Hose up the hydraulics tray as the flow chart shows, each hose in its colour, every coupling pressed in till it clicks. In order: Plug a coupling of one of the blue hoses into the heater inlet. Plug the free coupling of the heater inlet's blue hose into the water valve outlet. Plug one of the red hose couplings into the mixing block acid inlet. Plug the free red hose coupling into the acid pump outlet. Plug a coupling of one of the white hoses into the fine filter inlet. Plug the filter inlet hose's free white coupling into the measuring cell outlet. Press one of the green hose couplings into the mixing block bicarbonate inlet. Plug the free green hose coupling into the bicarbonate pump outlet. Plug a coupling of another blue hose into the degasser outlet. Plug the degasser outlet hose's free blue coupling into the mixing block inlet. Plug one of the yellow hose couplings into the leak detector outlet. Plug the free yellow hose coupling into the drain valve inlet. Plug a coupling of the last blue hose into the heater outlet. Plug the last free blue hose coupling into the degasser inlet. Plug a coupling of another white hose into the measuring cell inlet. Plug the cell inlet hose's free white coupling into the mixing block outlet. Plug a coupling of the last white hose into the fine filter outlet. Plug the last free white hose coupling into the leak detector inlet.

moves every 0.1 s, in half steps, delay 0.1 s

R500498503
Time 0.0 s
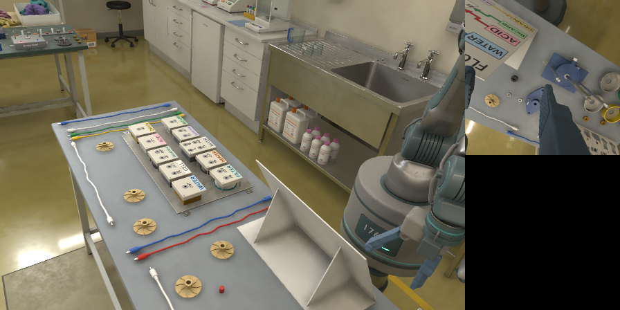C534 R605652368500600500571500430090e641542443

R491488511
R476472524499496501500
R456452544497492503500
R437436559497486503500
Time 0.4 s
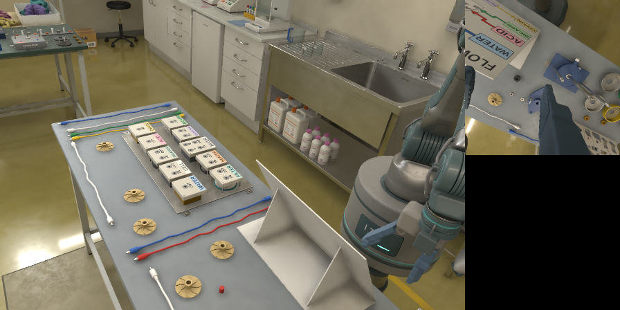C534 R602649370499600500573501431090e641542445

R427428568497482503500
R422426572499476501500
R421426574501472502500
R419424575502466503500
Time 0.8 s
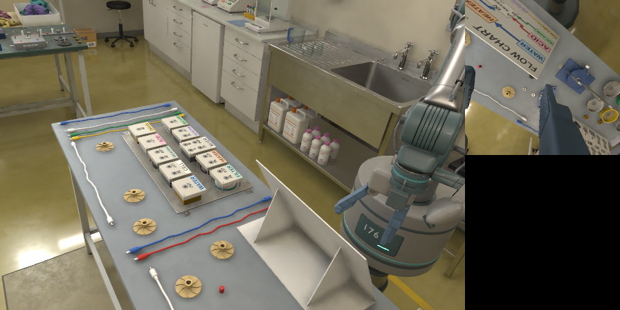C534 R585633386498600498583500444090e641538458

R420426574504464502500
R425428573504462502500
R431438564503464501500
R442450553503470501500
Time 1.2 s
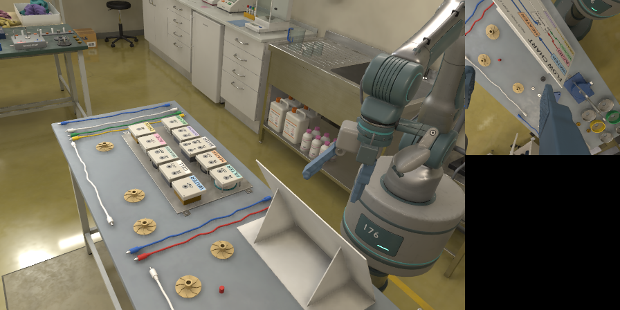C534 R571621398498600498593501464090e641537462

R464468536503480501500
R484484517
hold
hold
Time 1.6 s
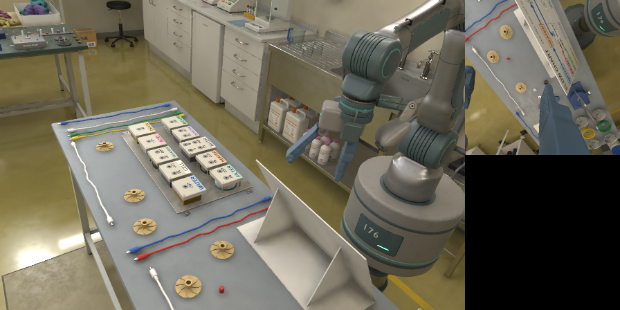C534 R565615404498600499597502476090e639537464

hold
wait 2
R504496501
hold
hold
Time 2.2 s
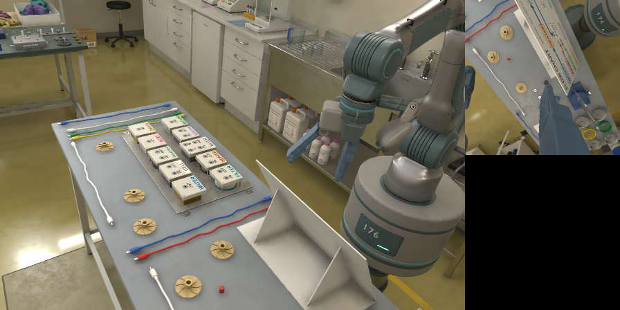C534 R565615404498600499597502475090e639537464

hold
B500499500
B499493500
B497483500
R500498506 B494470500
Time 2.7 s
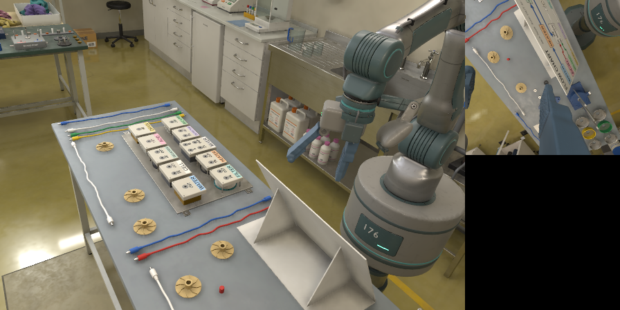C534 R565615404498600499597502475090e638537465

B492458500
B490448500
B488440500
B487434500
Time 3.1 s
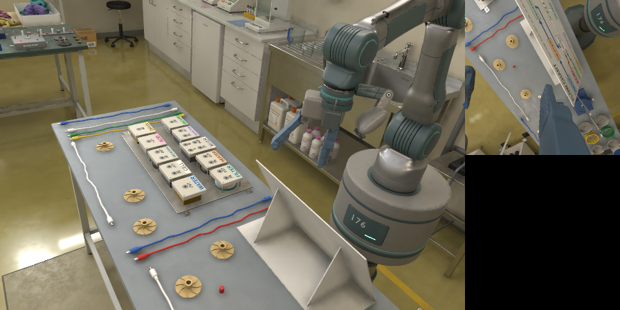C534 R556615418498600499597502475090e630537478

B487431501
B487431501
B487433500
B488437500
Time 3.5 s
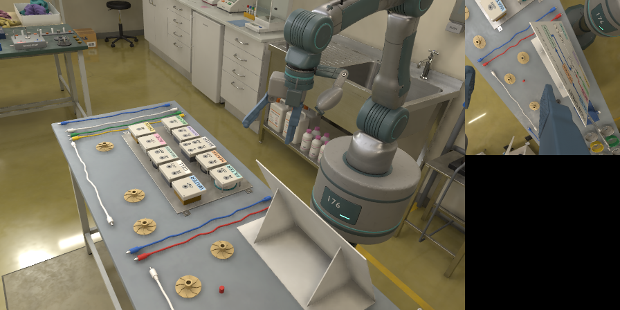C534 R540615441498600499597502475090e614537501

B490443500
B491452500
B493462500
B495474500
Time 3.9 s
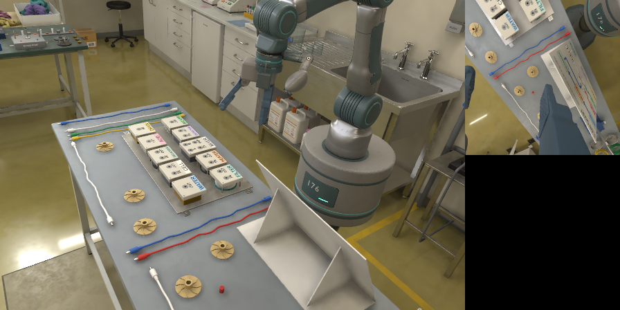C534 R526615460498600499597502475090e601537520

B497487500
hold
hold
hold
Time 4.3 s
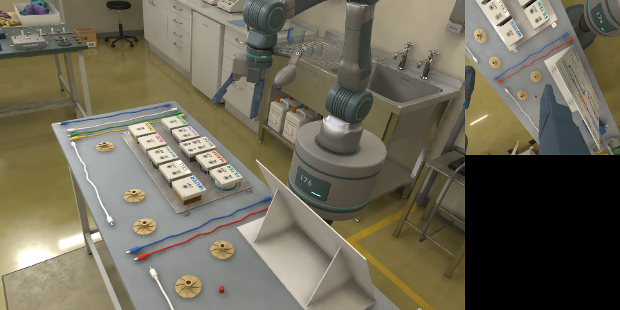C534 R523615466498600499597502475090e597537526

hold
hold
hold
hold
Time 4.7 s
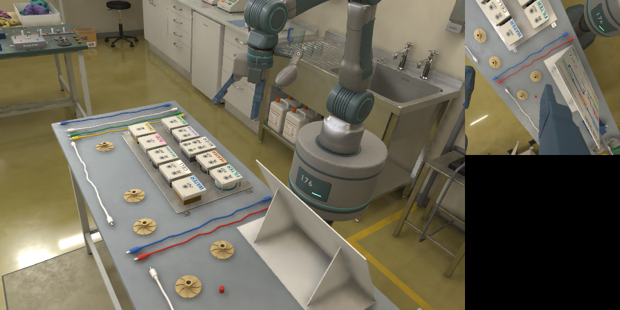C534 R523615466498600499597502475090e597537526

R485486516500492500500
R465474533500482500500
R440462551500472498500
R426460563501466496500
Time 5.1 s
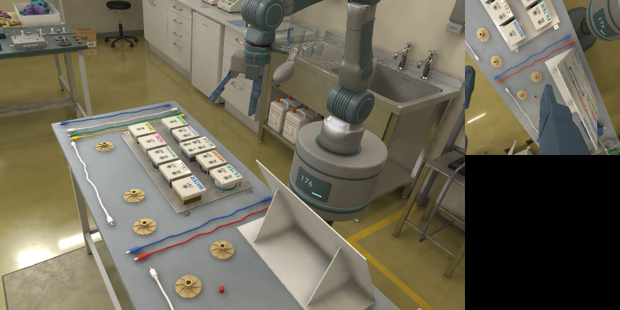C534 R520613469498600499598502481090e596537526

R413458569500462498500
R409458571500462498500
R409456575498460500500
R408454573496460502500
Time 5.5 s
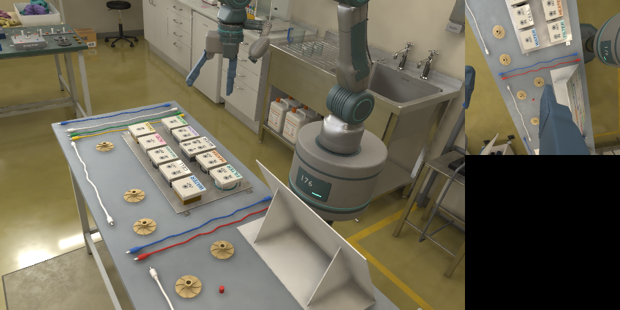C534 R503605482501600498600499506090e587539527

R406452573495460505500
R408452573496462509500
R407452572496466513500
R408452571496470516500
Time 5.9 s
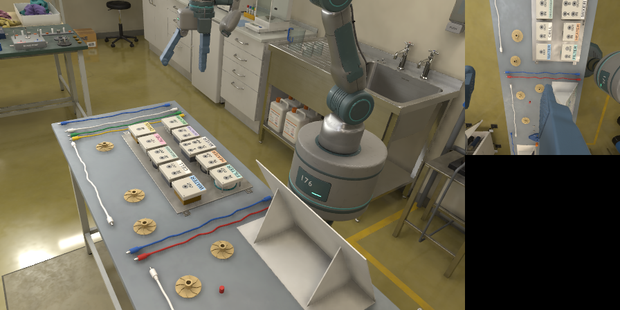C534 R484596497500600495594502533090e574544529

R413454569497474516500
R419456564498478517500
R434464552500484516500
R453474538500490514500
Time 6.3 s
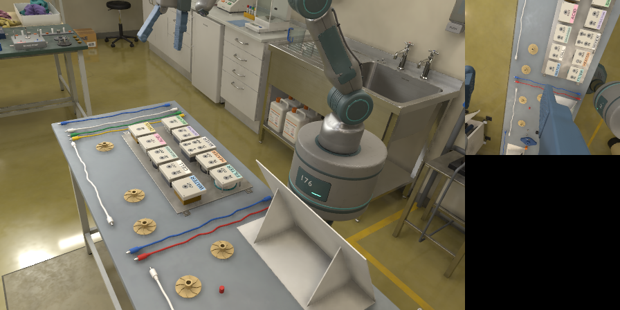C534 R466587511491599491585512550090e561551532

R476486520
hold
hold
R504498498
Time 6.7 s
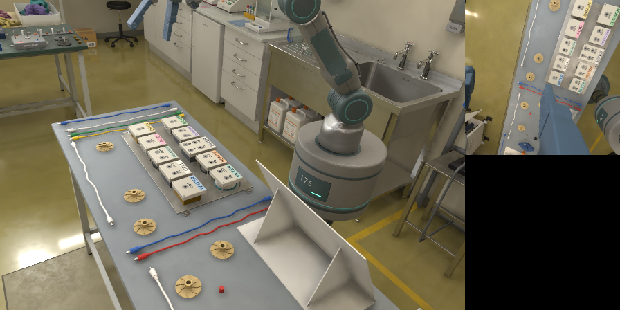C534 R459584516486599490582517554090e556554534

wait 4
R506496499
hold
hold
R506498499
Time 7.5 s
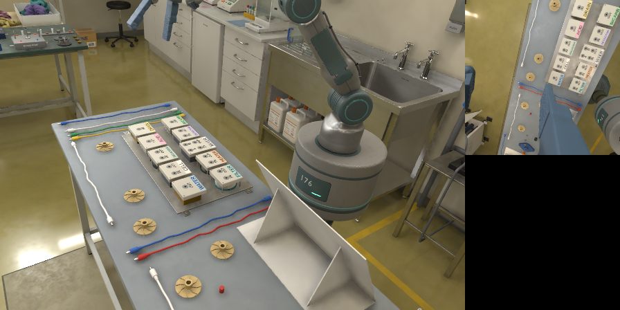C534 R459584516486598490582517554090e556554534

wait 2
E502493
E510472
E520441
E532406
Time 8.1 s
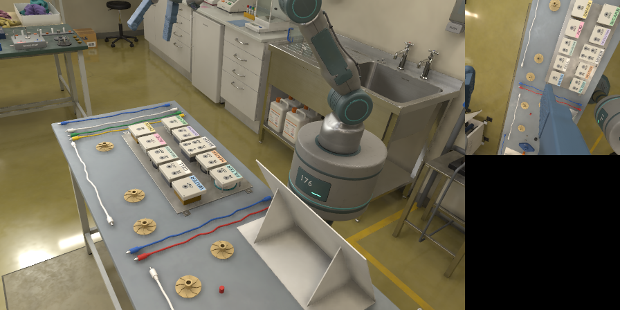C534 R459584516486598490582517554090e556554534

E543376
E550355
E553347
E550353
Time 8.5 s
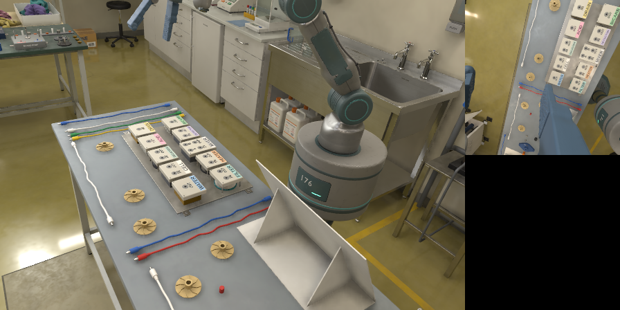C534 R459584516486598490582517554090e556554534

E544371
E534400
E522437
hold
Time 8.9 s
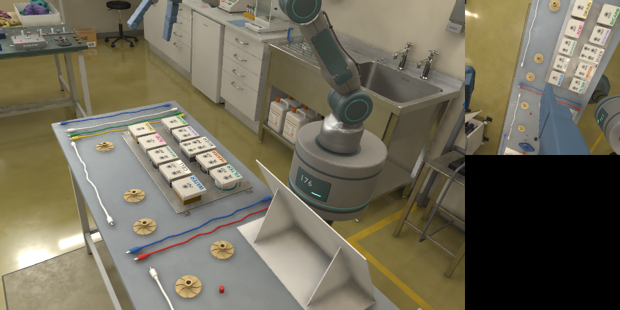C534 R459584516486598490582517554090e556554534

hold
hold
hold
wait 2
E500501
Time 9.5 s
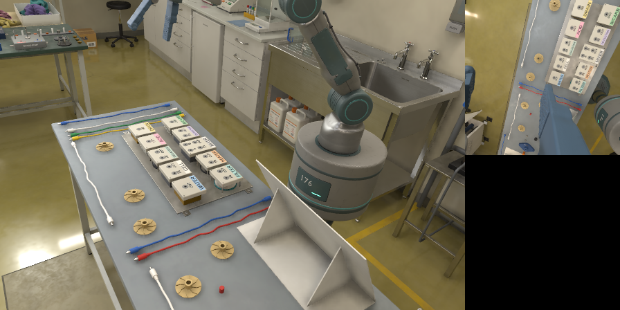C534 R459584516486598490582517554090e556554534

E504515
E512544
E522580
E530611
E535627
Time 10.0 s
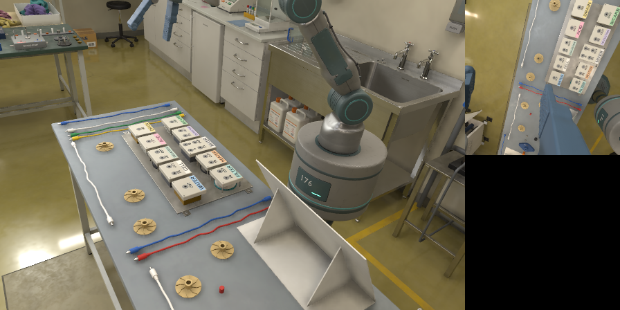C534 R459584516486598490582517554090e556554534

E534626
E529606
E519571
hold
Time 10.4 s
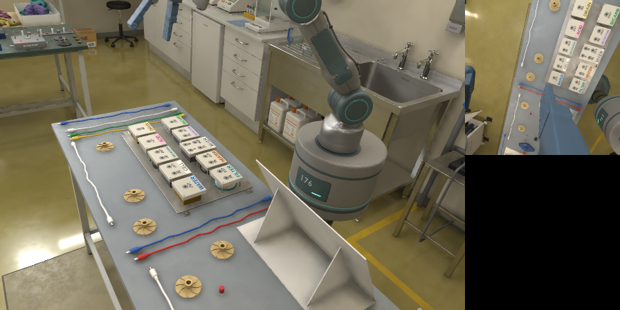C534 R459584516486598490582517554090e556554534

hold
hold
hold
hold
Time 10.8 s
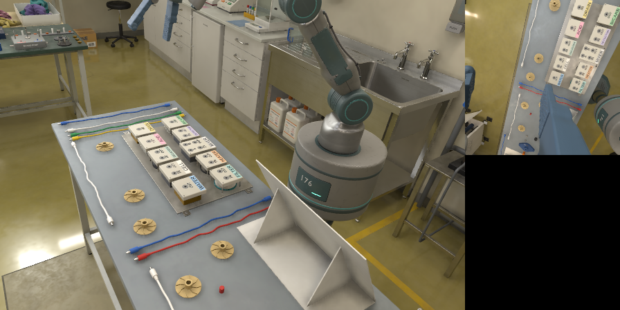C534 R459584516486598490582517554090e556554534

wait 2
E486497
E459491
E424483
E396477
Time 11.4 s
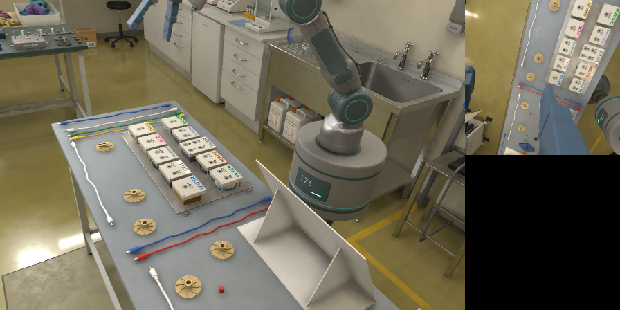C534 R459584516486598490582517554090e556554534

E384475
E394477
E423483
hold
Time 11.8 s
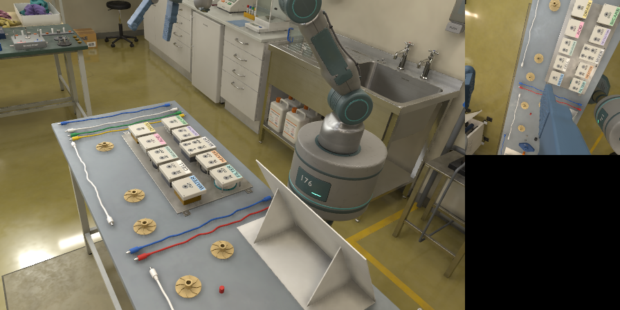C534 R459584516486598490582517554090e556554534

hold
hold
hold
hold
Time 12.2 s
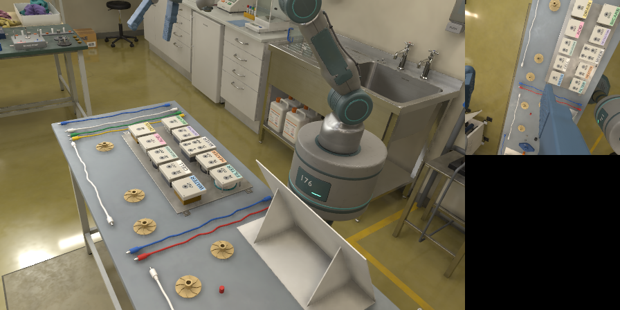C534 R459584516486598490582517554090e556554534

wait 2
E510502
E535508
E569515
E599522
E615526
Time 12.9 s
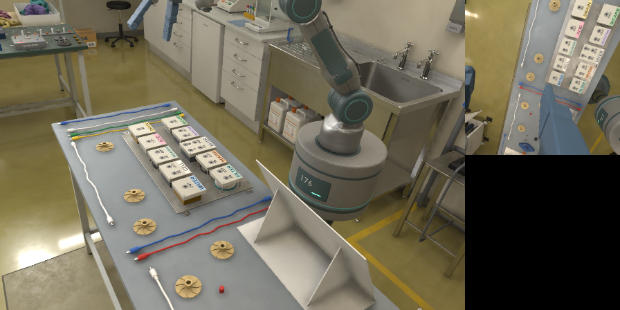C534 R459584516486598490582517554090e556554534

E610525
E585519
hold
hold
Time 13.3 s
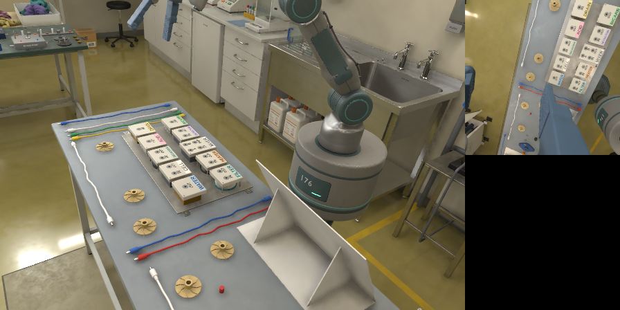C534 R459584516486598490582517554090e556554534

hold
hold
hold
hold
hold
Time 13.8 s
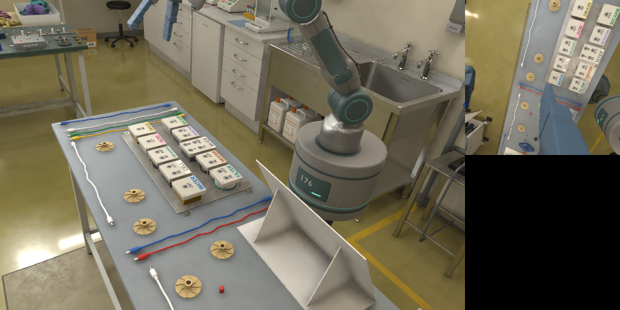C534 R459584516486598490582517554090e556554534

R520516498493508496500
R536536494486520492500
R553556492479534488500
R561566487473546486460
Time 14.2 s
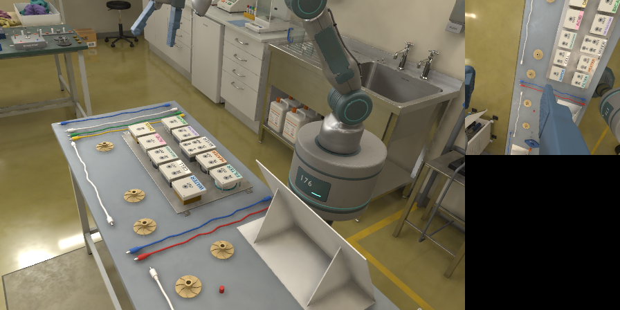C534 R464591515489598484589517542090e564549536

R563574486469558486460
R560574486466566488460
R556568490466570488500
R551564489465570487460
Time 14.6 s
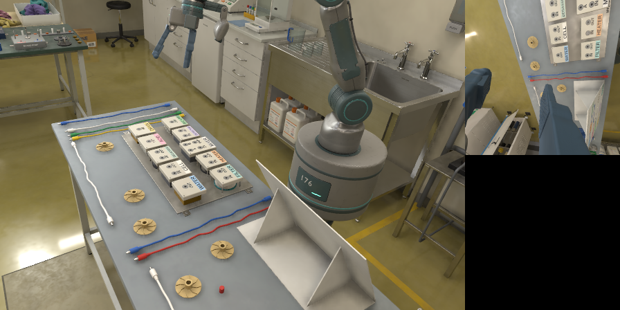C534 R474604512487594469599515503061e575542539

R546560491466572487475
R545558491465574485500
R544554493466574485500
R543554493467574482500
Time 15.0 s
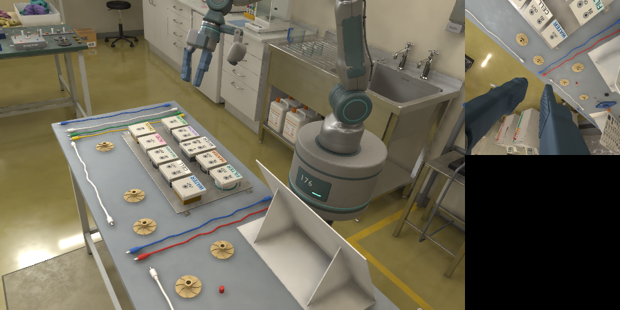C534 R483617510476587456587500451024e589537541

R540552495468574481500
R540552496468574480500
R539552495468574480500
R541552496469574478500
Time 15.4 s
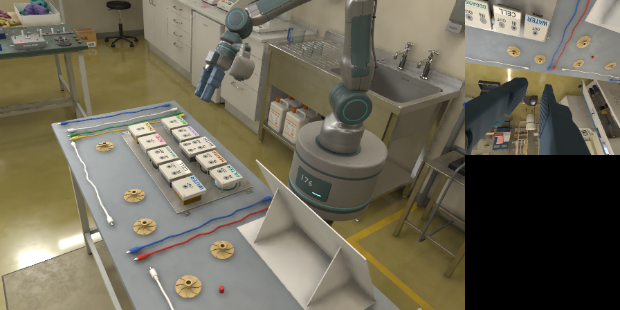C534 R490628508462580453550475417024e598535542

R540552495468574478500
R539550498470572478500
R540550498471568477500
R538546498473564477500
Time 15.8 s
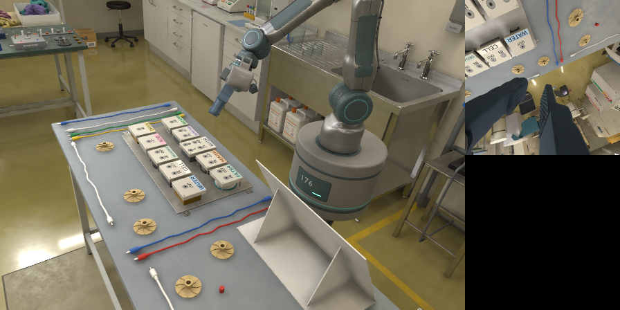C534 R497639507452577458499451413024e605534542

R533540498477552481500
R525528499484540487500
R516516501492522493500
R507504501
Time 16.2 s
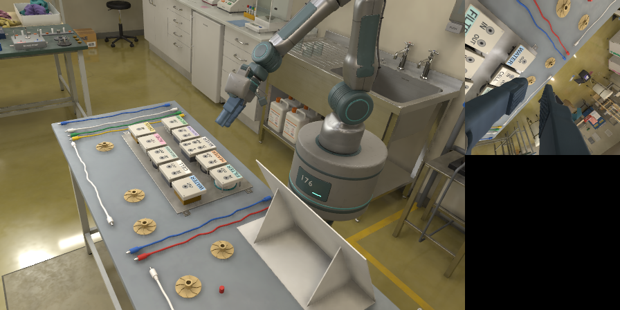C534 R503647507448577464464442427024e606534541

hold
hold
hold
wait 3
R502498499499502498500
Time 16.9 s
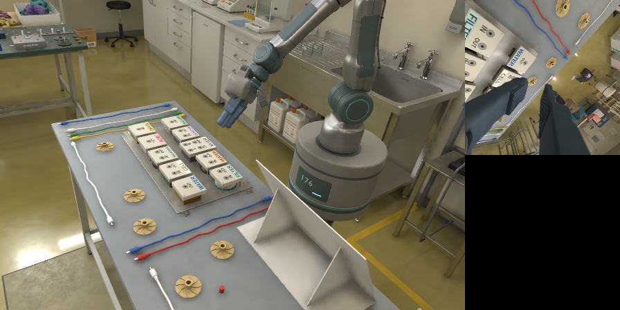C534 R503647507448577464463442428024e606534541

R501506495495508496500
R503522489488520488500
R507540481480536480500
R513558476473552472500
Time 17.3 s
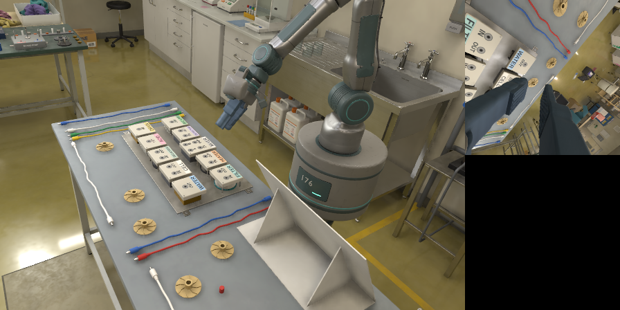C534 R503649506448578465456441432024e604534540

R523576474471568464500
R533594476471580459500
R546606480473590456500
R566616489478600453500
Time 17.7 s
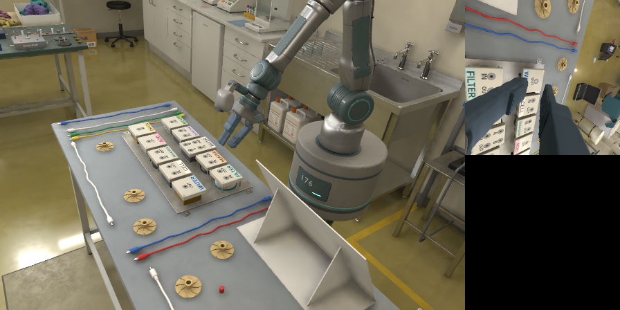C534 R506664501453584471421446472024e593536536

R583618499484604452500
R598616509493606455500
R607608519502604460500
R612594525507598466500
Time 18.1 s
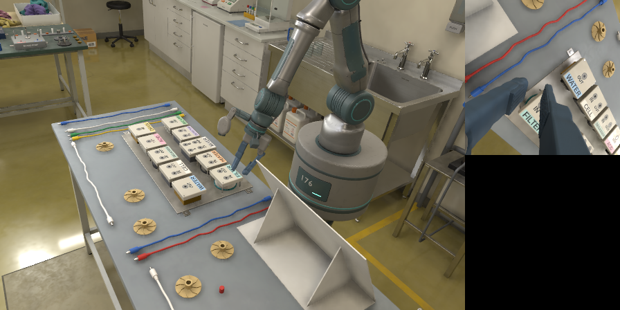C534 R523691500471595492415479549024e576544521

R608576529512588474500
R599558530516574478500
R582542527516558484500
R559528519512540489500
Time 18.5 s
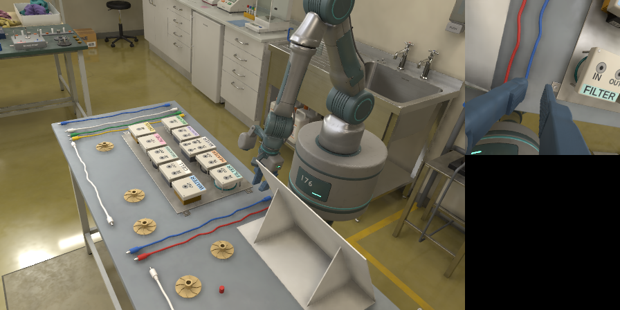C534 R541704504488599510449486585024e571549512

R534514513507522495500
R513504506
hold
hold
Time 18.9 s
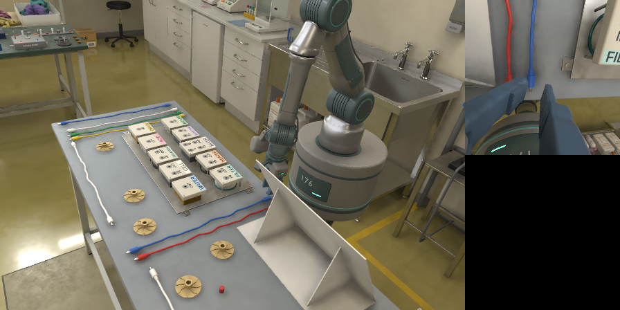C534 R549708507495598517466483592024e569552508

hold
hold
R501500503
hold
hold
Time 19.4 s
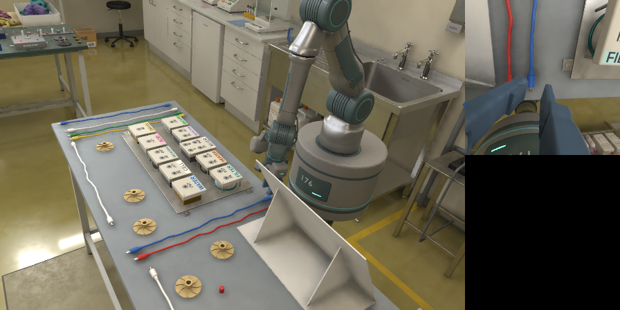C534 R549709507495598517466483592024e569552508

hold
R485494520
R470492542
R452488569496502500500
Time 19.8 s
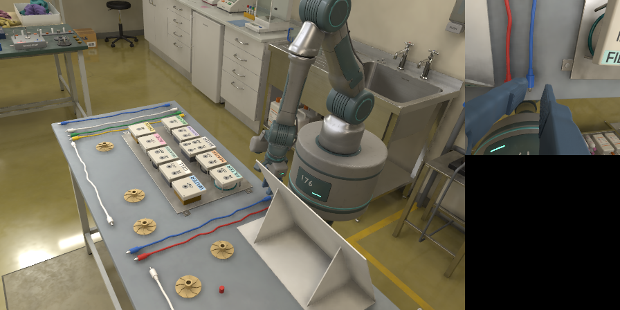C534 R547708509495598517465483592024e567552511

R444488585493502501504
R439482598491500505500
R439480605490496509500
R442474608489494513500
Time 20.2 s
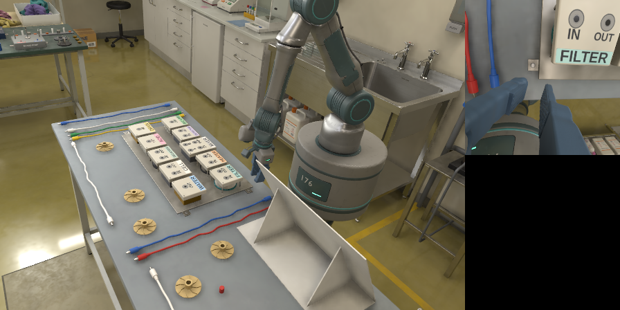C534 R537707524495599513466486593029e563551524

R446470608489492517500
R454466596492492520500
R461466583493494521500
R465468576493494521500
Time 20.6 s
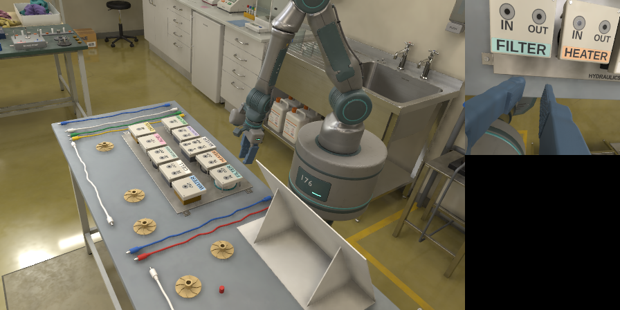C534 R526702546484599504463490592028e565548543

R462464584495496526500
R464460593496500529500
R463452602497504534500
R464446607498504537500
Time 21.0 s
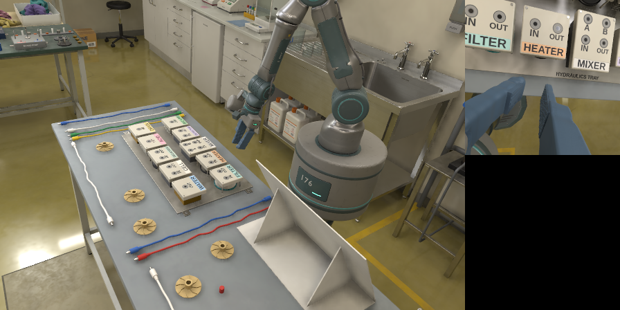C534 R518696563468595499462489592028e570545555

R468442609497508539500
R473442605496512540500
R481446589496512536500
R488454570498512528500
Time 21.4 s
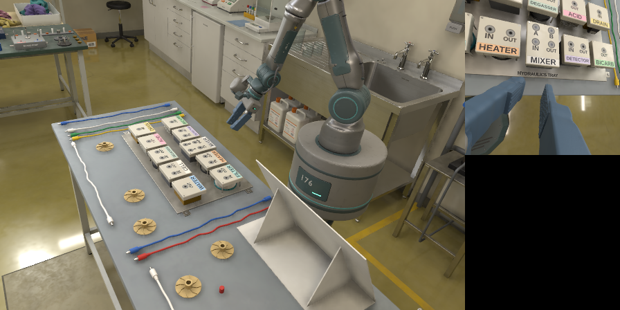C534 R512685585445583498471482594028e579544566

R496470540500508518500
R499486515500504509500
hold
hold
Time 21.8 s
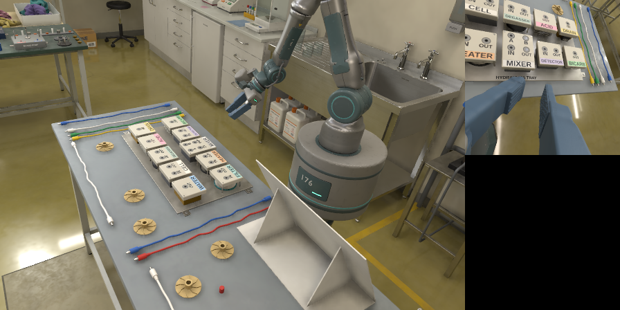C534 R510679594434575501478480596028e582543570

hold
hold
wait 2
R504498497
hold
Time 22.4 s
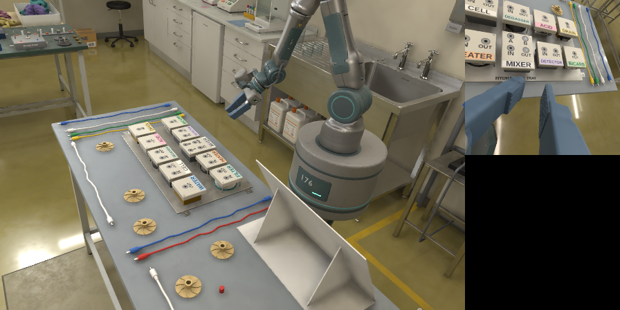C534 R510679594434575501479480596028e582543570

hold
hold
B500502500
B502508500
B504518500
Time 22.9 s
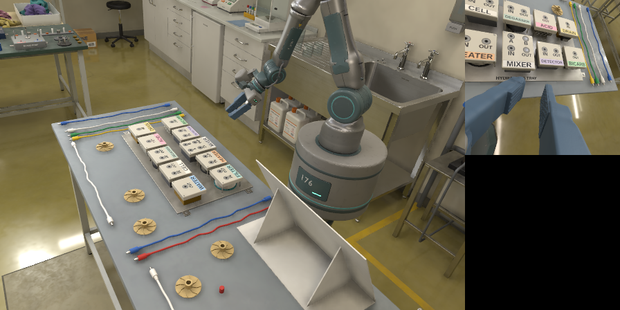C534 R510679594434575501478480596028e582543570

B507529500
B509540500
B511549500
B512557500
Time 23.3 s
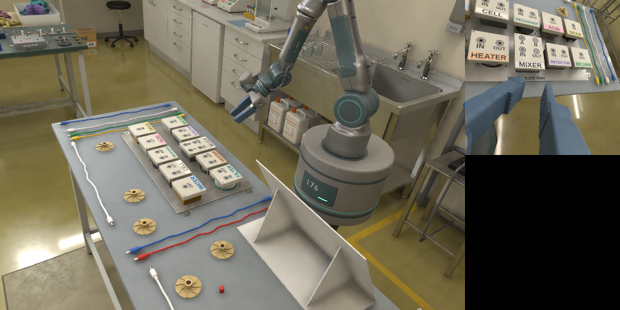C534 R518679583434575501478480596028e591543556

B514563500
R502498501 B515567500
B515570501
B515571501
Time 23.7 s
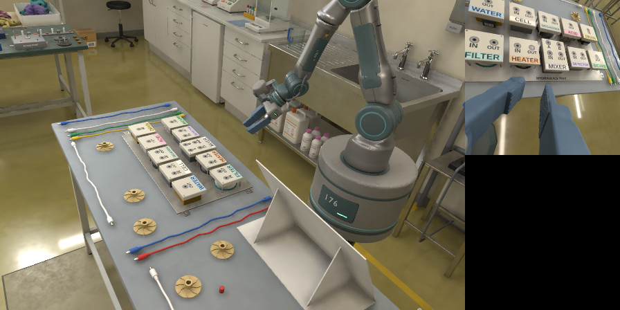C534 R530679564434575501478480596028e602543540

B515570500
B515567500
B514562500
B512555500
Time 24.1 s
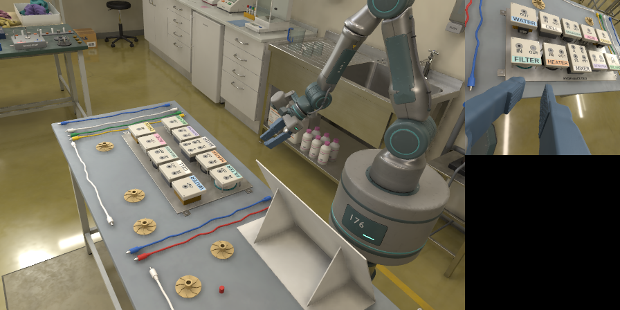C534 R546679540434575501478480596028e617543516

B510547500
B508538500
B506527500
B504516500
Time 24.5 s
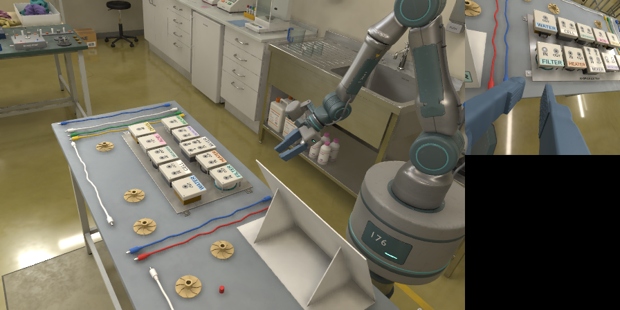C534 R557679523434575501478480596028e628543499

hold
hold
hold
hold
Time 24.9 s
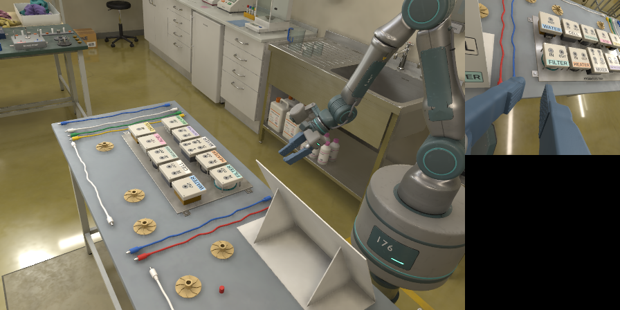C534 R559679519434575501478480596028e631543495

hold
hold
hold
R502514483494498504500
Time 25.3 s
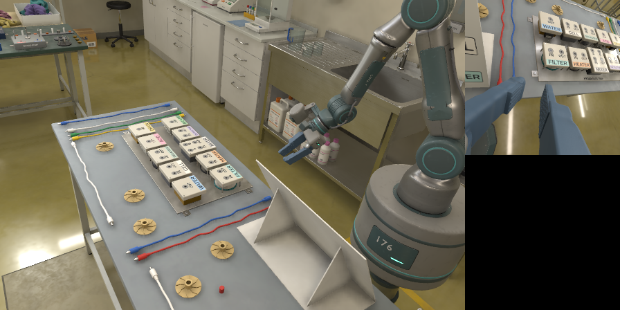C534 R559679519434575501478480596028e631543495

R501534467488496506500
R494562453485496508500
R486576449484498510500
R478588455489498506500
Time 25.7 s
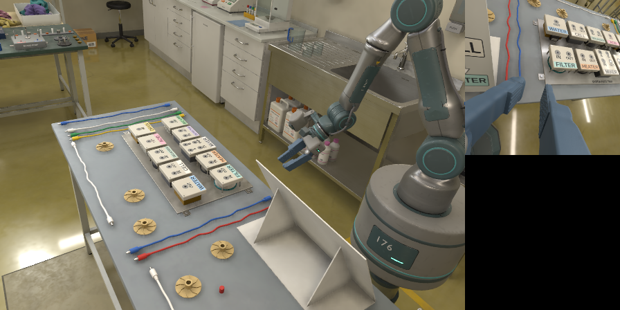C534 R558685514431573495477485596028e624548500

R474584468
R476572480
R481552488
R491528495
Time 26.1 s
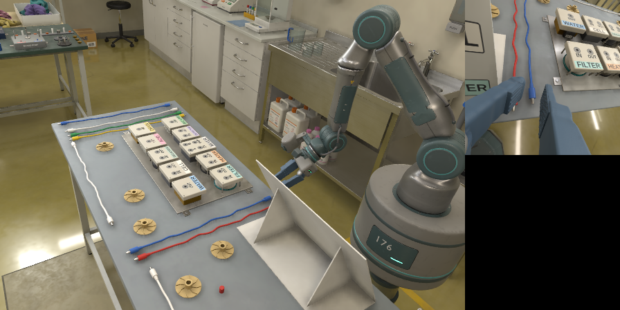C534 R553703507430571491477490597028e606563508

hold
hold
hold
hold
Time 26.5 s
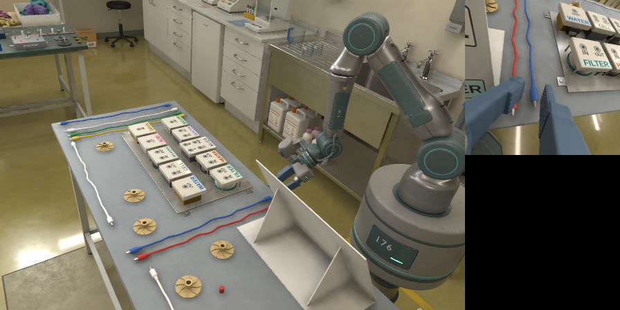C534 R551707506430570491477489597028e602567509

R502490501503500493500
R504482501507498481500
R504476500513498471500
R504478500519498462500
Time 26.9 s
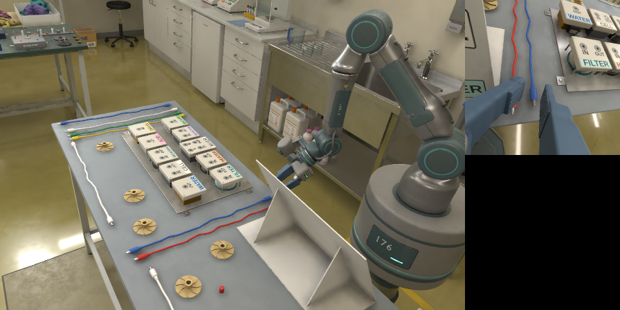C534 R551705507434574492476489596028e604563506

R500478500522498457500
R497482501526498454496
R494490504527500453500
R493498501524500451500
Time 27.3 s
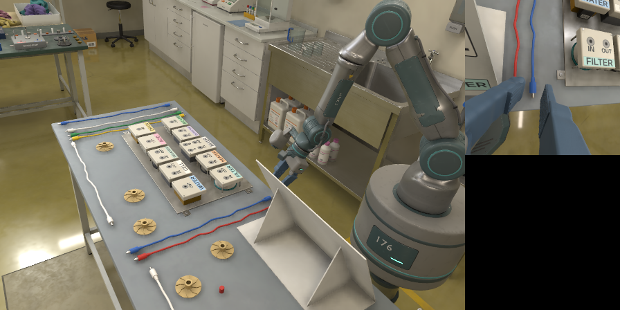C534 R551702507457590503470483594028e608554492

R492508499518502451500
R494516495512502453500
R495528496507502468500
R496536498502500486500
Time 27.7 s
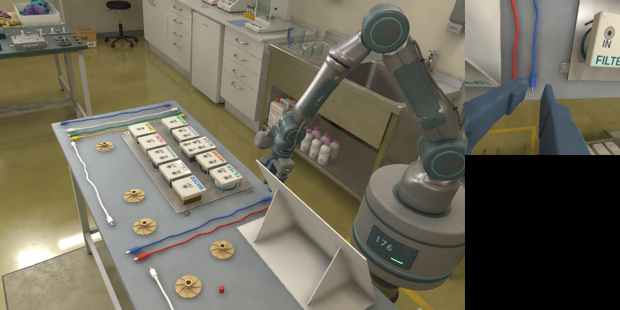C534 R548703506488598516465481592024e601557484

R499526502
R501510503500500500500
hold
hold
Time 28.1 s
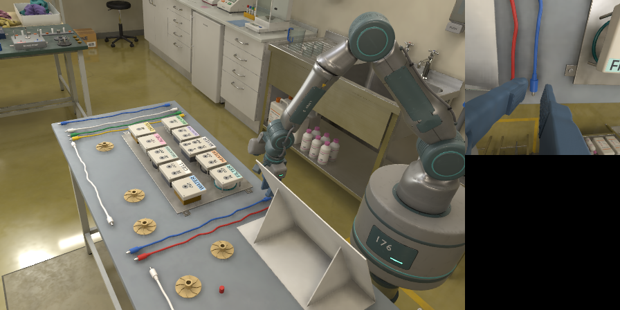C534 R547709506495599516464483592024e596562484

hold
R502522501
R499544502
R499550502
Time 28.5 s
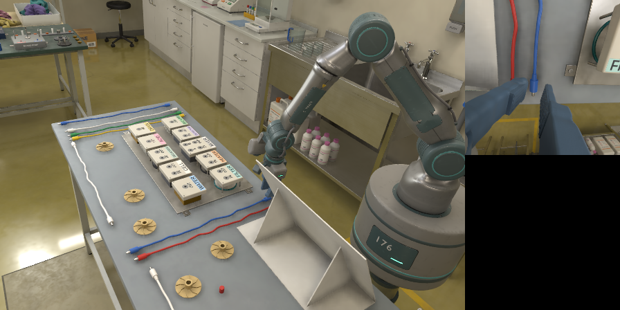C534 R547710506495598517464483592024e595563484

R500536504
R503522503
R503512503
R503508503
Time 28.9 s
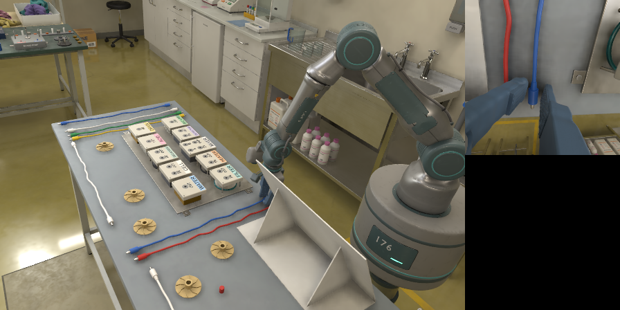C534 R547719507495599517464483592024e590569486

R501504503
R502502501
hold
hold
hold
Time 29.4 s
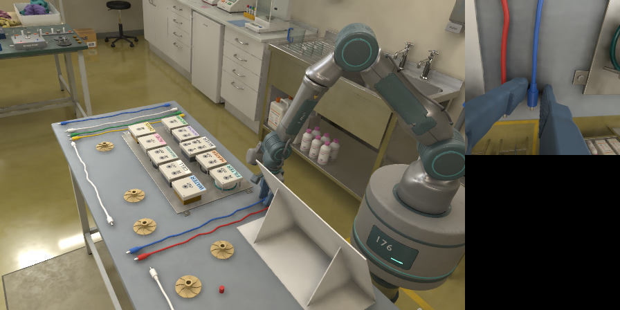C534 R547720507495598517464483592024e589570486

R502500501500500500476
hold
hold
hold
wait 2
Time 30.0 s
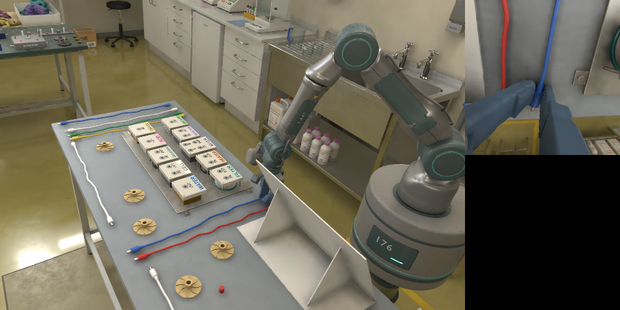C534 R547720507495599516464483592013e589570487

hold
hold
R504472500501500503500
R506442501499496508500
R507408499496492524500
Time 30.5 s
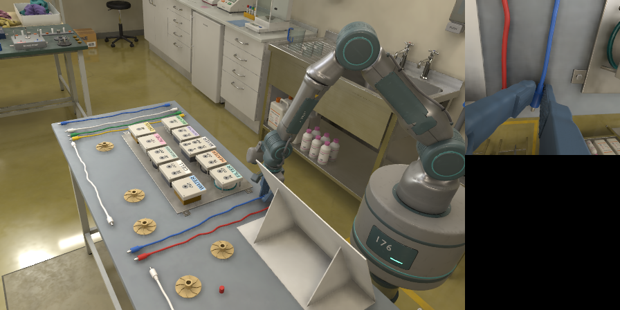C534 R547717507494598517464482591013e590569486

R505394498494488543500
R500386496490486555500
R498386490484484559500
R493390487478486561500
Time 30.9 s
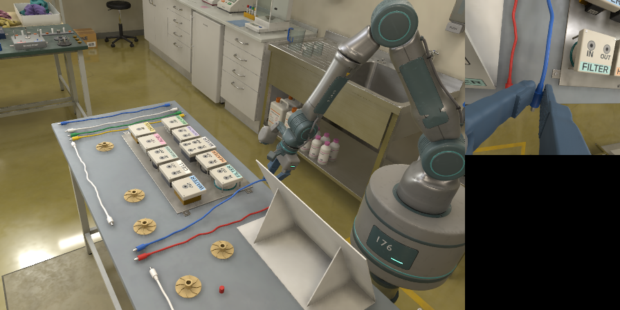C534 R547696507464593510462476589013e608553486

R492392486474486562500
R488390485470486559500
R487386488466486557500
R480384489463482555500
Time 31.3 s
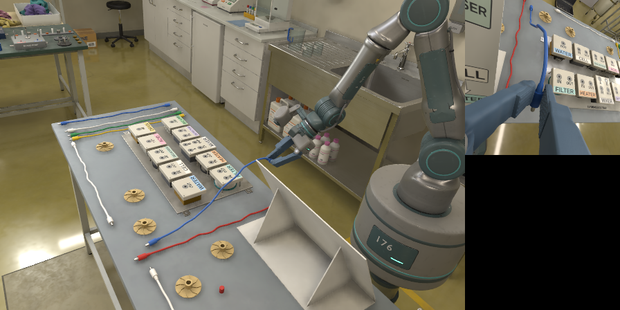C534 R545674504430571490463476590013e626544489

R471386496461480554500
R451398510461476548500
R430422529463474543500
R415470549465472534500
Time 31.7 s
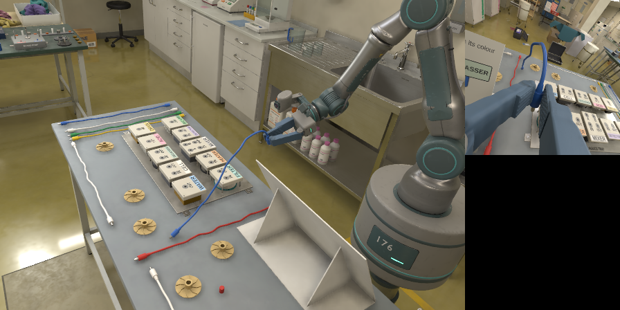C534 R538652504415538465457486589013e630544496

R413520564464472526500
R416558570467474519500
R419574571474476514500
R426582570483480512500
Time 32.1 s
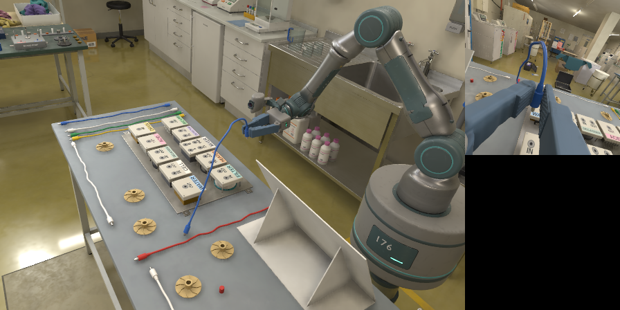C534 R521656517420514442441497581013e612563517

R428588572488484511500
R428594572493490507500
R429596570496494504500
R433598563
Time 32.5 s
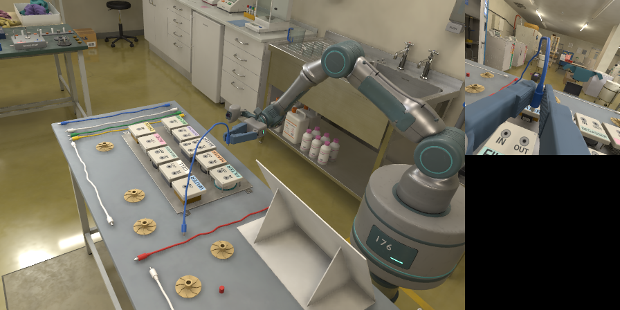C534 R505676533428504431431500572013e596601535

R438596554
R450584533501504502500
R465566515
R483538502
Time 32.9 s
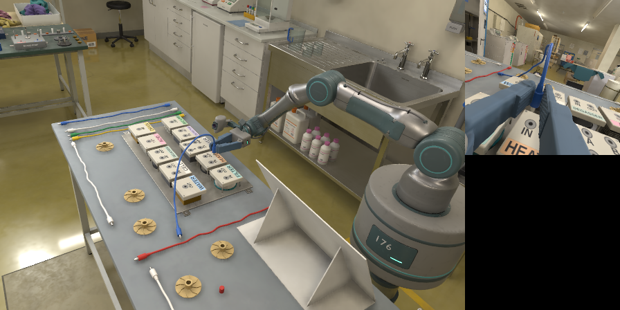C534 R496691540428503430430499572013e592621538

R494516500
hold
hold
hold
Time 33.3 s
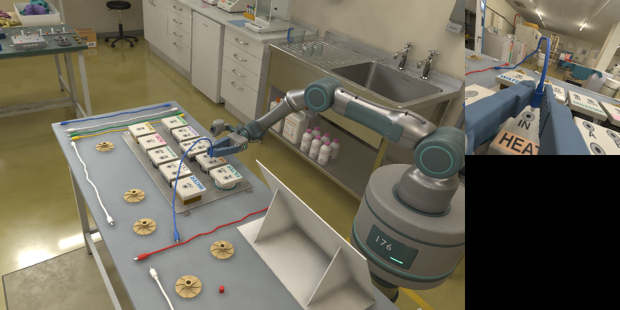C534 R494695541427504431431499573013e591627537

hold
hold
hold
hold
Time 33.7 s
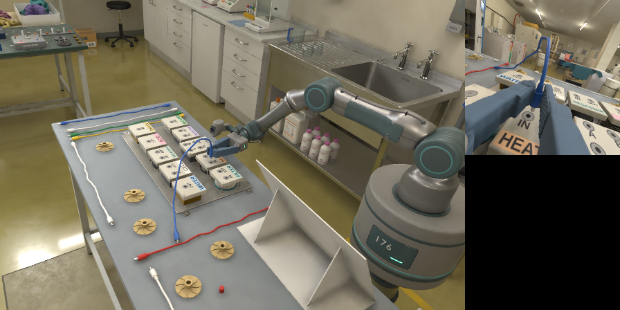C534 R494695541427504431431499573013e591627537

hold
R503500494
R504504493499500501500
R503508494
R503512497
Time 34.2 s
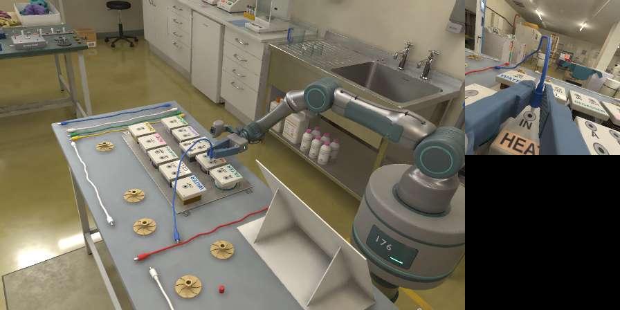C534 R494696540427503431431499573013e591628537

R501514499
R503514497
R504508499
R504508499
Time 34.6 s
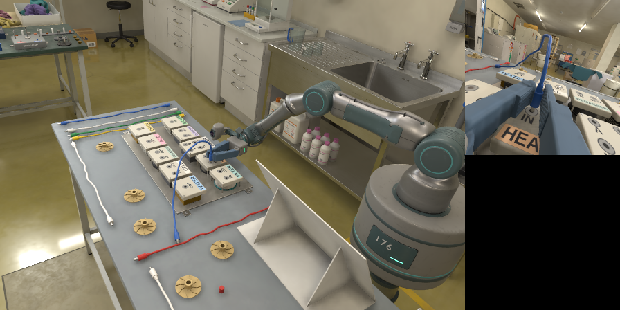C534 R494698540427502431431499573013e591631537

hold
hold
R503500497
R503494497
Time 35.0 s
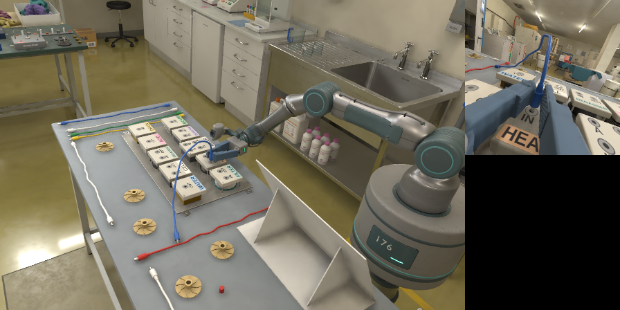C534 R494698540427502431431499573013e591631537

R503492500
R503494500
R503502500
R501508499
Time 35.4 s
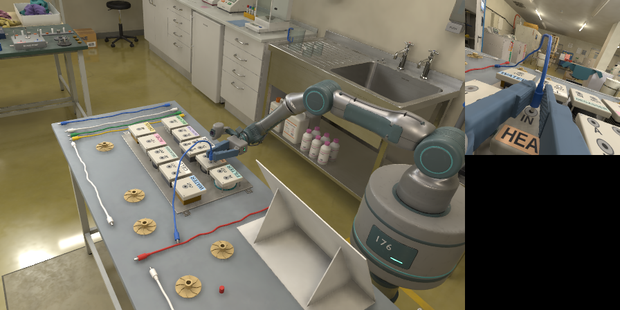C534 R494698540427503431431499573013e591630537

R501506499
R501508499
hold
hold
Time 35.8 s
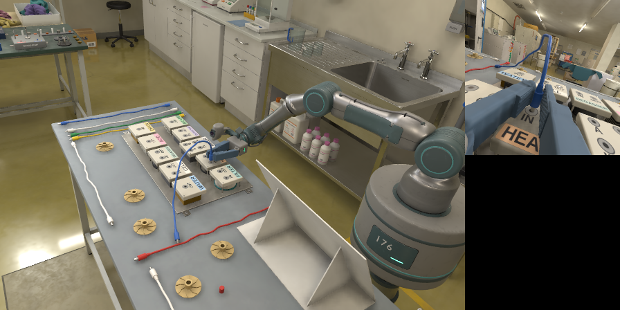C534 R494698540428502431431499572013e591631537

R501500499
R501494499
R501492499
R503494497
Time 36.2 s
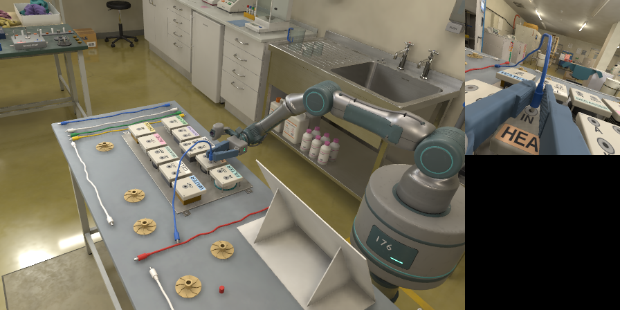C534 R494698540427503431431499573013e591630537

R504502499
R504508499
R503506500
hold
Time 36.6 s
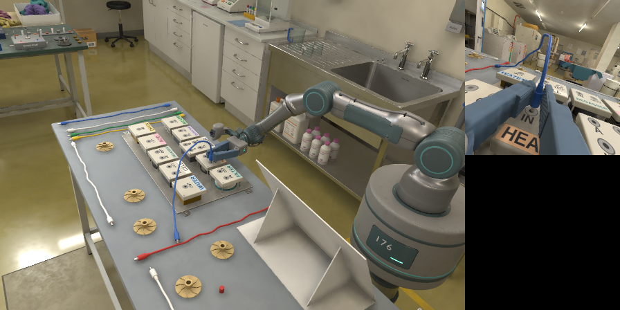C534 R494698540427502431431499573013e591631537

hold
R501492499
R501478499
R501476499
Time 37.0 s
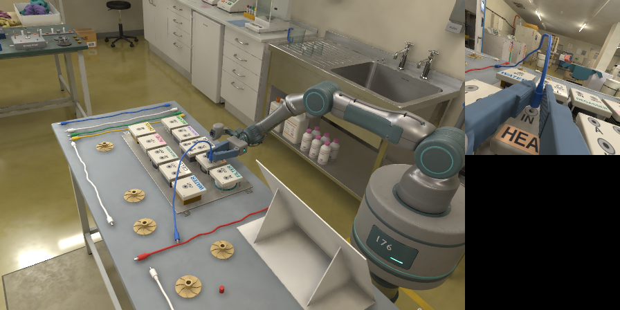C534 R494698540427503431431499573013e591631537

R501484499
hold
hold
hold
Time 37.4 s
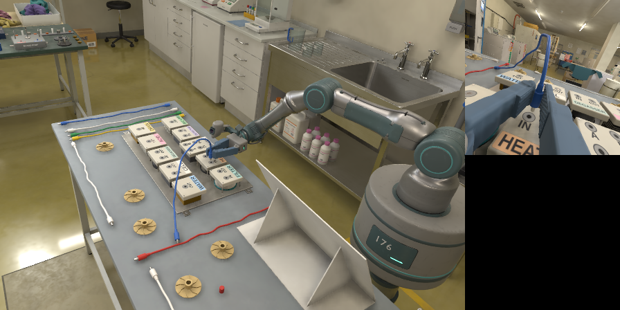C534 R494696540427503431431499573013e591628537

R504496499
hold
hold
R506498500
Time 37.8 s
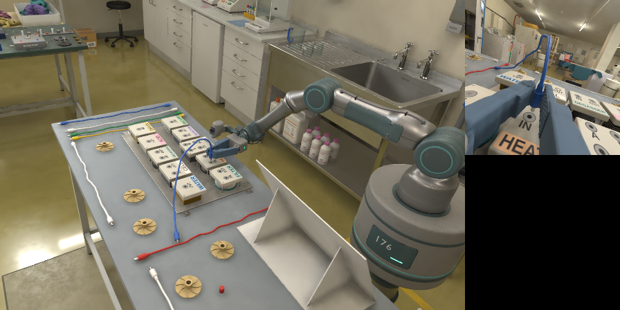C534 R494696540427503431431499573013e591628537

R508500500499500501500
R508504500
R506510500
R503514500
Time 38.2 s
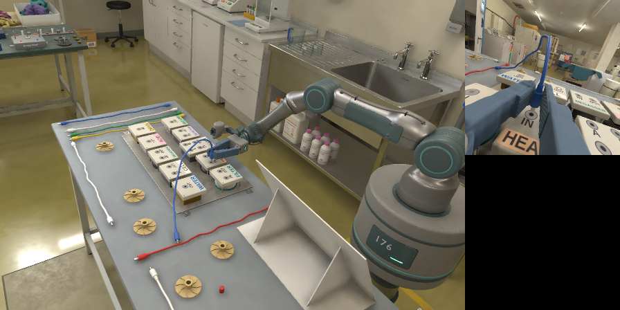C534 R495697540427502431431499573013e591628537

R501516499
R503510497
hold
hold
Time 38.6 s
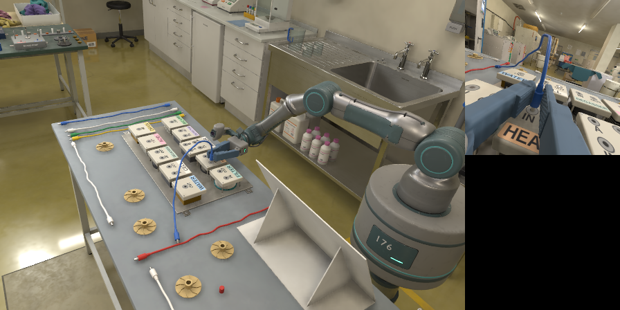C534 R495698540427501431431499573013e591631538

R503500497
R503494497
R503492497
hold
R504502499
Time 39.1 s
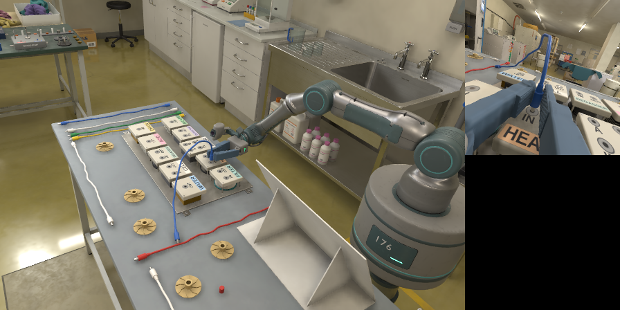C534 R495698540427502431431499573013e591630537

R504508499
R504508499
hold
hold
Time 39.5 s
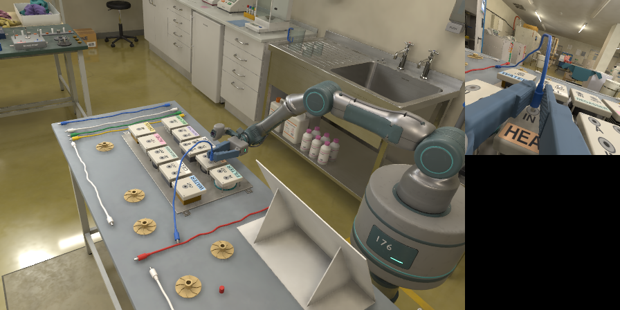C534 R495698540427501431431499573013e591631537

R503498500
R503492500
R501492499
hold
R503502497
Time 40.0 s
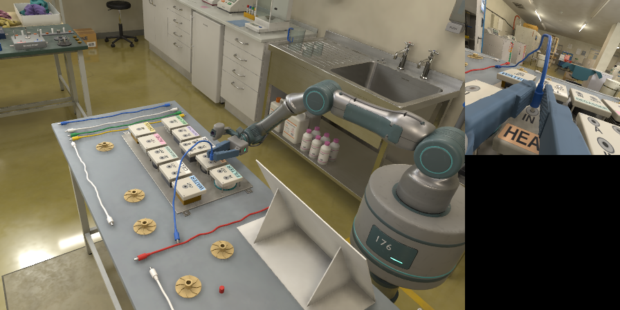C534 R495698540427502431431499573013e591630538

R501508499
R501508499
hold
R501506499
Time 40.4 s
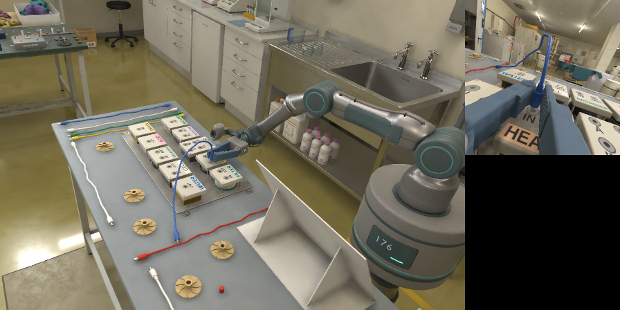C534 R495698540427502431431499573013e591631537

hold
hold
R504490499
R504476499
R504474499500500500500
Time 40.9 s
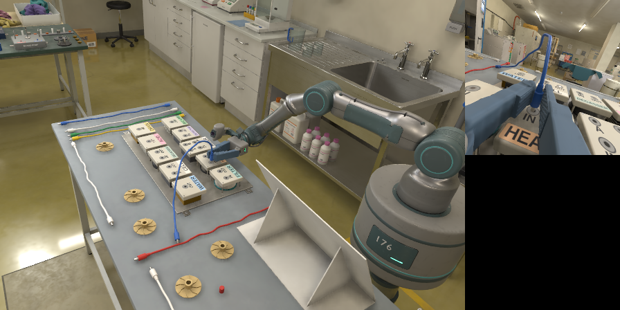C534 R495697540427502431431500573013e591629537

hold
hold
hold
hold
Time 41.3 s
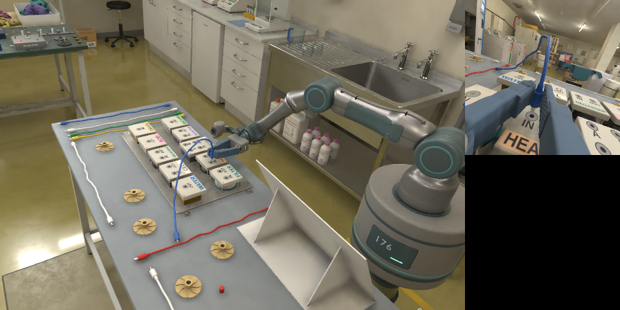C534 R495696540427502431431500573013e591627537

hold
R500504500
R497510500
R499510499
hold
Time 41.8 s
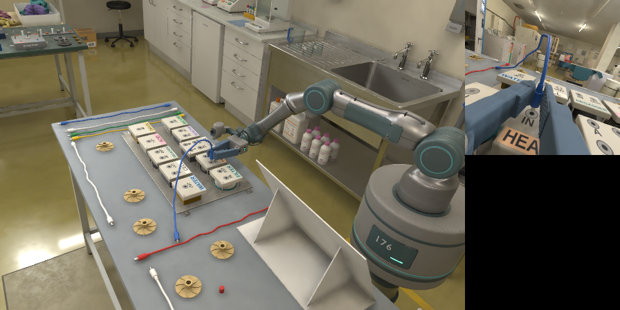C534 R495697540428502431431500572013e591629537

hold
R503496500
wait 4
R504496499499500501500
R504502499
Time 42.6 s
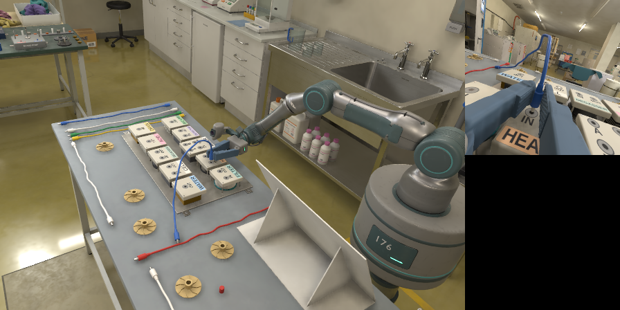C534 R495698540427502431431500573013e591630537

R503510500
R503510500
hold
hold
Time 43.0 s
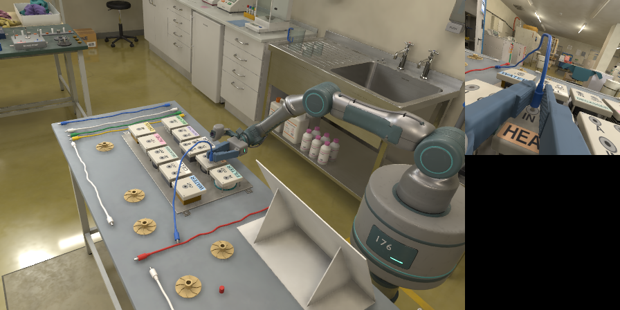C534 R495699540427501431431500573013e591632537

R503502500
R503506500
R503512500
R503518500
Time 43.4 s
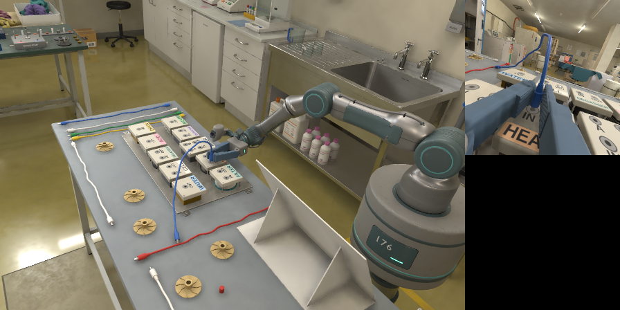C534 R495699540428500431431500572013e591632537

R503522500
R503524500
R503528500
R501532499
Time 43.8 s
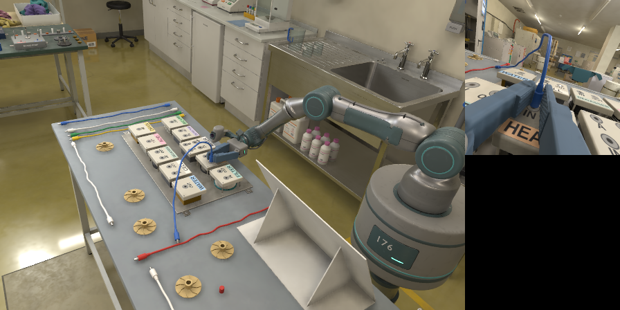C534 R495700540428499431431500572013e591635537

R501536499
R501538499
R501538499
hold
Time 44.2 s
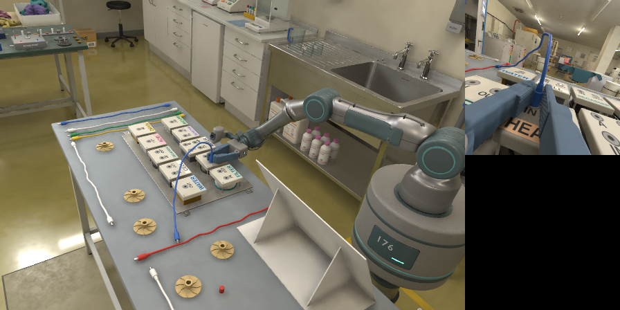C534 R495701540428499431431500572013e591638537

R501530499
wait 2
R501520499501500499500
R501512499500500500510
R501510499500500500509
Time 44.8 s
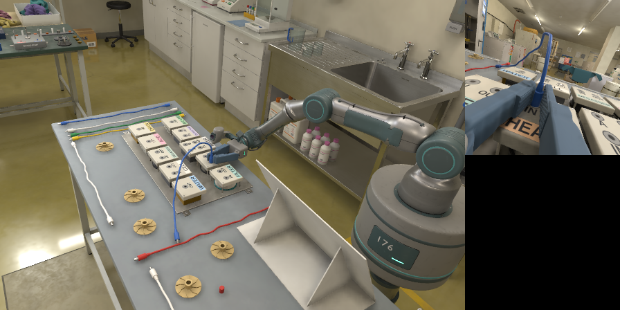C534 R495702540428498431431500572013e591638538

hold
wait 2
R501506499
R500504500
hold
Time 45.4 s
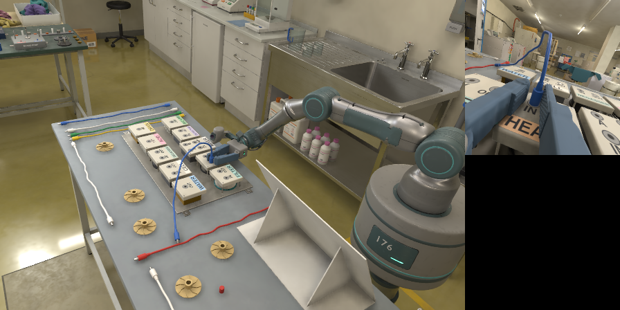C534 R495702540427500431431499573022e591636538

hold
hold
R510480501500500500500
R516452499
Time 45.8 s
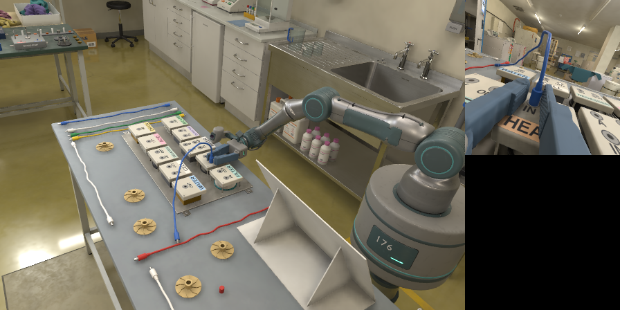C534 R495702540427500431431499573022e591635538

R515418478503496500500
R507406445506490497506
R496406414511482497500
R490412393514474497500
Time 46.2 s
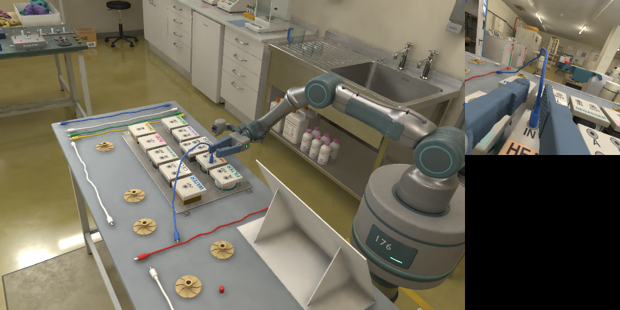C534 R496688535429503429429498571022e591615534

R485430379517468496500
R485444379520466498500
R485458377520464498500
R488466376522462499500
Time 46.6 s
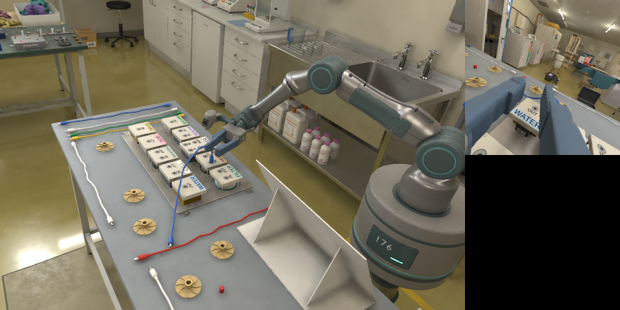C534 R493676514443513419418493556028e587604525

R492476372522460499500
R493482372525458498500
R496492373523458498500
R498500374524458497500
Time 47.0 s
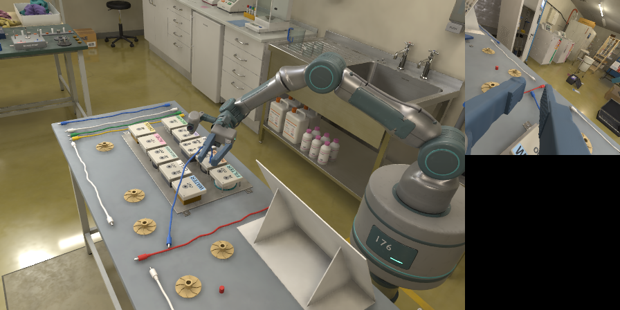C534 R490671488467527409406487530028e581598511

R502510374524458497500
R504516374525458497500
R508522377525462495500
R511522385522466495500
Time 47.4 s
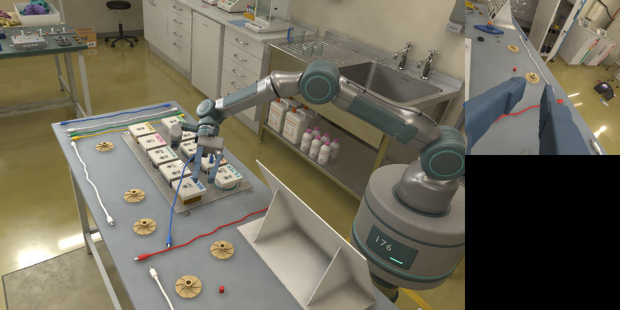C534 R489674460499545411401487495028e572602492

R512524402518472495500
R511522426514480498500
R509512458507490499500
hold
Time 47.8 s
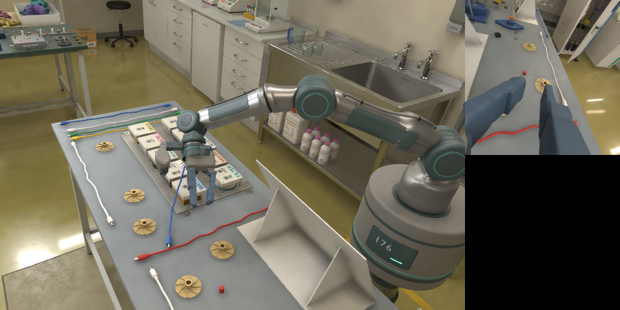C534 R491678442515555418403492477028e569607482

R504496502500500500500
hold
hold
B499497500
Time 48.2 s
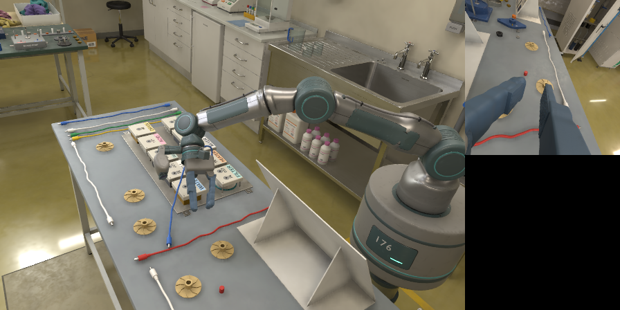C534 R491679441516556419403492475028e568607481

B497487500
B493472500
B489457500
B486447500
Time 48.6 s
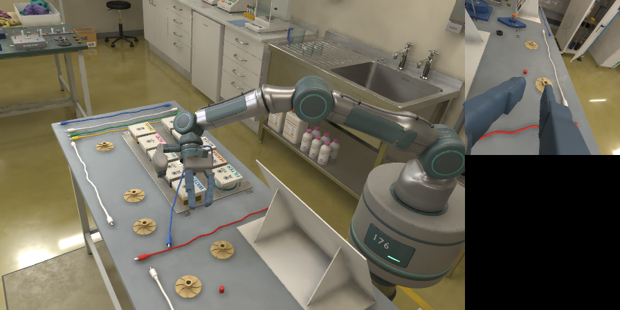C534 R487679446516556419403492475028e563608490

B484441500
R505496498 B484439500
B485442500
B487451500
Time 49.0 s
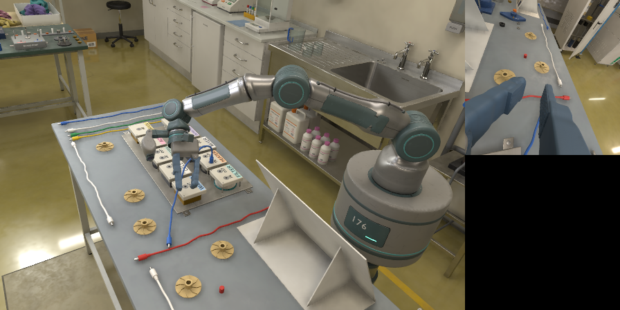C534 R476679465516556419403492476028e554607505

B490463500
B494477500
hold
hold
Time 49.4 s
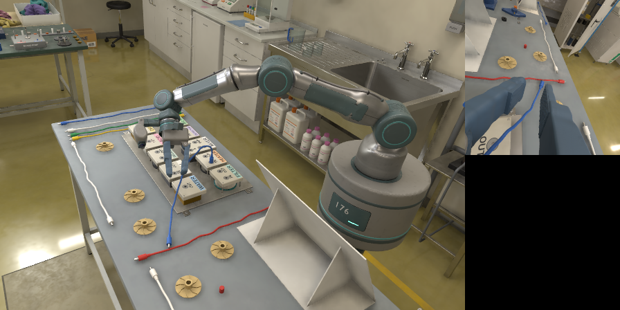C534 R468679480516556419403492475028e545606520

hold
hold
hold
R508518482503494497500
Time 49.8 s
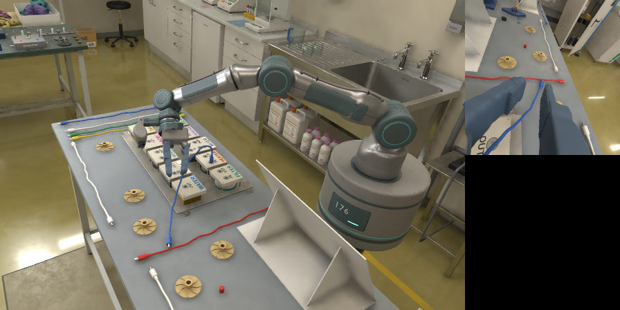C534 R468679479516556419403492475028e545607520

R515540461509490495500
R519570445512486492500
R521582448511486494500
R520580456508490495500
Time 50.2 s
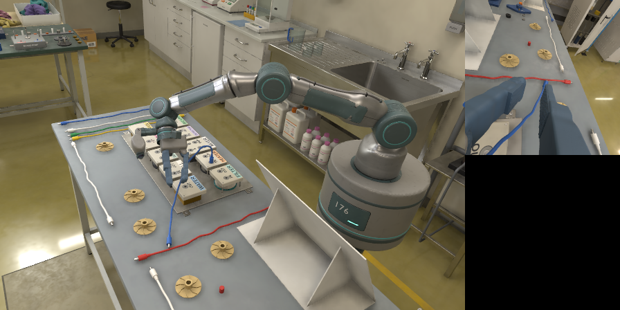C534 R469686473523559423405497470028e543613515

R518560468
R512532483
hold
R503498499
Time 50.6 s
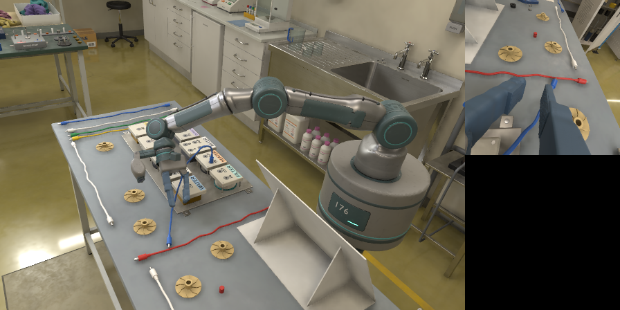C534 R472700466528561426406501465028e541621510

hold
hold
hold
hold
hold
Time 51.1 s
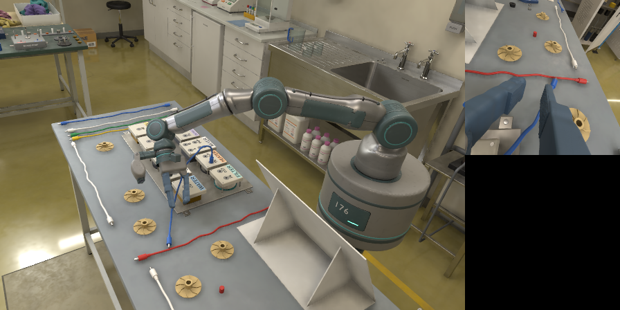C534 R472700466528562426406500465028e541621510

R504496501
R506494502
hold
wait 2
R502474482494504500500
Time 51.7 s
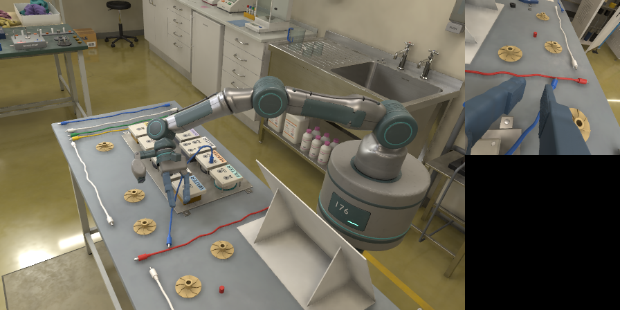C534 R472700466528562426406500465028e541621510

R500450462490506499500
R500440443486508498500
R501452437485510495500
R503472457489508496500
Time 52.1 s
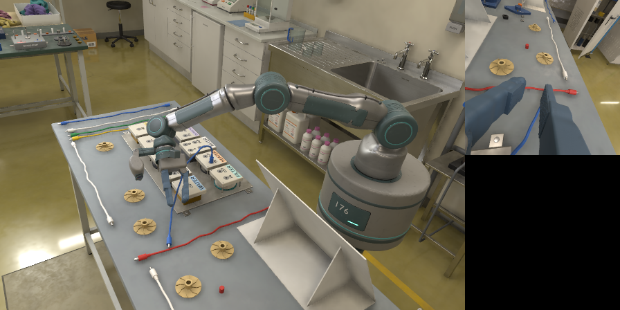C534 R472692458525556421405499469028e542616508

hold
hold
hold
hold
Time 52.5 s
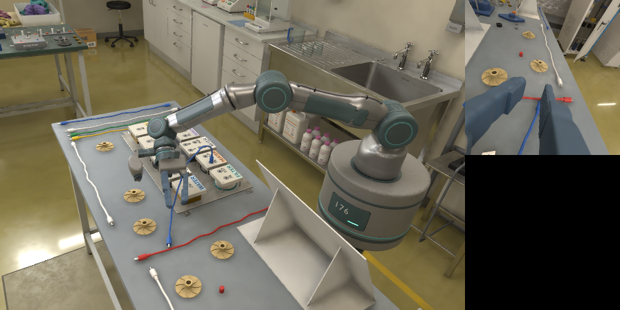C534 R472689454524552418404499472028e543614507

B499496500
B498484500
B496470500
B494462500
B495466499
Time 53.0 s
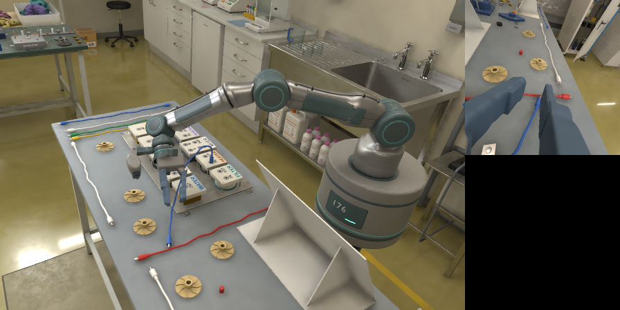C534 R468689458523553418404499472028e539615511

B497480499
hold
R509494490
hold
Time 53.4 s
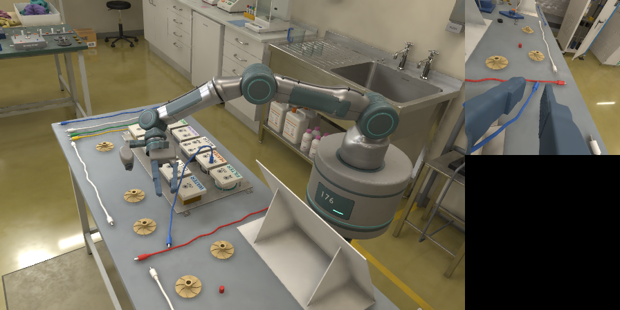C534 R463690466524552418404500472028e534614519

hold
hold
hold
hold
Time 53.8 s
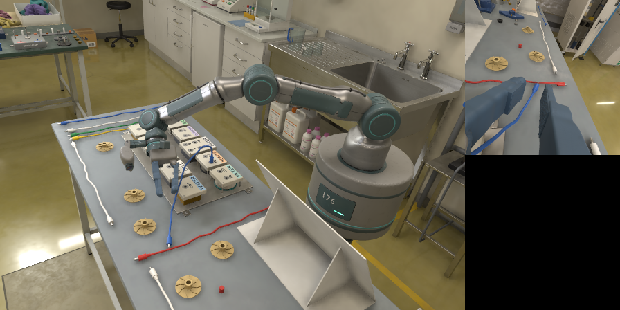C534 R462689467523552418404499472028e534614519

R508510479496502499500
R510528457491504495500
R516554440489506495500
R516566440490506498500
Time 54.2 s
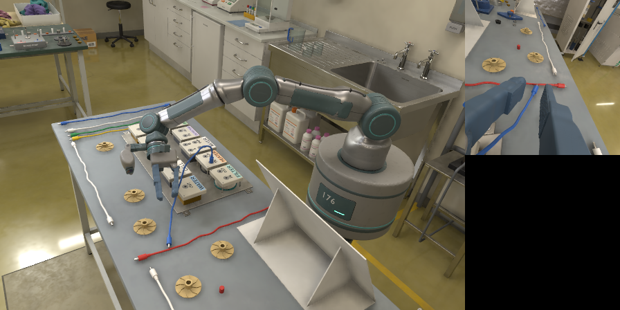C534 R463692463523550416404500473028e533617517

R516566450
R514552462
R508528481
hold
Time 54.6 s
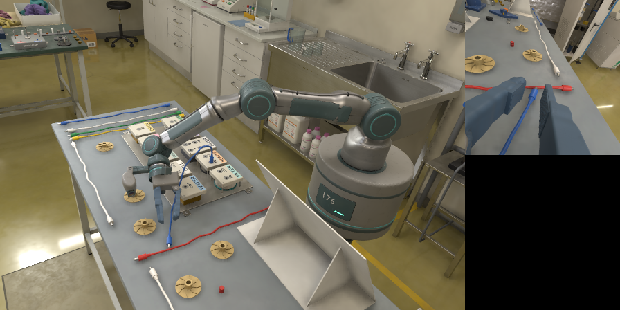C534 R465705452522546414403500476028e532625512

hold
R504496501
hold
R504496499
hold
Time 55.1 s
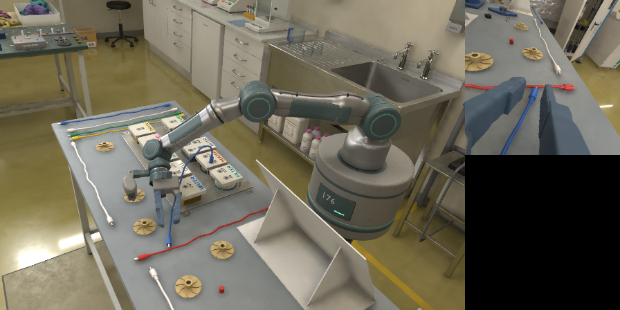C534 R466707451522546414403500476028e532626512

R505502493496500499504
R506514479488498498500
R508526469484498497500
R511534467484500497500
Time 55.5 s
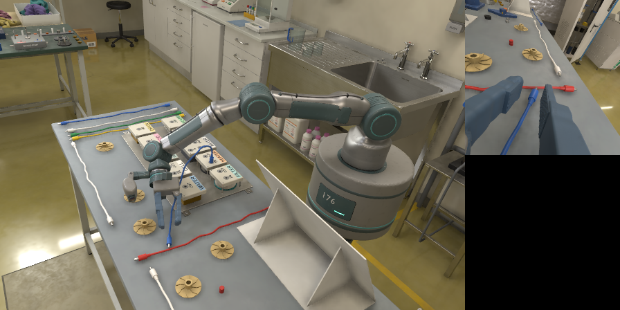C534 R466709449523542412403500475032e532633511

R509530477488500498500
R507526487
R505516495498500500500
R505506497
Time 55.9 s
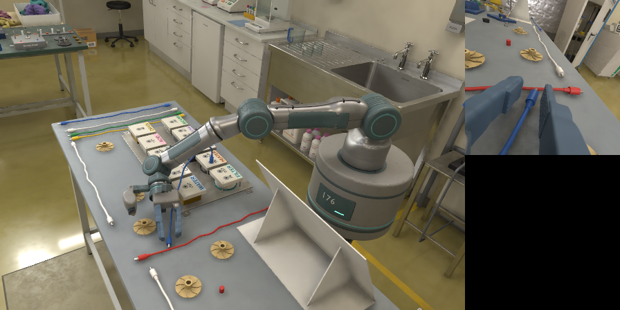C534 R467715444524536410403500474032e532642510

hold
hold
hold
R508498501500500500491
R512500502500500500486
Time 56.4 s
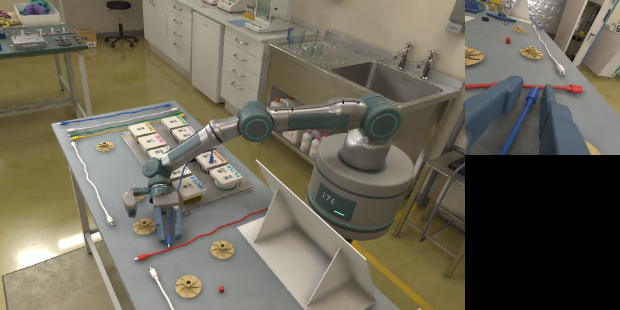C534 R467716444524535409403500475032e532642510

hold
hold
hold
R504496501500500500491
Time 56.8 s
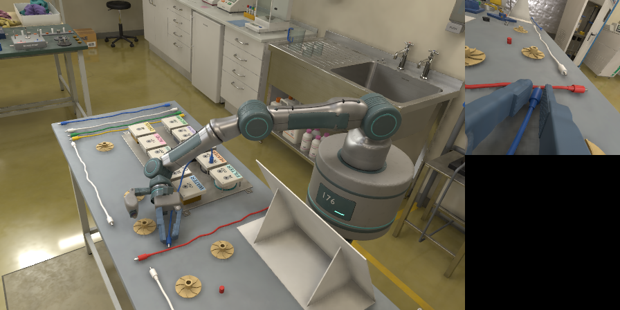C534 R468716444524535409403500475018e532641510

R504496501500500500491
R504496501500500500493
R504496499500500500493
R504496499500500500493
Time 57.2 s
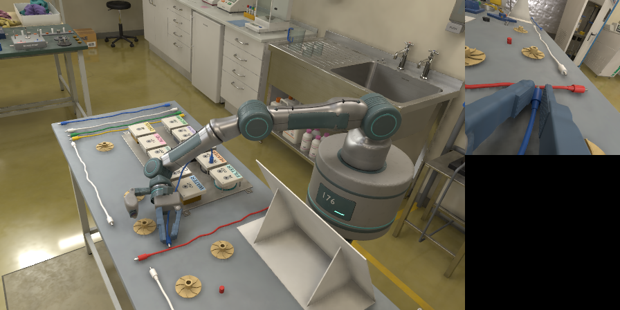C534 R468716444524535409403500475014e532641510

hold
hold
R507474507502500500500
R510452516508500499500
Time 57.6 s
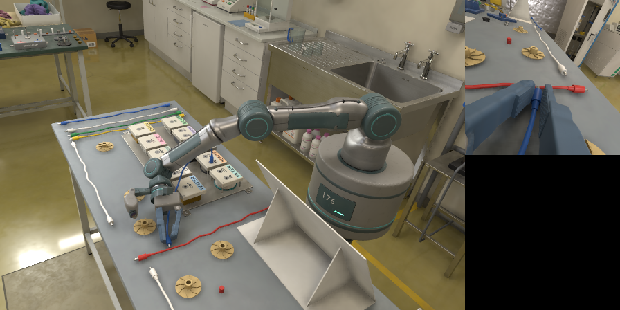C534 R468716444524535409403500475014e532641510

R510438529528500499500
R515442542547502497500
R515446551560502501500
R515454556566502506500
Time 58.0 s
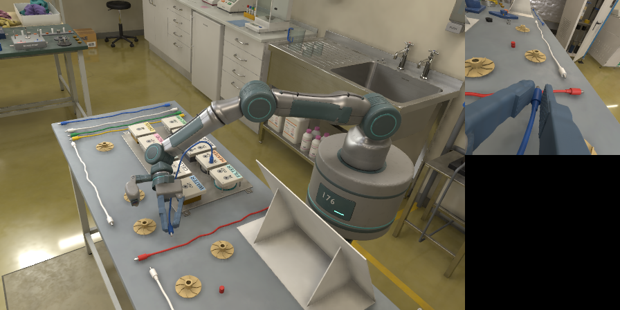C534 R469707449523549416403506477014e533621510

R511458558568502511500
R510462558568504514500
R509464562567504515500
R510468565569502514500
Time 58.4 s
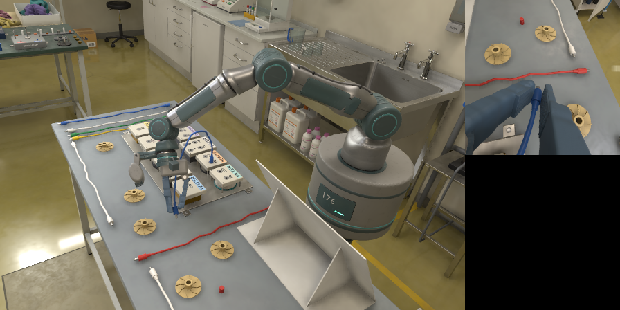C534 R472698462516585449402509484014e543590505

R509470571569504515500
R510474575567504517500
R512482581567506517500
R511492589565506517500
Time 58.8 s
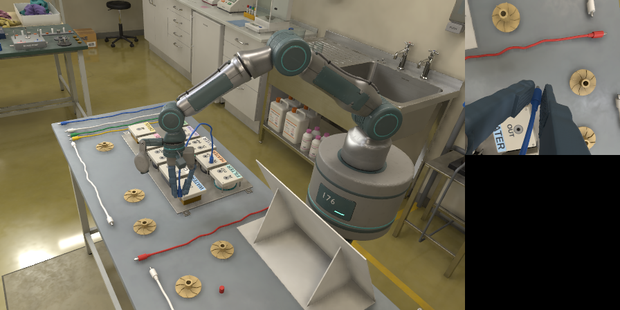C534 R473693477505600492401504490014e551578499

R509506593557504516500
R510516591545502513500
R509528577528502508500
R505532554
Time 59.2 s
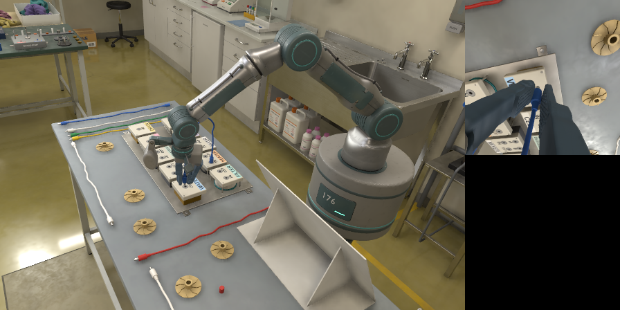C534 R475694493496597524400498493014e553576497

R502522530
hold
hold
R504496500
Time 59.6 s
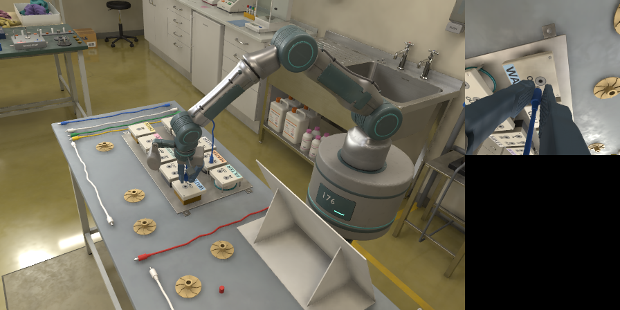C534 R475699500495596529400497494014e551578499

hold
hold
hold
R500502496502500500500
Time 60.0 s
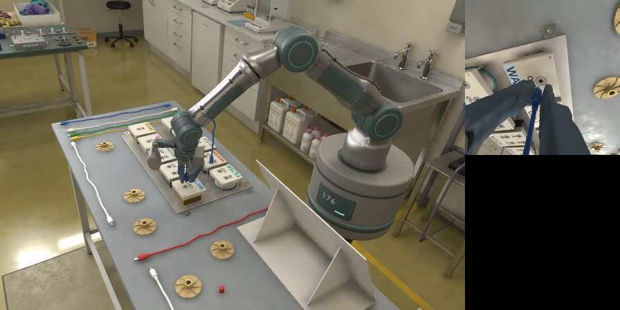C534 R475699500495596529400497494014e551578499

R498506494
R498510494
R500510496
R502514498500500502500
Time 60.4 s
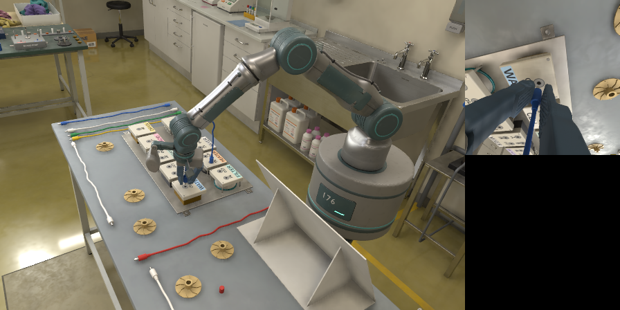C534 R474700499495595530400497494014e551580498

R502516500
R504512500
hold
hold
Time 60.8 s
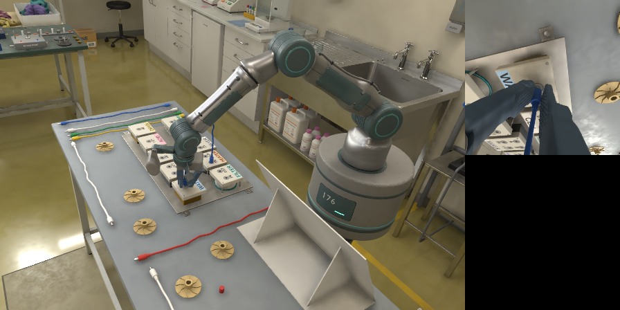C534 R474703499494595530400496494014e550581497

hold
R504506500
R504512502
R504518502
R504520502
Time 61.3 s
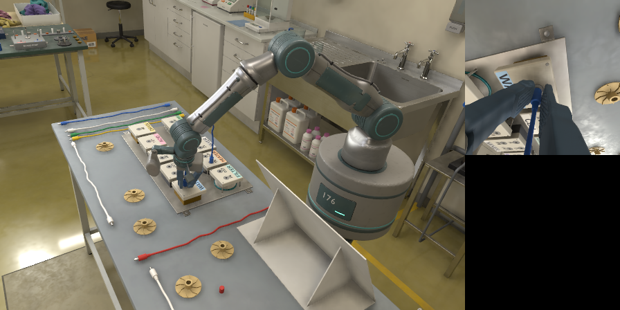C534 R474704499494595530400496494014e549582497

R504524502
R504528504
R504530504
R504532504
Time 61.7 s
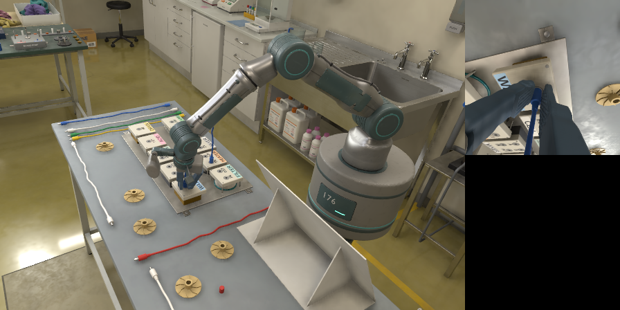C534 R474705499494595531400496494014e549583497

R504536504
R504540506
hold
hold
R504522504498500500500
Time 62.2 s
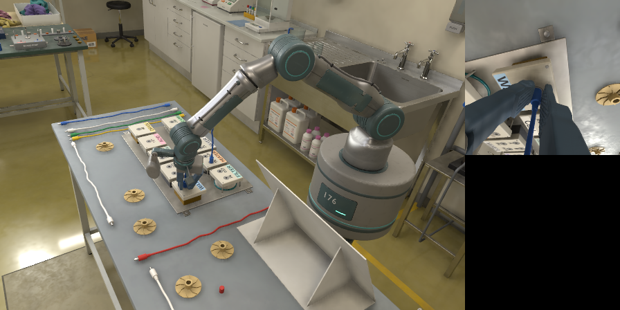C534 R474705499494595532400496494014e548584496

R504506504500500500510
R502502504500500500507
hold
hold
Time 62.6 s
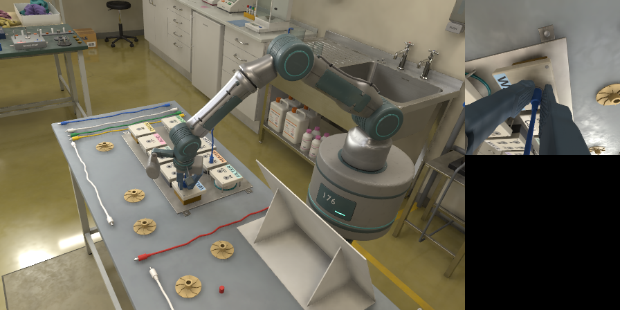C534 R474705499494594533400496494016e549583496

R502500504
R502498504
R500496504
hold
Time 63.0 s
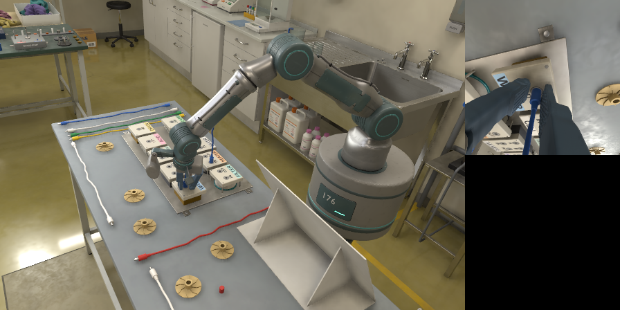C534 R474705499494595532400496494021e549583496

hold
hold
hold
R503480478
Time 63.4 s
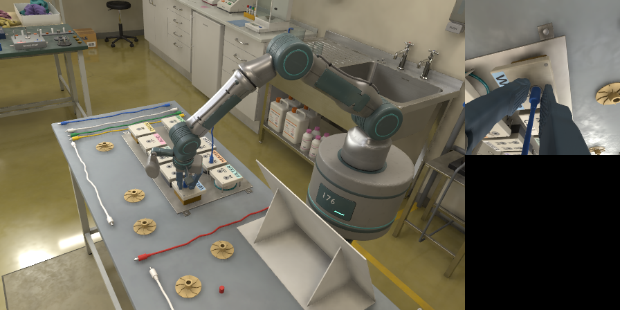C534 R474705499494595532400496494021e549583497

R504462454
R502444424
R501442404500500500507
R494450388496500500500
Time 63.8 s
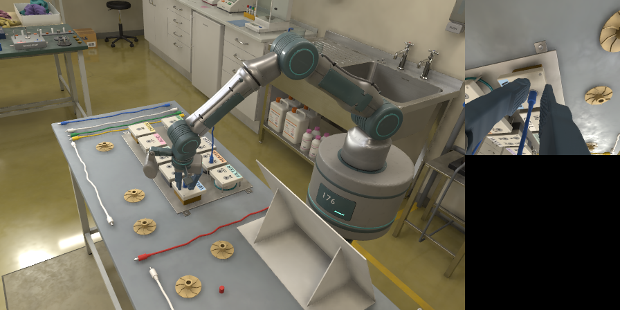C534 R474698489494595532400496494021e551581493

R490466383486500497500
R491486401460504492500
R494498424433508486500
R493502444414512488500
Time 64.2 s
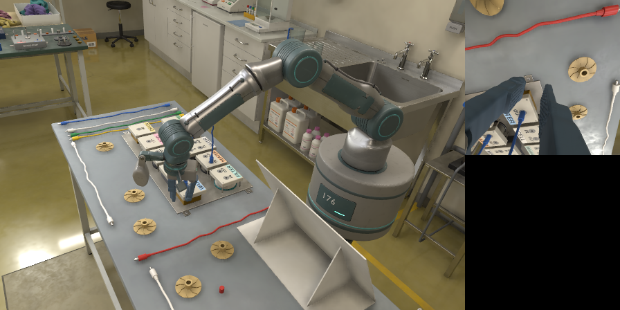C534 R472693467498599516400499496028e552583486

R491502448410514494500
R490502452414520500500
R489504456422528504500
R487504463430534509500
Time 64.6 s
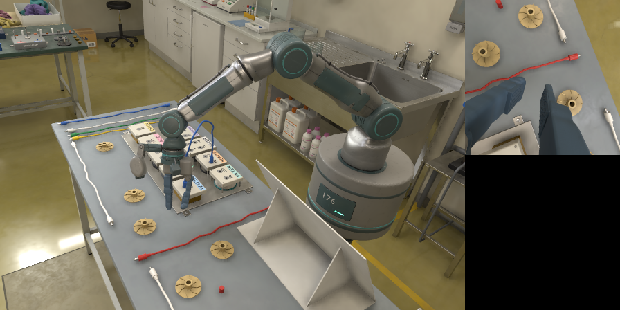C534 R470694454499588453400503508028e548583501

R486506467437538510500
R485508472445540510500
R485510475453544510500
R485512476460546512500
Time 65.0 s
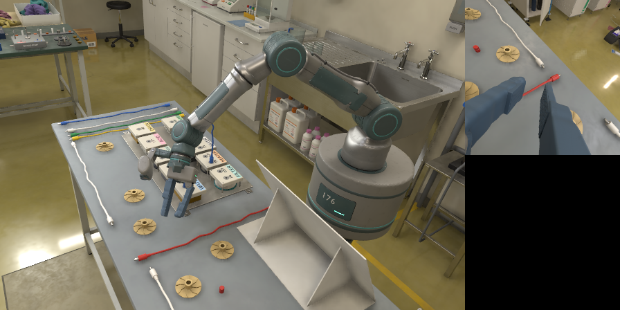C534 R466695448480566428405504530028e546584505

R484514476466548512500
R483520480475548513500
R481520479483550517500
R481524479490548518500
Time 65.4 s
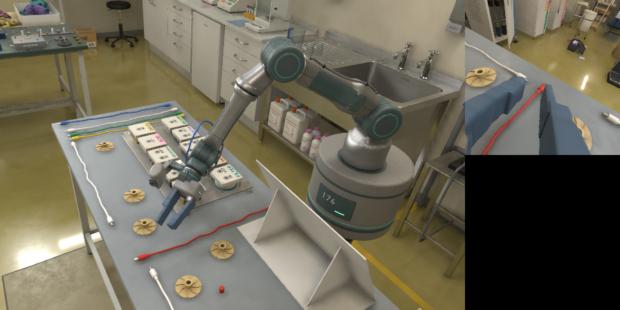C534 R462698442447545428421505561028e545588499

R480530481497544516500
R478536479500530510500
R481538479501516506500
R488524486
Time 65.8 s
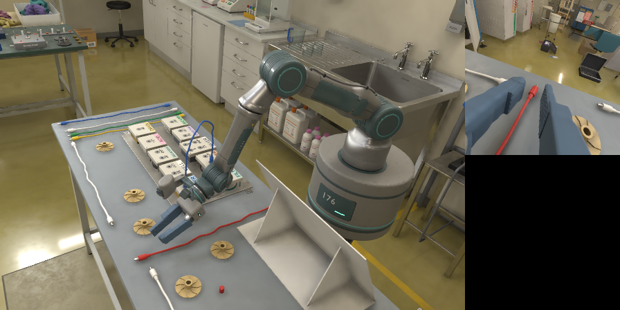C534 R457705438430540441435500576028e545593491

hold
hold
hold
hold
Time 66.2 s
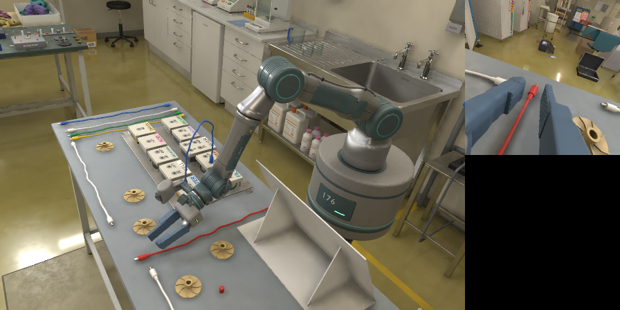C534 R456707437429539442436500577028e544597489

hold
hold
R488506489499498502506
R473516475496496505500
R467528470496494505500
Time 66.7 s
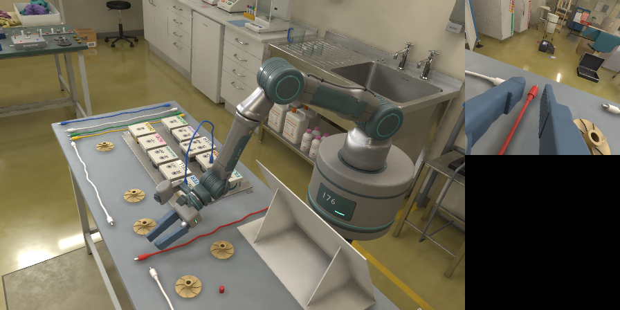C534 R454708436429539441436500577028e543598488

R471530475496492505500
R481526485
R489522491498498503489
R501512493
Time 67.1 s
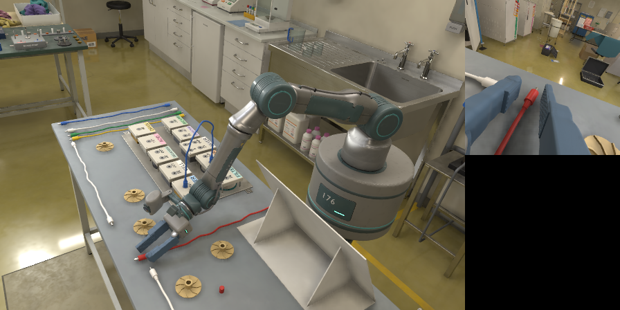C534 R448715431431535437433500574034e540610487

R506506492500500500483
hold
R506498499500500500491
R504498501500500500483
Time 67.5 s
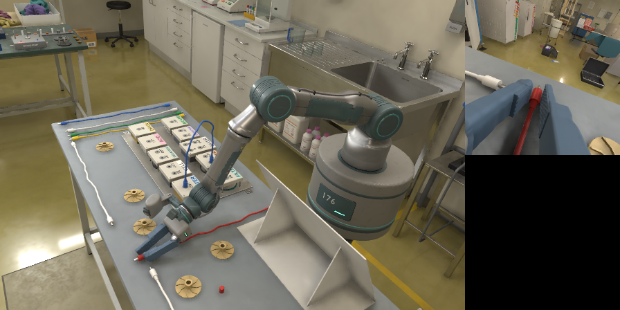C534 R449716430431535437433500574015e540611486

hold
hold
hold
hold
R510472500
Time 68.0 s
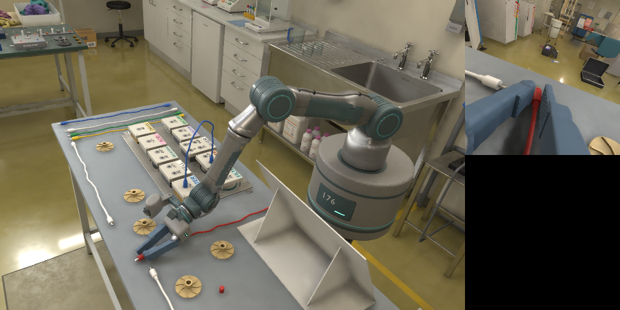C534 R449716430431535437433500574013e540611486

R520442498500498500500
R531406496503492502500
R539394495509482505500
R542386495516468512500
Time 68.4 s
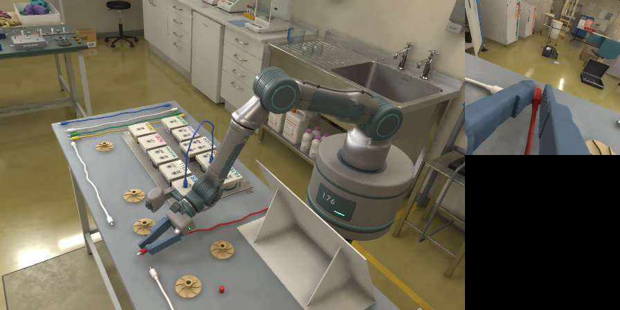C534 R452707430432535436431499573013e543602487

R541388493524456517500
R537394495529450522500
R534402494533448524500
R529408495537450527500
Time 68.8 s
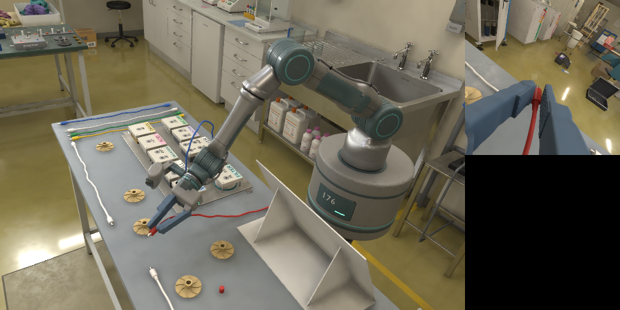C534 R460685429446540426416481551013e550583493

R524412497539452529500
R521418499542454533500
R517422499545456534500
R516426499546460535500
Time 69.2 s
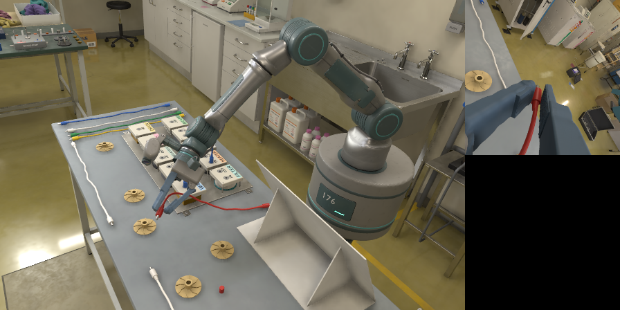C534 R465668428462551423412455513013e557571497

R513428501548462536500
R510430501547464538500
R504430502548468540500
R501432502549472543500
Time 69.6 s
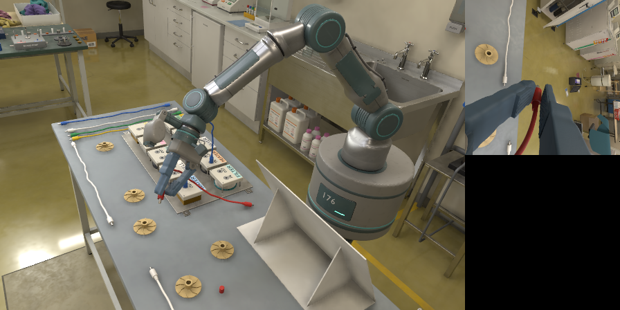C534 R467653428467568435431435468013e569560496

R500430503548474544500
R495428503548474547500
R491426504547476548500
R487426505545478550500
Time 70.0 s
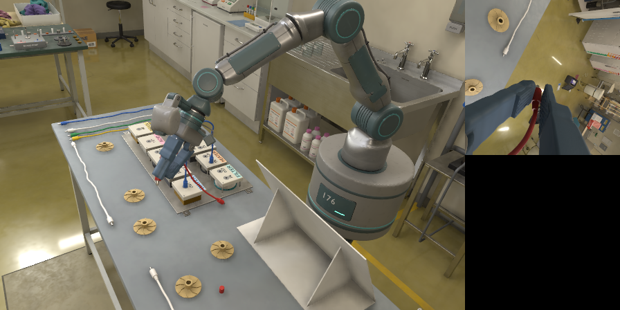C534 R466639429454575452461434435013e578553494

R482424505542480553500
R476424505538480555500
R469424505535478555500
R464426505531478552500
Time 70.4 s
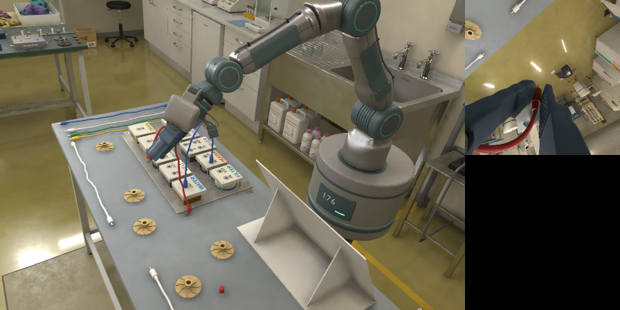C534 R462626430436568464490446417013e584550494

R458430507525478551500
R463446508517482539500
R471466508510486529500
R475474508508490521500
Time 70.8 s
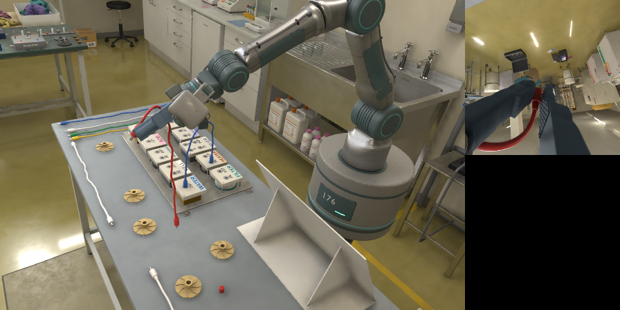C534 R454613431422551464518463409013e585549494

R483482508506494513500
R493488507503498506500
hold
hold
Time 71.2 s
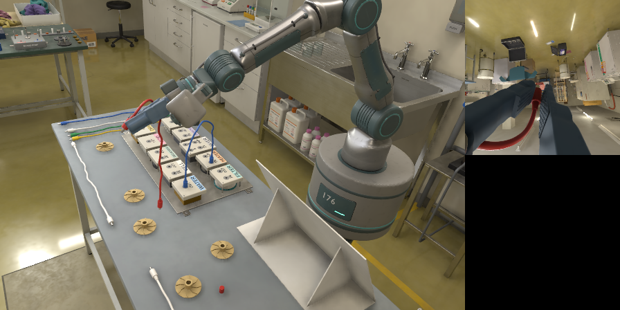C534 R450610432419544462526468409013e584549495

hold
hold
hold
hold
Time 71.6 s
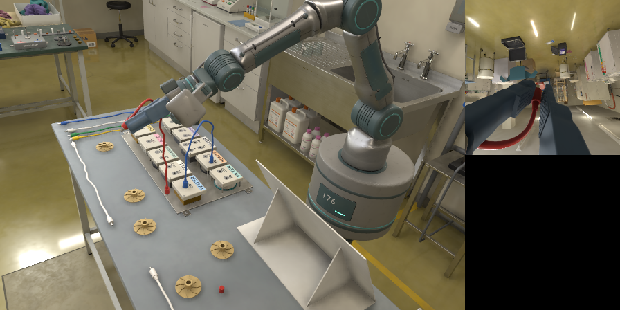C534 R450610432419544462526468409013e584549495

hold
hold
hold
hold
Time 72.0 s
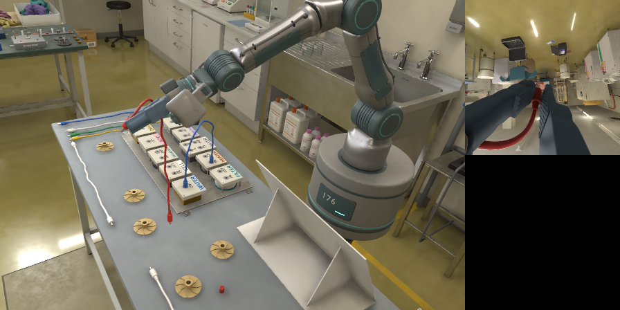C534 R450610432419544462526468409013e584549495

hold
hold
hold
hold
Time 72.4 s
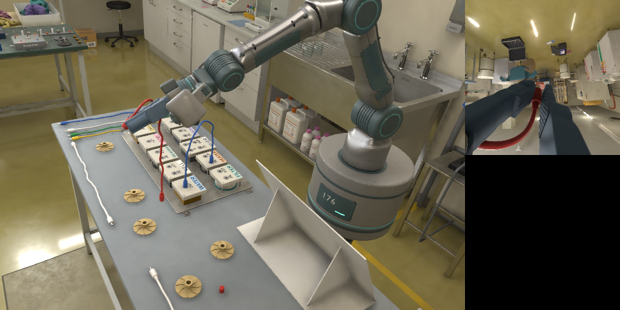C534 R450610432419544462526468409013e584549495

hold
hold
hold
hold
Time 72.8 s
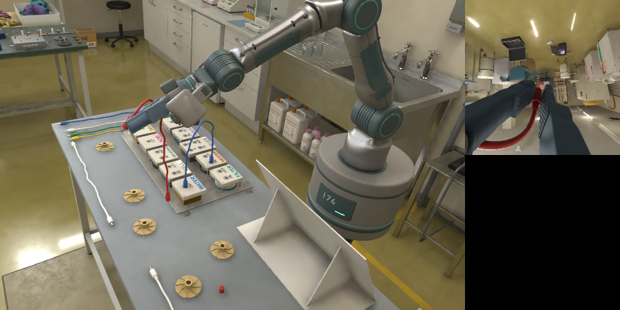C534 R450610432419544462526468409013e584549495

hold
hold
hold
hold
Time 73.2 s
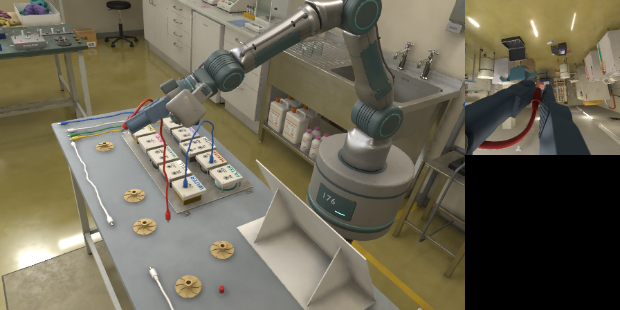C534 R450610432419544462526468409013e584549495

hold
hold
hold
hold
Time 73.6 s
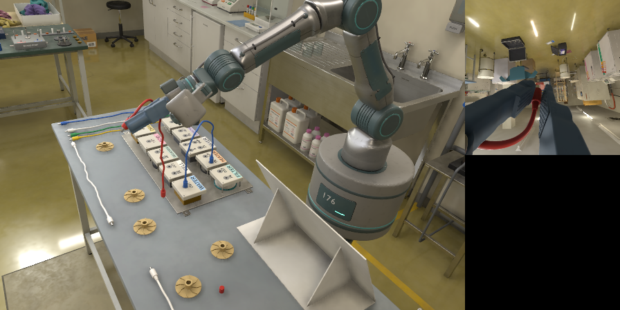C534 R450610432419544462526468409013e584549495

hold
hold
hold
hold
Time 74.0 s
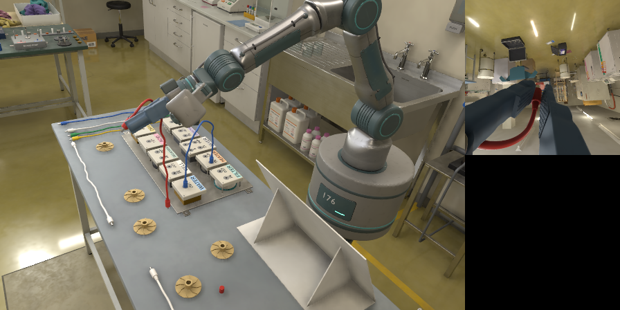C534 R450610432419544462526468409013e584549495

hold
hold
hold
hold
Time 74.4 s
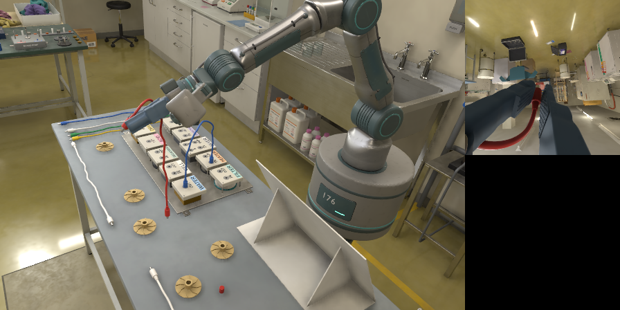C534 R450610432419544462526468409013e584549495

hold
hold
hold
hold
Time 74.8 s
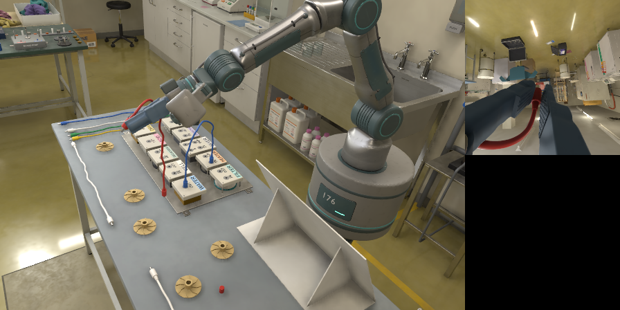C534 R450610432419544462526468409013e584549495

hold
R500494502495498507500
R498492502491496511500
R496492502488494515500
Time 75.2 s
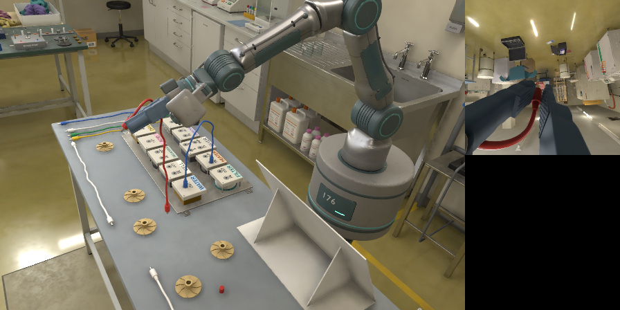C534 R450610432419543461527468409013e584549495

R494490503486494514500
R495490505486492514500
R493490505488492514500
R489492506496490513500
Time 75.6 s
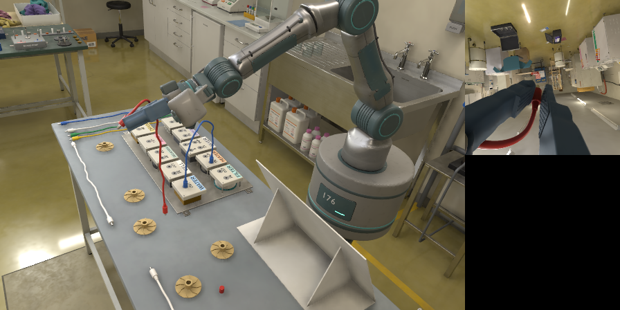C534 R448609433417531454534462414013e582550497

R481492508508488509500
R478492512513488506500
R480490513515488506500
R479492514516490505500
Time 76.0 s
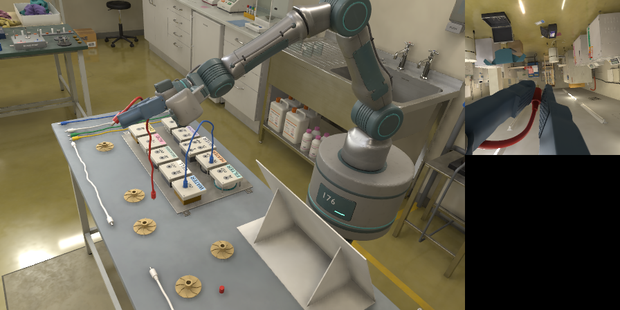C534 R444608434419527448543467416013e578552498

R480492511516490506500
R482492509516492505500
R485492511514492505500
R491494507
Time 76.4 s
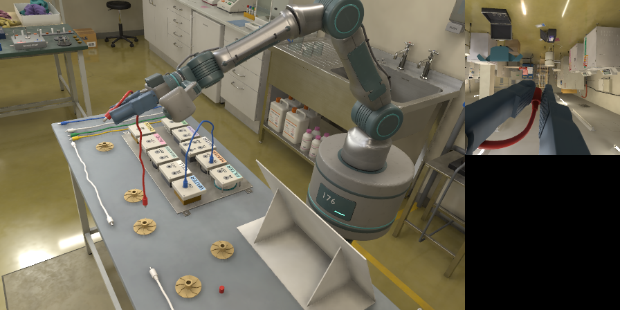C534 R439607437421530446550478416013e575554500

R499496504504498501500
R504496499
hold
hold
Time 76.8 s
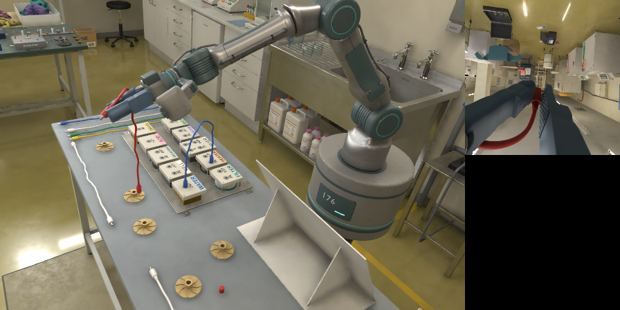C534 R437607438422531445552482416013e574555500

hold
hold
B499497500
B497488500
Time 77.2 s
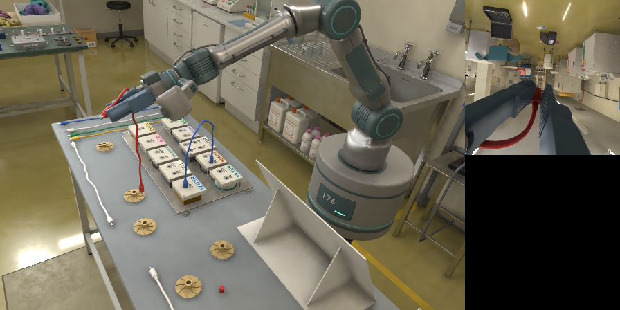C534 R437607438422531445552482416013e574555500

B495475500
B492461500
B489450500
B486441500
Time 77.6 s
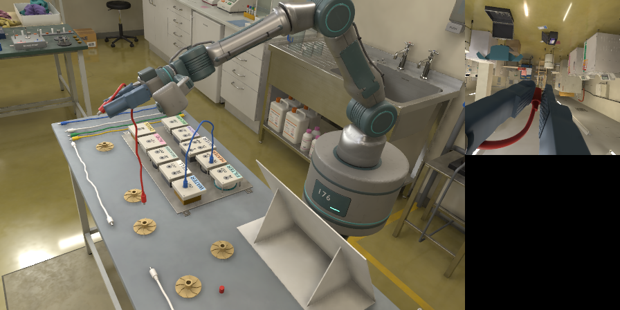C534 R433606444422531446551482416013e569554507

B486436500
B485434500
B486436500
B486441500
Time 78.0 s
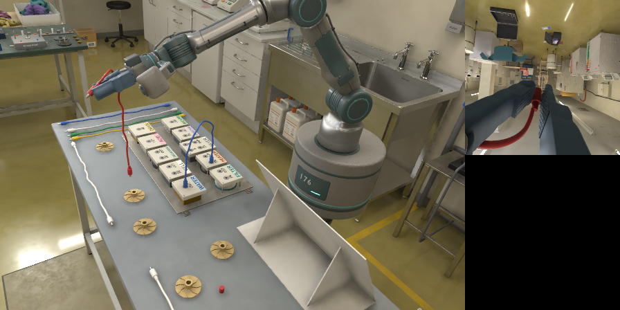C534 R419607467422531445552482416013e555555529

B489448499
B491458499
B494471500
B496485500
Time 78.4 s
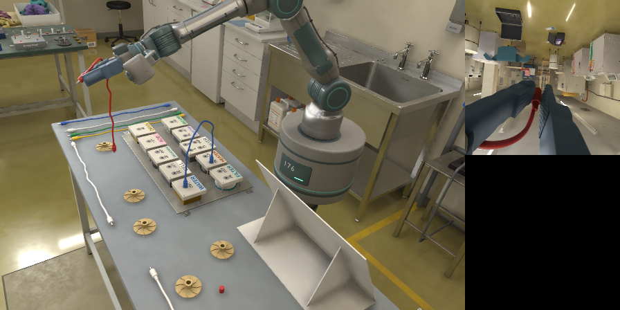C534 R407607486422531445552482416013e543554547

hold
hold
hold
hold
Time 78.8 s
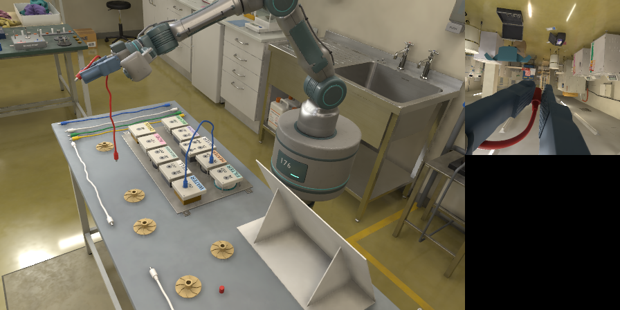C534 R405606488422531445552482416013e541554551

hold
hold
hold
hold
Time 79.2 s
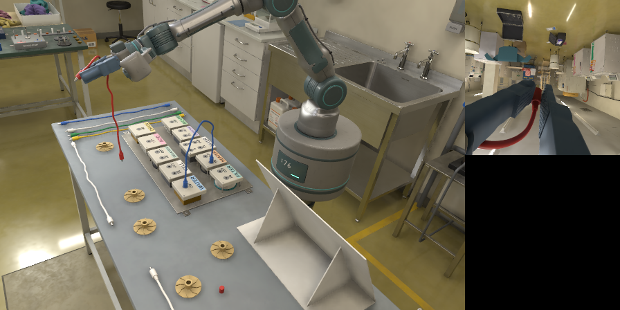C534 R405607489422531445551482416013e541555551

R491502510503492503500
R480512524507482504500
R471530544512472501500
R477544555518466496500
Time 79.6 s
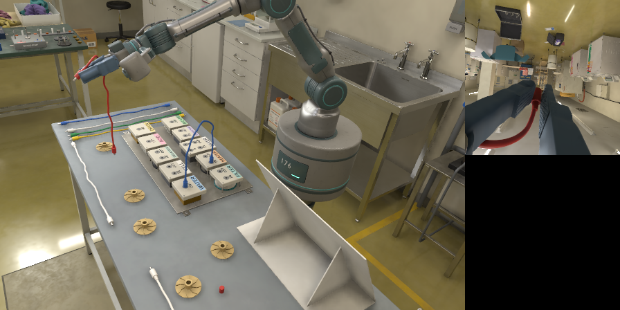C534 R403608491425531442556485419013e538556552

R492558567527466488500
R510568575536468482500
R530576581544476477500
R544580586548482473500
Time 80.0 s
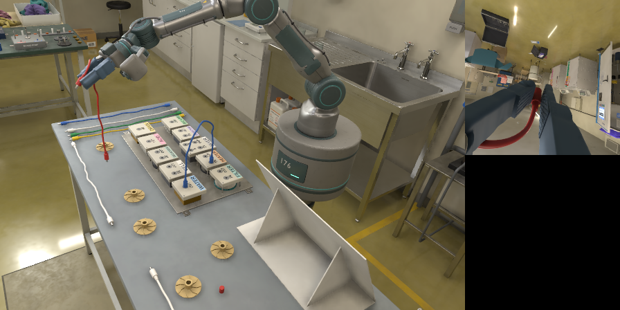C534 R400621505444550434574494433013e528565560

R559580588551488469500
R569578588550494468500
R581574586539502472500
R590572581526506478500
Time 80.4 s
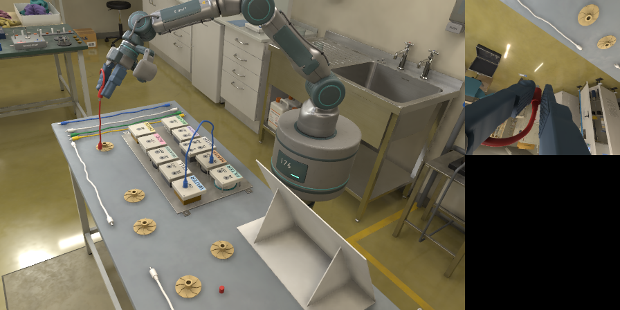C534 R409635521460576449578499437013e528564562

R598566577514510483500
R604566574511510485500
R608564572509510486500
R610562567509508486500
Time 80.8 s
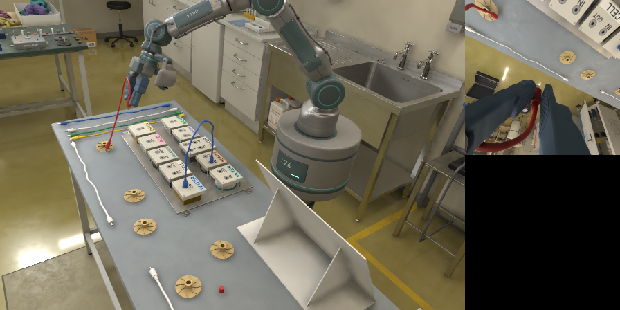C534 R430652539468587462573497432013e538555567

R612562563507506487500
R612562560507504487500
R614564557507504490500
R613566552505504491500
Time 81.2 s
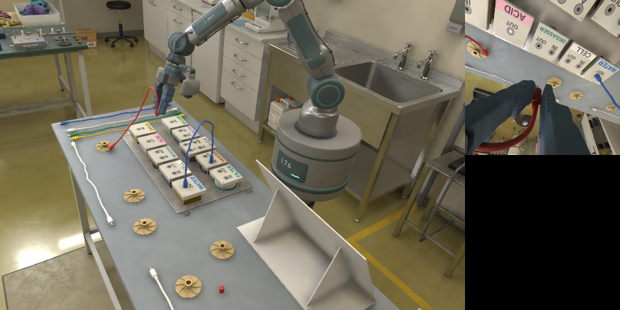C534 R449663550473590467570494429013e544550570

R612572547504502493500
R605580539
R586592524
R563600508
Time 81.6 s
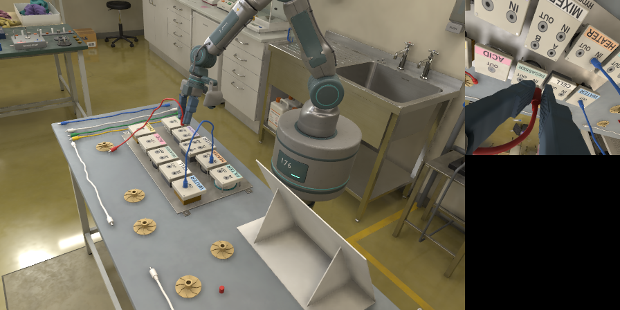C534 R471678560477592469569493428013e549548574

R529590494
R506568487
R497534489
R500510494
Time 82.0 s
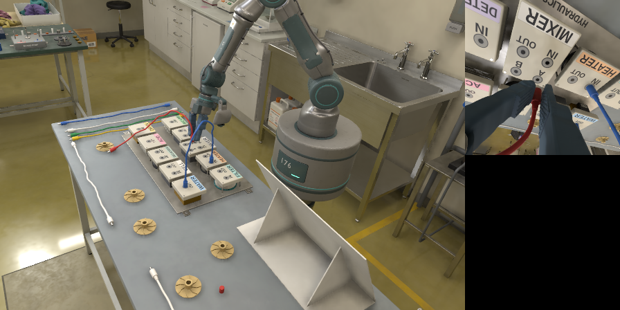C534 R478697560478593470569493428013e539554575

hold
hold
hold
hold
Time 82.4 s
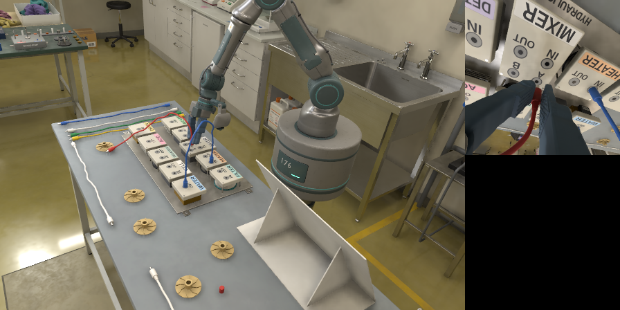C534 R478698559478593470569493428013e538555575

hold
hold
hold
R501498499
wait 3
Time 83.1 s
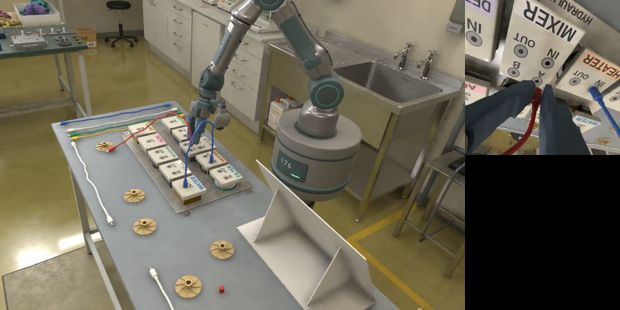C534 R477699559478593470569493428013e538555575

R501502501
R499506501
R497510500
R500510500
R503514500
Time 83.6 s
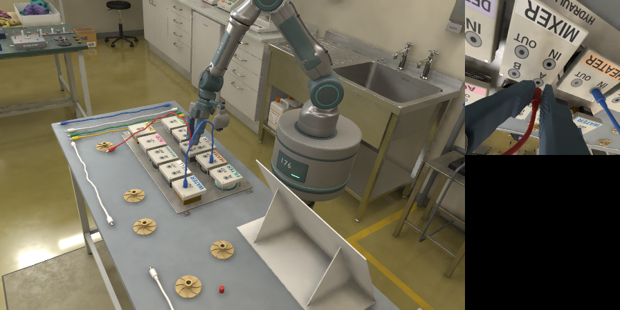C534 R477700559478593470569493428013e536556575

R503516500
hold
R503504500
hold
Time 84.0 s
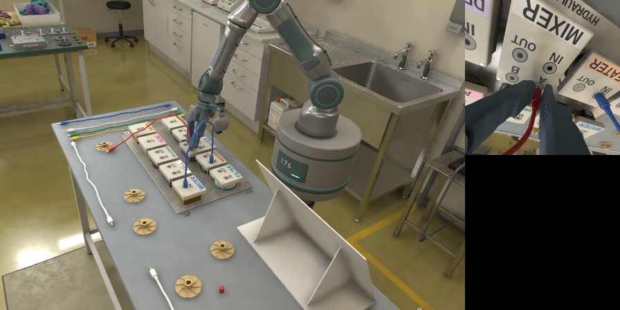C534 R477703559478593470569493428013e534558575

hold
hold
R503506500
R503512500
R501516499
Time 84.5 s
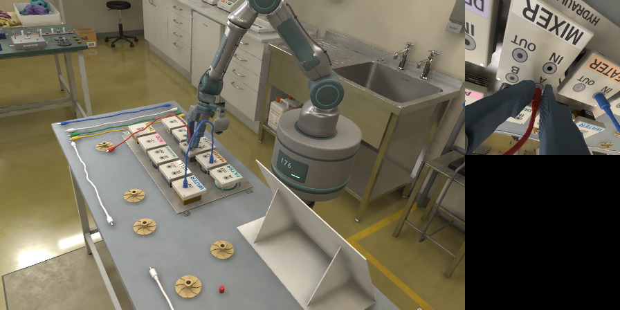C534 R477703559477592470569493428013e533559575

R501516499
R501522499
R501526499
R500528497
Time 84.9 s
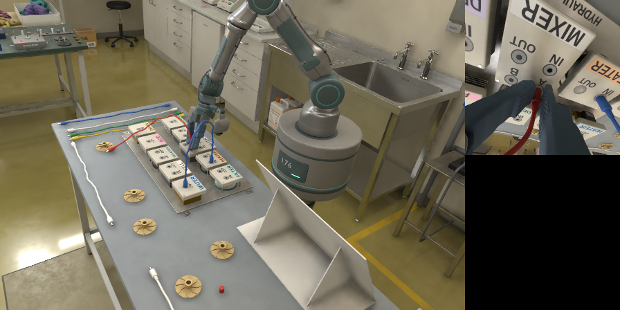C534 R477704559477592469569493428013e533560575

R500526497
R500530497
R500532497
hold
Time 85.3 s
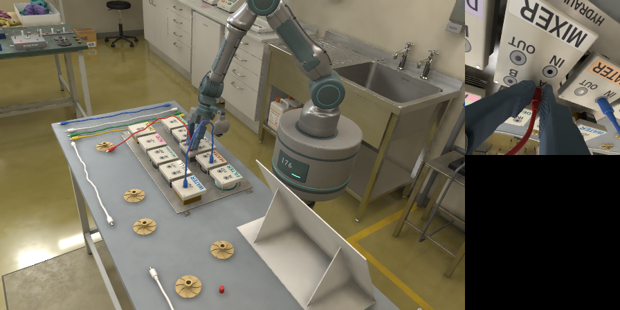C534 R477705559476592469569494428013e532560575

hold
R500514500501500499500
R500500500500500500510
R501496501500500500508
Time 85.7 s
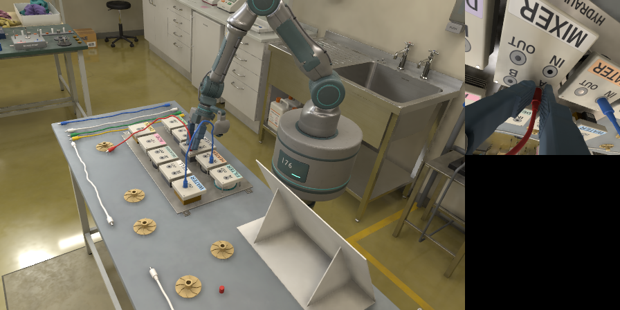C534 R477705559475592469569494428013e532560575

hold
hold
R500494500
R501494499
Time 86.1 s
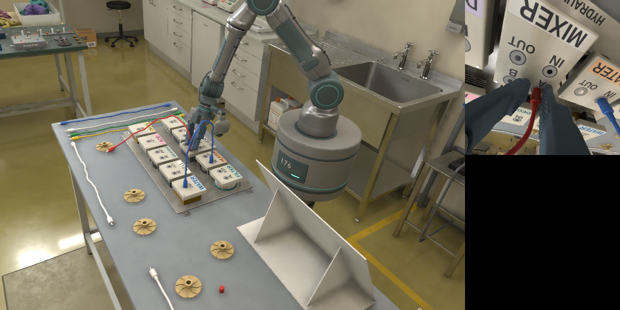C534 R477705559475592469569494428021e532560575

R501492499
R503492500
hold
hold
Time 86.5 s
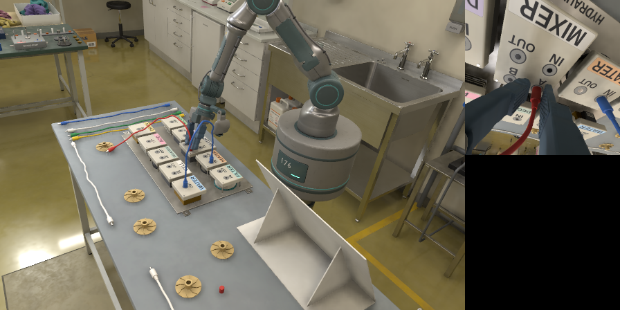C534 R477705559475592469569494428021e533559575

hold
R506472503
R507442507
R503408511
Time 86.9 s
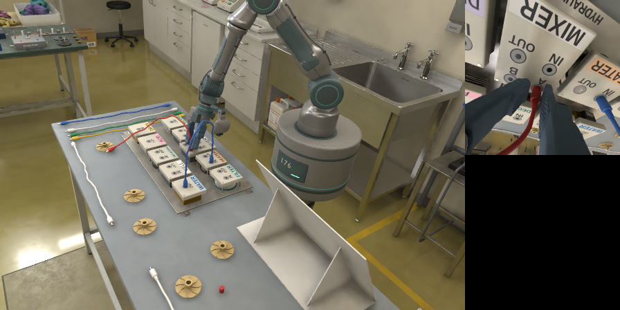C534 R477703559475592469569494428021e534558575

R493392513501498501507
R478388512507490510500
R465398511513478521500
R456420505520466531500
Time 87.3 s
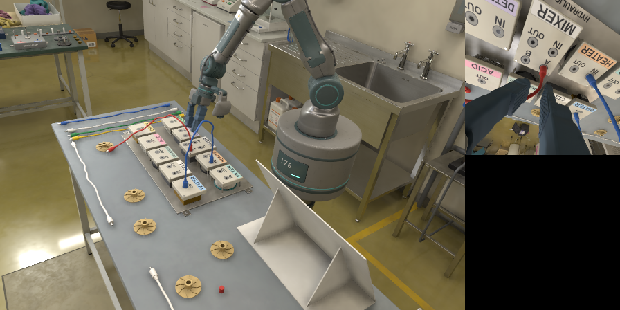C534 R475683561473592470571498429024e549548575

R450440499528456537500
R449462489534452537500
R448476485537452536500
R452490479538450533500
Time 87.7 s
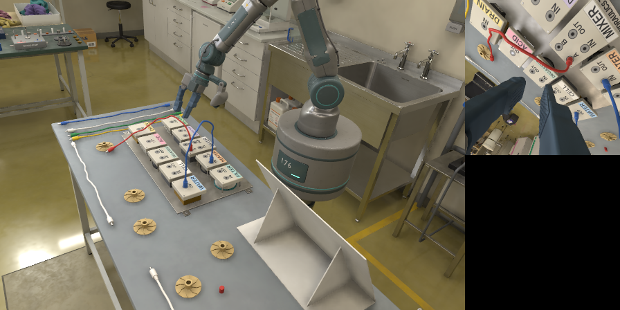C534 R465670561460589477585526454028e556544572

R454498479541450530500
R455506477544452526500
R455508475547454525500
R460512473548454522500
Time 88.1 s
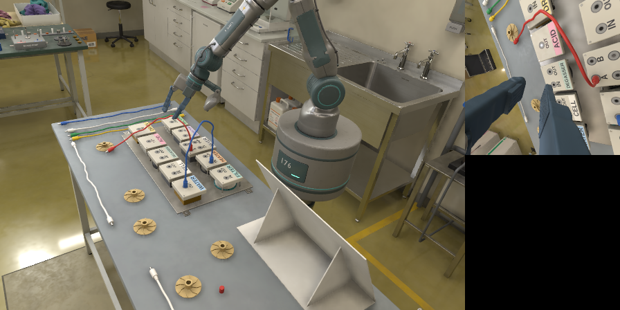C534 R455670557449585486586551496028e553545568

R462514474550454520500
R462518473553456516500
R460520473555458513500
R461526472558460507500
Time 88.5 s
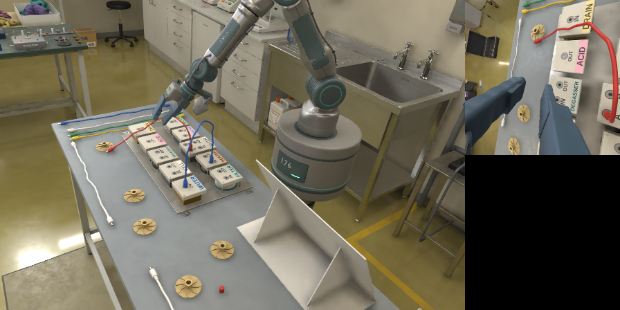C534 R446673551440580498572556541028e546549562

R459526470561460506500
R460530466561462503500
R456532463561464500500
R454538461556468497500
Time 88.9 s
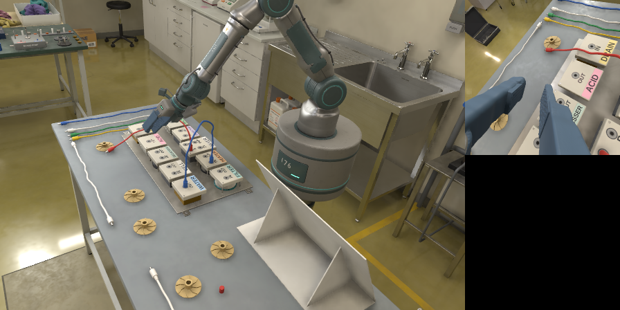C534 R436680545436575516553528580028e535560549

R451542462549472496500
R458542465533482496500
R467536469516490500500
R483520482
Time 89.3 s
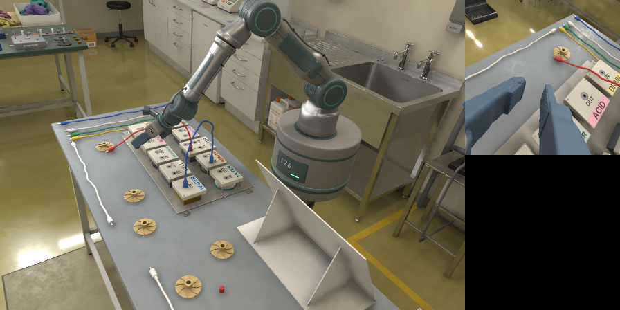C534 R428688538435571527540502592028e528569542

hold
hold
hold
R502498499500500500500
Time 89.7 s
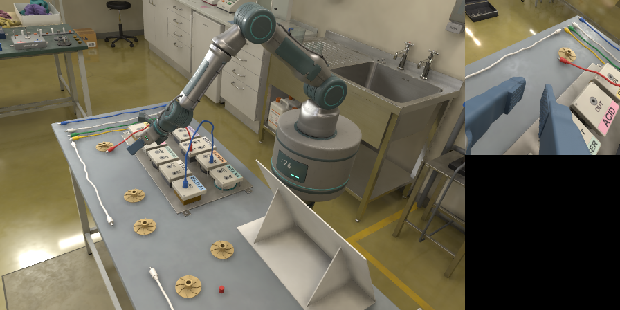C534 R425691536435571527538500592028e526573540

hold
R503496501
hold
hold
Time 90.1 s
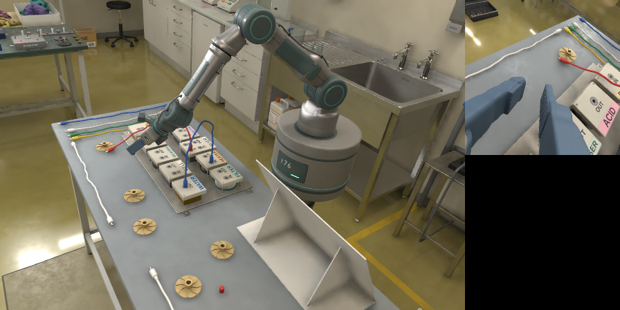C534 R425691535435571527538500592028e526573540

R496494515494514501500
R487492530485530500500
R481494543473548500500
R479498549465558501500
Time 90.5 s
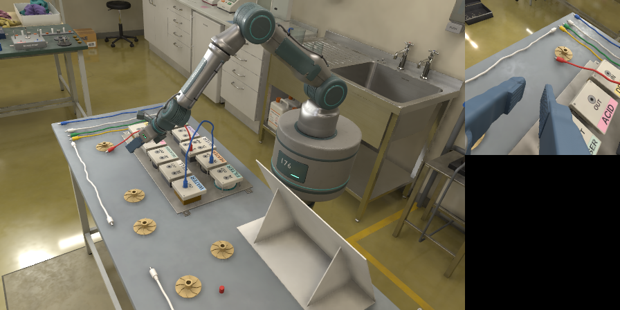C534 R423690539439573531550506586028e524574542

R481498548459564498500
R480498546456568497500
R483498541451568497500
R484502539449568499500
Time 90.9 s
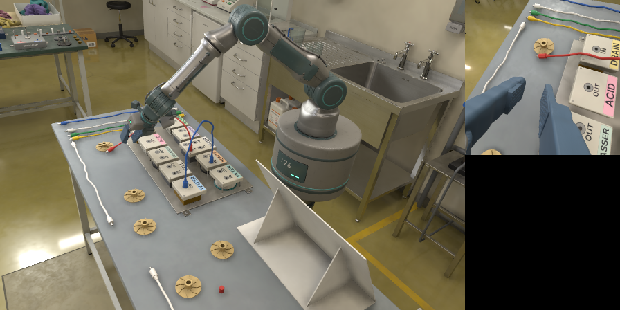C534 R419691548452581533579524556028e521577546

R485500537449566498500
R484500534448566498500
R484500534446566496500
R482502534445564496500
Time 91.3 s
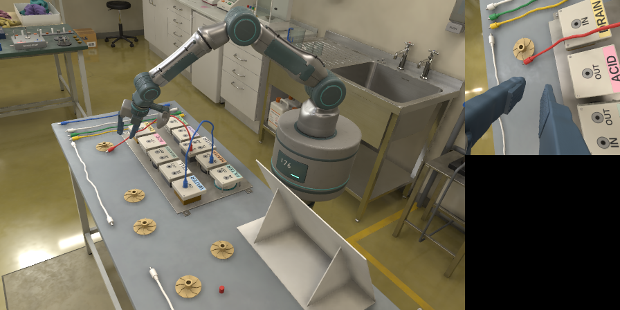C534 R415692555466592521594534504028e516580555

R480500537443564495500
R479504539443562494500
R476506542444560493500
R471514545446556492500
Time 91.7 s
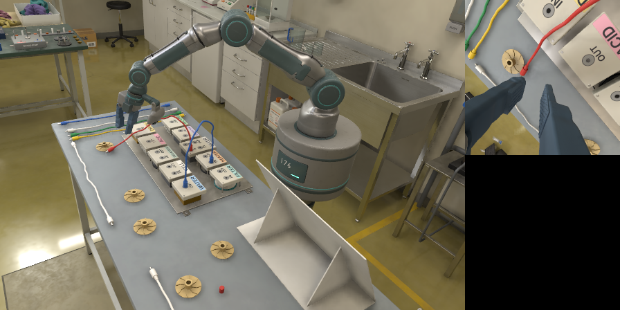C534 R411693563474597497585521451028e512585567

R466536548461538494500
R464560544479520498500
R472568526
R483556509
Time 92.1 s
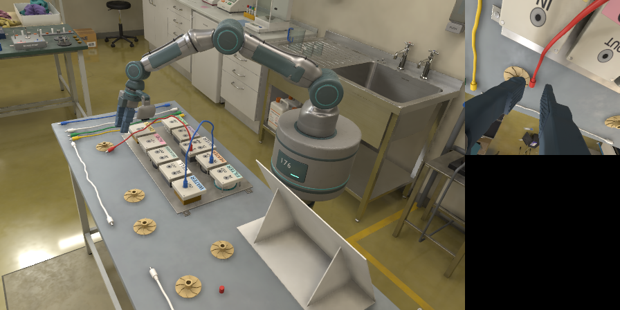C534 R403702573475594477567500426028e505602579

R497530500
hold
hold
R503496500
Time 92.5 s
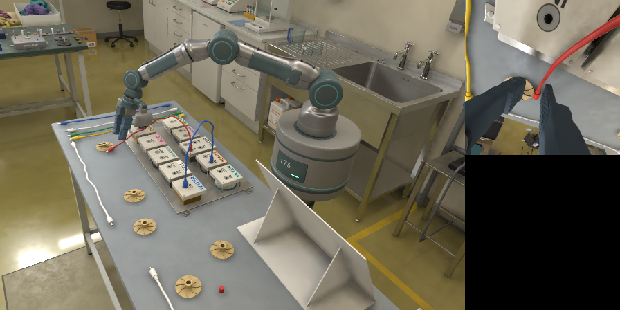C534 R402708574475594477567500426028e504605579

hold
hold
hold
R504502501
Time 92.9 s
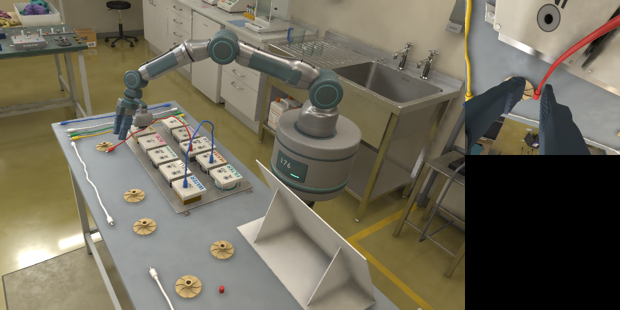C534 R402708574474594477567500426028e504606579

R504508501
R507516501
R508520500
R510522501
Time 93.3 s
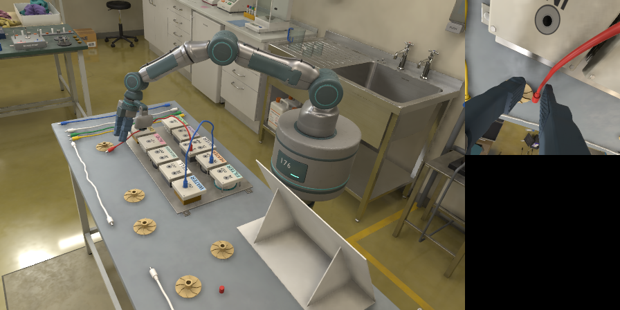C534 R402712574474594477567500426028e503607579

R507520501
R507516501
R506512500
hold
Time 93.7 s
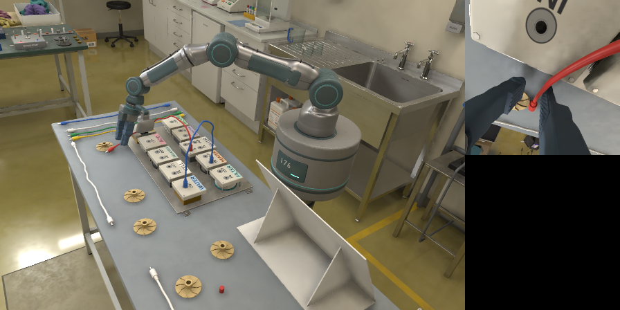C534 R403715574474594477567501426028e503608579

hold
hold
R504496501500500500478
hold
hold
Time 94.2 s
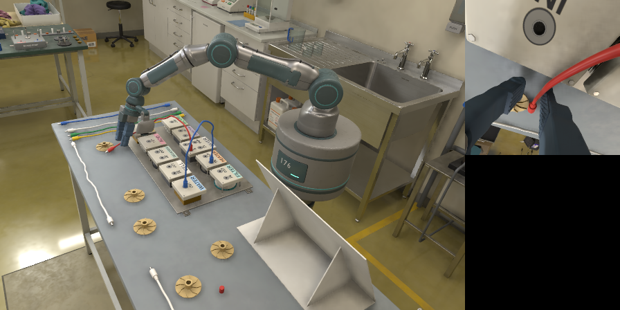C534 R403716574474594477567500426027e503609579

hold
hold
hold
hold
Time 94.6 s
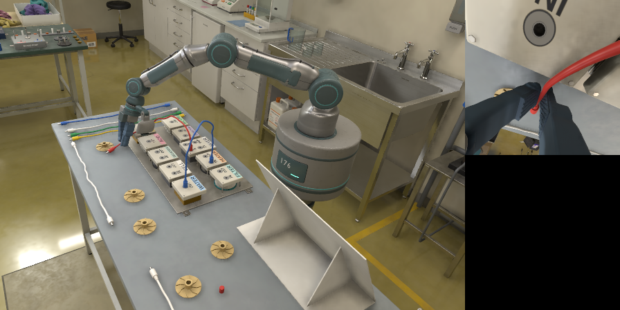C534 R403716574475594477567500426005e503609579

R504496498500500500508
hold
hold
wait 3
R503472500
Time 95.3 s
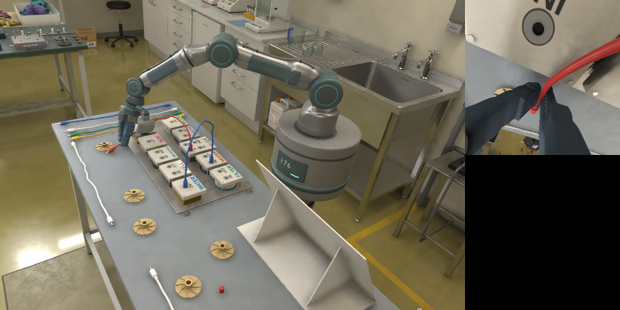C534 R403716574475594477567500426005e503609579

R503444500
R503412500
R504396496499502501500
R501390477500506503500
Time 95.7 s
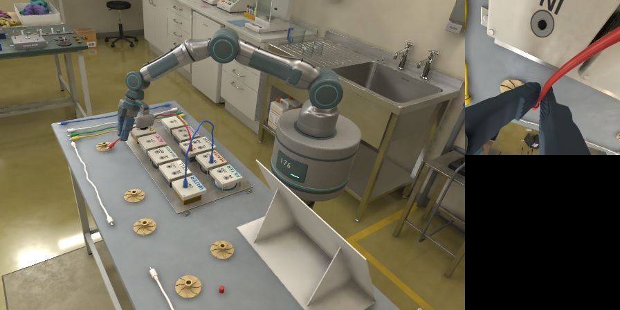C534 R403707574474594477567500426005e505603579

R504400453499510504500
R511442420500510503500
R516490399500512500500
R520544401500512497500
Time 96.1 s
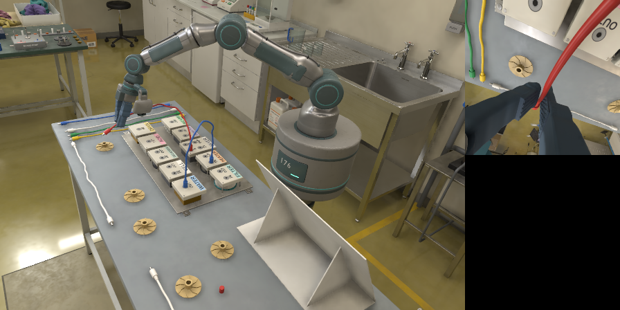C534 R404689565471593479562502422005e510590574

R519574419500514497500
R516594450500510497500
R511596469498506499500
R504580486
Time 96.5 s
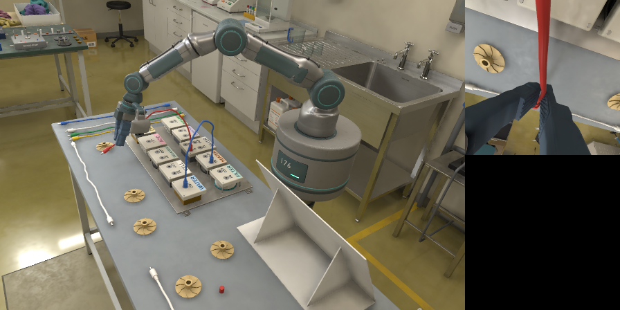C534 R407702548471594482556501417005e508594564

R501558491
R499528497
R501510498
hold
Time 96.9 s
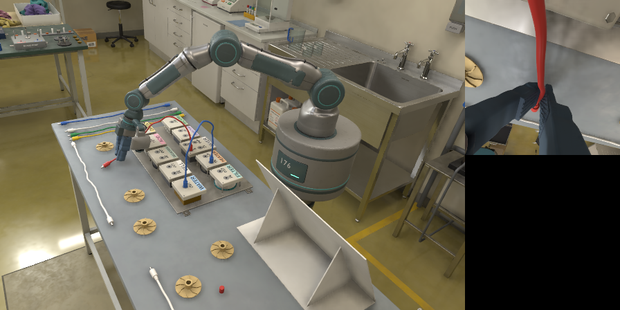C534 R406716546471594481555500416005e505602563

hold
R504496500500500500523
hold
hold
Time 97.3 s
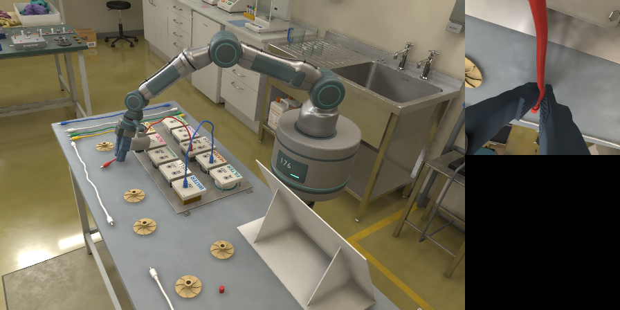C534 R406716546471594481555500416005e505602563

hold
hold
R504496498
hold
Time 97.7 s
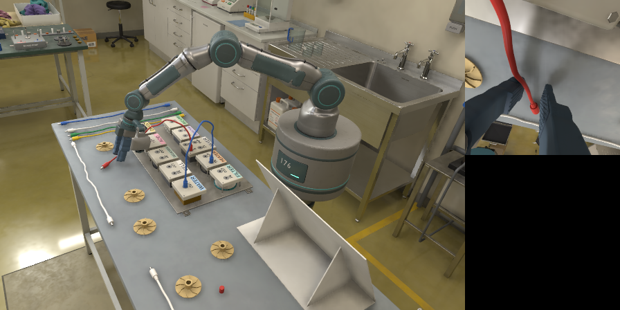C534 R406716546471594481555500416028e505602563

R504496498
hold
hold
R503490499492514495500
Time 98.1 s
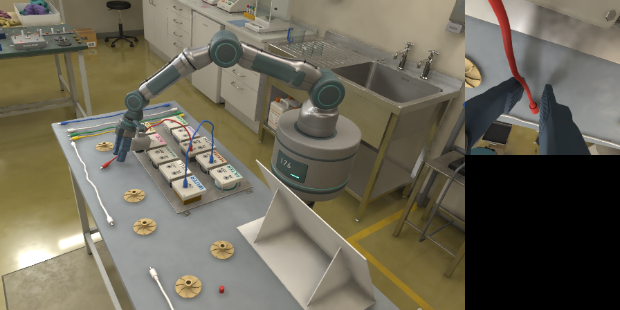C534 R406716546471594481555500416028e505602563

R504484498482530491500
R503480499473548484500
R503480499463558479500
R501480498458564475500
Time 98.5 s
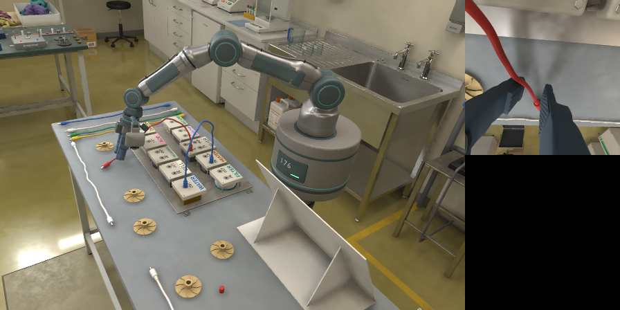C534 R406713545474593475533484407028e505602564

R500480498457566473500
R500480498458566468500
R500480498456566468500
R498480500454566467500
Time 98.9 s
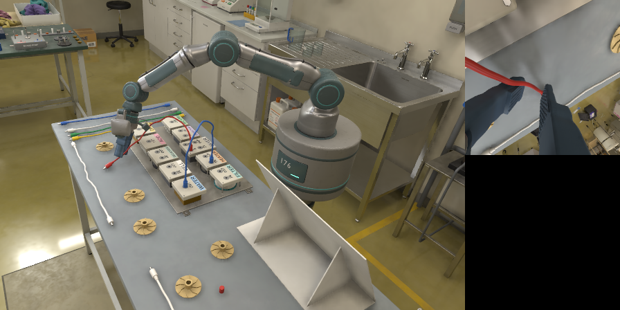C534 R406710545477588459483455412028e504604569

R498480499455566467500
R496480501456564465500
R496480500456564463500
R494482501455564464500
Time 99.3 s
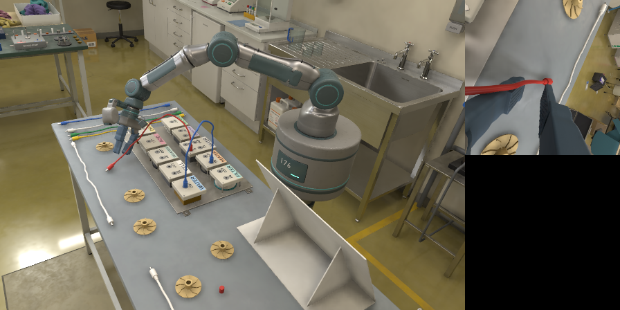C534 R405707545475579444437443448028e503606575

R493482500455562464500
R493482501456562462500
R492482503456562459500
R488484504458562459500
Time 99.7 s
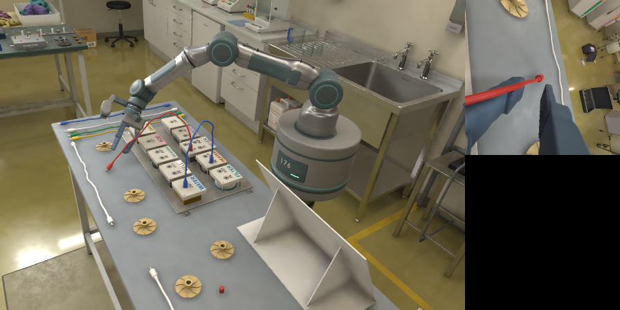C534 R403704545467567434410456499028e503608579

R485488504458560459500
R480494502457556462500
R480502500461550466500
R479518495475534477500
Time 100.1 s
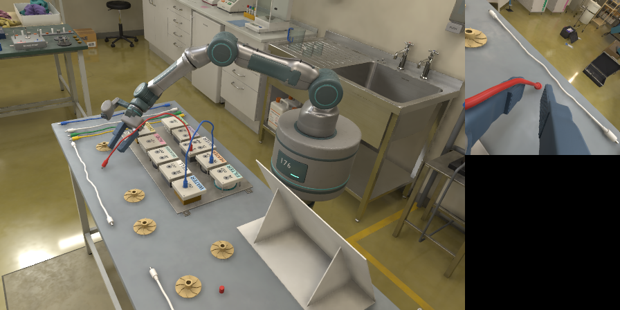C534 R398702546456557430413493549028e503609581

R480528488489516489500
R488520489
R497506495
hold
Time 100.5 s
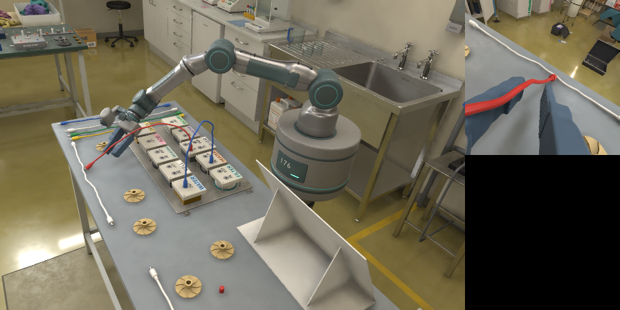C534 R395707544454555431417500555028e502615580

R506496501500500500500
hold
hold
hold
R511490477500498500500
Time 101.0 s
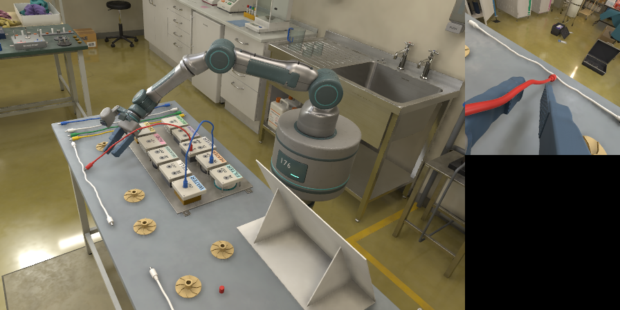C534 R395707544454555431417500555028e502615580

R521480453502496499500
R531472424503488498500
R539470406507480495500
R545472394510474493500
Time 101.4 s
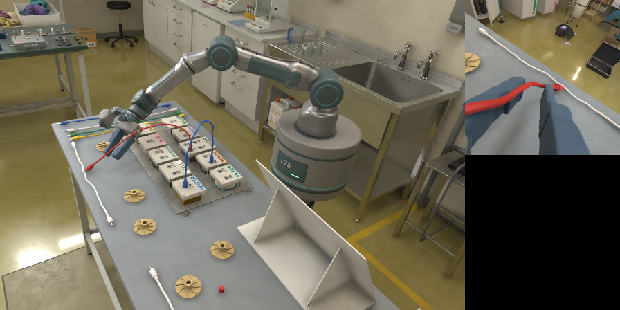C534 R399703533458557429414500551028e502610576

R546470387512472493500
R547468387515472494500
R548468389517472494500
R547470391517474495500
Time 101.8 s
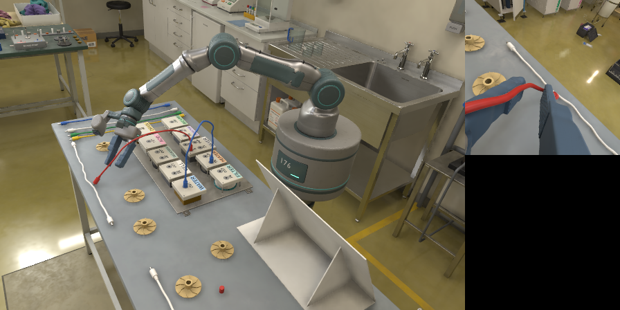C534 R407698511475565429406500534028e504605564

R543472397518476496500
R535480411516482497500
R527486431512488499500
R518494461506494499500
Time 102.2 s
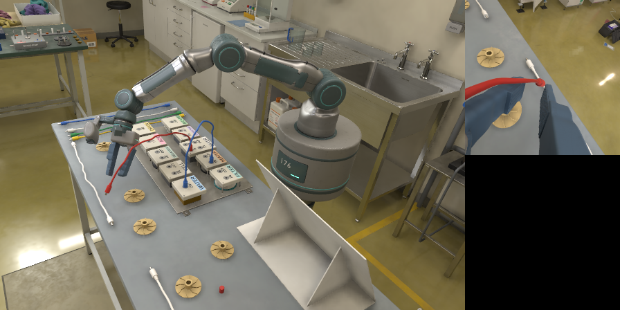C534 R415694491487574434402500520028e506602551

hold
hold
hold
hold
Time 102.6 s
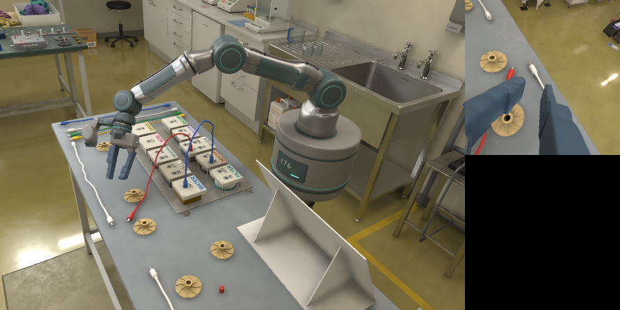C534 R416694488488575435402500518028e507602548

hold
B499495500
B497485500
B494472500
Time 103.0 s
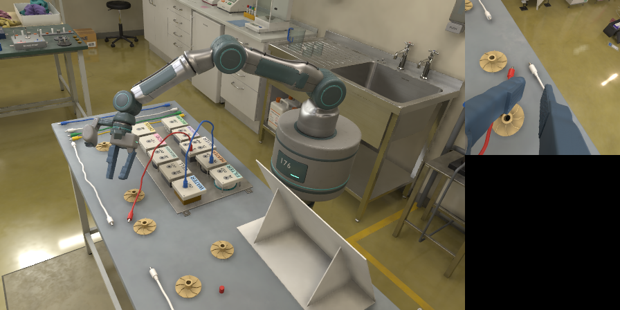C534 R416694489488575435402500518028e507602549

B491460500
B488450500
B486442500
B485436500
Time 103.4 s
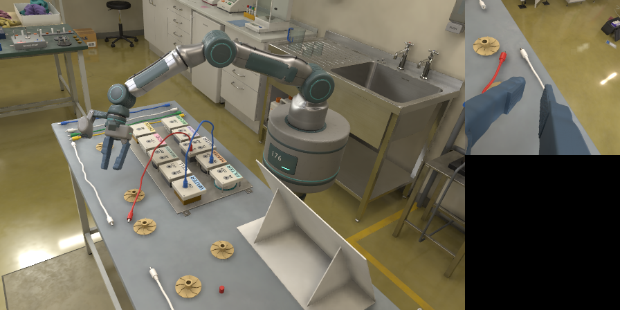C534 R406694504488575435402500518028e499602561

B484432500
B484431500
B484433500
B486437500
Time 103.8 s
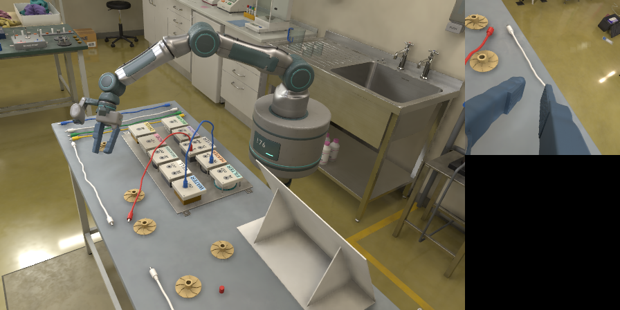C534 R389694530488575435402500518028e480602590

B487443500
B489451500
B491462500
B494473500
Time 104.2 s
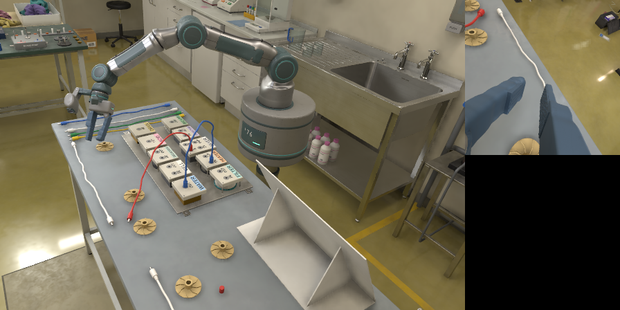C534 R379694546489575435402500518028e471602605

B497486500
hold
R504496499
hold
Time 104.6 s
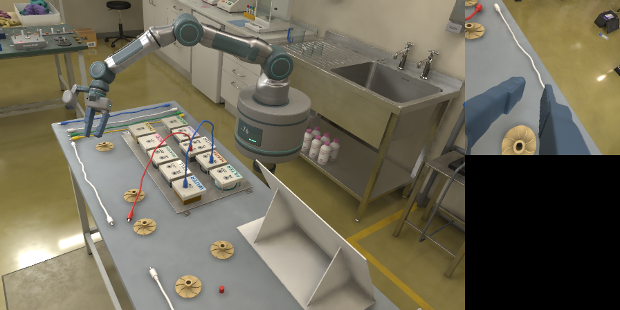C534 R377694550489575435402500518028e467602611

hold
hold
hold
hold
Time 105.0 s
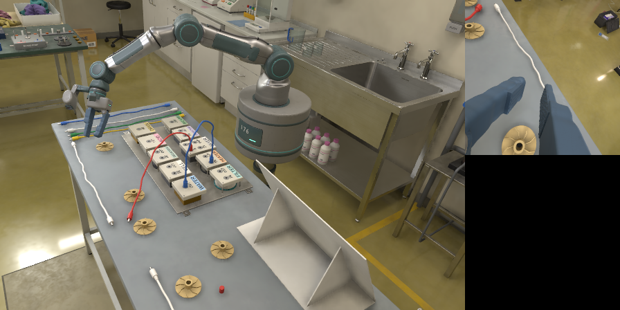C534 R376694551488575435402500518028e467602611

R508504480504496499500
R514514460506494499500
R519530439508492500500
R517538438508492501500
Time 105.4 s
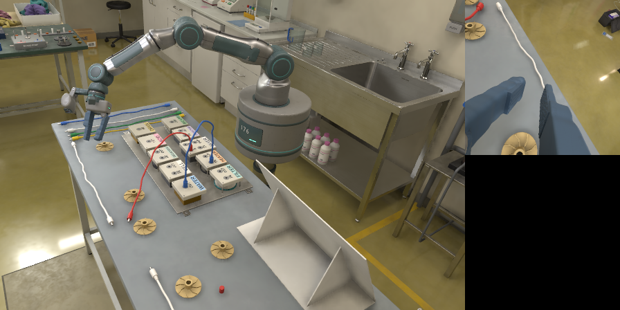C534 R378696545491577437401501515028e467604608

R514542447506494501500
R509536464
R506520483
hold
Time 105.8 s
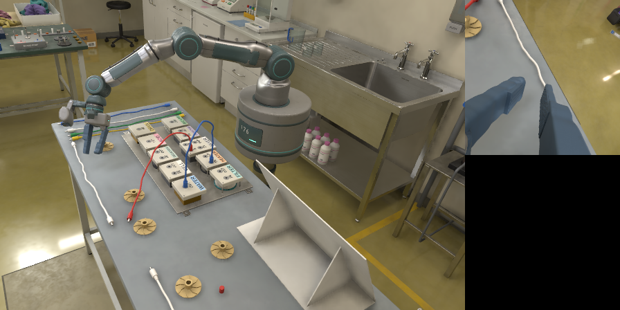C534 R380705536493579439401500512028e467612602

R504496499500500500500
hold
hold
R504480516
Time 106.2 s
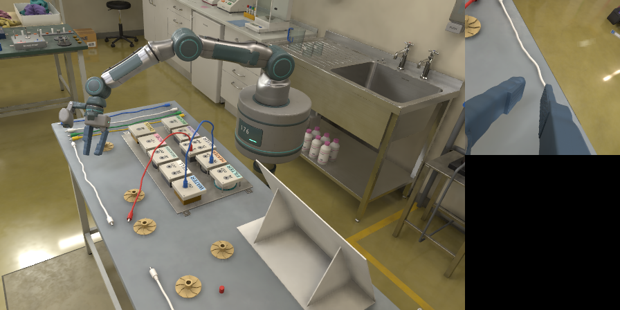C534 R380705536493579440401500512028e467613601

R506462533498500500500
R509440555494500501500
R513436571490500499500
R513430585486500502500
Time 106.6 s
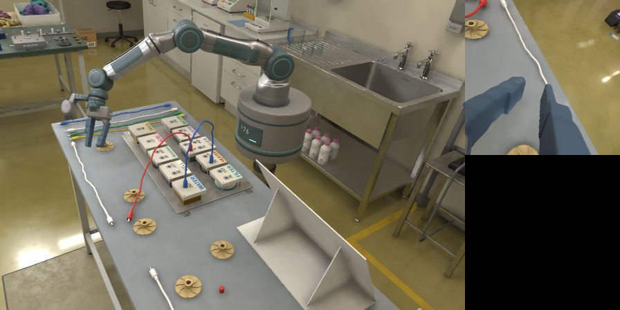C534 R381696545493577437401500512028e468602607

R513436593486500502500
R515450593488500502500
R516470587492500501500
R515500563
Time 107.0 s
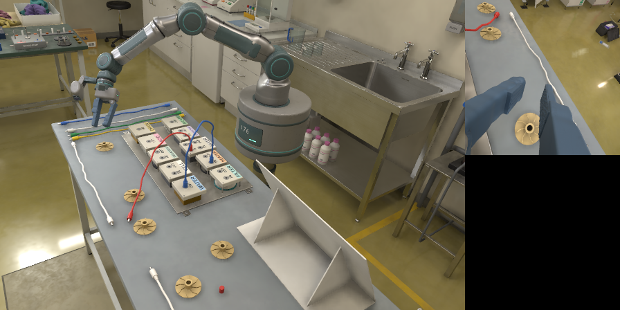C534 R383686561491571431401500512028e470593617

R511520537
R508522515
hold
hold
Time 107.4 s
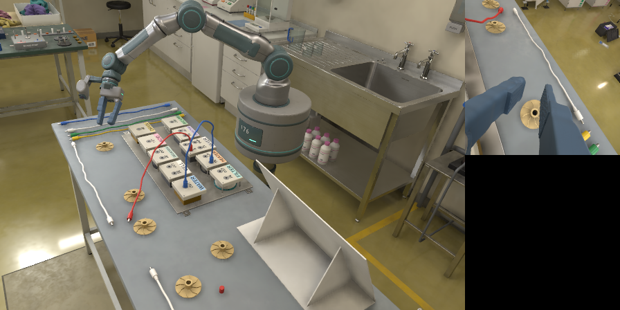C534 R384689568491571430401500512028e470591622

hold
hold
hold
R515498478
R530500453
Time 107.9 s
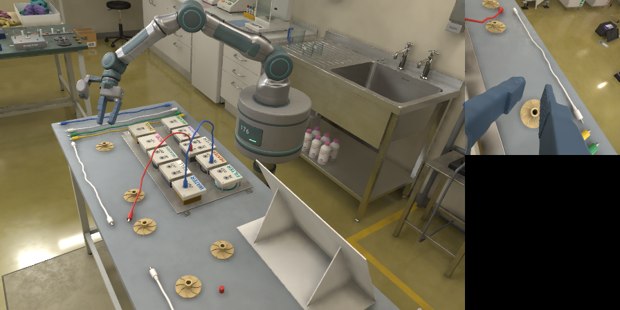C534 R384689568491571430401500512028e470591622

R546504423498500500500
R554508408496498501500
R560510395492496497500
R564510390487492496500
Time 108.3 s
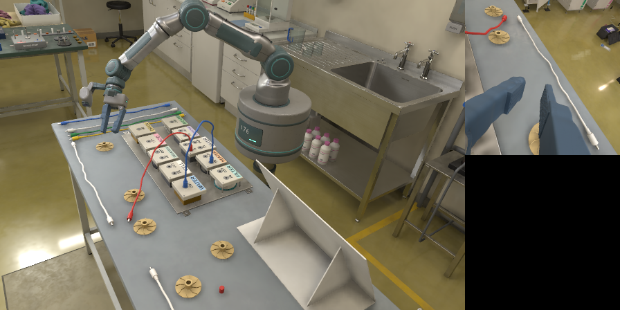C534 R393691553492570429401500511028e472588615

R565512388481492495500
R566514387479492497500
R565512386477494498500
R566512386477494498500
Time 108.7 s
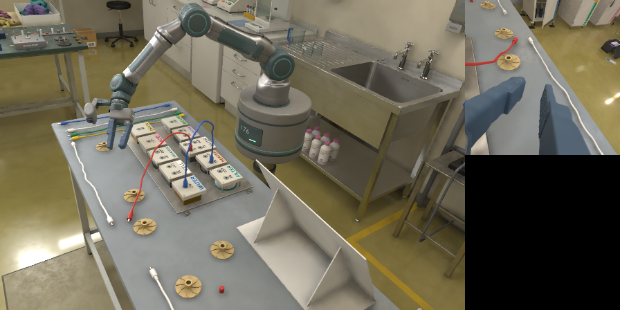C534 R405694530498561420400504506028e474590604

R564516389478494500500
R564518389480496502500
R563522389480496504500
R561522389483494506500
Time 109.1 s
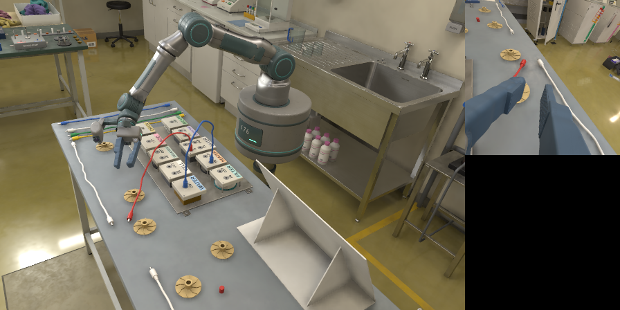C534 R417698506501549413400504502028e476596593

R557528397485494507500
R551526404487496506500
R539526425
R526522446496498502500
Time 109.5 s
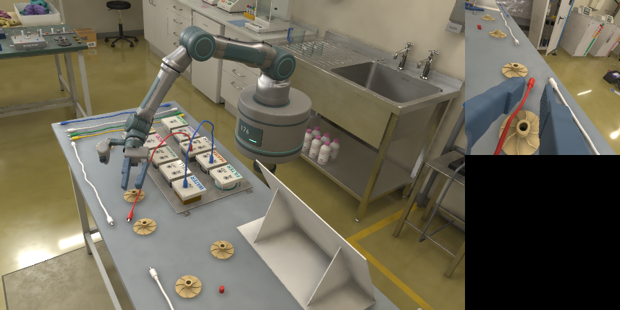C534 R428703486502540408400501498028e479605580

R512514473
hold
R502498502
hold
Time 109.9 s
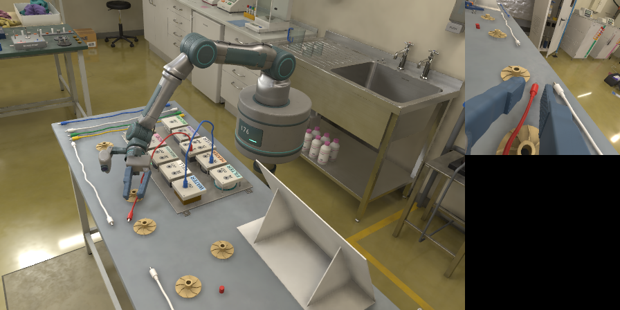C534 R430706480503539408400500497028e481609576

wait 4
R502496502
hold
hold
R502504486
R503510472500502500500
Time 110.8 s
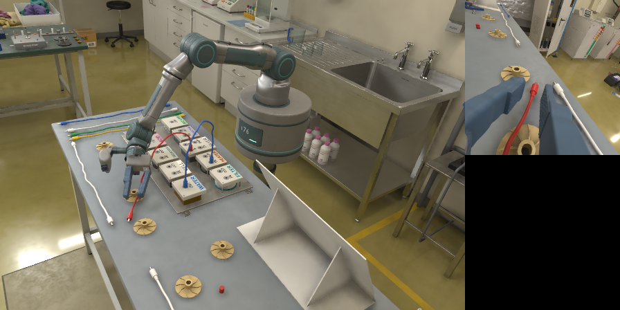C534 R430706480503539408400500497028e480609576

R505520460500504500500
R504524460
R504526464500504500500
R502524474
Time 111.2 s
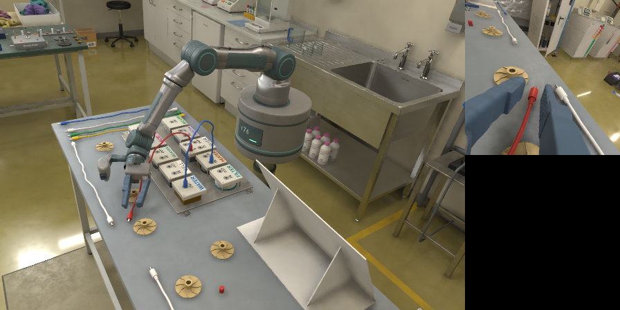C534 R430711472501539408400500499028e482615572

R503520484
R503516492
R502506496
hold
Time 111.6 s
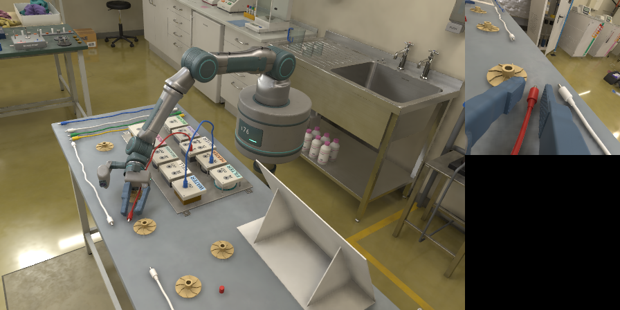C534 R430715469500539408400500500028e482620569

hold
hold
R508502499498500500494
R510504499498500500489
R510504499
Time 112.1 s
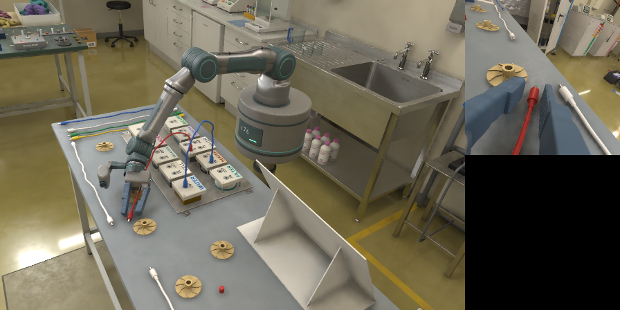C534 R431715469500540408400500500021e483620569

hold
hold
R504502500496500500483
hold
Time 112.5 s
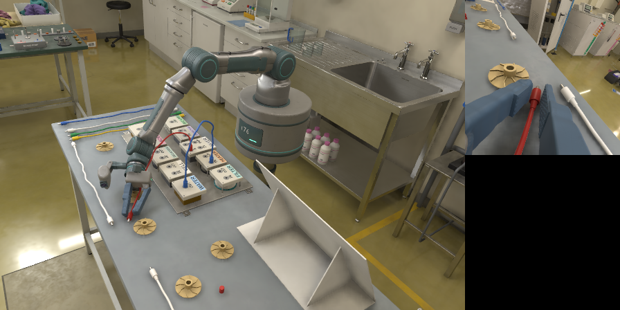C534 R431715469500541409400500500015e483620569

hold
hold
hold
hold
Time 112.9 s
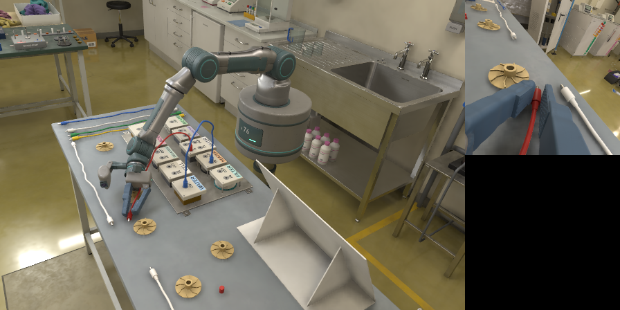C534 R431715469500541409400499499013e483620569

R496480512500500498500
R489456526504500498500
R473432554512500495500
R465426575519500491500
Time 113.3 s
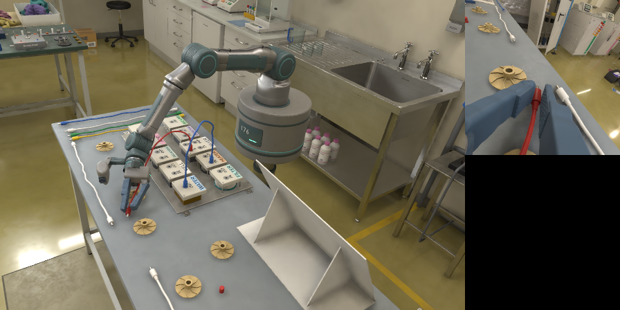C534 R430711472501542409400501500013e482617570

R455426593529502487500
R453430601536504486500
R453436606542506487500
R456442607547508491500
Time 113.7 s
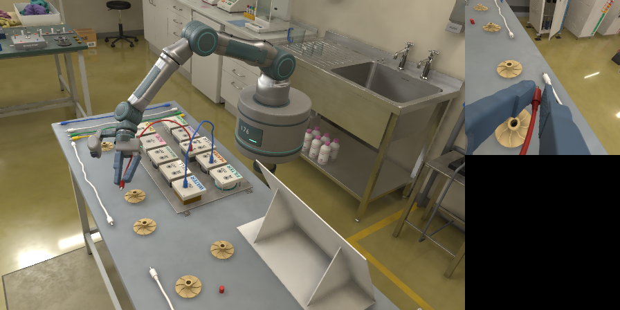C534 R421697490503559419400509503013e481600580

R459446608550512493500
R462450612550514493500
R468458615552516494500
R473464621555516494500
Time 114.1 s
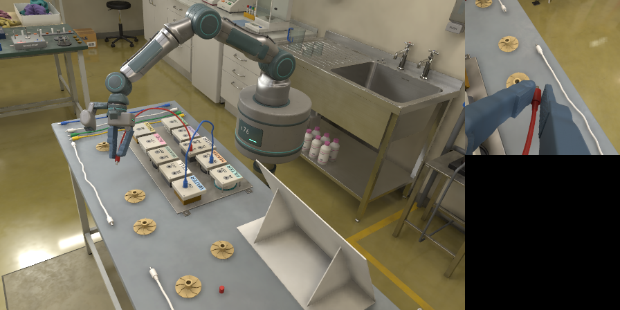C534 R413687512502582442402513514013e483587588

R485474620559518494500
R500484622561520493500
R519500618563518491500
R537510612563516492500
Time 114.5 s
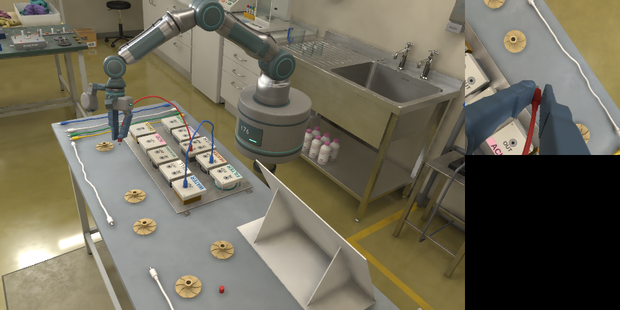C534 R410683536502597477405509531013e486580591

R552524604564516492500
R560532598562514492500
R562540595556510493500
R559544587547508496500
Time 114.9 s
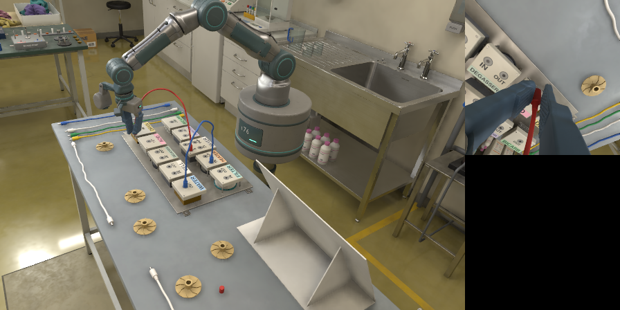C534 R420689557507598517410499543013e488580589

R547544570530504499500
R534538550
R519522528
hold
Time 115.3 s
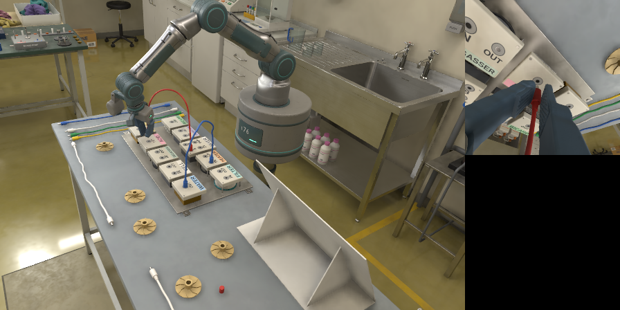C534 R428698569509594534411493544013e488581587

hold
hold
R503498501
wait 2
R502502499
R501508497503500501500
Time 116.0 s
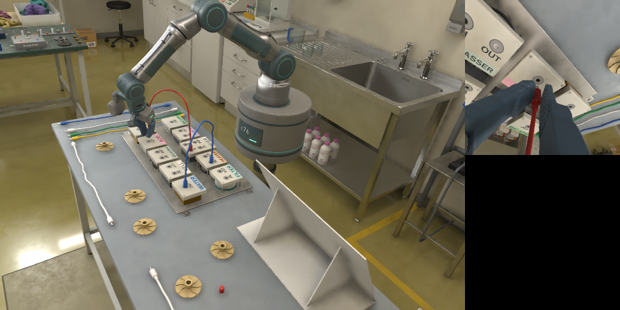C534 R428698570509594534411493544013e488580587

R500512496
R503512496
R504514498
R503514501
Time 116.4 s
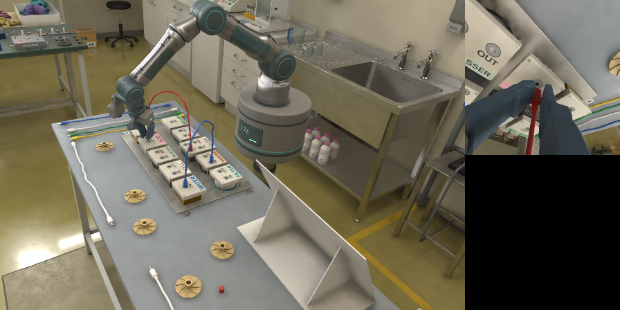C534 R428701569509593535411492544013e487583586

R503510501
hold
hold
R503504501
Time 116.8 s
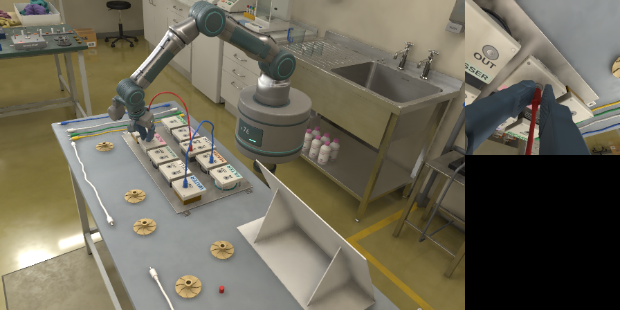C534 R428703569509593535411492544013e487584586

R503510501
R504514503
R504516503
R504520503
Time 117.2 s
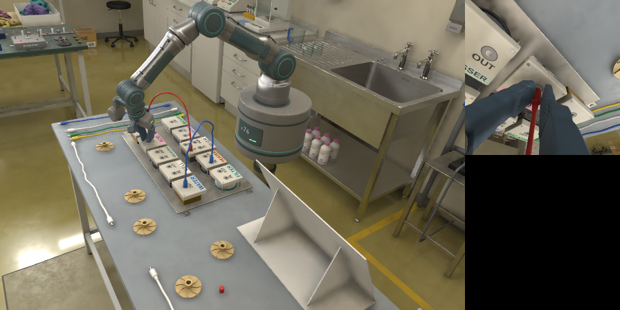C534 R428703569509593535411492544013e486584585

R504524503
R505528504
R505526504
R505532504
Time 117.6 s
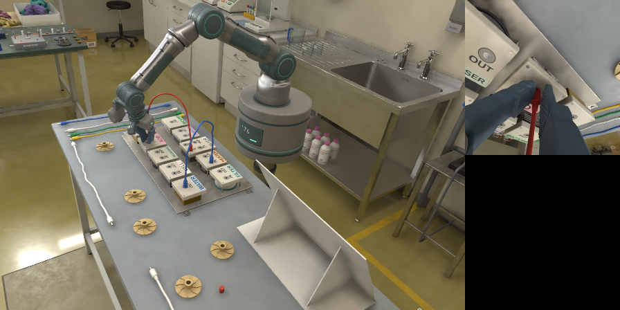C534 R428705569509593536411492544013e486586585

R505536506
R505538506
hold
hold
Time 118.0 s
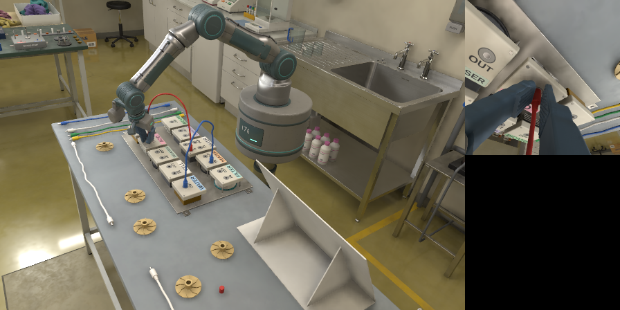C534 R428705569509593536411492544013e485587585

R505520504
R504504503500500500510
R504500503500500500508
R502498504
hold
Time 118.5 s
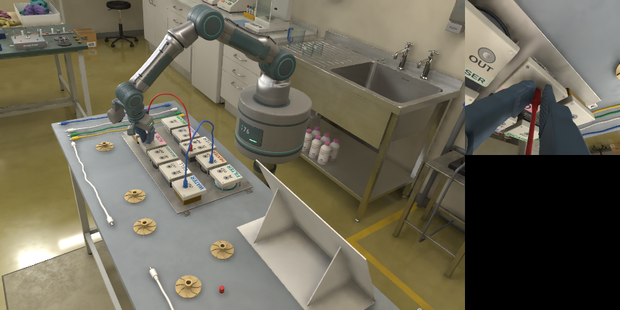C534 R428705569510592537410492544015e485587585

hold
hold
R501494502
R501494502
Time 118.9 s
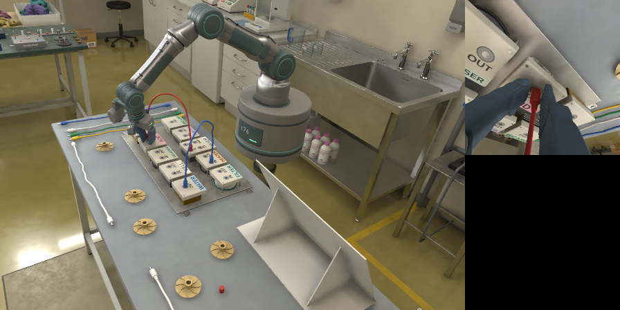C534 R428705570510593536411492544021e486586585

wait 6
R504498500
hold
hold
hold
R492478484
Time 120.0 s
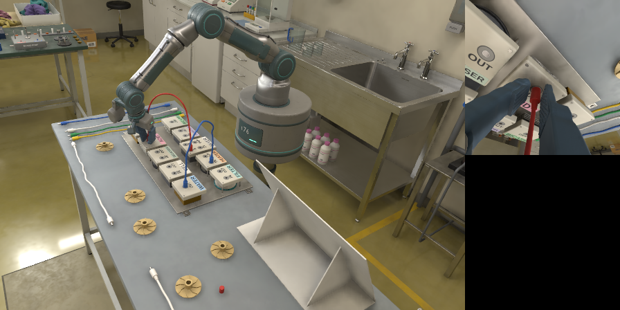C534 R428705570510593536411492544021e486585585

R482454464
R469424448
R464404451500500500504
R458386474
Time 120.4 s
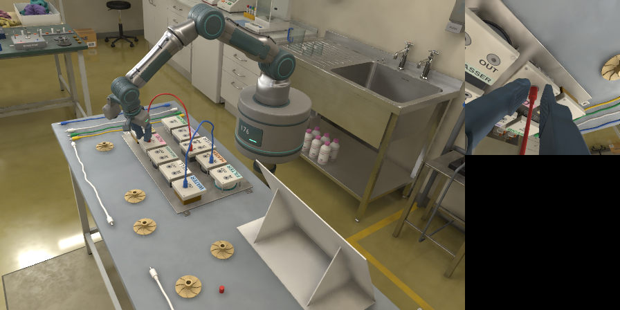C534 R423694562510593536411492544021e487586583

R461380507499500503500
R465386549498502505500
R475402583497504508500
R486432613495508512500
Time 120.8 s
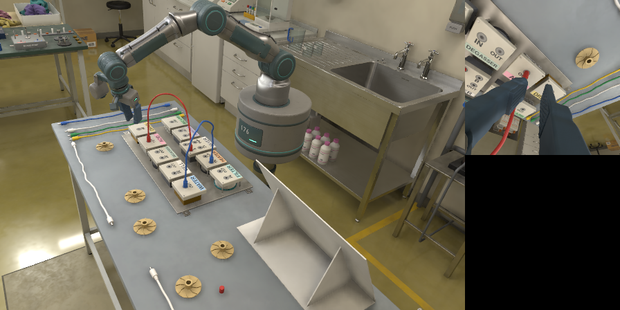C534 R415672566508593535411491545025e489577590

R497462626492512515500
R509490632492518518500
R517510629492520518500
R525528626490522518500
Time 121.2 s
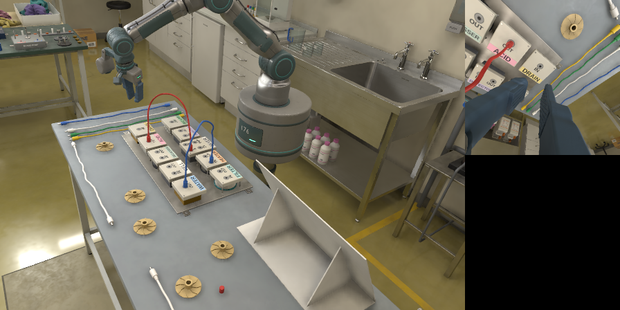C534 R414666588501595530416485552025e493565603

R532536624490524517500
R535544621489526516500
R539548618487526513500
R541554614488526511500
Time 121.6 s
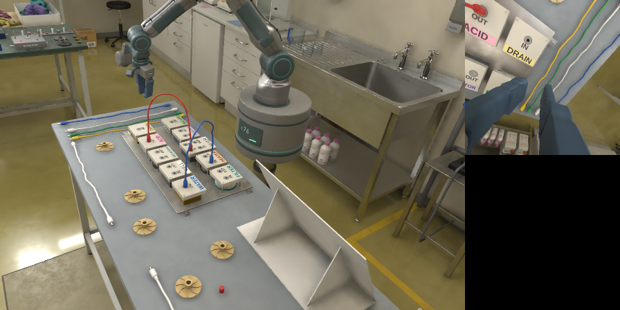C534 R420674616494597522430480568025e500555620

R543554615491524508500
R543558613493522505500
R545560611493518505500
R546564610496512502500
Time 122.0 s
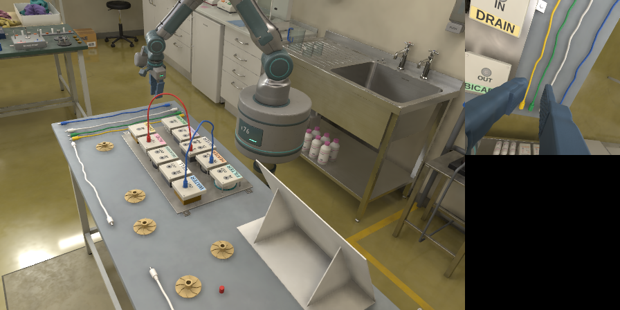C534 R427685636492598517441482579025e500554629

R545564608499506502500
R543566602
R540564593
R532556573
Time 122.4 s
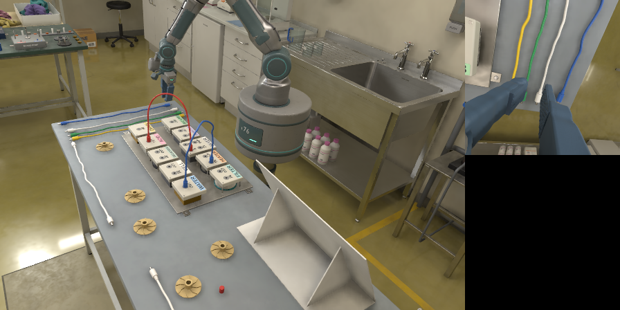C534 R436699658492599515446483583025e496557641

R522546549
R513526523
hold
hold
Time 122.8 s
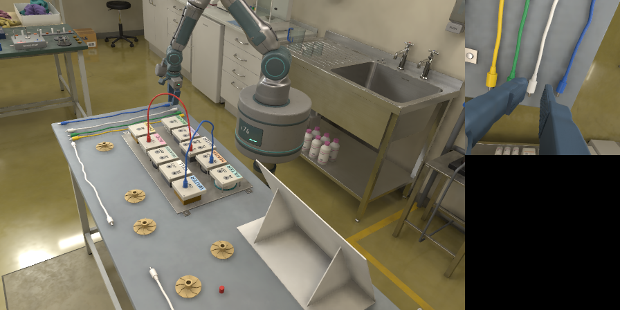C534 R441709669492599515446483583025e492562648

hold
hold
R504510498
R508524496
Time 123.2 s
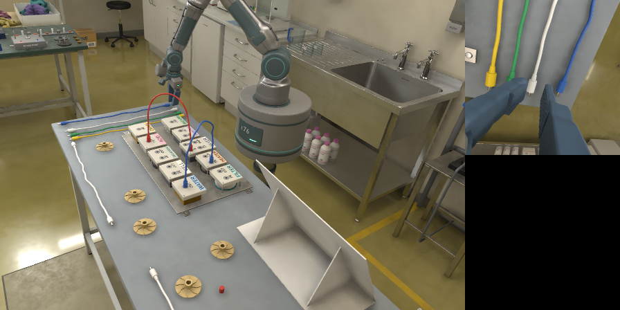C534 R441709669492598515446483583025e492562648

R508532496
R503530499
R502530501
R501526503
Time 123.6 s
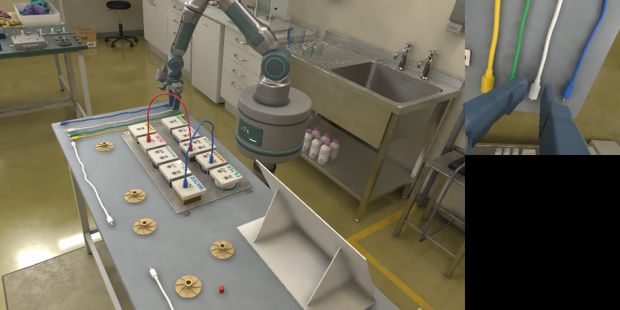C534 R441715669492598516446483583025e488566649

R502520504
R502514504
R503510502
R502506501
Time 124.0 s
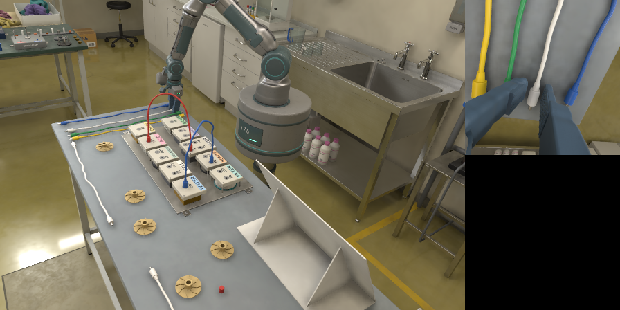C534 R441720670492598515446483583025e485570650

hold
hold
R502500501500500500475
hold
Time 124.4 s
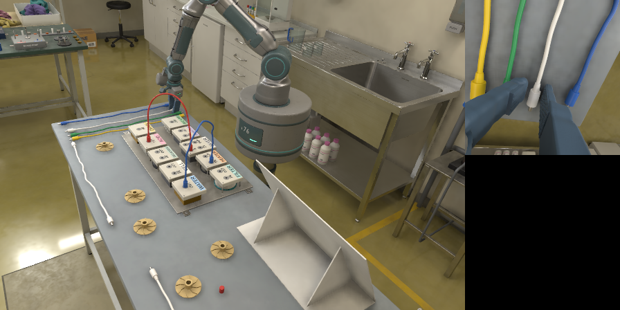C534 R441720670492599515446483582025e485570650

hold
hold
hold
hold
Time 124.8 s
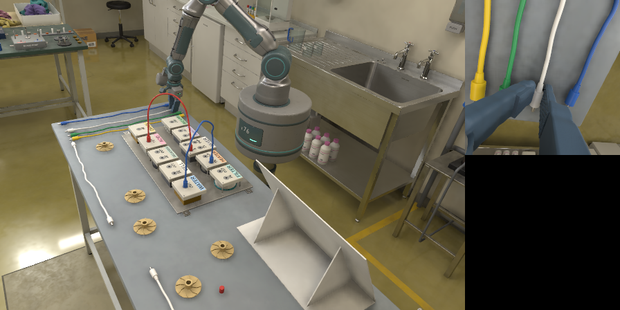C534 R441720670492599515446483582013e485570650

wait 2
R503472502
R505440506500502503500
R504402508499506509500
R502382508500508514500
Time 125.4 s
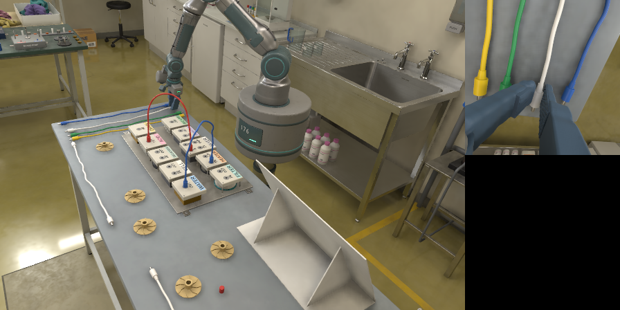C534 R441713670491598515447482583013e492563649

R492368509499510519500
R481364507499510523500
R470364502497510527500
R463366496498510527500
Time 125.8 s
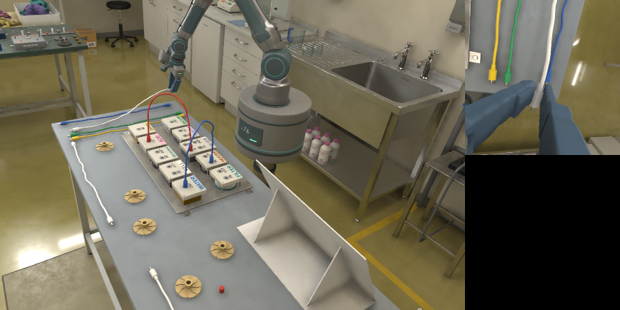C534 R439690672480597516455477586013e506551647

R455370489497508528500
R447372483494506529500
R442376473493502528500
R438380464493500528500
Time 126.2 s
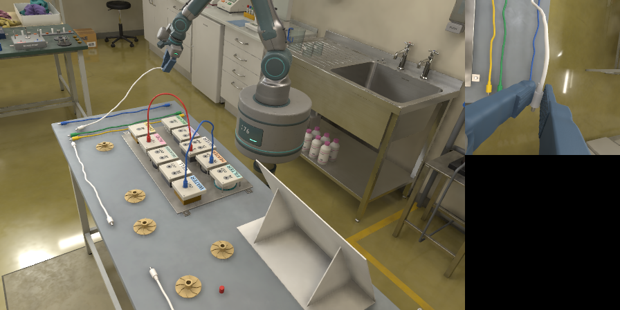C534 R430664670462591515465471589013e523541642

R433386451490498529500
R432390443490498529500
R433396430488496528500
R434404421486494526500
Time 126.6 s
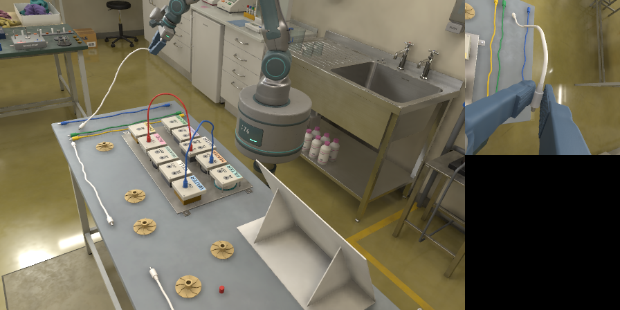C534 R417641661446584509470470591013e531538638

R436412411484492525500
R440418402483490522500
R446424395481490521500
R450432387481490521500
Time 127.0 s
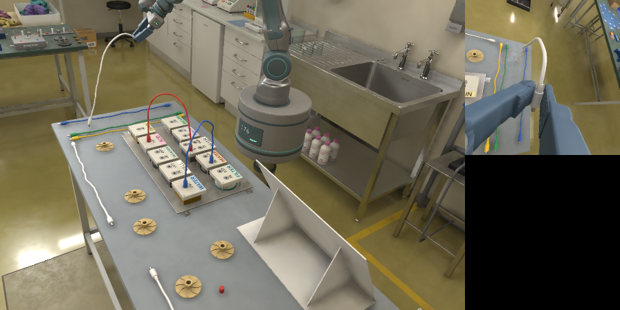C534 R403623643433574499470475592013e533537635

R457440378479490519500
R464446373480490518500
R472452371479492515500
R479458367478492514500
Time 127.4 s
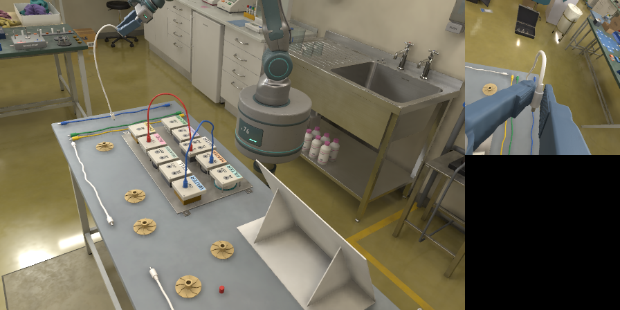C534 R393610617424563483467484593013e531538630

R489468363476492513500
R496474361476494511500
R505480360477496507500
R513484360478498507500
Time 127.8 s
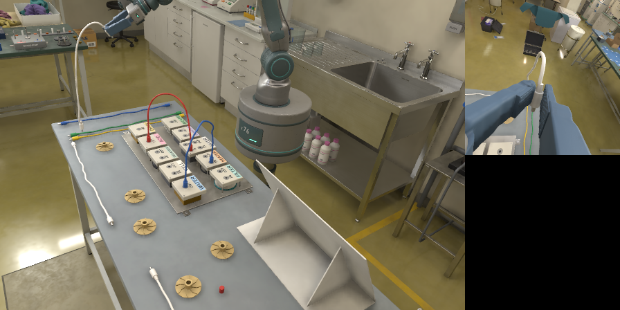C534 R390605593421554472464495593013e530538626

R524492362479500504500
R532496363480500502500
R541502368480502500500
R550506370482504500500
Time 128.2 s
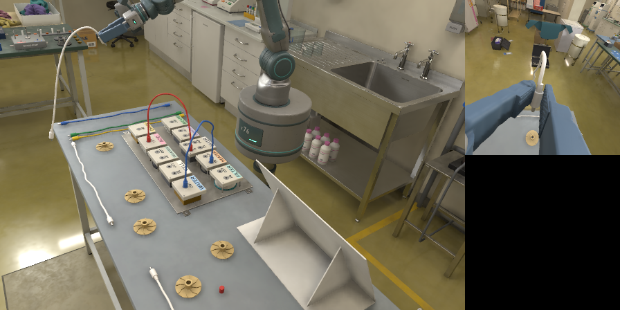C534 R393604565419548465464507593013e529539620

R558512375482506498500
R569518380483508496500
R574524388485510495500
R582528395488512496500
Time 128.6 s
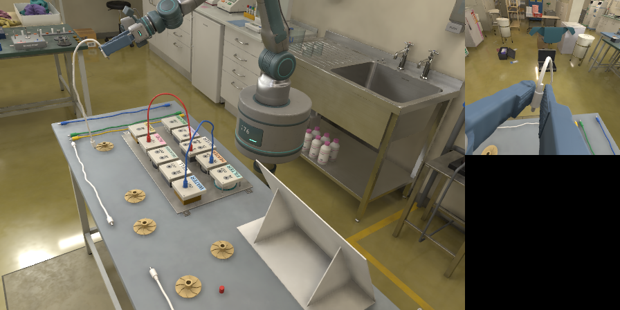C534 R404607540418544463468520593013e530540611

R589534404489512496500
R595540413491512496500
R598544422493514495500
R602546429495516496500
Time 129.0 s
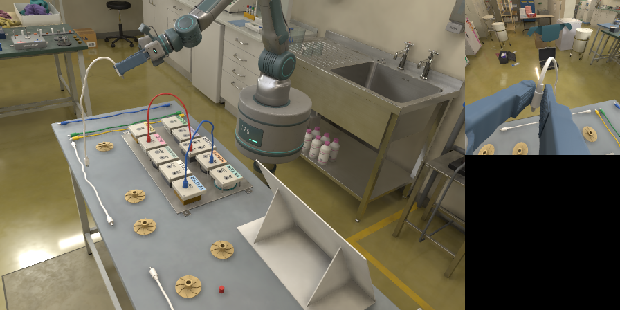C534 R421614519416544467478528593013e533542602

R608550438498516497500
R610552447499516498500
R613556458500518500500
R613558463503518503500
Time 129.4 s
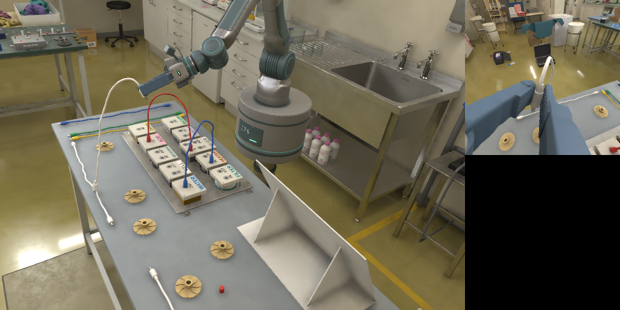C534 R442624506414545476489531595013e538545592

R616560472506518503500
R615562480507518504500
R613564490509518508500
R612566497510516512500
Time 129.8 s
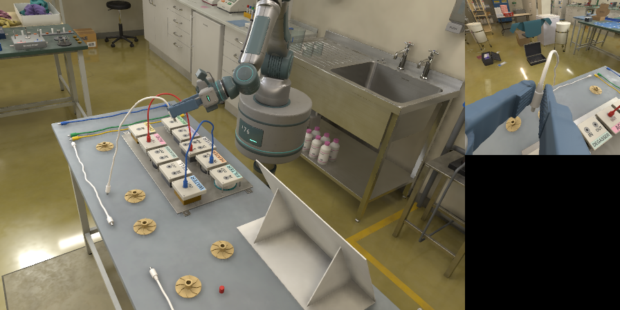C534 R465637499411544488501528596013e545550578

R611568505512516513500
R609570513513514515500
R606572520516514516500
R603576528516512519500
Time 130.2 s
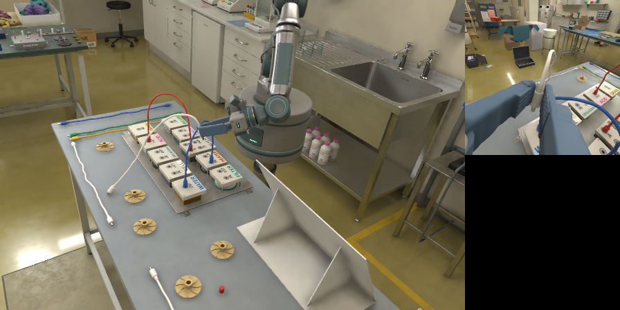C534 R491653499406534503510520598013e558563560

R596580536519512521500
R589584542521512523500
R575590550523514524500
R558596557522516524500
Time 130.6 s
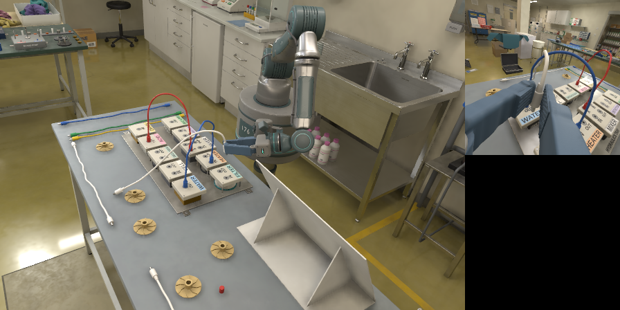C534 R510670506403519514516508598013e571581546

R526600561515518522500
R498596559509518518500
R473576548505514512500
R465552532
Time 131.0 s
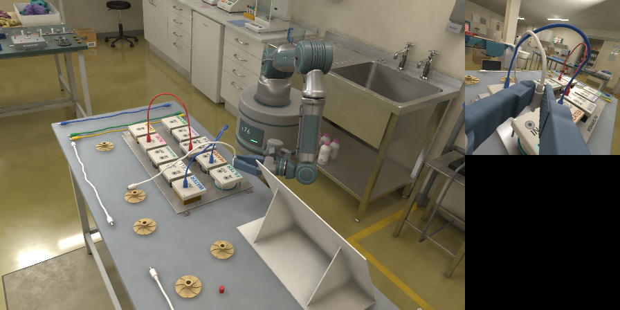C534 R515690517404502527527502596013e573603536

R473526516
hold
hold
hold
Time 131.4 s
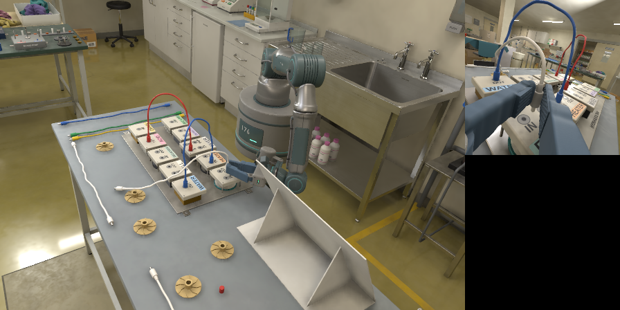C534 R510695520404501529529501596013e570606535

hold
hold
hold
R499496504
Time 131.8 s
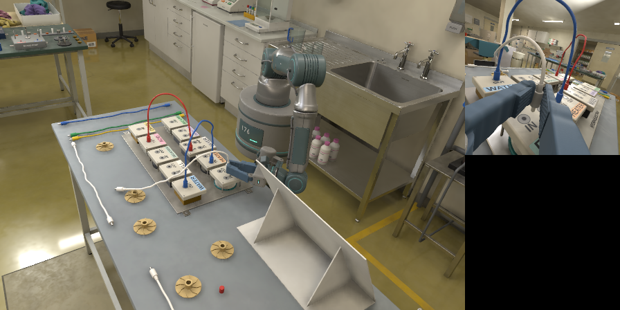C534 R511695520404502529529501596013e570606535

R497496505
hold
hold
hold
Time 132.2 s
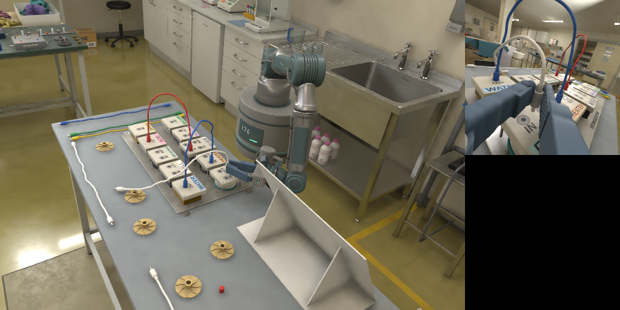C534 R510695520404502529529501596013e570605535

hold
hold
R501506494
R499514486500500502500
R499516488503500503500
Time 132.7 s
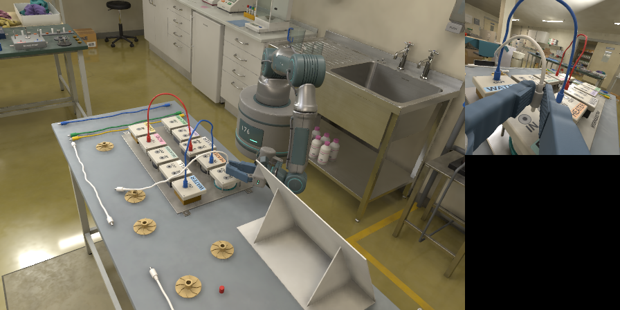C534 R510696519404502529529502596013e570606535

R499512494
R500514502
R501516502
hold
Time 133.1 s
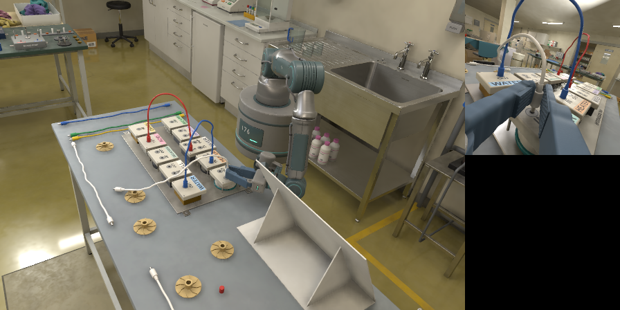C534 R510700517404500529529501596013e570612533

hold
hold
R499504504
R499510504
R499516504
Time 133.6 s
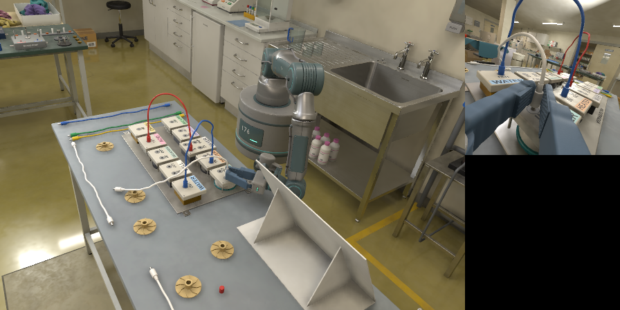C534 R510701517404499529529501596013e570613533

R499518504
R499518504
R499522504
R499522504
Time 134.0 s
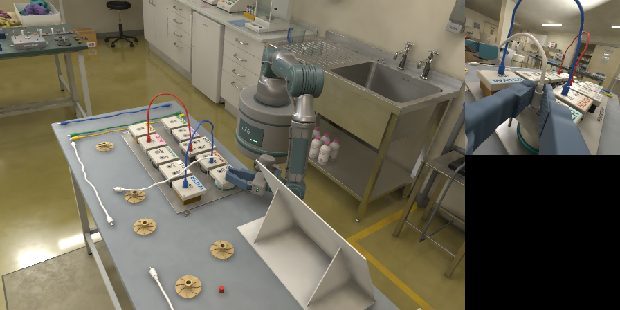C534 R510702518404498529529502596013e570615533

R499524504
hold
R499518504
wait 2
R499508504500500498500
R499500504500500500510
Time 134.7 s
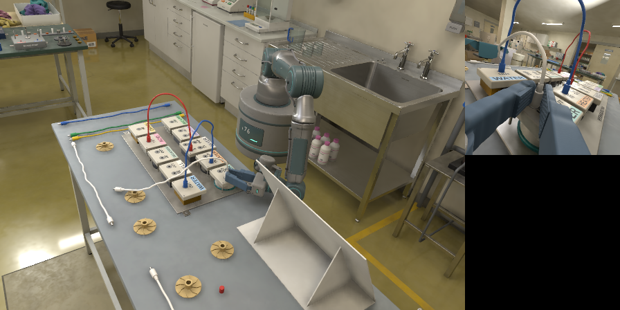C534 R510703517404499529529501596013e570615533

R499498504500500500508
hold
hold
hold
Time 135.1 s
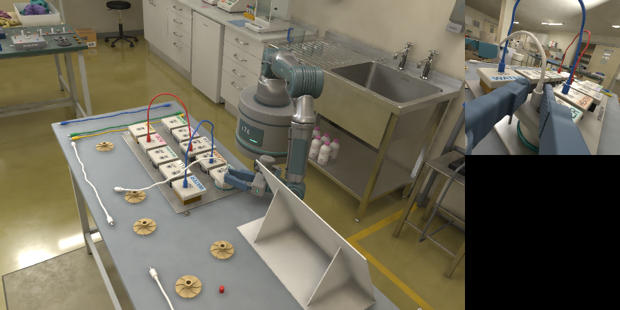C534 R510703518404499529529501596021e570615533

R501496504
R501494506
hold
hold
hold
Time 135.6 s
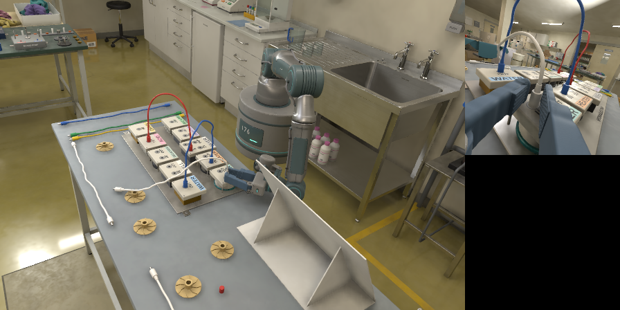C534 R510702518404499529529501596021e570614533

R512476499
R526450496
R535416492499496496500
R531396493500492490507
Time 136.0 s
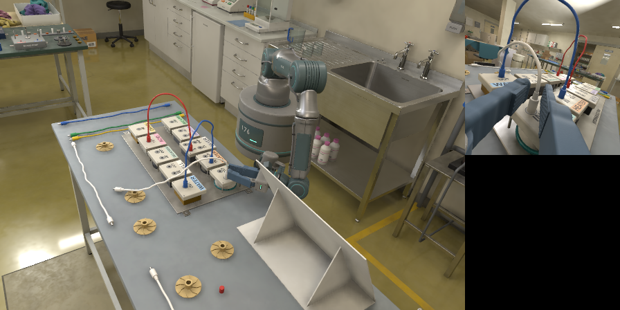C534 R514696517404499528528501596021e572610534

R519378491499490486500
R503374495496490482500
R485374499493494479500
R472376502492496475500
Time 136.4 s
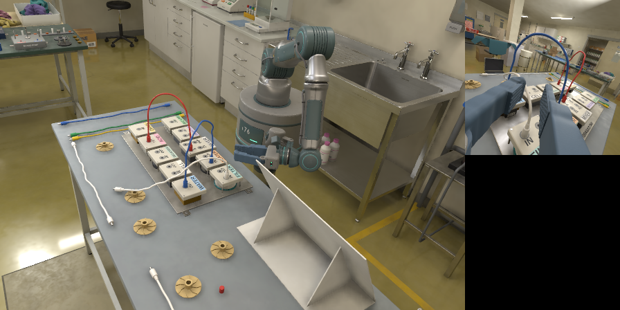C534 R517672515403510521521500598028e574586544

R454382506489498473500
R438390507489500473500
R421404511486502473500
R408418514487504472500
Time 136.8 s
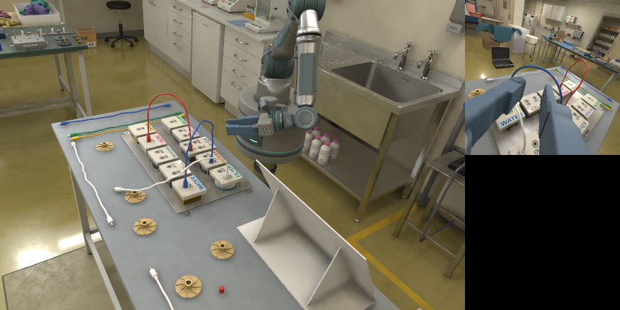C534 R506649516406530518520503598028e566560563

R394438514486504473500
R385458516488504475500
R379488516489504476500
R380514516494502476500
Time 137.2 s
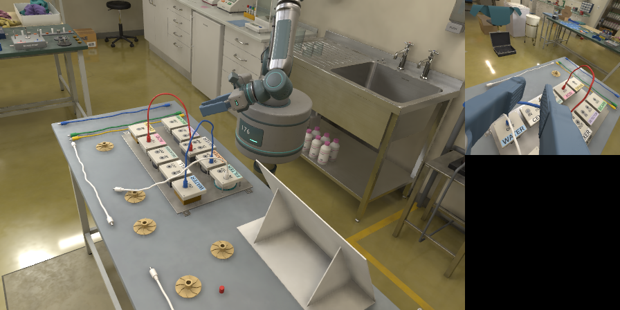C534 R481638519415550517524508597028e551548581

R384544515497500477500
R394568515499498476500
R412592512501496478500
R431610510505494479500
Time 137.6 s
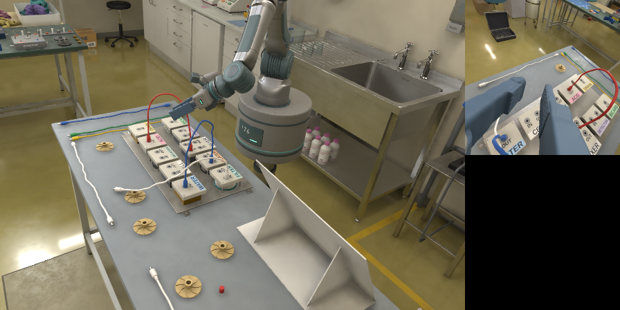C534 R462648521423562517525505597028e542549581

R451622506504492482500
R466628506502492487500
R483626504500496492500
R495618503
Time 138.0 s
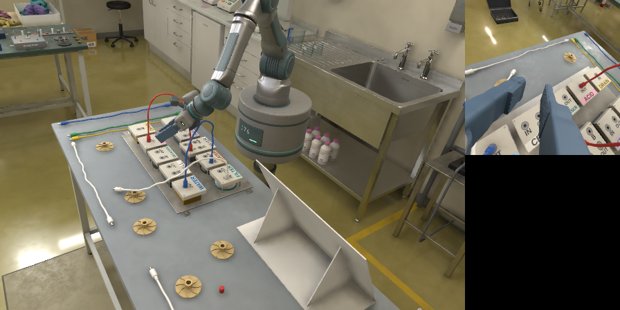C534 R452672522430570515521500598028e530558573

R498596502
R498570502
R499536504
R501512504
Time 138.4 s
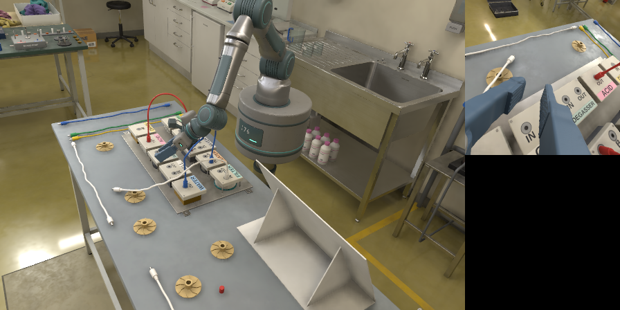C534 R451690522431571515521500598028e525569564

hold
hold
hold
R483498487
R464500473497500496500
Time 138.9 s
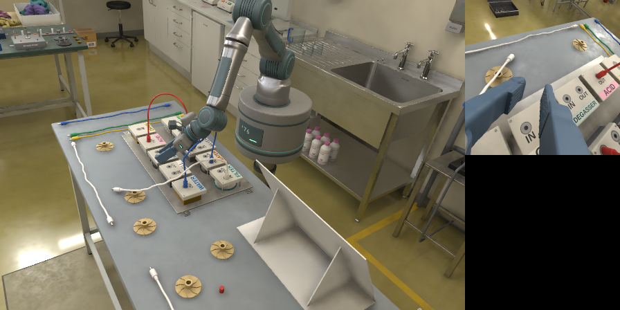C534 R451691522431571515521500598028e524570563

R444508454496500493500
R431516445494500491500
R419520440500508508500
R414524444508516525500
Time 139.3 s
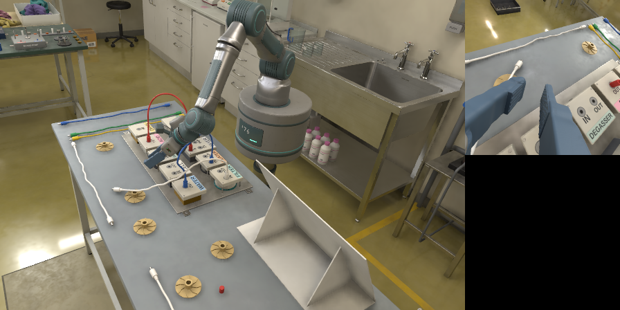C534 R441693513434574514521501598028e518576561

R424540453509516529500
R435552468506510521500
R452552485
R465542496
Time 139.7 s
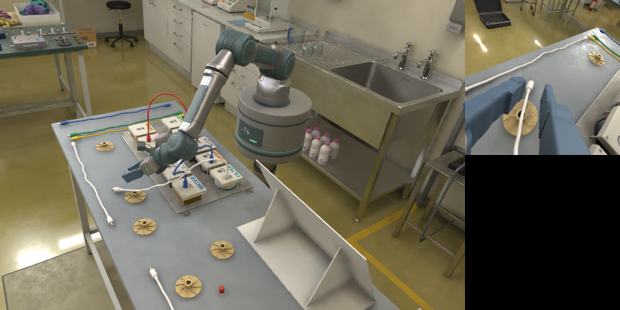C534 R425701503426563524531499595028e512599551

R484522501
R494508502
hold
hold
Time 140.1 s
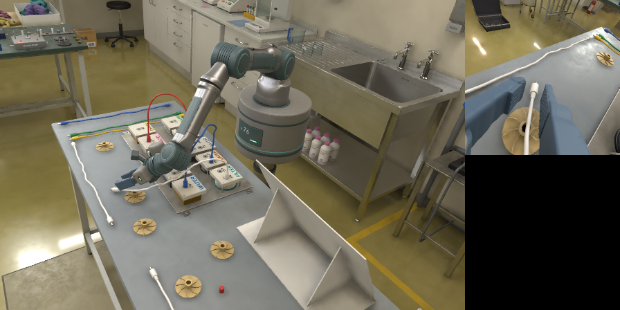C534 R420707503425562524531500595028e509607549

hold
R485508507502498506500
R472520511503496510500
R467534515504496511500
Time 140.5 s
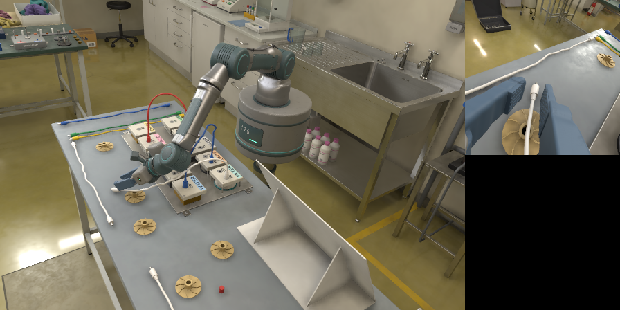C534 R418709503423559524529500596028e508610549

R472536511503496510500
R482532510502498506500
R490522507
R495510504
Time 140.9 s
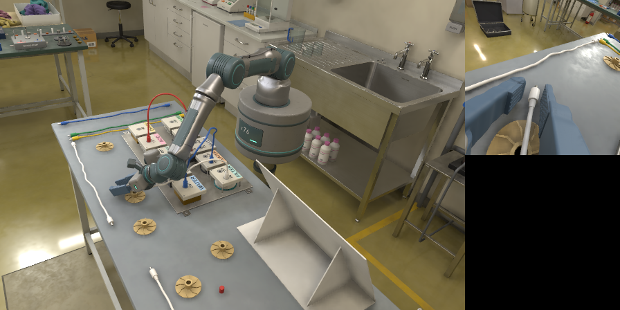C534 R413716505420555524528500596028e506617549

R499502502
hold
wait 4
R503498503
hold
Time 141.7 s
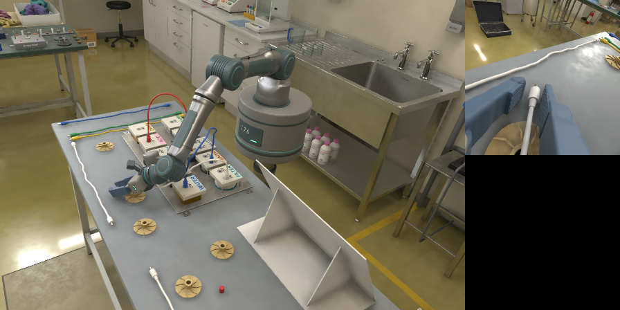C534 R413716505420555524528500596028e506618549

hold
hold
R499498498501500502495
R498500494501500502489
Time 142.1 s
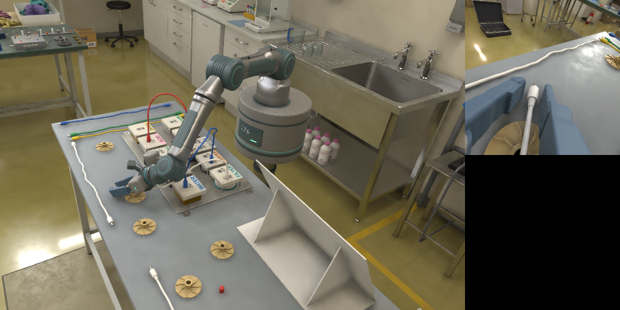C534 R413717505420555524528500596028e506618549

R498502494
hold
hold
R501498502498500501483
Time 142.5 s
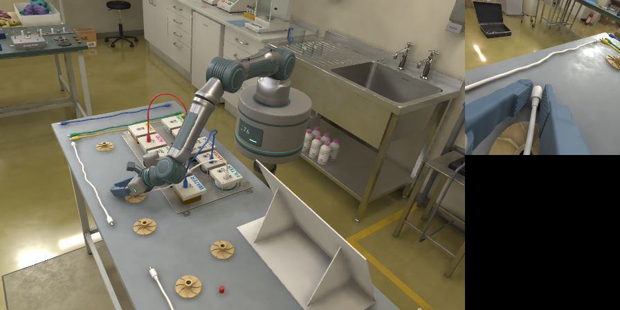C534 R413717504420555524528499596017e506620548

hold
hold
hold
hold
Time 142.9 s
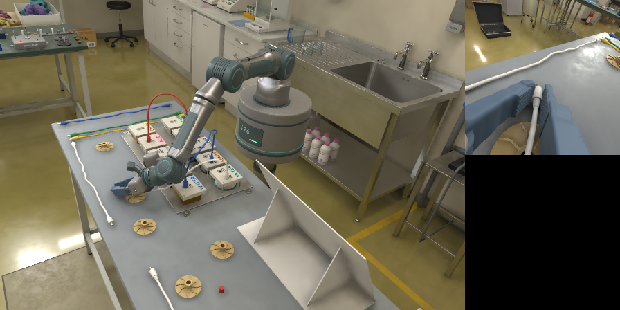C534 R413717504420555524528500596013e506620548

hold
R501498504500500500515
R503496503
R503488503
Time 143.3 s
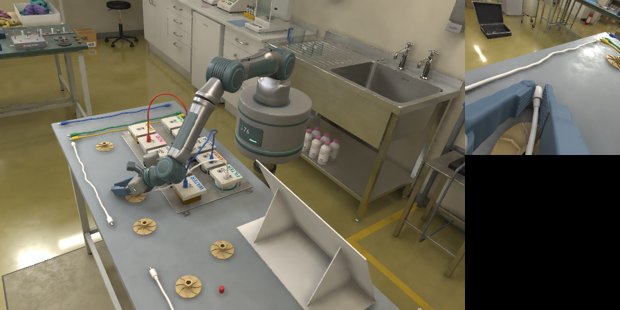C534 R413717504420555524528500596013e506620548

R504476501
R510462499
R516458497
R522456498
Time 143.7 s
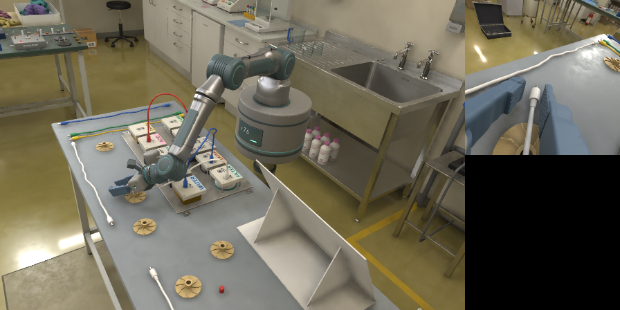C534 R414713503420555524528500596028e507616548

R524460497
R522466496
R516474497
R509484502
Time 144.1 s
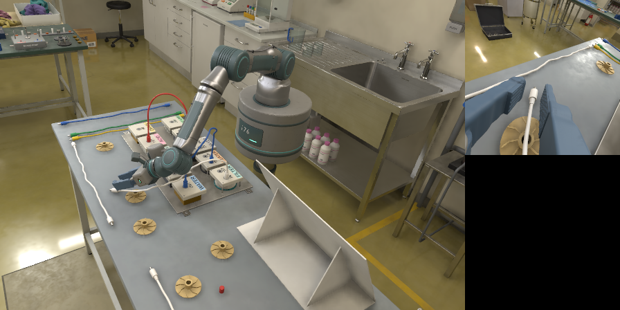C534 R418706502420555523528500596028e510609548

hold
hold
hold
hold
R487514506499498498500
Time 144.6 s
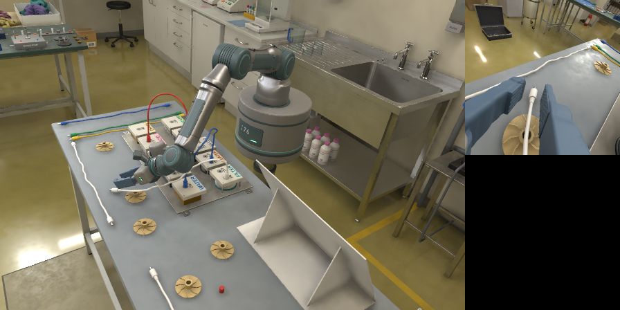C534 R419704502420555524528500596028e510607548

R474530510499496498500
R466546514499496498500
R474548511498496499500
R484540508
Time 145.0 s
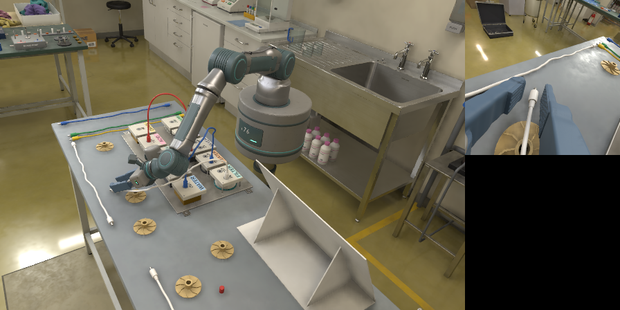C534 R414711503420556522526500596028e507612549

R491528506
R497514503
hold
hold
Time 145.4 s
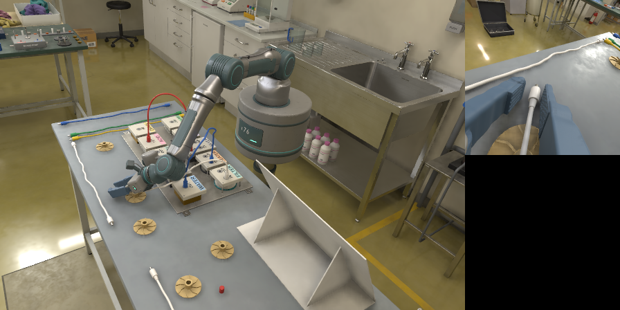C534 R412717504420556521526500597028e505617549

hold
R502498501500500500495
R502500499500500500489
R502500499
hold
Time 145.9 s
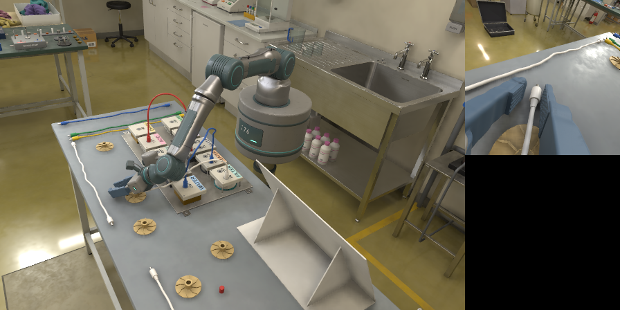C534 R412717503420556521526500597019e505617549

hold
R502498501500500500483
hold
hold
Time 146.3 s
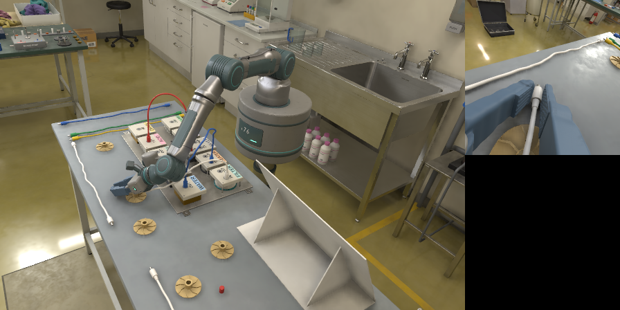C534 R412717503420556521526500597014e505618549

hold
hold
hold
R499474504500496500500
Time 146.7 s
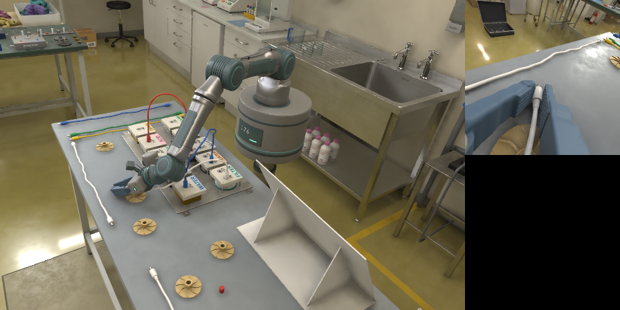C534 R412717503420556521526500597013e505618549

R497450505499490498500
R497432503497474495500
R500434500491456488500
R504438499489444482500
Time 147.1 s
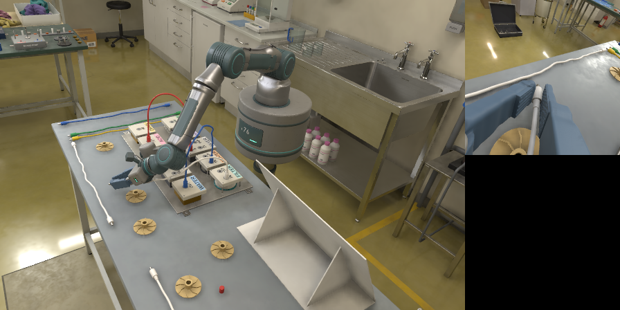C534 R412708503419558510513501599013e505608551

R508444501485442476500
R514450501486442471500
R518454504488444470500
R518464507493458476500
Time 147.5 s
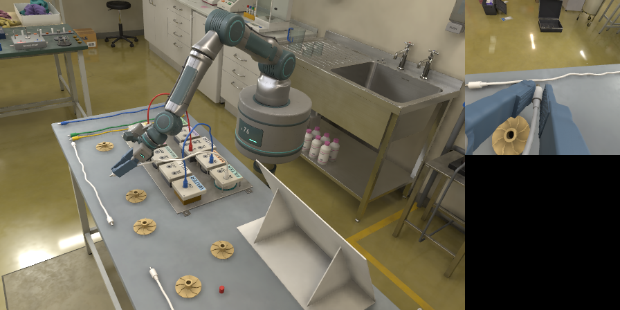C534 R414697503433569474474511596013e503585565

R515480510498472484500
R513488506500482488500
R513490505500484490500
R513486505498484491500
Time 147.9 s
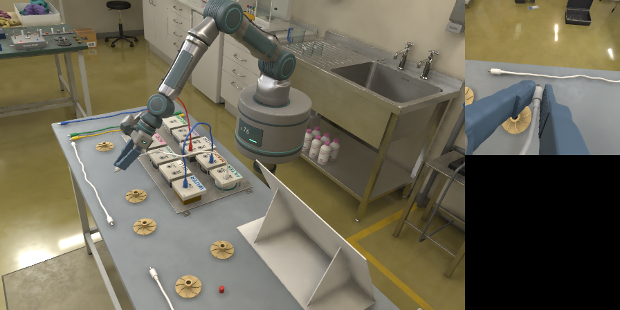C534 R417693504447576462458516589013e501577574

R514486503498482491500
R515486506501480488500
R527488514510470480500
R543488523519458473500
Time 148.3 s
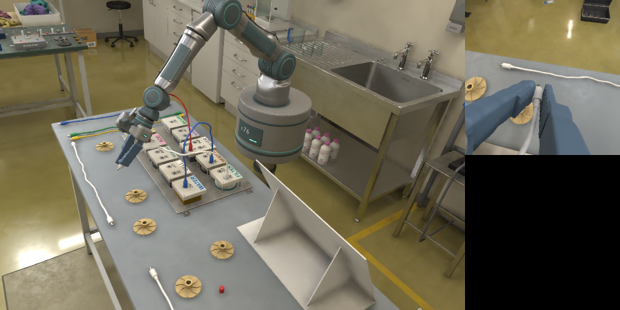C534 R420691504462580454445520581013e499574579

R554492532529450470500
R558494532534448472500
R558500528541452477500
R557502528548454480500
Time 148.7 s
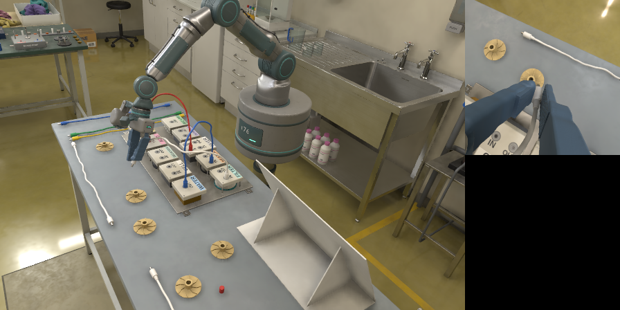C534 R430690510488593464426516565013e498573581

R558506530551458483500
R560504528552460488500
R562504533556464493500
R564504534557468494500
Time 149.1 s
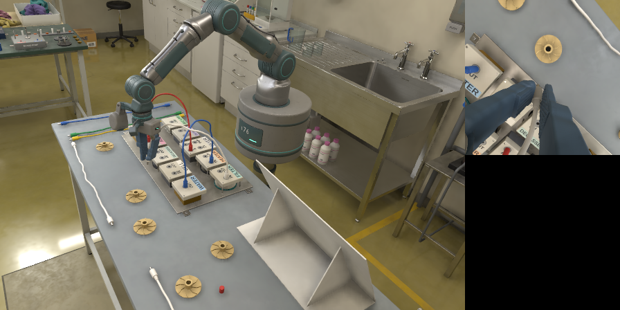C534 R442691517504600503410503544013e500580573

R566510539555472497500
R565516540548478499500
R556524541530486500500
R540528537
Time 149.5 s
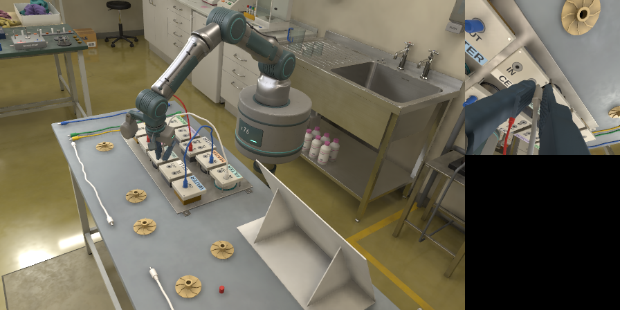C534 R453694524503594533405492530013e504583566

R521520525
hold
hold
hold
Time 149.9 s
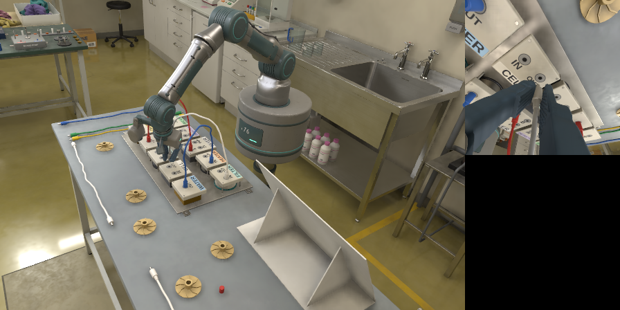C534 R456697528503594535404492528013e505582565

hold
hold
hold
hold
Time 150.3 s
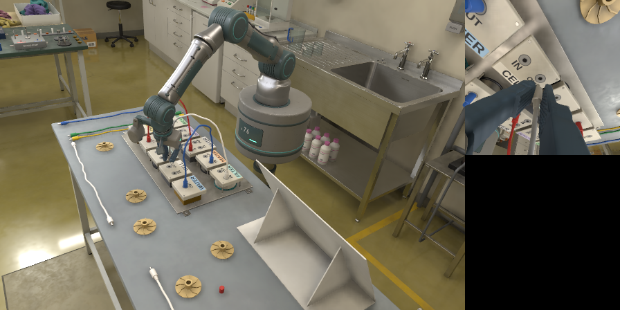C534 R456697528503594535404492528013e505582565

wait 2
R499506503
R497514503498500501500
R497518503
R499514503
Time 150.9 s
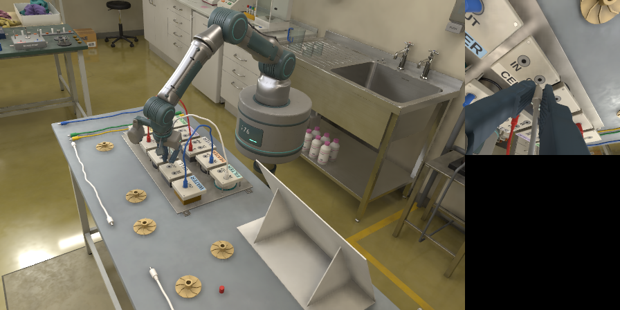C534 R456699528503594535404492528013e505583565

R501514502
R501514502
R501510502
hold
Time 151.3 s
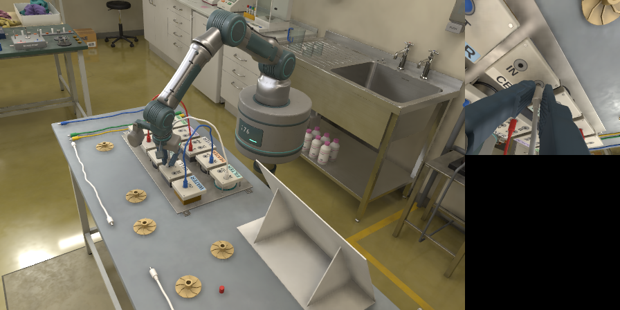C534 R455702528503594534404492528013e504585564

hold
R501506502
R501512504
R501516504
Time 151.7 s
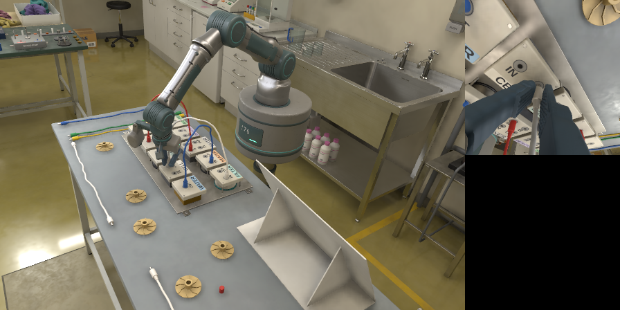C534 R455703528503594534404493528013e504585564

R501522504
R501524504
R502528506
R502532506498500501500
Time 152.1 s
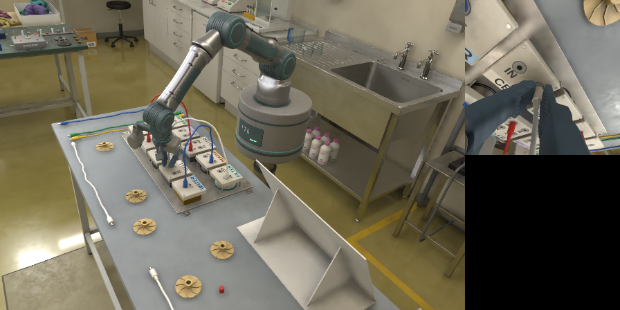C534 R455704528503594534404493528012e503587564

R502536506
R502536506
R502536506
hold
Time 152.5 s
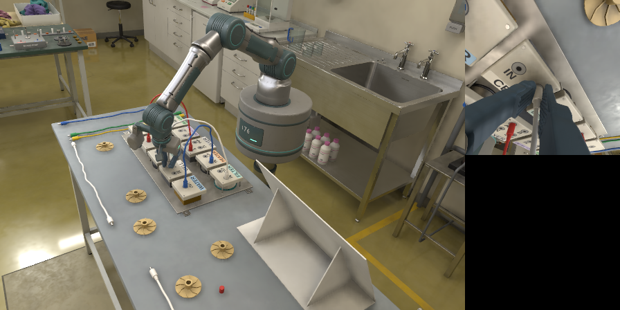C534 R455705528504594534404493528012e503588563

hold
R502514506498500501500
R502500506500500500510
R501498504500500500509
R501496504
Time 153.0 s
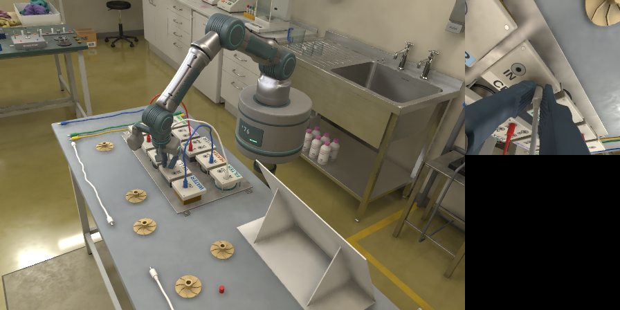C534 R455705528504594535404494528014e503588563

hold
hold
R501494504
hold
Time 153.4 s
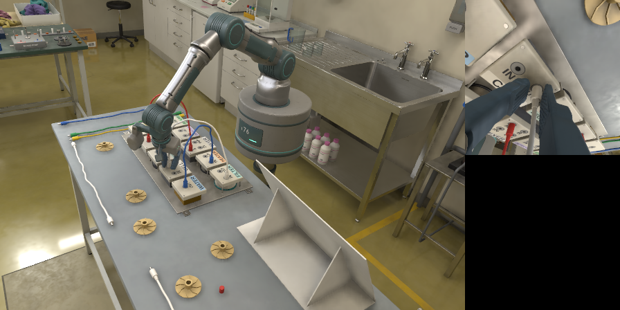C534 R455705528504594534404493528021e503587564

R499494503
hold
hold
hold
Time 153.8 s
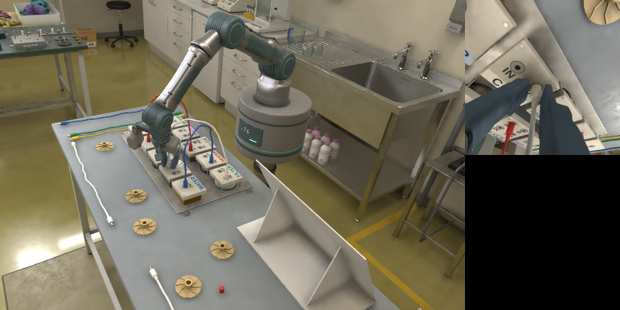C534 R455704528504594534404493528021e503587564

R495476485
R489452466
R485420450
R483400453500500500507
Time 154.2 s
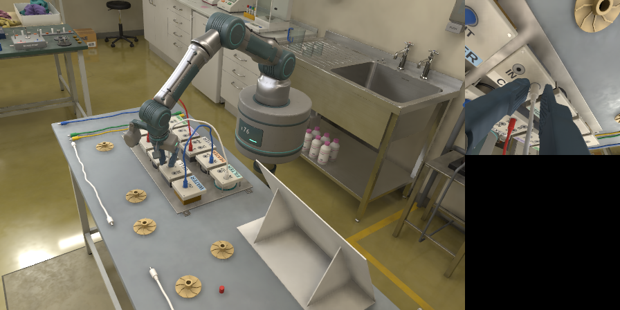C534 R453698524504594534404493528021e503587563

R482380462
R485370478500498500500
R486366494497492499500
R488366510494484494500
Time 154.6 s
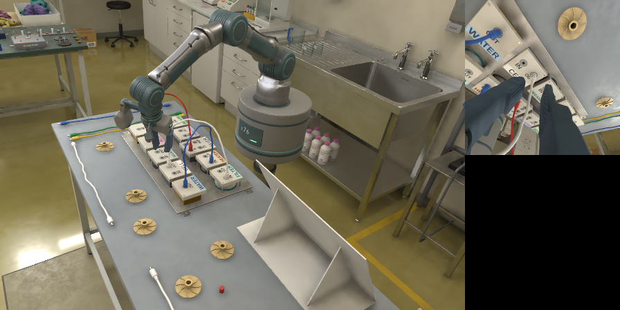C534 R450675517503594534404493527028e505584564

R491368526488472489500
R491372539485462483500
R490380555483454483500
R489392566482450482500
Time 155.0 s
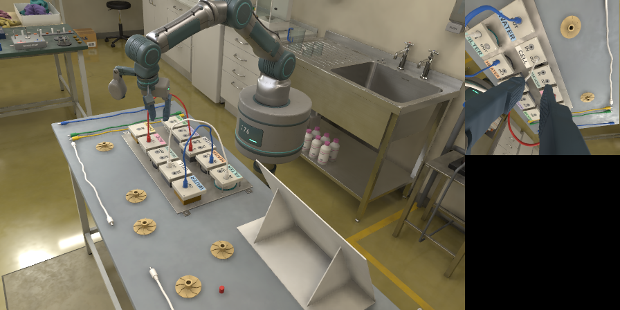C534 R448649522505596527400503507028e508572572

R490410582484446482500
R488428591485446481500
R487454587487454482500
R489476574492464485500
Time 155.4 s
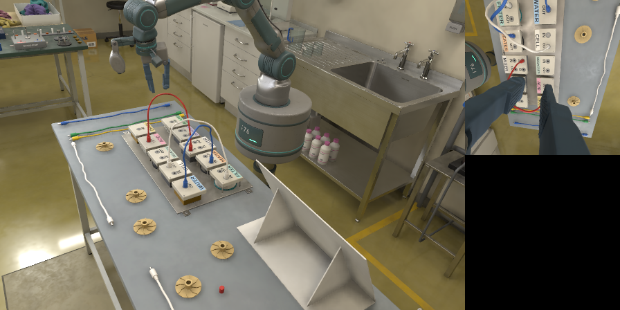C534 R445631540510598517407515466028e511557590

R496494543497478490500
hold
hold
hold
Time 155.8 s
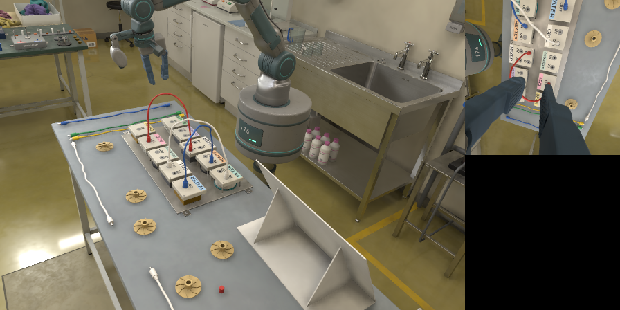C534 R444631546513598516412519456028e511556593

R504496502
hold
hold
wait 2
B498498500
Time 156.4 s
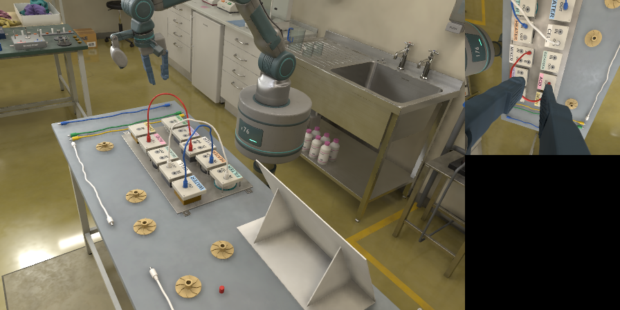C534 R444630546513598517412519457028e511556593

R504496502 B491490500
B481480500
B471469500
B463462499
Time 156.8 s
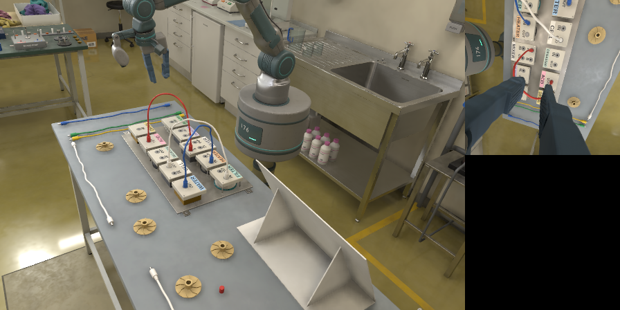C534 R444630552513598517412519457028e511555598

B458456499
B455453500
B456453500
B459457500
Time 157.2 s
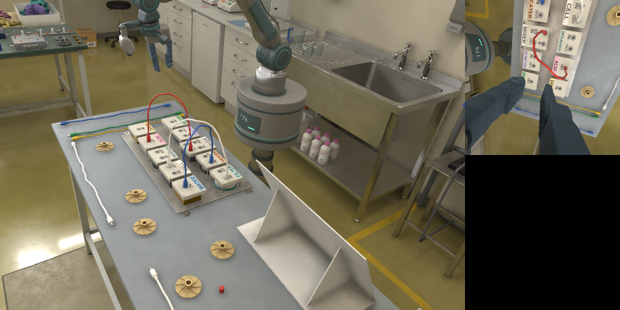C534 R443630581513598516412519457028e510556628

B465463499
B472471500
B482482500
B492492500
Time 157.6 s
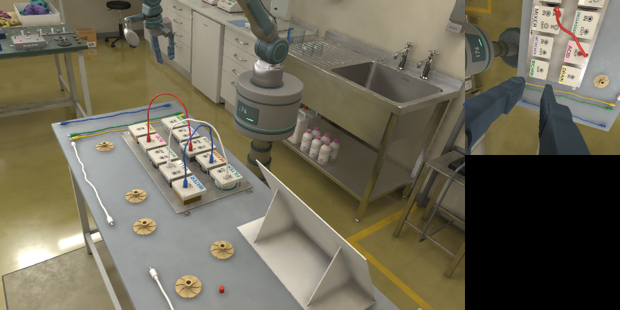C534 R442630598513598516412519457028e509556644

hold
hold
hold
hold
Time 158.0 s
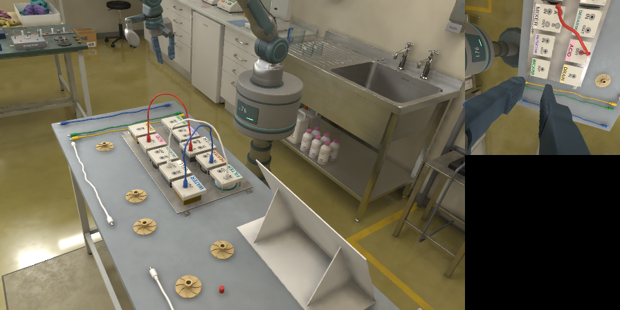C534 R442630598513598517412519457028e509556645

hold
hold
R502498505500498500500
R500502524498490495500
R496508547496478489500
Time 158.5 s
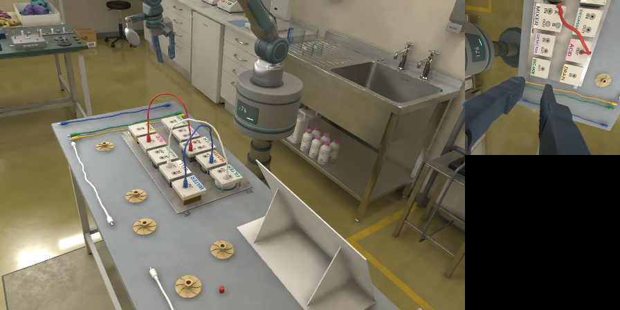C534 R442630598513598517412519457028e509556645

R491522569494464481500
R489536583493454476500
R489554588492446471500
R490568583491444468500
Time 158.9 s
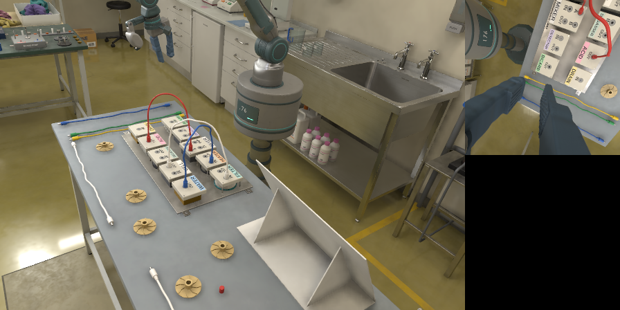C534 R441635611520597516426526437028e507555650

R493578577491442468500
R497582571490442466500
R503584566490442464500
R503588562489444464500
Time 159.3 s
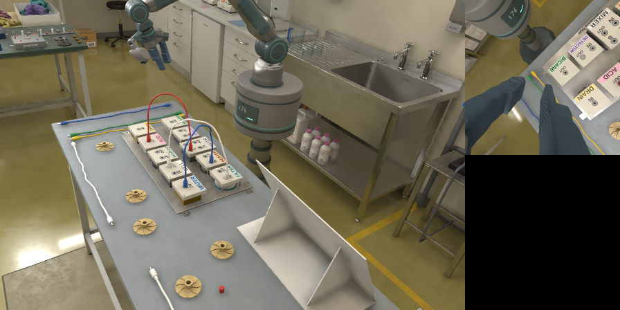C534 R439652628537590522470534411028e495563653

R506590557488446463500
R508592555489446461500
R513594552488450460500
R517598550488454457500
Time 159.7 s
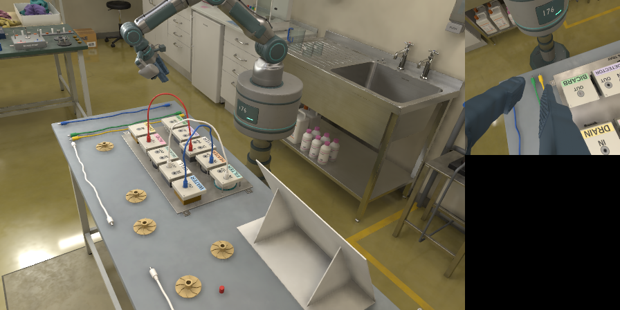C534 R439669638548582530508530405028e486572652

R522600548486458457500
R525600544489462458500
R531594540489468460500
R535590535490474465500
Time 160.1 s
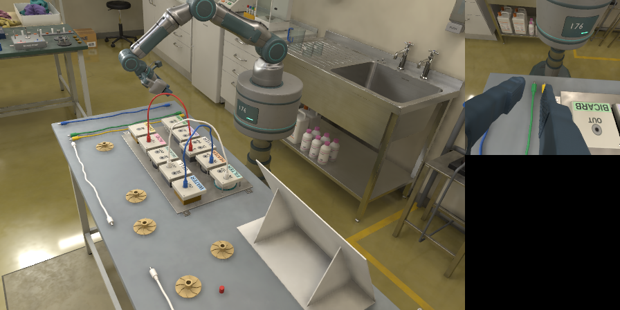C534 R442689648561569539543513411028e475589651

R532572529494484476500
R526554520
R515528510
R508510503
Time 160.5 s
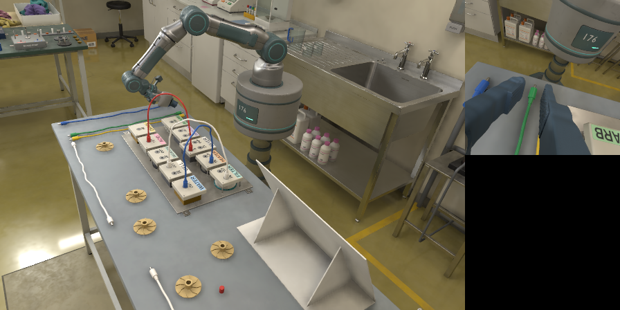C534 R448706654568559544555500416028e470603650

hold
R503496499500500500500
hold
hold
hold
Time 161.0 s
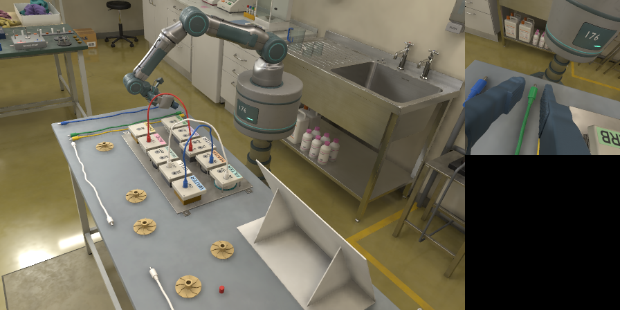C534 R449706654568559544555500416028e470603650

hold
R503498499
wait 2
R512510508
R521526516
R526536519500502500500
R521538516
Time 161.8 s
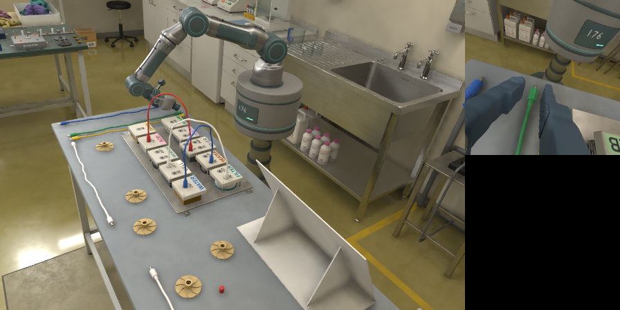C534 R451711656568559544555500416028e469604650

R515532510
R508524505499500502494
R505514503
R502506504500500500489
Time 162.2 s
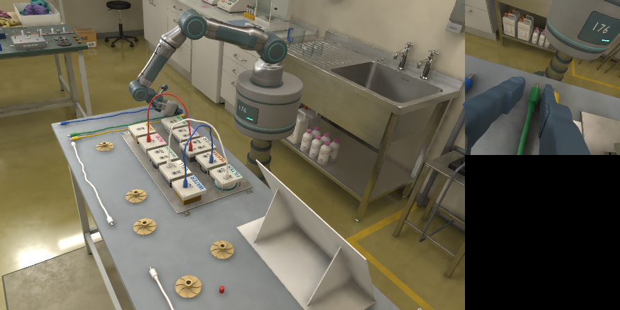C534 R453717658568559544554500416028e468606650

hold
R502500501500500500483
hold
hold
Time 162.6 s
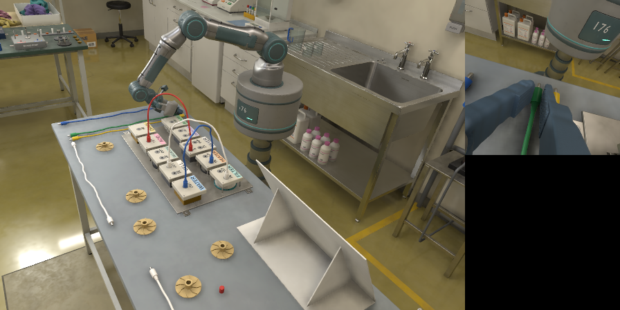C534 R453717658568558544554499416014e468607651

hold
hold
hold
R505474503499500502500
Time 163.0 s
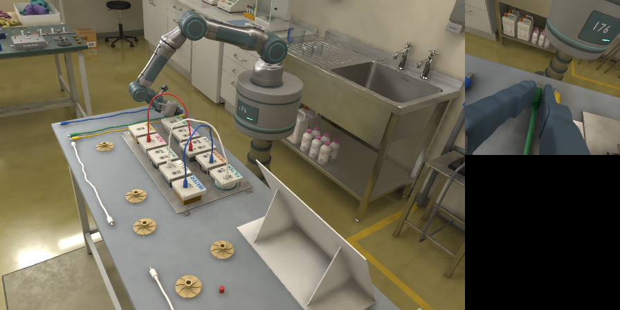C534 R453717658568558544554499416012e468607651

R507444504496502502500
R506410502486502507500
R504392498477504513500
R499380492469504523500
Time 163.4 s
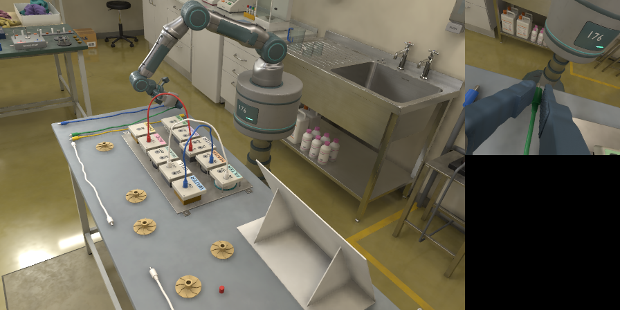C534 R454705658567563539554496416012e471597653

R493378490465504526500
R490382487461502530500
R487384484459502534500
R483388483459504539500
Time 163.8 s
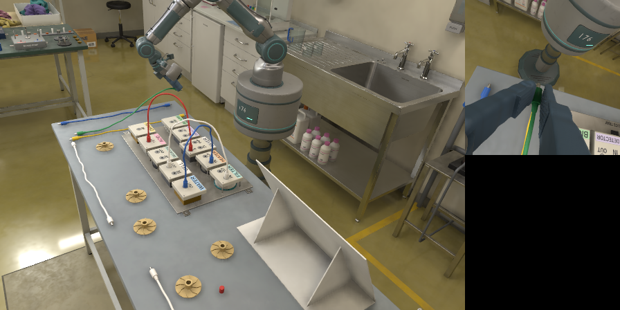C534 R452682656553583519554485417012e485569662

R482388481460506542500
R480392483462506544500
R482392482462508547500
R487394481464510548500
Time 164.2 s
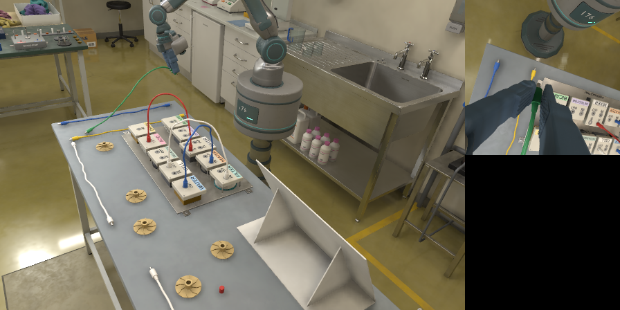C534 R447657652522597490557479420012e513545675

R499402479465514549500
R534442466472514542500
R564490450478516533500
R576538434486516527500
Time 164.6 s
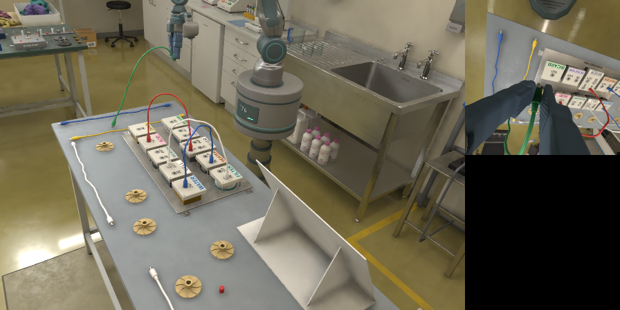C534 R451645647494596471556480420012e533537680

R570562426490516522500
R560574417495516520500
R551574412496516519500
R543572405498514520500
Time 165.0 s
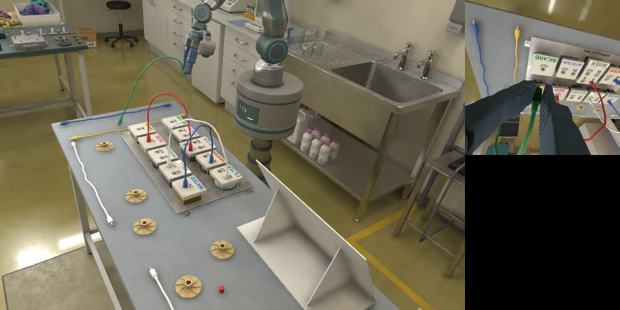C534 R463658631475591468549483414012e545535679

R537568400498512521500
R530564395499510521500
R527560389499508522500
R521556383497508521500
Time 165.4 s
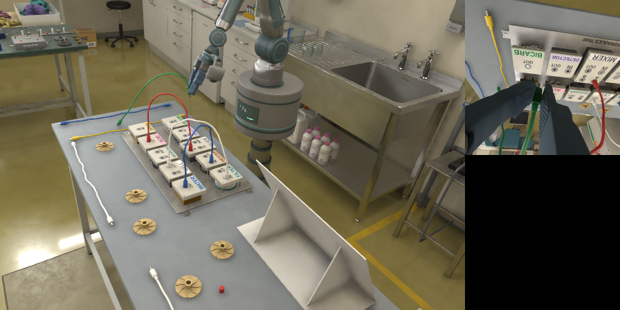C534 R470672612459586470543490410012e538537667

R519554380496506520500
R513556380496504514500
R508558383499502508500
R502558387
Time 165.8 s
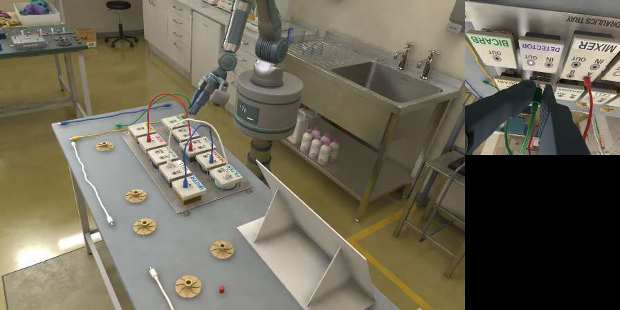C534 R472684588448581472540494408012e531546645

R498558396
R495552421
R493546448
R493526474
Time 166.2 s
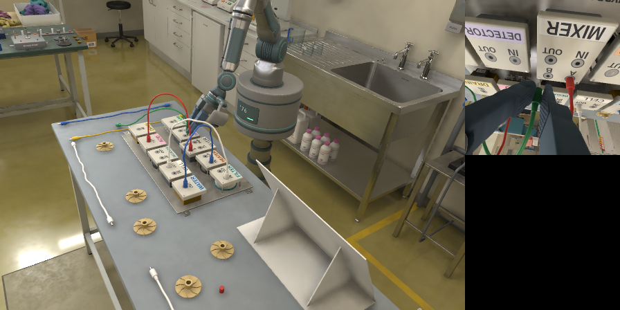C534 R472695570447580473539495408012e528558627

R497510490
hold
hold
hold
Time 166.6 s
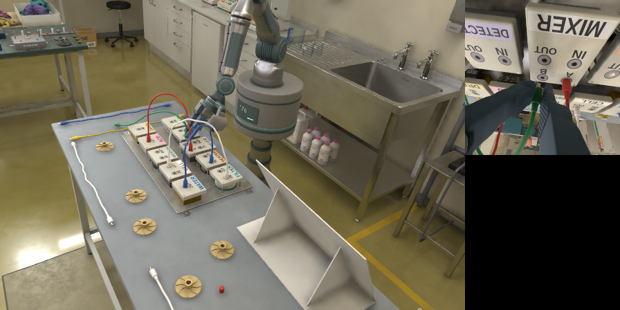C534 R471698568448580472540494409012e526561623

hold
hold
R499498504
hold
R499498504
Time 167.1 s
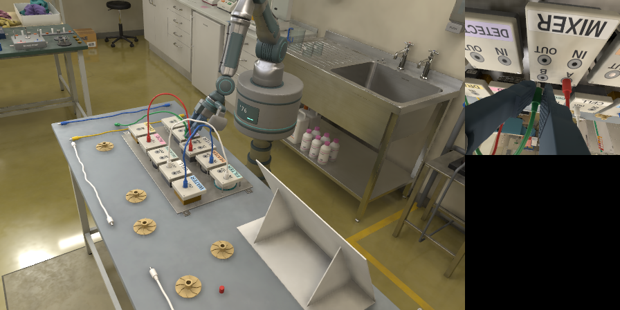C534 R471698568448580472540494409012e526561623

R499498502499500502500
hold
hold
R501504496
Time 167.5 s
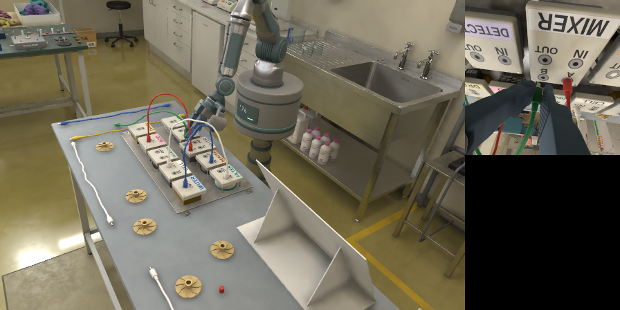C534 R471698568447580472540494409012e526561623

R499512491499500502500
R499516491
R500514496
R502512501
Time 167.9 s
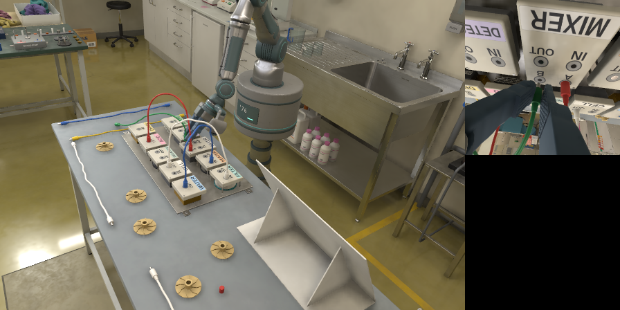C534 R470701566446580472540494409012e525563621

R500514504
R500512504
hold
hold
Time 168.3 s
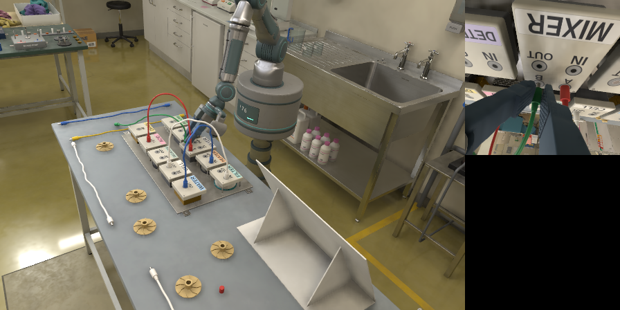C534 R471703566446579471540494409012e525565619

hold
R500498504
R500492504
hold
hold
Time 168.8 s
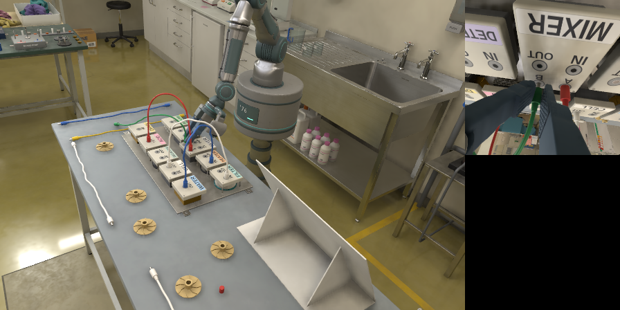C534 R470702566446579471540494409013e525565619

R499502502
R499508502
R499508502
hold
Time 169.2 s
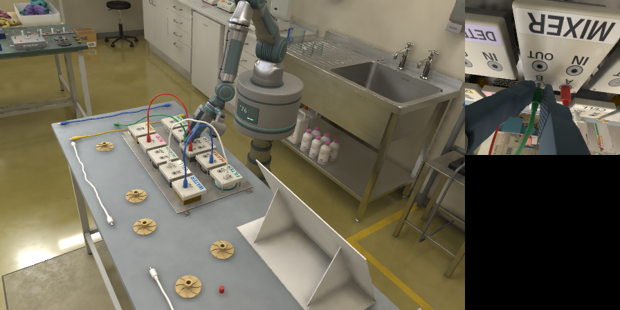C534 R470703566446579471540494409013e524566619

hold
R501504503
R501510503
R499516502
R499520502
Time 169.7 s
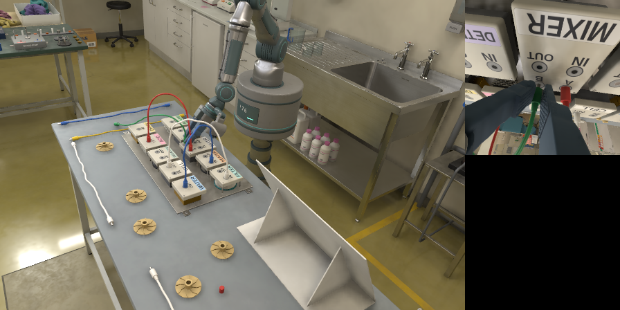C534 R470704566446579471540494409012e524566618

R499522502
R499522502
R499524502
R499526502
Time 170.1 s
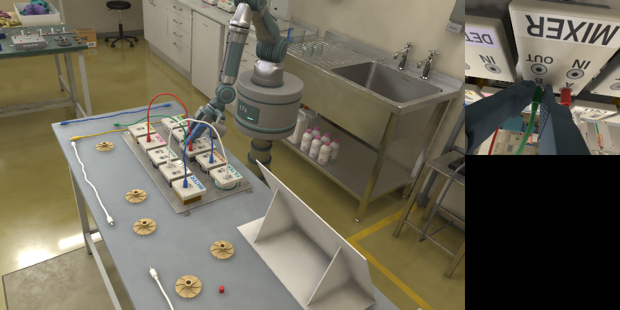C534 R470704566445578471540494409012e524567617

hold
hold
R499514502501500498500
R501502503500500500510
R501498503
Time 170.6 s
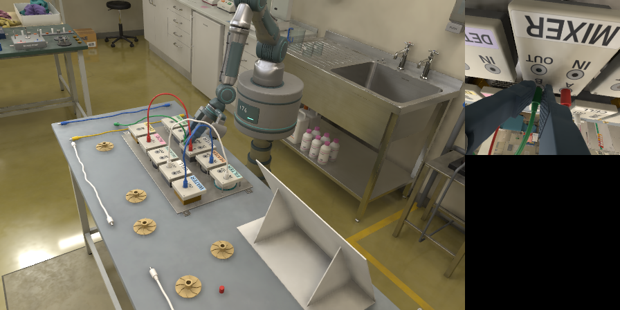C534 R470705566444578471540495408012e524567617

R501496503
R502494501
R502490501
hold
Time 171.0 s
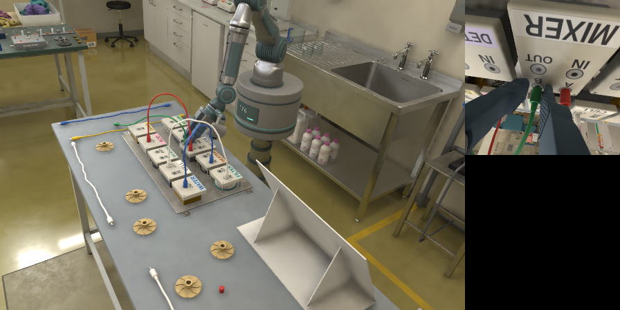C534 R470704565445578471540495408022e525567618

hold
hold
hold
R500498504506502491500
R500500506511504483500
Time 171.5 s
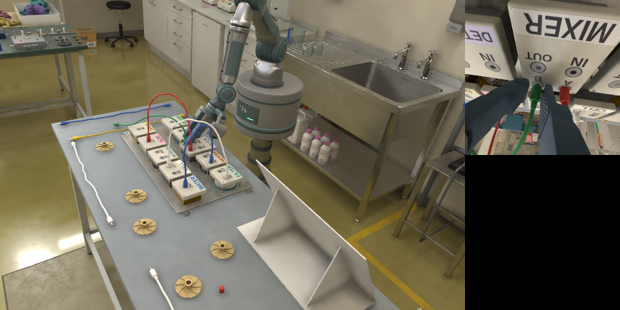C534 R470704565445578471540495408022e525566618

R500498504513504479500
R502500505512502479500
R502500505512502481500
R502500505512502481500
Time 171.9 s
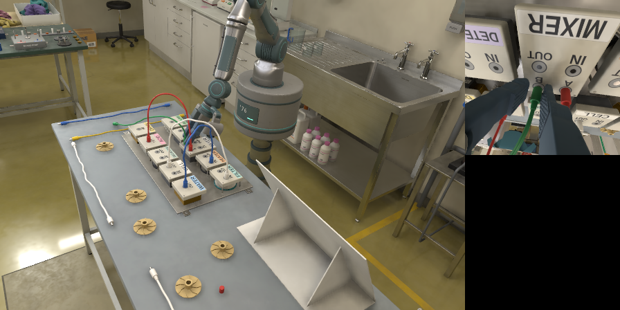C534 R471704566456587480537497407022e524565620

R504498506514502480500
R505498504512502481495
R505500504
R503498503501500496500
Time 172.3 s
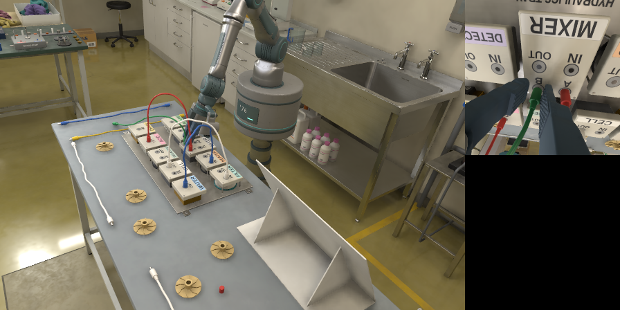C534 R470704566466593487536500407021e522565621

R502498505
R501498503500500500483
hold
R500498504
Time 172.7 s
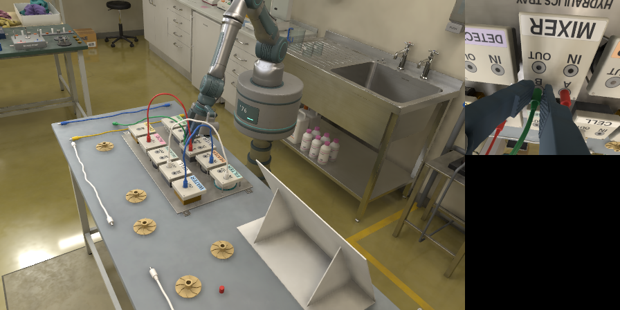C534 R471704566467594487536500407014e521565621

R500498504
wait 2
R500498504
R499498502500500500500
R499496504493500502500
R499496504487500501500
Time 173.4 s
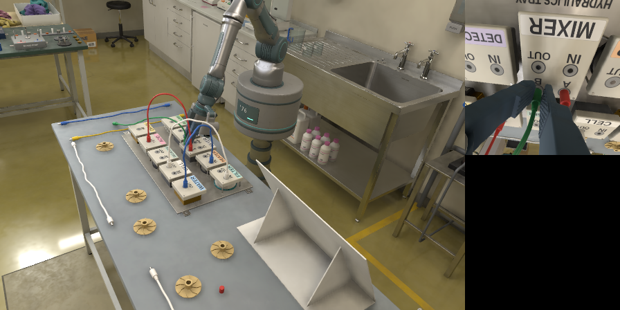C534 R471704565467594487536500407013e521566621

hold
hold
hold
R501498503
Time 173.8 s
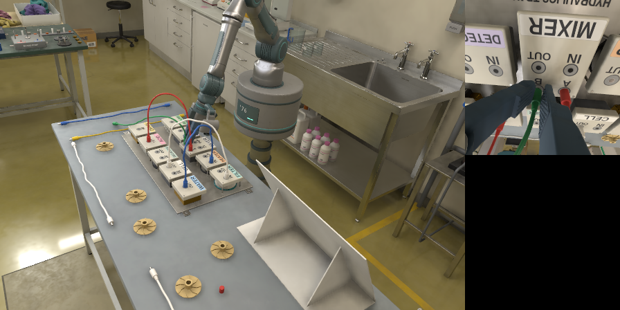C534 R471704566467593481536494407013e521565622

R499502502
R499508502
R499514502
R497520501
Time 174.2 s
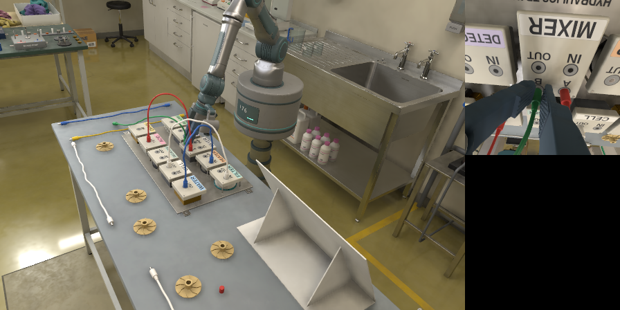C534 R471704566466592481536494407013e521565622

R497526501
R497532501
R497536501
R499538504
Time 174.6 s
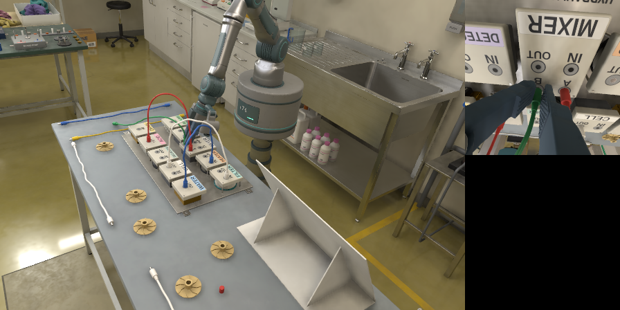C534 R470704565465592481536495407012e521566621

R499538504
R501540504
hold
hold
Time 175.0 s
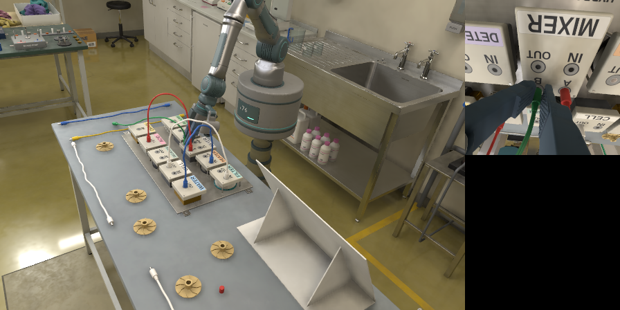C534 R470704565464591481536495407012e521566621

R500522504501500496500
R500506504500500500510
R501502504
R501498503
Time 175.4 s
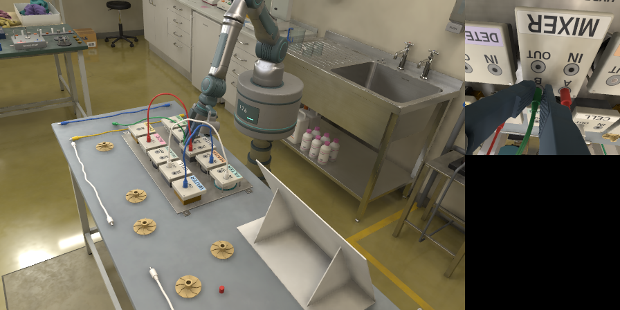C534 R470704565463591481536495407017e521565621

R503494503
R503490503
hold
hold
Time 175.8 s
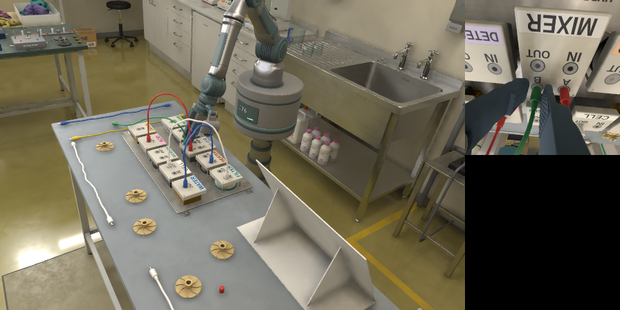C534 R470703565464591481536495407022e521565621

hold
hold
hold
R503498503
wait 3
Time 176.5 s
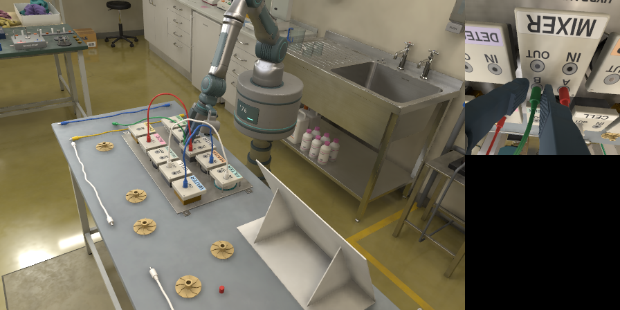C534 R471703565464591481536495407022e522565622

R499500504508502496500
R499500504514504492495
R499502504511504493500
R501500504
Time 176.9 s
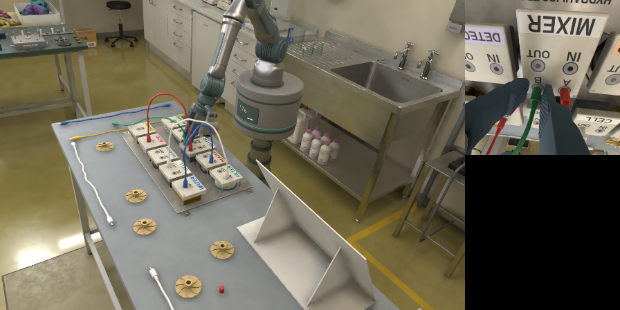C534 R470704565467593487534499406022e521565621

hold
R501496503500500500483
hold
hold
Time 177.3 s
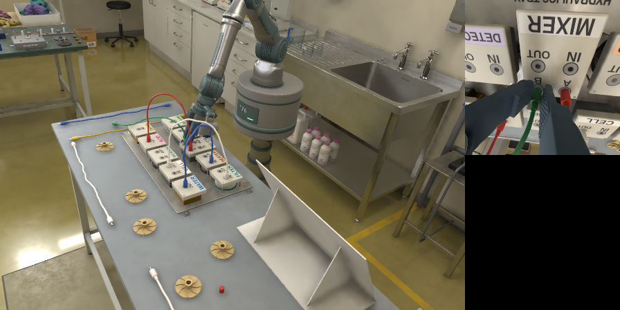C534 R470704565467594488534500406014e521566620

R501496504
hold
hold
R501498504
R501498504499500502500
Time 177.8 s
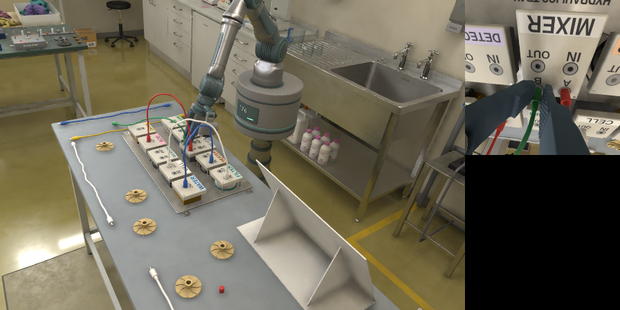C534 R470704565467594487534499406013e521566621

R498498506494500504500
R498498506488500509500
R498496506486500510500
R501496504487500508500
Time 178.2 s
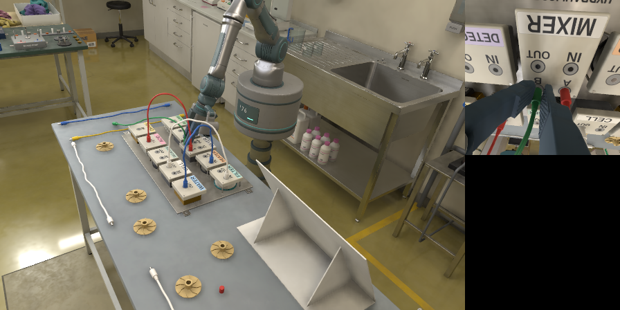C534 R470704565464591482535495406013e521565621

R501498504492502506500
hold
hold
R501498504500500500500
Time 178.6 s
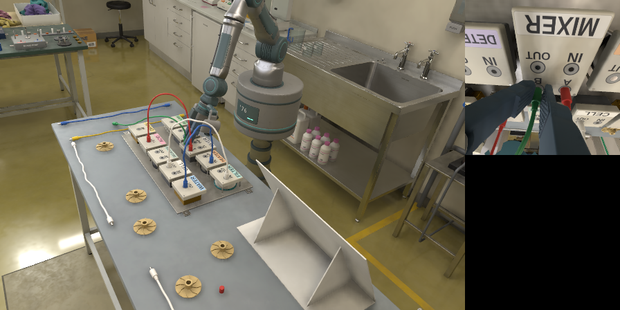C534 R470704566461589478535492407013e522565622

hold
R501498504498500499500
R499504504497500497500
R499510504497500495500
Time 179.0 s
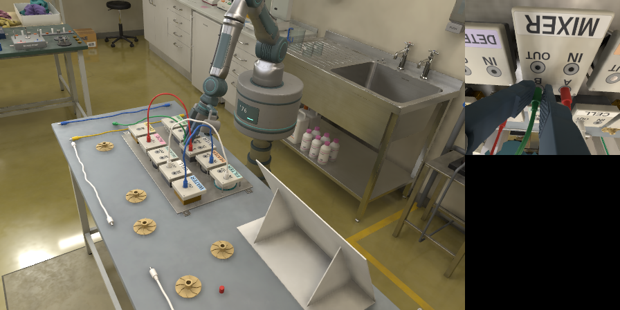C534 R470704566461589477535491407013e521564622

R499516502503500497500
R499522502509500499500
R499528502508500503500
R499532502502500507500
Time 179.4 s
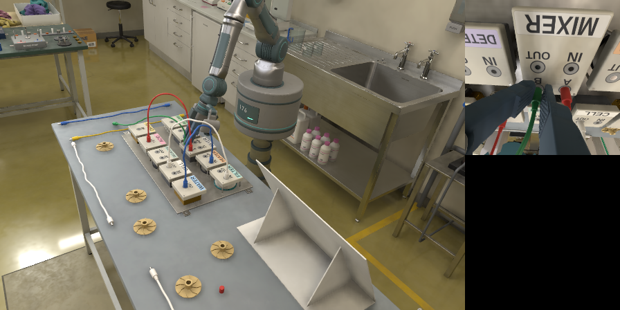C534 R470704565462590478534492406013e521565621

R499536504494500504500
R501536504492498497500
R501536504497498490500
R501538504504500489500
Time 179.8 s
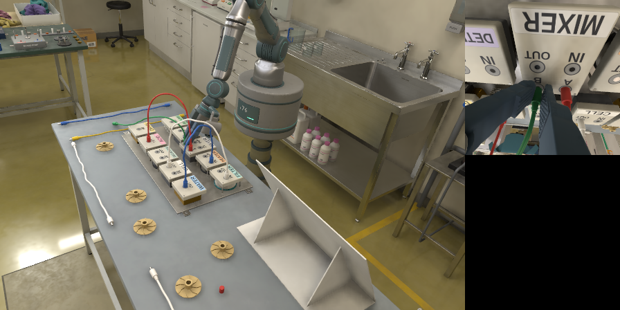C534 R470705565457587476535491407013e522566620

R501540504
R501540504503500491500
hold
hold
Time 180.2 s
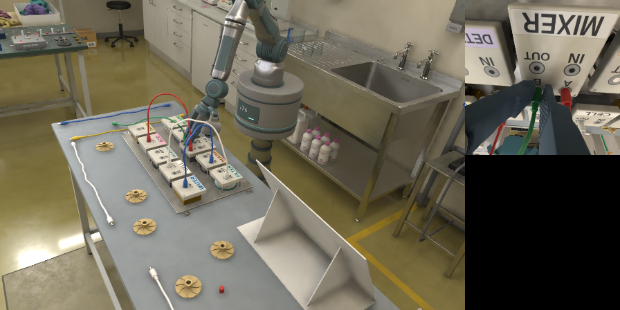C534 R470705565458588477535492407013e521566620

R501534504
R501520504501500496500
R501506504500500500510
R501502504
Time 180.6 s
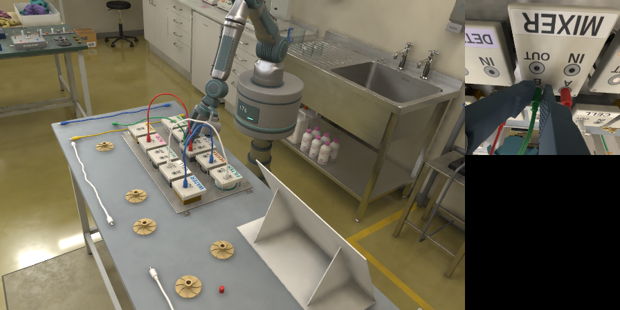C534 R470705565458588477535492407013e522566620

R501498504
R501496504
R501494503
R501492503
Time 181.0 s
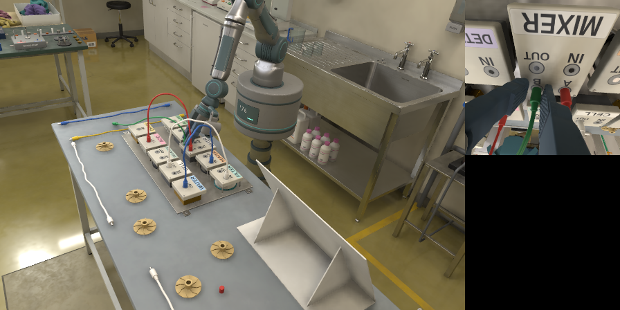C534 R470705565458588477535492407023e522565621

hold
hold
hold
R501500504506502496500
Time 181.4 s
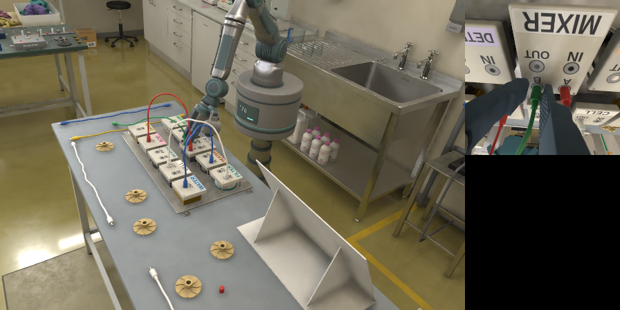C534 R470704565458588477535492407023e522565621

R501502504511504491500
R501502504515504488500
R501504504515504486500
R503502503513504487494
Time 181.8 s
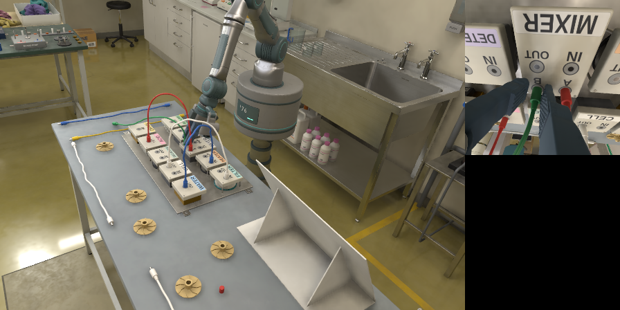C534 R470705565463591484532497405023e522566620

hold
hold
R501498504500500500500
R501498504500500500483
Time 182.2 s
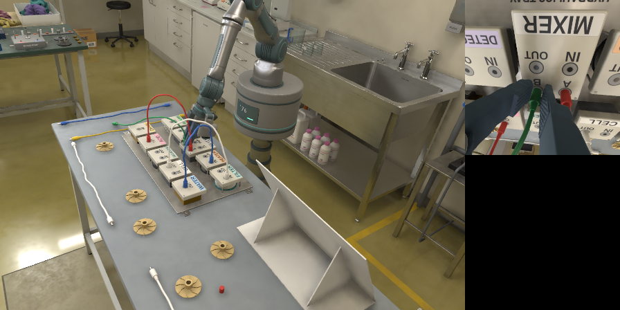C534 R470705565467594489531500405017e521567620

hold
hold
hold
hold
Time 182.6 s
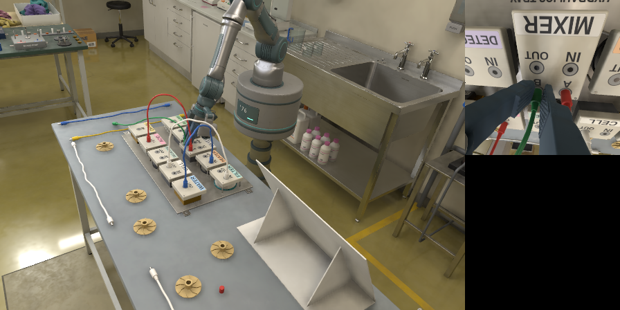C534 R470705565467594488531499405014e521567620

hold
hold
R501500503499500502500
R501500504498500508500
R501500504494500511500
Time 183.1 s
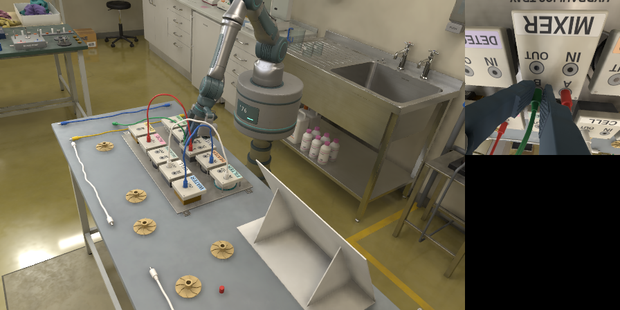C534 R470705565466593488531499405013e521567620

hold
R501498503497500501500
hold
hold
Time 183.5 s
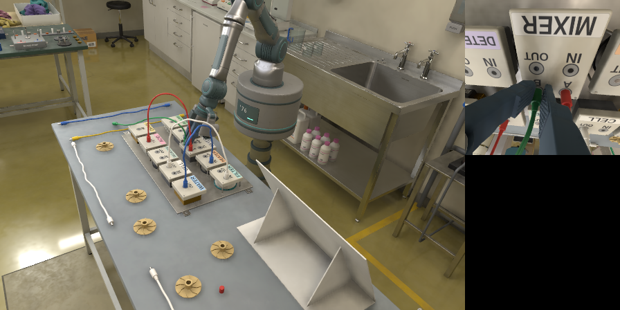C534 R470705565462591485531497405013e522566620

hold
R501502503498500499500
R501508504495500496500
R499514502497500495500
R499520502506500495500
R499526502510500501500
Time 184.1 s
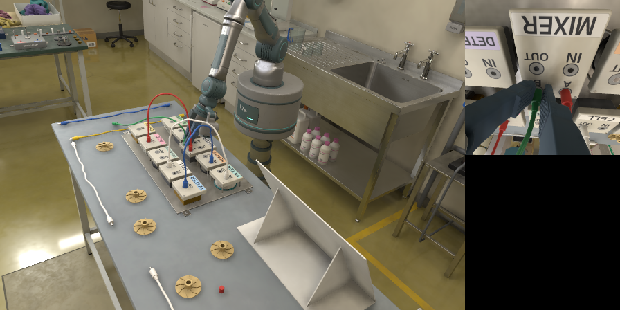C534 R470705565463592483531495405013e521566620

R499532502506500506500
R499536502500500508500
R497536501494500506500
hold
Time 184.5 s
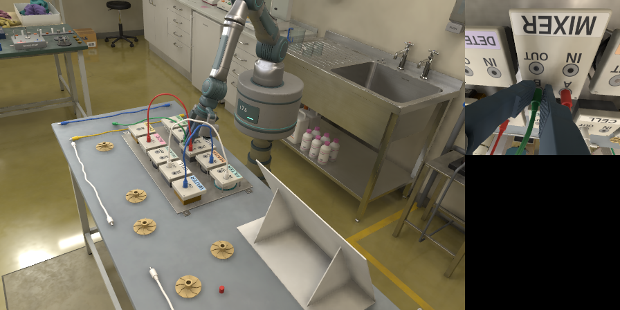C534 R470705565461591485531498405013e522567619

R497538503501498496500
R498538501506498495500
hold
hold
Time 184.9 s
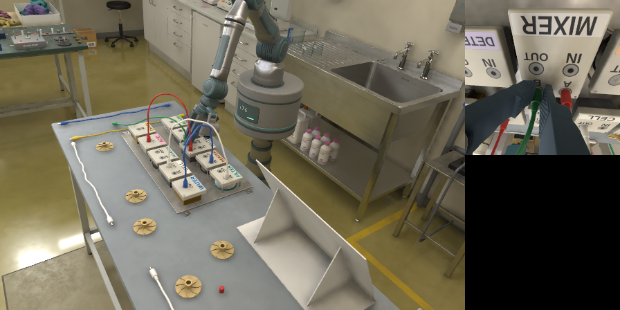C534 R470705565461591484531496405013e521567619

hold
R499520502501500498500
R501504503500500500510
R501498503
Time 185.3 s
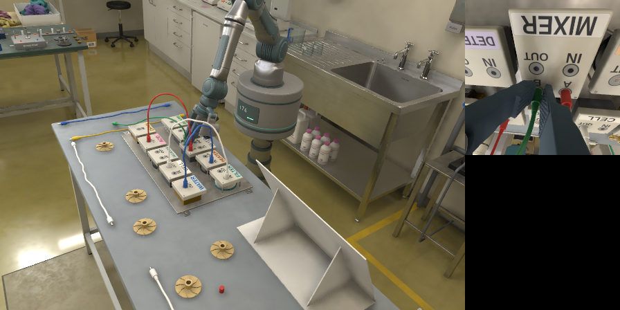C534 R470705565461591484531497405013e522567619

R501496503
R502494501
R502492501
R502492501
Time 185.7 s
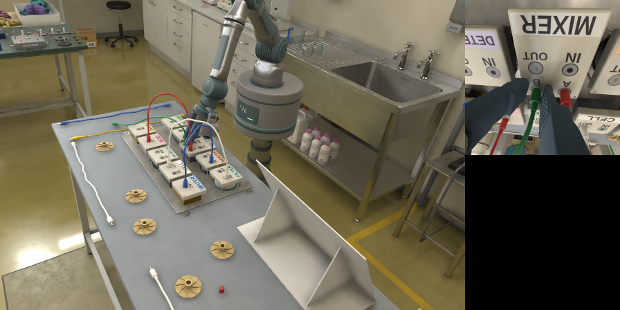C534 R470705565461591484531497405023e522566620

R501494503
hold
hold
hold
R499500504506502494500
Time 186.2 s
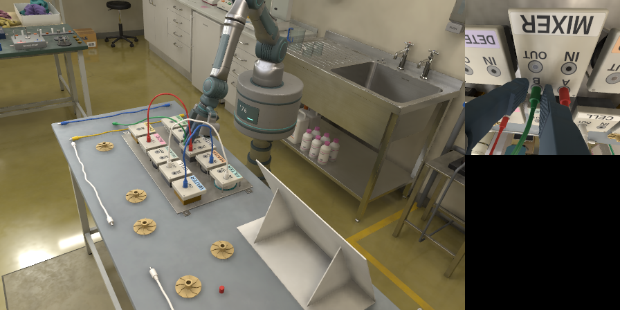C534 R471704565461591484531497405023e522566620

R501500504512502489494
R501500504509502490500
R503500503504500495500
hold
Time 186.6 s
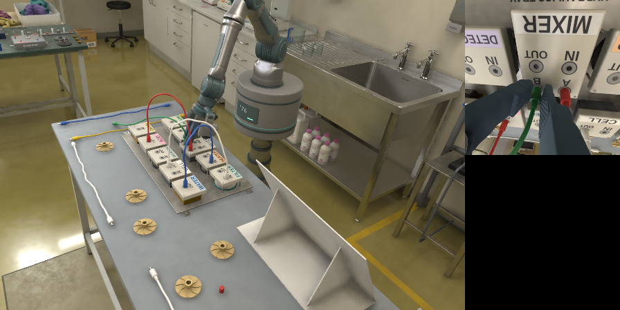C534 R470704565466593489530500405017e521566620

R501498503500500500483
hold
hold
hold
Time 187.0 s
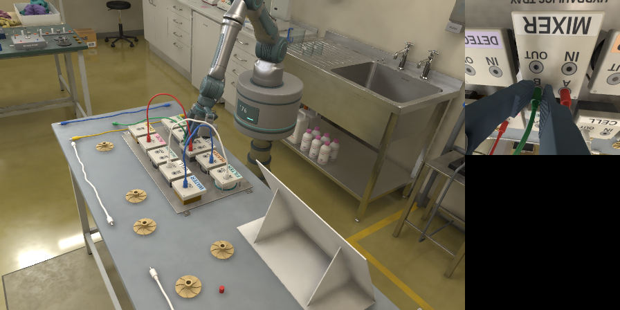C534 R470704565466594490530500405014e521567620

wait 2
R501498503500500500500
hold
R499498504495500503500
R501498504491500503500
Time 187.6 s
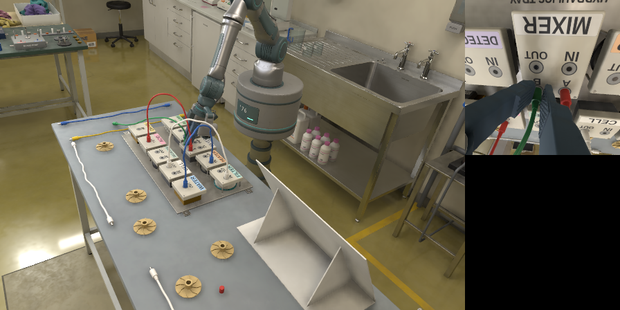C534 R470704565466594489530500405013e521566620

R501498504491500501500
hold
hold
hold
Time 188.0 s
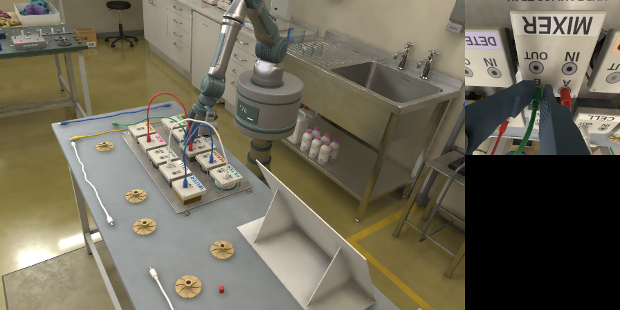C534 R470704565465593484531495405013e521566621

R499504504497502497500
R499510504495502494500
R499516502501500496500
R499522502509500498500
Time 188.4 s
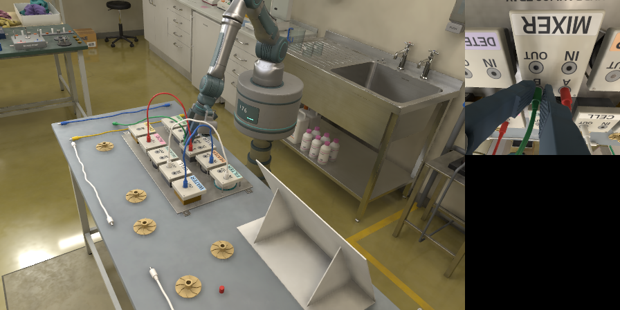C534 R470704565467593483530494405013e520566621

R499528502509500505500
R499532502502500507500
R499536504494498505500
R499536504492498500500
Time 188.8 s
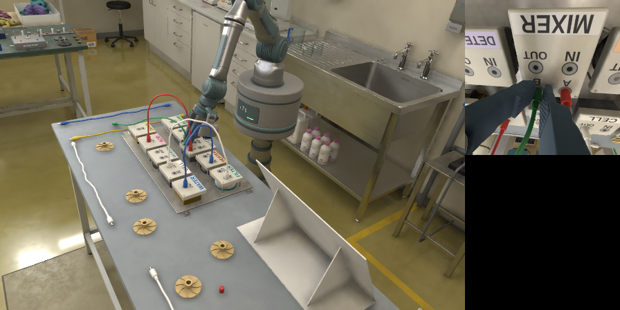C534 R470705565462591486530498405013e522567619

R499536504496500493500
R499538504503500489500
R499542504
hold
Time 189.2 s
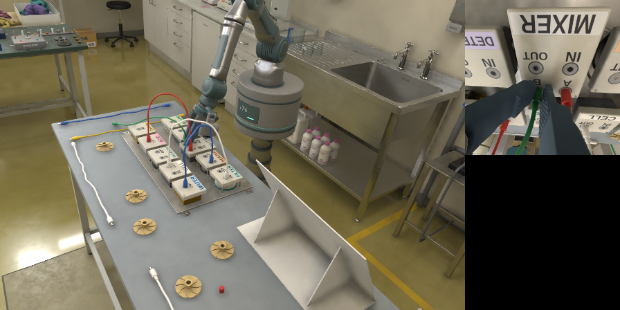C534 R470705565463591484530496405013e521567619

hold
R499522502501500496500
R501506502500500500510
R501502502500500500508
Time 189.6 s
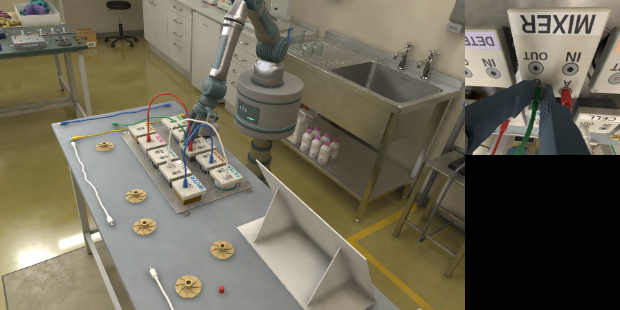C534 R470705565462591484530496405013e521567619

hold
hold
hold
R501500502
R502498501
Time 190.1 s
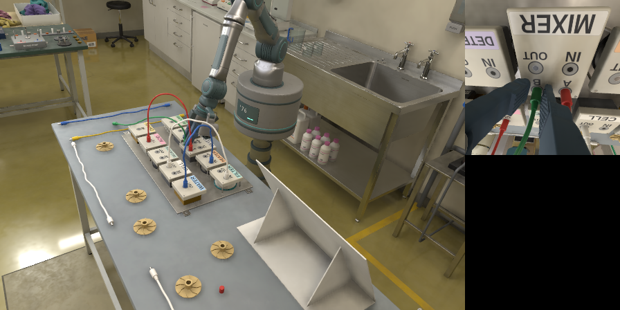C534 R470705565462591484530496405021e522566620

hold
hold
hold
R522478511
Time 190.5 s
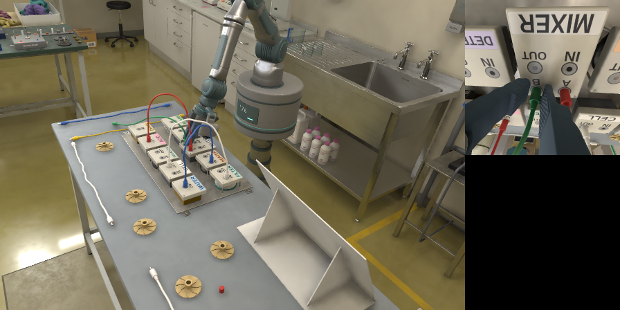C534 R470705565462591484530496405021e522566620

R542458521
R563436542
R569430562500500500504
R564430586
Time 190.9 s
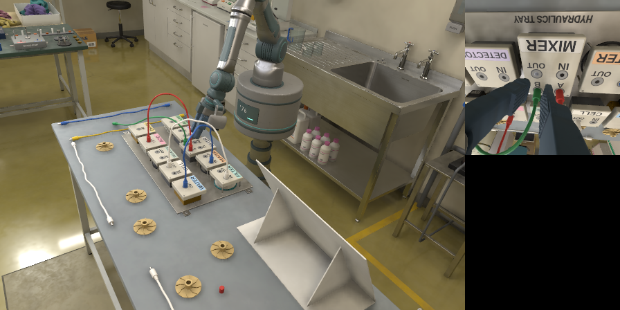C534 R479696570462591484530496405021e527559624

R545438607
R516452622496502499500
R487464626491504495500
R462478616486508492500
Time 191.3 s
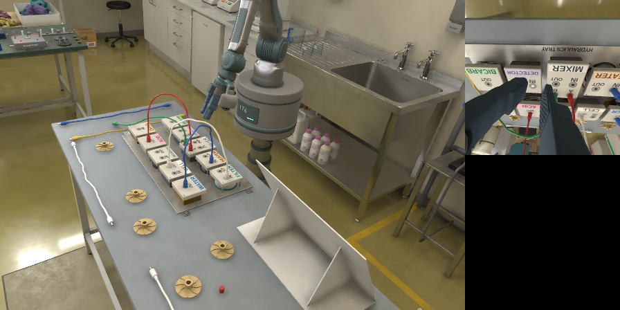C534 R487685591462591482530493405025e536546642

R444486596482512489500
R427494582479516484500
R411496576478522481500
R397496568476528477500
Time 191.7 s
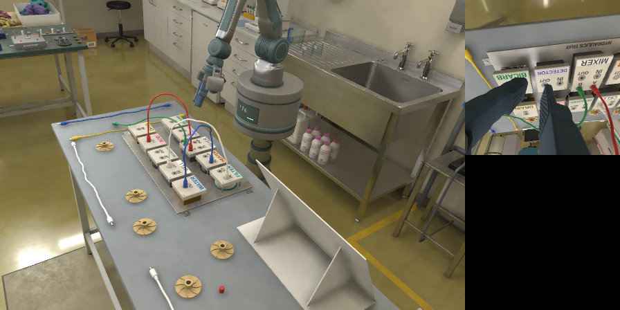C534 R474682610469591473521478405025e532541657

R389496555475530474500
R382496540476532472500
R379496528477532471500
R376496519479532471500
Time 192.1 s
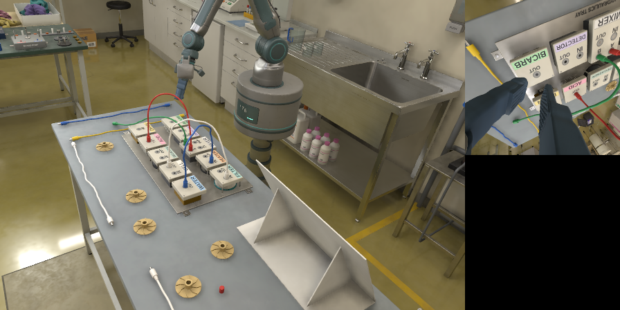C534 R451681620480590462495461408025e517545665

R377498512483530469500
R376500508492528469500
R375504504502526467500
R373510500509526469500
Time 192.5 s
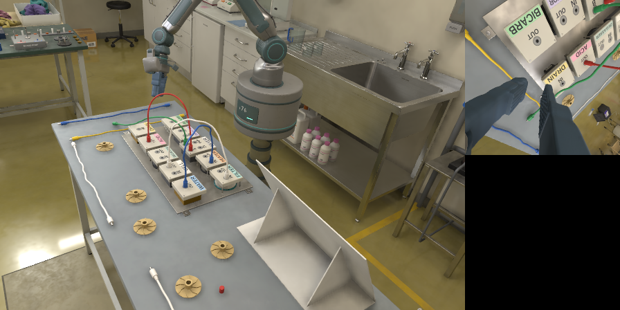C534 R426682623493590457467457416025e499555668

R373516498516524475500
R377526500521524480500
R384536502523522486500
R408546502516518492500
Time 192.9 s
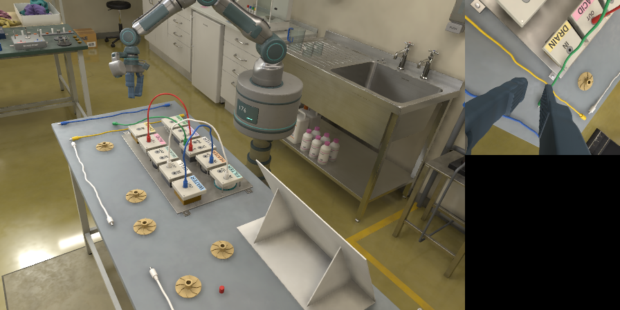C534 R397688625505596471445479419025e476581663

R438548500510510497500
R468536498
R489516498
hold
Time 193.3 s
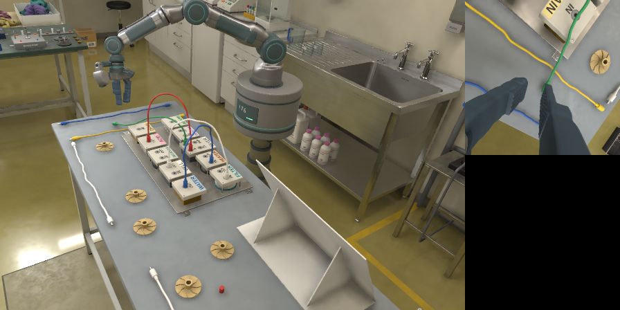C534 R388695625507597475441484421025e470594662

hold
hold
hold
hold
R503496498
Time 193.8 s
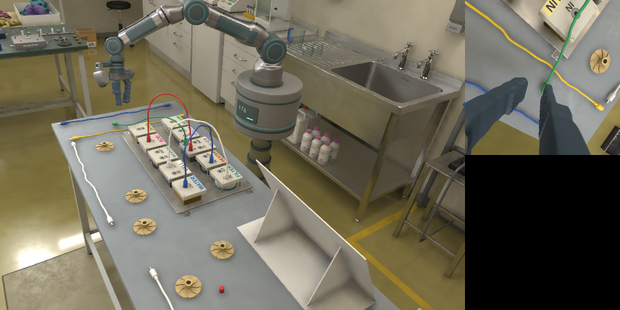C534 R388695625506597475441483421025e469594662

R505496497
R505496497
hold
hold
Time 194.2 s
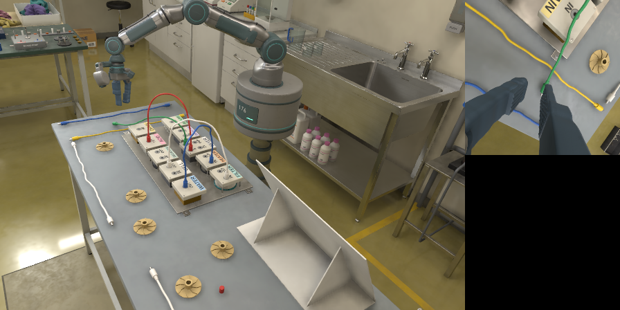C534 R388695624506597475441483421025e470594661

R487516491499502498500
R473536484497504495500
R468560476493508490500
R472566473491510489500
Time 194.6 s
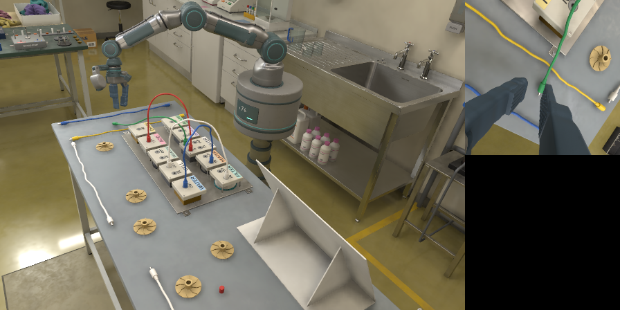C534 R384702622509596473439484423025e465606660

R486568476493508493500
R496560478
R504544482
R508532487498500501500
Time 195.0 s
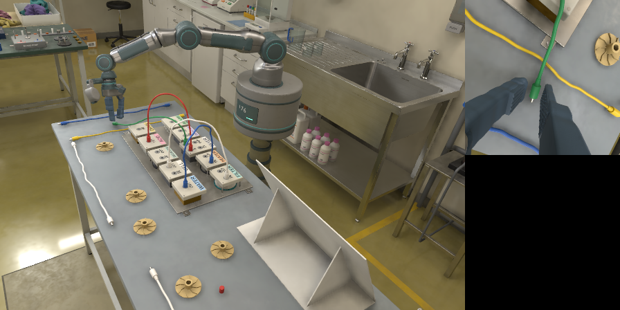C534 R381714617511595470435484425025e462621659

R508520494
R505514496
R503508498
R506504498
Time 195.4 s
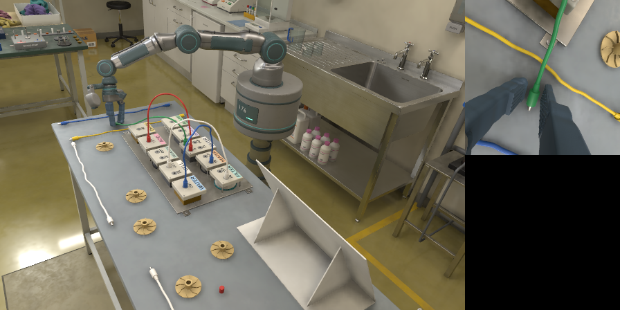C534 R382719616511595469435483426025e462626658

hold
R504498499
hold
hold
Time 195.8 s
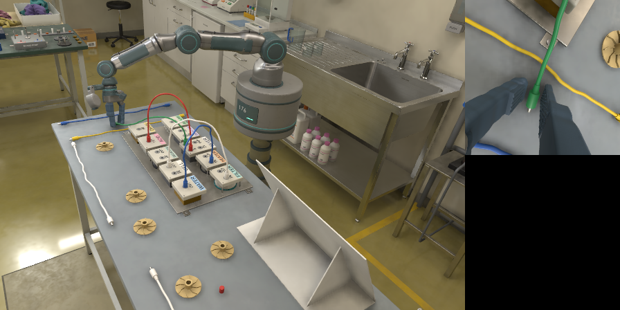C534 R382719616511595469435483426025e462625658

R503498500500500500475
hold
hold
hold
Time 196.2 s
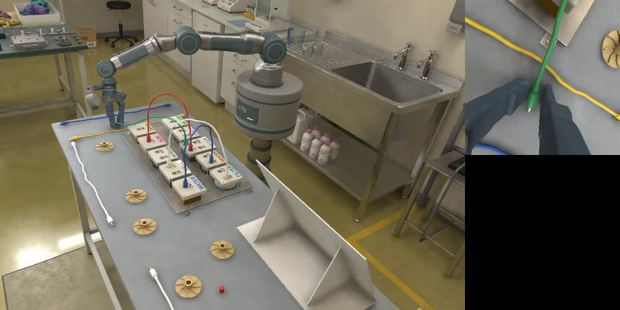C534 R382719616511595469435484426015e462626658

R506498501
hold
hold
hold
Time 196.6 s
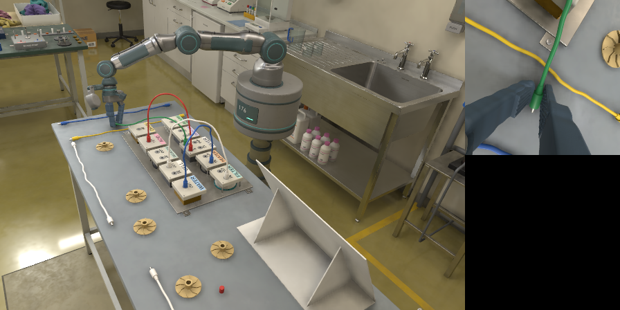C534 R382719616511595469435483426014e462626658

R516478505
R531454512496500495500
R559432519487502485500
R584428520479504471500
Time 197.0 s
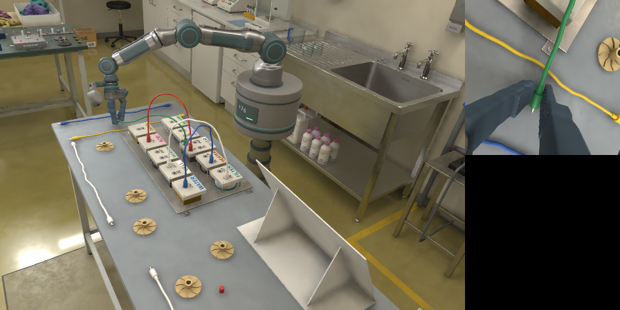C534 R385714617513594468435483426014e463618659

R599432519469506461500
R603436517462506453500
R602444515457508450500
R601448509453508450500
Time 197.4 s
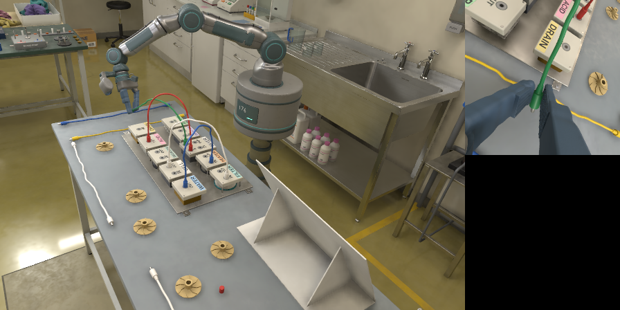C534 R404701621533578447427486433014e464604667

R602454506453508451500
R602458503453508451500
R605468494453508450500
R607478485455506451500
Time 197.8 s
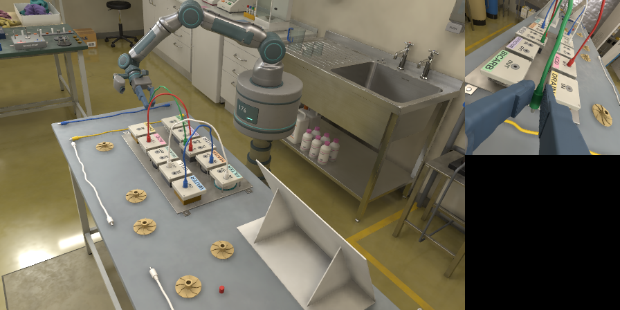C534 R426692621550539423419492443014e464602676

R608494472461504456500
R601506465470502464500
R580516459483500480500
R553520462493498493500
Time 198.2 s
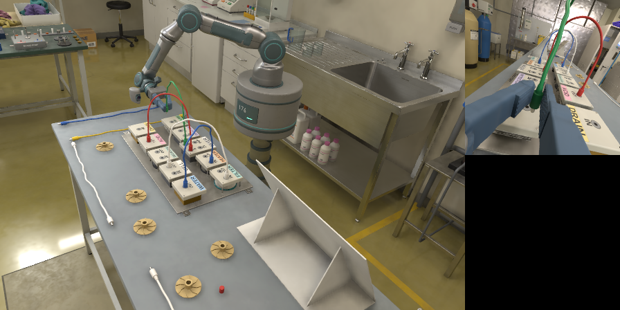C534 R444693616554510417416500446014e462607675

R528512476
R512506492
hold
hold
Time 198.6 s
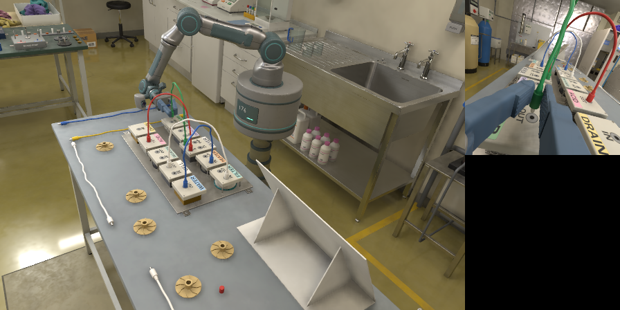C534 R449695612555508417417500445014e462609672

hold
R502502494498500499500
R502506491
R504510493498500499500
R503510497
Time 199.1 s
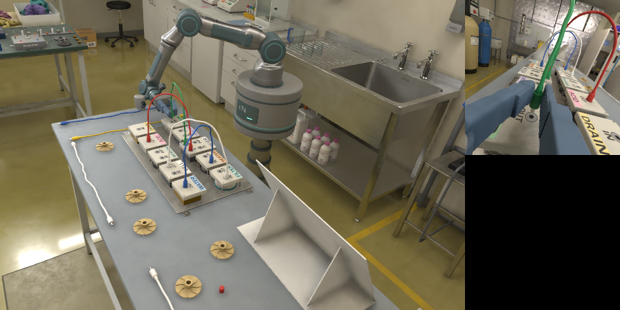C534 R449696611555507417417500445014e462610671

R503514500
R502516501
R503510500
R503506500
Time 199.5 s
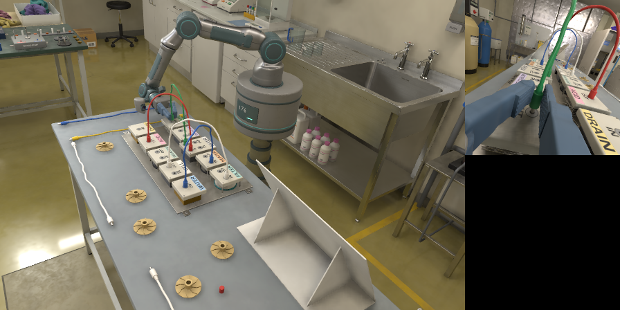C534 R448699611555506417417500445014e461613671

hold
hold
R504506498
R504510498
R504516498
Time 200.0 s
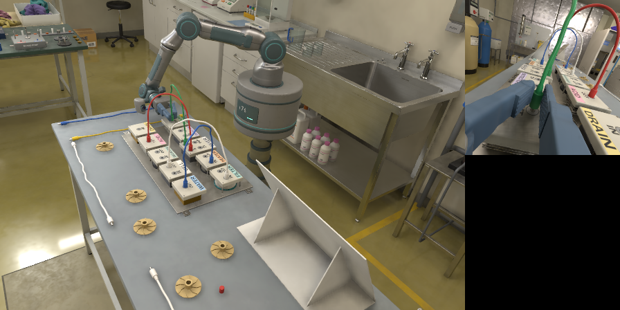C534 R448700611555506417417500445014e461614671

R504520498
R504520498
R504522498
R504524498
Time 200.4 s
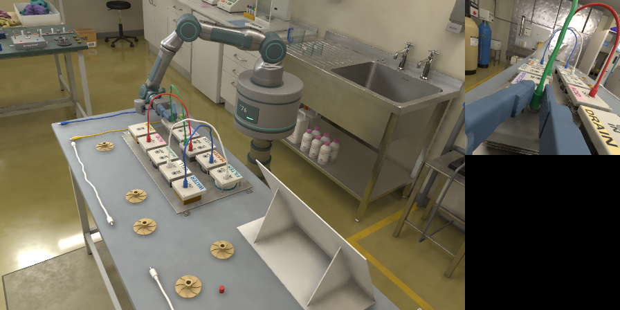C534 R448701611555505417417501445014e461616671

R504526498
hold
hold
hold
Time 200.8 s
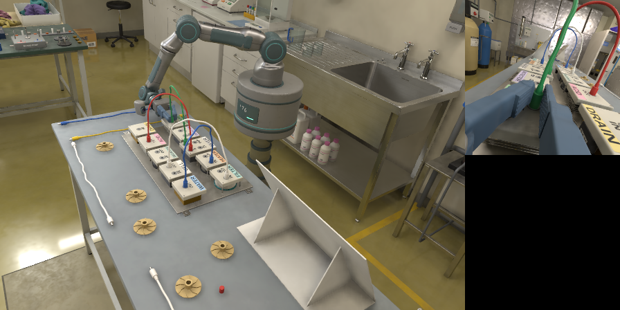C534 R448702611555505417417501445014e460617671

R504510498502500501500
R504502498500500500510
R504500498500500500507
R503500497
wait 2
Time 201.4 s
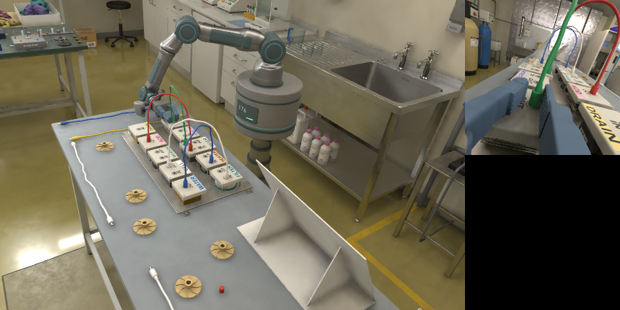C534 R448702610555505417417501445021e460617670

R503494500
R501494499
R501494499
hold
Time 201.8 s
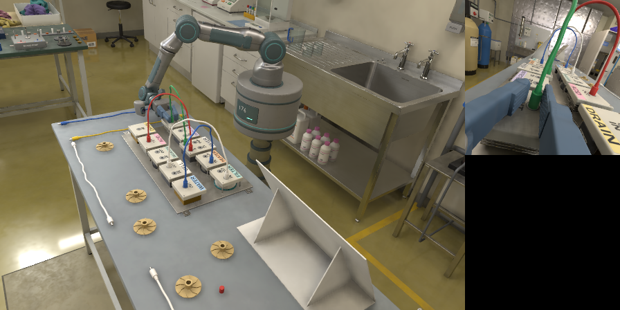C534 R448702610555505417417501445021e461617670

hold
hold
R484492521
R463486542500502500500
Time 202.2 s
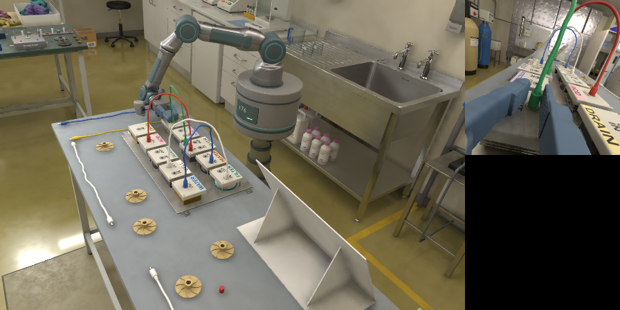C534 R448701610555505417417501445021e461617670

R431480556501518501500
R412480555504536501507
R392480547507554501500
R381482539510564503500
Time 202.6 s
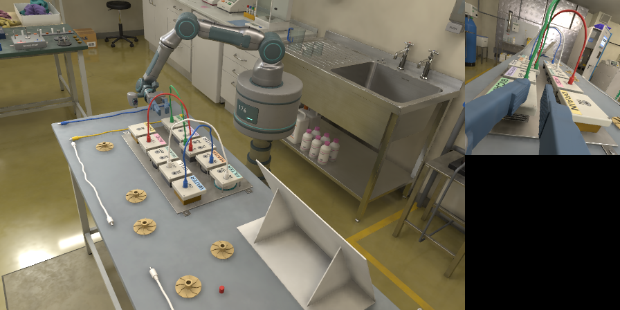C534 R433698621541507409409501459021e460616680

R376488529513568502500
R375490523515570502500
R374496519517572498500
R373498516518574497500
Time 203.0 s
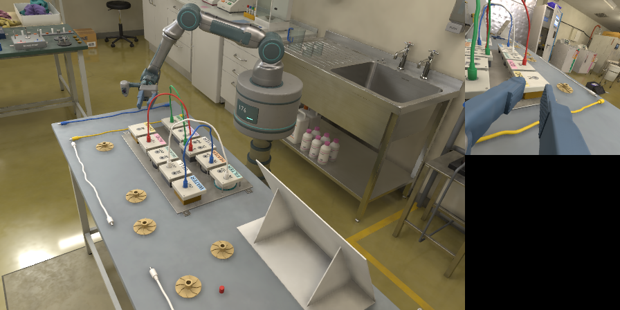C534 R404696627490517402401503510028e462605688

R372500514520572496500
R374502514520570496500
R372504512519568495500
R371504511517566494500
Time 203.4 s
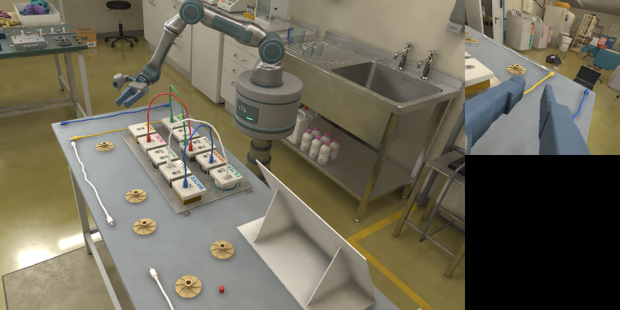C534 R381696630452527417414502550028e464600685

R373504509514560495500
R379502508508552496500
R396504503504538498500
R418504500501524498500
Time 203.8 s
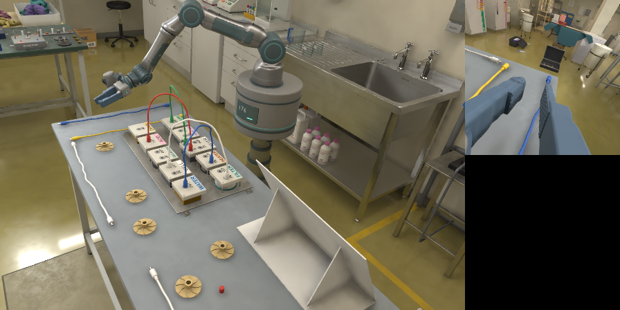C534 R353697632425534444440500580028e464603674

R454504498500514500500
R485498499502506501500
R504496497502502501500
hold
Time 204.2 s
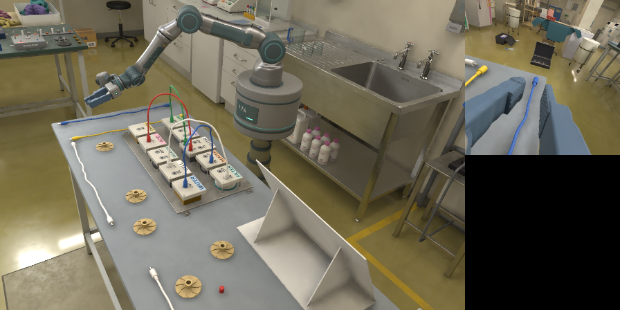C534 R346698632422535449445500584028e463607673

hold
hold
B501500500
B509498500
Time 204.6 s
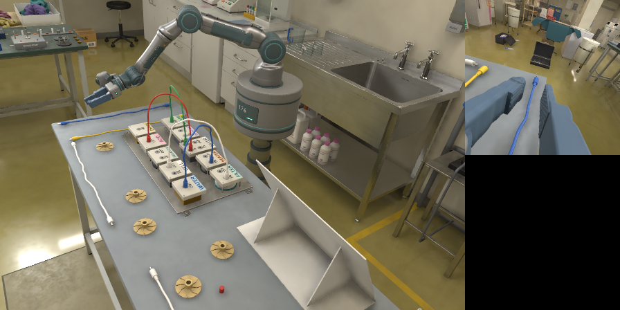C534 R347698632422535449445500584028e463606673

B522495500
B534492499
B535492499
B525495500
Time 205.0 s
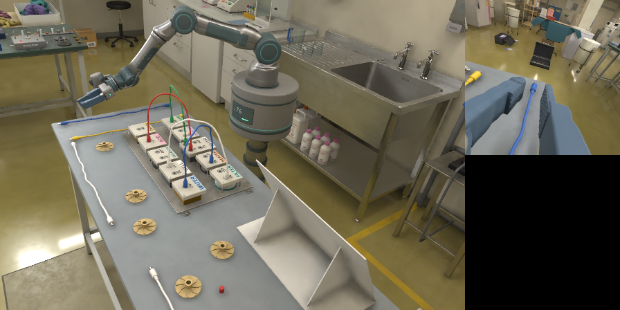C534 R338699627422535449445500584028e456607668

hold
hold
hold
hold
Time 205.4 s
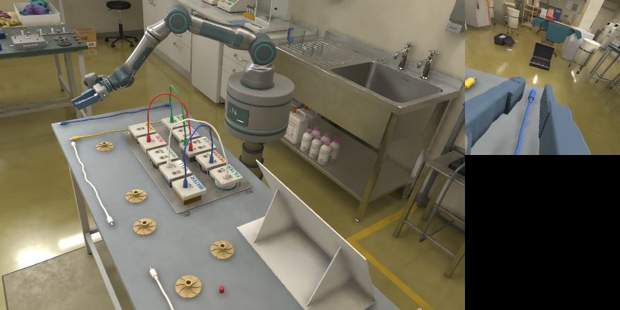C534 R335697625421535449445500584028e451606665

hold
hold
hold
R493504496
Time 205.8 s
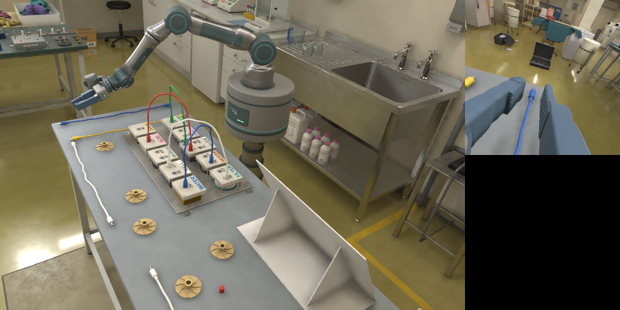C534 R335698624422535449445500584028e451606665

R484514491
R486514492
hold
hold
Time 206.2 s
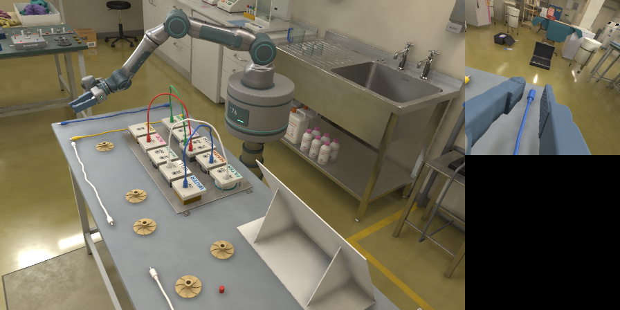C534 R332701623422535449445500584028e450611664

hold
hold
hold
R491508488
R477518479500502500500
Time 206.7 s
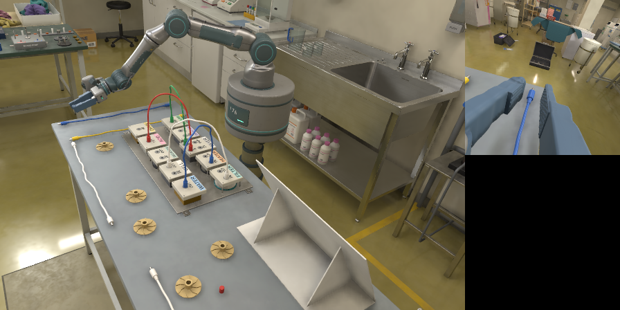C534 R332701623422535449445500584028e450610664

R468536471500504500500
R467540473500506500500
R474544477
R480538483
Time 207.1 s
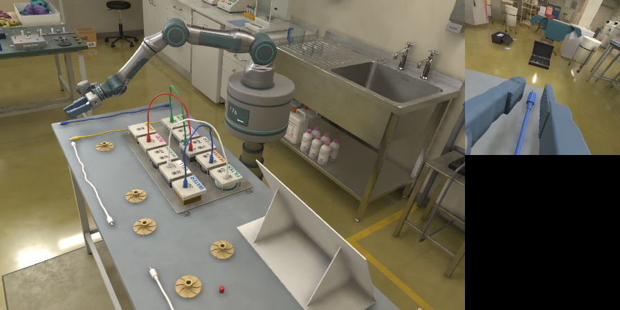C534 R326707618421535450447500585028e448621661

R487532489
R494522495499502502495
R500512496
R504504495502500501489
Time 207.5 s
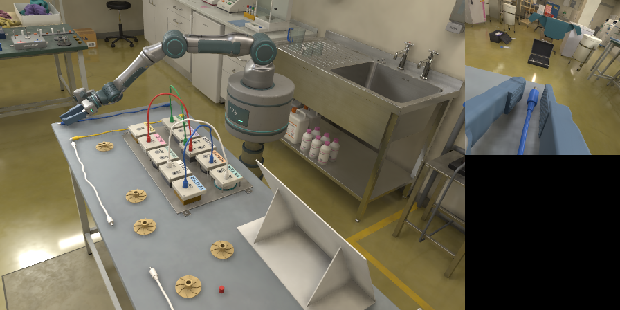C534 R322715616420535451448500585028e448632660

hold
R505498498500500500483
hold
hold
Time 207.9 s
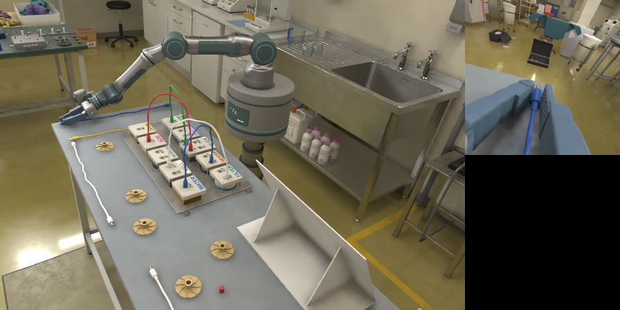C534 R322716615420535451448500585015e448633659

hold
hold
hold
R518476491501500498500
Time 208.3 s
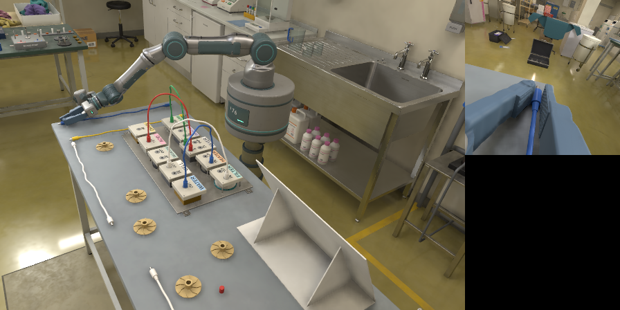C534 R322716615420535451448500585013e448634659

R534452477501498494500
R556426459503492486500
R575420445508486475500
R586416437511484470500
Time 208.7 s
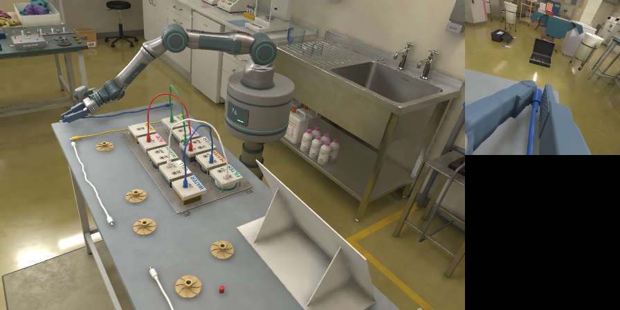C534 R328709611422539450447502585013e449621657

R590416435516484470500
R589418435518486475500
R584416435519486480500
R580418435519486486500
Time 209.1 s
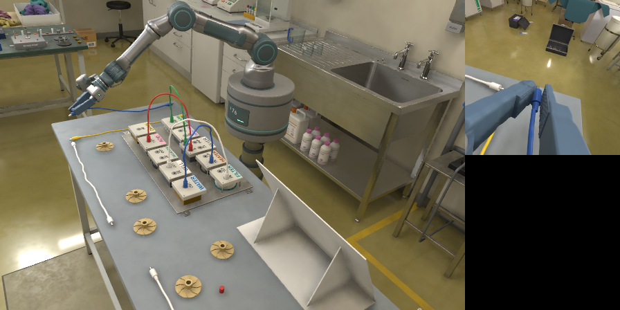C534 R346691597438559448438505579013e460592650

R575418436518484490500
R573418434515478493500
R572418432515472494500
R577422429518466489500
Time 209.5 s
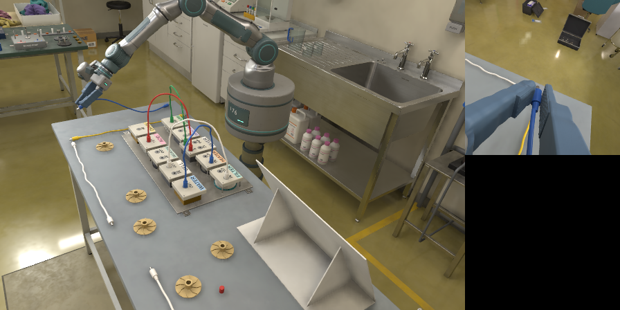C534 R359678585447568449431501572013e468581646

R582426423523460486500
R586440425530456483500
R590454430536454482500
R594476440543456479500
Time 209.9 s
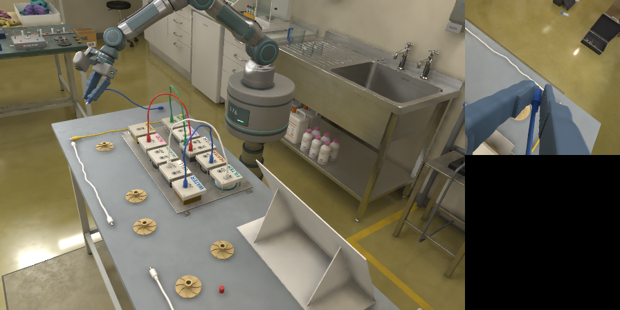C534 R374664570467579449414498552013e475574641

R595494448549460478500
R595514456557466480500
R595526463560470483500
R596536472562476486500
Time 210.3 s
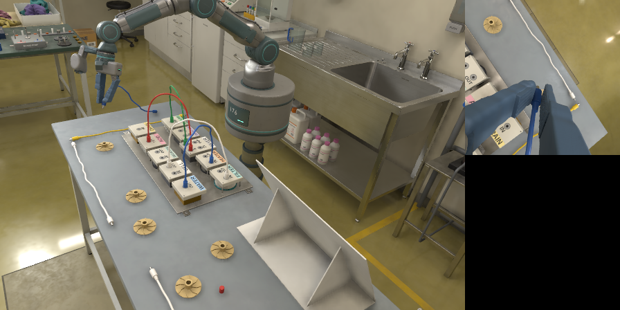C534 R395663559493597477403498523013e477584624

R597542477565482488500
R600552481564490495500
R602560481561496499500
R609568484545498502500
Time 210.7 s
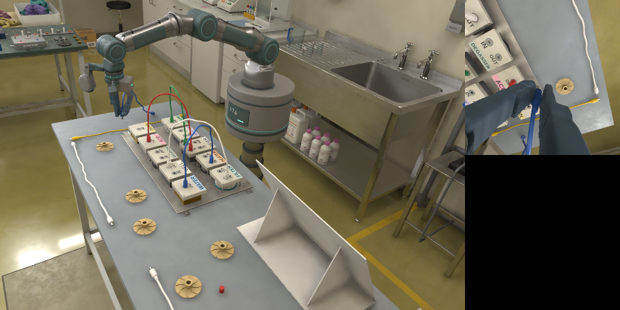C534 R410671554500599514401498513013e480599611

R609578484529500503500
R604580491514500502500
R592580495
R569570503
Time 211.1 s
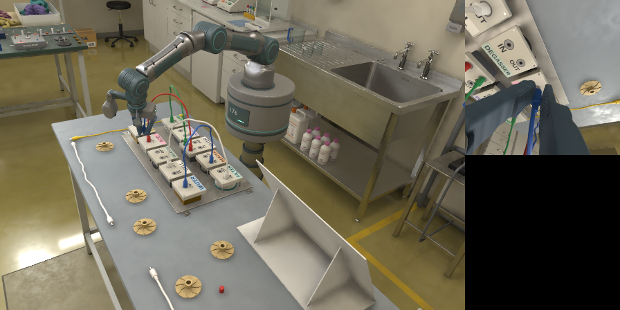C534 R431687550497593537401493511013e490603600

R543556509
R519532510
hold
hold
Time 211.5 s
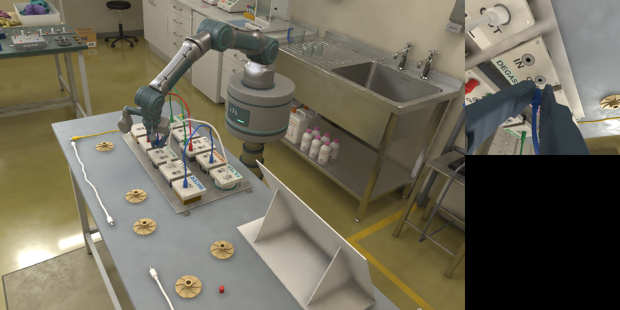C534 R441699551498593538401493511013e494601598

hold
hold
hold
R499496506
hold
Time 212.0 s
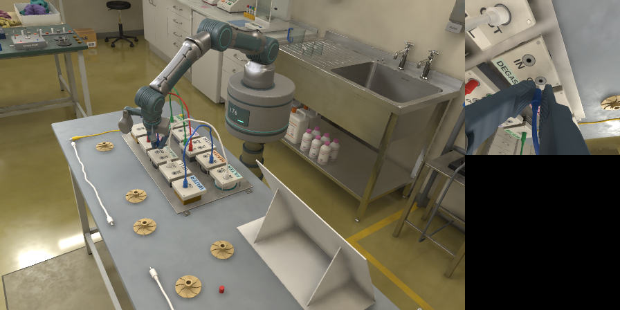C534 R441699551498593537401493511013e493600598

hold
hold
hold
R498502500
R496508499500500502500
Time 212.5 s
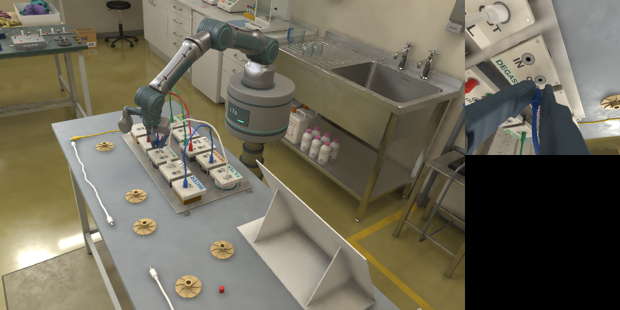C534 R441699551498593537401493511013e493600598

R496512499
R498512500502500502500
R500514502
R502516502
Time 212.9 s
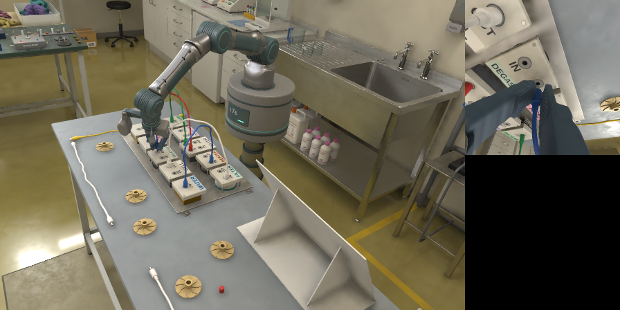C534 R440701550497592538401492511013e493603597

R502510502
R502510502498500500500
hold
hold
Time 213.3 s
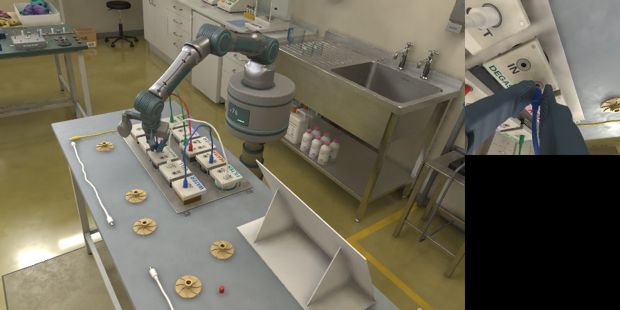C534 R440702550497592539401492511013e493605597

R502500502
R502494502
R502492502
R502492502
R500500502
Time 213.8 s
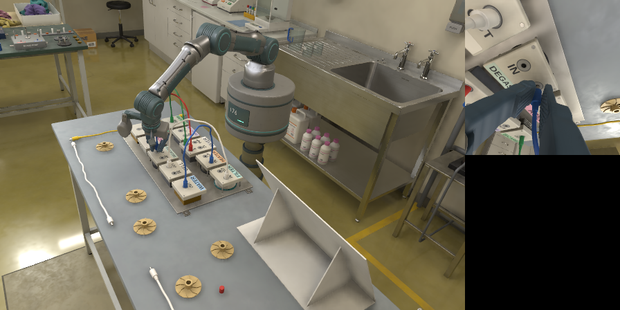C534 R440702550497592538401492511013e493604597

R500508502
R501510504
hold
hold
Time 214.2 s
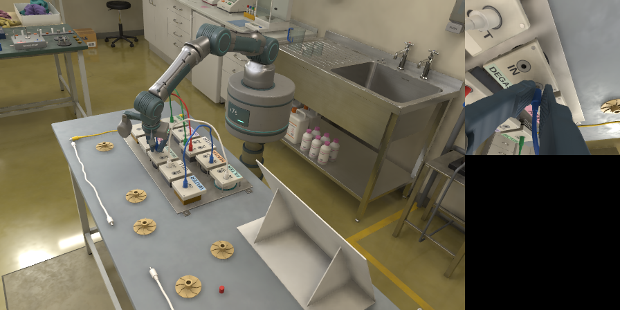C534 R440703550497592538401492511013e493605597

hold
R500504502
R501510504
R501516504
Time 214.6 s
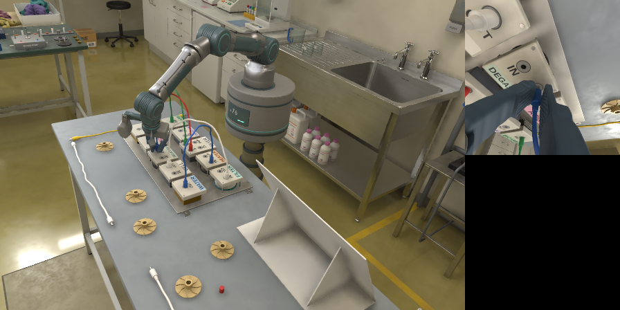C534 R440703550497592538401492511013e493605597

R501520504
R501520506
R501526506
R501530506
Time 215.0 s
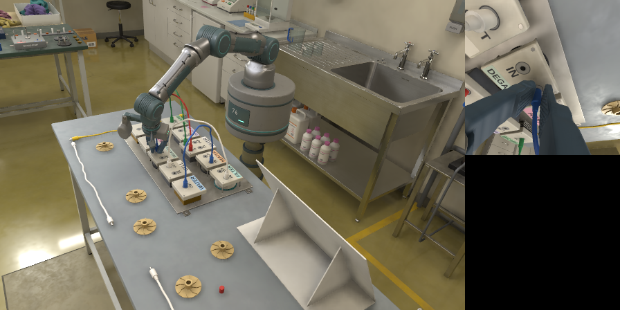C534 R440704550497592538401492511012e492607596

R501536506
R501538508
hold
hold
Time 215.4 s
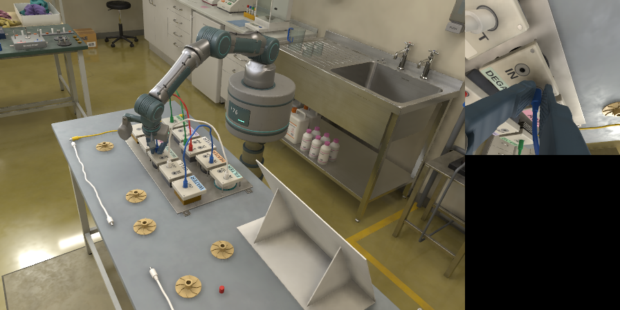C534 R440705550497592538401492511012e492608596

R501516506
R501504504500500500510
R501502504500500500509
hold
hold
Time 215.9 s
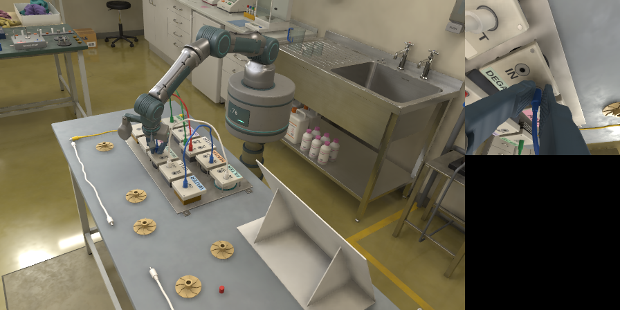C534 R440705550497593538401492511013e492607596

R501500506
R499498506
hold
R499496504
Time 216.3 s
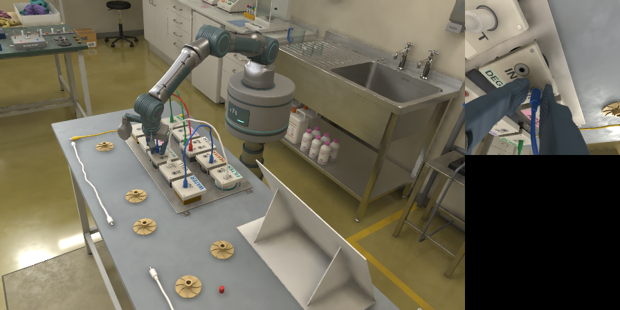C534 R440705550497593538401492511022e492606597

hold
hold
hold
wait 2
R502498504
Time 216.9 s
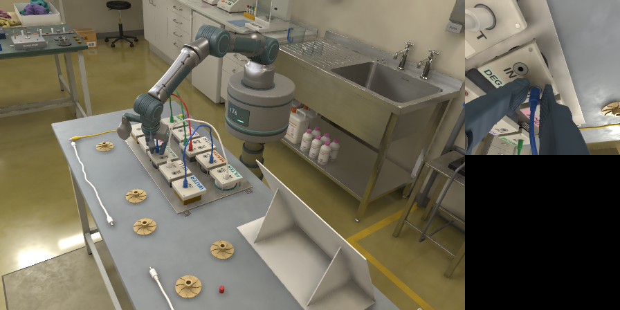C534 R440705550497592538401492511022e492606597

hold
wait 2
R500472498
R499442494
R499406492
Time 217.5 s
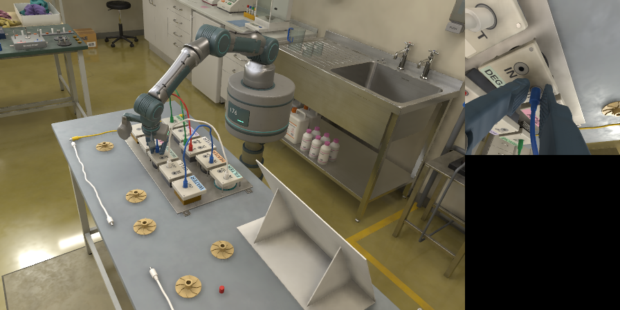C534 R440704550497592538401492511022e492605597

R499388496500500500503
R498372498
R498368502
R495366509
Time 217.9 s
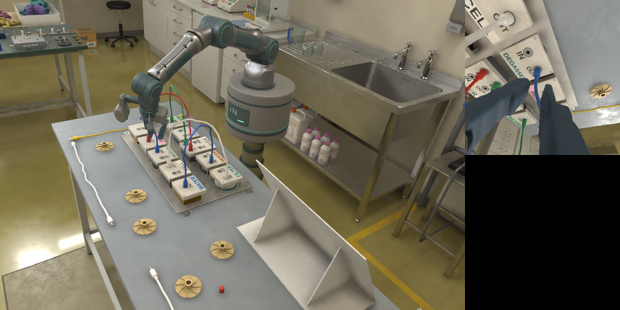C534 R439683548497593538401492511025e494597599

R490370517
R479382541
R470402568500500500500
R464436599
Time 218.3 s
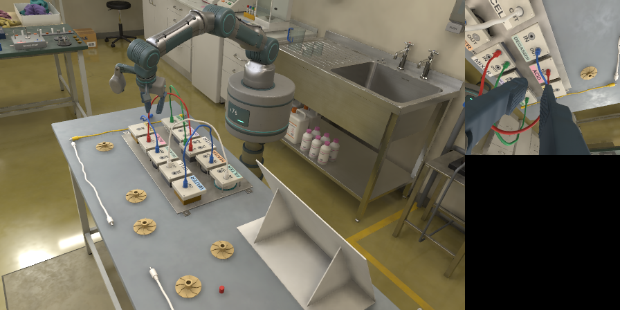C534 R437657551497593538401492511025e496587604

R465470619496496501500
R465500625486488498500
R468512625475480497500
R471520621468476497500
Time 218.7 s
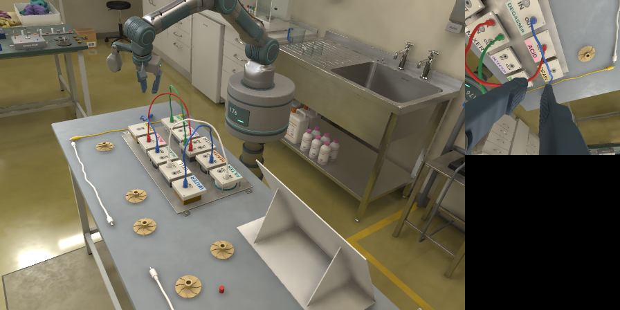C534 R430650573496594533401493508025e496569620

R474526619464474500500
R474530618462474502500
R477530617464476502500
R477532616467478505500
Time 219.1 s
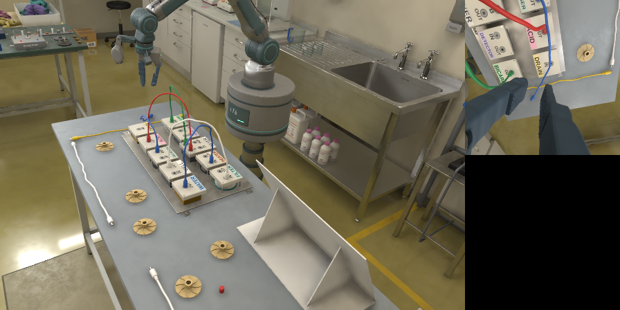C534 R423656600493600506401493489025e500550647

R477534616471480506500
R477536618477484506500
R478538620480488506500
R482538615484492504500
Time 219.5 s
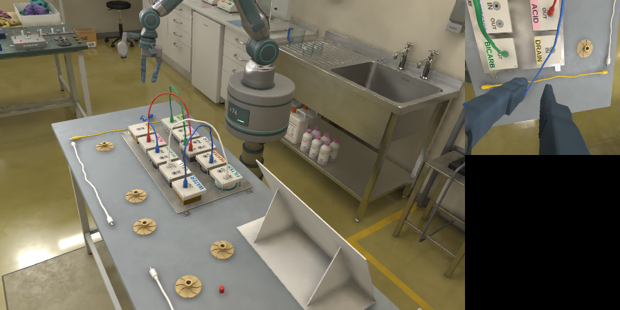C534 R418664624490598485403487479025e499547661

R486538606489496503500
R490532585
R494526563499500502500
R498514533
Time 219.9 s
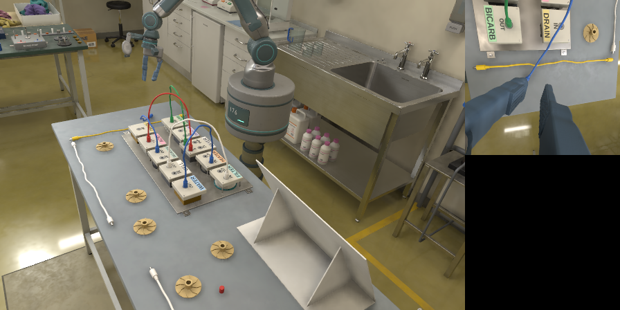C534 R415671642489597477404483478025e496548668

hold
hold
R502496499
hold
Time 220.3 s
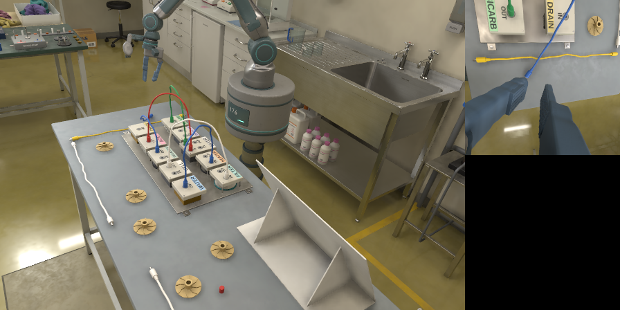C534 R415673646488597477404483478025e494549670

hold
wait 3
R505498497
hold
hold
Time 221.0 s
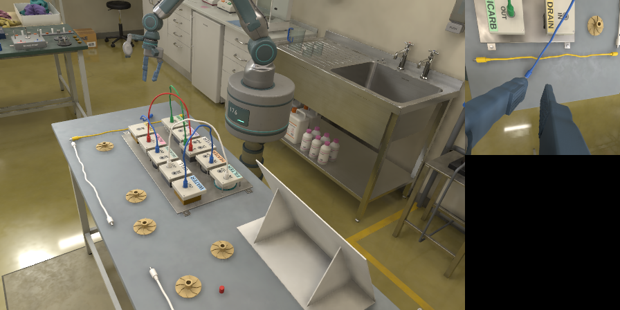C534 R415673646488597478404483477025e494549670

hold
R502492499
R504490495
hold
hold
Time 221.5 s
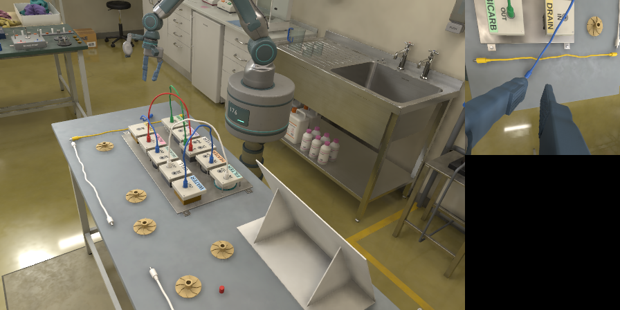C534 R415672645488597478404483478025e495548669

hold
B499499500
B494493500
B485481500
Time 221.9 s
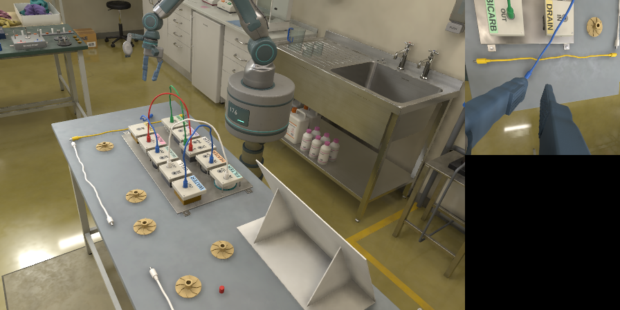C534 R415672645488597478404483477025e495548669

B475468500
B468459501
B465455501
R500498500 B467457500
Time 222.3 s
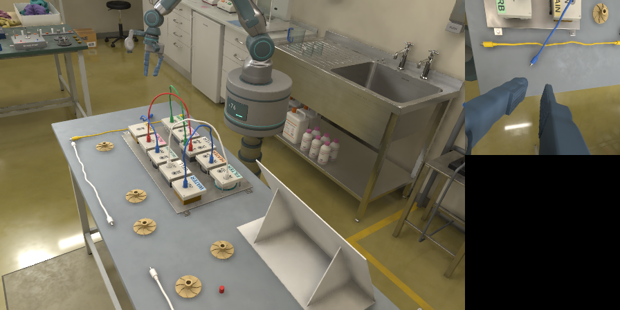C534 R413672665488597478404483477025e493548689

B472464500
B481476500
hold
hold
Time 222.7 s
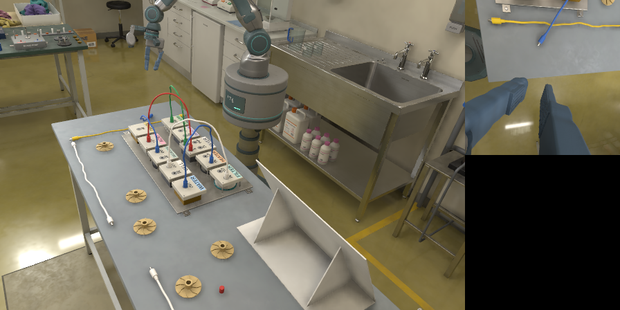C534 R411672679488597477404483477025e491549702

hold
hold
hold
hold
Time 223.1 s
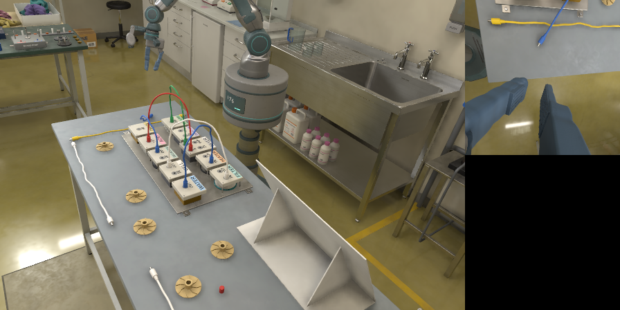C534 R411672677488597478404483477025e491549702

hold
R504498495
R506504475499504502500
R509516450501508502500
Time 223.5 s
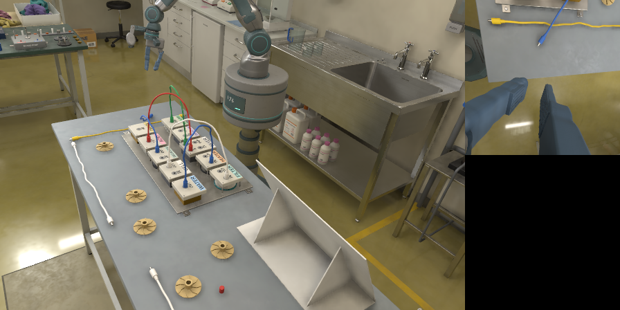C534 R411672677488597478404483478025e491548702

R516540425504518501500
R518562412504526499500
R520582410504532499500
R520590414504534501500
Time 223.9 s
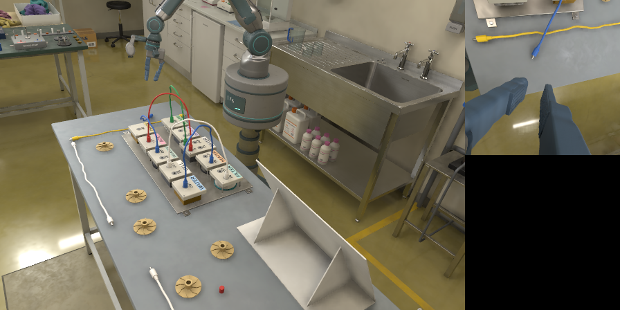C534 R413682662485597482402483491025e488551694

R520594422502530502500
R518592431500524502500
R513580452500516500500
R505562470
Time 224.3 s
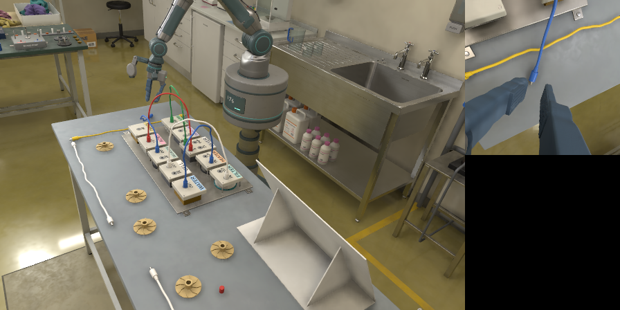C534 R416704646482598488402483510025e479563678

R503532488
R504510498
hold
hold
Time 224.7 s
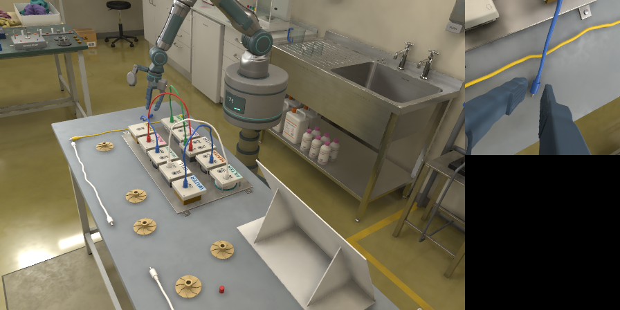C534 R416708644482598487402483511025e477566676

hold
hold
hold
R500510502496502502500
R500524502492502502500
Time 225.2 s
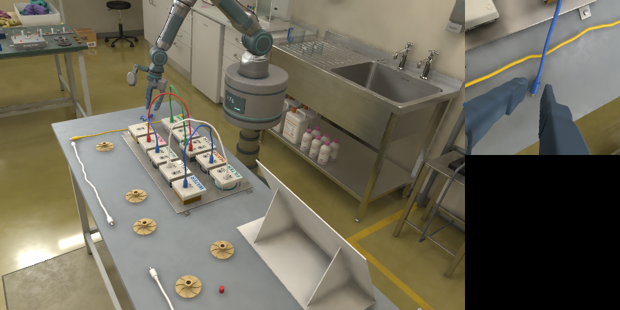C534 R416708644482597487402483511025e477566676

R498532502492502500500
R496530498492502501500
R496528496
R500528496
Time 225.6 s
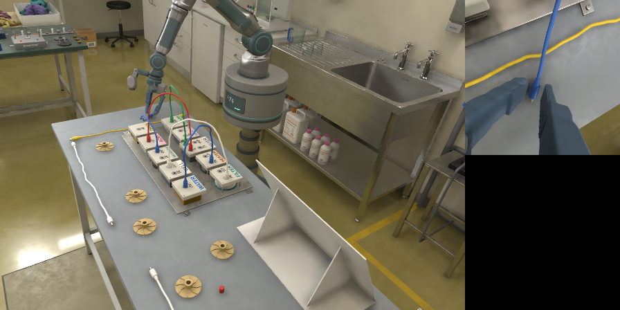C534 R415715644481597482402483514025e473570676

R500520494
R500514496
R500508498
R502506500
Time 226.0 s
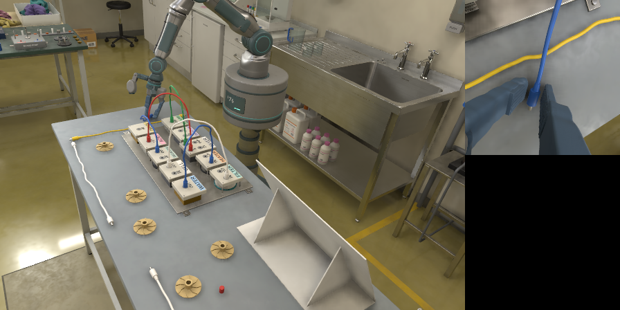C534 R415719643481596482402483514025e470574675

hold
hold
R502500500500500500476
hold
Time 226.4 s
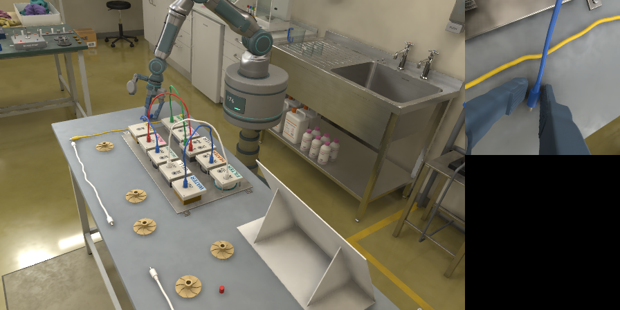C534 R415720643481596482402483514025e470575674

hold
hold
hold
hold
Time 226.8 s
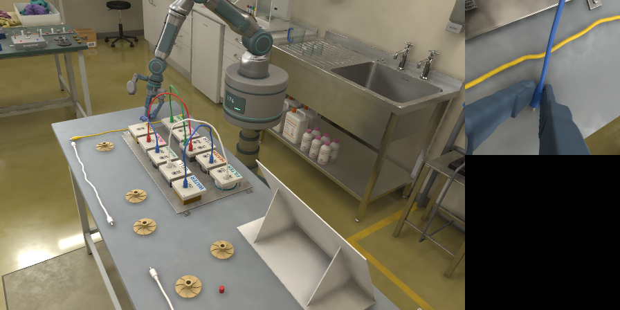C534 R415720643481596482402483514014e470575674

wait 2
R504472502
R508442501498504504500
R516406499495510514500
R529390492492516523500
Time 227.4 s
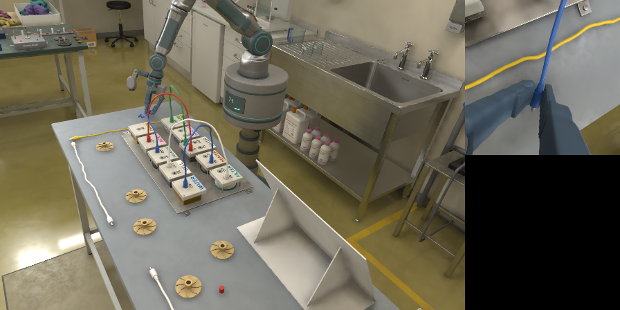C534 R415710643477595481404480517014e476567676

R539380482489518529500
R548382473485520532500
R555388466479520532500
R560392461473520531500
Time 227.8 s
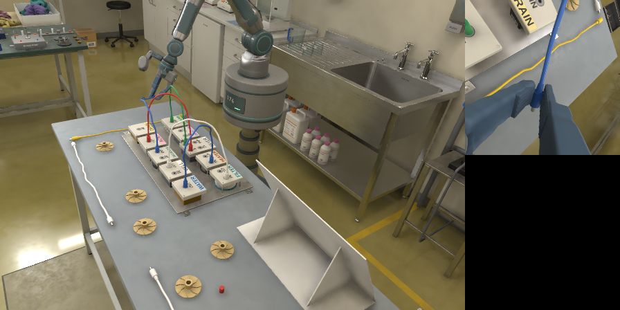C534 R424686638454586477413462533014e497550679

R565398454467518530500
R570402449463518529500
R576410446461518527500
R580416444459518525500
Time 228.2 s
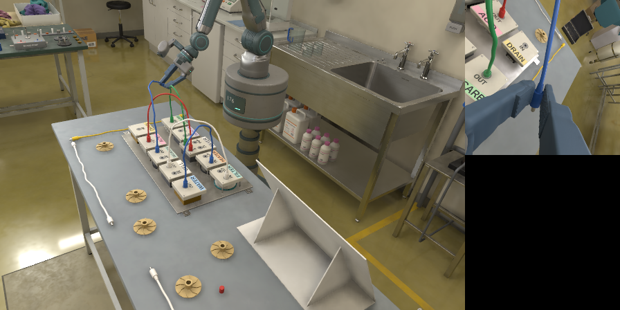C534 R438667628434567466428457554014e515541682

R584424442458518523500
R588430439456516521500
R592440435458516518500
R597448434459518517500
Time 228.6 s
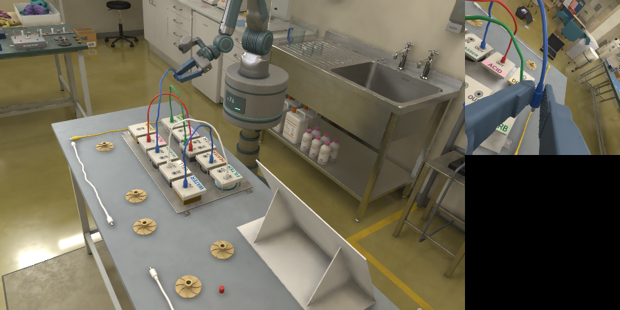C534 R453654617422548459440465572014e525539681

R600462434463520518500
R604474432465522519500
R603490429468526520500
R602504431472530519500
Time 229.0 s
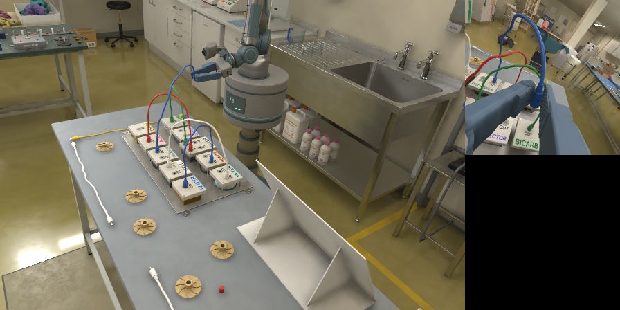C534 R473647604412527461455479587014e536542669

R598522432473534518500
R593538436474538516500
R581556436475538516500
R566570434477534513500
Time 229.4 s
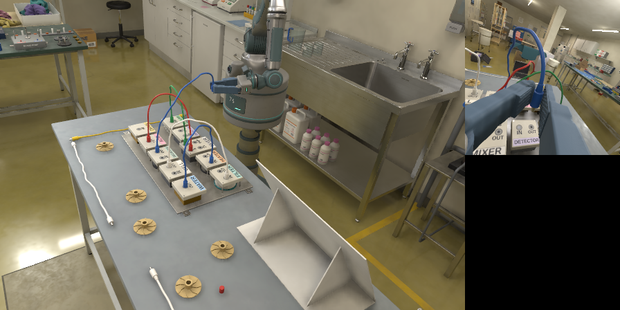C534 R493653589402510482481493598014e550557644

R541586432485520506500
R514598432494508502500
R480604438
R452606446
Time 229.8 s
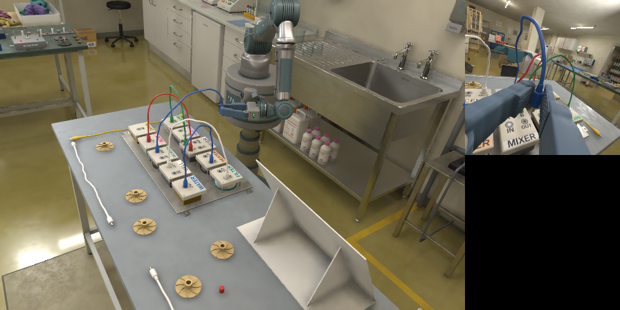C534 R500671575400504496496501600013e558581624

R431600461
R422588474
R429568486
R444550493
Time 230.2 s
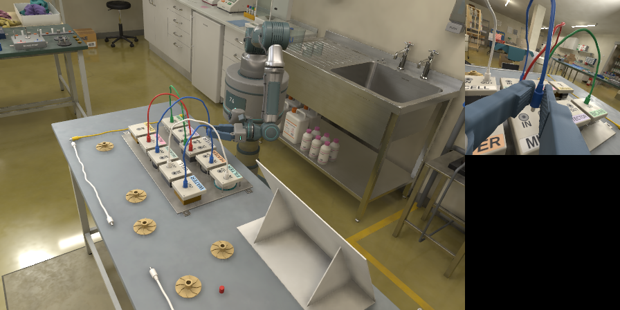C534 R486692567400504495495501600013e549604613

R470526499
R488508503500498498500
hold
hold
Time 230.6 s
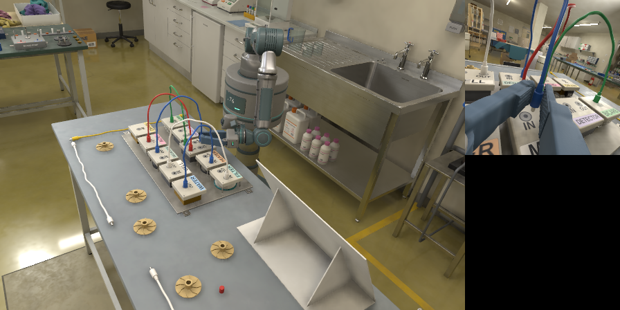C534 R482696567400505494494500600013e546607612

hold
hold
R500496502
R498496504
R496496504
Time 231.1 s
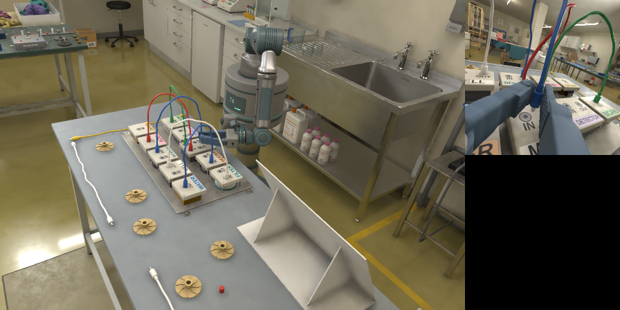C534 R482696567400505494494500600013e546607612

hold
hold
hold
R502502496
R503508490
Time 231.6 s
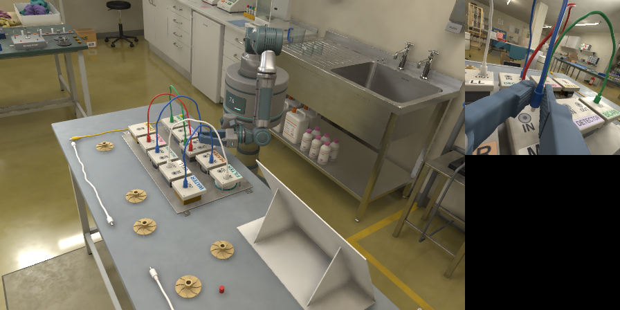C534 R481696567400505494494500600013e546607612

R503512490
R502512496
R500514502
R500516504
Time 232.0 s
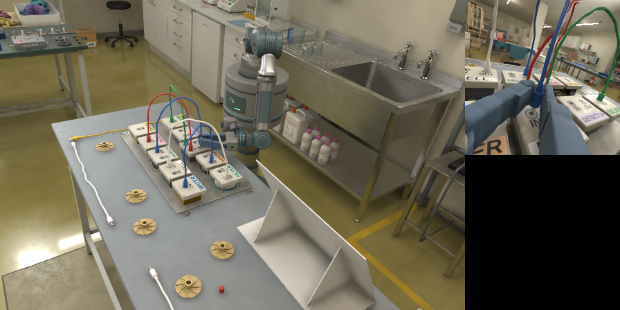C534 R482698565400505494494500600013e546610611

R500510504
R500504502
hold
hold
R500498502
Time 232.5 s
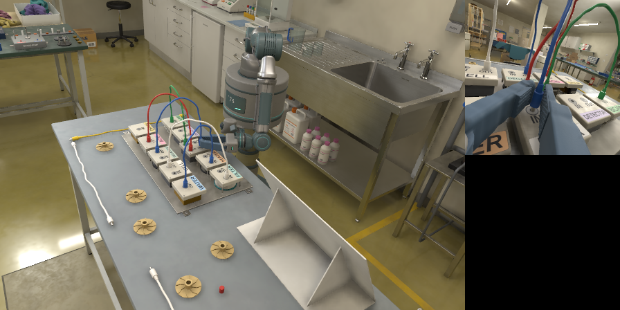C534 R482700565400504494494501600013e546612610

R500492502
R500490502
R500492504
R500502504
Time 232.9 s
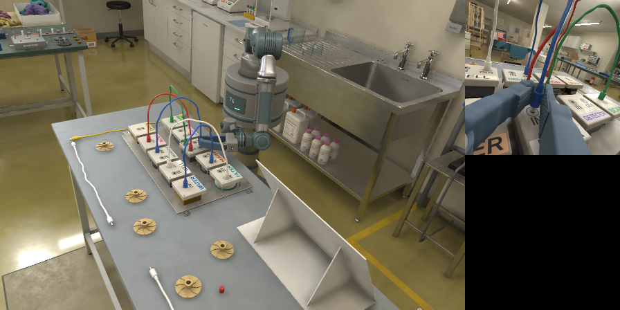C534 R481699565400505494494500600013e546611611

R500510504
hold
R500506502500500500500
hold
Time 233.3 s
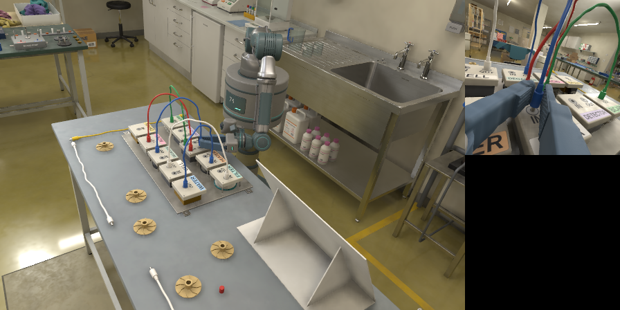C534 R481700565400504494494501600013e546612610

hold
R498498502
R498490502
R498488502
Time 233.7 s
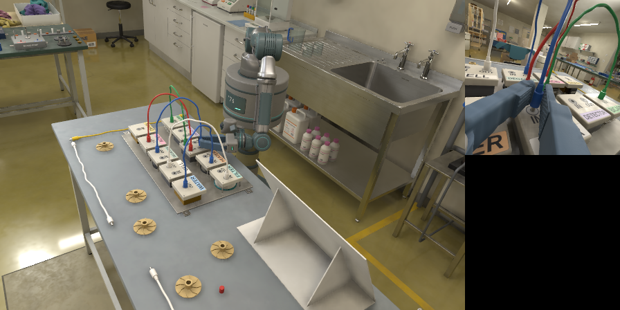C534 R481700565400505494494500600013e546612610

hold
hold
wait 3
R502498502
R502504502500500502500
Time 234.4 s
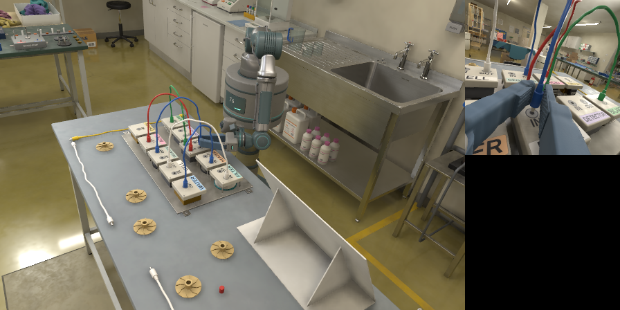C534 R481699565400505494494500600013e546610611

R502510502
R500510504
hold
hold
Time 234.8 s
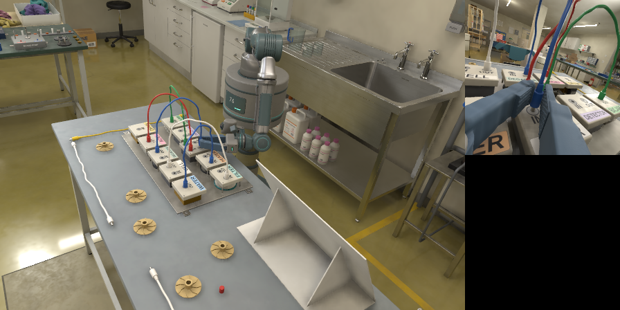C534 R482700565400503494494501600013e546612610

R500488502
R500476502
R500474502
hold
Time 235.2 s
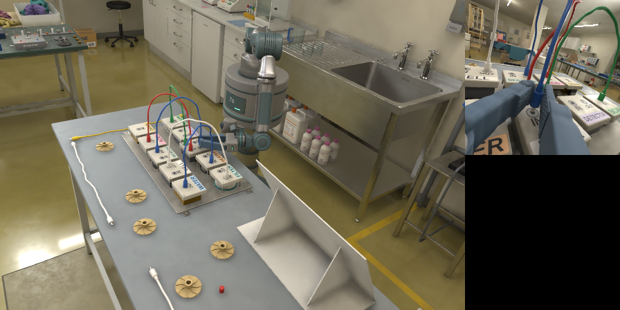C534 R481698565400504494494500600013e546610611

hold
hold
hold
R500504504
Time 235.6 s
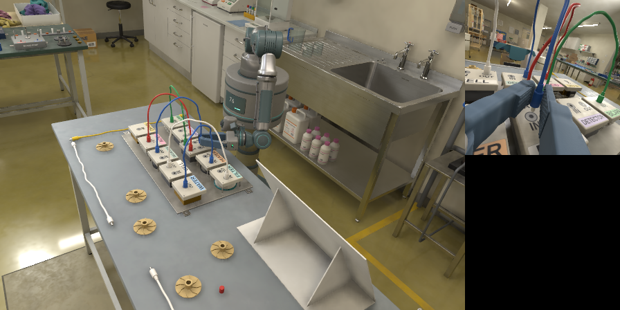C534 R481697565400504494494500600013e546609611

R500510504
R500510504
hold
hold
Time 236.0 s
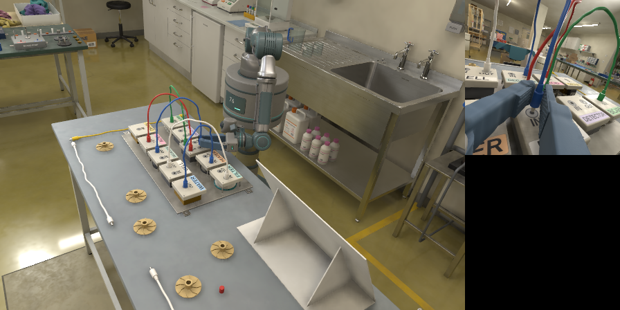C534 R481699565400504494494500600013e546611611

hold
R502496502498500498500
hold
R500504502
R500512504
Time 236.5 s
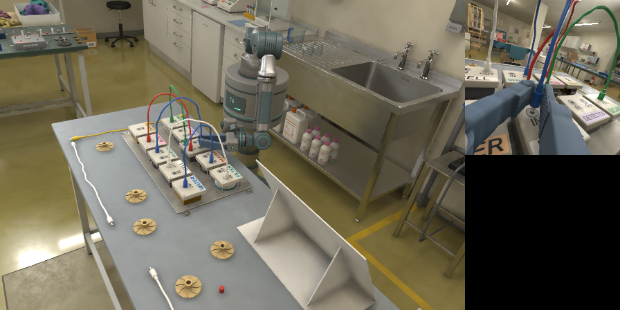C534 R482699565400505494494501600013e546610611

R500510504
hold
hold
R500498502
R500492502
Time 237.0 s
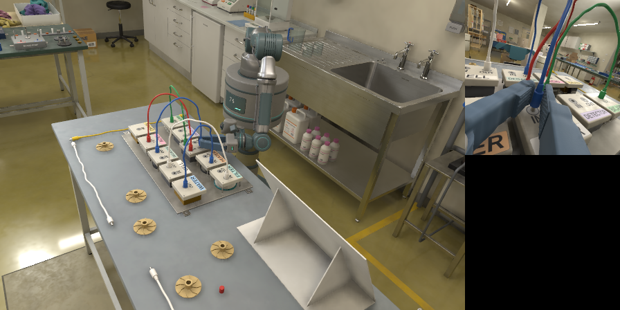C534 R482700565400504494494501600013e546612610

R500490502
R498492504
R498502504
R500510504
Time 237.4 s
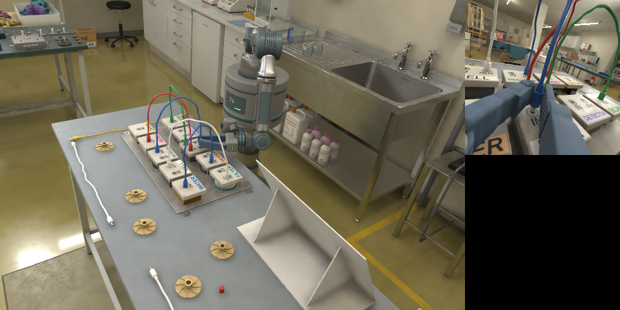C534 R481699565400505494494501600013e546611611

hold
hold
hold
R500500502
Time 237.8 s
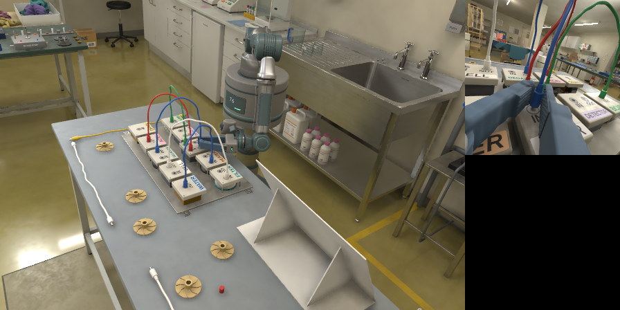C534 R481700565400504494494501600013e546612610

R500506502
R500510502
R500514502
R500516502
R500520502
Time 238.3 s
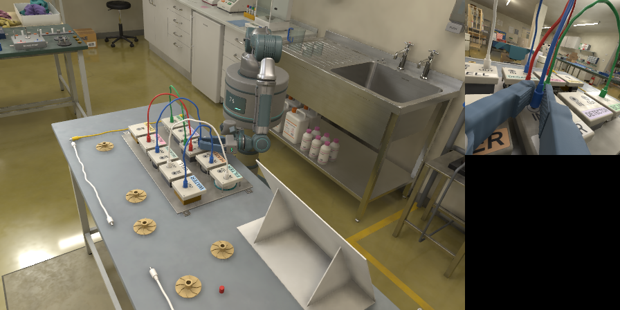C534 R481701565400504494494501600013e546614610

R500524502
R500524502
R500524502
hold
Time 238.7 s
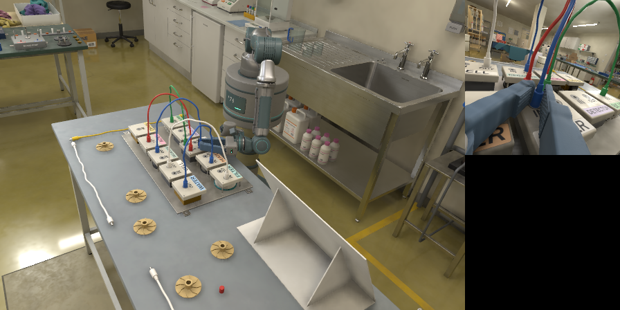C534 R481703565400503494495501600013e546616610

hold
R500514502500500498500
R500506502500500500510
R499504504500500500508
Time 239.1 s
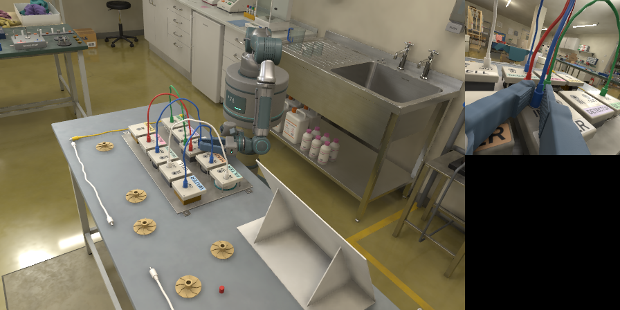C534 R481703565400502495495501600013e546616609

hold
hold
hold
R498500500
R498498500
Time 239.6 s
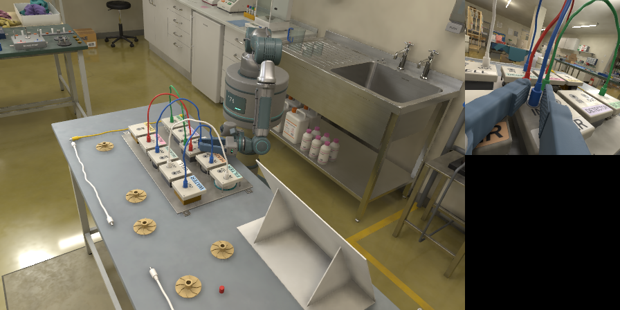C534 R481703566400502495495502600020e546616610

hold
R500498502
R499498504
hold
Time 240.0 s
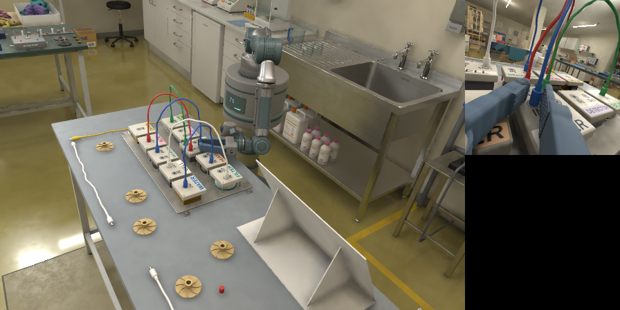C534 R481703565400502495495502600021e546616610

hold
R516474504
R529446506502498498500
R539414507517486496500
R535398508535472492506
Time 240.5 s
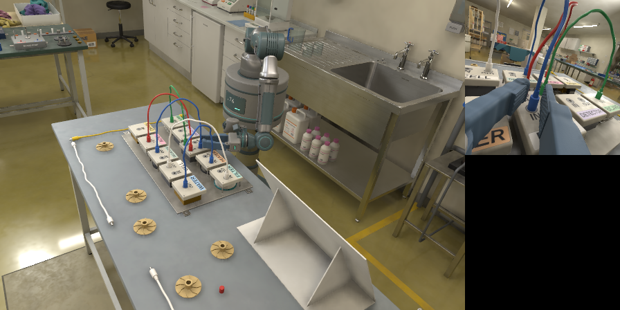C534 R485697566400503493493500600022e548611611

R523386511550462489500
R510382513555458491500
R494384517558456493500
R483388520557454496500
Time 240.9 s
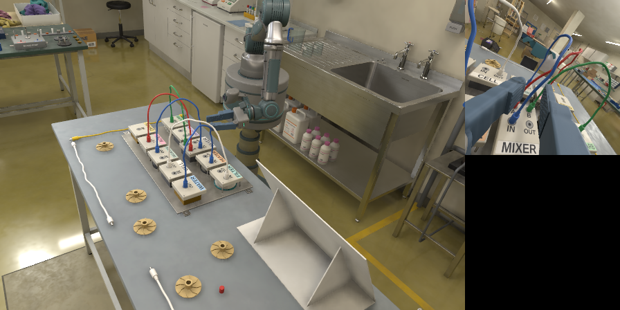C534 R489674568406516469466468588028e549581623

R469392525557452502500
R460396528556450509500
R450402529556452514500
R441408532555452521500
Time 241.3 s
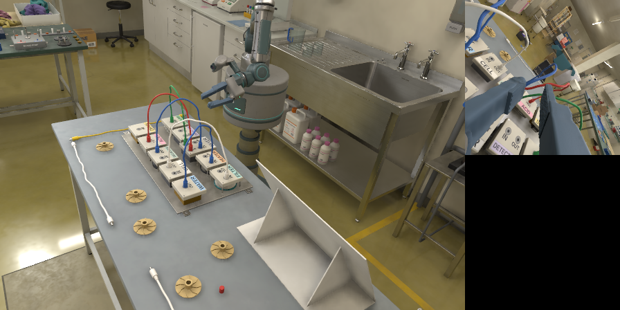C534 R483653572420531448442437552028e541553649

R433418531556452528500
R429426533557452534500
R426436532556452539500
R426442534556454540500
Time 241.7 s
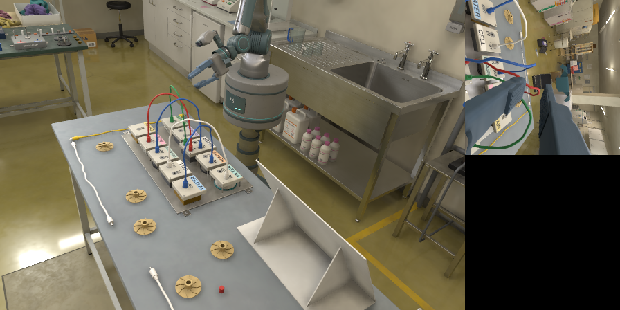C534 R469637578432539437448414503028e533540674

R426452534556456541500
R429458529553460542500
R440470526545466535500
R455480519534474527500
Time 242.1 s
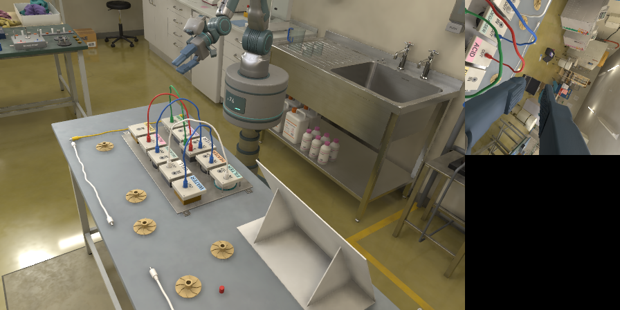C534 R455628585440545434480412457028e531537687

R475488512519486515500
R492494506508496508500
hold
hold
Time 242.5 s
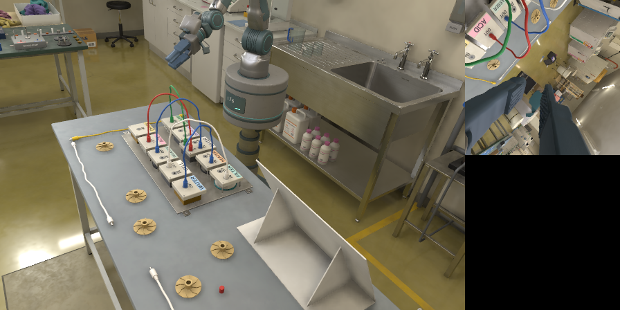C534 R450627587441548435493417445028e530536690

hold
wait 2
R503500503
hold
hold
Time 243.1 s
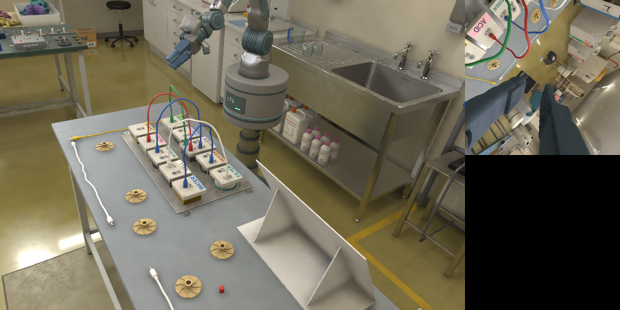C534 R450627587441548435493417445028e530536689

hold
R500498500501498502500
R492496497509492507500
R480496493524480516500
R462494491541466529500
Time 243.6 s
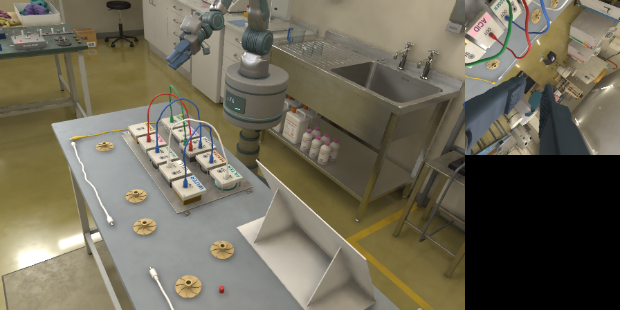C534 R449627586442549435498419442028e529536689

R442494498557454538500
R425494512568448545500
R409494532576446550500
R404492550578450549500
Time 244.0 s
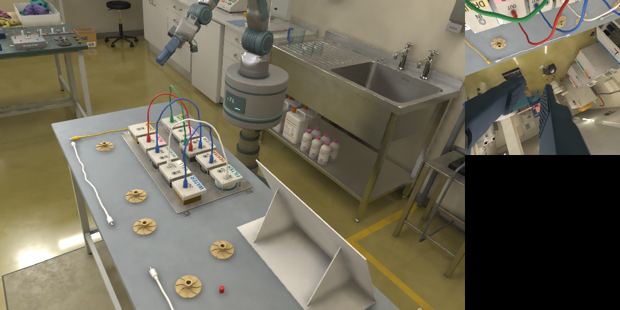C534 R439626586447558438533447422028e525538687

R404490562573456541500
R417488564562466532500
R439488551543478522500
R469492529523490513500
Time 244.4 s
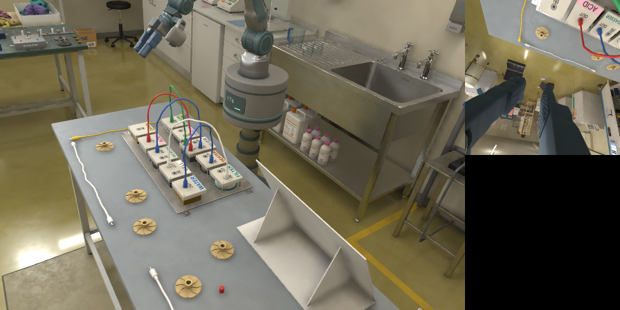C534 R420625596446570454566502425028e518540685

hold
hold
R503496500
hold
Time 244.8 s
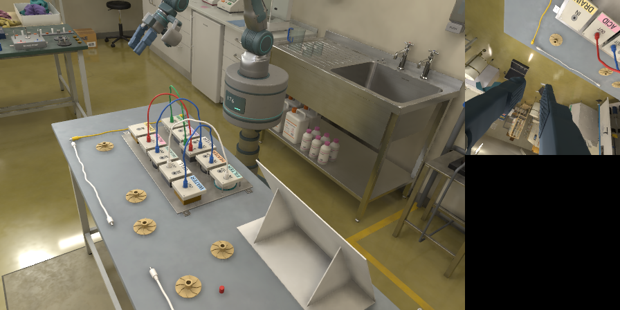C534 R416625600444572459569514429028e517540685

R500496503501498501500
R485500508514490506500
R468504515530482513500
R448510522548472518500
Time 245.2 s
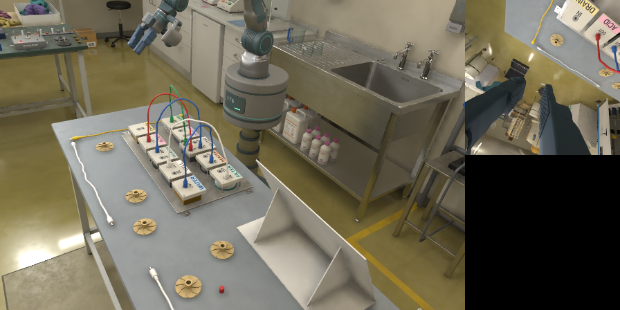C534 R415624600444572460570517431028e516540685

R436516527561466521500
R426522533571464520500
R425526533574464520500
R422530533576464519500
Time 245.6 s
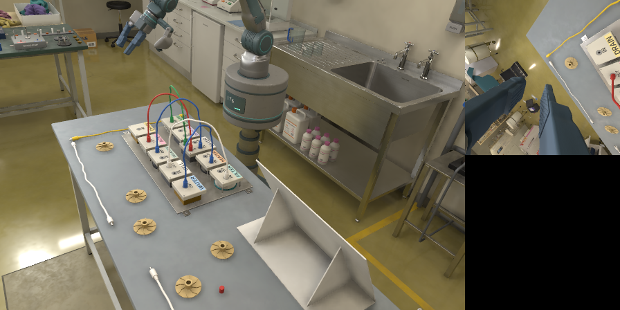C534 R400629606441578481579552467028e505547676

R423536532578466515500
R426542532577470512500
R431544529576472509500
R442540524565476507500
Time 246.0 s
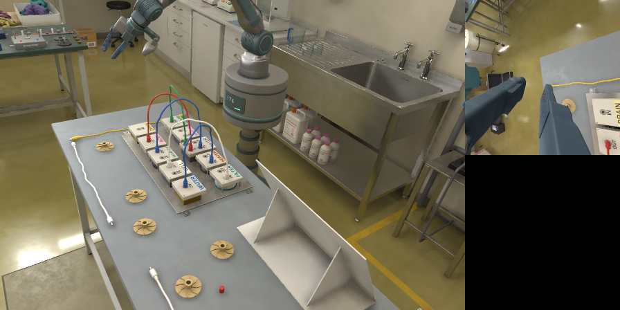C534 R386635612436577504577563511028e496555668

R457534519552484504500
R478520512530492504500
R494506506
hold
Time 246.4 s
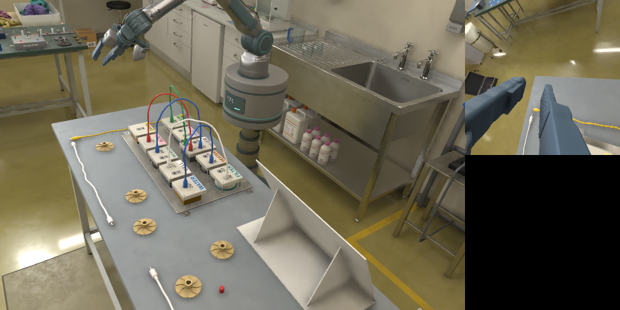C534 R376643616433570523572555543028e488566660

hold
hold
B502502500
B509510500
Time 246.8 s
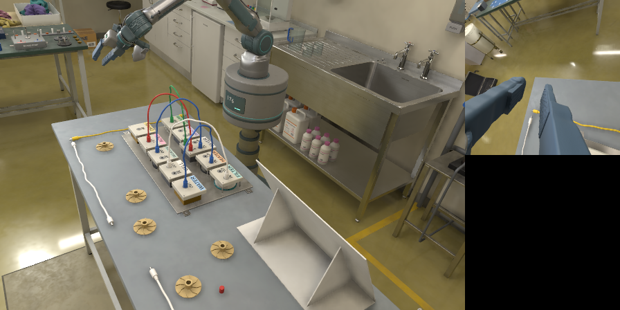C534 R376643616432569524571555543028e488566660

B519520500
B528531500
B536539500
B541545500
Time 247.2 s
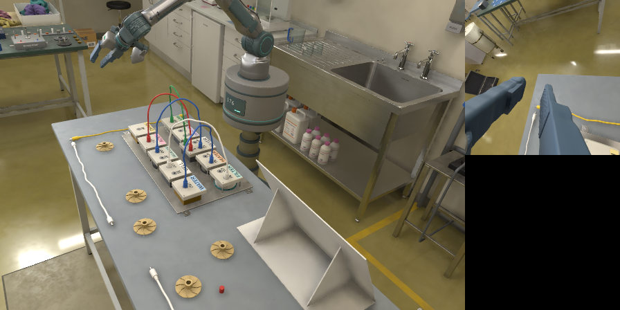C534 R377643607432569523571555543028e488566650

B544548500
B544548500
B542545500
B536539500
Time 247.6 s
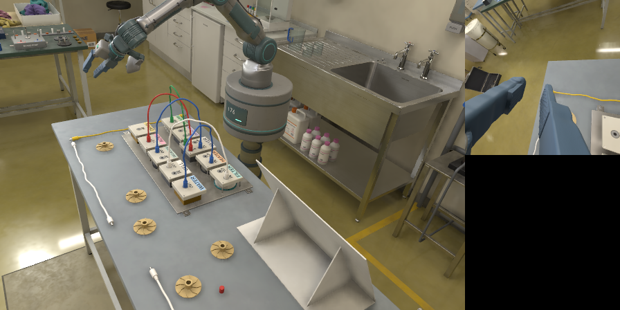C534 R378643578432569524571555543028e490566619

B529531500
B519521500
B509510500
hold
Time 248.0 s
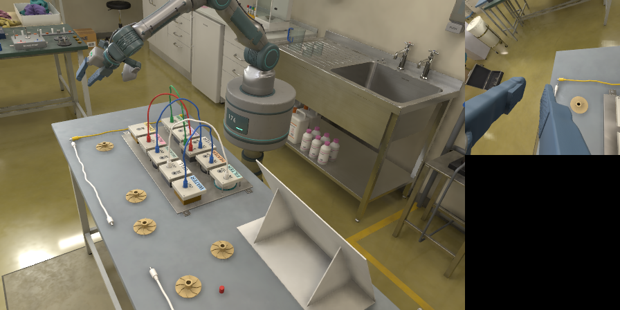C534 R379643563432569524571555543028e491565607

R500496506
hold
hold
hold
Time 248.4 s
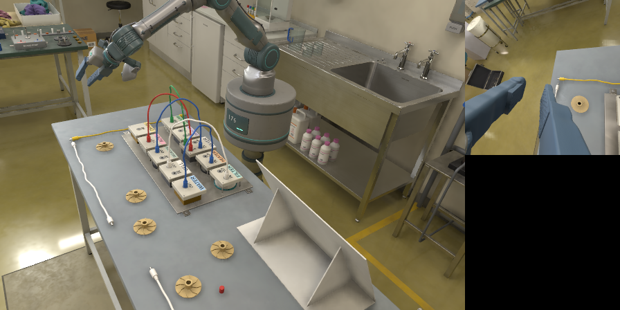C534 R379642563432569524571555543028e491566607

hold
hold
R502500502
R502510500e496520496
R502526500e496536496
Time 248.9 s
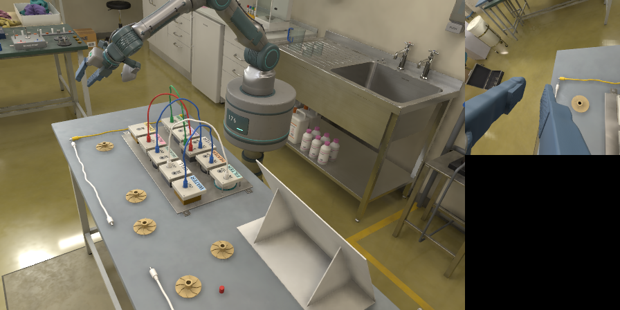C534 R379643562432569524571555543028e491566606

R502542502e496550496
R502550502e494554496
R502554502e494554494
R504548500e494552494
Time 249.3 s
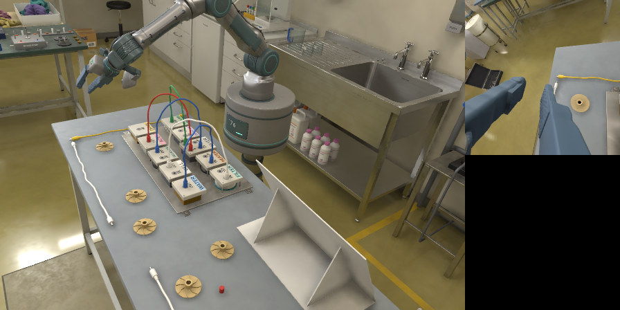C534 R379652562432569524571555543028e490576606

R504540500e496550496
R504538502e496550498
R502540502e496552496
R502544502e494552496
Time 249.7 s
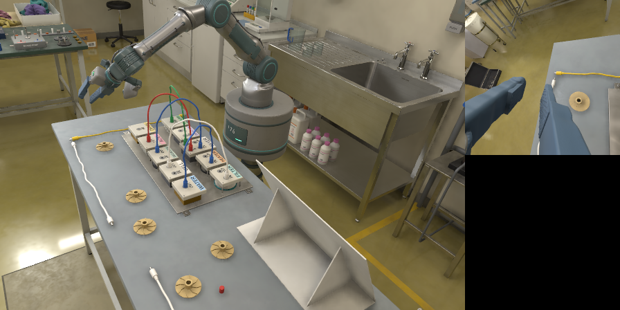C534 R379662562432569524571555543028e490585606

R502542502e496552496
R502540502e496552496
R502530502e498550498
R502516500e498536498
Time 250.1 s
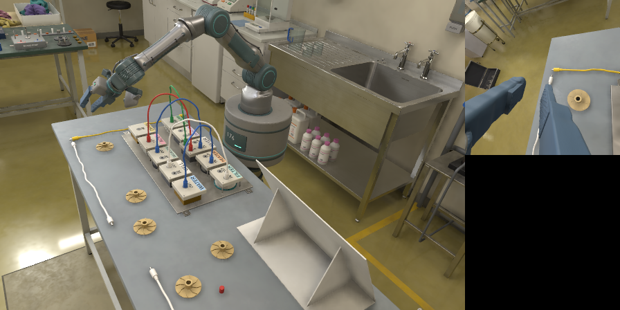C534 R379670563432569524571555543028e490592606

hold
hold
hold
hold
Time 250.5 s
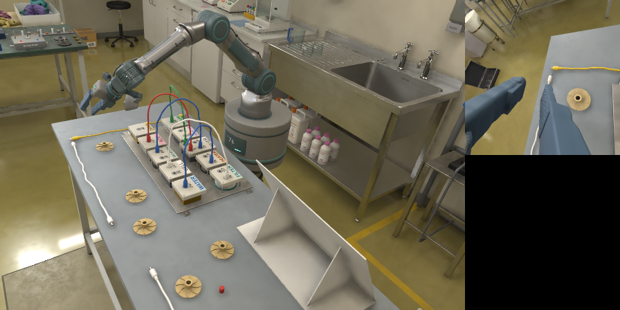C534 R379672562432569524571555543028e491595606

R502500502
R500502502502500500500
R488512508514496500500
R474526511532490501500
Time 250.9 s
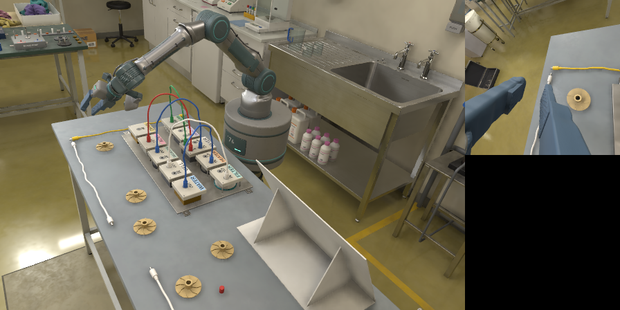C534 R379672563432569524571555543028e491596606

R459548518548486500500
R450562521560486498500
R445576524567486497500
R446586524567486497500
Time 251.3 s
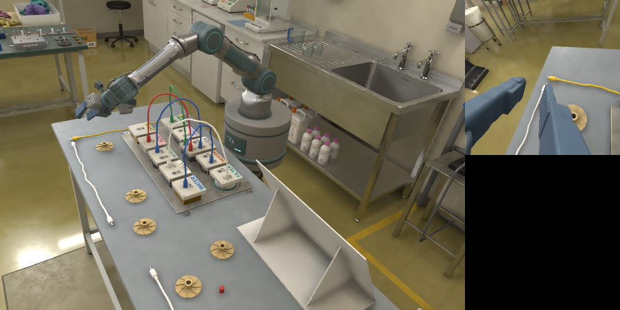C534 R371681566430561538568538563028e483608600

R454592522562488498500
R462590518553492500500
R474576515534496500500
R483558512516498502500
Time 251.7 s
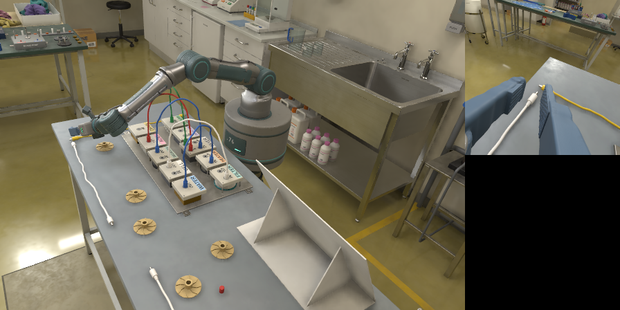C534 R361699569429543555563505577028e474634592

R492528510504498502500
hold
hold
R503498500
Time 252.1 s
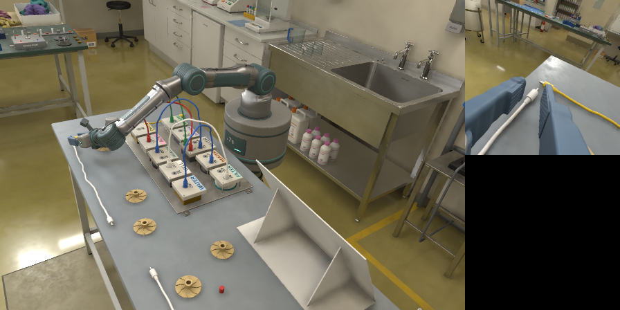C534 R358707571428539557562500578028e471643591

hold
hold
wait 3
R504496499
hold
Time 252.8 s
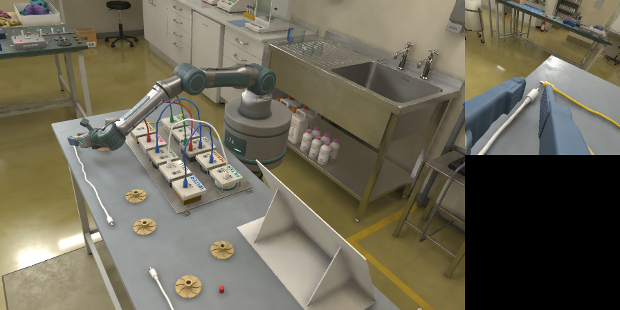C534 R358707571428539557562500578028e471643591

hold
hold
R504474502498500497500
R507450502495498494500
R512418503493494488500
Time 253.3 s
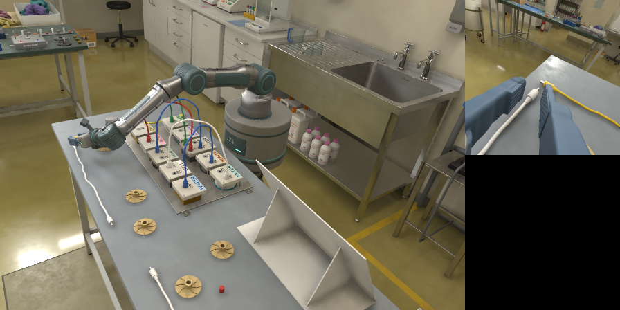C534 R358706571428540557562499578028e472642591

R522408505491492482497
R535396507490490475500
R550400510488486472500
R564410513490484468500
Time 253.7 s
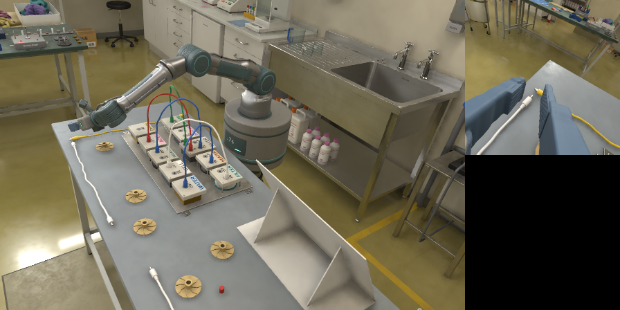C534 R363687571431553549556496582028e478616598

R573424518490482469500
R572448517493484472500
R562466513495486476500
R539486507
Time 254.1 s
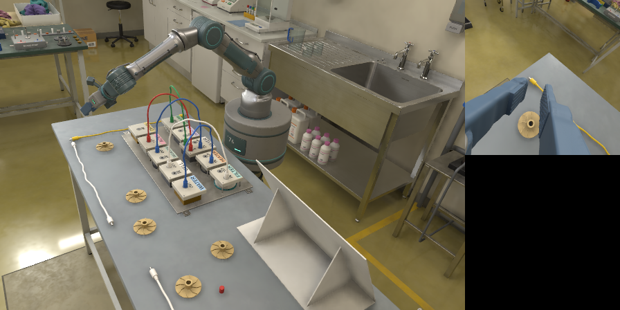C534 R377673575438569538545492589025e488597608

hold
hold
hold
hold
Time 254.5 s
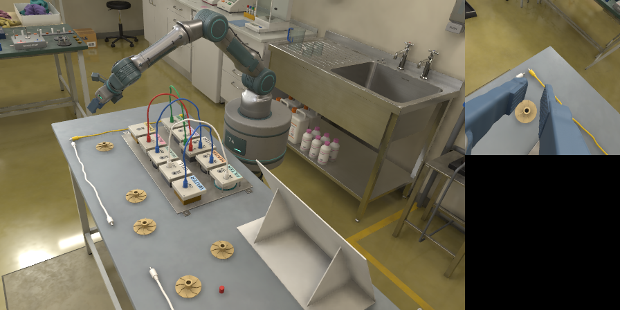C534 R380673575440572536542490590025e489595609

hold
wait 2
B499495500
B497486500
B495474500
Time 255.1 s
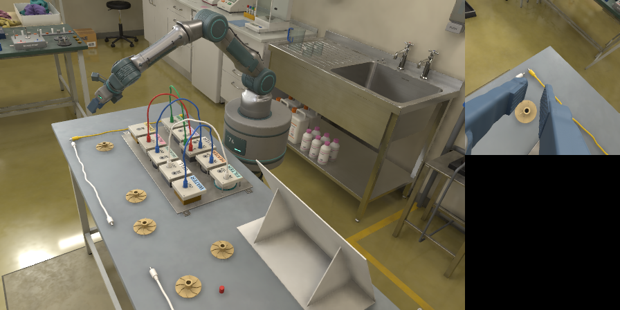C534 R380673575440571536543490590025e488595610

B492463500
B490454500
B488446500
B487439500
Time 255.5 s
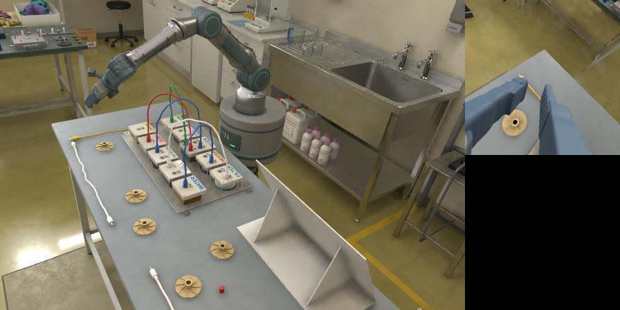C534 R372673587440571536543490590025e481595620

B486433500
B486430500
B485429500
B485429500
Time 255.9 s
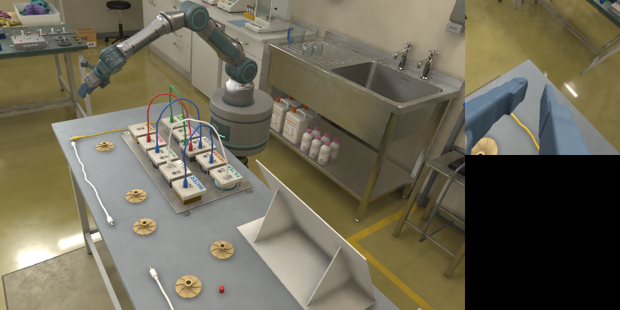C534 R358673609440572536543490590025e467595643

B485431499
B486435499
B487441500
B489448500
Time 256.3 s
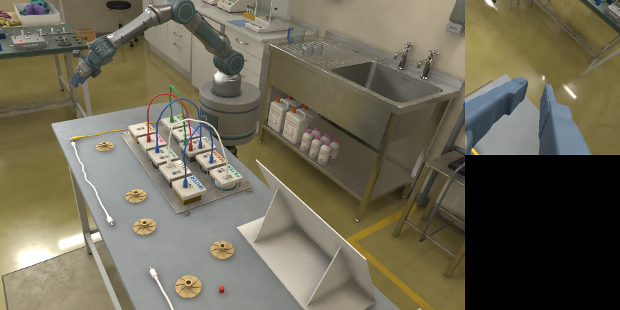C534 R342673633440572536543490590025e451595666

R506496498500500500500 B491456500
B493465500
B495476500
B498487500
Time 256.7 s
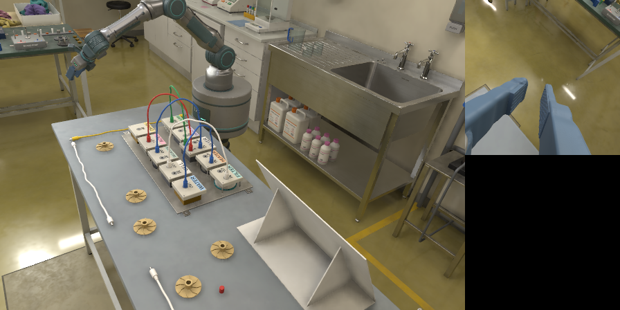C534 R331673649440572536543491590025e441595682

hold
hold
hold
hold
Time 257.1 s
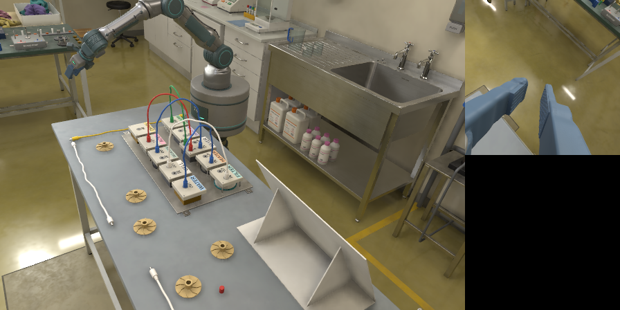C534 R330673651440572536543490590025e439595685

hold
hold
R507496502
R529496505498494492500
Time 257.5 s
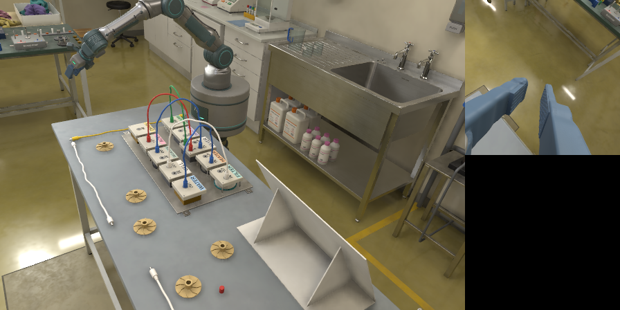C534 R330673652440572536543490590025e439595685

R555496508497488484500
R586502507494480475500
R606512502494476469500
R623522499492472465500
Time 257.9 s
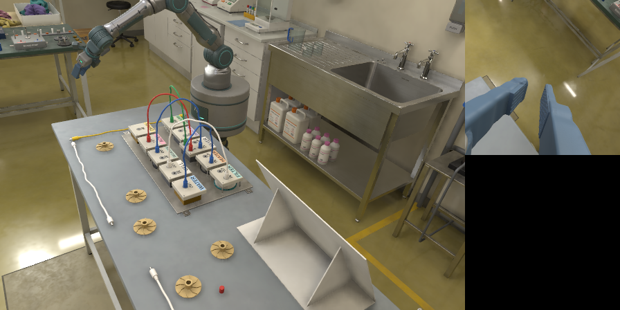C534 R342673652446580528532488594025e447586691

R629528495494470465500
R630530495494470467500
R630532496494472470500
R630532498495472472500
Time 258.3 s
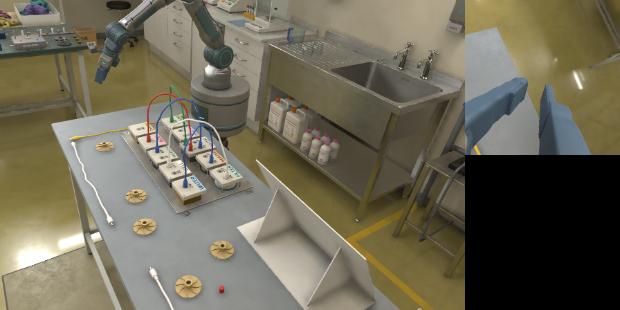C534 R367679651461591515509488599025e458577698

R632534499496474474500
R630534499499474478500
R631536500502474480500
R631536502503474480500
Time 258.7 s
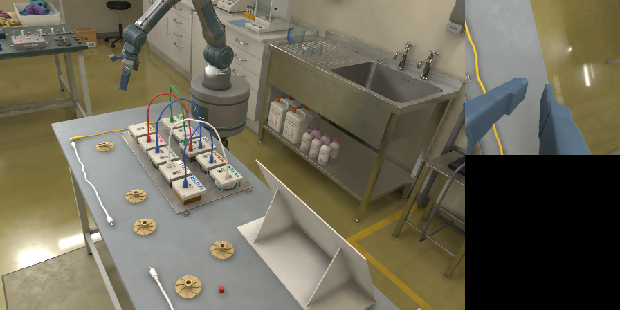C534 R389685651472596507491490599025e465573702

R630536502506474481500
R629536503508474483500
R627538505509472484500
R626540507510472484500
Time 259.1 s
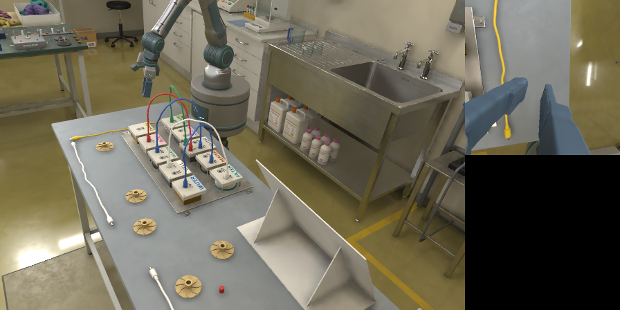C534 R415693651482598507472488595025e473570704

R624542508512472485500
R618542507513472486500
R608542509514474487500
R584540507510484492500
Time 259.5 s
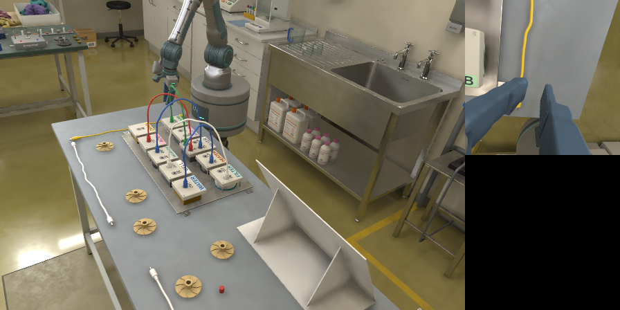C534 R439701652489599512453484587025e479569701

R559536508
R531522504
R512506504500500497500
hold
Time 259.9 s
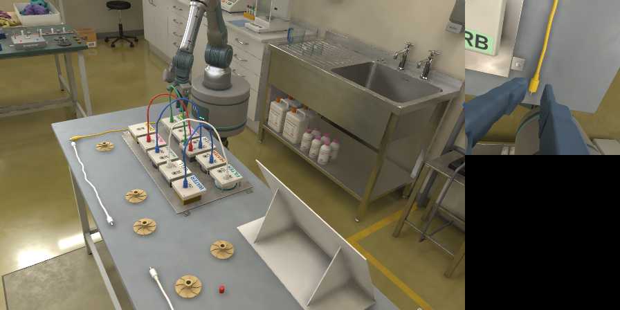C534 R452709653491598516446482582025e481570697

R499498502
hold
hold
hold
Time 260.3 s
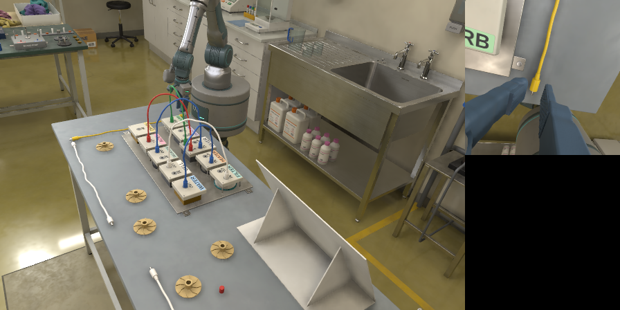C534 R452709652492598515446483582025e481571697

hold
hold
R499498502
hold
hold
R501498503
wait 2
R499512502
R499524502
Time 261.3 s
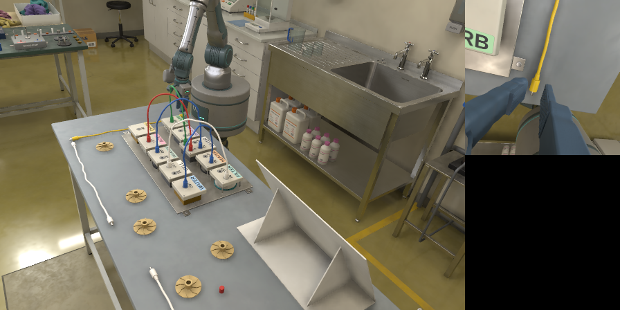C534 R452709652492598515446483582025e481571696

R498532503500498500500
R498528503
R497526508
R496520509
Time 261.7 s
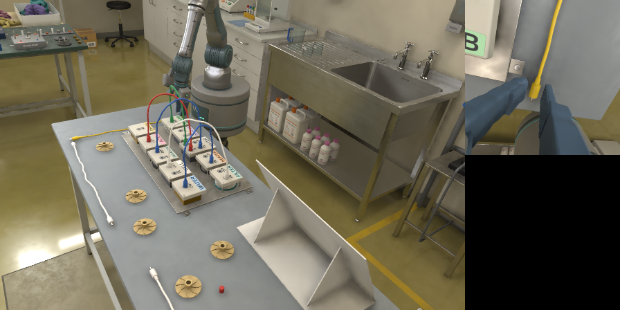C534 R452715653492598515445483582025e479573692

R494514515
R491506516
R491502516
R494500513
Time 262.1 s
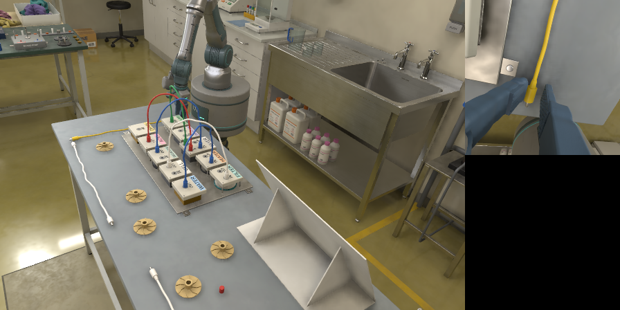C534 R450718655492598515445483582025e477574690

R496504509
R499508504
R500510503
R502506501
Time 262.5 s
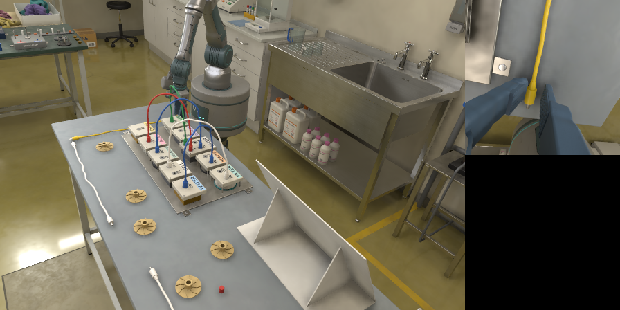C534 R449719656492598515445483582025e476574690

R500502503
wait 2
R500500503500500500490
R500500503500500500490
R500500503500500500490
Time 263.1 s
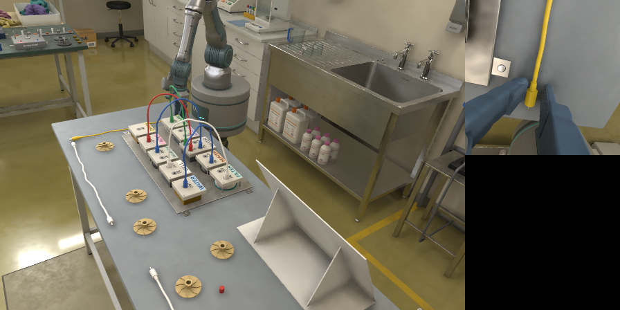C534 R449720656492599515445483582024e476575689

R500500503500500500490
R500500503500500500493
R500500503500500500493
R500500503501500498493
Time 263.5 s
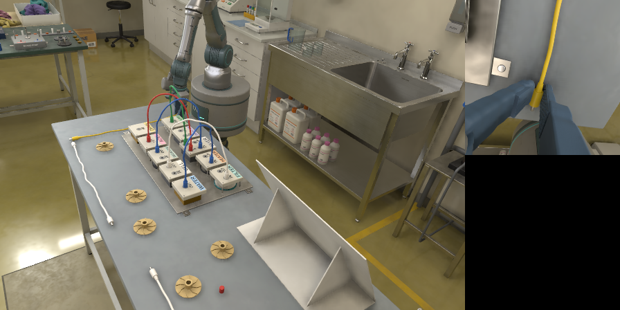C534 R449720656491599515445483582014e476575689

hold
hold
hold
R497472505499500502500
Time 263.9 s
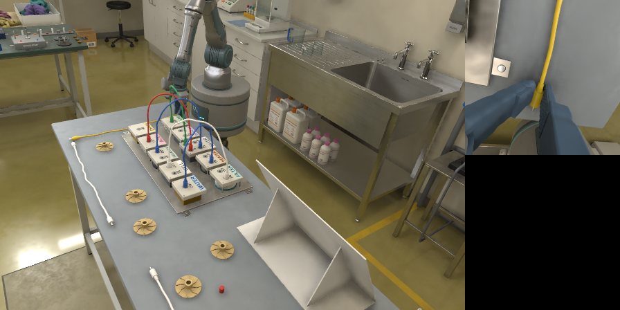C534 R449720656492598515445483582013e476575689

R494442508499502504500
R486406510495506511500
R480386511491512520500
R473372511488514528500
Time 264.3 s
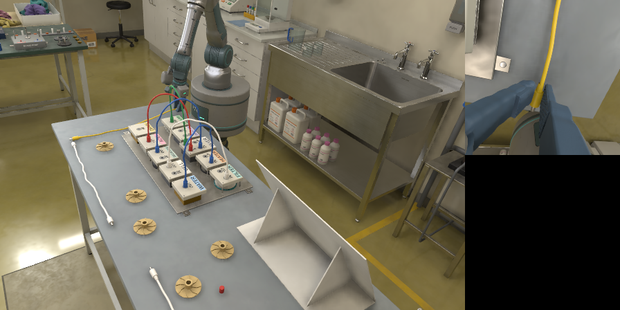C534 R448710657489598514447482583013e480570698

R471368512490516534500
R469366512490516539500
R469366510489518542500
R472368509488518546500
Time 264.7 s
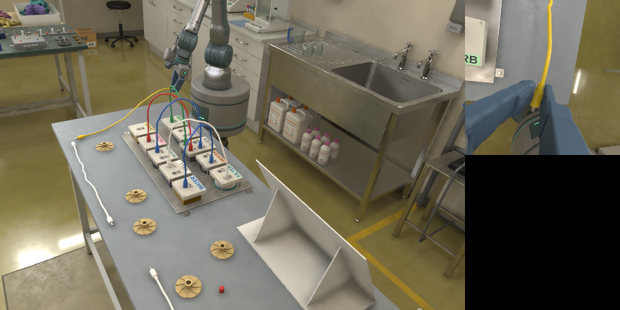C534 R442684659469595508461479590013e492563721

R476370507485518549500
R482370504481516551500
R493378497478514551500
R524420476481506551500
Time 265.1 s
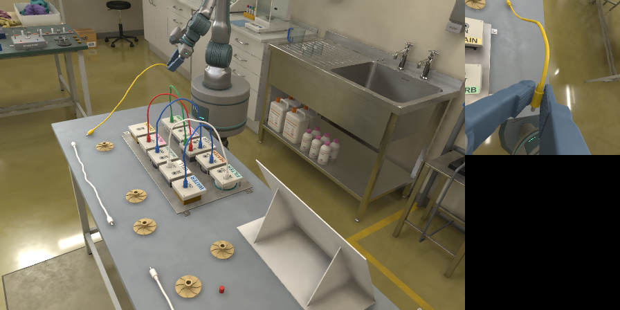C534 R438658661441581505479479596013e498563739

R552472453489498552500
R564526440497496555500
R563560437498494556500
R558578437493490556500
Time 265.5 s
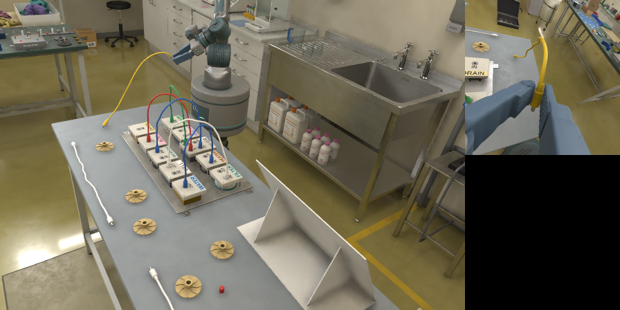C534 R445650654416555499487483598013e496563733

R554580436486486553500
R547582434478484546500
R545582429474482539500
R543584422471482528500
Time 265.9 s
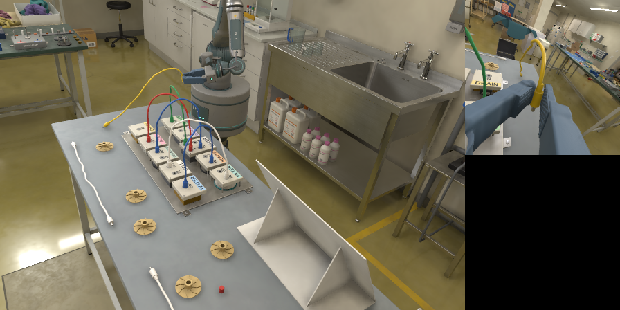C534 R456666640403520489486486598013e507571693

R538584415474484519500
R529582405483490508500
R516576395
R496558390
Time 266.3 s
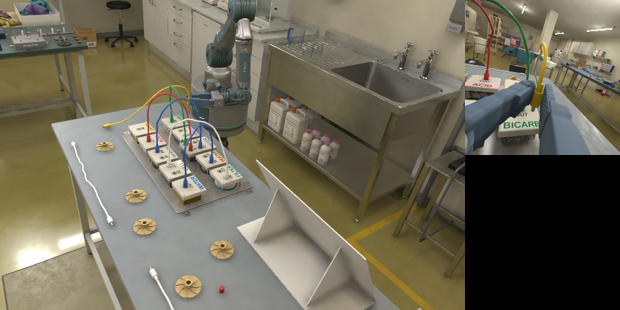C534 R464684622403501477477500597013e519593664

R478542396
R462528421
R457520448
R470508478
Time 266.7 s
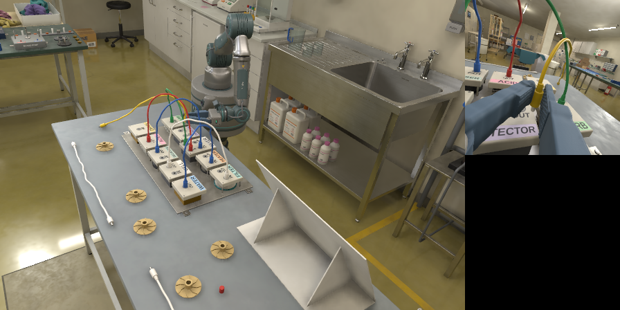C534 R461694601403502478478500597013e516606652

hold
R500494502
hold
hold
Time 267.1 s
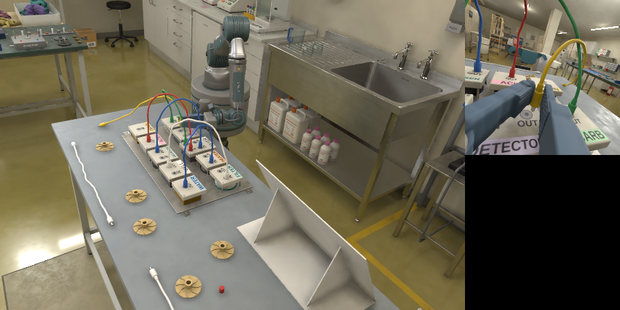C534 R458696598403502477477500597013e514607650

hold
hold
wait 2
R499496504
hold
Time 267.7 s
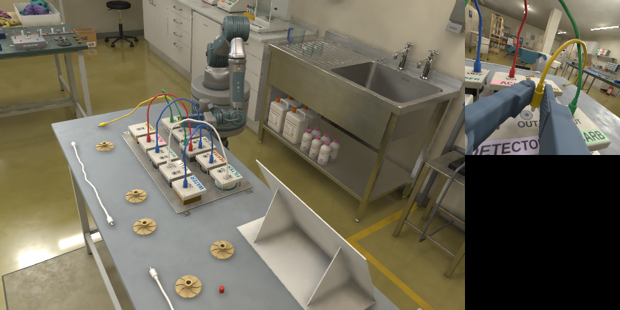C534 R457696598403502477477500597013e514607650

hold
hold
R499500496
R498506491500500502500
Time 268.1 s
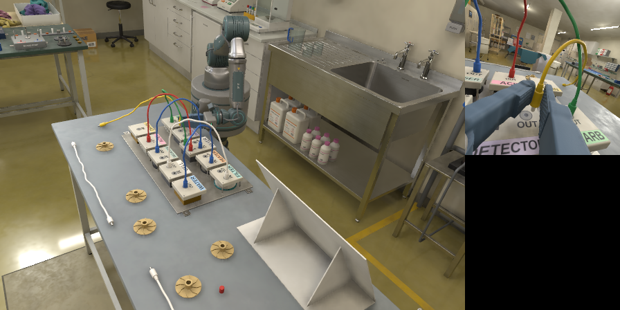C534 R457695598403502477477500597013e513607650

R498510491
R499512498
R500514502
R500514502
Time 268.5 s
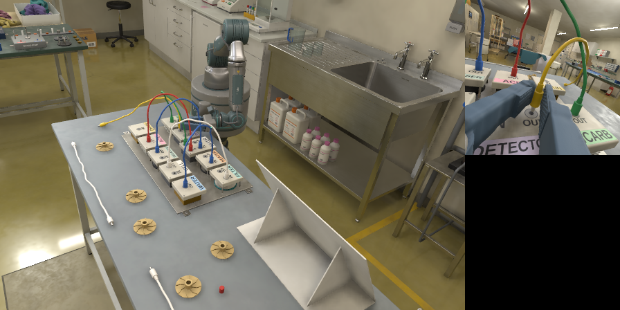C534 R457698596403501477477500597013e513610648

R501510502
hold
hold
R499500502
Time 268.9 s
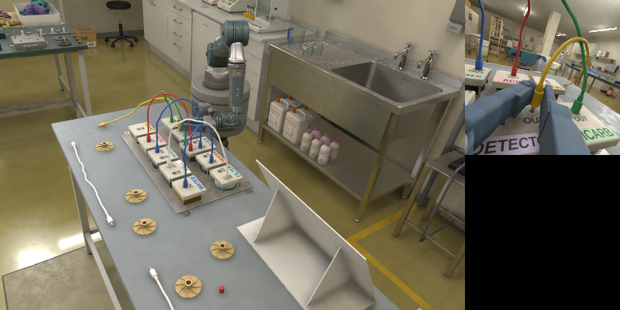C534 R457698596403500477477501597013e514612647

R499494502
R501492502
R505492505
R505500505
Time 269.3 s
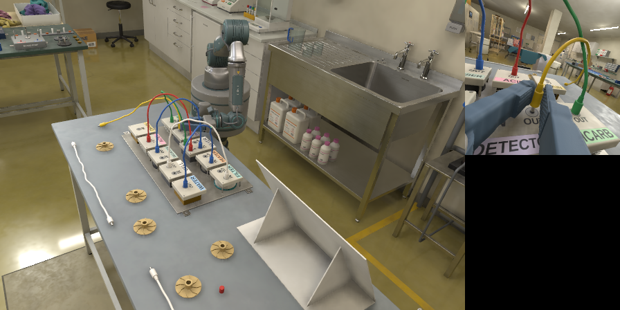C534 R457698596403501477477500597013e513610648

R501508504
R500508502
hold
hold
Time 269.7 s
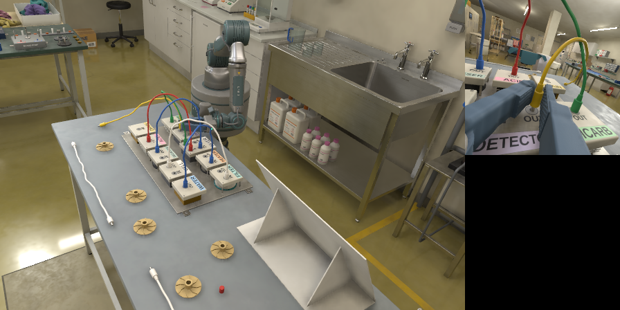C534 R458699596403500477477500597013e514611648

R498498499
R498490499
hold
hold
hold
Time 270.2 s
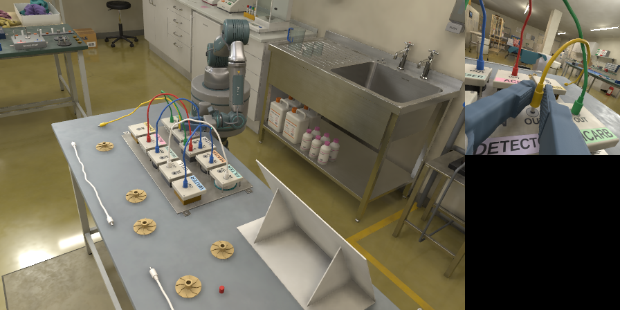C534 R457698596403501477477500597013e514610648

R500496502
hold
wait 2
R497498503
R497502503
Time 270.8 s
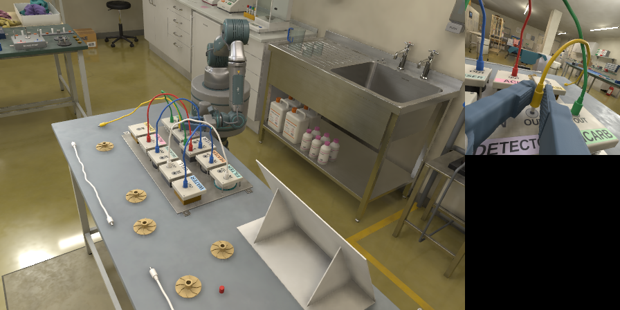C534 R457698596403501477477500597013e514610648

R497508503
R499512504
R499510504
R499510502501500498500
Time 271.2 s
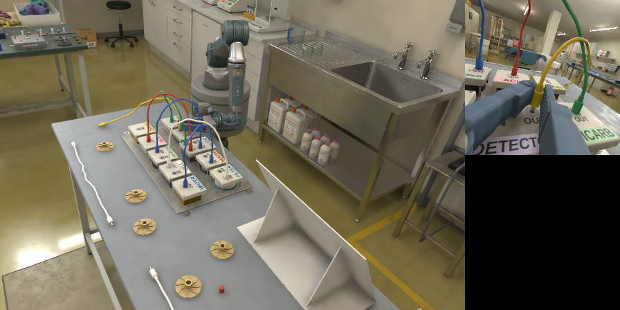C534 R457698596403500477477501597013e513611648

hold
hold
R499492502
R499478504
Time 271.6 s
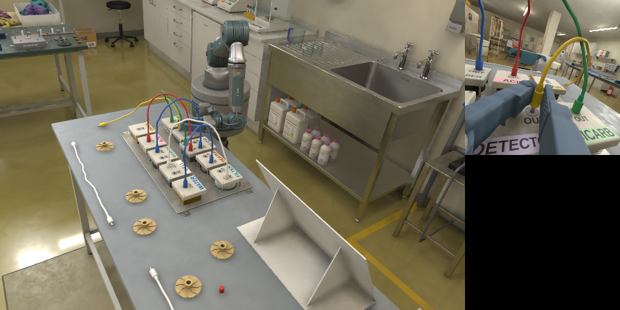C534 R457698596403500477477501597013e513612647

R501474504
hold
hold
R499496502
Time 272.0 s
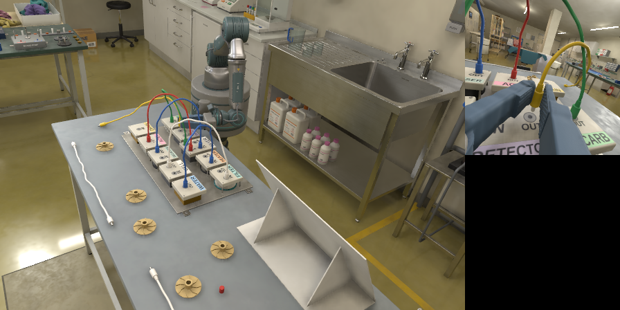C534 R457696596403502477477500597013e513608650

hold
hold
hold
R501506502
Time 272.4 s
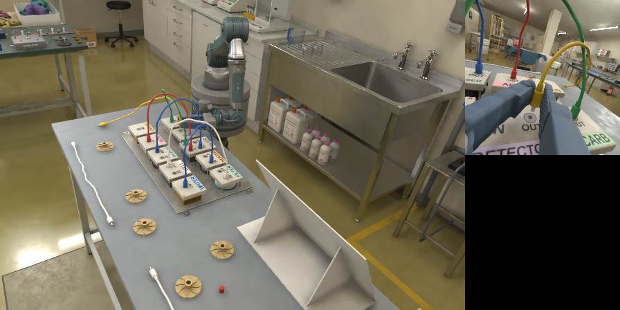C534 R457695596403501477477500597013e513608650

R501514502
R501512502
R501504502
hold
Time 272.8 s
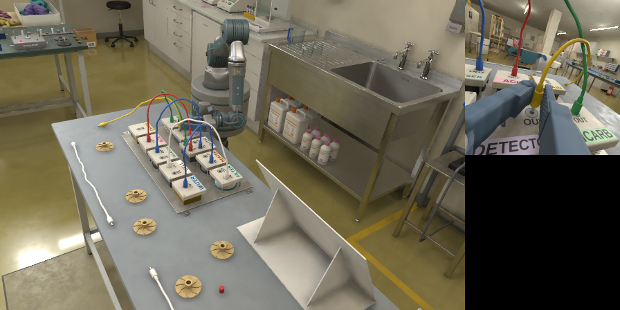C534 R457698596403501477477500597013e514610648

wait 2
R499496502
hold
R499504502
R499510504
R499510504
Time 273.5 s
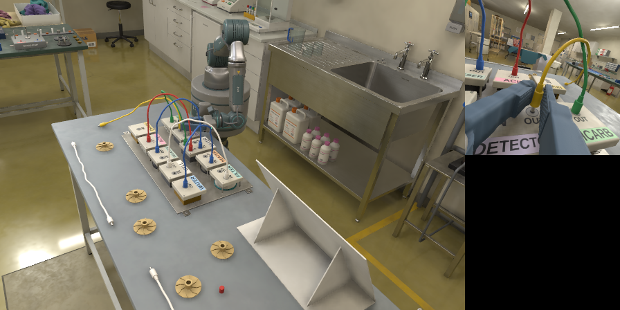C534 R457699596403501477477500597013e514610648

hold
hold
hold
R499508502
R499514502
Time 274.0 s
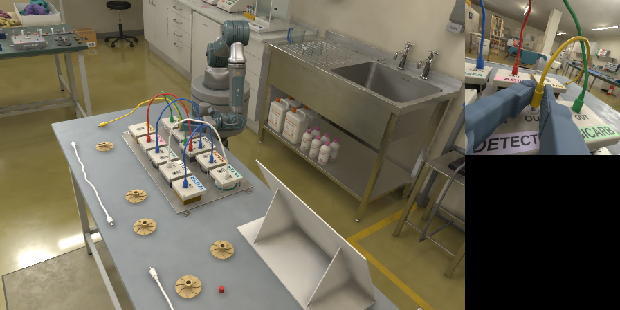C534 R457699596403501477477501597013e514611648

R497518503
R497520503
R497522503
R497526501
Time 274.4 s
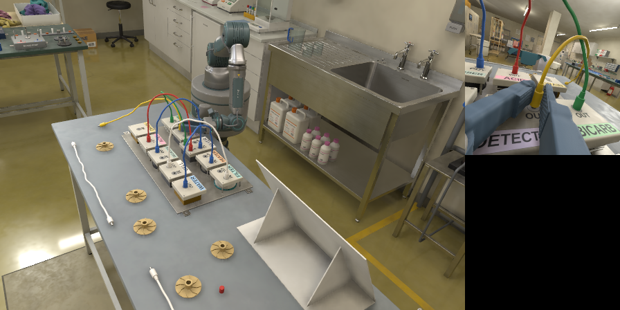C534 R457700596403500477477502597013e514613646

R497526501
R497528501
hold
hold
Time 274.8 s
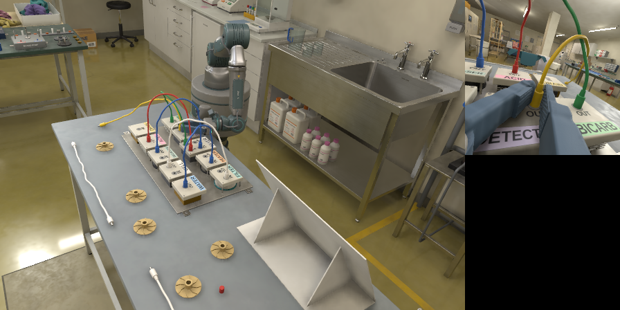C534 R458701596403499477477502597013e514615646

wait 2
R497512503501500498500
R497504503500500500510
R497502503500500500508
hold
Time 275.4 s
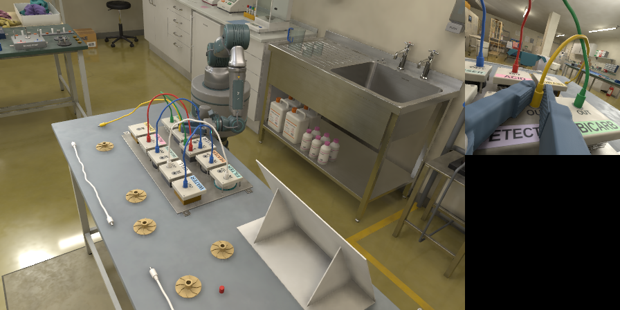C534 R458702596403499477477502597013e514615646

hold
hold
R497498503
R496496505
hold
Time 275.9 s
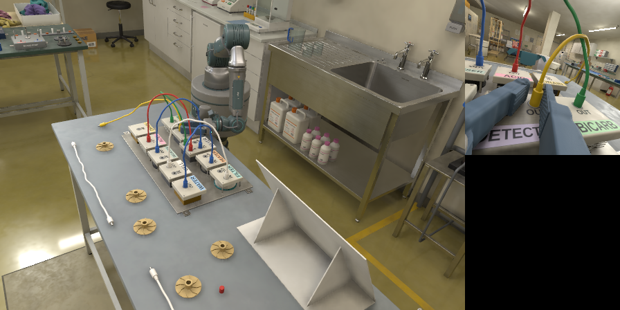C534 R457702596403499477477501597021e514614646

hold
hold
hold
hold
R525488513
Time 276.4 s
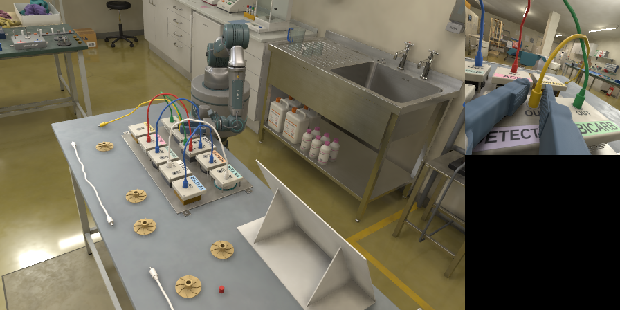C534 R457701597403499477477502597021e514614646

R551476523
R578452538494502498500
R585436549489504494504
R584418560483508489500
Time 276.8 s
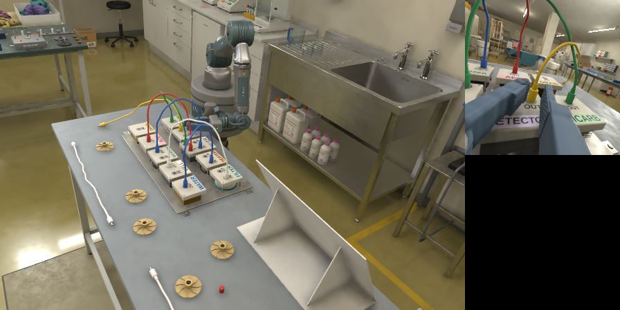C534 R466697600403499477477503597021e520610650

R575408568477512484500
R557398572469520477500
R535394572465528472500
R503398570462540467500
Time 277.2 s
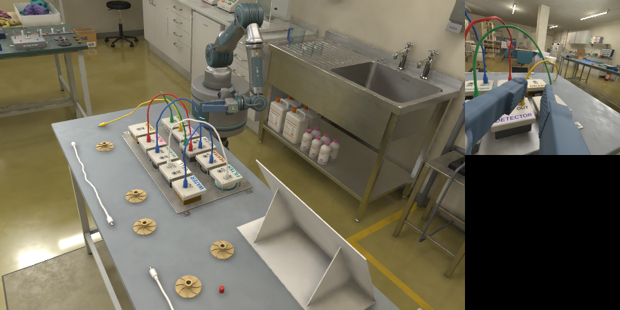C534 R481680613402507484485519597025e526593666

R472408564459550467500
R440428551459560467500
R420448539460566468500
R410470527462570469500
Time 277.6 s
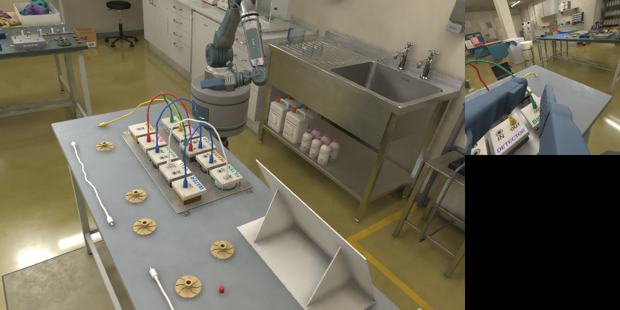C534 R477662625405528510522544587025e515578682

R406484520464572472500
R406496512465574473500
R406504507466574475500
R405514503464574477500
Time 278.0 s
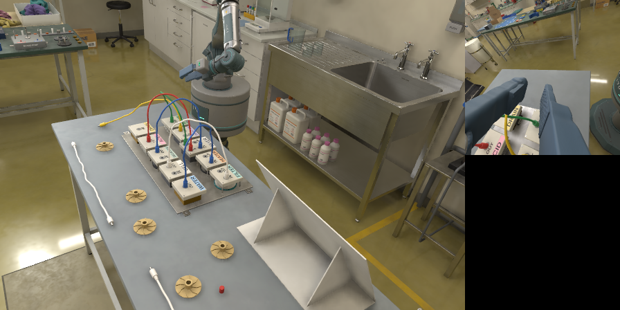C534 R459659629427553543568553551025e500576683

R405520500464572480500
R404524495464570480500
R404528492466570481500
R402532488466568481500
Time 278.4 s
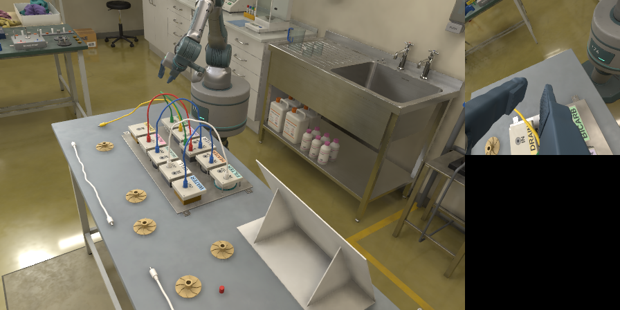C534 R439663629464575555589546496025e484579678

R402536485466568483500
R399540484467566485500
R396544483467566486500
R395550481467562487500
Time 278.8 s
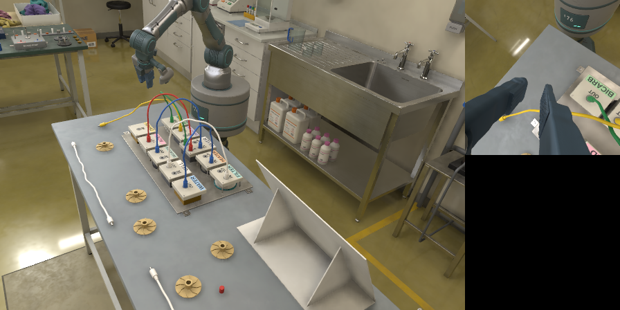C534 R419670625500589545579528445025e465586676

R395552479469560487500
R393556477472558487500
R393560476472556488500
R394566475474552489500
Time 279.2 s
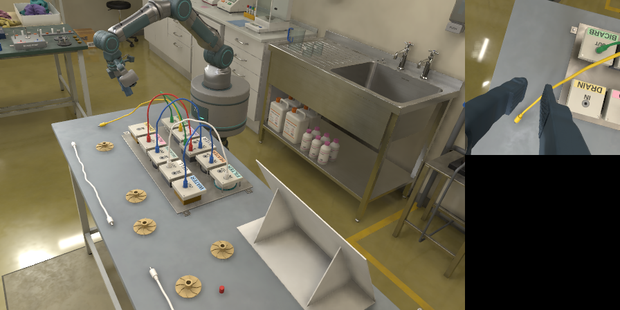C534 R398681621524595520549507413025e445597676

R395570475475546492500
R401576475479540493500
R411576478483532495500
R434568482488520497500
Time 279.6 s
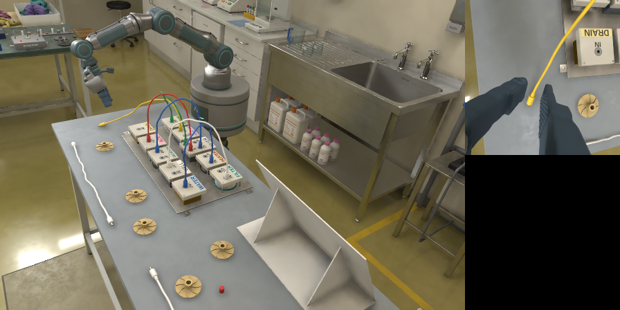C534 R376695616534594495518489402025e427614677

R460556488494508499500
R485532493
R498512498500500502500
R504498499
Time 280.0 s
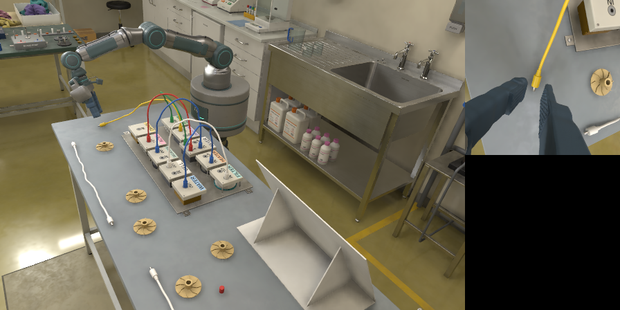C534 R365707614535593487508484402025e419630676

hold
hold
hold
hold
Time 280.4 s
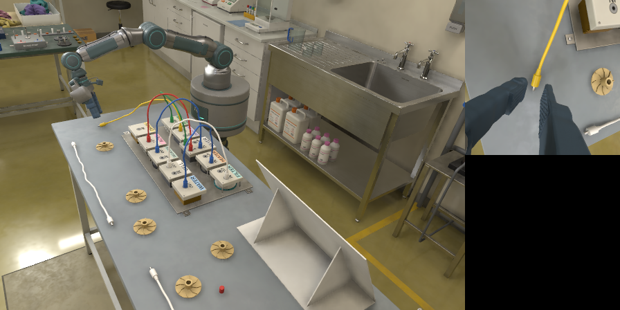C534 R365707613534593487508483402025e419629676

hold
hold
R506498499
hold
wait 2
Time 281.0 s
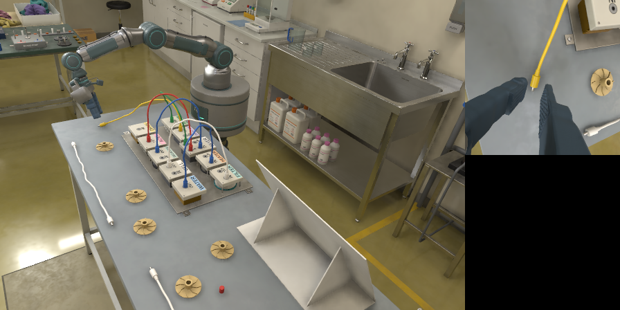C534 R365707613534593487508483402025e419629676

R515510505500498498500
R525524507500496498500
R530534503500496498500
R524532501500496500500
R520530500
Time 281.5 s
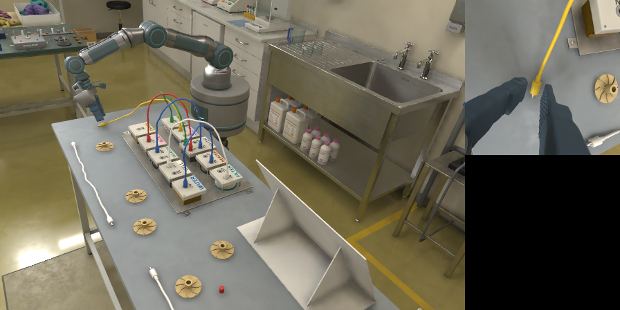C534 R369711613536593488510484402025e420627676

R515526499
R512520501
R508514500
R506506499
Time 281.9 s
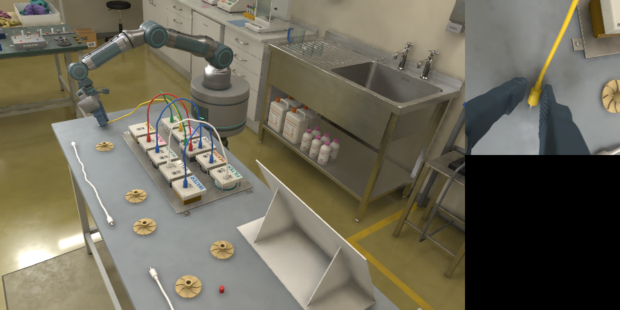C534 R372718613536593488511484402025e421627675

R506504499
hold
hold
R504500501500500500475
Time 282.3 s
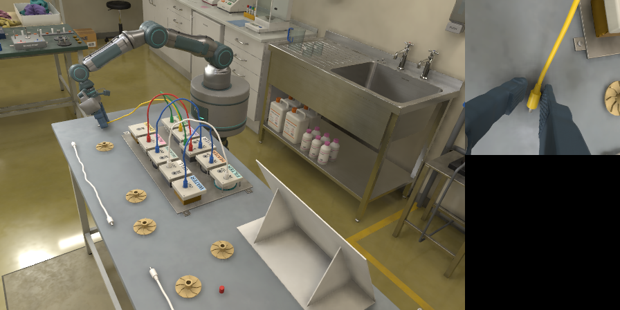C534 R372719613535593488511483402025e421627675

hold
hold
hold
hold
hold
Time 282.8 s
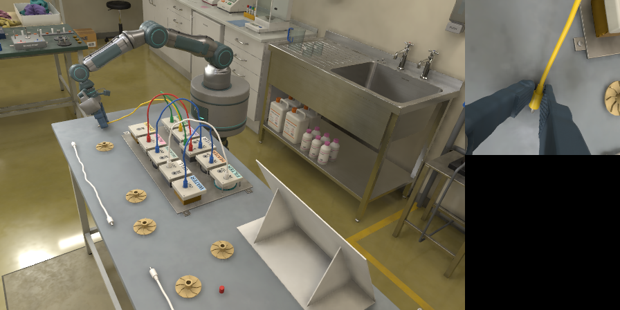C534 R372719613535593488511483402014e421627675

hold
hold
R513478497500502498500
R522454492497506493500
R540436484494514480500
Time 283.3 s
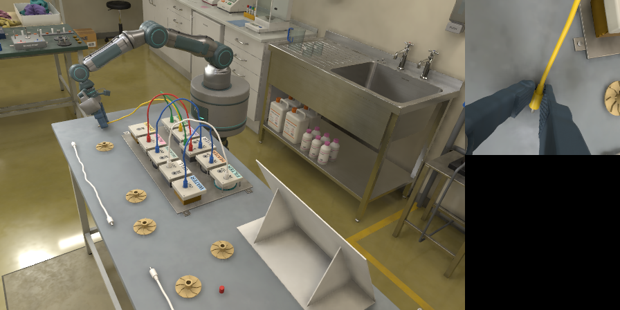C534 R373718613536593488510483402014e421627675

R555436478491522464500
R563442475489526449500
R564446476487528441500
R562452476486528438500
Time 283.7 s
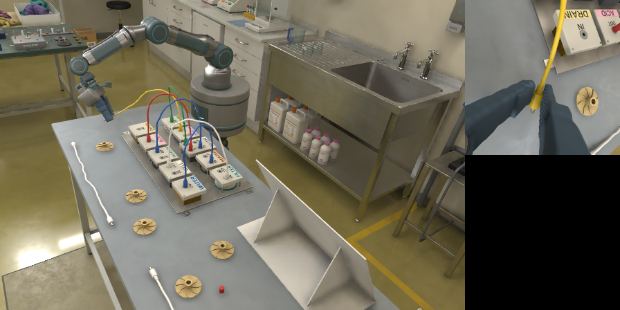C534 R382706608552583478493478403014e422623677

R561456475486526436500
R561462475487526434500
R562468474488526434500
R563472473490526436500
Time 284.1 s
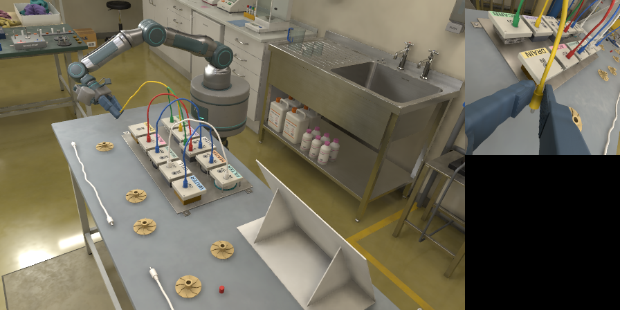C534 R394698603575552460466478408014e418627679

R564478471491524437500
R568484466495522445500
R571494464498518455500
R567502465499510473500
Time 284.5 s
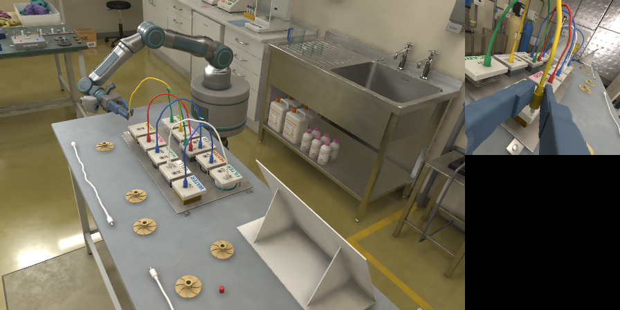C534 R407693597582515444444493417014e418629677

R553512471
R530508484
R514504496500500500500
hold
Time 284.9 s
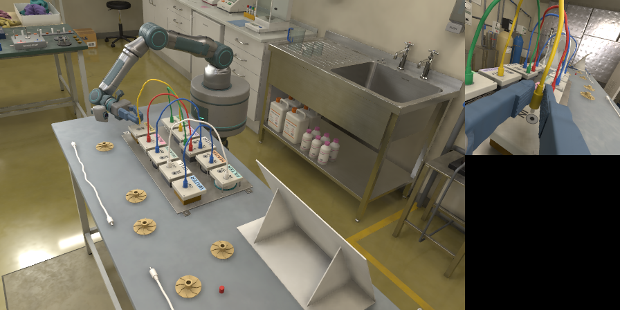C534 R417695590580505441441500420014e422629673

R501498502
hold
hold
hold
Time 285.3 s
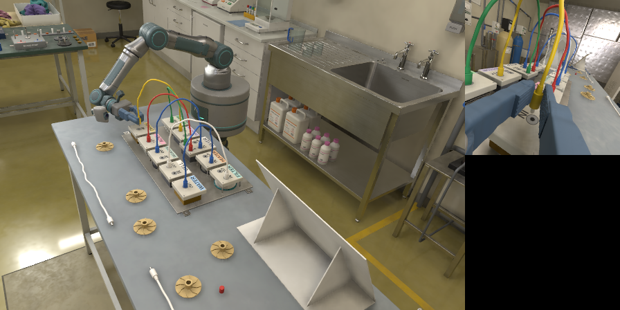C534 R417695590580505440440500420014e422629673

hold
hold
R501498502
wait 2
R499500498499500498500
R497504495498500497500
R498510497
R499510498
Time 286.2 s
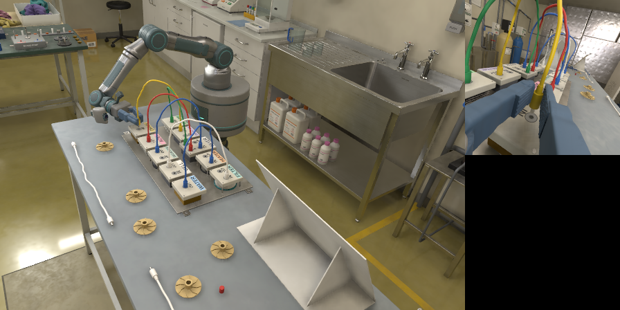C534 R417696590580503441440500420014e421631673

R503514501
R503516501
hold
R501506502
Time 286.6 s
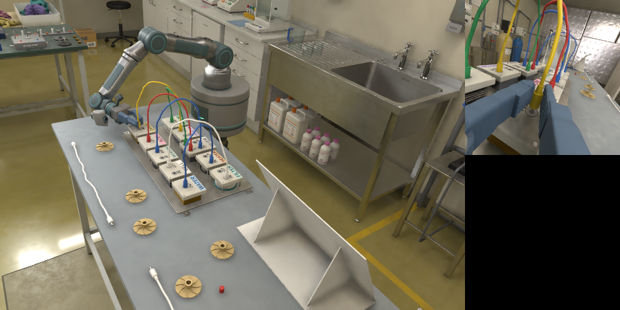C534 R416698590580502440440500420014e420633672

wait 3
R503500501
R503492501
hold
hold
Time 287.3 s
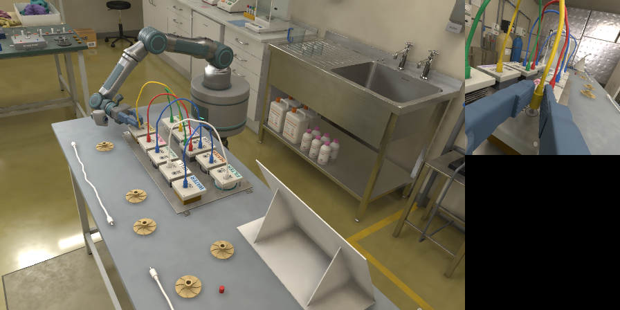C534 R416698590580503440440500420014e420633672

R502502503
R501508502
R501508502
hold
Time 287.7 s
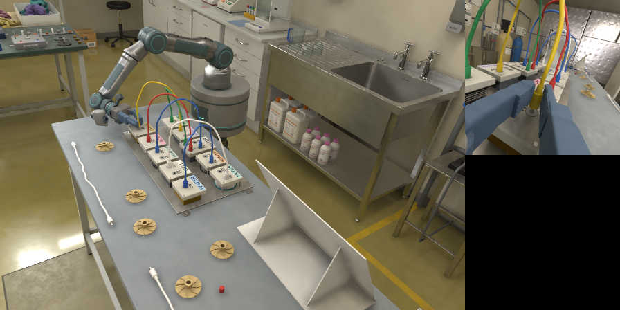C534 R416698590580503440440500420014e420633672

hold
R503498501
R503490501
hold
hold
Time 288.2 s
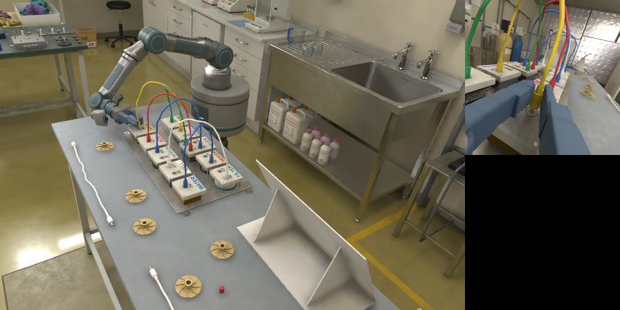C534 R416698590580503440440500420014e420633672

R504496502
hold
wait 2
R503500501499500498500
R503502501
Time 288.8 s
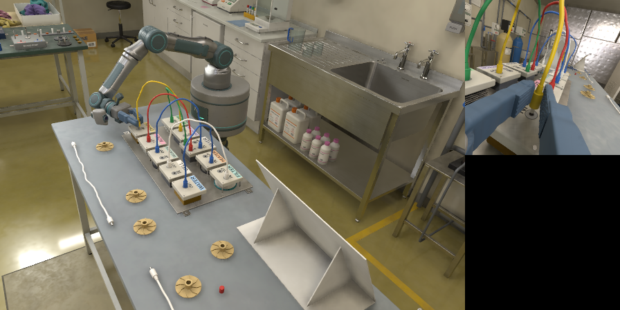C534 R417697590580503440440500420014e421632672

R503508501
R501510502
R501508502
hold
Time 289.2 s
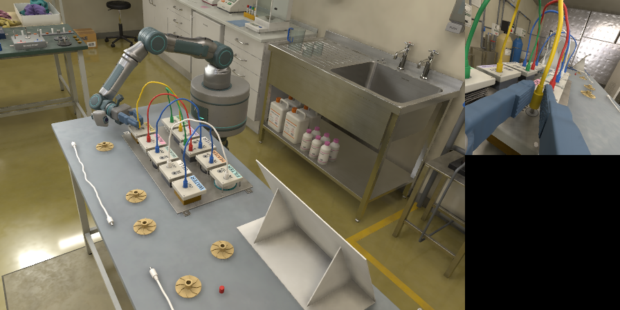C534 R417699590580502440440500420014e420634672

hold
R503506501
R503510501
R503516501
R503520501
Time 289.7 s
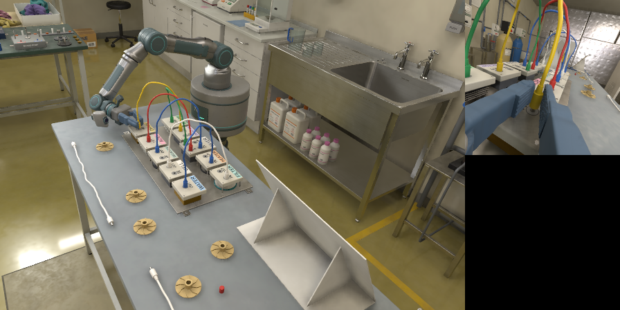C534 R417700590580502440440500420014e420635672

R503522501
R503526501
R503530501
R503530501
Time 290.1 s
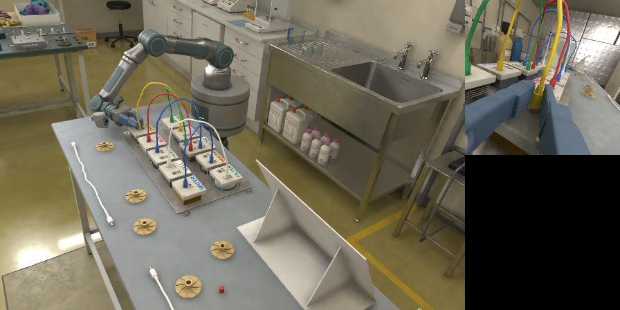C534 R417701590580500441441500420014e420637671

R503526501
hold
hold
R503516501501500502500
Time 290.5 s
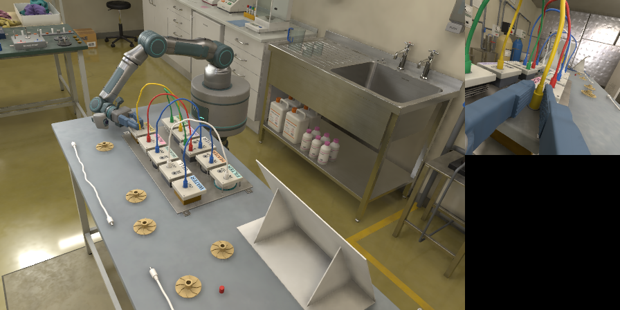C534 R417701590580500441441499420014e419638671

R503508501500500500510
R502506499500500500507
hold
hold
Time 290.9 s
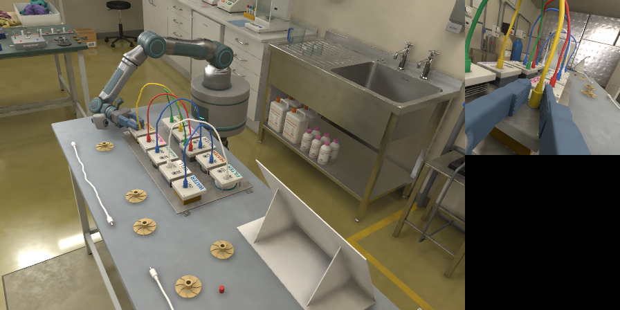C534 R416702590581499441441500419024e419638671

hold
R503500501
R502498499
hold
hold
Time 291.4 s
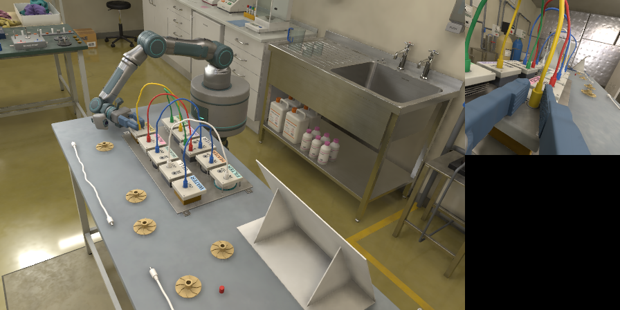C534 R416702589580500441441500420021e419638671

hold
R489476509
R476450521500502500500
R462418530507508503500
R463400532516516506500
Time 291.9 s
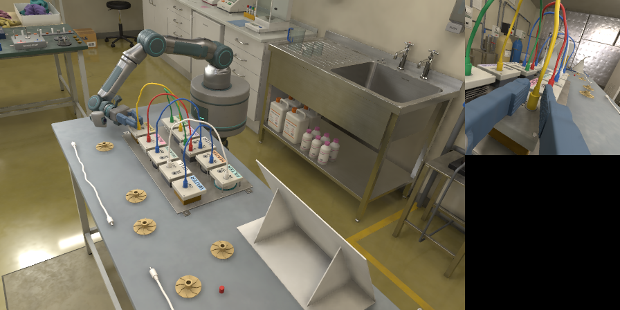C534 R414698591580500440440500420021e419635673

R474384526524522509500
R491378518528524511500
R515378508528526513500
R536380502529528514500
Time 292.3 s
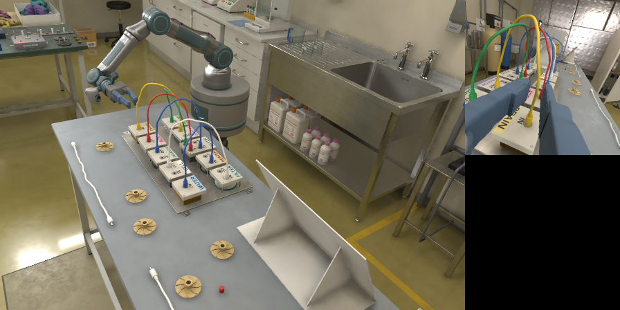C534 R408676596571513431430507429021e425610684

R559388500528528515500
R574398500526528513500
R589412500524528512500
R599426502523528509500
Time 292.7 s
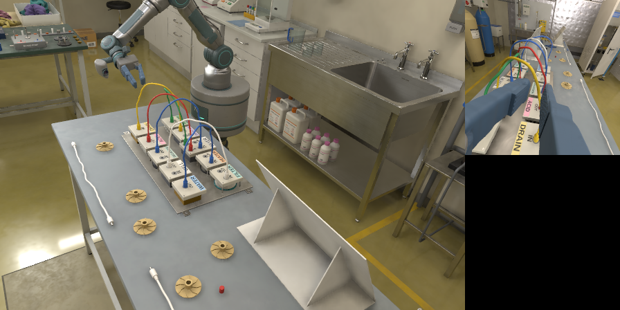C534 R420652596552535422415513449021e455578699

R611440505521528506500
R618456508521530505500
R625472510519528503500
R628486512516528501500
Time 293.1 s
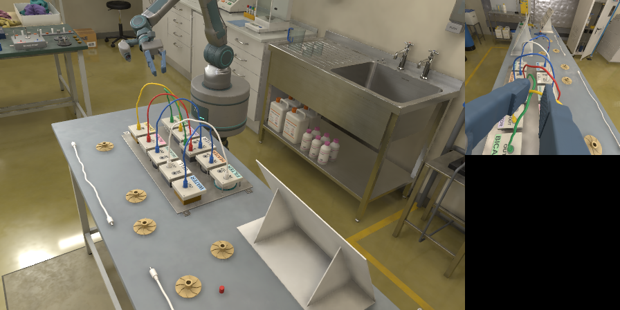C534 R440642596535547419406515468021e475568710

R626504514514526499500
R626520515514524499500
R624536515514522498500
R621546514514522498500
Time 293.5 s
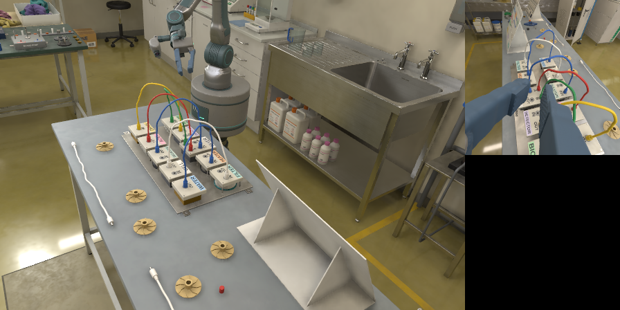C534 R466642598520556419402517488021e492563725

R616558514514520498500
R605562513513518500500
R575548509509512501500
R542530506504506500500
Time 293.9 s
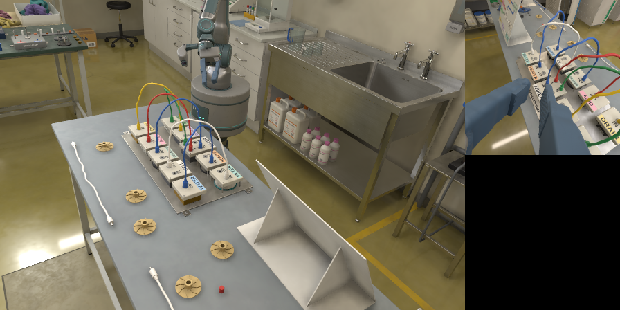C534 R489654600508563423402518505021e496563730

R522518506504504498500
R519516505
R523516503503502501500
R521516504503504501500
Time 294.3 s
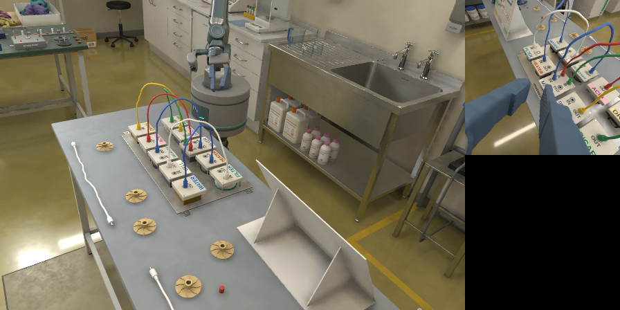C534 R496659601505566425402518509021e496563728

R522518506503504501500
R516512506503502501500
hold
hold
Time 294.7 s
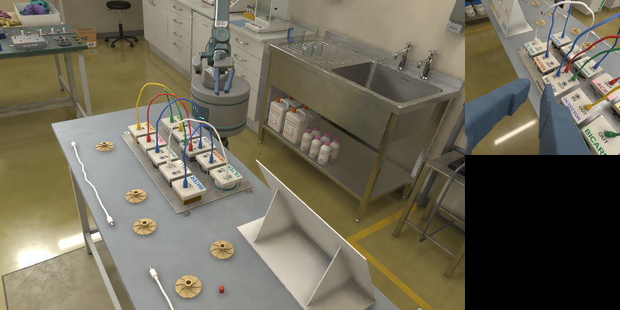C534 R500663601502567426402517512021e496563725

R501498502
R501498502
hold
hold
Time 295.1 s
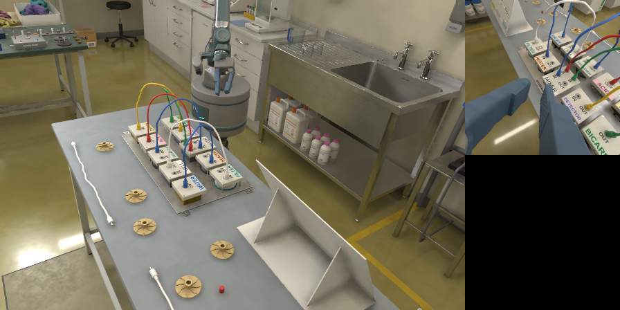C534 R500663601503568426402517512021e497563725

hold
hold
R499496503
hold
hold
R500496504
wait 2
R501500502
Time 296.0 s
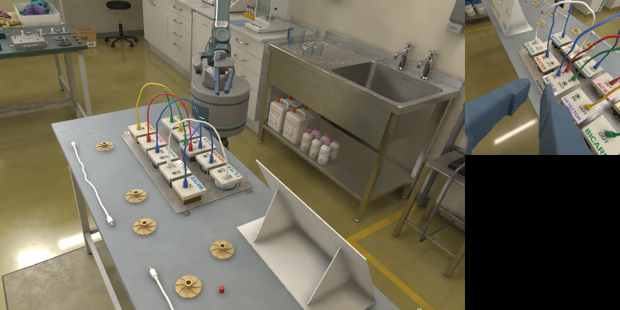C534 R500663601503567426402517512021e496563725

R510512502503502501500
R525532502505506502500
R545552503509508505500
R557562502508510508500
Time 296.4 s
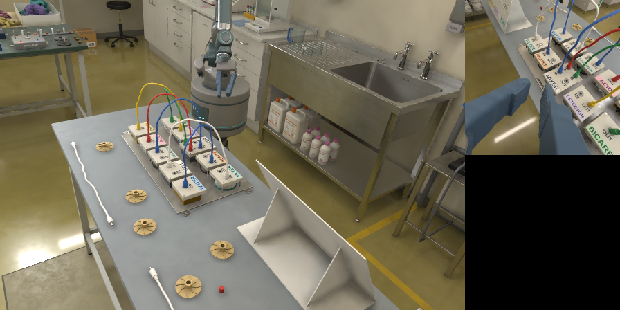C534 R503667601500570428402516515021e497563723

R559558501506510508500
R548544502502508506500
R531524503499504503500
R513508506
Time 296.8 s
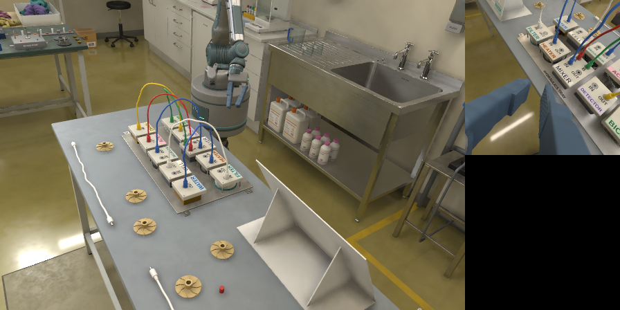C534 R514678601492572431403510522021e502565712

hold
hold
hold
hold
hold
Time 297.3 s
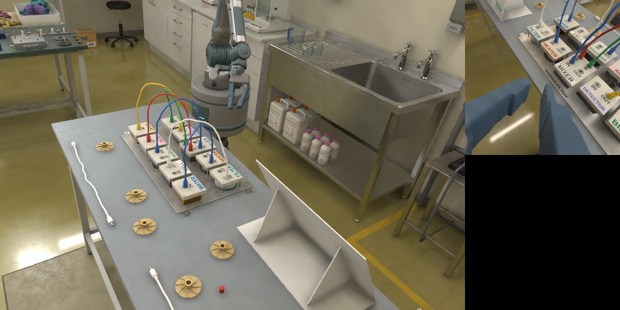C534 R515679601492571430403510522021e502565710

R516520502502504506500
R534544499504508509500
R554574496503510514500
R563590491500510513500
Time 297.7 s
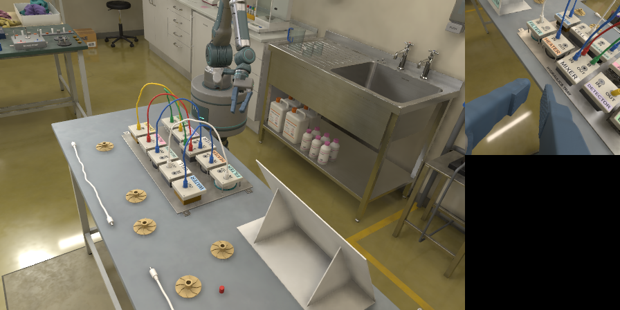C534 R519685600487572432403506525021e506567706

R568604488500508511500
R567608486498506507500
R562606484
R556600484498500501500
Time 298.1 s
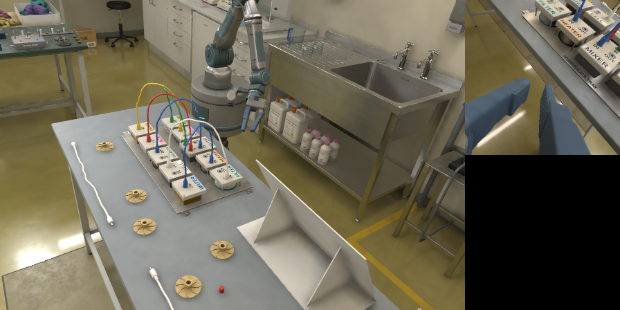C534 R533707597478571433405499531021e522578686

R542584487
R531564490
R515532495
hold
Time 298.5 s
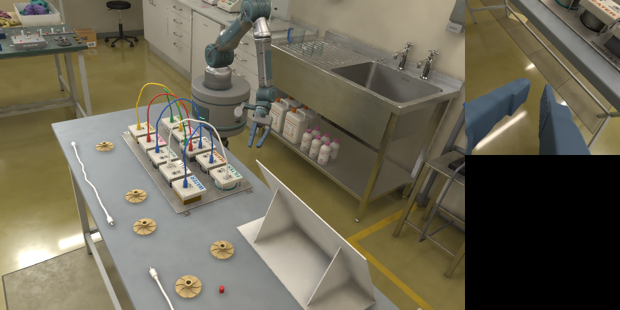C534 R541723594477571433405499531021e534591673

R501498502
hold
hold
hold
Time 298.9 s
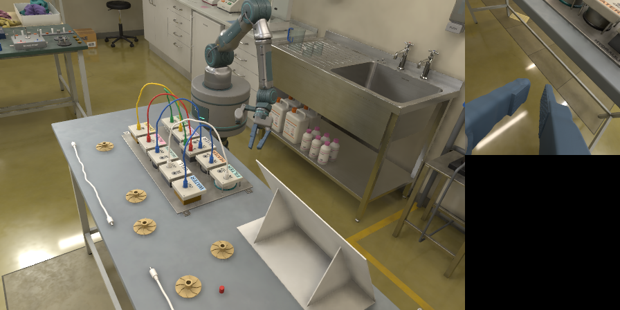C534 R541724594478571433405499531021e535592672

R490478503499500498500
R478456505499500496500
R466434505500498494500
R458422506499498492504
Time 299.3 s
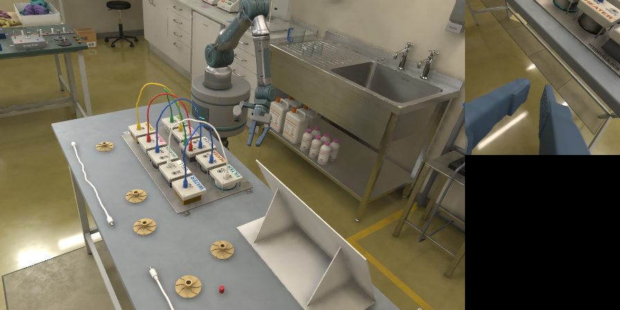C534 R539719594479571433405501531021e532589674

R453414504499498490500
R448410504496498489500
R447410502496498489500
R444410502496496491500
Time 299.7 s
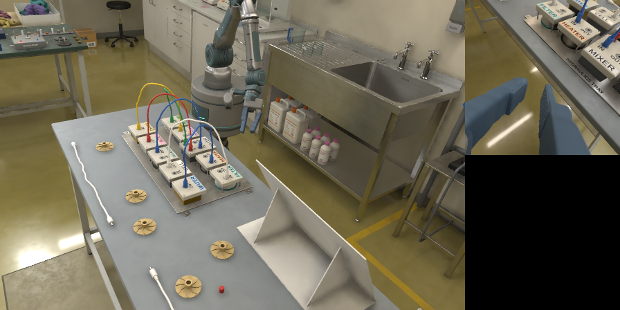C534 R529702595486571431405509528025e519577685

R444412502495496494500
R443412501495496494500
R443414502495494494500
R440414502493494495500
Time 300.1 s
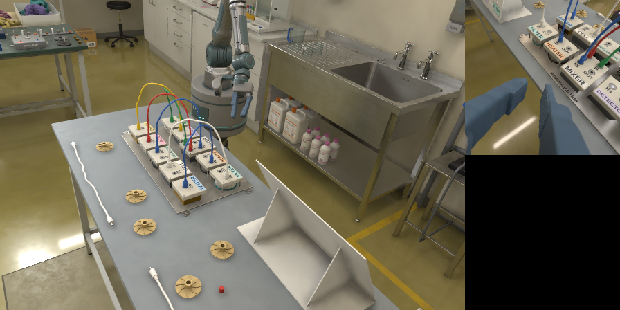C534 R517684595492570429404515525025e507569700

R437416502492494498500
R436416500493494499500
R434418500494492501500
R435424501495492503500
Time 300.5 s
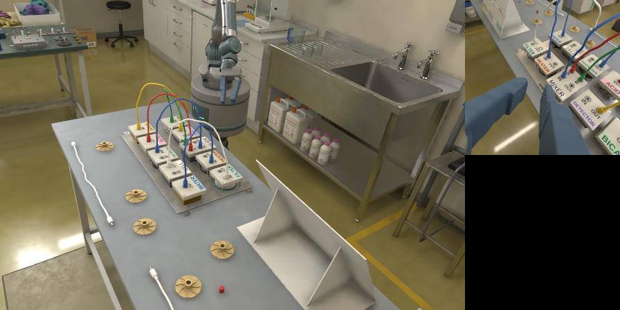C534 R505667595497566425403517519025e499564714

R452448503
R474470502
R487484500499500503500
R487482497496500502500
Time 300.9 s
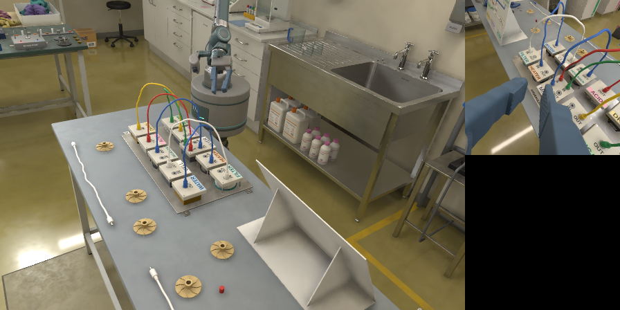C534 R496658595499564423403517515025e496563723

R487482500496498502500
R487482502
R488482503
R487482502501498502500
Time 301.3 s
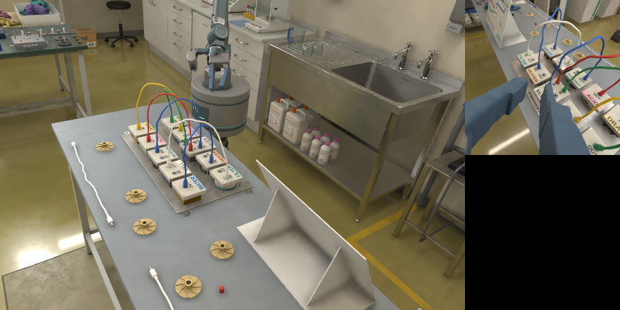C534 R493655594499563422402516514025e496563724

R486484503
R486484502501500502500
R477474502500500504500
R454454501500496509500
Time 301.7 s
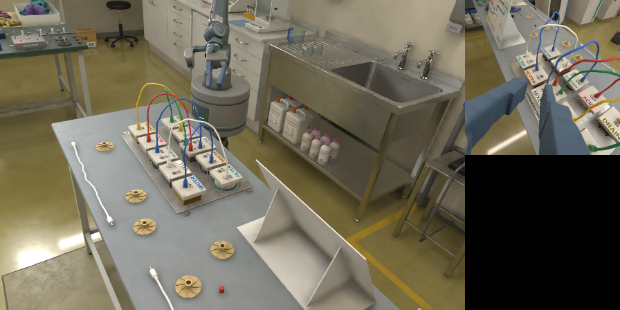C534 R491652594500563422402515513025e496563725

R430438500500494511500
R416434501501494513500
R415438499501492515500
R412444498503492518500
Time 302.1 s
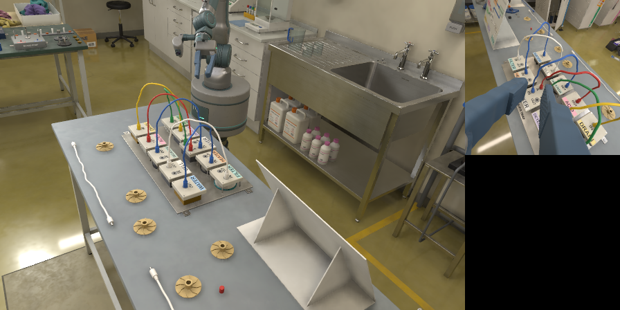C534 R477641594498563422401507508025e496563729

R408450499504492520500
R405458498507494519500
R404464499509494518500
R404474498512496518500
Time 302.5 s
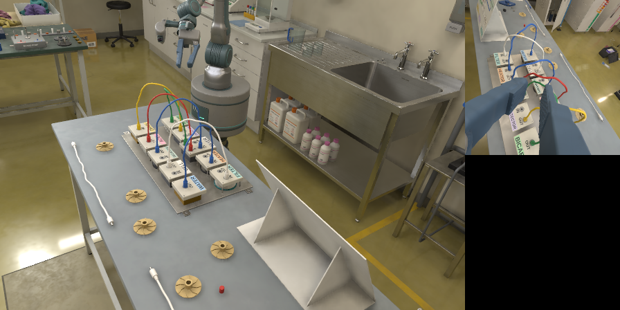C534 R458632593495566425400494502025e494563728

R408482498511496517500
R423492499510496514500
R445494502508496510500
R473496502
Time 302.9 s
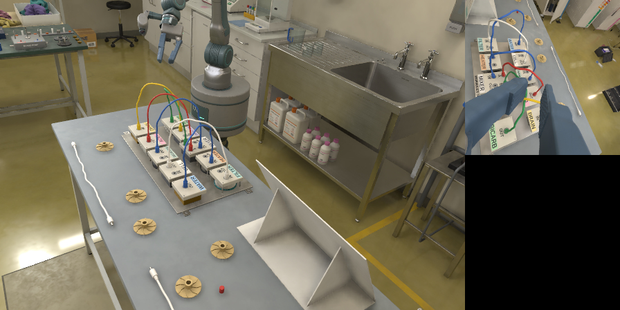C534 R440629593491571430401485498025e490564721

hold
R501498504
hold
hold
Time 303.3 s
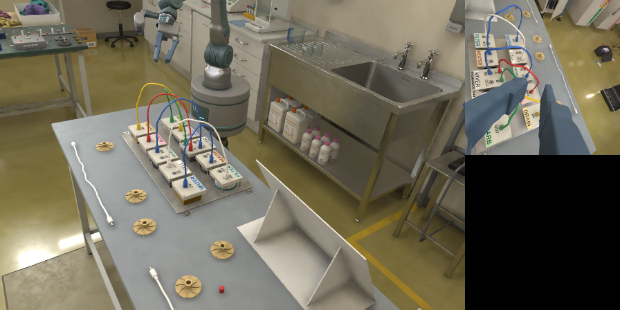C534 R438629593490571431401483497025e489564719

B500501500
B501504500
B502508500
B504513500
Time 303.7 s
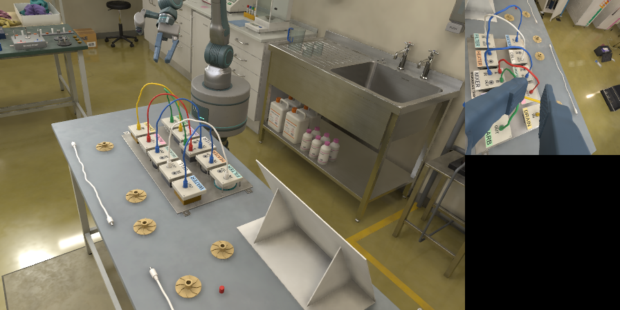C534 R439629592490571431401483497025e490564719

B505517500
B506520500
R502498501 B506523500
B508527500
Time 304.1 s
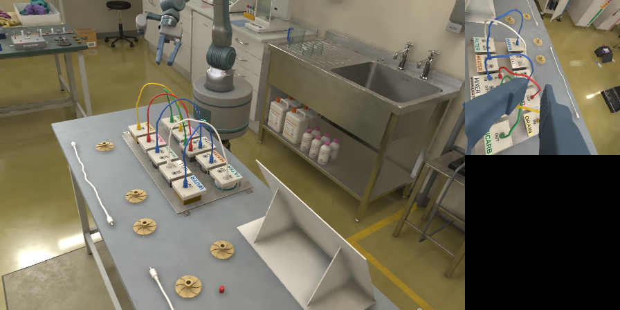C534 R442629586490571431401483497025e493564713

B509532500
B510535500
B510539500
B512542500
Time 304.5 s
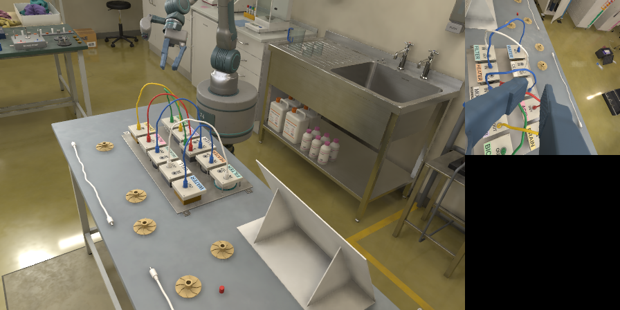C534 R449629574490571431401483497025e499564702

B513545500
B514548500
B514551500
B515554500
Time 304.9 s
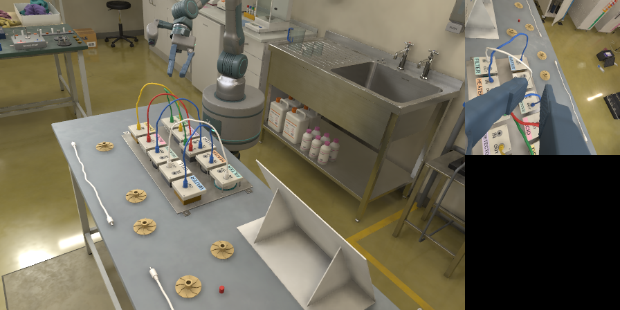C534 R458629557490571431401483497025e508564686

B516557500
B517560500
B518563500
B518565500
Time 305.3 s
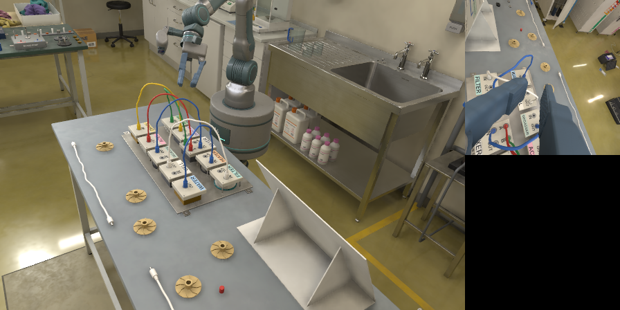C534 R470629536490571431401483497025e520564666

B519567500
B519569500
B520571500
B520573500
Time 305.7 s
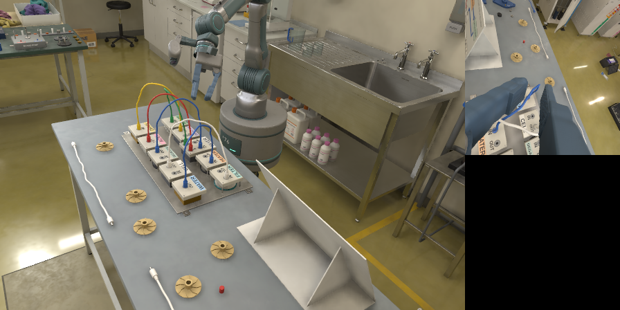C534 R484629512490571431401483497025e533564641

B521574500
B521575500
B522576500
B522578500
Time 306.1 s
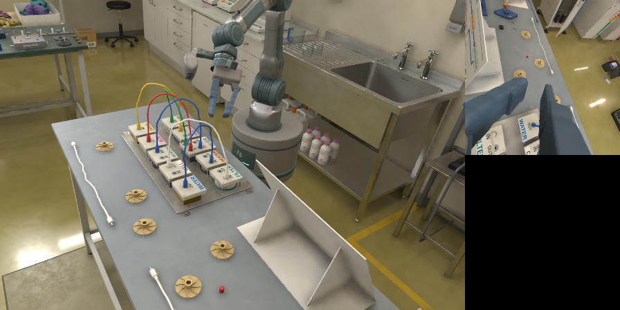C534 R501629481490571431401483497025e552564607

B522579500
B522579500
B522579500
B522579500
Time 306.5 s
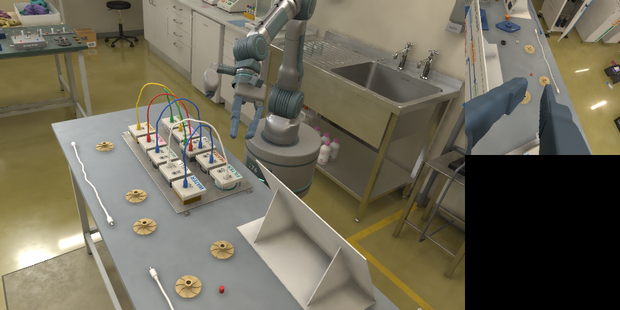C534 R516629456490571431401483497025e565564586

B522579500
R501498502 B522579500
B522579500
B522579500
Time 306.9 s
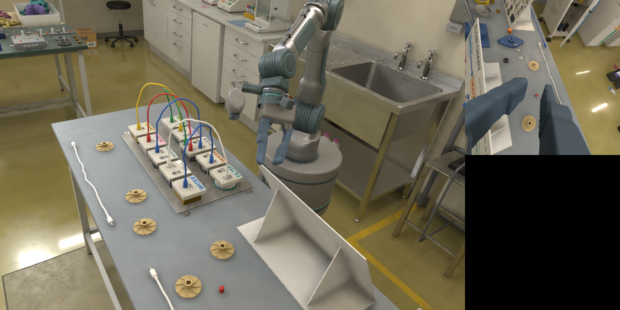C534 R532629427490571431401483497025e581564557

B522578500
B522576500
B521575500
B521574500
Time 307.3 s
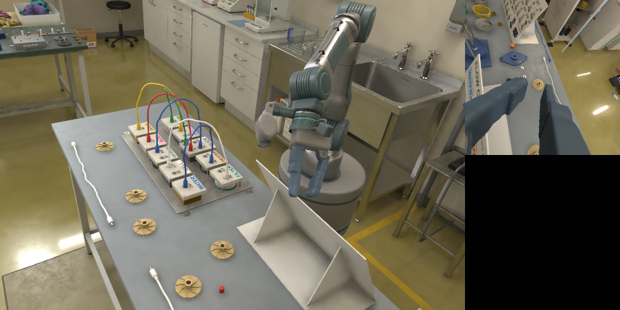C534 R548629398490571431401483497025e597564529

B520572500
B520570500
B519568500
B519567500
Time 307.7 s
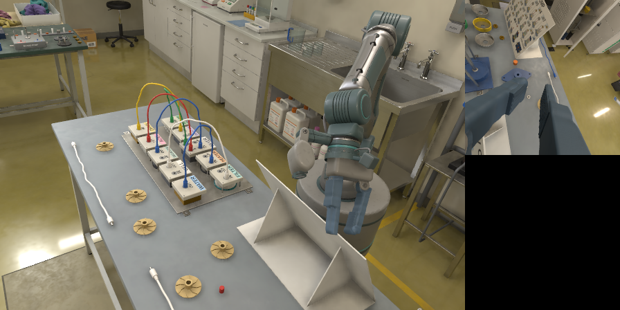C534 R564629369490571431401483497025e615564496

B518565500
B517562500
B516559500
B516556500
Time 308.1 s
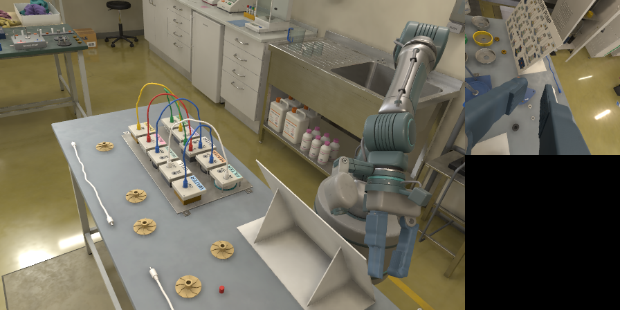C534 R576629349490571431401483497025e625564478

B516554500
B515551500
B513548500
B512544500
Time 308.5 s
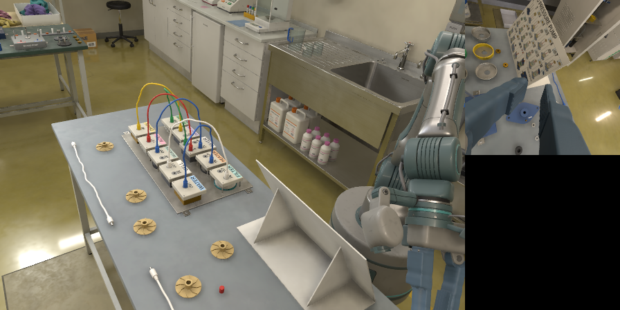C534 R587629329490571431401483497025e636564458

B511541500
B511537500
B510534500
B509530500
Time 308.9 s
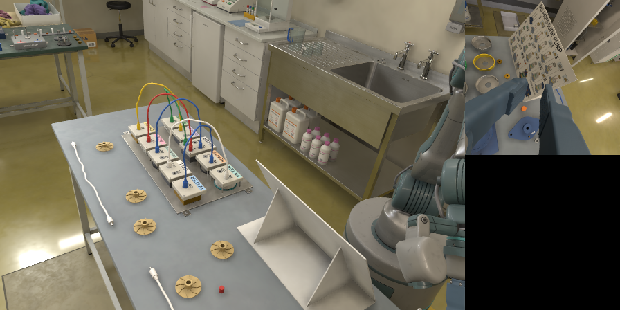C534 R595629315490571431401483497025e645564443

B507527500
B506523500
B505520500
B504515500
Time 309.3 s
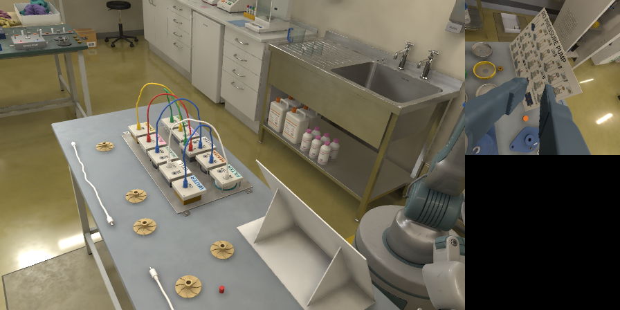C534 R601629305490571431401483497025e651564433

B503511500
B502507500
B501504500
hold
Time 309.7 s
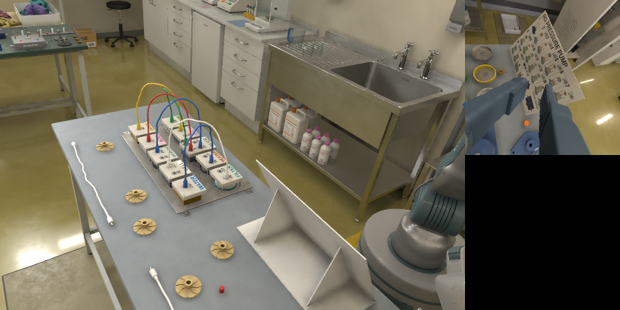C534 R603629302490571431401483497025e654564429

hold
R472502503505498503500
R444508502510496509500
R411520500517494513500
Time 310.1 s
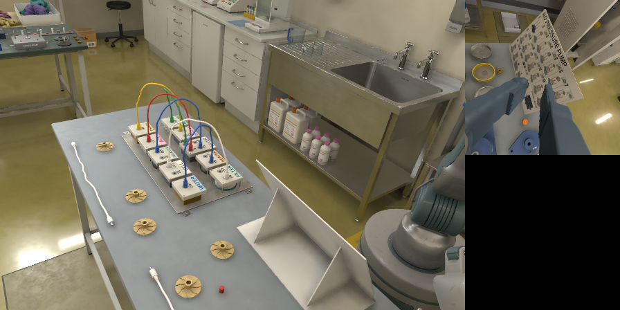C534 R598630302489573433402481495025e652564425

R395532502523492515500
R385546504527490515500
R383558506529488515500
R388568507529488514500
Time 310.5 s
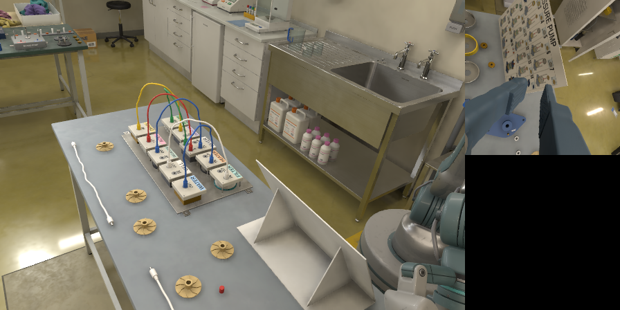C534 R578637302486582444405474486025e643567416

R394576509530488511500
R401584510531488509500
R405590510529486509500
R410594512527486509500
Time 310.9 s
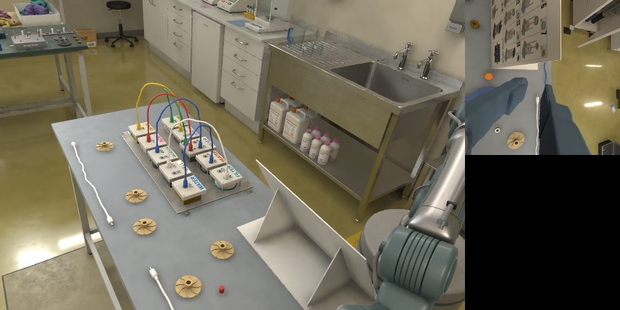C534 R554656303484592463409472469025e625579399

R415598512528486507500
R418602513527488505500
R422606511526488503500
R427608510522490501500
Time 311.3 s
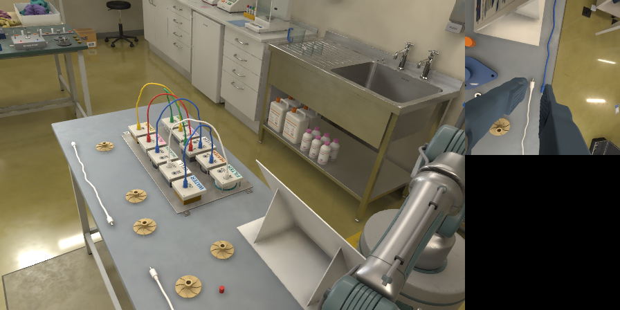C534 R539674305484596478413476457025e614590390

R434610509520490502500
R443610509517492503500
R454604506512492503500
R466586504506496502500
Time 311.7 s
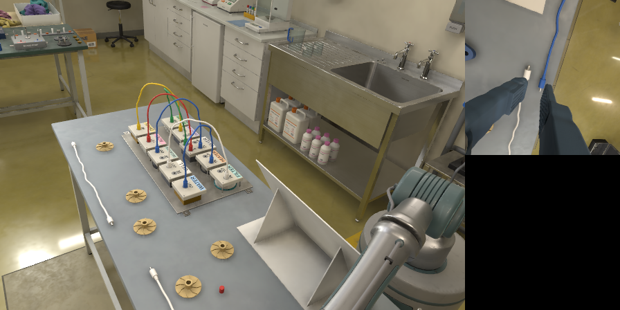C534 R525700307485598491416483448025e600613379

R479564503
R493532503
R502510501
hold
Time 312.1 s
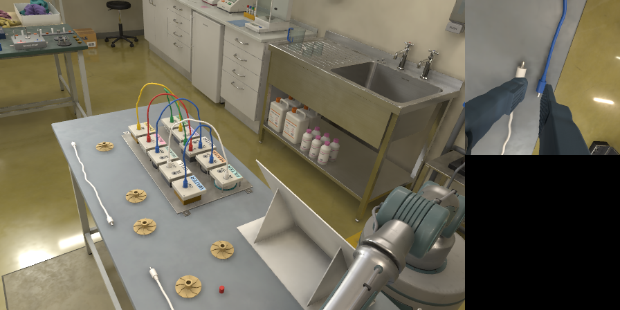C534 R522709307485599492417483447025e597618377

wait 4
R503498502
hold
hold
hold
R496508495500498500500
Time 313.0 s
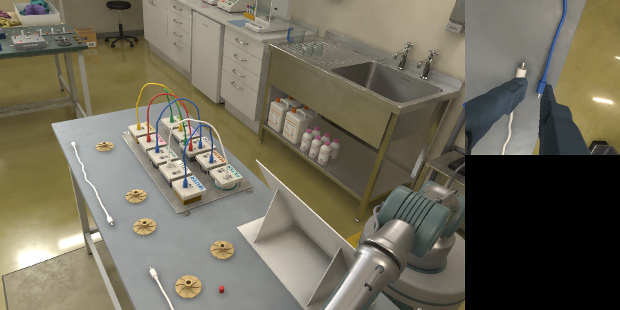C534 R522709307485598492417483447025e597618377

R490520490
R486530488500498500500
R488530492500498500500
R493528495
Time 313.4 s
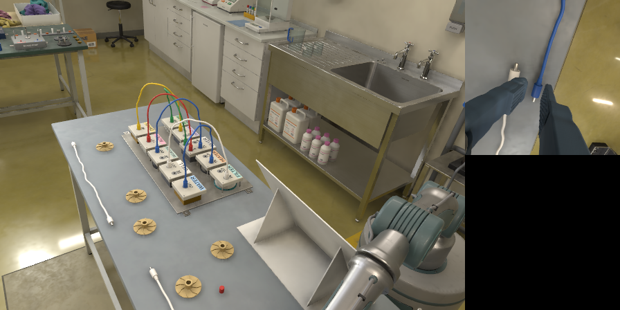C534 R520713305485599492417483446025e595623375

R496526499
R498522499
R500514500
R502508501
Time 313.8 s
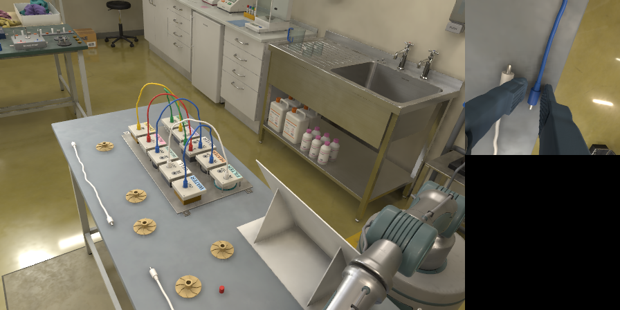C534 R518719304485599492418483446025e594628374

R500504503
R500502503
R502500501
hold
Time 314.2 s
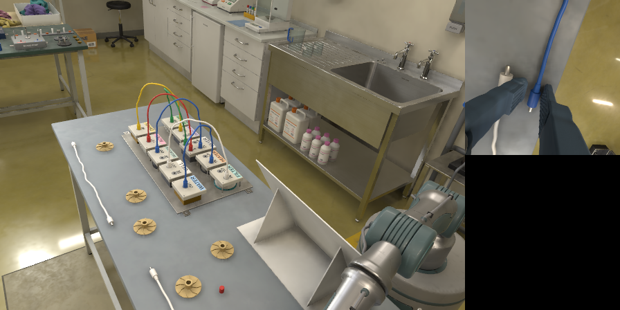C534 R518720304485599492418483446025e593629374

hold
R502500501499500502475
hold
hold
hold
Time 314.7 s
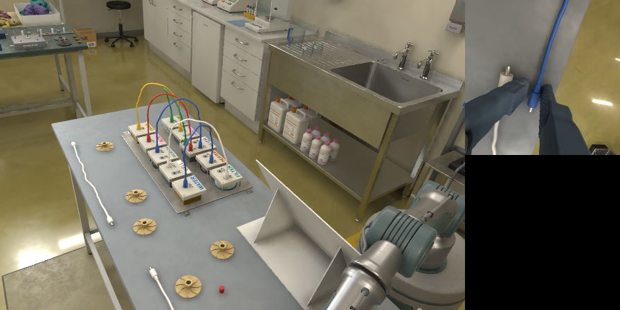C534 R518720304485598491418482446015e593629374

hold
hold
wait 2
R498470506
R495436511
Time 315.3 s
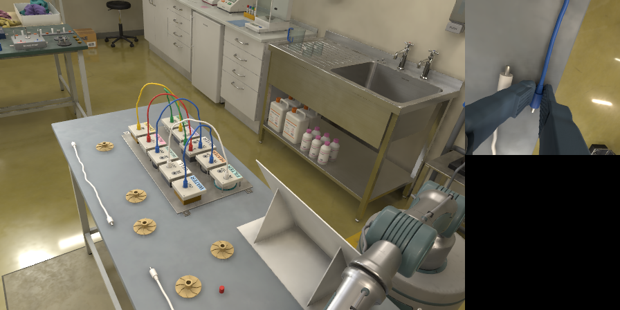C534 R518720304485598491418482446013e594629374

R492396519
R490378528
R486368534
R485366538498500499500
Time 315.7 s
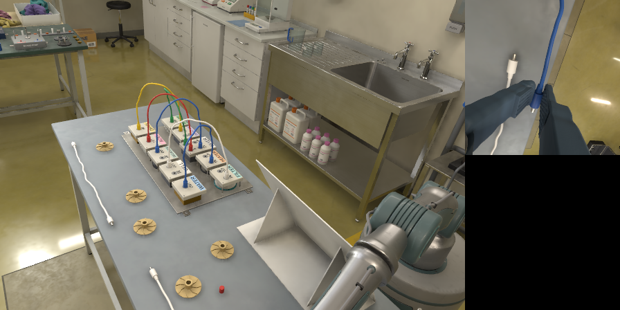C534 R516700308484598491418482446013e595618379

R484368543490502497500
R485370546481504496500
R483372552472508495500
R481374552465512495500
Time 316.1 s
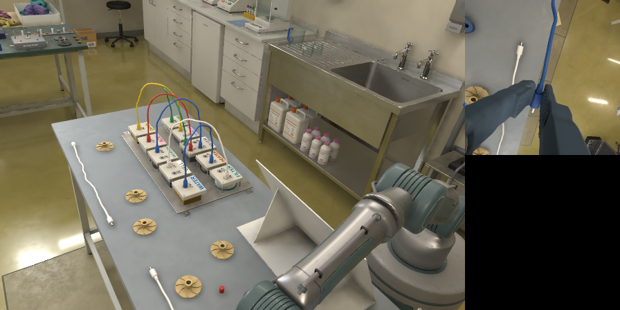C534 R513677315485598485417479448013e596608386

R478378557459514496500
R479380561456516497500
R478386567455520499500
R476390568454524502500
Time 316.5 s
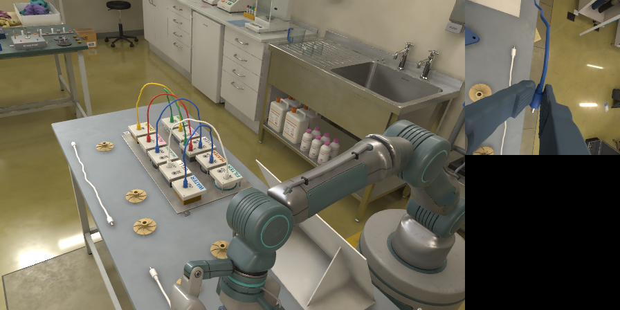C534 R508650328485589457412468466013e601590407

R474394573453528504500
R473396577454530503500
R474402584456532504500
R473406586458534506500
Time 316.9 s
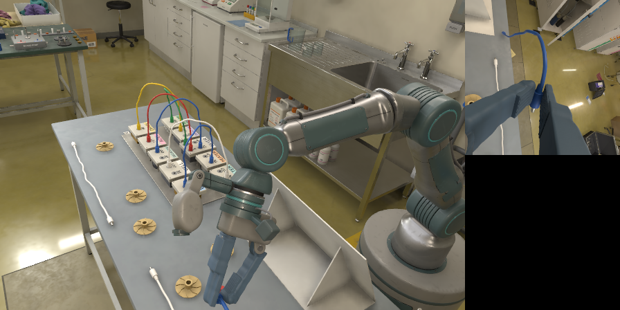C534 R503629343472571435408460495013e610578422

R474412590459538505500
R471416596460538506500
R471424604461540505500
R470428608463542506500
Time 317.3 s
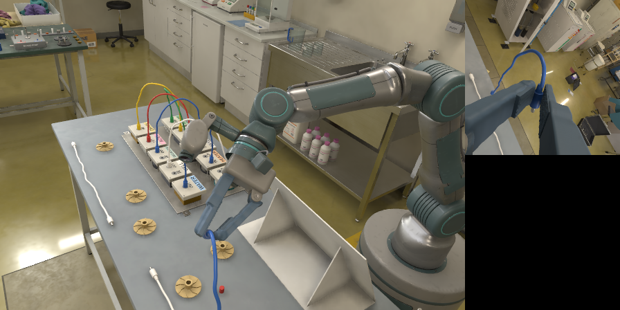C534 R497614359455552427412460526013e618573430

R473436612466542505500
R473442616469542505500
R474452623469542504500
R473458628471540503500
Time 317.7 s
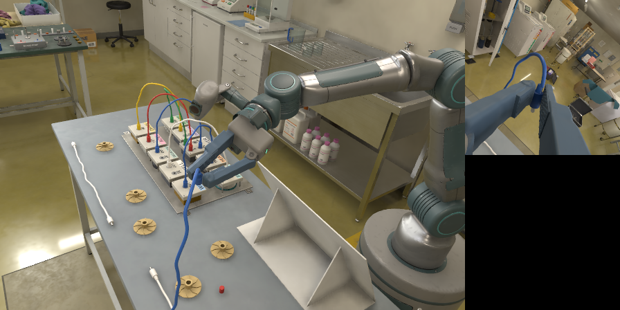C534 R491601382433533433426467558013e628568437

R475468632474540502500
R478476635477538500500
R483488637478536501500
R485498639480534501500
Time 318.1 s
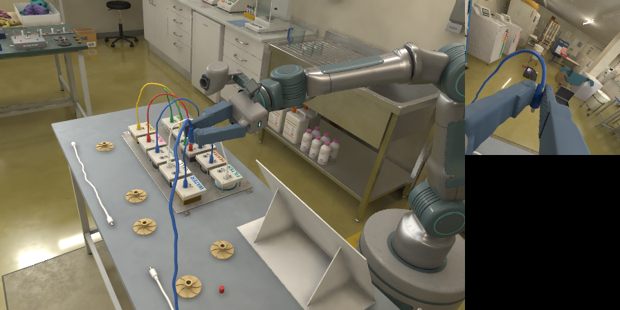C534 R486594408417520449445480581013e634566441

R487510639483532499500
R493518639484530499500
R496528637487526498500
R499536635490522499500
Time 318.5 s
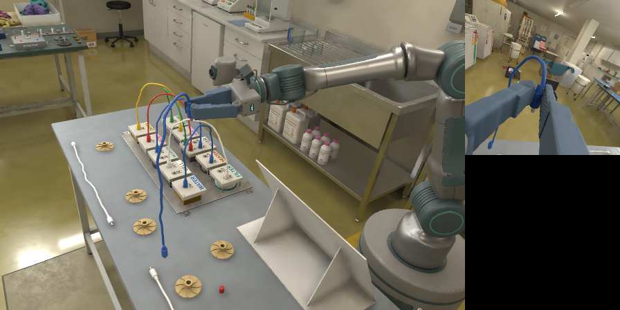C534 R483596436407515466464491593013e635566445

R503544633491520499500
R508552630491516498500
R513558624494514498500
R518562620496510497500
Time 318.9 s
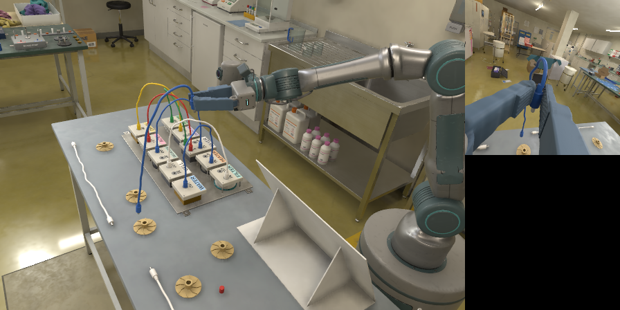C534 R483605463404514477477499597013e632567451

R522566617496508499500
R525570616496506498500
R529574614496504500500
R533576609
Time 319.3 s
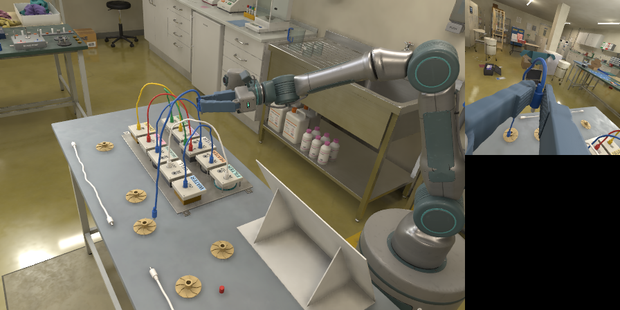C534 R487621490403515483483502598013e625572462

R536578606496498501500
R536578604496498501500
R541578602494496502500
R543578599496494505500
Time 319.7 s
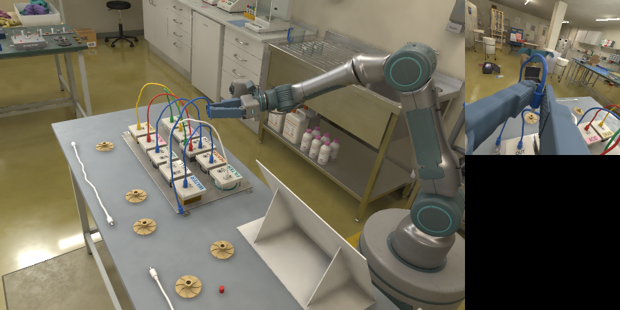C534 R493635509403514481482504598013e620576472

R545580600497492507500
R543580599496490508500
R544582598496488508500
R544582596499486511500
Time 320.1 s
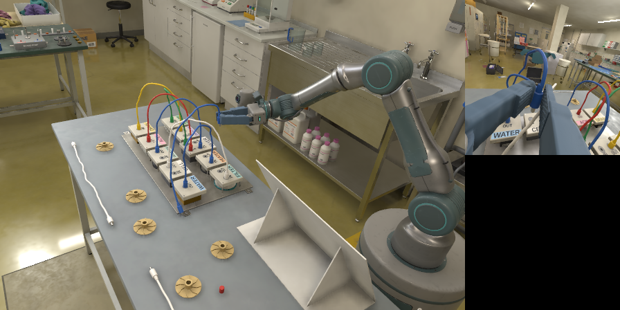C534 R501652530404510476476506597013e615588490

R537584595502484511500
R523590588503482511500
R490598570504486511500
R458600548503490510500
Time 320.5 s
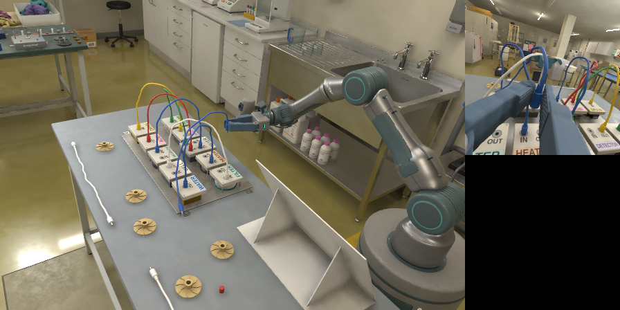C534 R508672551407503463463503593013e610616515

R428592514
R414578487
R421558473
R438540474
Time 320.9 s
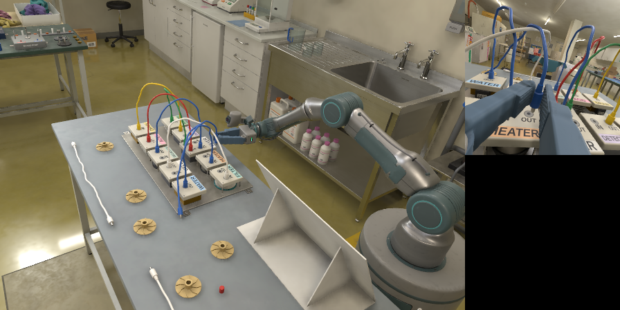C534 R494691554409500459459501591013e600637518

R465518484
R486504492
hold
hold
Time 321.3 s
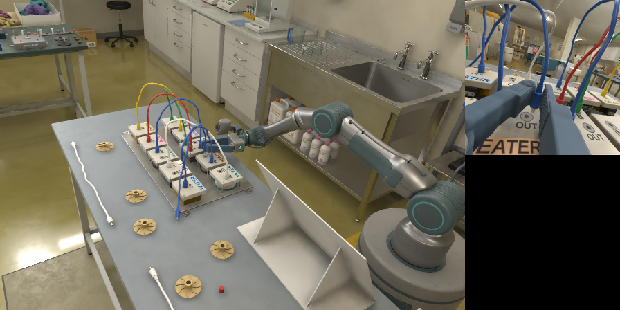C534 R488695552408500460460501592013e597640517

hold
hold
hold
R502496497
R500496496
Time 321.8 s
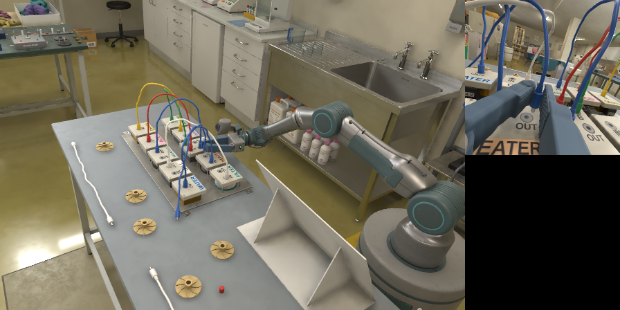C534 R488695551408501460460501592013e597640517

hold
hold
hold
R506500494
R510504492501500498500
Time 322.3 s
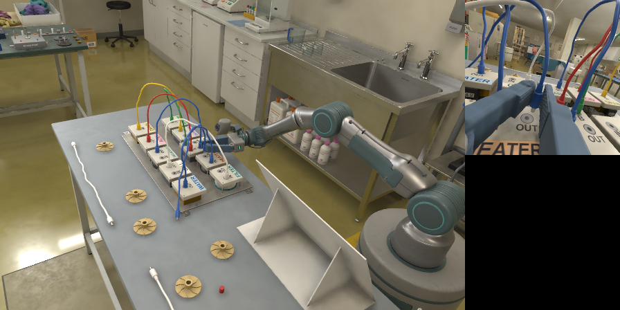C534 R488695551408501460460501592013e597640517

R508508493
R505510496
R502516497
R501516498
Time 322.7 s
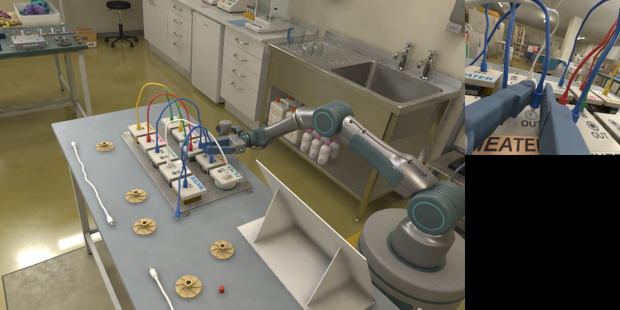C534 R489697550408501460460501592013e597639517

R501510498
hold
hold
R503504499
R503510499
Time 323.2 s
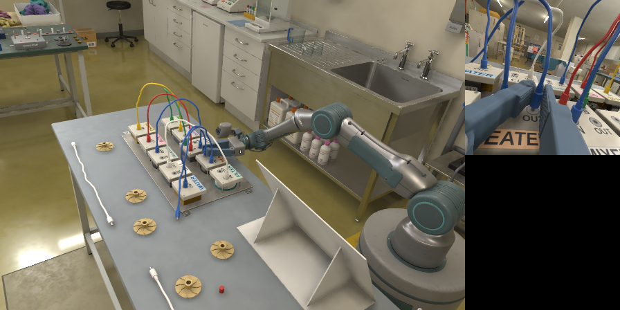C534 R488699550408501460460501592013e597641517

R503516499
R503520499
R503522499
R501526498
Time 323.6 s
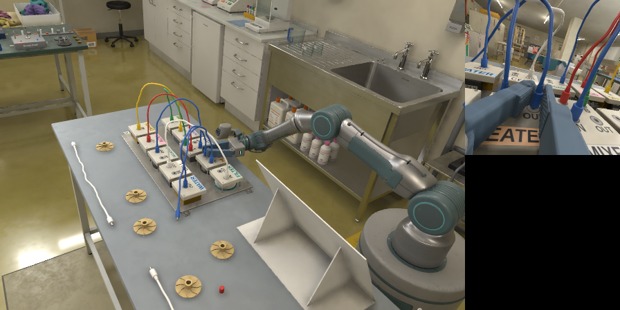C534 R489700550408500460460501592013e597643518

R502530497
R502530497
R501532498
hold
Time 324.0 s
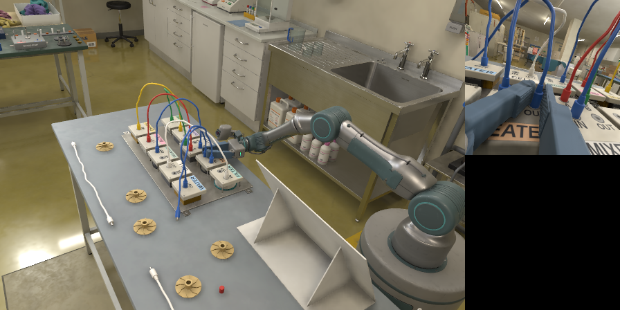C534 R489701550408499460460500592013e596645518

hold
R501524498499500497500
R501516498500500500510
R501514498500500500508
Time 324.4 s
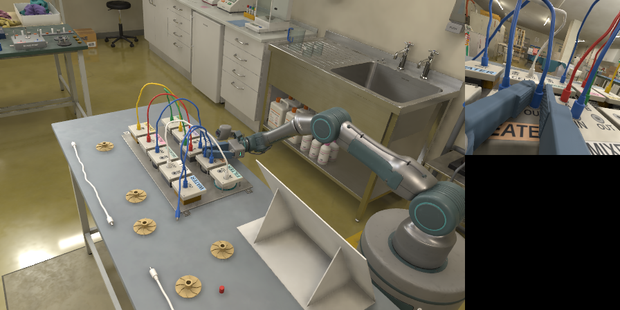C534 R489701550408498460460500592013e596646518

hold
hold
R501510498
R501508498
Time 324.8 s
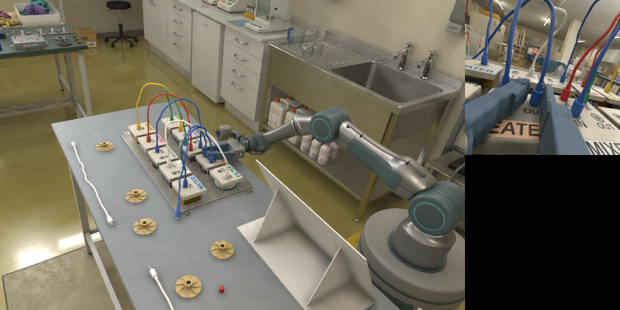C534 R489702550408499460460499592021e596646518

R500506500
R500504500
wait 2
R515482505
R532456512502498501500
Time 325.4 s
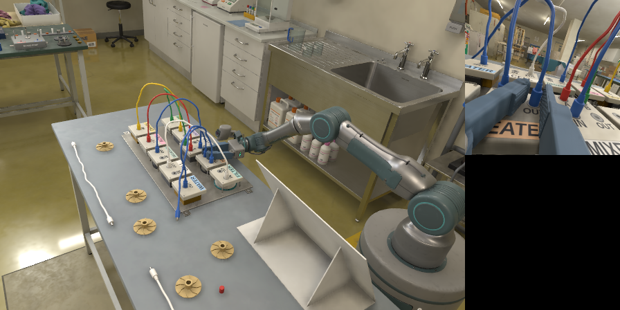C534 R488702550408499460460500592021e596645518

R544416514511496506500
R546390507521490508504
R537374498531484513500
R528370490542480519500
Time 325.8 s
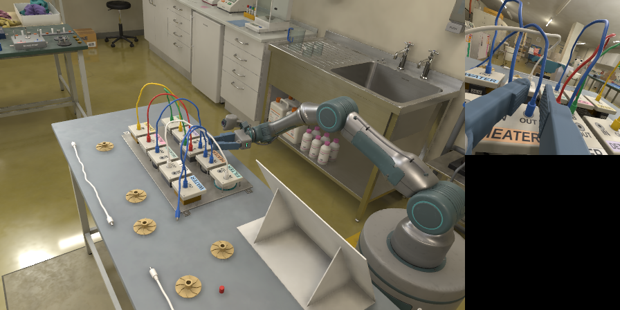C534 R495688553409500458458492590021e601634518

R518372477548476523500
R515374468551472524500
R513382458556468523500
R512388450557466523500
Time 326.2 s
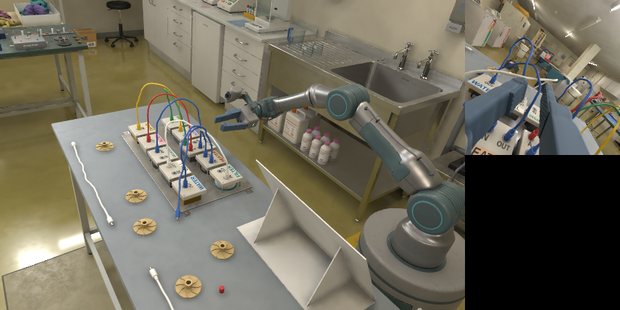C534 R500663549417503445448459575025e605622515

R510394441558464522500
R509402433558462523500
R512412422558460523500
R514420413559458520500
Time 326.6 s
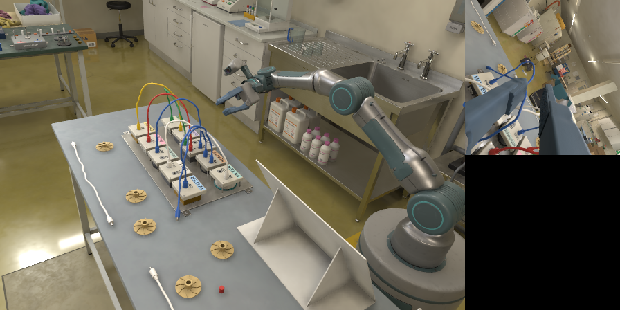C534 R502640537433520429443424531025e605613509

R516430404556456518500
R517442395553454516500
R519458390549454513500
R519470389545454511500
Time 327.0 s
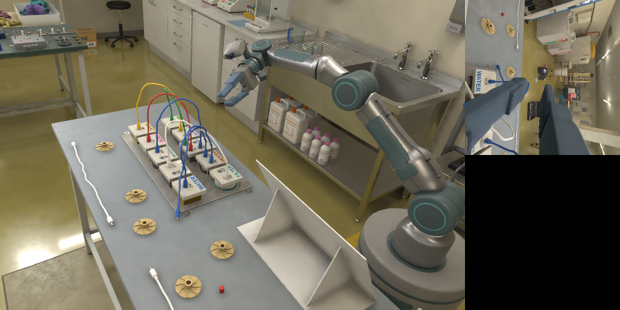C534 R504629520450540423450414489025e603606501

R518484403538458508500
R514492424528466505500
R512496457516480503500
hold
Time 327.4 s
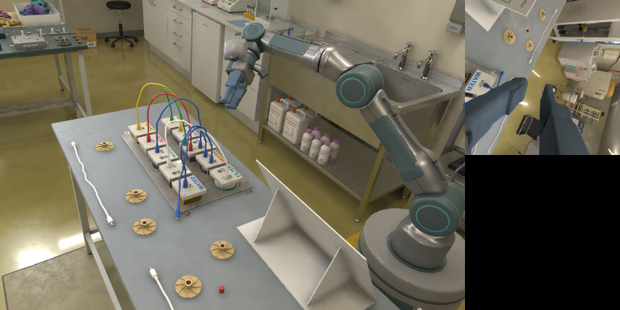C534 R507625499470560425465421451025e601597488

hold
hold
hold
hold
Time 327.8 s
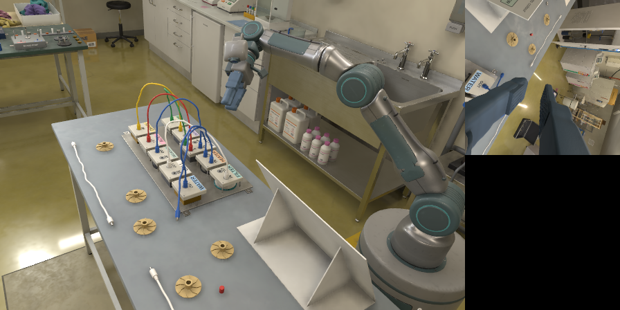C534 R508625499471560426465421450025e600597489

hold
R506498498
hold
hold
hold
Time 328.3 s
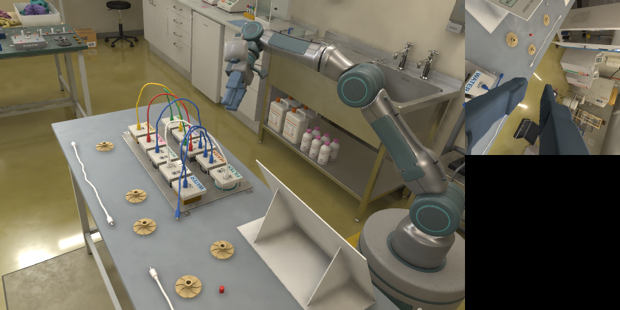C534 R508625499471560426465421450025e601597488

hold
B499494500
B496484500
B493471500
B491460500
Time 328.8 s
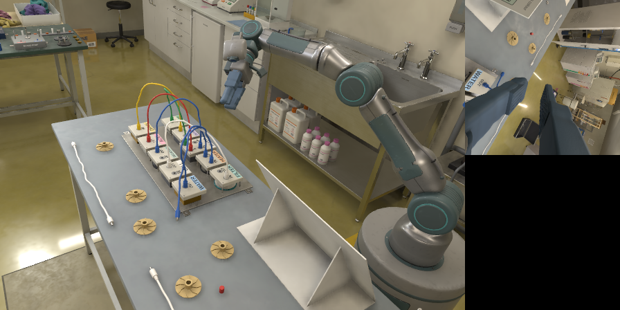C534 R506625501471560426465421449025e599597491

B489450500
B487442500
B485436500
B484433500
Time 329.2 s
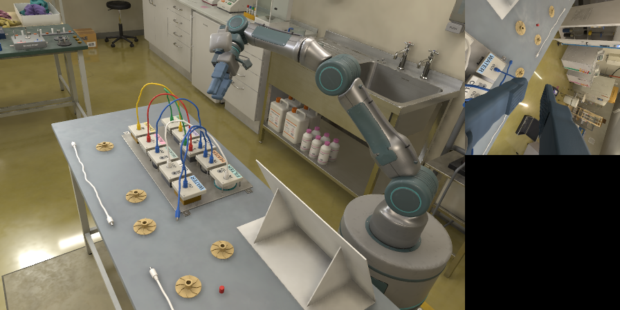C534 R494625520471560426465421450025e589597507

B484432500
B484433500
B485436500
B487442500
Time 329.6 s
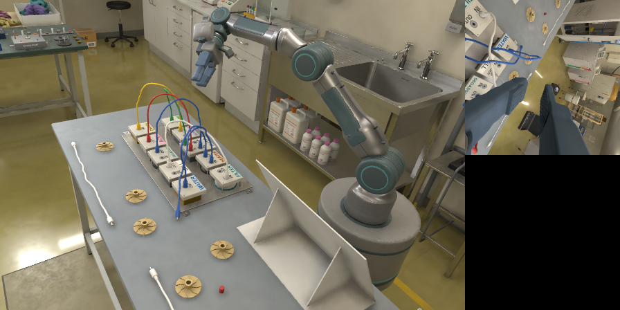C534 R479625544471560426465421450025e574597530

B489450499
B491460499
B493471500
B496484500
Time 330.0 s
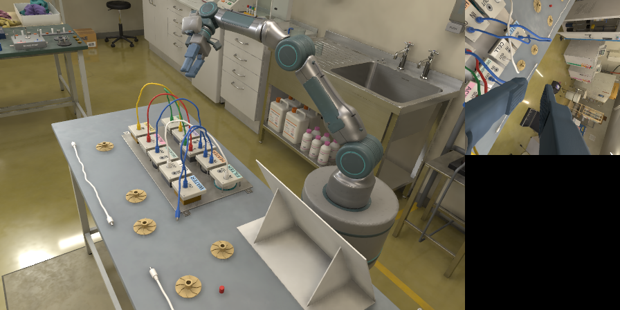C534 R469625561471560425465421450025e563596548

hold
hold
hold
hold
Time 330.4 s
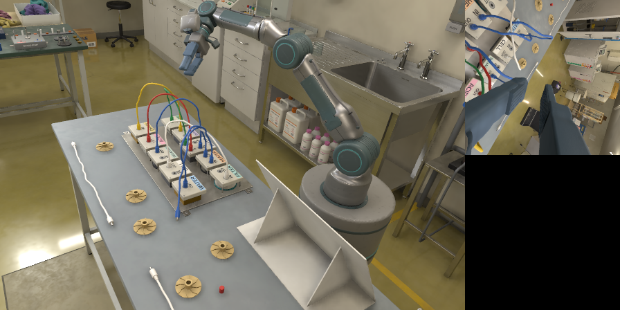C534 R468624562471560426465421450025e561596552

hold
hold
hold
R508498477509490502500
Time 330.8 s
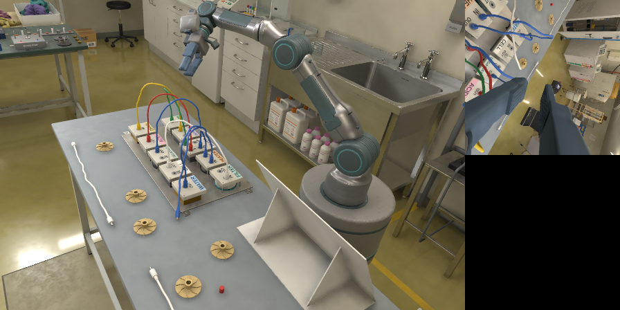C534 R468625563471560426465421450025e561597552

R510502451518478503500
R513506421526466503500
R516514406530456505500
R517520397534450506500
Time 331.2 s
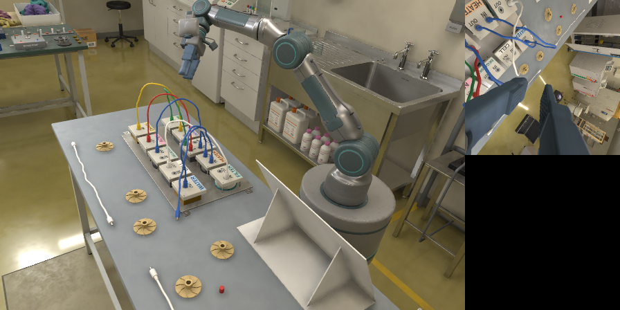C534 R469626552482569430476428435025e560594547

R518526393535446506500
R517530393534444505500
R513534397532442506500
R511540398530442504500
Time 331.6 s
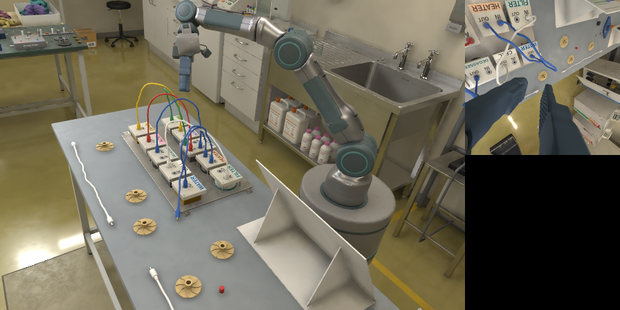C534 R472632530503584445508445417025e558589532

R510542400530442505500
R509544401528440505500
R509544403526440505500
R507550405525440505500
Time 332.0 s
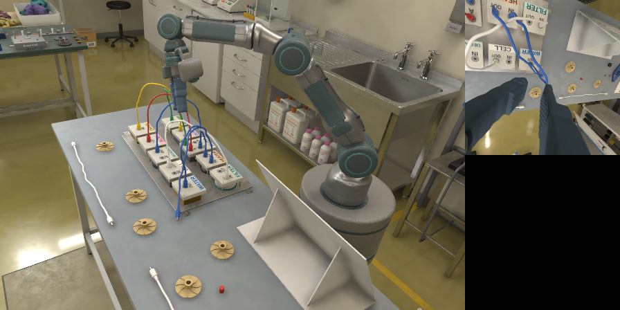C534 R473641510518593468544463418025e555588518

R504552405524440505500
R501554405523442504500
R499556405521442502500
R498560406520444500500
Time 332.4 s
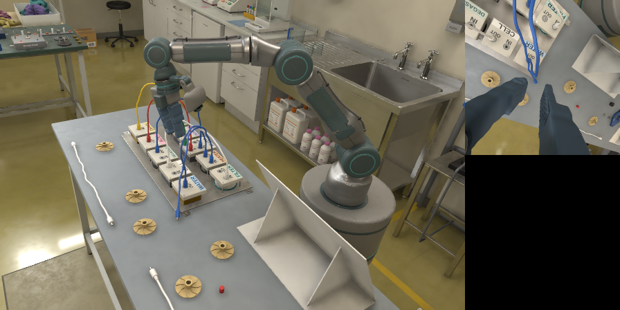C534 R472654489524597496579478442025e551590499

R496562408519446500500
R493562411516452501500
R493558419513460501500
R496552434506476500500
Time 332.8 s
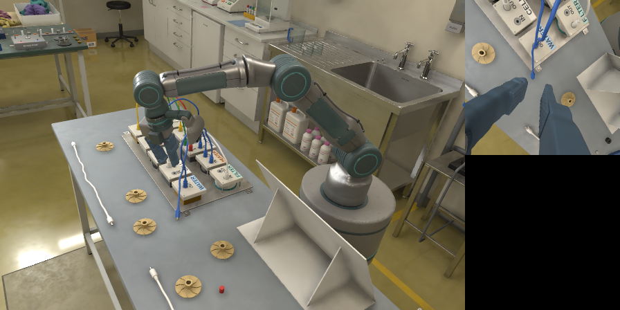C534 R470665473523596514593482467025e548595488

R497540451502490501500
R499520476
hold
R504496499498500500500
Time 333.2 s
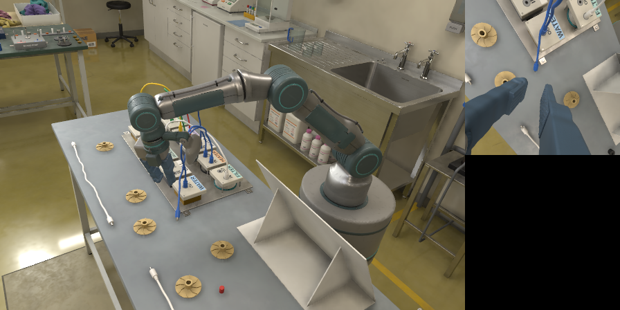C534 R469673464522596518595483474025e546600481

hold
hold
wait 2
R502498502
R503498504
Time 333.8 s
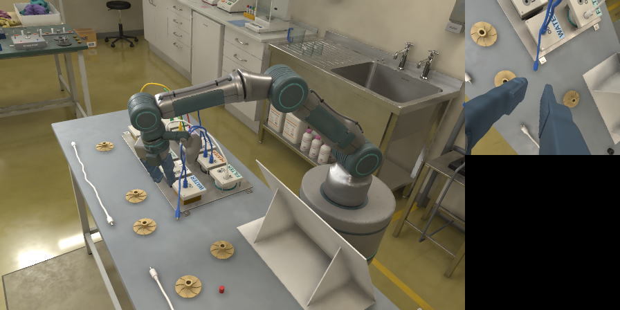C534 R469673464522596518595483474025e546600481

hold
hold
hold
R519492504506498501500
R534494510515494501500
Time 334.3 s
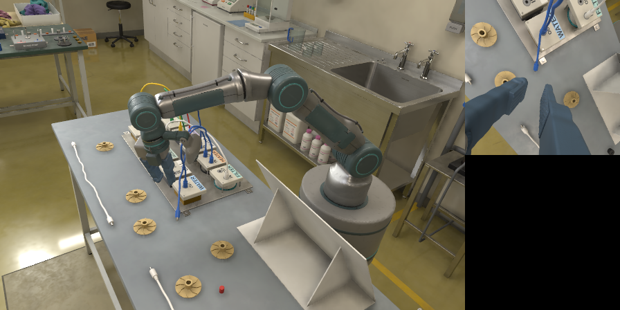C534 R469673465522596518595483474025e546600481

R538524515526490499500
R526564520538486497500
R512594522550482496500
R505598522554478494500
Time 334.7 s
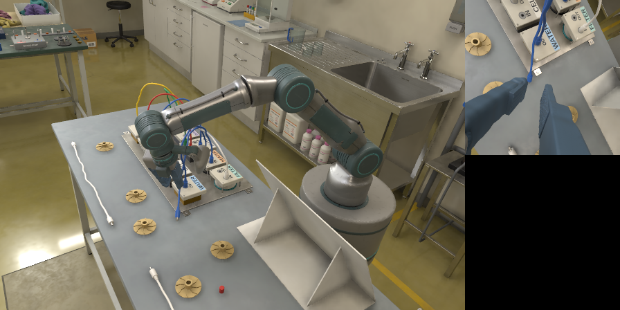C534 R475683468520588543597488480025e547601475

R504592522549480493500
R503584522540482493500
R504568520524490496500
R506552516510496498500
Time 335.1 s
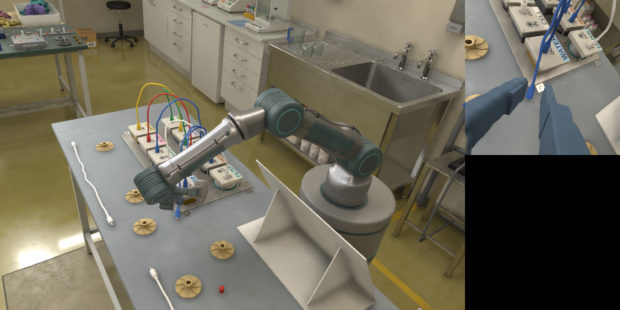C534 R475701472518571568598487488025e541614466

R503528510
hold
hold
hold
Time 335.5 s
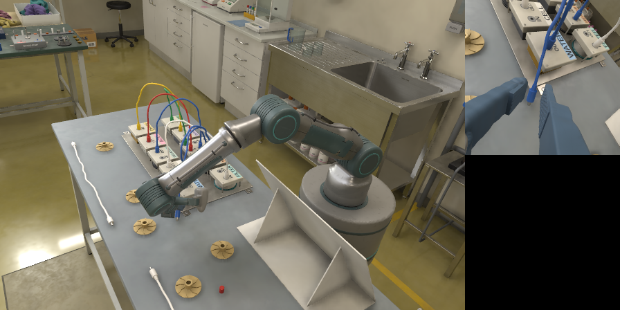C534 R475705474518571569598487488025e540616466

R504510498502500502500
R504526498
R504534502504500500500
R504532510504498500500
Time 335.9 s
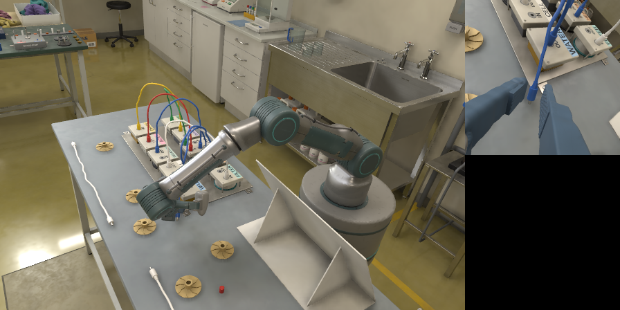C534 R475708473517570569599488488025e540617465

R505526516
R509520519
R507514516
R505508512
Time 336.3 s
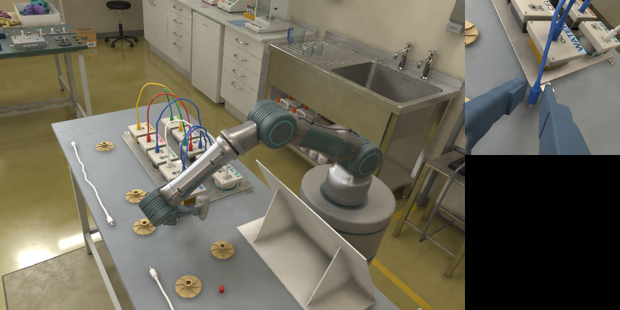C534 R476714477516569571599488488025e539619465

R504504508
R506502506
hold
R504498502
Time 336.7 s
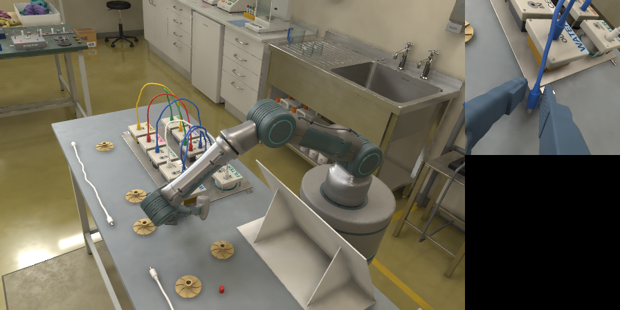C534 R476716478517569570599488488025e538619466

R502498500
hold
hold
R502496500500500500475
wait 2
R504498500
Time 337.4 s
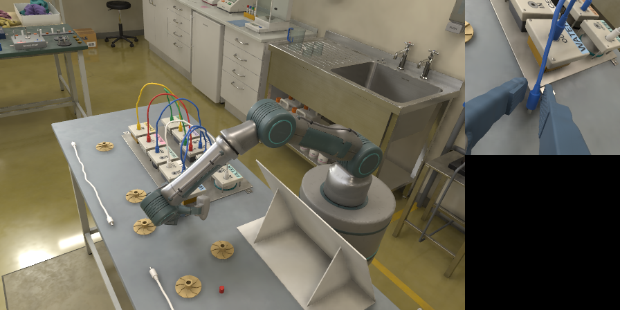C534 R476716478517569570599488488022e538619466

hold
hold
hold
hold
R500470498
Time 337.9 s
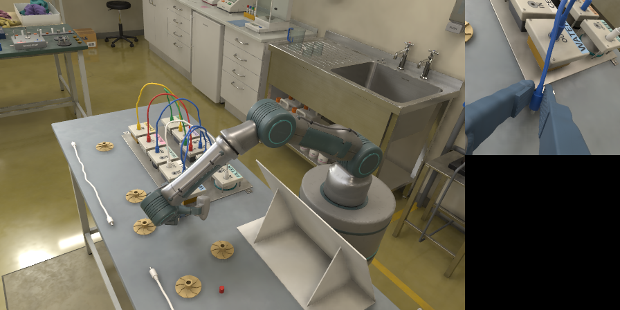C534 R476716478517569570599488488014e538619466

R496442496502498502500
R486410497502492506500
R478394505506488508500
R465380516509486511500
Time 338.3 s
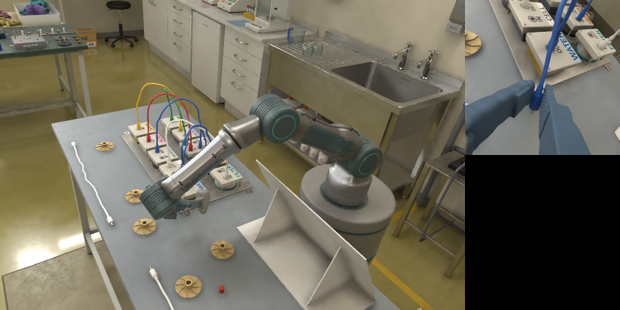C534 R474704478512569572599491492014e542612467

R456378525515486511500
R454382542520488509500
R455388554524490505500
R459396570528496503500
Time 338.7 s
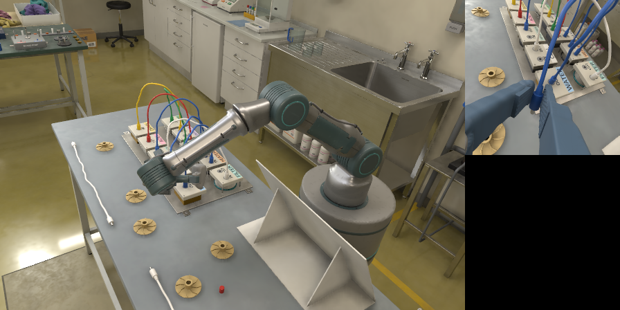C534 R466683482503563578600497499014e545607469

R464408578532500502500
R474428577530504502500
R485450563524504501500
R494472538514504501500
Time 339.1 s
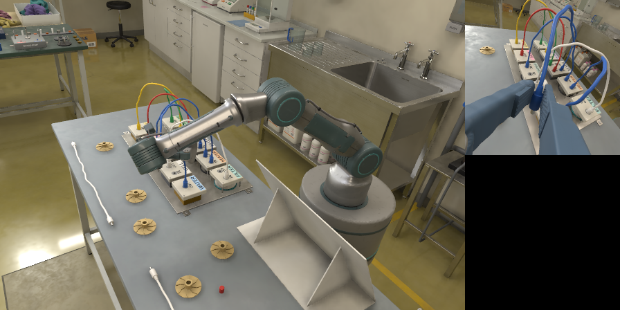C534 R458663498502546589600498498014e542607474

hold
hold
R504498500
hold
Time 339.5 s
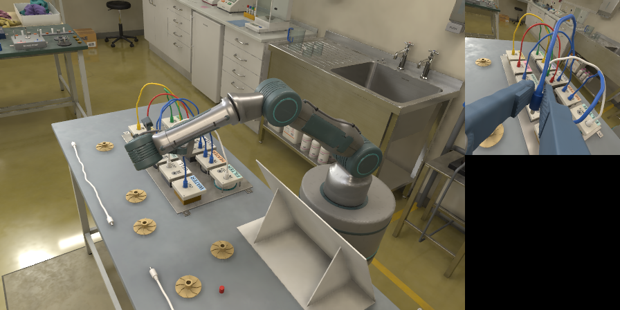C534 R458661502503542591600498497014e542608475

hold
hold
B502500500
B506499500
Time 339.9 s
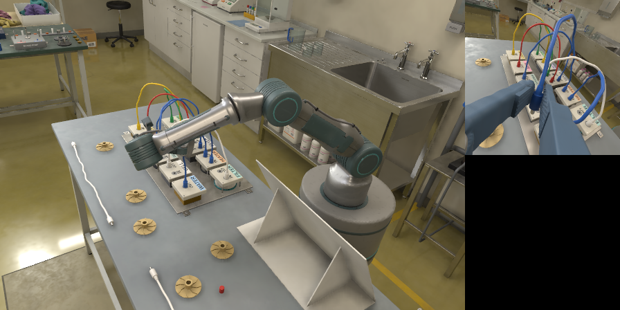C534 R458661502503543590600498497014e542608475

B508498500
B506498500
hold
hold
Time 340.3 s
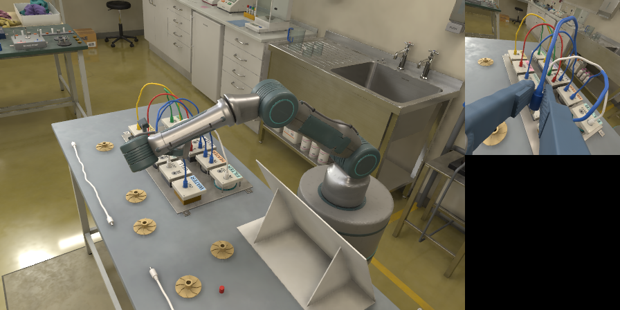C534 R455662500503542591600498497014e539608474

hold
hold
hold
R499486524508504500500
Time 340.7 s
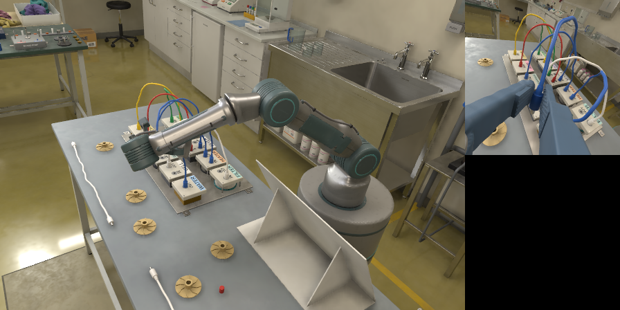C534 R456661500503543590600498497014e540608474

R496476550516508501500
R493474582524514499500
R497478600528520498500
R499492614532522498500
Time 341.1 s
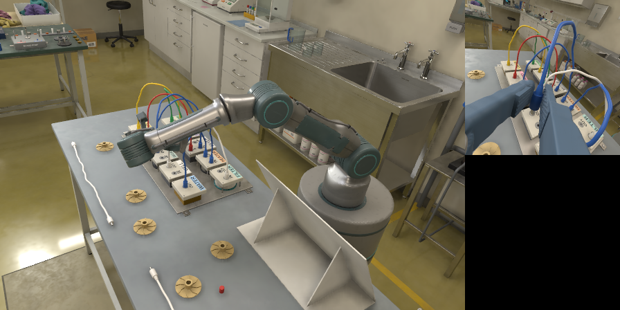C534 R454658512510532594599498490014e537611477

R502512618534522499500
R503540610532520496500
R521564595527516491500
R500588577518510497500
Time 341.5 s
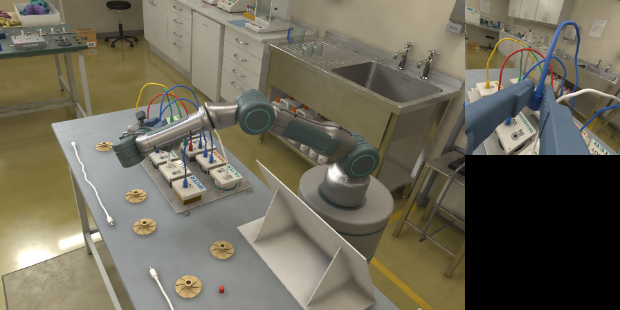C534 R454665537527509596596500473014e525627488

R499602560510504498500
R496608538
R497604521
R498588507
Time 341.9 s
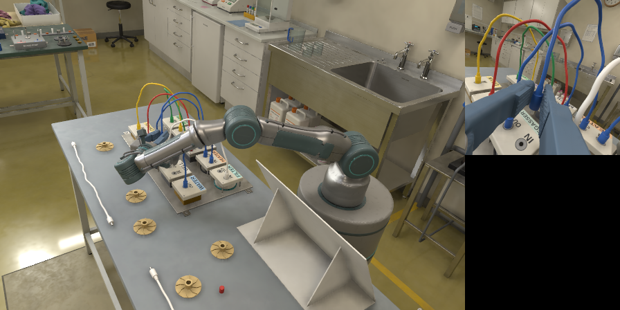C534 R453683545529504596596501471014e521639492

R500564502
R502534500
hold
hold
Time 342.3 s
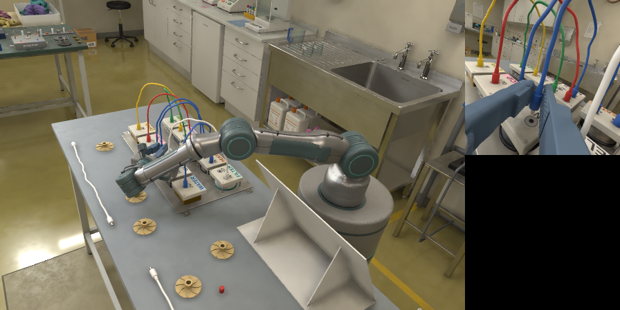C534 R452695546528504596596501471014e519650492

hold
hold
hold
hold
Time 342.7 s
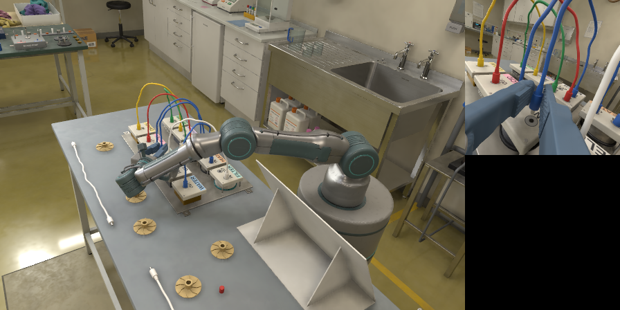C534 R452695546528505596596500472014e519649492

hold
R506498499
R505500495502500500500
R505504495
R503508497
R504512499
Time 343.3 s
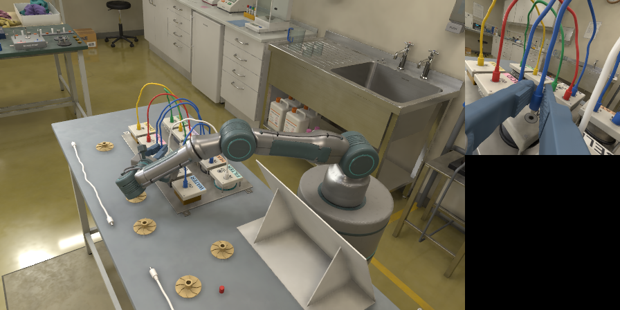C534 R452696545528504596596500472014e518650492

R504516499
R504510499
hold
hold
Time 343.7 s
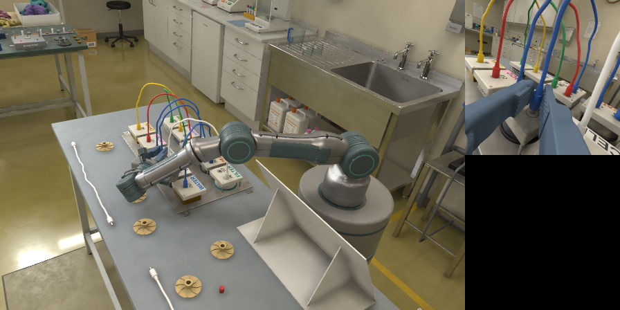C534 R452699545529503596596501471014e518653492

hold
R504504499
R504510499
R504514499
R504518501
R502524502
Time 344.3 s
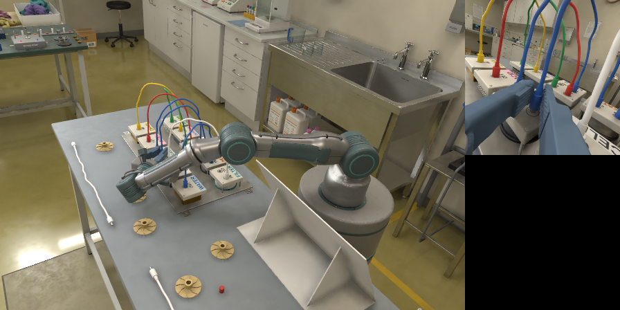C534 R453700545528503596596501471014e518654492

R502526502
R502528502
R502532502
R502532502
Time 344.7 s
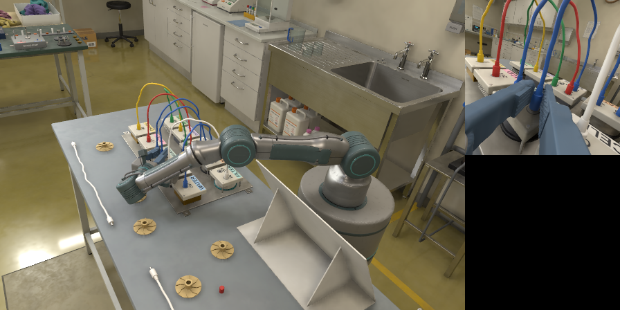C534 R453700545529502596596502471014e518657492

hold
hold
hold
hold
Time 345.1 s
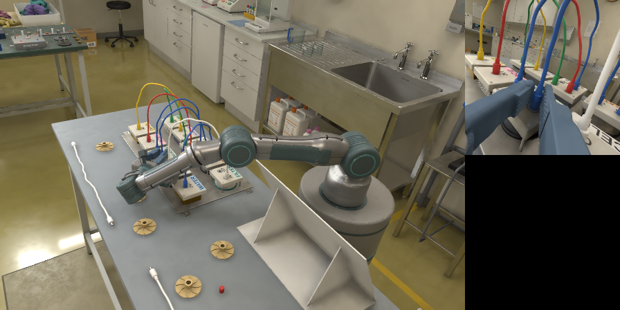C534 R453701545529504596596501471014e518657492

R504516499500500500500
R504508499500500500510
R504506499500500500507
hold
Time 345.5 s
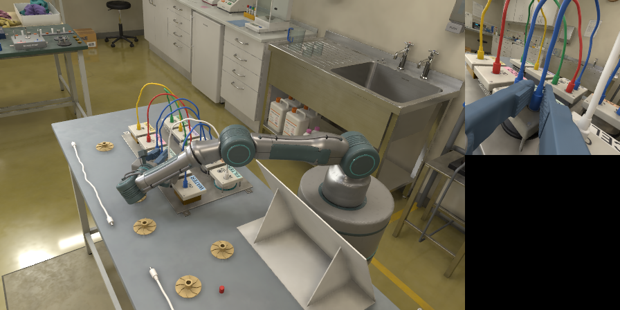C534 R453701545529504596596501471014e518656492

hold
hold
R504500499
R506498498
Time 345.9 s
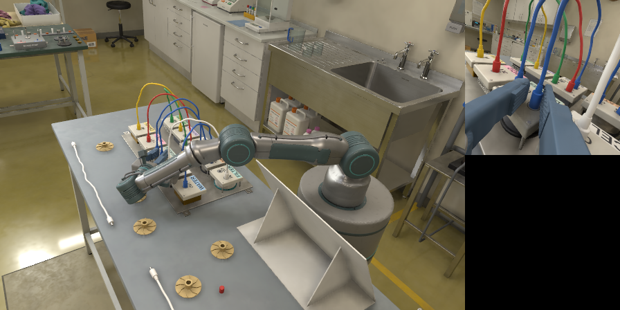C534 R453702545529505596596500471021e518655492

hold
hold
R499474484
R490450465499500504500
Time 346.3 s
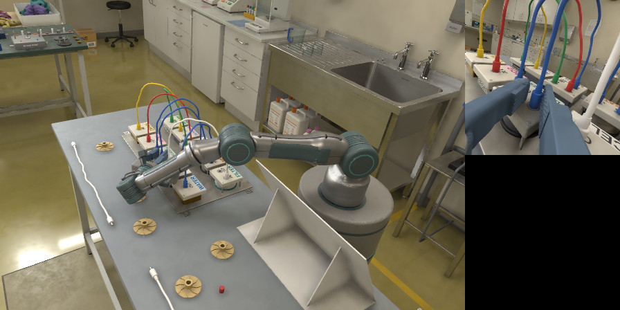C534 R453702545529505596596500471021e518654492

R481420449491502519500
R476406444482504537507
R477400436476508554500
R482406428470510561500
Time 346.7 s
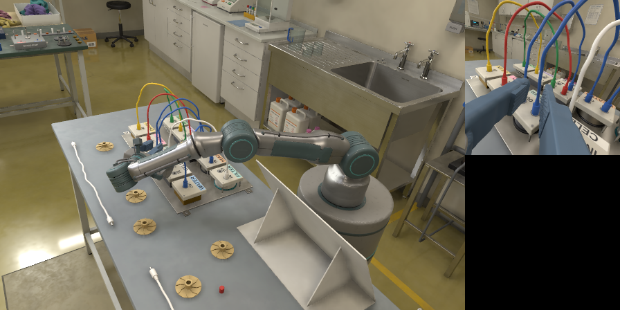C534 R448686535529517594594514469027e519649488

R489416415466512562500
R499424404463514558500
R512444389459516551500
R522460380458520547500
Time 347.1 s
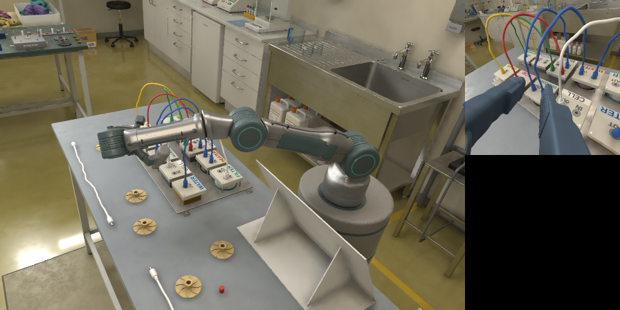C534 R446670514522554582576543451028e525631482

R531476372455524538500
R538488369451526532500
R542500369450532527500
R547506368449536521500
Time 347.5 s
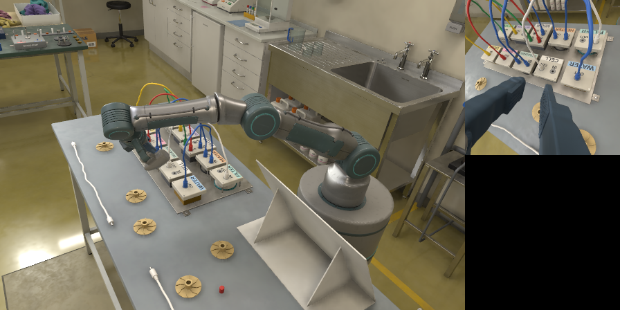C534 R451667491518578560558542430028e530621478

R546514368450540513500
R546518368448542507500
R547522368451546499500
R549522370450548494500
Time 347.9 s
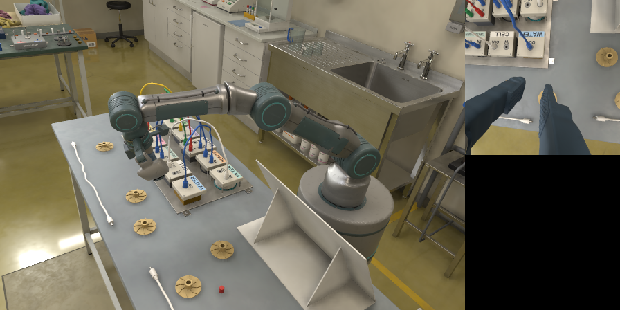C534 R459669464521594525532518407028e536612477

R548526371452550486500
R548524372454552482500
R544526375459552475500
R541526381462550471500
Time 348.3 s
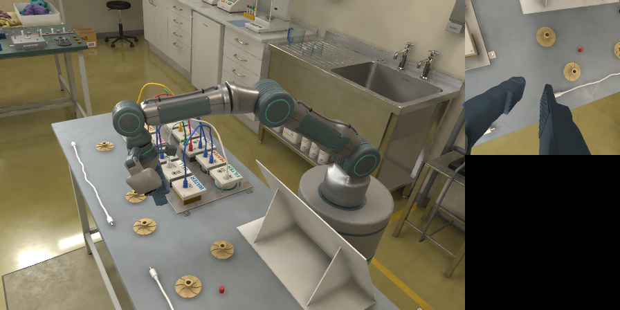C534 R468674438532594486498486401028e537610476

R535526399469544471500
R529518422476534476500
R518510455485520487500
hold
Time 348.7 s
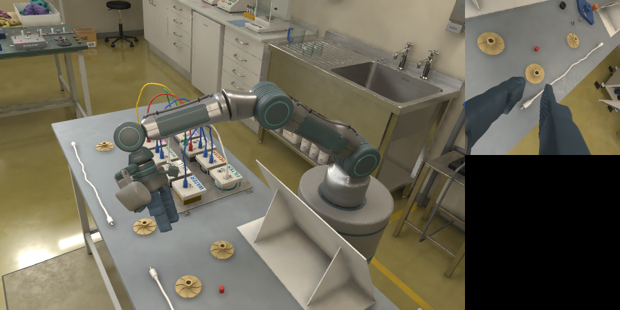C534 R474678418540582459468471410028e537611475

hold
R504500504500500500500
R504500502
B500498500
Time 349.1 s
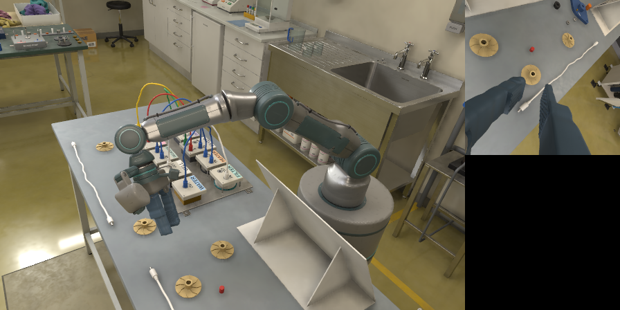C534 R474679418540581458466470411028e537611475

B499493500
B497485500
B494476499
B492468499
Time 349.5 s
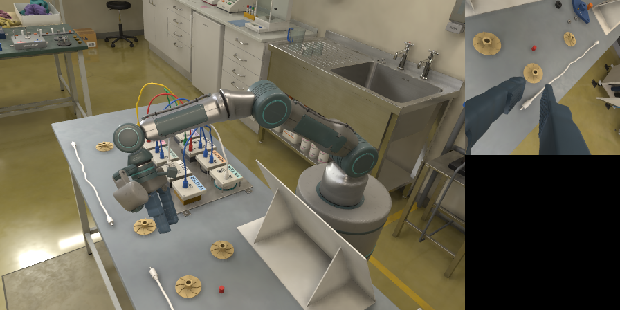C534 R471679422540581458466471411028e534611480

B491460499
B490453499
B488446499
B487441499
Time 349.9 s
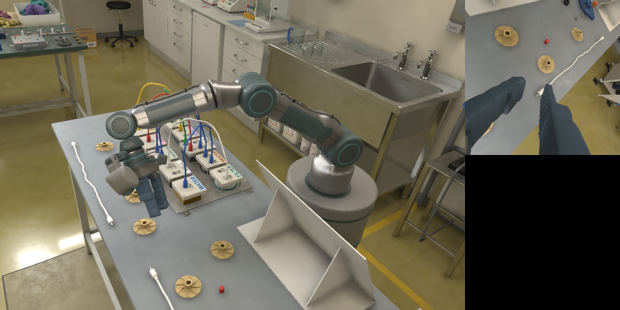C534 R462679436540581458466470411028e527611491

B486436498
B485432498
B484429498
B484426498
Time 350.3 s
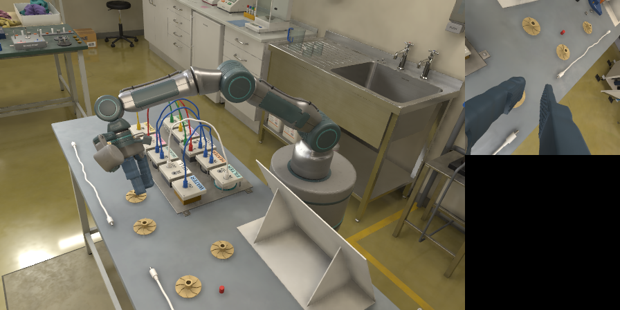C534 R448679459540581457465470411028e513611513

B483425498
B483425498
B483426498
B484428498
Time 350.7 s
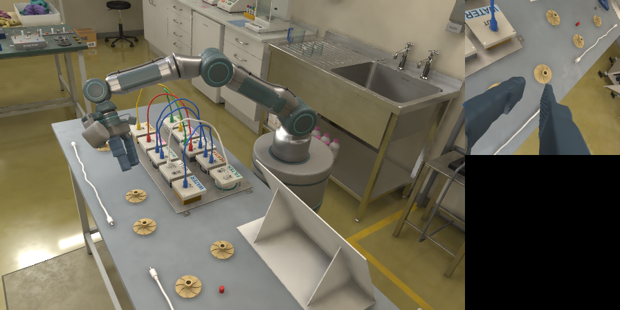C534 R431679486540581457465470411028e497611540

B485430499
B486434499
B486439499
B487445498
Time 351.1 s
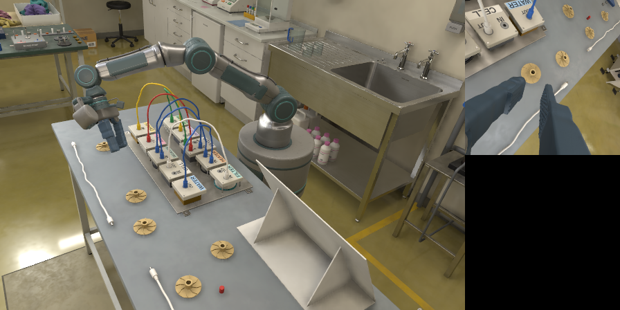C534 R415679511540581457465470411028e481611565

B489451499
B491457499
B492465499
B494473499
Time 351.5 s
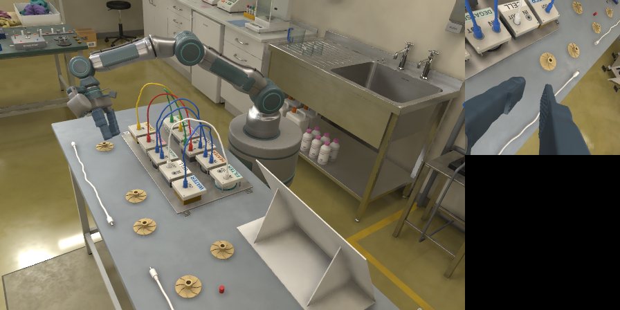C534 R405679528539581457464470411028e470611583

B496481500
B498489500
hold
hold
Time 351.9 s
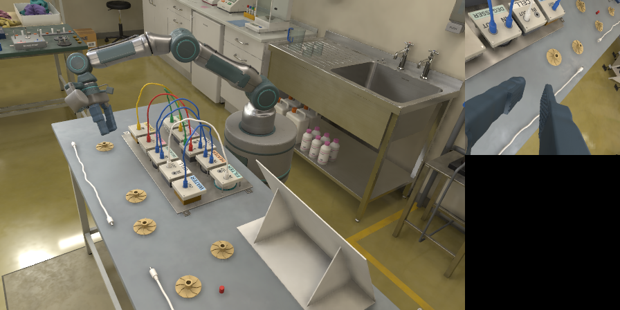C534 R401679535539581457464470412028e465611591

hold
hold
hold
R509502477495510493500
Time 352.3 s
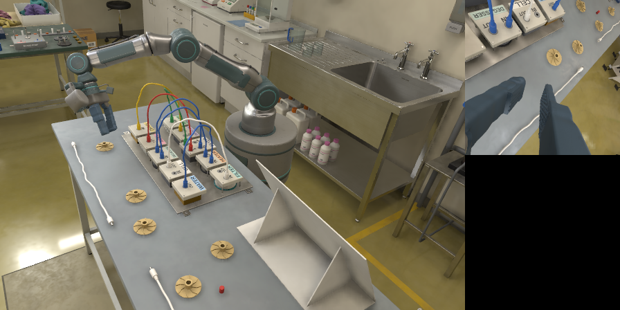C534 R401679534539581457464470411028e465611591

R518508450490520483500
R526518420484530474500
R529522404480534467500
R529528390481538463500
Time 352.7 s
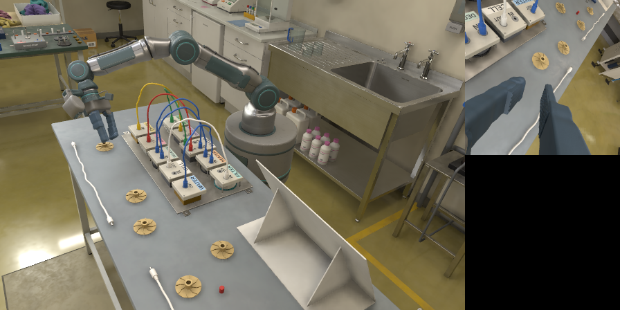C534 R405683520543570442444470423028e465614588

R526530385483538461500
R526532380485536461500
R523534379486532460500
R521540380487528464500
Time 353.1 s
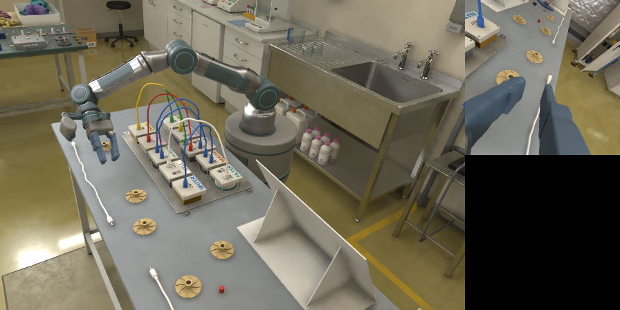C534 R409688500543553427423480439028e464619582

R518546383490526467500
R517552392491524470500
R516556405494520474500
R515554430496512483500
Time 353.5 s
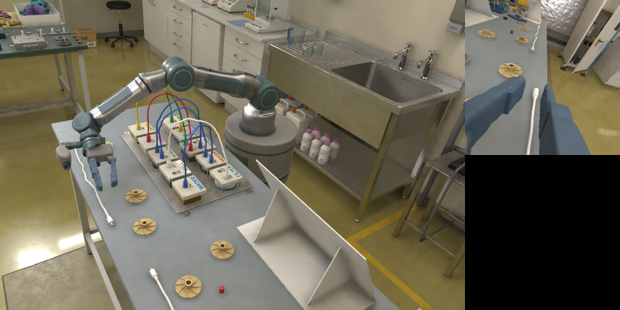C534 R412700475541538417411497455028e462636570

R513544452497506493500
R510524476
hold
R504498501500500500500
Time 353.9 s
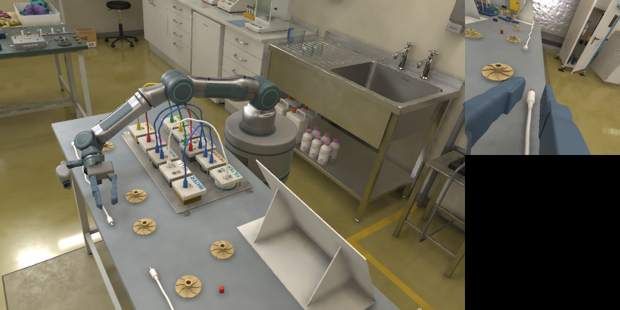C534 R414706468540535415409500458028e462642567

hold
hold
hold
R508508488500500500503
R513522475500498500500
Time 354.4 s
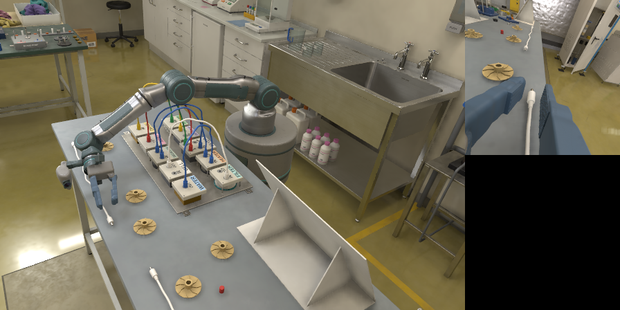C534 R414707468540535415410500457028e462642567

R517534470
R517536476500498500500
R513528488
R509522493499500502491
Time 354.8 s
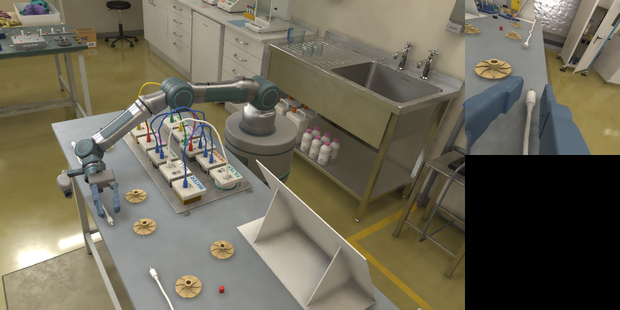C534 R416713463541535416410500456031e463649563

R509514499
R510506502500500500486
R507500503
R506498502500500500483
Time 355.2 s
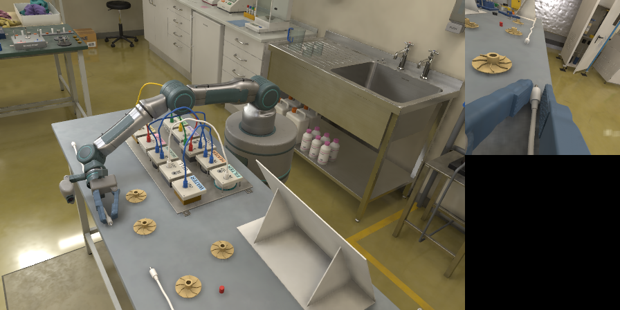C534 R417716462541535416410500456017e463651563

hold
hold
hold
hold
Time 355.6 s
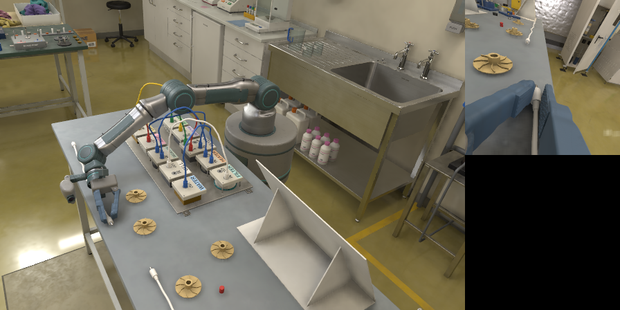C534 R418716462541535416410500456014e463650563

hold
R514478508502500501500
R526460515510498502500
R539450526528494504500
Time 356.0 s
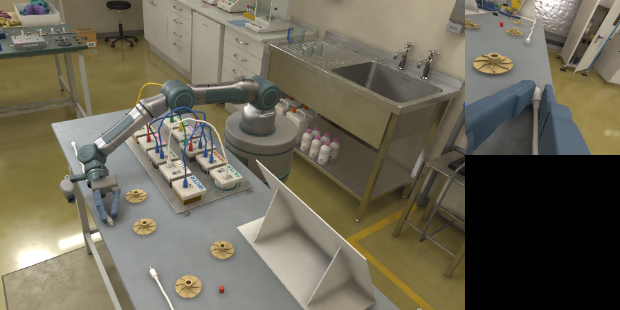C534 R418716463541535416410500456013e463649563

R547458534549492505500
R549466538560492508500
R546470540567494513500
R540474538568498518500
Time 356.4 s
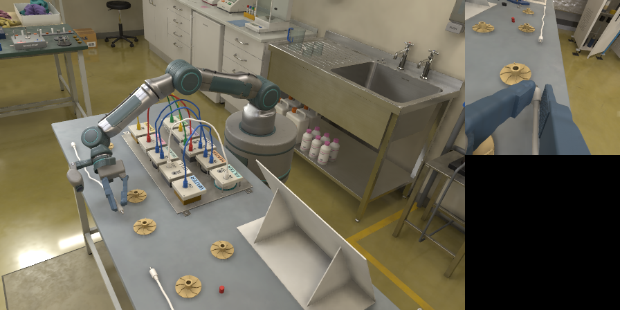C534 R427708469542558430412510454013e470628563

R536476539569502522500
R533476541568508525500
R529472542566512526500
R527472543563514530500
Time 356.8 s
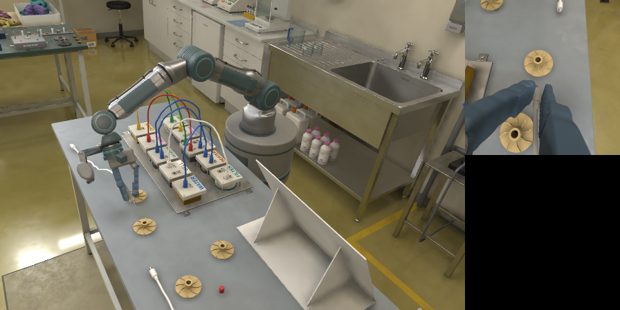C534 R434703477532587464409518462013e481614559

R524472547560516532500
R526476551559520538500
R528478553557522540500
R535480555553522544500
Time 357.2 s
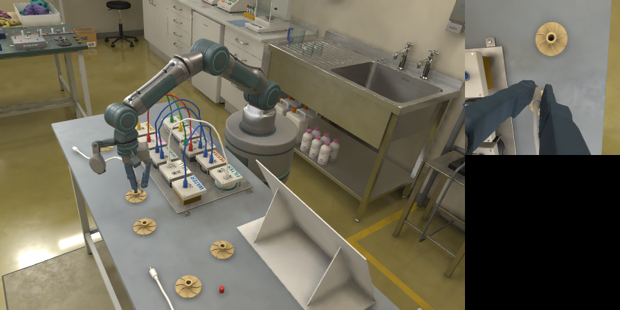C534 R439699486510600500403510480013e493607554

R542482561546520543500
R558482573533514532500
R571484586520508520500
R577490593510504509500
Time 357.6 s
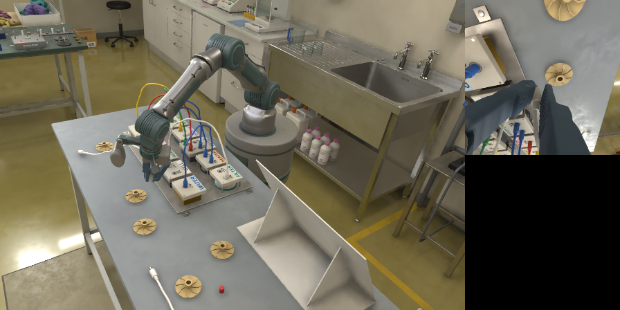C534 R447696497485594531401487493013e506599552

R572502589
R551514576
R530520557
R513516530
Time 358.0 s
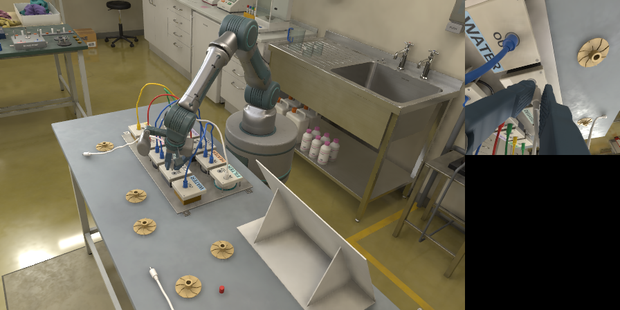C534 R461696514481592534402483493013e515586561

hold
R502498502
hold
hold
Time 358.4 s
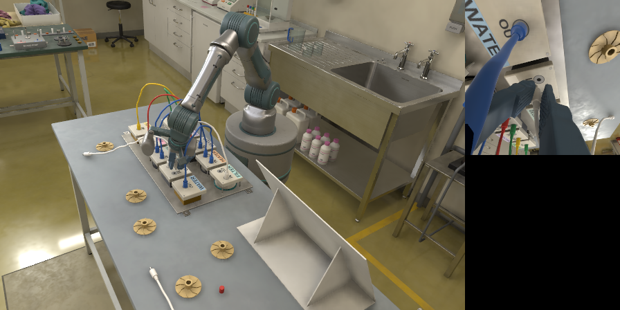C534 R463698518482592535402483494013e515585562

hold
hold
R498498504
hold
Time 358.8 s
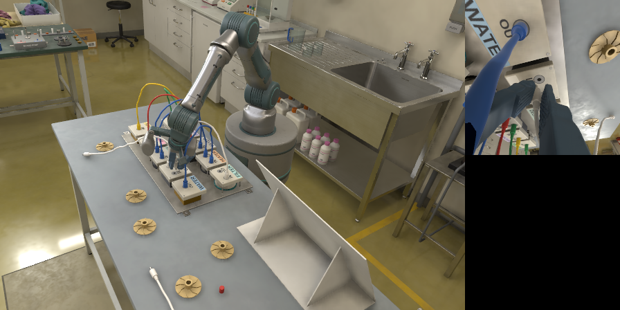C534 R463698518482592535402483494013e515585562

R498498504
hold
hold
hold
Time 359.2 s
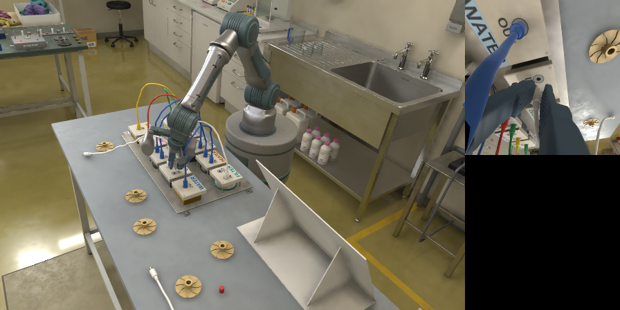C534 R462698518482592535402483494013e515585563

R498502498
R494506494500500502500
R494510494
R498510498
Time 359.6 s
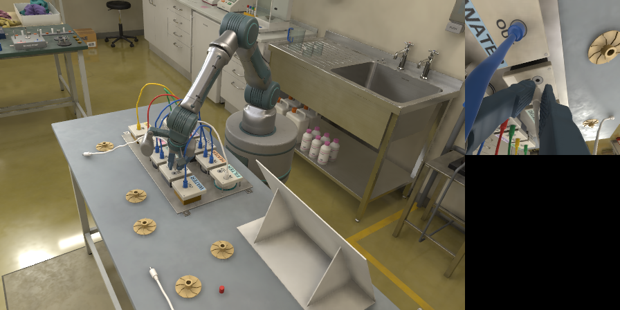C534 R462699517482592535402483494013e515586562

R500512502
R502514504
R500510502
R500504502
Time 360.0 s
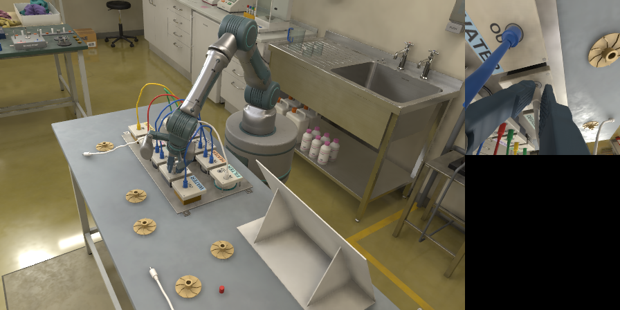C534 R462702517481592535402483494013e514587560

hold
hold
R500504502
R500508504
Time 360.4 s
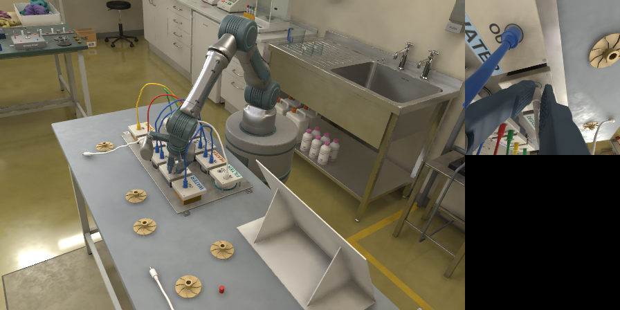C534 R461702517481592535402483494013e514588560

R500514504
R500518504
R500522504
R500524506
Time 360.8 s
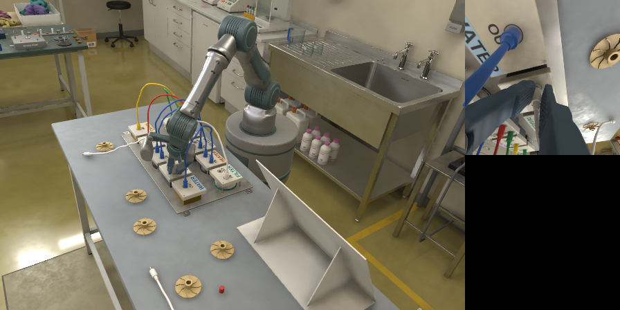C534 R461703517481592535402483494013e513588559

R500530506
R498534506
R498534506
hold
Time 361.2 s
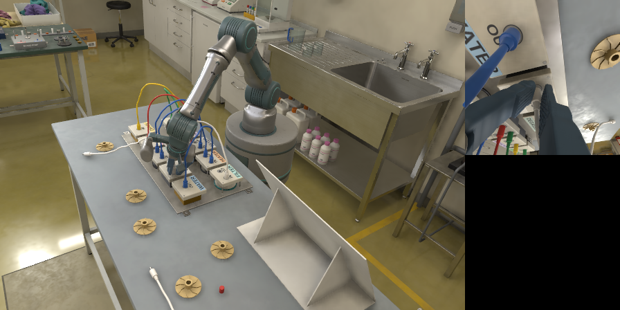C534 R461704517481591536402483493013e513589559

hold
hold
R500512506
R500500506500500500510
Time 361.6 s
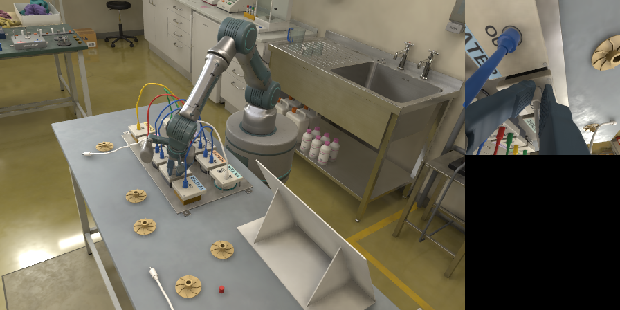C534 R461705517482591536402483494013e513589558

R500498506500500500508
hold
R502496506
hold
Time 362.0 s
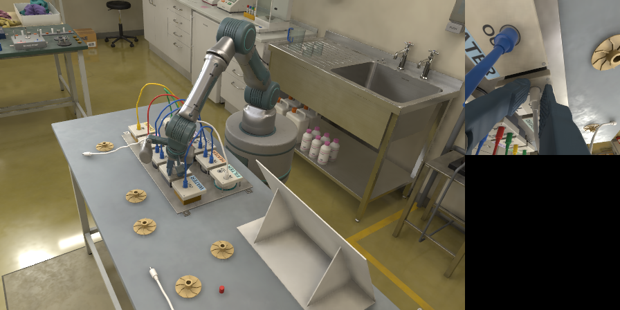C534 R461705517482591536402483494021e513589559

R500494502
R500492502
hold
hold
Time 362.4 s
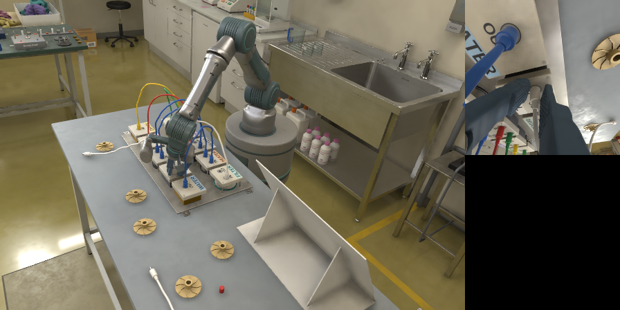C534 R461704517482591536402483494021e513589559

hold
R501482484
R501464468
R503454458
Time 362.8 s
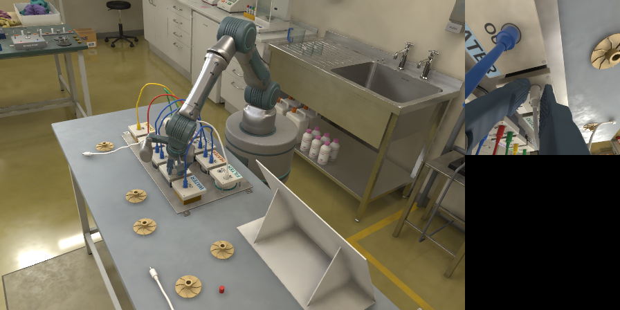C534 R461702515482591536402483494021e513589558

R505456460
R505470474
hold
hold
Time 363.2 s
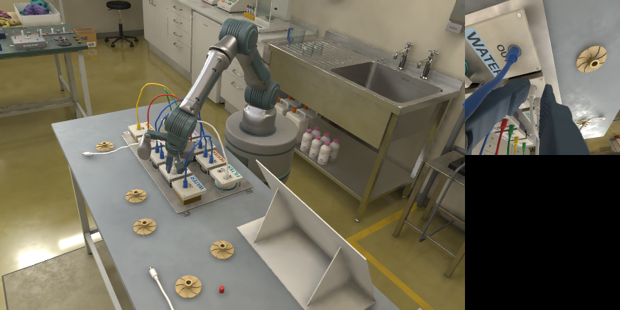C534 R462695508482591536402483494021e514589557

hold
hold
R500494500
R500490496
R502488494
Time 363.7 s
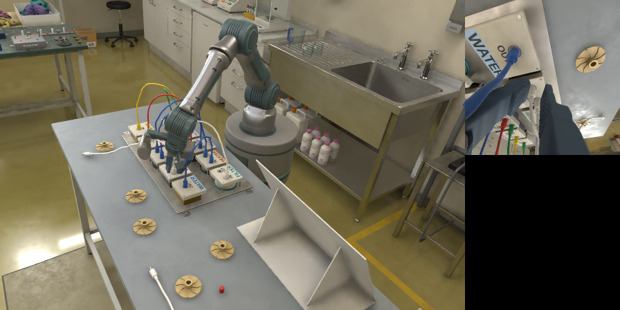C534 R462695508482591536402483494021e515590557

R502488494
R502486494
R502486494
R502488494
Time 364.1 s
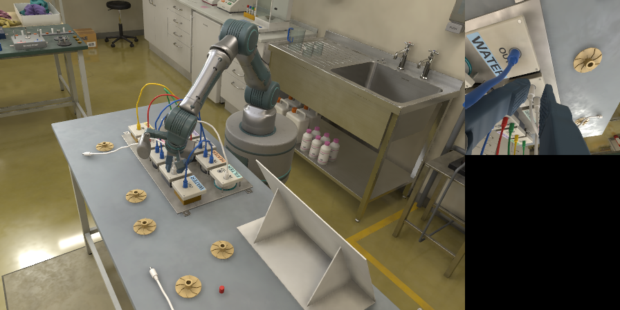C534 R462693506481591536402483493021e515590557

R502488494
R502486494
R504484492
R504482492
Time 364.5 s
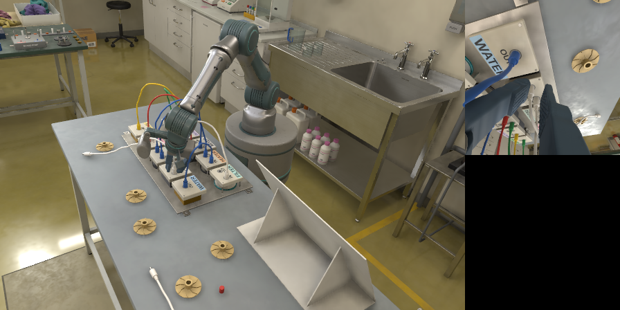C534 R462692505481591536402482493021e515590556

R502484492
R500498502500500500500
hold
hold
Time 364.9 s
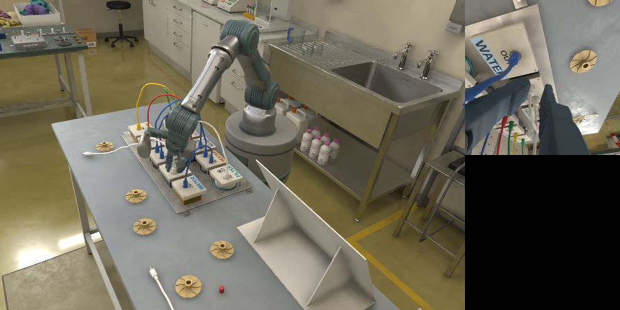C534 R462691504480591536402481492021e516590556

hold
hold
hold
R488494499500502496500
R474492495
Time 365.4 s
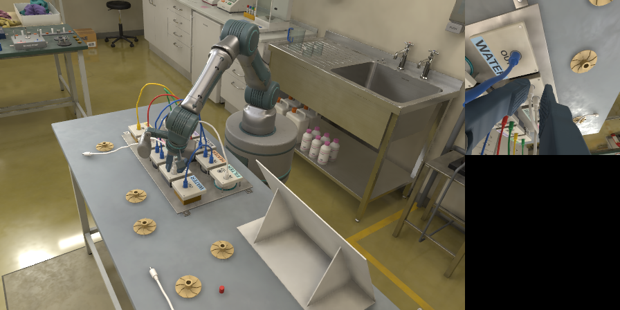C534 R462691504480591536402481492021e516590556

R456490490
R449486486
R443480484
R441474479
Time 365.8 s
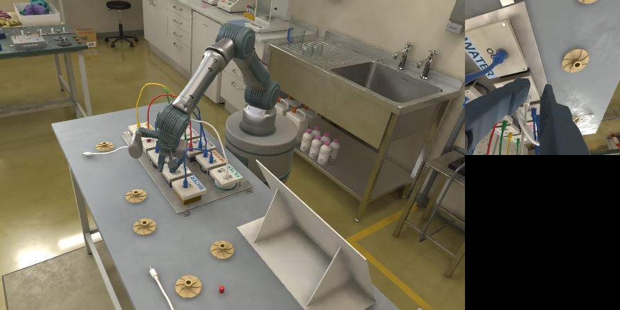C534 R453690502480591536402482492021e510594554

R445466477
R449458477
R460456476
R468456477
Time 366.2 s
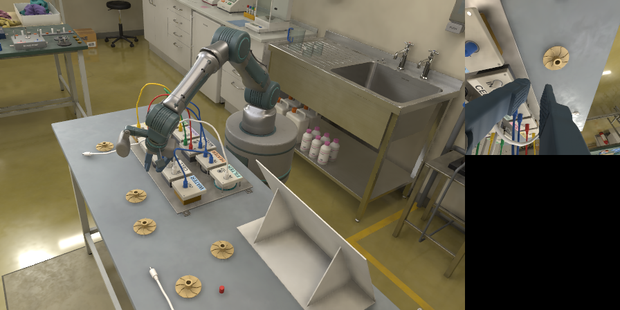C534 R444689501473590533404477486021e508596554

R485474476
R509514505506504483500
hold
R469546527516516466500
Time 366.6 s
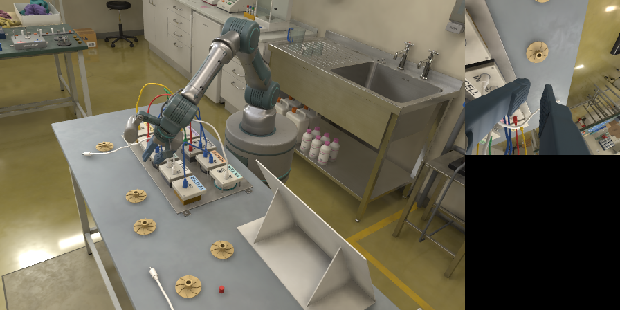C534 R444678497450583525413455478021e518587558

hold
R467538536
R508492499500498500500
hold
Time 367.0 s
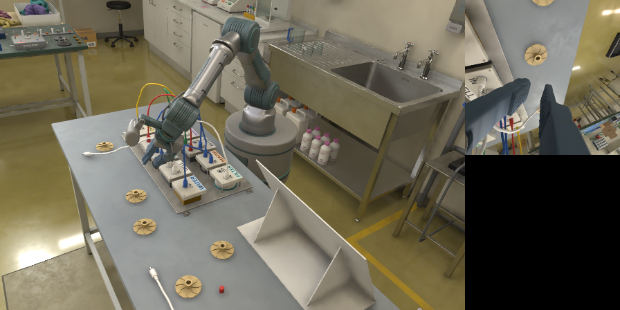C534 R443680497451583526413455478021e517588557

hold
R473492516
hold
hold
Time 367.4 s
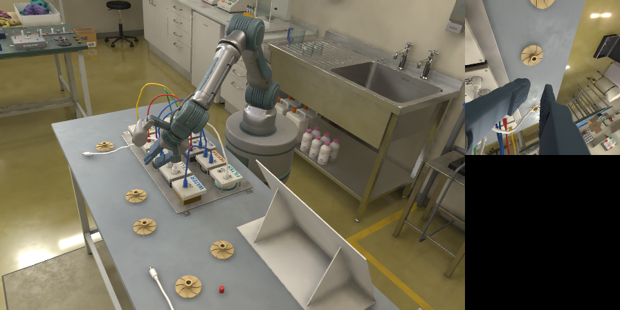C534 R444679496444580522418450473021e519587558

hold
hold
hold
hold
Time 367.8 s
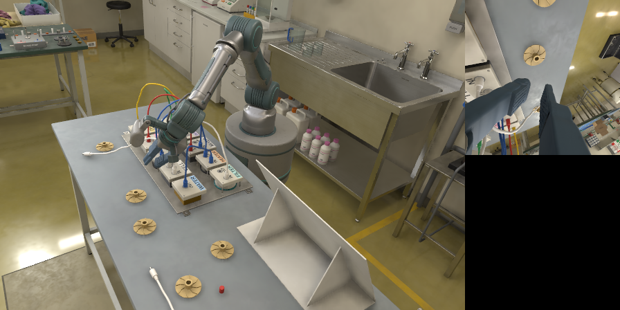C534 R444680496446581523416452474021e518587558

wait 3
E500502
E500518
E500547
E500582
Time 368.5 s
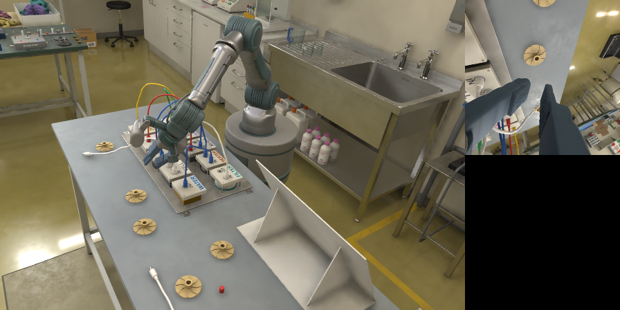C534 R444680496446581524416452475021e518587558

E500610
E500621
E500612
E500585
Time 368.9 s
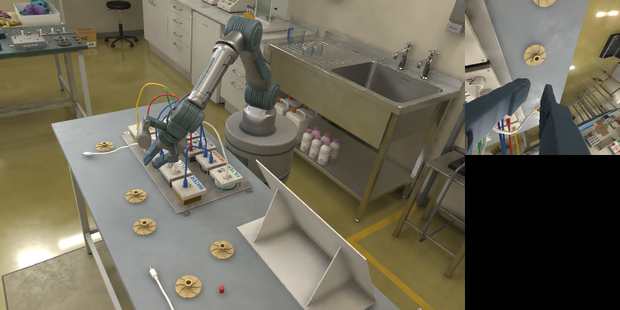C534 R444680496446581524416452475021e518587558

hold
hold
hold
hold
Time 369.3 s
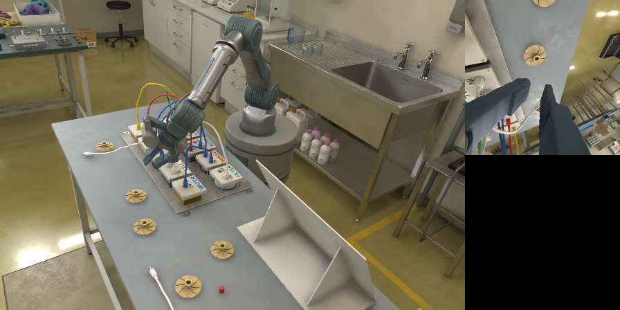C534 R444680496446581523416452475021e518587558

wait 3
E500493
E500471
E500438
E500405
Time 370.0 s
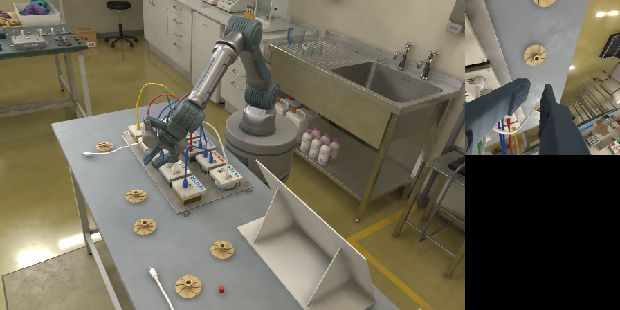C534 R444680496446581523416452475021e518587558

E500384
E500381
E500397
E500430
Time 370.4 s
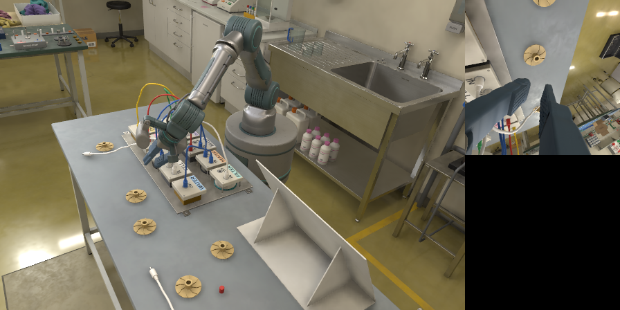C534 R444680496446581524416452475021e518587558

hold
hold
hold
hold
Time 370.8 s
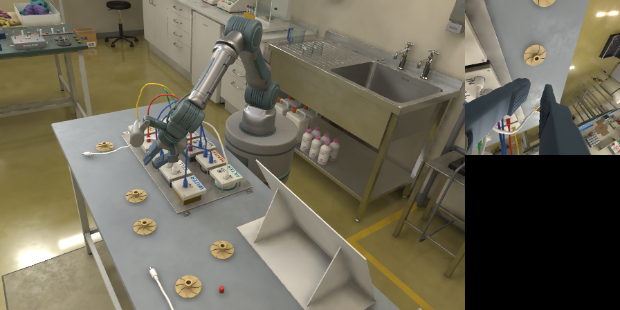C534 R444680496446581523416452475021e518587558

hold
hold
R503498503
R505508505
R506518509
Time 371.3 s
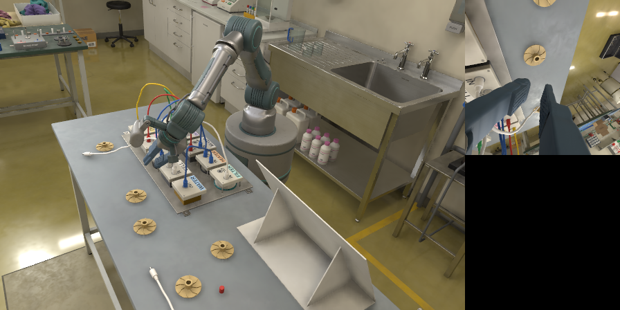C534 R444680497447581523416452475021e518587558

R506530511
R503538515
R503542517
R503538517
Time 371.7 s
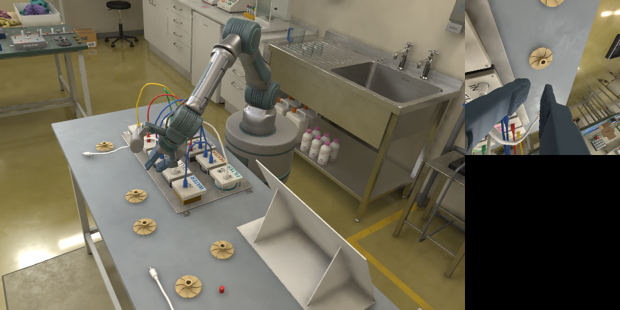C534 R445687498450583525414455477021e517589557

R503534515
R502526513
R502518511
R500510508
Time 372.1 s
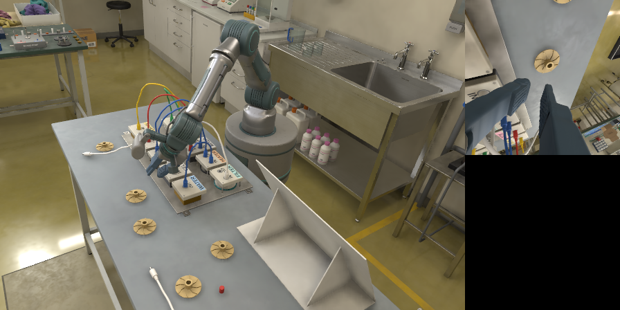C534 R445694500450583525414455477021e516590556

R501502504
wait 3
R500496502
R496496501
R490498500
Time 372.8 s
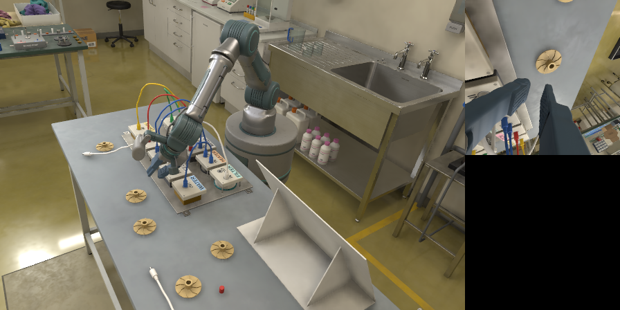C534 R446695501450583525414455477021e516590556

R488498500
R488498500
R490498500
R488498498
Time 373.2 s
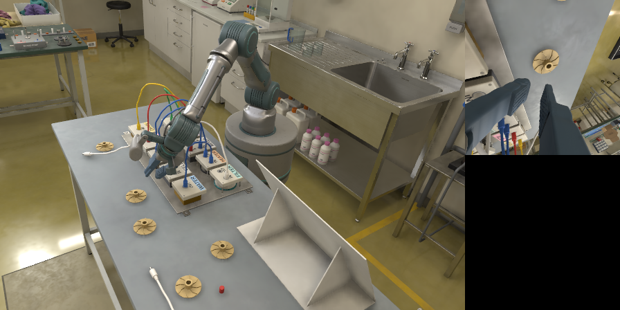C534 R443695500450583525413455477021e515591555

R488498498
R488498498
R490498500
R490498500
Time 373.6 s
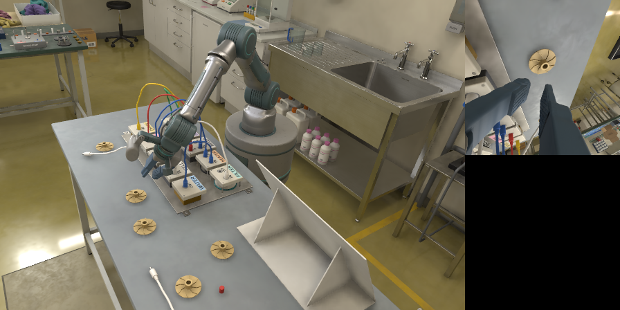C534 R441695499451583525413455477021e513593554

R488496500
R488498500
R488498500
R488498500
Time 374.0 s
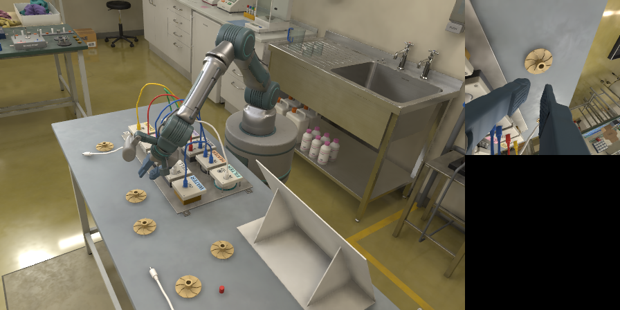C534 R439695499450583525414455477021e512593554

R488496498
R490498498
R490498500
R490498500
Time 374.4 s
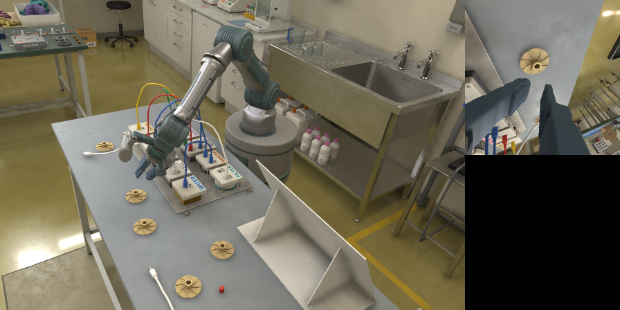C534 R436695498451583525413455477021e511595554

R488498500
R488498498
R488498500
R490498500
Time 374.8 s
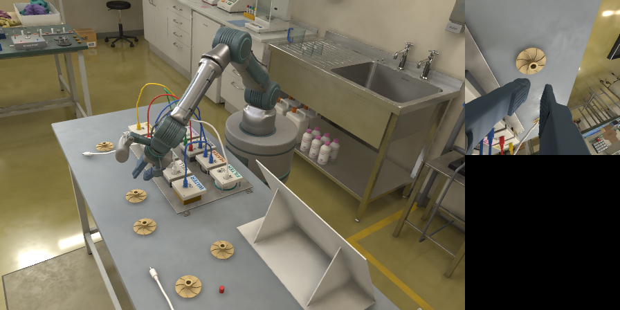C534 R434695498451583525413455477021e509596553

R488498500
R488498500
R488498500
R490498500
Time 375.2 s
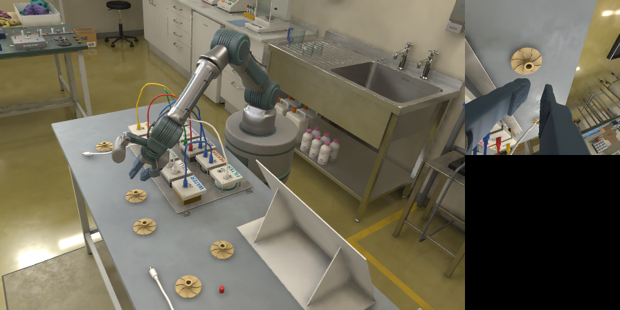C534 R431695497451583525413455477021e508597552

R490496498
R488496498
R488496498
R488498500
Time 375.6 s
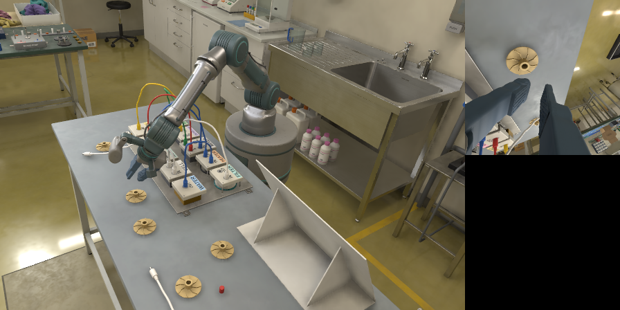C534 R429695496451583525413456477021e506599552

R490498500
R490498500
R488498498
R488498498
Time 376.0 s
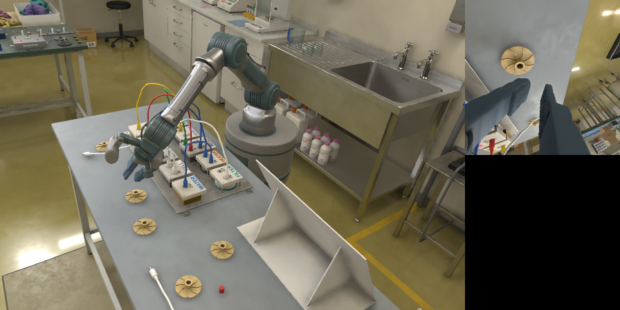C534 R427696496451583525413456477021e506600551

R488498500
R490498500
R488498500
R488498500
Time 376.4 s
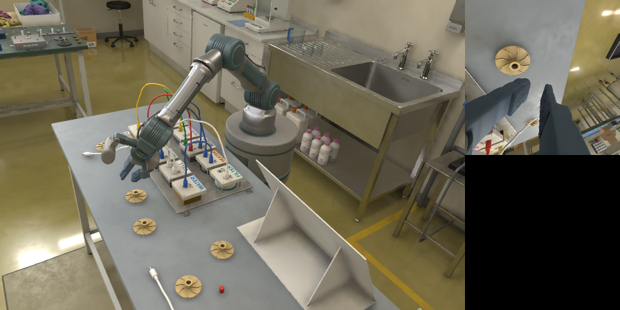C534 R424696495451583525413456477021e504601551

R488498500
R490498498
R490496498
R490496498
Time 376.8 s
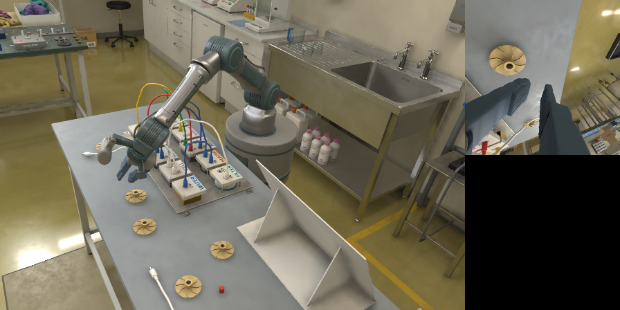C534 R422696494451583525413456477021e503603550

R488498500
R488500500
R488498500
R490496498
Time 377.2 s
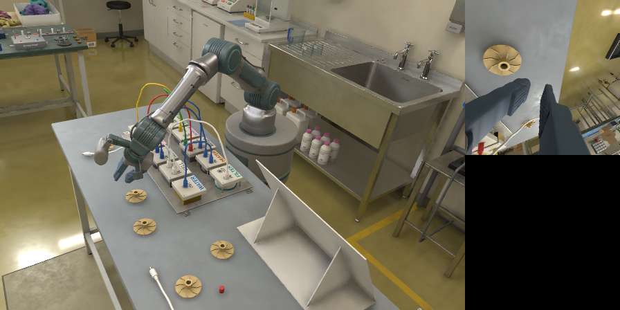C534 R419696494451583525413456477021e501605549

R494496501
R498498502
hold
hold
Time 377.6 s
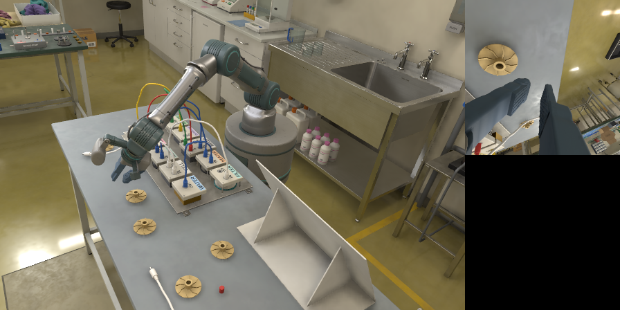C534 R418696493451583525413456477021e501606549

R486490522501498496500
R469482543502494488500
R450478570503488476500
R439478583501480465504
R432480592497470460500
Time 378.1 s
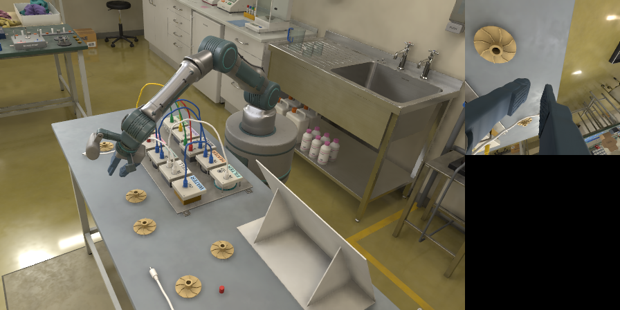C534 R412694500456587524411463473021e497603554

R431480592494462458500
R433482589490454458500
R436484587487448461500
R436486586480444466500
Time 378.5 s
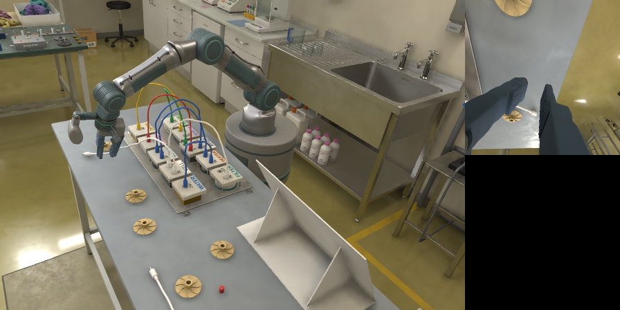C534 R397690520482598511415490448025e482603570

R436486587476444471500
R432490587472444477500
R433494586470444481500
R436504583472450487500
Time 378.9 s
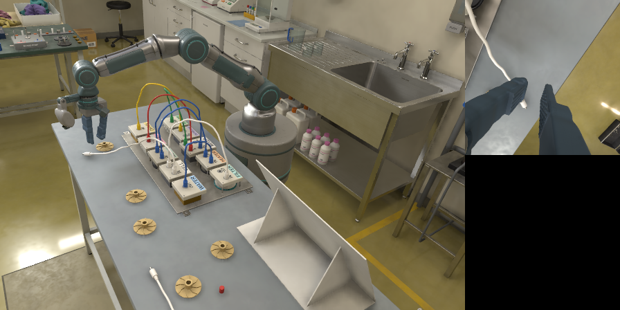C534 R385688536499600493436494423025e471608580

R442516576475458490500
R461534554484474495500
R480544530493488499500
R496530508498496501500
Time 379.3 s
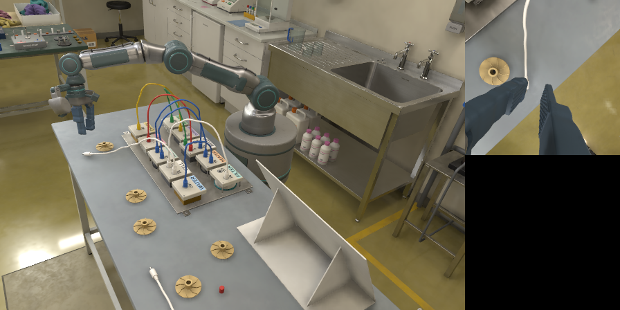C534 R373693552511597476461483410025e457626592

hold
hold
hold
hold
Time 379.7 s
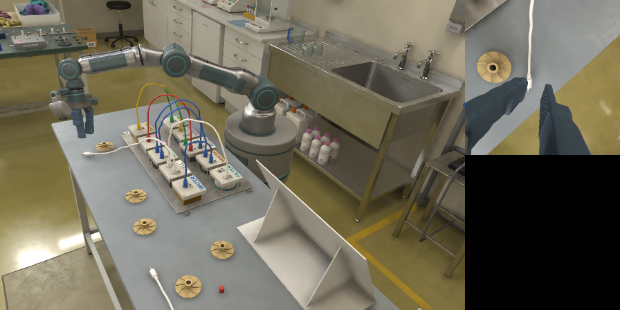C534 R372696552511597476462482409025e457627592

hold
hold
R506498500
R508496499
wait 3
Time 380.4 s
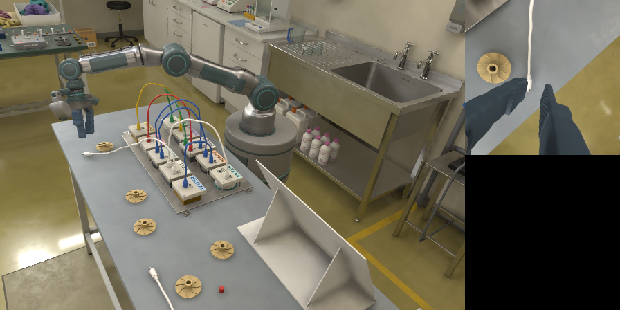C534 R372695552511597476462482409025e457626592

R503520508501492502500
R502542512501482502500
R502564512501472502500
R504566507501468504500
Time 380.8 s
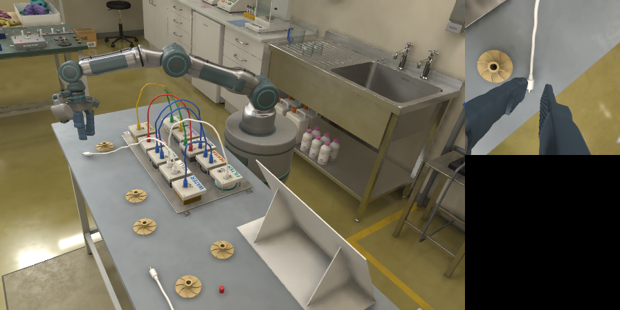C534 R372701553512597478469482407025e455630592

R510564500501476504500
R511554494500488502500
R509544493
R508534495
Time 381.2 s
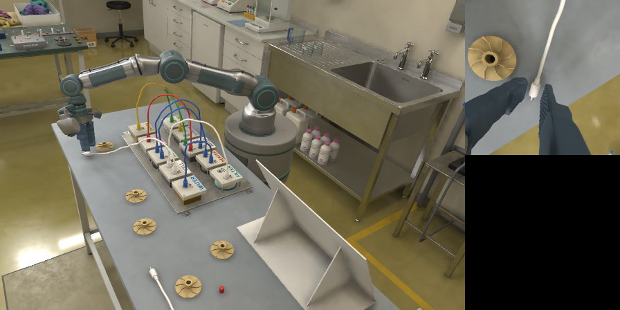C534 R373713553514597480483482403025e455633591

R508520495
R508512497
R506506497
R504504500
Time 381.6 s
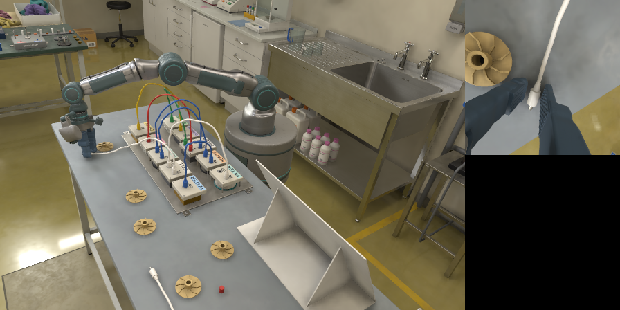C534 R374719552514597480483482403025e454635590

R504502500
hold
hold
R504500500500500500475
hold
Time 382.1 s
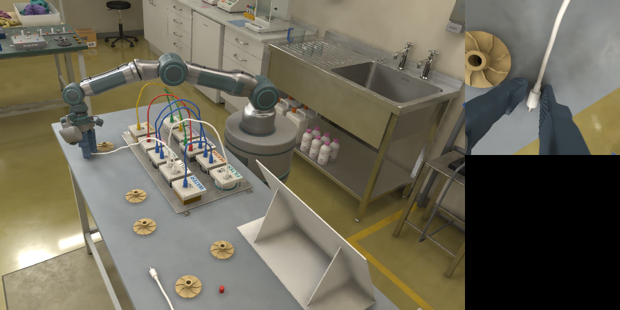C534 R374719552514597480483482403025e454635590

hold
hold
hold
hold
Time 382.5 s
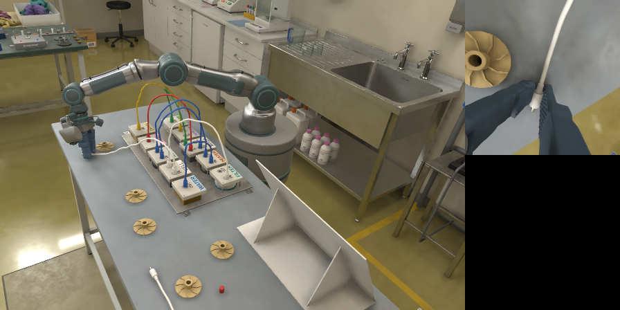C534 R374719552514597480483482403013e454635590

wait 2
R502474502
R502444502498502500500
R505408506494506501500
R515388510490512499500
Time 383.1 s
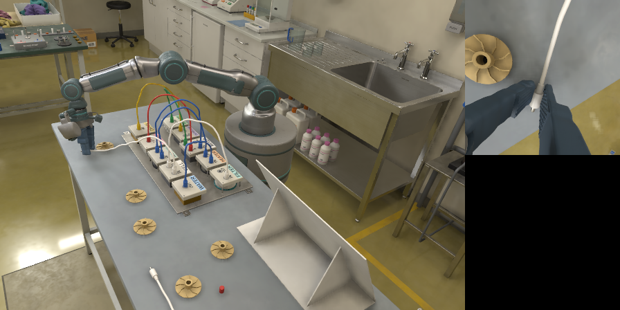C534 R373713552514597479482482403013e455633591

R524378513484518498500
R532376516479524497500
R541378516477528496500
R547380520476530492500
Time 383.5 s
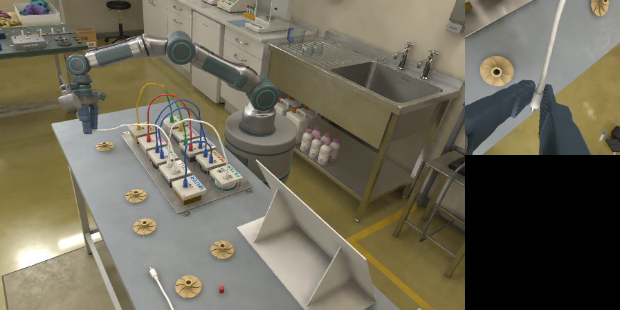C534 R378689555511593466469471410013e461615596

R552384521475532491500
R556388522474534488500
R562392523472534486500
R564396524473534484500
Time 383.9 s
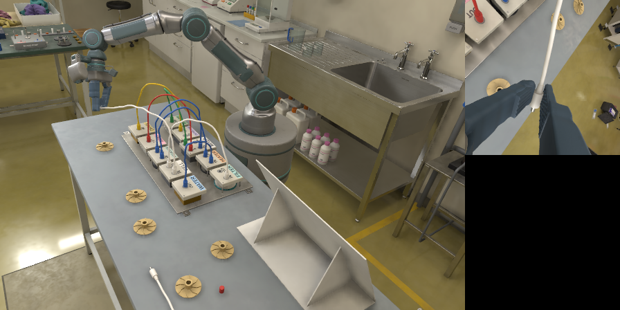C534 R388667559506585448447459426013e475595605

R569400526472532483500
R572402528471532485500
R577406533468532485500
R583412535467532486500
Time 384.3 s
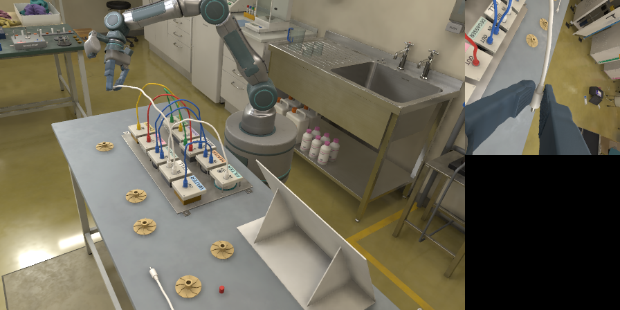C534 R404645565499570429426452454013e497577615

R586420538467530487500
R589428539469528488500
R591440544469526489500
R591452546470526491500
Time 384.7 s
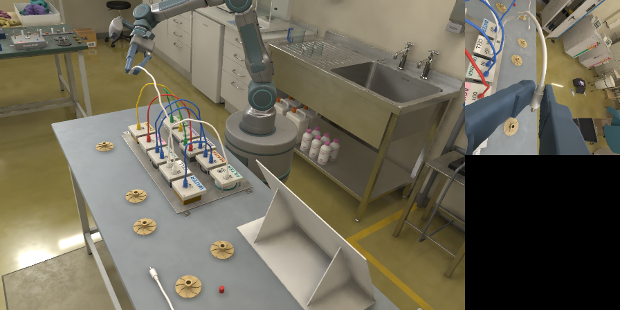C534 R419632572488555417416451479013e514569619

R580470543474522493500
R565486534481518493500
R536496520490510495500
R514498508496502498500
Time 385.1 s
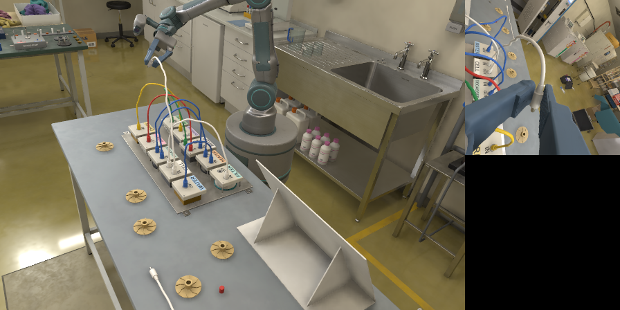C534 R433627580477541412412453501013e533564620

hold
hold
hold
hold
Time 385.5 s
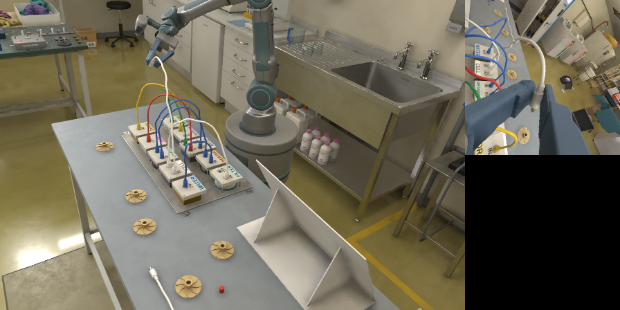C534 R434627580478541412411454501013e534564620

B495506500
B487517500
B477531499
B470541499
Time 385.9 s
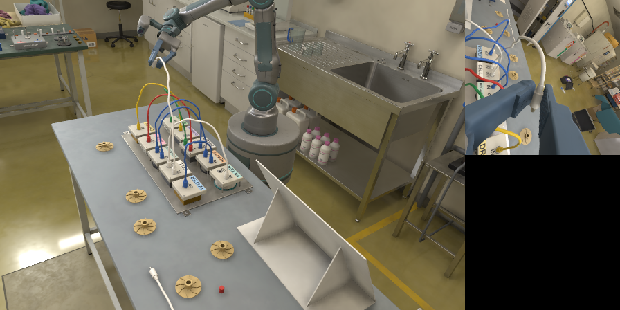C534 R438627580478541411411454500013e537564620

B464548500
B462550500
B464549500
B468543500
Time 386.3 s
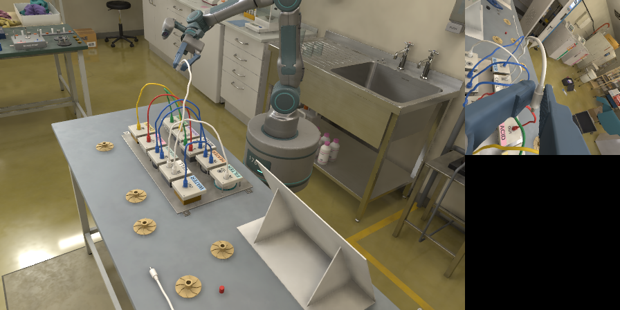C534 R463627576478541412412453501013e560564616

B475534500
B483522500
hold
hold
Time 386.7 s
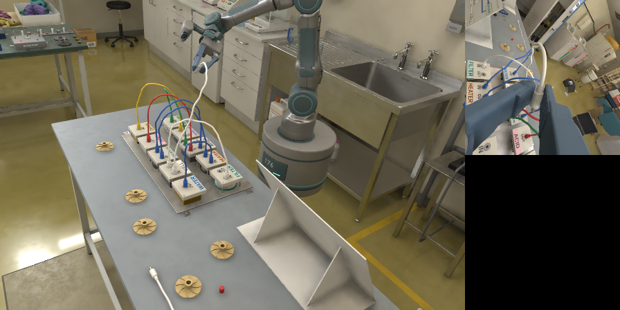C534 R478626573477541412412453501013e577564613

hold
hold
hold
hold
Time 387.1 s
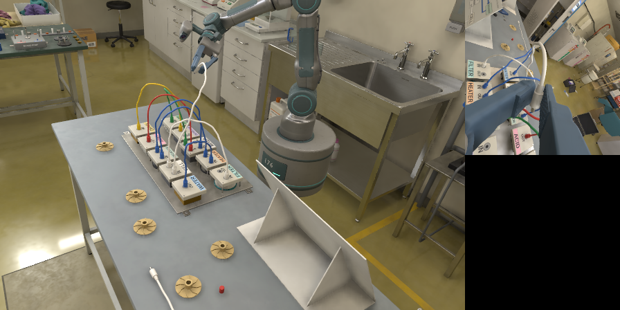C534 R477627573478541412411454501013e577564613

R523502514493508497500
R544512532485516495500
R564530547476524489500
R566552555473528484500
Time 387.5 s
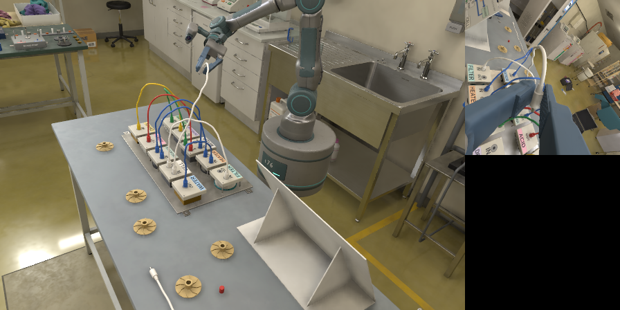C534 R482629577472536411411456510013e581563613

R554578556467528478500
R537596552465526474500
R518612543465520472500
R500620531466514472500
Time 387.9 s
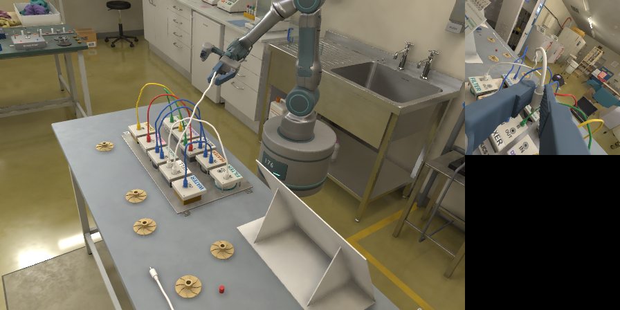C534 R492645588458520411410475536013e580564615

R483624512470510474500
R472624494477506479500
R463620469486502487500
R458612451492500494500
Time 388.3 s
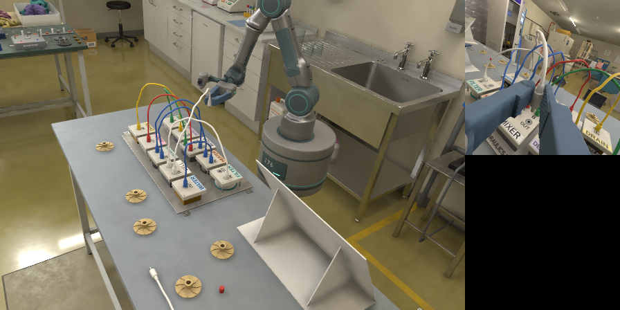C534 R487670590455509411410498544013e550574631

R456602439
R460590434
R470570441
R478548453
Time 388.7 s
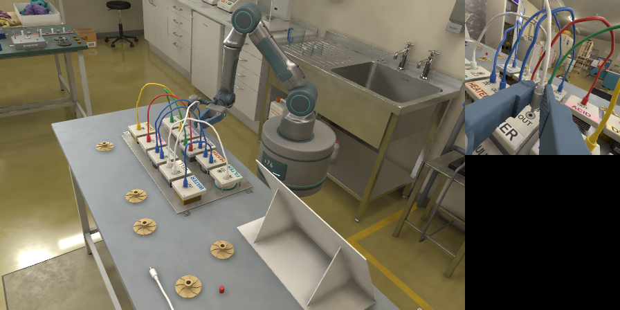C534 R478691578456507411410500544013e524591632

R489522474
R497506491
hold
R503496501502500499500
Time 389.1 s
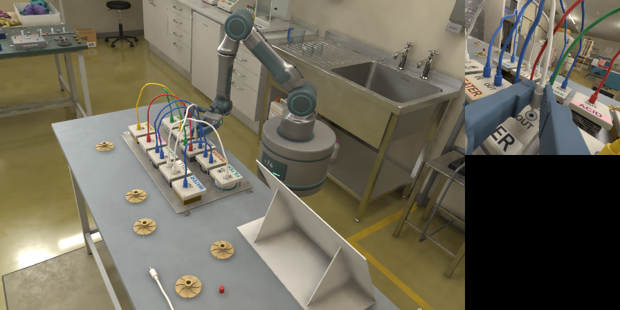C534 R475696573456508411411500545013e517597628

hold
hold
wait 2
R501500497496500501500
R498504494493500504500
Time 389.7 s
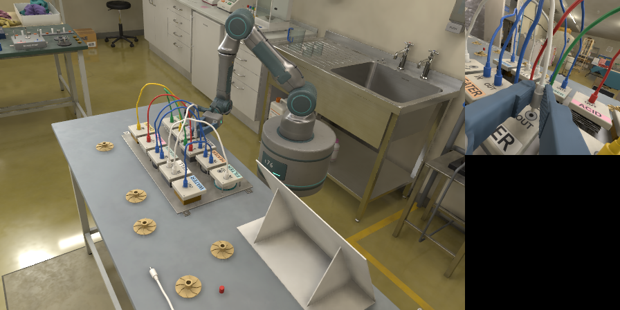C534 R475695573456508411410500545013e518596628

R498508494
R501510497497500503500
R504514500498500501500
R504516500
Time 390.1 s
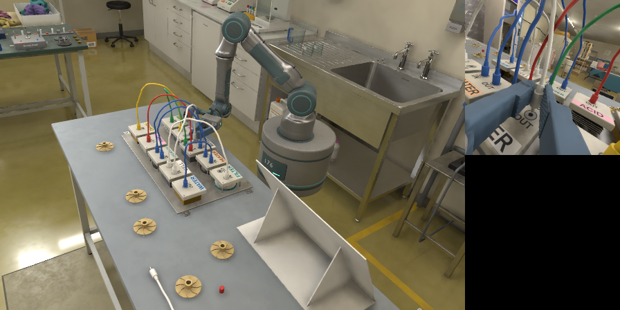C534 R475697572455505411410500545013e514600628

R502512499
hold
R502500499
hold
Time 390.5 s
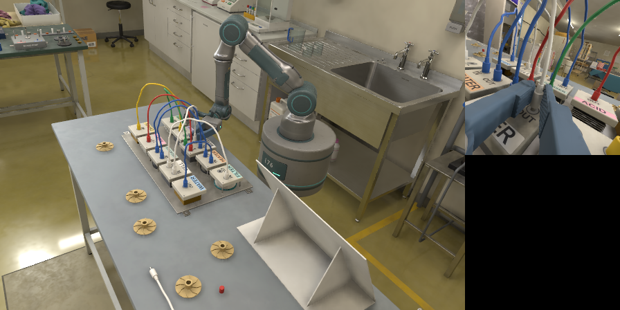C534 R475700572455504411410500545013e512603628

hold
R502504499
R502508499
R502514499
R502516499
R502518499
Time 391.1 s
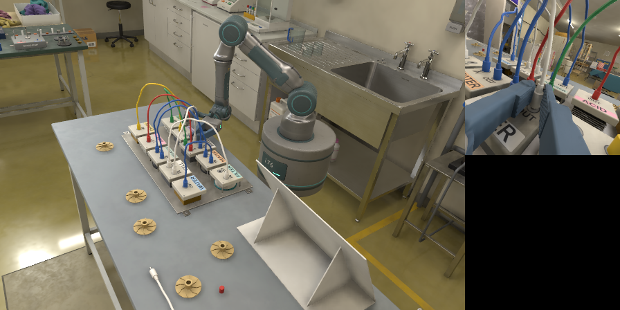C534 R475700572456503410410500545013e511604628

R501520497
R501518497
R501520497
hold
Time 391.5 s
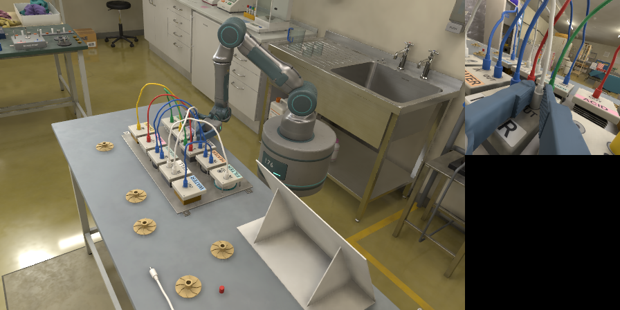C534 R475702573456502410410500544013e510606629

R501522497
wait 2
R501510497504500498500
R501502497500500500510
R501500497500500500508
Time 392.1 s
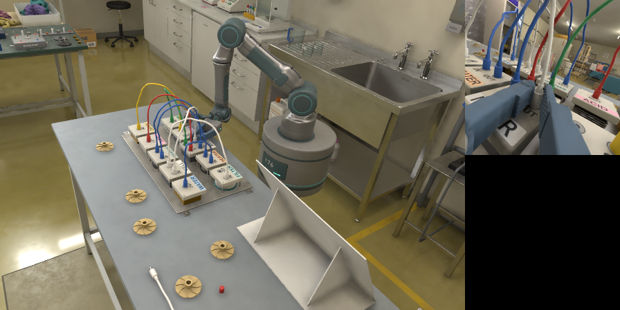C534 R475702573456502410410500544013e510607629

hold
hold
hold
R503494501
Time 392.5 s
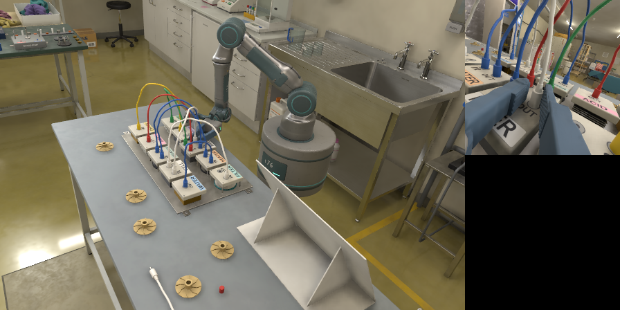C534 R475702572455502411411499545022e510606629

R501494502
R500494500
hold
hold
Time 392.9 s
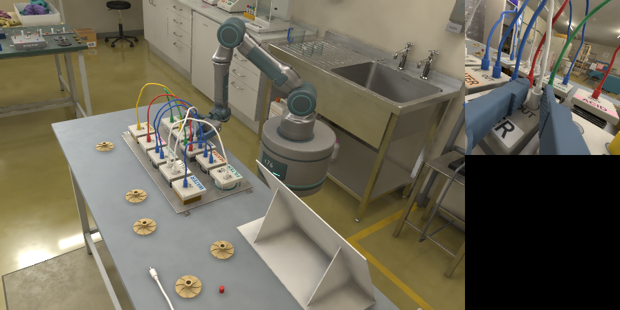C534 R474701572456502410410500544022e510606629

hold
R513478516
R522454534
R534422542
R539402538500500500503
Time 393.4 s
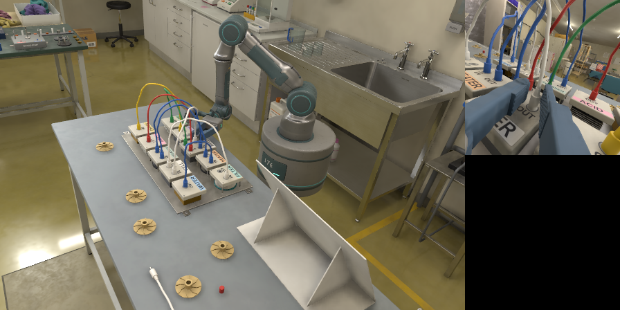C534 R476698576455502410410500545022e514602631

R541384522
R537374507
R530370488499500503500
R523370478501498504500
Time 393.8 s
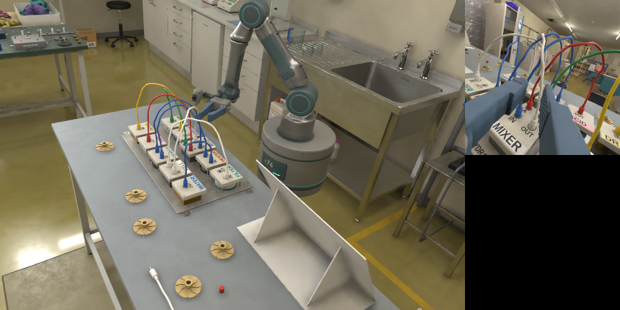C534 R484673580455503411411500545025e541578628

R517372467509494505500
R512374459518488505500
R504380450525484509500
R493386444532480510500
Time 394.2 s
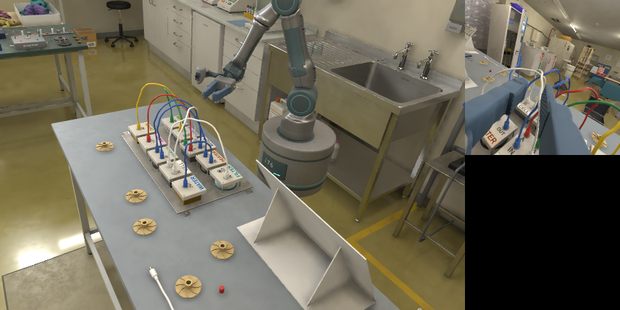C534 R487651574459508409409495541025e564567618

R478402434534480513500
R468418426534480512500
R464446429530484508500
R463470440524486505500
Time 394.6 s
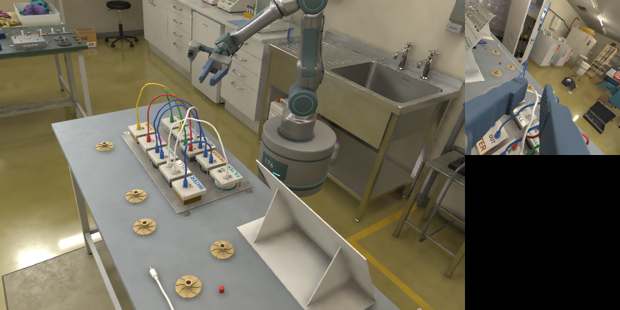C534 R484631561471527408405481525025e582563611

R478490465513492502500
R491498489
hold
hold
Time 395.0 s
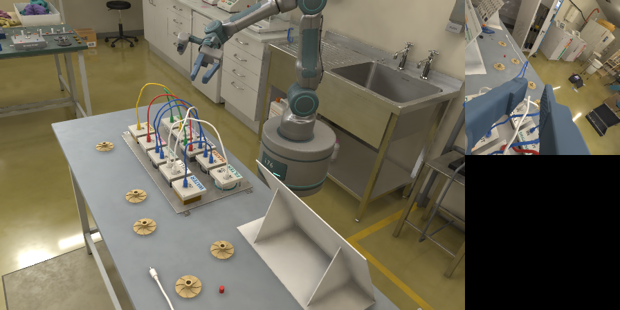C534 R478627553476537410404477516025e580564610

R503500500
hold
hold
R503500500
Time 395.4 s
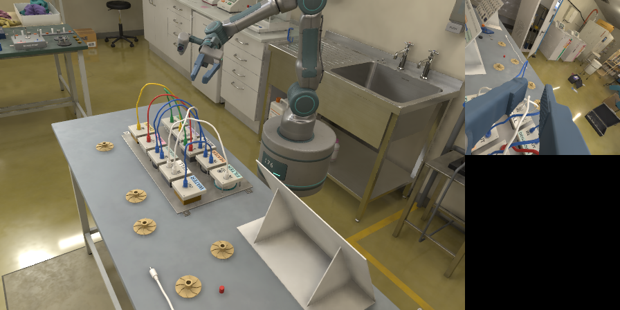C534 R478627553476537410404477516025e580564610

hold
hold
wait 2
B503504500
B508512500
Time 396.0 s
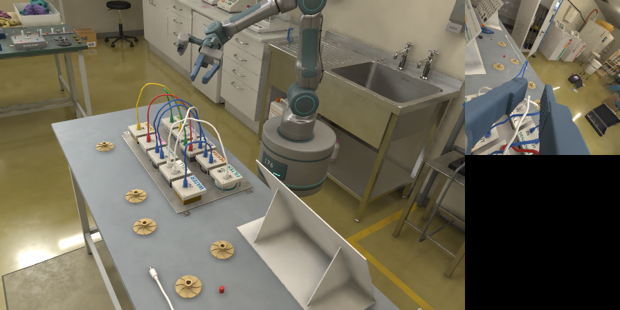C534 R478628553476536410404477516025e579564610

R504498495 B514522500
B519532500
B524540500
B529547500
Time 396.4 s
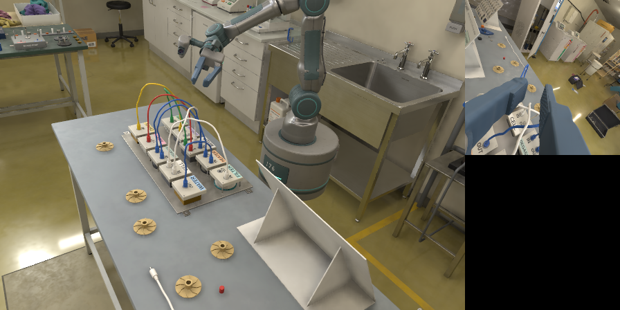C534 R480628544476536410404477516025e581564601

B532552500
B535557500
B537560500
B539562500
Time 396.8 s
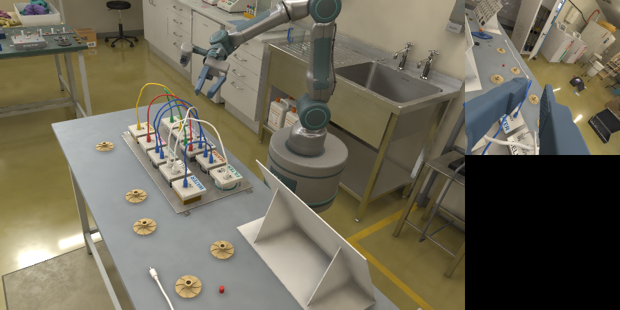C534 R485628521476536410404477516025e586564578

B539562500
B538561500
B536559500
B534555500
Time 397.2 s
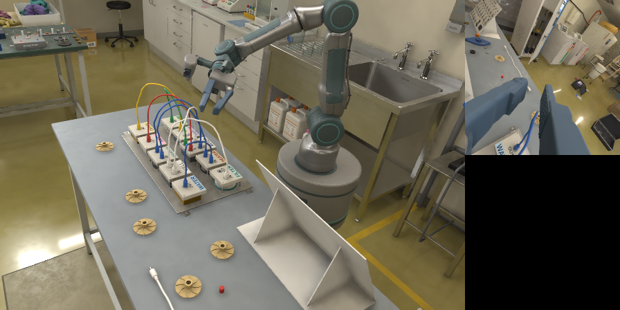C534 R491628492476537410404477516025e592564549

B531549500
B526542500
B521534500
B516526500
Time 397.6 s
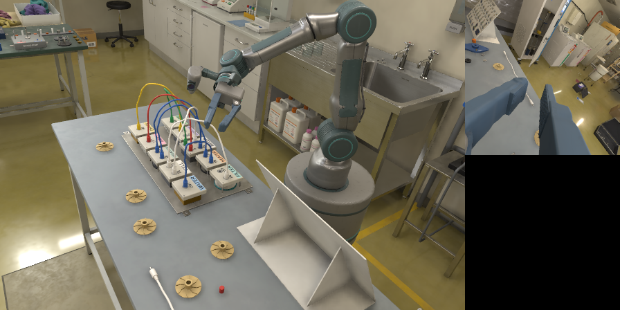C534 R496628468476537410404476516025e597564526

R502498504 B510516500
B504507500
hold
hold
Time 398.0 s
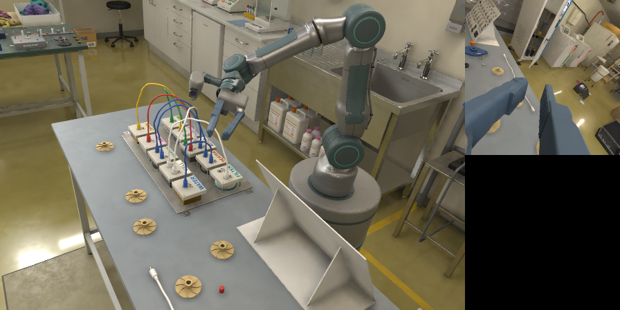C534 R498628460476537410404476516025e599564517

hold
hold
hold
hold
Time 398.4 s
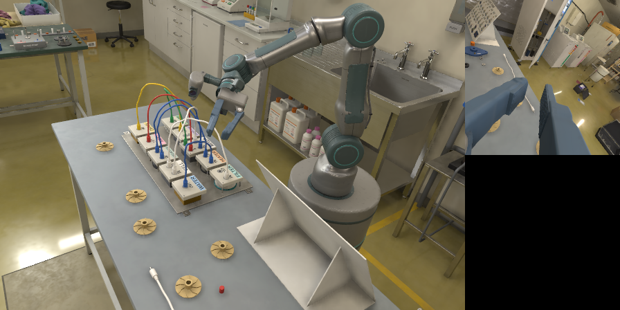C534 R498628460476537410404477516025e599564517

R489504479508496499500
R472514457518492497500
R453534434529486496500
R447556426537484496500
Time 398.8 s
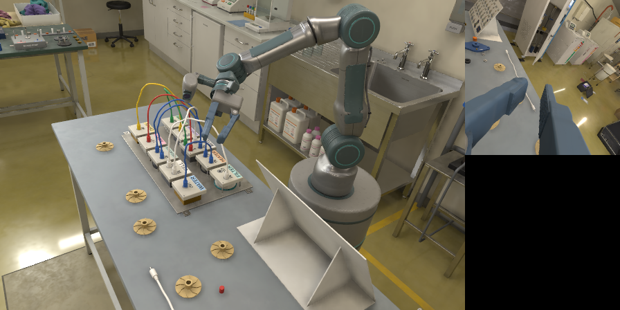C534 R494630455480544413403477511025e595564517

R444574425543484497500
R448586429547484501500
R453594433550482505500
R457600437551480508500
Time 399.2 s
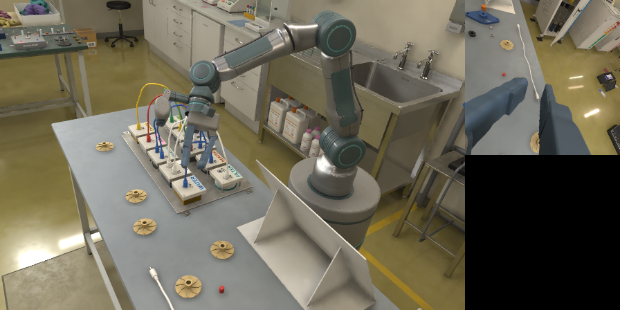C534 R482646440490569428403478492025e578569510

R458604438549480512500
R461608442549480512500
R465608445548480515500
R467610449546478515500
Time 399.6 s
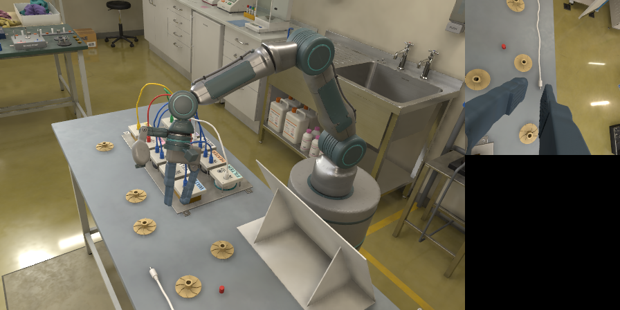C534 R473668428494589456407479470025e561578496

R469612451541480516500
R470616451539482517500
R474612457535484516500
R478606463528488512500
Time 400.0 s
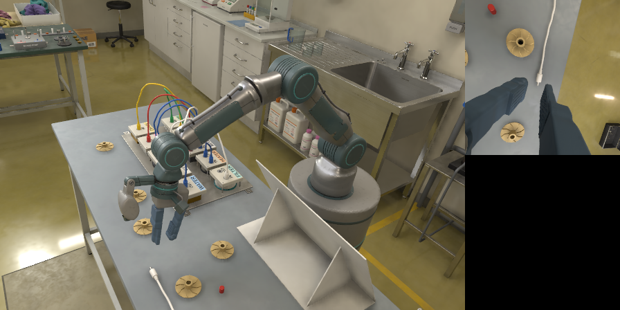C534 R465694417488598484415482450025e548597475

R485588476516492508500
R492568487507496505500
R498534496
hold
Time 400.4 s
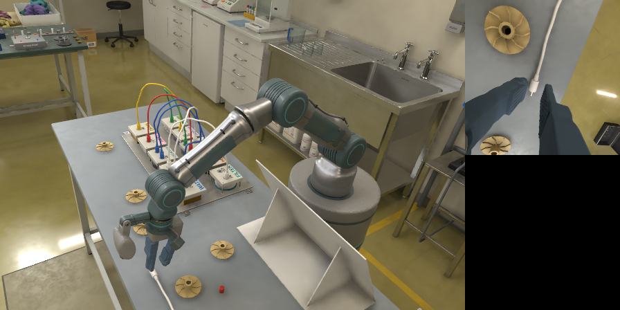C534 R462708413485599492418483445025e544605469

hold
R502498501
hold
hold
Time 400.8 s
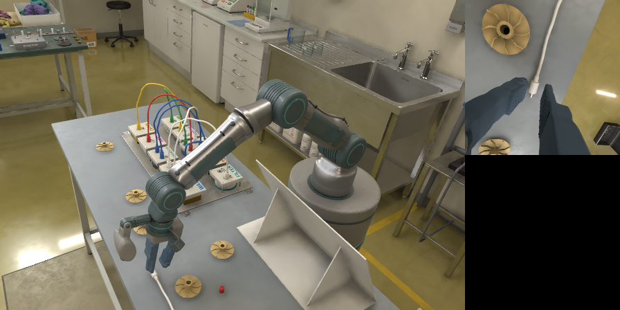C534 R463709413485598491418482446025e544606469

hold
hold
hold
R502494501
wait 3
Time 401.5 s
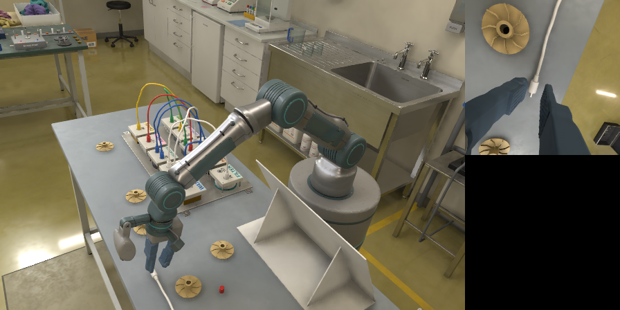C534 R462708413485598491418482446025e544606469

R502510504
R502522504
R500532503
R500530500
R500530500
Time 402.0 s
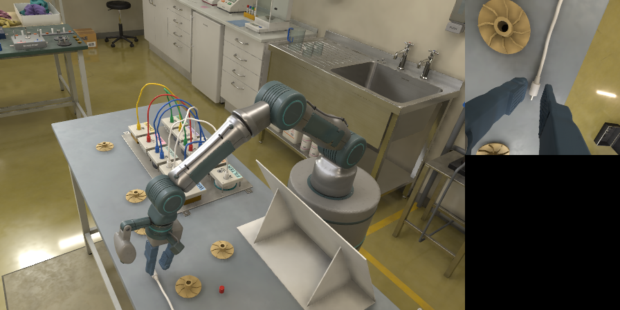C534 R462712413485598491418482446025e543607468

R498526499502500501500
R498522499
R498514499
R500506500
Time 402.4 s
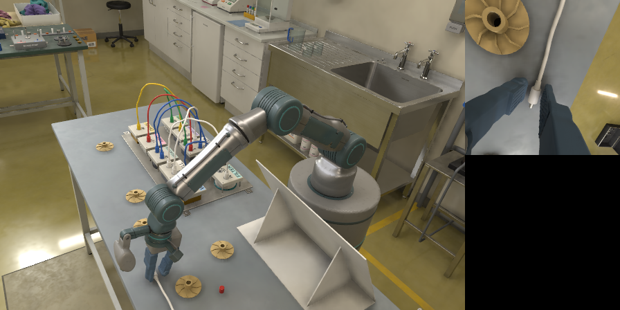C534 R461719413485598492418483445025e541611467

R502504501
hold
hold
R502500501500500500476
hold
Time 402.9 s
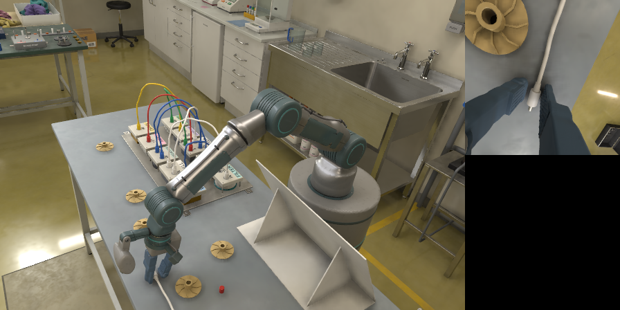C534 R461720413484598492418483445025e540612467

hold
hold
hold
hold
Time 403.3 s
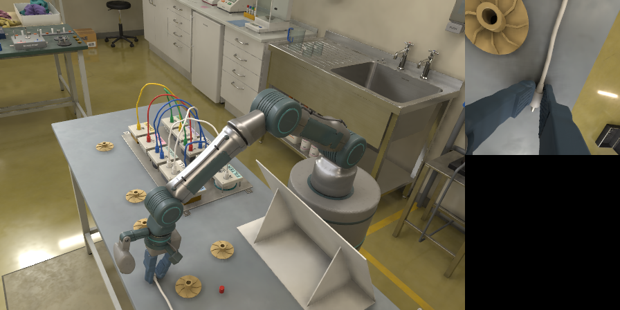C534 R461720413485599492418483445013e540612467

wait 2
R499470504498502499500
R495438511496502499500
R488402521490506498500
R484386533483512496500
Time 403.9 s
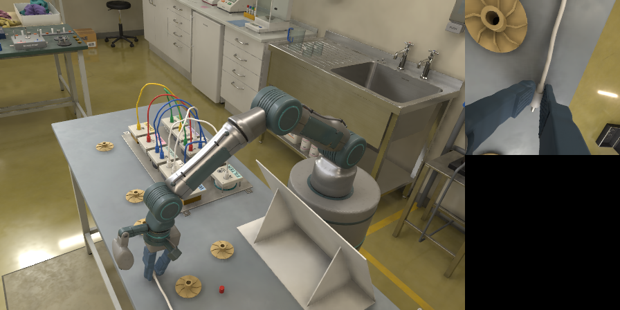C534 R461715413485598491418483446013e541609468

R479376541476516493500
R475378550471518493500
R471382559469520490500
R468388567467522490500
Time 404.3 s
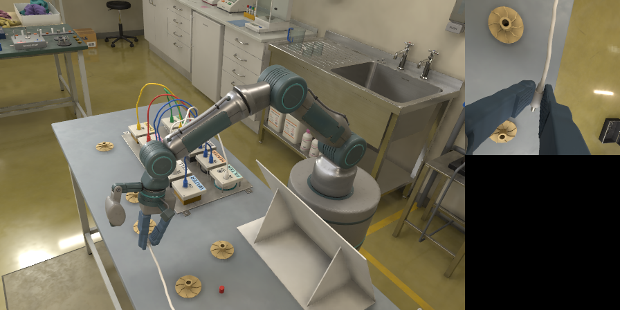C534 R456692421487597478412478458013e544598480

R467396575464522490500
R467402582462522490500
R469408589461522489500
R470412594461520490500
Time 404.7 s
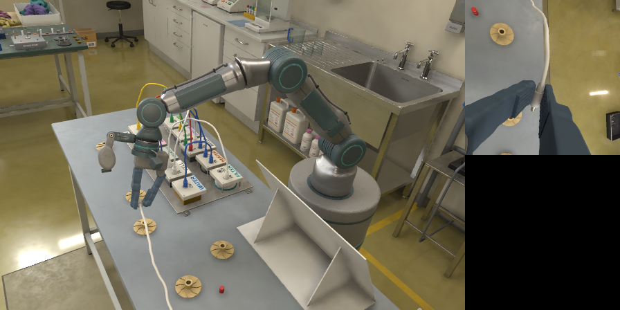C534 R450671436488589457405477477013e545591494

R474418599460520494500
R480424603460520495500
R490430610461520496500
R505438614462518495500
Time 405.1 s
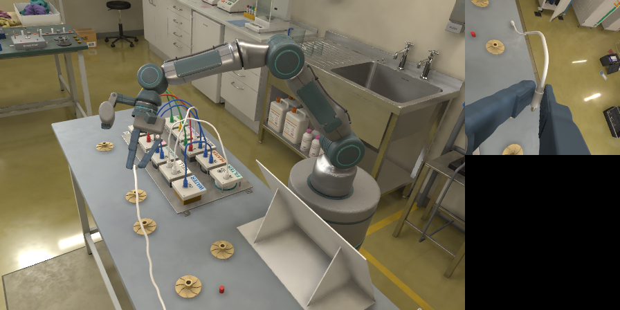C534 R444653459484572433402479500013e547585513

R527450615462518496500
R551462610462516495500
R581478595465516492500
R602492577467514491500
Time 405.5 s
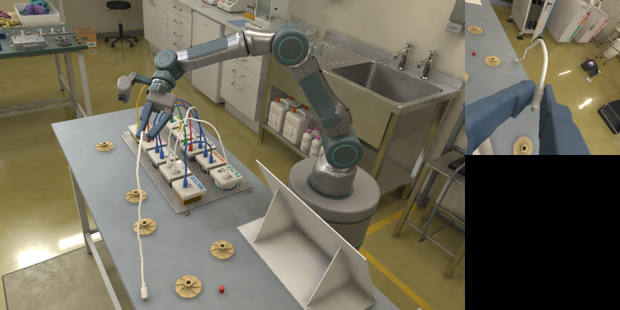C534 R448644479477555420403483516013e554581522

R620504556467512492500
R627512544469512494500
R629522536470514497500
R630526533472514498500
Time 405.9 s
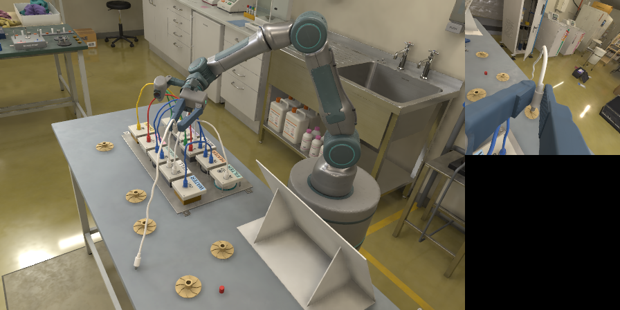C534 R473645493469534411405493531013e572571529

R629532534476516501500
R626536537478518501500
R621542546481518502500
R615548553484518502500
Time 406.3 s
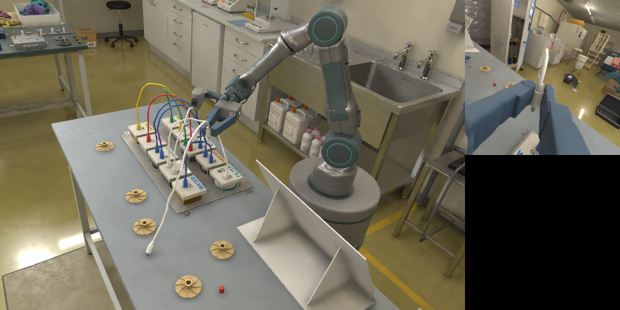C534 R494650500458520412410498543013e581568531

R603556566487518504500
R587564577488518503500
R561572588489514505500
R537580594492508506500
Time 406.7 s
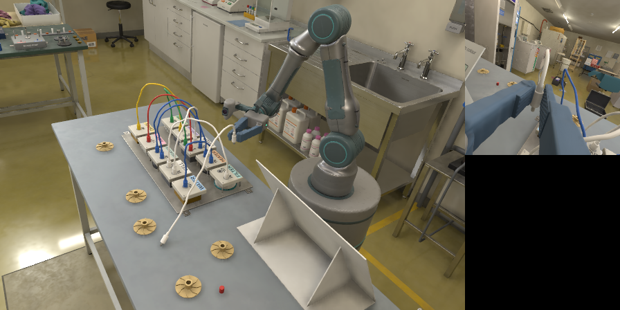C534 R515661513444509418417500556013e582570541

R501592587494502506500
R470600569
R445600529
R435592495
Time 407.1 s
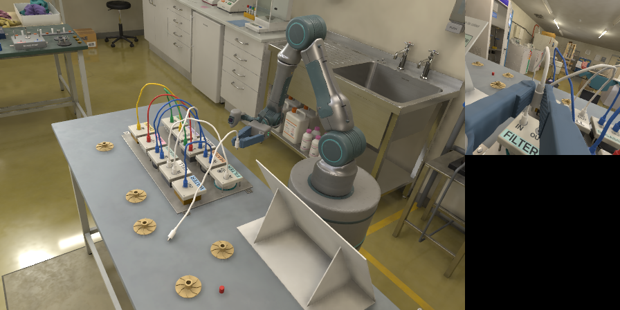C534 R514681532441502420419500559013e565590569

R442572469
R459550462
R480526472
hold
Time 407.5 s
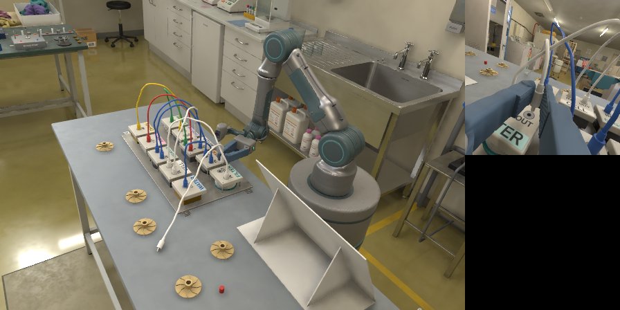C534 R504694528441502420420499559013e554599570

hold
hold
hold
hold
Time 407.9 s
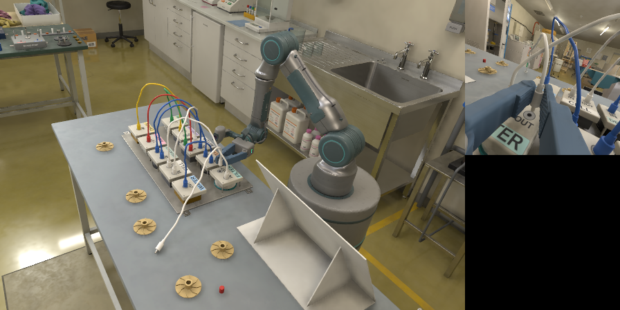C534 R503695527440503420420500560013e552600569

hold
hold
R501502494498500501500
R499506491497500502500
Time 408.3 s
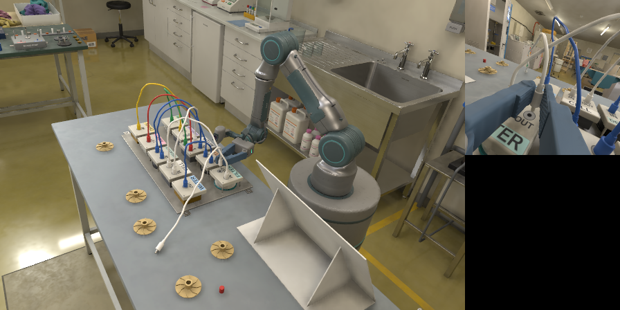C534 R503695527441503420420500559013e552600569

R499510491
R501512494
R503514498
R502516499
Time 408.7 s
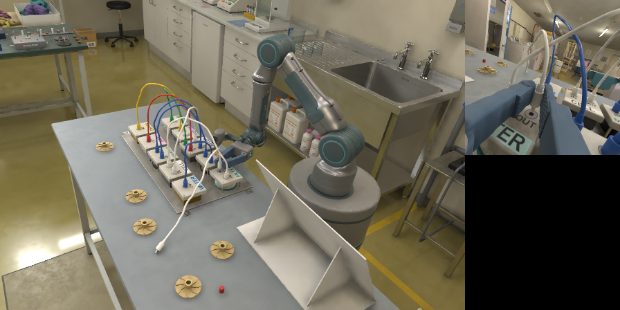C534 R503698525441501420420500559013e549603570

R503512501
hold
hold
hold
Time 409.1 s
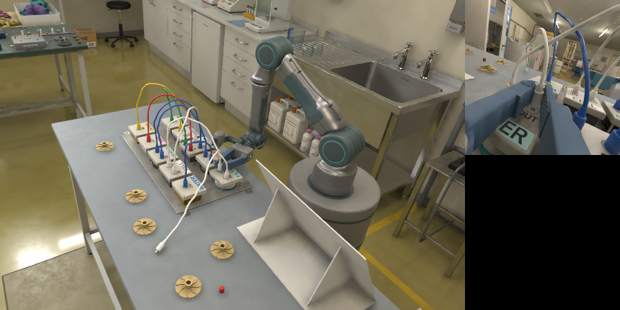C534 R503700525441501420420500559013e548605571

hold
R502506499
R502512499
R502516499
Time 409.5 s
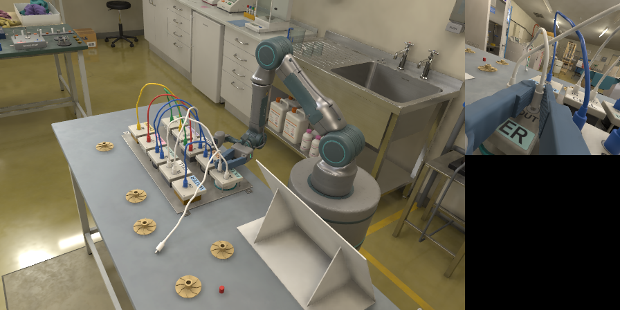C534 R503700525441501420420500559013e548605571

R502516499
R501518497
R501520497
R501520497
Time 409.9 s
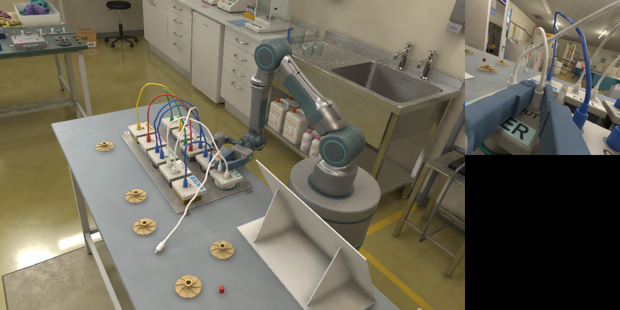C534 R503702525441500420420500559013e547608572

R501516497
R501516497
hold
hold
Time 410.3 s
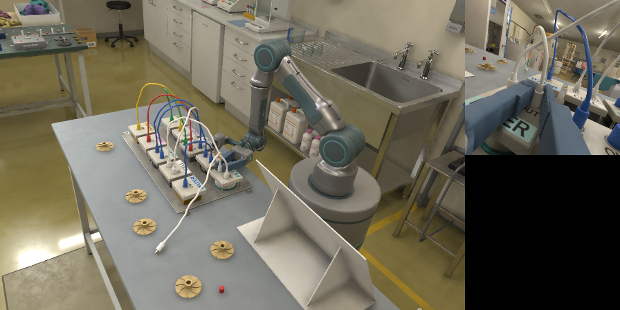C534 R503702525440499420420499560013e547608573

R501508497502500499500
R501500497500500500510
R501498497500500500508
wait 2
R502496499
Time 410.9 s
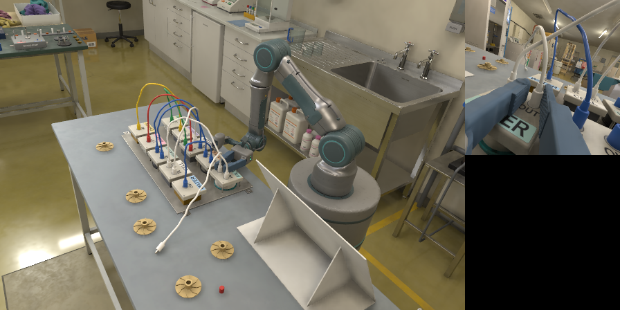C534 R503702525440500420420499560021e547608572

hold
R500494500
hold
hold
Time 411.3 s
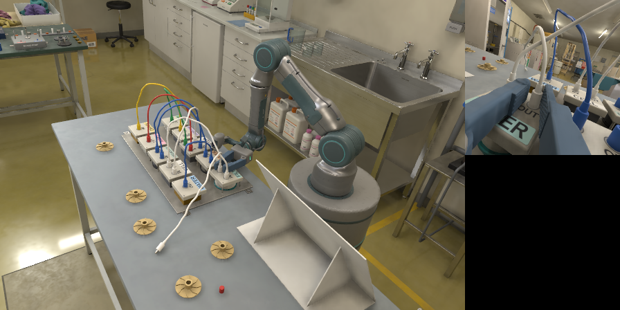C534 R502701525440500420420499560021e547608572

hold
R509474511
R519448521501500502500
R524414525507498510500
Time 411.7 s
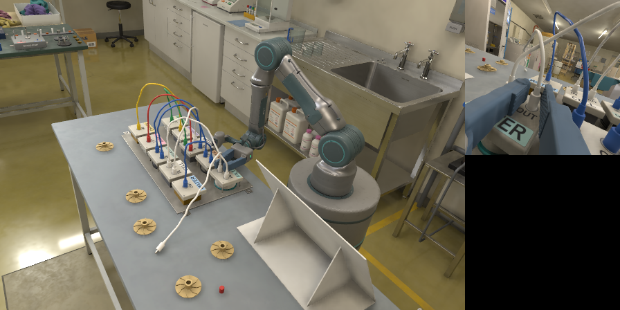C534 R503699527440500420420499560021e548606572

R521394520514496517504
R516380510522490528500
R513376500531484536500
R506378490537476543500
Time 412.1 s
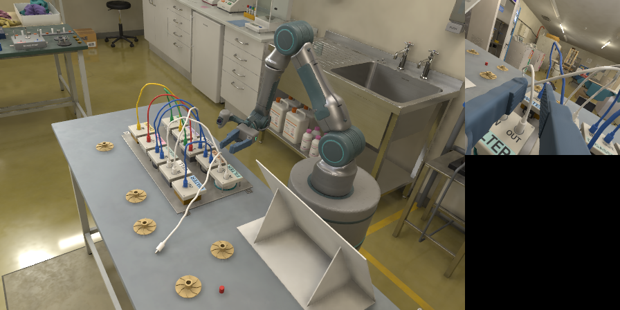C534 R507675530445502416418477553025e566584561

R503382480540470546500
R498392468540464546500
R494402458540458546500
R486418444540452545500
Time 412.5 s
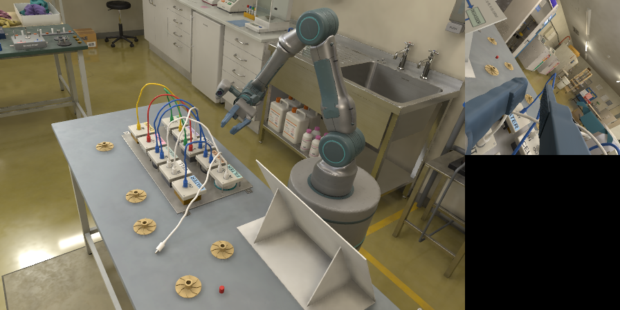C534 R507655525461512409421445526025e576574548

R481432432538446543500
R476454419534442538500
R472478411532438534500
R469502409529436531500
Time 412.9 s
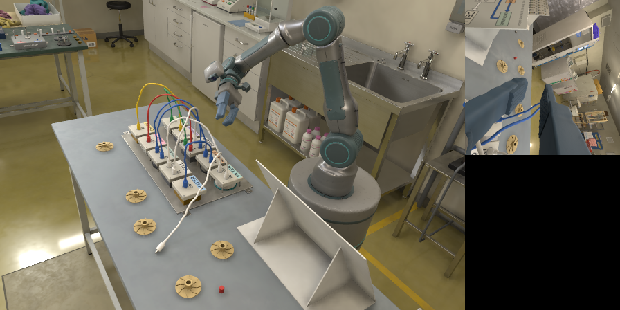C534 R503643511492531405439423480025e578570536

R467518409529436529500
R468530412529438529500
R469538413530438530500
R470546416530438531500
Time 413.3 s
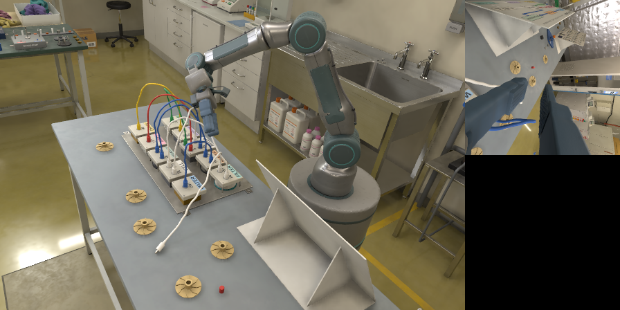C534 R495649491528555421478424439025e562576526

R469552420528438531500
R468556422528438532500
R466556422529440532500
R465558422529440530500
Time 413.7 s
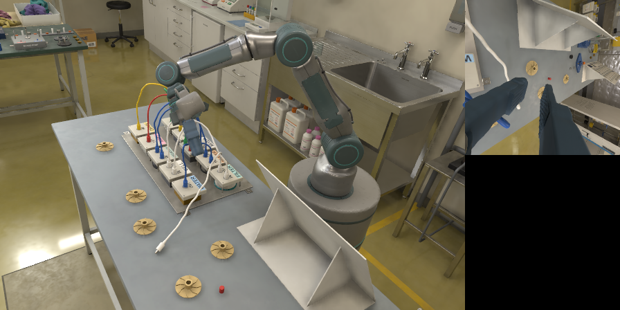C534 R488659477541574447519436425025e553581516

R464562422527442531500
R462566420524442530500
R463566420525444529500
R460568418522448528500
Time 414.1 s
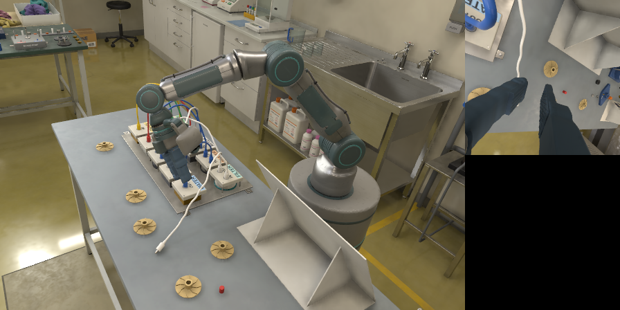C534 R480672460540590480560458432025e544590500

R460570417521450524500
R462572420519456521500
R467572425516464516500
R477562442510478511500
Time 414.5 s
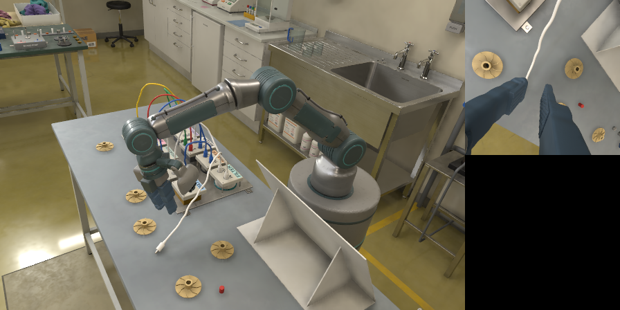C534 R471687444528596506585478452025e538603483

R486550462
R496526484499498503500
R500508496499500503500
hold
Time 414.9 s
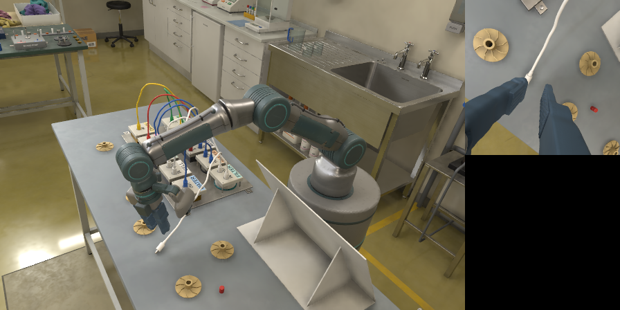C534 R468696437524597511589483458025e535613475

hold
hold
R494518502504506499500
R487540505509514495500
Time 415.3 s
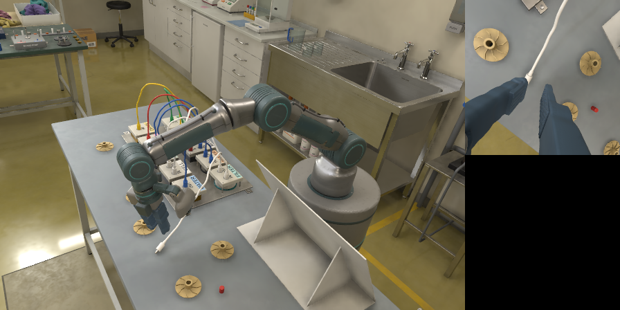C534 R468696437523597511589483458025e535612475

R486562508516524491500
R493566509521528489500
R505564511516522492500
R513558511509512495500
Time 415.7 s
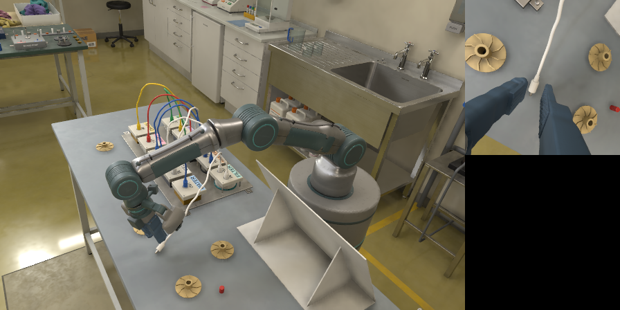C534 R465708438532593517580484442025e528627472

R516542511
R514530508
R510518505
R508512502
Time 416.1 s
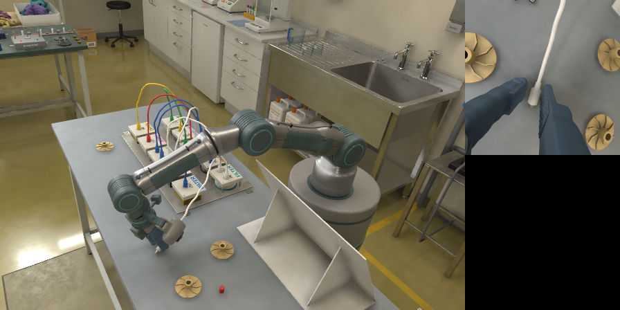C534 R467717440534592518578484439025e527631471

R508508502
R506504501
hold
R503498501
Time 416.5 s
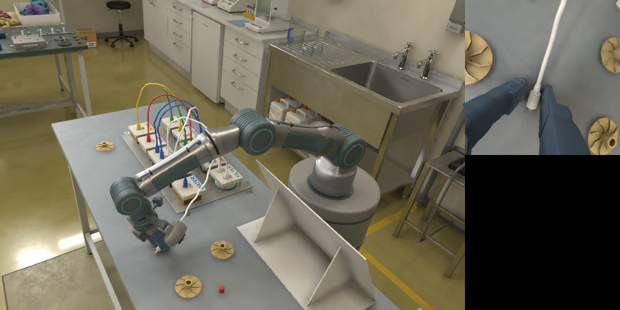C534 R468719440533592518578484440025e527630471

hold
hold
R503498501500500500475
hold
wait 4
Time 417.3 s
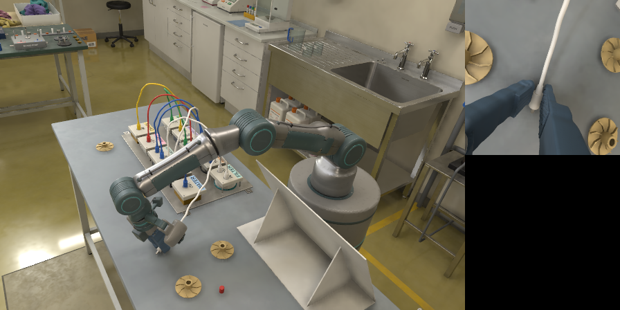C534 R468719440534592518578484440014e527630471

hold
hold
R502470499500502500500
R497438499498504501500
R494402506493512504500
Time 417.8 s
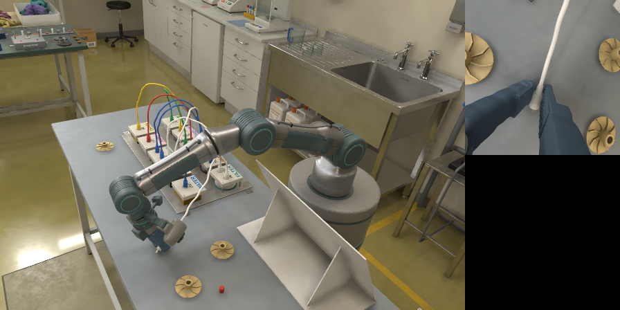C534 R468716440534592518577483439014e527630471

R492386517489522505500
R489374534486530505500
R487378547484536502500
R487384560484540500500
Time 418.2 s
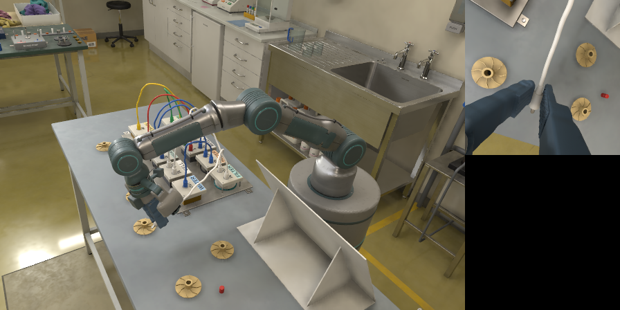C534 R466693445532594505567481429014e530617478

R487392569485544498500
R491398577484546496500
R494406583482548493500
R494412587481550492500
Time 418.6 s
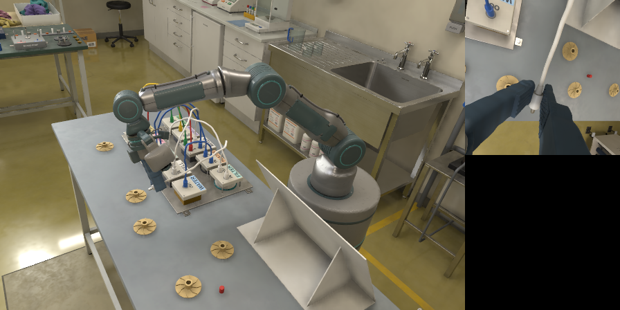C534 R463672459532593484542471414014e533604493

R496420591483552490500
R499424594481552488500
R500430598481552488500
R501436599480552485500
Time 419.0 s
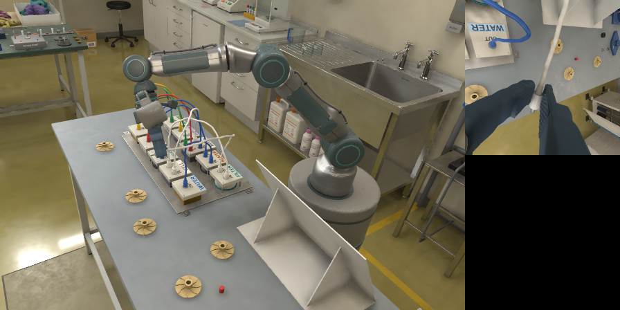C534 R462657477529587461507457410014e537595509

R504440600479552484500
R507444601478552484500
R509448604480552484500
R513454604477552481500
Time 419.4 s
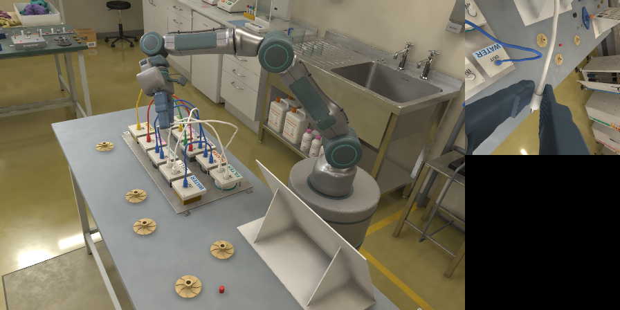C534 R462645498519577439470446422014e543589524

R514460605475552481500
R518464605474552481500
R521468606475552482500
R524474607475552481500
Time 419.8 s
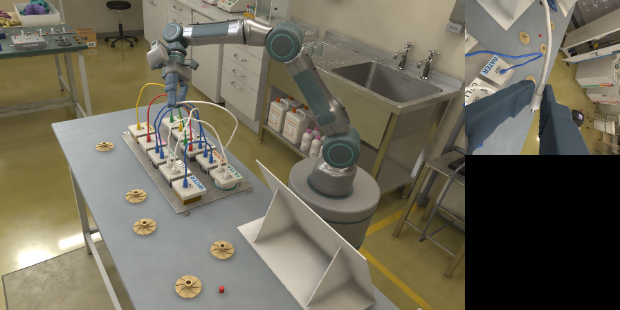C534 R465637519502563422438440449014e551585536

R528480609473552481500
R533486607471550481500
R538492606471548480500
R541500605469548480500
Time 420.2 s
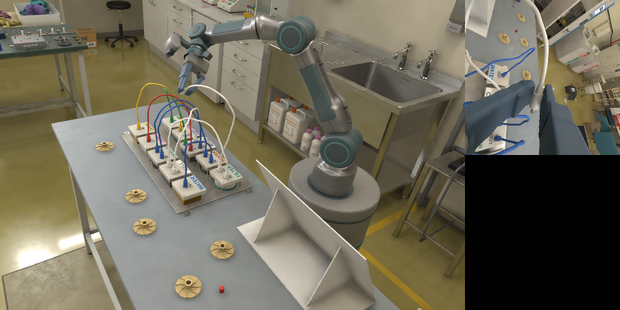C534 R471634544477546414417445492014e563581549

R548506604468548482500
R553516602469546482500
R556524600467544482500
R556536596465542481500
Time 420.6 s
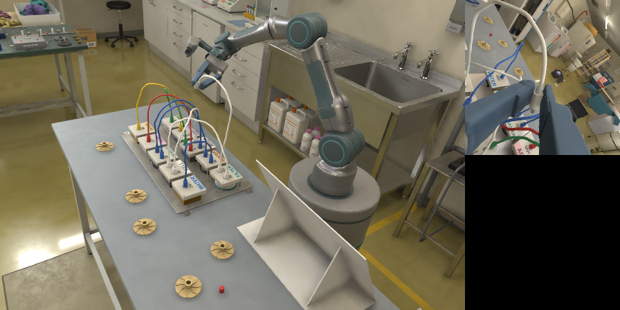C534 R480636562457533416414456527014e570579555

R558548594465540482500
R556562588466536484500
R550574583468532485500
R531590576469526487500
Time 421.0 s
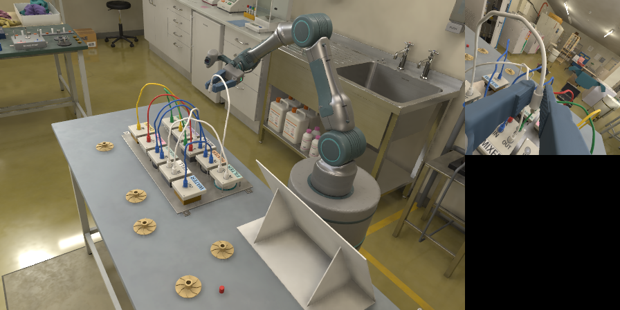C534 R491647581437519424422477559014e576581564

R508602569471522489500
R471608554474514490500
R442606535480510492500
R416600509487506495500
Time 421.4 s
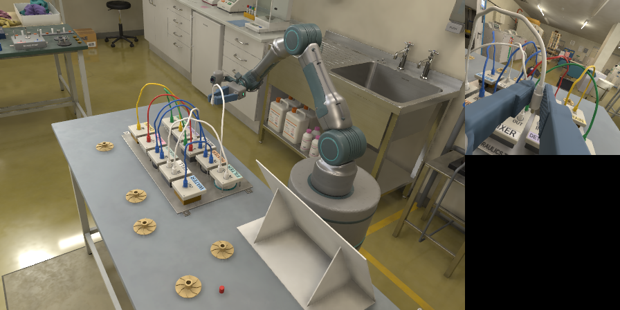C534 R490668594429509430430496571014e573594580

R408592490
R408584471499502499500
R414578459
R432562457
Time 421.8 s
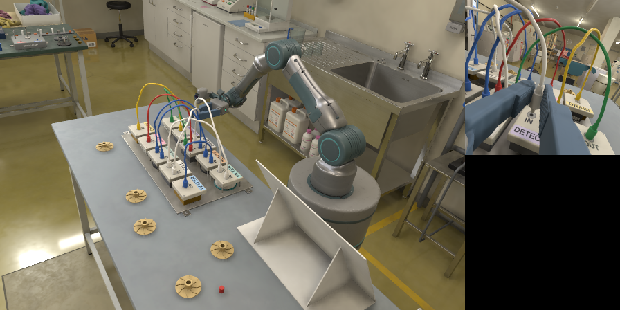C534 R472687592428507431431501572014e559611586

R451544462
R475520476
hold
hold
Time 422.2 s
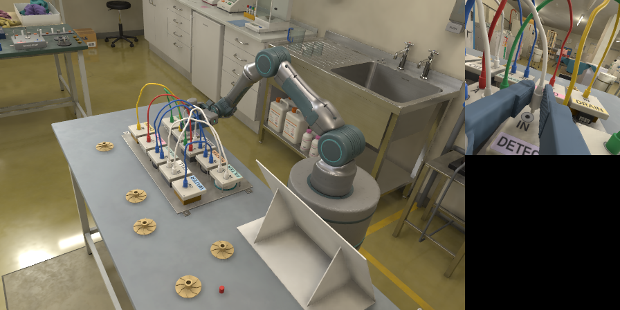C534 R463695586428507431431501573014e551618585

hold
hold
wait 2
R500498497
hold
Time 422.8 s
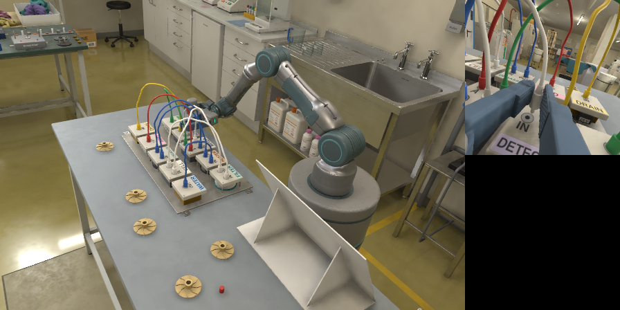C534 R463695586428507431431500573014e551618585

hold
hold
R506500498498500501500
R509502495497500503500
R509506495497500503500
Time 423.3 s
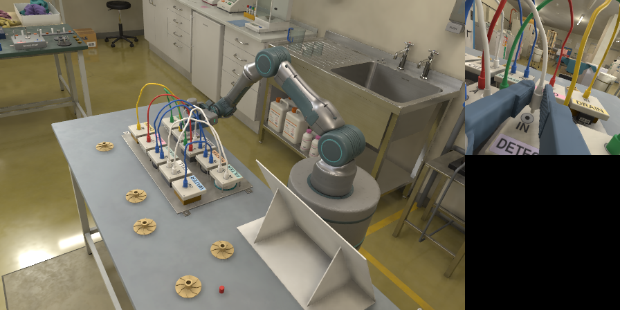C534 R463695586428507431431500573014e550618585

R505508496497500503500
R503514497
R502516499
R503512500
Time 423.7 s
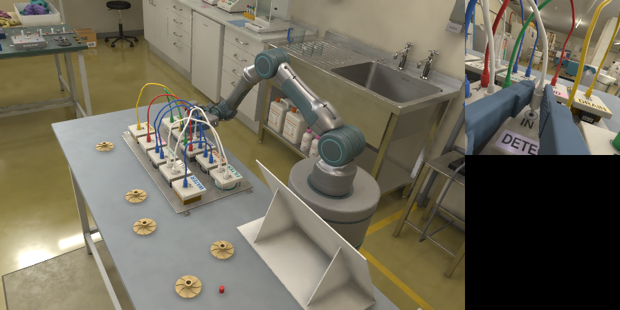C534 R464698586427504431431501573014e550620586

hold
hold
R502502499
R502506499
R502512499
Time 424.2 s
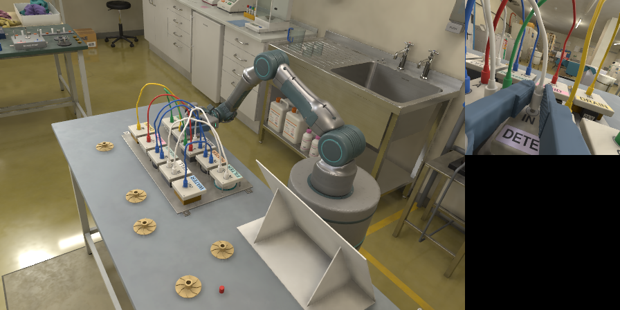C534 R464699586427504431431501573014e549622586

R502518499
R502520499
R502524499
R502528499
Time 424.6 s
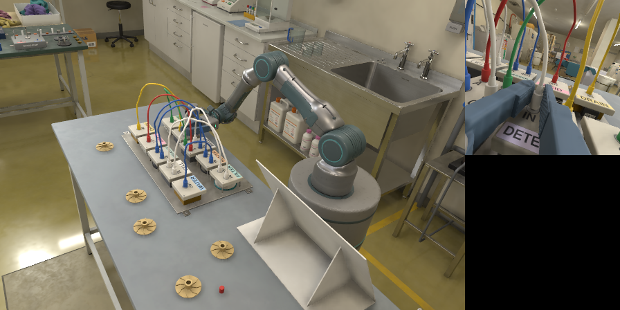C534 R464700586427503431431501573014e549623587

R502530499
R502524499
R502526499
hold
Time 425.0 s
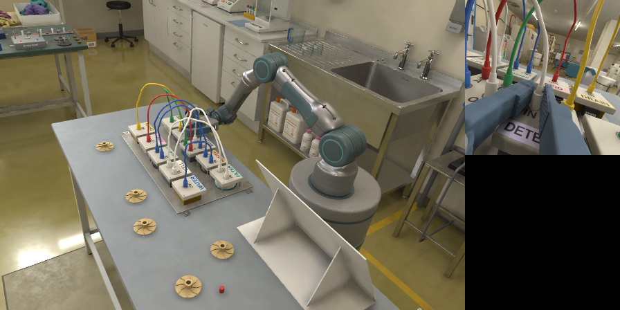C534 R464701586428502431431500573014e548625587

hold
R500516497503500497500
R502508499502500499510
R502506499500500500507
hold
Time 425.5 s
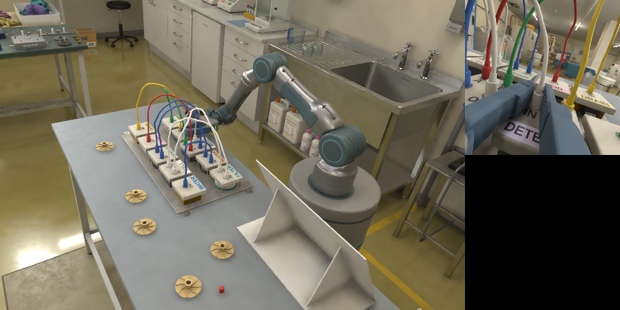C534 R464702586427502431431501573018e548625587

hold
R503498495
R500498497
R500496497
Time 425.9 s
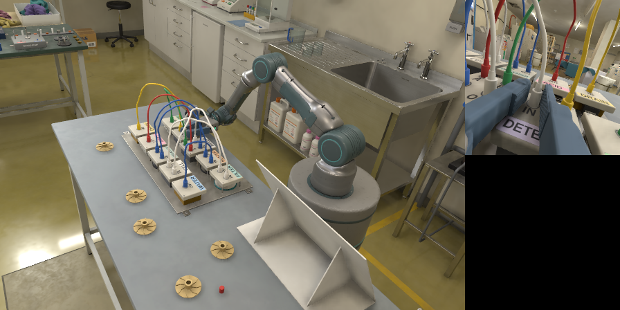C534 R464702586427502431431500573021e549625587

hold
hold
hold
hold
R520484514
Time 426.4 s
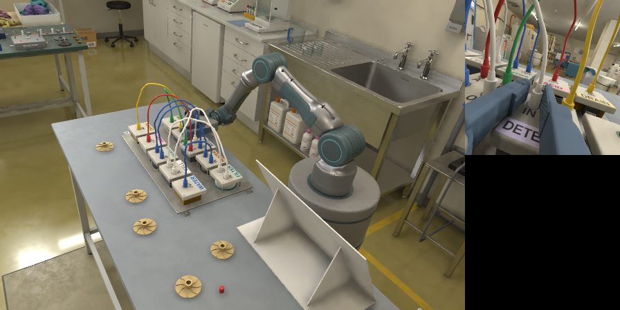C534 R463702586428502431431500572021e548625587

R542468527
R566446533502500499500
R578432528503500495500
R584414521508500488500
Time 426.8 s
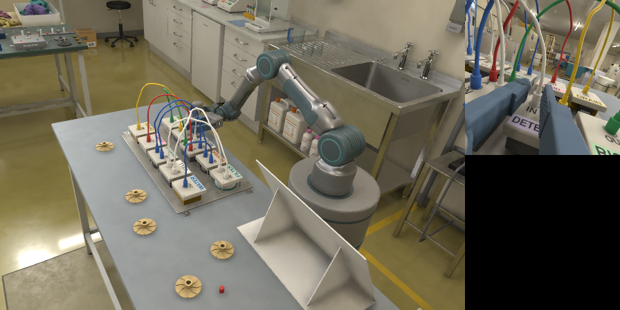C534 R470697590427502431431500573021e554620589

R584404511513500481500
R580398504521500475500
R575400496526498472533
R575412474530498470500
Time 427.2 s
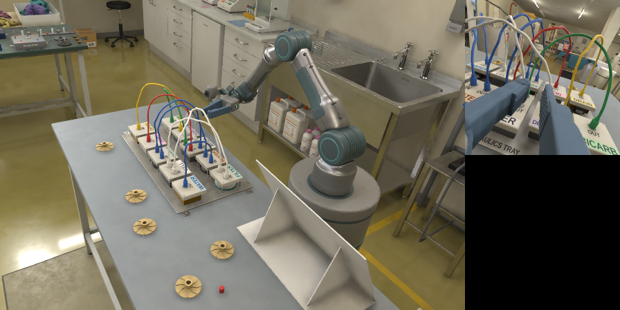C534 R489676593428520433432502574021e573592578

R578430444528498468500
R578446418529496469500
R580460408528496470500
R574466405526496474500
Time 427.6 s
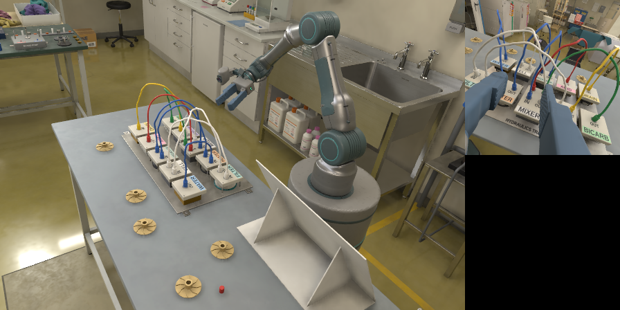C534 R502664584434544439432502574054e584577561

R568470411523496480500
R553478427517496485500
R541486446511498491500
R522492469
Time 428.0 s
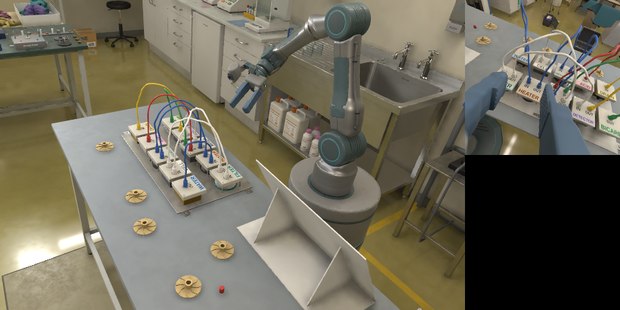C534 R515659567443562446432500573054e597566537

R511496488501498499500
hold
hold
hold
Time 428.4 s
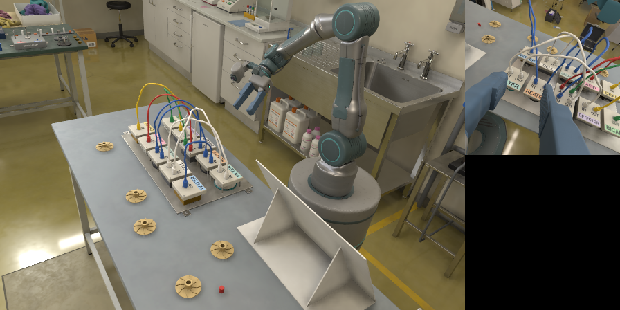C534 R518658563444564447431500573054e600565533

hold
hold
hold
hold
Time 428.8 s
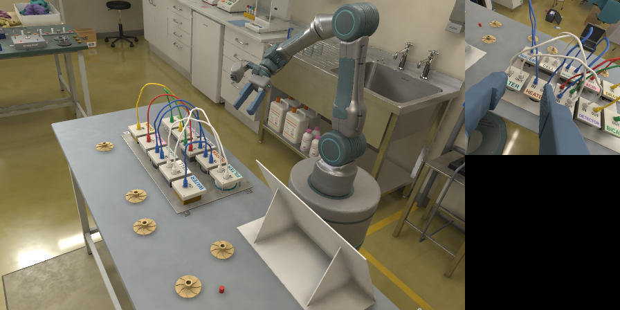C534 R518658563445564447431500572054e600565533

hold
hold
hold
hold
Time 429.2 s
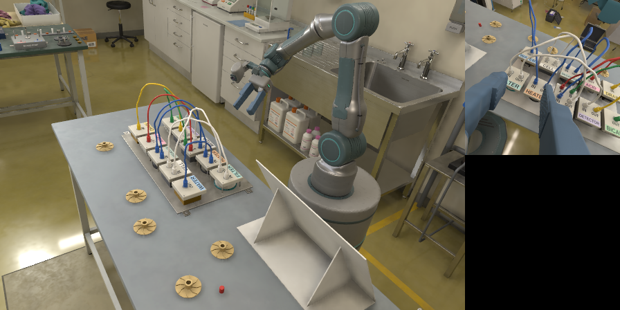C534 R518658563445564447431500572054e600565533

hold
hold
hold
hold
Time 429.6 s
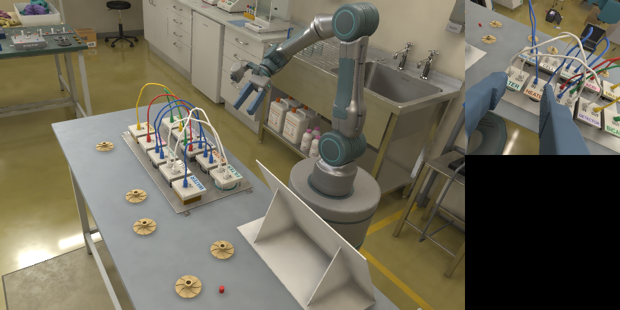C534 R518658563445564447431500572054e600565533

done
